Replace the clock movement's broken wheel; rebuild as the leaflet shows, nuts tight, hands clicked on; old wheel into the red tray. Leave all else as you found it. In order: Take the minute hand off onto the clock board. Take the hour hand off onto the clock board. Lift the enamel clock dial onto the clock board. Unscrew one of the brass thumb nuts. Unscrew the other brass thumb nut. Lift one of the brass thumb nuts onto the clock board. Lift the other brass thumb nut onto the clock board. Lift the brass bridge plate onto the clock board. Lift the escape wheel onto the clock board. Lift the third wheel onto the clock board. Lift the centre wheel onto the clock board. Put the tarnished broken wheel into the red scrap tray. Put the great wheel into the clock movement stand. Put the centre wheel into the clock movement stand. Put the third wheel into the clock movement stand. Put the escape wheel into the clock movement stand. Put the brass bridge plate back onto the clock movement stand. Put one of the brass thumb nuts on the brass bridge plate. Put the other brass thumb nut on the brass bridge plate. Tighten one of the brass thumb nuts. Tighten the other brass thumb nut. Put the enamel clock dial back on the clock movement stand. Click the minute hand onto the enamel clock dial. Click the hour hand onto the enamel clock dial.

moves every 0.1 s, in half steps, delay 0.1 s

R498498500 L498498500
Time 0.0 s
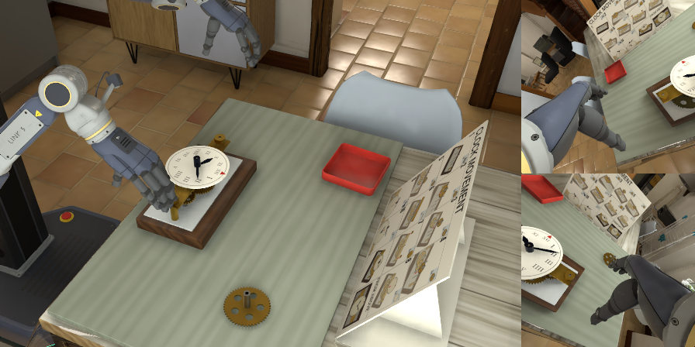C542 R448683446500600500593500463096t515488623i521606624m504606625r487607622l472604602e367682437 L485668544500600500407500537096t515512623i521394624m504394625r487393622l472396602e442661616

Lm500502500
Li498500500m500519499r500511501l500502501
Li496500500m500544485r500542494l502524507
Li495500500m501556462r502564467l506554496
Lm502542456r503552448l507562468
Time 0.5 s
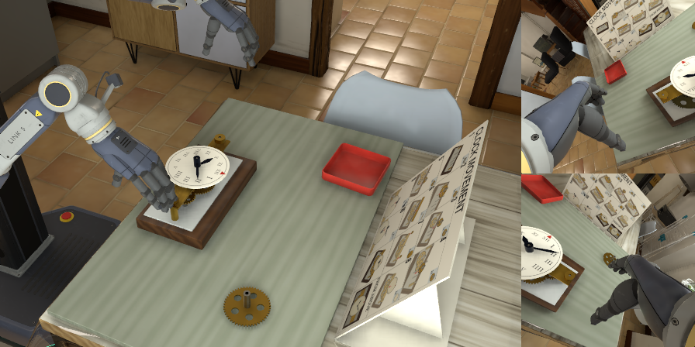C542 R448683446500600500593500463096t515488623i521606624m504606625r487607622l472604602e367682437 L485668544500600500407500537086t515512623i518395624m504427618r487421620l473410608e442661616

Li498500500m502519468r502524453l504538454
Lm501504487l502512463
Lm501501494l500499483
Lm500500495r500500498
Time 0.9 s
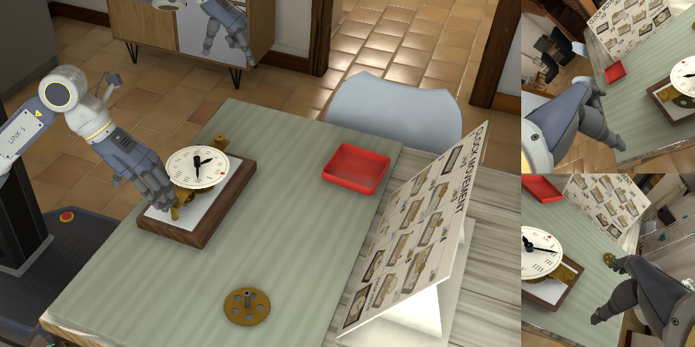C542 R448683446500600500593500463096t515488623i521606624m504606625r487607622l472604602e367682437 L485668544500600500407500537072t515512623i516395624m506456579r490460568l478461563e442661616

Rm500498500 Lr500500498
Ri498500500m500481499r500489501l500498501 Lr500500499
Ri496500500m500456485r500458494l502476507 Ll501500499
Ri495500500m502444462r502436467l506446496
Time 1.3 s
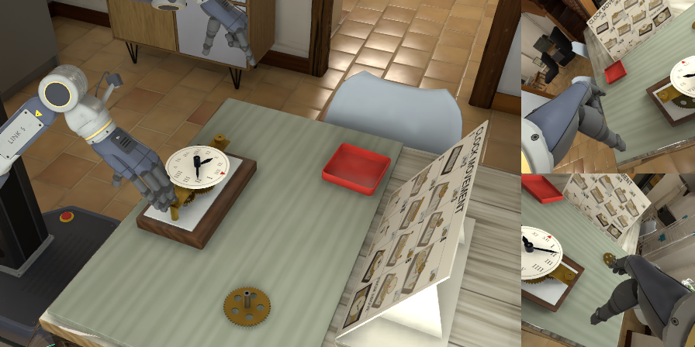C542 R448683446500600500593500463096t515488623i520606624m504595625r487600622l472603603e367682437 L485668544500600500407500537072t515512623i516395624m506457574r490460566l478461560e442661616

Rm502458456r503448447l507438468
Ri498500500m502481468r502475456l504462454
Rl502488462
Rm500499494l500500484
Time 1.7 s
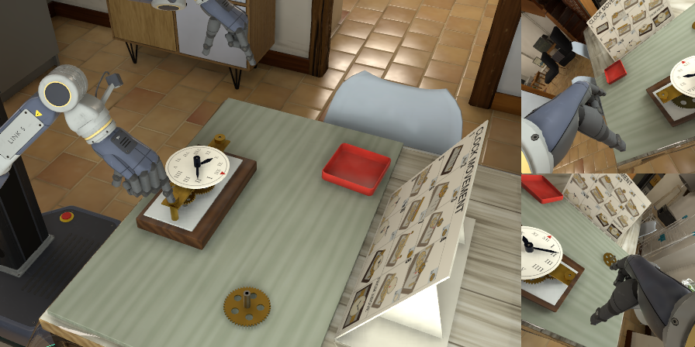C542 R448683446500600500593500463071t515488623i516604624m506544580r490539572l478538570e367682437 L485668544500600500407500537072t515512623i516395624m506457574r490460566l479461560e442661616

Rm500500495r500501495l501500495
R498494502 L498494502
R498480502e502482500 L498480502e500482500
R498464500l500500499e500464500 L498464500e500464498
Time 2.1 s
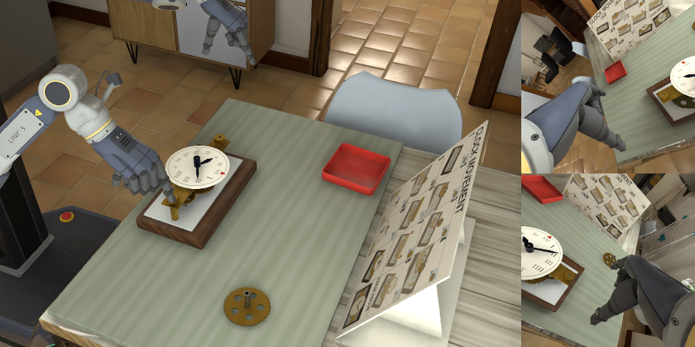C542 R448682446500600500593500463072t515488623i516605624m506543574r490540567l479539560e368681437 L485667544500600500407500537072t515512623i516395624m506457574r490460566l479461560e442660616

R498452500e502454500 L496452500e502456498
R496450500e504454498 L496450500e502454496
R498454502e504456500 L498454500e502456498
R500462502e500460502 L498462500e500462500
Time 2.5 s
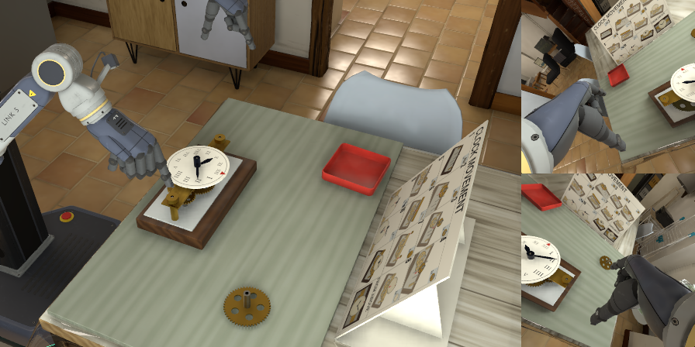C542 R448671446500600500593500463072t515488623i516605624m506543574r490540566l479539560e368672437 L485656544500600500407500537072t515512623i516395624m506457574r490460566l479461560e442651615

R498476500e496470504 L498476502e496472502
R498490500 L498490502
hold
hold
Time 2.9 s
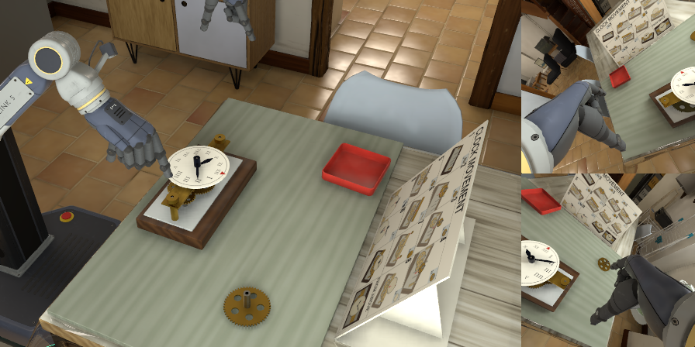C542 R448667446500600500593500463072t515488623i516605624m506543574r490540566l479539560e367666437 L485652544500600500407500537072t515512623i516394624m506457574r490460566l479461560e442645616

hold
hold
B502500500
B510500498
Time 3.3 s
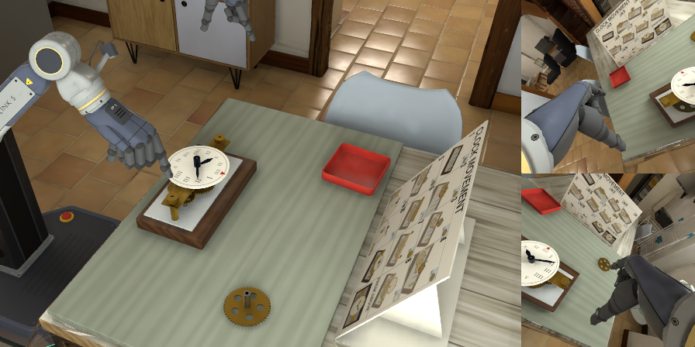C542 R449667446500600500593500463072t515488623i516605624m506543574r490540566l479539560e367666437 L485652544500600500407500537072t515512623i516394624m506457574r490460566l479461560e442645616

B522499495
B534498493
B541498493
B544498492
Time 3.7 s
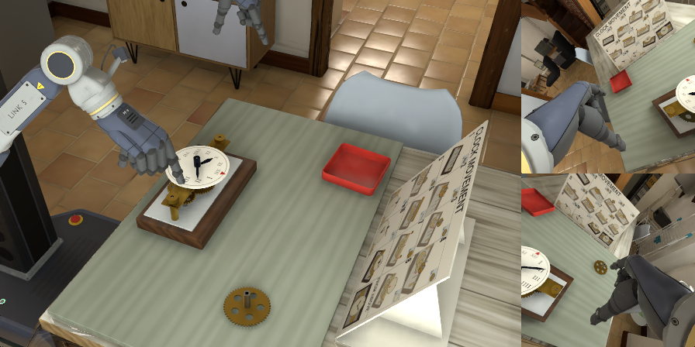C542 R457667440500600500592500461072t515488623i516605624m506543574r490540566l479539560e374666433 L495652537500600500408500538072t515512623i516394624m506457574r490460566l479461560e451645610

B542498492
B536499493
R490494504 B526499495
B513500497
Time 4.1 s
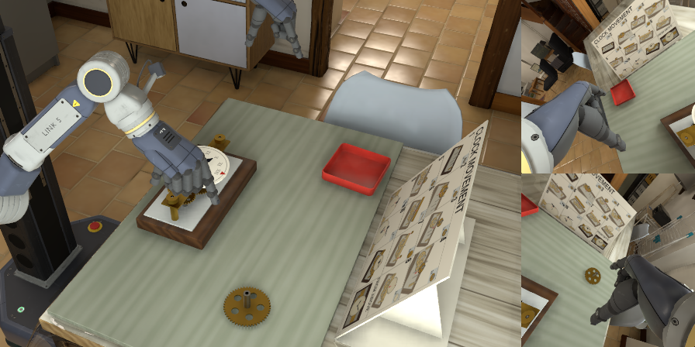C542 R471668430500600500591500459072t515488623i516605624m506543574r490540566l479539560e388666425 L512652526499600500409499541072t515512623i516394624m506457574r490460566l479461560e469645600

hold
hold
hold
hold
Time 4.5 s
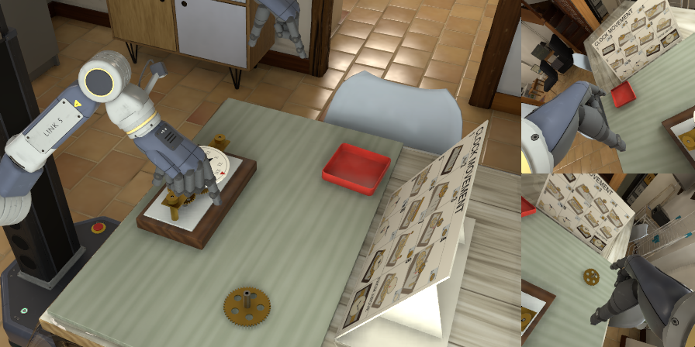C542 R471667429500600500591500459072t515488623i516605624m506543574r490540566l479539560e391666423 L512652525500600500409500541072t515512623i516394624m506457574r490460566l479461560e472645599

hold
hold
hold
hold
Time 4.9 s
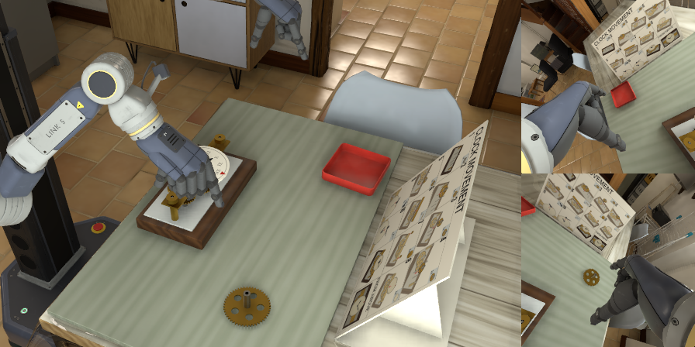C542 R472667429500600500591500459072t515488623i516605624m506543574r490540566l479539560e391666423 L513652525500600500409500541072t515512623i516394624m506457574r490460566l479461560e472645598

hold
R498500504t500501500i500499500 L496500502t500499500i500501500
R499504518500496500500t500509501i500491501 L490512504500506500500t500491501i500509501
R496508538500490498500t500511501i500488501 L480528507500512500500t500489501i500512501
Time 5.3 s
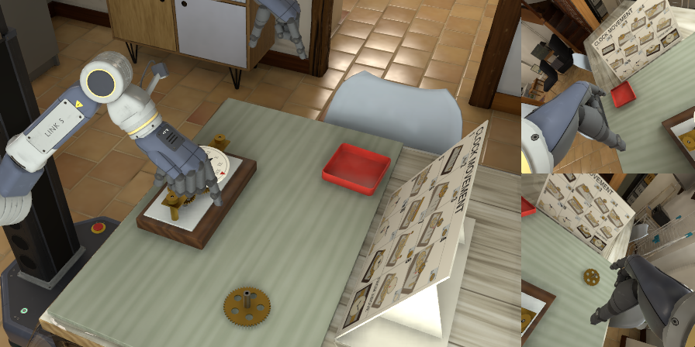C542 R472667430500600500591500459070t515489623i516604624m506543574r490540566l479539560e391666423 L512653525500600500409500541070t515511623i516396624m506457574r490460566l479461560e472645599

R496520562500484498500t500514500i499484496 L467552513500522500500t500486500i500516496
R495532580498480498500t500512494i499486489 L457576518500530500500t500488494i500514489
R494540588498478498500t500513487i501486483 L455590520500534500500t500487487i500514483e434572541
R496544590500476498500t500512484i501489487 L455592518500536500500t501488484i501511487e428568539
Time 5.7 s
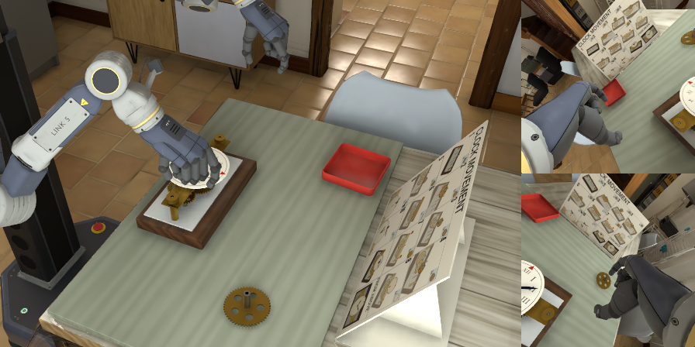C542 R471673444501600499596498472043t515506621i515583618m506543574r490540566l479539560e390671427 L505666528500600500418500558043t515494621i516417618m506457574r490460566l479461560e465656604

R496546588500476498500t501510487i502490493 L455592518500536500500t501490487i501510493e423566531
R495546586500478498500t501513493i501490498 L455588516500534500500t501487493i501510498e421560525
R495546586500478496500i501495500 L463570513498526500500i501505500e435544515
R495546586500476496500t500504499i500495500 L476548507498518500500t500496499i500505500
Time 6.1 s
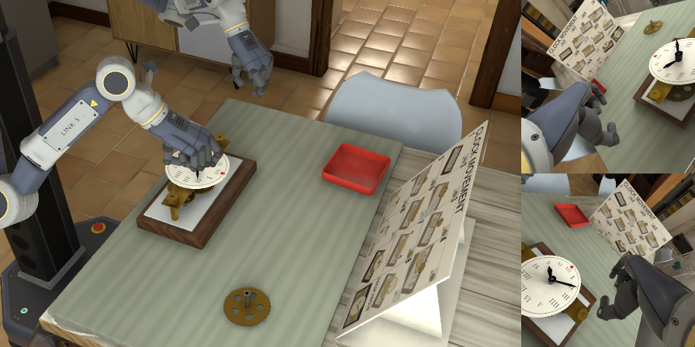C542 R471683464503600499599497489021t516521606i517570607m506543574r490540566l479539560e388678434 L496686532500600500436500577021t517479606i517430607m506457574r490460566l479461560e447670611

R495546584500476498500i500497500e491520526 L486524503500510500500i500503500
R495544580502478498500t500499500e493516522 Lt500501500
R495534564502484498500t501502500 Lt500498500
R496524544500488498500t501504500 Lt501496500
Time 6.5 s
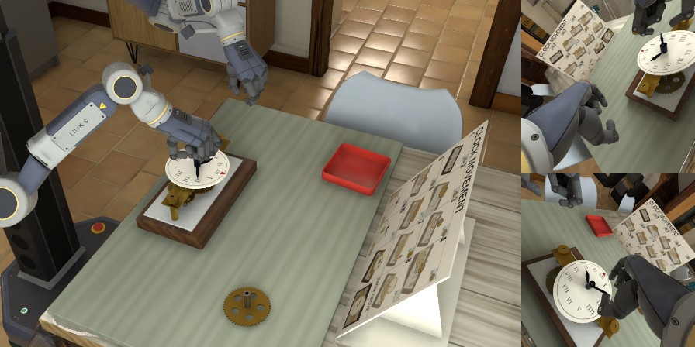C542 R470694482505600501600495506017t516523606i517567608m506543574r490540566l479539560e386683440 L493691532500600500441500581017t517477606i517433608m506457574r490460566l479461560e441674613

R497512522t500502500 Lt500498500
Rt500504499i501494498m500500499r500501499l500500499 Lt501496499i501506498m500500499r500500499l500500499
Rt500502500i500499500m500500501r500501500l501500500 Lt500498500i500501500m500500501r500499500l500501500
Rt501505499i501495498m500500499r500500499l500500499 Lt501495499i501505498m500500499r500499499l500500499
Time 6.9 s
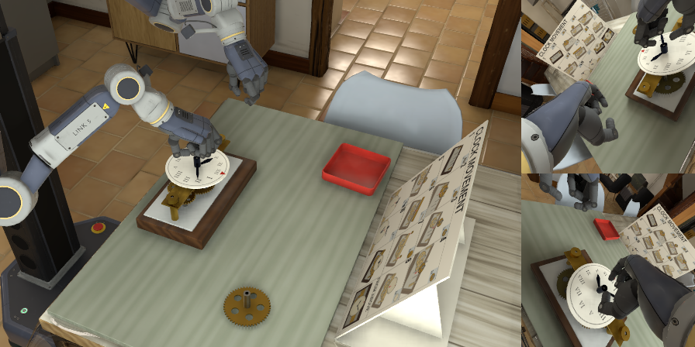C542 R470696487505600500599495510013t517526606i517566607m506543574r490540566l479539559e386684442 L493691532500600500441500581013t517474606i517434607m506457574r490460566l479461559e441674613

Rt500500501i499503501m500500501r500500501l500500501 Lt500500501i499497501m500500501r500500501l500500501
hold
hold
R496498500 L496500502
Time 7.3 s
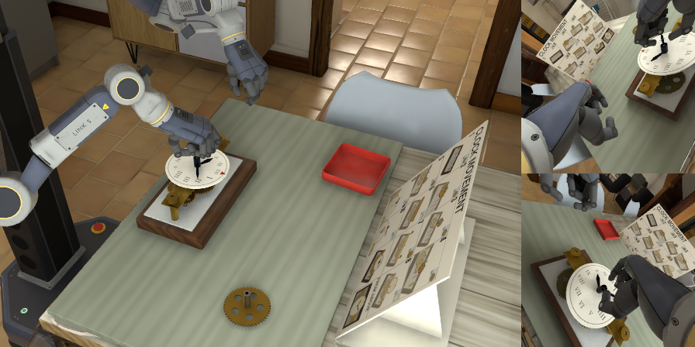C542 R470696487505600501599495510011t517528606i517566607m506543574r490540566l478539560e386684442 L493691532500600500441500581011t517472606i517434607m506457574r490460566l478461560e441674613

hold
L498498500
hold
hold
R498512500t501505500i501495500
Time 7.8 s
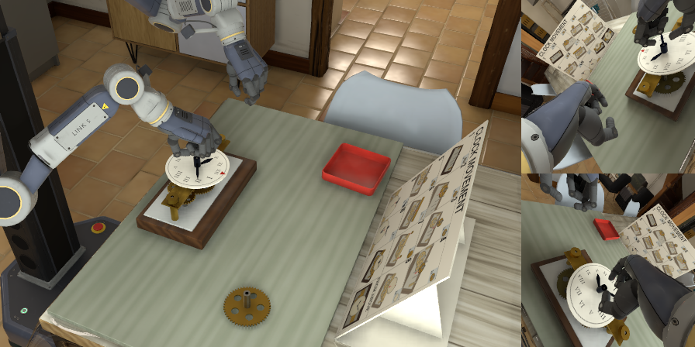C542 R469696487505600501599495510012t517528606i517567608m506543574r490540567l478539560e386684442 L493691533500600500441500581012t517472606i517433608m506457574r490460567l478461560e441674613

R500524500
R498524500
R498516500t500502500i500495500
R498508500t499496500i500495500
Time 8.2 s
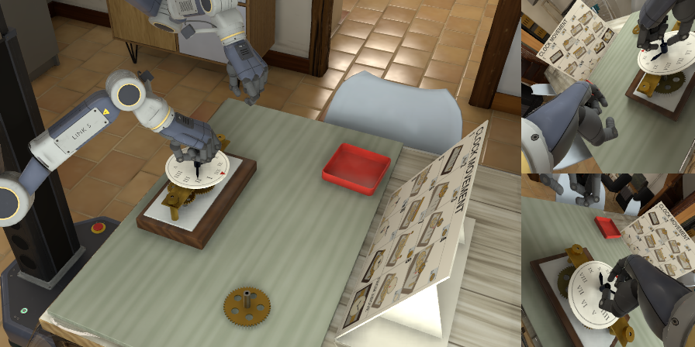C542 R470700487505600501599495510006t518532606i518562608m506543574r490540567l478539560e383686444 L493691533500600500441500581012t517472606i517433608m506457574r490460567l478461560e441674613

Ri500495500
hold
Rt501509497i502493496m500501499r500500498l501500498
R496494500t502519492i503486490m500500497r500500497l501500497
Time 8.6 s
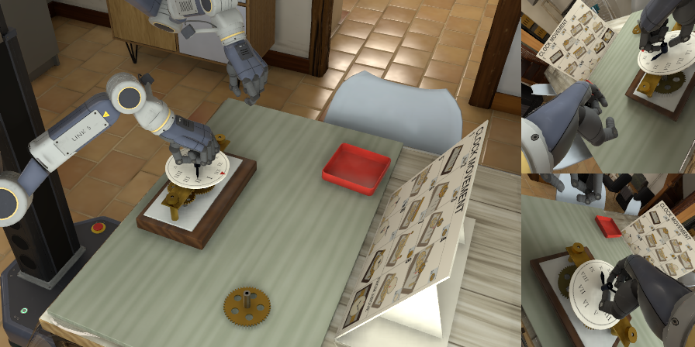C542 R470701487505600501599495510007t517529606i518558608m506543574r490540567l478539560e383686444 L493691533500600500441500581012t517472606i517433608m506457574r490460567l478461560e441674613

R496490500t503524487i504480485m500500497r500500497
R498488500m500500497r500500497l501500497
R498488500t503522486i504479485m500500497r500500497
R498490500m500500497r500500497l501501497
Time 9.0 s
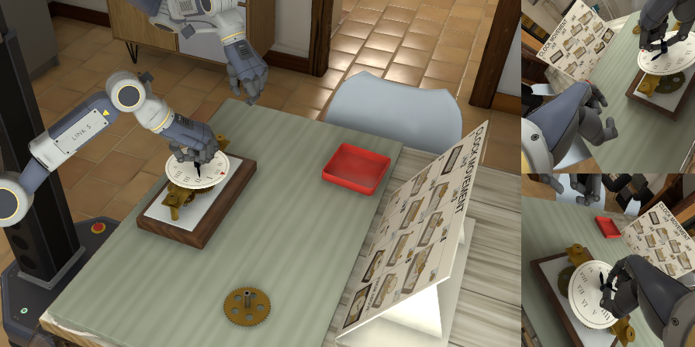C542 R470700486505600500599495510002t517533606i519558608m506543571r490540563l479539557e383686444 L493691533500600500441500581012t517472606i517433608m506457574r490460567l478461560e441674613

R498492500i504478484m500500497r500500497
R498494500m500500497r500500497l500500498
Rm500500497l500500498
Rm500500497r500501497
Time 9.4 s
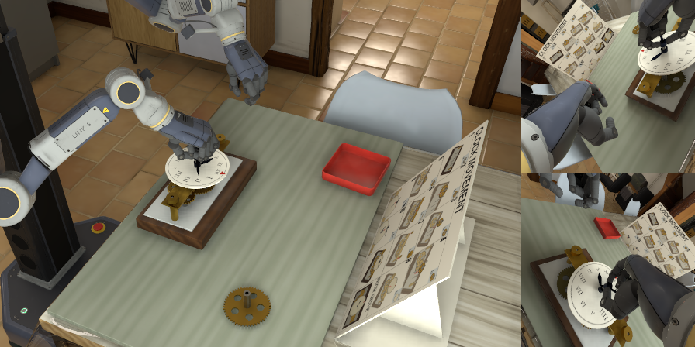C542 R470698486505600501599495510002t517534607i519558608m506543568r490540560l479540554e384685443 L493691533500600500441500581012t517472606i517433608m506457574r490460567l478461560e441674613

hold
R498496500t503520487i504480485m500501498l500501499
R500478498t502516490i503483489r500501499
R508464492t502513492i503485491m500501498l500501499
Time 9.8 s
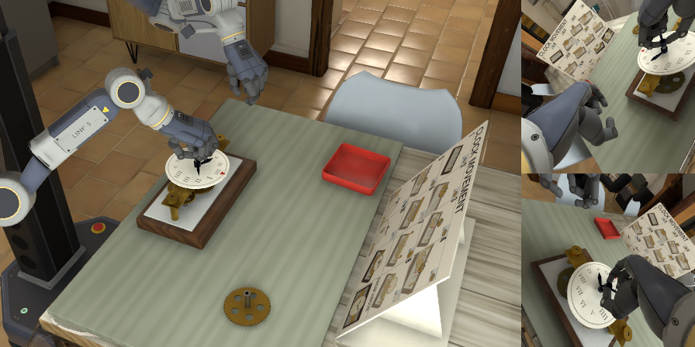C542 R470698487505600501599495510002t517534607i519558608m506544564r490541557l479540552e385685443 L493691533500600500441500581012t517472606i517433608m506457574r490460567l478461560e441674613

R533470475t501511493i502487492r499501499l500501499
R558488458t501510494i502488493r499501499e535468473
R570514449t501509495i501489494e527472477
R574534445t502508496i500490494r500501499e521480487 L496500496
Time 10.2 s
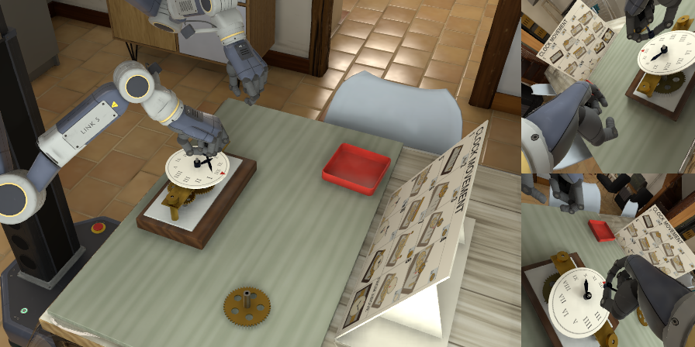C542 R477692481505600500599495510002t517534606i521558608m506545562r490542556l478541551e392680439 L493691533500600500441500581012t517472606i517433608m506457574r490460567l478461560e441674613

R572546445i502491495 L487498483
R570552447t501508496 L477494465
R568558447t501507496 L466494441498500498500
R566562449 L455494422
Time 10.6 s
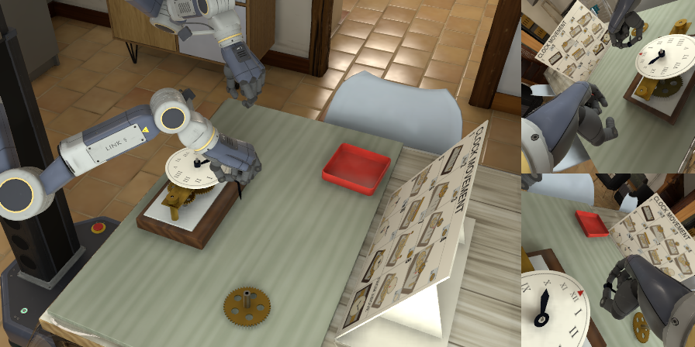C542 R494702470504600501599496510003t518534607i519558608m506545562r490543556l478542551e397675437 L491691529500600500441500581012t517472606i517433608m506457574r490460567l478461560e443675611

R566564451 L451496414498500498500e538500451
R562568454 L451498412e540500448
R552568460 L449502412496500498500e534502439
R539562468t501505497i501494496 L449508414e529504437
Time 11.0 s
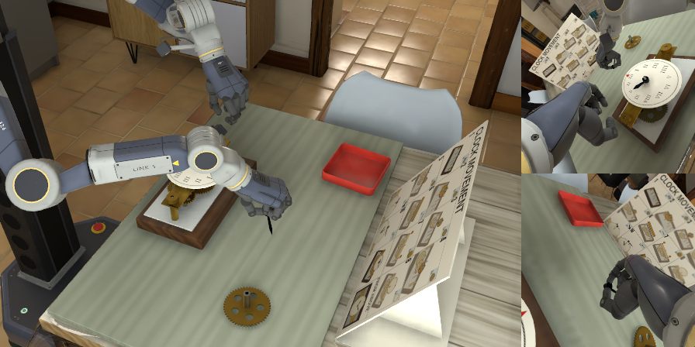C542 R508714460504600501599496510003t518534606i519558608m506545562r490543556l478542551e405671439 L483690513501600499441502581012t517472606i517433608m506457574r490460567l478461560e451675600

R521546483t500502499i500498499 L451518418e521504437
R504530494t500499500i500501500 L457524424496500498500e510508440
R498514500t500497500i500502500 L468530447e497512464
Rt500496500i500503500 L481532471
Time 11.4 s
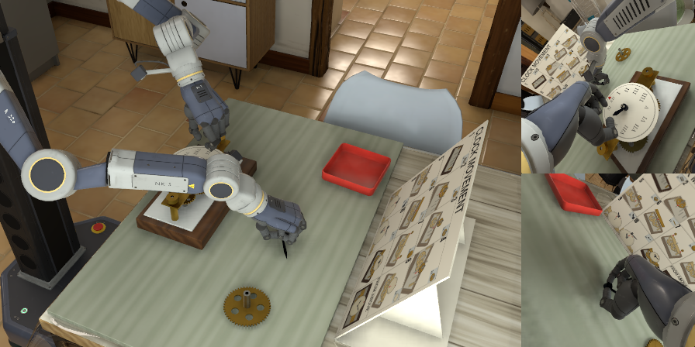C542 R515726455505600501599495510003t518533606i518558608m506545562r490543556l478542551e410669442 L473693493502600497441503581012t517472606i517433608m506457574r490460567l478461560e456676586

Rt500495500i500504499 L490520490
Rt500495500i499507500m500499505r500500503l500499504
Rt500498500m500499506r500499503l500499503
Ri499503500m500500506r500498507l501498506
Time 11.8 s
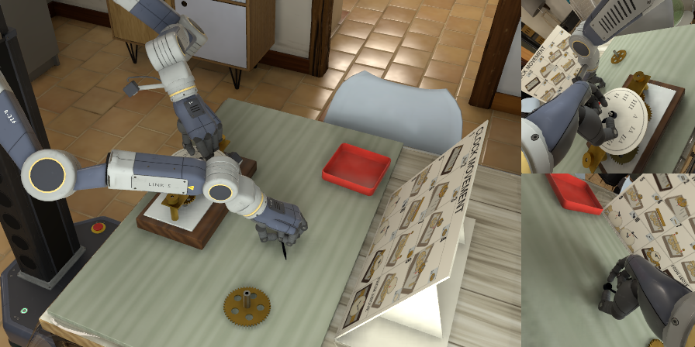C542 R515727455505600501599495510011t518528606i518563608m506544563r490543556l478541551e410669443 L469699487503600496441505581012t517472606i517433608m506457574r490460567l478461560e454678584

Rm500500506r500499503l500500503
Rm500500506l500500503
Rr500500502l500500502 L500502502t500495500i500505500
L500514500
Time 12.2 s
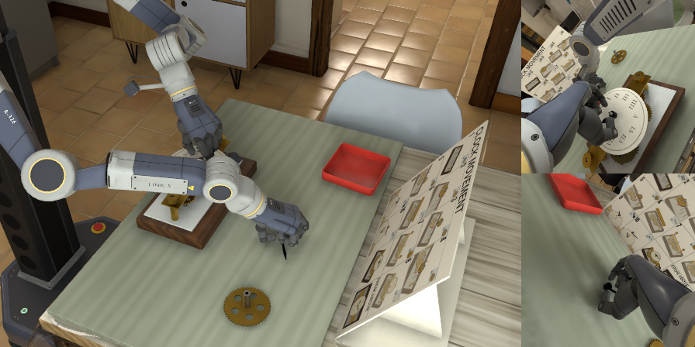C542 R515727455505600501599495510013t518527606i517567608m506544572r490541561l478540556e410669443 L469699487503600496441505581012t517472606i517433608m506457574r490460567l478461560e454678584

Rm500500501 L500524500500502498500
Rr500500502l501500501 L500522500i500505500
Rr500500502 L500516500t500499500i500505500
Lt500504500i501505500
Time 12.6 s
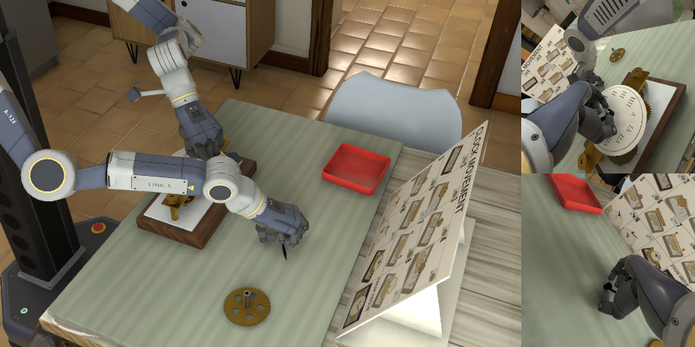C542 R515727455505600501599495510013t518527606i517567608m506543574r490541564l478540558e410669443 L470703487503600496442505581005t517468606i518438608m506457574r490460567l478461560e452679585

Rr500499501l500499501 Li501505500
Rr500499501 Lt501495498i501505498m500500499r500500499l501500499
Lt501485493i502512492m500500497r500500497l501500497
L496496502t503477488i504518486
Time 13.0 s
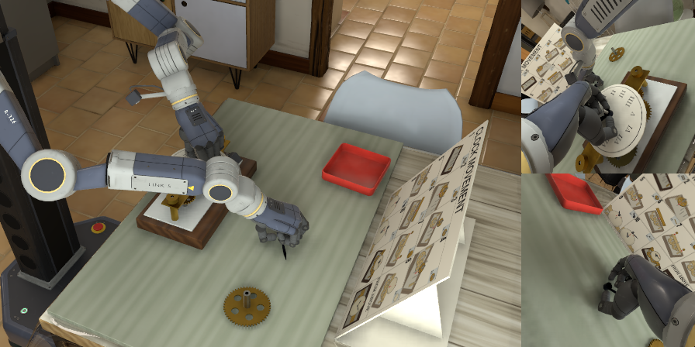C542 R515727455505600501599495510013t518527606i517567608m506543574r490540566l479539560e410669443 L470704487504600496442506581005t517470606i519443608m506457574r490460566l479461560e451680585

L496490502t503477487i505519485m500500497r500500497l501500497
L498488500t503477486i505521484m500500497r500500497l501500497
L498488500t503477485m500500497r500500497
L498490500i505522484m500500497r500500497l500500498
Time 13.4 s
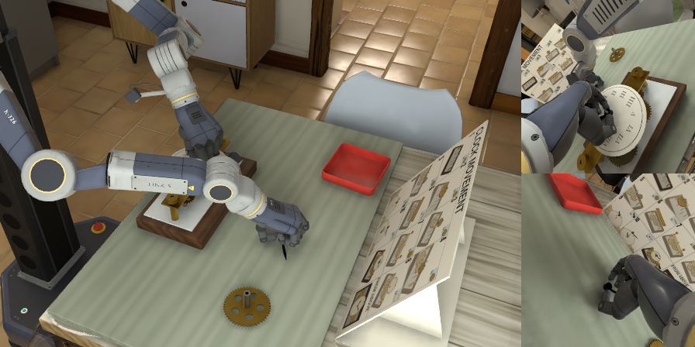C542 R515727455505600501599495510013t518527606i517567608m506543574r490540566l478539560e410669442 L470703487504600496442505581002t518467607i518443608m506457570r490460563l479461556e452679585

L498490500m500500497r500500497l500500498
hold
Li505522483m500500497r500499497l500499498
hold
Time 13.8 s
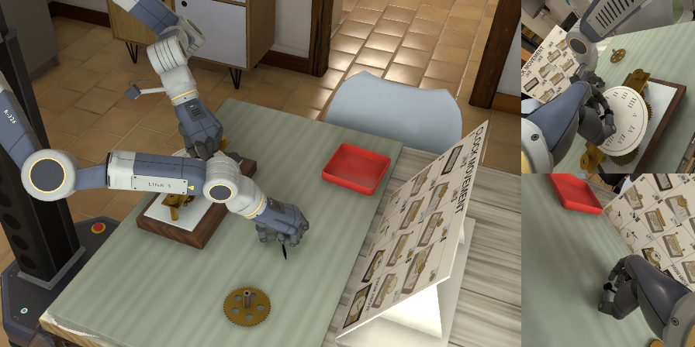C542 R515727455505600501599495510013t518527606i517567608m506543574r490540566l478539560e410669443 L470701487504600496442506581002t518466607i519443609m506457567r490460559l479461553e453679584

hold
R496478500 L498498500t503479486i505520485m500499498r500499499l500499499
R490458498500502500500 Lt502483489i504517488
R466442493500510500500 Lt501485491i503515490r500499499l500499499
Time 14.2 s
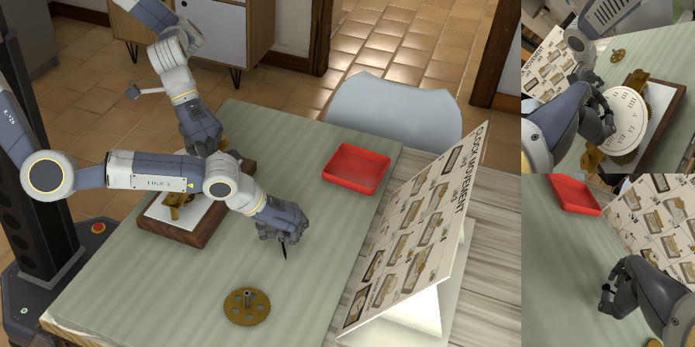C542 R515724454505600501599495510013t518527606i517567608m506543574r490540566l478539560e409669442 L470701487503600496442505581002t518466607i518443609m506456564r490459557l478459552e453679584

R440438488500518502500e453516468 Lt501487493i503513492m500499499r499499499l500499499
R423440483500520502500 Lt501489494i502512493
R413448481502520504500 Lt501490494i502511493r499498499
R411454480502520504500 Li502510494
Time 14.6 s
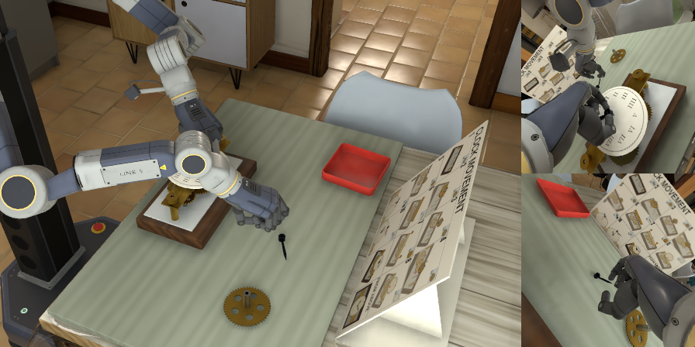C542 R502711451505600500600495497013t518527606i517567608m506543574r490540566l478539560e399673436 L470701487504600496442506581003t517467607i518443609m506455563r490458556l478458551e453679584

R409458478500520504500 L498496500t501491495
R407460478500520504500 L498480500i502509494
R405462478500520504500e444522504 L502462502i502509495
R405464478500520504500e446520506 L520454507t501492496
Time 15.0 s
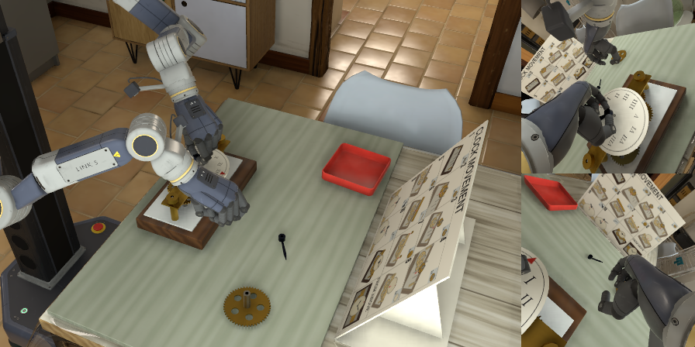C542 R481702446504600500598496481013t518527606i517567608m506543574r490540566l478539560e384680436 L470698487504600496442506581003t517467607i518443608m506455563r489457556l478458551e454678584

R405466480500520504500e449520514 L541456514
R407468480502520506500 L567482523
R411470480502520506500 L585510527i501508495e505486530
R429476485500516504500 L589528528e501492530
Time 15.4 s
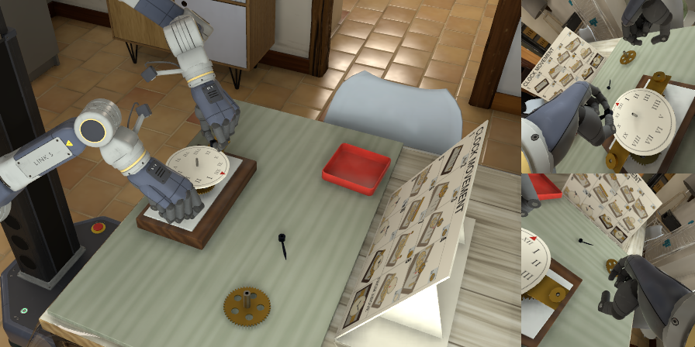C542 R461694441502600500594498466013t518527606i517567608m506543574r490540566l478539560e372686439 L482692491504600496442505581003t517467607i519443609m506455563r489457556l478458551e458674585

R448484490500510504500 L585538527e497498524
R472492495 L581546527e495500518
L579550525e498498512
R498500500 L577554525
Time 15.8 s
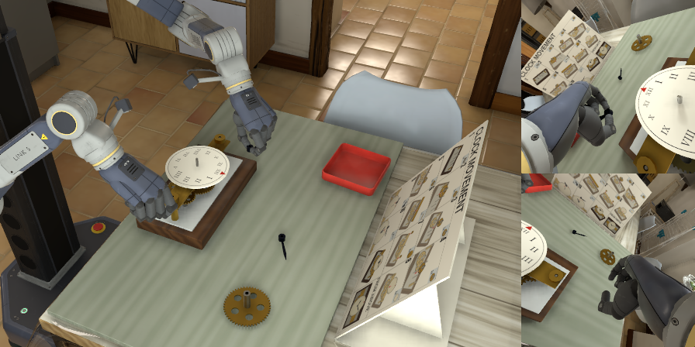C542 R452691439500600500591500459013t518527606i517567608m506543574r490540566l478539560e366688442 L501701497503600496442505581003t517467607i518442608m506455563r489457556l478458551e458673590

L575556525
L569560523
L563564521
L549564516
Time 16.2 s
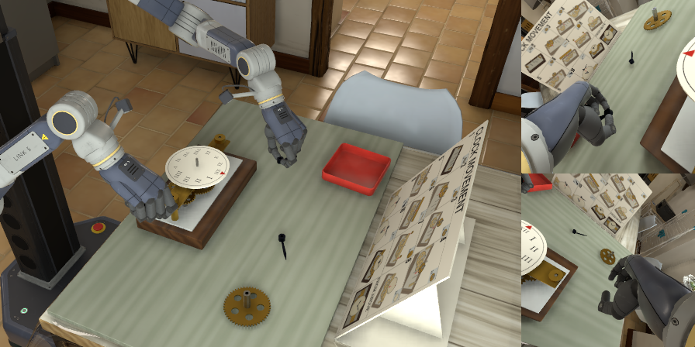C542 R452691438500600500591500460013t518527606i517567608m506543574r490540566l478539560e366688442 L517715502503600496442505581003t517467607i518442608m506455563r489457556l478458551e458672591

L534560511t500494497i501506497
L516544505t500498499i500502499
L504524500t500501500i500499500
L498510500t501503500i500498500
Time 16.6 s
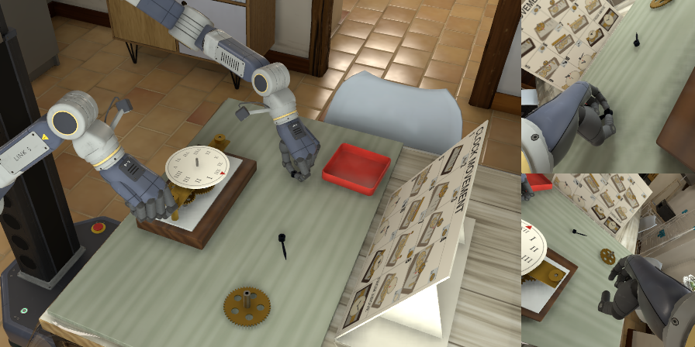C542 R452691438500600500592500460013t518527606i517567608m506543574r490540566l478539560e366688442 L524726504503600496442505581003t517466607i518442608m506455563r489457556l478458551e458673588

Lt501504500i500497500
Lt500505500i499496499
Lt500505500i499493499m500501505r500502504l501502504
Lt499502500m500502507r500501504l500501503
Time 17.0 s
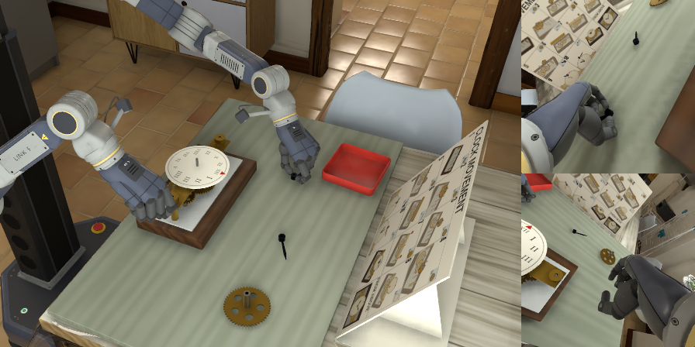C542 R452691438500600500592500460013t518527606i517567608m506543574r490540566l478539560e366688442 L524727504504600496442505581010t517472607i518438608m506455563r489457556l478458551e458674587

R500500508502500498500t499493500i499506499 L498492502t499503500i499494500m500501508r500502507l501502506e506492502
R507506526508500494500t498486504i498514504 L498474502498498502500t499510501i499488500m500500506r500500504e508488506
R514512551514500493500t497484508i498517508 L492452502496494504500t497517508i498483508m500500505r500500504l500500503e506492510
R521518575522500489500 L476432501492486508500r500500502l500500502e497498518
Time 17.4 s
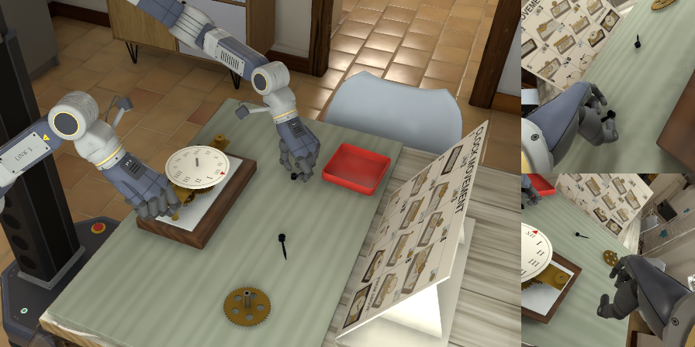C542 R453692443502600505591500460027t516518609i516576610m506543574r490540566l478539560e366688444 L524724504503600495441506580022t516479607i517427608m506456572r490459563l479461557e459672588

R526520589529500487500 L458424502490478512500i499492507r500500502
R528522593531500487500t499498502i500501501 L438430504489476514500t499503502i500498502l501501502
R525522587529500487500t500499501 L424440501487476514500t500501501r500501501
R519518569522502489500 L416450501487476516500t501500501r500501501
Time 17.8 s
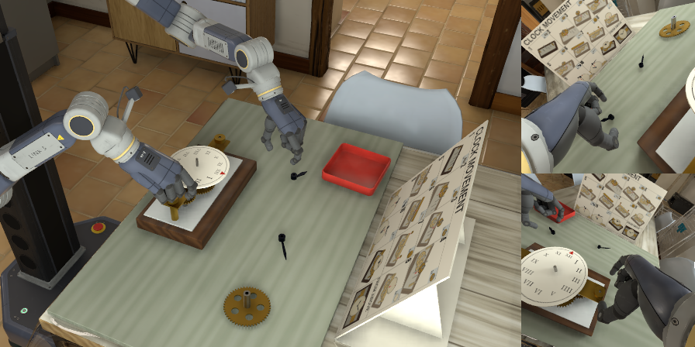C542 R459697460510597523592500460039t514510615i515585616m506544574r490540566l478539560e366693454 L515710504497599488430507571039t514490615i515415616m506457574r490459565l478461559e455674593

R512510545514502493500 L412458500489478516500e460530508
R505504520506500496500 L408464500489478514500e456532504
L406474498487476514500e446536496
L404484498489478516500
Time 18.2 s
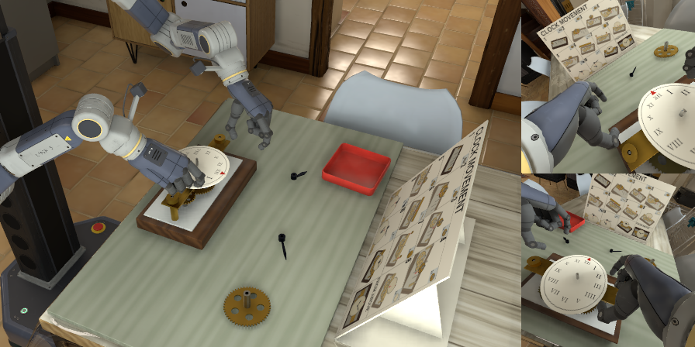C542 R462699472515593534591500459040t515509615i515585616m506544574r490540566l478539560e364695460 L493699503490596475416505554039t515490616i515416616m506457574r490460565l479461559e445682595

L412494500489480514500
L436508501492484510500
L462514500496490508500
L482510499
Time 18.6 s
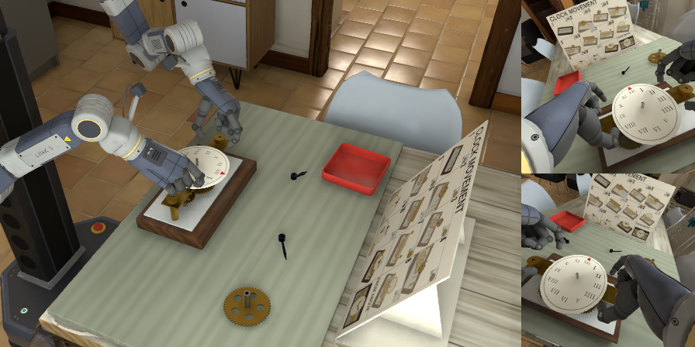C542 R462699471515593534591500459040t515509615i515585616m506544574r490540566l478539560e364695460 L477698503486593466409502541039t515490616i515416616m506457574r490460566l479461559e429690592

hold
hold
hold
R498512500 L498510502
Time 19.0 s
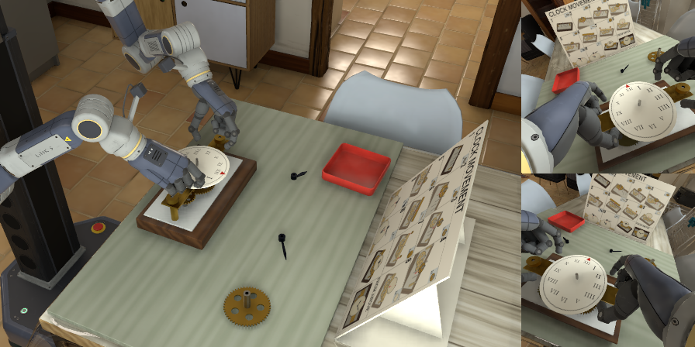C542 R462699471515593534591500459040t515509615i515585616m506544574r490540566l478539560e364695460 L476699503485593466409500541039t515490616i515416616m506457574r490460566l479461559e426691591

R498524500 L498522502
R498522502 L498522500
R498516504 L498516500
R502508508 L496508496
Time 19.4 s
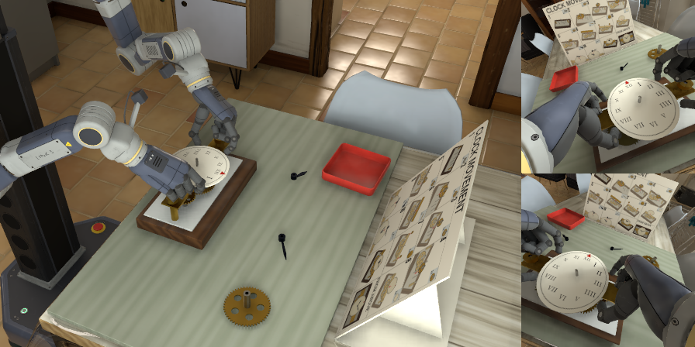C542 R462703471515593534591500459040t515509615i515585616m506544574r490540566l478539560e362695464 L476703503485593466409500541039t515490616i515416616m506457574r490460566l479461559e422693590

R504502512 L492502490
R504500512 L492500488
R504498510 L494500490
R502498508 L494498492
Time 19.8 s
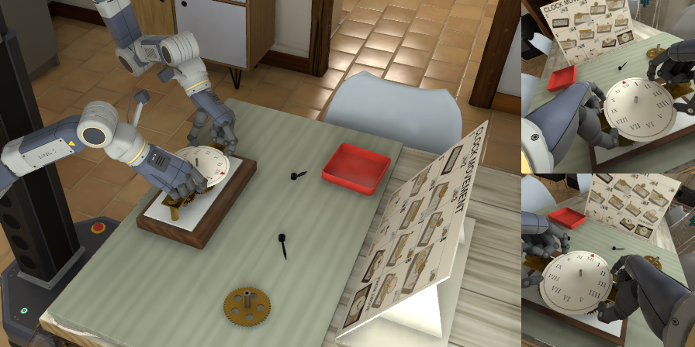C542 R463704473515593534591500459040t514509615i515585616m506544574r490540566l478539560e362695465 L475704501485593466409500541039t515491616i515416616m506457574r490460566l479461559e422693589

R500500508t502500500 L494498494
R500500510 L494500494t502500500
Rt503500500 Lt503500500
Ri501499501 Lt504500500i501501500
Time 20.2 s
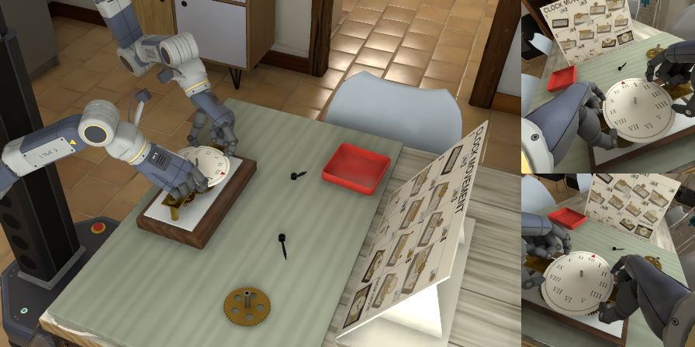C542 R463704474515593534591500459040t513509615i514585616m506544574r490540566l478539560e363695464 L475704500485593466408500540040t512491615i514415616m506457574r490460566l479461559e423693589

Rt504500501 Lt505500500
R500496508t505500501i502498501 L494496496
R500478508e511494470 L494478496t505500500e526492507
R500458508t506501500e522488451 L494458496t506500500
R500442508i502498500e534482439 L494442496
R504432512e549476432 L498430500i501502500
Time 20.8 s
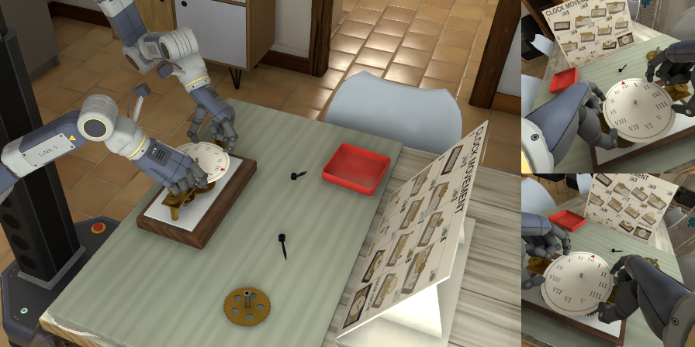C542 R463700474515593534591500459040t513509616i515585617m506544574r490540566l478539560e365694459 L475700500485593466409500540040t513491615i514415616m506457574r490460566l479461559e427691590

R521432527t506501500 L515430515t506500499
R540442544 L535442531
R558470560t506500499 L552472546t507500500i502502501
R567500571 L562502557
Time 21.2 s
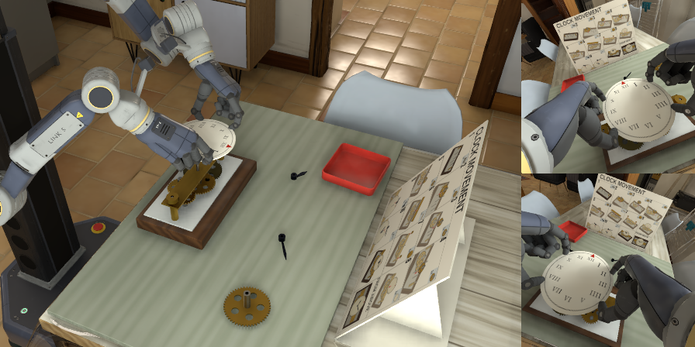C542 R468686477515593534591500459039t514510616i515585617m506544574r490540566l478539560e380687445 L480686504485593466408500540040t514491615i514415616m506457574r490460566l479461559e440685592

R569522573i501497499 L564522559e485498529
R567532571t506500500 L560532554e483498527
R565540567t507500500 L558540550e483500519
R563544565i502497500 L556546548i501502500e485502513
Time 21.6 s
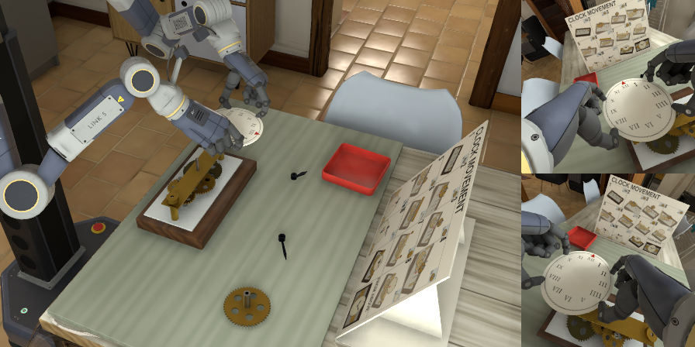C542 R483690491514593534591501459039t514510615i515585616m506544574r490540566l478539560e395682446 L495690518485593466409500540040t515491615i515415617m506457574r490460566l479461559e437685598

R561546565t507500500 L556550548i501503499e490500512
R559550564 L554550548
R560552562 L552554546
R558554560i501497500 L552556544
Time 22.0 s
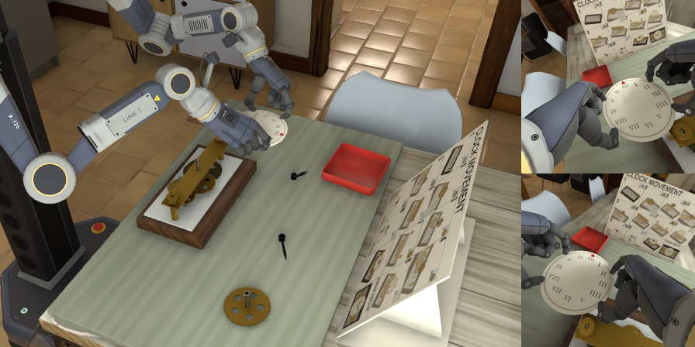C542 R497701504514593534591501459040t515509615i515585616m506544574r490540566l478539560e405678452 L509701531485593466409500541040t515491615i515416616m506457574r490460566l479461559e435684601

R556556558t507500500e546476542 L550558542
R554558556e546474546 L549562538
R548556550 L543562534
R538552544 L533558527t507500500
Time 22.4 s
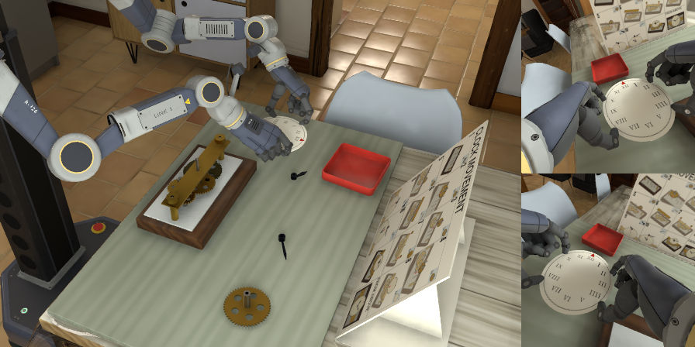C542 R510715515514593533591501459040t515509615i516584616m506544574r490540566l478539560e415674461 L522714542485593466409500541039t515491615i515416616m506457574r490460566l479461559e437683603

R521538529t506500500 L516544513
R507522514 L500526498
R498508504i500497500 L496512496
R494500498 L498502500
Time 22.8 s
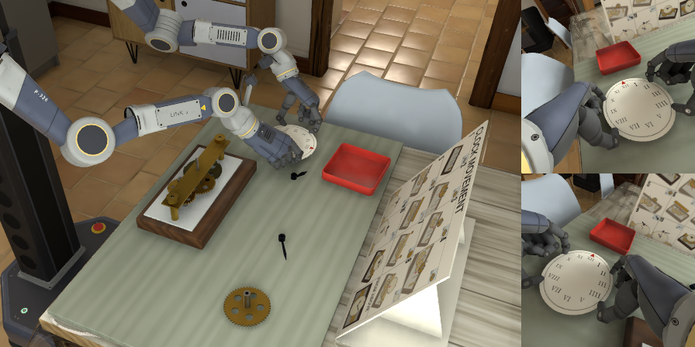C542 R516725520514593534591500459040t516509615i516584616m506544574r490540566l478539560e418672468 L527724547485593466409500541039t515491615i515416616m506457574r490460566l479461559e438682602

R492496492t505500500 L500498508i501502501
R492496488i500499501 L502498512t504500500
Rt501500500i500502500 L502498508i499499500
R494500496t497500500 Lt497500500i499498500
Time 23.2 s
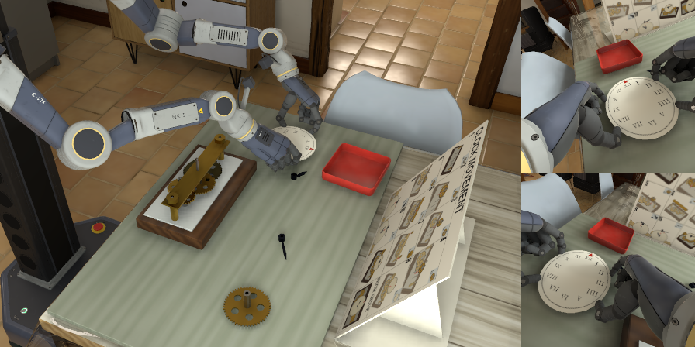C542 R515725518515593534591500459038t520509615i515582616m506544574r490540566l478539560e417673466 L528725549485593466409500541039t521491615i516418617m506457574r490460566l479461559e439682602

Rt495500500 L498498500t495500500
Lt495500500
Rt497500500
hold
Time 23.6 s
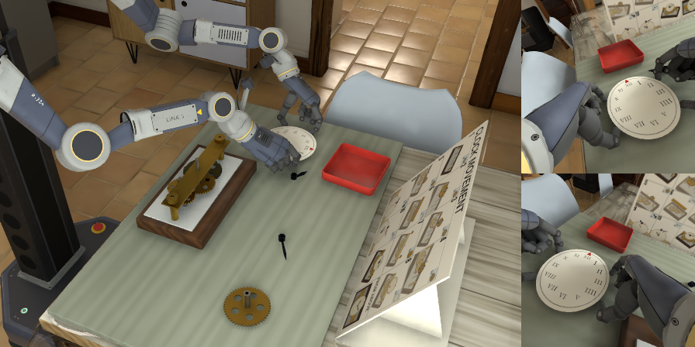C542 R514725518515593534591500459039t516509615i515584616m506544574r490540566l478539560e416673466 L528725549485593466409500541039t517491615i515416617m506457574r490460566l479461559e439682602

Lt499500500
L498498498
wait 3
R498478498t501508491i501492491 L496478498500506498500t501492491i501508491e510490510
R492458494498502500500t501512491i501489491 L492456496500516496500t501488491i501511491
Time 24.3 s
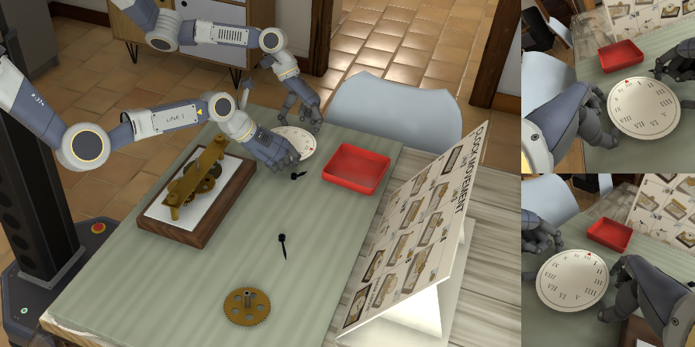C542 R514725518515593534591500459039t515510615i515583616m506544574r490540566l478539560e416673466 L528725549485593466409500541039t515490615i515416617m506457574r490460566l479461559e439682602

R477442479494506502500t501511492i501490493 L479440485498542492500t501489493i501510493
R457436462492510506500t499499501i499502501e491500468 L463430469496568488500t499502501i499498500
R446436450492512508500t501503499i501497499m500500498r500501498l500501498 L450430458497580484500t501497498i501504498m500500498r500500499l500499499
R440442444490514508500i500498500m500500501r500501500l501500500 L442436454497584484500t501498499i501503499m500500501r500500501l500499500
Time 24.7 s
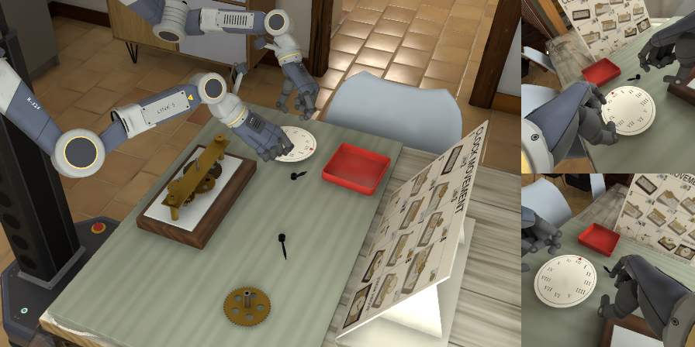C542 R508712512515595529589500454025t516519608i516575609m506544574r490540566l478539560e415673461 L523711545480594471431507572025t515481608i516425609m506457574r490460565l479461559e444677605

R436448441490514508500t501501498i501496498m500500501 L438442449497584484500t500502500i501503498m500500501
R434454439490512508500t500503499i500495499m500500499r500500499l500500499 L436446447497584484500t500499499i501506499m500500499r500500499l501500499e551464486
R432456437490512508500t500501500i500499500m500500499r500500501l500501500 L432450445497584484500t500500499i500501500m500499500r501500500l500501500e553462478
R430460437490514508500t500504499i500497499m500500498r500500499l500500499 L430454445495584484500t501495498i500503499m500500499r500500499e551464468
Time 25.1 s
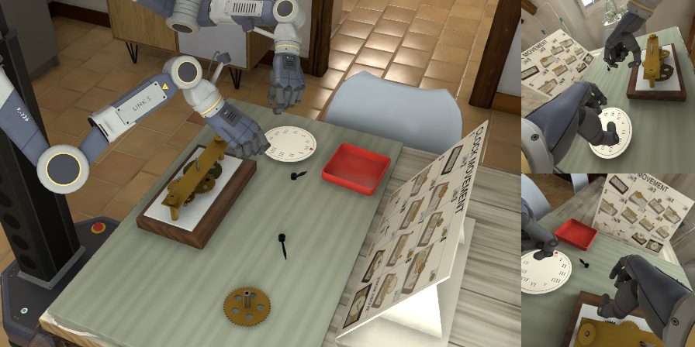C542 R495701498513597520584500445019t516522606i517569607m506544573r490541565l479539559e409676454 L509699534478596484489514598021t516480607i517431607m506457573r490460565l479460559e453670604

R430464437490514508500t501500500i499502500m500500501r500500501l500500501 L426462443497584484500t500498500i499497501m500500501r500500501l500500501e550466460
R431468435490512508500t500499500i500502500 L424468443497584484500e548468450
R429474433490512508500e469506473 L424478441497584486500e542472442
R429480431488512508500e465508473 L424494443497584486500e537476435
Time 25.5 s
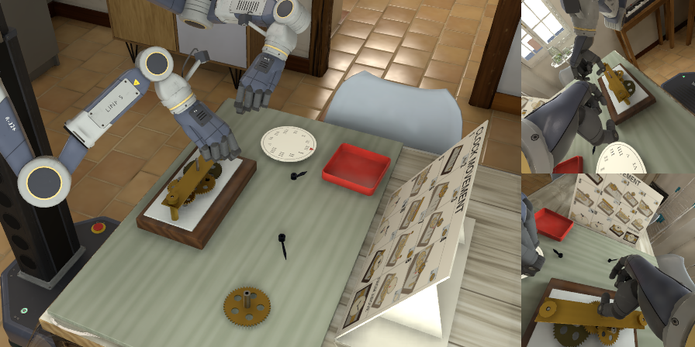C542 R480693483510599512577499437019t517523606i517571607m506543574r490540566l478539559e402679448 L494691522484598494553514584019t516477606i517429608m506456574r490460566l479461559e464663596

R427490431488514508500e459514478 L430520449497582484500e527484435
R427500433490514508500e451518484 L442542458497576484500e519490437
R434522439490512510500e438524494 L465548475498562488500
R444544450490512508500e432528503 L484542491498544492500
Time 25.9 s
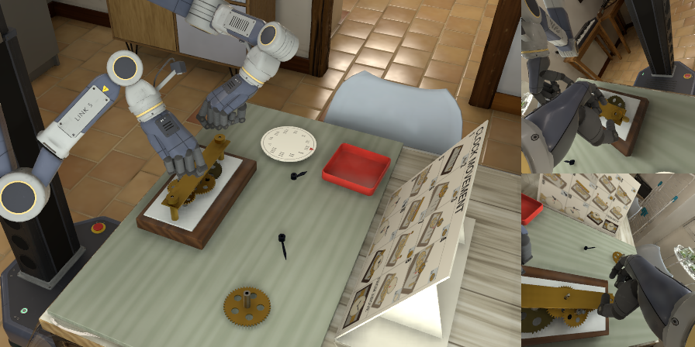C542 R464692468507600503570497429019t517523606i517571607m506544574r490541566l478539559e392682443 L481697511494600499592506538019t516477606i517429608m506456574r490460566l479461560e470660583

R465550471492510506500 L494524500498522496500
R484542489494506504500
R494524498
R498508500498502502500
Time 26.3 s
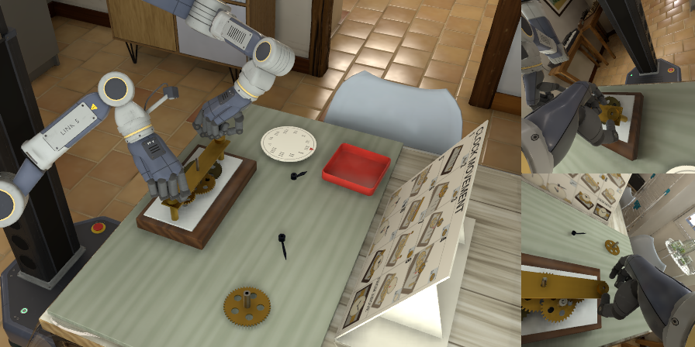C542 R458702462503600497566496425020t517523606i517571607m506544574r490541566l478539559e380687445 L480702511496600499597504524019t516477606i517429608m506456574r490460566l479461560e471659578

hold
hold
R498510500t500504500i500496500 L496510500t501496500i500504500
R498520500 L496520502t501495500i501505500
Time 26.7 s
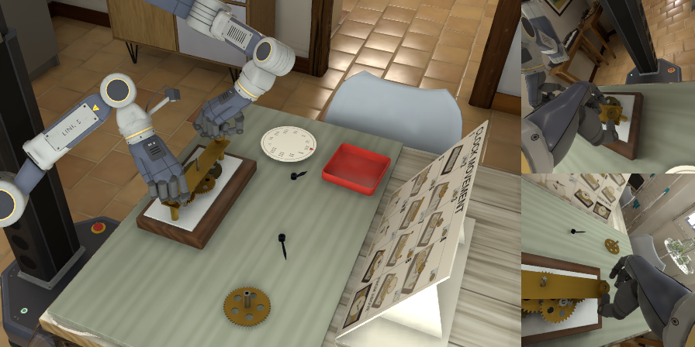C542 R458702462502600497566496425019t517523606i517571607m506544574r490541566l478539559e380688445 L480702511496600499597504524019t516477606i517429608m506456574r490460566l479461560e471659579

R498520500t501504500i501496500 L496520502i501505500
R498514500t501503500i501496500 L498514502i501505500
R498508500i500496500 L498508500t500503500i500505500
Rt500497500i500496500 Li500505500
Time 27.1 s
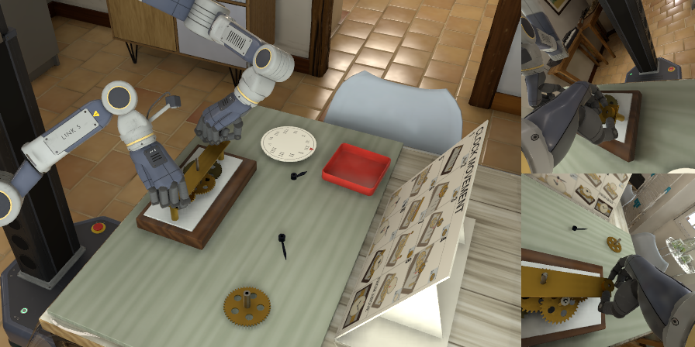C542 R458706462502600497566496425012t517527606i518566607m506544574r490541566l478539559e377689447 L480706511496600499597504524012t517473607i518435608m506456574r490460566l479461560e470661578

Ri500496500 Lt500499499i500501499
Rt500501500i500499500 Lt501494498i501504497m500500497r500500497l500500498
Rt500506499i501496498m500500498r500500498l501500498 Lt501491497i502507496l501500497
Rt500510497i501493496m500500497r500500497l501500497 Lm500500497r500500497
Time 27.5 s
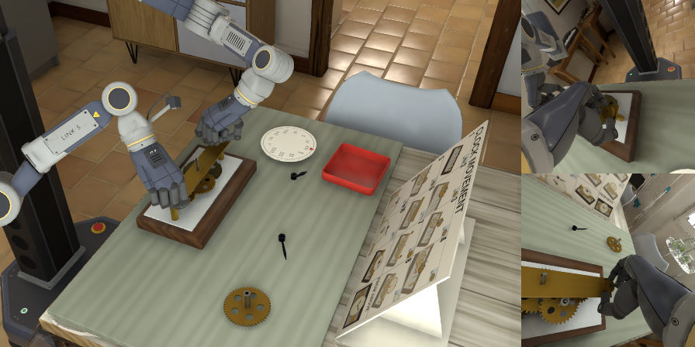C542 R458707461502600497566496425012t517526606i518563608m506543574r490541566l478539559e377689447 L480706511496600499597504524011t517473606i518437607m506456573r490460565l478461559e470661578

Rm500500497 Lt500491497i501510496m500500497r500500497l501499497
Rt501509497i501491497m500500497r500500497l501500497 Lt500492497m500500497r500500497
R498498500500488500500t501510497i502490496m500500497r500500497 L498500502500488500500t500491496i501511495m500500497l500500498
R498498500502466500500t501510496m500500497l500500498 L498500502500466500500m500500497r500500497l500500498
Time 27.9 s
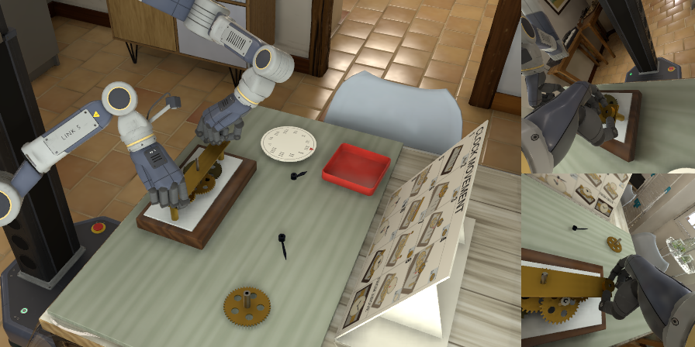C542 R458706462502600497567496426010t517529606i518563607m506544570r490540562l479539556e377689447 L480706511497600499597504525010t517472607i518436608m506456569r490460561l479460555e470661578

R500498500502450500500m500500497r500500497l500500498e455498486 L498500500500450500500i502512495m500500497l500500498
R500500500500446498500i502489495m500500497l500500498 L498500500500446500500t501491496m500500497r500499497l500499498
R500500500500434498500e455488466 L498500502500434500500
R502500500500412500500m500500497r500501498l500501498 L500502502500410500500m500499498r500499498l500499498e442550560
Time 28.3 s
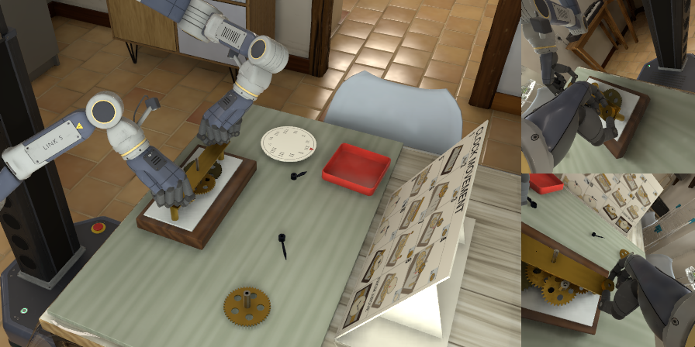C542 R458706461504600498590496456009t518529606i518563608m506544566r491540559l479539553e368689445 L480706511497600498581503559010t518472607i518437608m506456565r490459558l479460553e465666585

R502500502500398502500 L500502502500396500500
R500500502500396502500 L498502504500396500500
R500500502502396500500m500501499r499501499l500501499 L498502504500396500500t500490495m500499499r499499499
R500500502502398500500 L498502502500396500500
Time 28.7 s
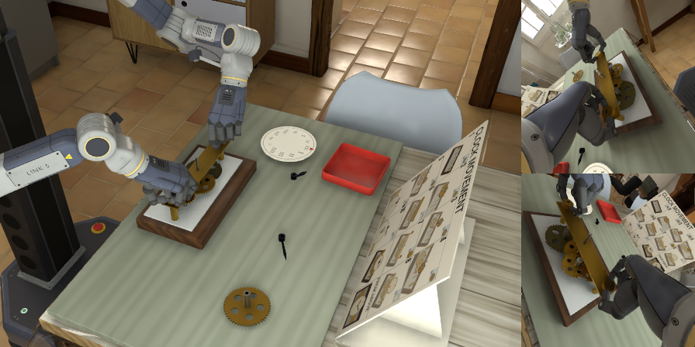C542 R459706462503600500595497531009t518529606i518563608m506544564r491541557l479540552e362679428 L481706511499600497517503599011t518472607i518437608m506455564r490459557l478459551e449678597

R500500502500398500500 L498502502500396500500
R500500502500394502500i502490495r500501499l500501500 L498502502500394500500
R498500504502392502500 L498500502500392500500e422540449
R498500504502390500500 L496500502500390498500
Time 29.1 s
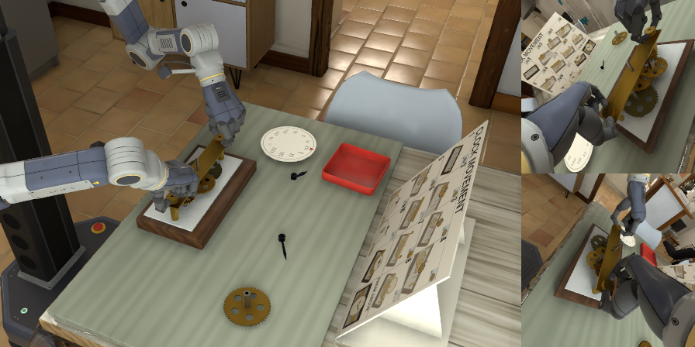C542 R459706462501600503544497590009t518530606i518563608m506545563r490542556l478542551e374665417 L481706512501600497440503580011t518472607i518437608m506455563r490458556l478459551e428690593

R498500504500390500500t500505498i501493497 L496502502502390498500t500494497i501507497r500499500
R496500504500390500500t500501500i500498500 L496502500500392500500t500499500i500501500r500499500e548494460
R498498502500410500500t500498500i500501500 L496502500500410498500t500501500i500499500r500501500
R498498502t500497500i500502500 L498500500500456498500t500503500i500498500r500501500
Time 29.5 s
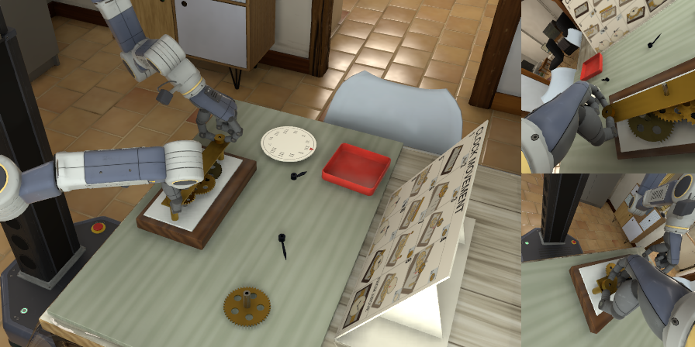C542 R459706463499600504473496596010t518530606i518564608m506545563r490542556l478542551e397656419 L480706513503600499402503521011t517472607i518436608m506454563r490458556l478459551e426693582

R498500502498512500500t500496501i500503500 L498500500500510500500t500505501i499496500
R496500500498562500500t499495500i499505500m500500502r500499502l500499501e443522480 L498502500502562502500t500505501i499494500m500501502r500500501l500501501
R498500498500594500500t499497500m500499506l501498503 L500500500502594500500t500503500i499496500m500501505r500501502l501502503e454506538
R498498498500606500500i499503499m500498507r500498506l501498506 L500496498498604498500t500500499m500500506r500501506l501502505
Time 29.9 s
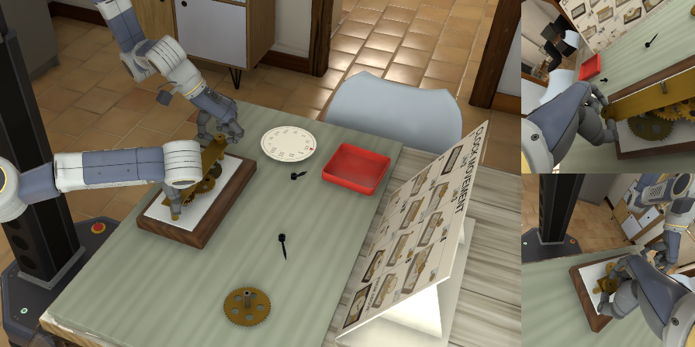C542 R459706462499600503485497599017t518524607i517569608m506544564r490542557l478541552e396656419 L480707512502600500405502533019t517477608i517431608m506455564r490459557l478459551e425693582

R498498498500608500500m500499507r500499504l500499504e396542494 L500496498498606500500m500500506r500501504
R500500498500606498500m500500505 L502498500498608500500m500500505r500500503
R498500500500604498500m500501504r500500502l500500502 L502500502498606500500m500501505r500500502l500500502
R498498502500600500500 L500500500498602500500r500500502
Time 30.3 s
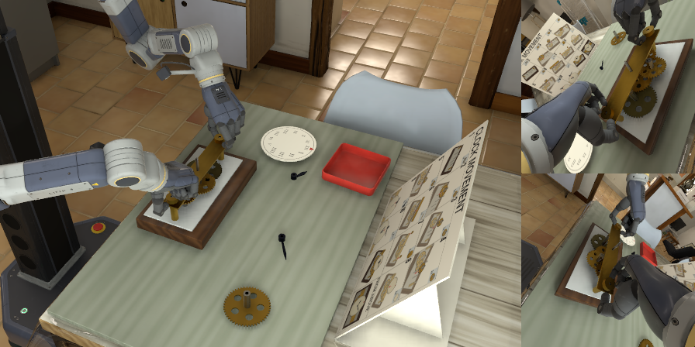C542 R459707462502600502562497578018t517524607i517571607m506543573r490540562l478540556e373665417 L481706512501600498459503591019t517477607i517430608m506456571r490460562l479461556e428690593

R496498502500598500500i500499500r500500502 L498498500498600502500r500500502l500500502
R496498502500600500500r500500502l501500502 L498496500498600502500r500500502
R498498500500602500500r500500502 L498496498498600500500r500500502l501500502
R498500500498604500500r500500502 L496498498500604500500r500500502
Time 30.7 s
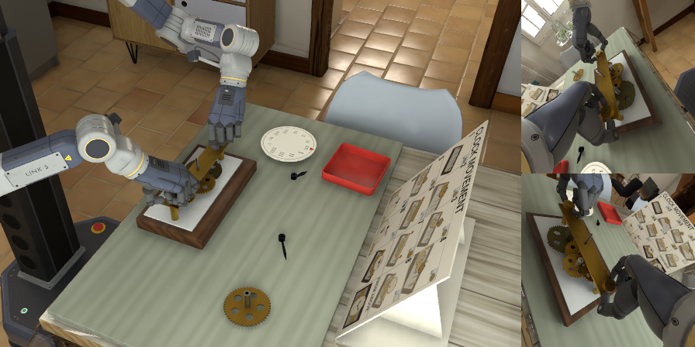C542 R458706462503600501599497513018t517524607i517570607m506544574r490540564l479540559e362676426 L480706511499600497534503594018t517476607i517430608m506456574r490460564l478461558e448678597

R496500500498606500500t500504500i500496501l500499501 L496498498500606500500t501496500i501505500e584434439
R494500500498604502500t500505500e568532563 L496498498500604500500t501495500
R494502500498598502500i501495500 L496498500500596500500t500495500i501506500
R494502502498564502500t500498500i501494500 L496498500500562502500i501506500
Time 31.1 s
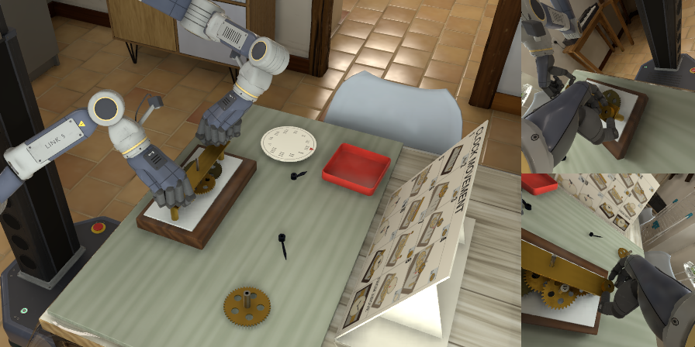C542 R458706462504600499579496439014t517526607i517567608m506544574r490540566l479539560e370688443 L480706511497600499591503541013t518473607i518434608m506456574r490460566l479461559e466664585

Ri501494499 Lt499503500i500506500
R496502500498504502500t500500499i500498499 Lt499499498i500503497
Rt501506498i501495497m500500498r500500499l500501498 L498498500500500498500t500494497i501506496m500500497r500500497l500500498
Rt501510496i502492495m500500497r500500497l501500497 Lt501489495i502508494
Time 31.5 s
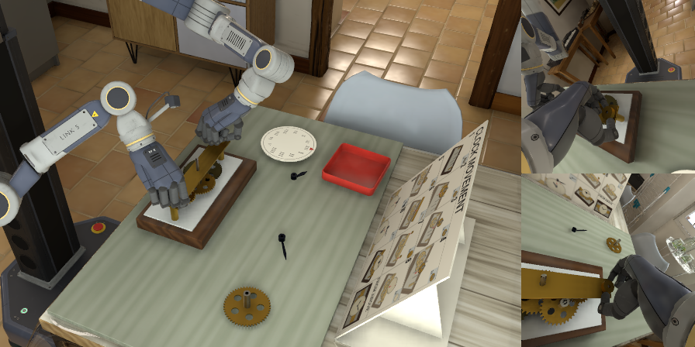C542 R458706461504600497565496425014t517525607i518563608m506544574r490540566l479539560e377688446 L479706511496600499597504524012t517474606i518437608m506456574r490460566l479461559e470660579

Rt501510497i502490495m500500497 Lt500494498i501506497m500500497r500500497l501500497
Rt501510497i502488495m500500497r500500497l501501497 Lt500498499i501503498m500500497r500500497l501499497
R498502502t501510496m500500497r500500497l501501497 Lm500500497
Rm500500497 Lm500500497r500500497l500500498
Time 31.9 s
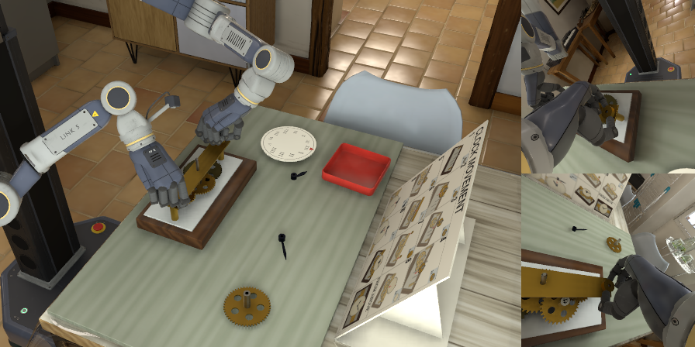C542 R458706462503600497566496425011t517528606i518564608m506544571r490540563l479539557e377688446 L480706511496600499597504524010t518472606i518437608m506456570r490460562l479461556e470660578

Rm500500497r500500497l500500498 Lm500500497r500500497l500500498
hold
Ri501488494m500500497r500501497l500500498 Lt499497498i500505498m500500497r500499497l500499498
Lt499496497i500506497m500500497l500499498
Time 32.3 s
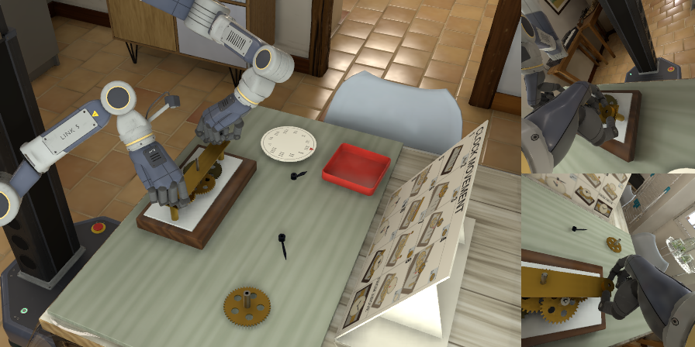C542 R458706462503600497566496425011t517528607i519564608m506544567r490540559l479540554e377688446 L480706511496600499597504524010t518472606i518436608m507456566r490460559l479460553e470660578

R498504500500480502500m500500497l500501498e484500489 L498498500500480500500t499494497i501508496
R498504500500438502500i502489495m500501498r499501498e449498476 L498498500500438500500t500494497m500499498r500499499l500499499
R500504500500406500500e428488459 L500498502500408500500l500499499
R500502502500394500500t499508496m500501499r499501499l500501499 L500498502500396500500t500496498i501507497r500499499
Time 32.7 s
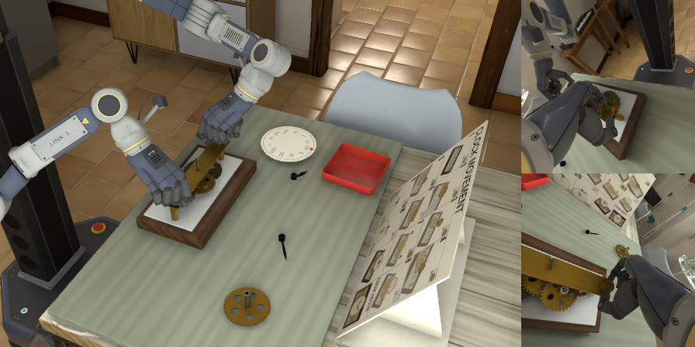C542 R458706462503600498586497448011t519528606i518564608m506544564r490541557l479541552e372688444 L480706511497600498585504553010t517471606i518437607m507455563r490459557l478459552e467664584

R500504502500394500500r500502499 L500498502500394500500r499499499e425556565
R500504502502396500500 L500498502500396498500t501495497i502508496
R500504502502398500500t499508497 L500500502500400498500t501494497
R500504502500400500500 L500500502500402500500r500499500
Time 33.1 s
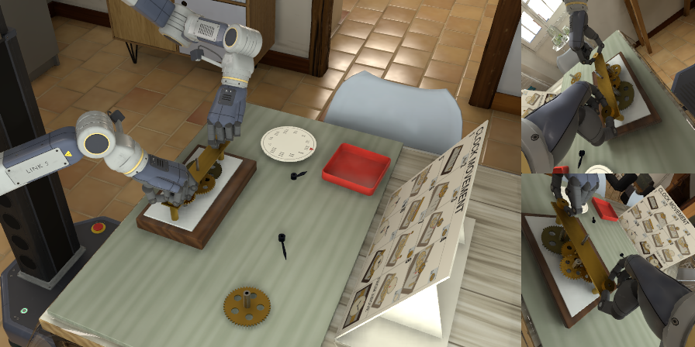C542 R458706462503600501597497525011t519528606i518564608m506545563r490543556l478542551e362678427 L481706511499600497521503598010t517471606i518437608m507455563r490458556l478458551e451676598

R498504502500402500500 L498498502500402500500
R498504502502398500500 L498498502500398498500
R498504502502392500500 L498498502500394498500
R498504504502390500500 L498498500502392500500
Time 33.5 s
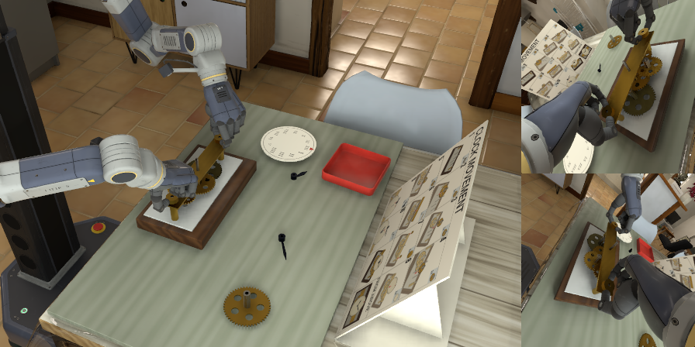C542 R459706462501600503552497586011t518528606i518564608m506545563r490543556l478542551e372664416 L481706512502600497447504585010t517471606i519437607m507455563r490457556l478458551e430689595

R498504504500390500500t499506497i502491496 L498498500502392500500t501495497i501507497e486514449
R498502504500390500500t500502499i501496499 L496500502502392500500t500498499i500503499
R496502504502396500500t500499500i500501500e603458530 L496500502502398498500t500501500i500499500
R498502502502436500500t500498500i500502500 L498498500502438498500t500502500i500498500
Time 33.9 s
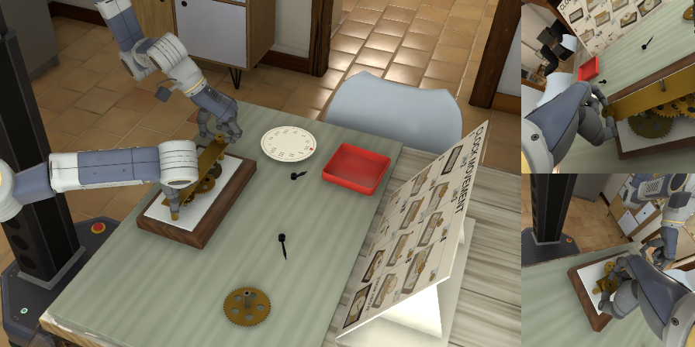C542 R459706463499600503481497598011t518528606i518564608m506545563r490543556l478542551e394656418 L480706512502600498404503528010t517471607i519437608m507455563r490457556l478458551e425693584

R498500502500488500500t499496501i499504500 L500498500502488498500t500504501i500497500
R496500500498544500500t499495500i499504500 L500500502504544500500t500505501i500496500e479504523
R498500500498586500500t499497500i499504500m500499502r500499501l500499501e417532473 L498500500504586500500t500504500i499496500m500501505r500500503l500501501
R498498498500602498500m500499505r500499502 L498500500500604500500t500503499i499497500m500502507r500500504l501502505
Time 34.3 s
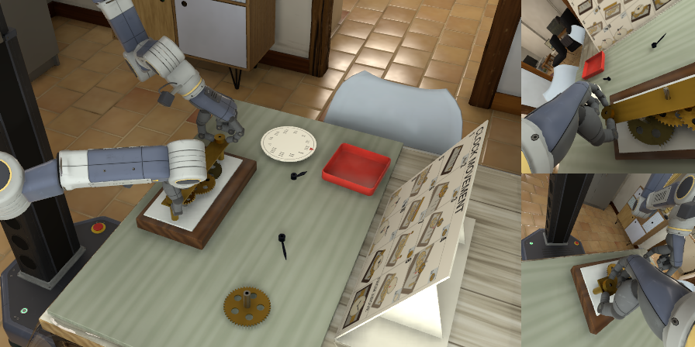C542 R459707463499600503478497598018t518524607i517568608m506545563r490543556l478542551e398654419 L481706512503600499403503525017t517476608i518432608m507455563r490457556l478458551e427693582

R498498498500606498500m500498507r500498506l501498505e394540486 L500500500500608500500t500500499m500502508r500501503l500501504e506488552
R500498498500606500500m500499507r500499504l501499504 L502500500500608498500i499499500m500500506r500502506l500501503
R500500500500606500500m500500506r500499507 L500502500500608500500m500499504r500501504l500500502
R498500500500602500500r500499505l501499503 L500500502500604502500m500499503
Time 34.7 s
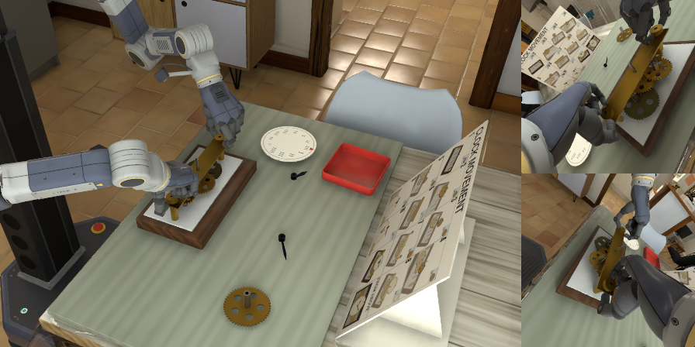C542 R459707462501600502556498583018t517523607i517570608m506543571r490541561l479540555e375663415 L481706511502600498451503587018t517477607i517430608m507457572r490459562l478460555e428690593

R496498502500598500500 L498500500498600502500r500500502l501500502
R496498502500596498500m500500501l500499503 L498498500498598502500
R496498500500596498500r500500501 L498496500498598500500l500500502
R496500500500600500500 L498498498498600500500r500501501l500500502
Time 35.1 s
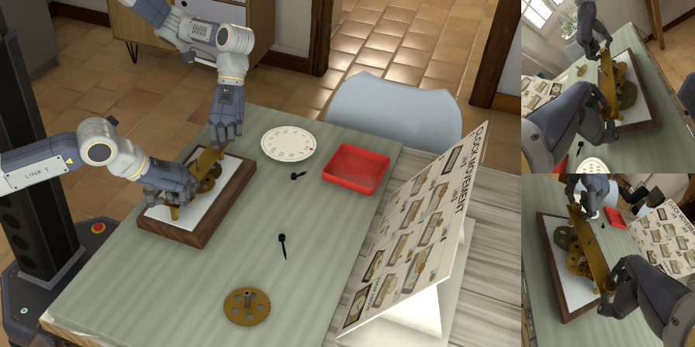C542 R458706462504600501597496522019t517523607i517570608m506544574r490540565l479538558e363672422 L480706511499600497525503597018t517477607i517430608m506456574r490459565l479460557e447678599

R496500500498604502500 L498498498500604500500
R496500500498606502500t500505500i501494500e561548574 L498498500500604500500t501495500i501505500r500501501e577434431
R494502500498604502500 L496498500500602500500
R494502502498582502500i501494500 L496498500500582500500i500505500
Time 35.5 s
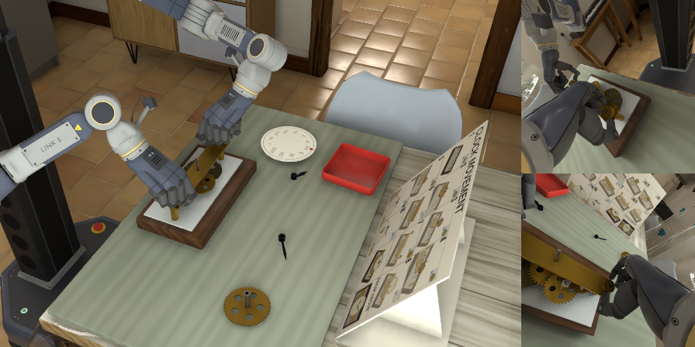C542 R458706462504600499584496446015t517525607i517567608m506543574r490540566l478538559e368686439 L480706511497600498587503550015t517474607i517432608m506456574r490460566l478460559e465665588

R494502504498542502500t500498500i501494500 L496498500500540500500t500499500i501505500
Rt500499499i500498499 L496498500500510500500t499501499i500502499
Rt501503498i501495497m500500498r500500498l500501499 Lt500497498i501505497m500500498r500500498l501500499
R496502502t501508497i501492495m500500497r500500497l501501497 Lt500493497i501507496m500500497r500500497l501500497
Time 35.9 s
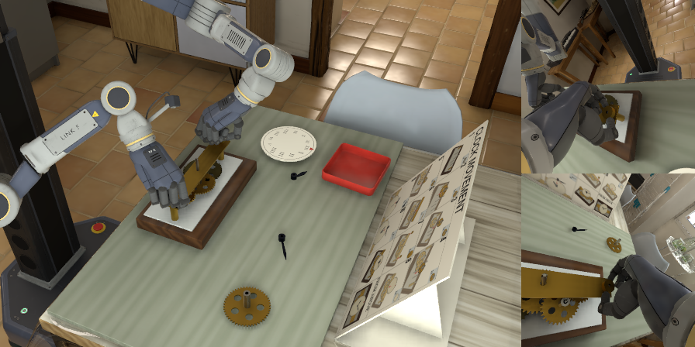C542 R458706462503600498565496424013t517525606i518564609m506543574r490540566l478538559e377688445 L480706511496600499597504524013t517474607i518436608m507456574r490460566l478460559e470660579

Rt501508497m500500497 Lt500492497i501507496m500500497
Rt500507498i501491496m500500497r500500497l501501497 Lt501491497i502509497m500500497r500500497
Rt500504499i501493498m500500497r500500497 L498500502t501491497m500500497r500500497l500500498
Rt500502499i501494498m500500497l500500498 Lm500500497l500500498
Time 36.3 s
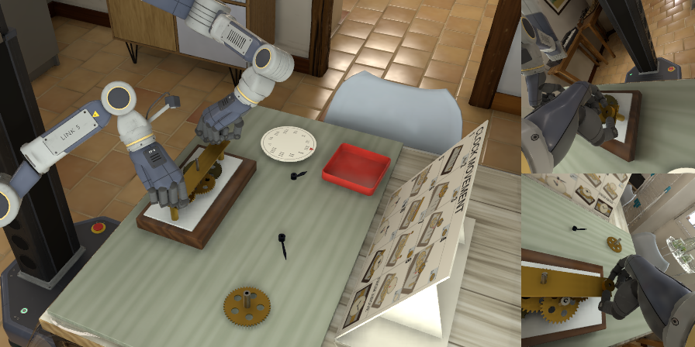C542 R458706462503600497566496425010t518529606i518563608m506544570r490540562l479540556e377688445 L480706511497600499597504524011t518472606i518436608m507456570r490460562l479460556e470660579

Rt500502499m500500497r500500497l500500498 Li501510496m500500497r500500497l500499498
Rm500500497l500500498
Rm500500497r500501497l500501498 Lm500500497r500499497l500499498
R498500500500496500500 L498502502500494500500
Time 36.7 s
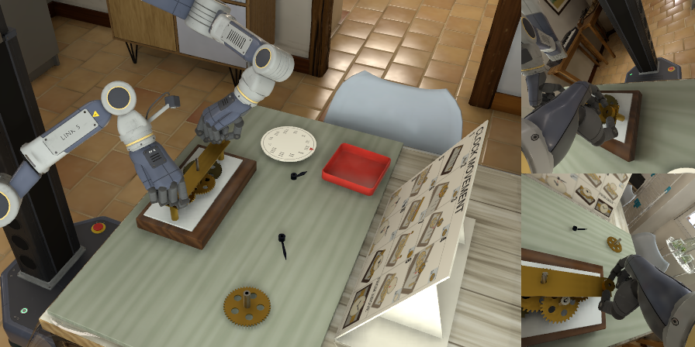C542 R458706462503600497566496425010t518529606i518564608m506544566r490540559l479540553e377688445 L480706511497600499597504524010t518472607i518436608m507456567r490460559l479459554e470660579

R500500500500460500500e467496479 L500502502500460500500m500500497r500499498l500499498
R500500500500420500500m500501499r499501499l500501499 L500502504500420500500e463538567
R500500500500400500500t499503499m500501499e428474441 L500502504500398500500
R502500500500394500500t499504498i501492497m500501499 L502502504500392500500m500499499r500499499l500500499
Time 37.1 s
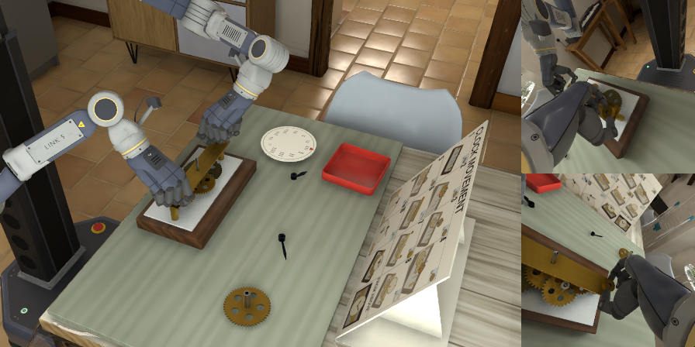C542 R458706462503600498590497457010t518529606i518564608m506544564r490542557l478541552e370687441 L480706511497600498580503560010t517471607i518436608m507456564r490459557l478458552e466664586

R500502502502394500500t499505498m500501499r500501499 L502502504500394500500
R500502502502398500500t500506497i502490496 L500504504500398500500
R500502502502400500500r500501499 L500504504500400500500r499499499
R500500502502402500500t500506497i502489495 L500504504500400500500e416552507
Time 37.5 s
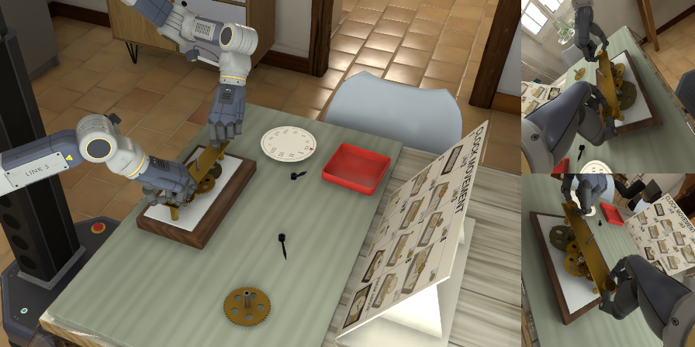C542 R458707462502600501594497535010t517529606i518564608m506545563r490542557l478542551e363674423 L481706512499600497513503599011t518471607i518436608m507455563r490458556l478458551e449677599

R500500502502402500500 L500504504500400500500
R500500502502398500500 L500502504500398500500
R500500502502394498500 L498502502500396498500
R500500504502392498500 L498502502500392498500
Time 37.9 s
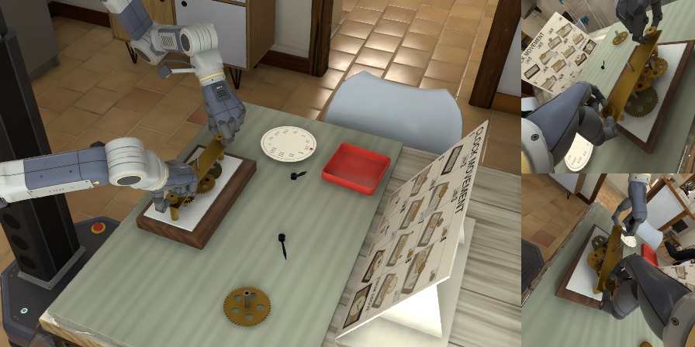C542 R459706462501600503544497590010t517530606i518564608m506545563r490543556l478542551e374661414 L481706512502600497440503580011t518471607i518436608m507455563r490458556l478458551e431688596

R500500504500392500500t500504499i501493498e611460516 L498502502500392500500t500495498i501506498
R498500504500394502500t500501500i500499500 L498504502500394500500t500499500i500501500
R498500504500410502500t500499500i500501500 L498502502500408498500t500501500i500499500
R498500504500454500500t500497500i500502499 L498500500500452498500t500503500i500497500
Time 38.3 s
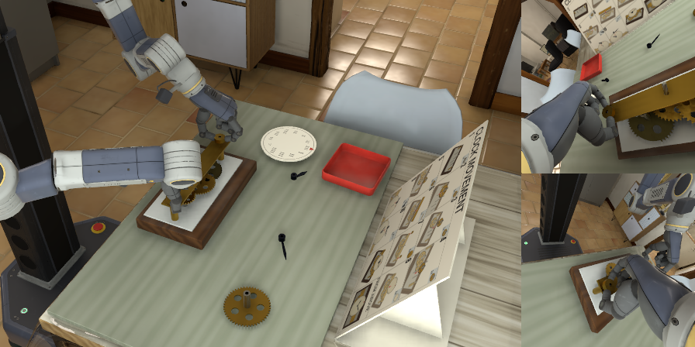C542 R458706463499600503474497597010t517530606i517564608m506545563r490543556l478542551e396654417 L480706513503600499402503522011t518472607i518436608m507455563r490458556l478458551e427693583

R498500504500504500500t500496500i500503499e498498498 L500502500500504500500t500504500i500496500e506498506
R498500502500556502500t499495501i499504500m500499502r500499501l500499501e449516480 L500502502502556500500t500505500i499496500e471504535
R498498500498592500500t499496500m500499505r500498504l500500503 L500498500500592500500t500504500
R498498498498604500500t500498500m500498507r500499503l501498505e395538478 L500496498498606500500t500501500i500498500m500501504r500502502l500501501
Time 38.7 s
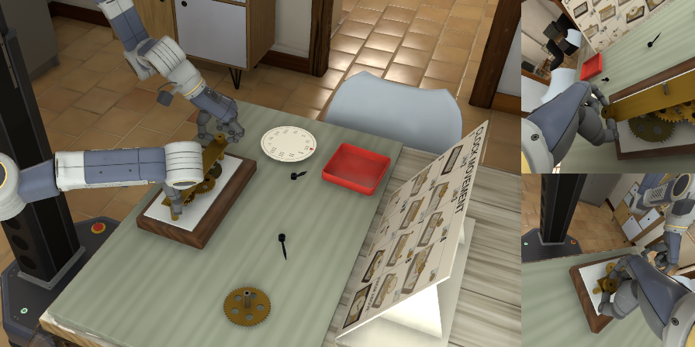C542 R459707463499600503484497599017t517525606i517569608m506545564r490542557l478541552e396653417 L481707512502600500405502530018t518477607i517432608m507455563r490458556l478458551e427692583

R498498500500606500500i500501500m500499507r500499507l500499503 L500496498498606498500t499499500m500500506r500502506l501502505
R498500500500604500500m500500506l501498504e404530496 L500498500498604500500m500500506r500501505l500501504e560464562
R498500500500600500500 L500500500498602502500m500500506r500500503l501501503
R498498500500596498500r500500502l501499503 L502498502498598500500m500501505r500500502l500500502
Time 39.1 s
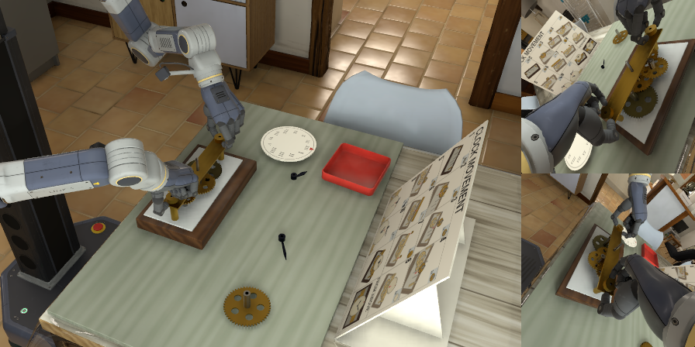C542 R458707462501600502560498580018t517524606i517570608m506544573r490540564l478539557e374661414 L480706512501600498456502590019t517477607i517430608m507455569r490460561l478460555e430689595

R498498502500594498500r500500502 L500498500498594500500m500501504r500500502
R496498502500594500500 L498496498498594502500l500500502
R496498500500596500500l500500501 L498496498498596502500r500500502
R498500498500600500500 L496496498500600500500r500500502l501500502
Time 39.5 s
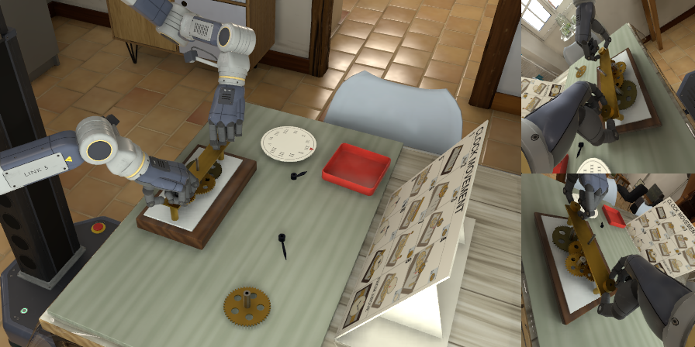C542 R458706462503600501598497520019t517524606i517570608m506544574r490540566l479539559e363670419 L481706512499600497527503596018t517476607i517430608m507457574r490459563l478460557e448677600

R498500500498604500500t500501500i500499500m500500501 L496498498500604500500t500499500i500501500r500500503l501501502
R496500500498606502500t501505500i501495500e565554579 L496498498498606500500t500495500i500505500e573438427
R494502500498608502500 L496498500498606500500
R494504502498580502500i500495500 L496498500500576500500i500505500
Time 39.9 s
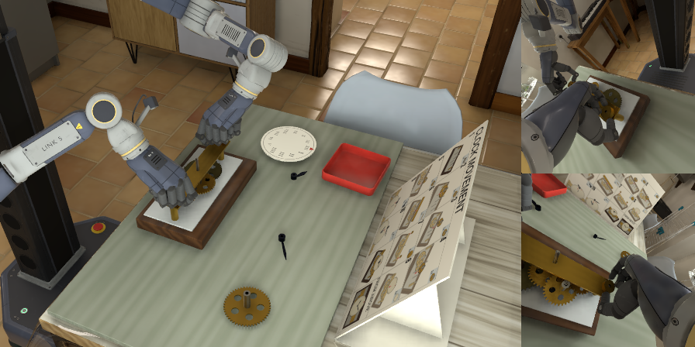C542 R458706462504600499583496444015t517526606i517568608m506544574r490540566l479539559e370684437 L480706511497600498588503547014t517474607i517433608m507457574r490460566l479461559e466664588

R494502502498534502500t499498500i500495500 L496498500500532500500i501505500
Ri500495500 Lt500501499i501502499
R496502500t500500499i500498499 Lt500497498i501505497m500500498r500500498l500499499
Rt501505498i501496497m500500497r500500498l500501498 Lt500493496i501508495m500500497r500500497l501500497
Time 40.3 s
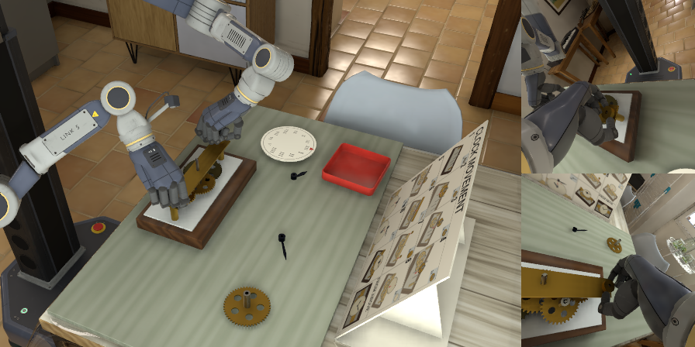C542 R458706462504600498566496425014t517525606i518563609m506544575r490540566l479539559e378687443 L480706511496600499597504524012t517473607i518436608m507457574r490460566l479461559e470659580

R496502502500472502500t501509497i502493495r500500497l501500497e481494481 L500500500500472500500t500492497m500500497
R498502500500426502500t500507498i501493496m500500497l501501497 L502498502500426500500t501491497i502510496m500500497r500500497l501499497
R500500500500400500500t500505499i501493498m500500497r500500497l501501497e426472439 L502498502500400500500m500500497r500500497l501499497e449548578
R500498502500392500500t500505499i501493498m500500497r500500497 L502498502500394500500m500500497
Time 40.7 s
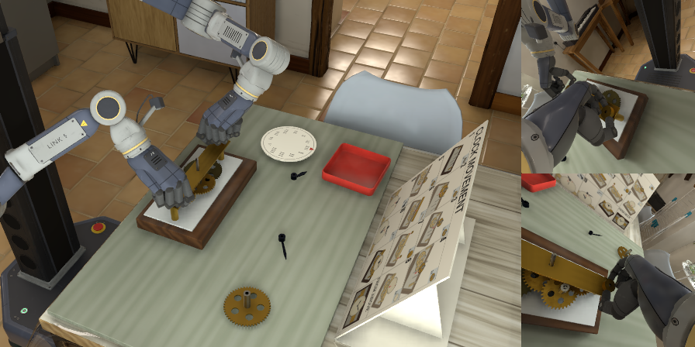C542 R458706462503600499588497454010t518529605i518563607m506544571r490540563l479539557e372686439 L480706511497600498582504557009t517471606i518437607m507457570r490460562l479461556e467664586

R500500502500394500500t500506498i501492497m500500497l500500498 L502498502500396500500m500500497r500500497l500500498
R500502502502400500500t500506498i502490496m500500497r500500497l500500498 L502500502500400500500
R500502502502404500500t500506497m500500497l500500498 L500500504500404500500m500500497r500499497l500500498e423548531
R500500500502406500500m500500497r500501497l500501498 L500500504500406500500
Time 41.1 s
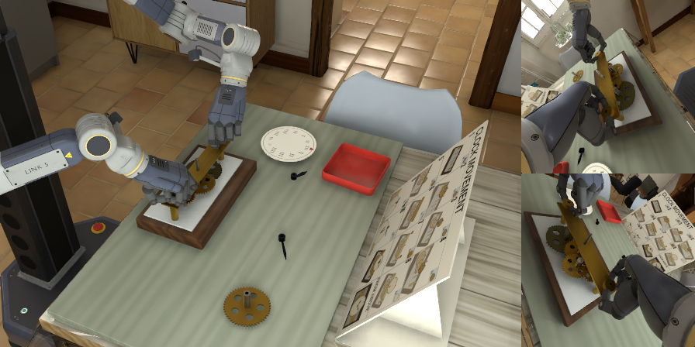C542 R458706462503600501595497530009t518530606i518563608m507544567r490540560l479540554e363672422 L480706512499600497517503598009t518471606i518437608m507456566r490460559l479460553e451676599

R500500500500406500500m500500497r500501497l500501498 L500500502500406500500
R500500502500402500500 L500500502500402500500m500499498r500499498l500499499
R500500504502398500500m500501498r500501498l500501499 L500500502500398500500
R500500504502394500500 L500500502502396500500
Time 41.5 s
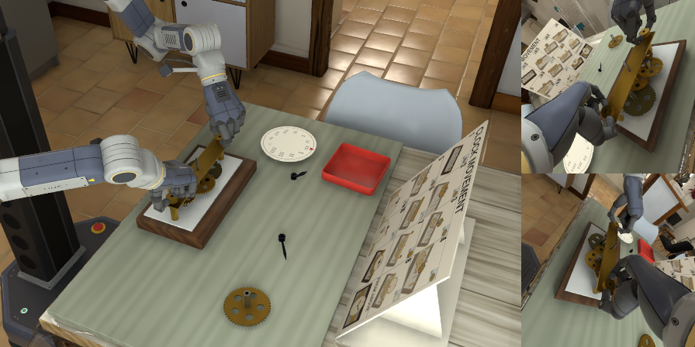C542 R459706462502600502551498586009t518530606i518564608m507544564r490541557l478541552e372659413 L481706512501600496446504584009t518471606i518437608m507456564r490459557l479460552e433687598

R498500504502392500500t499504498i501492497 L498500504502394500500t501494497i501508496r500499499
R498500506502392502500t500502499i501497499e613462527 L498500504502394498500t500498499i500503499r500499500e518506445
R498500506500396502500t500499500i500501500m500499501r500499501l500499500 L498500502502398498500t500501500i500499500r500500501
R498498504500434500500t500498500i500502500 L500498502502436498500t500502500i500498500
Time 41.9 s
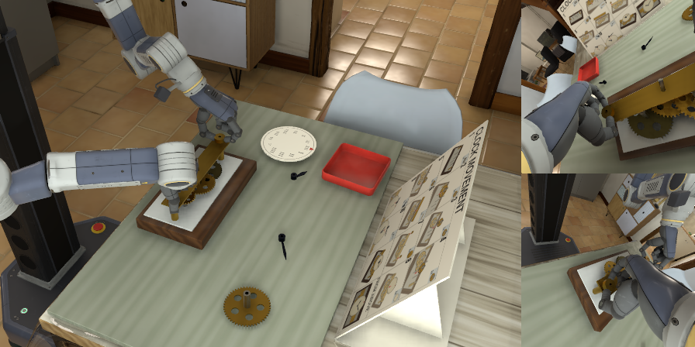C542 R459706462499600503473497596010t518530606i518565608m507545563r490542556l478542551e394653416 L480706512503600499402504519010t518471607i518436608m507455563r490458556l478459551e426693585

R498498504500484500500t500496501i500502500 L500500502502484500500t500504500i500497500r500501500
R498498502500538500500t499495501i499503499e469510487 L500502502502538502500t500504501i500496500e483502523
R498498500500582500500t498495500i499504499m500499504r500500503l501499503 L500502500502584502500t499504500i499495500m500501505r500501502l501502502
R498498500500602500500t499497500i499503500m500500506r500499504e401534472 L500498500502604500500t499503499m500500506l500502505e470500553
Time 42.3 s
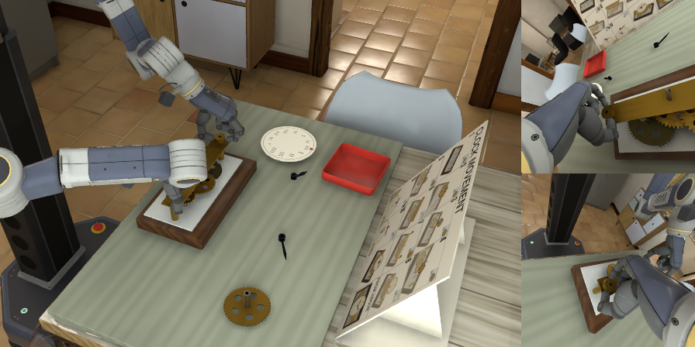C542 R459706462499600503476497597015t518525606i518568608m507544564r490541557l478541551e398651417 L481706512503600499403503522016t518475607i518433608m507456563r490459557l478459551e429692583

R498498500500606500500m500500506r500498504l501499506 L500498498500608498500t499500499m500500506r500501506l500500504
R498500500500602500500m500500506r500500505e404526488 L500500500498604500500m500500506l500500503e547468564
R500500500500598500500r500500504 L500502500500600502500t500499500m500501505
R498498500500594500500m500500503r500501503l500500502 L500500500500598500500r500500502l500500502
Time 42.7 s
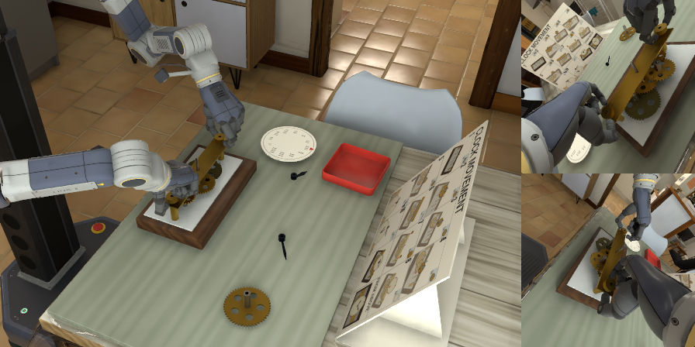C542 R458707462501600502553497585018t517523606i517570608m507543572r490540563l479539557e376658413 L481706512502600498448503585018t516476606i517430608m507456571r491460562l478461556e429689595

R496498500500592500500r500500502l500500502 L498498500498594500500r500500502l500500502
R496498502500590500500 L498498500498590502500
R498498502500590498500 L498498500500592502500r500500502l500500502
R498500500500592498500 L498496498500594502500m500500501
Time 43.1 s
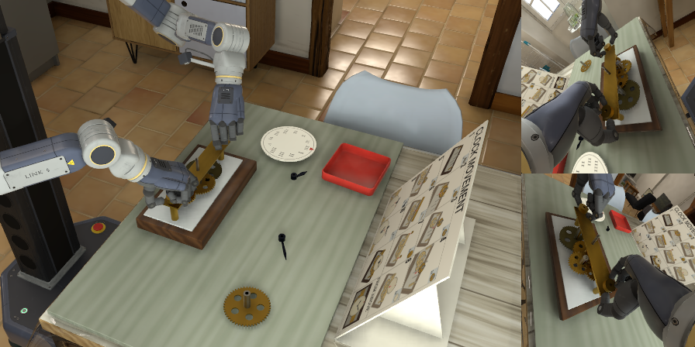C542 R458706462502600501592497539018t517523606i517570608m507543574r491540566l479539559e364664415 L481706512500600497507503600018t517476606i517430608m507457574r491460564l478461558e446678601

R498500498500598500500 L498496498498598502500l501500501
R496500498498604502500t500503500i500496500 L496498498498602500500t500497500i500504500
R494500500498608502500t500505500i501495500 L496498500500606500500t501495500i501505500e569438423
R494502502498604502500i501495500 L496498500500602500500i501505500
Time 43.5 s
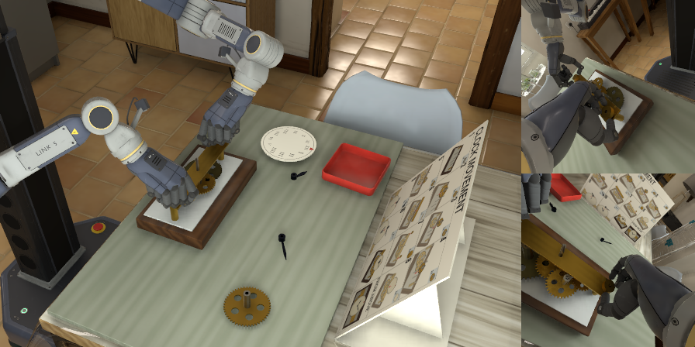C542 R458706462504600500590496457016t517525606i517568608m507543574r491540566l479539559e368681431 L480706511497600498580503560016t517475606i517432608m507457574r491460566l479461559e463666591

R494504502498566502500t500503500i501495500 L496498498498564500500i501505500
R494502502498524502500t500498500i500495500 L496498500500522500500t500502499i500501499
Rt500500499i500497499 Lt499499499i500504498m500500498r499500499l500500499
R496502500t500504498i501495497m500500497r500500498l500500498 Lt500494497i501507496m500500497r500500497l500500497
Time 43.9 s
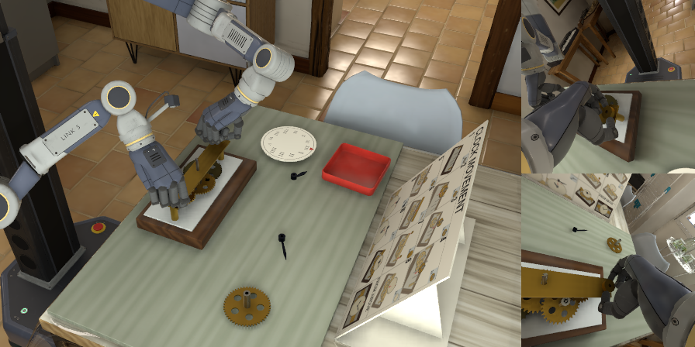C542 R458706462504600498566496425013t517526607i518564609m507543574r491540566l479539559e379686441 L480706511496600499597504524012t517473606i518435608m507457574r491460566l479461559e471659580

R496502502500494502500t501509497i502492495r500500497e500494492 L498500500500494500500t500492497i501508496m500500497
R498502502500458502500m500500497l501500497e469488473 L500500500500458500500t501492497i502509496m500500497r500500497
R500500500500416502500t500505498i501492497m500500497r500500497 L502500502500416500500t501491497i502510496m500500497r500500497l501499498
R500498500500396500500t500502500i500495499m500500497r500500497l501501498e427460431 L502500502500396498500m500500497l501499498e443552582
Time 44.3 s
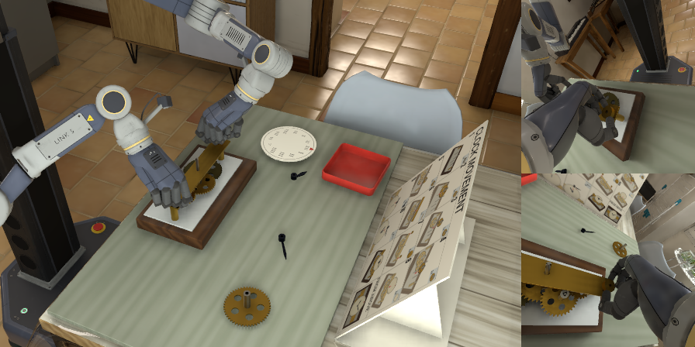C542 R458706462503600498581497441010t517528606i518563607m507544571r491540563l479539557e376685438 L480706511497600499589504545010t518472606i518436607m507457571r490460562l479461557e469660583

R500500502500392498500t500503499m500500497l500500498 L502500502500392500500m500500497r500500497l501499498
R500502502500396500500t500504498i501493497m500500497r499500497l500500498 L502502504500398500500m500500497r500500497l500500498e426552561
R500502502502402500500t500505498i501491496m500500497l500500498 L500502504500404500500
R500502502502408500500t500505498i502490496m500500497r500501497l500501498 L500502504500408500500m500500497r500499498l500500498
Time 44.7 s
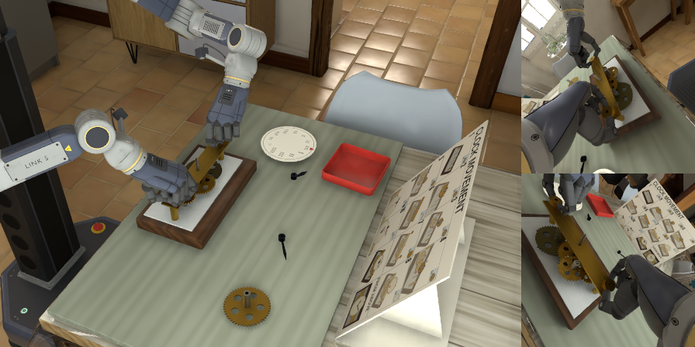C542 R458706462503600500598497518010t517529606i518564608m507544567r490540560l479540554e364672422 L480706511499600497530503595010t518471606i518436608m507457567r491460559l479460554e455672599

R500500502502412500500t501506498i502489496m500500497r500501498l500501498 L500502504500410500500
R500500502500412500500t501507497m500501498r500501498l500501498 L500502502500412498500
R500500502500408500500r500501499 L500502502502408498500m500499498r499499499l500499499
R500500502502402500500i502490496m500501499l500501499 L500502502502404500500e436546457
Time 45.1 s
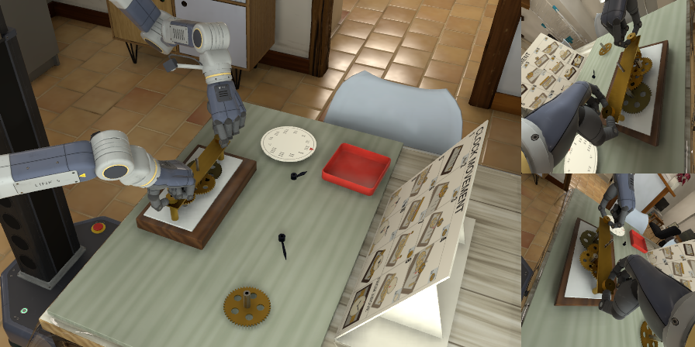C542 R459706462502600502565497576010t517529606i518564608m507544564r490541557l478541552e369657411 L481706512501600497462504592010t519471606i518436608m507457564r491459558l479460552e438683601

R500500504502396500500 L498502502500398500500
R498500504500392502500t500505498i501492497r500501499 L498502502502394500500t499494497i501508497m500499500r500499499e473528435
R498500504500392502500t500502499i500497499 L498504502502394500500t499497499i500503499m500500501
R498500504500398502500t500499500i500501500r500499500l500499500 L498502502502398498500t500501500i500499500r500501500e548496442
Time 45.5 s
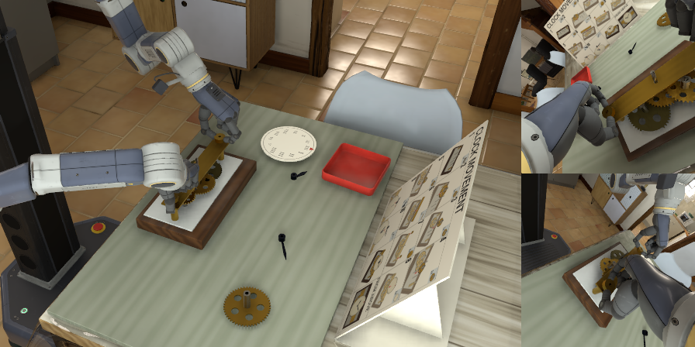C542 R459706462500600503492497600010t517530606i518564608m507545563r490542556l478542551e389652413 L480705512502600498408503538010t519471607i518436608m507455563r490458557l478459552e426692589

R498500504500434502500t500498500i500501500m500500501r500499501 L498502502502436498500t500502500i500498500m500501500r500501501
R498500504500484502500t500496501i500502500 L500502500502484498500t500504501i500496500
R496500502500538500500t500495501i500503500e467512485 L500502502502538500500t501505501i500495500
R498498500500582500500t499495501i499505500m500499504r500499502l501499502 L500502502502584502500t501504500
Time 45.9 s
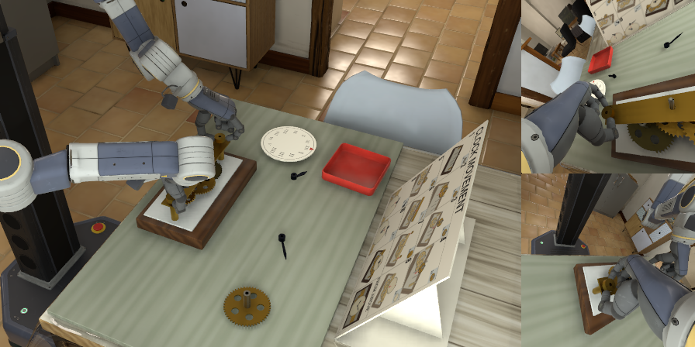C542 R459706463499600503461496592014t517527606i517567608m507545564r491541557l478541551e402649419 L481706512504600499400504507015t518474607i518433608m507456563r490459557l478459552e432691581

R498498500500602500500t499498499i499503499m500499507r500499506l501499505e401532470 L498500500502604500500t500502499e474496555
R498498500500606500500t500500499m500499507l500500504 L498498498500608498500t499500499i499499500m500500505r500500502l501502502
R498498500500602500500m500500506l500499503e404522486 L500498500500602500500m500501507r500499504l500502505
R500498500500596500500m500500504r500500502l500500502 L500500500500598500500t499499500m500500508r500500505
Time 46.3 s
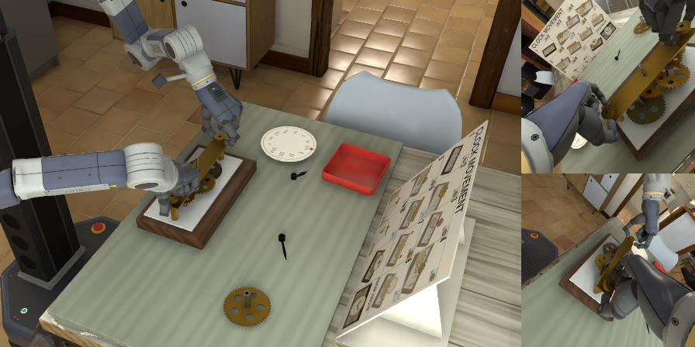C542 R458706462501600503536497593018t517524606i517570607m507544571r491540562l478540556e382655412 L481706512503600498433503574019t518477606i517430608m507457566r490459558l479460553e427690592

R498500500500590500500r500500502 L500500502500592500500m500500506
R496500500500584500500l500500502 L500500502500586502500l500500502
R496498502500582498500r499500502 L498500500500584502500m499500502r500500502
R496498502500584500500 L498498498498586502500l501500502
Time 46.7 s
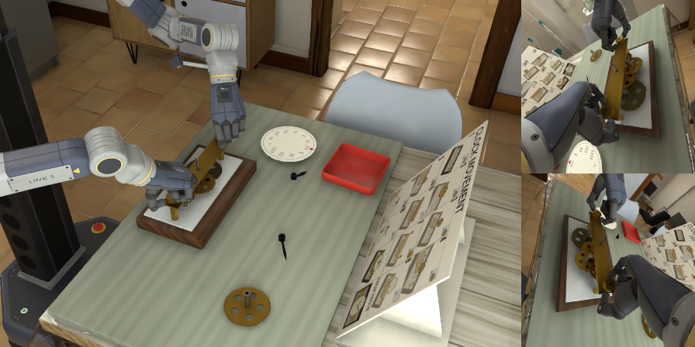C542 R458706462502600502586497550018t517524606i517570607m507544574r491540564l478540558e367658412 L481706512500600498494502600018t517477607i517430608m507457573r490459563l478461557e442680602

R498498500500586500500l501500501 L496496498498588502500m500500501r500500502
R498500498498594500500 L496498500498594500500r500500502l500500502
R498500498498602500500 L498500500500600500500l500500501
R496500500498606502500t500505500i500495500e565566577 L498498500500604500500t500495500i501505500r500501501l500500501e573440425
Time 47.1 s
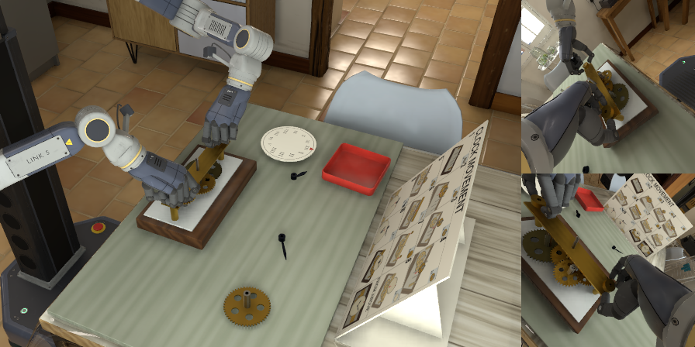C542 R458706462504600500599496483018t517524606i517570607m507544574r490540566l479539559e365672422 L480706512498600497560503580018t517476607i517430608m506457574r490459565l479461559e458670597

R494502500498608502500 L496498500500606500500
R494502502498584502500 L496498500500582500500i500505500
R494502502498540502500t500497500i501495500 L496496500500538500500t500498500i499500500
Rt500497500i501495500 Lt499501499i500502499
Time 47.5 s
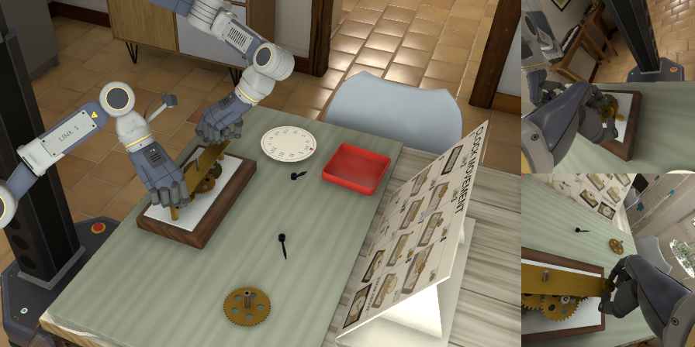C542 R458706462504600498567496426012t517527606i517566608m507544574r490540566l479539559e379684438 L480706511496600499597504525012t518472607i517434608m507457574r490460566l479461560e471658581

Ri500500501 Lt500497498i501506497m500500498r500500498l500500498
Rt500503499i500498498r500501499 L498500500t500494497i502509496m500500497r500500497l501500497
Rt501507498i501495497m500500497r500500497l500500498 Lt500496498i501505498m500500497
Rt501509497i502491495 Lt500497499m500500497r500500497l501499497
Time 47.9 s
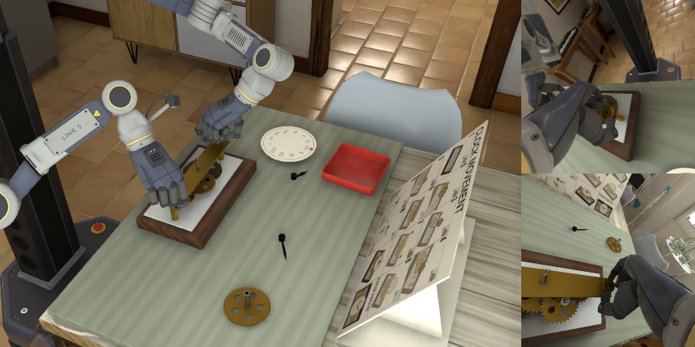C542 R458706462503600497566496425012t517526606i518564608m507544574r490540565l479539559e380684439 L480706511496600500597504524011t517472606i518436607m507457572r490460564l479461557e471658580

R498500502500492500500m500500497r500500497l501500497e498494490 L498498500500492500500m500500497r500500497
R500500500500454500500t501505499i501493498m500500497r500500497e463486467 L500500500500454500500m500500497l500500498e484518539
R502500500500412500500t500502500i500495499m500500497l501501498 L500502502500414500500m500500497r500500497l500500498
R500498500500396500500t500503500m500500497r500500497l500500498e427452427 L500500504500396500500t500497499i500505499m500500497l500500498e443552584
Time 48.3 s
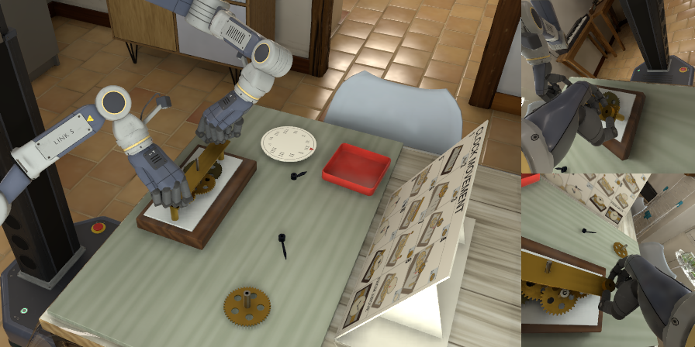C542 R458706462503600498582497443010t518529606i518563607m507544569r490540562l479540556e376682435 L480706511497600499588503547010t517471606i518436607m507457568r490460561l479460555e470660584

R500500502500394500500t499504499i501494498m500500497l500500498 L500500502498392500500t501496498i501506498m500500497r500499497l500499498
R500500502502398500500t499505498i501493497m500500497r500501497l500500498 L502500502498398500500t502495498i501507498m500500497l500499498
R500500502502404500500t499505497i501492496m500500497l500501498 L500500502500406500500t501494497i501508497m500499498e430546543
R500502502502410500500t500506497i502491495m500500497r500501498l500501498 L500502502500412500500t501493497m500499498r499499499
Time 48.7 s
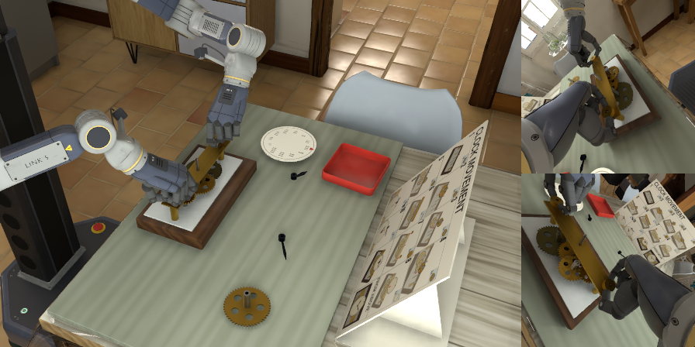C542 R458706462503600500598497518009t518530606i518564608m507544566r490540559l479540553e365669419 L481706512499600497528503596010t517471606i518436607m507457564r490459557l479459552e455672600

R500500502502416500500i502490495m500501498r500501498 L500502502500416500500i502509496m500499499l500499499
R500500502502416500500i502490496l500501499 L500502502500416500500m500499499r499499499
R500500502502412500500m500501499r500501499l500501499 L500502502500412500500r500499499
R500498502502406498500 L500500502500408500500r500498499
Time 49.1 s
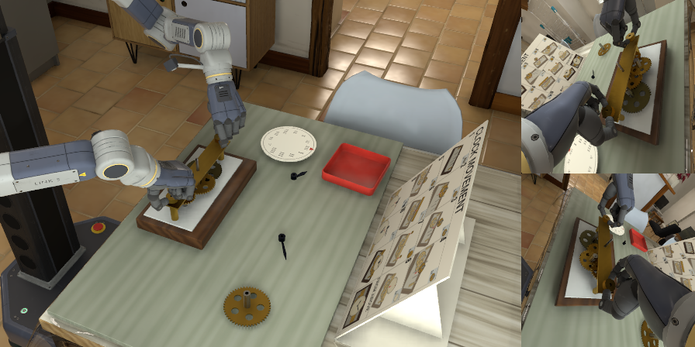C542 R459706462501600502567498574009t518530605i518564607m507545563r490541557l478541551e370654410 L481706512501600497463503593010t517471606i518436607m507455563r490458556l478458551e440681603

R500498504502400498500 L498502502500402500500
R498500504500396500500t500505498i501491496r500501500e603478520 L498502502502396500500t501493497i500508497
R498500504500394500500t500502499i501496498 L498502502502394500500t501497499i500504499r500501500
R498500504500396500500t500499500i501500500r500499500e607468538 L498502502502396498500t501500500i500499500e539498435
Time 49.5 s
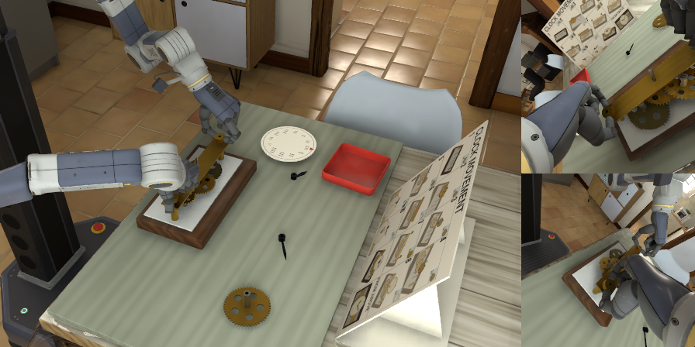C542 R459706462500600503496497600009t518530606i518564608m507545563r490542556l478542551e388651412 L480705512502600498409503542010t517471607i518437608m507455563r490457556l478458551e428691590

R498498504500426500500t500498500i500502500r500499500 L498502500502426498500t500502500i501498500
R498498504500474500500t500497500i500503500 L500502500502474500500t500503500i500497500
R498500502500528500500t499496500i499504500 L500502502502528500500t500505501i500496500
R498500500500572500500t499495500i499504500m500499504r500499502l500499501e431522471 L500500502502572500500t500504500i500496500e464506545
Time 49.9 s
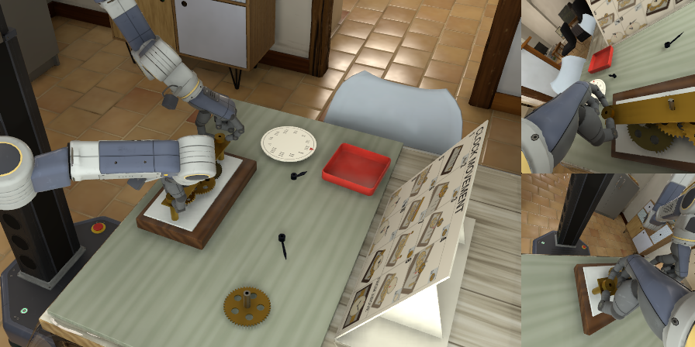C542 R459706463498600503458496591013t518527606i518566608m507545563r490541556l478542551e403647418 L481706512504600499400504505014t517474607i518434608m507455563r490458556l478458551e433691581

R498498498498596500500m500498507r500499506l501498505 L498500500502596500500t500503499
R498498498498606500500t500499501m500499508r500500505l500499504e397524470 L498500500500606500500t500500499i500498500m500501503r500501502l500501502e501482564
R500498498500602498500m500500506r500500503l501498504 L500500500500604500500i499499500m500501506r500501503l500501503
R500500498500594498500m500500505r500500502l501498503e416510487 L500500500500596502500r500501507l501502506
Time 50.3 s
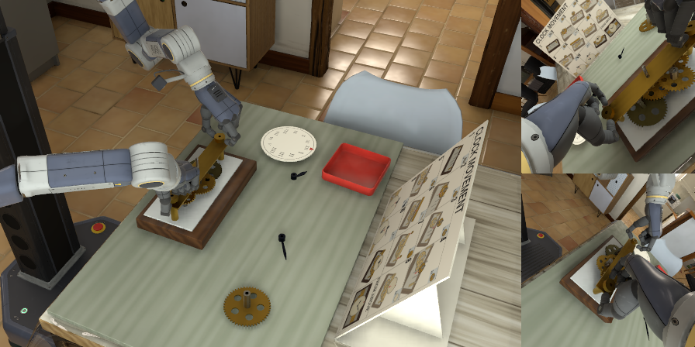C542 R458706462500600503530497595018t517524606i517570608m507543570r490540561l478540555e384652411 L481706512503600498428503570019t517477606i518430608m507456564r490459557l478459552e428690593

R498500500500590500500r500500502l501499503 L498502500500590502500m500500506r500501506l500501504
R496498502500586500500e444532510 L498500500498586502500m500500506l500500503
R496498502500582498500r500500502 L498498500498584502500r500500502l500500502
R498498500500584498500r500500502l500500501e471556533 L498498500500586500500r500500502
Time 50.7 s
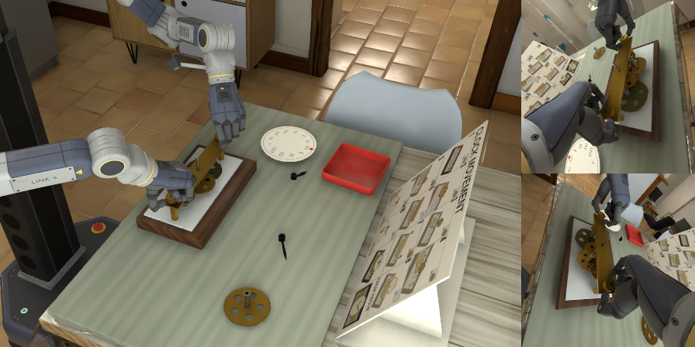C542 R458706462502600502583497556017t517524607i517570608m507543574r490540564l479539558e368656410 L481706512500600497488503599018t517476606i517430608m507456572r490460563l478460557e442680603

R496500500500588500500l500500501 L498498498500590500500r500500502
R498500500500594500500r500500502l500500501 L498498498500594502500r500500502l501500501
R498498498498602500500 L496498500500600502500
R496500500498606502500t500505499i501495500e559570576 L496498500498604500500t501495500i500505500l501501501
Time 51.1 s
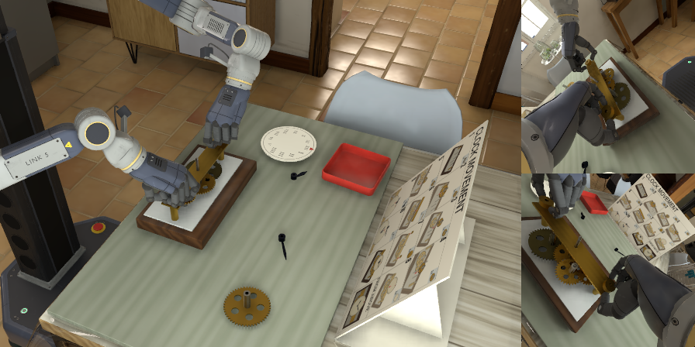C542 R458706462504600501599496490017t517524607i517570608m507543574r491540566l479539559e364671421 L480706512498600498555503583018t517476606i517430608m507456574r490460566l479460559e458669599

R494500500498608502500 L496498500498606500500l500501501
R494502500498594502500i500495500 L496498498500592500500i500505500
R494502502498554502500t500498500i500495500 L496496498500552500500t500498500i500501500
Rt500499500i500499500 Lt499500499i500503499
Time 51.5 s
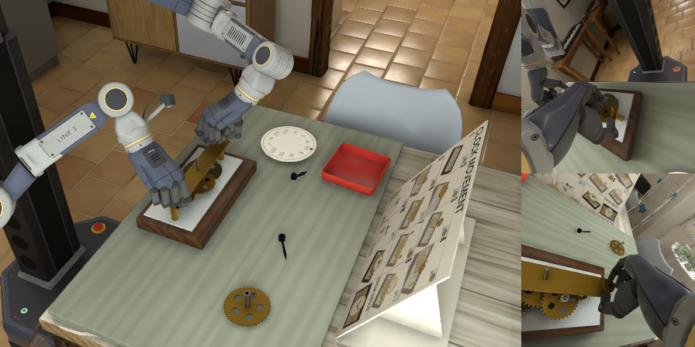C542 R458706462504600499568497427012t517527606i517565608m507543574r491540566l479539559e378683437 L480706511497600499596504526012t518473607i517434608m507456574r490460566l479461560e471658582

Rt501503499i501496498m500500499r500500498l500500499 Lt500497498i501506497m500500498r500500497l500499498
Rt501507497i502493496m500500497r500500497l500500497 L498500502t500496498m500500497l501500497
R498502500498486502500t500503499i500496498l501500497e493494486 L498500502500486500500i501506498m500500497r500500497l501499497e500500512
R500500500500444500500t500503499i501495498m500500497r500500497e456484460 L500500502500444500500t501495498m500500497r500500497l501499497
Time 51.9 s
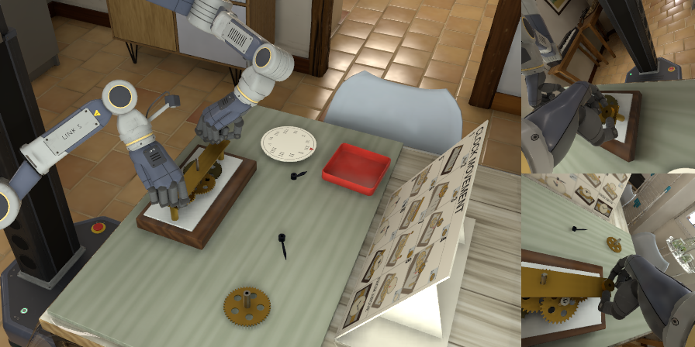C542 R458706462503600497567496426011t518528606i518564607m507543572r491540564l479539558e380684439 L480706511496600499597504525011t517472606i518436607m507456571r490460564l479461557e471658580

R500500500500408500500m500500497r499500497l501501497 L502500502500408500500m500500497r500500497
R500500500500394500500t500504499i501494499m500500497e427448425 L500500502500394500500t501494498i501507498m500500497r500500497l500500498
R500500502500392500500t500505498i501493498m500500497r500500497 L500500502500394500500t501493498i502508497m500500497r500500497l500500498
R500500502502400500500t500506498i501492497m500500497r500501497l500500498 L500502504500400500500t501492497i502509496m500500497l500500498
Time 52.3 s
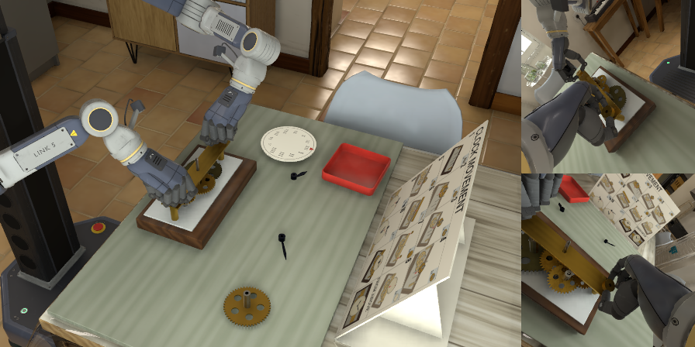C542 R458706462503600499599497485010t518529606i518564608m507543568r490540561l479540554e368677426 L480706511498600497559503581011t517472606i518436608m507456568r490460560l479460555e463665594

R500502502502406500500t500506497i501491496m500500497l500500498 L500502504500406500500i502510495m500500497r500499497l500499498e432544543
R500500502502412500500t500507497i501490495m500500497r500501497 L500502504500412500500m500500497l500499498
R500500500502416500500i502490496l500501499 L500502502500416500500i501510496
R500500500502416500500m500501498r500501498l500501499 L500502502500414498500m500499498r500499499l500499499
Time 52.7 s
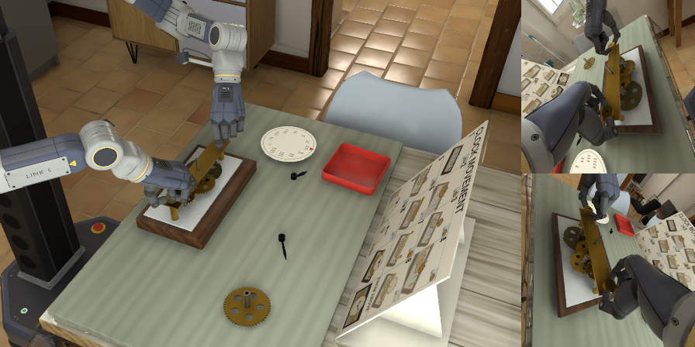C542 R458706462502600501585498552009t517529606i518564607m507543565r490541558l479540552e366659412 L481706512500600497493503600011t518471606i518436608m507456564r490459557l478459552e448676604

R500500502502410500500 L500502502500410498500
R500500504502404500500 L500502502500406500500
R500500504502400500500m500501499r499501499l500501499 L498502502500400500500r499499499
R500500504502394500500t500505498i501492497e603480524 L498502502502394498500t500493497i502508497
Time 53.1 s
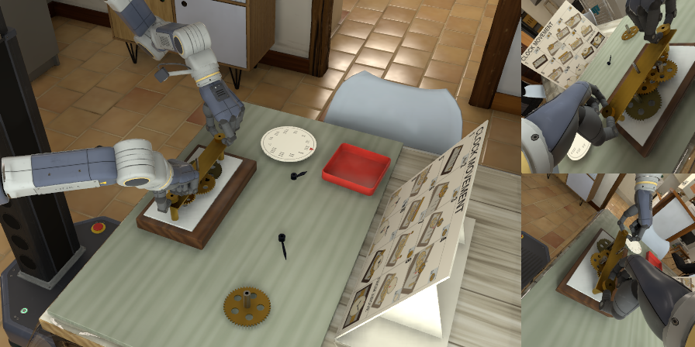C542 R459706462501600503532497595009t517530606i518564608m507544563r490542557l478541551e378653410 L481705512502600497430503572011t518472606i518436608m507455563r490458557l478458551e433686599

R498500504502392500500t500502499i500497499r500501500 L498502502502394500500t500497499i501503499r500499500e505516428
R498500504500398500500t500499500i500501500m500499501r501499501l500499501 L498502502500398500500t500501500i500499500r501501500
R498498504500434500500t500498500i500502500 L498500500500434498500t500502500i499498500
R498498504500484500500t500496500i500502500e518490507 L500500500502482498500t500504500i499496500
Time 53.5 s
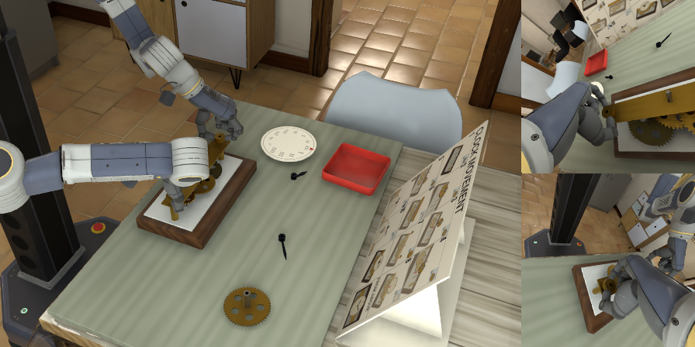C542 R459706463499600503459497591011t517529606i518566608m507544563r490542557l478541551e400648417 L480705512503600499400503505012t518472607i518435608m507455563r491458556l478458551e432691583

R498500502500536500500t499495500i500503500 L500500502502536498500t500505501i499496500e485502525
R498500500500578500500 L500500500500580500500t500504500
R498498500500598500500i500503500m500500503r500499502l501500502e403528468 L500500500500600500500t500501500i500498500m500501502r500500502l500501501e477494563
R498496500500604500500m500500506l501499504 L498498500500604498500m500501506r499501504l500500503
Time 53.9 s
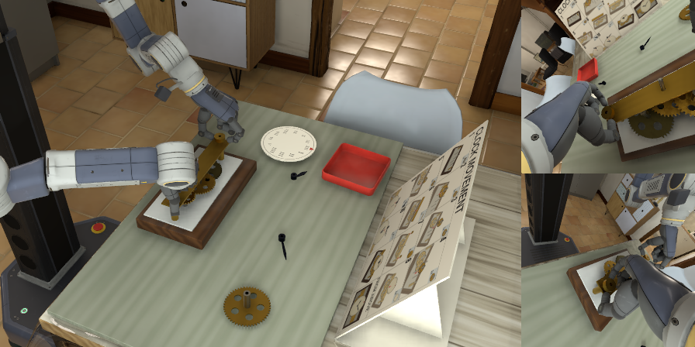C542 R459706463500600503494497600018t516524606i517569608m507544564r491541557l478541552e394650414 L481706512502600499409503540019t518477607i517431608m507455563r491459556l478458551e429691587

R498498498500600500500m500500506r499499506l500499503e407518482 L500498500500600500500m500502507r499501503l500501504
R498500498500594500500m500500506l500499505 L500500500500596500500t499499500m500501507r499501506
R498500500500588500500m500500505e434516497 L502500500498590500500m500500506l501503504
R498498502500584498500r500500502l501500504e447534514 L500498500498586502500r500500504l501502503
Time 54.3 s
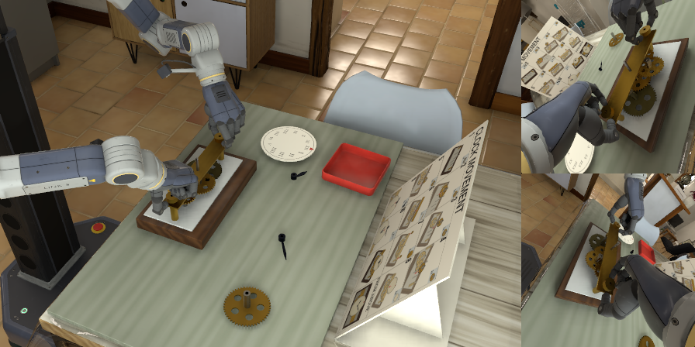C542 R459706462501600502564498577018t516523606i517570608m507544571r490540563l478539557e374653410 L481706512502600498461503592018t517477607i517430608m507457571r490460562l478459555e436684601

R496498502500582498500r500500502 L498496500498584502500r500500502l501501503
R496500500500586500500r500500502 L498498500498586500500r500500502
R498500500500590500500r500500502 L498498498498590500500l500500502
R498498500500594500500 L498498498500594502500
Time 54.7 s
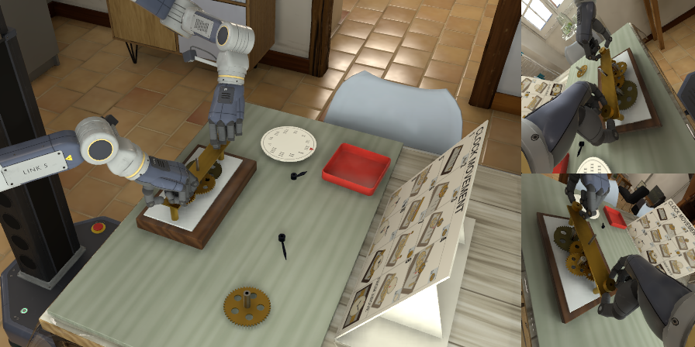C542 R458706462503600501597497523019t516523606i517570608m507544574r490540565l479539560e364663414 L480706512500600497525503597018t517476607i517430608m507456574r490460565l479461559e451673603

R498498498498602500500 L496498498500600500500
R498500498498606502500t501505501i500495500m500500501 L496498498500604500500t501495500i501505500
R496502500498608502500e583550575 L496498500500606500500e562444412
R492504502498588502500t501504500i500495500 L496498500498586500500i500505500
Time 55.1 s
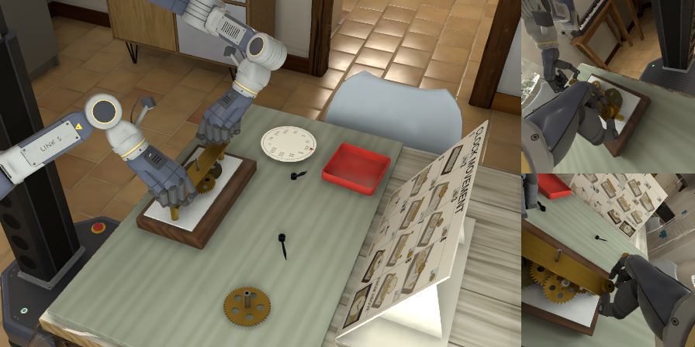C542 R458705462504600500585497448015t517526607i517568608m507544574r490540566l479539560e371680430 L480706511497600499586503551014t517474607i518433608m507456574r490460566l478461560e466662590

R494502502498544502500t500498500i500495500 L498498500500542500500i500505500
R494500500498512502500i501495500 Lt499501499i500502499
Rt500499499i500499499 L496498502500500500500t499498498i501505497m500500499r500499498l500500498
R496502502t501504498i501496497m500500498r500500498l500500499 Lt499494496i501508495m500500497r500500497l501500497
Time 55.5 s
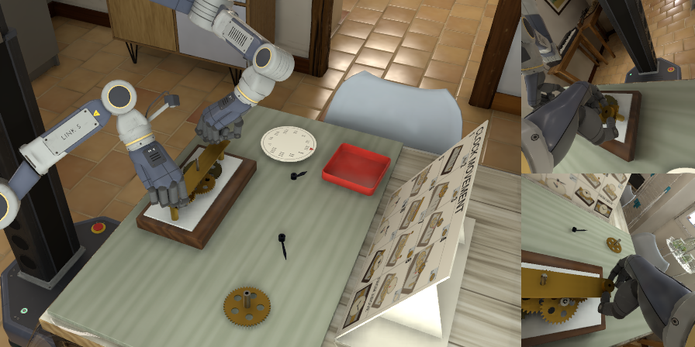C542 R458706462504600498566496425014t517525607i518564609m507544574r490540566l479539560e380684438 L480705511496600499597504524012t518473607i517436608m507456574r490460566l478461560e472656580

Rt501508497i501493496m500500497r500500497l500500497 Lt500492497i502508496
Rt501509497i502491496 Lt501491496i502510496m500500497r500500497l501499497
R498500502500482502500t500507498m500500497r500500497 L498498500500484498500m500500497r500500497
R500500500500440502500t500504499i501494498m500500497r500500497l501501498e454484460 L500498502500440498500t500491497m500500497l501499498e478524551
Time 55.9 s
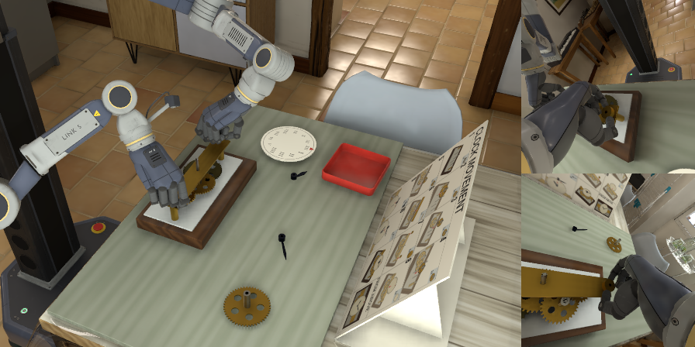C542 R458706462503600498567496426010t517529605i518563607m507544572r490540563l479540557e380684438 L480706511496600499597504526010t518471606i518437607m507456570r490460562l479460556e472657580

R500498500500406500500t500502500i500496499m500500497l501501498 L502498502500406500500m500500497r500500497l500500498
R500498500500394498500i500495498m500500497r500500497l501501498e429446423 L502498502500394500500
R500500502500394500500t500503498i501493497m500500497l500500498 L502500502500394500500m500500497r500499497l500500498
R500502502502400500500t499504498m500500497r500501497l500500498 L502500502500400500500e432544559
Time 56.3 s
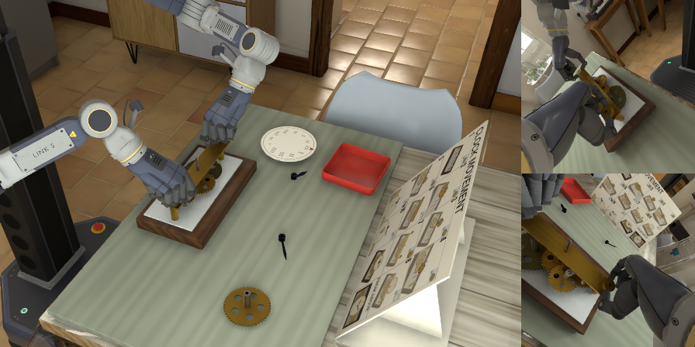C542 R458706462503600499599497487010t518529606i518564608m507544568r490540560l479541555e367676426 L480706511498600498557503582009t516471606i518437608m507456567r490460559l479460554e463665595

R500502502502408500500t499505498i501491496m500500497l500500498 L502500502500408500500t502492496m500500497r500499498l500499498
R500500502502414500500i502490496m500500497r500501498l500501498 L502500502500414498500
R500500502502416500500t500506497i502489495m500501498r500501498l500501498 L502500504500416498500
R500500500502414500500m500501498 L500500504500414500500m500499499r500499499l500499499
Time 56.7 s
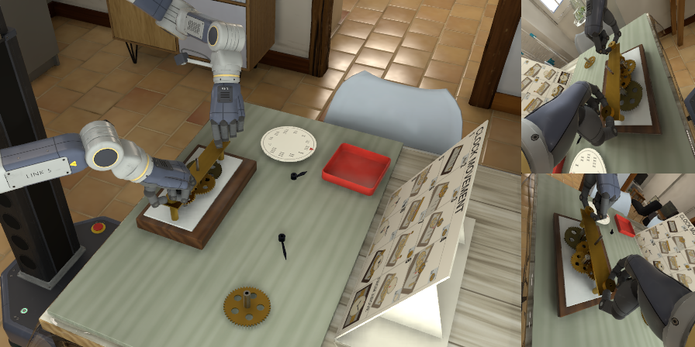C542 R458706462502600501585498553009t517530606i518564608m507544564r490541557l478541552e366658411 L481706512500600497491503600009t518471606i518437608m507456564r490459557l478459552e448675605

R500500502500410500500r499501499 L500500502500410500500
R500500504502406498500i502490496r499502499 L500500502500406500500
R500500504502398500500 L500500504500400500500r499498499
R498500504500392500500t499504498i501492497r500501500e607476524 L500500502502396500500t501494498i501508497r500499500e479534427
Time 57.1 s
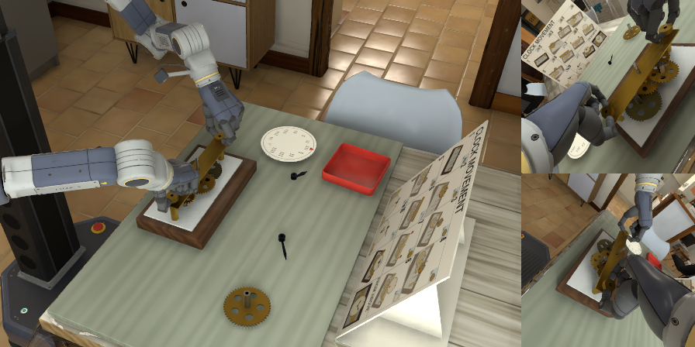C542 R459706462501600503531497595009t518530606i518564608m507545563r490542556l478542551e378653410 L481706512502600497429504570009t518471606i518437608m507455563r490458556l478458551e433686599

R498500504500392500500t500501499i500497499r500499500 L500500502502394500500t500498499i500503499
R498498504500400502500t500499500i500501500 L498500504502400498500t500501500i500499500r500501500e539500427
R498498504500440502500t500497500i500502500r500499500 L498500502502440498500t500502500i500498500r500501500
R498498504500490502500t500496500i500503500 L500498500502490500500t500504500i500497500
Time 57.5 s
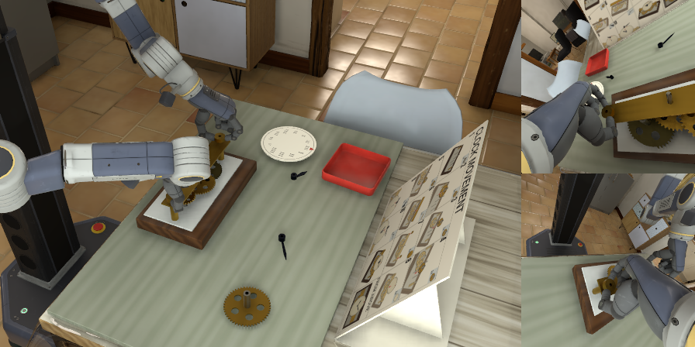C542 R459706463499600503457496590011t518529606i517565608m507545563r490542556l478542551e400648417 L480705512504600499400504504011t517472607i518436608m507455563r490458556l478458551e433690583

R498498502500542500500t499495500i499504499e463510482 L500500502502542500500t500504500i500496500
R498500500498582500500t499496500m500499505r500498503l500498504 L500500500502582500500t499504499i499495500m500501505r500500503l500502504e468502557
R498500498498600500500m500499506r500499506l500499503 L500500500502600500500t499503499m500502507r500501504l500501503
R498498498500604500500i500501500m500500506l501498504e397526474 L500500500500606500500t499501500m500501509r500501507l501502506e519472575
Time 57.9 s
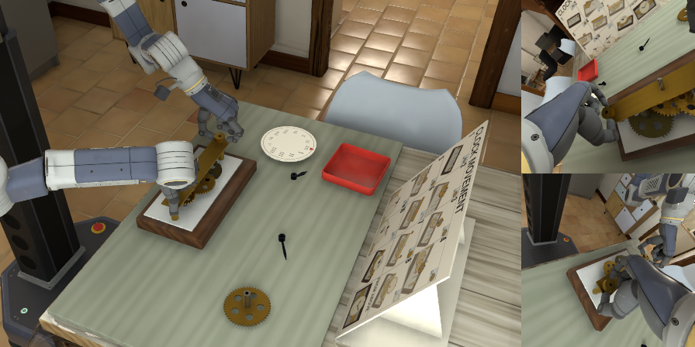C542 R459706463499600503496497600018t517524606i517569607m507544565r490540558l478540553e394650414 L481705512503600499409503541018t517477606i518431608m507456565r490458558l478460553e430691588

R500498500502600498500t500500501m499500506r500500503l501499504 L500500500498602500500t500499500
R500498500500594498500m499500506r500500502l501499504e420506487 L500500500500596500500m499499504r500501504l500500503
R496498500500588500500r500500502l500500504e436514499 L500500500500590502500r500500502l500500502
R496498500500584500500m500500502r500500502l500500502e447538514 L500498500500586502500r500500502l500500502
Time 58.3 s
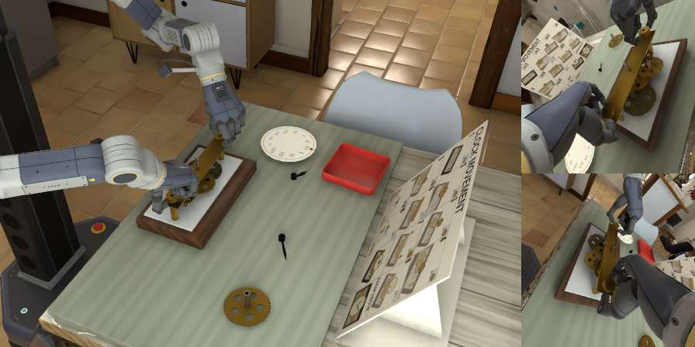C542 R459706462502600502559497581018t517523606i517570607m506544572r490540562l479539557e373654410 L481706512502600498454503589018t517477606i517430608m506457573r490460564l479461557e438682603

R496500502500582500500r500500502 L498498500498584502500m500500501
R498500500500586500500r500500502 L498498500498586502500
R498500500498590500500e492574554 L498496498498590500500
R498498500498596500500 L498496498498596500500
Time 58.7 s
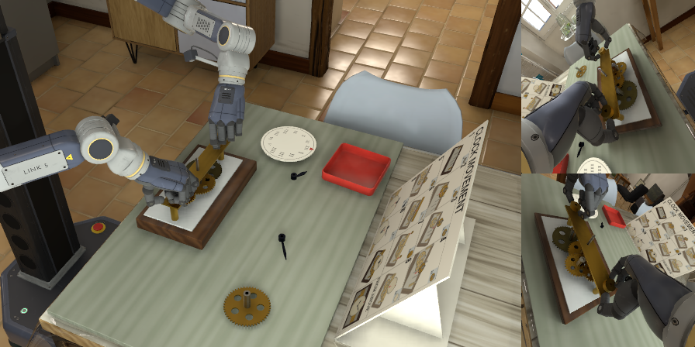C542 R458706462503600501598497521018t517523607i517570607m506544574r490540565l478539559e365663414 L481706512499600497526503596018t517476606i517430608m506456574r490460565l478461559e453671604

R498498498498602500500 L496498500500602500500
R496500500498606500500t500505500i500495501e565564577 L496500498500606500500t501495500i501505500
R494502500498608502500 L496498498500606500500
R494502500498584502500 L496496500500580500500i500505500
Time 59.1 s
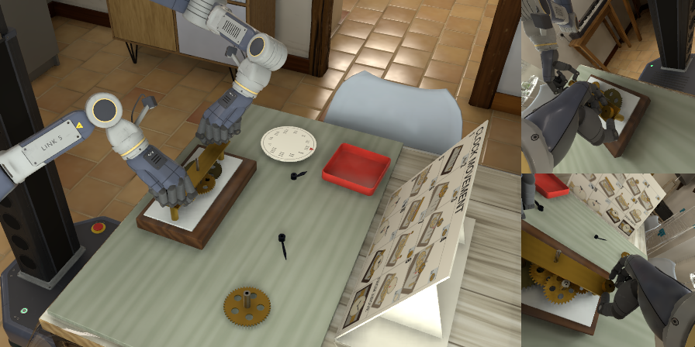C542 R458705462504600499584496446015t517526607i517568608m506544574r490540566l479539559e371680431 L480706511497600498587503549015t517474606i518432608m506456574r490460566l478461559e468660590

R494502502498540502500t500498500i501494500 L498498500500538500500t499503500i500505500
Ri501494499 Lt500502500i500501500
Rt500500499i500498499 Lt500499499i501504498m500500499
Rt501505498i501496497m500500498r500500499l500500499 Lt500493498i501506496m500500497r500500497l501500497
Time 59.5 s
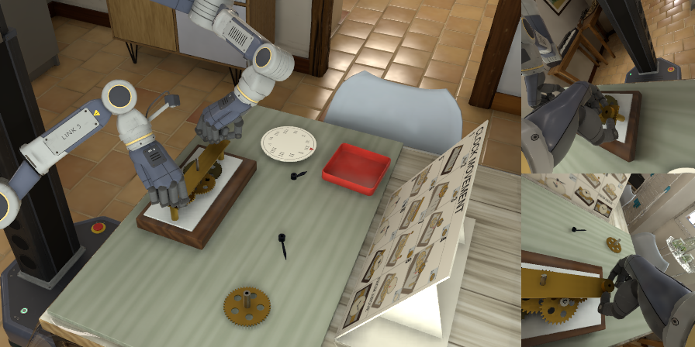C542 R458705461503600498565496425014t517525607i518563609m506544574r490540566l479539559e380684439 L480705511496600499597504524014t517475606i518435608m506456574r490460566l478461559e472656580

Rt501509497i502493495m500500497r500500497l501500497 Lt500491497i501509495
Rt501509497i502491495m500500497 Lt500494498i501507497m500500497
Rt500509497i501490496m500500497r500500497 Lm500500497r500500497l501500498
Rt500505499i500493498m500500497r500500497l501501498 Lt501497499i501505498m500500497l500500498
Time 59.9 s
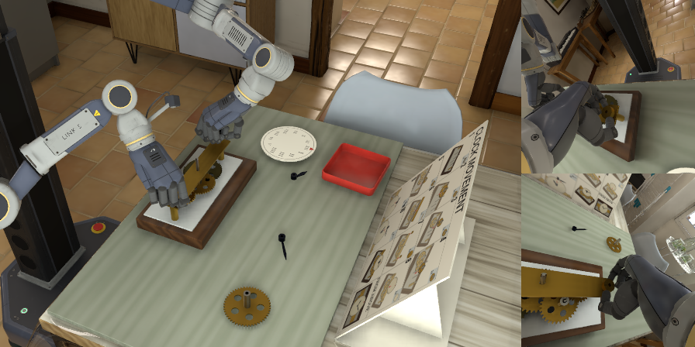C542 R458706461502600498566497425010t517528606i518563607m506544571r490540563l479539557e380684439 L480705511497600499597503524011t517472606i518436608m506456571r490460563l479461556e472656580

Rt500502499i501495499m500500497l501501498 L498500502m500500497r500500497l500500498
Ri501495498m500500497r500500497l500500498 Lt500498499m500500497r500500497l500500498
R498500502m500500497r500501497l500500498 Lm500500497l500499498
R498500502500492500500m500500497l500500498e496496490 L498500502500494500500t500496498i501507497m500500497r499499498
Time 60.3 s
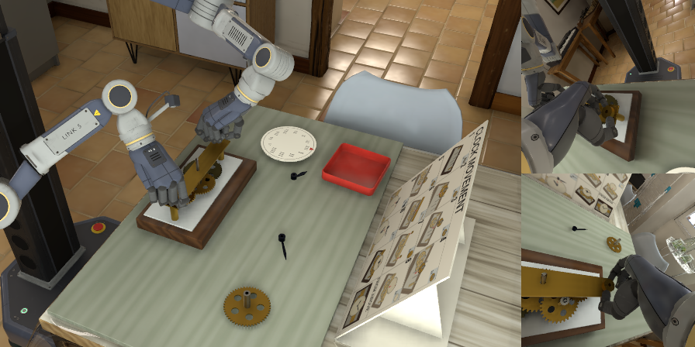C542 R458706462502600497566497425010t518528606i518564608m506544567r490540560l479540554e380684439 L480705511497600499597503524010t517471606i518436608m506456567r491460559l479461554e472656580

R500500500500454500500e463486467 L500500502500460500500t500495498i501508497l500499498e487514535
R502500500500414500500m500501498r500501499l500501499 L500500502500422500500t501494497m500499498r500499498
R502500500500396500500t500503499i501494498l500501499e425454427 L500500502500408500500i502510496r500499498l500499499e455542578
R502500502500392500500t500504498i501493497r500501499 L502502502500406500500t501492496i502511495l500499499
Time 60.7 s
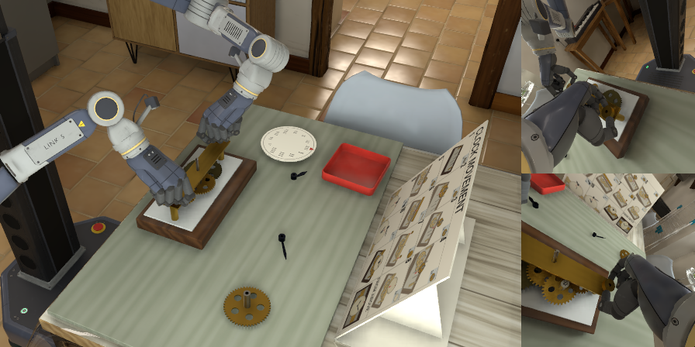C542 R458706462503600498587497452011t518528606i518564608m506544564r490541558l479540553e372681432 L480705511497600499585503552010t517471606i518436608m506456564r490459557l479459552e469660588

R500500502502398500500t500505498i502492497m500500499r499501498l500501499 L502502502500412500500m500499499r500498499
R500500502502406500500t500506497i502491496 L502500504498416500500t500492497e442538552
R500500502502412500500i502490496r499501499l500501499 L502500504498420500500i502510496
R500500502502416500500t500507497i501489495 L500502504500424500500
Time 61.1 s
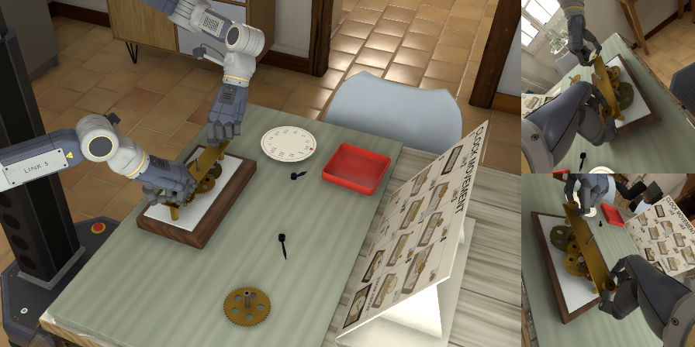C542 R458706462503600500594498535010t517529606i518564608m506545563r490542556l478542551e365664415 L481705512499600497527504596011t518471606i518436608m506455563r490457556l478458551e456669602

R500500502502416500500 L500502504500426498500
R500500502502412500500 L500502504500424498500
R500498504502406500500i502490496 L500502502500420500500
R500498504502400500500 L500502502500414500500
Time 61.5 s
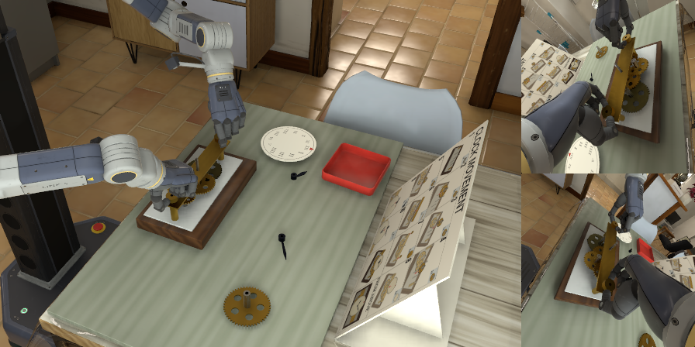C542 R459706462501600503553497585010t517530606i518564608m506545563r489543556l478542551e373654410 L481705512501600496469504595011t518471606i518436608m506455563r490457556l478458551e444677606

R498500504500396500500t501506497e601478520 L500502502502408500500t499493497
R498500504500392500500t500503499i500495499 L500502502502404500500t500497499i501504499
R498500504500392500500t500499500i499500500e608470540 L500502502500406498500t500500499i500499500
R498498504502428500500t500498500i500502500 L500502502500436498500t500502500i500498500
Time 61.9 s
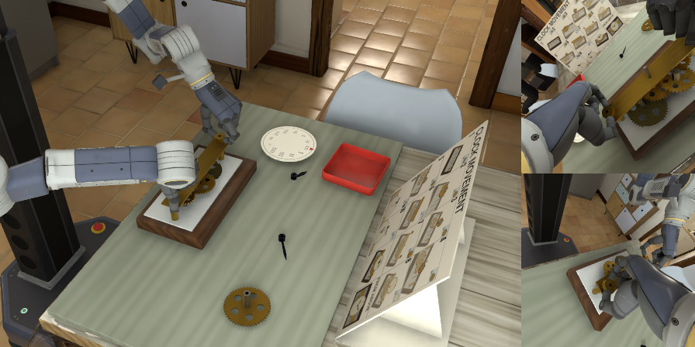C542 R459706463499600503475497597010t517529606i517564608m506545563r489543556l478542551e394650415 L481705512502600498415503553011t518472607i518436608m506455563r490457556l478458551e432687596

R498500504500478500500t500497500i500503499 L500502502500480498500t500503500i499496500
R498500500498534500500t500496500i500504499e469508485 L500500500502530500500t500504501i500496500e507490524
R498500498498580500500t499496500i499504499m500499504r500498502l500499501 L500500500502570500500t500504500i500496500
R498500498500602498500m500500506r500499504l501498505e399528464 L500500500500588500500i500498500
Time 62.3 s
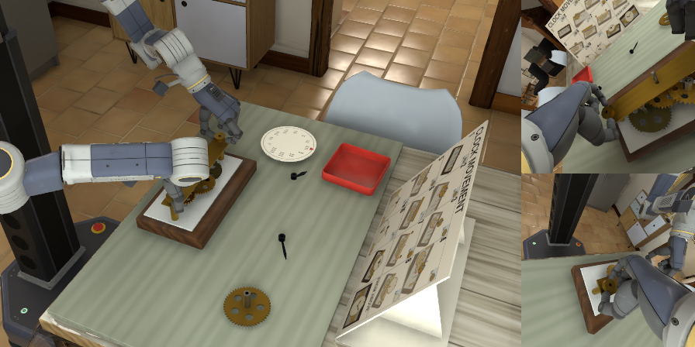C542 R459706463498600503466496594015t517526606i517567608m506545563r489543556l478542551e400648417 L481706512503600498411503546016t518475607i518433608m506455563r490457556l478458551e431689592

R498500500500606498500t500499500i500501500m500500506l500499503 L498500500500594500500t499500500i499498500m500501504r500501502l500501501
R498498498500602500500m500500506r500499506l501499505e405518482 L498498500500592500500t499499500m500501506r500502506l501502505
R498498498500596500500m500499505l501499504 L500498500498586500500r500501504l500501504
R496500500500592498500m500499504r500499505e434520501 L500498500498580500500m500500506r500503504l500501503
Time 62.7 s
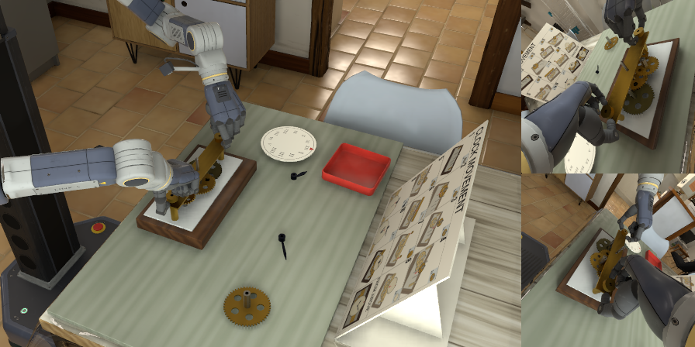C542 R459706462501600502550497586019t517523606i517570607m506544571r490541562l478540556e378653410 L481706512501600498468503595019t517477607i517430608m506456567r490459559l479460554e441679605

R496498502500586498500r500500502l500499502e445538514 L500498500498576502500m500501505r500502504l500500502
R498498502500582500500r500500502l500500502 L498498498498574502500m500501505
R498500500500586500500e479558535 L498498498498574500500l500500502
R498500500500590500500 L498498500500578500500r500500502l500500502
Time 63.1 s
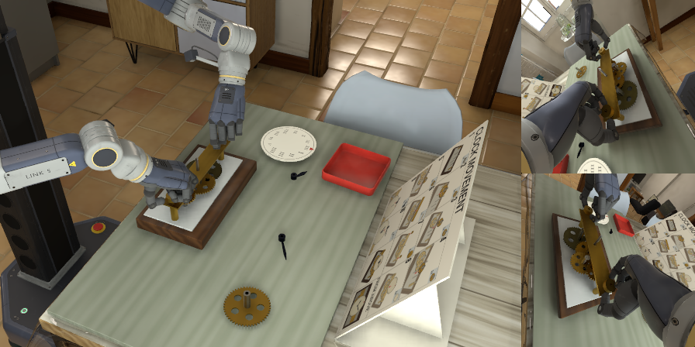C542 R458706462502600501593497537018t517523606i517570607m506543574r490540565l478539559e366660412 L481706512499600497525503597018t517476607i517430608m506457573r490461564l478460556e454670605

R498498500498596500500 L498498500500584500500
R496500498498602500500 L496500500500588500500r500499501l500500502
R496500498498606500500t500505500i500495500 L496500500500590500500t500495500i500505500r500499501l501501502e553454424
R496502500498608502500e583544575 L496498500500592500500
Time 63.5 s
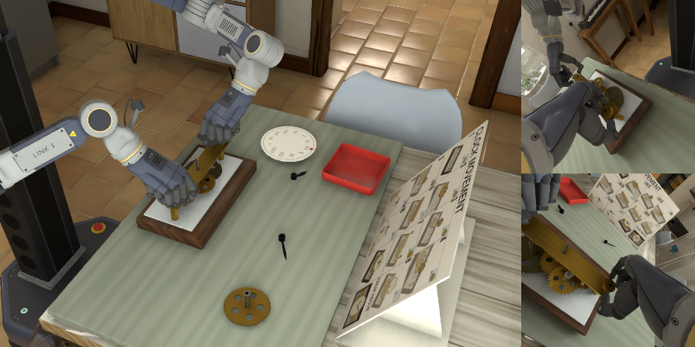C542 R458706462504600500593496464018t517523606i517570607m506543574r490540566l478539560e367677426 L480706512497600498579503561018t517476607i517430608m506457574r491460565l478460559e466662594

R494502502498584502500 L496498500500572500500i500505500
R494502502498540502500t500498500i500495500 L498500500500534500500i501506500
Lt500502500
R496502502i500498500 Lt500502499i501502499
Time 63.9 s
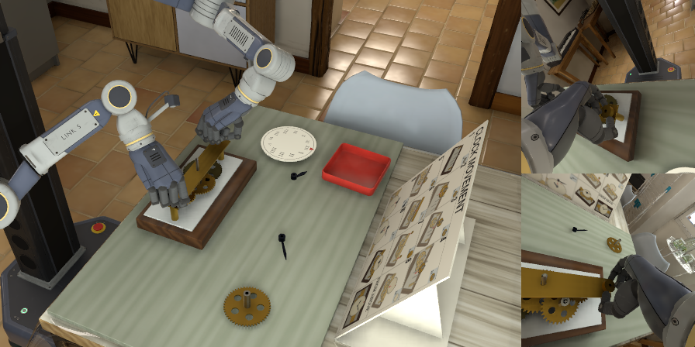C542 R458706462503600498565496425013t517526607i518564608m506543574r490540566l478539560e380684438 L480706511496600499597504523011t517472607i517435609m506457574r491460566l479461560e473655581

Rt500503499i500498499r500500499l501500499 Lt500497498i501504497m500500498r499500498l500499498
Rt501507498i501495497m500500497r500500497l501500497 Lt500493497i501508495m500500497r500500497l500500497
Rt501510497i502491496 Lt500492497m500500497l501500497
Rm500500497r500500497l501500497 Lt501492498i502510496m500500497r500500497l501500497
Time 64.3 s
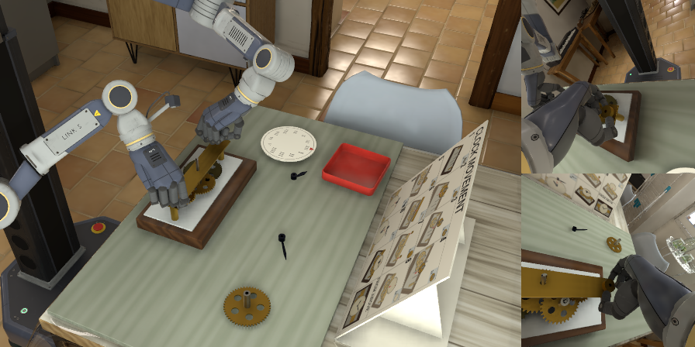C542 R458706462503600498566496425011t517527606i518564607m506543573r490540565l479539559e380684438 L480706511496600499597504524010t517471606i518436608m506457572r490460565l479461558e473655581

R496496502m500500497r500500497l501500497 L498496500500498500500t501493498m500500497r500500497
R498492502500496500500m500500497 L498492500500496500500t501494498i501509497m500500497l500500498
R500492500500468500500t501505498i501493497m500500497r500500497l500500498 L498492502500468500500t501495498i501508497m500500497r500500497l500500498
R500494500500426500500m500500497r500501497l500500498e440480452 L500494502500426500500m500500497l500500498e471530567
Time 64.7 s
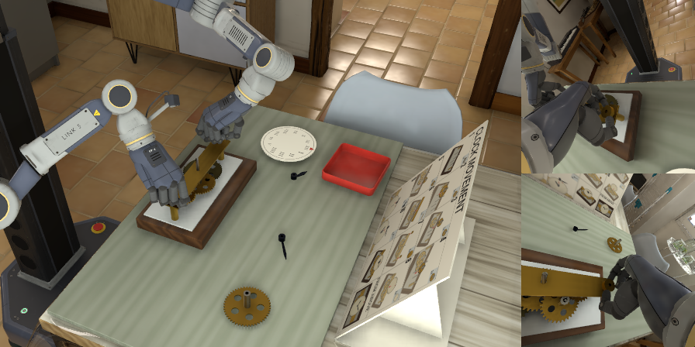C542 R458706462502600498569497428009t517529606i518563608m506543568r490540561l479539555e380683438 L480705511496600500596503529009t517470606i518437608m506457568r491460561l479461555e473655581

R500494500500400498500m500500497l500500498 L500496502498400498500m500500497r500500497l500499498
R500496502500392498500m500500497r500501497l500501498e435440421 L500496502498394498500i501508496m500500497r500499498l500499498e441546586
R500496502500396498500r500501498 L502496502498396500500
R500496502502402500500m500501498l500501499 L502498504500402500500m500499498r499499499l500499499
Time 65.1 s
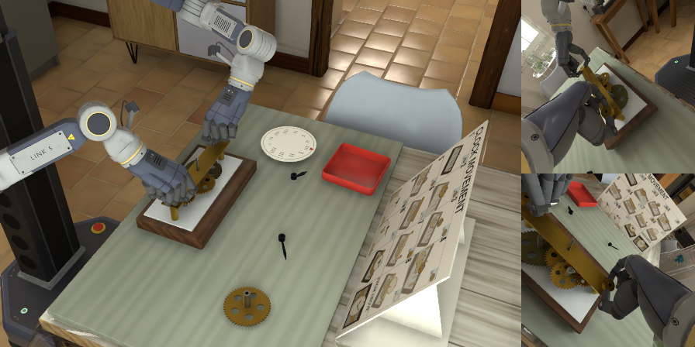C542 R458705462503600499600497494009t518529606i518563608m506543565r490541558l479540552e366676425 L481705511499600498551503586009t518470606i518437608m506457564r491460558l479460552e463663598

R500498502502406500500r500501499l500501499 L500498504500408500500t499496498r499499499l500499499
R500498502502410498500t500503498i501493497m500501499r500501499 L500498502500412500500m500499499e443536528
R500496502502414500500m500501499l500501499 L498498502500412500500r500499499l500499499
R500496502502410500500 L498500504500410500500
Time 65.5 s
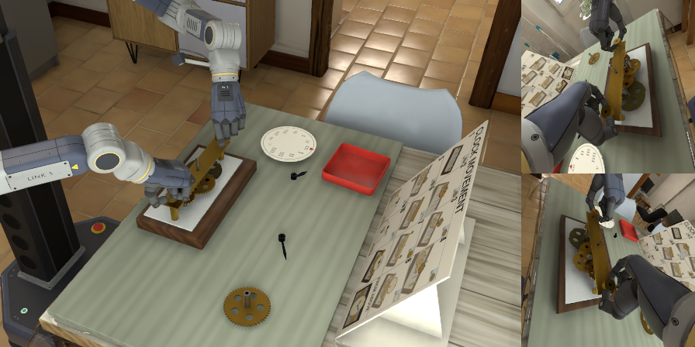C542 R458705462502600501580497560009t518530606i518564608m506544563r490542556l478541551e367658411 L481705512500600497483503598009t518470606i518437608m506455563r490459557l478459551e449672607

R500496504502404498500 L500498504500406500500
R500498504502400500500 L500498502500400498500r500498499
R500498504500394500500 L498498502500396498500
R500498504500394500500e609470526 L498500504502394500500e493534414
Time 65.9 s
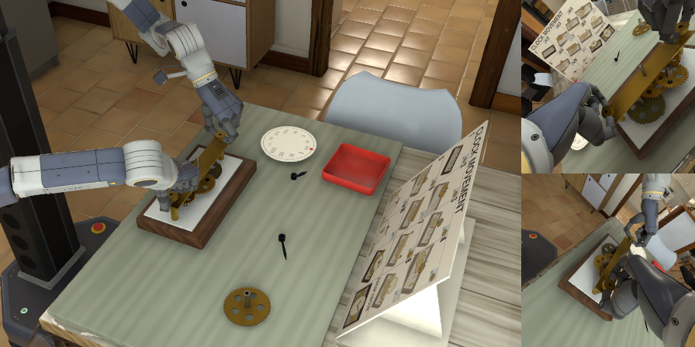C542 R459705462500600503518497598010t518530606i518564608m506545562r490542556l478542551e381653411 L481705512502600497421504561009t518471606i518437608m506455563r490457556l478458551e436684600

R498498504500396500500 L498502504502394500500
R498496504500420500500 L498498502502420498500
R498490504500464500500 L498492502502462498500
R498488502500492500500t499502498r499501500 L500490502
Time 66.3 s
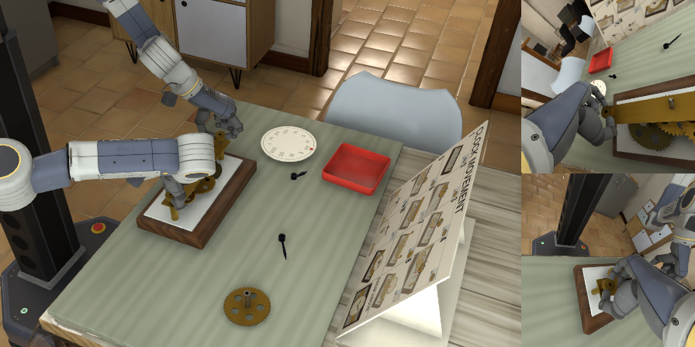C542 R459705463498600503454496589010t518530606i518564608m506545562r490542556l478542551e402648418 L480704512504600499400504500009t517471607i518437608m506455563r490457556l478458551e437689583

R498490500t499500499i500495498m500500501 L500490502
R498492502t499499500i500496499m500500502r500500501l501500501 L498494502
Rm500499503r500499502l501499502 L498498500
Ri501496498r500499502
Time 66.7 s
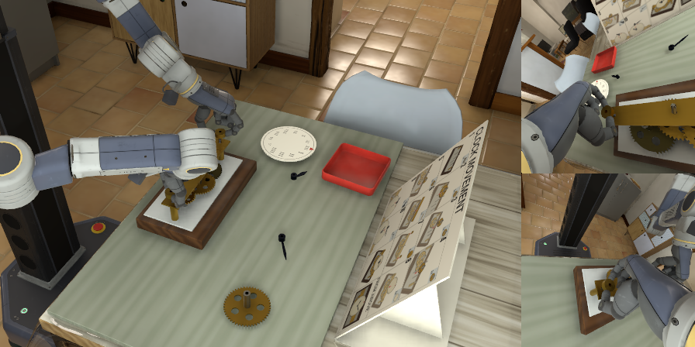C542 R458703463498600503453496588011t518528607i518563608m506545564r490543557l478542551e403647419 L481703513504600499400504498009t517471607i518437608m506455563r490457556l478458551e439688581

Rt499501499m500499502l500499502
L498498502
hold
hold
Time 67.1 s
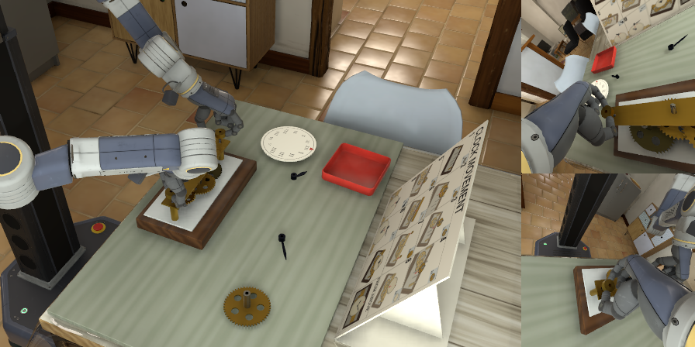C542 R458703463498600503453496588011t517528607i518563608m506544566r490542558l478540553e403647418 L481703513504600500400504498009t517471607i518437608m506455563r490457556l478458551e439688581

R500498502 L498498502
Re504492500
hold
L498498500
R498498500
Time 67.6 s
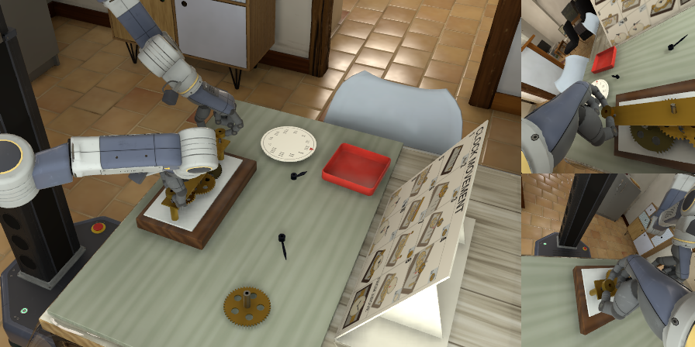C542 R459703463498600503453496588011t517528607i518563608m506544566r490542558l478540553e404646418 L480702513504600500400504498009t517471607i518437608m506455563r490457556l478458551e439688581

R498496498500502500500 L500496504
R494488488500514500500 L507488514500506500500e507494514
R489482474500528500500 L517486527500514500500
R478490449500548500500 L526510543500522502500
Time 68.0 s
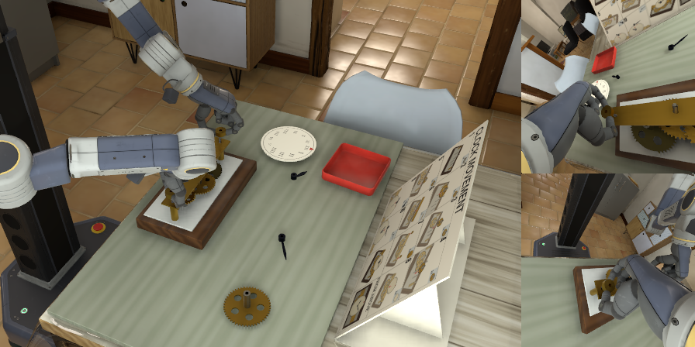C542 R458702462498600503457496590011t517528607i518563608m506544566r490542558l478540553e402646417 L481701514504600500400504500009t517471607i518437608m506455563r490457556l478458551e440688582

R471502429500562500500e401516462 L532538555500530502500e410528540
R469514423500568500500e395518470 L528562547500532500500e375538513
R469524425500568500500t500503499r500500501e397524484 L517578531500532498500e355536464
R471532427500568500500t500503498i500496498m500501499r500501500l501500500e400528494 L509578518500530498500e350528406
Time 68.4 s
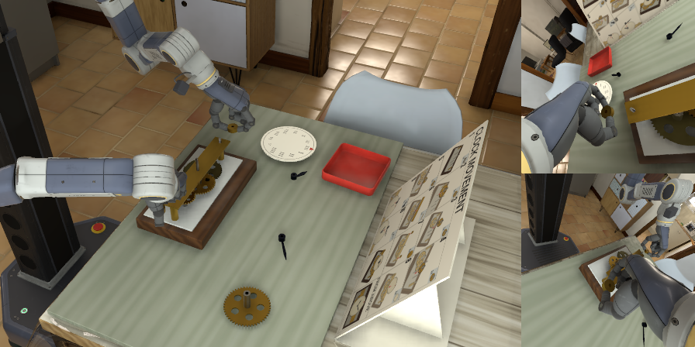C542 R453702448500600504500496600011t517528607i518563608m506544566r490542558l478540553e382649409 L488709524502600499402502521009t517471607i518437608m506455563r490457556l478458551e422693589

R473538431500566500500t500504498i501495498m500501498r500501499l501501499e408528504 L508568506500526498500e375510373
R475546435498566500500t500504498i501494498r500501498l500501498e413532515 L504556502500518498500t500497498i501504498e424494401
R476556439498570500500t500504498i501493498m500500498r500501498e417536525 L498542502500510498500t500499500i500501500
R480562451500570500500i501493497r500500498e427538531 L496524502t500502500i500499500
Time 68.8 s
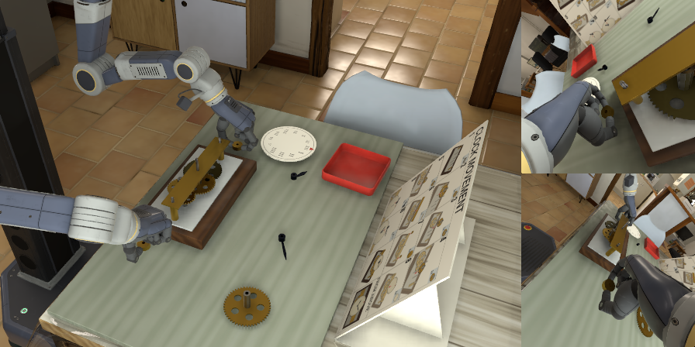C542 R447711431501600503550496587010t517529606i518563608m506545565r490543558l478541553e361656410 L490724526503600499408503539010t517471607i518437608m506455563r490457556l478458551e397696568

R485564467500562500500e443538534 Lt500503500i500498500
R493554484498546500500t500502499i501496498e463532529 Lt500504500i500497499
R496536496498524500500t500501500i500499500m500500501r500500501e483520517 L500500502t499507501i499492499m500501502r500501502l500501501
R498520502498508500500t500498500i500501500e496508508 Lt499506500m500501506r500502504l500502504
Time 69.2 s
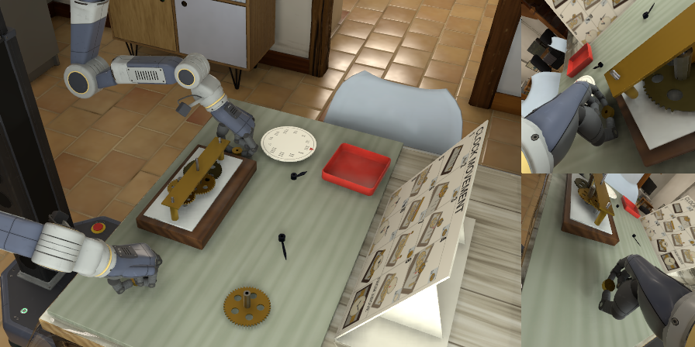C542 R445725423503600503584496555010t517529606i518563608m506544563r490543556l478541552e348664417 L490727526504600499409504541014t517473607i518434608m506455563r490457556l478458551e394695565

R500508502t500497500i500502500 Lm500502507r500504505l501503504
Rt499496500i500503500 Lt500501499i500499500m500501507r500502506l501501505
Rt499493501i499508499m500500502r500499502l500500501 Lm500500506r500500504
Rt499495499m500499505r500498503l501498503 Lm500499504r500499503l500500503
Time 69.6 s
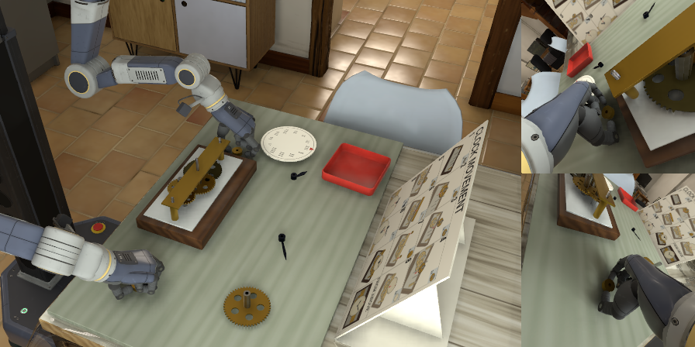C542 R445728423503600502586497552014t517526607i518566608m506545564r490543557l478541552e348665418 L490727526504600499409504540022t517479607i517427608m506457570r490460561l479461555e394695565

Rm500500506r500499503l501497504 Lr500500502
Rt500500499i500501500m500500506 Lr500500502l500500502
Rm500500505r500500502l501499503 Lr500500502
Rr500500502
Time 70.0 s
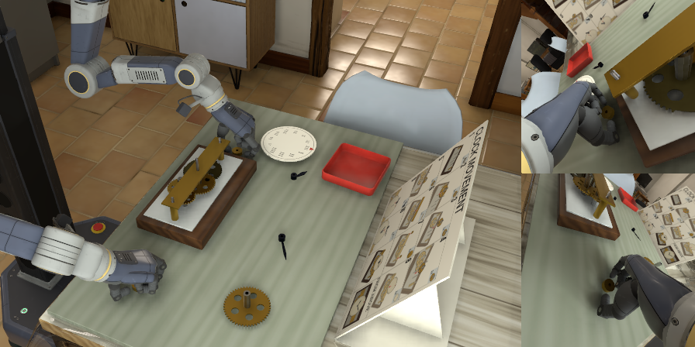C542 R445728423503600502585497552022t517521606i517573607m506544570r490541561l479539555e348665418 L490727526503600499409504540022t517479606i517427608m506456574r490460564l478461558e394695565

R500498502r500500502 Ll501500501
Rm500500501r500500502l500500502
Rr500500502
R500496502t499497500i499503500r500500502 L498498502t499502500i499497500
R500480504500504500500t499494501i499506500l500501501 L498484502t499505501i499494500
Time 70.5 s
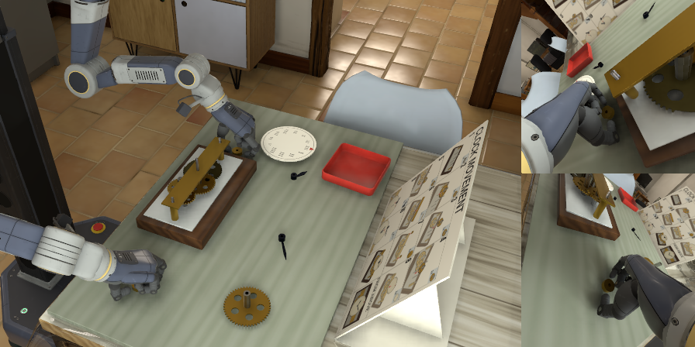C542 R445728423503600502585497552022t517522606i517572608m506544574r490541564l479538558e348665418 L490727526503600499409504540022t517479606i517427608m506456574r490459566l479460560e394695565

R500460508500510500500r500499501 L498466502
R509444528502526500500r500499501 L494446498498500504500
R520438555506542502500 L490428492494500506500e605504620
R527446579506550502500e504520512 L481426479494500506500e606490590
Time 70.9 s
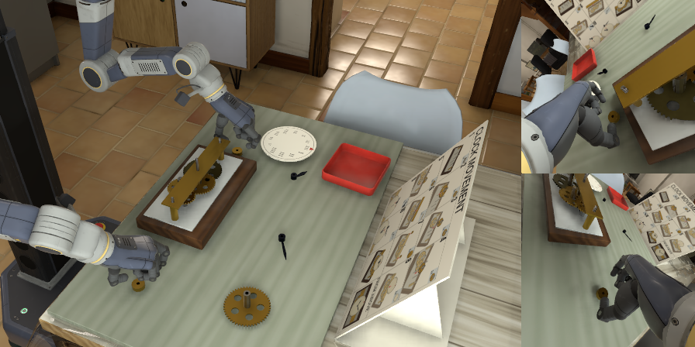C542 R446718427503600503592496539030t516516607i516578607m506544574r490540565l478539559e345663417 L489718525502600498409503540030t516484607i516422608m506456574r490459566l479460560e401696574

R529456587506554502500e519548531 L474428459494502506500e602482550
R531462587506556502500e541556536 L466444447494502508500e587482519
R532468589506556502500 L462462440494500506500e568484499
R534472589506554502500 L468482451494500504500
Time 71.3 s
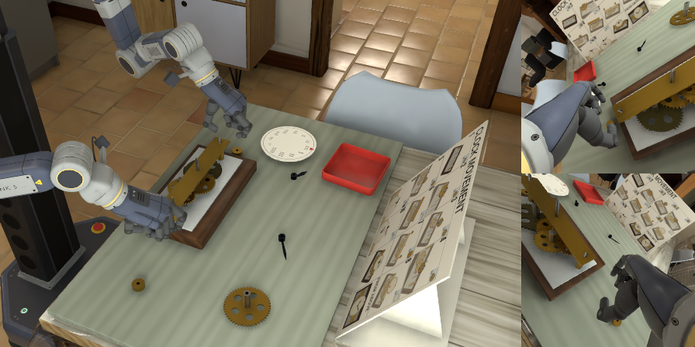C542 R453709446502600507600498499030t516516607i516578607m506544574r490540566l479539559e349671422 L483704515498600493409501541030t516484607i516422608m506456574r490459566l479460560e422693587

R533476587506552502500 L477500469496500504500
R523482573504544502500 L489506486
R516488551502532500500
R509494526500516500500
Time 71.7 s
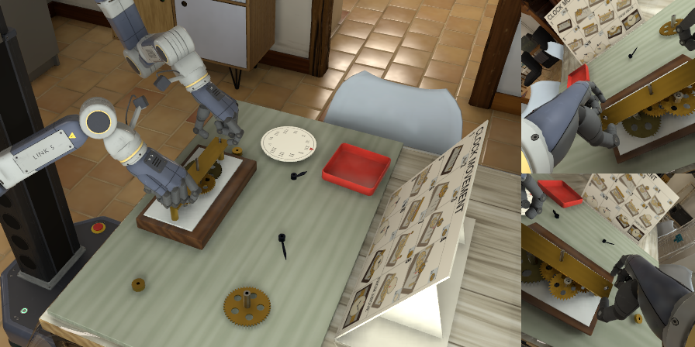C542 R459704464504599510593500464030t516516607i516578607m506544574r490540566l479539559e366681432 L479704509496599491409500541030t516484607i516422608m506456574r490459566l479460560e428692585

R502498510500504500500
hold
hold
R498500500500500500500
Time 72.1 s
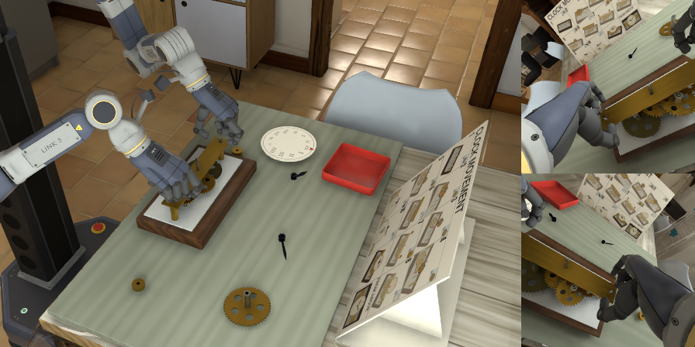C542 R460704466505599510591500460030t516516607i516578607m506544574r490540566l479539559e371683434 L479704508496599491409500541030t516484607i516422608m506456574r490459566l479460560e427692586

hold
R498500500
R498502500
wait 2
R498498500
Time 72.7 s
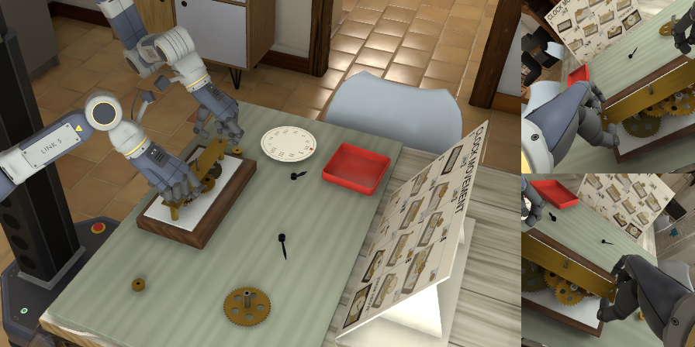C542 R460704466504599510591500459030t516516607i516578607m506544574r490540566l479539559e370683434 L479704509496599491409500541030t516484607i516422608m506456574r490459566l479460560e427692586

hold
R498504500 L498504500
R498514502 L498514500
R498520502t501504499i501495500 L498520502t501496499i501505500
R498518502 L498518502
R498512502t501505499i501495500 L498512500t500496499
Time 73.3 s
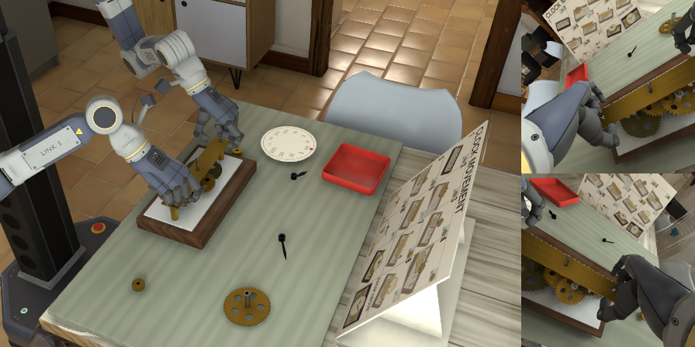C542 R460707466504599510591500459029t516516607i516578608m506544574r490540566l479539559e369684435 L479706509496599491409500541029t516484607i516422608m506456574r490459566l479460560e424693585

Rt500504500i500495500 Lt500496500i500505500
Rt500503500i500495500 Li500505500
Rt499498500i500495500 Lt500502500i501505500
Rt500502499i501496498 Lt500500499i500502499
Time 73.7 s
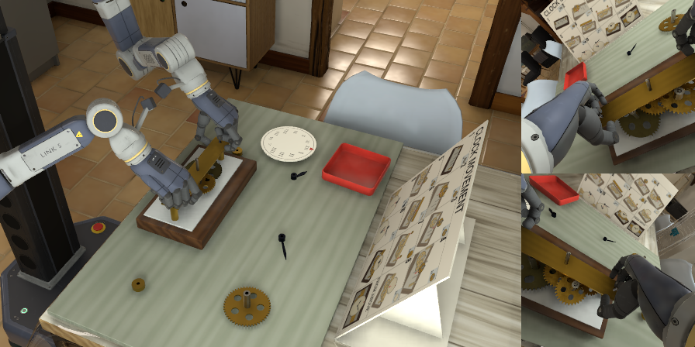C542 R460708466505599510591500459022t516521606i517571608m506544574r490540566l479539559e368684436 L479708508496599491409500541022t516479607i517429608m506456574r490459566l479460560e423693585

Rm500500498r500500498l500500499 Lt500497499i501503498m500500499r500500499l500500499
Rt501505499i501497499l500500498 Lt500495499i500503499m500500498r500500498l500500498
Rt500504499m500500497r500500498 Lm500500497r500500497
Ri500495499r500500498 Lt500496499i500505499l500500498
Rt500504499m500500498r500501498l501501499 Lt500495498i501506498m500500498r500500498l500500498
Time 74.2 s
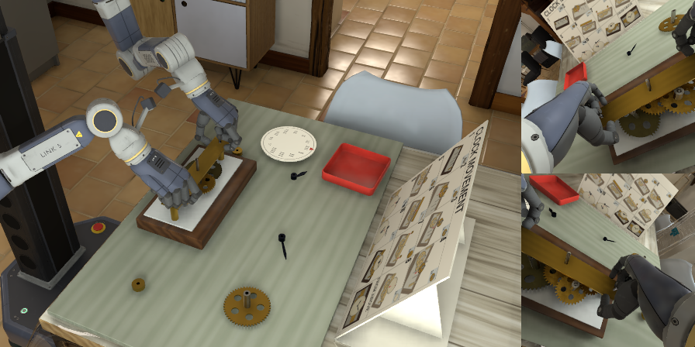C542 R460708466505599509591500459022t517521606i517571607m506544572r490540564l478539558e368684436 L479708508496599491409500541022t516479607i517429608m506456572r490459564l479460558e423693585

Ri500494498l501501498 Li501507498m500500498r500500498
Rt500505498i501493498m500500498r500501498
Lt500493498i501508497m500500498r500499498l500499499
Rt500507498i501492497m500500498l500500499
Lt501492498i502509497m500500498l500499498
Rt501508498i502490497r500500499l500500499
Lt501491497i502510496r499500499
Rt501509497i502489496m500500499r500501498l500500499
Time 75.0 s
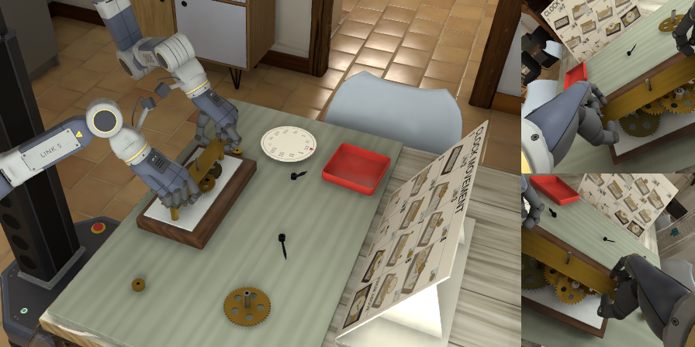C542 R460708466505599510591500459022t517521607i517571608m506544568r490541560l479540555e368684436 L479708509496599491409500541021t517479607i517429608m506456567r490459560l478459554e423693585

Lt500489496i501511495m500499499r500499498l500500499
R500492502t501511497i502488496m500500498l500501499e508494492 L500494500
R500476502e517490487 L500476500t501488496i502513495m500499498
R498456500t501512496i502487495r499500499l500501499e523488485 L498456502
R498442502t501515495i502486494m500501499l500500499e531484483 L498442502t501486495i502514494m500500498r500500499l500500499
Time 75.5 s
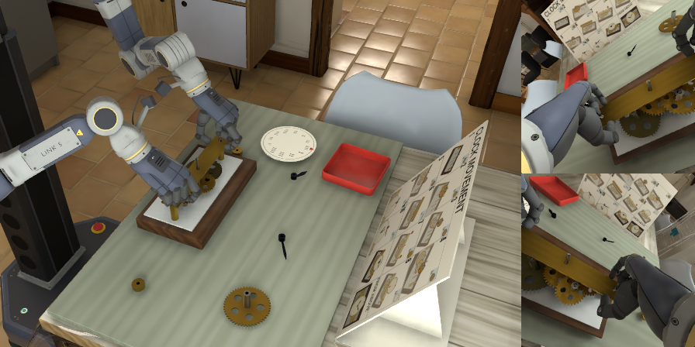C542 R460706466504599510591500459021t517521607i518571608m506544566r490542559l478541553e369683434 L479706508495599491409499541022t516479607i517429608m506455566r490458558l478459553e425693585

R500434500e541476480 L502434500
R508428496t501516494i502484493m500501498r500501499l500500499e551468476 L508428496
R522442489e551468478 L522440489t502484494i503515493m500500499r499499499l500499499
R543474480t501517494i502483493r500501498l501501499e543472484 L543472480
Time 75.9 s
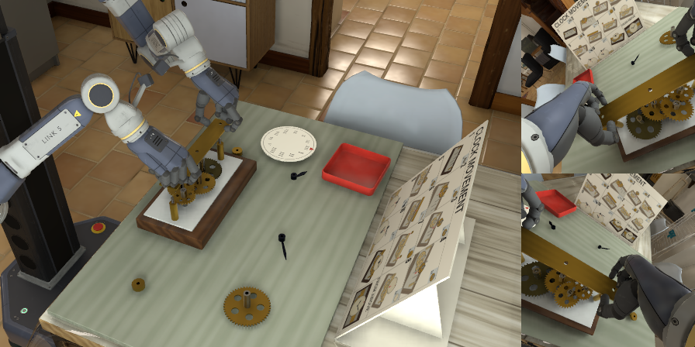C542 R461692465505599510591500459022t517521607i517571608m506545565r490542558l478541553e378678430 L480692508496599491409500541022t516479607i517429608m506455564r490458558l478459552e440687585

R557508472e530482491 L557506474
R561534470e520492501 L561534472
R559550472e514500505 L559552472
R555560472e512502508 L555560474
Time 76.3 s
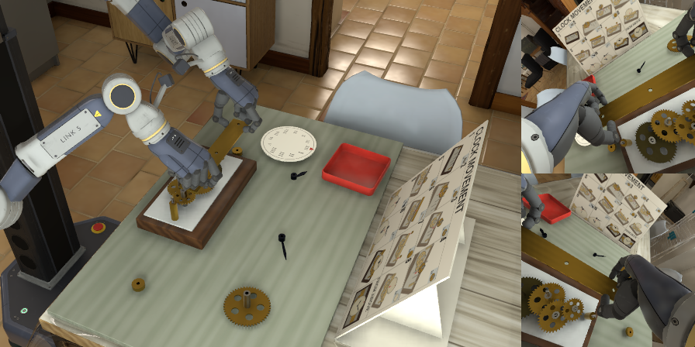C542 R473693460504599510591501460022t516521607i517571608m506545564r490543556l478542551e385674428 L492692503495599491409499541022t517479607i517429608m506455564r490457557l478458552e449682582

R553564474e514502511 L551564476
R551568476e516502511 L549568476
R547570478e520502511 L549570478
R545570478 L547572478
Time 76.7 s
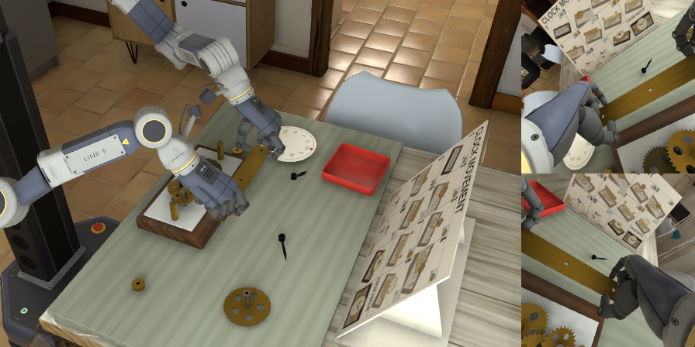C542 R485707454504599510591501460022t516521607i517571608m506545564r490543556l478542551e388674430 L504707497495599491409499541022t517479607i517429608m506455564r489457557l478458552e450682580

R543568480 L543568480
R537564483 L535564483
R524554489t501510497i502490496 L524554489t500491497i501509497r500500499
R510536496t500501500i500499500 L510536496t500499500i500501500r500500499
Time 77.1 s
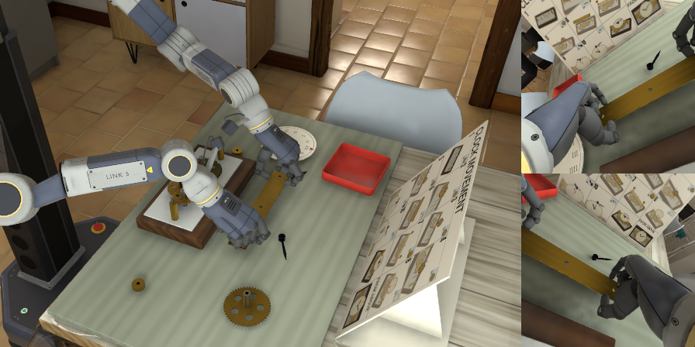C542 R495722449504599510591501460022t516521607i517571609m506545564r490543556l478542551e393675433 L514722492495599491409499541022t517479607i517429608m506455564r489457557l478458552e452681575

R500518500t500498500i500501500 L500518500t500501500i500499500r500500501
Rt499497500i499503500 L496506502t500503500i500497500r500500501
Rt499495500i499505500 Lt498504500i499495500
Rt499494502i499508500m500499502r500499502l500499501 Lt499506501i499493500m500501502r500501501l500500501
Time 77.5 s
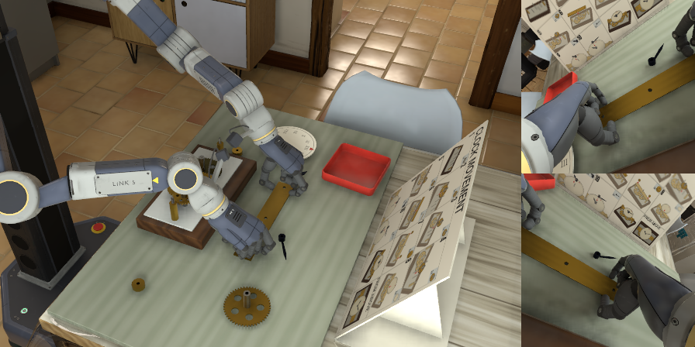C542 R497727449504599510591500460024t516519607i517572609m506545564r490543556l478542551e394675434 L516727491496599491409500541023t517480607i517428608m506455564r490457557l478458551e452681574

Rt500497500i499506499m500499505r500498503l500498504 Lt499503500m500501506r500502504l501502503
Ri500503499m500498507r500497505l500499504 Lr500500504l501503504
Rt499500499m500499507r500499506l500499504 Lm500500506r500500504l501502505
Rt500500499m500500505r500499504l500500503 Lm500500505r500500503l500500503
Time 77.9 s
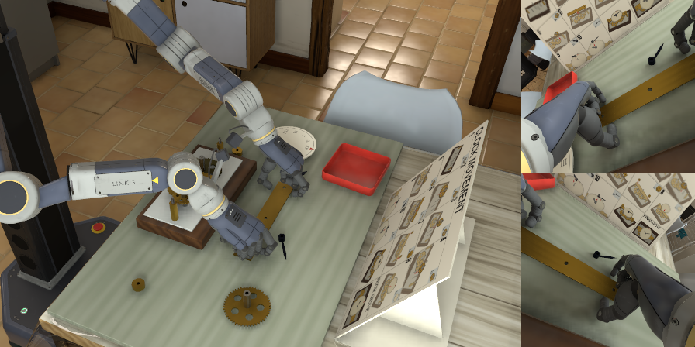C542 R497728449504599510591500459031t516515608i516579608m506544568r490541560l478540555e394675434 L516728491496599491409500541031t516485607i516421608m506456568r490459560l478460554e452681574

Rm500501503r500500504 Lm500500504l500500503
Rt501500500m500500502l500500502 Lr500500502
Rr500500502 Lm500500501r500500502
Rm500500501 Lm500500501l501500501
Rl501499501 Lr500501501l501500501
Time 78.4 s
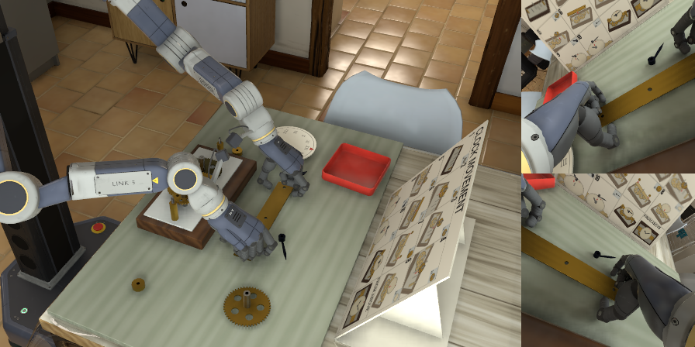C542 R497728449504599510591500459031t516515607i516579608m506543574r490540565l478540558e394675434 L516728492496599491409500541031t516485607i516421608m506456574r490458565l478461559e452681574

Lr500501501
R498496502t500503499i500496500l501499501 Lt501497499i500503499
R496478502500498500500t501511499i501488500 L498482500t502489499i501512499e510492504
R494456502500494500500t501511499e501484482 L496462504500504500500t502489499
R482432511498484498500t500503499i500497499m500500499e491482474 L489444522502514498500t500498500i500501500
R467416525498472496500t500497500i500498500m500500499e477486471 L478432539502522496500t500496498i501503498m500500498r500500498l500500498
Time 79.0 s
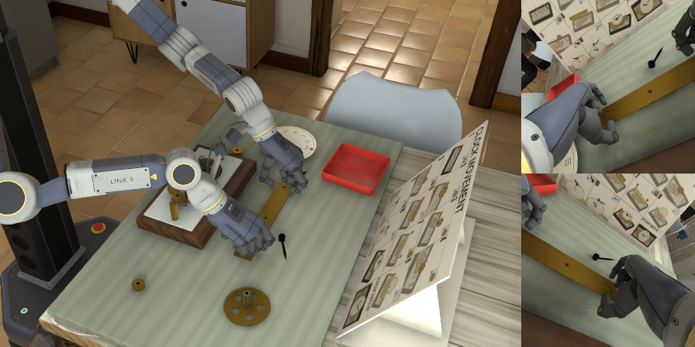C542 R496723449504599510592500461018t517524606i517569608m506544574r490540566l479539560e393674432 L516724492496599491409500542018t517477606i517431607m506456574r490459566l479461559e453680575

R446420538498466496500t500498500i500498500m500500501e465494475 L468434555502526496500t499502500i500502500m500500501r500500501l500500501
R432432547498466496500m500500501e459500480 L463440565504530498500t500500501m500500501r500500501l500500501
R424448555498466498500t500504500e455504486 L461446569506530498500t500500501i499499501m500500501l500500501
R420462559498466498500t501504500e452508492 L461448571504530498500t501493498i501505498m500500498r500500498l500500498
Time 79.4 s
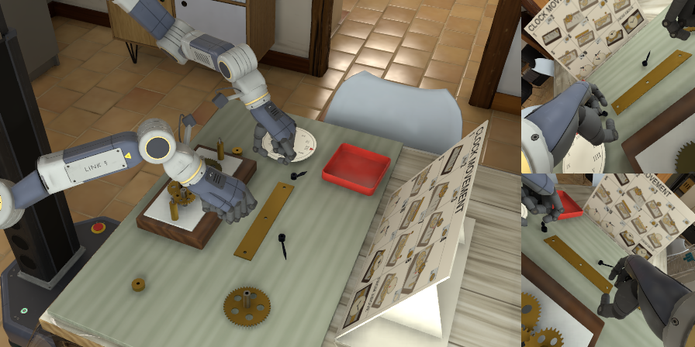C542 R488708455506599509598496481018t517522606i517567608m506543574r490540566l479539560e385673427 L511711501497600493417502556016t517475606i517433607m506457574r490459565l479461559e450681586

R418480561498466498500t501504499i501495498m500500499l500500499e448514498 L459452574504530498500t500498500i500501501m500500499r500501500l501500500
R418496561498466498500t500501500i500499500m500500499l501500500e444518504 L459454576504530498500t500497499i500504499l501500500
R438514546498472498500t500503499i501497499l500500499e452516508 L459456574504528498500t500501501i499498501m500500501r500500501
R463528527500480498500t500500501i500503501m500500501l500500501e466512509 L459460570504528498500
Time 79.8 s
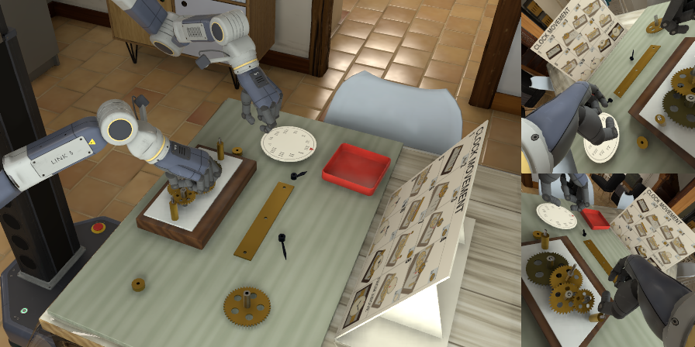C542 R468701469506599508599493509012t517527606i518564607m506543574r490540566l479539559e373676426 L501699519499600497434502575012t517472606i517435607m506457573r490460566l479461559e443682597

R483524513500490500500m500500501e482506505 L468470557504522500500i500498501
Ri499502501 L478480541504516500500
L487488522
L494496508
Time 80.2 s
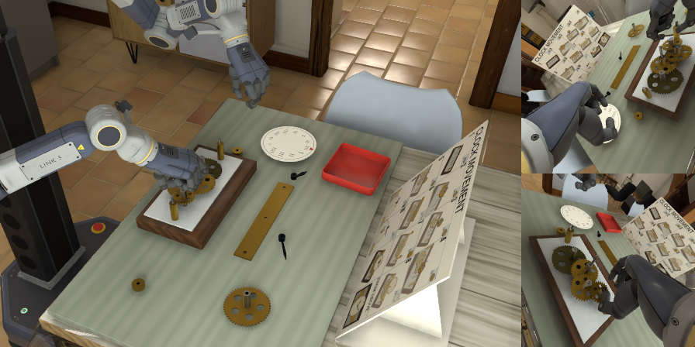C542 R463705473506599508598492518013t517527606i518567608m506543574r490540566l479539560e368678428 L494692532500600499447501585013t517473606i517433608m506457574r490460566l479461559e438681604

hold
hold
hold
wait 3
L498498498
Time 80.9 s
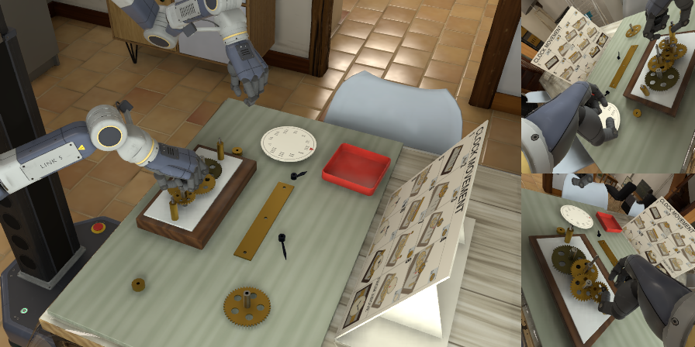C542 R463705473506599508598492518013t517527607i517567608m506543574r490540566l479539560e368678428 L493691533500600500448500586013t517473606i518433608m506457574r490460566l479461559e438681604

hold
hold
L500500502
R498504500
R498514500
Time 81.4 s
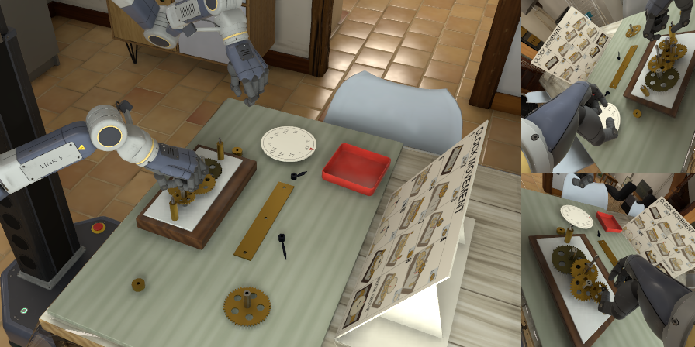C542 R463705473506599508598492518013t517527607i517567608m506543574r490540566l479539560e368678428 L493691532500600500448500586013t517473606i518433608m506457574r490460566l479461559e438681604

R496522500t500505500i501495500
R496522500
R498518500i501495500
R498514500t500502500i500495500
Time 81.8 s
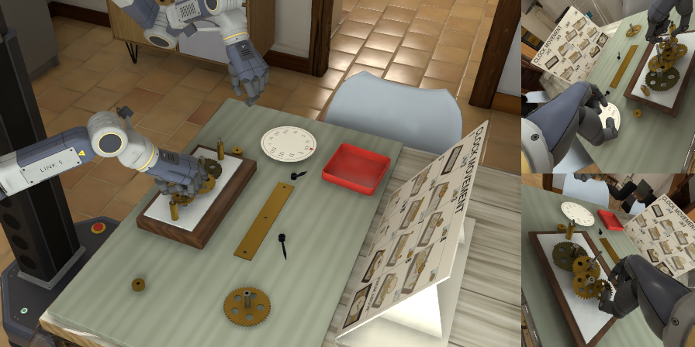C542 R463709473506599508598492518008t517530607i518563608m506543574r490540566l479539560e366679429 L494691532500600500448500585013t517473606i518433608m506457574r490460566l479461559e438681604

R500508500t500501500i500495500
Rt500502500i500495500
Rt500503500i501494500
Rt500499499i500499499
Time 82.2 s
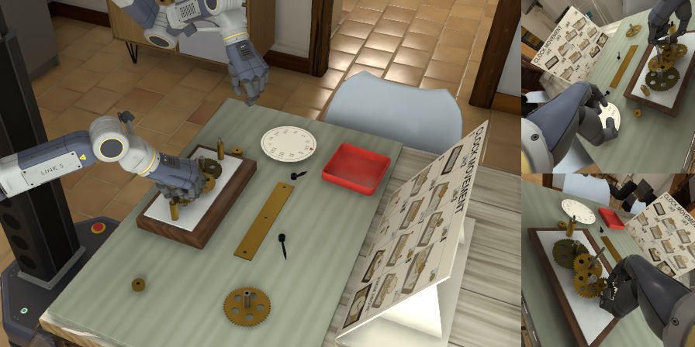C542 R463712473506599508598492518003t517533607i518558608m506543574r490540566l479539560e366680430 L493691532500600500448500586013t517473606i518433608m506457574r490460566l479461559e438681604

Rt501501498i501498498m500500499l500500499
Rt501504497i501496496m500500497r500500497l501500497
Rt501507497i501495497
R498490500t500505498m500500497r500500497
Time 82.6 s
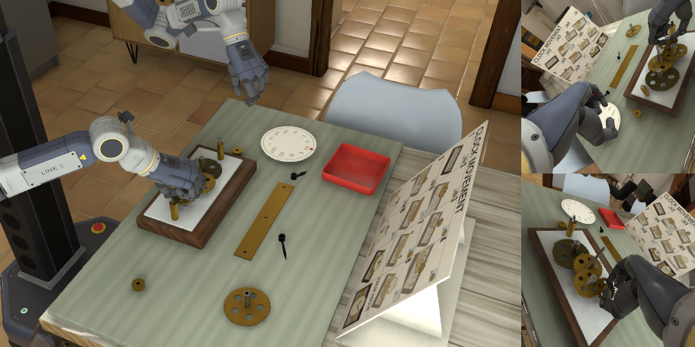C542 R463712473506599508598492518002t518533606i519556608m506543573r490540565l479539559e366680430 L494691532500600500448500586013t517473606i518433608m506457574r490460566l479461559e438681604

R498472502m500500497r500500497l501500497
R498450502t500502499i500497499m500500497
R498430500m500500497r500500497
R498428488m500500497r500501498l500501498e525470469
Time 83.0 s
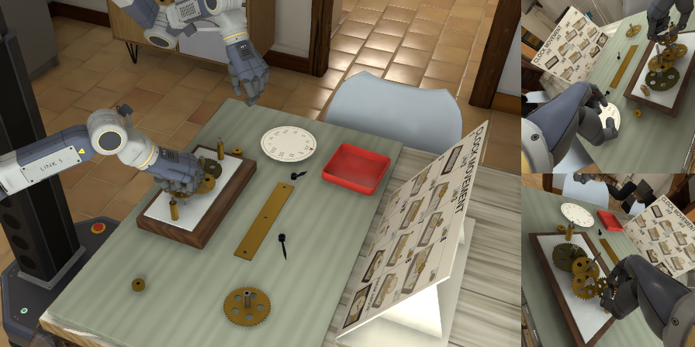C542 R463706473506599508598492518001t517534606i519557608m506544569r490540561l479539555e367678428 L493691532500600500448500586013t517473606i518433608m506457574r490460566l479461559e438681604

R495440464t501503498i501496498m500500497r500501498e507466464
R495464436i501495498m500500497r500501498
R493494416t500504498i501494497r500501498l500501498
R494518408t500505498m500501498
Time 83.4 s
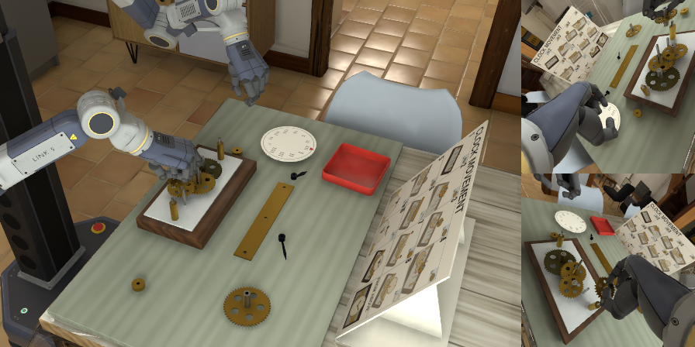C542 R463693465506599508598492518001t518534606i519557608m506544566r490541559l479540553e369672422 L494691532500600500448500586013t517473606i518433608m506457574r490460566l479461559e438681604

R494532408t500505497i501494497m500501498r500501498
R494540410l500501499
R493544414r499501499e470498499
R493550416e478496499
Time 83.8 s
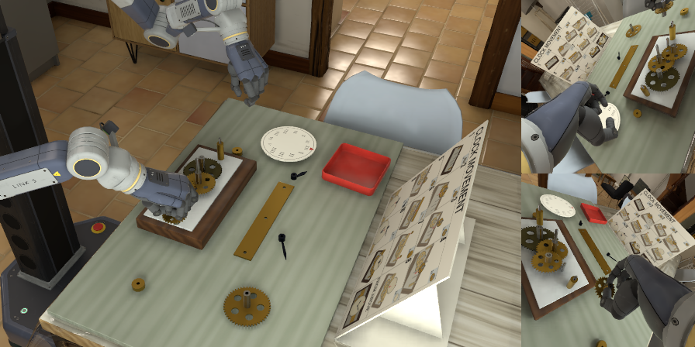C542 R462700444506599508598492518001t517534606i519556608m506545563r490542557l479541552e360672421 L493691532500600500448500586013t517473606i518433608m506457574r490460566l479461559e438681604

R493554418
R493556428
R494554440
R496548460t501503498i501496498
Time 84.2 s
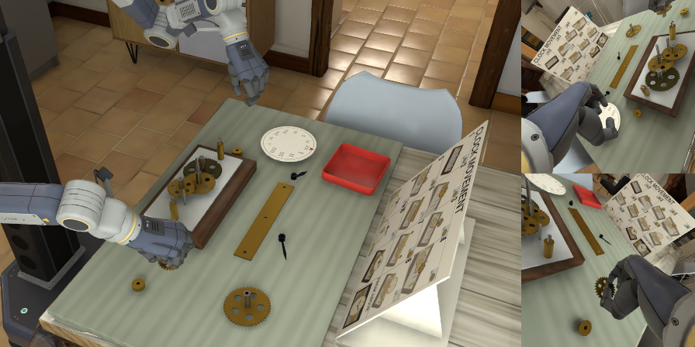C542 R461712426506599509598492518001t517534606i519556608m506545563r490542556l478542551e356672422 L493691532500600500448500586013t517473606i518433608m506457574r490460566l479461559e438681604

R497534484t500501500i500499500
R498518498t500499500i500501500
Rt500497500i500503500
Rt500495501i500504499
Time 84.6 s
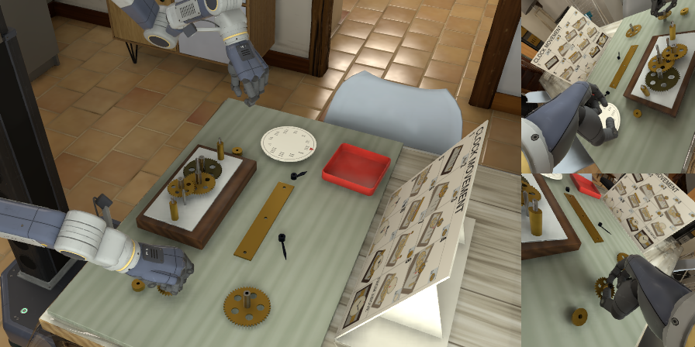C542 R461720420506599509598492518002t518534607i518557608m506545563r490542556l478542551e357674424 L493691532500600500448500585013t517473606i518433608m506457574r490460566l479461559e438681604

Rt500493500i499509499m500499502r500499502l500499501
Rt500496500m500499506l501498503
Ri499505500r500499506l500499503
R498486500m500500506r500499504l501499505
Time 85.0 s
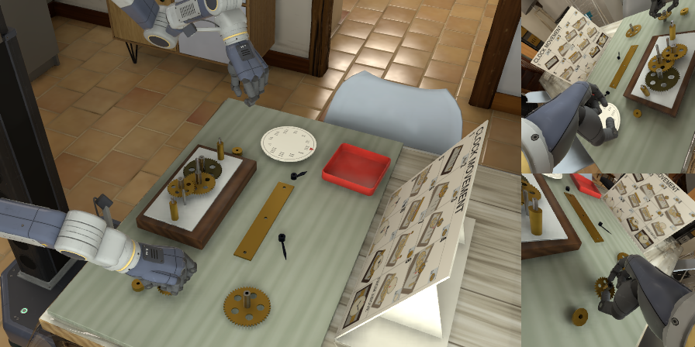C542 R461720420506599508598492518012t518527607i518565607m506544565r490541558l478541552e357674424 L493691532500600500448500586013t517473606i518433608m506457574r490460566l479461559e438681604

R498466502m500500506
R499446514500506500500r500500502l500500503e495484484
R499432534500514500500r500500502l500500502
R498436558500518500500r500500502
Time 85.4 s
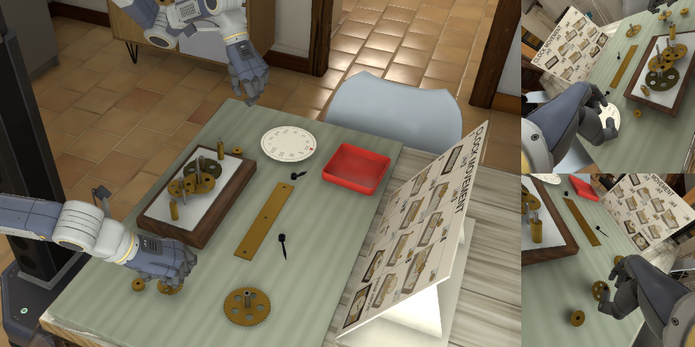C542 R461714421506599508598492516013t518527607i517567607m506543573r490540562l479540557e356672422 L493691532500600500448500585013t517473606i518433608m506457574r490460566l479461559e438681604

R499450580500520500500r500500502
R500466592500522500500r500500502l500500501
R500478594498522500500
R500486596498520500500
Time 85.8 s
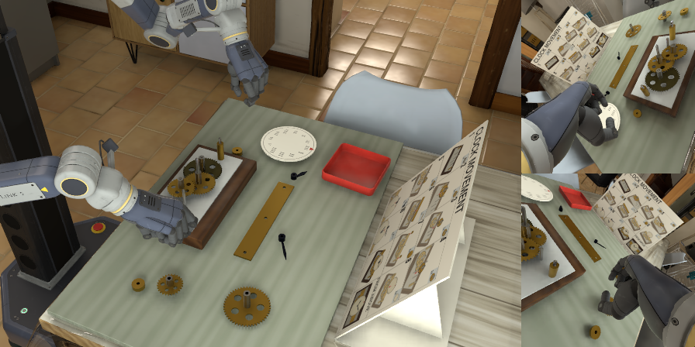C542 R460702437508599507600492501013t518527607i517567608m506543574r490540565l478540559e356674424 L493691532500600500448500586013t517473606i518433608m506457574r490460566l479461559e438681604

R500492598500522500500l501499501e535528529
R498498598500522500500
R498502596500520500500
R498510594500520500500
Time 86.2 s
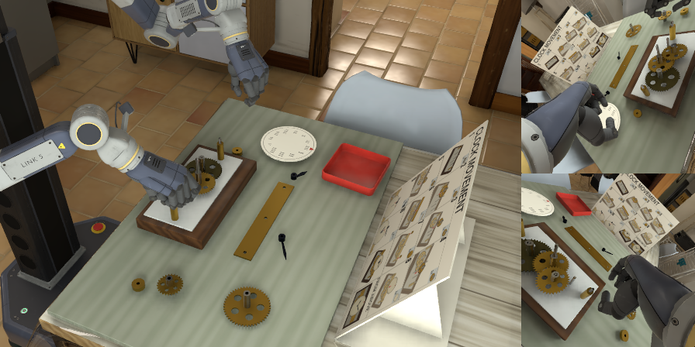C542 R460701459509600505599492485013t518527607i517567608m506543574r490540566l479539560e363681431 L493691532500600500448500586013t517473606i518433608m506457574r490460566l479461559e438681604

R498516592498520500500e550524544
R499520574498518500500
R498524546500514500500
R497518522
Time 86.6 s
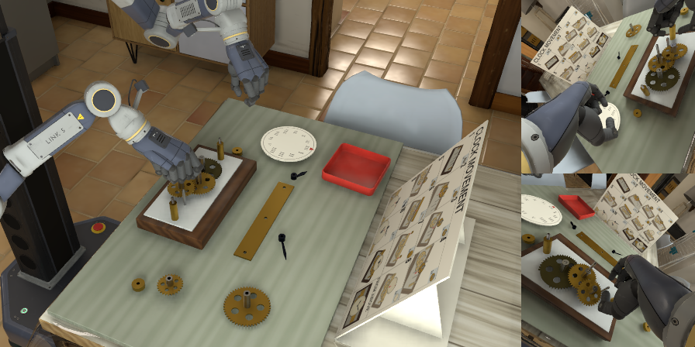C542 R460703477509600503596492472013t518527607i517567608m506543574r490540566l479539560e372687441 L494691533500600500448500585013t517473606i518433608m506457574r490460566l479461559e439681604

hold
R498500502500500500500
hold
hold
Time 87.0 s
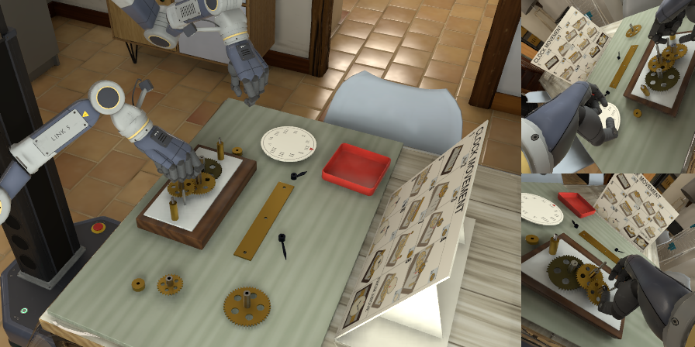C542 R460706481509600502594492467013t518527607i517567608m506543574r490540566l479539560e373688444 L493691532500600500448500586013t517473606i518433608m506457574r490460566l479461559e439681604

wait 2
R498500498
hold
R498500498
hold
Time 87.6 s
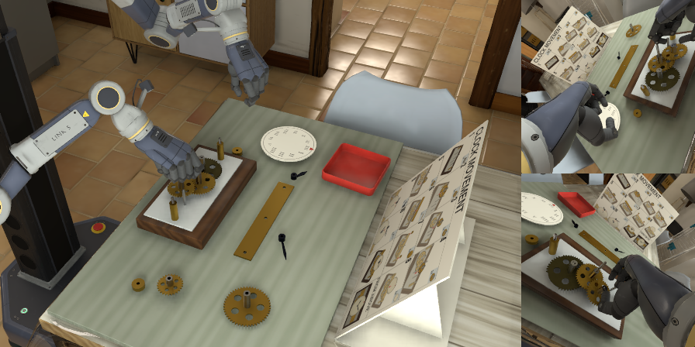C542 R460706481509600502594492467013t518527607i517567608m506543574r490540566l479539560e373688444 L494691532500600500448500586013t517473606i518433608m506457574r490460566l479461559e438681604

hold
R498514500t500502500i500499500
R500530500t500505500i501495500
R498530500
R498520500i501495500
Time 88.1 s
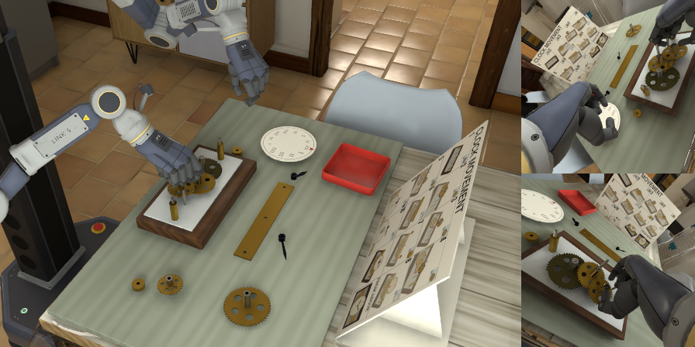C542 R461710481509600502594492467011t518529607i518565608m507543574r490540566l479539560e371689445 L494691532500600500448500586013t517473606i518433608m506457574r490460566l479461559e438681604

R498508500t500502500i500495500
Ri500495500
Rt500502500i500495500
Rt500497500i501495500
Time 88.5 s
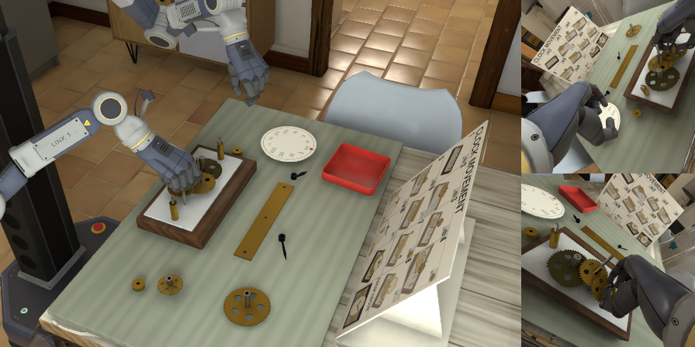C542 R460712481509600502594492467004t518532607i518559608m507543574r490540566l479539560e369689445 L493691532500600500448500586013t517473606i518433608m506457574r490460566l479461559e438681604

Rt500500499i500499499
Rt500503498i500498498m500500499r500500499l500500499
R498496500t501506497i501496497m500500497r500500497l501500497
R498480500
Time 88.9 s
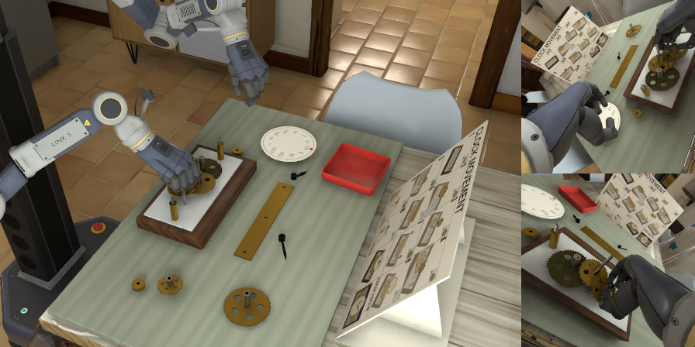C542 R460712481509600502594492467003t518532606i519557607m507543574r490540566l479539560e370689445 L494691532500600500448500586013t517473606i518433608m506457574r490460566l479461559e439681604

R498460500t500505498i501494497m500500497r500500497l501500497e522492489
R498440500t500504499i501495498m500500497r500500497l501500497e539486484
R500426496t499501500i500497499m500500497e547482480
R505430474m500500497r500500497l500500498e539478476
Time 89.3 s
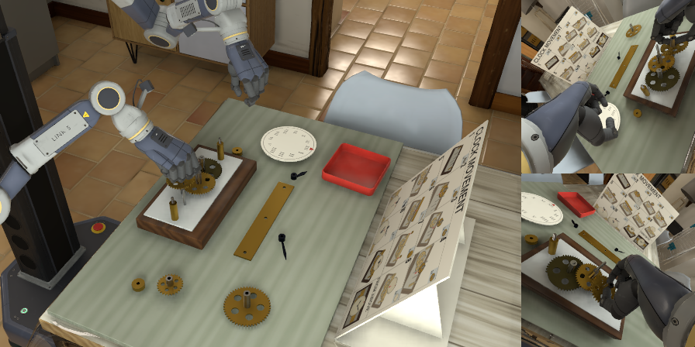C542 R460704481509600502594492467001t518534606i519556608m507544570r490540562l479539556e374688443 L493691532500600500448500586013t517473606i518433608m506457574r490460566l479461559e438681604

R512446450t499502499i500496498m500500497r500501498l500501499e521478469
R519476427t500503498l500501499e495484470
R524504411t500504498i501495497m500501498r500501498l500501499e473490475
R524524409m500501498l500501498e465496483
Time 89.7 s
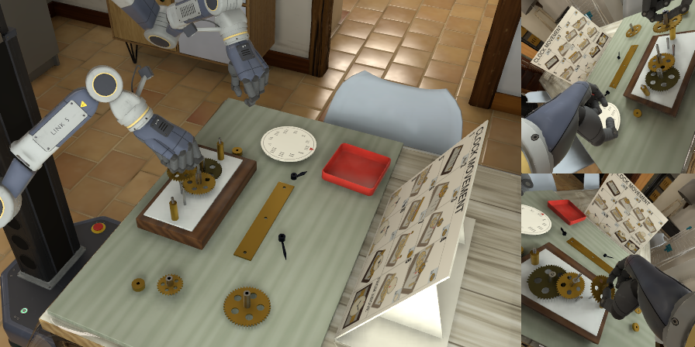C542 R464693471509600502594492467001t518534607i518556608m507544566r490540559l479540554e379683437 L494691533500600500448500585013t517473606i518433608m506457574r490460566l479461559e438681604

R524536411t500505498i501494497m500501498r500501498e466498489
R523542415t500505497m500501498l500501498e472498491
R523548419t500506497i501493496r500501499e478498493
R521554423r499501499l500501499e482498495
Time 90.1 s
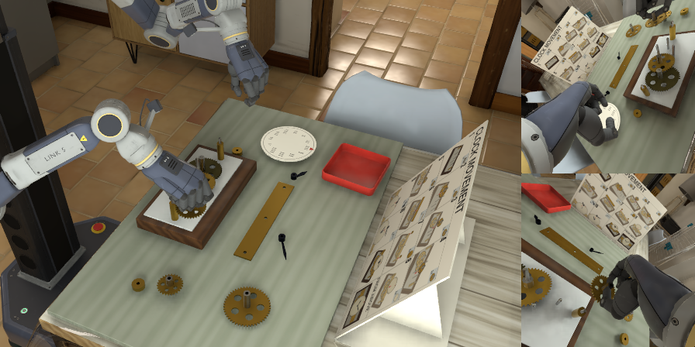C542 R470701451509600503594493467002t518534606i519556608m507545564r490541557l479541552e372682434 L493691532500600500448500585013t517473606i518433608m506457574r490460566l479461559e438681604

R519560431e486498495
R514562445
R508558462t500505498i501494497r500501499
R503544482t500502499i500498499r501500500
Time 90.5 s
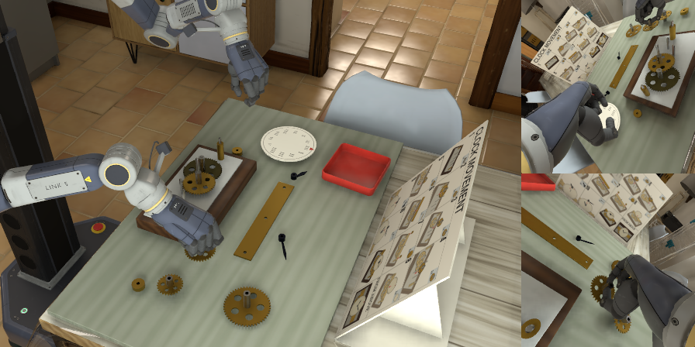C542 R474714435509600503594493467002t518534606i519556608m507545563r490542556l478542551e369682433 L494691532500600500448500585013t517473606i518433608m506457574r490460566l479461559e438681604

R500526496t500499500i500501500
R498510502t500498500i500502500r500499500
Rt500496501i500503500
Rt500495500i499504500
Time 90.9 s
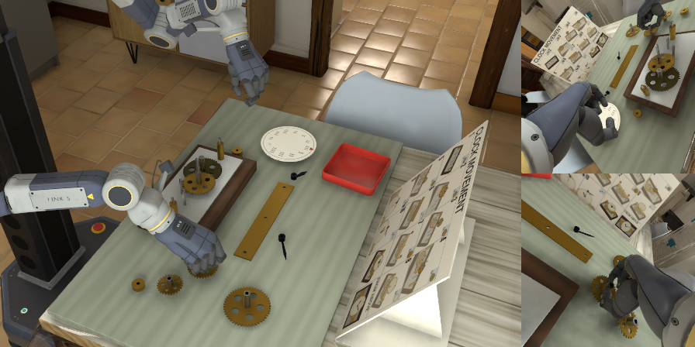C542 R475721433509600502594492467004t518533606i518558608m507545563r491542556l478542551e368683435 L493691532500600500448500586013t517473606i518433608m506457574r490460566l479461559e438681604

Rt500494500i499509500m500499505r500498503l500498504
Rt500497499i499507499m500500506r500499506l500499503
Rm500500506r500499505l501498506
Ri500501500m500500505r500500503l500500503
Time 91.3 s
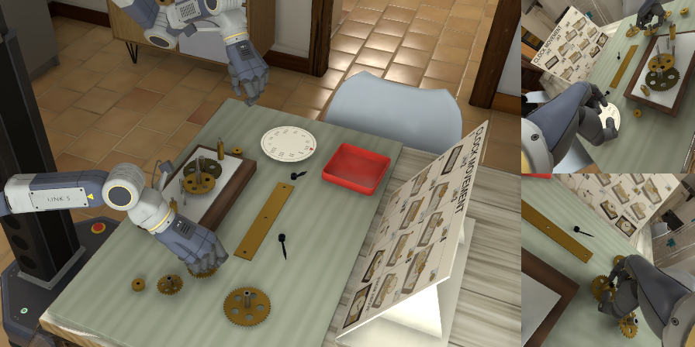C542 R475721433509600502594492467013t518527606i517565608m507545567r490540559l478540554e368683435 L494691532500600500448500586013t517473606i518433608m506457574r490460566l479461559e438681604

R500498502m500499505r500500502l500500503
Rr500500502l500500502
Rr500500502
Rr500500502
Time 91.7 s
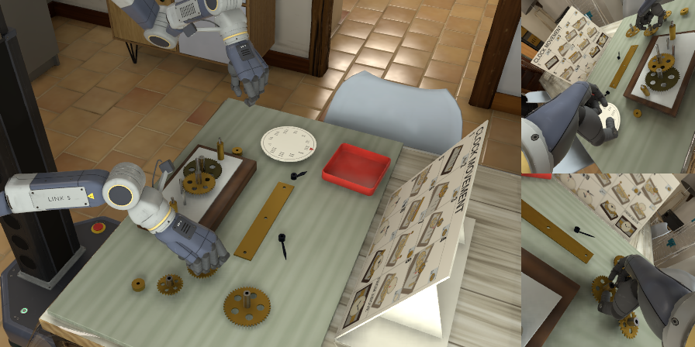C542 R475721433509600502594492467013t518527606i517567608m507544573r490540563l478540558e368683435 L493691532500600500448500586013t517473606i518433608m506457574r490460566l479461559e438681604

Rr500500502l500500501
R498488502r500500502
R498470502
R498448512l501499501
R495430532502502498500e515488485
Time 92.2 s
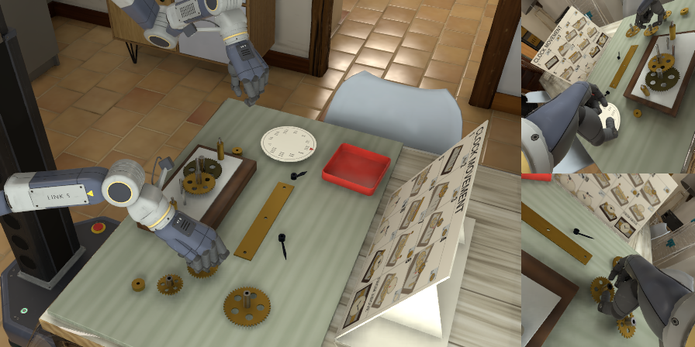C542 R475718433509600502594492467013t518527606i517567608m507544574r490540566l478540559e368683434 L493691532500600500448500586013t517473606i518433608m506457574r490460566l479461559e438681604

R492432556504504498500e518492493
R491450578504504500500e522502507
R490470594504504500500e525510517
R490482598504504498500e525512523
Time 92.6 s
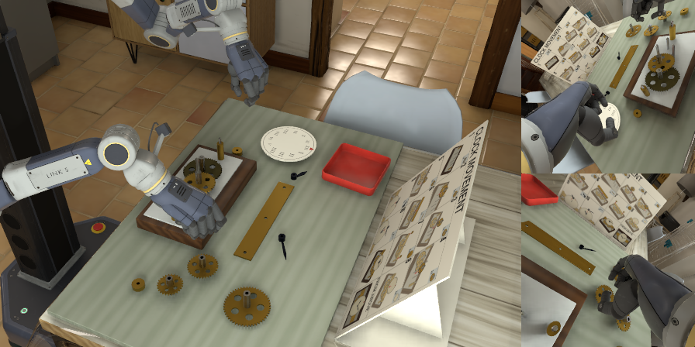C542 R474705445510599504593492465013t518527606i517567608m507544574r490540566l479539560e372682434 L493691532500600500448500586013t517473606i518433608m506457574r490460566l479461559e438681604

R488492600504504498500e525512527 L498498500
R488498600504504498500e527512529
R488504600504504498500e529512531
R490510598504504498500e529510531
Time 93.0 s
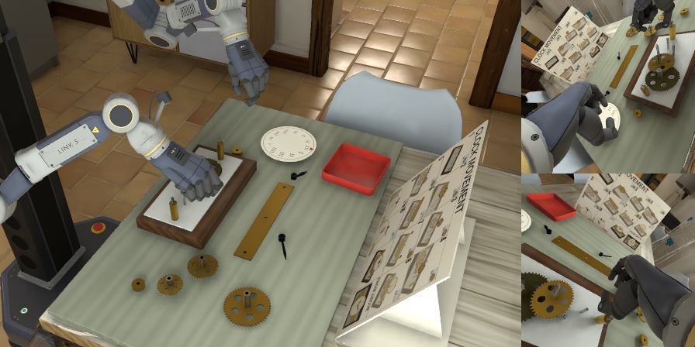C542 R472702467512599507592492461013t518527606i517567608m507544574r490540566l479539560e377685440 L493691532500600500448500585013t517473606i518433608m506457574r490460566l479461559e438681604

R491514582
R492516558502502500500
R495514534
R497506514
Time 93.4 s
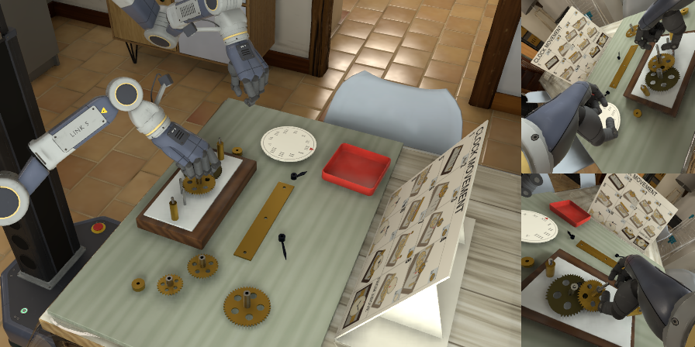C542 R470705485513599509591492459013t518527606i517567608m507544574r490540566l479539560e382687446 L494691533500600500448500586013t517473606i518433608m506457574r490460566l479461559e439681604

hold
hold
hold
hold
R498510500
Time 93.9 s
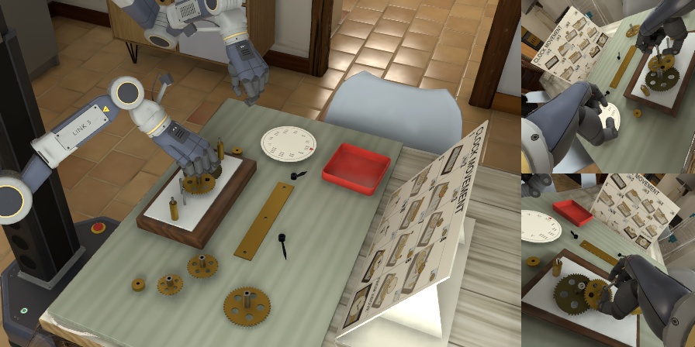C542 R470706487512599509591492459013t518527606i517567608m507544574r490540566l479539560e382687447 L493691532500600500448500586013t517473606i518433608m506457574r490460566l479461559e438681604

R498520500t500504500i501496500
R496522498t500505500i501495500
R498520498i501495500
R498516500i500495500
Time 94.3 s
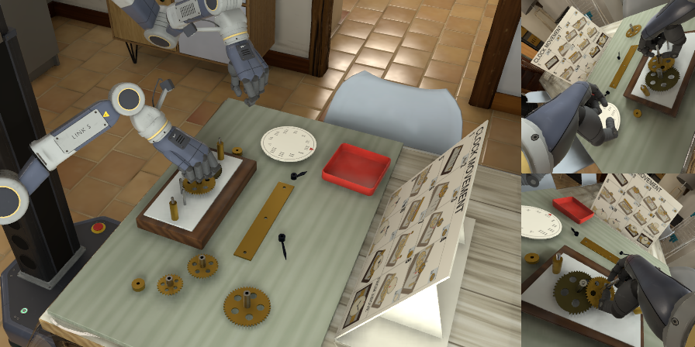C542 R470710487512599509591492459008t518531606i518563608m507544574r490540566l479539560e380688448 L493691532500600500448500586013t517473606i518433608m506457574r490460566l479461559e438681604

R498510500t500502500i500495500
Ri500495500
R498502500t500503500i501495500
R498500500t500499500i500499500
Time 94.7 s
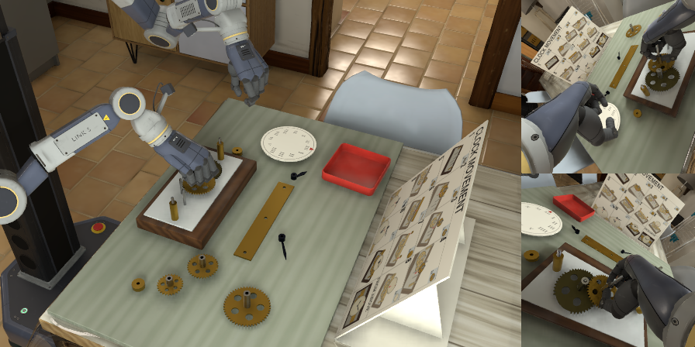C542 R470712487513599509591492459003t518533606i518557608m507544574r490540566l479539560e378689449 L493691532500600500448500586013t517473606i518433608m506457574r490460566l479461559e438681604

Rt500501499i500498498r500500499l500500499
Rt500504498i500496497m500500497r500500497l500500497
Rt500506497i501495496l501500497
R498496500m500500497r500500497
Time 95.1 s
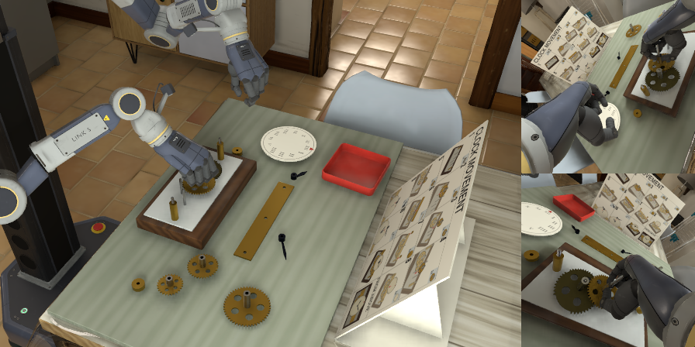C542 R470713487512599509591492459002t518533606i519557608m507544572r490540564l479539558e378689449 L494691532500600500448500586013t517473606i518433608m506457574r490460566l479461559e438681604

R498478500t500506498i501493497m500500497r500500497l501501497
R498456500t500503498i501495498m500500497r500500497e525488485 L496500498
R498436498t500502499i500496499m500500497r500500497e539480480 L487506485498500500500
R498422500i501496498m500500497r500501498l500501498e549476480 L475512469496500502500
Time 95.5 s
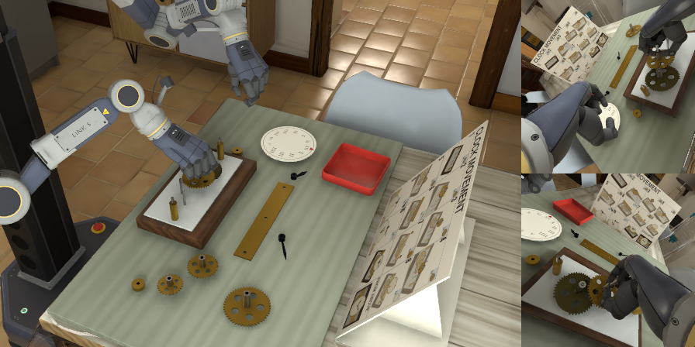C542 R470708487513599509591492459002t518534606i518557608m507544569r490540561l479540555e381688447 L493691532500600500448500585013t517473606i518433608m506457574r490460566l479461559e438681604

R498414500e555472480 L462522448494500504500
R496414494t500503498i501495497m500500498r499501498e553468480 L451530434492500504500
R487420473502500500500t500504498m500501498l500501498e533472477 L445532426492500506500
R478428449t500505498i501494497m500501498r500501498e509480470 L445532426492500506500
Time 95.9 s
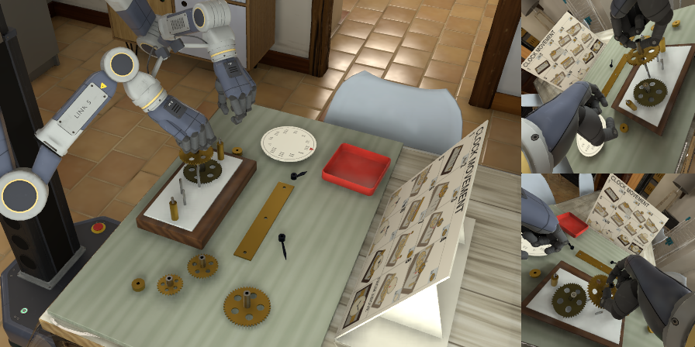C542 R469688486513599509591492459002t518534606i519557608m507544566r490541559l479541553e392682443 L484697519497600494448503585013t517473606i518433608m506457574r490460566l479461559e434685599

R469454425t500505497i501493496m500501498r500501498l500501498e473494469 L445534426490500504500
R464482410e437510475 L447532430490500504500
R462506408r500501499e414522489 L458524444494500504500
R462526410e406530506 L471516463496500502500
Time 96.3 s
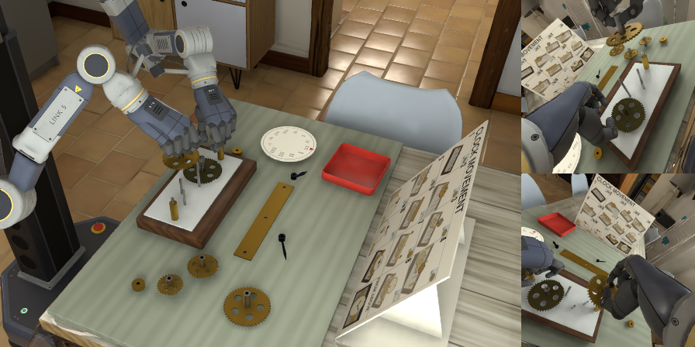C542 R463680468513599510591492459002t518534606i518557608m507545563r490542557l478542551e386681437 L473705503493599488448507585013t517473606i518433608m506457574r490460566l479461559e428690592

R465544417e405536526 L485508481496500502500
R469554425e410536546
R473566433e421534567
R474578441e437532584
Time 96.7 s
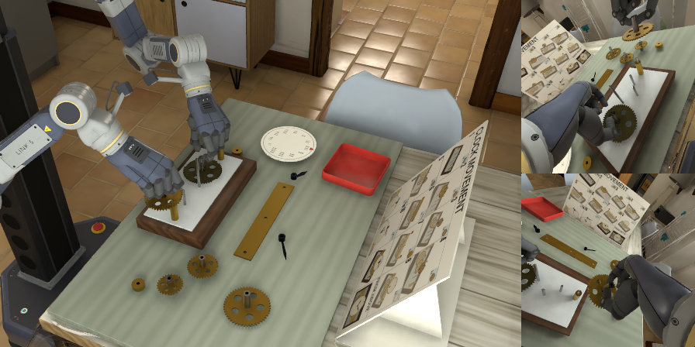C542 R456691450513599510591493459002t518534606i518557608m507545563r490542556l478542551e365688443 L471706499492599486448508585013t517473606i518433608m506457574r490460566l479461559e427691589

R478588453e454530598
R483590465e478526609
R491574482e498518600
R496554492e501508564
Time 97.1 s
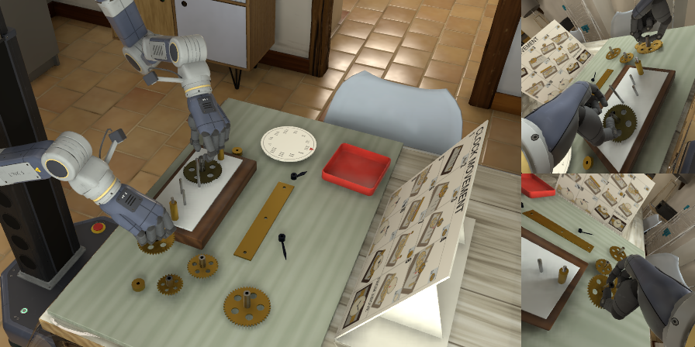C542 R452710440513599511591493459002t518534606i518557608m507545563r490542556l478542551e355695464 L471706499492599486448508585013t517473606i518433608m506457574r490460566l479461559e427691589

R498544496t501505498i501494497e485498513
R496536498t500502499i500498499e473494481
R494528498t500499500i500501500e473494473
R496516500t500498500i500502500e483496481
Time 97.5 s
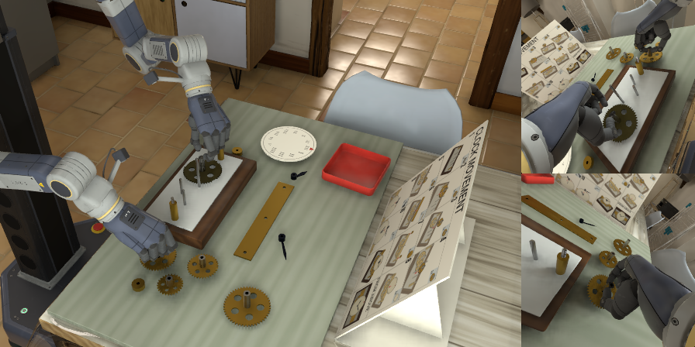C542 R452720439512599510591493459002t518534606i518557609m507545563r490542556l478542551e352695470 L471706499492599486448508585013t517473606i518433608m506457574r490460566l479461559e427691589

Rt500496501i500503500e494500494
R498500502t500495500i500505500
Rt500493501i499508500m500499504r500499502l500499503
Rt500497499i499507499m500500506r500498506
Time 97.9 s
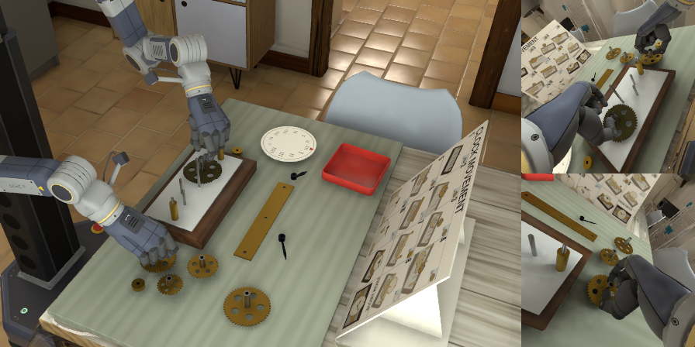C542 R452721439513599510591493459008t518530607i518560608m507545563r490542556l478542551e350695467 L471706499492599486448508585013t517473606i518433608m506457574r490460566l479461559e427691589

Rt500499500m499500506l501498506
R498494500m499500506l500499503 L498504500t500495500i500505500
R498476500m500499505r500500502l500500503e506500496 L498518500
R500458502500498500500m500499504r500500502l500500502e509498478 L498528502i500505500
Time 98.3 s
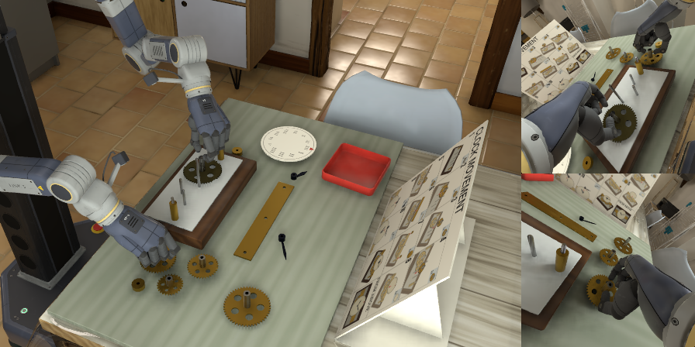C542 R452720439513599510591493459014t518527607i517567608m506545571r490540562l479540556e350695468 L471707499492599486448508585009t517470606i518435608m506457574r490460566l479461559e426692589

R504452496500492500500e510492446 L498522502i501505500
R512450490500488500500r500500502e509484418 L498512500t500504500i500505500
R518448489500486500500r500500502l500500501e515478415 L498510500i500505500
R531456481500482500500e526468405 L498508500i500505500
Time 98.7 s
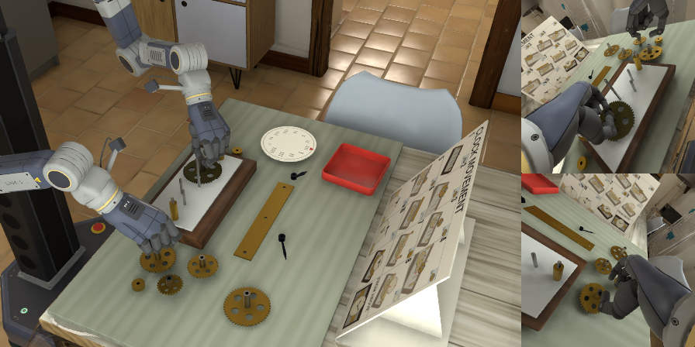C542 R454709438512599510593493465013t518527607i517567608m506544574r490540565l479540558e352693457 L471712499492599486448508585006t517470606i518441608m506457574r490460566l479461559e422693588

R555466466500476500500l500499501e543452386 Li501505500
R578478453500472498500e558440388 Li501505500
R588496447500472498500 Lt500499500i500501499
R586514445500472498500 Lt500496499i500503497m500500499r500500499l500500499
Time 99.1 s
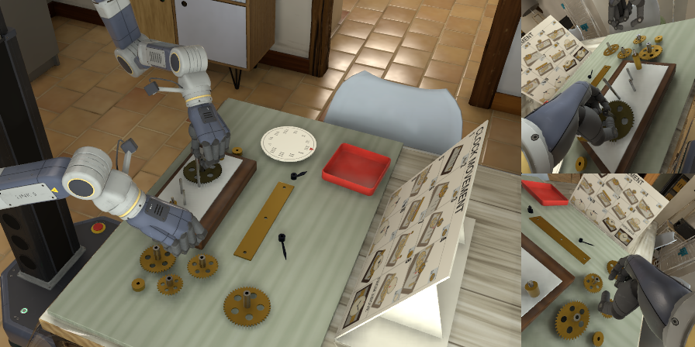C542 R468703430509599513598493483013t518527607i517567608m506544574r490540566l478539559e362682433 L471713499492599486448508585006t517472606i519446609m506457574r490460566l479461559e421693588

R584526447500472498500 Lt501494498i501504496m500500497r500500497l500500497
R580532449500472498500
R572534451498474498500 Lt501496498i501506497m500500497r500500497
R564536455498478498500 Lm500500497r500500497l501499497
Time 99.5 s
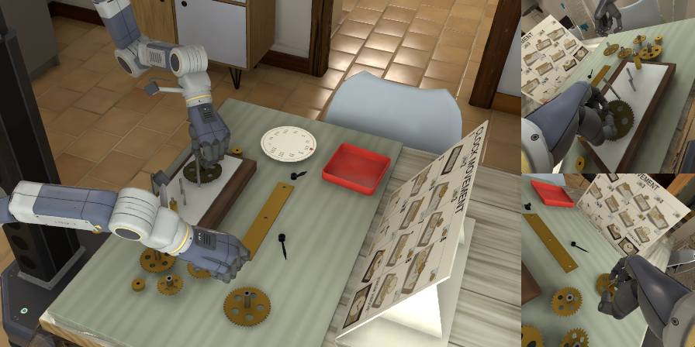C542 R485708420506599515600493503013t518527607i517567608m506544574r490540566l478539559e380670423 L471713499492599486448508585002t518468606i519445608m506457572r490460564l479461557e421693588

R551532464498482498500 Lt500499499i501505498m500500497
R535524475498486498500 Lt500500499i501504498m500500497r500500497
R515516487 Lm500500497r500499498l500499499
Lm500499498
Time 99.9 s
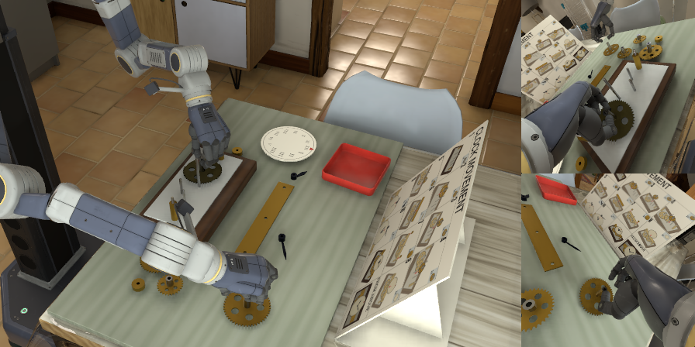C542 R498714412505599516598492518013t518527607i517567608m506544574r490540566l478539559e398662424 L471713499492599486448508585002t518468606i519445608m506456568r490460560l479460554e421693588

Lr500498499
hold
hold
Lt500498499
Li501504498
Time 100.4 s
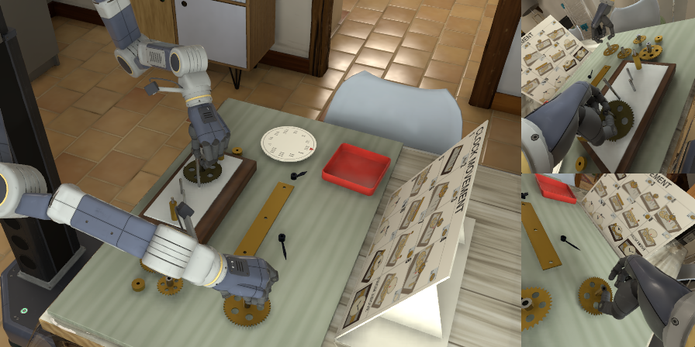C542 R498715411505599515598492518013t518527607i517567608m506544574r490540566l478539559e398662424 L470713499492599486448508585003t518469606i519445608m506456566r490458559l479459554e421693588

L500500504
Ll500500499
Li500505498m500500499r499500499
hold
hold
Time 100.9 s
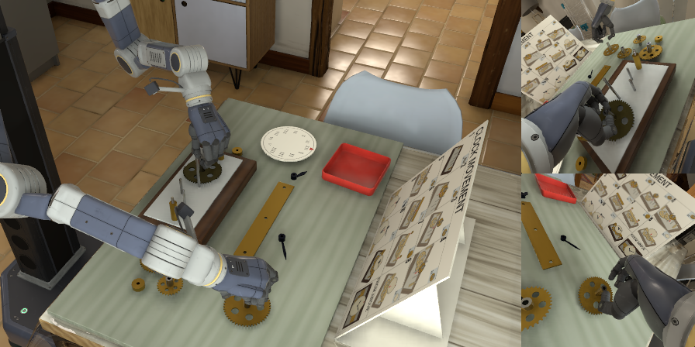C542 R498715411505599515598492518013t518527607i517567608m506544574r490540566l478539559e398662424 L471713499492599486448508585003t518468606i519445608m506456566r490458559l479459553e421693588

R498504504 L498486504i501505497m500500499r500499499
R498514506t500501500 L498468502
R498520506t500505500i501495500 L498446502i501505497m500500501
R498520504 L500426502t500499499r500501501
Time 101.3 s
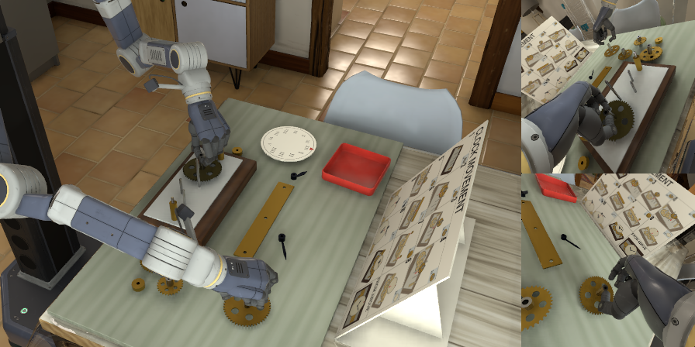C542 R498717412505599515598492518013t518527607i517567608m506544574r490540566l478539559e398662424 L471710499492599486448507585003t518468606i519445608m506456565r490457558l478459553e423693589

R498516502i500495500 L508414502500494500500l500500501
R498512502i500495500 L522410505500486500500
R498506502i500495500 L544422506500482500500t500498498i501505497
Rt500502500i501495500 L568444507500482500500t500497498i501506496m500500498r500499499l501499499e572458497
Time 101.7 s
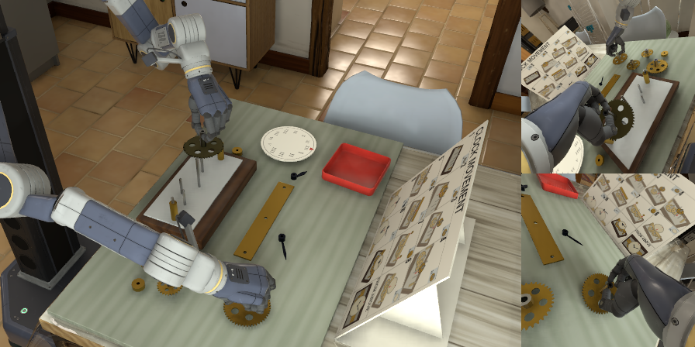C542 R498721412505599515598492518006t518532607i518562608m506544574r490540566l478539559e399663426 L473692500493599486443508582003t518468607i519446608m506456566r490458559l478459553e439687589

Rt500503500i501495500 L586468509500480500500r500499498l500499498e556462500
Rt500504500i501495500 L596488512498480500500t500496498i502507496m500499498e538472500
Rt500500499i500499499 L596504512498482500500r500499498e526480497
Rt500502498i500498498m500500499r500500499l501500499 L594516510500482498500t500496497m500500499e522484495
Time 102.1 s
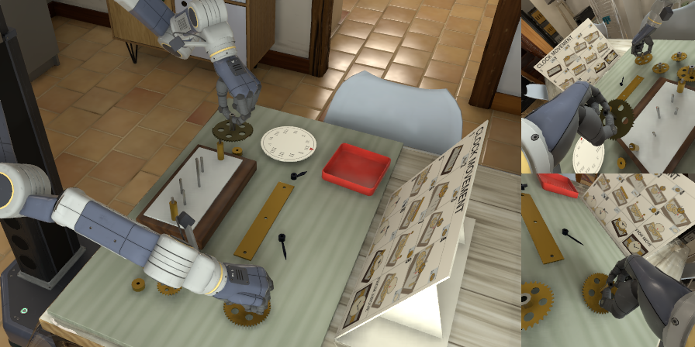C542 R498721412505599515598492518002t518533607i519557609m506544574r490540566l478539559e399663426 L492684502495599485432507573002t518468607i519445608m507455564r490458557l478458552e452679589

Rt501505496i501496496m500500497r500500497l501500497 L594522510500480498500m500500499e520484493
Rt501506497i501495497 L594526510500480498500e518484491
Rt501506497i501494497m500500497r500500497 L592532510500482498500e519486487
Rm500500497r500500497l501500498 L590534510500482498500e519486485
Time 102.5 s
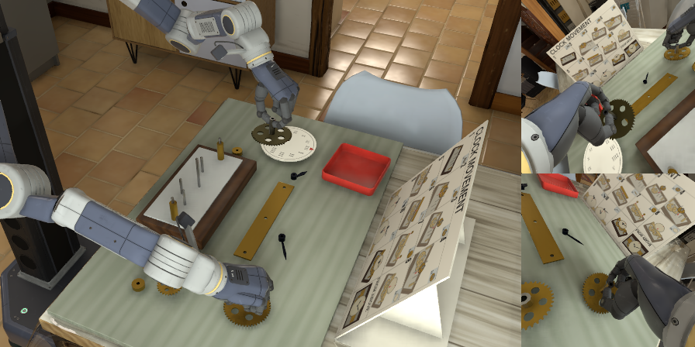C542 R498721412505599515598492518001t518534606i519557607m506544572r491540563l479539557e399663426 L513689504497599484422507562002t517467607i521445609m507455563r490457556l478458551e456675587

Rm500500497l501501498 L588538511500480498500e521484483
Rm500500497r500500497l500501498 L590538512500480498500
Rm500500497r499500497l500500498 L588542510500482498500
L586544509500482498500
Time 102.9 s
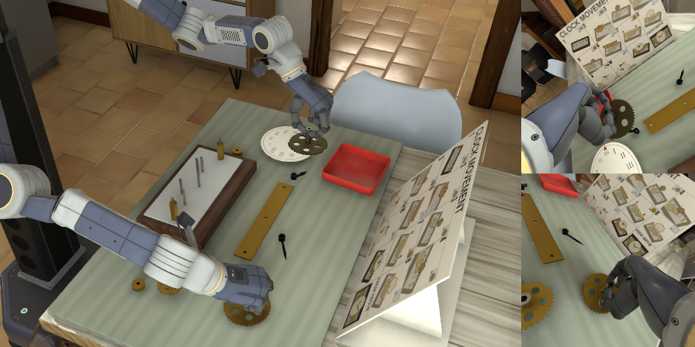C542 R498721412505599515598492518001t518534606i519557608m506544568r491540561l480540555e399664426 L531696505498599484415507551002t517467607i521445609m507455563r490457556l478458551e461671583

Rm500500497r500501498l500501498 L584544509500480498500
L582544509500480496500
L570538509500484496500
Rm500501498r499501499l500501499 L550528508500488498500
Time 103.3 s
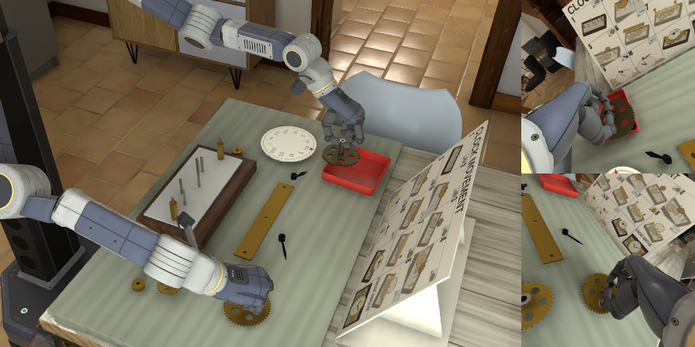C542 R498721412505599515598492518001t518534606i519557608m506544565r490541558l479541552e399664426 L553707508501599484407507537002t517467607i521445609m507455563r490457556l478458551e467665575

L528516505500492498500
hold
Rr500501499
hold
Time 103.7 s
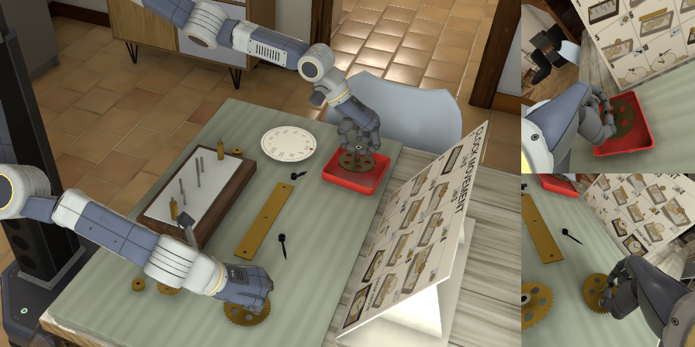C542 R498721412505599515598492518002t518534606i519557608m506545563r490541557l478542551e399664426 L561712508502599484405507531002t517467607i521445609m507455563r490457556l478458551e470661569

L498498502t501498498l501500499
hold
hold
R498496502
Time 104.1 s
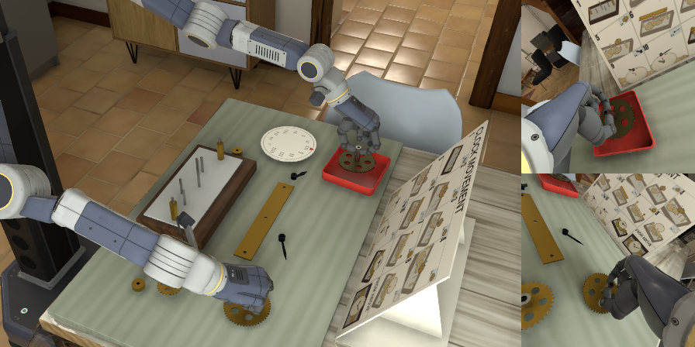C542 R498721412505599515598492518002t518534606i519557608m506545563r490542556l478542551e399664426 L561712508503599484405508531002t518467607i521445609m507455563r490457556l478458551e470661570

hold
hold
R496474506500498500500e498488490 L496510508
R493452514500496500500 L494522512
R487436535500492500500 L494528510
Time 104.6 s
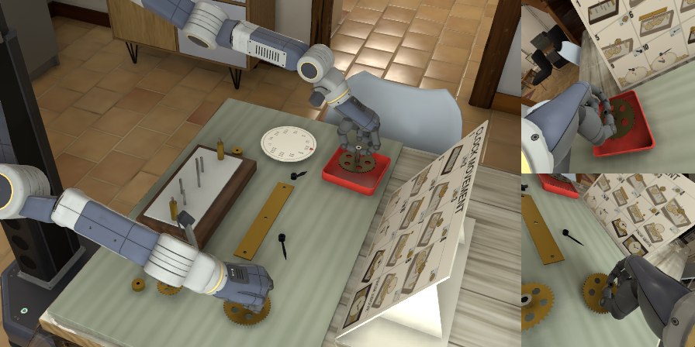C542 R498719413505599515598492519002t518534606i519557608m506545563r490542556l478542551e398663425 L561713509503599485405508531002t518467607i521445609m507455563r490457556l478458551e469662570

R480430561500488500500 L496526506t501498499i500507496
R475434579500488500500 L496520502t500499500i499502499
R473444587500488500500 L496512502t500501500i500499500
R470454593500486500500e484506497 L498504502t500502500i501498500
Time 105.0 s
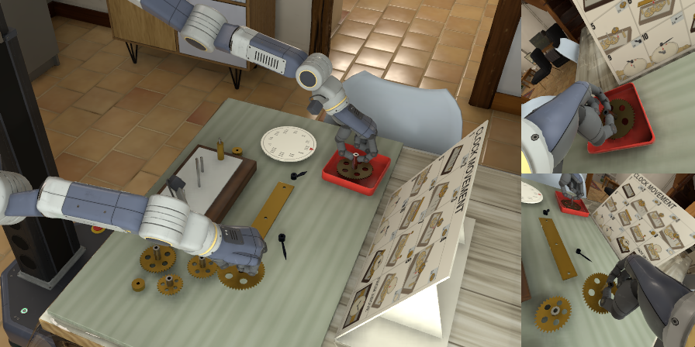C542 R494705424504599515596492526002t518534606i519557608m506545563r490542556l478542551e392664422 L561719510503599485405508531002t518467607i520445609m507455563r490457556l478458551e468663569

R470458595502486502500e490504498 Lt500504500i501497499
R472462597502486502500e496506502 Lt500505500i500496499
R472464597500488500500e500506504 Lt499508501i498490499m500501505r500502503l500501503
R470466599500488500500e502504506 L496498502t499503499m500501506r500501503
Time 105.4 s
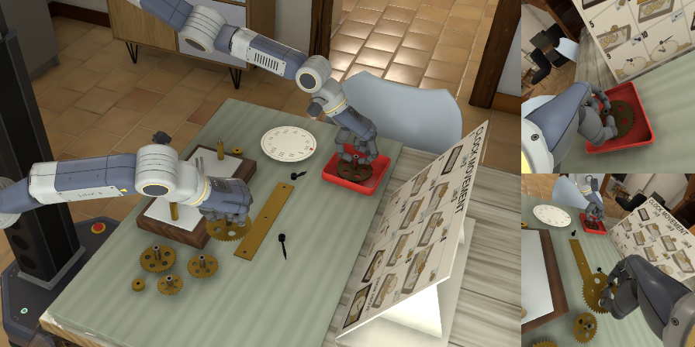C542 R488697442503599516594492534002t518534606i519557608m506545563r490542556l478542551e388666422 L561720510503599484405508531006t518470607i521442609m507455563r490457556l478458551e468663569

R468470599502486500500e508504506 Lt500500499i498494500m500500506r500502507l501502506
R470474599502486500500 Li498499500m500500506r500500504l500501503
R470478599500486502500 Lm500500505r500501503
R470480601500486502500 Lt500499500m500501504r500500502l500500502
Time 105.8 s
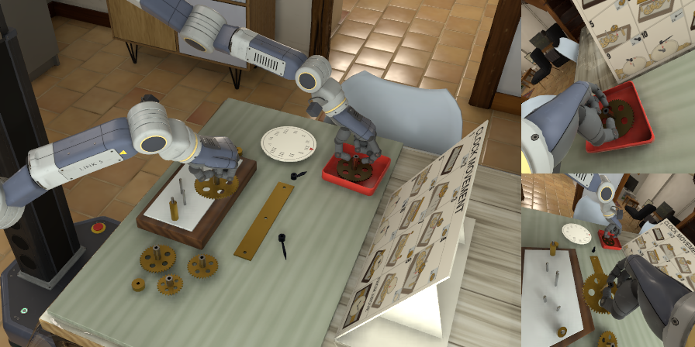C542 R482690464501599516590492543002t518534606i519557608m506545563r490542556l478542551e389668423 L560720510503599484405508531014t517474606i519433608m507456569r490459561l479460555e468664569

R470484601500488500500
R468492601502488500500e523502517 Lr500500502
R470500595502488500500e523502517 Lr500500502l500500502
R477510571500490500500
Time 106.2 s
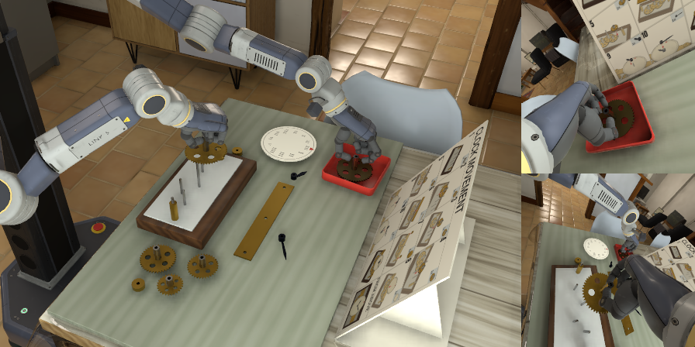C542 R474687489499599516584493553002t518534606i519557608m506545563r490542556l478542551e394668427 L560720510503599484405508531013t518473606i517434608m507457574r490459564l478460558e468663569

R484520543500492500500 Lr500501501
R491514520 Lr500501501l501500501
hold
R498498500
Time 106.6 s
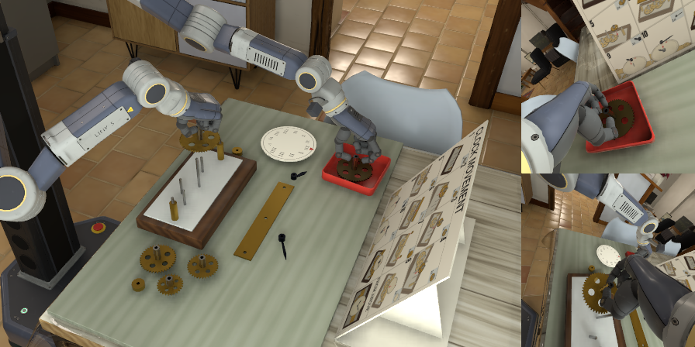C542 R471690500498599516581493558002t518534606i519557608m506545563r490542556l478542551e396670430 L560720510503599484405508531012t518472606i517434608m507457574r490460566l478461559e468663569

hold
hold
hold
hold
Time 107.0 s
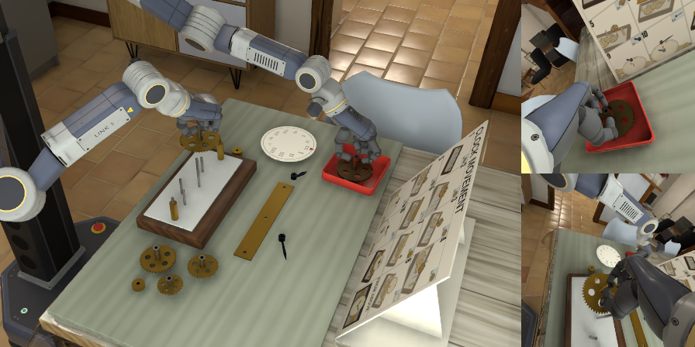C542 R471690500498599516581493558002t518534606i519557608m506545563r490542556l478542551e396670430 L560720510503599484405508531012t517472606i517434608m507457574r490460566l479461560e468663569

R498500498 L496496498
Rt500505498i501493496r500501499
hold
hold
R498510502 L496476502
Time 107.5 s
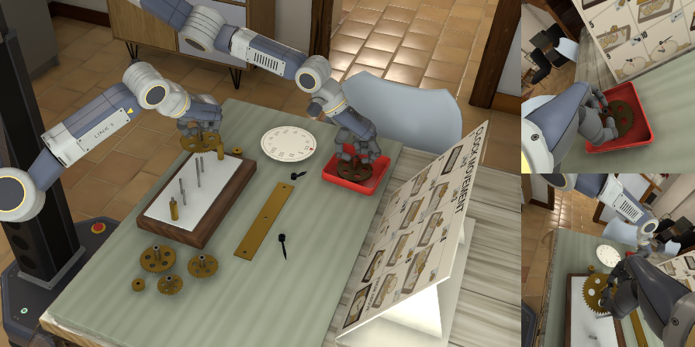C542 R471690500498599516581493558002t518534606i519556608m506545563r490543556l478542551e396670430 L560720510503599484405508531012t517472606i517434608m507457574r490460566l479461560e468663569

R498524502 L492450504e507492518
R496536500 L472432511502502500500
R496544498 L447424516506504500500
R496536498 L425434525506504502500
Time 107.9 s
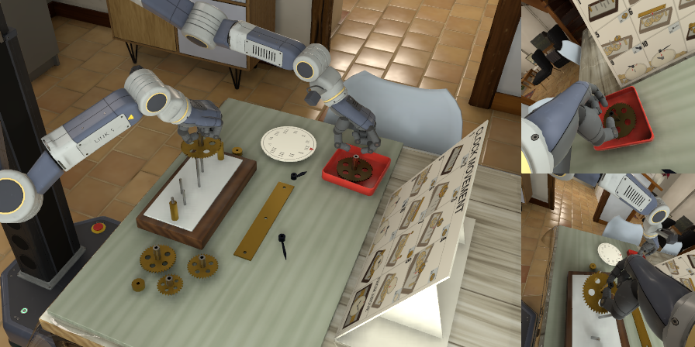C542 R471696500498599516581493558002t518534606i519556608m506545563r490543556l478542551e393673431 L558710511503599485406508532012t517472606i517434608m507457574r490460566l479461560e468664574

R496522500 L411450530506504502500
R498516500 L403462532508504502500e464534549
R498514500 L399470532508504502500e462530545
L399476534508504502500
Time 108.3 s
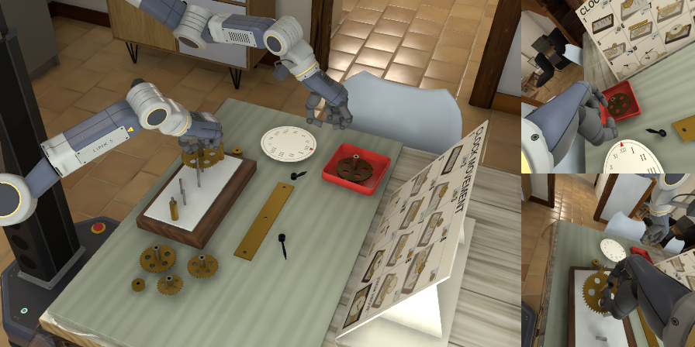C542 R470702500498599516581492558002t518534606i519556608m506545563r490543556l478542551e390676433 L539698517503599490406506535012t517472606i517434608m507457574r490460566l479461560e461671586

R498500500 L399478534506506502500
L397482534506506504500
L397486534508504504500e453528522
L397488534508504502500e451528520
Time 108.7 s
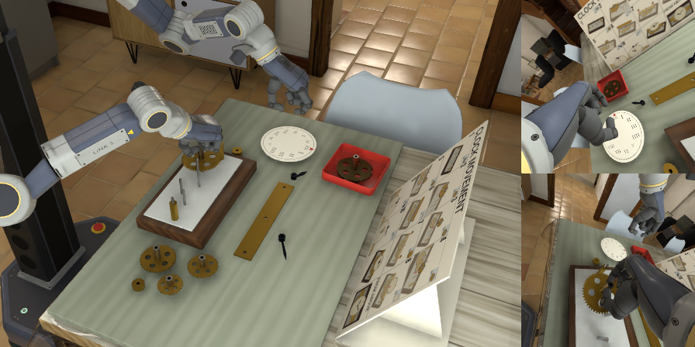C542 R470703500498599516581493558002t518534606i519556608m506545563r490543556l478542551e390676433 L520694524502600493407505538012t517472606i517434608m507457574r490460566l479461560e449679593

L401490532508504502500e447528512
L419492527e456522504
L443496518504502502500e468514503
L470500509504502502500e486506499
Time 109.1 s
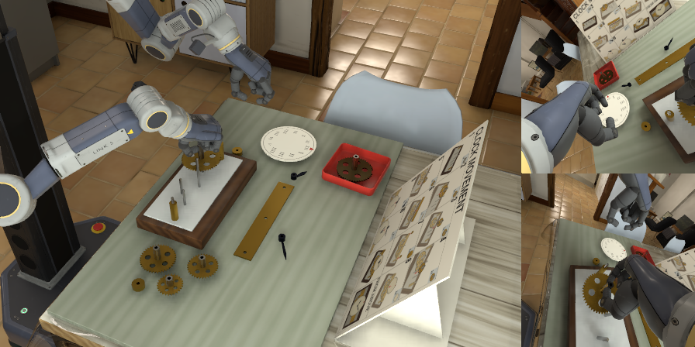C542 R470703500498599516581492558002t518534606i519556608m506545563r490543556l478542551e390676433 L497691531501600498408502540012t517472606i517434608m507457574r490460566l479461560e437686596

L490500504
hold
hold
hold
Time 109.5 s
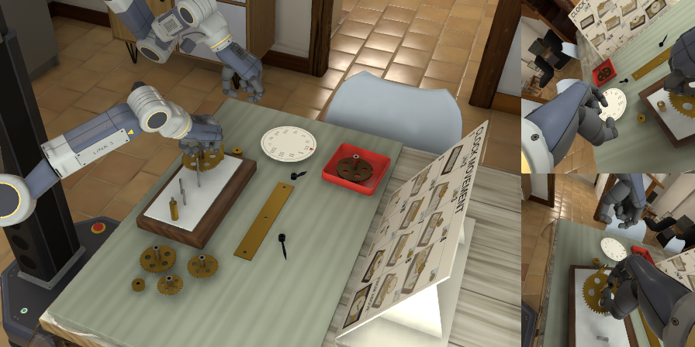C542 R471703500498599516581493558002t518534606i519556608m506545563r490543556l478542551e390676433 L493691533500600500409500541012t517472606i517434608m507457574r490460566l479461560e435687596

hold
L496500500
hold
L498500500
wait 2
R500510500
R500526500
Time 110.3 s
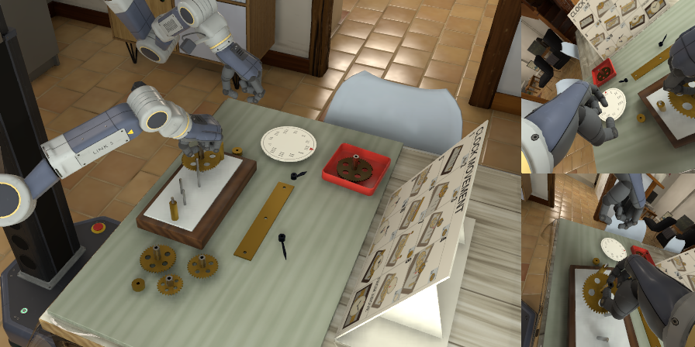C542 R470703500498599516581493558002t518534606i519556608m506545563r490543556l478542551e390676433 L493691532500600500409500541012t517472606i517434608m507457574r490460566l479461560e435687596

R498534502
R498534500t500504498i501495497e490508506
R498526500t500501499i500498499e492504502
R498516500t500499500i500501500
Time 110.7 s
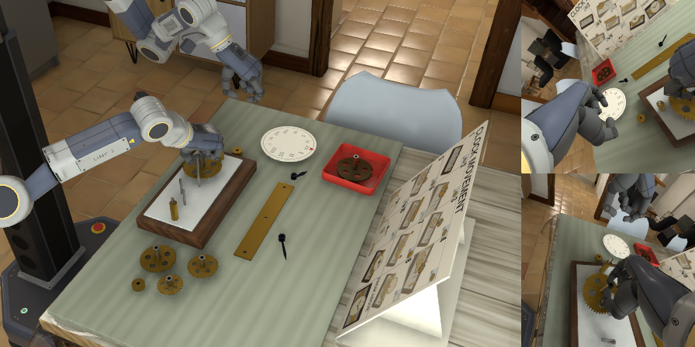C542 R471710500498599516581493558002t518534607i519556608m506545563r490543556l478542551e388678434 L493691532500600500409500541012t517472606i517434608m507457574r490460566l479461560e435687596

R498506500t500498500i500502500
Rt500496500i499504500
Rt500495500i499504499
Rt500494501i499508500m500499505r500498504l500499502
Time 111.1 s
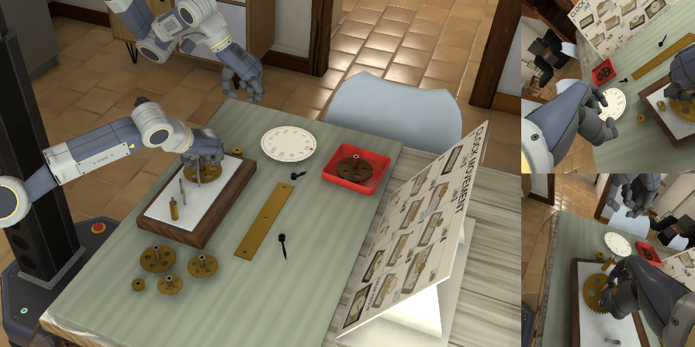C542 R471713500498599516581492558005t518532607i518559608m506545563r490543556l478542551e387679435 L493691532500600500409500541012t517472606i517434608m507457574r490460566l479461560e434687596

Rt500497500m500499506r500499504l500498505
R498490500m500500506r500498507l500499504
R498470500m500500506
R496448494500508498500m500500505r500500504l501499503
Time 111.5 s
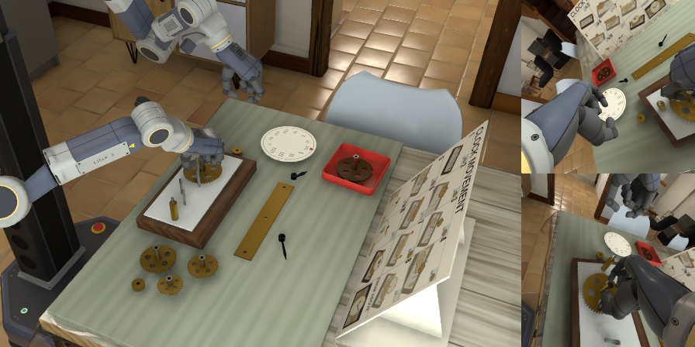C542 R471712500498599516581492558013t518527607i517566608m506544568r490541560l478540555e387679435 L493691532500600500409500541012t517472606i517434608m507457574r490460566l479461560e434687596

R489428476500524500500m500499504r500500502
R482426453500536500500r500500502l501499503
R473448427500542500500m500500501r500500502e457504484
R468476409500542500500r500500502
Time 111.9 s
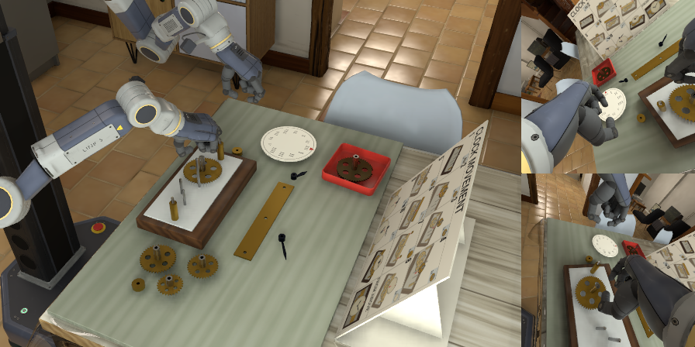C542 R469698495501599516590492544013t518527607i517567608m506543574r490541564l479539558e386678432 L493691533500600500409500541012t517472606i517434608m507457574r490460566l479461560e434687596

R466498403500540500500l500500501
R464514402500540502500
R466526403500542502500e423526529
R468532407500542502500e428524537
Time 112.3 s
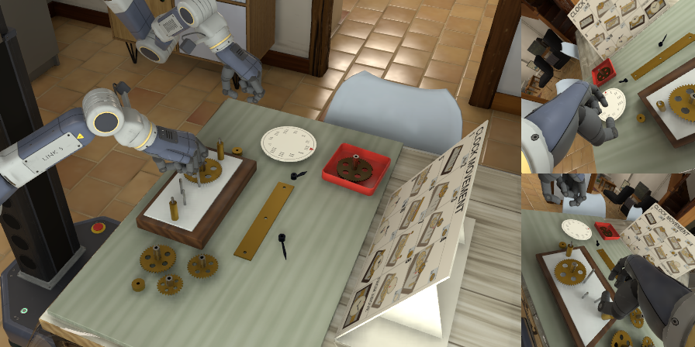C542 R462696473506599515599492513013t518527607i517567608m506543574r490541566l479539559e369683434 L493691532500600500409500541012t517472606i517434608m507457574r490460566l479461560e435687596

R468538409498540502500e436526549
R468544411498540500500e444526556
R469550415500540500500e452522558
R473550425500538502500e466516555
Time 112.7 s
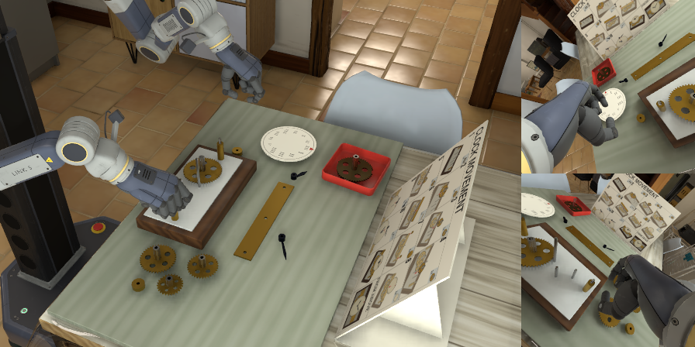C542 R456705452511599513598492481013t518527607i517567608m506543574r490541566l479539560e354689445 L493691532500600500409500541012t517472606i517434608m507457574r490460566l479461560e435687596

R480544447498530502500
R489532472498518500500
R494516490498508500500
hold
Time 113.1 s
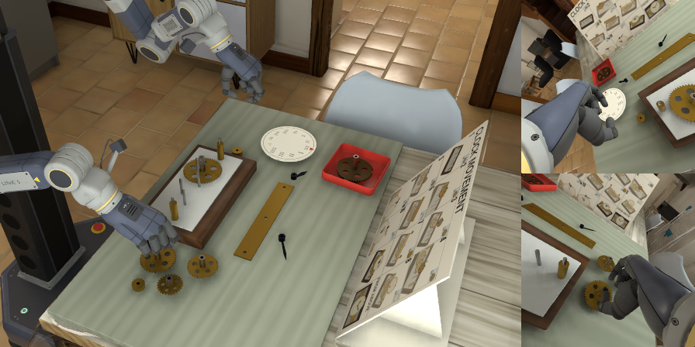C542 R452714440513599510591492460013t518527607i517567608m506543574r490541566l479539560e348691455 L493691532500600500409500541012t517472606i517434608m507457574r490460566l479461560e435687596

hold
R498516502t500503500i500497500
R498530502t500505500i501495500
R498528500i501495500
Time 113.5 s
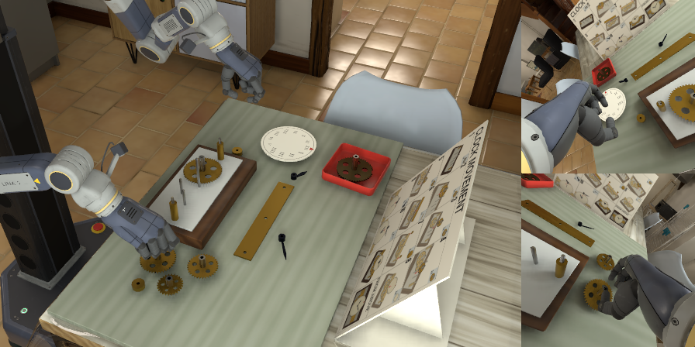C542 R452716439513599509591492459013t518527607i517566608m506543574r490541566l479539560e347691456 L493691532500600500409500541012t517472606i517434608m507457574r490460566l479461560e435687596

R498520500t500503500i501495500
R498510500t500502500i500495500
Ri500495500
Rt500502500i501495500
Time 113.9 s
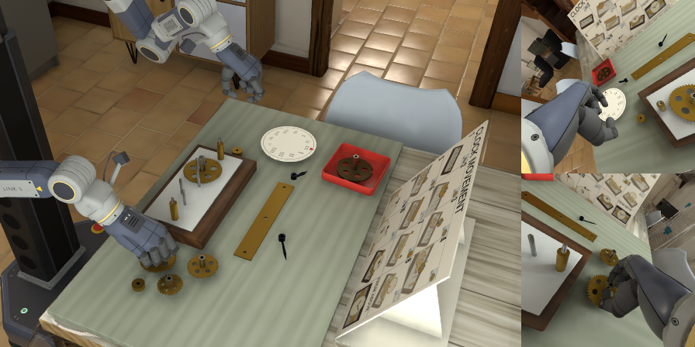C542 R452721439513599509591492459005t518532607i518560608m506543574r490541566l479539560e346691456 L493691532500600500409500541012t517472606i517434608m507457574r490460566l479461560e435687596

Rt500498500i501495500
Rt500501499i500498499r500500499
Rt500504497i500497497m500500498r500500498l500501498
R498496502t501508496i501496496m500500497r500500497l501500497 L500498504
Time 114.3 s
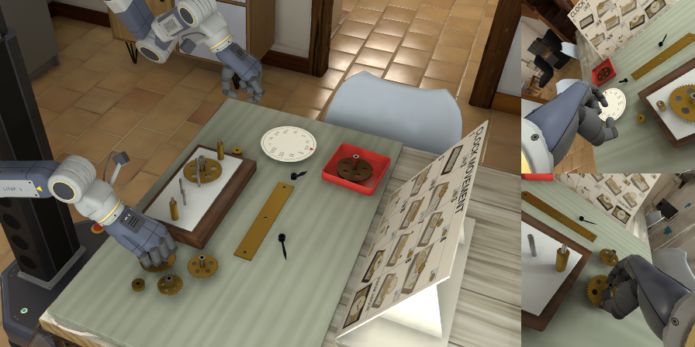C542 R452721439513599509591492459004t518531607i519556609m506544574r490541566l479539560e346691456 L493691532500600500409500541012t517472606i517434608m507457574r490460566l479461560e435687596

R498482502t501506497m500500497r500500497l501500497 L507498520
R500460504t500506498i501493497m500500497r500500497l501500497 L514500539
R504436512m500500497r500500497 L518500547
R507420524m500500497r500500497l500500498 L518498545
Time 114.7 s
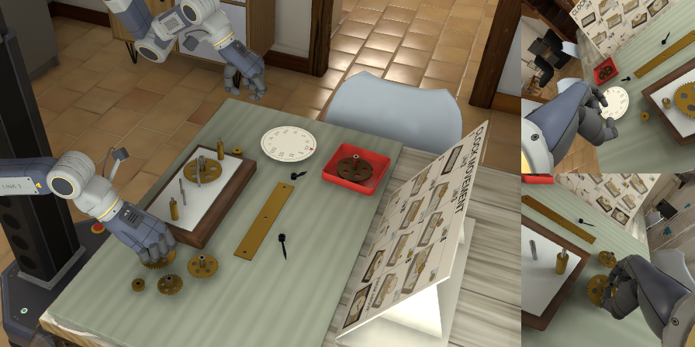C542 R452717439513599509591492459001t518534606i519557608m506544571r490541563l479539556e347692456 L495691537500600500409500541012t517472606i517434608m507457574r490460566l479461560e433687597

R512418539m500500497r500500497l500500498 L511498528
R518424551e550486444
R522432561t501506497m500500497r500501497l500501498e559480436
R525440569e570478445
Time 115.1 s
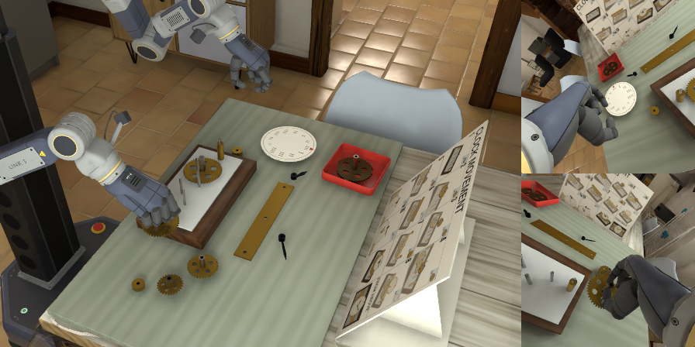C542 R455700448513599509591492459001t517534607i518556608m507544567r490540559l479539554e356691449 L497691543500600500409500541012t517472606i517434608m507457574r490460566l479461560e431687599

R527450577m500500497e582476457
R529458581m500501498r499501498l500501499e587474467
R531468585e591474482
R533478587e590474498
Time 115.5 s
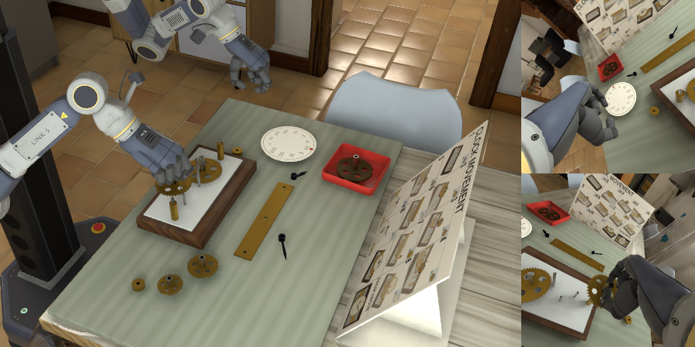C542 R460689462513599509591492458001t518534607i518556608m507544564r491541557l479540552e374685439 L497691543500600500409500541012t517472606i517434608m507457574r490460566l479461560e431687599

R531492587e582480511
R527504579e565486519
R518518557
R509524530
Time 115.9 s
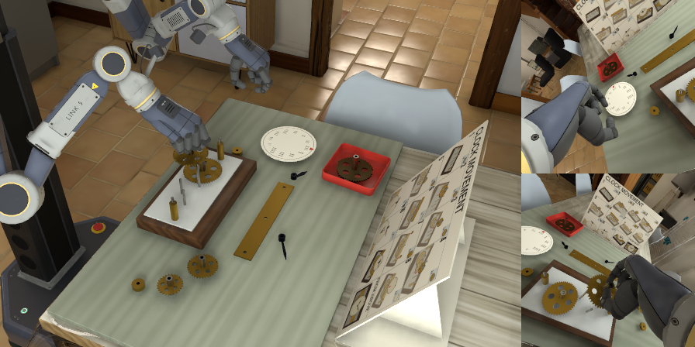C542 R468687483513599509591492458002t518534607i518556608m507545563r490542556l478541551e392681441 L498691543500600500409500541012t517472606i517434608m507457574r490460566l479461560e431687599

R502518512
hold
hold
hold
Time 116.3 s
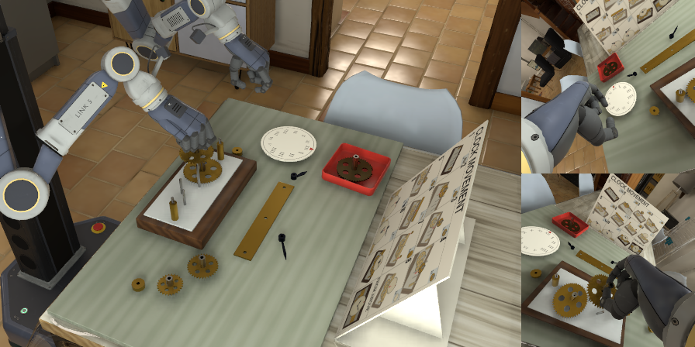C542 R470690487513599509591492458002t518534607i518556608m507545563r490542556l478541551e393682443 L497691543500600500409500541012t517472606i517434608m507457574r490460566l479461560e431687599

R498502498
R498508498502500500500
R496512498
R496512498
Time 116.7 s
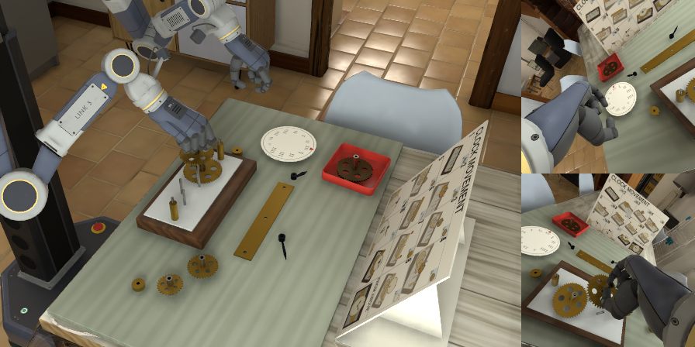C542 R470691487513599510591492459002t518534607i518556608m507545563r490542556l478541551e392682443 L497691543500600500409500541012t517472606i517434608m507457574r490460566l479461560e431687599

hold
hold
hold
R500514502
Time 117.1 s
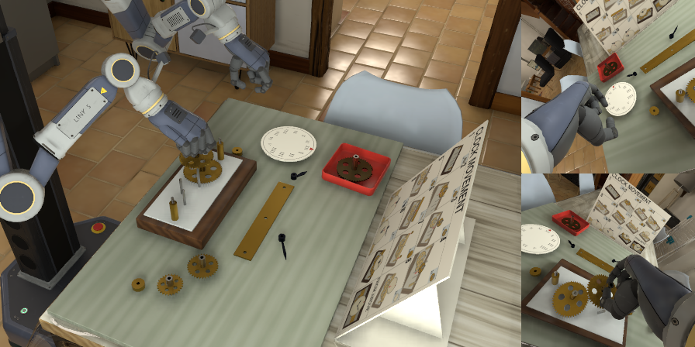C542 R469693486513599510591492459002t518534607i518556608m507545563r490542556l478541551e390683443 L497691543500600500409500541012t517472606i517434608m507457574r490460566l479461560e431687599

R500534502
R498550502e470514507
R498558500
R498558500
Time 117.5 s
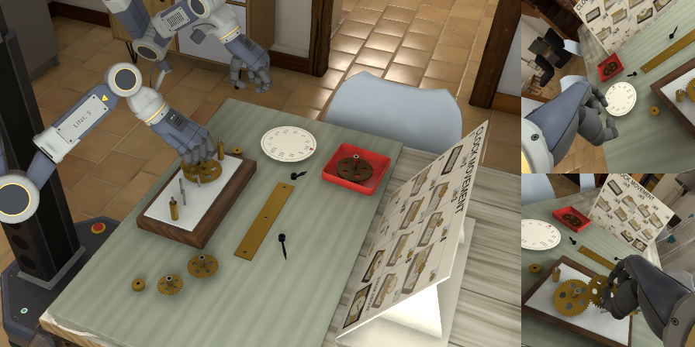C542 R470700487513599510591493459002t518534607i518556608m507545563r490542556l478541551e386685445 L497691543500600500409500541012t517472606i517434608m507457574r490460566l479461560e431687599

R498550500t500504498i501495497r500501500l500501500
R498536500t500501499i500498499l500501500
R498520500t500499500i500501500r500499500l500499500
R498508500t500498500i500502500r500499500l500499500
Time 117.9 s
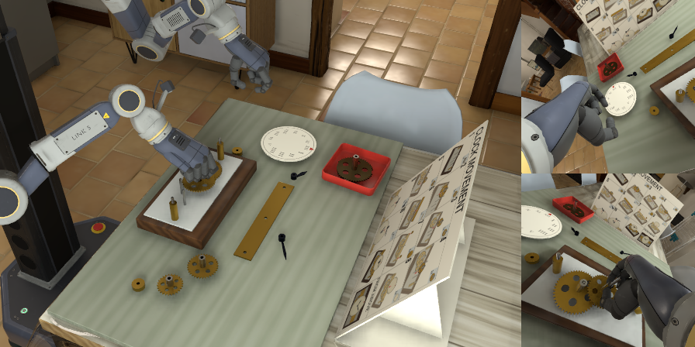C542 R470711487513599510591493459002t518534607i518556608m507545563r490543556l478542551e379689448 L497691543500600500409500541012t517472606i517434608m507457574r490460566l479461560e431687599

Rt500496500i500503500
Rt500495500i499504499
Rt500493501i499509500m500499505r500499504l500500503
Rt499497500i499507500m500500506l501499503
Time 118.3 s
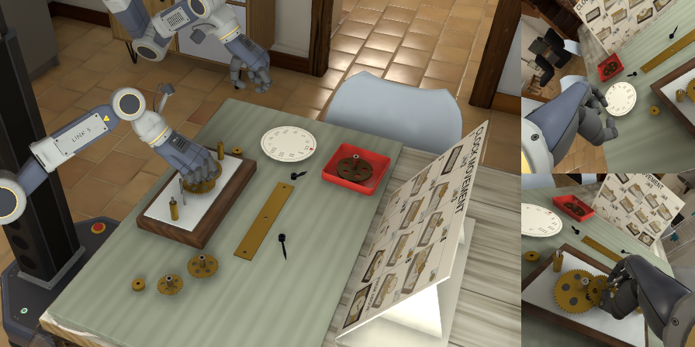C542 R470712487513599510591492459008t518530607i518560608m507545563r490541556l478541551e378689448 L497691543500600500409500541012t517472606i517434608m507457574r490460566l479461560e431687599

R498492500m500500506r500499507l501499506
R498474500m500500506
R498454500m500499505r500500504l501499504e529486483
R498436500t500501500r500500502e541478480
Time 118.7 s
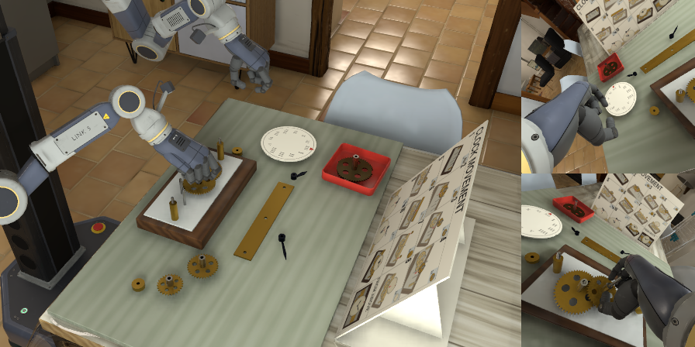C542 R470710487513599510591492459014t517526607i517567608m507544570r490540563l478540557e380688448 L497691543500600500409500541012t517472606i517434608m507457574r490460566l479461560e431687599

R498426496498500500500r500500502e547476480
R498426490l500500501e545474480
R499440474498498502500
R502468442498496502500i500500499
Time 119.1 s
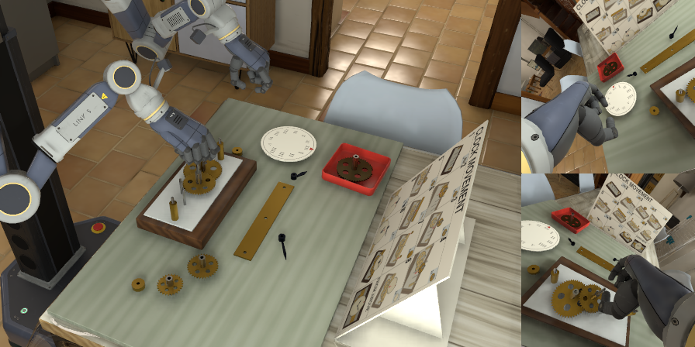C542 R470695486513599509591492459013t517527607i517567608m507543574r490540566l479539559e389683443 L497691543500600500409500541012t517472606i517434608m507457574r490460566l479461560e431687599

R505498418498496502500
R506522410496496502500
R508534410496496500500e447506482
R508540412496496500500m500500501e449504486
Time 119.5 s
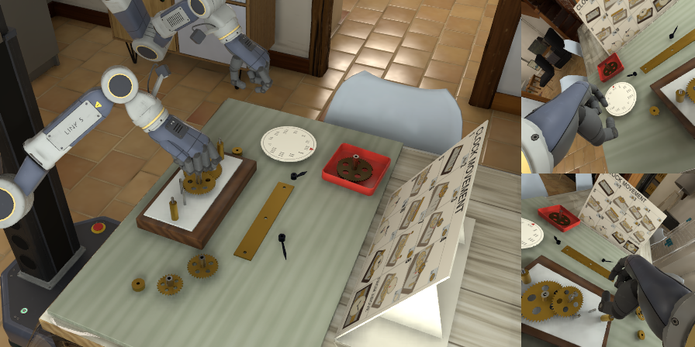C542 R471692472511599508592493461013t517527607i517567607m507543574r490540566l479539559e383683439 L497691543500600500409500541012t517472606i517434608m507457574r490460566l479461560e431687599

R505546414e454504492
R505548416496498502500
R505550418496496502500
R505550420496496500500
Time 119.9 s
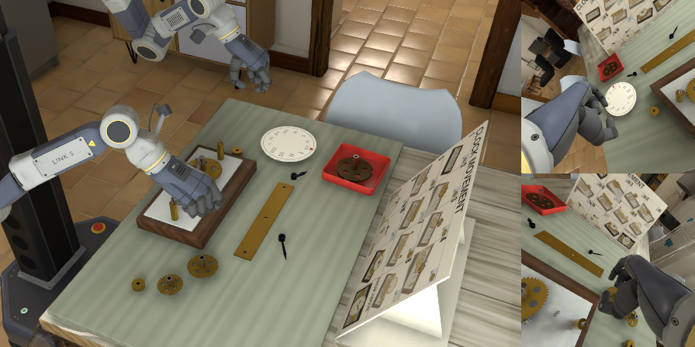C542 R473703450510599505593493464012t517528607i517567607m507543574r490540566l479539559e373683436 L497691543500600500409500541012t517472606i517434608m507457574r490460566l479461560e431687599

R505546430496496500500
R504534448
R501522466
R499510484
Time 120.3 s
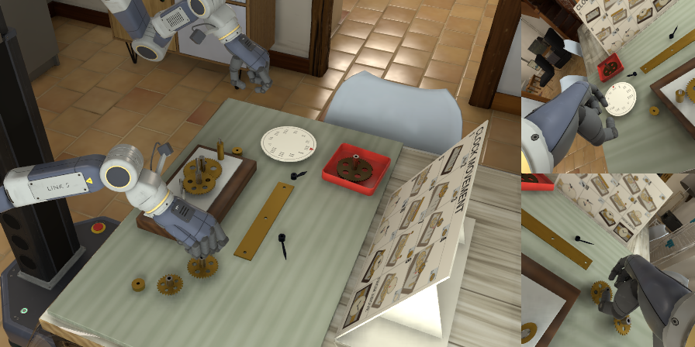C542 R475714435509600503594493467012t517528607i517567607m507543575r490540566l479539559e369683435 L497691543500600500409500541012t517472606i517434608m507457574r490460566l479461560e431687599

hold
hold
hold
hold
R498514502t500505500i500495501e498500498
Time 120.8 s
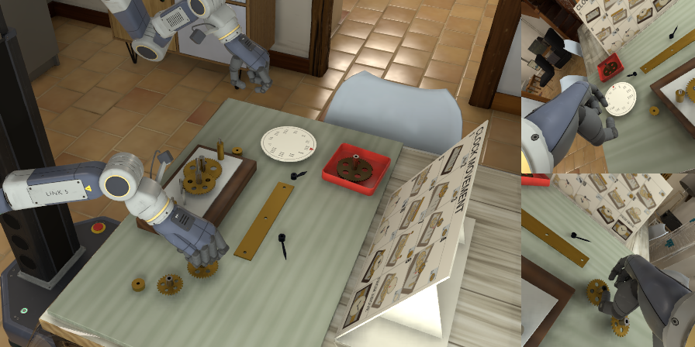C542 R475715433509600503594492467012t517528607i517567607m507543575r490540566l479539559e369683435 L497691543500600500409500541012t517472606i517434608m507457574r490460566l479461560e431687599

R498530502
R498528502i501495500
R498518502i501494500
R498510502i501494500
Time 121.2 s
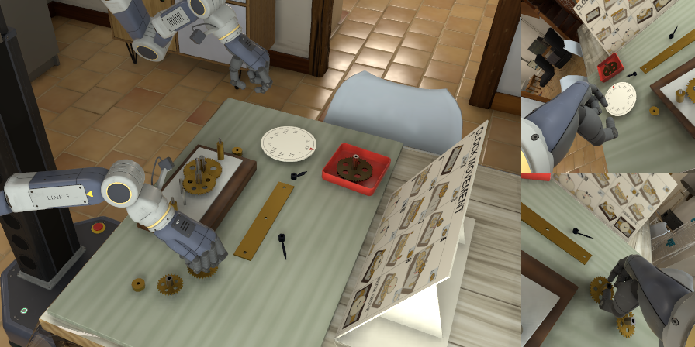C542 R475720433509600503594492467006t517532607i518562608m507543574r490540566l479539559e368684436 L497691543500600500409500541012t517472606i517434608m507457574r490460566l479461560e431687599

Rt500501500i500495500
Rt500503500i500494500
Rt500499499i500499499
Rt501502498i501497498m500500499r500500499l500500499
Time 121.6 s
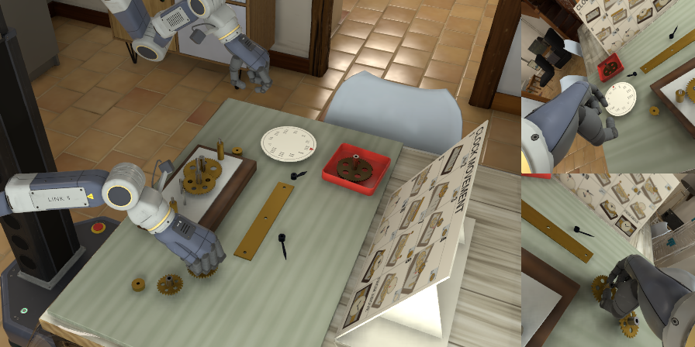C542 R475721433509600503594492467002t517533607i518557609m507543574r490540566l479539559e368684436 L497691543500600500409500541012t517472606i517434608m507457574r490460566l479461560e431687599

R498498500t501504497i501495496m500500497r500500497l501500497
R498494500t501506497i501494497
R498478502m500500497r500500497
R498458506t500506498i501493497m500500497r500500497l501500497
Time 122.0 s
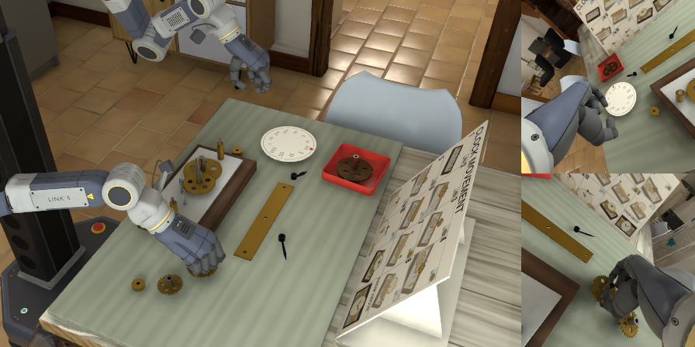C542 R475721433509600503594492467001t518534606i519556608m507543572r490540564l479539557e368684436 L497691543500600500409500541012t517472606i517434608m507457574r490460566l479461560e431687599

R491438526m500500497
R486426545t500506497m500500497r500500497e510490488
R481430563m500500497r500501497l500500498e514492493
R477442575e516500501
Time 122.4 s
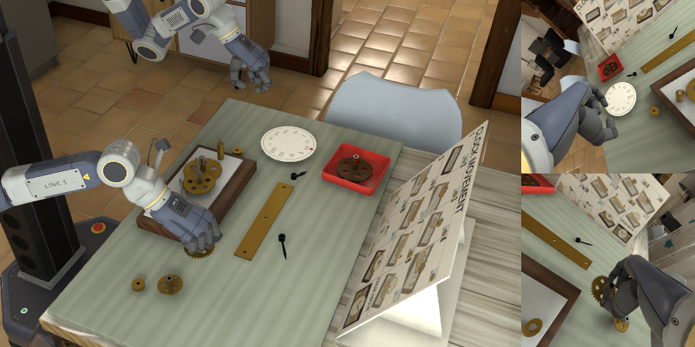C542 R473709438509600503594492467001t517534607i518556609m507543569r490540560l479539554e369683434 L497691543500600500409500541012t517472606i517434608m507457574r490460566l479461560e431687599

R473454585m500500497r500501497l500501498
R472462589
R472470593m500500497r500501498
R470480595
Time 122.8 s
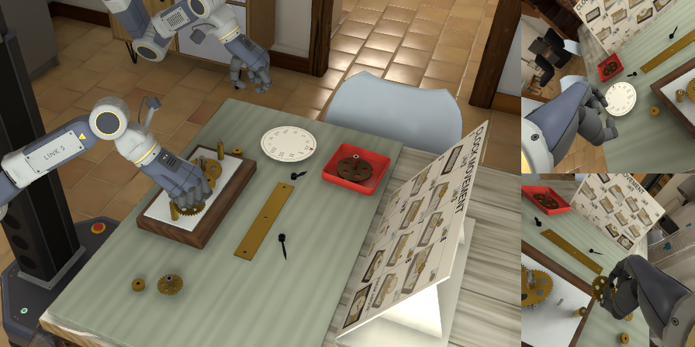C542 R468698456510599503594492467001t517534606i518556609m507543565r490541557l479540552e373684437 L497691543500600500409500541012t517472606i517434608m507457574r490460566l479461560e431687599

R470494593m500501498r499501499l500501499e527506519
R473506587
R482518561
R489526534i501493495m500501500r500502499l500501500
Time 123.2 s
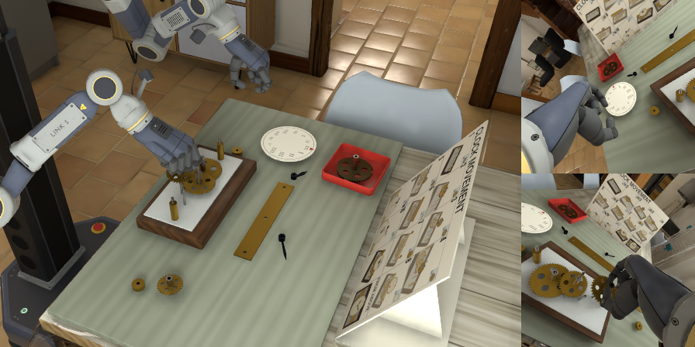C542 R462696477509600502594492467001t517534606i518556609m507544563r490542556l479541551e378686442 L497691543500600500409500541012t517472606i517434608m507457574r490460566l479461560e431687599

R493520514
R498506504500498500500
hold
hold
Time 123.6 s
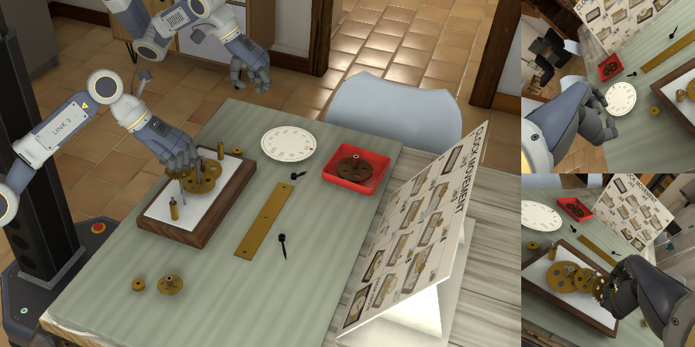C542 R460700481509600502594492467002t517534606i518556608m507545563r490543556l478542551e377688444 L497691543500600500409500541012t517472606i517434608m507457574r490460566l479461560e431687599

R498504498
R498510498
R498512498
R498512500
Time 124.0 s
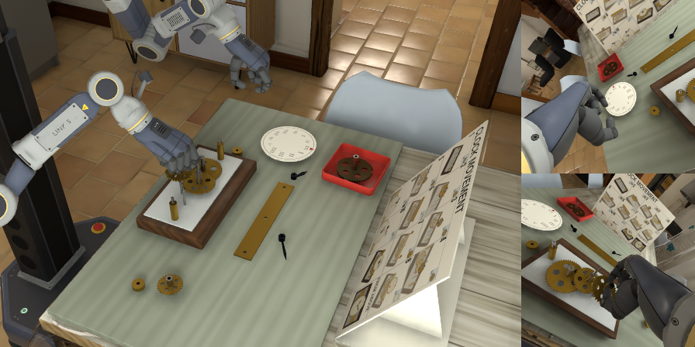C542 R461701481509600502594492467002t517534606i518556608m507545563r490543556l478542551e376688445 L497691543500600500409500541012t517472606i517434608m507457574r490460566l479461560e431687599

hold
hold
hold
R498512500
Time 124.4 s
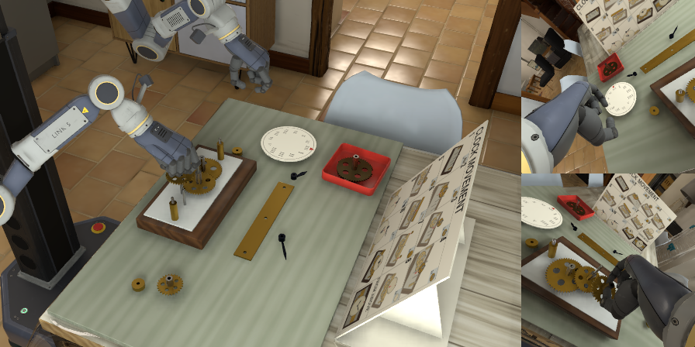C542 R461703481509600502594492468002t517534606i518556608m507545563r490543556l478542551e374689445 L497691543500600500409500541012t517472606i517434608m507457574r490460566l479461560e431687599

R498526502
R498534502e480504505
R498536500t500504498i501494497
R498528500t500501499i500498499
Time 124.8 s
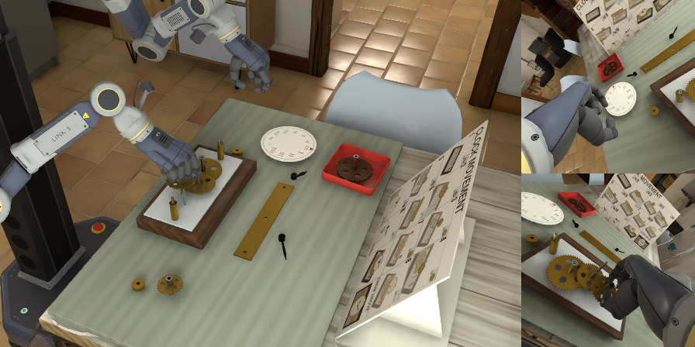C542 R461708481509600502594492468002t517534606i518556608m507545563r490543556l478542551e371690447 L497691543500600500409500541012t517472606i517434608m507457574r490460566l479461560e431687599

R498516500t500499500i500501500
R498508500t500498500i500502500
Rt500496500i500504500
Rt500495500i499504499
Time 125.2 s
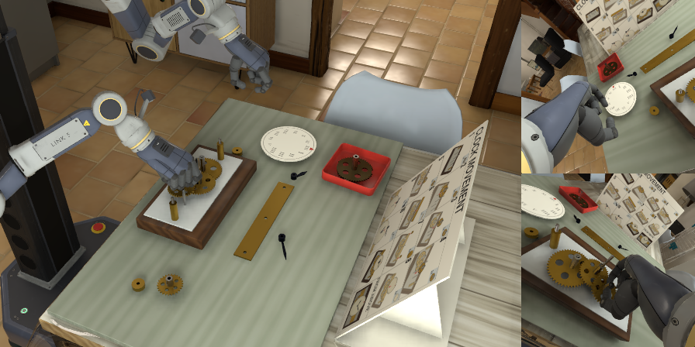C542 R461713481509600502594492468004t517533607i518557609m507545563r490543556l478542551e368690448 L497691543500600500409500541012t517472606i517434608m507457574r490460566l479461560e431687599

Rt500492501i499509499m500499505r500498504l501498502
Rt500497500m500499506l501497503
R498490500i499505500m500500506r500498507l500499504
R498472500i500501500m499500506r500499504l500499503
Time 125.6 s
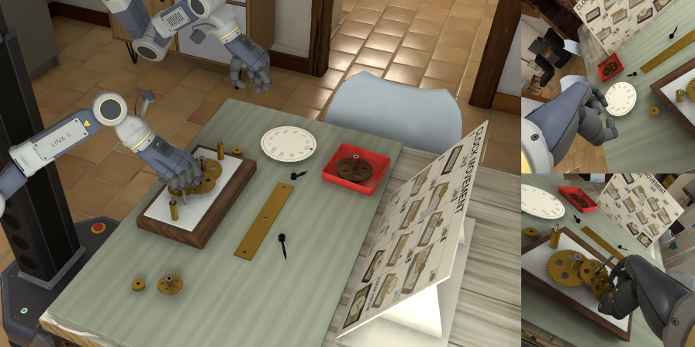C542 R461713481509600502594492468014t517526607i517566608m507544567r490542558l479540553e368690448 L497691543500600500409500541012t517472606i517434608m507457574r490460566l479461560e431687599

R496450494500496500500m499499505
R497430478500488500500m500499504r500500502l500500502
R498430454500482500500m500500502r500500502l501500502
R497454428500480500500r500500502e486474449
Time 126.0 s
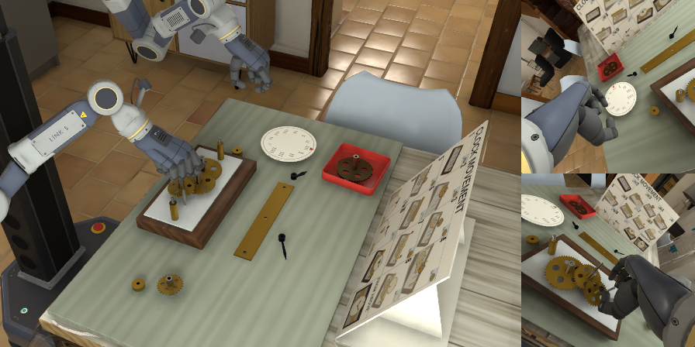C542 R460702479509600503595492471013t517527606i517567608m506543573r490541563l478539556e372688444 L497691543500600500409500541012t517472606i517434608m507457574r490460566l479461560e431687599

R498482408502480500500r500500502l501500502
R498504402502478500500l500500502
R496518402500478500500
R496526404500480500500
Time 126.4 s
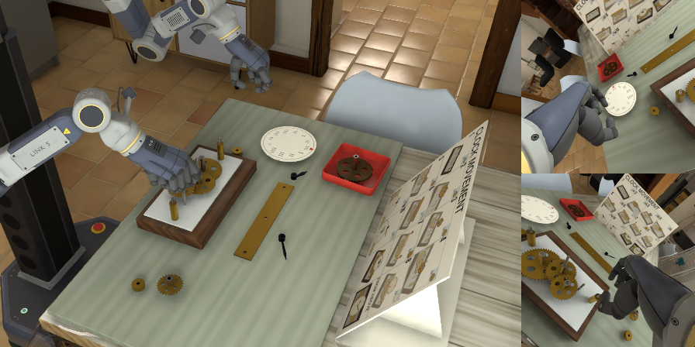C542 R461697463508600505599492485013t517527606i517567608m506544574r490541565l479539558e365684435 L497691543500600500409500541012t517472606i517434608m507457574r490460566l479461560e431687599

R498532406502480500500e463476473
R498538408502478500500e473474471
R498540410500478498500e483476473
R499542414500480498500
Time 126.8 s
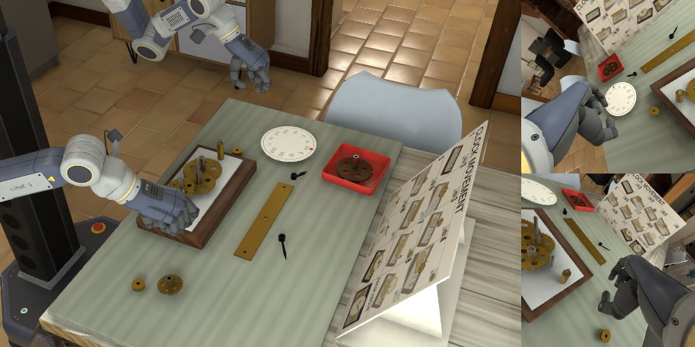C542 R460705439507600507600493504013t517527606i517567608m506544574r490541566l479539559e357679429 L497691543500600500409500541012t517472606i517434608m507457574r490460566l479461560e431687599

R497538426500482500500
R498530446500486500500
R499518466500492498500
R499506486
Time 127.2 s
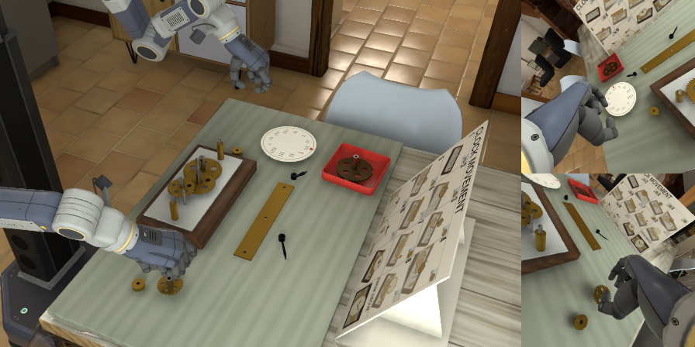C542 R461713422506599508598493517013t517527606i517567608m506544574r490541566l479539559e357675424 L497691543500600500409500541012t517472606i517434608m507457574r490460566l479461560e431687599

R498500498
hold
hold
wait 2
R498500504
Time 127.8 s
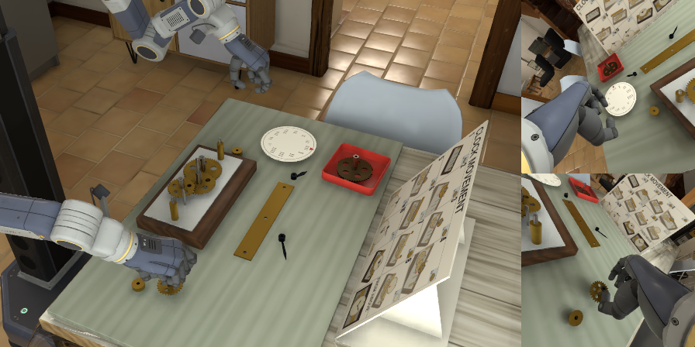C542 R461714420507599508598492518013t517527606i517567608m506544574r490541566l479539559e357675424 L497691543500600500409500541012t517472606i517434608m507457574r490460566l479461560e431687599

hold
hold
hold
R498514502t500505500i500495500
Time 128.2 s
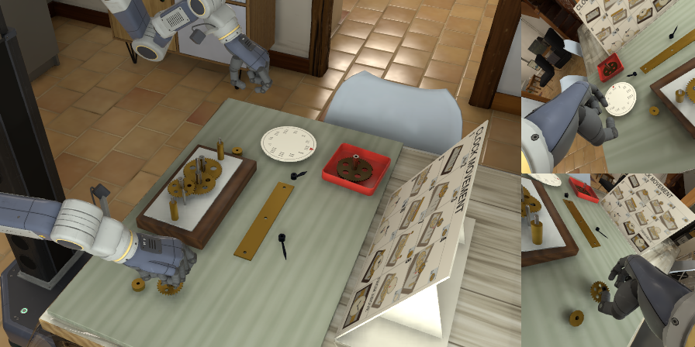C542 R461714421507599508598492518013t517527606i517567608m506544574r490541566l479539559e357675425 L497691543500600500409500541012t517472606i517434608m507457574r490460566l479461560e431687599

R498530500
R498528500i500495500
R498518502t500502500i501495500
R498508502i501495500
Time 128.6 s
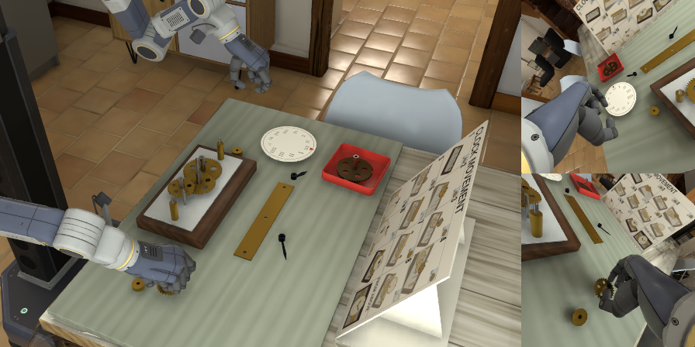C542 R460719421507599508598492518006t517532606i518562608m506544574r490541566l479539559e357677426 L497691543500600500409500541012t517472606i517434608m507457574r490460566l479461560e431687599

R498502500t500502500i501495500
Rt500503500i500495500
Rt500504500i500495500
Rt500500499i500499499
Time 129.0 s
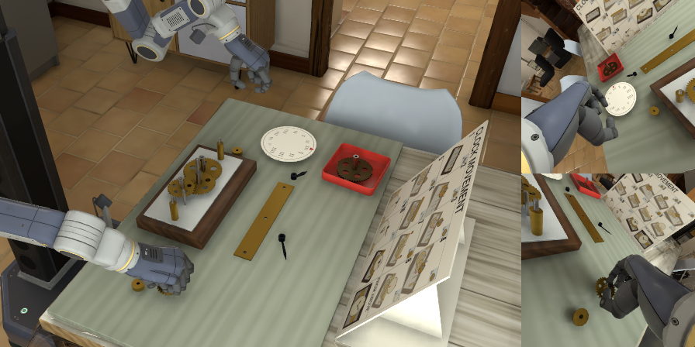C542 R460720421507599508598492518002t517533607i518557609m506544574r490541566l479539559e357677427 L497691543500600500409500541012t517472606i517434608m507457574r490460566l479461560e431687599

Rt501502498i501497497m500500498r500500499l500500499
R498496502t501505497i501495496m500500497r500500497l501500497
R500478506m500500497e500488488
R500458512t500506497i501494497m500500497r500500497
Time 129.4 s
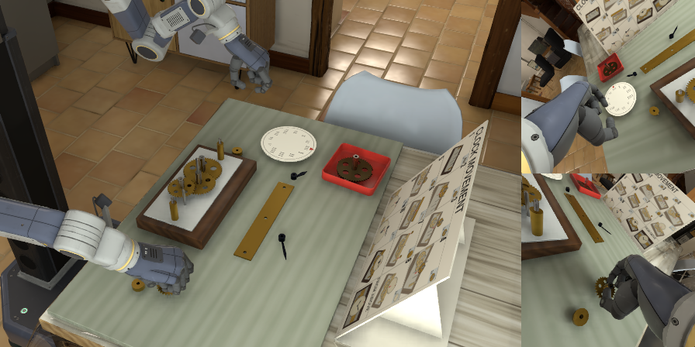C542 R460720421507599508598492518001t518534606i519556607m506544572r490541564l479539557e357677427 L497691543500600500409500541012t517472606i517434608m507457574r490460566l479461560e431687599

R501440536m500500497r500500497l501501498
R502430560m500500497l501501498
R503432576m500500497r500500497l500500498
R505440586500498502500m500500497l500500498
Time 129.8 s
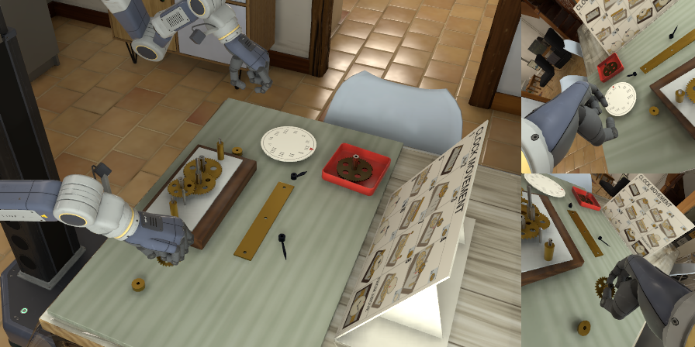C542 R461706430507599508598492518001t517534606i519556608m506544568r490541561l479540555e357675425 L497691543500600500409500541012t517472606i517434608m507457574r490460566l479461560e431687599

R504448590m500500497r500501497l500500498e526492489
R504454592500500500500e530494491
R504462596m500500497r500501498l500501498e538500498
R504470598e544502504
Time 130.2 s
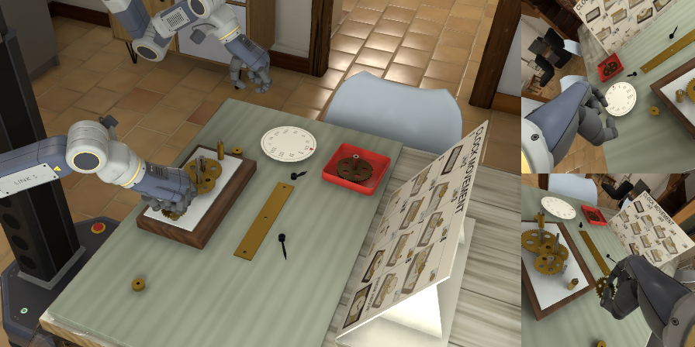C542 R462696448506599508598492519001t517534606i519556608m506544565r490541558l479540553e362674423 L497691543500600500409500541012t517472606i517434608m507457574r490460566l479461560e431687599

R504490598m500501498r499501498e544508512
R504512590
R502528560
R501534530
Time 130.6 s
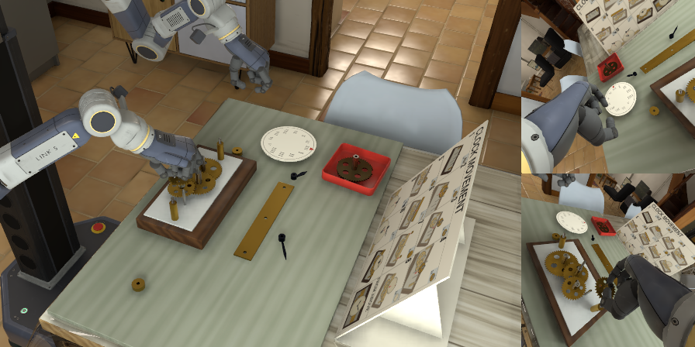C542 R463694469506599508598492518002t517534606i519556608m506545563r490542556l479541551e371676426 L497691543500600500409500541012t517472606i517434608m507457574r490460566l479461560e431687599

R498524510
hold
Rr500501500l500501500
hold
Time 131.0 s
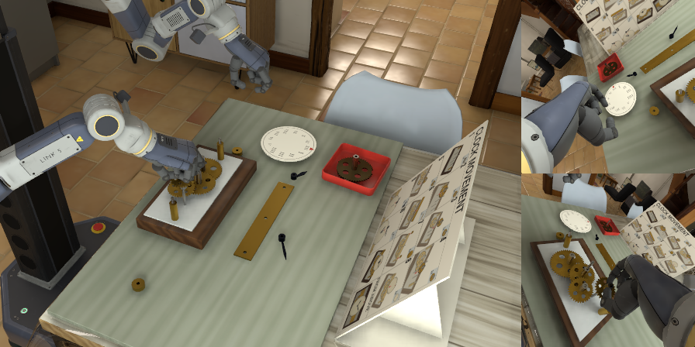C542 R463699473506599508598492519002t517534606i519557608m506545562r490543556l478542551e370679429 L497691543500600500409500541012t517472606i517434608m507457574r490460566l479461560e431687599

hold
hold
hold
R498498498
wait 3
R498504500
R498510500
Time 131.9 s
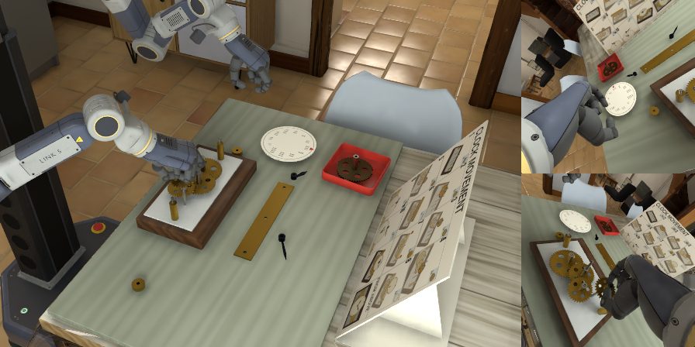C542 R463699472506599508598492519002t517534606i519557608m506545562r490543556l478542551e370679429 L497691543500600500409500541012t517472606i517434608m507457574r490460566l479461560e431687599

R496512502
R496512502
R498508500
hold
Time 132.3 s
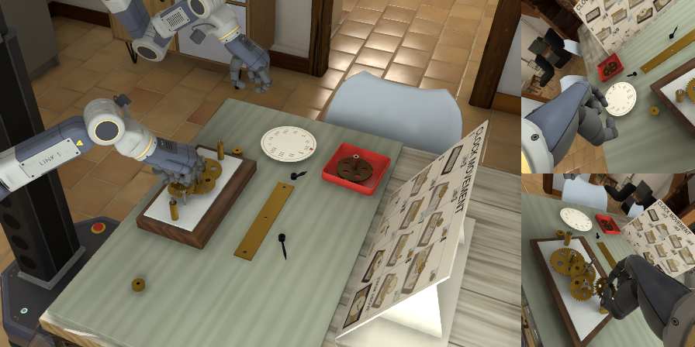C542 R463702472506599508598492519002t517534606i519557608m506545562r490543556l478542551e368680430 L497691543500600500409500541012t517472606i517434608m507457574r490460566l479461560e431687599

hold
hold
R500510502
R500524504
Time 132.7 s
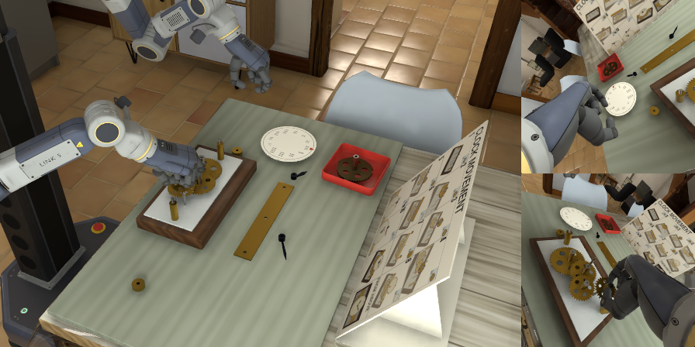C542 R463702472506599508598492519002t517534606i519557608m506545562r490543556l478542551e368680430 L497691543500600500409500541012t517472606i517434608m507457574r490460566l479461560e431687599

R498534502
R498536502t501504498i501495498e488506508
R498528502t500501499i500498499
R498518500t500499500i500501500
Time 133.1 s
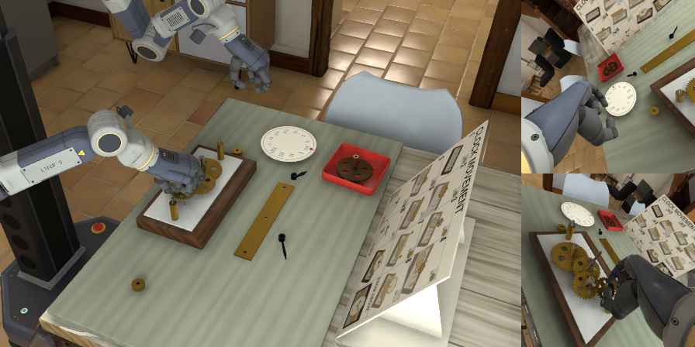C542 R463709473506599508598492519002t517534606i519557608m506545562r490543556l478542551e366682432 L497691543500600500409500541012t517472606i517434608m507457574r490460566l479461560e431687599

Rt500498500i500502500
Rt500496501i500503500
Rt500495500i499504500
Rt500494500i499508500m500499505r500498503l501498502
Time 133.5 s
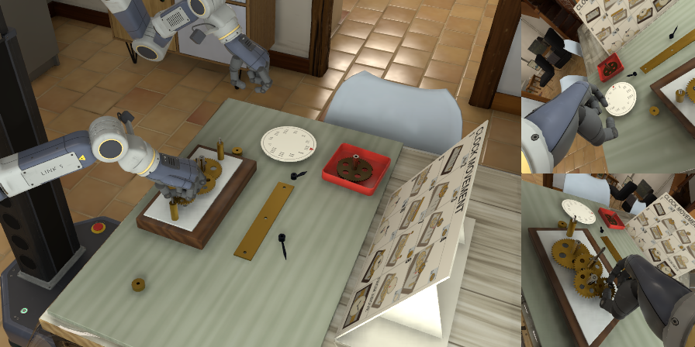C542 R463712473506599508598492519005t517532606i519559608m506545562r490543556l478542551e365682433 L497691543500600500409500541012t517472606i517434608m507457574r490460566l479461560e431687599

Rt500497500m500499506r500499503l501497503
R498496500m500501507r500498507l501498506 L500502498t499504500i499496500
R498482500t500492501i499510500m500500506 L505510486t498512502i499488499
R502464500500502500500t498488502i499512500m500500505r500500504l500500503 L509520468498500502500t498512502
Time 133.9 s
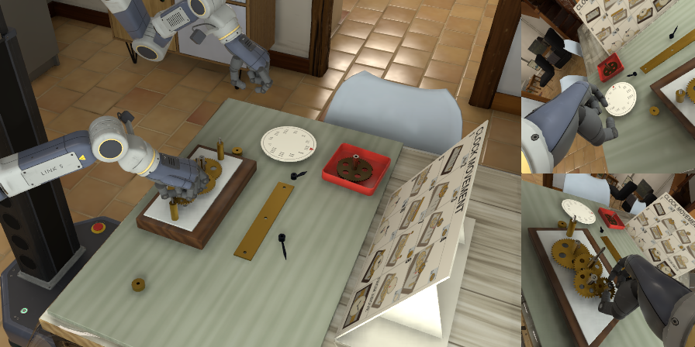C542 R463712473506599508598492519013t517527607i518566608m506544567r490542559l479539553e365682433 L498691543500600500409500541012t517472606i517434608m507457574r490460566l479461560e431687599

R512450492500510500500t498490501m500499504r500500502l500500502 L516532447496500502500t499508500
R525448481502520502500t499495499i499505499r500500502l500500502 L523542431496500502500i499497500
R545470466502526504500t500499499 L525546425496500500500e533492479
R564500453502528504500 L527548423496500500500
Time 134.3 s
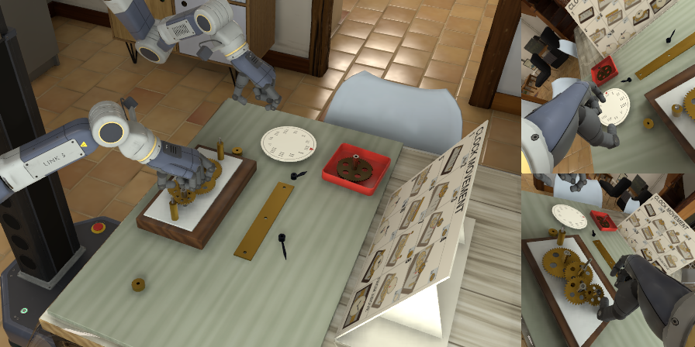C542 R466702471506599508599493510030t515516608i516578608m506544574r490541564l478539558e371680430 L502699531498600498409499541030t516484607i516422607m507457574r490460566l479461560e435687595

R570524449502530502500r500499501e548486496 L527548421496500502500
R568538451502530502500e544488502 L525548421494500502500
R564548453502530502500e542492510 L525548423494500500500
R560554454502530502500e541494514 L525548423494500500500
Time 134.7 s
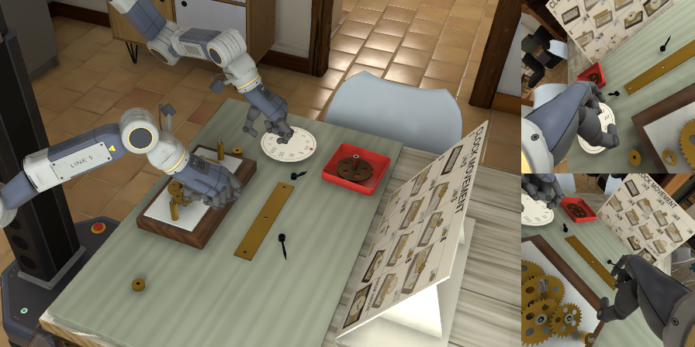C542 R481706460505600509599497488030t516516607i516578607m506544574r490540566l478539559e382676429 L508710514497600495409499541030t516484607i516421607m507457574r490460566l479461560e444684589

R556558456502530502500e543496516 L527546423494500500500
R550560462500528502500e541496518 L525544427494500500500
R535552473500522502500 L518536441
R519538485500516500500 L514522461496500500500
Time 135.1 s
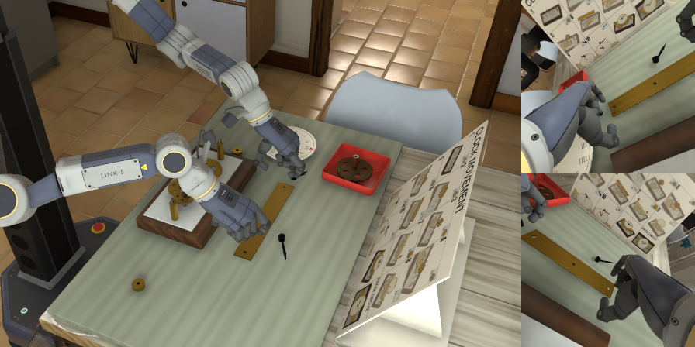C542 R494719451503599510594500466030t516516607i516578607m506544574r490540566l478539559e392675433 L514721497495600492409499541030t516484607i516421607m507457574r490460566l479461560e452681579

R506520494 L507508482
R498506500 L500500496
hold
R498500500500502500500
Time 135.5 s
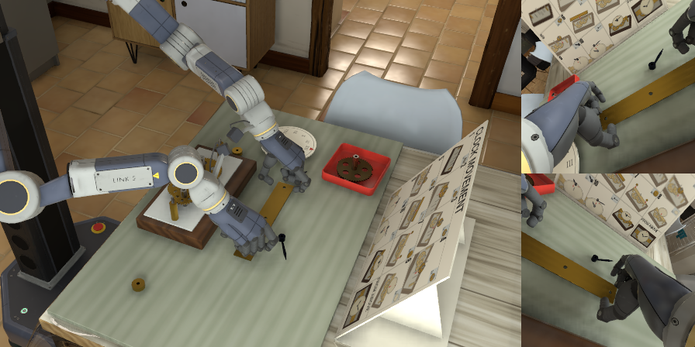C542 R497724449504599509591500460030t516516607i516578607m506544574r490540566l478539559e394675435 L516724491495599491409500541030t516484607i516421607m507457574r490460566l479461560e454679575

hold
hold
hold
hold
R498508502 L498510500
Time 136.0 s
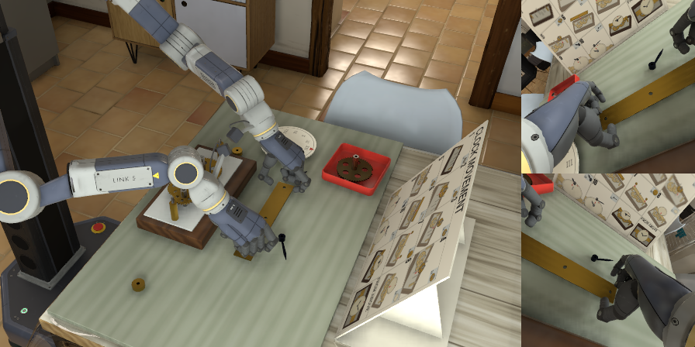C542 R497724448504599510591500459030t516516607i516578607m506544574r490540566l478539559e394675435 L516724491495599491409500541030t516484607i516421607m507457574r490460566l479461560e454679575

R496520502t501502499i501496500 L498520500t501497499i501505500
R498520502t501504499i501495500 L498520502t501495499
R498514500t501505499 L498514502i501505500
R498506500t500505500i500495501 L498508502t500496500i500505500
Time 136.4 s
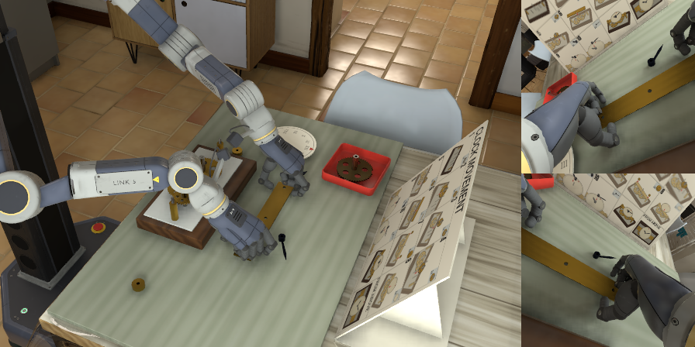C542 R497728449504599510591501459027t516517607i517575607m506544574r490540566l478539559e394676436 L516727491495599491409500541026t516482606i516425607m507457574r490460566l479461560e453680575

Ri500495500 Lt500498500i500505500
L498500502t499502500i500505500
R500500500t500498500i500499500 L500500500t500499500i500502499
Rt500502499i501497499m500500499r500501499 L500498500t500497500i500503499m500500499r500500498l500500498
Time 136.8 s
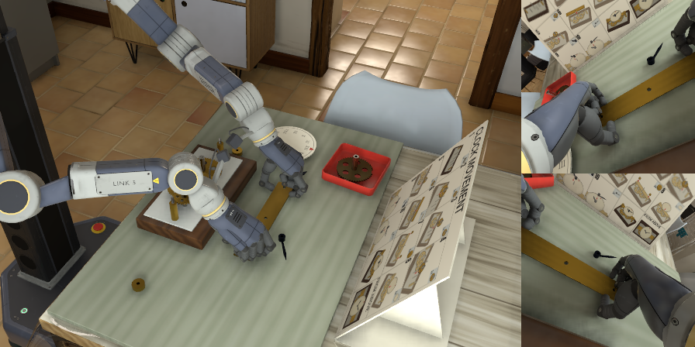C542 R497728449504599510591500459022t516520607i517571608m506544574r490540566l478539559e394677436 L516728491496599490409500541022t516480606i517429608m507457574r490460566l479461560e453680575

R498498500t500503499m500500498r500501498l501500499 Li500503499m500500498
Rt500504499i500497499m500500497l501500498 Lt501496499i501504499m500500497r500500497l500500498
Ri500496499r500500498 Lr500499498l500500498
Rt500504499i500495499m500500498r500500498l500501498 Lt500496499i501505499
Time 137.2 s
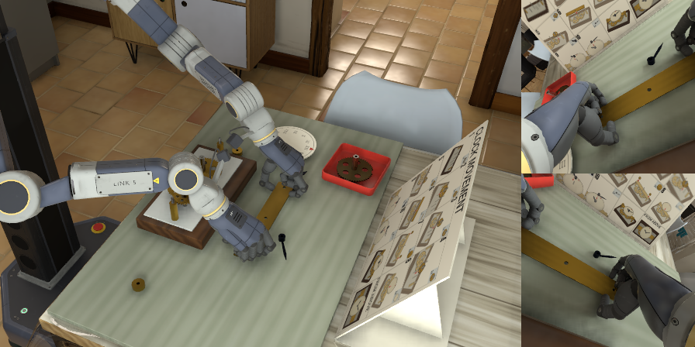C542 R497728448504599510591500459022t517521606i517571607m506544573r490541565l479539559e394677436 L516728491495599491409500541022t516480607i517429607m507457572r490460565l479460558e453680574

Rm500500498r500500498 Lm500500499r500499499
Rt500505498i501494498r500501498l500501498 L498498500t500495498i501506498m500500499r500500499l500500499
Rt500507498i501492498m500500498
Lt500493498i501507498m500500498r500500498
Rt500508497i501491497r500500498l500500499
Lt500492497i501509497l500499499
Rt501510497i502490496m500500499l500500499
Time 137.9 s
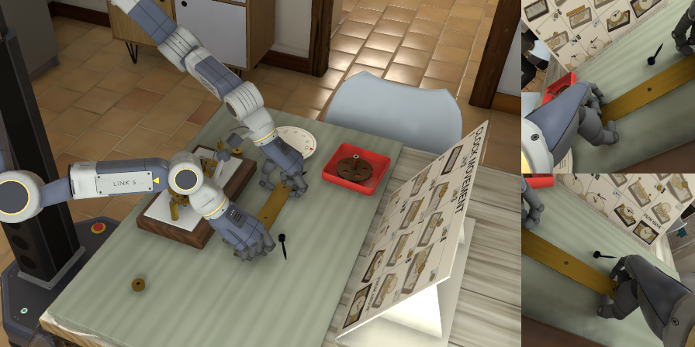C542 R497728448504599509591500459022t517521607i517571608m506544568r490541561l478540555e394676436 L516728491495599490409500541021t517479607i517429608m507457569r490459561l478460556e453680575

Lt500490496i501511496m500499498r500499499l500499498
Rt501511497i502489496m500500498r500501499l500500499
R498496502 L498496500t501489496i502512495r499499498
R498480502t501512496i502487495m500501498r500501498 L498480502
R492460504t501514495l501501499 L492460504t501487496i502513495m500500499l501500499
R476440511i502486494e489494486 L476440511
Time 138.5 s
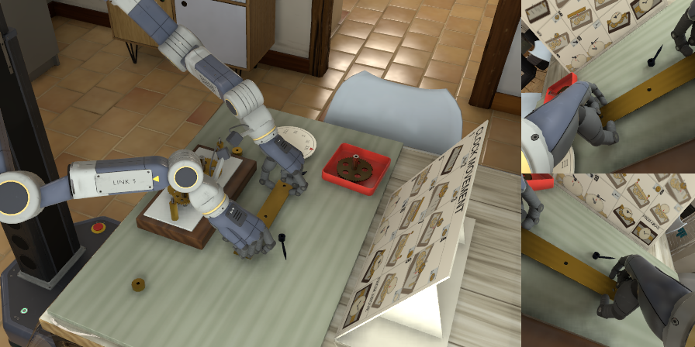C542 R497725448504599510591501459022t517521607i517571608m506544566r490542559l478540554e394676436 L516725491495599490409500541022t516479607i517429608m507456567r490458559l478459554e453680575

R459428520e481498483 L459428518t501486495i502514494m500500498r500500499
R449426526t501516494i503484493m500500499r499500499l500500499e476502487 L449428526e491504524
R443434528500498500500e474506493 L441434528t501485494i503516493r500499498l500499499e487506524
R439440530e474508495 L439438530e483510519
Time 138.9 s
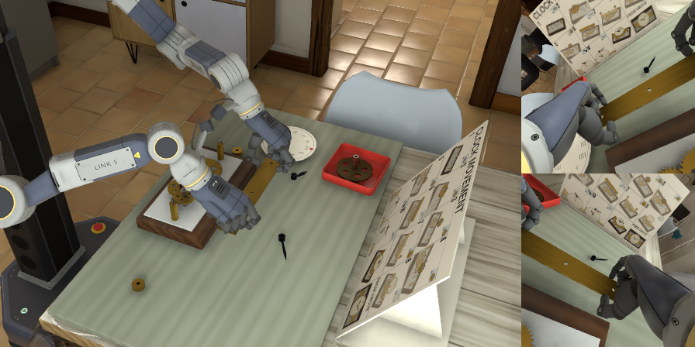C542 R488710453505599509591500459022t517521607i518571608m506545565r490542558l479541552e389676433 L507711495496599490409500541022t516479607i517429608m507456565r490458558l479459553e451681579

R435444531t500517494i502483493m500500498r500501499l500500499e476508497 L435444529t501483494i503517493m500500499e481510515
R431448533e476508499 L431448531e481510513
R429452535e478508501 L429452533e479512513
R426462537e476512507 L427462535e472514511
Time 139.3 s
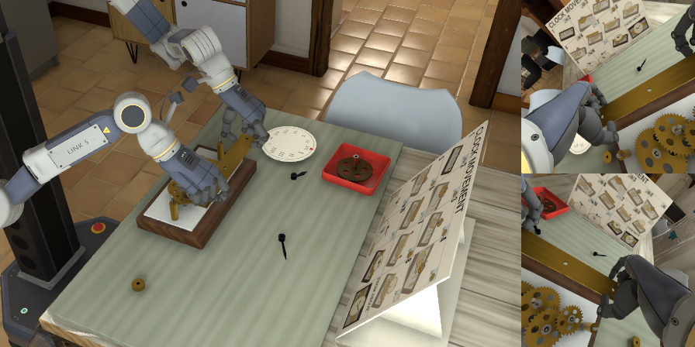C542 R475700458505599509591499459022t517521607i518571609m506545563r490543557l478541551e383679432 L494700501496599490409501541022t516479607i517429608m507456564r490457557l478458552e446684583

R429474535e474514511 L429474533e466518511
R447496526 L447496524e464518509
R469514515 L467516515e464516507
R486514507 L486516507
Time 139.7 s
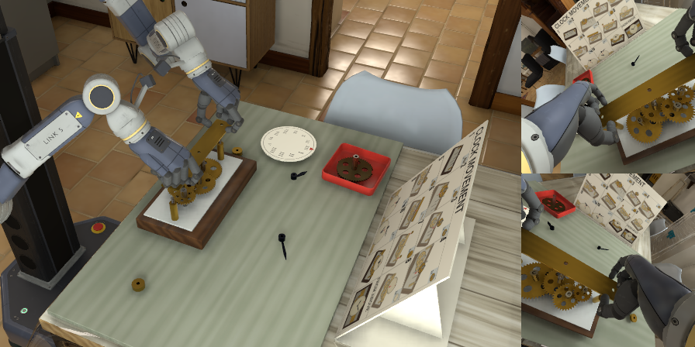C542 R461695465505599509591499459022t517521607i517571609m506545563r490543557l478541551e376682435 L479695508496599490409500541022t516479607i517429609m507456564r490457557l478458552e438688585

L496504502500498500500
hold
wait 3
R498500502
hold
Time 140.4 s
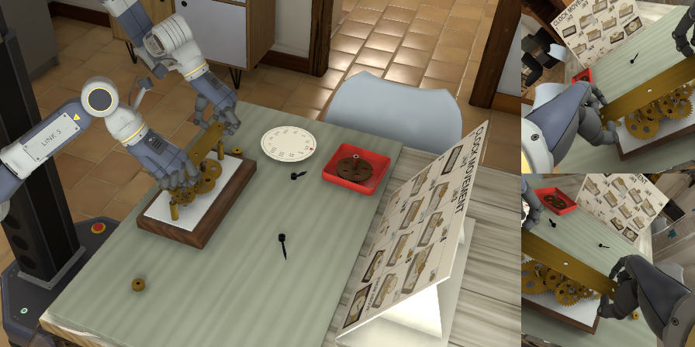C542 R460696466504599509591500459022t517521607i517571609m506545563r490543557l478541551e374683436 L478697508496599490409500541022t516479607i517429609m507456564r490457557l478458552e435689586

hold
hold
R496506502 L496506500
R496516502 L496516500
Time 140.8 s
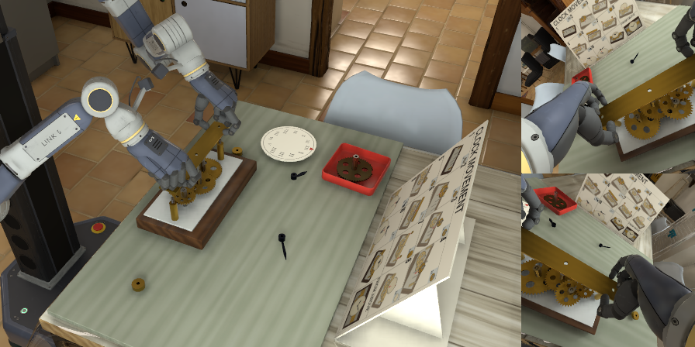C542 R460697466504599509591500459022t517521607i517571609m506545563r490543557l478541551e374684436 L479697508496599490409500540022t516479607i517429609m507456564r490457557l478458552e435689586

R498524502 L498526502
R498530502 L498530502
R498528502 L496528500
R496524502t501513495i502487494r500500499 L496524500t501487495i502513494m500499499l500500499
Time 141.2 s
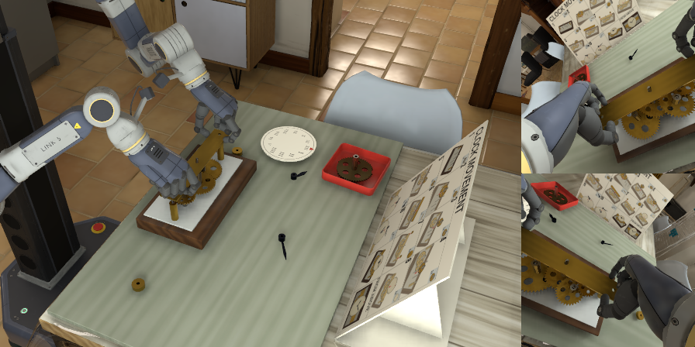C542 R460703466504599510591500459022t517521607i517571609m506545563r490543557l478541551e370686439 L478703508496599490409500540022t516479607i517429609m507456564r490457557l478458552e429692586

R496520504t500505499i500495499 L498520500t501495499i501505499m500500499l500500499
R498518502t500499500i500501500r500500501 L498518502t500501500i500499500m500501500l500500501
R498510502t500497500i500502500r500500501 L498510502t500503500i500498500m500501501l500500501
Rt500496500i500504500 Lt498504500i499496500
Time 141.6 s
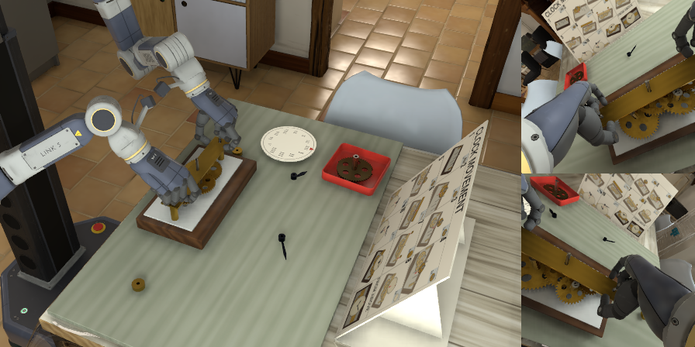C542 R459707466504599510591500460022t517521607i517571609m506545563r490543556l478541551e367687441 L478707508496599490409500541022t516479607i517429609m507456563r490457557l478458551e423693585

R498500502t499495500i500505500 Lt499505500i499495500
Rt499496500i499507499m500499505r500498503l500500503 Li499493499m500500505r500500502l501502503
Ri499504499m500498507r500499504l500499503 Lt501502500i500495499m500500506r500502506l501501503
Rt500499500m500499509r500500504l500499504 Li500498499m500501507l501503504
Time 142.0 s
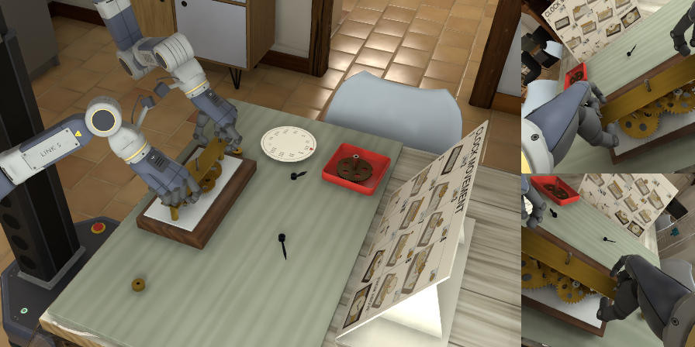C542 R459708466504599510591500460030t516516607i516578608m506544565r490542559l478541553e367688442 L478708508496599490409500541030t515484607i516423608m507456566r490457558l478459553e423693585

Rm500500506r500500504l501499504 Lm500500506r500501502l501502503
Rm500501504r500500503 Lr500500502l501501503
Lr500500502
R500498498r500500502l500500502 L500498502
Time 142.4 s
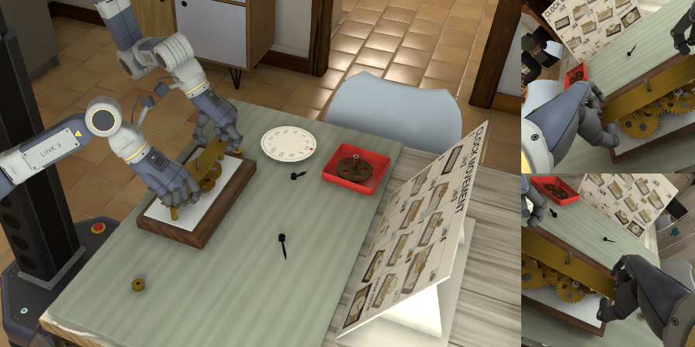C542 R459708466504599509591500460031t516515607i516579608m506544573r490542563l479540557e367688442 L478708508496599490409500540031t516485607i516422608m507456573r490459563l479461557e423693585

Rm500500501 Lm500500501r500500502l500500502
Lr500500502
Rr500499501 L498500502
Rl501499501 Lr500501501
R498490500t501505499i501495500r500499501 L498490502t501496499i501505500
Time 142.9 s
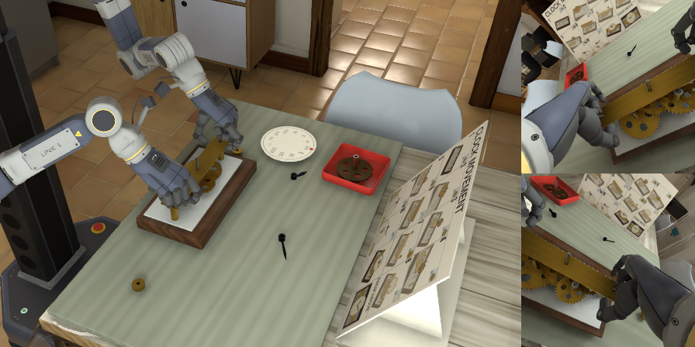C542 R460708466504599509591500460031t516515607i516579608m506544574r490541565l478540559e367687441 L478708508496599490409500540031t516485607i516422608m507456574r490459566l479461560e423693585

R496474500500498500500e513490482 L498476500
R491474484498488500500t500504499 L508474512502500498500i500505500
R482492455496472498500i500498499 L521484533504500498500i500501500e511494516
R475512433496456498500t500506499i501493498m500500498r500500498l500501498 L530504551504500496500t500493499i500506498m500500498r500499498l500499498e481502519
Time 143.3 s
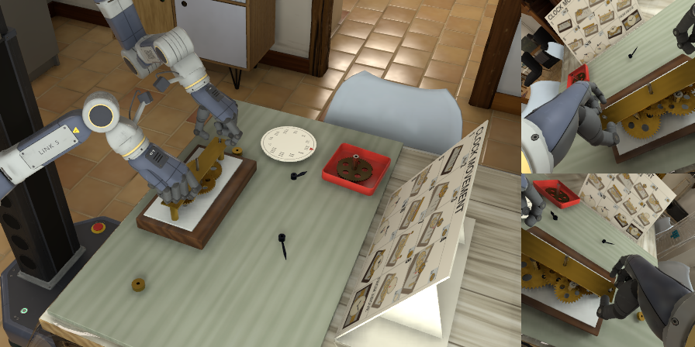C542 R459704464504600509593500463024t517520606i517574608m506544574r490540566l479539560e367686438 L479704509497600491409501540025t517481606i517426608m507456574r490460566l479461560e426692586

R469528419494446498500t500499500i500498499m499500500r500499500l500501500 L536528561506500494500t499500500i500502500m499500500r500499500l501500500
R465540413494442498500t500505499i501493498m500500498r500500499l500500499 L536552559506500494500t500494499i501507498m500500498r500500499l501500499
R464546410494442498500t500499501i499503501m500500501r500500501l500500501 L528570547506500494500t500501500i499497501m500500501r500500501l500500501
R466546411494444498500 L517570531506500494500
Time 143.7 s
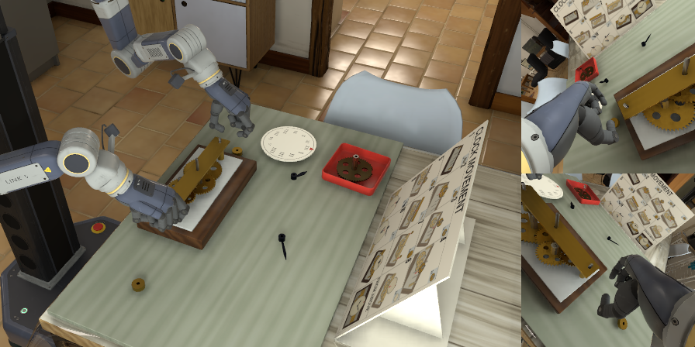C542 R453710447502600506600498501020t516522606i517570607m506544573r490540565l479540559e351679430 L487710522500600495409502541020t516478606i517430607m506456573r490459565l479461559e416694587

R467546413494444498500l500500501 L508554512504500494500i499496501r500500501l500500501
R471542425496450496500t500499500 L502534504504500496500
R478532443496460496500 L498514502
R487518469496474498500
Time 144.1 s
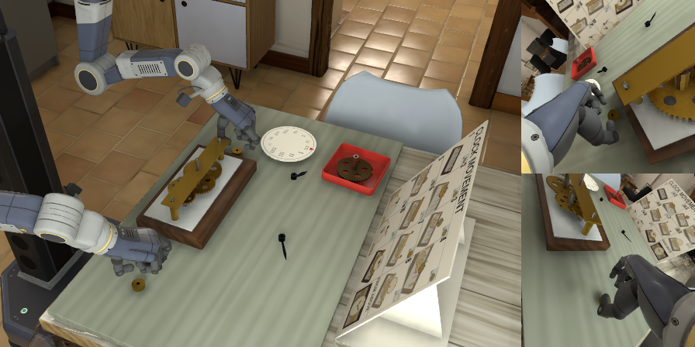C542 R446720427502600503591497541021t516522607i517572608m506544574r490540566l479539560e346670422 L490722526503600498409503541021t516478606i517428608m506456574r490460566l479461560e398696570

R494504492
L498500504
hold
R500500502
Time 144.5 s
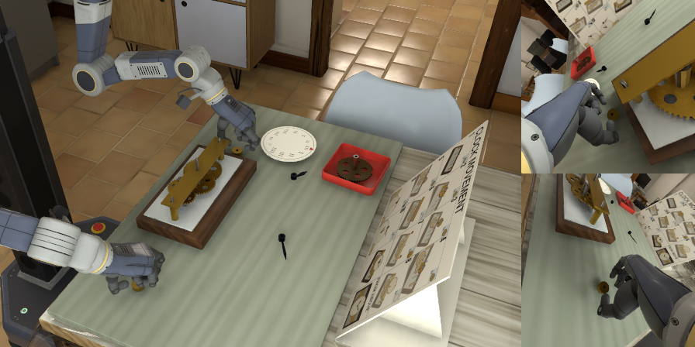C542 R444722423503600502586496551021t516522607i517572608m506544574r490540566l478539560e347669421 L490722526503600499409503541021t516478606i517428607m506456574r490460566l479461560e398696569

R500506502t501505500i501495500 L498506502t501496500i501505500
R498518502 L498518502
R498522502i501495500 L498524502t501496500i501505500
R500518502i500495500 L498520502i500505500
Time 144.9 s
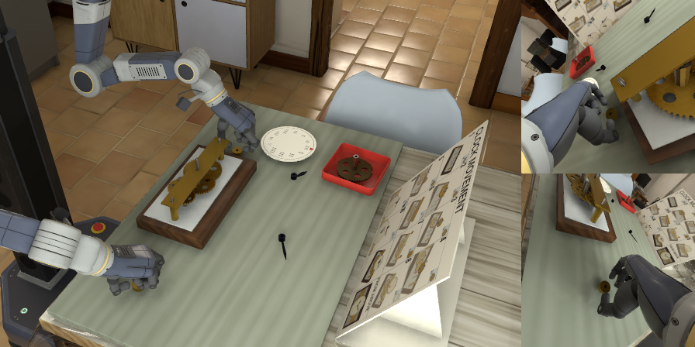C542 R444725423503600502586497551016t517525607i517569608m506544574r490540566l478539560e347670422 L490724526503600499409503541017t517476606i517431607m506456574r490460566l479461560e396696567

R500512502t500501500i500495500 L498512502t500498500i500505500
Rt500501500i500495500 Lt500498500i500505500
Rt500503500i500501500 Lt500497500i500502500
Rt500500499i500499499 Lt500501500
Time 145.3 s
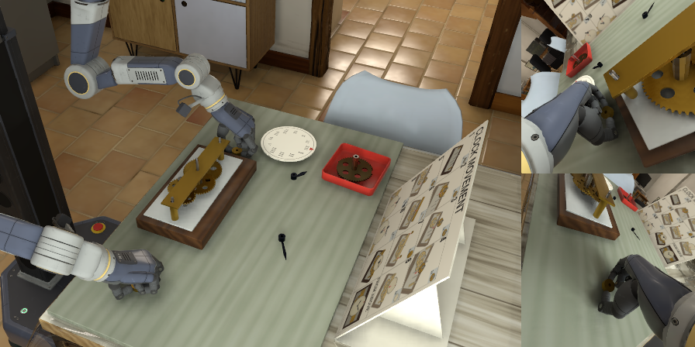C542 R444728423503600502586497551012t517527607i518564608m506544574r490540566l478539560e347671423 L490727526503600499409503541012t517473606i518436608m506456574r490460566l479461560e394695564

Rt500502498i501497498m500500499r500500499l500500499 Lt500498499i501503498m500500499r500500499l500500499
Rt500504498i501493497m500500497r500500497l501500497 Lt500496498i501505497m500500497r500500497l501500497
Rt500505498 Lt500494498i501506497
Rt501505499i501493498m500500497r500500497 Li501507498m500500497r500500497
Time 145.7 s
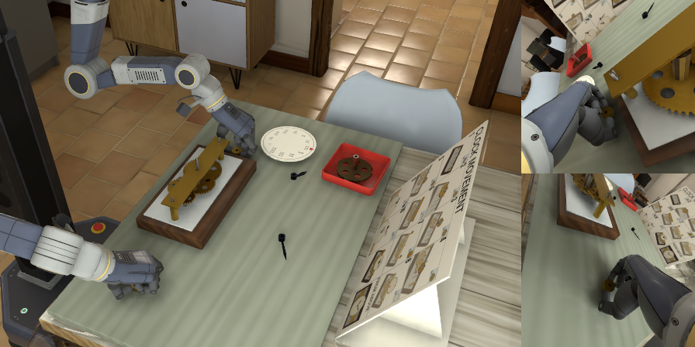C542 R444728423503600502586497551011t517528606i518564607m506544573r490540565l478539559e347671423 L489727526503600499409503541011t517473606i518437607m506456574r490460566l479461559e394695564

Rm500500497r500500497l501500498 Lt500495499m500500497r500500497l501500497
R500498504m500500497l501500498e502494494 Lm500500497
Rt500505498m500500497r500500497l500500498 Lm500500497r500500497
R500498504m500500497r500500497l500500498 Lm500500497r500500497l500500498
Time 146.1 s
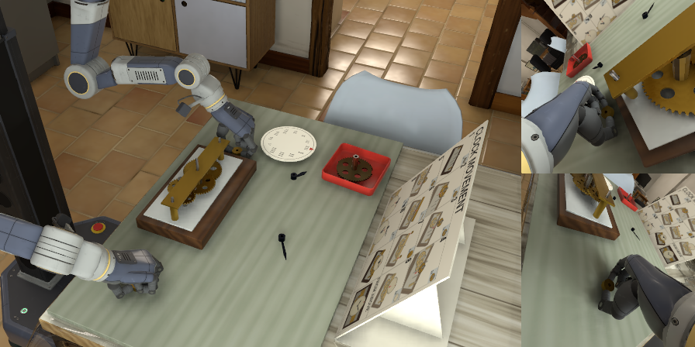C542 R444727423503600502586497551010t518529606i518563608m506544569r490540561l479539556e347671422 L489727526503600499409503541009t517471606i518437608m506456569r490460561l479461555e394695564

hold
Rm500500497r500501497l500501498 Lm500500497r500499497l500499498
R498496502500498500500 L500498504
R498480502500492500500 L500484502500496500500
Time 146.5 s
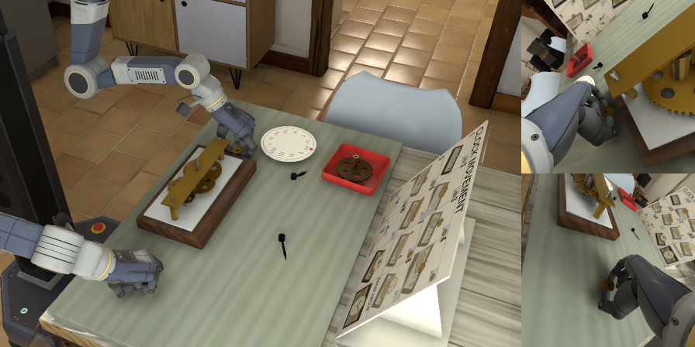C542 R444727423503600502586497551009t518529606i518563608m506544566r490540558l479540553e347670422 L489727526503600499409503541009t517471607i518437608m507456566r490460558l479461553e394695564

R500462506500484500500t499504498m500501498r499501499l500501499 L498464502498492500500m500499498r499499499l500499499
R505446516500466500500 L494446500500486500500e516502503
R509436526500450500500 L492434496500478500500e502494454
R514432541500440500500r500502499l500501499 L490424490500472500500r500499499l500499499e488484411
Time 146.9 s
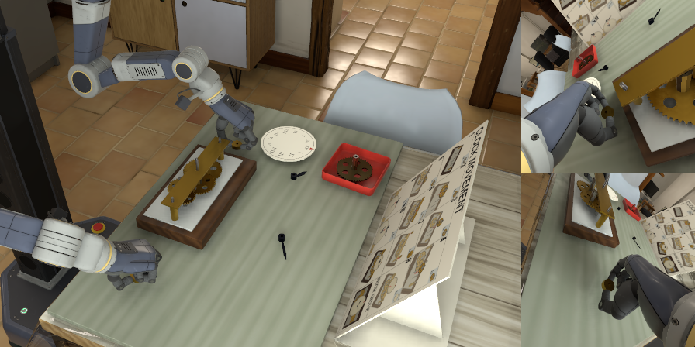C542 R445720425503600502577497564010t518529606i518564608m506545563r490541557l478541552e350667418 L489720526503600499406503535010t517471607i518437608m507455563r490459557l479459552e396695566

R520434557500432500500 L483418477500470500500
R523442567500430500500 L473430465500470500500
R527448573502430500500e597460482 L464450453500470500500
R529456579500430500500e604460492 L464478455500474500500
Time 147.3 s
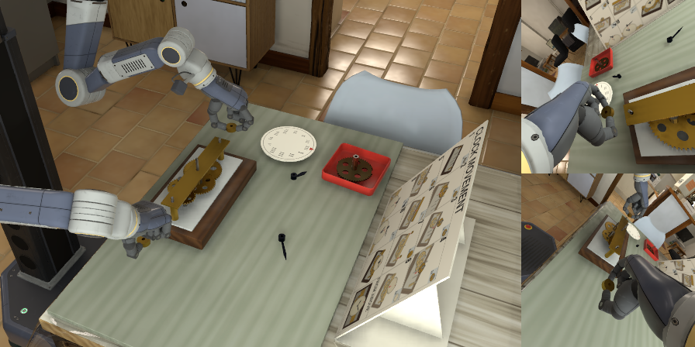C542 R449706436502600503537497593010t518529606i518564608m506545563r490543556l478542551e366658411 L486704520503600499401504513010t517471607i518437608m507455563r490458556l478458551e393690546

R529464583500432500500e610466506 L473504469500482500500
R529478585500432502500e611472522 L487512483500492500500
R529494583500434500500e611476534
R521510565500446500500
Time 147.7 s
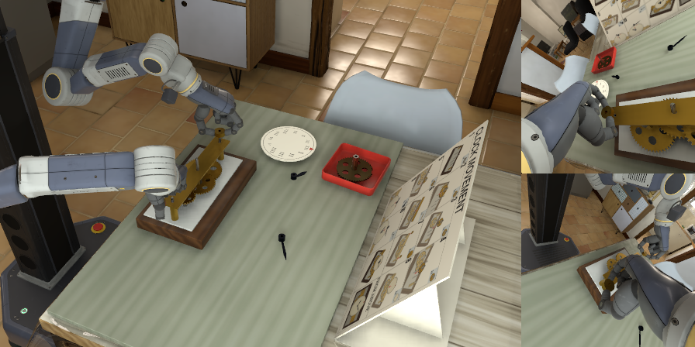C542 R455699454499600503483496599010t518529606i518564608m506545563r490543556l478542551e390650413 L480702512504600500400504499010t517471607i518437608m507455563r490458556l478458551e388687542

R511522536500462500500 L498500502500500500500
R503518516500478500500
R500508506
hold
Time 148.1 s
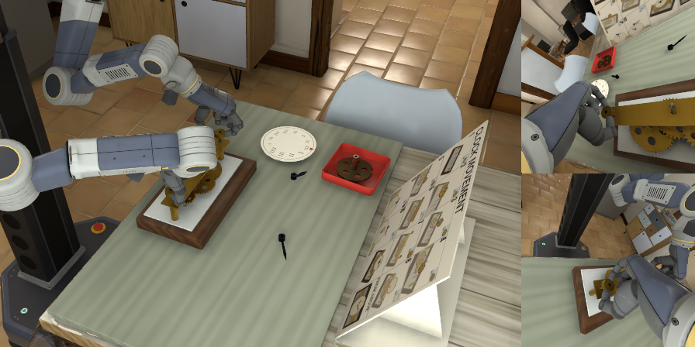C542 R459702463498600503453496588010t518529606i518564608m506545563r490543556l478542551e403649419 L480702512504600500400504498010t517471607i518437608m507455563r490458556l478458551e388687542

hold
R498504502 L500504504
R498510500 L500510502
R498514500 L498514502
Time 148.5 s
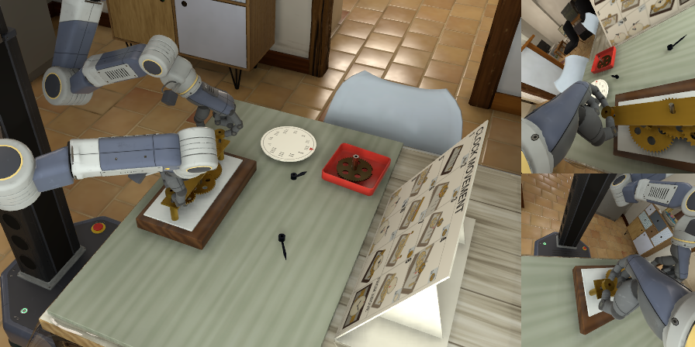C542 R459703463498600503453496588010t518529606i518564608m506545563r490543556l478542551e403649419 L480703512504600500400504498010t517471607i518437608m507455563r490458556l478458551e388687542

R498512502 L498512502
R498506502 L500506502
L500502502
R498500502
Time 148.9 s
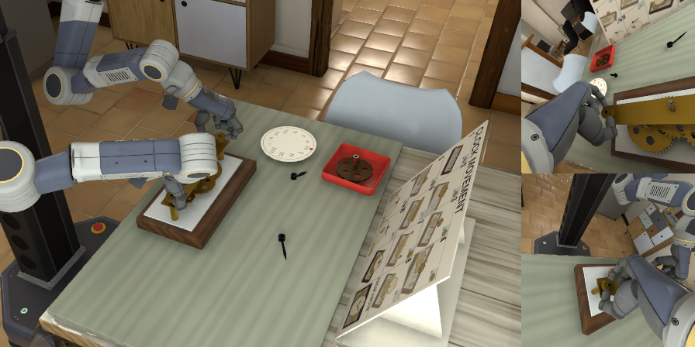C542 R459705463498600503453496588010t518529607i518564608m506545563r490543556l478542551e403650420 L480705512504600500400504499010t518471607i518437608m507455563r490458556l478458551e388688544

hold
R498500502500506500500t500505498i502491496 L500500502500506500500t500494497i501508496r500499500
R498500500498546500500t500507497i502490495 L500502502500546502500t501492496i502510495e523520535
R500500500498584498500e417528469 L502502502502584502500
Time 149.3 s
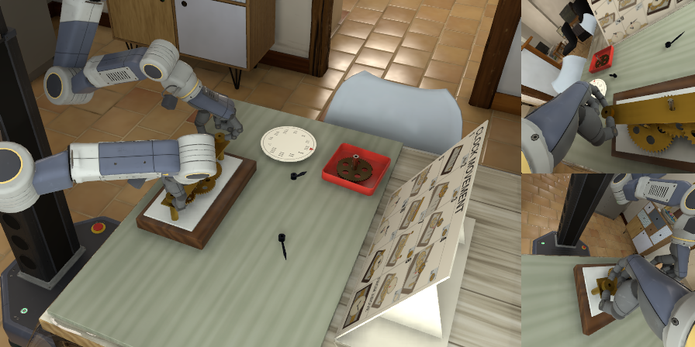C542 R459705463498600503459496591010t517529607i518563608m506545563r490543556l478542551e402651420 L480705512503600500400504505010t518471607i518437608m507455563r490457556l478458551e388688544

R500500500500586498500 L502500502500586500500
R498500500500572500500 L500500500498572500500t499492496
R498500500500566500500e436520489 L500500500500566500500e527500481
R498498500500556500500 L502500502500556500500e507472418
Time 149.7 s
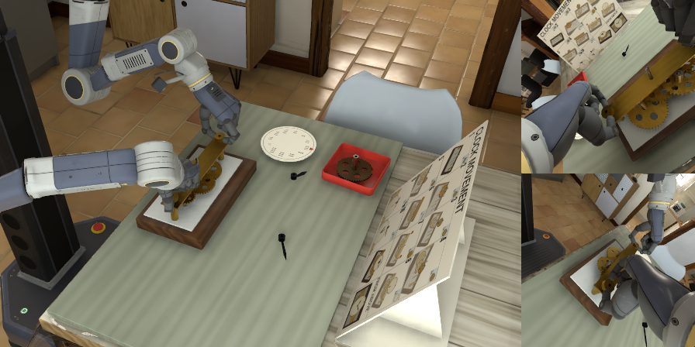C542 R459706463500600503519497598010t517529607i518563608m506545563r490543556l478542551e386657415 L481706512502600499421503561010t519471606i518437608m507455563r490457556l478458551e396693552

R498498500500544500500 L502498502498538500500e486436361
R498500500500538498500 L498500500498520500500e485428373
R498500500498536500500
R498500502498534500500
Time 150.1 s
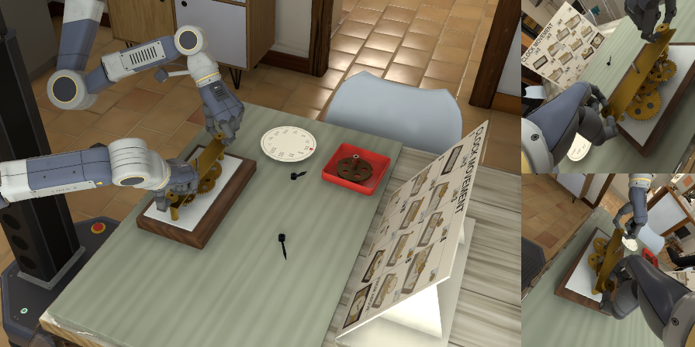C542 R459705462502600503550496586010t517529607i518563608m506545563r490543556l478542551e376659413 L481705512502600497439504579009t519471606i518437608m507455563r490457556l478458551e395682530

R498500502500534500500
R498500502500528500500
R498500502498514500500
hold
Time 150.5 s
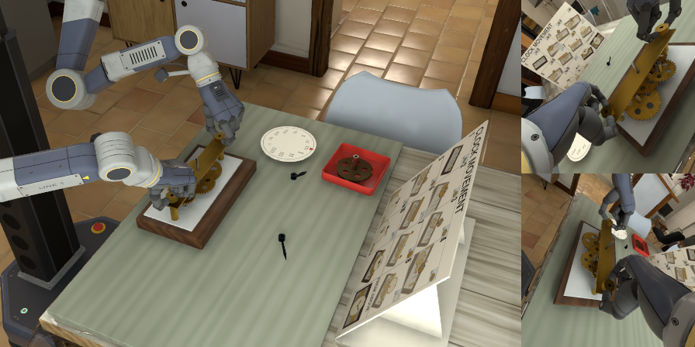C542 R459705462502600503568497573010t517529607i518563608m506545563r490543556l478542551e370661414 L481705512502600497439504579009t519471606i518437608m507455563r490457556l478458551e395681529

R498500502500500500500
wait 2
Lt499496498i501506497
Lt500499500i500501500
Lt500501500i500499500
Lt500503500i500498500
Lt500504500i500497500
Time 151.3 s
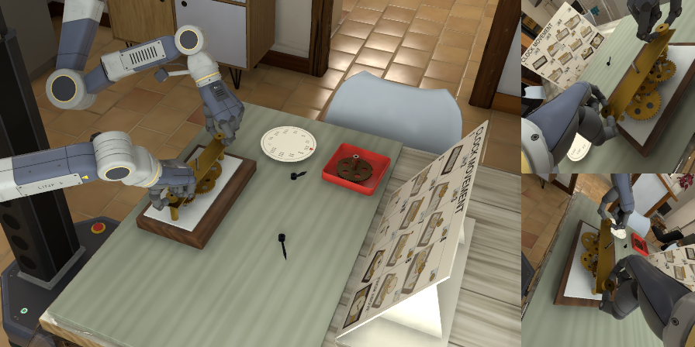C542 R459705462502600503569497573010t517529607i518563608m506545563r490543556l478542551e370662414 L481705512502600497438504579011t519471607i518436608m507455563r490457556l478458551e395681529

Lt499506501i499493500m500500502r500501501l500501501
Lt498506500m500501506r500500503
Lt498502500r500501504l501502505
Lm500500506r500503504l501501504
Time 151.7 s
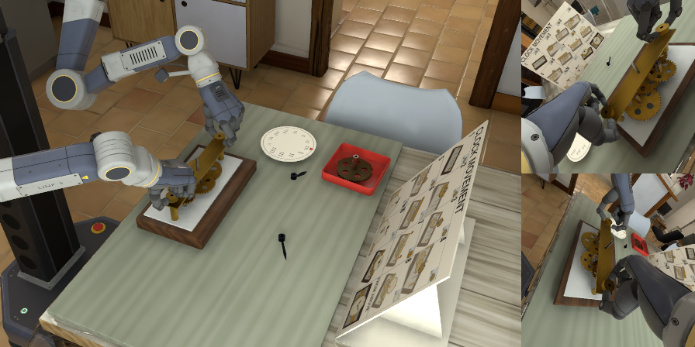C542 R459705462502600503569497573010t517529607i518563608m506545563r490543556l478542551e370662414 L481706512502600497439503579020t518477607i517430608m507456565r490458557l478459551e395681529

Rt502508497 Lm500500506r500502506
L498498502500494500500l501502503
L498496502500482500500l501501503e482488489
L500490504500470500500r500500502
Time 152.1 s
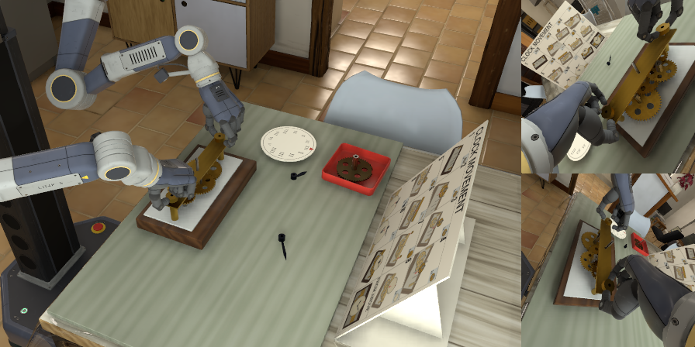C542 R459705462502600502569497573010t518529607i518563608m506545563r490543556l478542551e370662414 L481706512502600497437503578020t517477607i517428608m507456573r490460564l479461556e394681529

L498482502500466500500m500500501r500500502
L496476504500470500500l500500501
L496470508500478500500l500500501
L489468514500486498500
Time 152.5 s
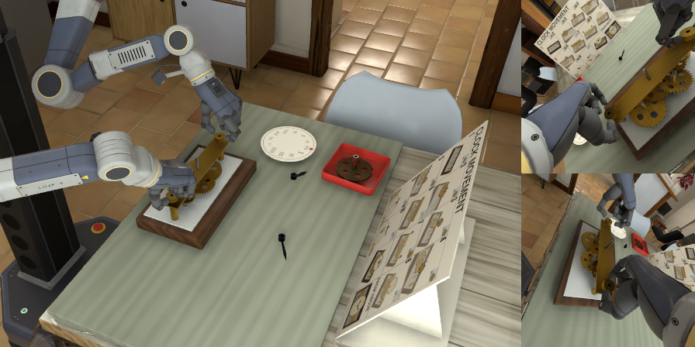C542 R459705462502600503569497573010t518529607i518563608m506545563r490543556l478542551e370662414 L480702512502600498421503561020t517477607i517428608m506456574r490460566l479461558e389677525

L475470527
L464476539
L460482542
L462488541
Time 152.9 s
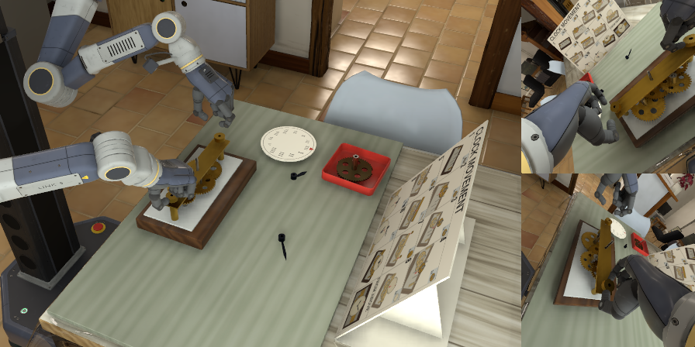C542 R459705462502600503569497573010t518529607i518563608m506545563r490543556l478542551e370662414 L476696517504600498417504556020t517477607i517428608m506456574r490460566l479461559e385676526

L473494531
L483498519502500502500
L492498508
hold
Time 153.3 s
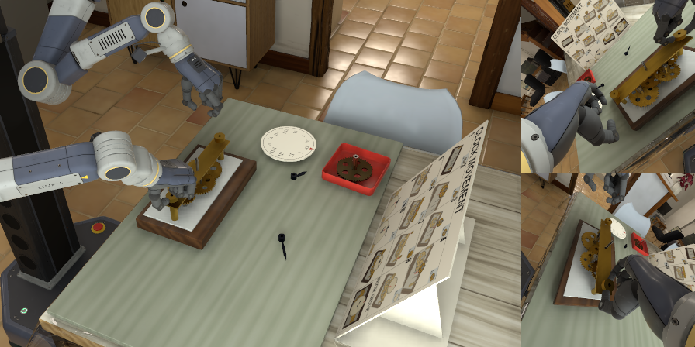C542 R459705462502600502569497573010t518529607i518563608m506545563r490543556l478542551e370662414 L470694524503600498417503556020t517477607i517428608m506456574r490460566l479461559e381677529

hold
hold
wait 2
L500502502
L500502500498500498500e501512514
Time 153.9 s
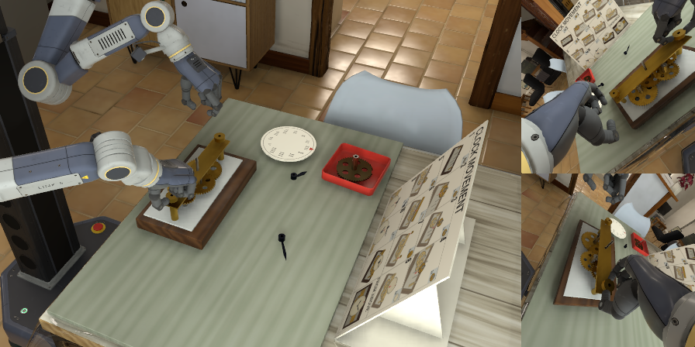C542 R459706462502600502569497573010t518529607i518563608m506545563r490543556l478542551e370662414 L469694524503600499417503556020t517477607i517428608m506456574r490460566l479461559e381677529

L500502500e503522528
L502502500e507526534
L502504498500500498500e508528540
L502506496498500498500e510534550
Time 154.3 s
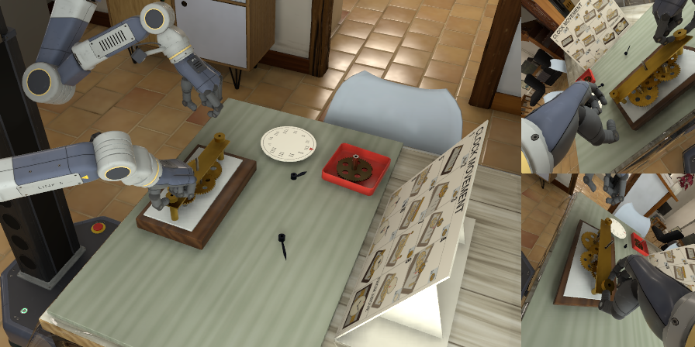C542 R459705462502600502569497573010t518529607i518563608m506545563r490543556l478542551e370662414 L470695524503600498417504556020t517477607i517428608m506456574r490460566l479461559e382681534

L502506496498502498500e516536557
L502504496498502498500e522536563
L502504494e527536571
L502504494498502498500e535534575
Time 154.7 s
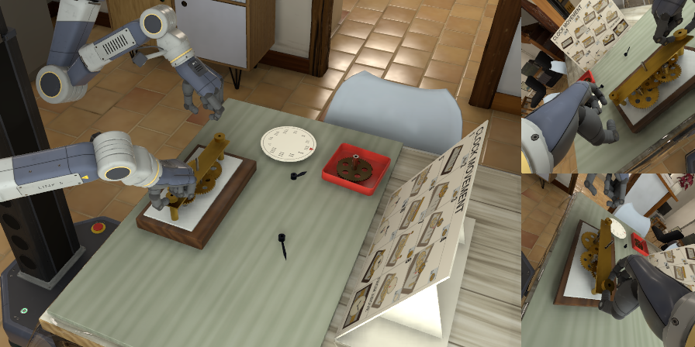C542 R459706462502600502569497573010t518529607i518563608m506545563r490543556l478542551e370662414 L471696522505600497418506557020t517477607i517428608m506456574r490460566l479461559e385688547

L502504494e541530580
L502504494496502500500e549524582
L502504494e555518582
L502502494498502500500e563510581
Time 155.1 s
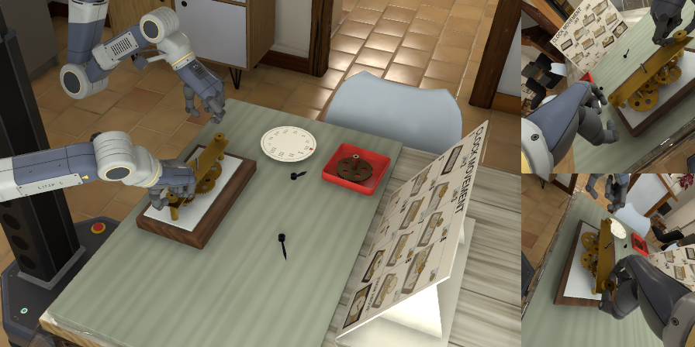C542 R459706462502600502569497573010t518529607i518563608m506545563r490543556l478542551e370662414 L472697520506600496419507558020t517477607i517428608m506456574r490460566l479461559e393695564

L502500494e569502579
L504500494500502502500e575494575
L504502496e577488569
L502496492500502502500e580482561
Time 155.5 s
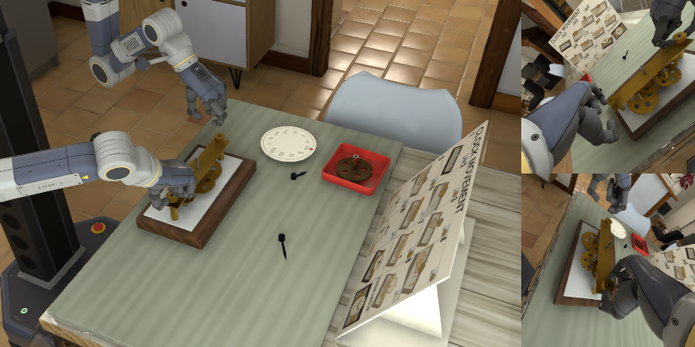C542 R459705462502600502569497573010t518529607i518563608m506545563r490543556l478542551e370662414 L473698519505600496419507558020t517477607i517428608m506456574r490460566l479461559e408696582

L504494496e580476555
L504494496500500502500e576470549
L504494496e574464541
L506492496502498502500e571462533
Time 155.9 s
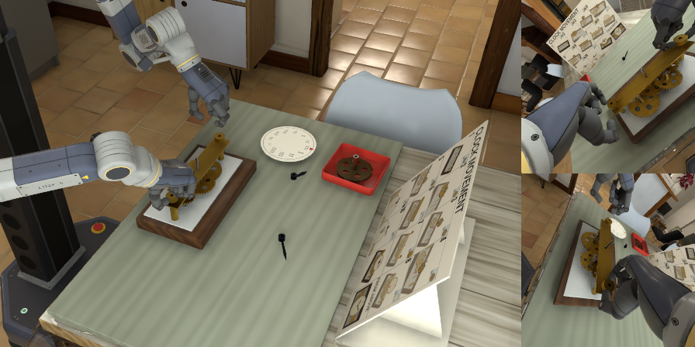C542 R459705462502600502569497573010t518529607i518563608m506545563r490543556l478542551e370662414 L474697517504600496419505559020t517477607i517428608m506456574r490460566l479461559e425690595

L506490496e565460525
L506490496500498500500e559460520
L504490496500496500500e551464516
L504490498e544468510
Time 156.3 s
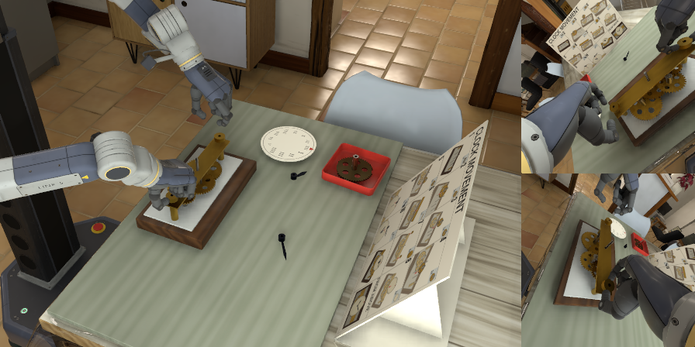C542 R459706462502600502569497573010t518529607i518563608m506545563r490543556l478542551e370662414 L476695516503600497418504558020t517477607i517428608m506456574r490460566l479461559e440682601

L504492498502498500500e536472507
L502494498e530476503
L500494500e522482503
L500496500e512490502
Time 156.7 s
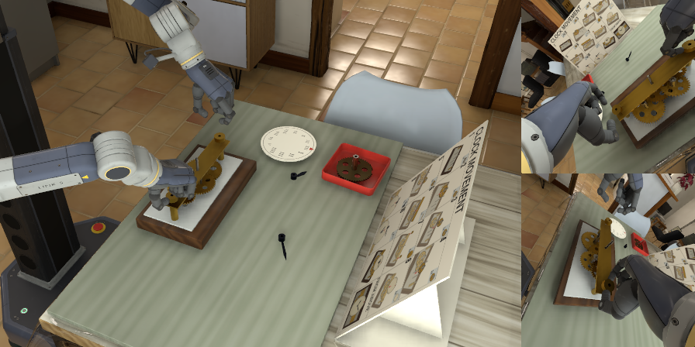C542 R459706462502600502569497573010t518529607i518563608m506545563r490543556l478542551e370662414 L477693515503600498417503556020t517477607i517428608m506456574r490460566l479461559e448675603

Le506494500
hold
hold
L500500500
L504512496
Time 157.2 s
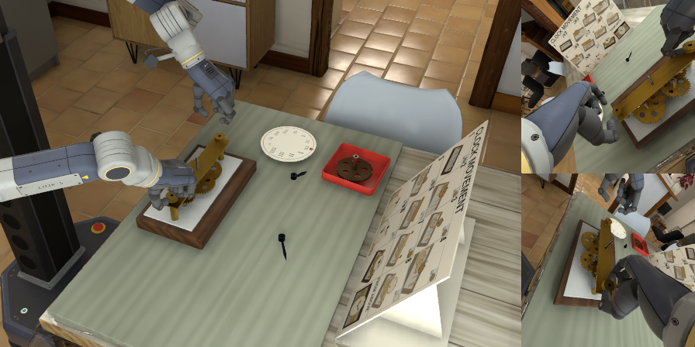C542 R459706462502600502569497573010t518529607i518563608m506545563r490543556l478542551e370662414 L477693515503600498417503556020t517477607i517428608m506456574r490460566l479461559e450674604

L510524490
L512530488
L512532488t500496500i500505500
L506532494t500495500
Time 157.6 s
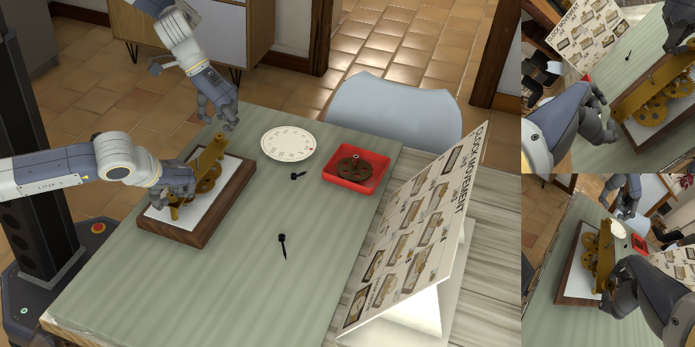C542 R459706462502600502569497573010t518529607i518563608m506545563r490543556l478542551e370662414 L479698513503600498417503556020t517477607i517428608m506456574r490460566l479461559e449675603

L500530500i500506500
L498522502i501506500
L498514502i501506500
Lt500503499i500501499
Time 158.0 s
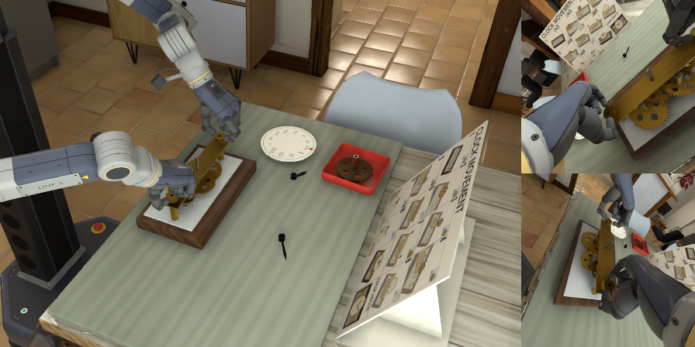C542 R459706462502600502569497573010t518529607i518563608m506545563r490543556l478542551e370662414 L480704512503600498417503556012t517473607i517435608m507456574r490460566l479461559e446677603

L498502502500498500500t500499499i500503498m500500499r500500499
Lt501495497i501506496m500500497r500500497l500499498
L498500502t501493498i502508497l501500497
Lt500498499i501504498m500500497r500500497l501500497
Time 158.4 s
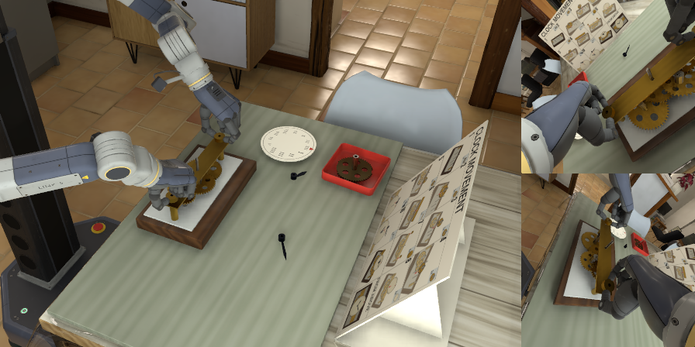C542 R459706462502600503569497573010t518529607i518563608m506545563r490543556l478542551e370662414 L481705512503600498417503556011t517473606i518436607m507456573r490460565l479461559e445678603

Lm500500497r500500497l501500498
R498500502500508500500 L498500500500506500500m500500497r500500497l500500498e506492508
R496500502498540500500 L498500500500540500500m500500497r500500497l500500498e517466535
R496500502498572500500 L498500498500574500500m500500497r500500497l500500498
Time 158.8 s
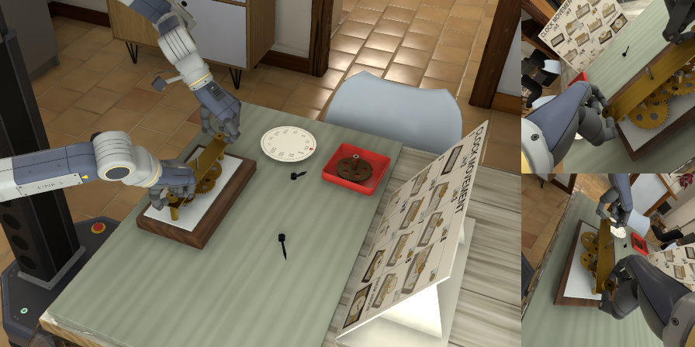C542 R459706462502600503570497571010t518529607i518563608m506545563r490543556l478542551e369662414 L481705512503600498418503557011t518472606i518436607m507456569r490460562l479461555e446677604

R496500502500584500500 L498500500500586500500t500498499i501505498m500500497l500499498
R496500502500586500500 L498500500498586500500t500497499i501506498m500500497r500499497l500499498
R496500502500586500500 L498500500498584500500t500496498i501508497m500500497
R496498502500586498500 L498500500498582500500t499495498l500499499
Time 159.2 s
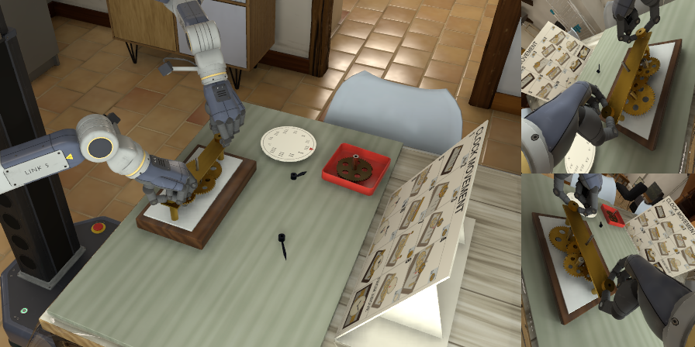C542 R458706462503600501596497528010t518529607i518563608m506545563r490543556l478542551e364670420 L480705512501600498458502591011t518472606i518436607m507456566r490460559l479460553e454662614

R496498504498584500500 L498500500500582502500i502509496m500499498r499499499l500499499
R496500504498588500500t500505498i501494498e558544560 L498500500500588502500t499497499i501505498m500499500r500499500
R496500504500598500500t500501500i500499500 L496500498498600500500t500500499i500501500m500500501r500500501l500501500
R496500504500584500500t500499500i500501500 L496500498498584500500t500502500i500499500r500501501
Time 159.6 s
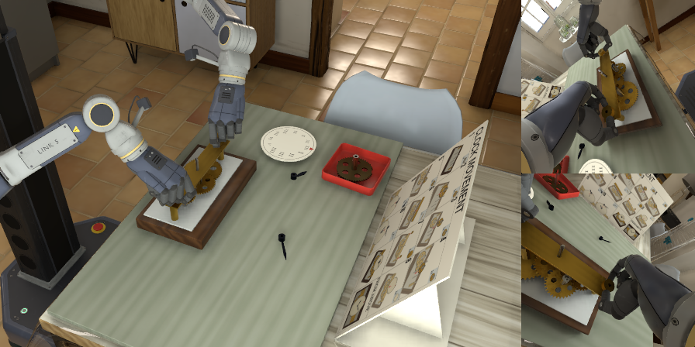C542 R458706462503600499590497456010t518529607i518563608m506545563r490543556l478542551e370682434 L480705512499600497529503596010t518471606i518436607m507455563r490459557l478459551e463654609

Rt500497500i500503500 Lt500504501i500497500r500501500l500501501
R498500502498484500500t500495501i499503500e490494488 L496500500500486500500t499505501i499496500
R498498498498434500500t500494501i499505499m500499502r500499502l500499501 L496498502500440500500t499503500
R500498498500406500500t500497499m500499506r500498504l501498503e430470441 L498498504500414500500i499497500m500501504r500500502l501500502e461506563
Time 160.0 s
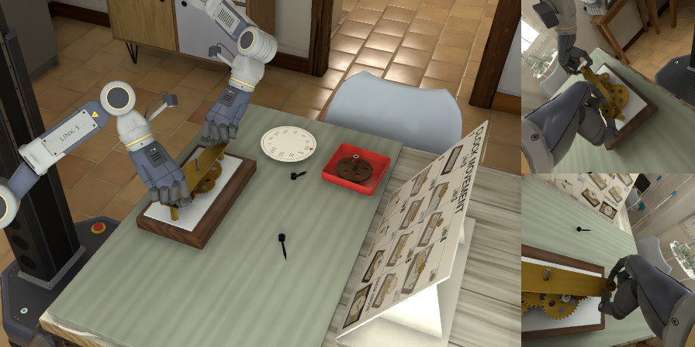C542 R458706462502600498573497432015t517526607i518567608m506545563r490543556l478542551e377685439 L480706511498600497556504583015t518475607i518433608m507456564r490460558l478460552e467653602

R500498500500400500500r500497505l501498506 L498498504500410500500i500498500m500500506r500499505l501501505e458514552
R500498500502402498500t500501499m500500506r500499506l500499504 L500500502500412500500t499500500m500501507e453538532
R502498500502404500500m500500506 L500500500500414500500m500500506r500500503
R502498498502406500500m500500505r500500504l500500502 L498498500500414500500r500500502l500500502e458552496
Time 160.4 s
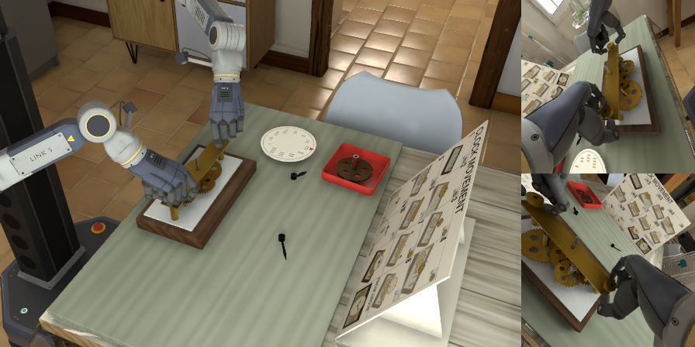C542 R458706462502600499600498498019t517523606i517570607m506544569r490540561l478540556e365676425 L480706512500600497493503600018t517476606i517430608m507457570r490459562l479461556e457658613

R502498498502410498500r500500502 L498498502500416498500r499500502l500500502
R502496500502412498500r500500502 L500498502500418498500
R502496500502408498500l500500501 L500498502500416500500r500500502l500500502
R502496502502402498500l500500501 L498500504502412500500
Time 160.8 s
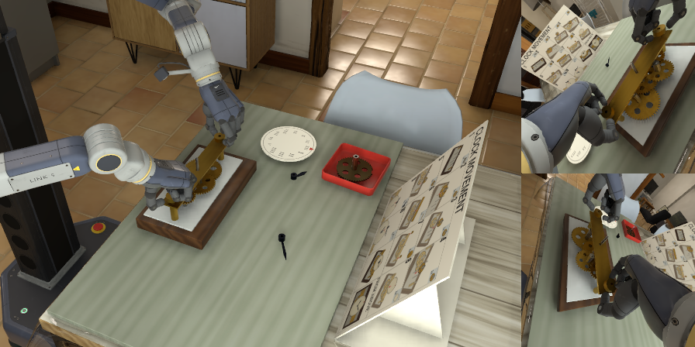C542 R458706462501600501578499563018t517524607i517571607m506544574r490541565l478540558e368660413 L480705512502600497435504576018t517476606i517430608m507457574r490459564l479461559e448671609

R502496504502398500500 L498502504502408500500t501495500i501505500r500501502e492550410
R500496504502396500500 L496502504502404500500
R500498504502394500500t500505500i500495500l501499501 L494502504504420500500i500505500
R498498504500394500500e609464532 L494502502504460500500t500502500i500505500
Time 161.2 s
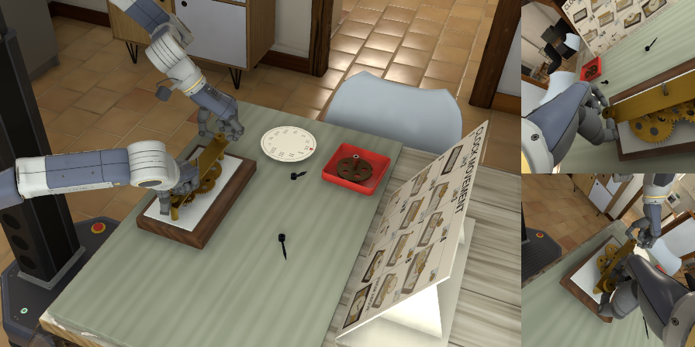C542 R458706462500600503511497599018t517524607i517571607m506544574r490541566l478540559e386654413 L481705512504600498401504516014t517474607i518434608m507457574r490460566l478461560e444683591

R498498504500414500500 Li500505500
R500498504500458500500i500495500 Lt500500499i501502499r500500499l500500499
R498498504500490500500t500497500i501495500 Lt500494498i501504497m500500498r500500497l501500498
Rt499498499i500499500 L496500500500500500500t500492497i501506496m500500497l501500497
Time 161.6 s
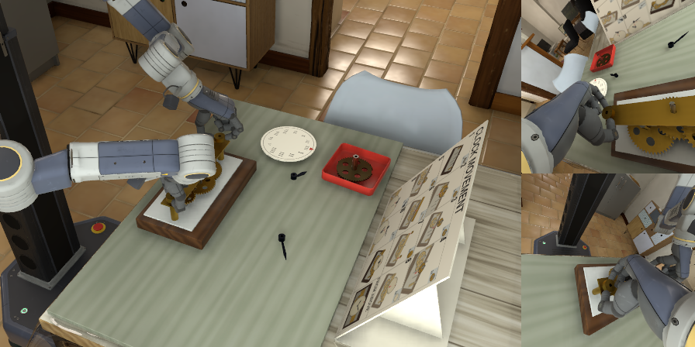C542 R458706463498600503454496588012t518528607i517566608m506544574r490541566l479539559e402649419 L480705513504600500400504498013t517475606i518437608m507457574r490460566l478461560e445684585

Rt499503498i500497498m500500499r500500499l500500499 Lm500500497r500500497
Rt500509497i501495497m500500497r500500497l500500497 Lt501493498i501509497m500500497r500500497l501499497
Rt500510497i501493496l501500497 Lt501493498m500500497r500500497
R500502500t501509497i502491497m500500497r500500497 Lt501492497i502510496m500500497r500500497l501499498
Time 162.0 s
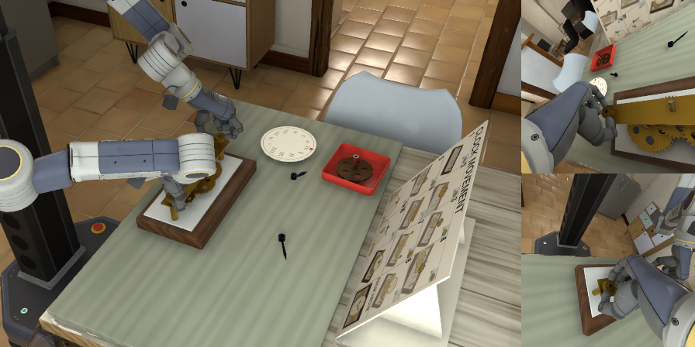C542 R458706463498600503453496588011t517527606i518564607m506544573r490541565l479539558e402649419 L480705513503600500400503498010t517472606i518436607m507457570r490460562l479461557e445684585

Rt501509497m500500497r500500497l501501497 Lm500500497r500500497l500500498
Rm500500497 Lm500500497l500500498
Ri501491496m500500497r500500497 Lm500500497r500499497l500500498
Rm500500497r500500497l500500498
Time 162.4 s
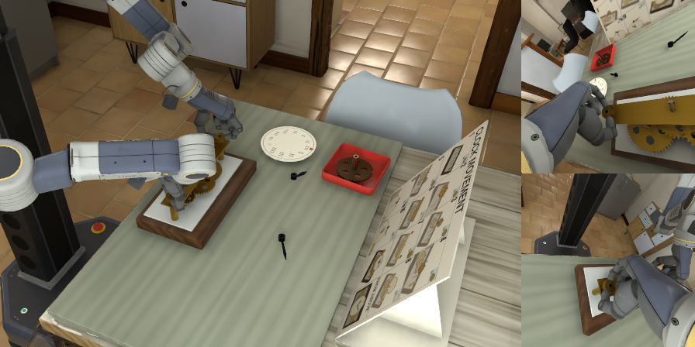C542 R458706463498600503453496588010t518529606i518564608m506544569r490541561l479540555e403649419 L480705513503600500400503498010t517471607i518436608m507456566r490460559l479460554e445684585

R498502500498504500500 L500500502500504500500m500499498l500499498
R500502500498542500500m500500497r500501497l500501498 L502500500500542500500e500488546
R500502498498584500500e419526469 L502502500500586500500m500499498r500499499l500499499
R500502498500604498500 L502502500500604498500e504458606
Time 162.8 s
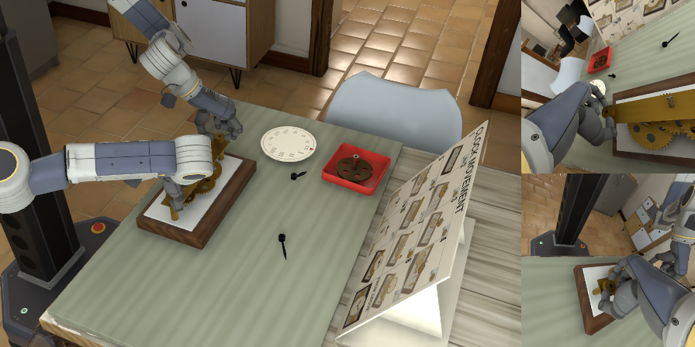C542 R458706463498600503465497594010t518529606i518564607m506544565r490541558l479540552e399650418 L480705512503600499401503511010t516471607i518437608m507456564r490459557l478459551e445683589

R500502498500608498500m500501498r499501499l500501499 L502502498500608498500
R500500498500602500500e404526486 L500502498500602500500r499499499l500499500
R500502496500596500500 L498502498498594502500
R500502496500590500500 L498502500498592502500
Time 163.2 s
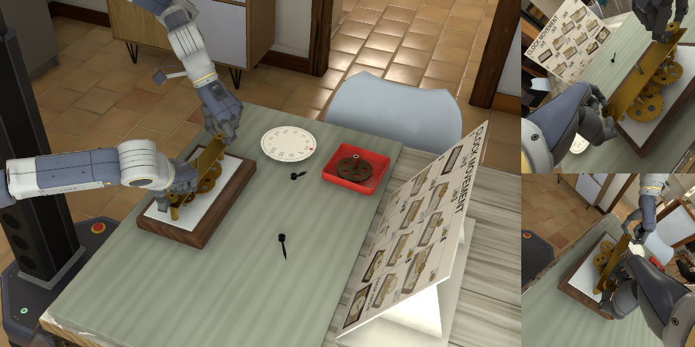C542 R458706463501600502534497594010t518529606i518564607m506544563r490542556l479541551e377657412 L480705512503600498431503573010t517471607i518436608m507455562r490458556l478459551e449671610

R498500498500588500500 L498502500498588500500
R496502498500588500500 L498502498500586500500
R496502498500588500500 L498502498500588500500
R498502498498588500500 L498502498498592500500
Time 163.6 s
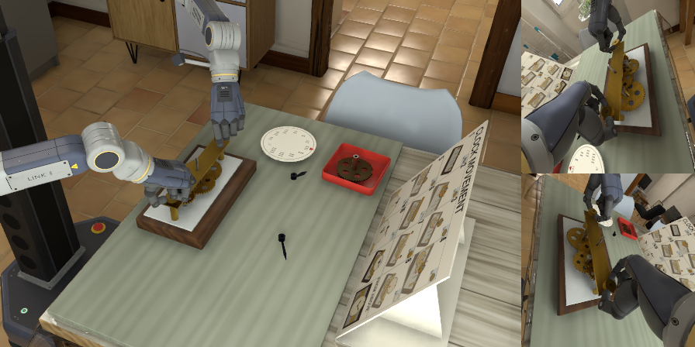C542 R458706462502600501590497543010t518529606i518564607m506545562r490542556l478542551e365662414 L480705512500600498501502600010t517471606i518436608m507455562r489458556l478458551e460656613

R498500498498596500500 L496502498498598502500
R496500496498604500500r500501499 L494502498498604502500i501509496r500499500
R496500496498608500500t500503499i501496498r500501500 L494502500500608500500t501497498i501505498e550470402
R496500498498610500500t499500500i500500499r500499500e583540573 L492502500500608500500t500501500i501500500r500501500
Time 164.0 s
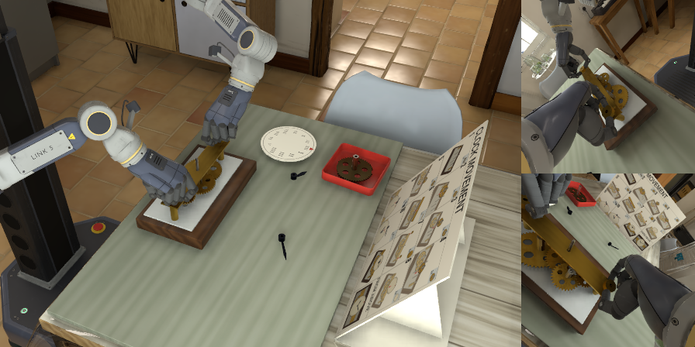C542 R458706462503600500598497482010t518530606i518564607m506545562r490542556l478542551e368678428 L480705511498600498560503580010t517471606i518436608m507455562r489458556l478458551e469653598

R494502498498578500500t500498500i500501500r500499500 L492500500500578502500t500502500i500499500r500501500
R496502498498528502500t500497500i500502500 L494500500500530502500t500503500i500497500
R498500500500472502500t500496500i500503500 L496500500500474500500t499504501i499496500
R500500500500424502500t499496500i499504500e440480454 L498500502500424498500t499505501i499495500m500501503r500501502l500501502e475522573
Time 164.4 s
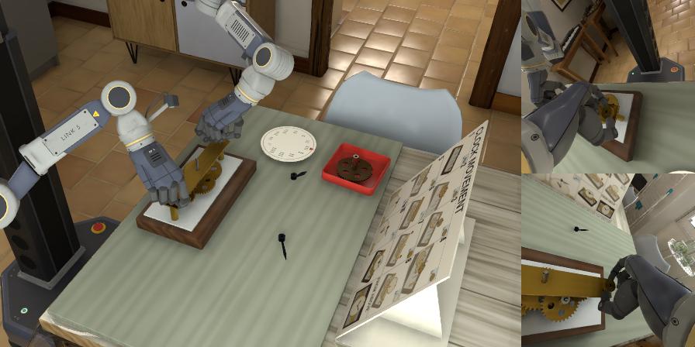C542 R458706462502600497568497426013t518527606i518565607m506545562r490541556l478542551e379684438 L480706511496600499596504528013t517473606i518434608m507455562r490458556l478458551e476648583

R498500500500400500500 L500498504500400500500t499503500m500501506r500501504
R498500502500392500500m500500501r500500501l500500501e437440419 L502498502500394500500t500501499m500500507l501502505e452526594
R500500502502394500500m500499505r500499504l500499501 L502498502500398500500m500500506r500501506l501501503
R500500500502400500500m500498507r500499503l501498505 L500500502500404500500t501499500m500500506
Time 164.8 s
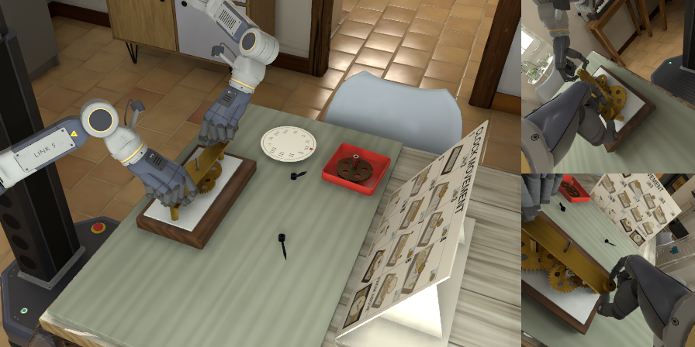C542 R458706462502600499599497485019t517524606i517569607m506545563r490541556l478542551e366676425 L480706511498600498557503582019t516477607i517430608m507456568r490459560l478459554e467653602

R500498500502406500500m500498508r500499506l500499503 L498500502500408500500r500500504l500500502e450528550
R500496500502412498500m500500506l500499503 L498498502498412500500r500500502e451540532
R500496500502414498500m500501504l501498503e535458477 L498498502498414500500r500500502
R502498500502412500500m500501503r500500502l501498503 L498500504500412500500l500500502e456556492
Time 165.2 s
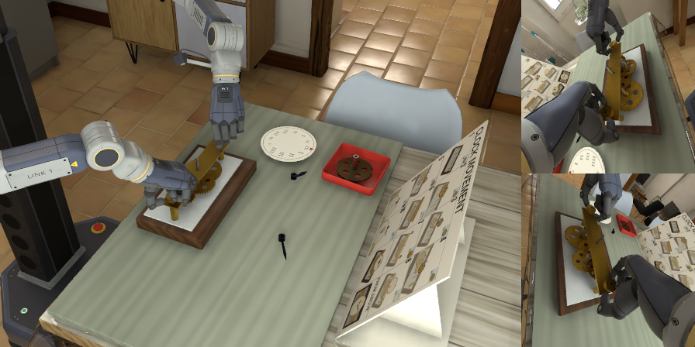C542 R458707462502600500584498554018t517523606i517569607m506543571r490540562l478540555e367658411 L480706512500600497489503599018t517476607i517430608m507456574r490460565l478460557e456660613

R502498502504408500500r500500502 L500500502502410498500
R500496504502404498500r500500502l500500501 L500498502502404498500
R500498504502398498500r500500502l500501501 L500498502500398500500l501500501
R498500502500396500500t500505500i501495500l500501502e607468524 L498500504502394500500t500495500i500506500l501501501e482562401
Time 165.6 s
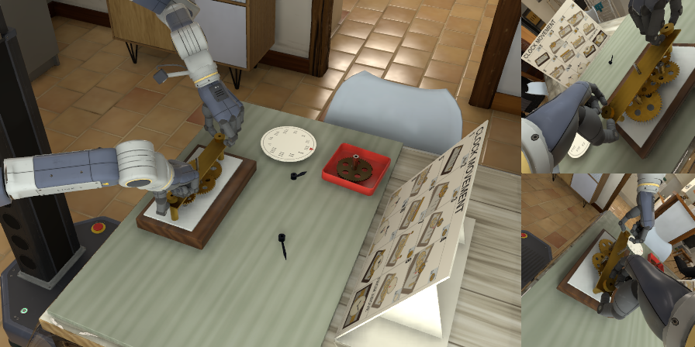C542 R458706462501600502529497596018t517523606i517569607m506544574r490540565l479538558e381654412 L480705512502600497428504569018t517476607i517430608m507456574r490460566l478460559e447674607

R498500504500394500500 L496502506504392500500
R498498502500418500500 L494502504504416498500i501506500e510522410
R498498502500462500500t500502500i500495500 L494504502502460498500t500502500i501506500
Rt500497500i499500500 Li500501499
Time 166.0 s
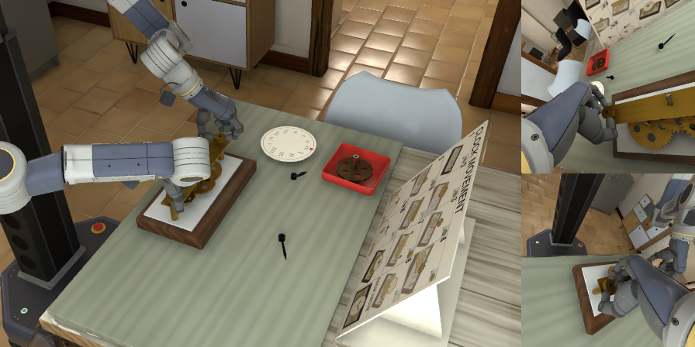C542 R458706463499600504457496590012t517527606i518565608m506544574r490540566l479539560e402648418 L480705512504600499400504502012t517473607i517435608m507456574r490460566l479461560e445684587

Rt500501499i500497499m500500499r500500499l500500499 Lt501498499i501503498r500500499l500500499
Rt500505498i501494497m500500497r500500497l501500497 Lt501493497i501506496m500500497r500500497l500500497
R500500500498524500500t500508497i501492496 L498500502502526502500t501491497i502509496l501500497
R500500498498568500500m500500497r500500497e437516471 L500500502502570502500t500494498i501508497m500500497r500500497l501499497e495484570
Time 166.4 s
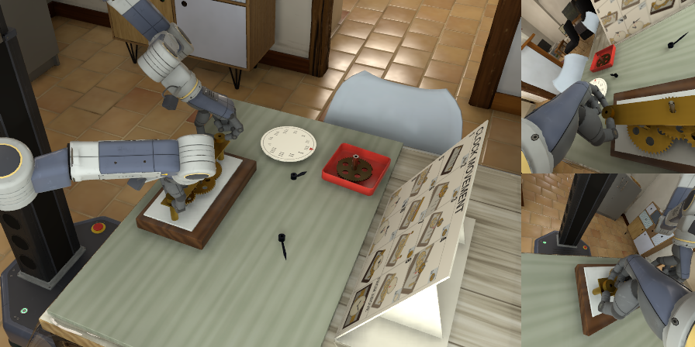C542 R458706463499600503453496588011t517528606i518563607m506544573r490540565l479539559e403648419 L480705512504600499400504498012t517473606i518436607m507456573r490460565l479461559e445684585

R498498498500600500500t501508497i502491496m500500497r500500497l501500497 L500500500500598500500m500500497r500500497l501499497e502464600
R498498498500608500500m500500497 L500500500500606500500m500500497
R500498498500606500500m500500497r500500497e401524480 L500500500500606500500t500493497i502509496m500500497r500500497l500500498
R500500498500600498500i501490496m500500497r500500497l500500498 L498502500498600500500i502510496m500500497r500499497l500500498
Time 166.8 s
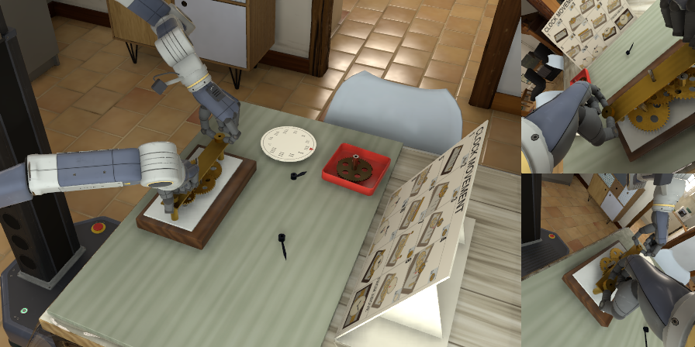C542 R458706463500600502517498599009t517530606i518563607m506544569r490540561l479539555e385653412 L480705512503600499420503559011t518472607i518436608m507456569r490460561l479460555e445677604

R498500498500594498500m500500497l500500498 L498502500498594502500t499492496i502511495m500500497l500500498
R496498498500590498500e439538516 L498502500500590502500m500500497r500499498l500499498
R496500498500588500500m500500497r500501498l500501498 L498502500500588500500m500500497r500499498
R498500500500590500500 L498500500500588500500
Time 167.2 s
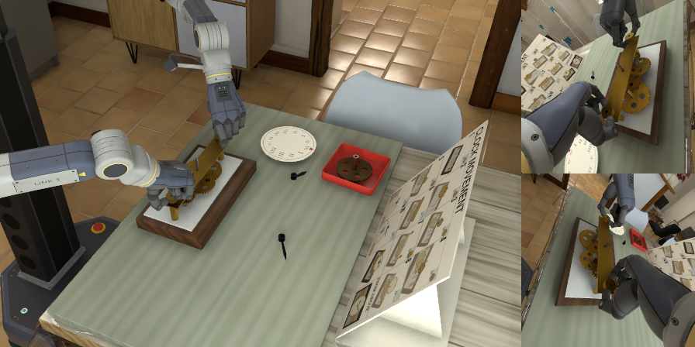C542 R458706462502600501578498562008t518530606i518563607m506544566r490539559l479539553e368658412 L481706512500600497480503598010t518471606i518436608m507456565r490459558l479460552e456659614

R498500500500592500500e490572552 L498500500500592500500
R498498500500596498500m500501499r499501499l500501499 L496500498500598500500t499493497m500499499r500499499l500499499
R496498500498604500500 L496500500500604502500
R496498500498608500500t500504498i501494498r500501500e563562579 L494502500500608502500t499496498i501506498
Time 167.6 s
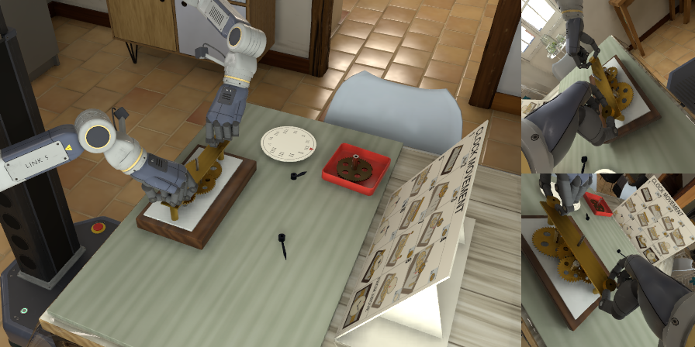C542 R458706462503600501600497496009t518530606i518563607m506544563r490541557l479540551e365674423 L480706511499600497548503588010t518471607i518436608m507456563r490459557l478459551e466654604

R496500500498608500500t500501500i500499500m500499500r501500500l500499500 L494502500500610500500t500499500i500501500m500501501r500501500l500501501
R496500500498586502500t500499500i500501500 L494500500500586500500t500501500i500499500r500501501e532472411
R496500500t500497500i500503500r500499500 Lt500503500i500497500
R498500500498484502500t500496501i500503499 L496500500502484500500t500505501i500496500
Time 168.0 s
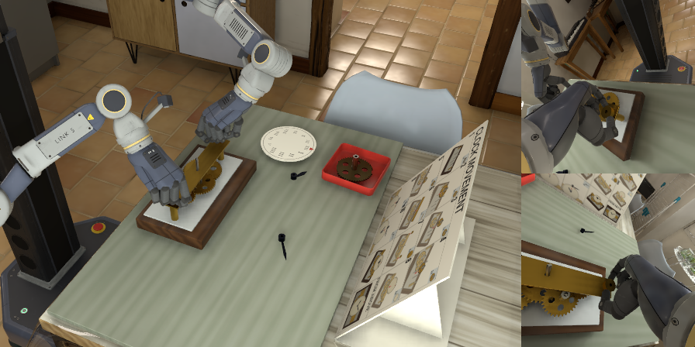C542 R458706462503600499570497429010t518529607i517565608m506544563r491541557l478540551e378684439 L480706511497600498595504531011t518472607i517435608m507456563r490459557l478459552e475648584

R500500498498432500500t499495500i499505499m500500503r500499502l501500502e448482456 L498498500502434500500t499505501i499496500e480520561
R500500500500402500500m500500506r500498503l501499503 L500498502500404500500t499502500i499497500m500500502r500500502l501500501
R498500502500394500500t499498499m500500508r500500506l501499506e435444423 L500498502500394500500m500500506r500502503l501501504e452528596
R498498502500396500500m500500506r500500504 L500498502500396500500r500501505l500501503
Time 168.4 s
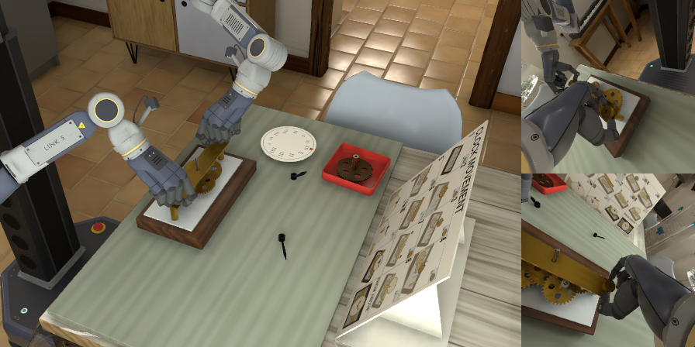C542 R458706462503600498592497462017t517524607i517569607m506543566r491539559l479540553e370681431 L480706511497600498576503565018t518477607i517431608m507456564r490459558l478459552e471652596

R498500500502400500500m500500505 L502500502500402500500m500500506
R500500500502404500500r500500502l500500502 L500500502500406500500m499500505l501501503e450526552
R502498500502410500500m500500502 L498498502500412500500r500500502e451538534
R502498502502414500500r499500502l500500502e535452471 L498498502498414498500m500500503r500500502
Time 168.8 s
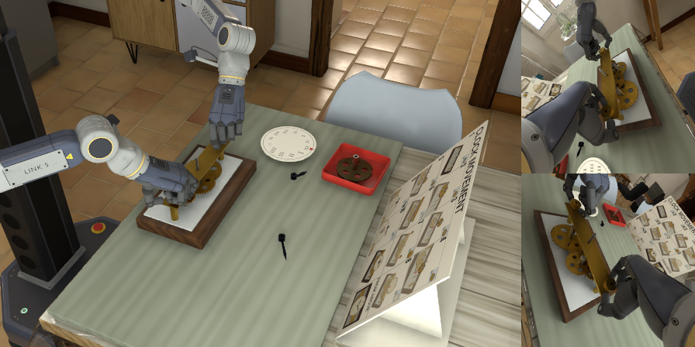C542 R458707462502600500593498537018t517523606i517570607m506543573r491539563l479539557e365663414 L480706512499600497509503600018t517476607i517430608m507457571r490460562l478461556e459657611

R502496502502414500500 L498498502500412498500r500500502l500500502e456554498
R502496504504410500500r500501502 L498498502500410500500m500500501r500500502
R500496502504406498500 L500500502500406500500
R500498504502398498500 L500500502502400500500l500500501
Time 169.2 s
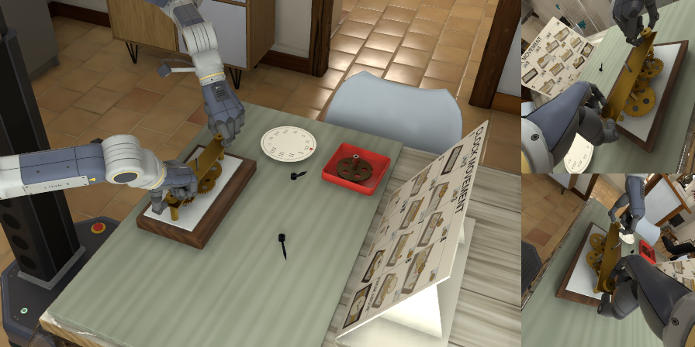C542 R458706462501600502550498587018t517523606i517570607m506543574r490540565l479539559e375655411 L480706512501600497445504583018t517476607i517430608m506457574r491460565l479461559e449669611

R500500504500394500500t501505500i501496500e607470522 L498500504502394498500t500495500i501506500e482562403
R498500504500394500500 L496500504502392498500
R498498502500410500500i500496501 L496502504502408500500i501506500
R498498502500452500500t500502500i500496501 L494502504504450500500t500501499i500506499
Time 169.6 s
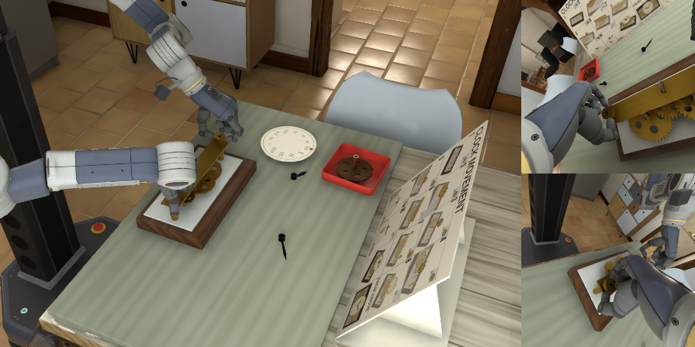C542 R458706463499600504473496596014t517527606i518567607m506543574r491540566l479539559e397650416 L481705512504600498402504519013t517474607i517434608m506457574r491460566l479461560e443684592

Rt499497500i500495500 L496502504504486500500t500500499i500502499
Rt499498499i500499499 Lt501497498i501505497m500500498r499499499l500499499
Rt500503498i501496497m500500499r499500498l500501499 Lt501492497i502507496m500500497r500500497l501500497
R500500500498518500500t500505498i501496497m500500497r499500497l501500497e488498492 L498500502502518500500t500495498i501505497m500500497e505492518
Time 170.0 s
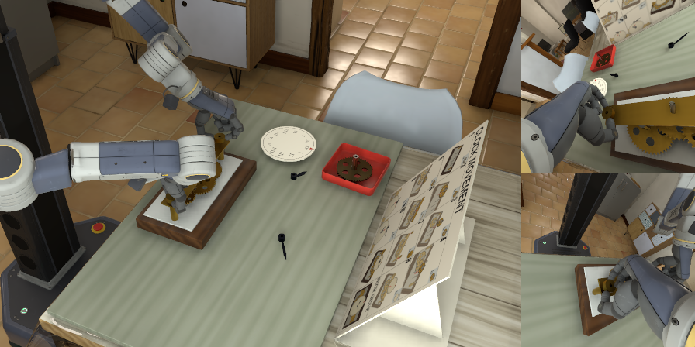C542 R458706463499600504453496588013t517526606i517565608m507543574r491540566l479539559e403649419 L480705513504600499400504497012t517474606i518436608m506457574r490460565l479461559e444685585

R500500498498560500500t500503500i500497499 L500500500502560500500t499497499m500500497r500500497l501500497
R498498498498594500500t500503499i500496499m500500497r500500497l501500497e409528464 L502500500500594500500t499498499i500504498m500500497r500500497l500500497e498470596
R498498498500606500500m500500497r500500497 L500500500500608500500t500497499i501505498m500500497r500500497
R500500498500606498500t501504499i501494498m500500497l500500498e399524478 L500502500500608500500t500496498i501506497m500500497r500500497l500500498
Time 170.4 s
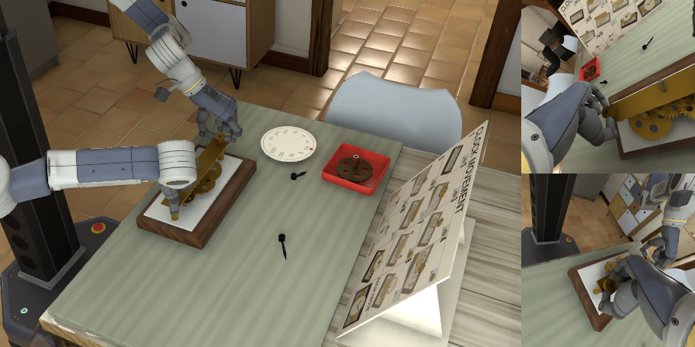C542 R458706463500600502492498600011t517528606i518565607m507543571r490540563l479539556e392651414 L480705512503600499407503537011t517472606i518436607m506457570r490460562l479461556e444682597

R500500498500602498500t500504498i501493497m500500497r500500497l500500498 L500502498498602502500t500496498i501508497m500500497r500499497l500499498
R498500498500596500500t500505498i501492497m500500497l500500498 L498502498498596502500t500495497i501509496m500500497l500499498
R498500498502590500500t500506498i501491497m500500497r500501497l500501498e437536514 L498500500498590500500t501494497i502510496m500500497l500499498
R498500498502588498500t500507497m500500497l500501498e451552528 L500500500498588500500r499499498
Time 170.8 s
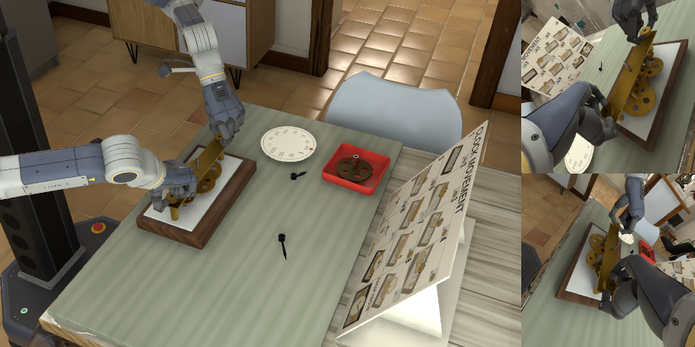C542 R458706462501600501565498576010t518529606i518564607m507543567r490540560l479539554e372656410 L480706512501600498461503592010t517471606i518436607m506457566r491460558l479460553e452665613

R498500498500588500500r500501498 L500500498500588500500m500499498l500499499
R498500500498590500500i502491496m500501498r500501498l500501499 L498500498500592500500t500494497r499499499
R498500498498596500500 L496500498498596502500
R498500498498602500500 L496500498498602502500m500499499r500498499l500499499
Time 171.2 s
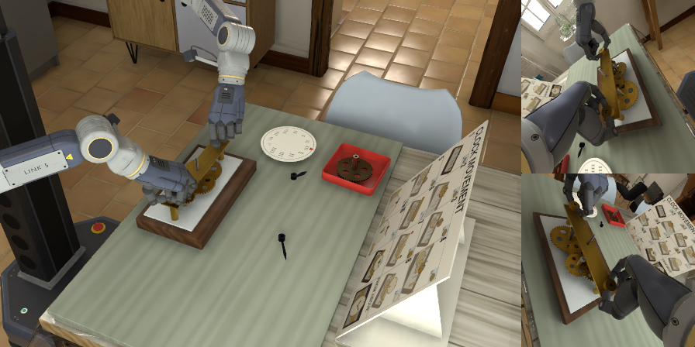C542 R458706462503600501598497519010t518529606i518564607m507544564r490541557l478540552e364668418 L480706512500600498527502596011t518471606i518436608m506456563r490459556l478459551e463655609

R498498498498608500500t500504498i500494497 L494500498500608500500t500496498i501507497r500499500
R496500498498610500500t500501500i500498500e577550577 L494500498500610500500t500499500i500502500m500501500r500501500l500501500e550466394
R496500498498594500500t500499500i500501500 L494500500500594502500t501501500i500499500m500501501l500501501
R496500498498548502500t500497500i500502500 L494500500500548502500t500503500i500498500r500501500
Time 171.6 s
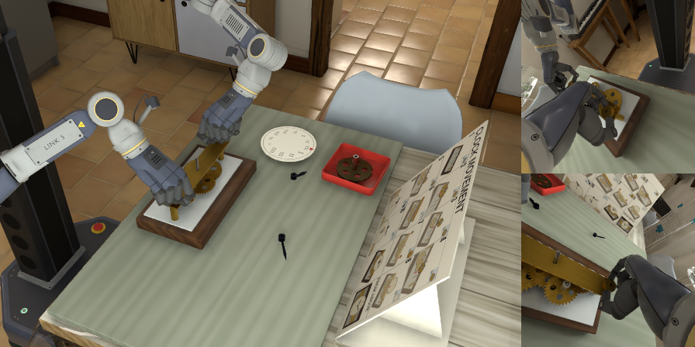C542 R458706462503600499582497442010t518529606i518564608m507544563r490542556l478541552e374683435 L480706511497600498588503547011t517471606i518435608m506455563r490458556l478458551e473650589

R496500498498496502500t499496500i499503499 L494500500500496500500t500504500i500497500
R498500498498442502500t499496501i499504500e455484464 L496500500502444500500t499504500i500497500e484514553
R500500500500406502500t499497499 L500498502502408500500i500497500
R500500502500394500500t500499499m500499504r500499503l500500502e433448425 L502498502500396500500t500501500m500500502r500500502l501500501e454530596
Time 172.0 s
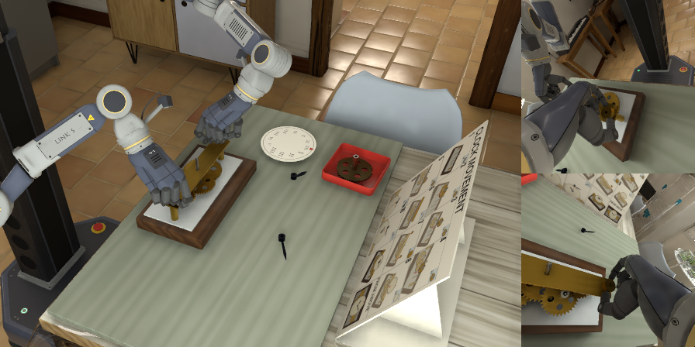C542 R458706462502600498581497441016t517525607i517568607m507544563r490542556l478541552e374683436 L480706511497600499589504546016t517475606i518432608m506456564r490459556l478459552e474650589

R500500502502394500500m500500506r500499504l500499503 L502498502498394500500i499499500m500500506r500500504l501502503
R498500500502398500500m500500507r500501505 L502498502500400498500r500501503l501501505e451516576
R500500500502404500500m500500506r500500505l501498504 L500500502500406498500m500500506r500501506e452522556
R502498500502410500500t500500501m500499505r500499504 L498500502498410500500m500500505l500500502e449540536
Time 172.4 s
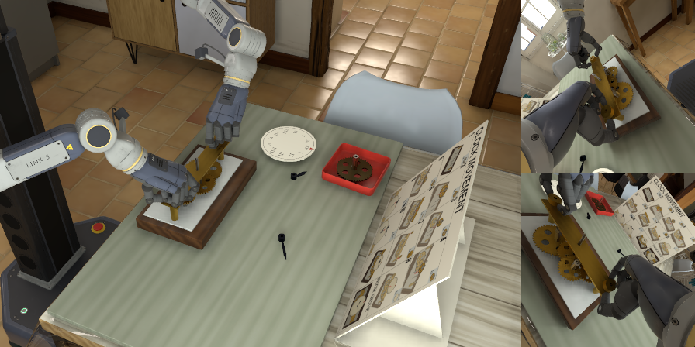C542 R458707462502600499600498507018t517524606i517570608m507544568r490541560l478540554e364669419 L480706512498600497538503592018t517476606i517430608m506456567r490459559l478460554e463655608

R502496500502414498500r500498503l501499503e533448469 L498498502498414500500m500500504r500500504l500500502
R502496502502414498500r500500502 L498498502500414500500r500500502e456552498
R502498504502410500500m500500501r500500502l500500502 L498498502500410500500m500500501r500500502
R502496504502406500500 L500498502500406500500l501500502
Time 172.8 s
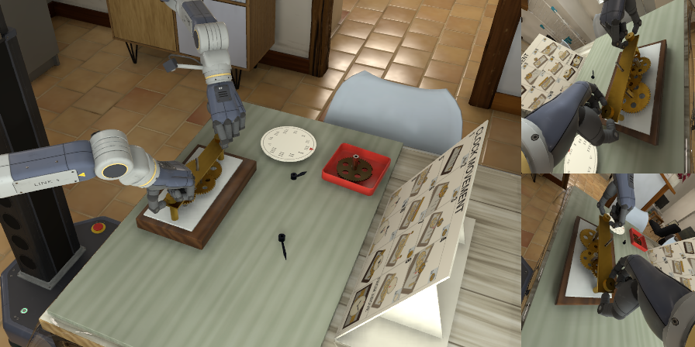C542 R458707462502600501573498568018t517524607i517570608m507543573r490540564l479539558e371656411 L480706512501600497472503596018t517476606i517430608m506456573r490460564l478461557e452665613

R500496502502400500500 L500498502502400498500m500500501
R498500502502396500500t501505500i501495500e603474522 L500500504502394498500t501495500i501505500
R498500504502394500500 L498502504502394500500e492546394
R498498504500404498500i500495500 L494502504502404500500i501505500
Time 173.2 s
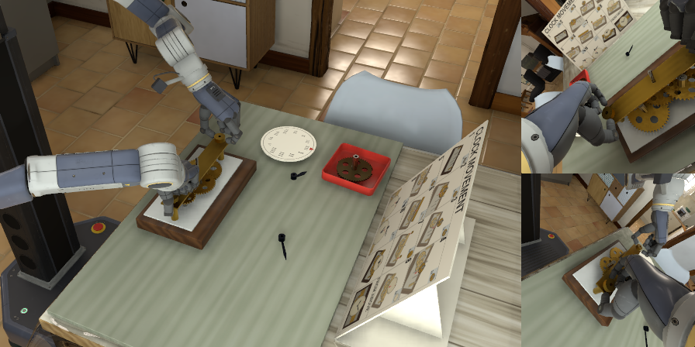C542 R458706462500600503497497600017t517524607i517569608m507543574r490540566l479539559e390652414 L481705512503600497409504542017t517476606i517431608m506456574r490460566l479461559e443681599

R498498504500444500500t500502500i500495500 L494502504502442500500t499502500i500505500
R498498502500482500500t499497500i500499500 L496502504504480500500i500505500
Rt499501498i501497498m500500499r500500499 Lt500500499i500502499
R498500500498500500500t499505497i501494496m500500497r500500497l501501498 Lt501495498i501504497m500500498r500499498l500500498
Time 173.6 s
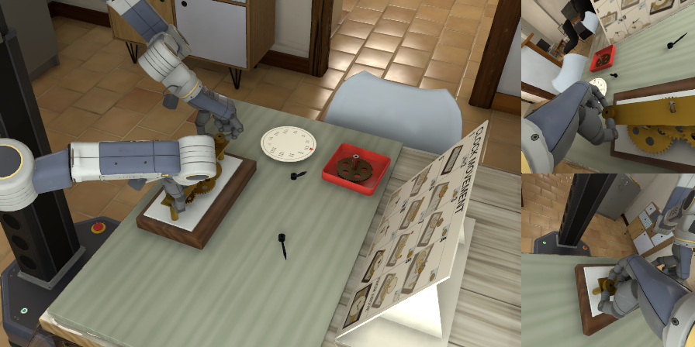C542 R458706463499600504453496588011t518527607i517564608m507543574r490540566l479539559e403648419 L480705512504600499400504498013t517475607i518437608m506456574r490460566l479461559e444685585

Rt500509496i501491495 Lt501491497i501507495m500500497r500500497
R498498500498506500500i501492496m500500497r500500497l501501497 L496502502500506500500i502508496m500500497l501500497
R498498500500542500500t501508498i502490497m500500497r500500497e463508481 L500500500500542500500t500494498i501507497m500500497r500500497e498492544
R500500498500584500500m500500497r500500497l500500498 L500500500500584500500t499496499i501507498m500500497r500500497l501499498
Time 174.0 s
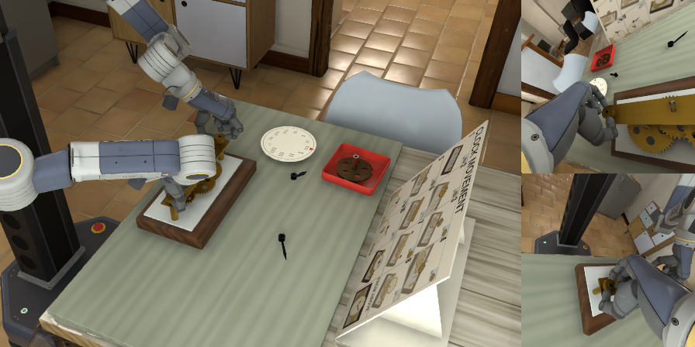C542 R458706463499600503455497589009t517529605i518563607m507543571r490540563l479540557e402648419 L480706513504600500400504499011t518472606i518436608m506456572r490460564l479460557e443685585

R498500498500604500500m500500497r500500497l500500498e399532468 L500500500500604500500t499495498i501508497m500500497r500500497l500500498e504460604
R498498498500608500500i501490496m500500497r500500497l500500498 L500502498500608500500t499495498i502509496m500500497r500500497l500500498
R500500498500604500500e403522484 L500502498500604500500t499494497i502510495m500500497l500500498
R498502498500598498500m500500497r500501498l500501498 L498502500500600502500t499493497i502511495m500500497r500499497l500499498
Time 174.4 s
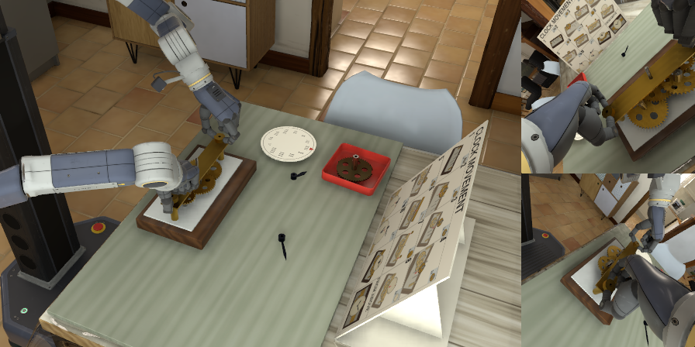C542 R458706462500600502525498597009t517530606i518563608m507543567r490540560l479540554e382654412 L480706512503600498424503565010t518471606i518436608m506456568r490460560l479460555e445677605

R496500498500592498500e430532507 L498502500500594502500m500500497l500499498
R496500498500588498500e445546522 L498502500498588500500i502510495m500500497l500499498
R496500498500588500500m500501498r499501498l500501498 L498502500498588500500m500499498r500499499e543460484
R496500500500590500500e478562543 L498502500500590500500
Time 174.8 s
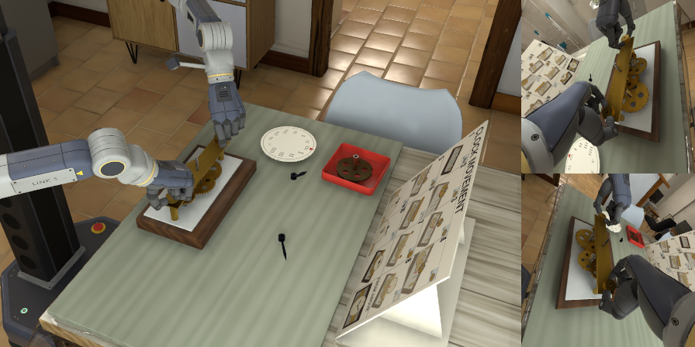C542 R458706462502600502582497557008t517530606i518563608m507543564r491541558l479541552e367661413 L481706512500600497486503599010t518471606i518436608m506456564r490459558l478459552e456659613

R496502500498594500500 L496502498500594500500
R496500498498600500500m500501499r500502499 L496502498500600500500r499499499l500499499
R496500500498606500500t501506497i502492496m500501500r500501500 L494502500500606502500t499494497i501509496
R496500500498608500500t500503499i500496499e569556579 L494502500500610502500t500498499i501504499r500499500l501500500e552468398
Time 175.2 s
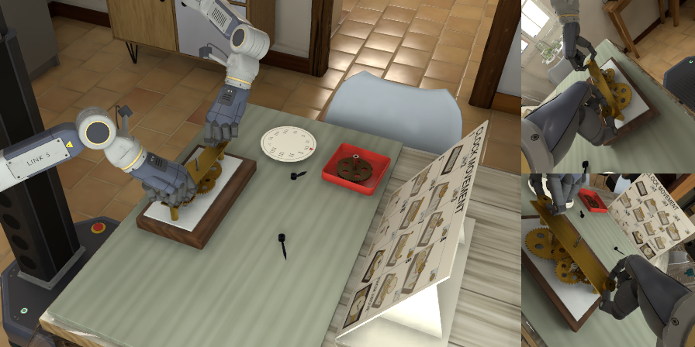C542 R458706462503600500599497488009t517530606i518563608m507544563r490542556l478542551e365676425 L480706511499600498555503584010t518471606i518436608m506455563r490459557l478459551e467655602

R496500500498606500500t499500500i500501500m500499500r500499500 L494502500500608502500t500501500i500499500r501501501l500501501
R496500500498568500500t499498500i499502500m500499500r500499500 L494500500500568502500t500502500i500498500
R496500500498518502500t500497499i500503499 L494500500500518500500t500504501i500497500
R498500500498462502500t500496500i500504500e473490475 L496500500500464498500t499505501i499496500e491508536
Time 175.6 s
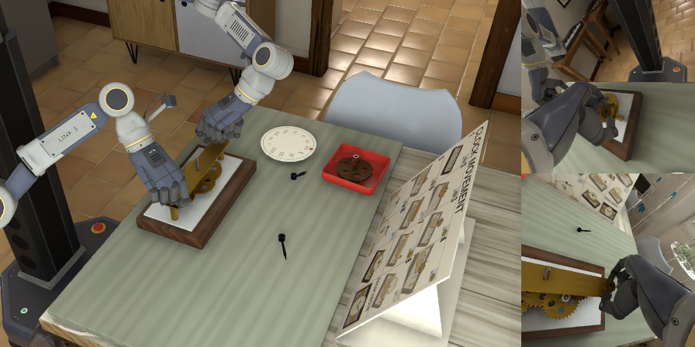C542 R458706462503600498568497427011t517529607i517565608m507544563r490542556l478542551e378685440 L480706511496600499596504529012t518472606i518435608m506455563r491459557l478459552e475649583

R498502500500416502500t500495501i499505500m500499504r500498502l501498502e436474445 L500498500500418500500
R498500500500398502500t500496500m500499506r500499506l500498505 L500498502500398500500t499502500i499497500m500500502r500500501l501500501
R498500502500394500500t500499500m500500506r500499505l500499504e443438422 L500498502500394500500t500500499m500501505r499500504l501501504e448530594
R500500502502396500500t500501499m500500506l500499503 L502498502498398500500m500500506r499501504l500501503
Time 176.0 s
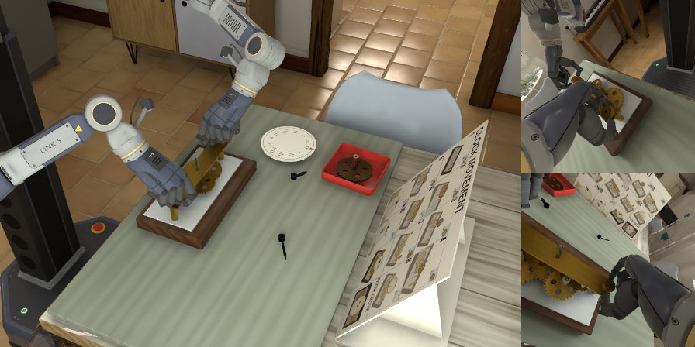C542 R458706462502600498595497469018t517523607i517570608m507543566r490540558l479540553e368680430 L480706511498600498570503572019t517477607i517431608m506455564r491459558l478459552e469653597

R500500500502402500500m500500506r500501504l500500502 L502498502498404500500m500500506r499501506e453512566
R500498500502408500500r500500504 L500500502500410500500m500500506r500500504l501502503
R500498498502414498500r500501503l501500502e526440461 L498500504500414500500r500499503
R502498500502416498500r500500502 L498498502500416500500m500501503r500500502l501501503e465534515
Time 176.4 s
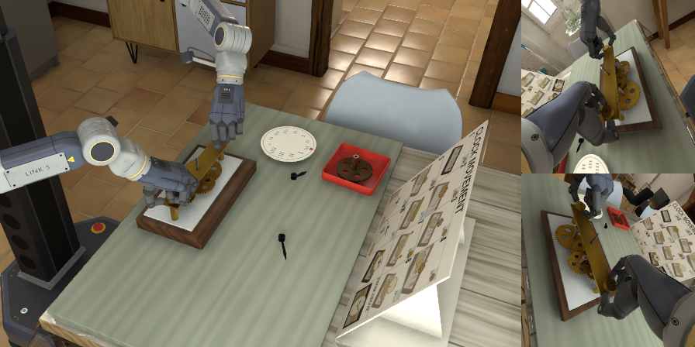C542 R458707462502600500591498542018t517524606i517570608m507543573r490540564l478540556e365662414 L481706512500600497503503600018t517476606i517430608m506456571r490460564l478460556e459656612

R502498502502412500500l500500502 L498498502500414500500
R500496504502408500500l500500502 L498498502500410498500r500500501
R500496504502404498500 L500498502500404498500l500500501
R500498502502398498500i500499499 L500500502502396500500i500501499
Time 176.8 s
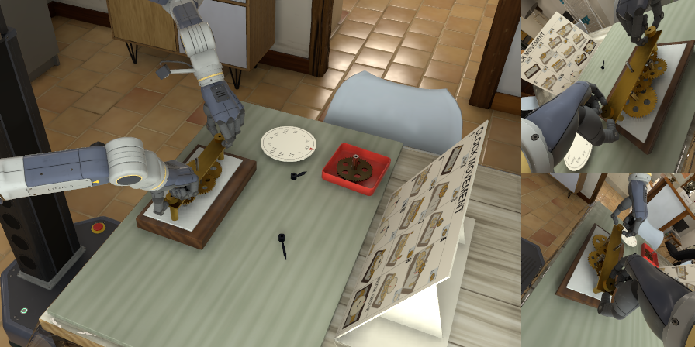C542 R458707462501600502552498585018t517524606i517570608m507543574r490540566l479539558e377656411 L480706512501600497448503585018t517476606i517430608m506457574r490460566l479462558e450668611

R498500504500394500500t501505500i501495500e609468524 L500502504502392500500t500495500i501506499e486564395
R498500504500394500500 L498502504502392498500i501505500l500499501
R498498502500422500500i501495500 L494502506502422500500i501505500
R498498502500466500500t500499500i501495500 L494502504504466500500t500502500i500505500
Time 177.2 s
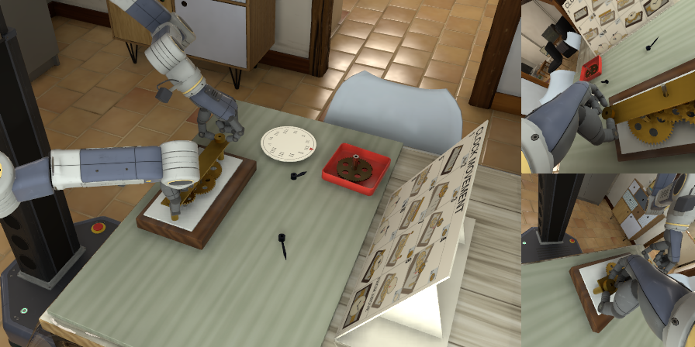C542 R458707463499600503467497594013t517527606i517567608m507543574r490540566l479539559e398650417 L481706512504600498401504513014t517474606i518434607m506457574r490460566l479461559e446683591

R498498502i500499499 Lt500502500i500501500
Rt499502499i500496498m500500499r500500499l500500499 L498500502502498500500t500498499i500503498m500500499r500500499l500500499
Rt500507497i501494496m500500497r500500497l500500497 Lt501493498i501506497m500500497r500500497l500500497
Rt500508497i501491496l501500497 Ll501500497
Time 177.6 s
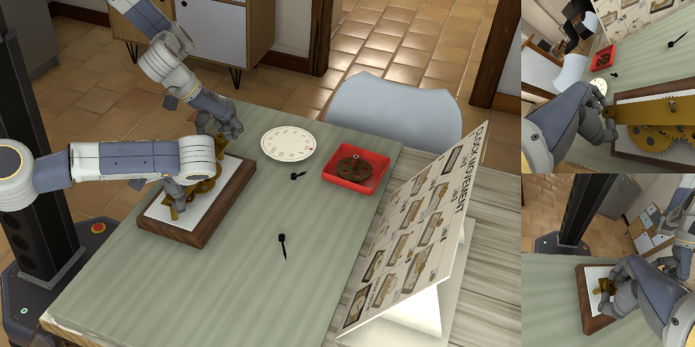C542 R458706463499600503453496588012t517527606i518564608m507543574r490540566l479539559e403649419 L480706512504600500400504498013t517475606i518436608m506457574r490460566l479461560e446684585

Rm500500497r500500497 Lt501497499i501505499m500500497r500500497
Rt501508497i502490496m500500497r500500497l501501498 L498500502t500497499m500500497r500500497l501499498
Rm500500497l500501498 Lm500500497l500500498
Rt501508497m500500497r500500497l500500498 Lm500500497r500500497l500500498
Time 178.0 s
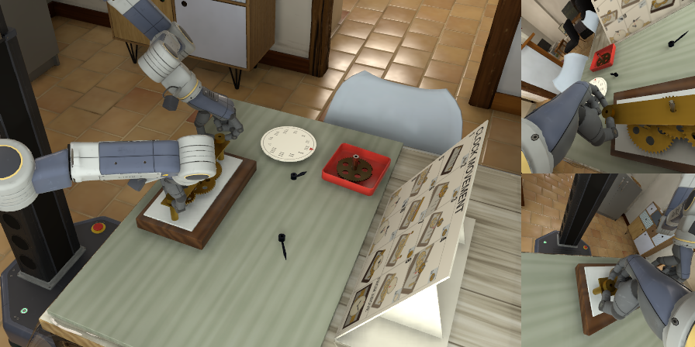C542 R458706463499600503453497588010t517529606i518563607m507543570r490540562l479539556e403649419 L480706513504600500400504497011t517472606i518436608m506457571r490460563l479461557e446684585

Rm500500497r500500497l500500498 Li501506498m500500497r500500497l500500498
Lt500496498i501507497m500500497l500499498
Rm500500497r500501497l500501498 Lt500495498i501508497m500500497r500499497l500499498
R498498502500510500500 L500500500500512500500t500494497i501509496l500499498
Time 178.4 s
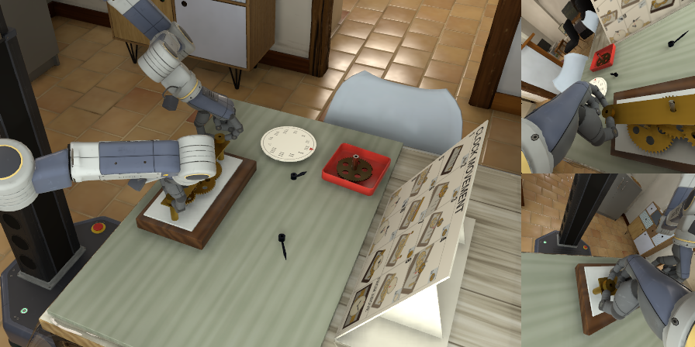C542 R458706463499600503453497588009t517529606i518563607m507543566r490540559l479540553e403649419 L480706513504600500400504497011t518472606i518436608m506457566r490460559l479460554e446684585

R498498500498550500500e455510478 L502500500500552500500t500493497i502510496m500499498l500499498e500486556
R498500500498590500500m500501498r499501499l500501499 L502500500500590500500i502510495r500499499e502468596
R498500498500606500500 L502500500500606500500
R498498498502608500500e395528478 L500502498500606500500t500492496m500499499r499499499e524430597
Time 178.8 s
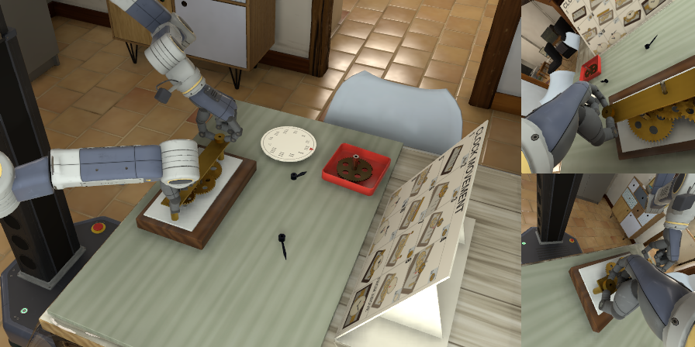C542 R458706463500600502488498599009t517529606i518563607m507544564r490541557l478541552e393651414 L480706512503600499406503534011t517472607i518436608m506456564r490459557l478459551e446680597

R498498498500600498500m500501500r500502499 L500502498498600500500
R498500498500594498500 L498502500498594500500
R498500498500590500500e433538513 L498502500498590500500
R496500498500584500500 L500502500500586500500e546436504
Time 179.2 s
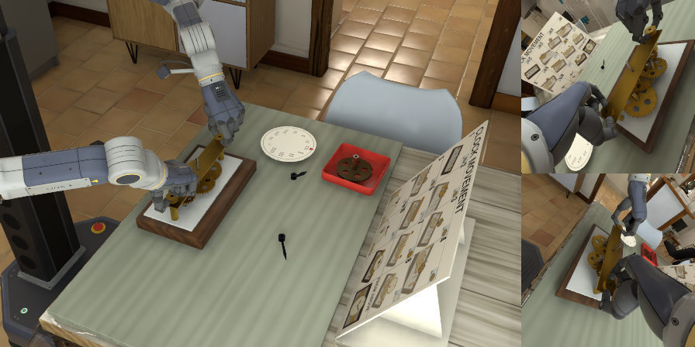C542 R458706462501600502561497579010t517529606i518563608m507545563r490543556l478542551e372657411 L480706512501600498456503590011t517472606i518436608m506455563r490458556l478458551e453663613

R496500500500584498500e465546529 L500500500500584500500
R496500500498588500500 L498500498498588500500
R496500500498592500500 L498500498498594502500
R496498500500600500500 L496500498498600502500
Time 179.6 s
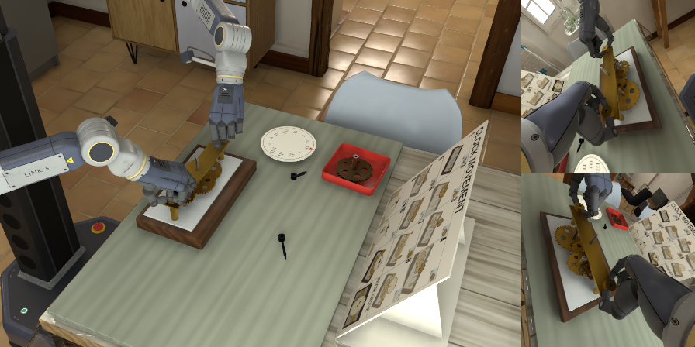C542 R458706462502600501597497526010t518530606i518564608m507545563r490543556l478542551e364668418 L480706512500600497520503598011t517471606i518436608m506455563r490458556l478458551e463653610

R496498498500606500500t501506497i501492497 L494500498498606500500t500494498i501509497r500499500e550480408
R496500500498608500500t500503499i500496499 L494502500500610500500t500497499i501504499
R496500500498606500500t499500500i500501500e583536571 L494500500500608500500t500501500i500499500r500501500
R494500500498568502500t499498500i500502500 L494500500500568502500t500502500i500498500r500501500
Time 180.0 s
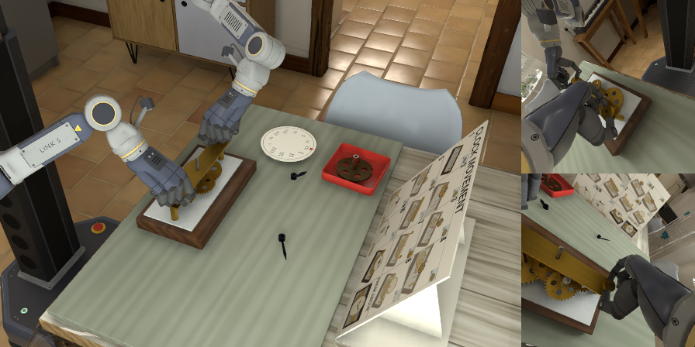C542 R458706462503600499586497449010t518529607i518564608m507545563r490543556l478542551e371683435 L480706511497600498584503554011t517471606i517435608m506455563r490458556l478458551e473649592

R496500500498516502500t499497500i500503499 L494500500500516502500t500504500i500497499
R498500500498462502500t500495500i500503499 L496500500500462500500t499504500i499497500e491508536
R498500500498418502500t499496499i499504500m500499504r500498504l501498502e438480451 L498498500500418498500i500497500
R498500500500398500500m500500506r500499503l501497503 L500498502500398498500m500500501r500500501l500500501
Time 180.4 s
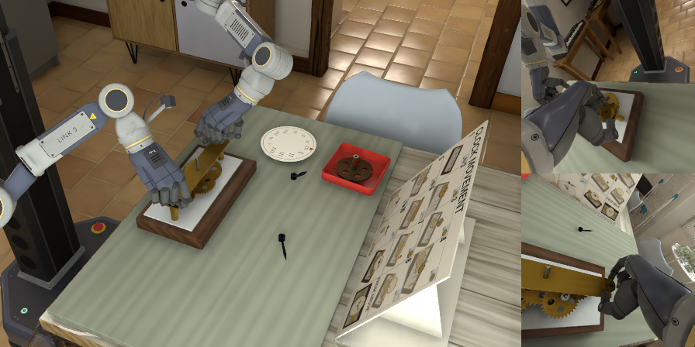C542 R458706462502600498577497436015t517526607i518567607m507545563r490543556l478542551e375684438 L480706511496600499592504540017t517475606i517432607m506455563r490459556l478458551e475648587

R500500502502392500500t499500499m500500506r500498507l500498505e443440420 L502498504500394500500i500499500m500501505r500501504l500500503e452526594
R500500502502398500500m500500506r500500504 L502498502498400500500m500502507r500501503l500501503
R500500500502406500500m500499505r500500504l500500503 L502500502498408500500m500502508r500501506l501502505e459506564
R500498502502410500500r500500502 L498500502500412500500m500500506l501501503e460514548
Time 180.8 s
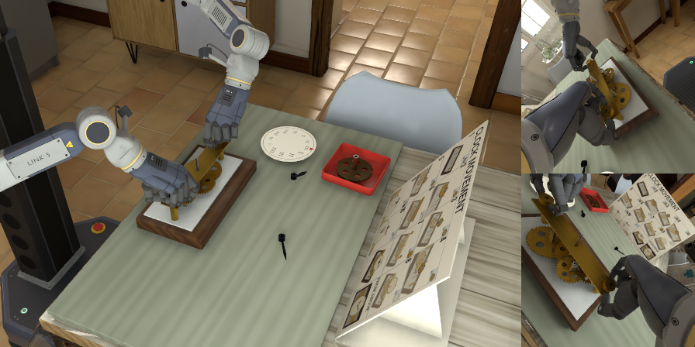C542 R458706462502600499600498499019t517523606i517570608m507545569r490541561l478539555e364673422 L480706512499600498545503589018t517477606i517430608m506456566r490459559l478459553e465653607

R500498500502414498500m499499502r500500502l501500502 L498498502500416500500m500500504r500500504l500500503e457536528
R500498500502416498500e537458475 L498498502498418500500r500500502l500500502
R502496502502414500500r500500502l500500502 L498498502500414500500m500500502r500500502e458560494
R502496504502410500500r500499501 L498498502500410500500r500500502
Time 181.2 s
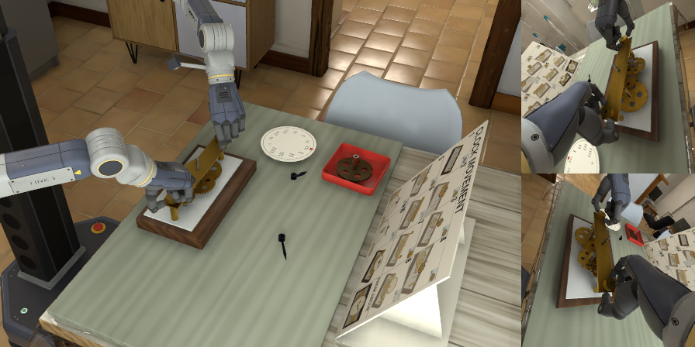C542 R458707462502600501574498568018t516524606i517570608m506543574r490542564l479539558e368658412 L480706512501600497473503596018t516477606i517430608m506457573r490460564l478460557e455659615

R502498504502406500500r500499501l500500501 L502498502500404498500l501500501
R500498504502398500500r500499501 L500500504502396498500
R498498504502394500500t501505501i500495500e607468524 L498500504502392500500t501495500i501505500l501501501e484564397
R498500504500394500500 L498500504502392500500
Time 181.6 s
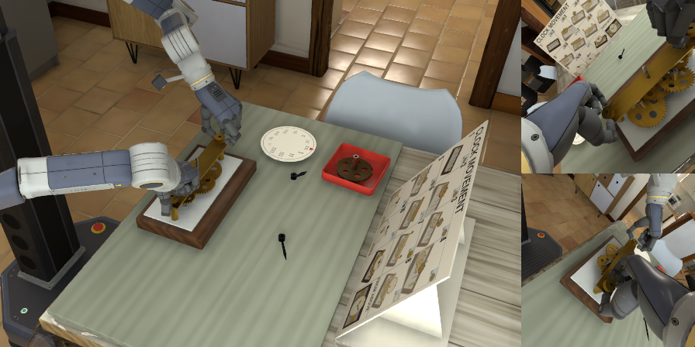C542 R458706462500600503509497600018t516524606i517570608m506543574r490541566l478539559e386654413 L480706512503600497416504553018t516477606i517430608m506457574r490460566l479460559e446677603

R498498502500418498500t501504500i501495500 L496502504504418500500i501505500
R498498502500462500500i501495500 L494502504504460500500t500502500i500505500
Rt499497499i500499499 Li500505500
Rt499501499i500496498r500500499l500500499 Lt500501500i500501500
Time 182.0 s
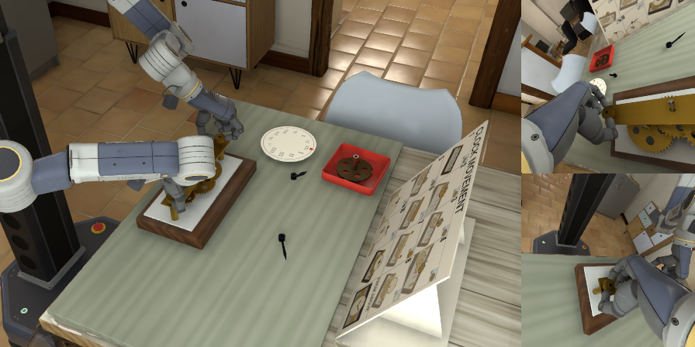C542 R458706463499600504453496588011t518528607i518565609m506543574r490540566l479539559e402649419 L480706512504600499400504498012t517473607i518436608m506457575r490460566l479461559e445684586

Rt500505498i501493496m501500497r500500497l501500497 Lt500496499i500503498m500500499r500500499l500500499
Rt501508497i502491495 Lt501492497i501506496m500500497r500500497l500500498
Rm500500497r500500497 Lt501491497i502508496l501500497
Rt501508497i502490496m500500497r500500497l501500497 L496500502500502500500m500500497r500500497
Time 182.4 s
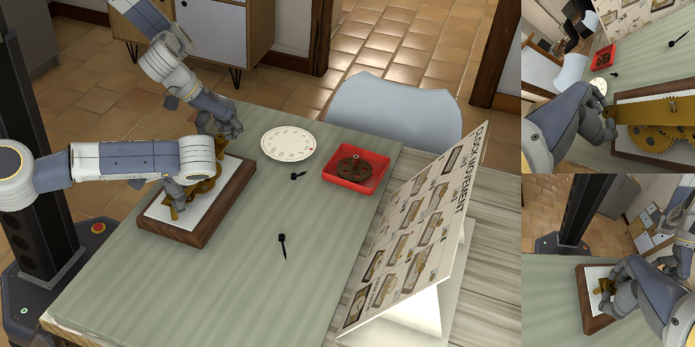C542 R458706463498600503453497588010t517528606i518564607m506543571r490540564l479539557e402649419 L480706513503600500400503497011t517473606i518437608m506457573r490460565l479461558e446684585

R498498500500532500500m500500497e473504485 L498500500500534500500t501491497i502510496m500500497r500500497l501499497e500492538
R500498498500578500500m500500497r500500497 L500502498500578500500t500492497m500500497r500500497e501476584
R498498498500602498500m500500497r500500497l500500498 L500502498500602500500i501511495m500500497r500500497l500500498
R498500498500608498500m500500497e393532476 L500502498500608500500m500500497r500500497l500500498e518438603
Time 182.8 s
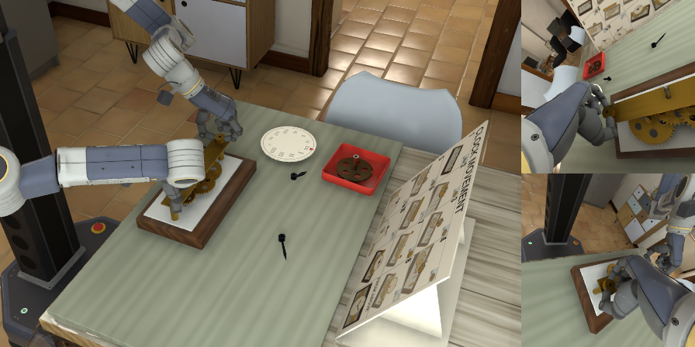C542 R458706463499600503480497598009t517529606i518563607m506543568r490540561l480539554e395651415 L480706513503600499403503526010t518471606i519437608m506456569r490460561l479460555e446681594

R498500498500604500500 L498502498500604500500
R498498498500596500500m500501498r499501498l500501499 L498502498500596500500m500500497r500499498l500499498
R498500498500590500500e428536509 L498502500498590502500
R496500498500586498500 L498502500498586502500
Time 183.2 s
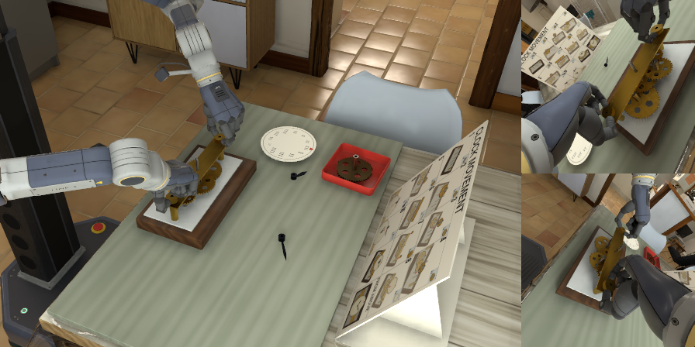C542 R458707462501600502555498584009t517530606i518564608m506543565r490540558l479539553e374657411 L481706512502600498450503587010t518471607i518437608m506456566r490460558l479460553e452665612

R496498498500584498500m500501498r500501499l500501499e457544526 L498502500500584500500i502511495m500499498r500499499l500499499
R496500500500586500500 L498502500500588500500e535480467
R496500500498590500500 L496502498500592500500
R496498500498596500500r500501499l500501499 L496502500498596502500m500499499r499499499l500499499
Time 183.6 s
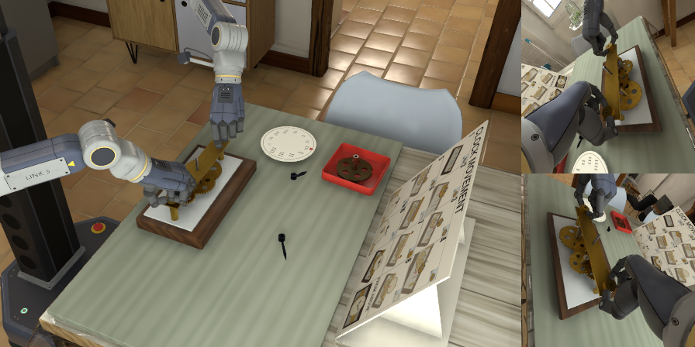C542 R458707462502600501595497532009t518530606i518564608m506545563r490541557l478541551e364667417 L481706512500600497514503599010t518471606i518436608m506456564r490459557l478459551e462653611

R496498500500604500500 L494502500498604502500e549484416
R496498500498608500500t500504499i500494498 L494502500500610500500t499496498i501506497r500499500
R496500500498610500500t500501500i500499500r500499501l500499501e581544575 L494502500500610500500t500499500i500501500m500501500r501501501l500501501e546470390
R496500500498586500500t500499500i500501500 L494502500500586502500t500502500i500499500m500501501
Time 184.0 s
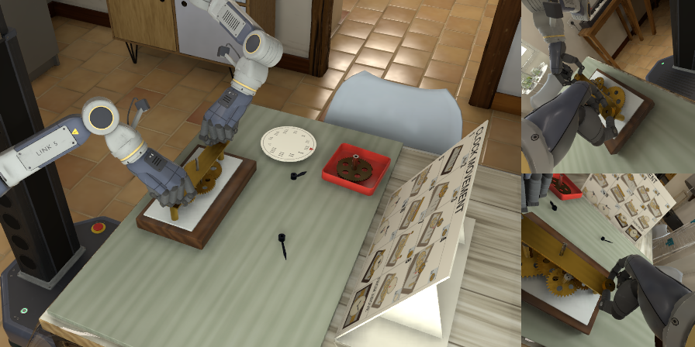C542 R458706462503600500594497466009t518530606i518564608m506545562r490542556l478542551e370683434 L480706511498600497572503569010t518471606i518436608m506455563r490458556l478458551e472650594

R496500500t500497500i501503500 Lt501503500i500497500
R498500500498484502500t500496500i500504499 L496500500500484500500t500505501i500496500
R498500500500434502500t499495500i499505500m500499502r500500502l501500501e449486462 L498500502500434498500t499505501i499494500m500500502r500500502l501500501e479518565
R500500500500402502500t499496500m500499506r500498503l501499504 L500498502502404498500t499504500i499496500m500501506l501501504
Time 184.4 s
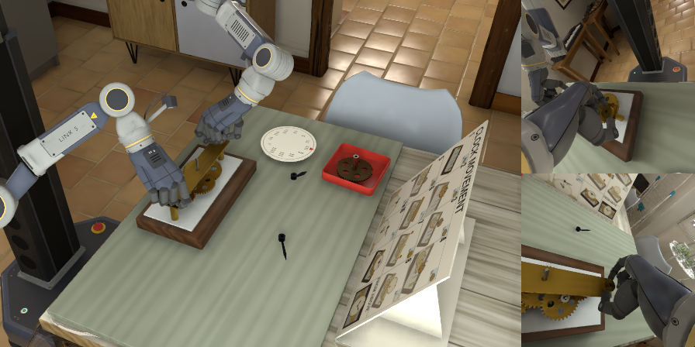C542 R458706462503600498569497428013t517527607i518566608m506545562r490541557l478541552e376685440 L480706511496600499595504530013t518473606i518434608m506456563r491459557l478459552e475648585

R498500502500392500500t499498499i499502500m500500507r500499505l500499503e437448423 L500498502500394500500t499501499m500500506r499499504l500501503e454524596
R498500502500396500500m500500506l500499506 L500498502498396500500t500499499m500500506r499500504l501502503
R500500500502404500500m500500506 L502498502498404500500m500500505l501502503
R500500500502408500500r500500502 L500498502500410500500t500499500r500500502
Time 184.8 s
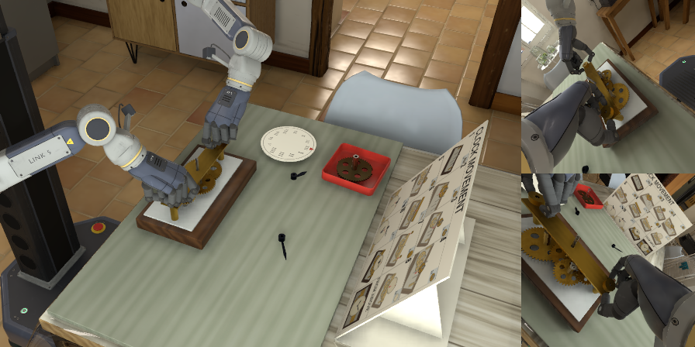C542 R458707462502600499600498501019t516523606i517570608m506544569r490540562l478539556e364675424 L480706512499600497543503590019t517477606i517429608m506456570r490459561l478460555e466653606

R500498500502414500500t501501501m500500503r500500502 L498498502500416500500m500500503r500500502l500500502e459524536
R502498502502416500500r500500502l501500501 L498498502498418500500r500500502
R502496502502416498500m500500501r500500502 L498500502500416500500r500500502l500500501e458554502
R500496502502412498500 L498500502500412500500l500500501
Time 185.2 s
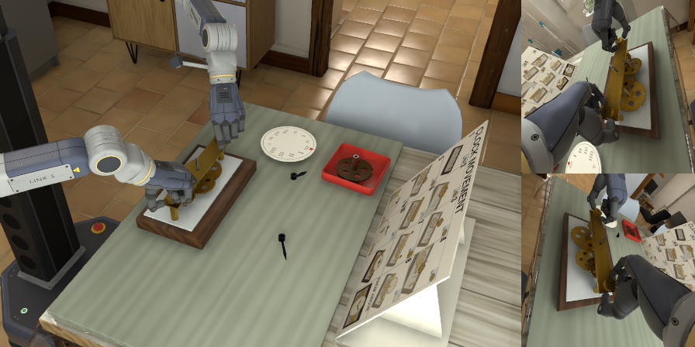C542 R458707462502600500583498556019t517523606i517570608m506544573r490540564l478539559e368660412 L480706512500600497487503599018t517476606i517429608m506456574r490459564l479462558e456658614

R500498504502406500500 L500498502500406498500r500501501
R500498504502400500500 L502498504502400498500l500499501
R500498504502396500500t500505500i500495500r500501501 L500500504502394500500t500495500i501506499e480570407
R500498504500394500500 L498500504502392500500
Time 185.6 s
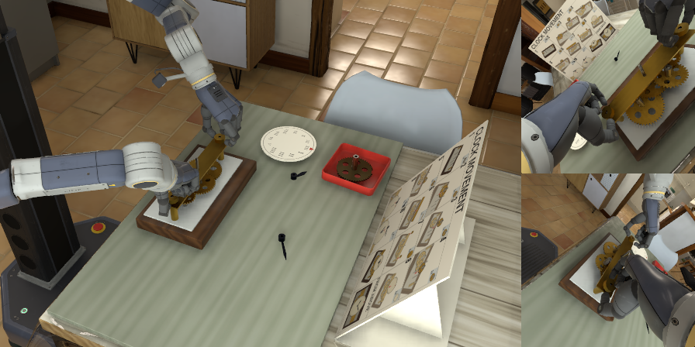C542 R458707462501600503517497598018t517524607i517570608m506544574r490540565l479539560e384655413 L480706512503600497420504560018t517476606i517429608m506456574r490460566l479461559e446675605

R498498502500404500500i501495500e599464534 L496502504502402500500
R498498502500444500500t500501500i501495500 L494502504502442500500t500502500i500505500
R498500502500482500500t499497499i500497500 Li501505500
Rt500501498i500497498m500500499r500500499l500500499 L498502502504498500500t501500499i500502499
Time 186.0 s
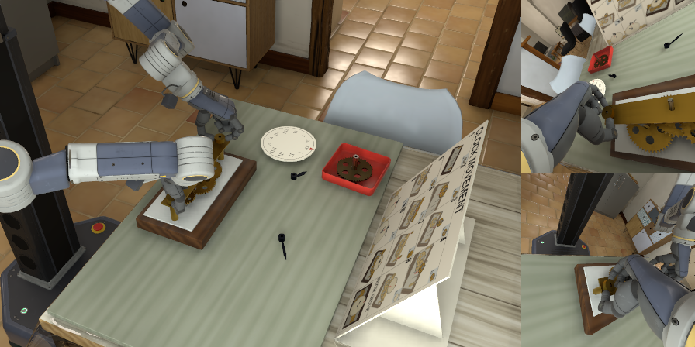C542 R458706463499600504454496589012t517528607i518565608m506544574r490540566l479539560e402649419 L480706512504600498400504499013t516474607i518435608m506456574r490460566l479461560e445684586

R498500500498500500500t501505497i501495497m500500497r500500497l500500497 Lt501495498i501504497m500500497r500499498l500500498
Rt501507497i502493496 L496502502502500500500t501491497i501507496r500500497l501500497
Rt500504499i501495498m500500497r500500497 Lt501493498i501506497m500500497
R498498500500512500500t500505499i501493498m500500497r500500497l501501498 L498500502500510500500t500493498i501508497m500500497r500500497l501499497
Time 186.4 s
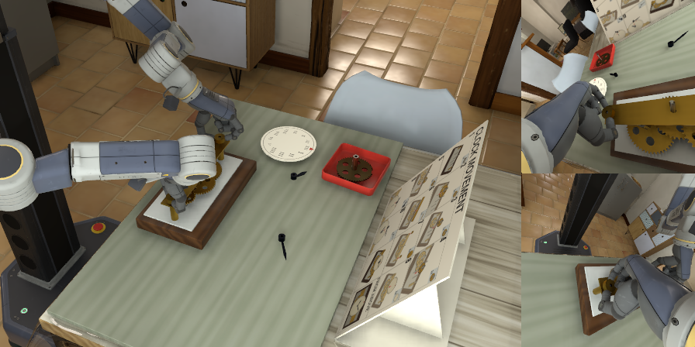C542 R458707463499600503453497588010t517529605i518564607m506544572r490540564l479539557e403649419 L480706513504600500400504498012t517473606i518436607m506456572r490460564l479461558e446684586

R498498500500552500500i501492498m500500497l501501498 L500500500500550500500m500500497r500500497e500488554
R498500500500590500500t501506498i501492497m500500497r500500497l501501498 L502500500500590500500t500493497m500500497l500500498
R498500498500604500500i501492496m500500497r500500497l500500498e397532470 L500500500500606500500t500492497i502510496m500500497r500500497l500500498e510450606
R498500498500606500500t501507497i501491496m500500497l500500498 L500502500500608500500m500500497l500500498
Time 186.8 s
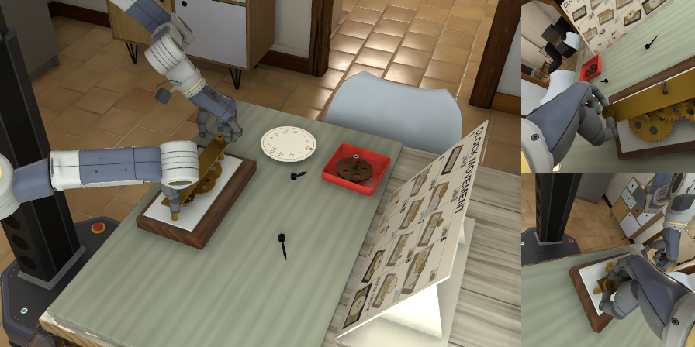C542 R458707463499600503488497599010t517529606i518563608m506544568r490540561l479540555e392653415 L480706512503600499406503534011t518472607i518436607m506456569r490460561l479460555e445681597

R498500498500600500500t501508497i502490496m500500497r500501497l500500498 L498502498500602500500m500500497r500499497l500499498
R498500498500594498500m500500497l500501498e422514493 L498502498500594500500m500500497l500499498
R498500498498590498500 L498502500500588502500
R496500498500586500500m500501498r499501499l500501499 L498502500498584502500m500499498r500499499
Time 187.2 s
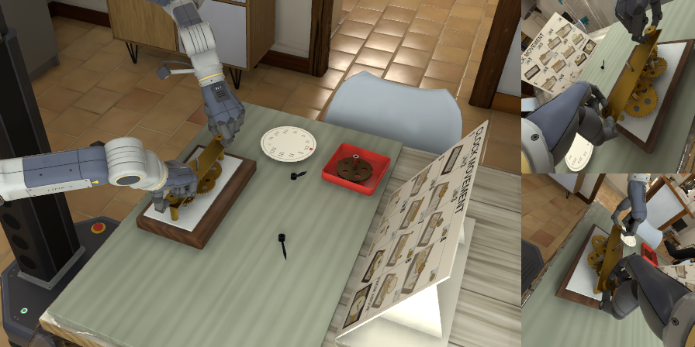C542 R458707462501600502561497580009t517530606i518563608m506544564r491541558l479541552e372658411 L481706512502600498456503590011t518472607i518436608m506456565r490459558l479459552e453664613

R496500498500584500500 L498502500498584500500
R496500500500586500500e478560539 L498502500500588500500
R496500500500588500500r500501499 L496502500500590500500r499499499l500499499
R496500500498596500500 L496502500498596500500
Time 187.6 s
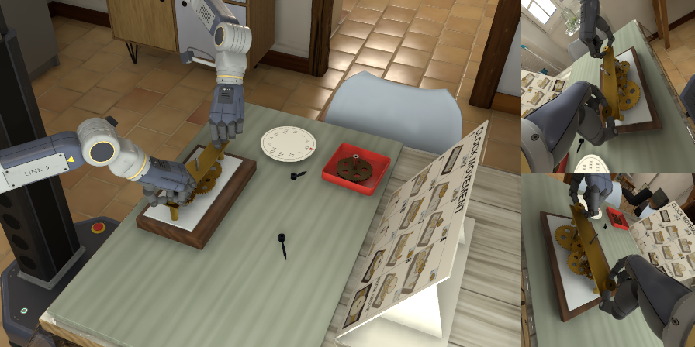C542 R458707462502600501597497526009t517530606i519564608m506545563r490542557l478542551e364665416 L480706512499600497520503598011t518472607i518436608m506455563r490459557l478459552e463653610

R496500500498604500500t501506497i501491496 L494502500500606502500t499493497i501509497
R496500498498608500500t500503499i500496499e565560581 L494502500500610500500t500497499i501504499e550472394
R496500500498608500500t499500500i500501500r500499500 L494502500500608500500t500501500i501500500r501501501l500501501
R496500500498574500500t499498500i500502500 L494500500500572500500t500502500i500498500
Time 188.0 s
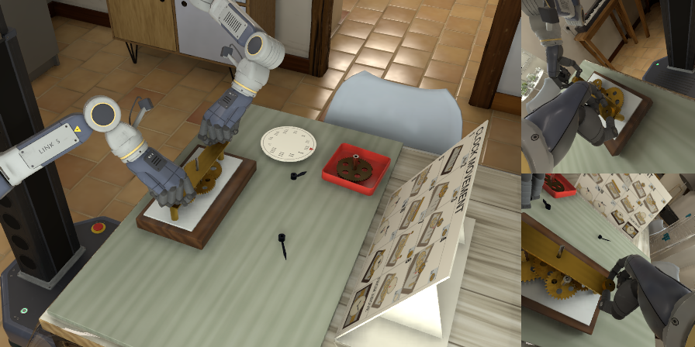C542 R458706462503600499587497451010t518529607i518564608m506545563r490542556l478542551e372681432 L480706511497600498583503556011t518471607i518436608m506455563r490458556l478458551e473650592

R496500500498522502500t499497500i500503500 L496498498500522502500t500504500i500497499
R498500500498466502500t500496501i500503500e477490475 L498498500502468500500t499504500i499496500e493504528
R500500500500420502500t500495500i499505499m500499504r500500503l500499502e440474446 L498500500502422500500i499496500m500500502r500500501l501500501
R498500500500398500500t500497499i499503499m500498507r500499504l501497503e429456427 L500498502500400500500m500501505r499500503l501502503
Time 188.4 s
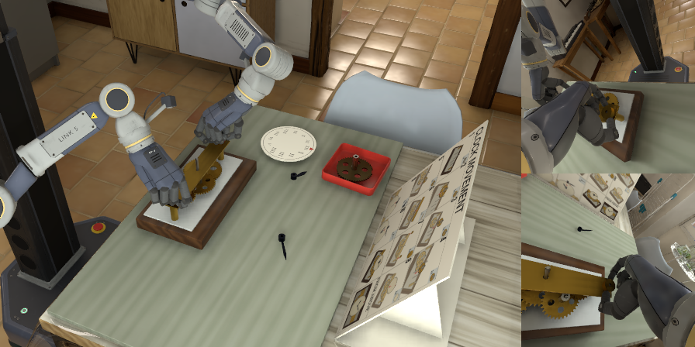C542 R458706462502600498576497435015t517526607i518567608m506545563r490542556l478542551e376683437 L480706511496600499592504539016t518475606i518433607m506455563r491459557l478459552e475648586

R498500502500392500500t500499499m500498508l500498505 L500498502498394500500m500500506r499501503
R498500502502398500500m500500506r500499506l500499503 L500498502498398498500m500500506r499499505l500501505e453516584
R500498502502406500500m500501505l500500502 L502498502500406498500m500500506r500501505
R500498500502410500500r500500504l500500502 L500500502500412500500m500501505l500500503e460514548
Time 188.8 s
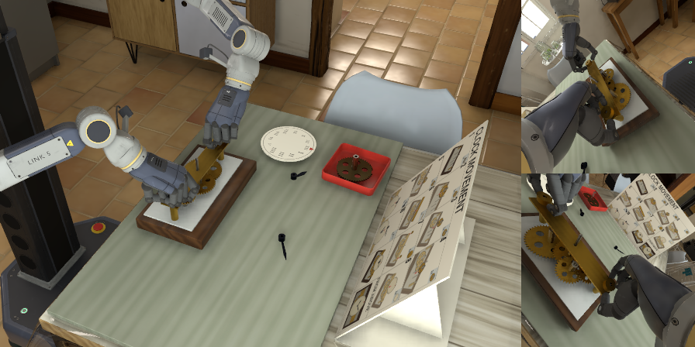C542 R458707462502600499600498497018t517523606i517570607m506543570r490540560l479539555e364671420 L480706511498600497547503588018t517476607i517430608m506456568r490460560l479461555e465653607

R502498500502414500500r500500502 L498500502498416502500r500501503e455538530
R502498500502416498500l500500502e535458477 L498498502498418500500r500500502l501500502e455548514
R502498502504414498500r500500501 L498498502500416500500
R502496504504410500500l501500502 L498498502502410500500
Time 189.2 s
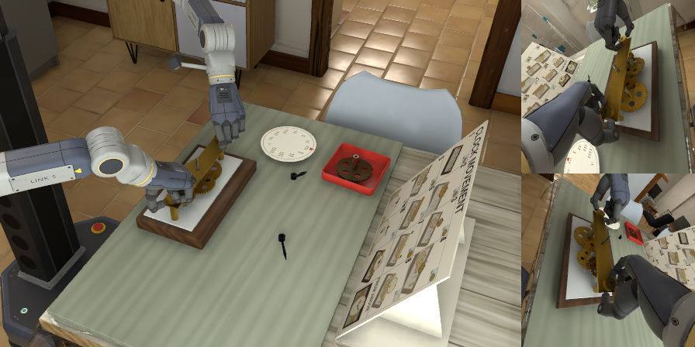C542 R458707462502600500575498567018t517524606i517570607m506544574r490540565l478539558e369656410 L480706512501600496474504597018t517476607i517430608m506457574r490460565l478461558e455660614

R500496504502406500500 L500500504502404498500
R500498504500400500500e595478516 L500500504500398498500
R500500504500394498500t500505500i500495500 L498500504502394500500t500495500i500505500
R498500504502392500500e607466534 L498500504502392500500
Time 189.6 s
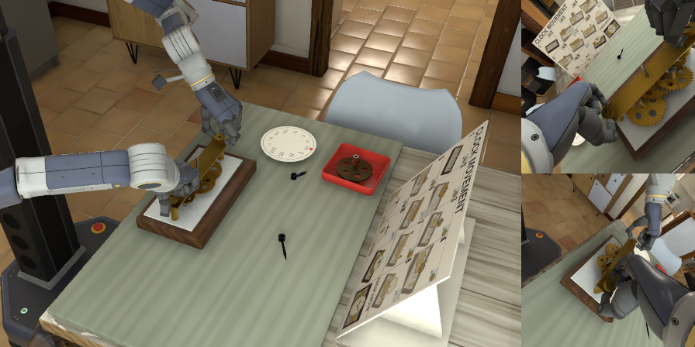C542 R458707462500600503512497599018t517524606i517570607m506544574r490540566l479539560e386653412 L480706512503600497417504555018t517476607i517430608m506457574r490460566l479461560e446676604

R498498502500414500500i500495500 L496502504504412500500i501505500
R500496502500458500500t501502500i501495500 L494502502504456500500t500502500i500505500
Rt500498500i500499500 L496502502i501505500
Rt500502498i501496498m500500499r500500498l500500499 Lt501500499i501502499
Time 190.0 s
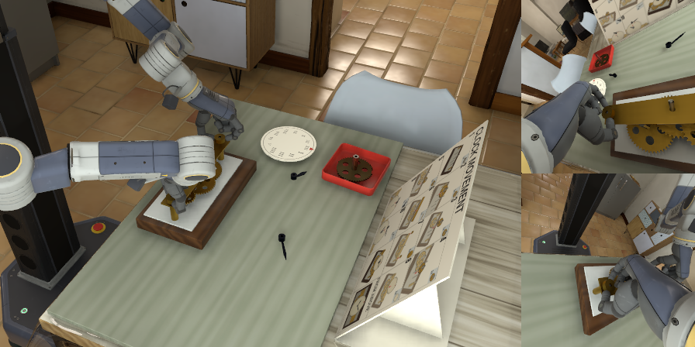C542 R458706463498600504453496588012t517528607i517565608m506544574r490540566l479539560e403648418 L480706512503600499400503498013t516474607i517435608m506457574r490460566l479461560e445684586

R498500500t499506497i501493496m500500497r500500497l500500497 L496502502502500500500t501495498i501504497m500500498r500500498l500500498
Rt500508497i501492496 L496502502t501491497i501507496m500500497r500500497
Rt500508497i501490496m500500497r500500497l501500497 Lm500500497l501500497
R498498500498520500500t501508497i502490496m500500497r500500497l501501498 L498500502500522500500t500494498m500500497r500500497e503492522
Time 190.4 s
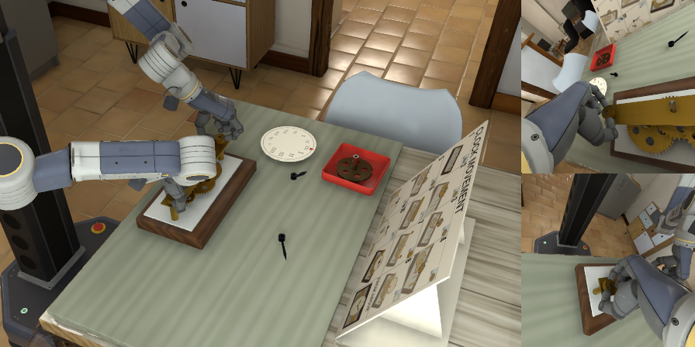C542 R458707463498600503453496588010t517529606i518564607m507544571r490540563l479539557e403648419 L480706513504600500400504497011t517473606i518437607m507456572r490460564l479461558e445684585

R498500498498564500500t501507498i502492497m500500497l501501498 L500500500500566500500t500497499i501505498m500500497r500500497l501499498
R498500498500596500500t501507498m500500497r500500497l500500498e405528464 L502500500500596500500t500496499i501506498m500500497l500500498e500464600
R498498498500608498500t501508497i501491496m500500497l500500498 L500500498500606500500t500495498i501507497m500500497r500500497l500500498
R498500498500606500500m500500497r500500497l500500498e397522478 L500502498500606500500i502508497m500500497l500500498
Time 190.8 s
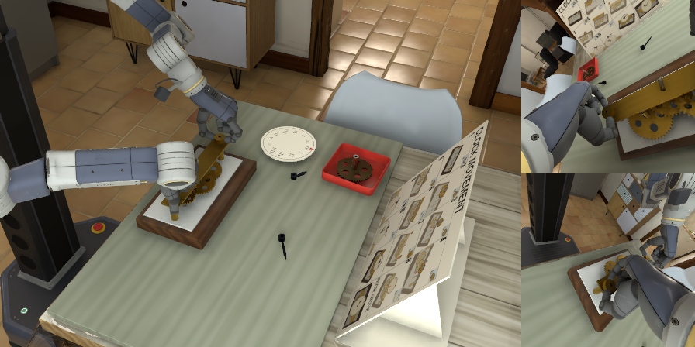C542 R458707463500600503494497600009t517529606i519563607m507544568r491540560l479540555e391651414 L480706512503600499408503539011t518472607i518436608m507456569r490460561l479460555e445680598

R498500498500598500500m500500497l500501498 L498502498500600500500t500494497i502509496m500500497r500499497l500499498
R498500498500592498500m500500497r499501498 L498502500498592500500t501493497i502510496m500500497l500499498
R496500498500588498500e437534512 L498502500498588502500r500499498l500499498
R496500498500584500500 L498502500500584500500t501493497m500499498r500499498
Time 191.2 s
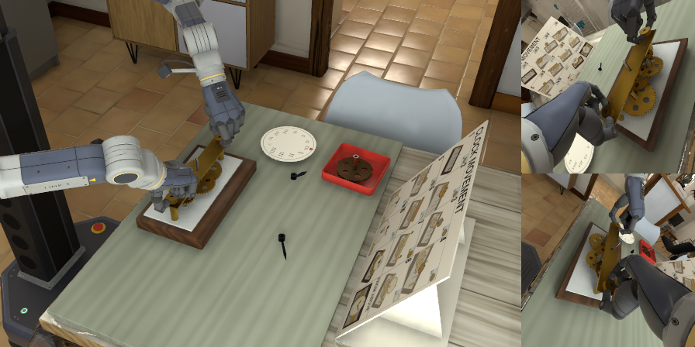C542 R458707462501600502564498576009t517530606i518563607m507544564r490540558l479540552e372655410 L480706512501600497461503592010t517472606i518436608m507456565r490459558l479459553e453663614

R496500498500584500500m500501499r500501499l500501499e469554531 L498500500500584500500l500499499
R496500500500588500500 L498500498498588500500
R498500500500592500500 L498500498498592500500r499498499
R498498500498598500500t502507497r500502499 L496502498500600502500
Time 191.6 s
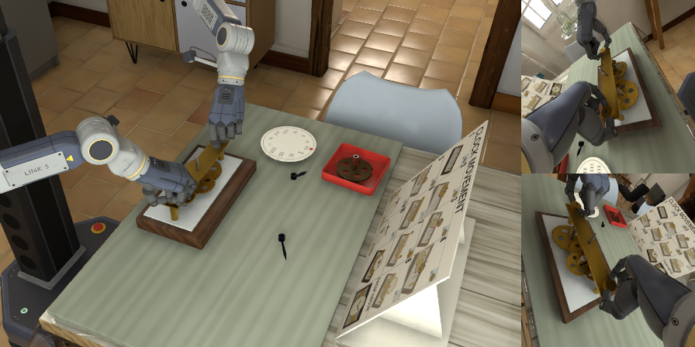C542 R458707462502600501598498521009t517530606i518564607m507545563r490541557l478541551e364667417 L480706512499600497525503597011t517472607i518436608m507455563r490459556l478458551e463653610

R496498498498606500500t501505498i501493497r500501500 L494502500500606502500t500494498i501508497r500499500
R496500498498608500500t500502499i500497499e569554579 L494502500500608500500t500498499i500503499r500501500e546472396
R496500500498600500500t499499500i500501500r500499500 L494500500500602500500t500501500i500499500
R496500500498558500500t499498500i500502500r500499500 L494500500500560502500t500503500i500498500r500501500
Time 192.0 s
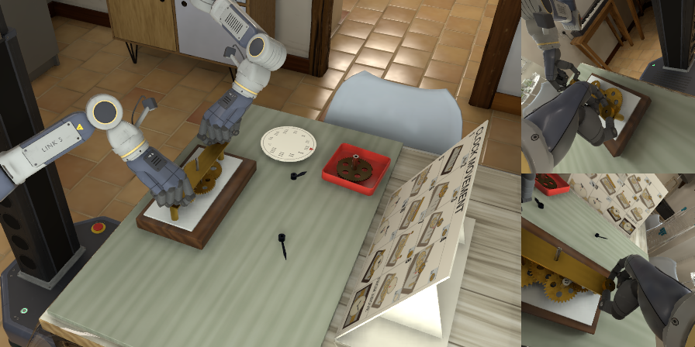C542 R458707462503600499584497446010t517530606i518564608m507545562r490542556l478542551e373682434 L480706511497600498586503551011t517471607i518436608m507455563r490458556l478458551e473649591

R496500500498506502500t500497500i500503500 L496500498500506502500t500504500i500497500
R498500500498452502500t500496501i500504500e467486467 L496500500500452500500t500504500i500496500e488510546
R500500500500412502500t500496500i499504500m500499505r500499504l500498504 L498498502500414498500t500503500i500497500
R500500502500396500500m500498507l500499503e433450427 L500498502500398500500t500501500i500498500m500501504r500501504l501502502e458526596
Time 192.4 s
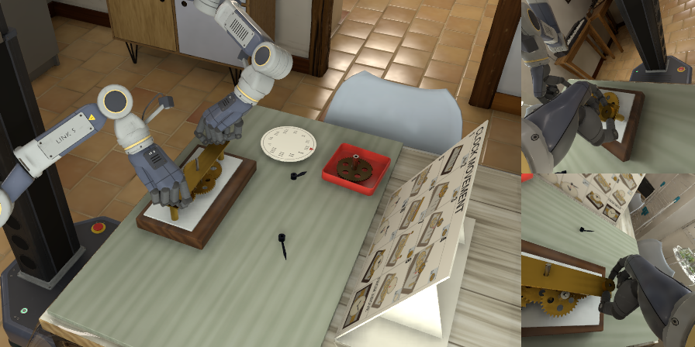C542 R458707462503600498579497439015t517526607i518567608m507545562r490541556l478542551e375683436 L480707511497600498590504543017t517475606i518432608m507455563r490458556l478458551e474649588

R500500502500394500500m500498508r500499507l501498506 L502498502500394500500m500501507l500501503
R498500502502400500500m500500506 L502498502500400500500i499499500m500502507r500499505l501502506
R500500500502406500500m500501505r500500504l501499504 L500498502498408500500m500500506r500500505e461504563
R500498500502410500500r500500502l500500502 L498500502500414500500m500500505l500500503e460518544
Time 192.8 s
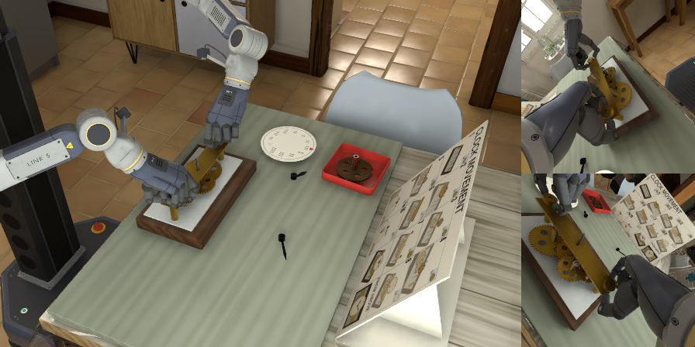C542 R458707462502600499599498512018t517524607i517570608m507543571r490540563l479539557e364670420 L480706512499600497534503594018t517477607i517430608m507457569r490459560l478460554e464654608

R500498500502416500500r500500502l500500502 L498500502500416500500r500501503l500500502e455542524
R502498502502418498500e539466484 L498498502500416500500r500500502l500500502
R502498502502412498500 L498498502500414498500r500500502e456564488
R502496502502408500500 L500498502500410498500
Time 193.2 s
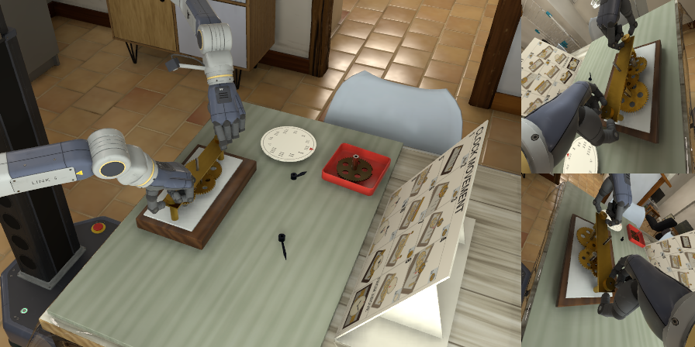C542 R458707462502600501572498570018t517523607i517570608m507544574r490540566l479539559e370656410 L480706512500600497469503595018t517476607i517430608m507457574r490460565l479461558e455660614

R500496504502404500500 L502498502500402500500
R500498504502398500500t500502500i500498500 L500500504502396500500t500498500i500502500
R498500504500394500500t501505500i501495500e609470528 L498502504502394498500t501495500i501505500e486560397
R498500504500394500500 L496502504502394498500i501505500
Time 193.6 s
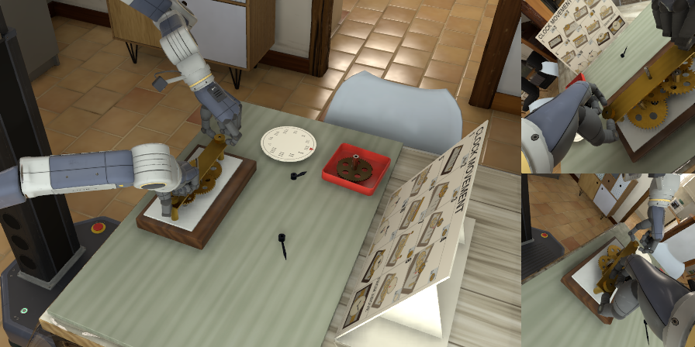C542 R458707462500600503506497600018t517524607i517569608m507544574r490540566l479539560e387653413 L481706512502600497413503550018t517476606i517430608m507457574r490460566l479461559e445678602

R500498502500426500500i501495500 L494502504502424500500t500499500i501505500
R500498502500470500500t500499500i500495500 L494502504504468500500t500502500i501505500
Rt499500499i500498499 Li500505500
Rt500504498i501495497m500500497r500500498l500500498 Lt500500499i500501499
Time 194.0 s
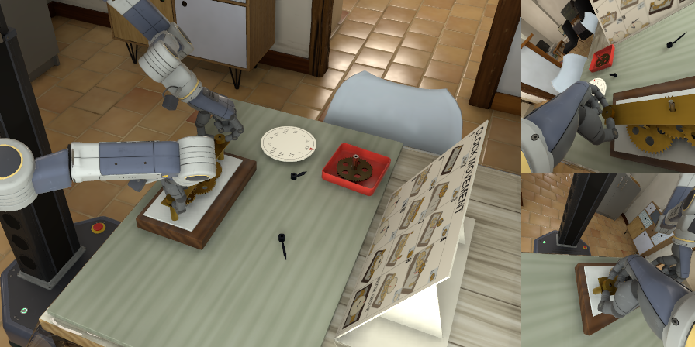C542 R458707463499600504453496588012t518527607i518565608m507544574r490540566l479539560e403648419 L480706512504600499400504498013t517474607i518436608m507457574r490460566l479461559e445684586

Rt500508496i501492495r500500497l501500497 Lt500495498i500504497m500500499r500500499l500500499
Rt501508497m500500497 Lt500492497i501507496m500500497r500500497l500500497
Rt501509497i502491496m500500497r500500497l501501497 Lt501491497i502509496l501500497
R498498500500520500500t501506499i501492498m500500497r500500497e484498489 L498500500500526500500t501493498m500500497r500500497e501492528
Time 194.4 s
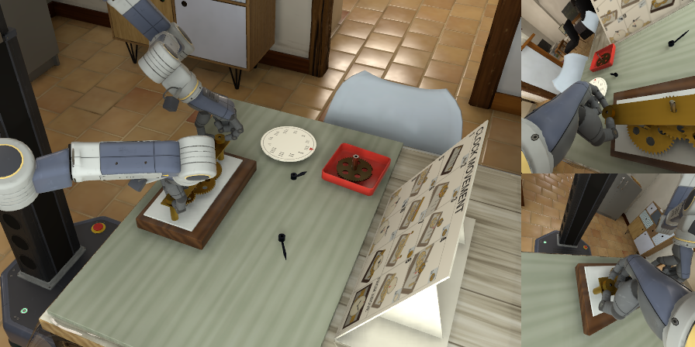C542 R458707463499600503453497588010t517529605i518564607m507544571r490540563l479539557e403648419 L480706513504600500400504498011t517473606i518437607m507457573r490459565l478461558e445684585

R498498500500546500500t501503499i501495499m500500497l500500498 L500500500500560500500t500497499i501506498m500500497r500500497l501499498
R498498500500560500500m500500497r500500497l500500498 L500500500500578500500m500500497l500500498e499474584
R498500500500564500500m500500497l500500498 L500500498500584500500t499496498i501507496m500500497r500500497l500500498
R498500500500564500500t501504498i501494497m500500497r500501497l500501498e437518481 L500502498500584500500i501508496m500500497r500500497l500500498
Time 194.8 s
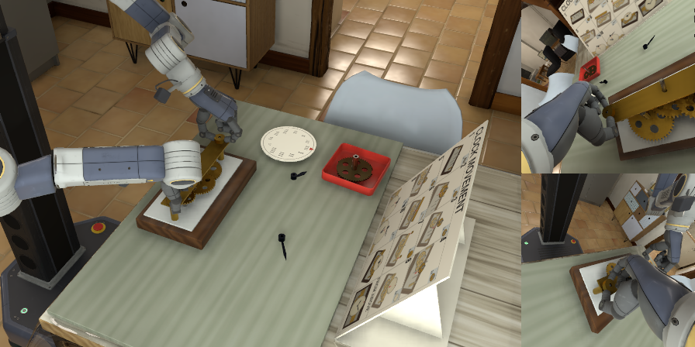C542 R458707463499600503480497598010t517529606i518564608m507544567r491540560l479540554e395650415 L480706513504600499406504535010t518472606i518437608m507457569r490460561l479460555e445681597

R498498500500564500500t500505498i501493497m500500497l500501498 L500502498498584502500t499494497i502509495m500500497l500499498
R498498500500564498500i501492496 L498502500500584502500m500500497r500499497l500499498
R498500498500562498500t501507497i502491496m500501498r499501499l500501499e440512490 L498502500500584500500i502510495l500499498
R498498498500562500500t501505498i501493497r499501499l500501499 L498502498500582500500m500499498
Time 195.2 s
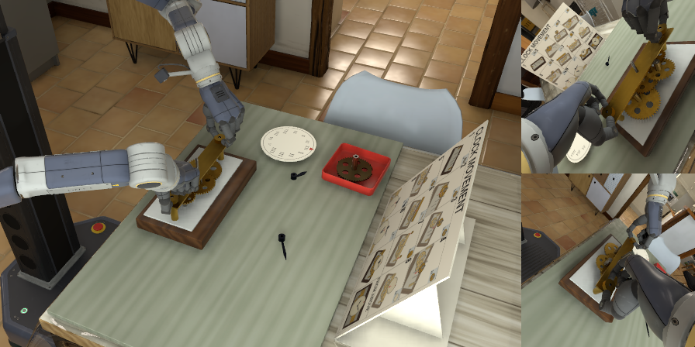C542 R458707462501600503529497596010t517529606i518564608m507544564r491541557l479541552e381654412 L481706512502600498447503585010t518471606i518436608m507457565r490459558l479459553e450667612

R498498498500564500500t501502499i501495498 L498502498500582502500i501510496r499499499l500499499
R498500498500564500500r500501499 L498502500500584502500
R496500498500564500500r500502499e466502499 L496500498498584500500
R498500498500564500500t501503498 L496500498498584500500m500499499r500499499
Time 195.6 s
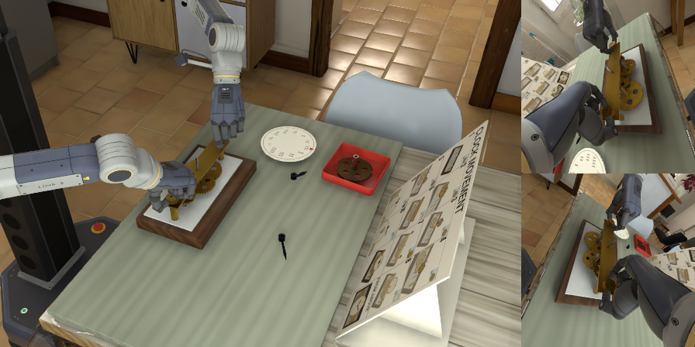C542 R458707462502600502570497571011t517529606i518564608m507545563r490542556l478542551e370656410 L481706512500600497507503600010t518471606i518436608m507456563r490458556l478458551e461654612

R498500498500564500500t501504498i500493497 L496500500500586500500
R498500496500564500500t501505498i501492497 L494502500502586500500
R496498500500564500500t501503499i501494498 L494500500502582500500e541480422
R498498500498546500500t501502499i500495498 L494500500500558502500
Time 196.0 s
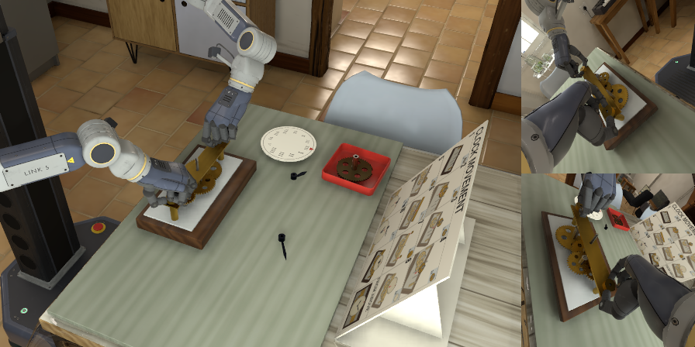C542 R458707462503600501595497530010t517529606i518564607m507545563r490543556l478542551e365661413 L480706511498600497566503575010t518471606i518436608m507455563r490457556l478458551e469652599

R498498500 L494500500500526502500
R498498500500504500500t502503499i500495498 L496500500500506500500
Rt502504498i501494498
Rt502505497i501493497 Lt497494497i502511494
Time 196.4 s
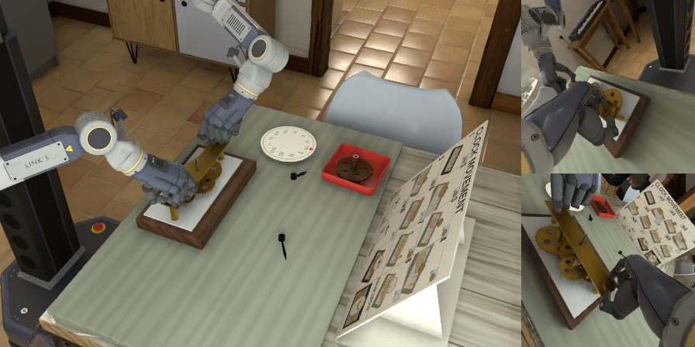C542 R458707462503600500599497510010t516529607i518564608m507545563r490543556l478542551e365666417 L480706511496600498583504556010t519471606i518436608m507455563r490457556l478458551e473650592

R498498500498514498500t503508497i502490496 L496500500500514500500t497493497
R498498500498534498500t503509496i502489495 L494500500500534500500i502512494
R496498500500544500500 L494500500500544500500e516484455
R496498500500544500500 L494500500500546500500t497493496
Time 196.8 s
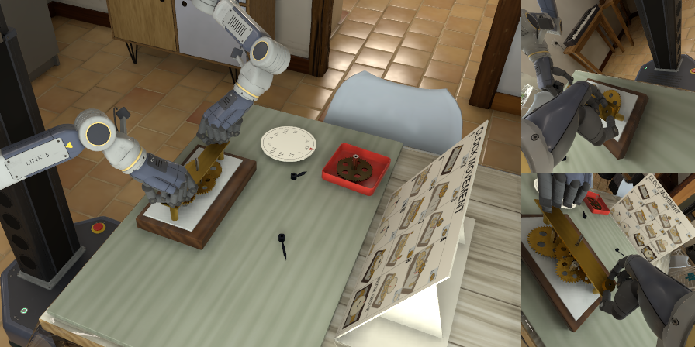C542 R458707462503600500600497502010t516529606i518563608m507545563r490543556l478542551e365670419 L480706511496600498587504549010t519471606i518436608m507455563r490457556l478458551e474649589

R496498500500532500500 L494502500500532500500
R496498500500514500500 L496502500500514500500
hold
hold
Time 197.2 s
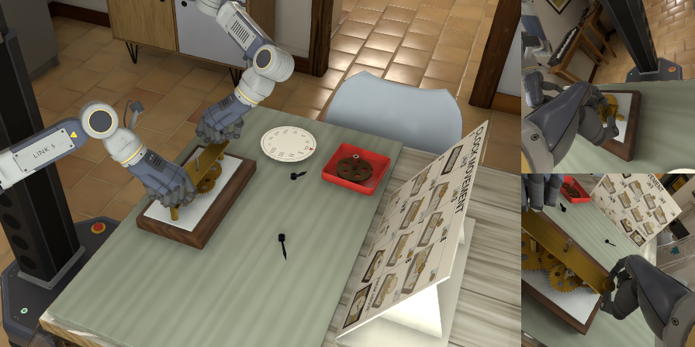C542 R458707462503600499597497475010t515530606i518563608m507545563r490543556l478542551e368675425 L480706511496600499597504524010t520471606i518437608m507455563r490457556l478458551e476647582

L498498500500500500500
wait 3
R496498500500520500500t504507497i501492496 L496500500500522500500t496494498i502509496
R496500500500536500500t501502499i500497499 L494502500500536500500t499498499i501503499
Rt500499500i500501500 Lt500501500i500499500
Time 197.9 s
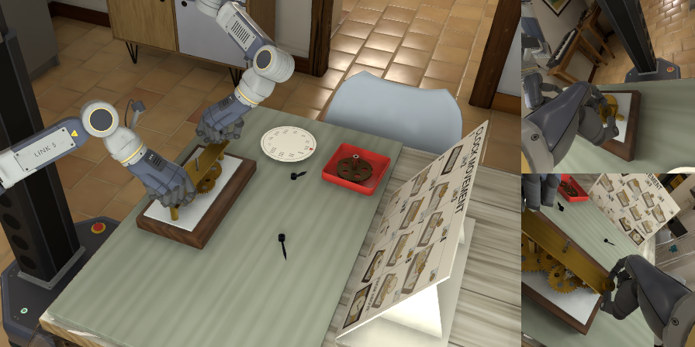C542 R458707462503600499596497473010t515530606i518563608m507545563r490543556l478542551e369676426 L480706511496600499597504523010t520471606i518436608m507455563r490457556l478458551e476647580

R498498500500494500500t501498500i500502500 L496502500500496500500t499502500i500498500
R500498500500452500500t501496500i500502500e476466461 L496502502500460500500t498504501i499497500e492510540
R500500502500418500500t503502499i499498499m500498512r500497510l501497509 L498500502500428500500t498505501i499496500
R498500502500406500500t503506498i500495498m500498510r500497509l501498507 L500498502500416500500t498505500i499495499m500501505r500500503l501502502
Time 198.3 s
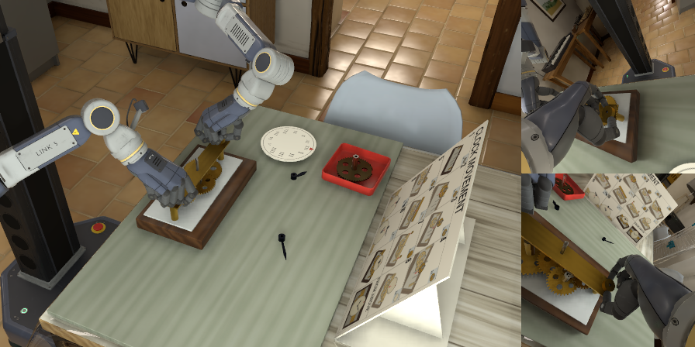C542 R458707462503600499597497476013t515527607i518566608m507545563r490543556l478542551e368675424 L479706511496600499597504523014t520474607i517434608m507455563r490457556l478458551e476647582

R500500502502410500500t503509497i501492497m500499505r500499504l500499504 L502498502498416500500t498502499i500497499m500502507r500501504l501503503e469524581
R500496502502440498500t501510497i502490496m500500497r500500497l500500498 L502498502498416500500t499499499m500501508r500502507l500501504
R500496502m500500497r500500497l501500498 L502498504500414500500t499497499i500503500m500500508r500502508l500501507
Rm500500497r500500497l501501498 L502498504500412500500t500495500i501505500e459510568
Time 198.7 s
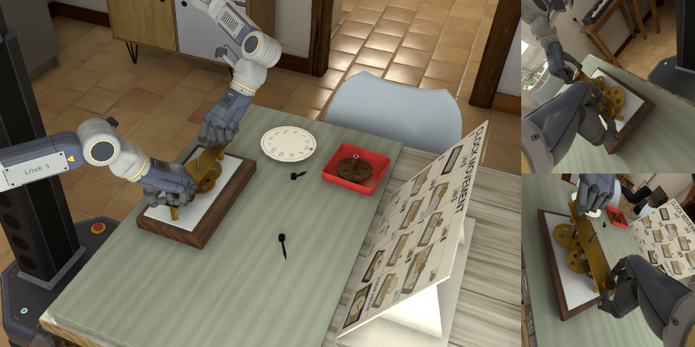C542 R458707461502600500593498535009t519530606i518565608m507543570r490541562l479540557e365659412 L480707511497600497563504577019t518477607i517430608m507457569r490459560l479461554e469653600

Rt498509496m500500497r500500497l501501498 L500498504500414500500t500495500
Ri502490495m500500497l500500498 L498498502498442500500i501505500
Rm500500497r500501497l500500498 L498498500498478500500i500505500
Lt500500499i500502499m500500499
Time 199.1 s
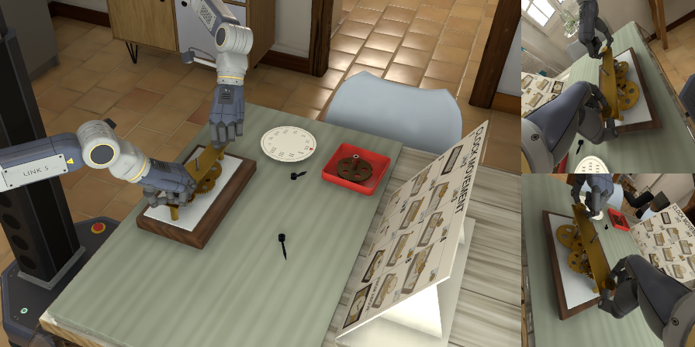C542 R458707461503600501593497537009t519531606i517565608m507543566r490541559l479540554e365659412 L480706511499600496510504599012t517473607i518435608m507456574r490460566l478461559e461655612

Lt500496498i500504497m500500497r500500497l500499498
Ri502489495m500501498r500501499l500501499 L498500502t501492497i501507496l501500497
R498498504500514500500t498510495i502489494 L498500502500514500500t501491496i502508496m500500497r500500497l501499497
R498498504500532500500m500501499r499501499l500501499 L496498500500534500500t501490496i502511496m500500497r500500497l501499498
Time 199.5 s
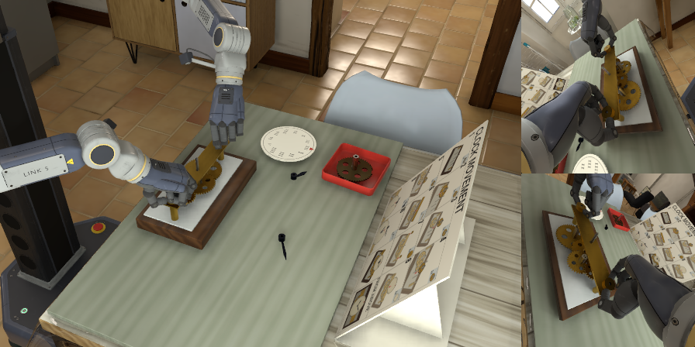C542 R458707461503600501593497537009t519530606i517565608m507543564r490542557l479540552e365659412 L481706511499600496509504600011t517472606i518436607m507456572r490460564l478460558e460655612

R498498502500542500500m500501499r499501499l500501499 L496498500500544500500t501489496m500500497r500500497l501500498
R498496502500544500500e505536526 L496498500500544500500m500500497r500500497l500500498e523492469
R498496502498530498500 L496500500500530500500i502511495m500500497r500500497l500500498
R500496500498512498500
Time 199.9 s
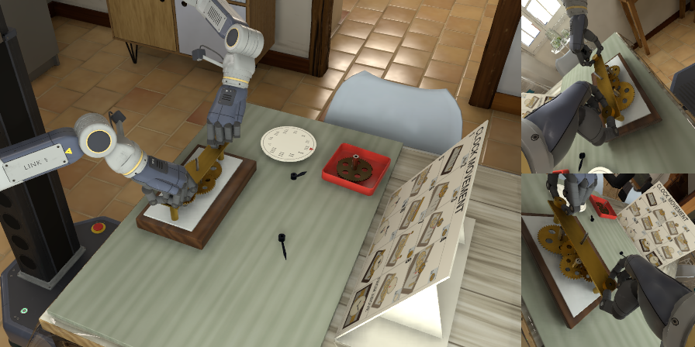C542 R458707462503600501600497509009t516531606i518564607m507545562r490543556l478542551e364667417 L480706511498600497537504593010t519472606i518437608m507456569r490460561l479460555e464654607

Rt502509497i502491496 L498500502500502500500t498490495m500500497r500499497l500499498
Rt502508497i502492496
Rt502507497i501493497 L498500500t498491496i502510495m500500498
R498496500500496500500t501503499i500497499 L498500500500496500500t499496498i501504498m500500501r500500501
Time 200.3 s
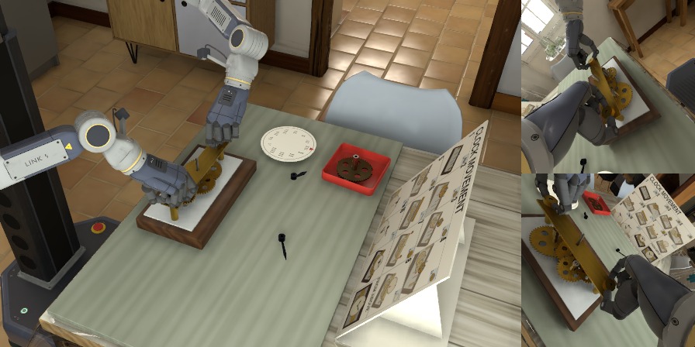C542 R458707462503600500600497503009t515530606i518564607m507545562r490543556l478542551e365668418 L480706511498600497542504591010t520471607i518437608m507456565r490459558l479459553e465654606

R498498500500490500500t500499500i499500500 L498500500500490500500t500501500i500499500l500501501
R500498500500492500500t500498500i500502500 Lt500502500i500498500r500501501
Rt499497500i499503499 Lt500504500i500497500
Rt499496500i500504499 L498500500500498498500t499504500i499496500
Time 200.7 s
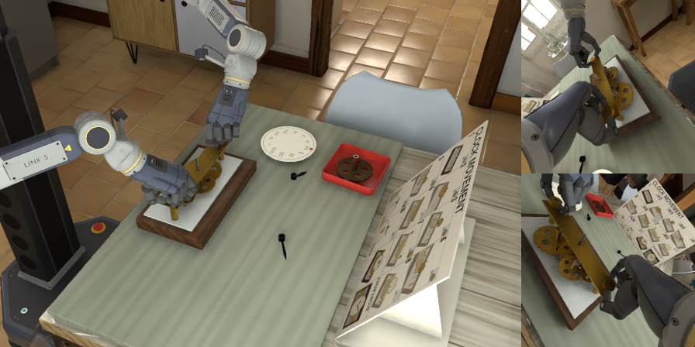C542 R458707462503600500600497508011t516529607i517565608m507545562r490543556l478542551e365667417 L480706511498600497538504593012t520472607i518435608m507456566r490460559l478460553e464654607

Rt499493500i499506499m500499504r500499504l501498502 Lt498508500i499493500m500500503r500500502l500500502
Rt501494499m500498507l500499503 L500498502500500500500t498505500m500501505r500501503
Rt501496500i499503501m500499509r500498507l501498506 Lt498502500m500500506r500499505
Rt502499500i500501501l500500504 Lm500500505l500500502
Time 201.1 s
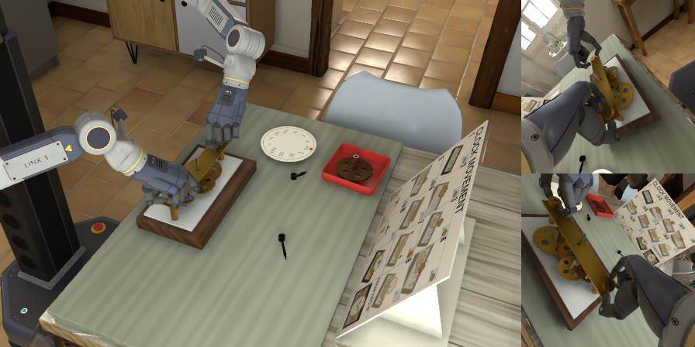C542 R458707462503600500600497508020t515522606i517571607m507544566r490542559l478541553e365667417 L480706511498600497537504593022t518480607i517429608m507456569r491460560l478460555e464654607

Rm500500505r500500503l500500502 Lr500499503
R498492502t500494502i499507501r500500502l500500502 L498492502500498500500t499506501i499493500r500500502
R498474502t498489508i498512508r500500502 L498474502500496500500t498511508i498488508r500500502l500500502
R504454506502504500500 L508460508498486504500
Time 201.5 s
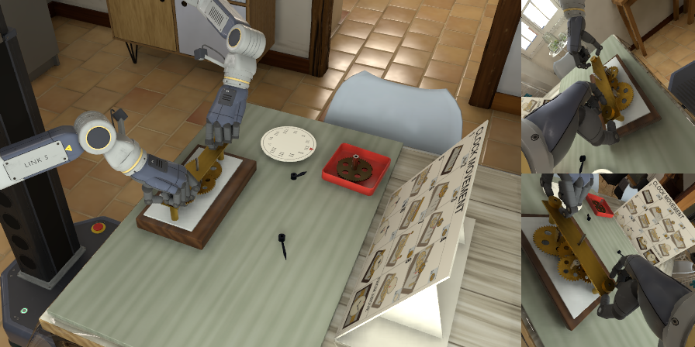C542 R458706462503600500600497508023t516520607i517573608m507543573r490541563l478540557e365667417 L480706511498600497537504593024t517480607i516426608m507456573r491460564l478460557e464654607

R519436521508508500500t499494505r500500502l501500501e548484490 L527458523498468510500e491484530
R537436537510512498500t499498503i500501502e572484497 L549468538496452512500t499502503m500500501l501501502e480488541
R554456554510514498500t500499502e590494514 L564492551495444514500t500501501e468502543
R565482565512516498500t500500501l500499501e595502528 L572514559495440516500e463514537
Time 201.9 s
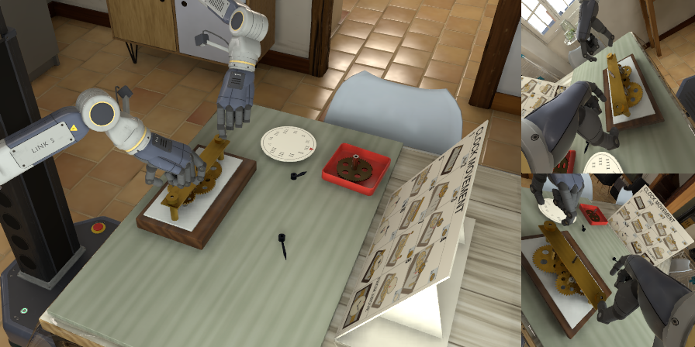C542 R463694466504600505600496503039t515510615i515584616m507543574r490541566l479540559e375664415 L486698516494600494514507599039t515490615i515416616m507456574r491459566l478460559e462651613

R569500567512516498500t501500500e589506538 L574528559495440518500e463520531
R567510567512514498500e580508543 L572534559495440516500e465520523
R565518567512514498500e570508549 L570538557495438516500e469518519
R563526565512514496500e564508553 L568540557495438516500e476516511
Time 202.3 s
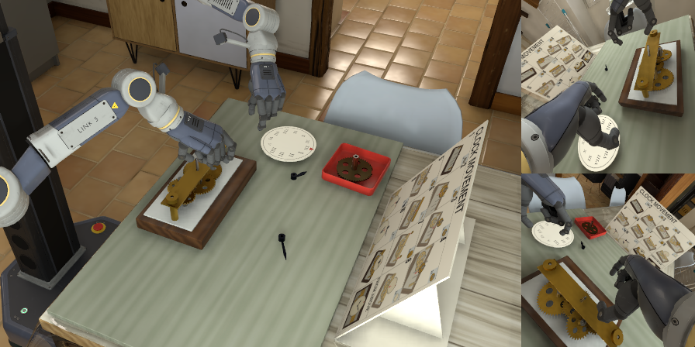C542 R478693481505599513599497491039t515510616i515584617m507543574r490541566l478539560e395664423 L502703529485598485467510594040t515491615i515416616m507456574r491459566l479461560e453655621

R564530563512516496500e558508554 L568542557495440516500e482514507
R564534563512516496500e554508556 L566542555495440514500
R564538561510514496500e550506560 L564544551497440514500
R562542559510514496500e546504562 L556540546497446514500
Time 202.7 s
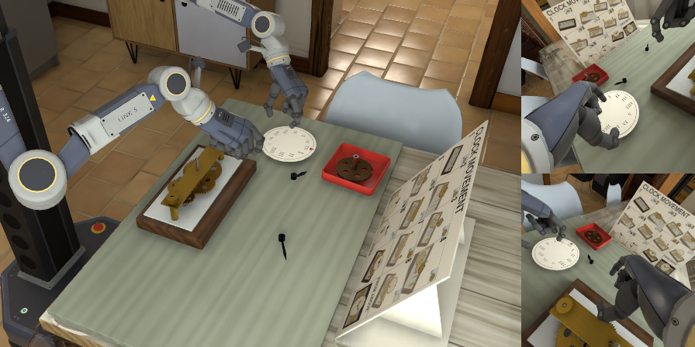C542 R493699497507597522598497479039t515510616i515584617m507543574r490541566l478539560e408666436 L518713541483595473427506568040t515491615i515416616m507456574r491459566l479461560e449658623

R560546556512516496500e541502564 L543530536498460510500
R558548554512516496500e537500566 L525520521498474504500
R554554552512514496500e533500567 L510508508500488502500
R544554542510512496500
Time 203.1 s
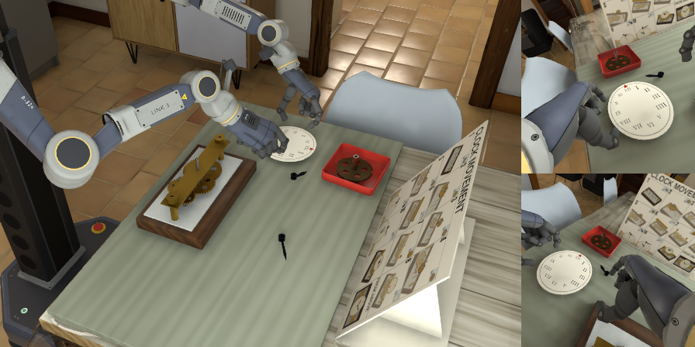C542 R507709511511595529595499468039t515510616i515584617m507543574r490541566l478539560e418666450 L528720549485593465409500541040t515491615i515416616m507456574r491459566l479461560e448659622

R529546525508510498500
R514534511506508498500
R504516500
R498504498
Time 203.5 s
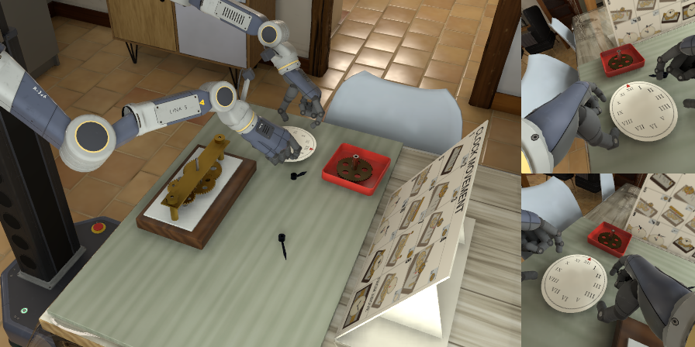C542 R514719518513593534592501461039t515510616i515584617m507543574r490541566l478539560e421666461 L529720550485593465408500540040t515491615i515416616m507456574r491459566l479461560e449659622

hold
hold
hold
hold
R498498498 L496496496
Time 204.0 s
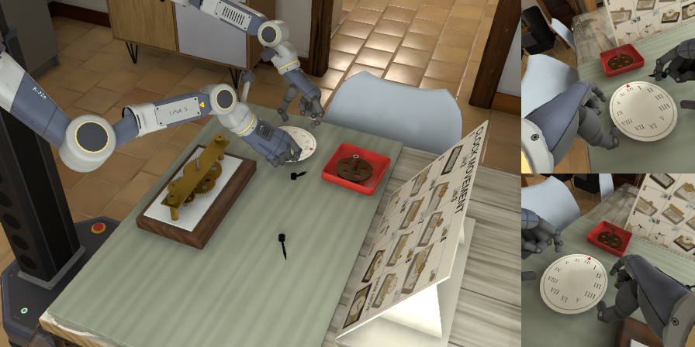C542 R514721518514593535592501460039t515510616i515584617m507543574r490541566l478539560e421667461 L528720550485593465408500540040t515491615i515416616m507456574r491459566l479461560e449659622

hold
hold
hold
R496508500 L496512500
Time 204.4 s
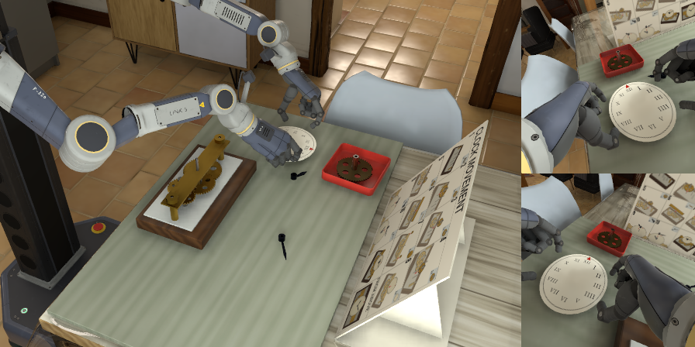C542 R514721518514593534592501460039t515510616i515584617m507543574r490541566l478539560e421667461 L528720549485593465408500540040t515491615i515416616m507456574r491459566l479461560e449659622

R496520500498500498500 L496524500
R496522500 L496522500
R498514500 L498514498
R502506506 L496506494
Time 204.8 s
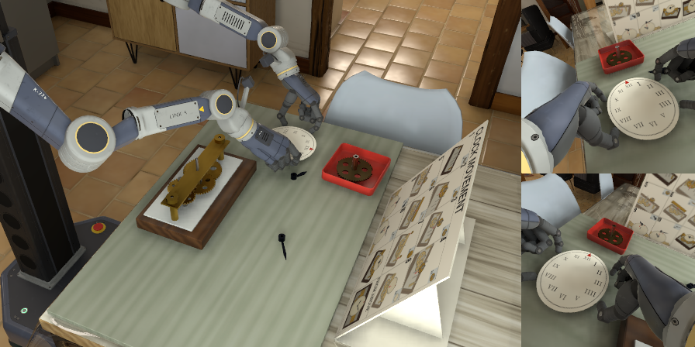C542 R514725518515593534592500460039t515510616i515584617m507543574r490541566l478539560e420668462 L528724549485593465408500540040t515491615i515416616m507456574r491459566l479461560e448661620

R504500512 L492500488
R502498512 L491498486
R502498510 L492498488
R502498508 L494498490
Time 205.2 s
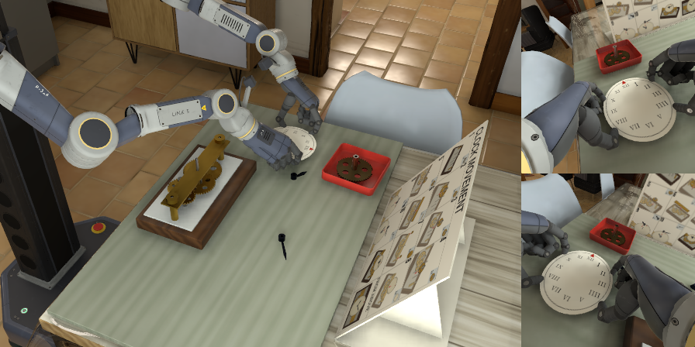C542 R515725520515593534592500460039t514510615i515584617m507543574r490541566l478539560e421667464 L527725547485593466408500540040t514491615i515416616m507456574r491459566l479461560e448662620

R502500508 L494498490
Li501500500
Rt503500500i501500500 Lt503500500
Rt504500500i502500500 Lt504500500
Ri502499500 Li502501501
R498496506t505500500 L494496492t505500501
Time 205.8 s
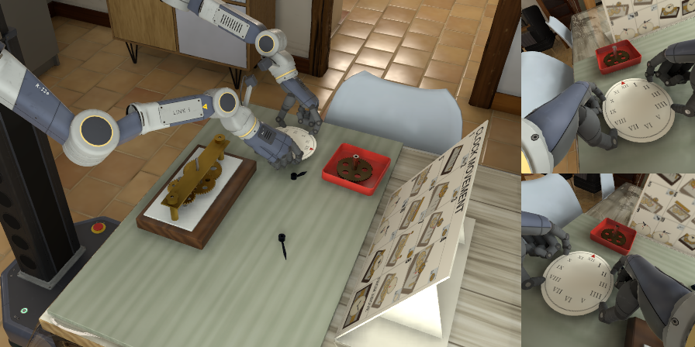C542 R516725520515593533592500460040t513509615i514585616m507543574r490541566l478539560e422667465 L527725547485593466408500540040t513491615i514415616m507456574r491459566l479461560e449662620

R496478504i502499500 L492478492
R492456502t505500500e503490482 L487456485t505499500
R478434489502500498500e496492462 L471436473t505499500
R461424474e482500447 L454428458i502502500
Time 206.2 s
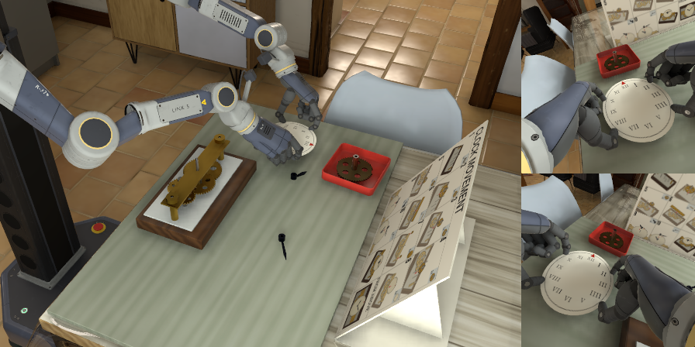C542 R515719519515593533591500459040t514509615i515585616m507543574r490541566l478539560e422666463 L526719546485593466408500539040t513491616i515415617m507456574r491459566l479461560e449660621

R447428464t505500500e472508443 L442430448t506500500
R440438458i501498500e464510443 L434438441
R436446455t506500500e458512446 L430448437
R434450453e456512448 L429452435
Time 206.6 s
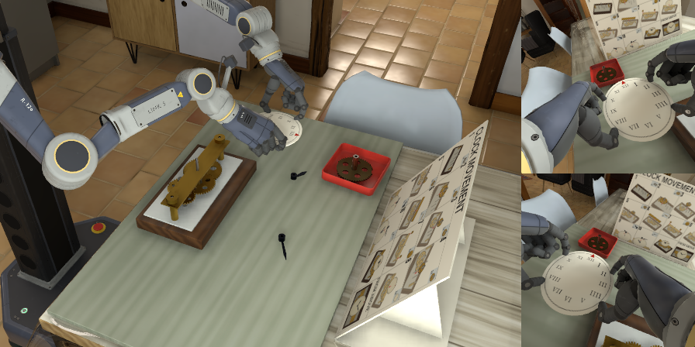C542 R503705509516593534591499459040t514509615i515585616m507543574r490541566l478539560e415668449 L515705536486593466408500539040t514490616i515415617m507456574r491459566l479461560e448654625

R432456451e452514452 L427456433t506500500
R430460449e448514456 L425458431
R430464449t506499500e442514460 L423462431i501503500
R428468447e439512464 L423466431i501503499
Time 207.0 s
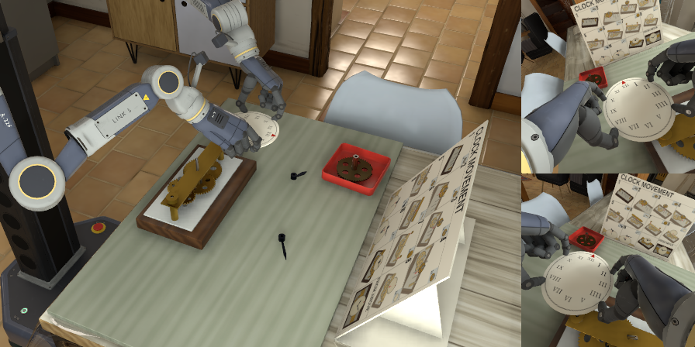C542 R489696496516593534591499459039t514509615i515585616m507543574r490541566l478539560e404672438 L501696523485593466408500539040t514490616i515415617m507456574r491459566l479461560e451654624

R426474447t507499500i502497500e433514467 L421472431
R426478447e427514473 L421476429
R426486447e421516479 L421484429
R430494449e417516485 L423494433t507500499
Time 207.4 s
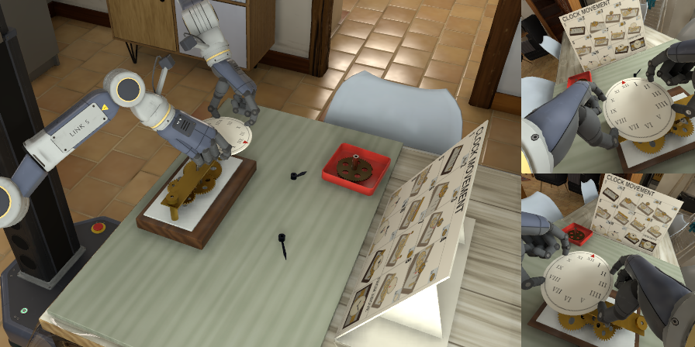C542 R473691482516593533591499459040t515509615i515584616m507543574r490541566l478539560e387675430 L485691509485593466408500540039t514491616i515416616m507456574r491459566l479461560e456657616

R445510464t506500501i501498501e428516497 L438510447t507500499
R465520483e448514506 L457520464
R482514499e476508505 L477514479i501503501
R494504508t507501500 L488504490498502500500
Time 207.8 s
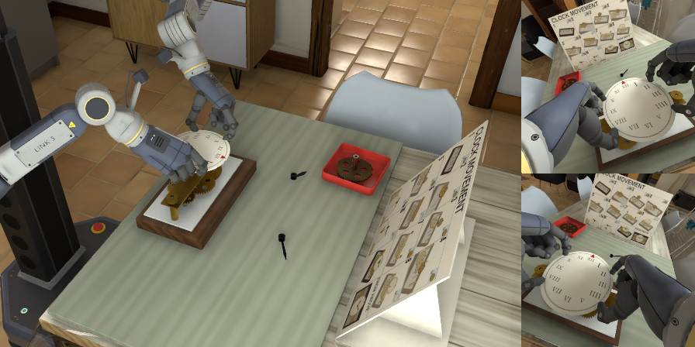C542 R463693473516593534591500459040t515508616i515584617m507543574r490541566l478539560e371679429 L475694500485593466408500540040t514491615i515416616m507456574r491459566l479461560e460662607

Lt507500500
hold
Ri501497499 Lt508500500
R498504512 L490502494
R497512514t507500499 L490512496
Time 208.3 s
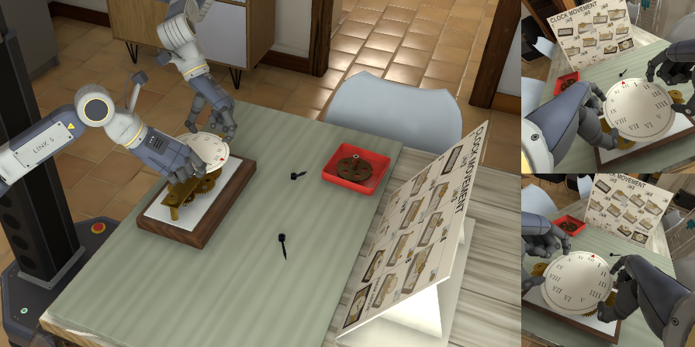C542 R463694473515593533591500459039t515509616i515584617m507543574r490541566l478539560e370679429 L475694500485593466408500540040t515491615i515416617m507456574r491459566l479461560e460662606

R497524514 L490526496
R500536512 L490536496
R500538512 L492536494
R498530512 L490530494
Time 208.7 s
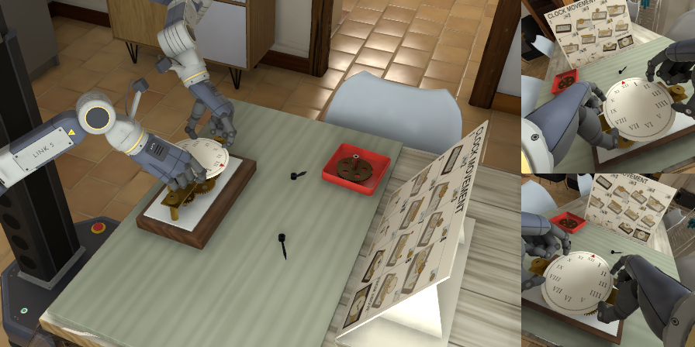C542 R463699474515593533591500459039t515509615i515584616m507543574r490541566l478539560e367681431 L475699501485593466408500540040t515491615i515416617m507456574r491459566l479461560e457665607

R498518508 L492518496t507500500i502503499
R496506502i502498500e494498498 L496506502
R492500496e492496494 L498500508t506500501
R490498492e488496496 L502498512t504500501e500490510
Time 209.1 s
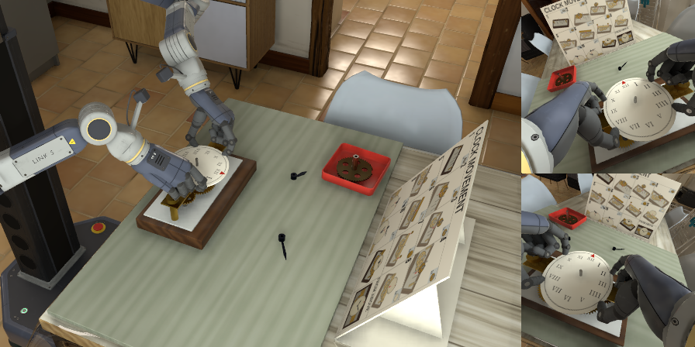C542 R463704473515593534592500460039t516509615i515584616m507543574r490541566l478539560e364682432 L475704501485593466409500541039t517491615i516417616m507456574r491459566l479461560e454666608

R492498492t503500500 L502498510i500501500
Rt499500500i499501500 Lt499500500i499498501
Rt497500500 L500500504t495500500
Rt495500500i499502500 Li499498500
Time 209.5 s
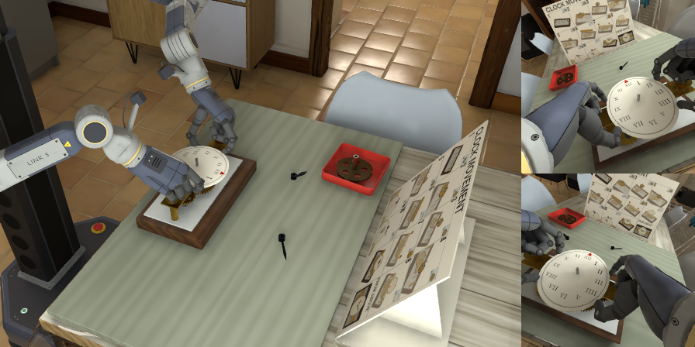C542 R462704472515593534592500460039t521509615i517583616m507543574r490541566l478539560e362681431 L475704503485593465409500541039t521491616i517418616m507456574r491459566l479461560e454665610

Rt495500500 Li499499500
L498498500
Lt499500499
R498498502
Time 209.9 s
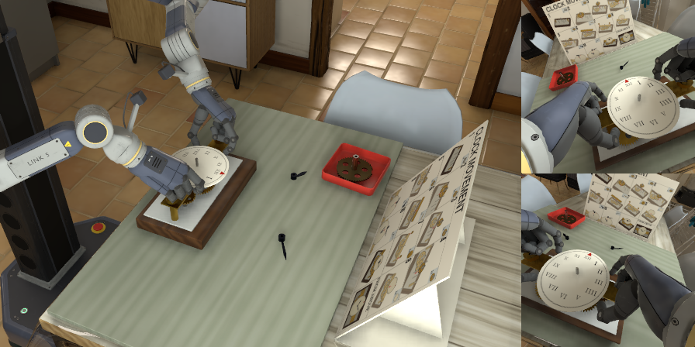C542 R462704472515593534591500460039t515509615i515584616m507543574r490541566l478539560e362681431 L475704503485593465409500540040t516491616i515416616m507456574r491459566l479461560e454665610

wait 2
R498496502i499499499 L498496500t500499500i500501499
R498482502t501509492i501491492 L498478500t501491491i501509491
R502466498498498500500t502512492i502488492 L504462500502504498500t502488491i502512491
R522458491492492500500t502511493i502489494 L526458501506512492500t501490493i501510494
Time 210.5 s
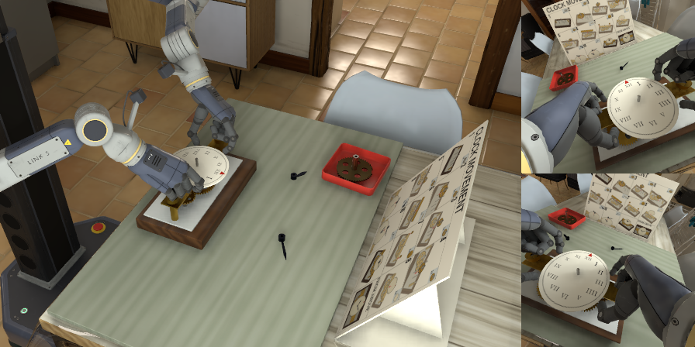C542 R461702472515593534591500460036t515511614i515581614m507543574r490541566l478539560e363681431 L475702503485593465409500540035t515488614i515419614m507456574r491459566l479461560e455665610

R547462486488484500500t501507497i501492498 L552466500508518490500t501494498i501508499
R569486481486480499500t500502499i500494499e572454461 L574494499510522488500t500498500e540442496
R581510475486480499500t500501500i500496500e569454471 L588522498513526486500t500499500i500504500
R583526473486480499500 L590538498513526484500t500499500
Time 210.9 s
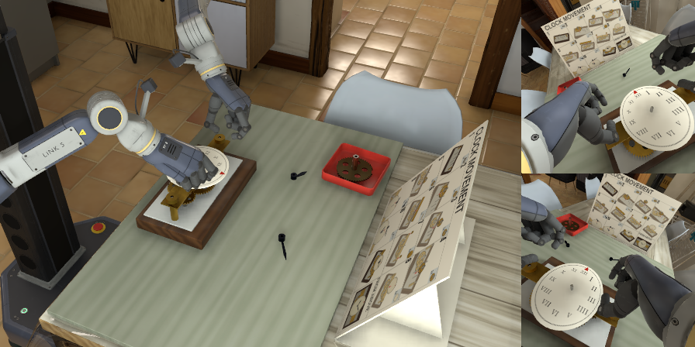C542 R471696469512595528595497470018t517523606i517569608m507543574r490541566l478539560e376674424 L486696503487596474415503552019t517478607i517431608m507456574r491459566l479461560e463654609

R581534473484478499500t500503500 L584546499511526484500t500497500
R579540475484478499500t500504500 L580554501511526486500t501496500
R579546475484478497500t500501499i500498499 L580558501513526484500t500499499i500503499m500500499
R577550475484480497500t501504498i501495498m500500498r500500498l501500498e562472510 L576562501513526484500t500496498i501506497m500500498r499500498l500500498
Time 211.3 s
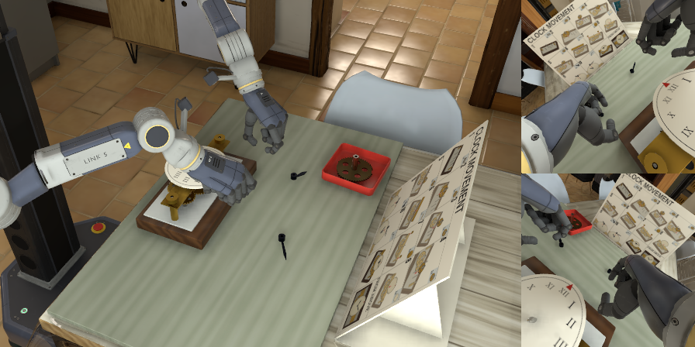C542 R490703463507598518599495487015t517525607i517567608m507543574r490541566l478539560e390666422 L506707503493599485427505569016t517475607i517433608m507456574r491459566l479461560e469647604

R573552473484480497500t500501499i500498499m499500500r500499500l501500500 L570560501511524486500t500499499i500502499m499500500r499500500l500500499
R569554475484480499500t501505499i501496499m500500499r500500498l500500499 L552552500508520488500t501495499i501504499m500500499r500500499l500500499e512506458
R565554477484480499500t500500501i499503501m500501502r500500501l500500501 L530540501506514490500t500500501i499497501m500500501r500500501l500500501e507508468
R547544482486484497500 L514520503m500500501
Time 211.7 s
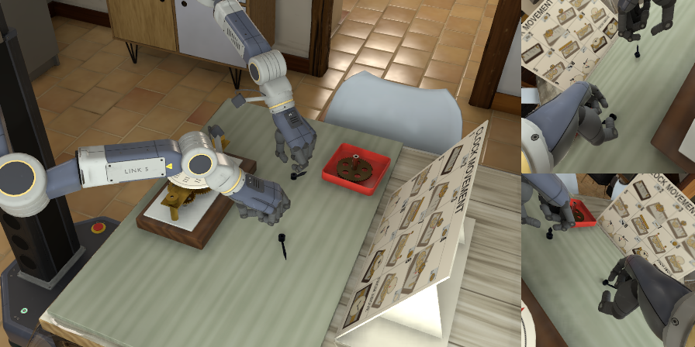C542 R507715457505600508600495504010t517528605i518564607m506543573r490540565l479539559e404660427 L522719503501600494442505581011t517472605i518437607m506456573r490460565l479461559e473647595

R529534487490490498500 L502506500500502498500t500502501i499496501
R510520492
R500506496498498498500
R496500498
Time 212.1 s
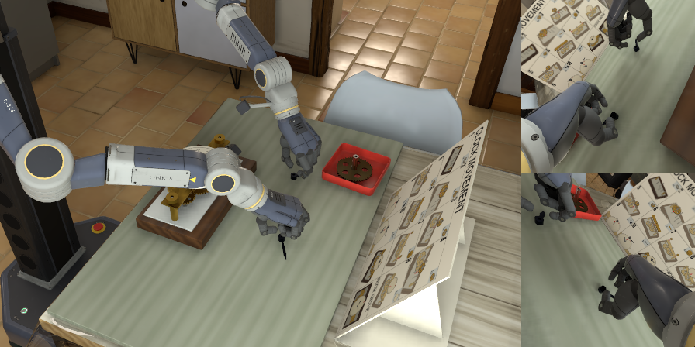C542 R515722455505600501599495513013t517528606i517566608m507544574r490540566l479539560e412658433 L524722504503600495445506583013t517473606i517434607m506456574r490460566l478461559e473648593

hold
R496502500t500504500i500496500 L496500502t500496500i500504500
R496514500i501495500 L496510502t500495500i500505500
R496524502t501504500 L496522502500502500500
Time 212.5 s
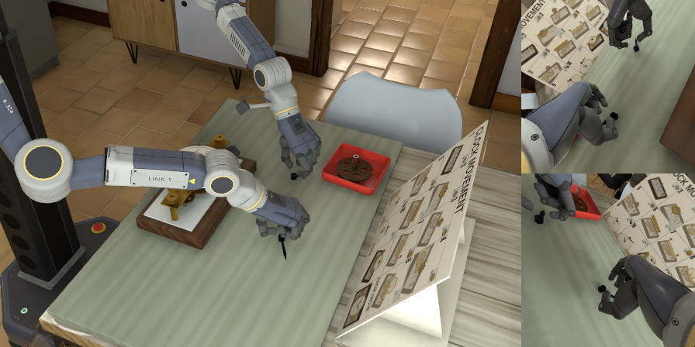C542 R515722454506600501599494513012t517528606i517566608m507544574r490540566l479539560e411659433 L524722504503600495445506583012t517472606i517434608m506456574r490460566l478461559e473648593

R496522502i501495500 L496522500i500505500
R496514500t500502500i500495500 L498514500i500505500
R496506502t500502500i500495500 L496506500t500499500i500505500
Ri499500500 Lt500502500i500501500
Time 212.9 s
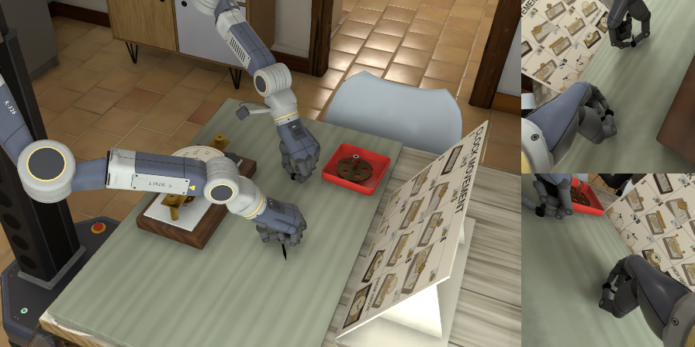C542 R515727454506600501599494513005t518532606i518560608m507544574r490540566l479539560e411661434 L524727504503600495445505584005t517468606i518440608m506456574r490460566l478461559e472651592

Rt500500499i500498499m500500499r500500499 Lt501499499i501502499m500500499
Rt501503498i501495497m500500497r500500497l500500498 Lt501496498i501504497m500500497r500500497l501500498
R498500500t501505497i502493496l501500497 Lt501494497i501506496
Ri501494497m500500497r500500497 Lm500500497r500500497l501499497
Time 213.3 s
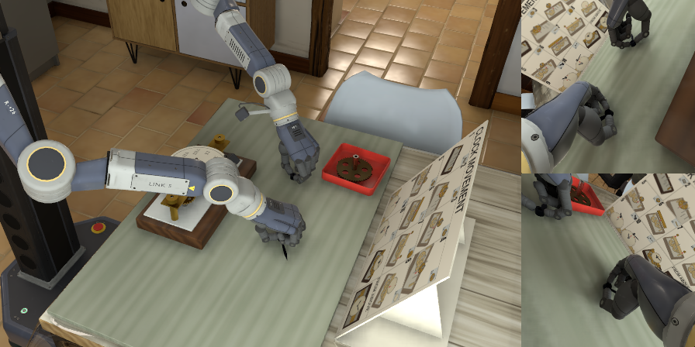C542 R515727455506600501599494513004t518533606i518558608m507544573r490540565l479539559e411661435 L524727504503600495445506584004t518468606i519442608m506456573r490460565l479461559e472651592

Rt500506497i501493497m500500497r500500497l501501497 L498498500t500494498i501507498m500500497r500500497l501499497
Rm500500497 Lm500500497
Rm500500497r500500497l500500498 Li501507497m500500497r500500497l500500498
R494488500m500500497r500500497l500500498 L498486500t500494497m500500497r500500497l500500498
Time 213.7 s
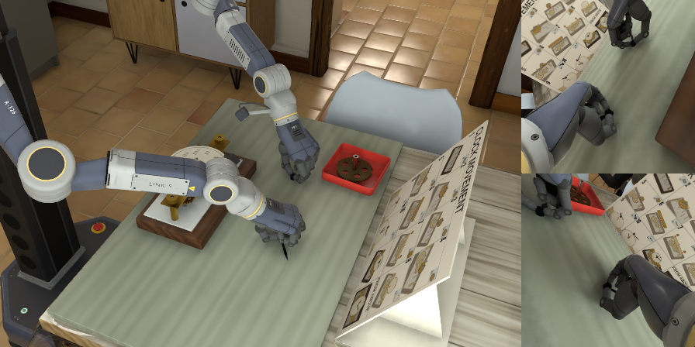C542 R515727455506600501599494513003t518534606i518558607m507544569r490540561l479540555e411661435 L524727504503600495445506584002t518467606i518442608m506456569r490460561l479460555e472651592

R488472500 L496470500
R468456495m500500497r500501497l500501498 L482448495500498500500m500500497r500499497l500499498
R440448490e452494450 L462430490e509458516
R422448487500502500500m500500497l500501498 L445428484
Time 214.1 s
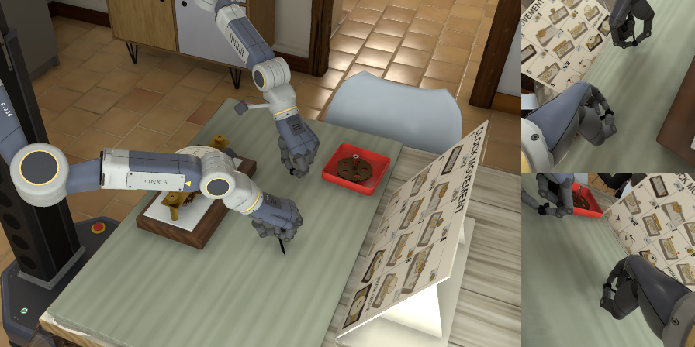C542 R512722454506600500599494513003t518534606i518558608m507544566r490540559l479540553e408660430 L523721503503600495445505583002t518467606i518442608m506456566r490460558l479460553e473648595

R415450485 L433436481500498500500m500499498r500499499l500499499
R413456485t500506497m500501498r500501499l500501499 L425446479
R413456485e427500465 L421452477502498500500
R411458484 L419456477r499499499l500500499
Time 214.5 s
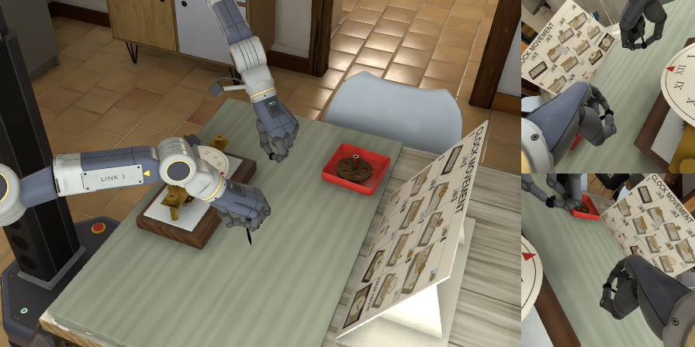C542 R494711450507600500599493512003t518534606i518558608m507544563r490541557l478541551e391662420 L509707499503600495444506583003t518467606i518442608m506455563r490458557l478458552e474641599

R411458482500502502500r500501499 L417462475500498500500e507494486
R411460484 L415466475e507498480
R411460484 L411470474500498502500e507506472
R411462484 L411478476e507510464
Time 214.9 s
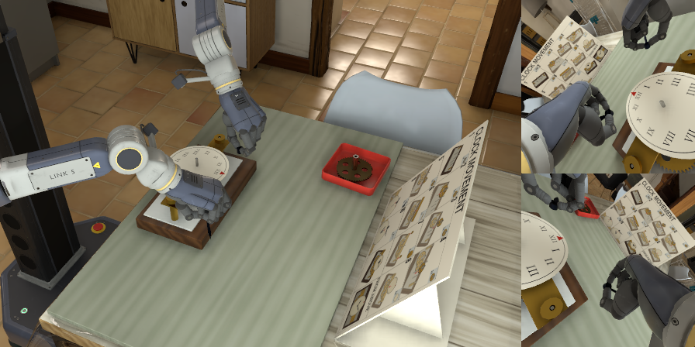C542 R475702446507600500599493511003t518534606i518558608m507545563r490542556l478541551e373662414 L490698493504600495443506582003t518467606i518442608m506455563r490458556l478458551e475640596

R413464485502500502500 L413486477500498500500e508512458
R426470489 L431496481
R446478492500500502500 L453508486
R470488497 L474510493
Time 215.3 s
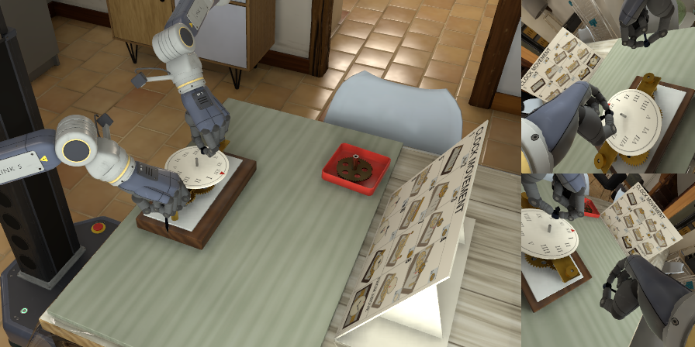C542 R457694443506600501599494511003t518534606i518558608m507545563r490542556l478541551e356661413 L473695488504600495441506581003t518467606i518442608m506455563r489457556l478458551e476643589

hold
hold
R500498500
hold
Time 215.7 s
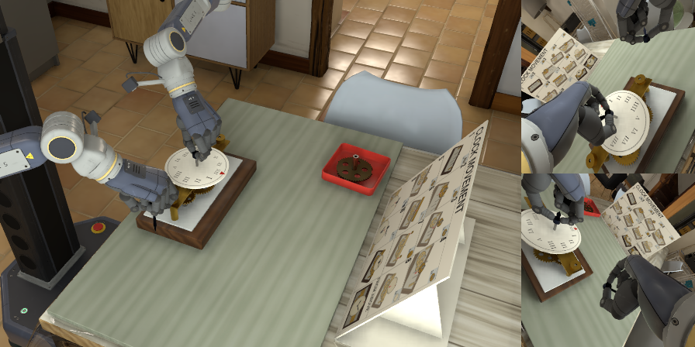C542 R453693442506600501599494511003t518534606i518558608m507545563r490542556l478541551e352660413 L469696487503600495441506581003t518467606i518442608m506455563r489457556l478458551e476644586

hold
hold
L500500504
hold
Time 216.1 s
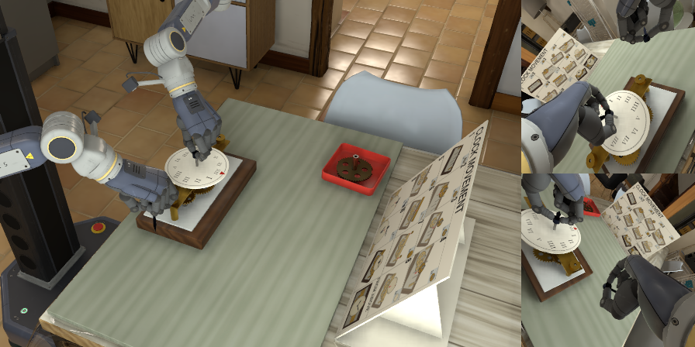C542 R453693442505600501599495511003t518534606i518558608m507545563r490542556l478541551e352660413 L470696487503600495441506581003t518467606i518442608m506455563r489457556l478458551e476644586

hold
L498500502500494500500
L498500502500490500500
L498504502500492500500
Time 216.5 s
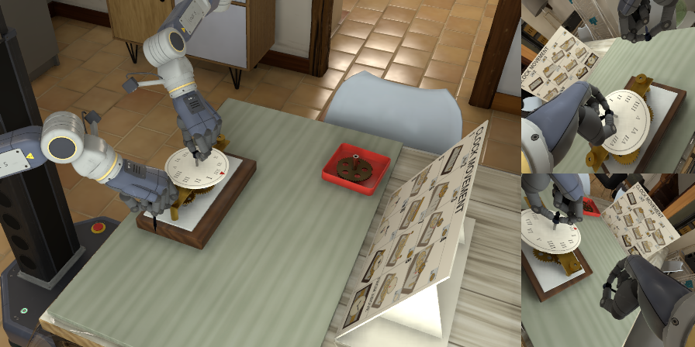C542 R453693442505600500599495511003t518534606i518558608m507545563r490542556l478541551e352660413 L470696487503600496439505579003t518467606i518442608m506455563r489457556l478458551e476645586

L496510502500494500500
L498518502
L498520502
L498512502
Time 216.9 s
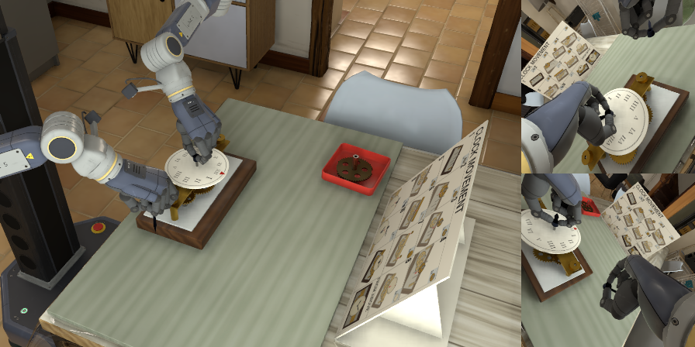C542 R453693442505600501599495511003t518534606i518558608m507545563r490542556l478541551e352660413 L469699487503600496436505577003t518467606i518442608m506455563r489457556l478458551e475647585

hold
hold
L498500502t501492495i502509495
L498504502t501485491i503514491m500500501r500500501l501500501e502496498
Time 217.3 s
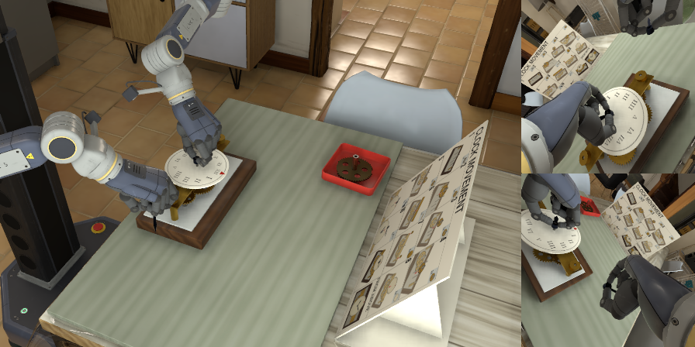C542 R453693442505600501599495511003t518534606i518558608m507545563r490542556l478541551e352660413 L469700487503600496436505577003t517467606i518442608m506455563r489457556l478458551e475648586

L498508502500498500500t502481488i504518488
R498498502 L498510502i504519488
L498510502t502480487i504520487m500500499r500499499
L498510502l500500499
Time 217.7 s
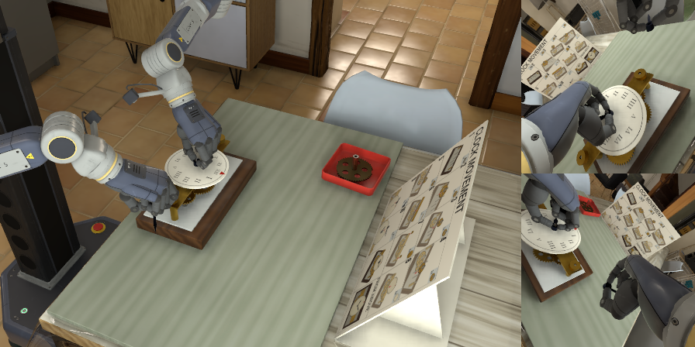C542 R453693442505600501599495511003t518534606i518558608m507545563r490542556l478541551e352660413 L469702487503600496435505576003t517466606i518442608m506455564r490458557l478458552e475649585

L498510502
L498514502
L498520502
L498520502
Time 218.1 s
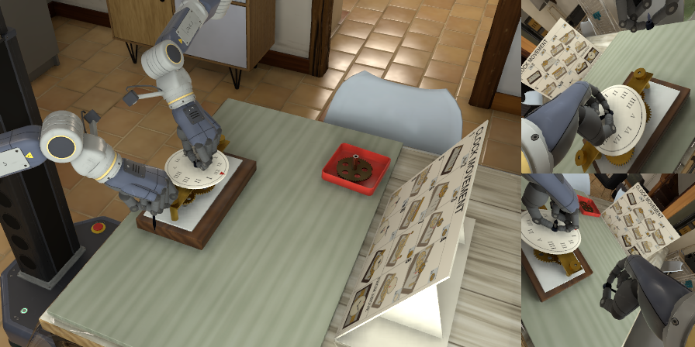C542 R453693442506600500599494511003t518534606i518558608m507545563r490542556l478541551e352660413 L469703487504600495436506576002t517466606i518442608m506455563r490457556l478458551e474649586

hold
hold
L498508502t501489495i502511495
L498498502t500500501i500501500
L498498502t500502500i500499500
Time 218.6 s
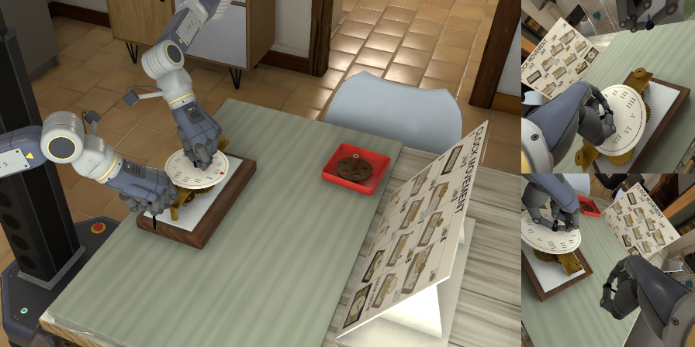C542 R453693442505600501599495511003t518534606i518558608m507545563r490542556l478541551e352660413 L469703487504600495435506576002t517466606i518442608m506455563r490457556l478458551e474650586

Lt500503501i500497500
Lt500504500i499496500
L498498502t500506500i499492500m500501503r500501502l500501501
Lt500504499i499494499m500501506r500500504l501503503
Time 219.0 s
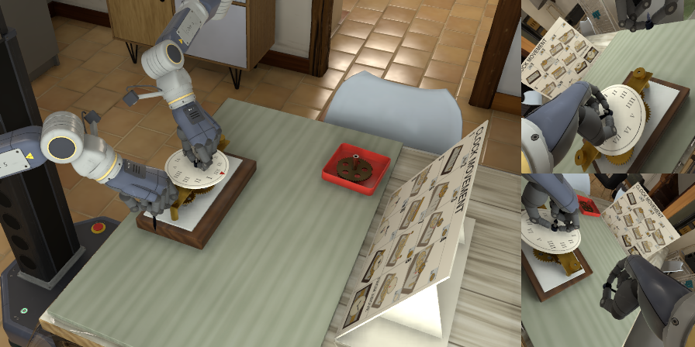C542 R453693442505600501599494511003t518534606i518558608m507545563r490542556l478541551e352660413 L469703487503600496436505576008t517470607i518438608m506455563r490457556l478458551e475650585

R500500506 L500492502r500501505l501502505
R505500520 L500478502500498500500m500500506r500503505e506484496
R512498539 L502460508500494500500m500500506r500503504e508478498
R522498561 L511444524500488500500r500502503l500499503e508472512
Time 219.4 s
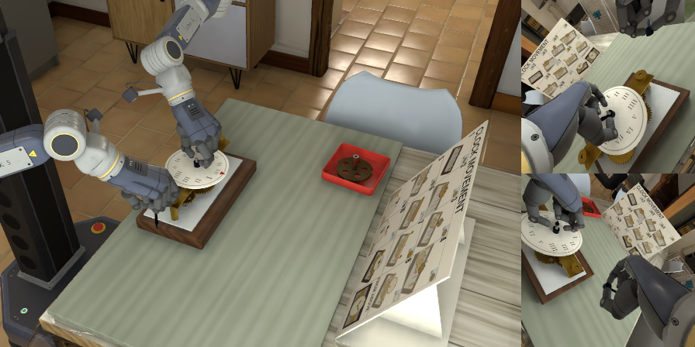C542 R454693445505600501599494511003t518534606i518558608m507545563r490542556l478541551e353660413 L469700488503600496435505575013t517473606i517433607m506456570r490459562l479461555e475648585

R527500577 L524442547502482502500r500500502
R531500585e576512507 L533456565502480502500r500500502l500500502
R531502587e582510511 L539474578502480502500l500500501
R531502587e583510517 L543488582502478502500r500500502l500500501
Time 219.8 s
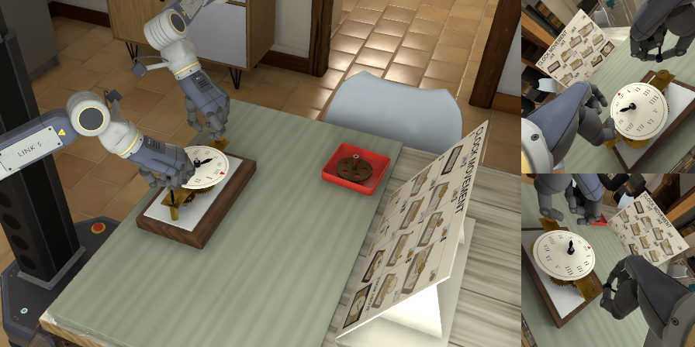C542 R460693462505600501599495511003t518534606i518558608m507545563r490542556l478541551e367663414 L475689499503600497425504566013t517473606i517433607m506457574r490460565l478460558e475643592

R529504585e583510525 L543496582502478502500l501500501
R529506581e579510531 L541504582502480502500
R525508573e569508533 L541508582502480502500
R518510555 L541510580502480502500l500501501
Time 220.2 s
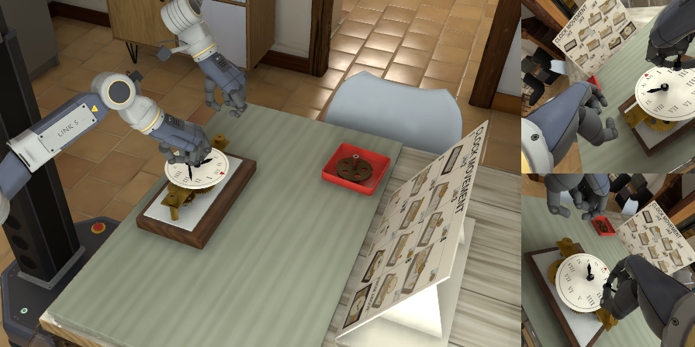C542 R467694480505600500599495511003t518534606i518558608m507545563r490542556l478541551e385665420 L485689517501600498415502553013t517473606i517433607m506457574r490460566l479460559e469641609

R511512534 L537510572502482502500m500500501e462496553
L528510553502484500500e475492535
R498502502 L517506535502490500500e483498519
L505502514e492502508
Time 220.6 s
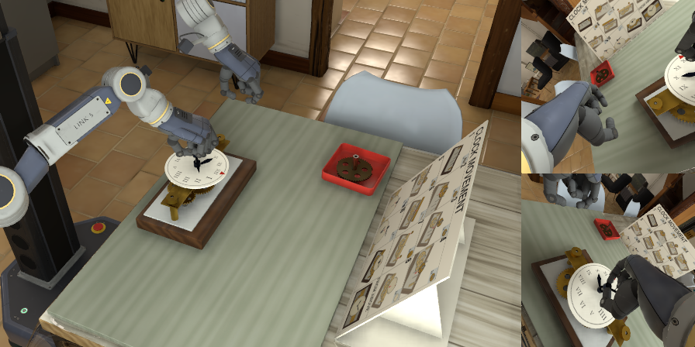C542 R469696487505600500599495511003t518534606i518558608m507545563r490542556l478541551e392666424 L492691532500600499409500541013t517473606i517433607m506457574r490460566l479461560e460640621

L500500502
hold
hold
R498498500 L498498500
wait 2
L498498498
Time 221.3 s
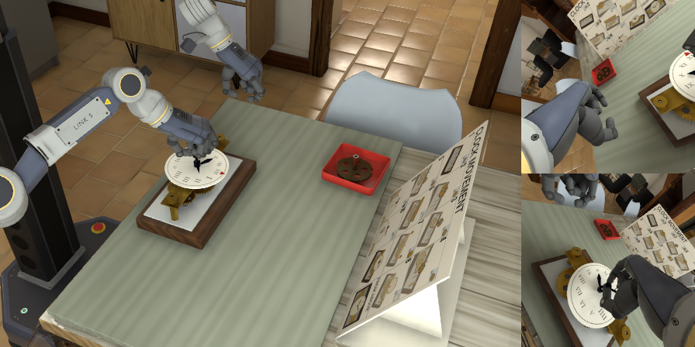C542 R469696487505600500599495511003t518534606i518558608m507545563r490542556l478541551e392666424 L493691533500600500409500541013t517473606i517433607m506457574r490460566l479461560e459640622

hold
hold
R498500500500506500500
R498500498500510500500
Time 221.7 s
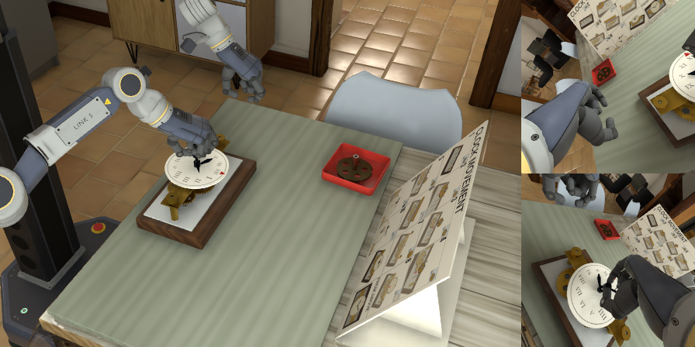C542 R469696487505600500599495510003t518534606i518558608m507545563r490542556l478541551e392666424 L493691532500600500409500541013t517473606i517433607m506457574r490460566l479461560e459640622

R498502498500510500500
R498504500500508500500
R498512500
R496516500
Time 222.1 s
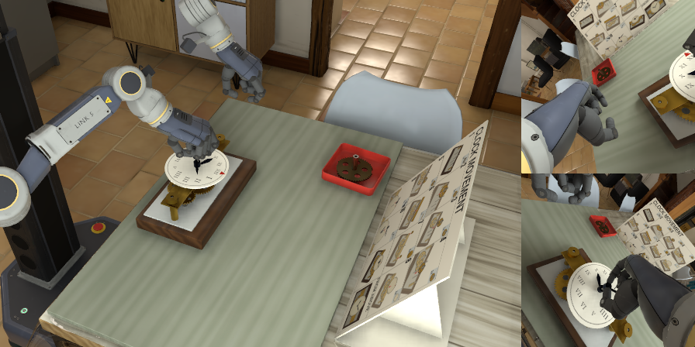C542 R469697487505600500600495503003t518534606i518558608m507545563r490542556l478541551e393667425 L493691533500600500409500541013t517473606i517433607m506457574r490460566l479461560e459640622

hold
R498502500
hold
hold
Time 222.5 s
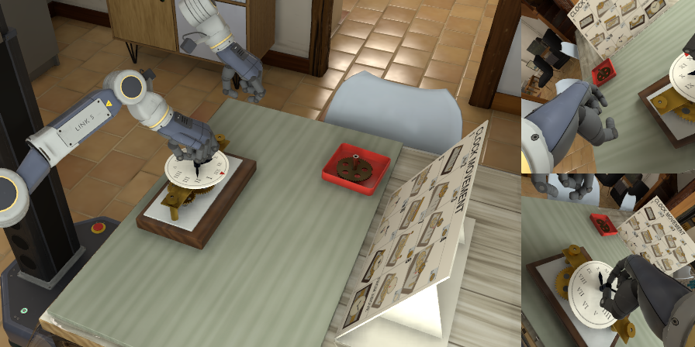C542 R469699486505600500600495503003t518534606i518558608m507545563r490542556l478541551e392668426 L493691533500600500409500541013t517473606i517433607m506457574r490460566l479461560e459640622

Rt502508496i502491495m500500501
R498504500500502500500t502514492i503485491r499500501l501500501
R498508500t503519489i504481487
R496510502500502500500
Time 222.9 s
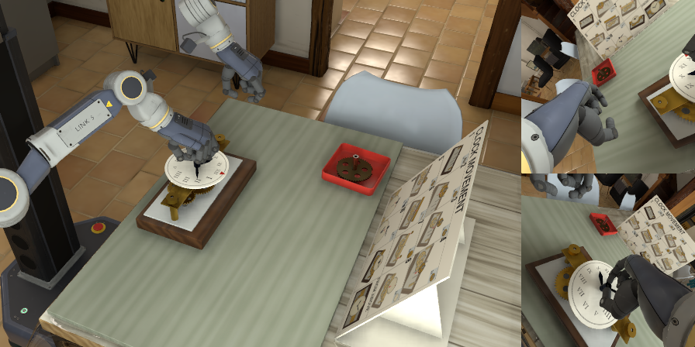C542 R469700486505600500600495502003t518534606i519558608m507545563r490542556l478541551e392669426 L493691532500600500409500541013t517473606i517433607m506457574r490460566l479461560e459640622

R496514502t503520488i504480487r500501499l500500499
R498518500m500500499
R498522500t503520489 L498500500
hold
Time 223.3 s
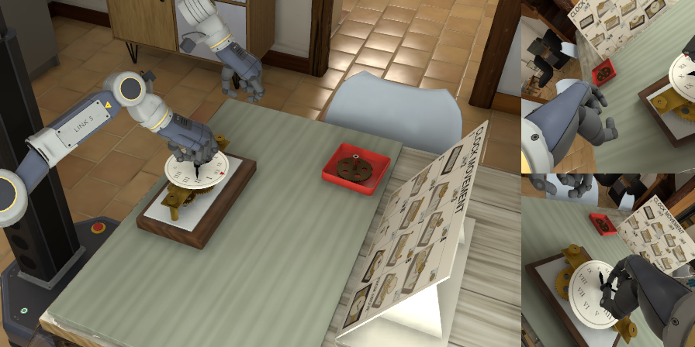C542 R469700487506600500600494502003t518534606i518558608m507545563r490543556l478542551e391669426 L493691533500600500409500541013t517473606i517433607m506457574r490460566l479461560e459640622

hold
R498508500t502518490i504482489
R498498500t501509496i502491496
R498496500t500499500i500499500
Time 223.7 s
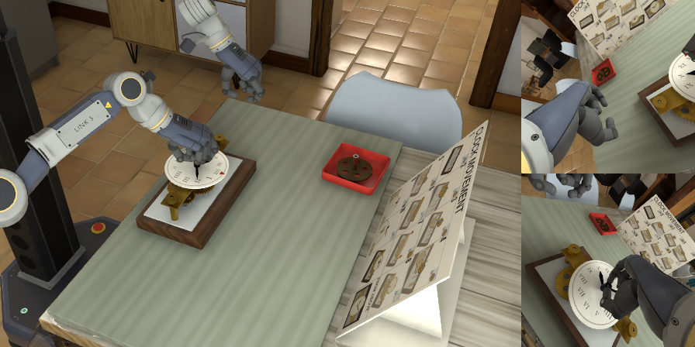C542 R469700486505600500600495502003t518534606i518558608m507545563r490543556l478541551e391669426 L493691533500600500409500541013t517473606i517433607m506457574r490460566l479461560e459641622

Rt500498500i500502500
Rt500497500i499504500
Rt500496501i499504500
Rt500495500i499507500m500499504r500499502l500499501
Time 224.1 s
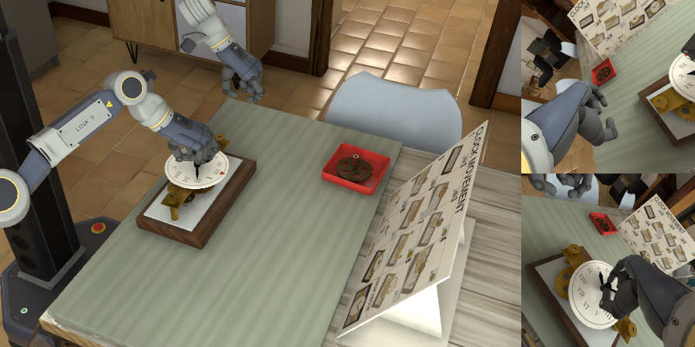C542 R469700486505600500600495502007t518531606i518561608m507545563r490543556l478541551e392669426 L493691533500600500409500541013t517473606i517433607m506457574r490460566l479461560e459640622

R498490500t499493501i499507500m500499506r500498506l501498505e506492494 L496494500t499508500i499493500
R496472498500502500500t499490500i499511500r500499504l500499504e514486493 L488482498
R489454484500508500500m500500506r500497504l500499503e508484490 L480468497
R476442457500518502500m500500505r500498504l500500502e495482482 L472454497
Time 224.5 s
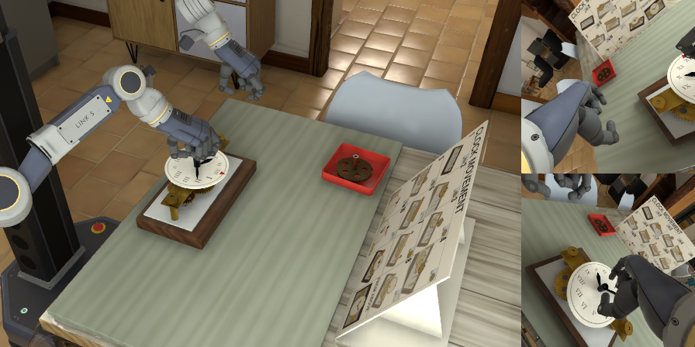C542 R469696486505600500600495500021t517522607i517571608m507544568r490542560l478540555e393668426 L492689532500600500409500541023t516480606i517427607m506457575r490460566l479461560e459640622

R463444434502522502500m500499505e475484475 L468450497i500499500
R455456422502524502500l501500502e455490472 L474460497
R453466414500524504500r500500502e447494474 L482474497
R453472412500524504500l500500502e441494476
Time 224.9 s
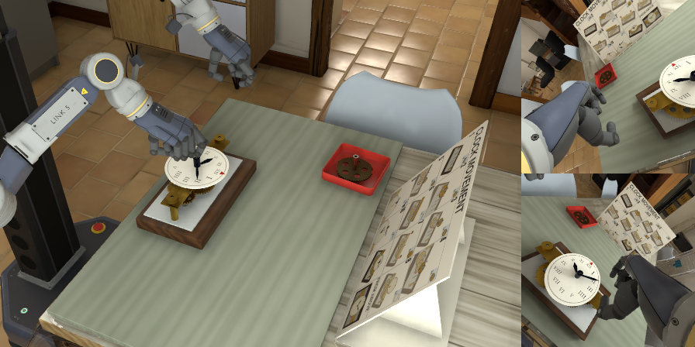C542 R461685471504600500599496483025t517519607i517574608m507543574r490539564l478540557e387665420 L486679532500600500409500541025t516481606i516426607m506457575r490460566l479461560e461635622

R453476414500524504500r500501501l500500502e437496479
R453480414500524504500r500501501e437496485
R455484422500522504500e442498490
R466488441500516502500e456498492 L498498500
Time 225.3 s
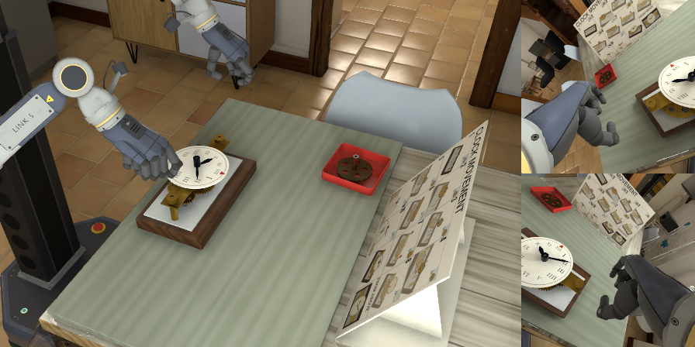C542 R451680452501600500594499465025t517519607i517574608m507543574r490540566l478539559e373664416 L486679532500600500409500541025t516481606i516425607m506457575r490460566l479461560e461635622

R479494463500510502500
R491498486
hold
hold
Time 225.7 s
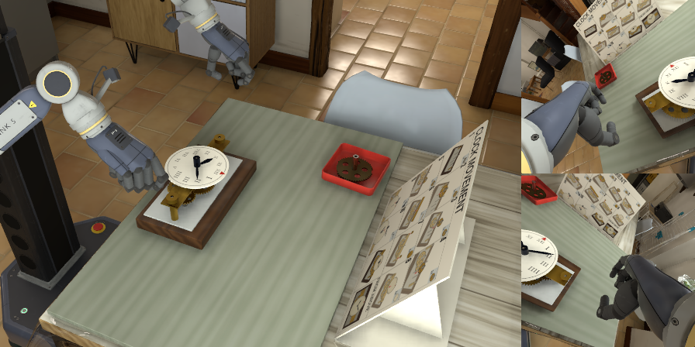C542 R447679445500600500591500460025t517519607i517574608m507543574r490540566l478539559e366664415 L486679532500600500409500541025t516481606i516425607m506457575r490460566l479461560e461635622

hold
hold
hold
hold
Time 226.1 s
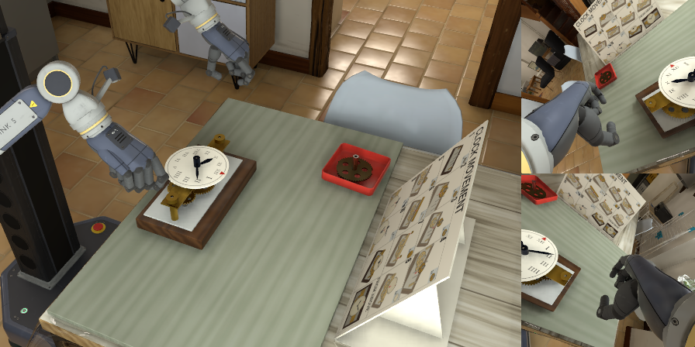C542 R447679445500600500591500460025t517519607i517574608m507543574r490540566l478539559e366664415 L486679532500600500409500541025t516481606i516425607m506457575r490460566l479461560e461635622

hold
hold
hold
hold
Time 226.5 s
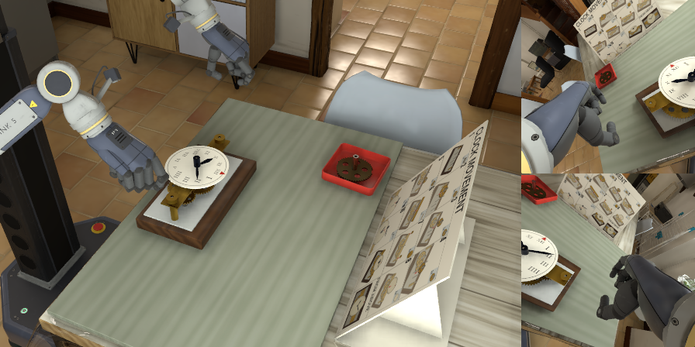C542 R447679445500600500591500460025t517519607i517574608m507543574r490540566l478539559e366664415 L486679532500600500409500541025t516481606i516425607m506457575r490460566l479461560e461635622

done
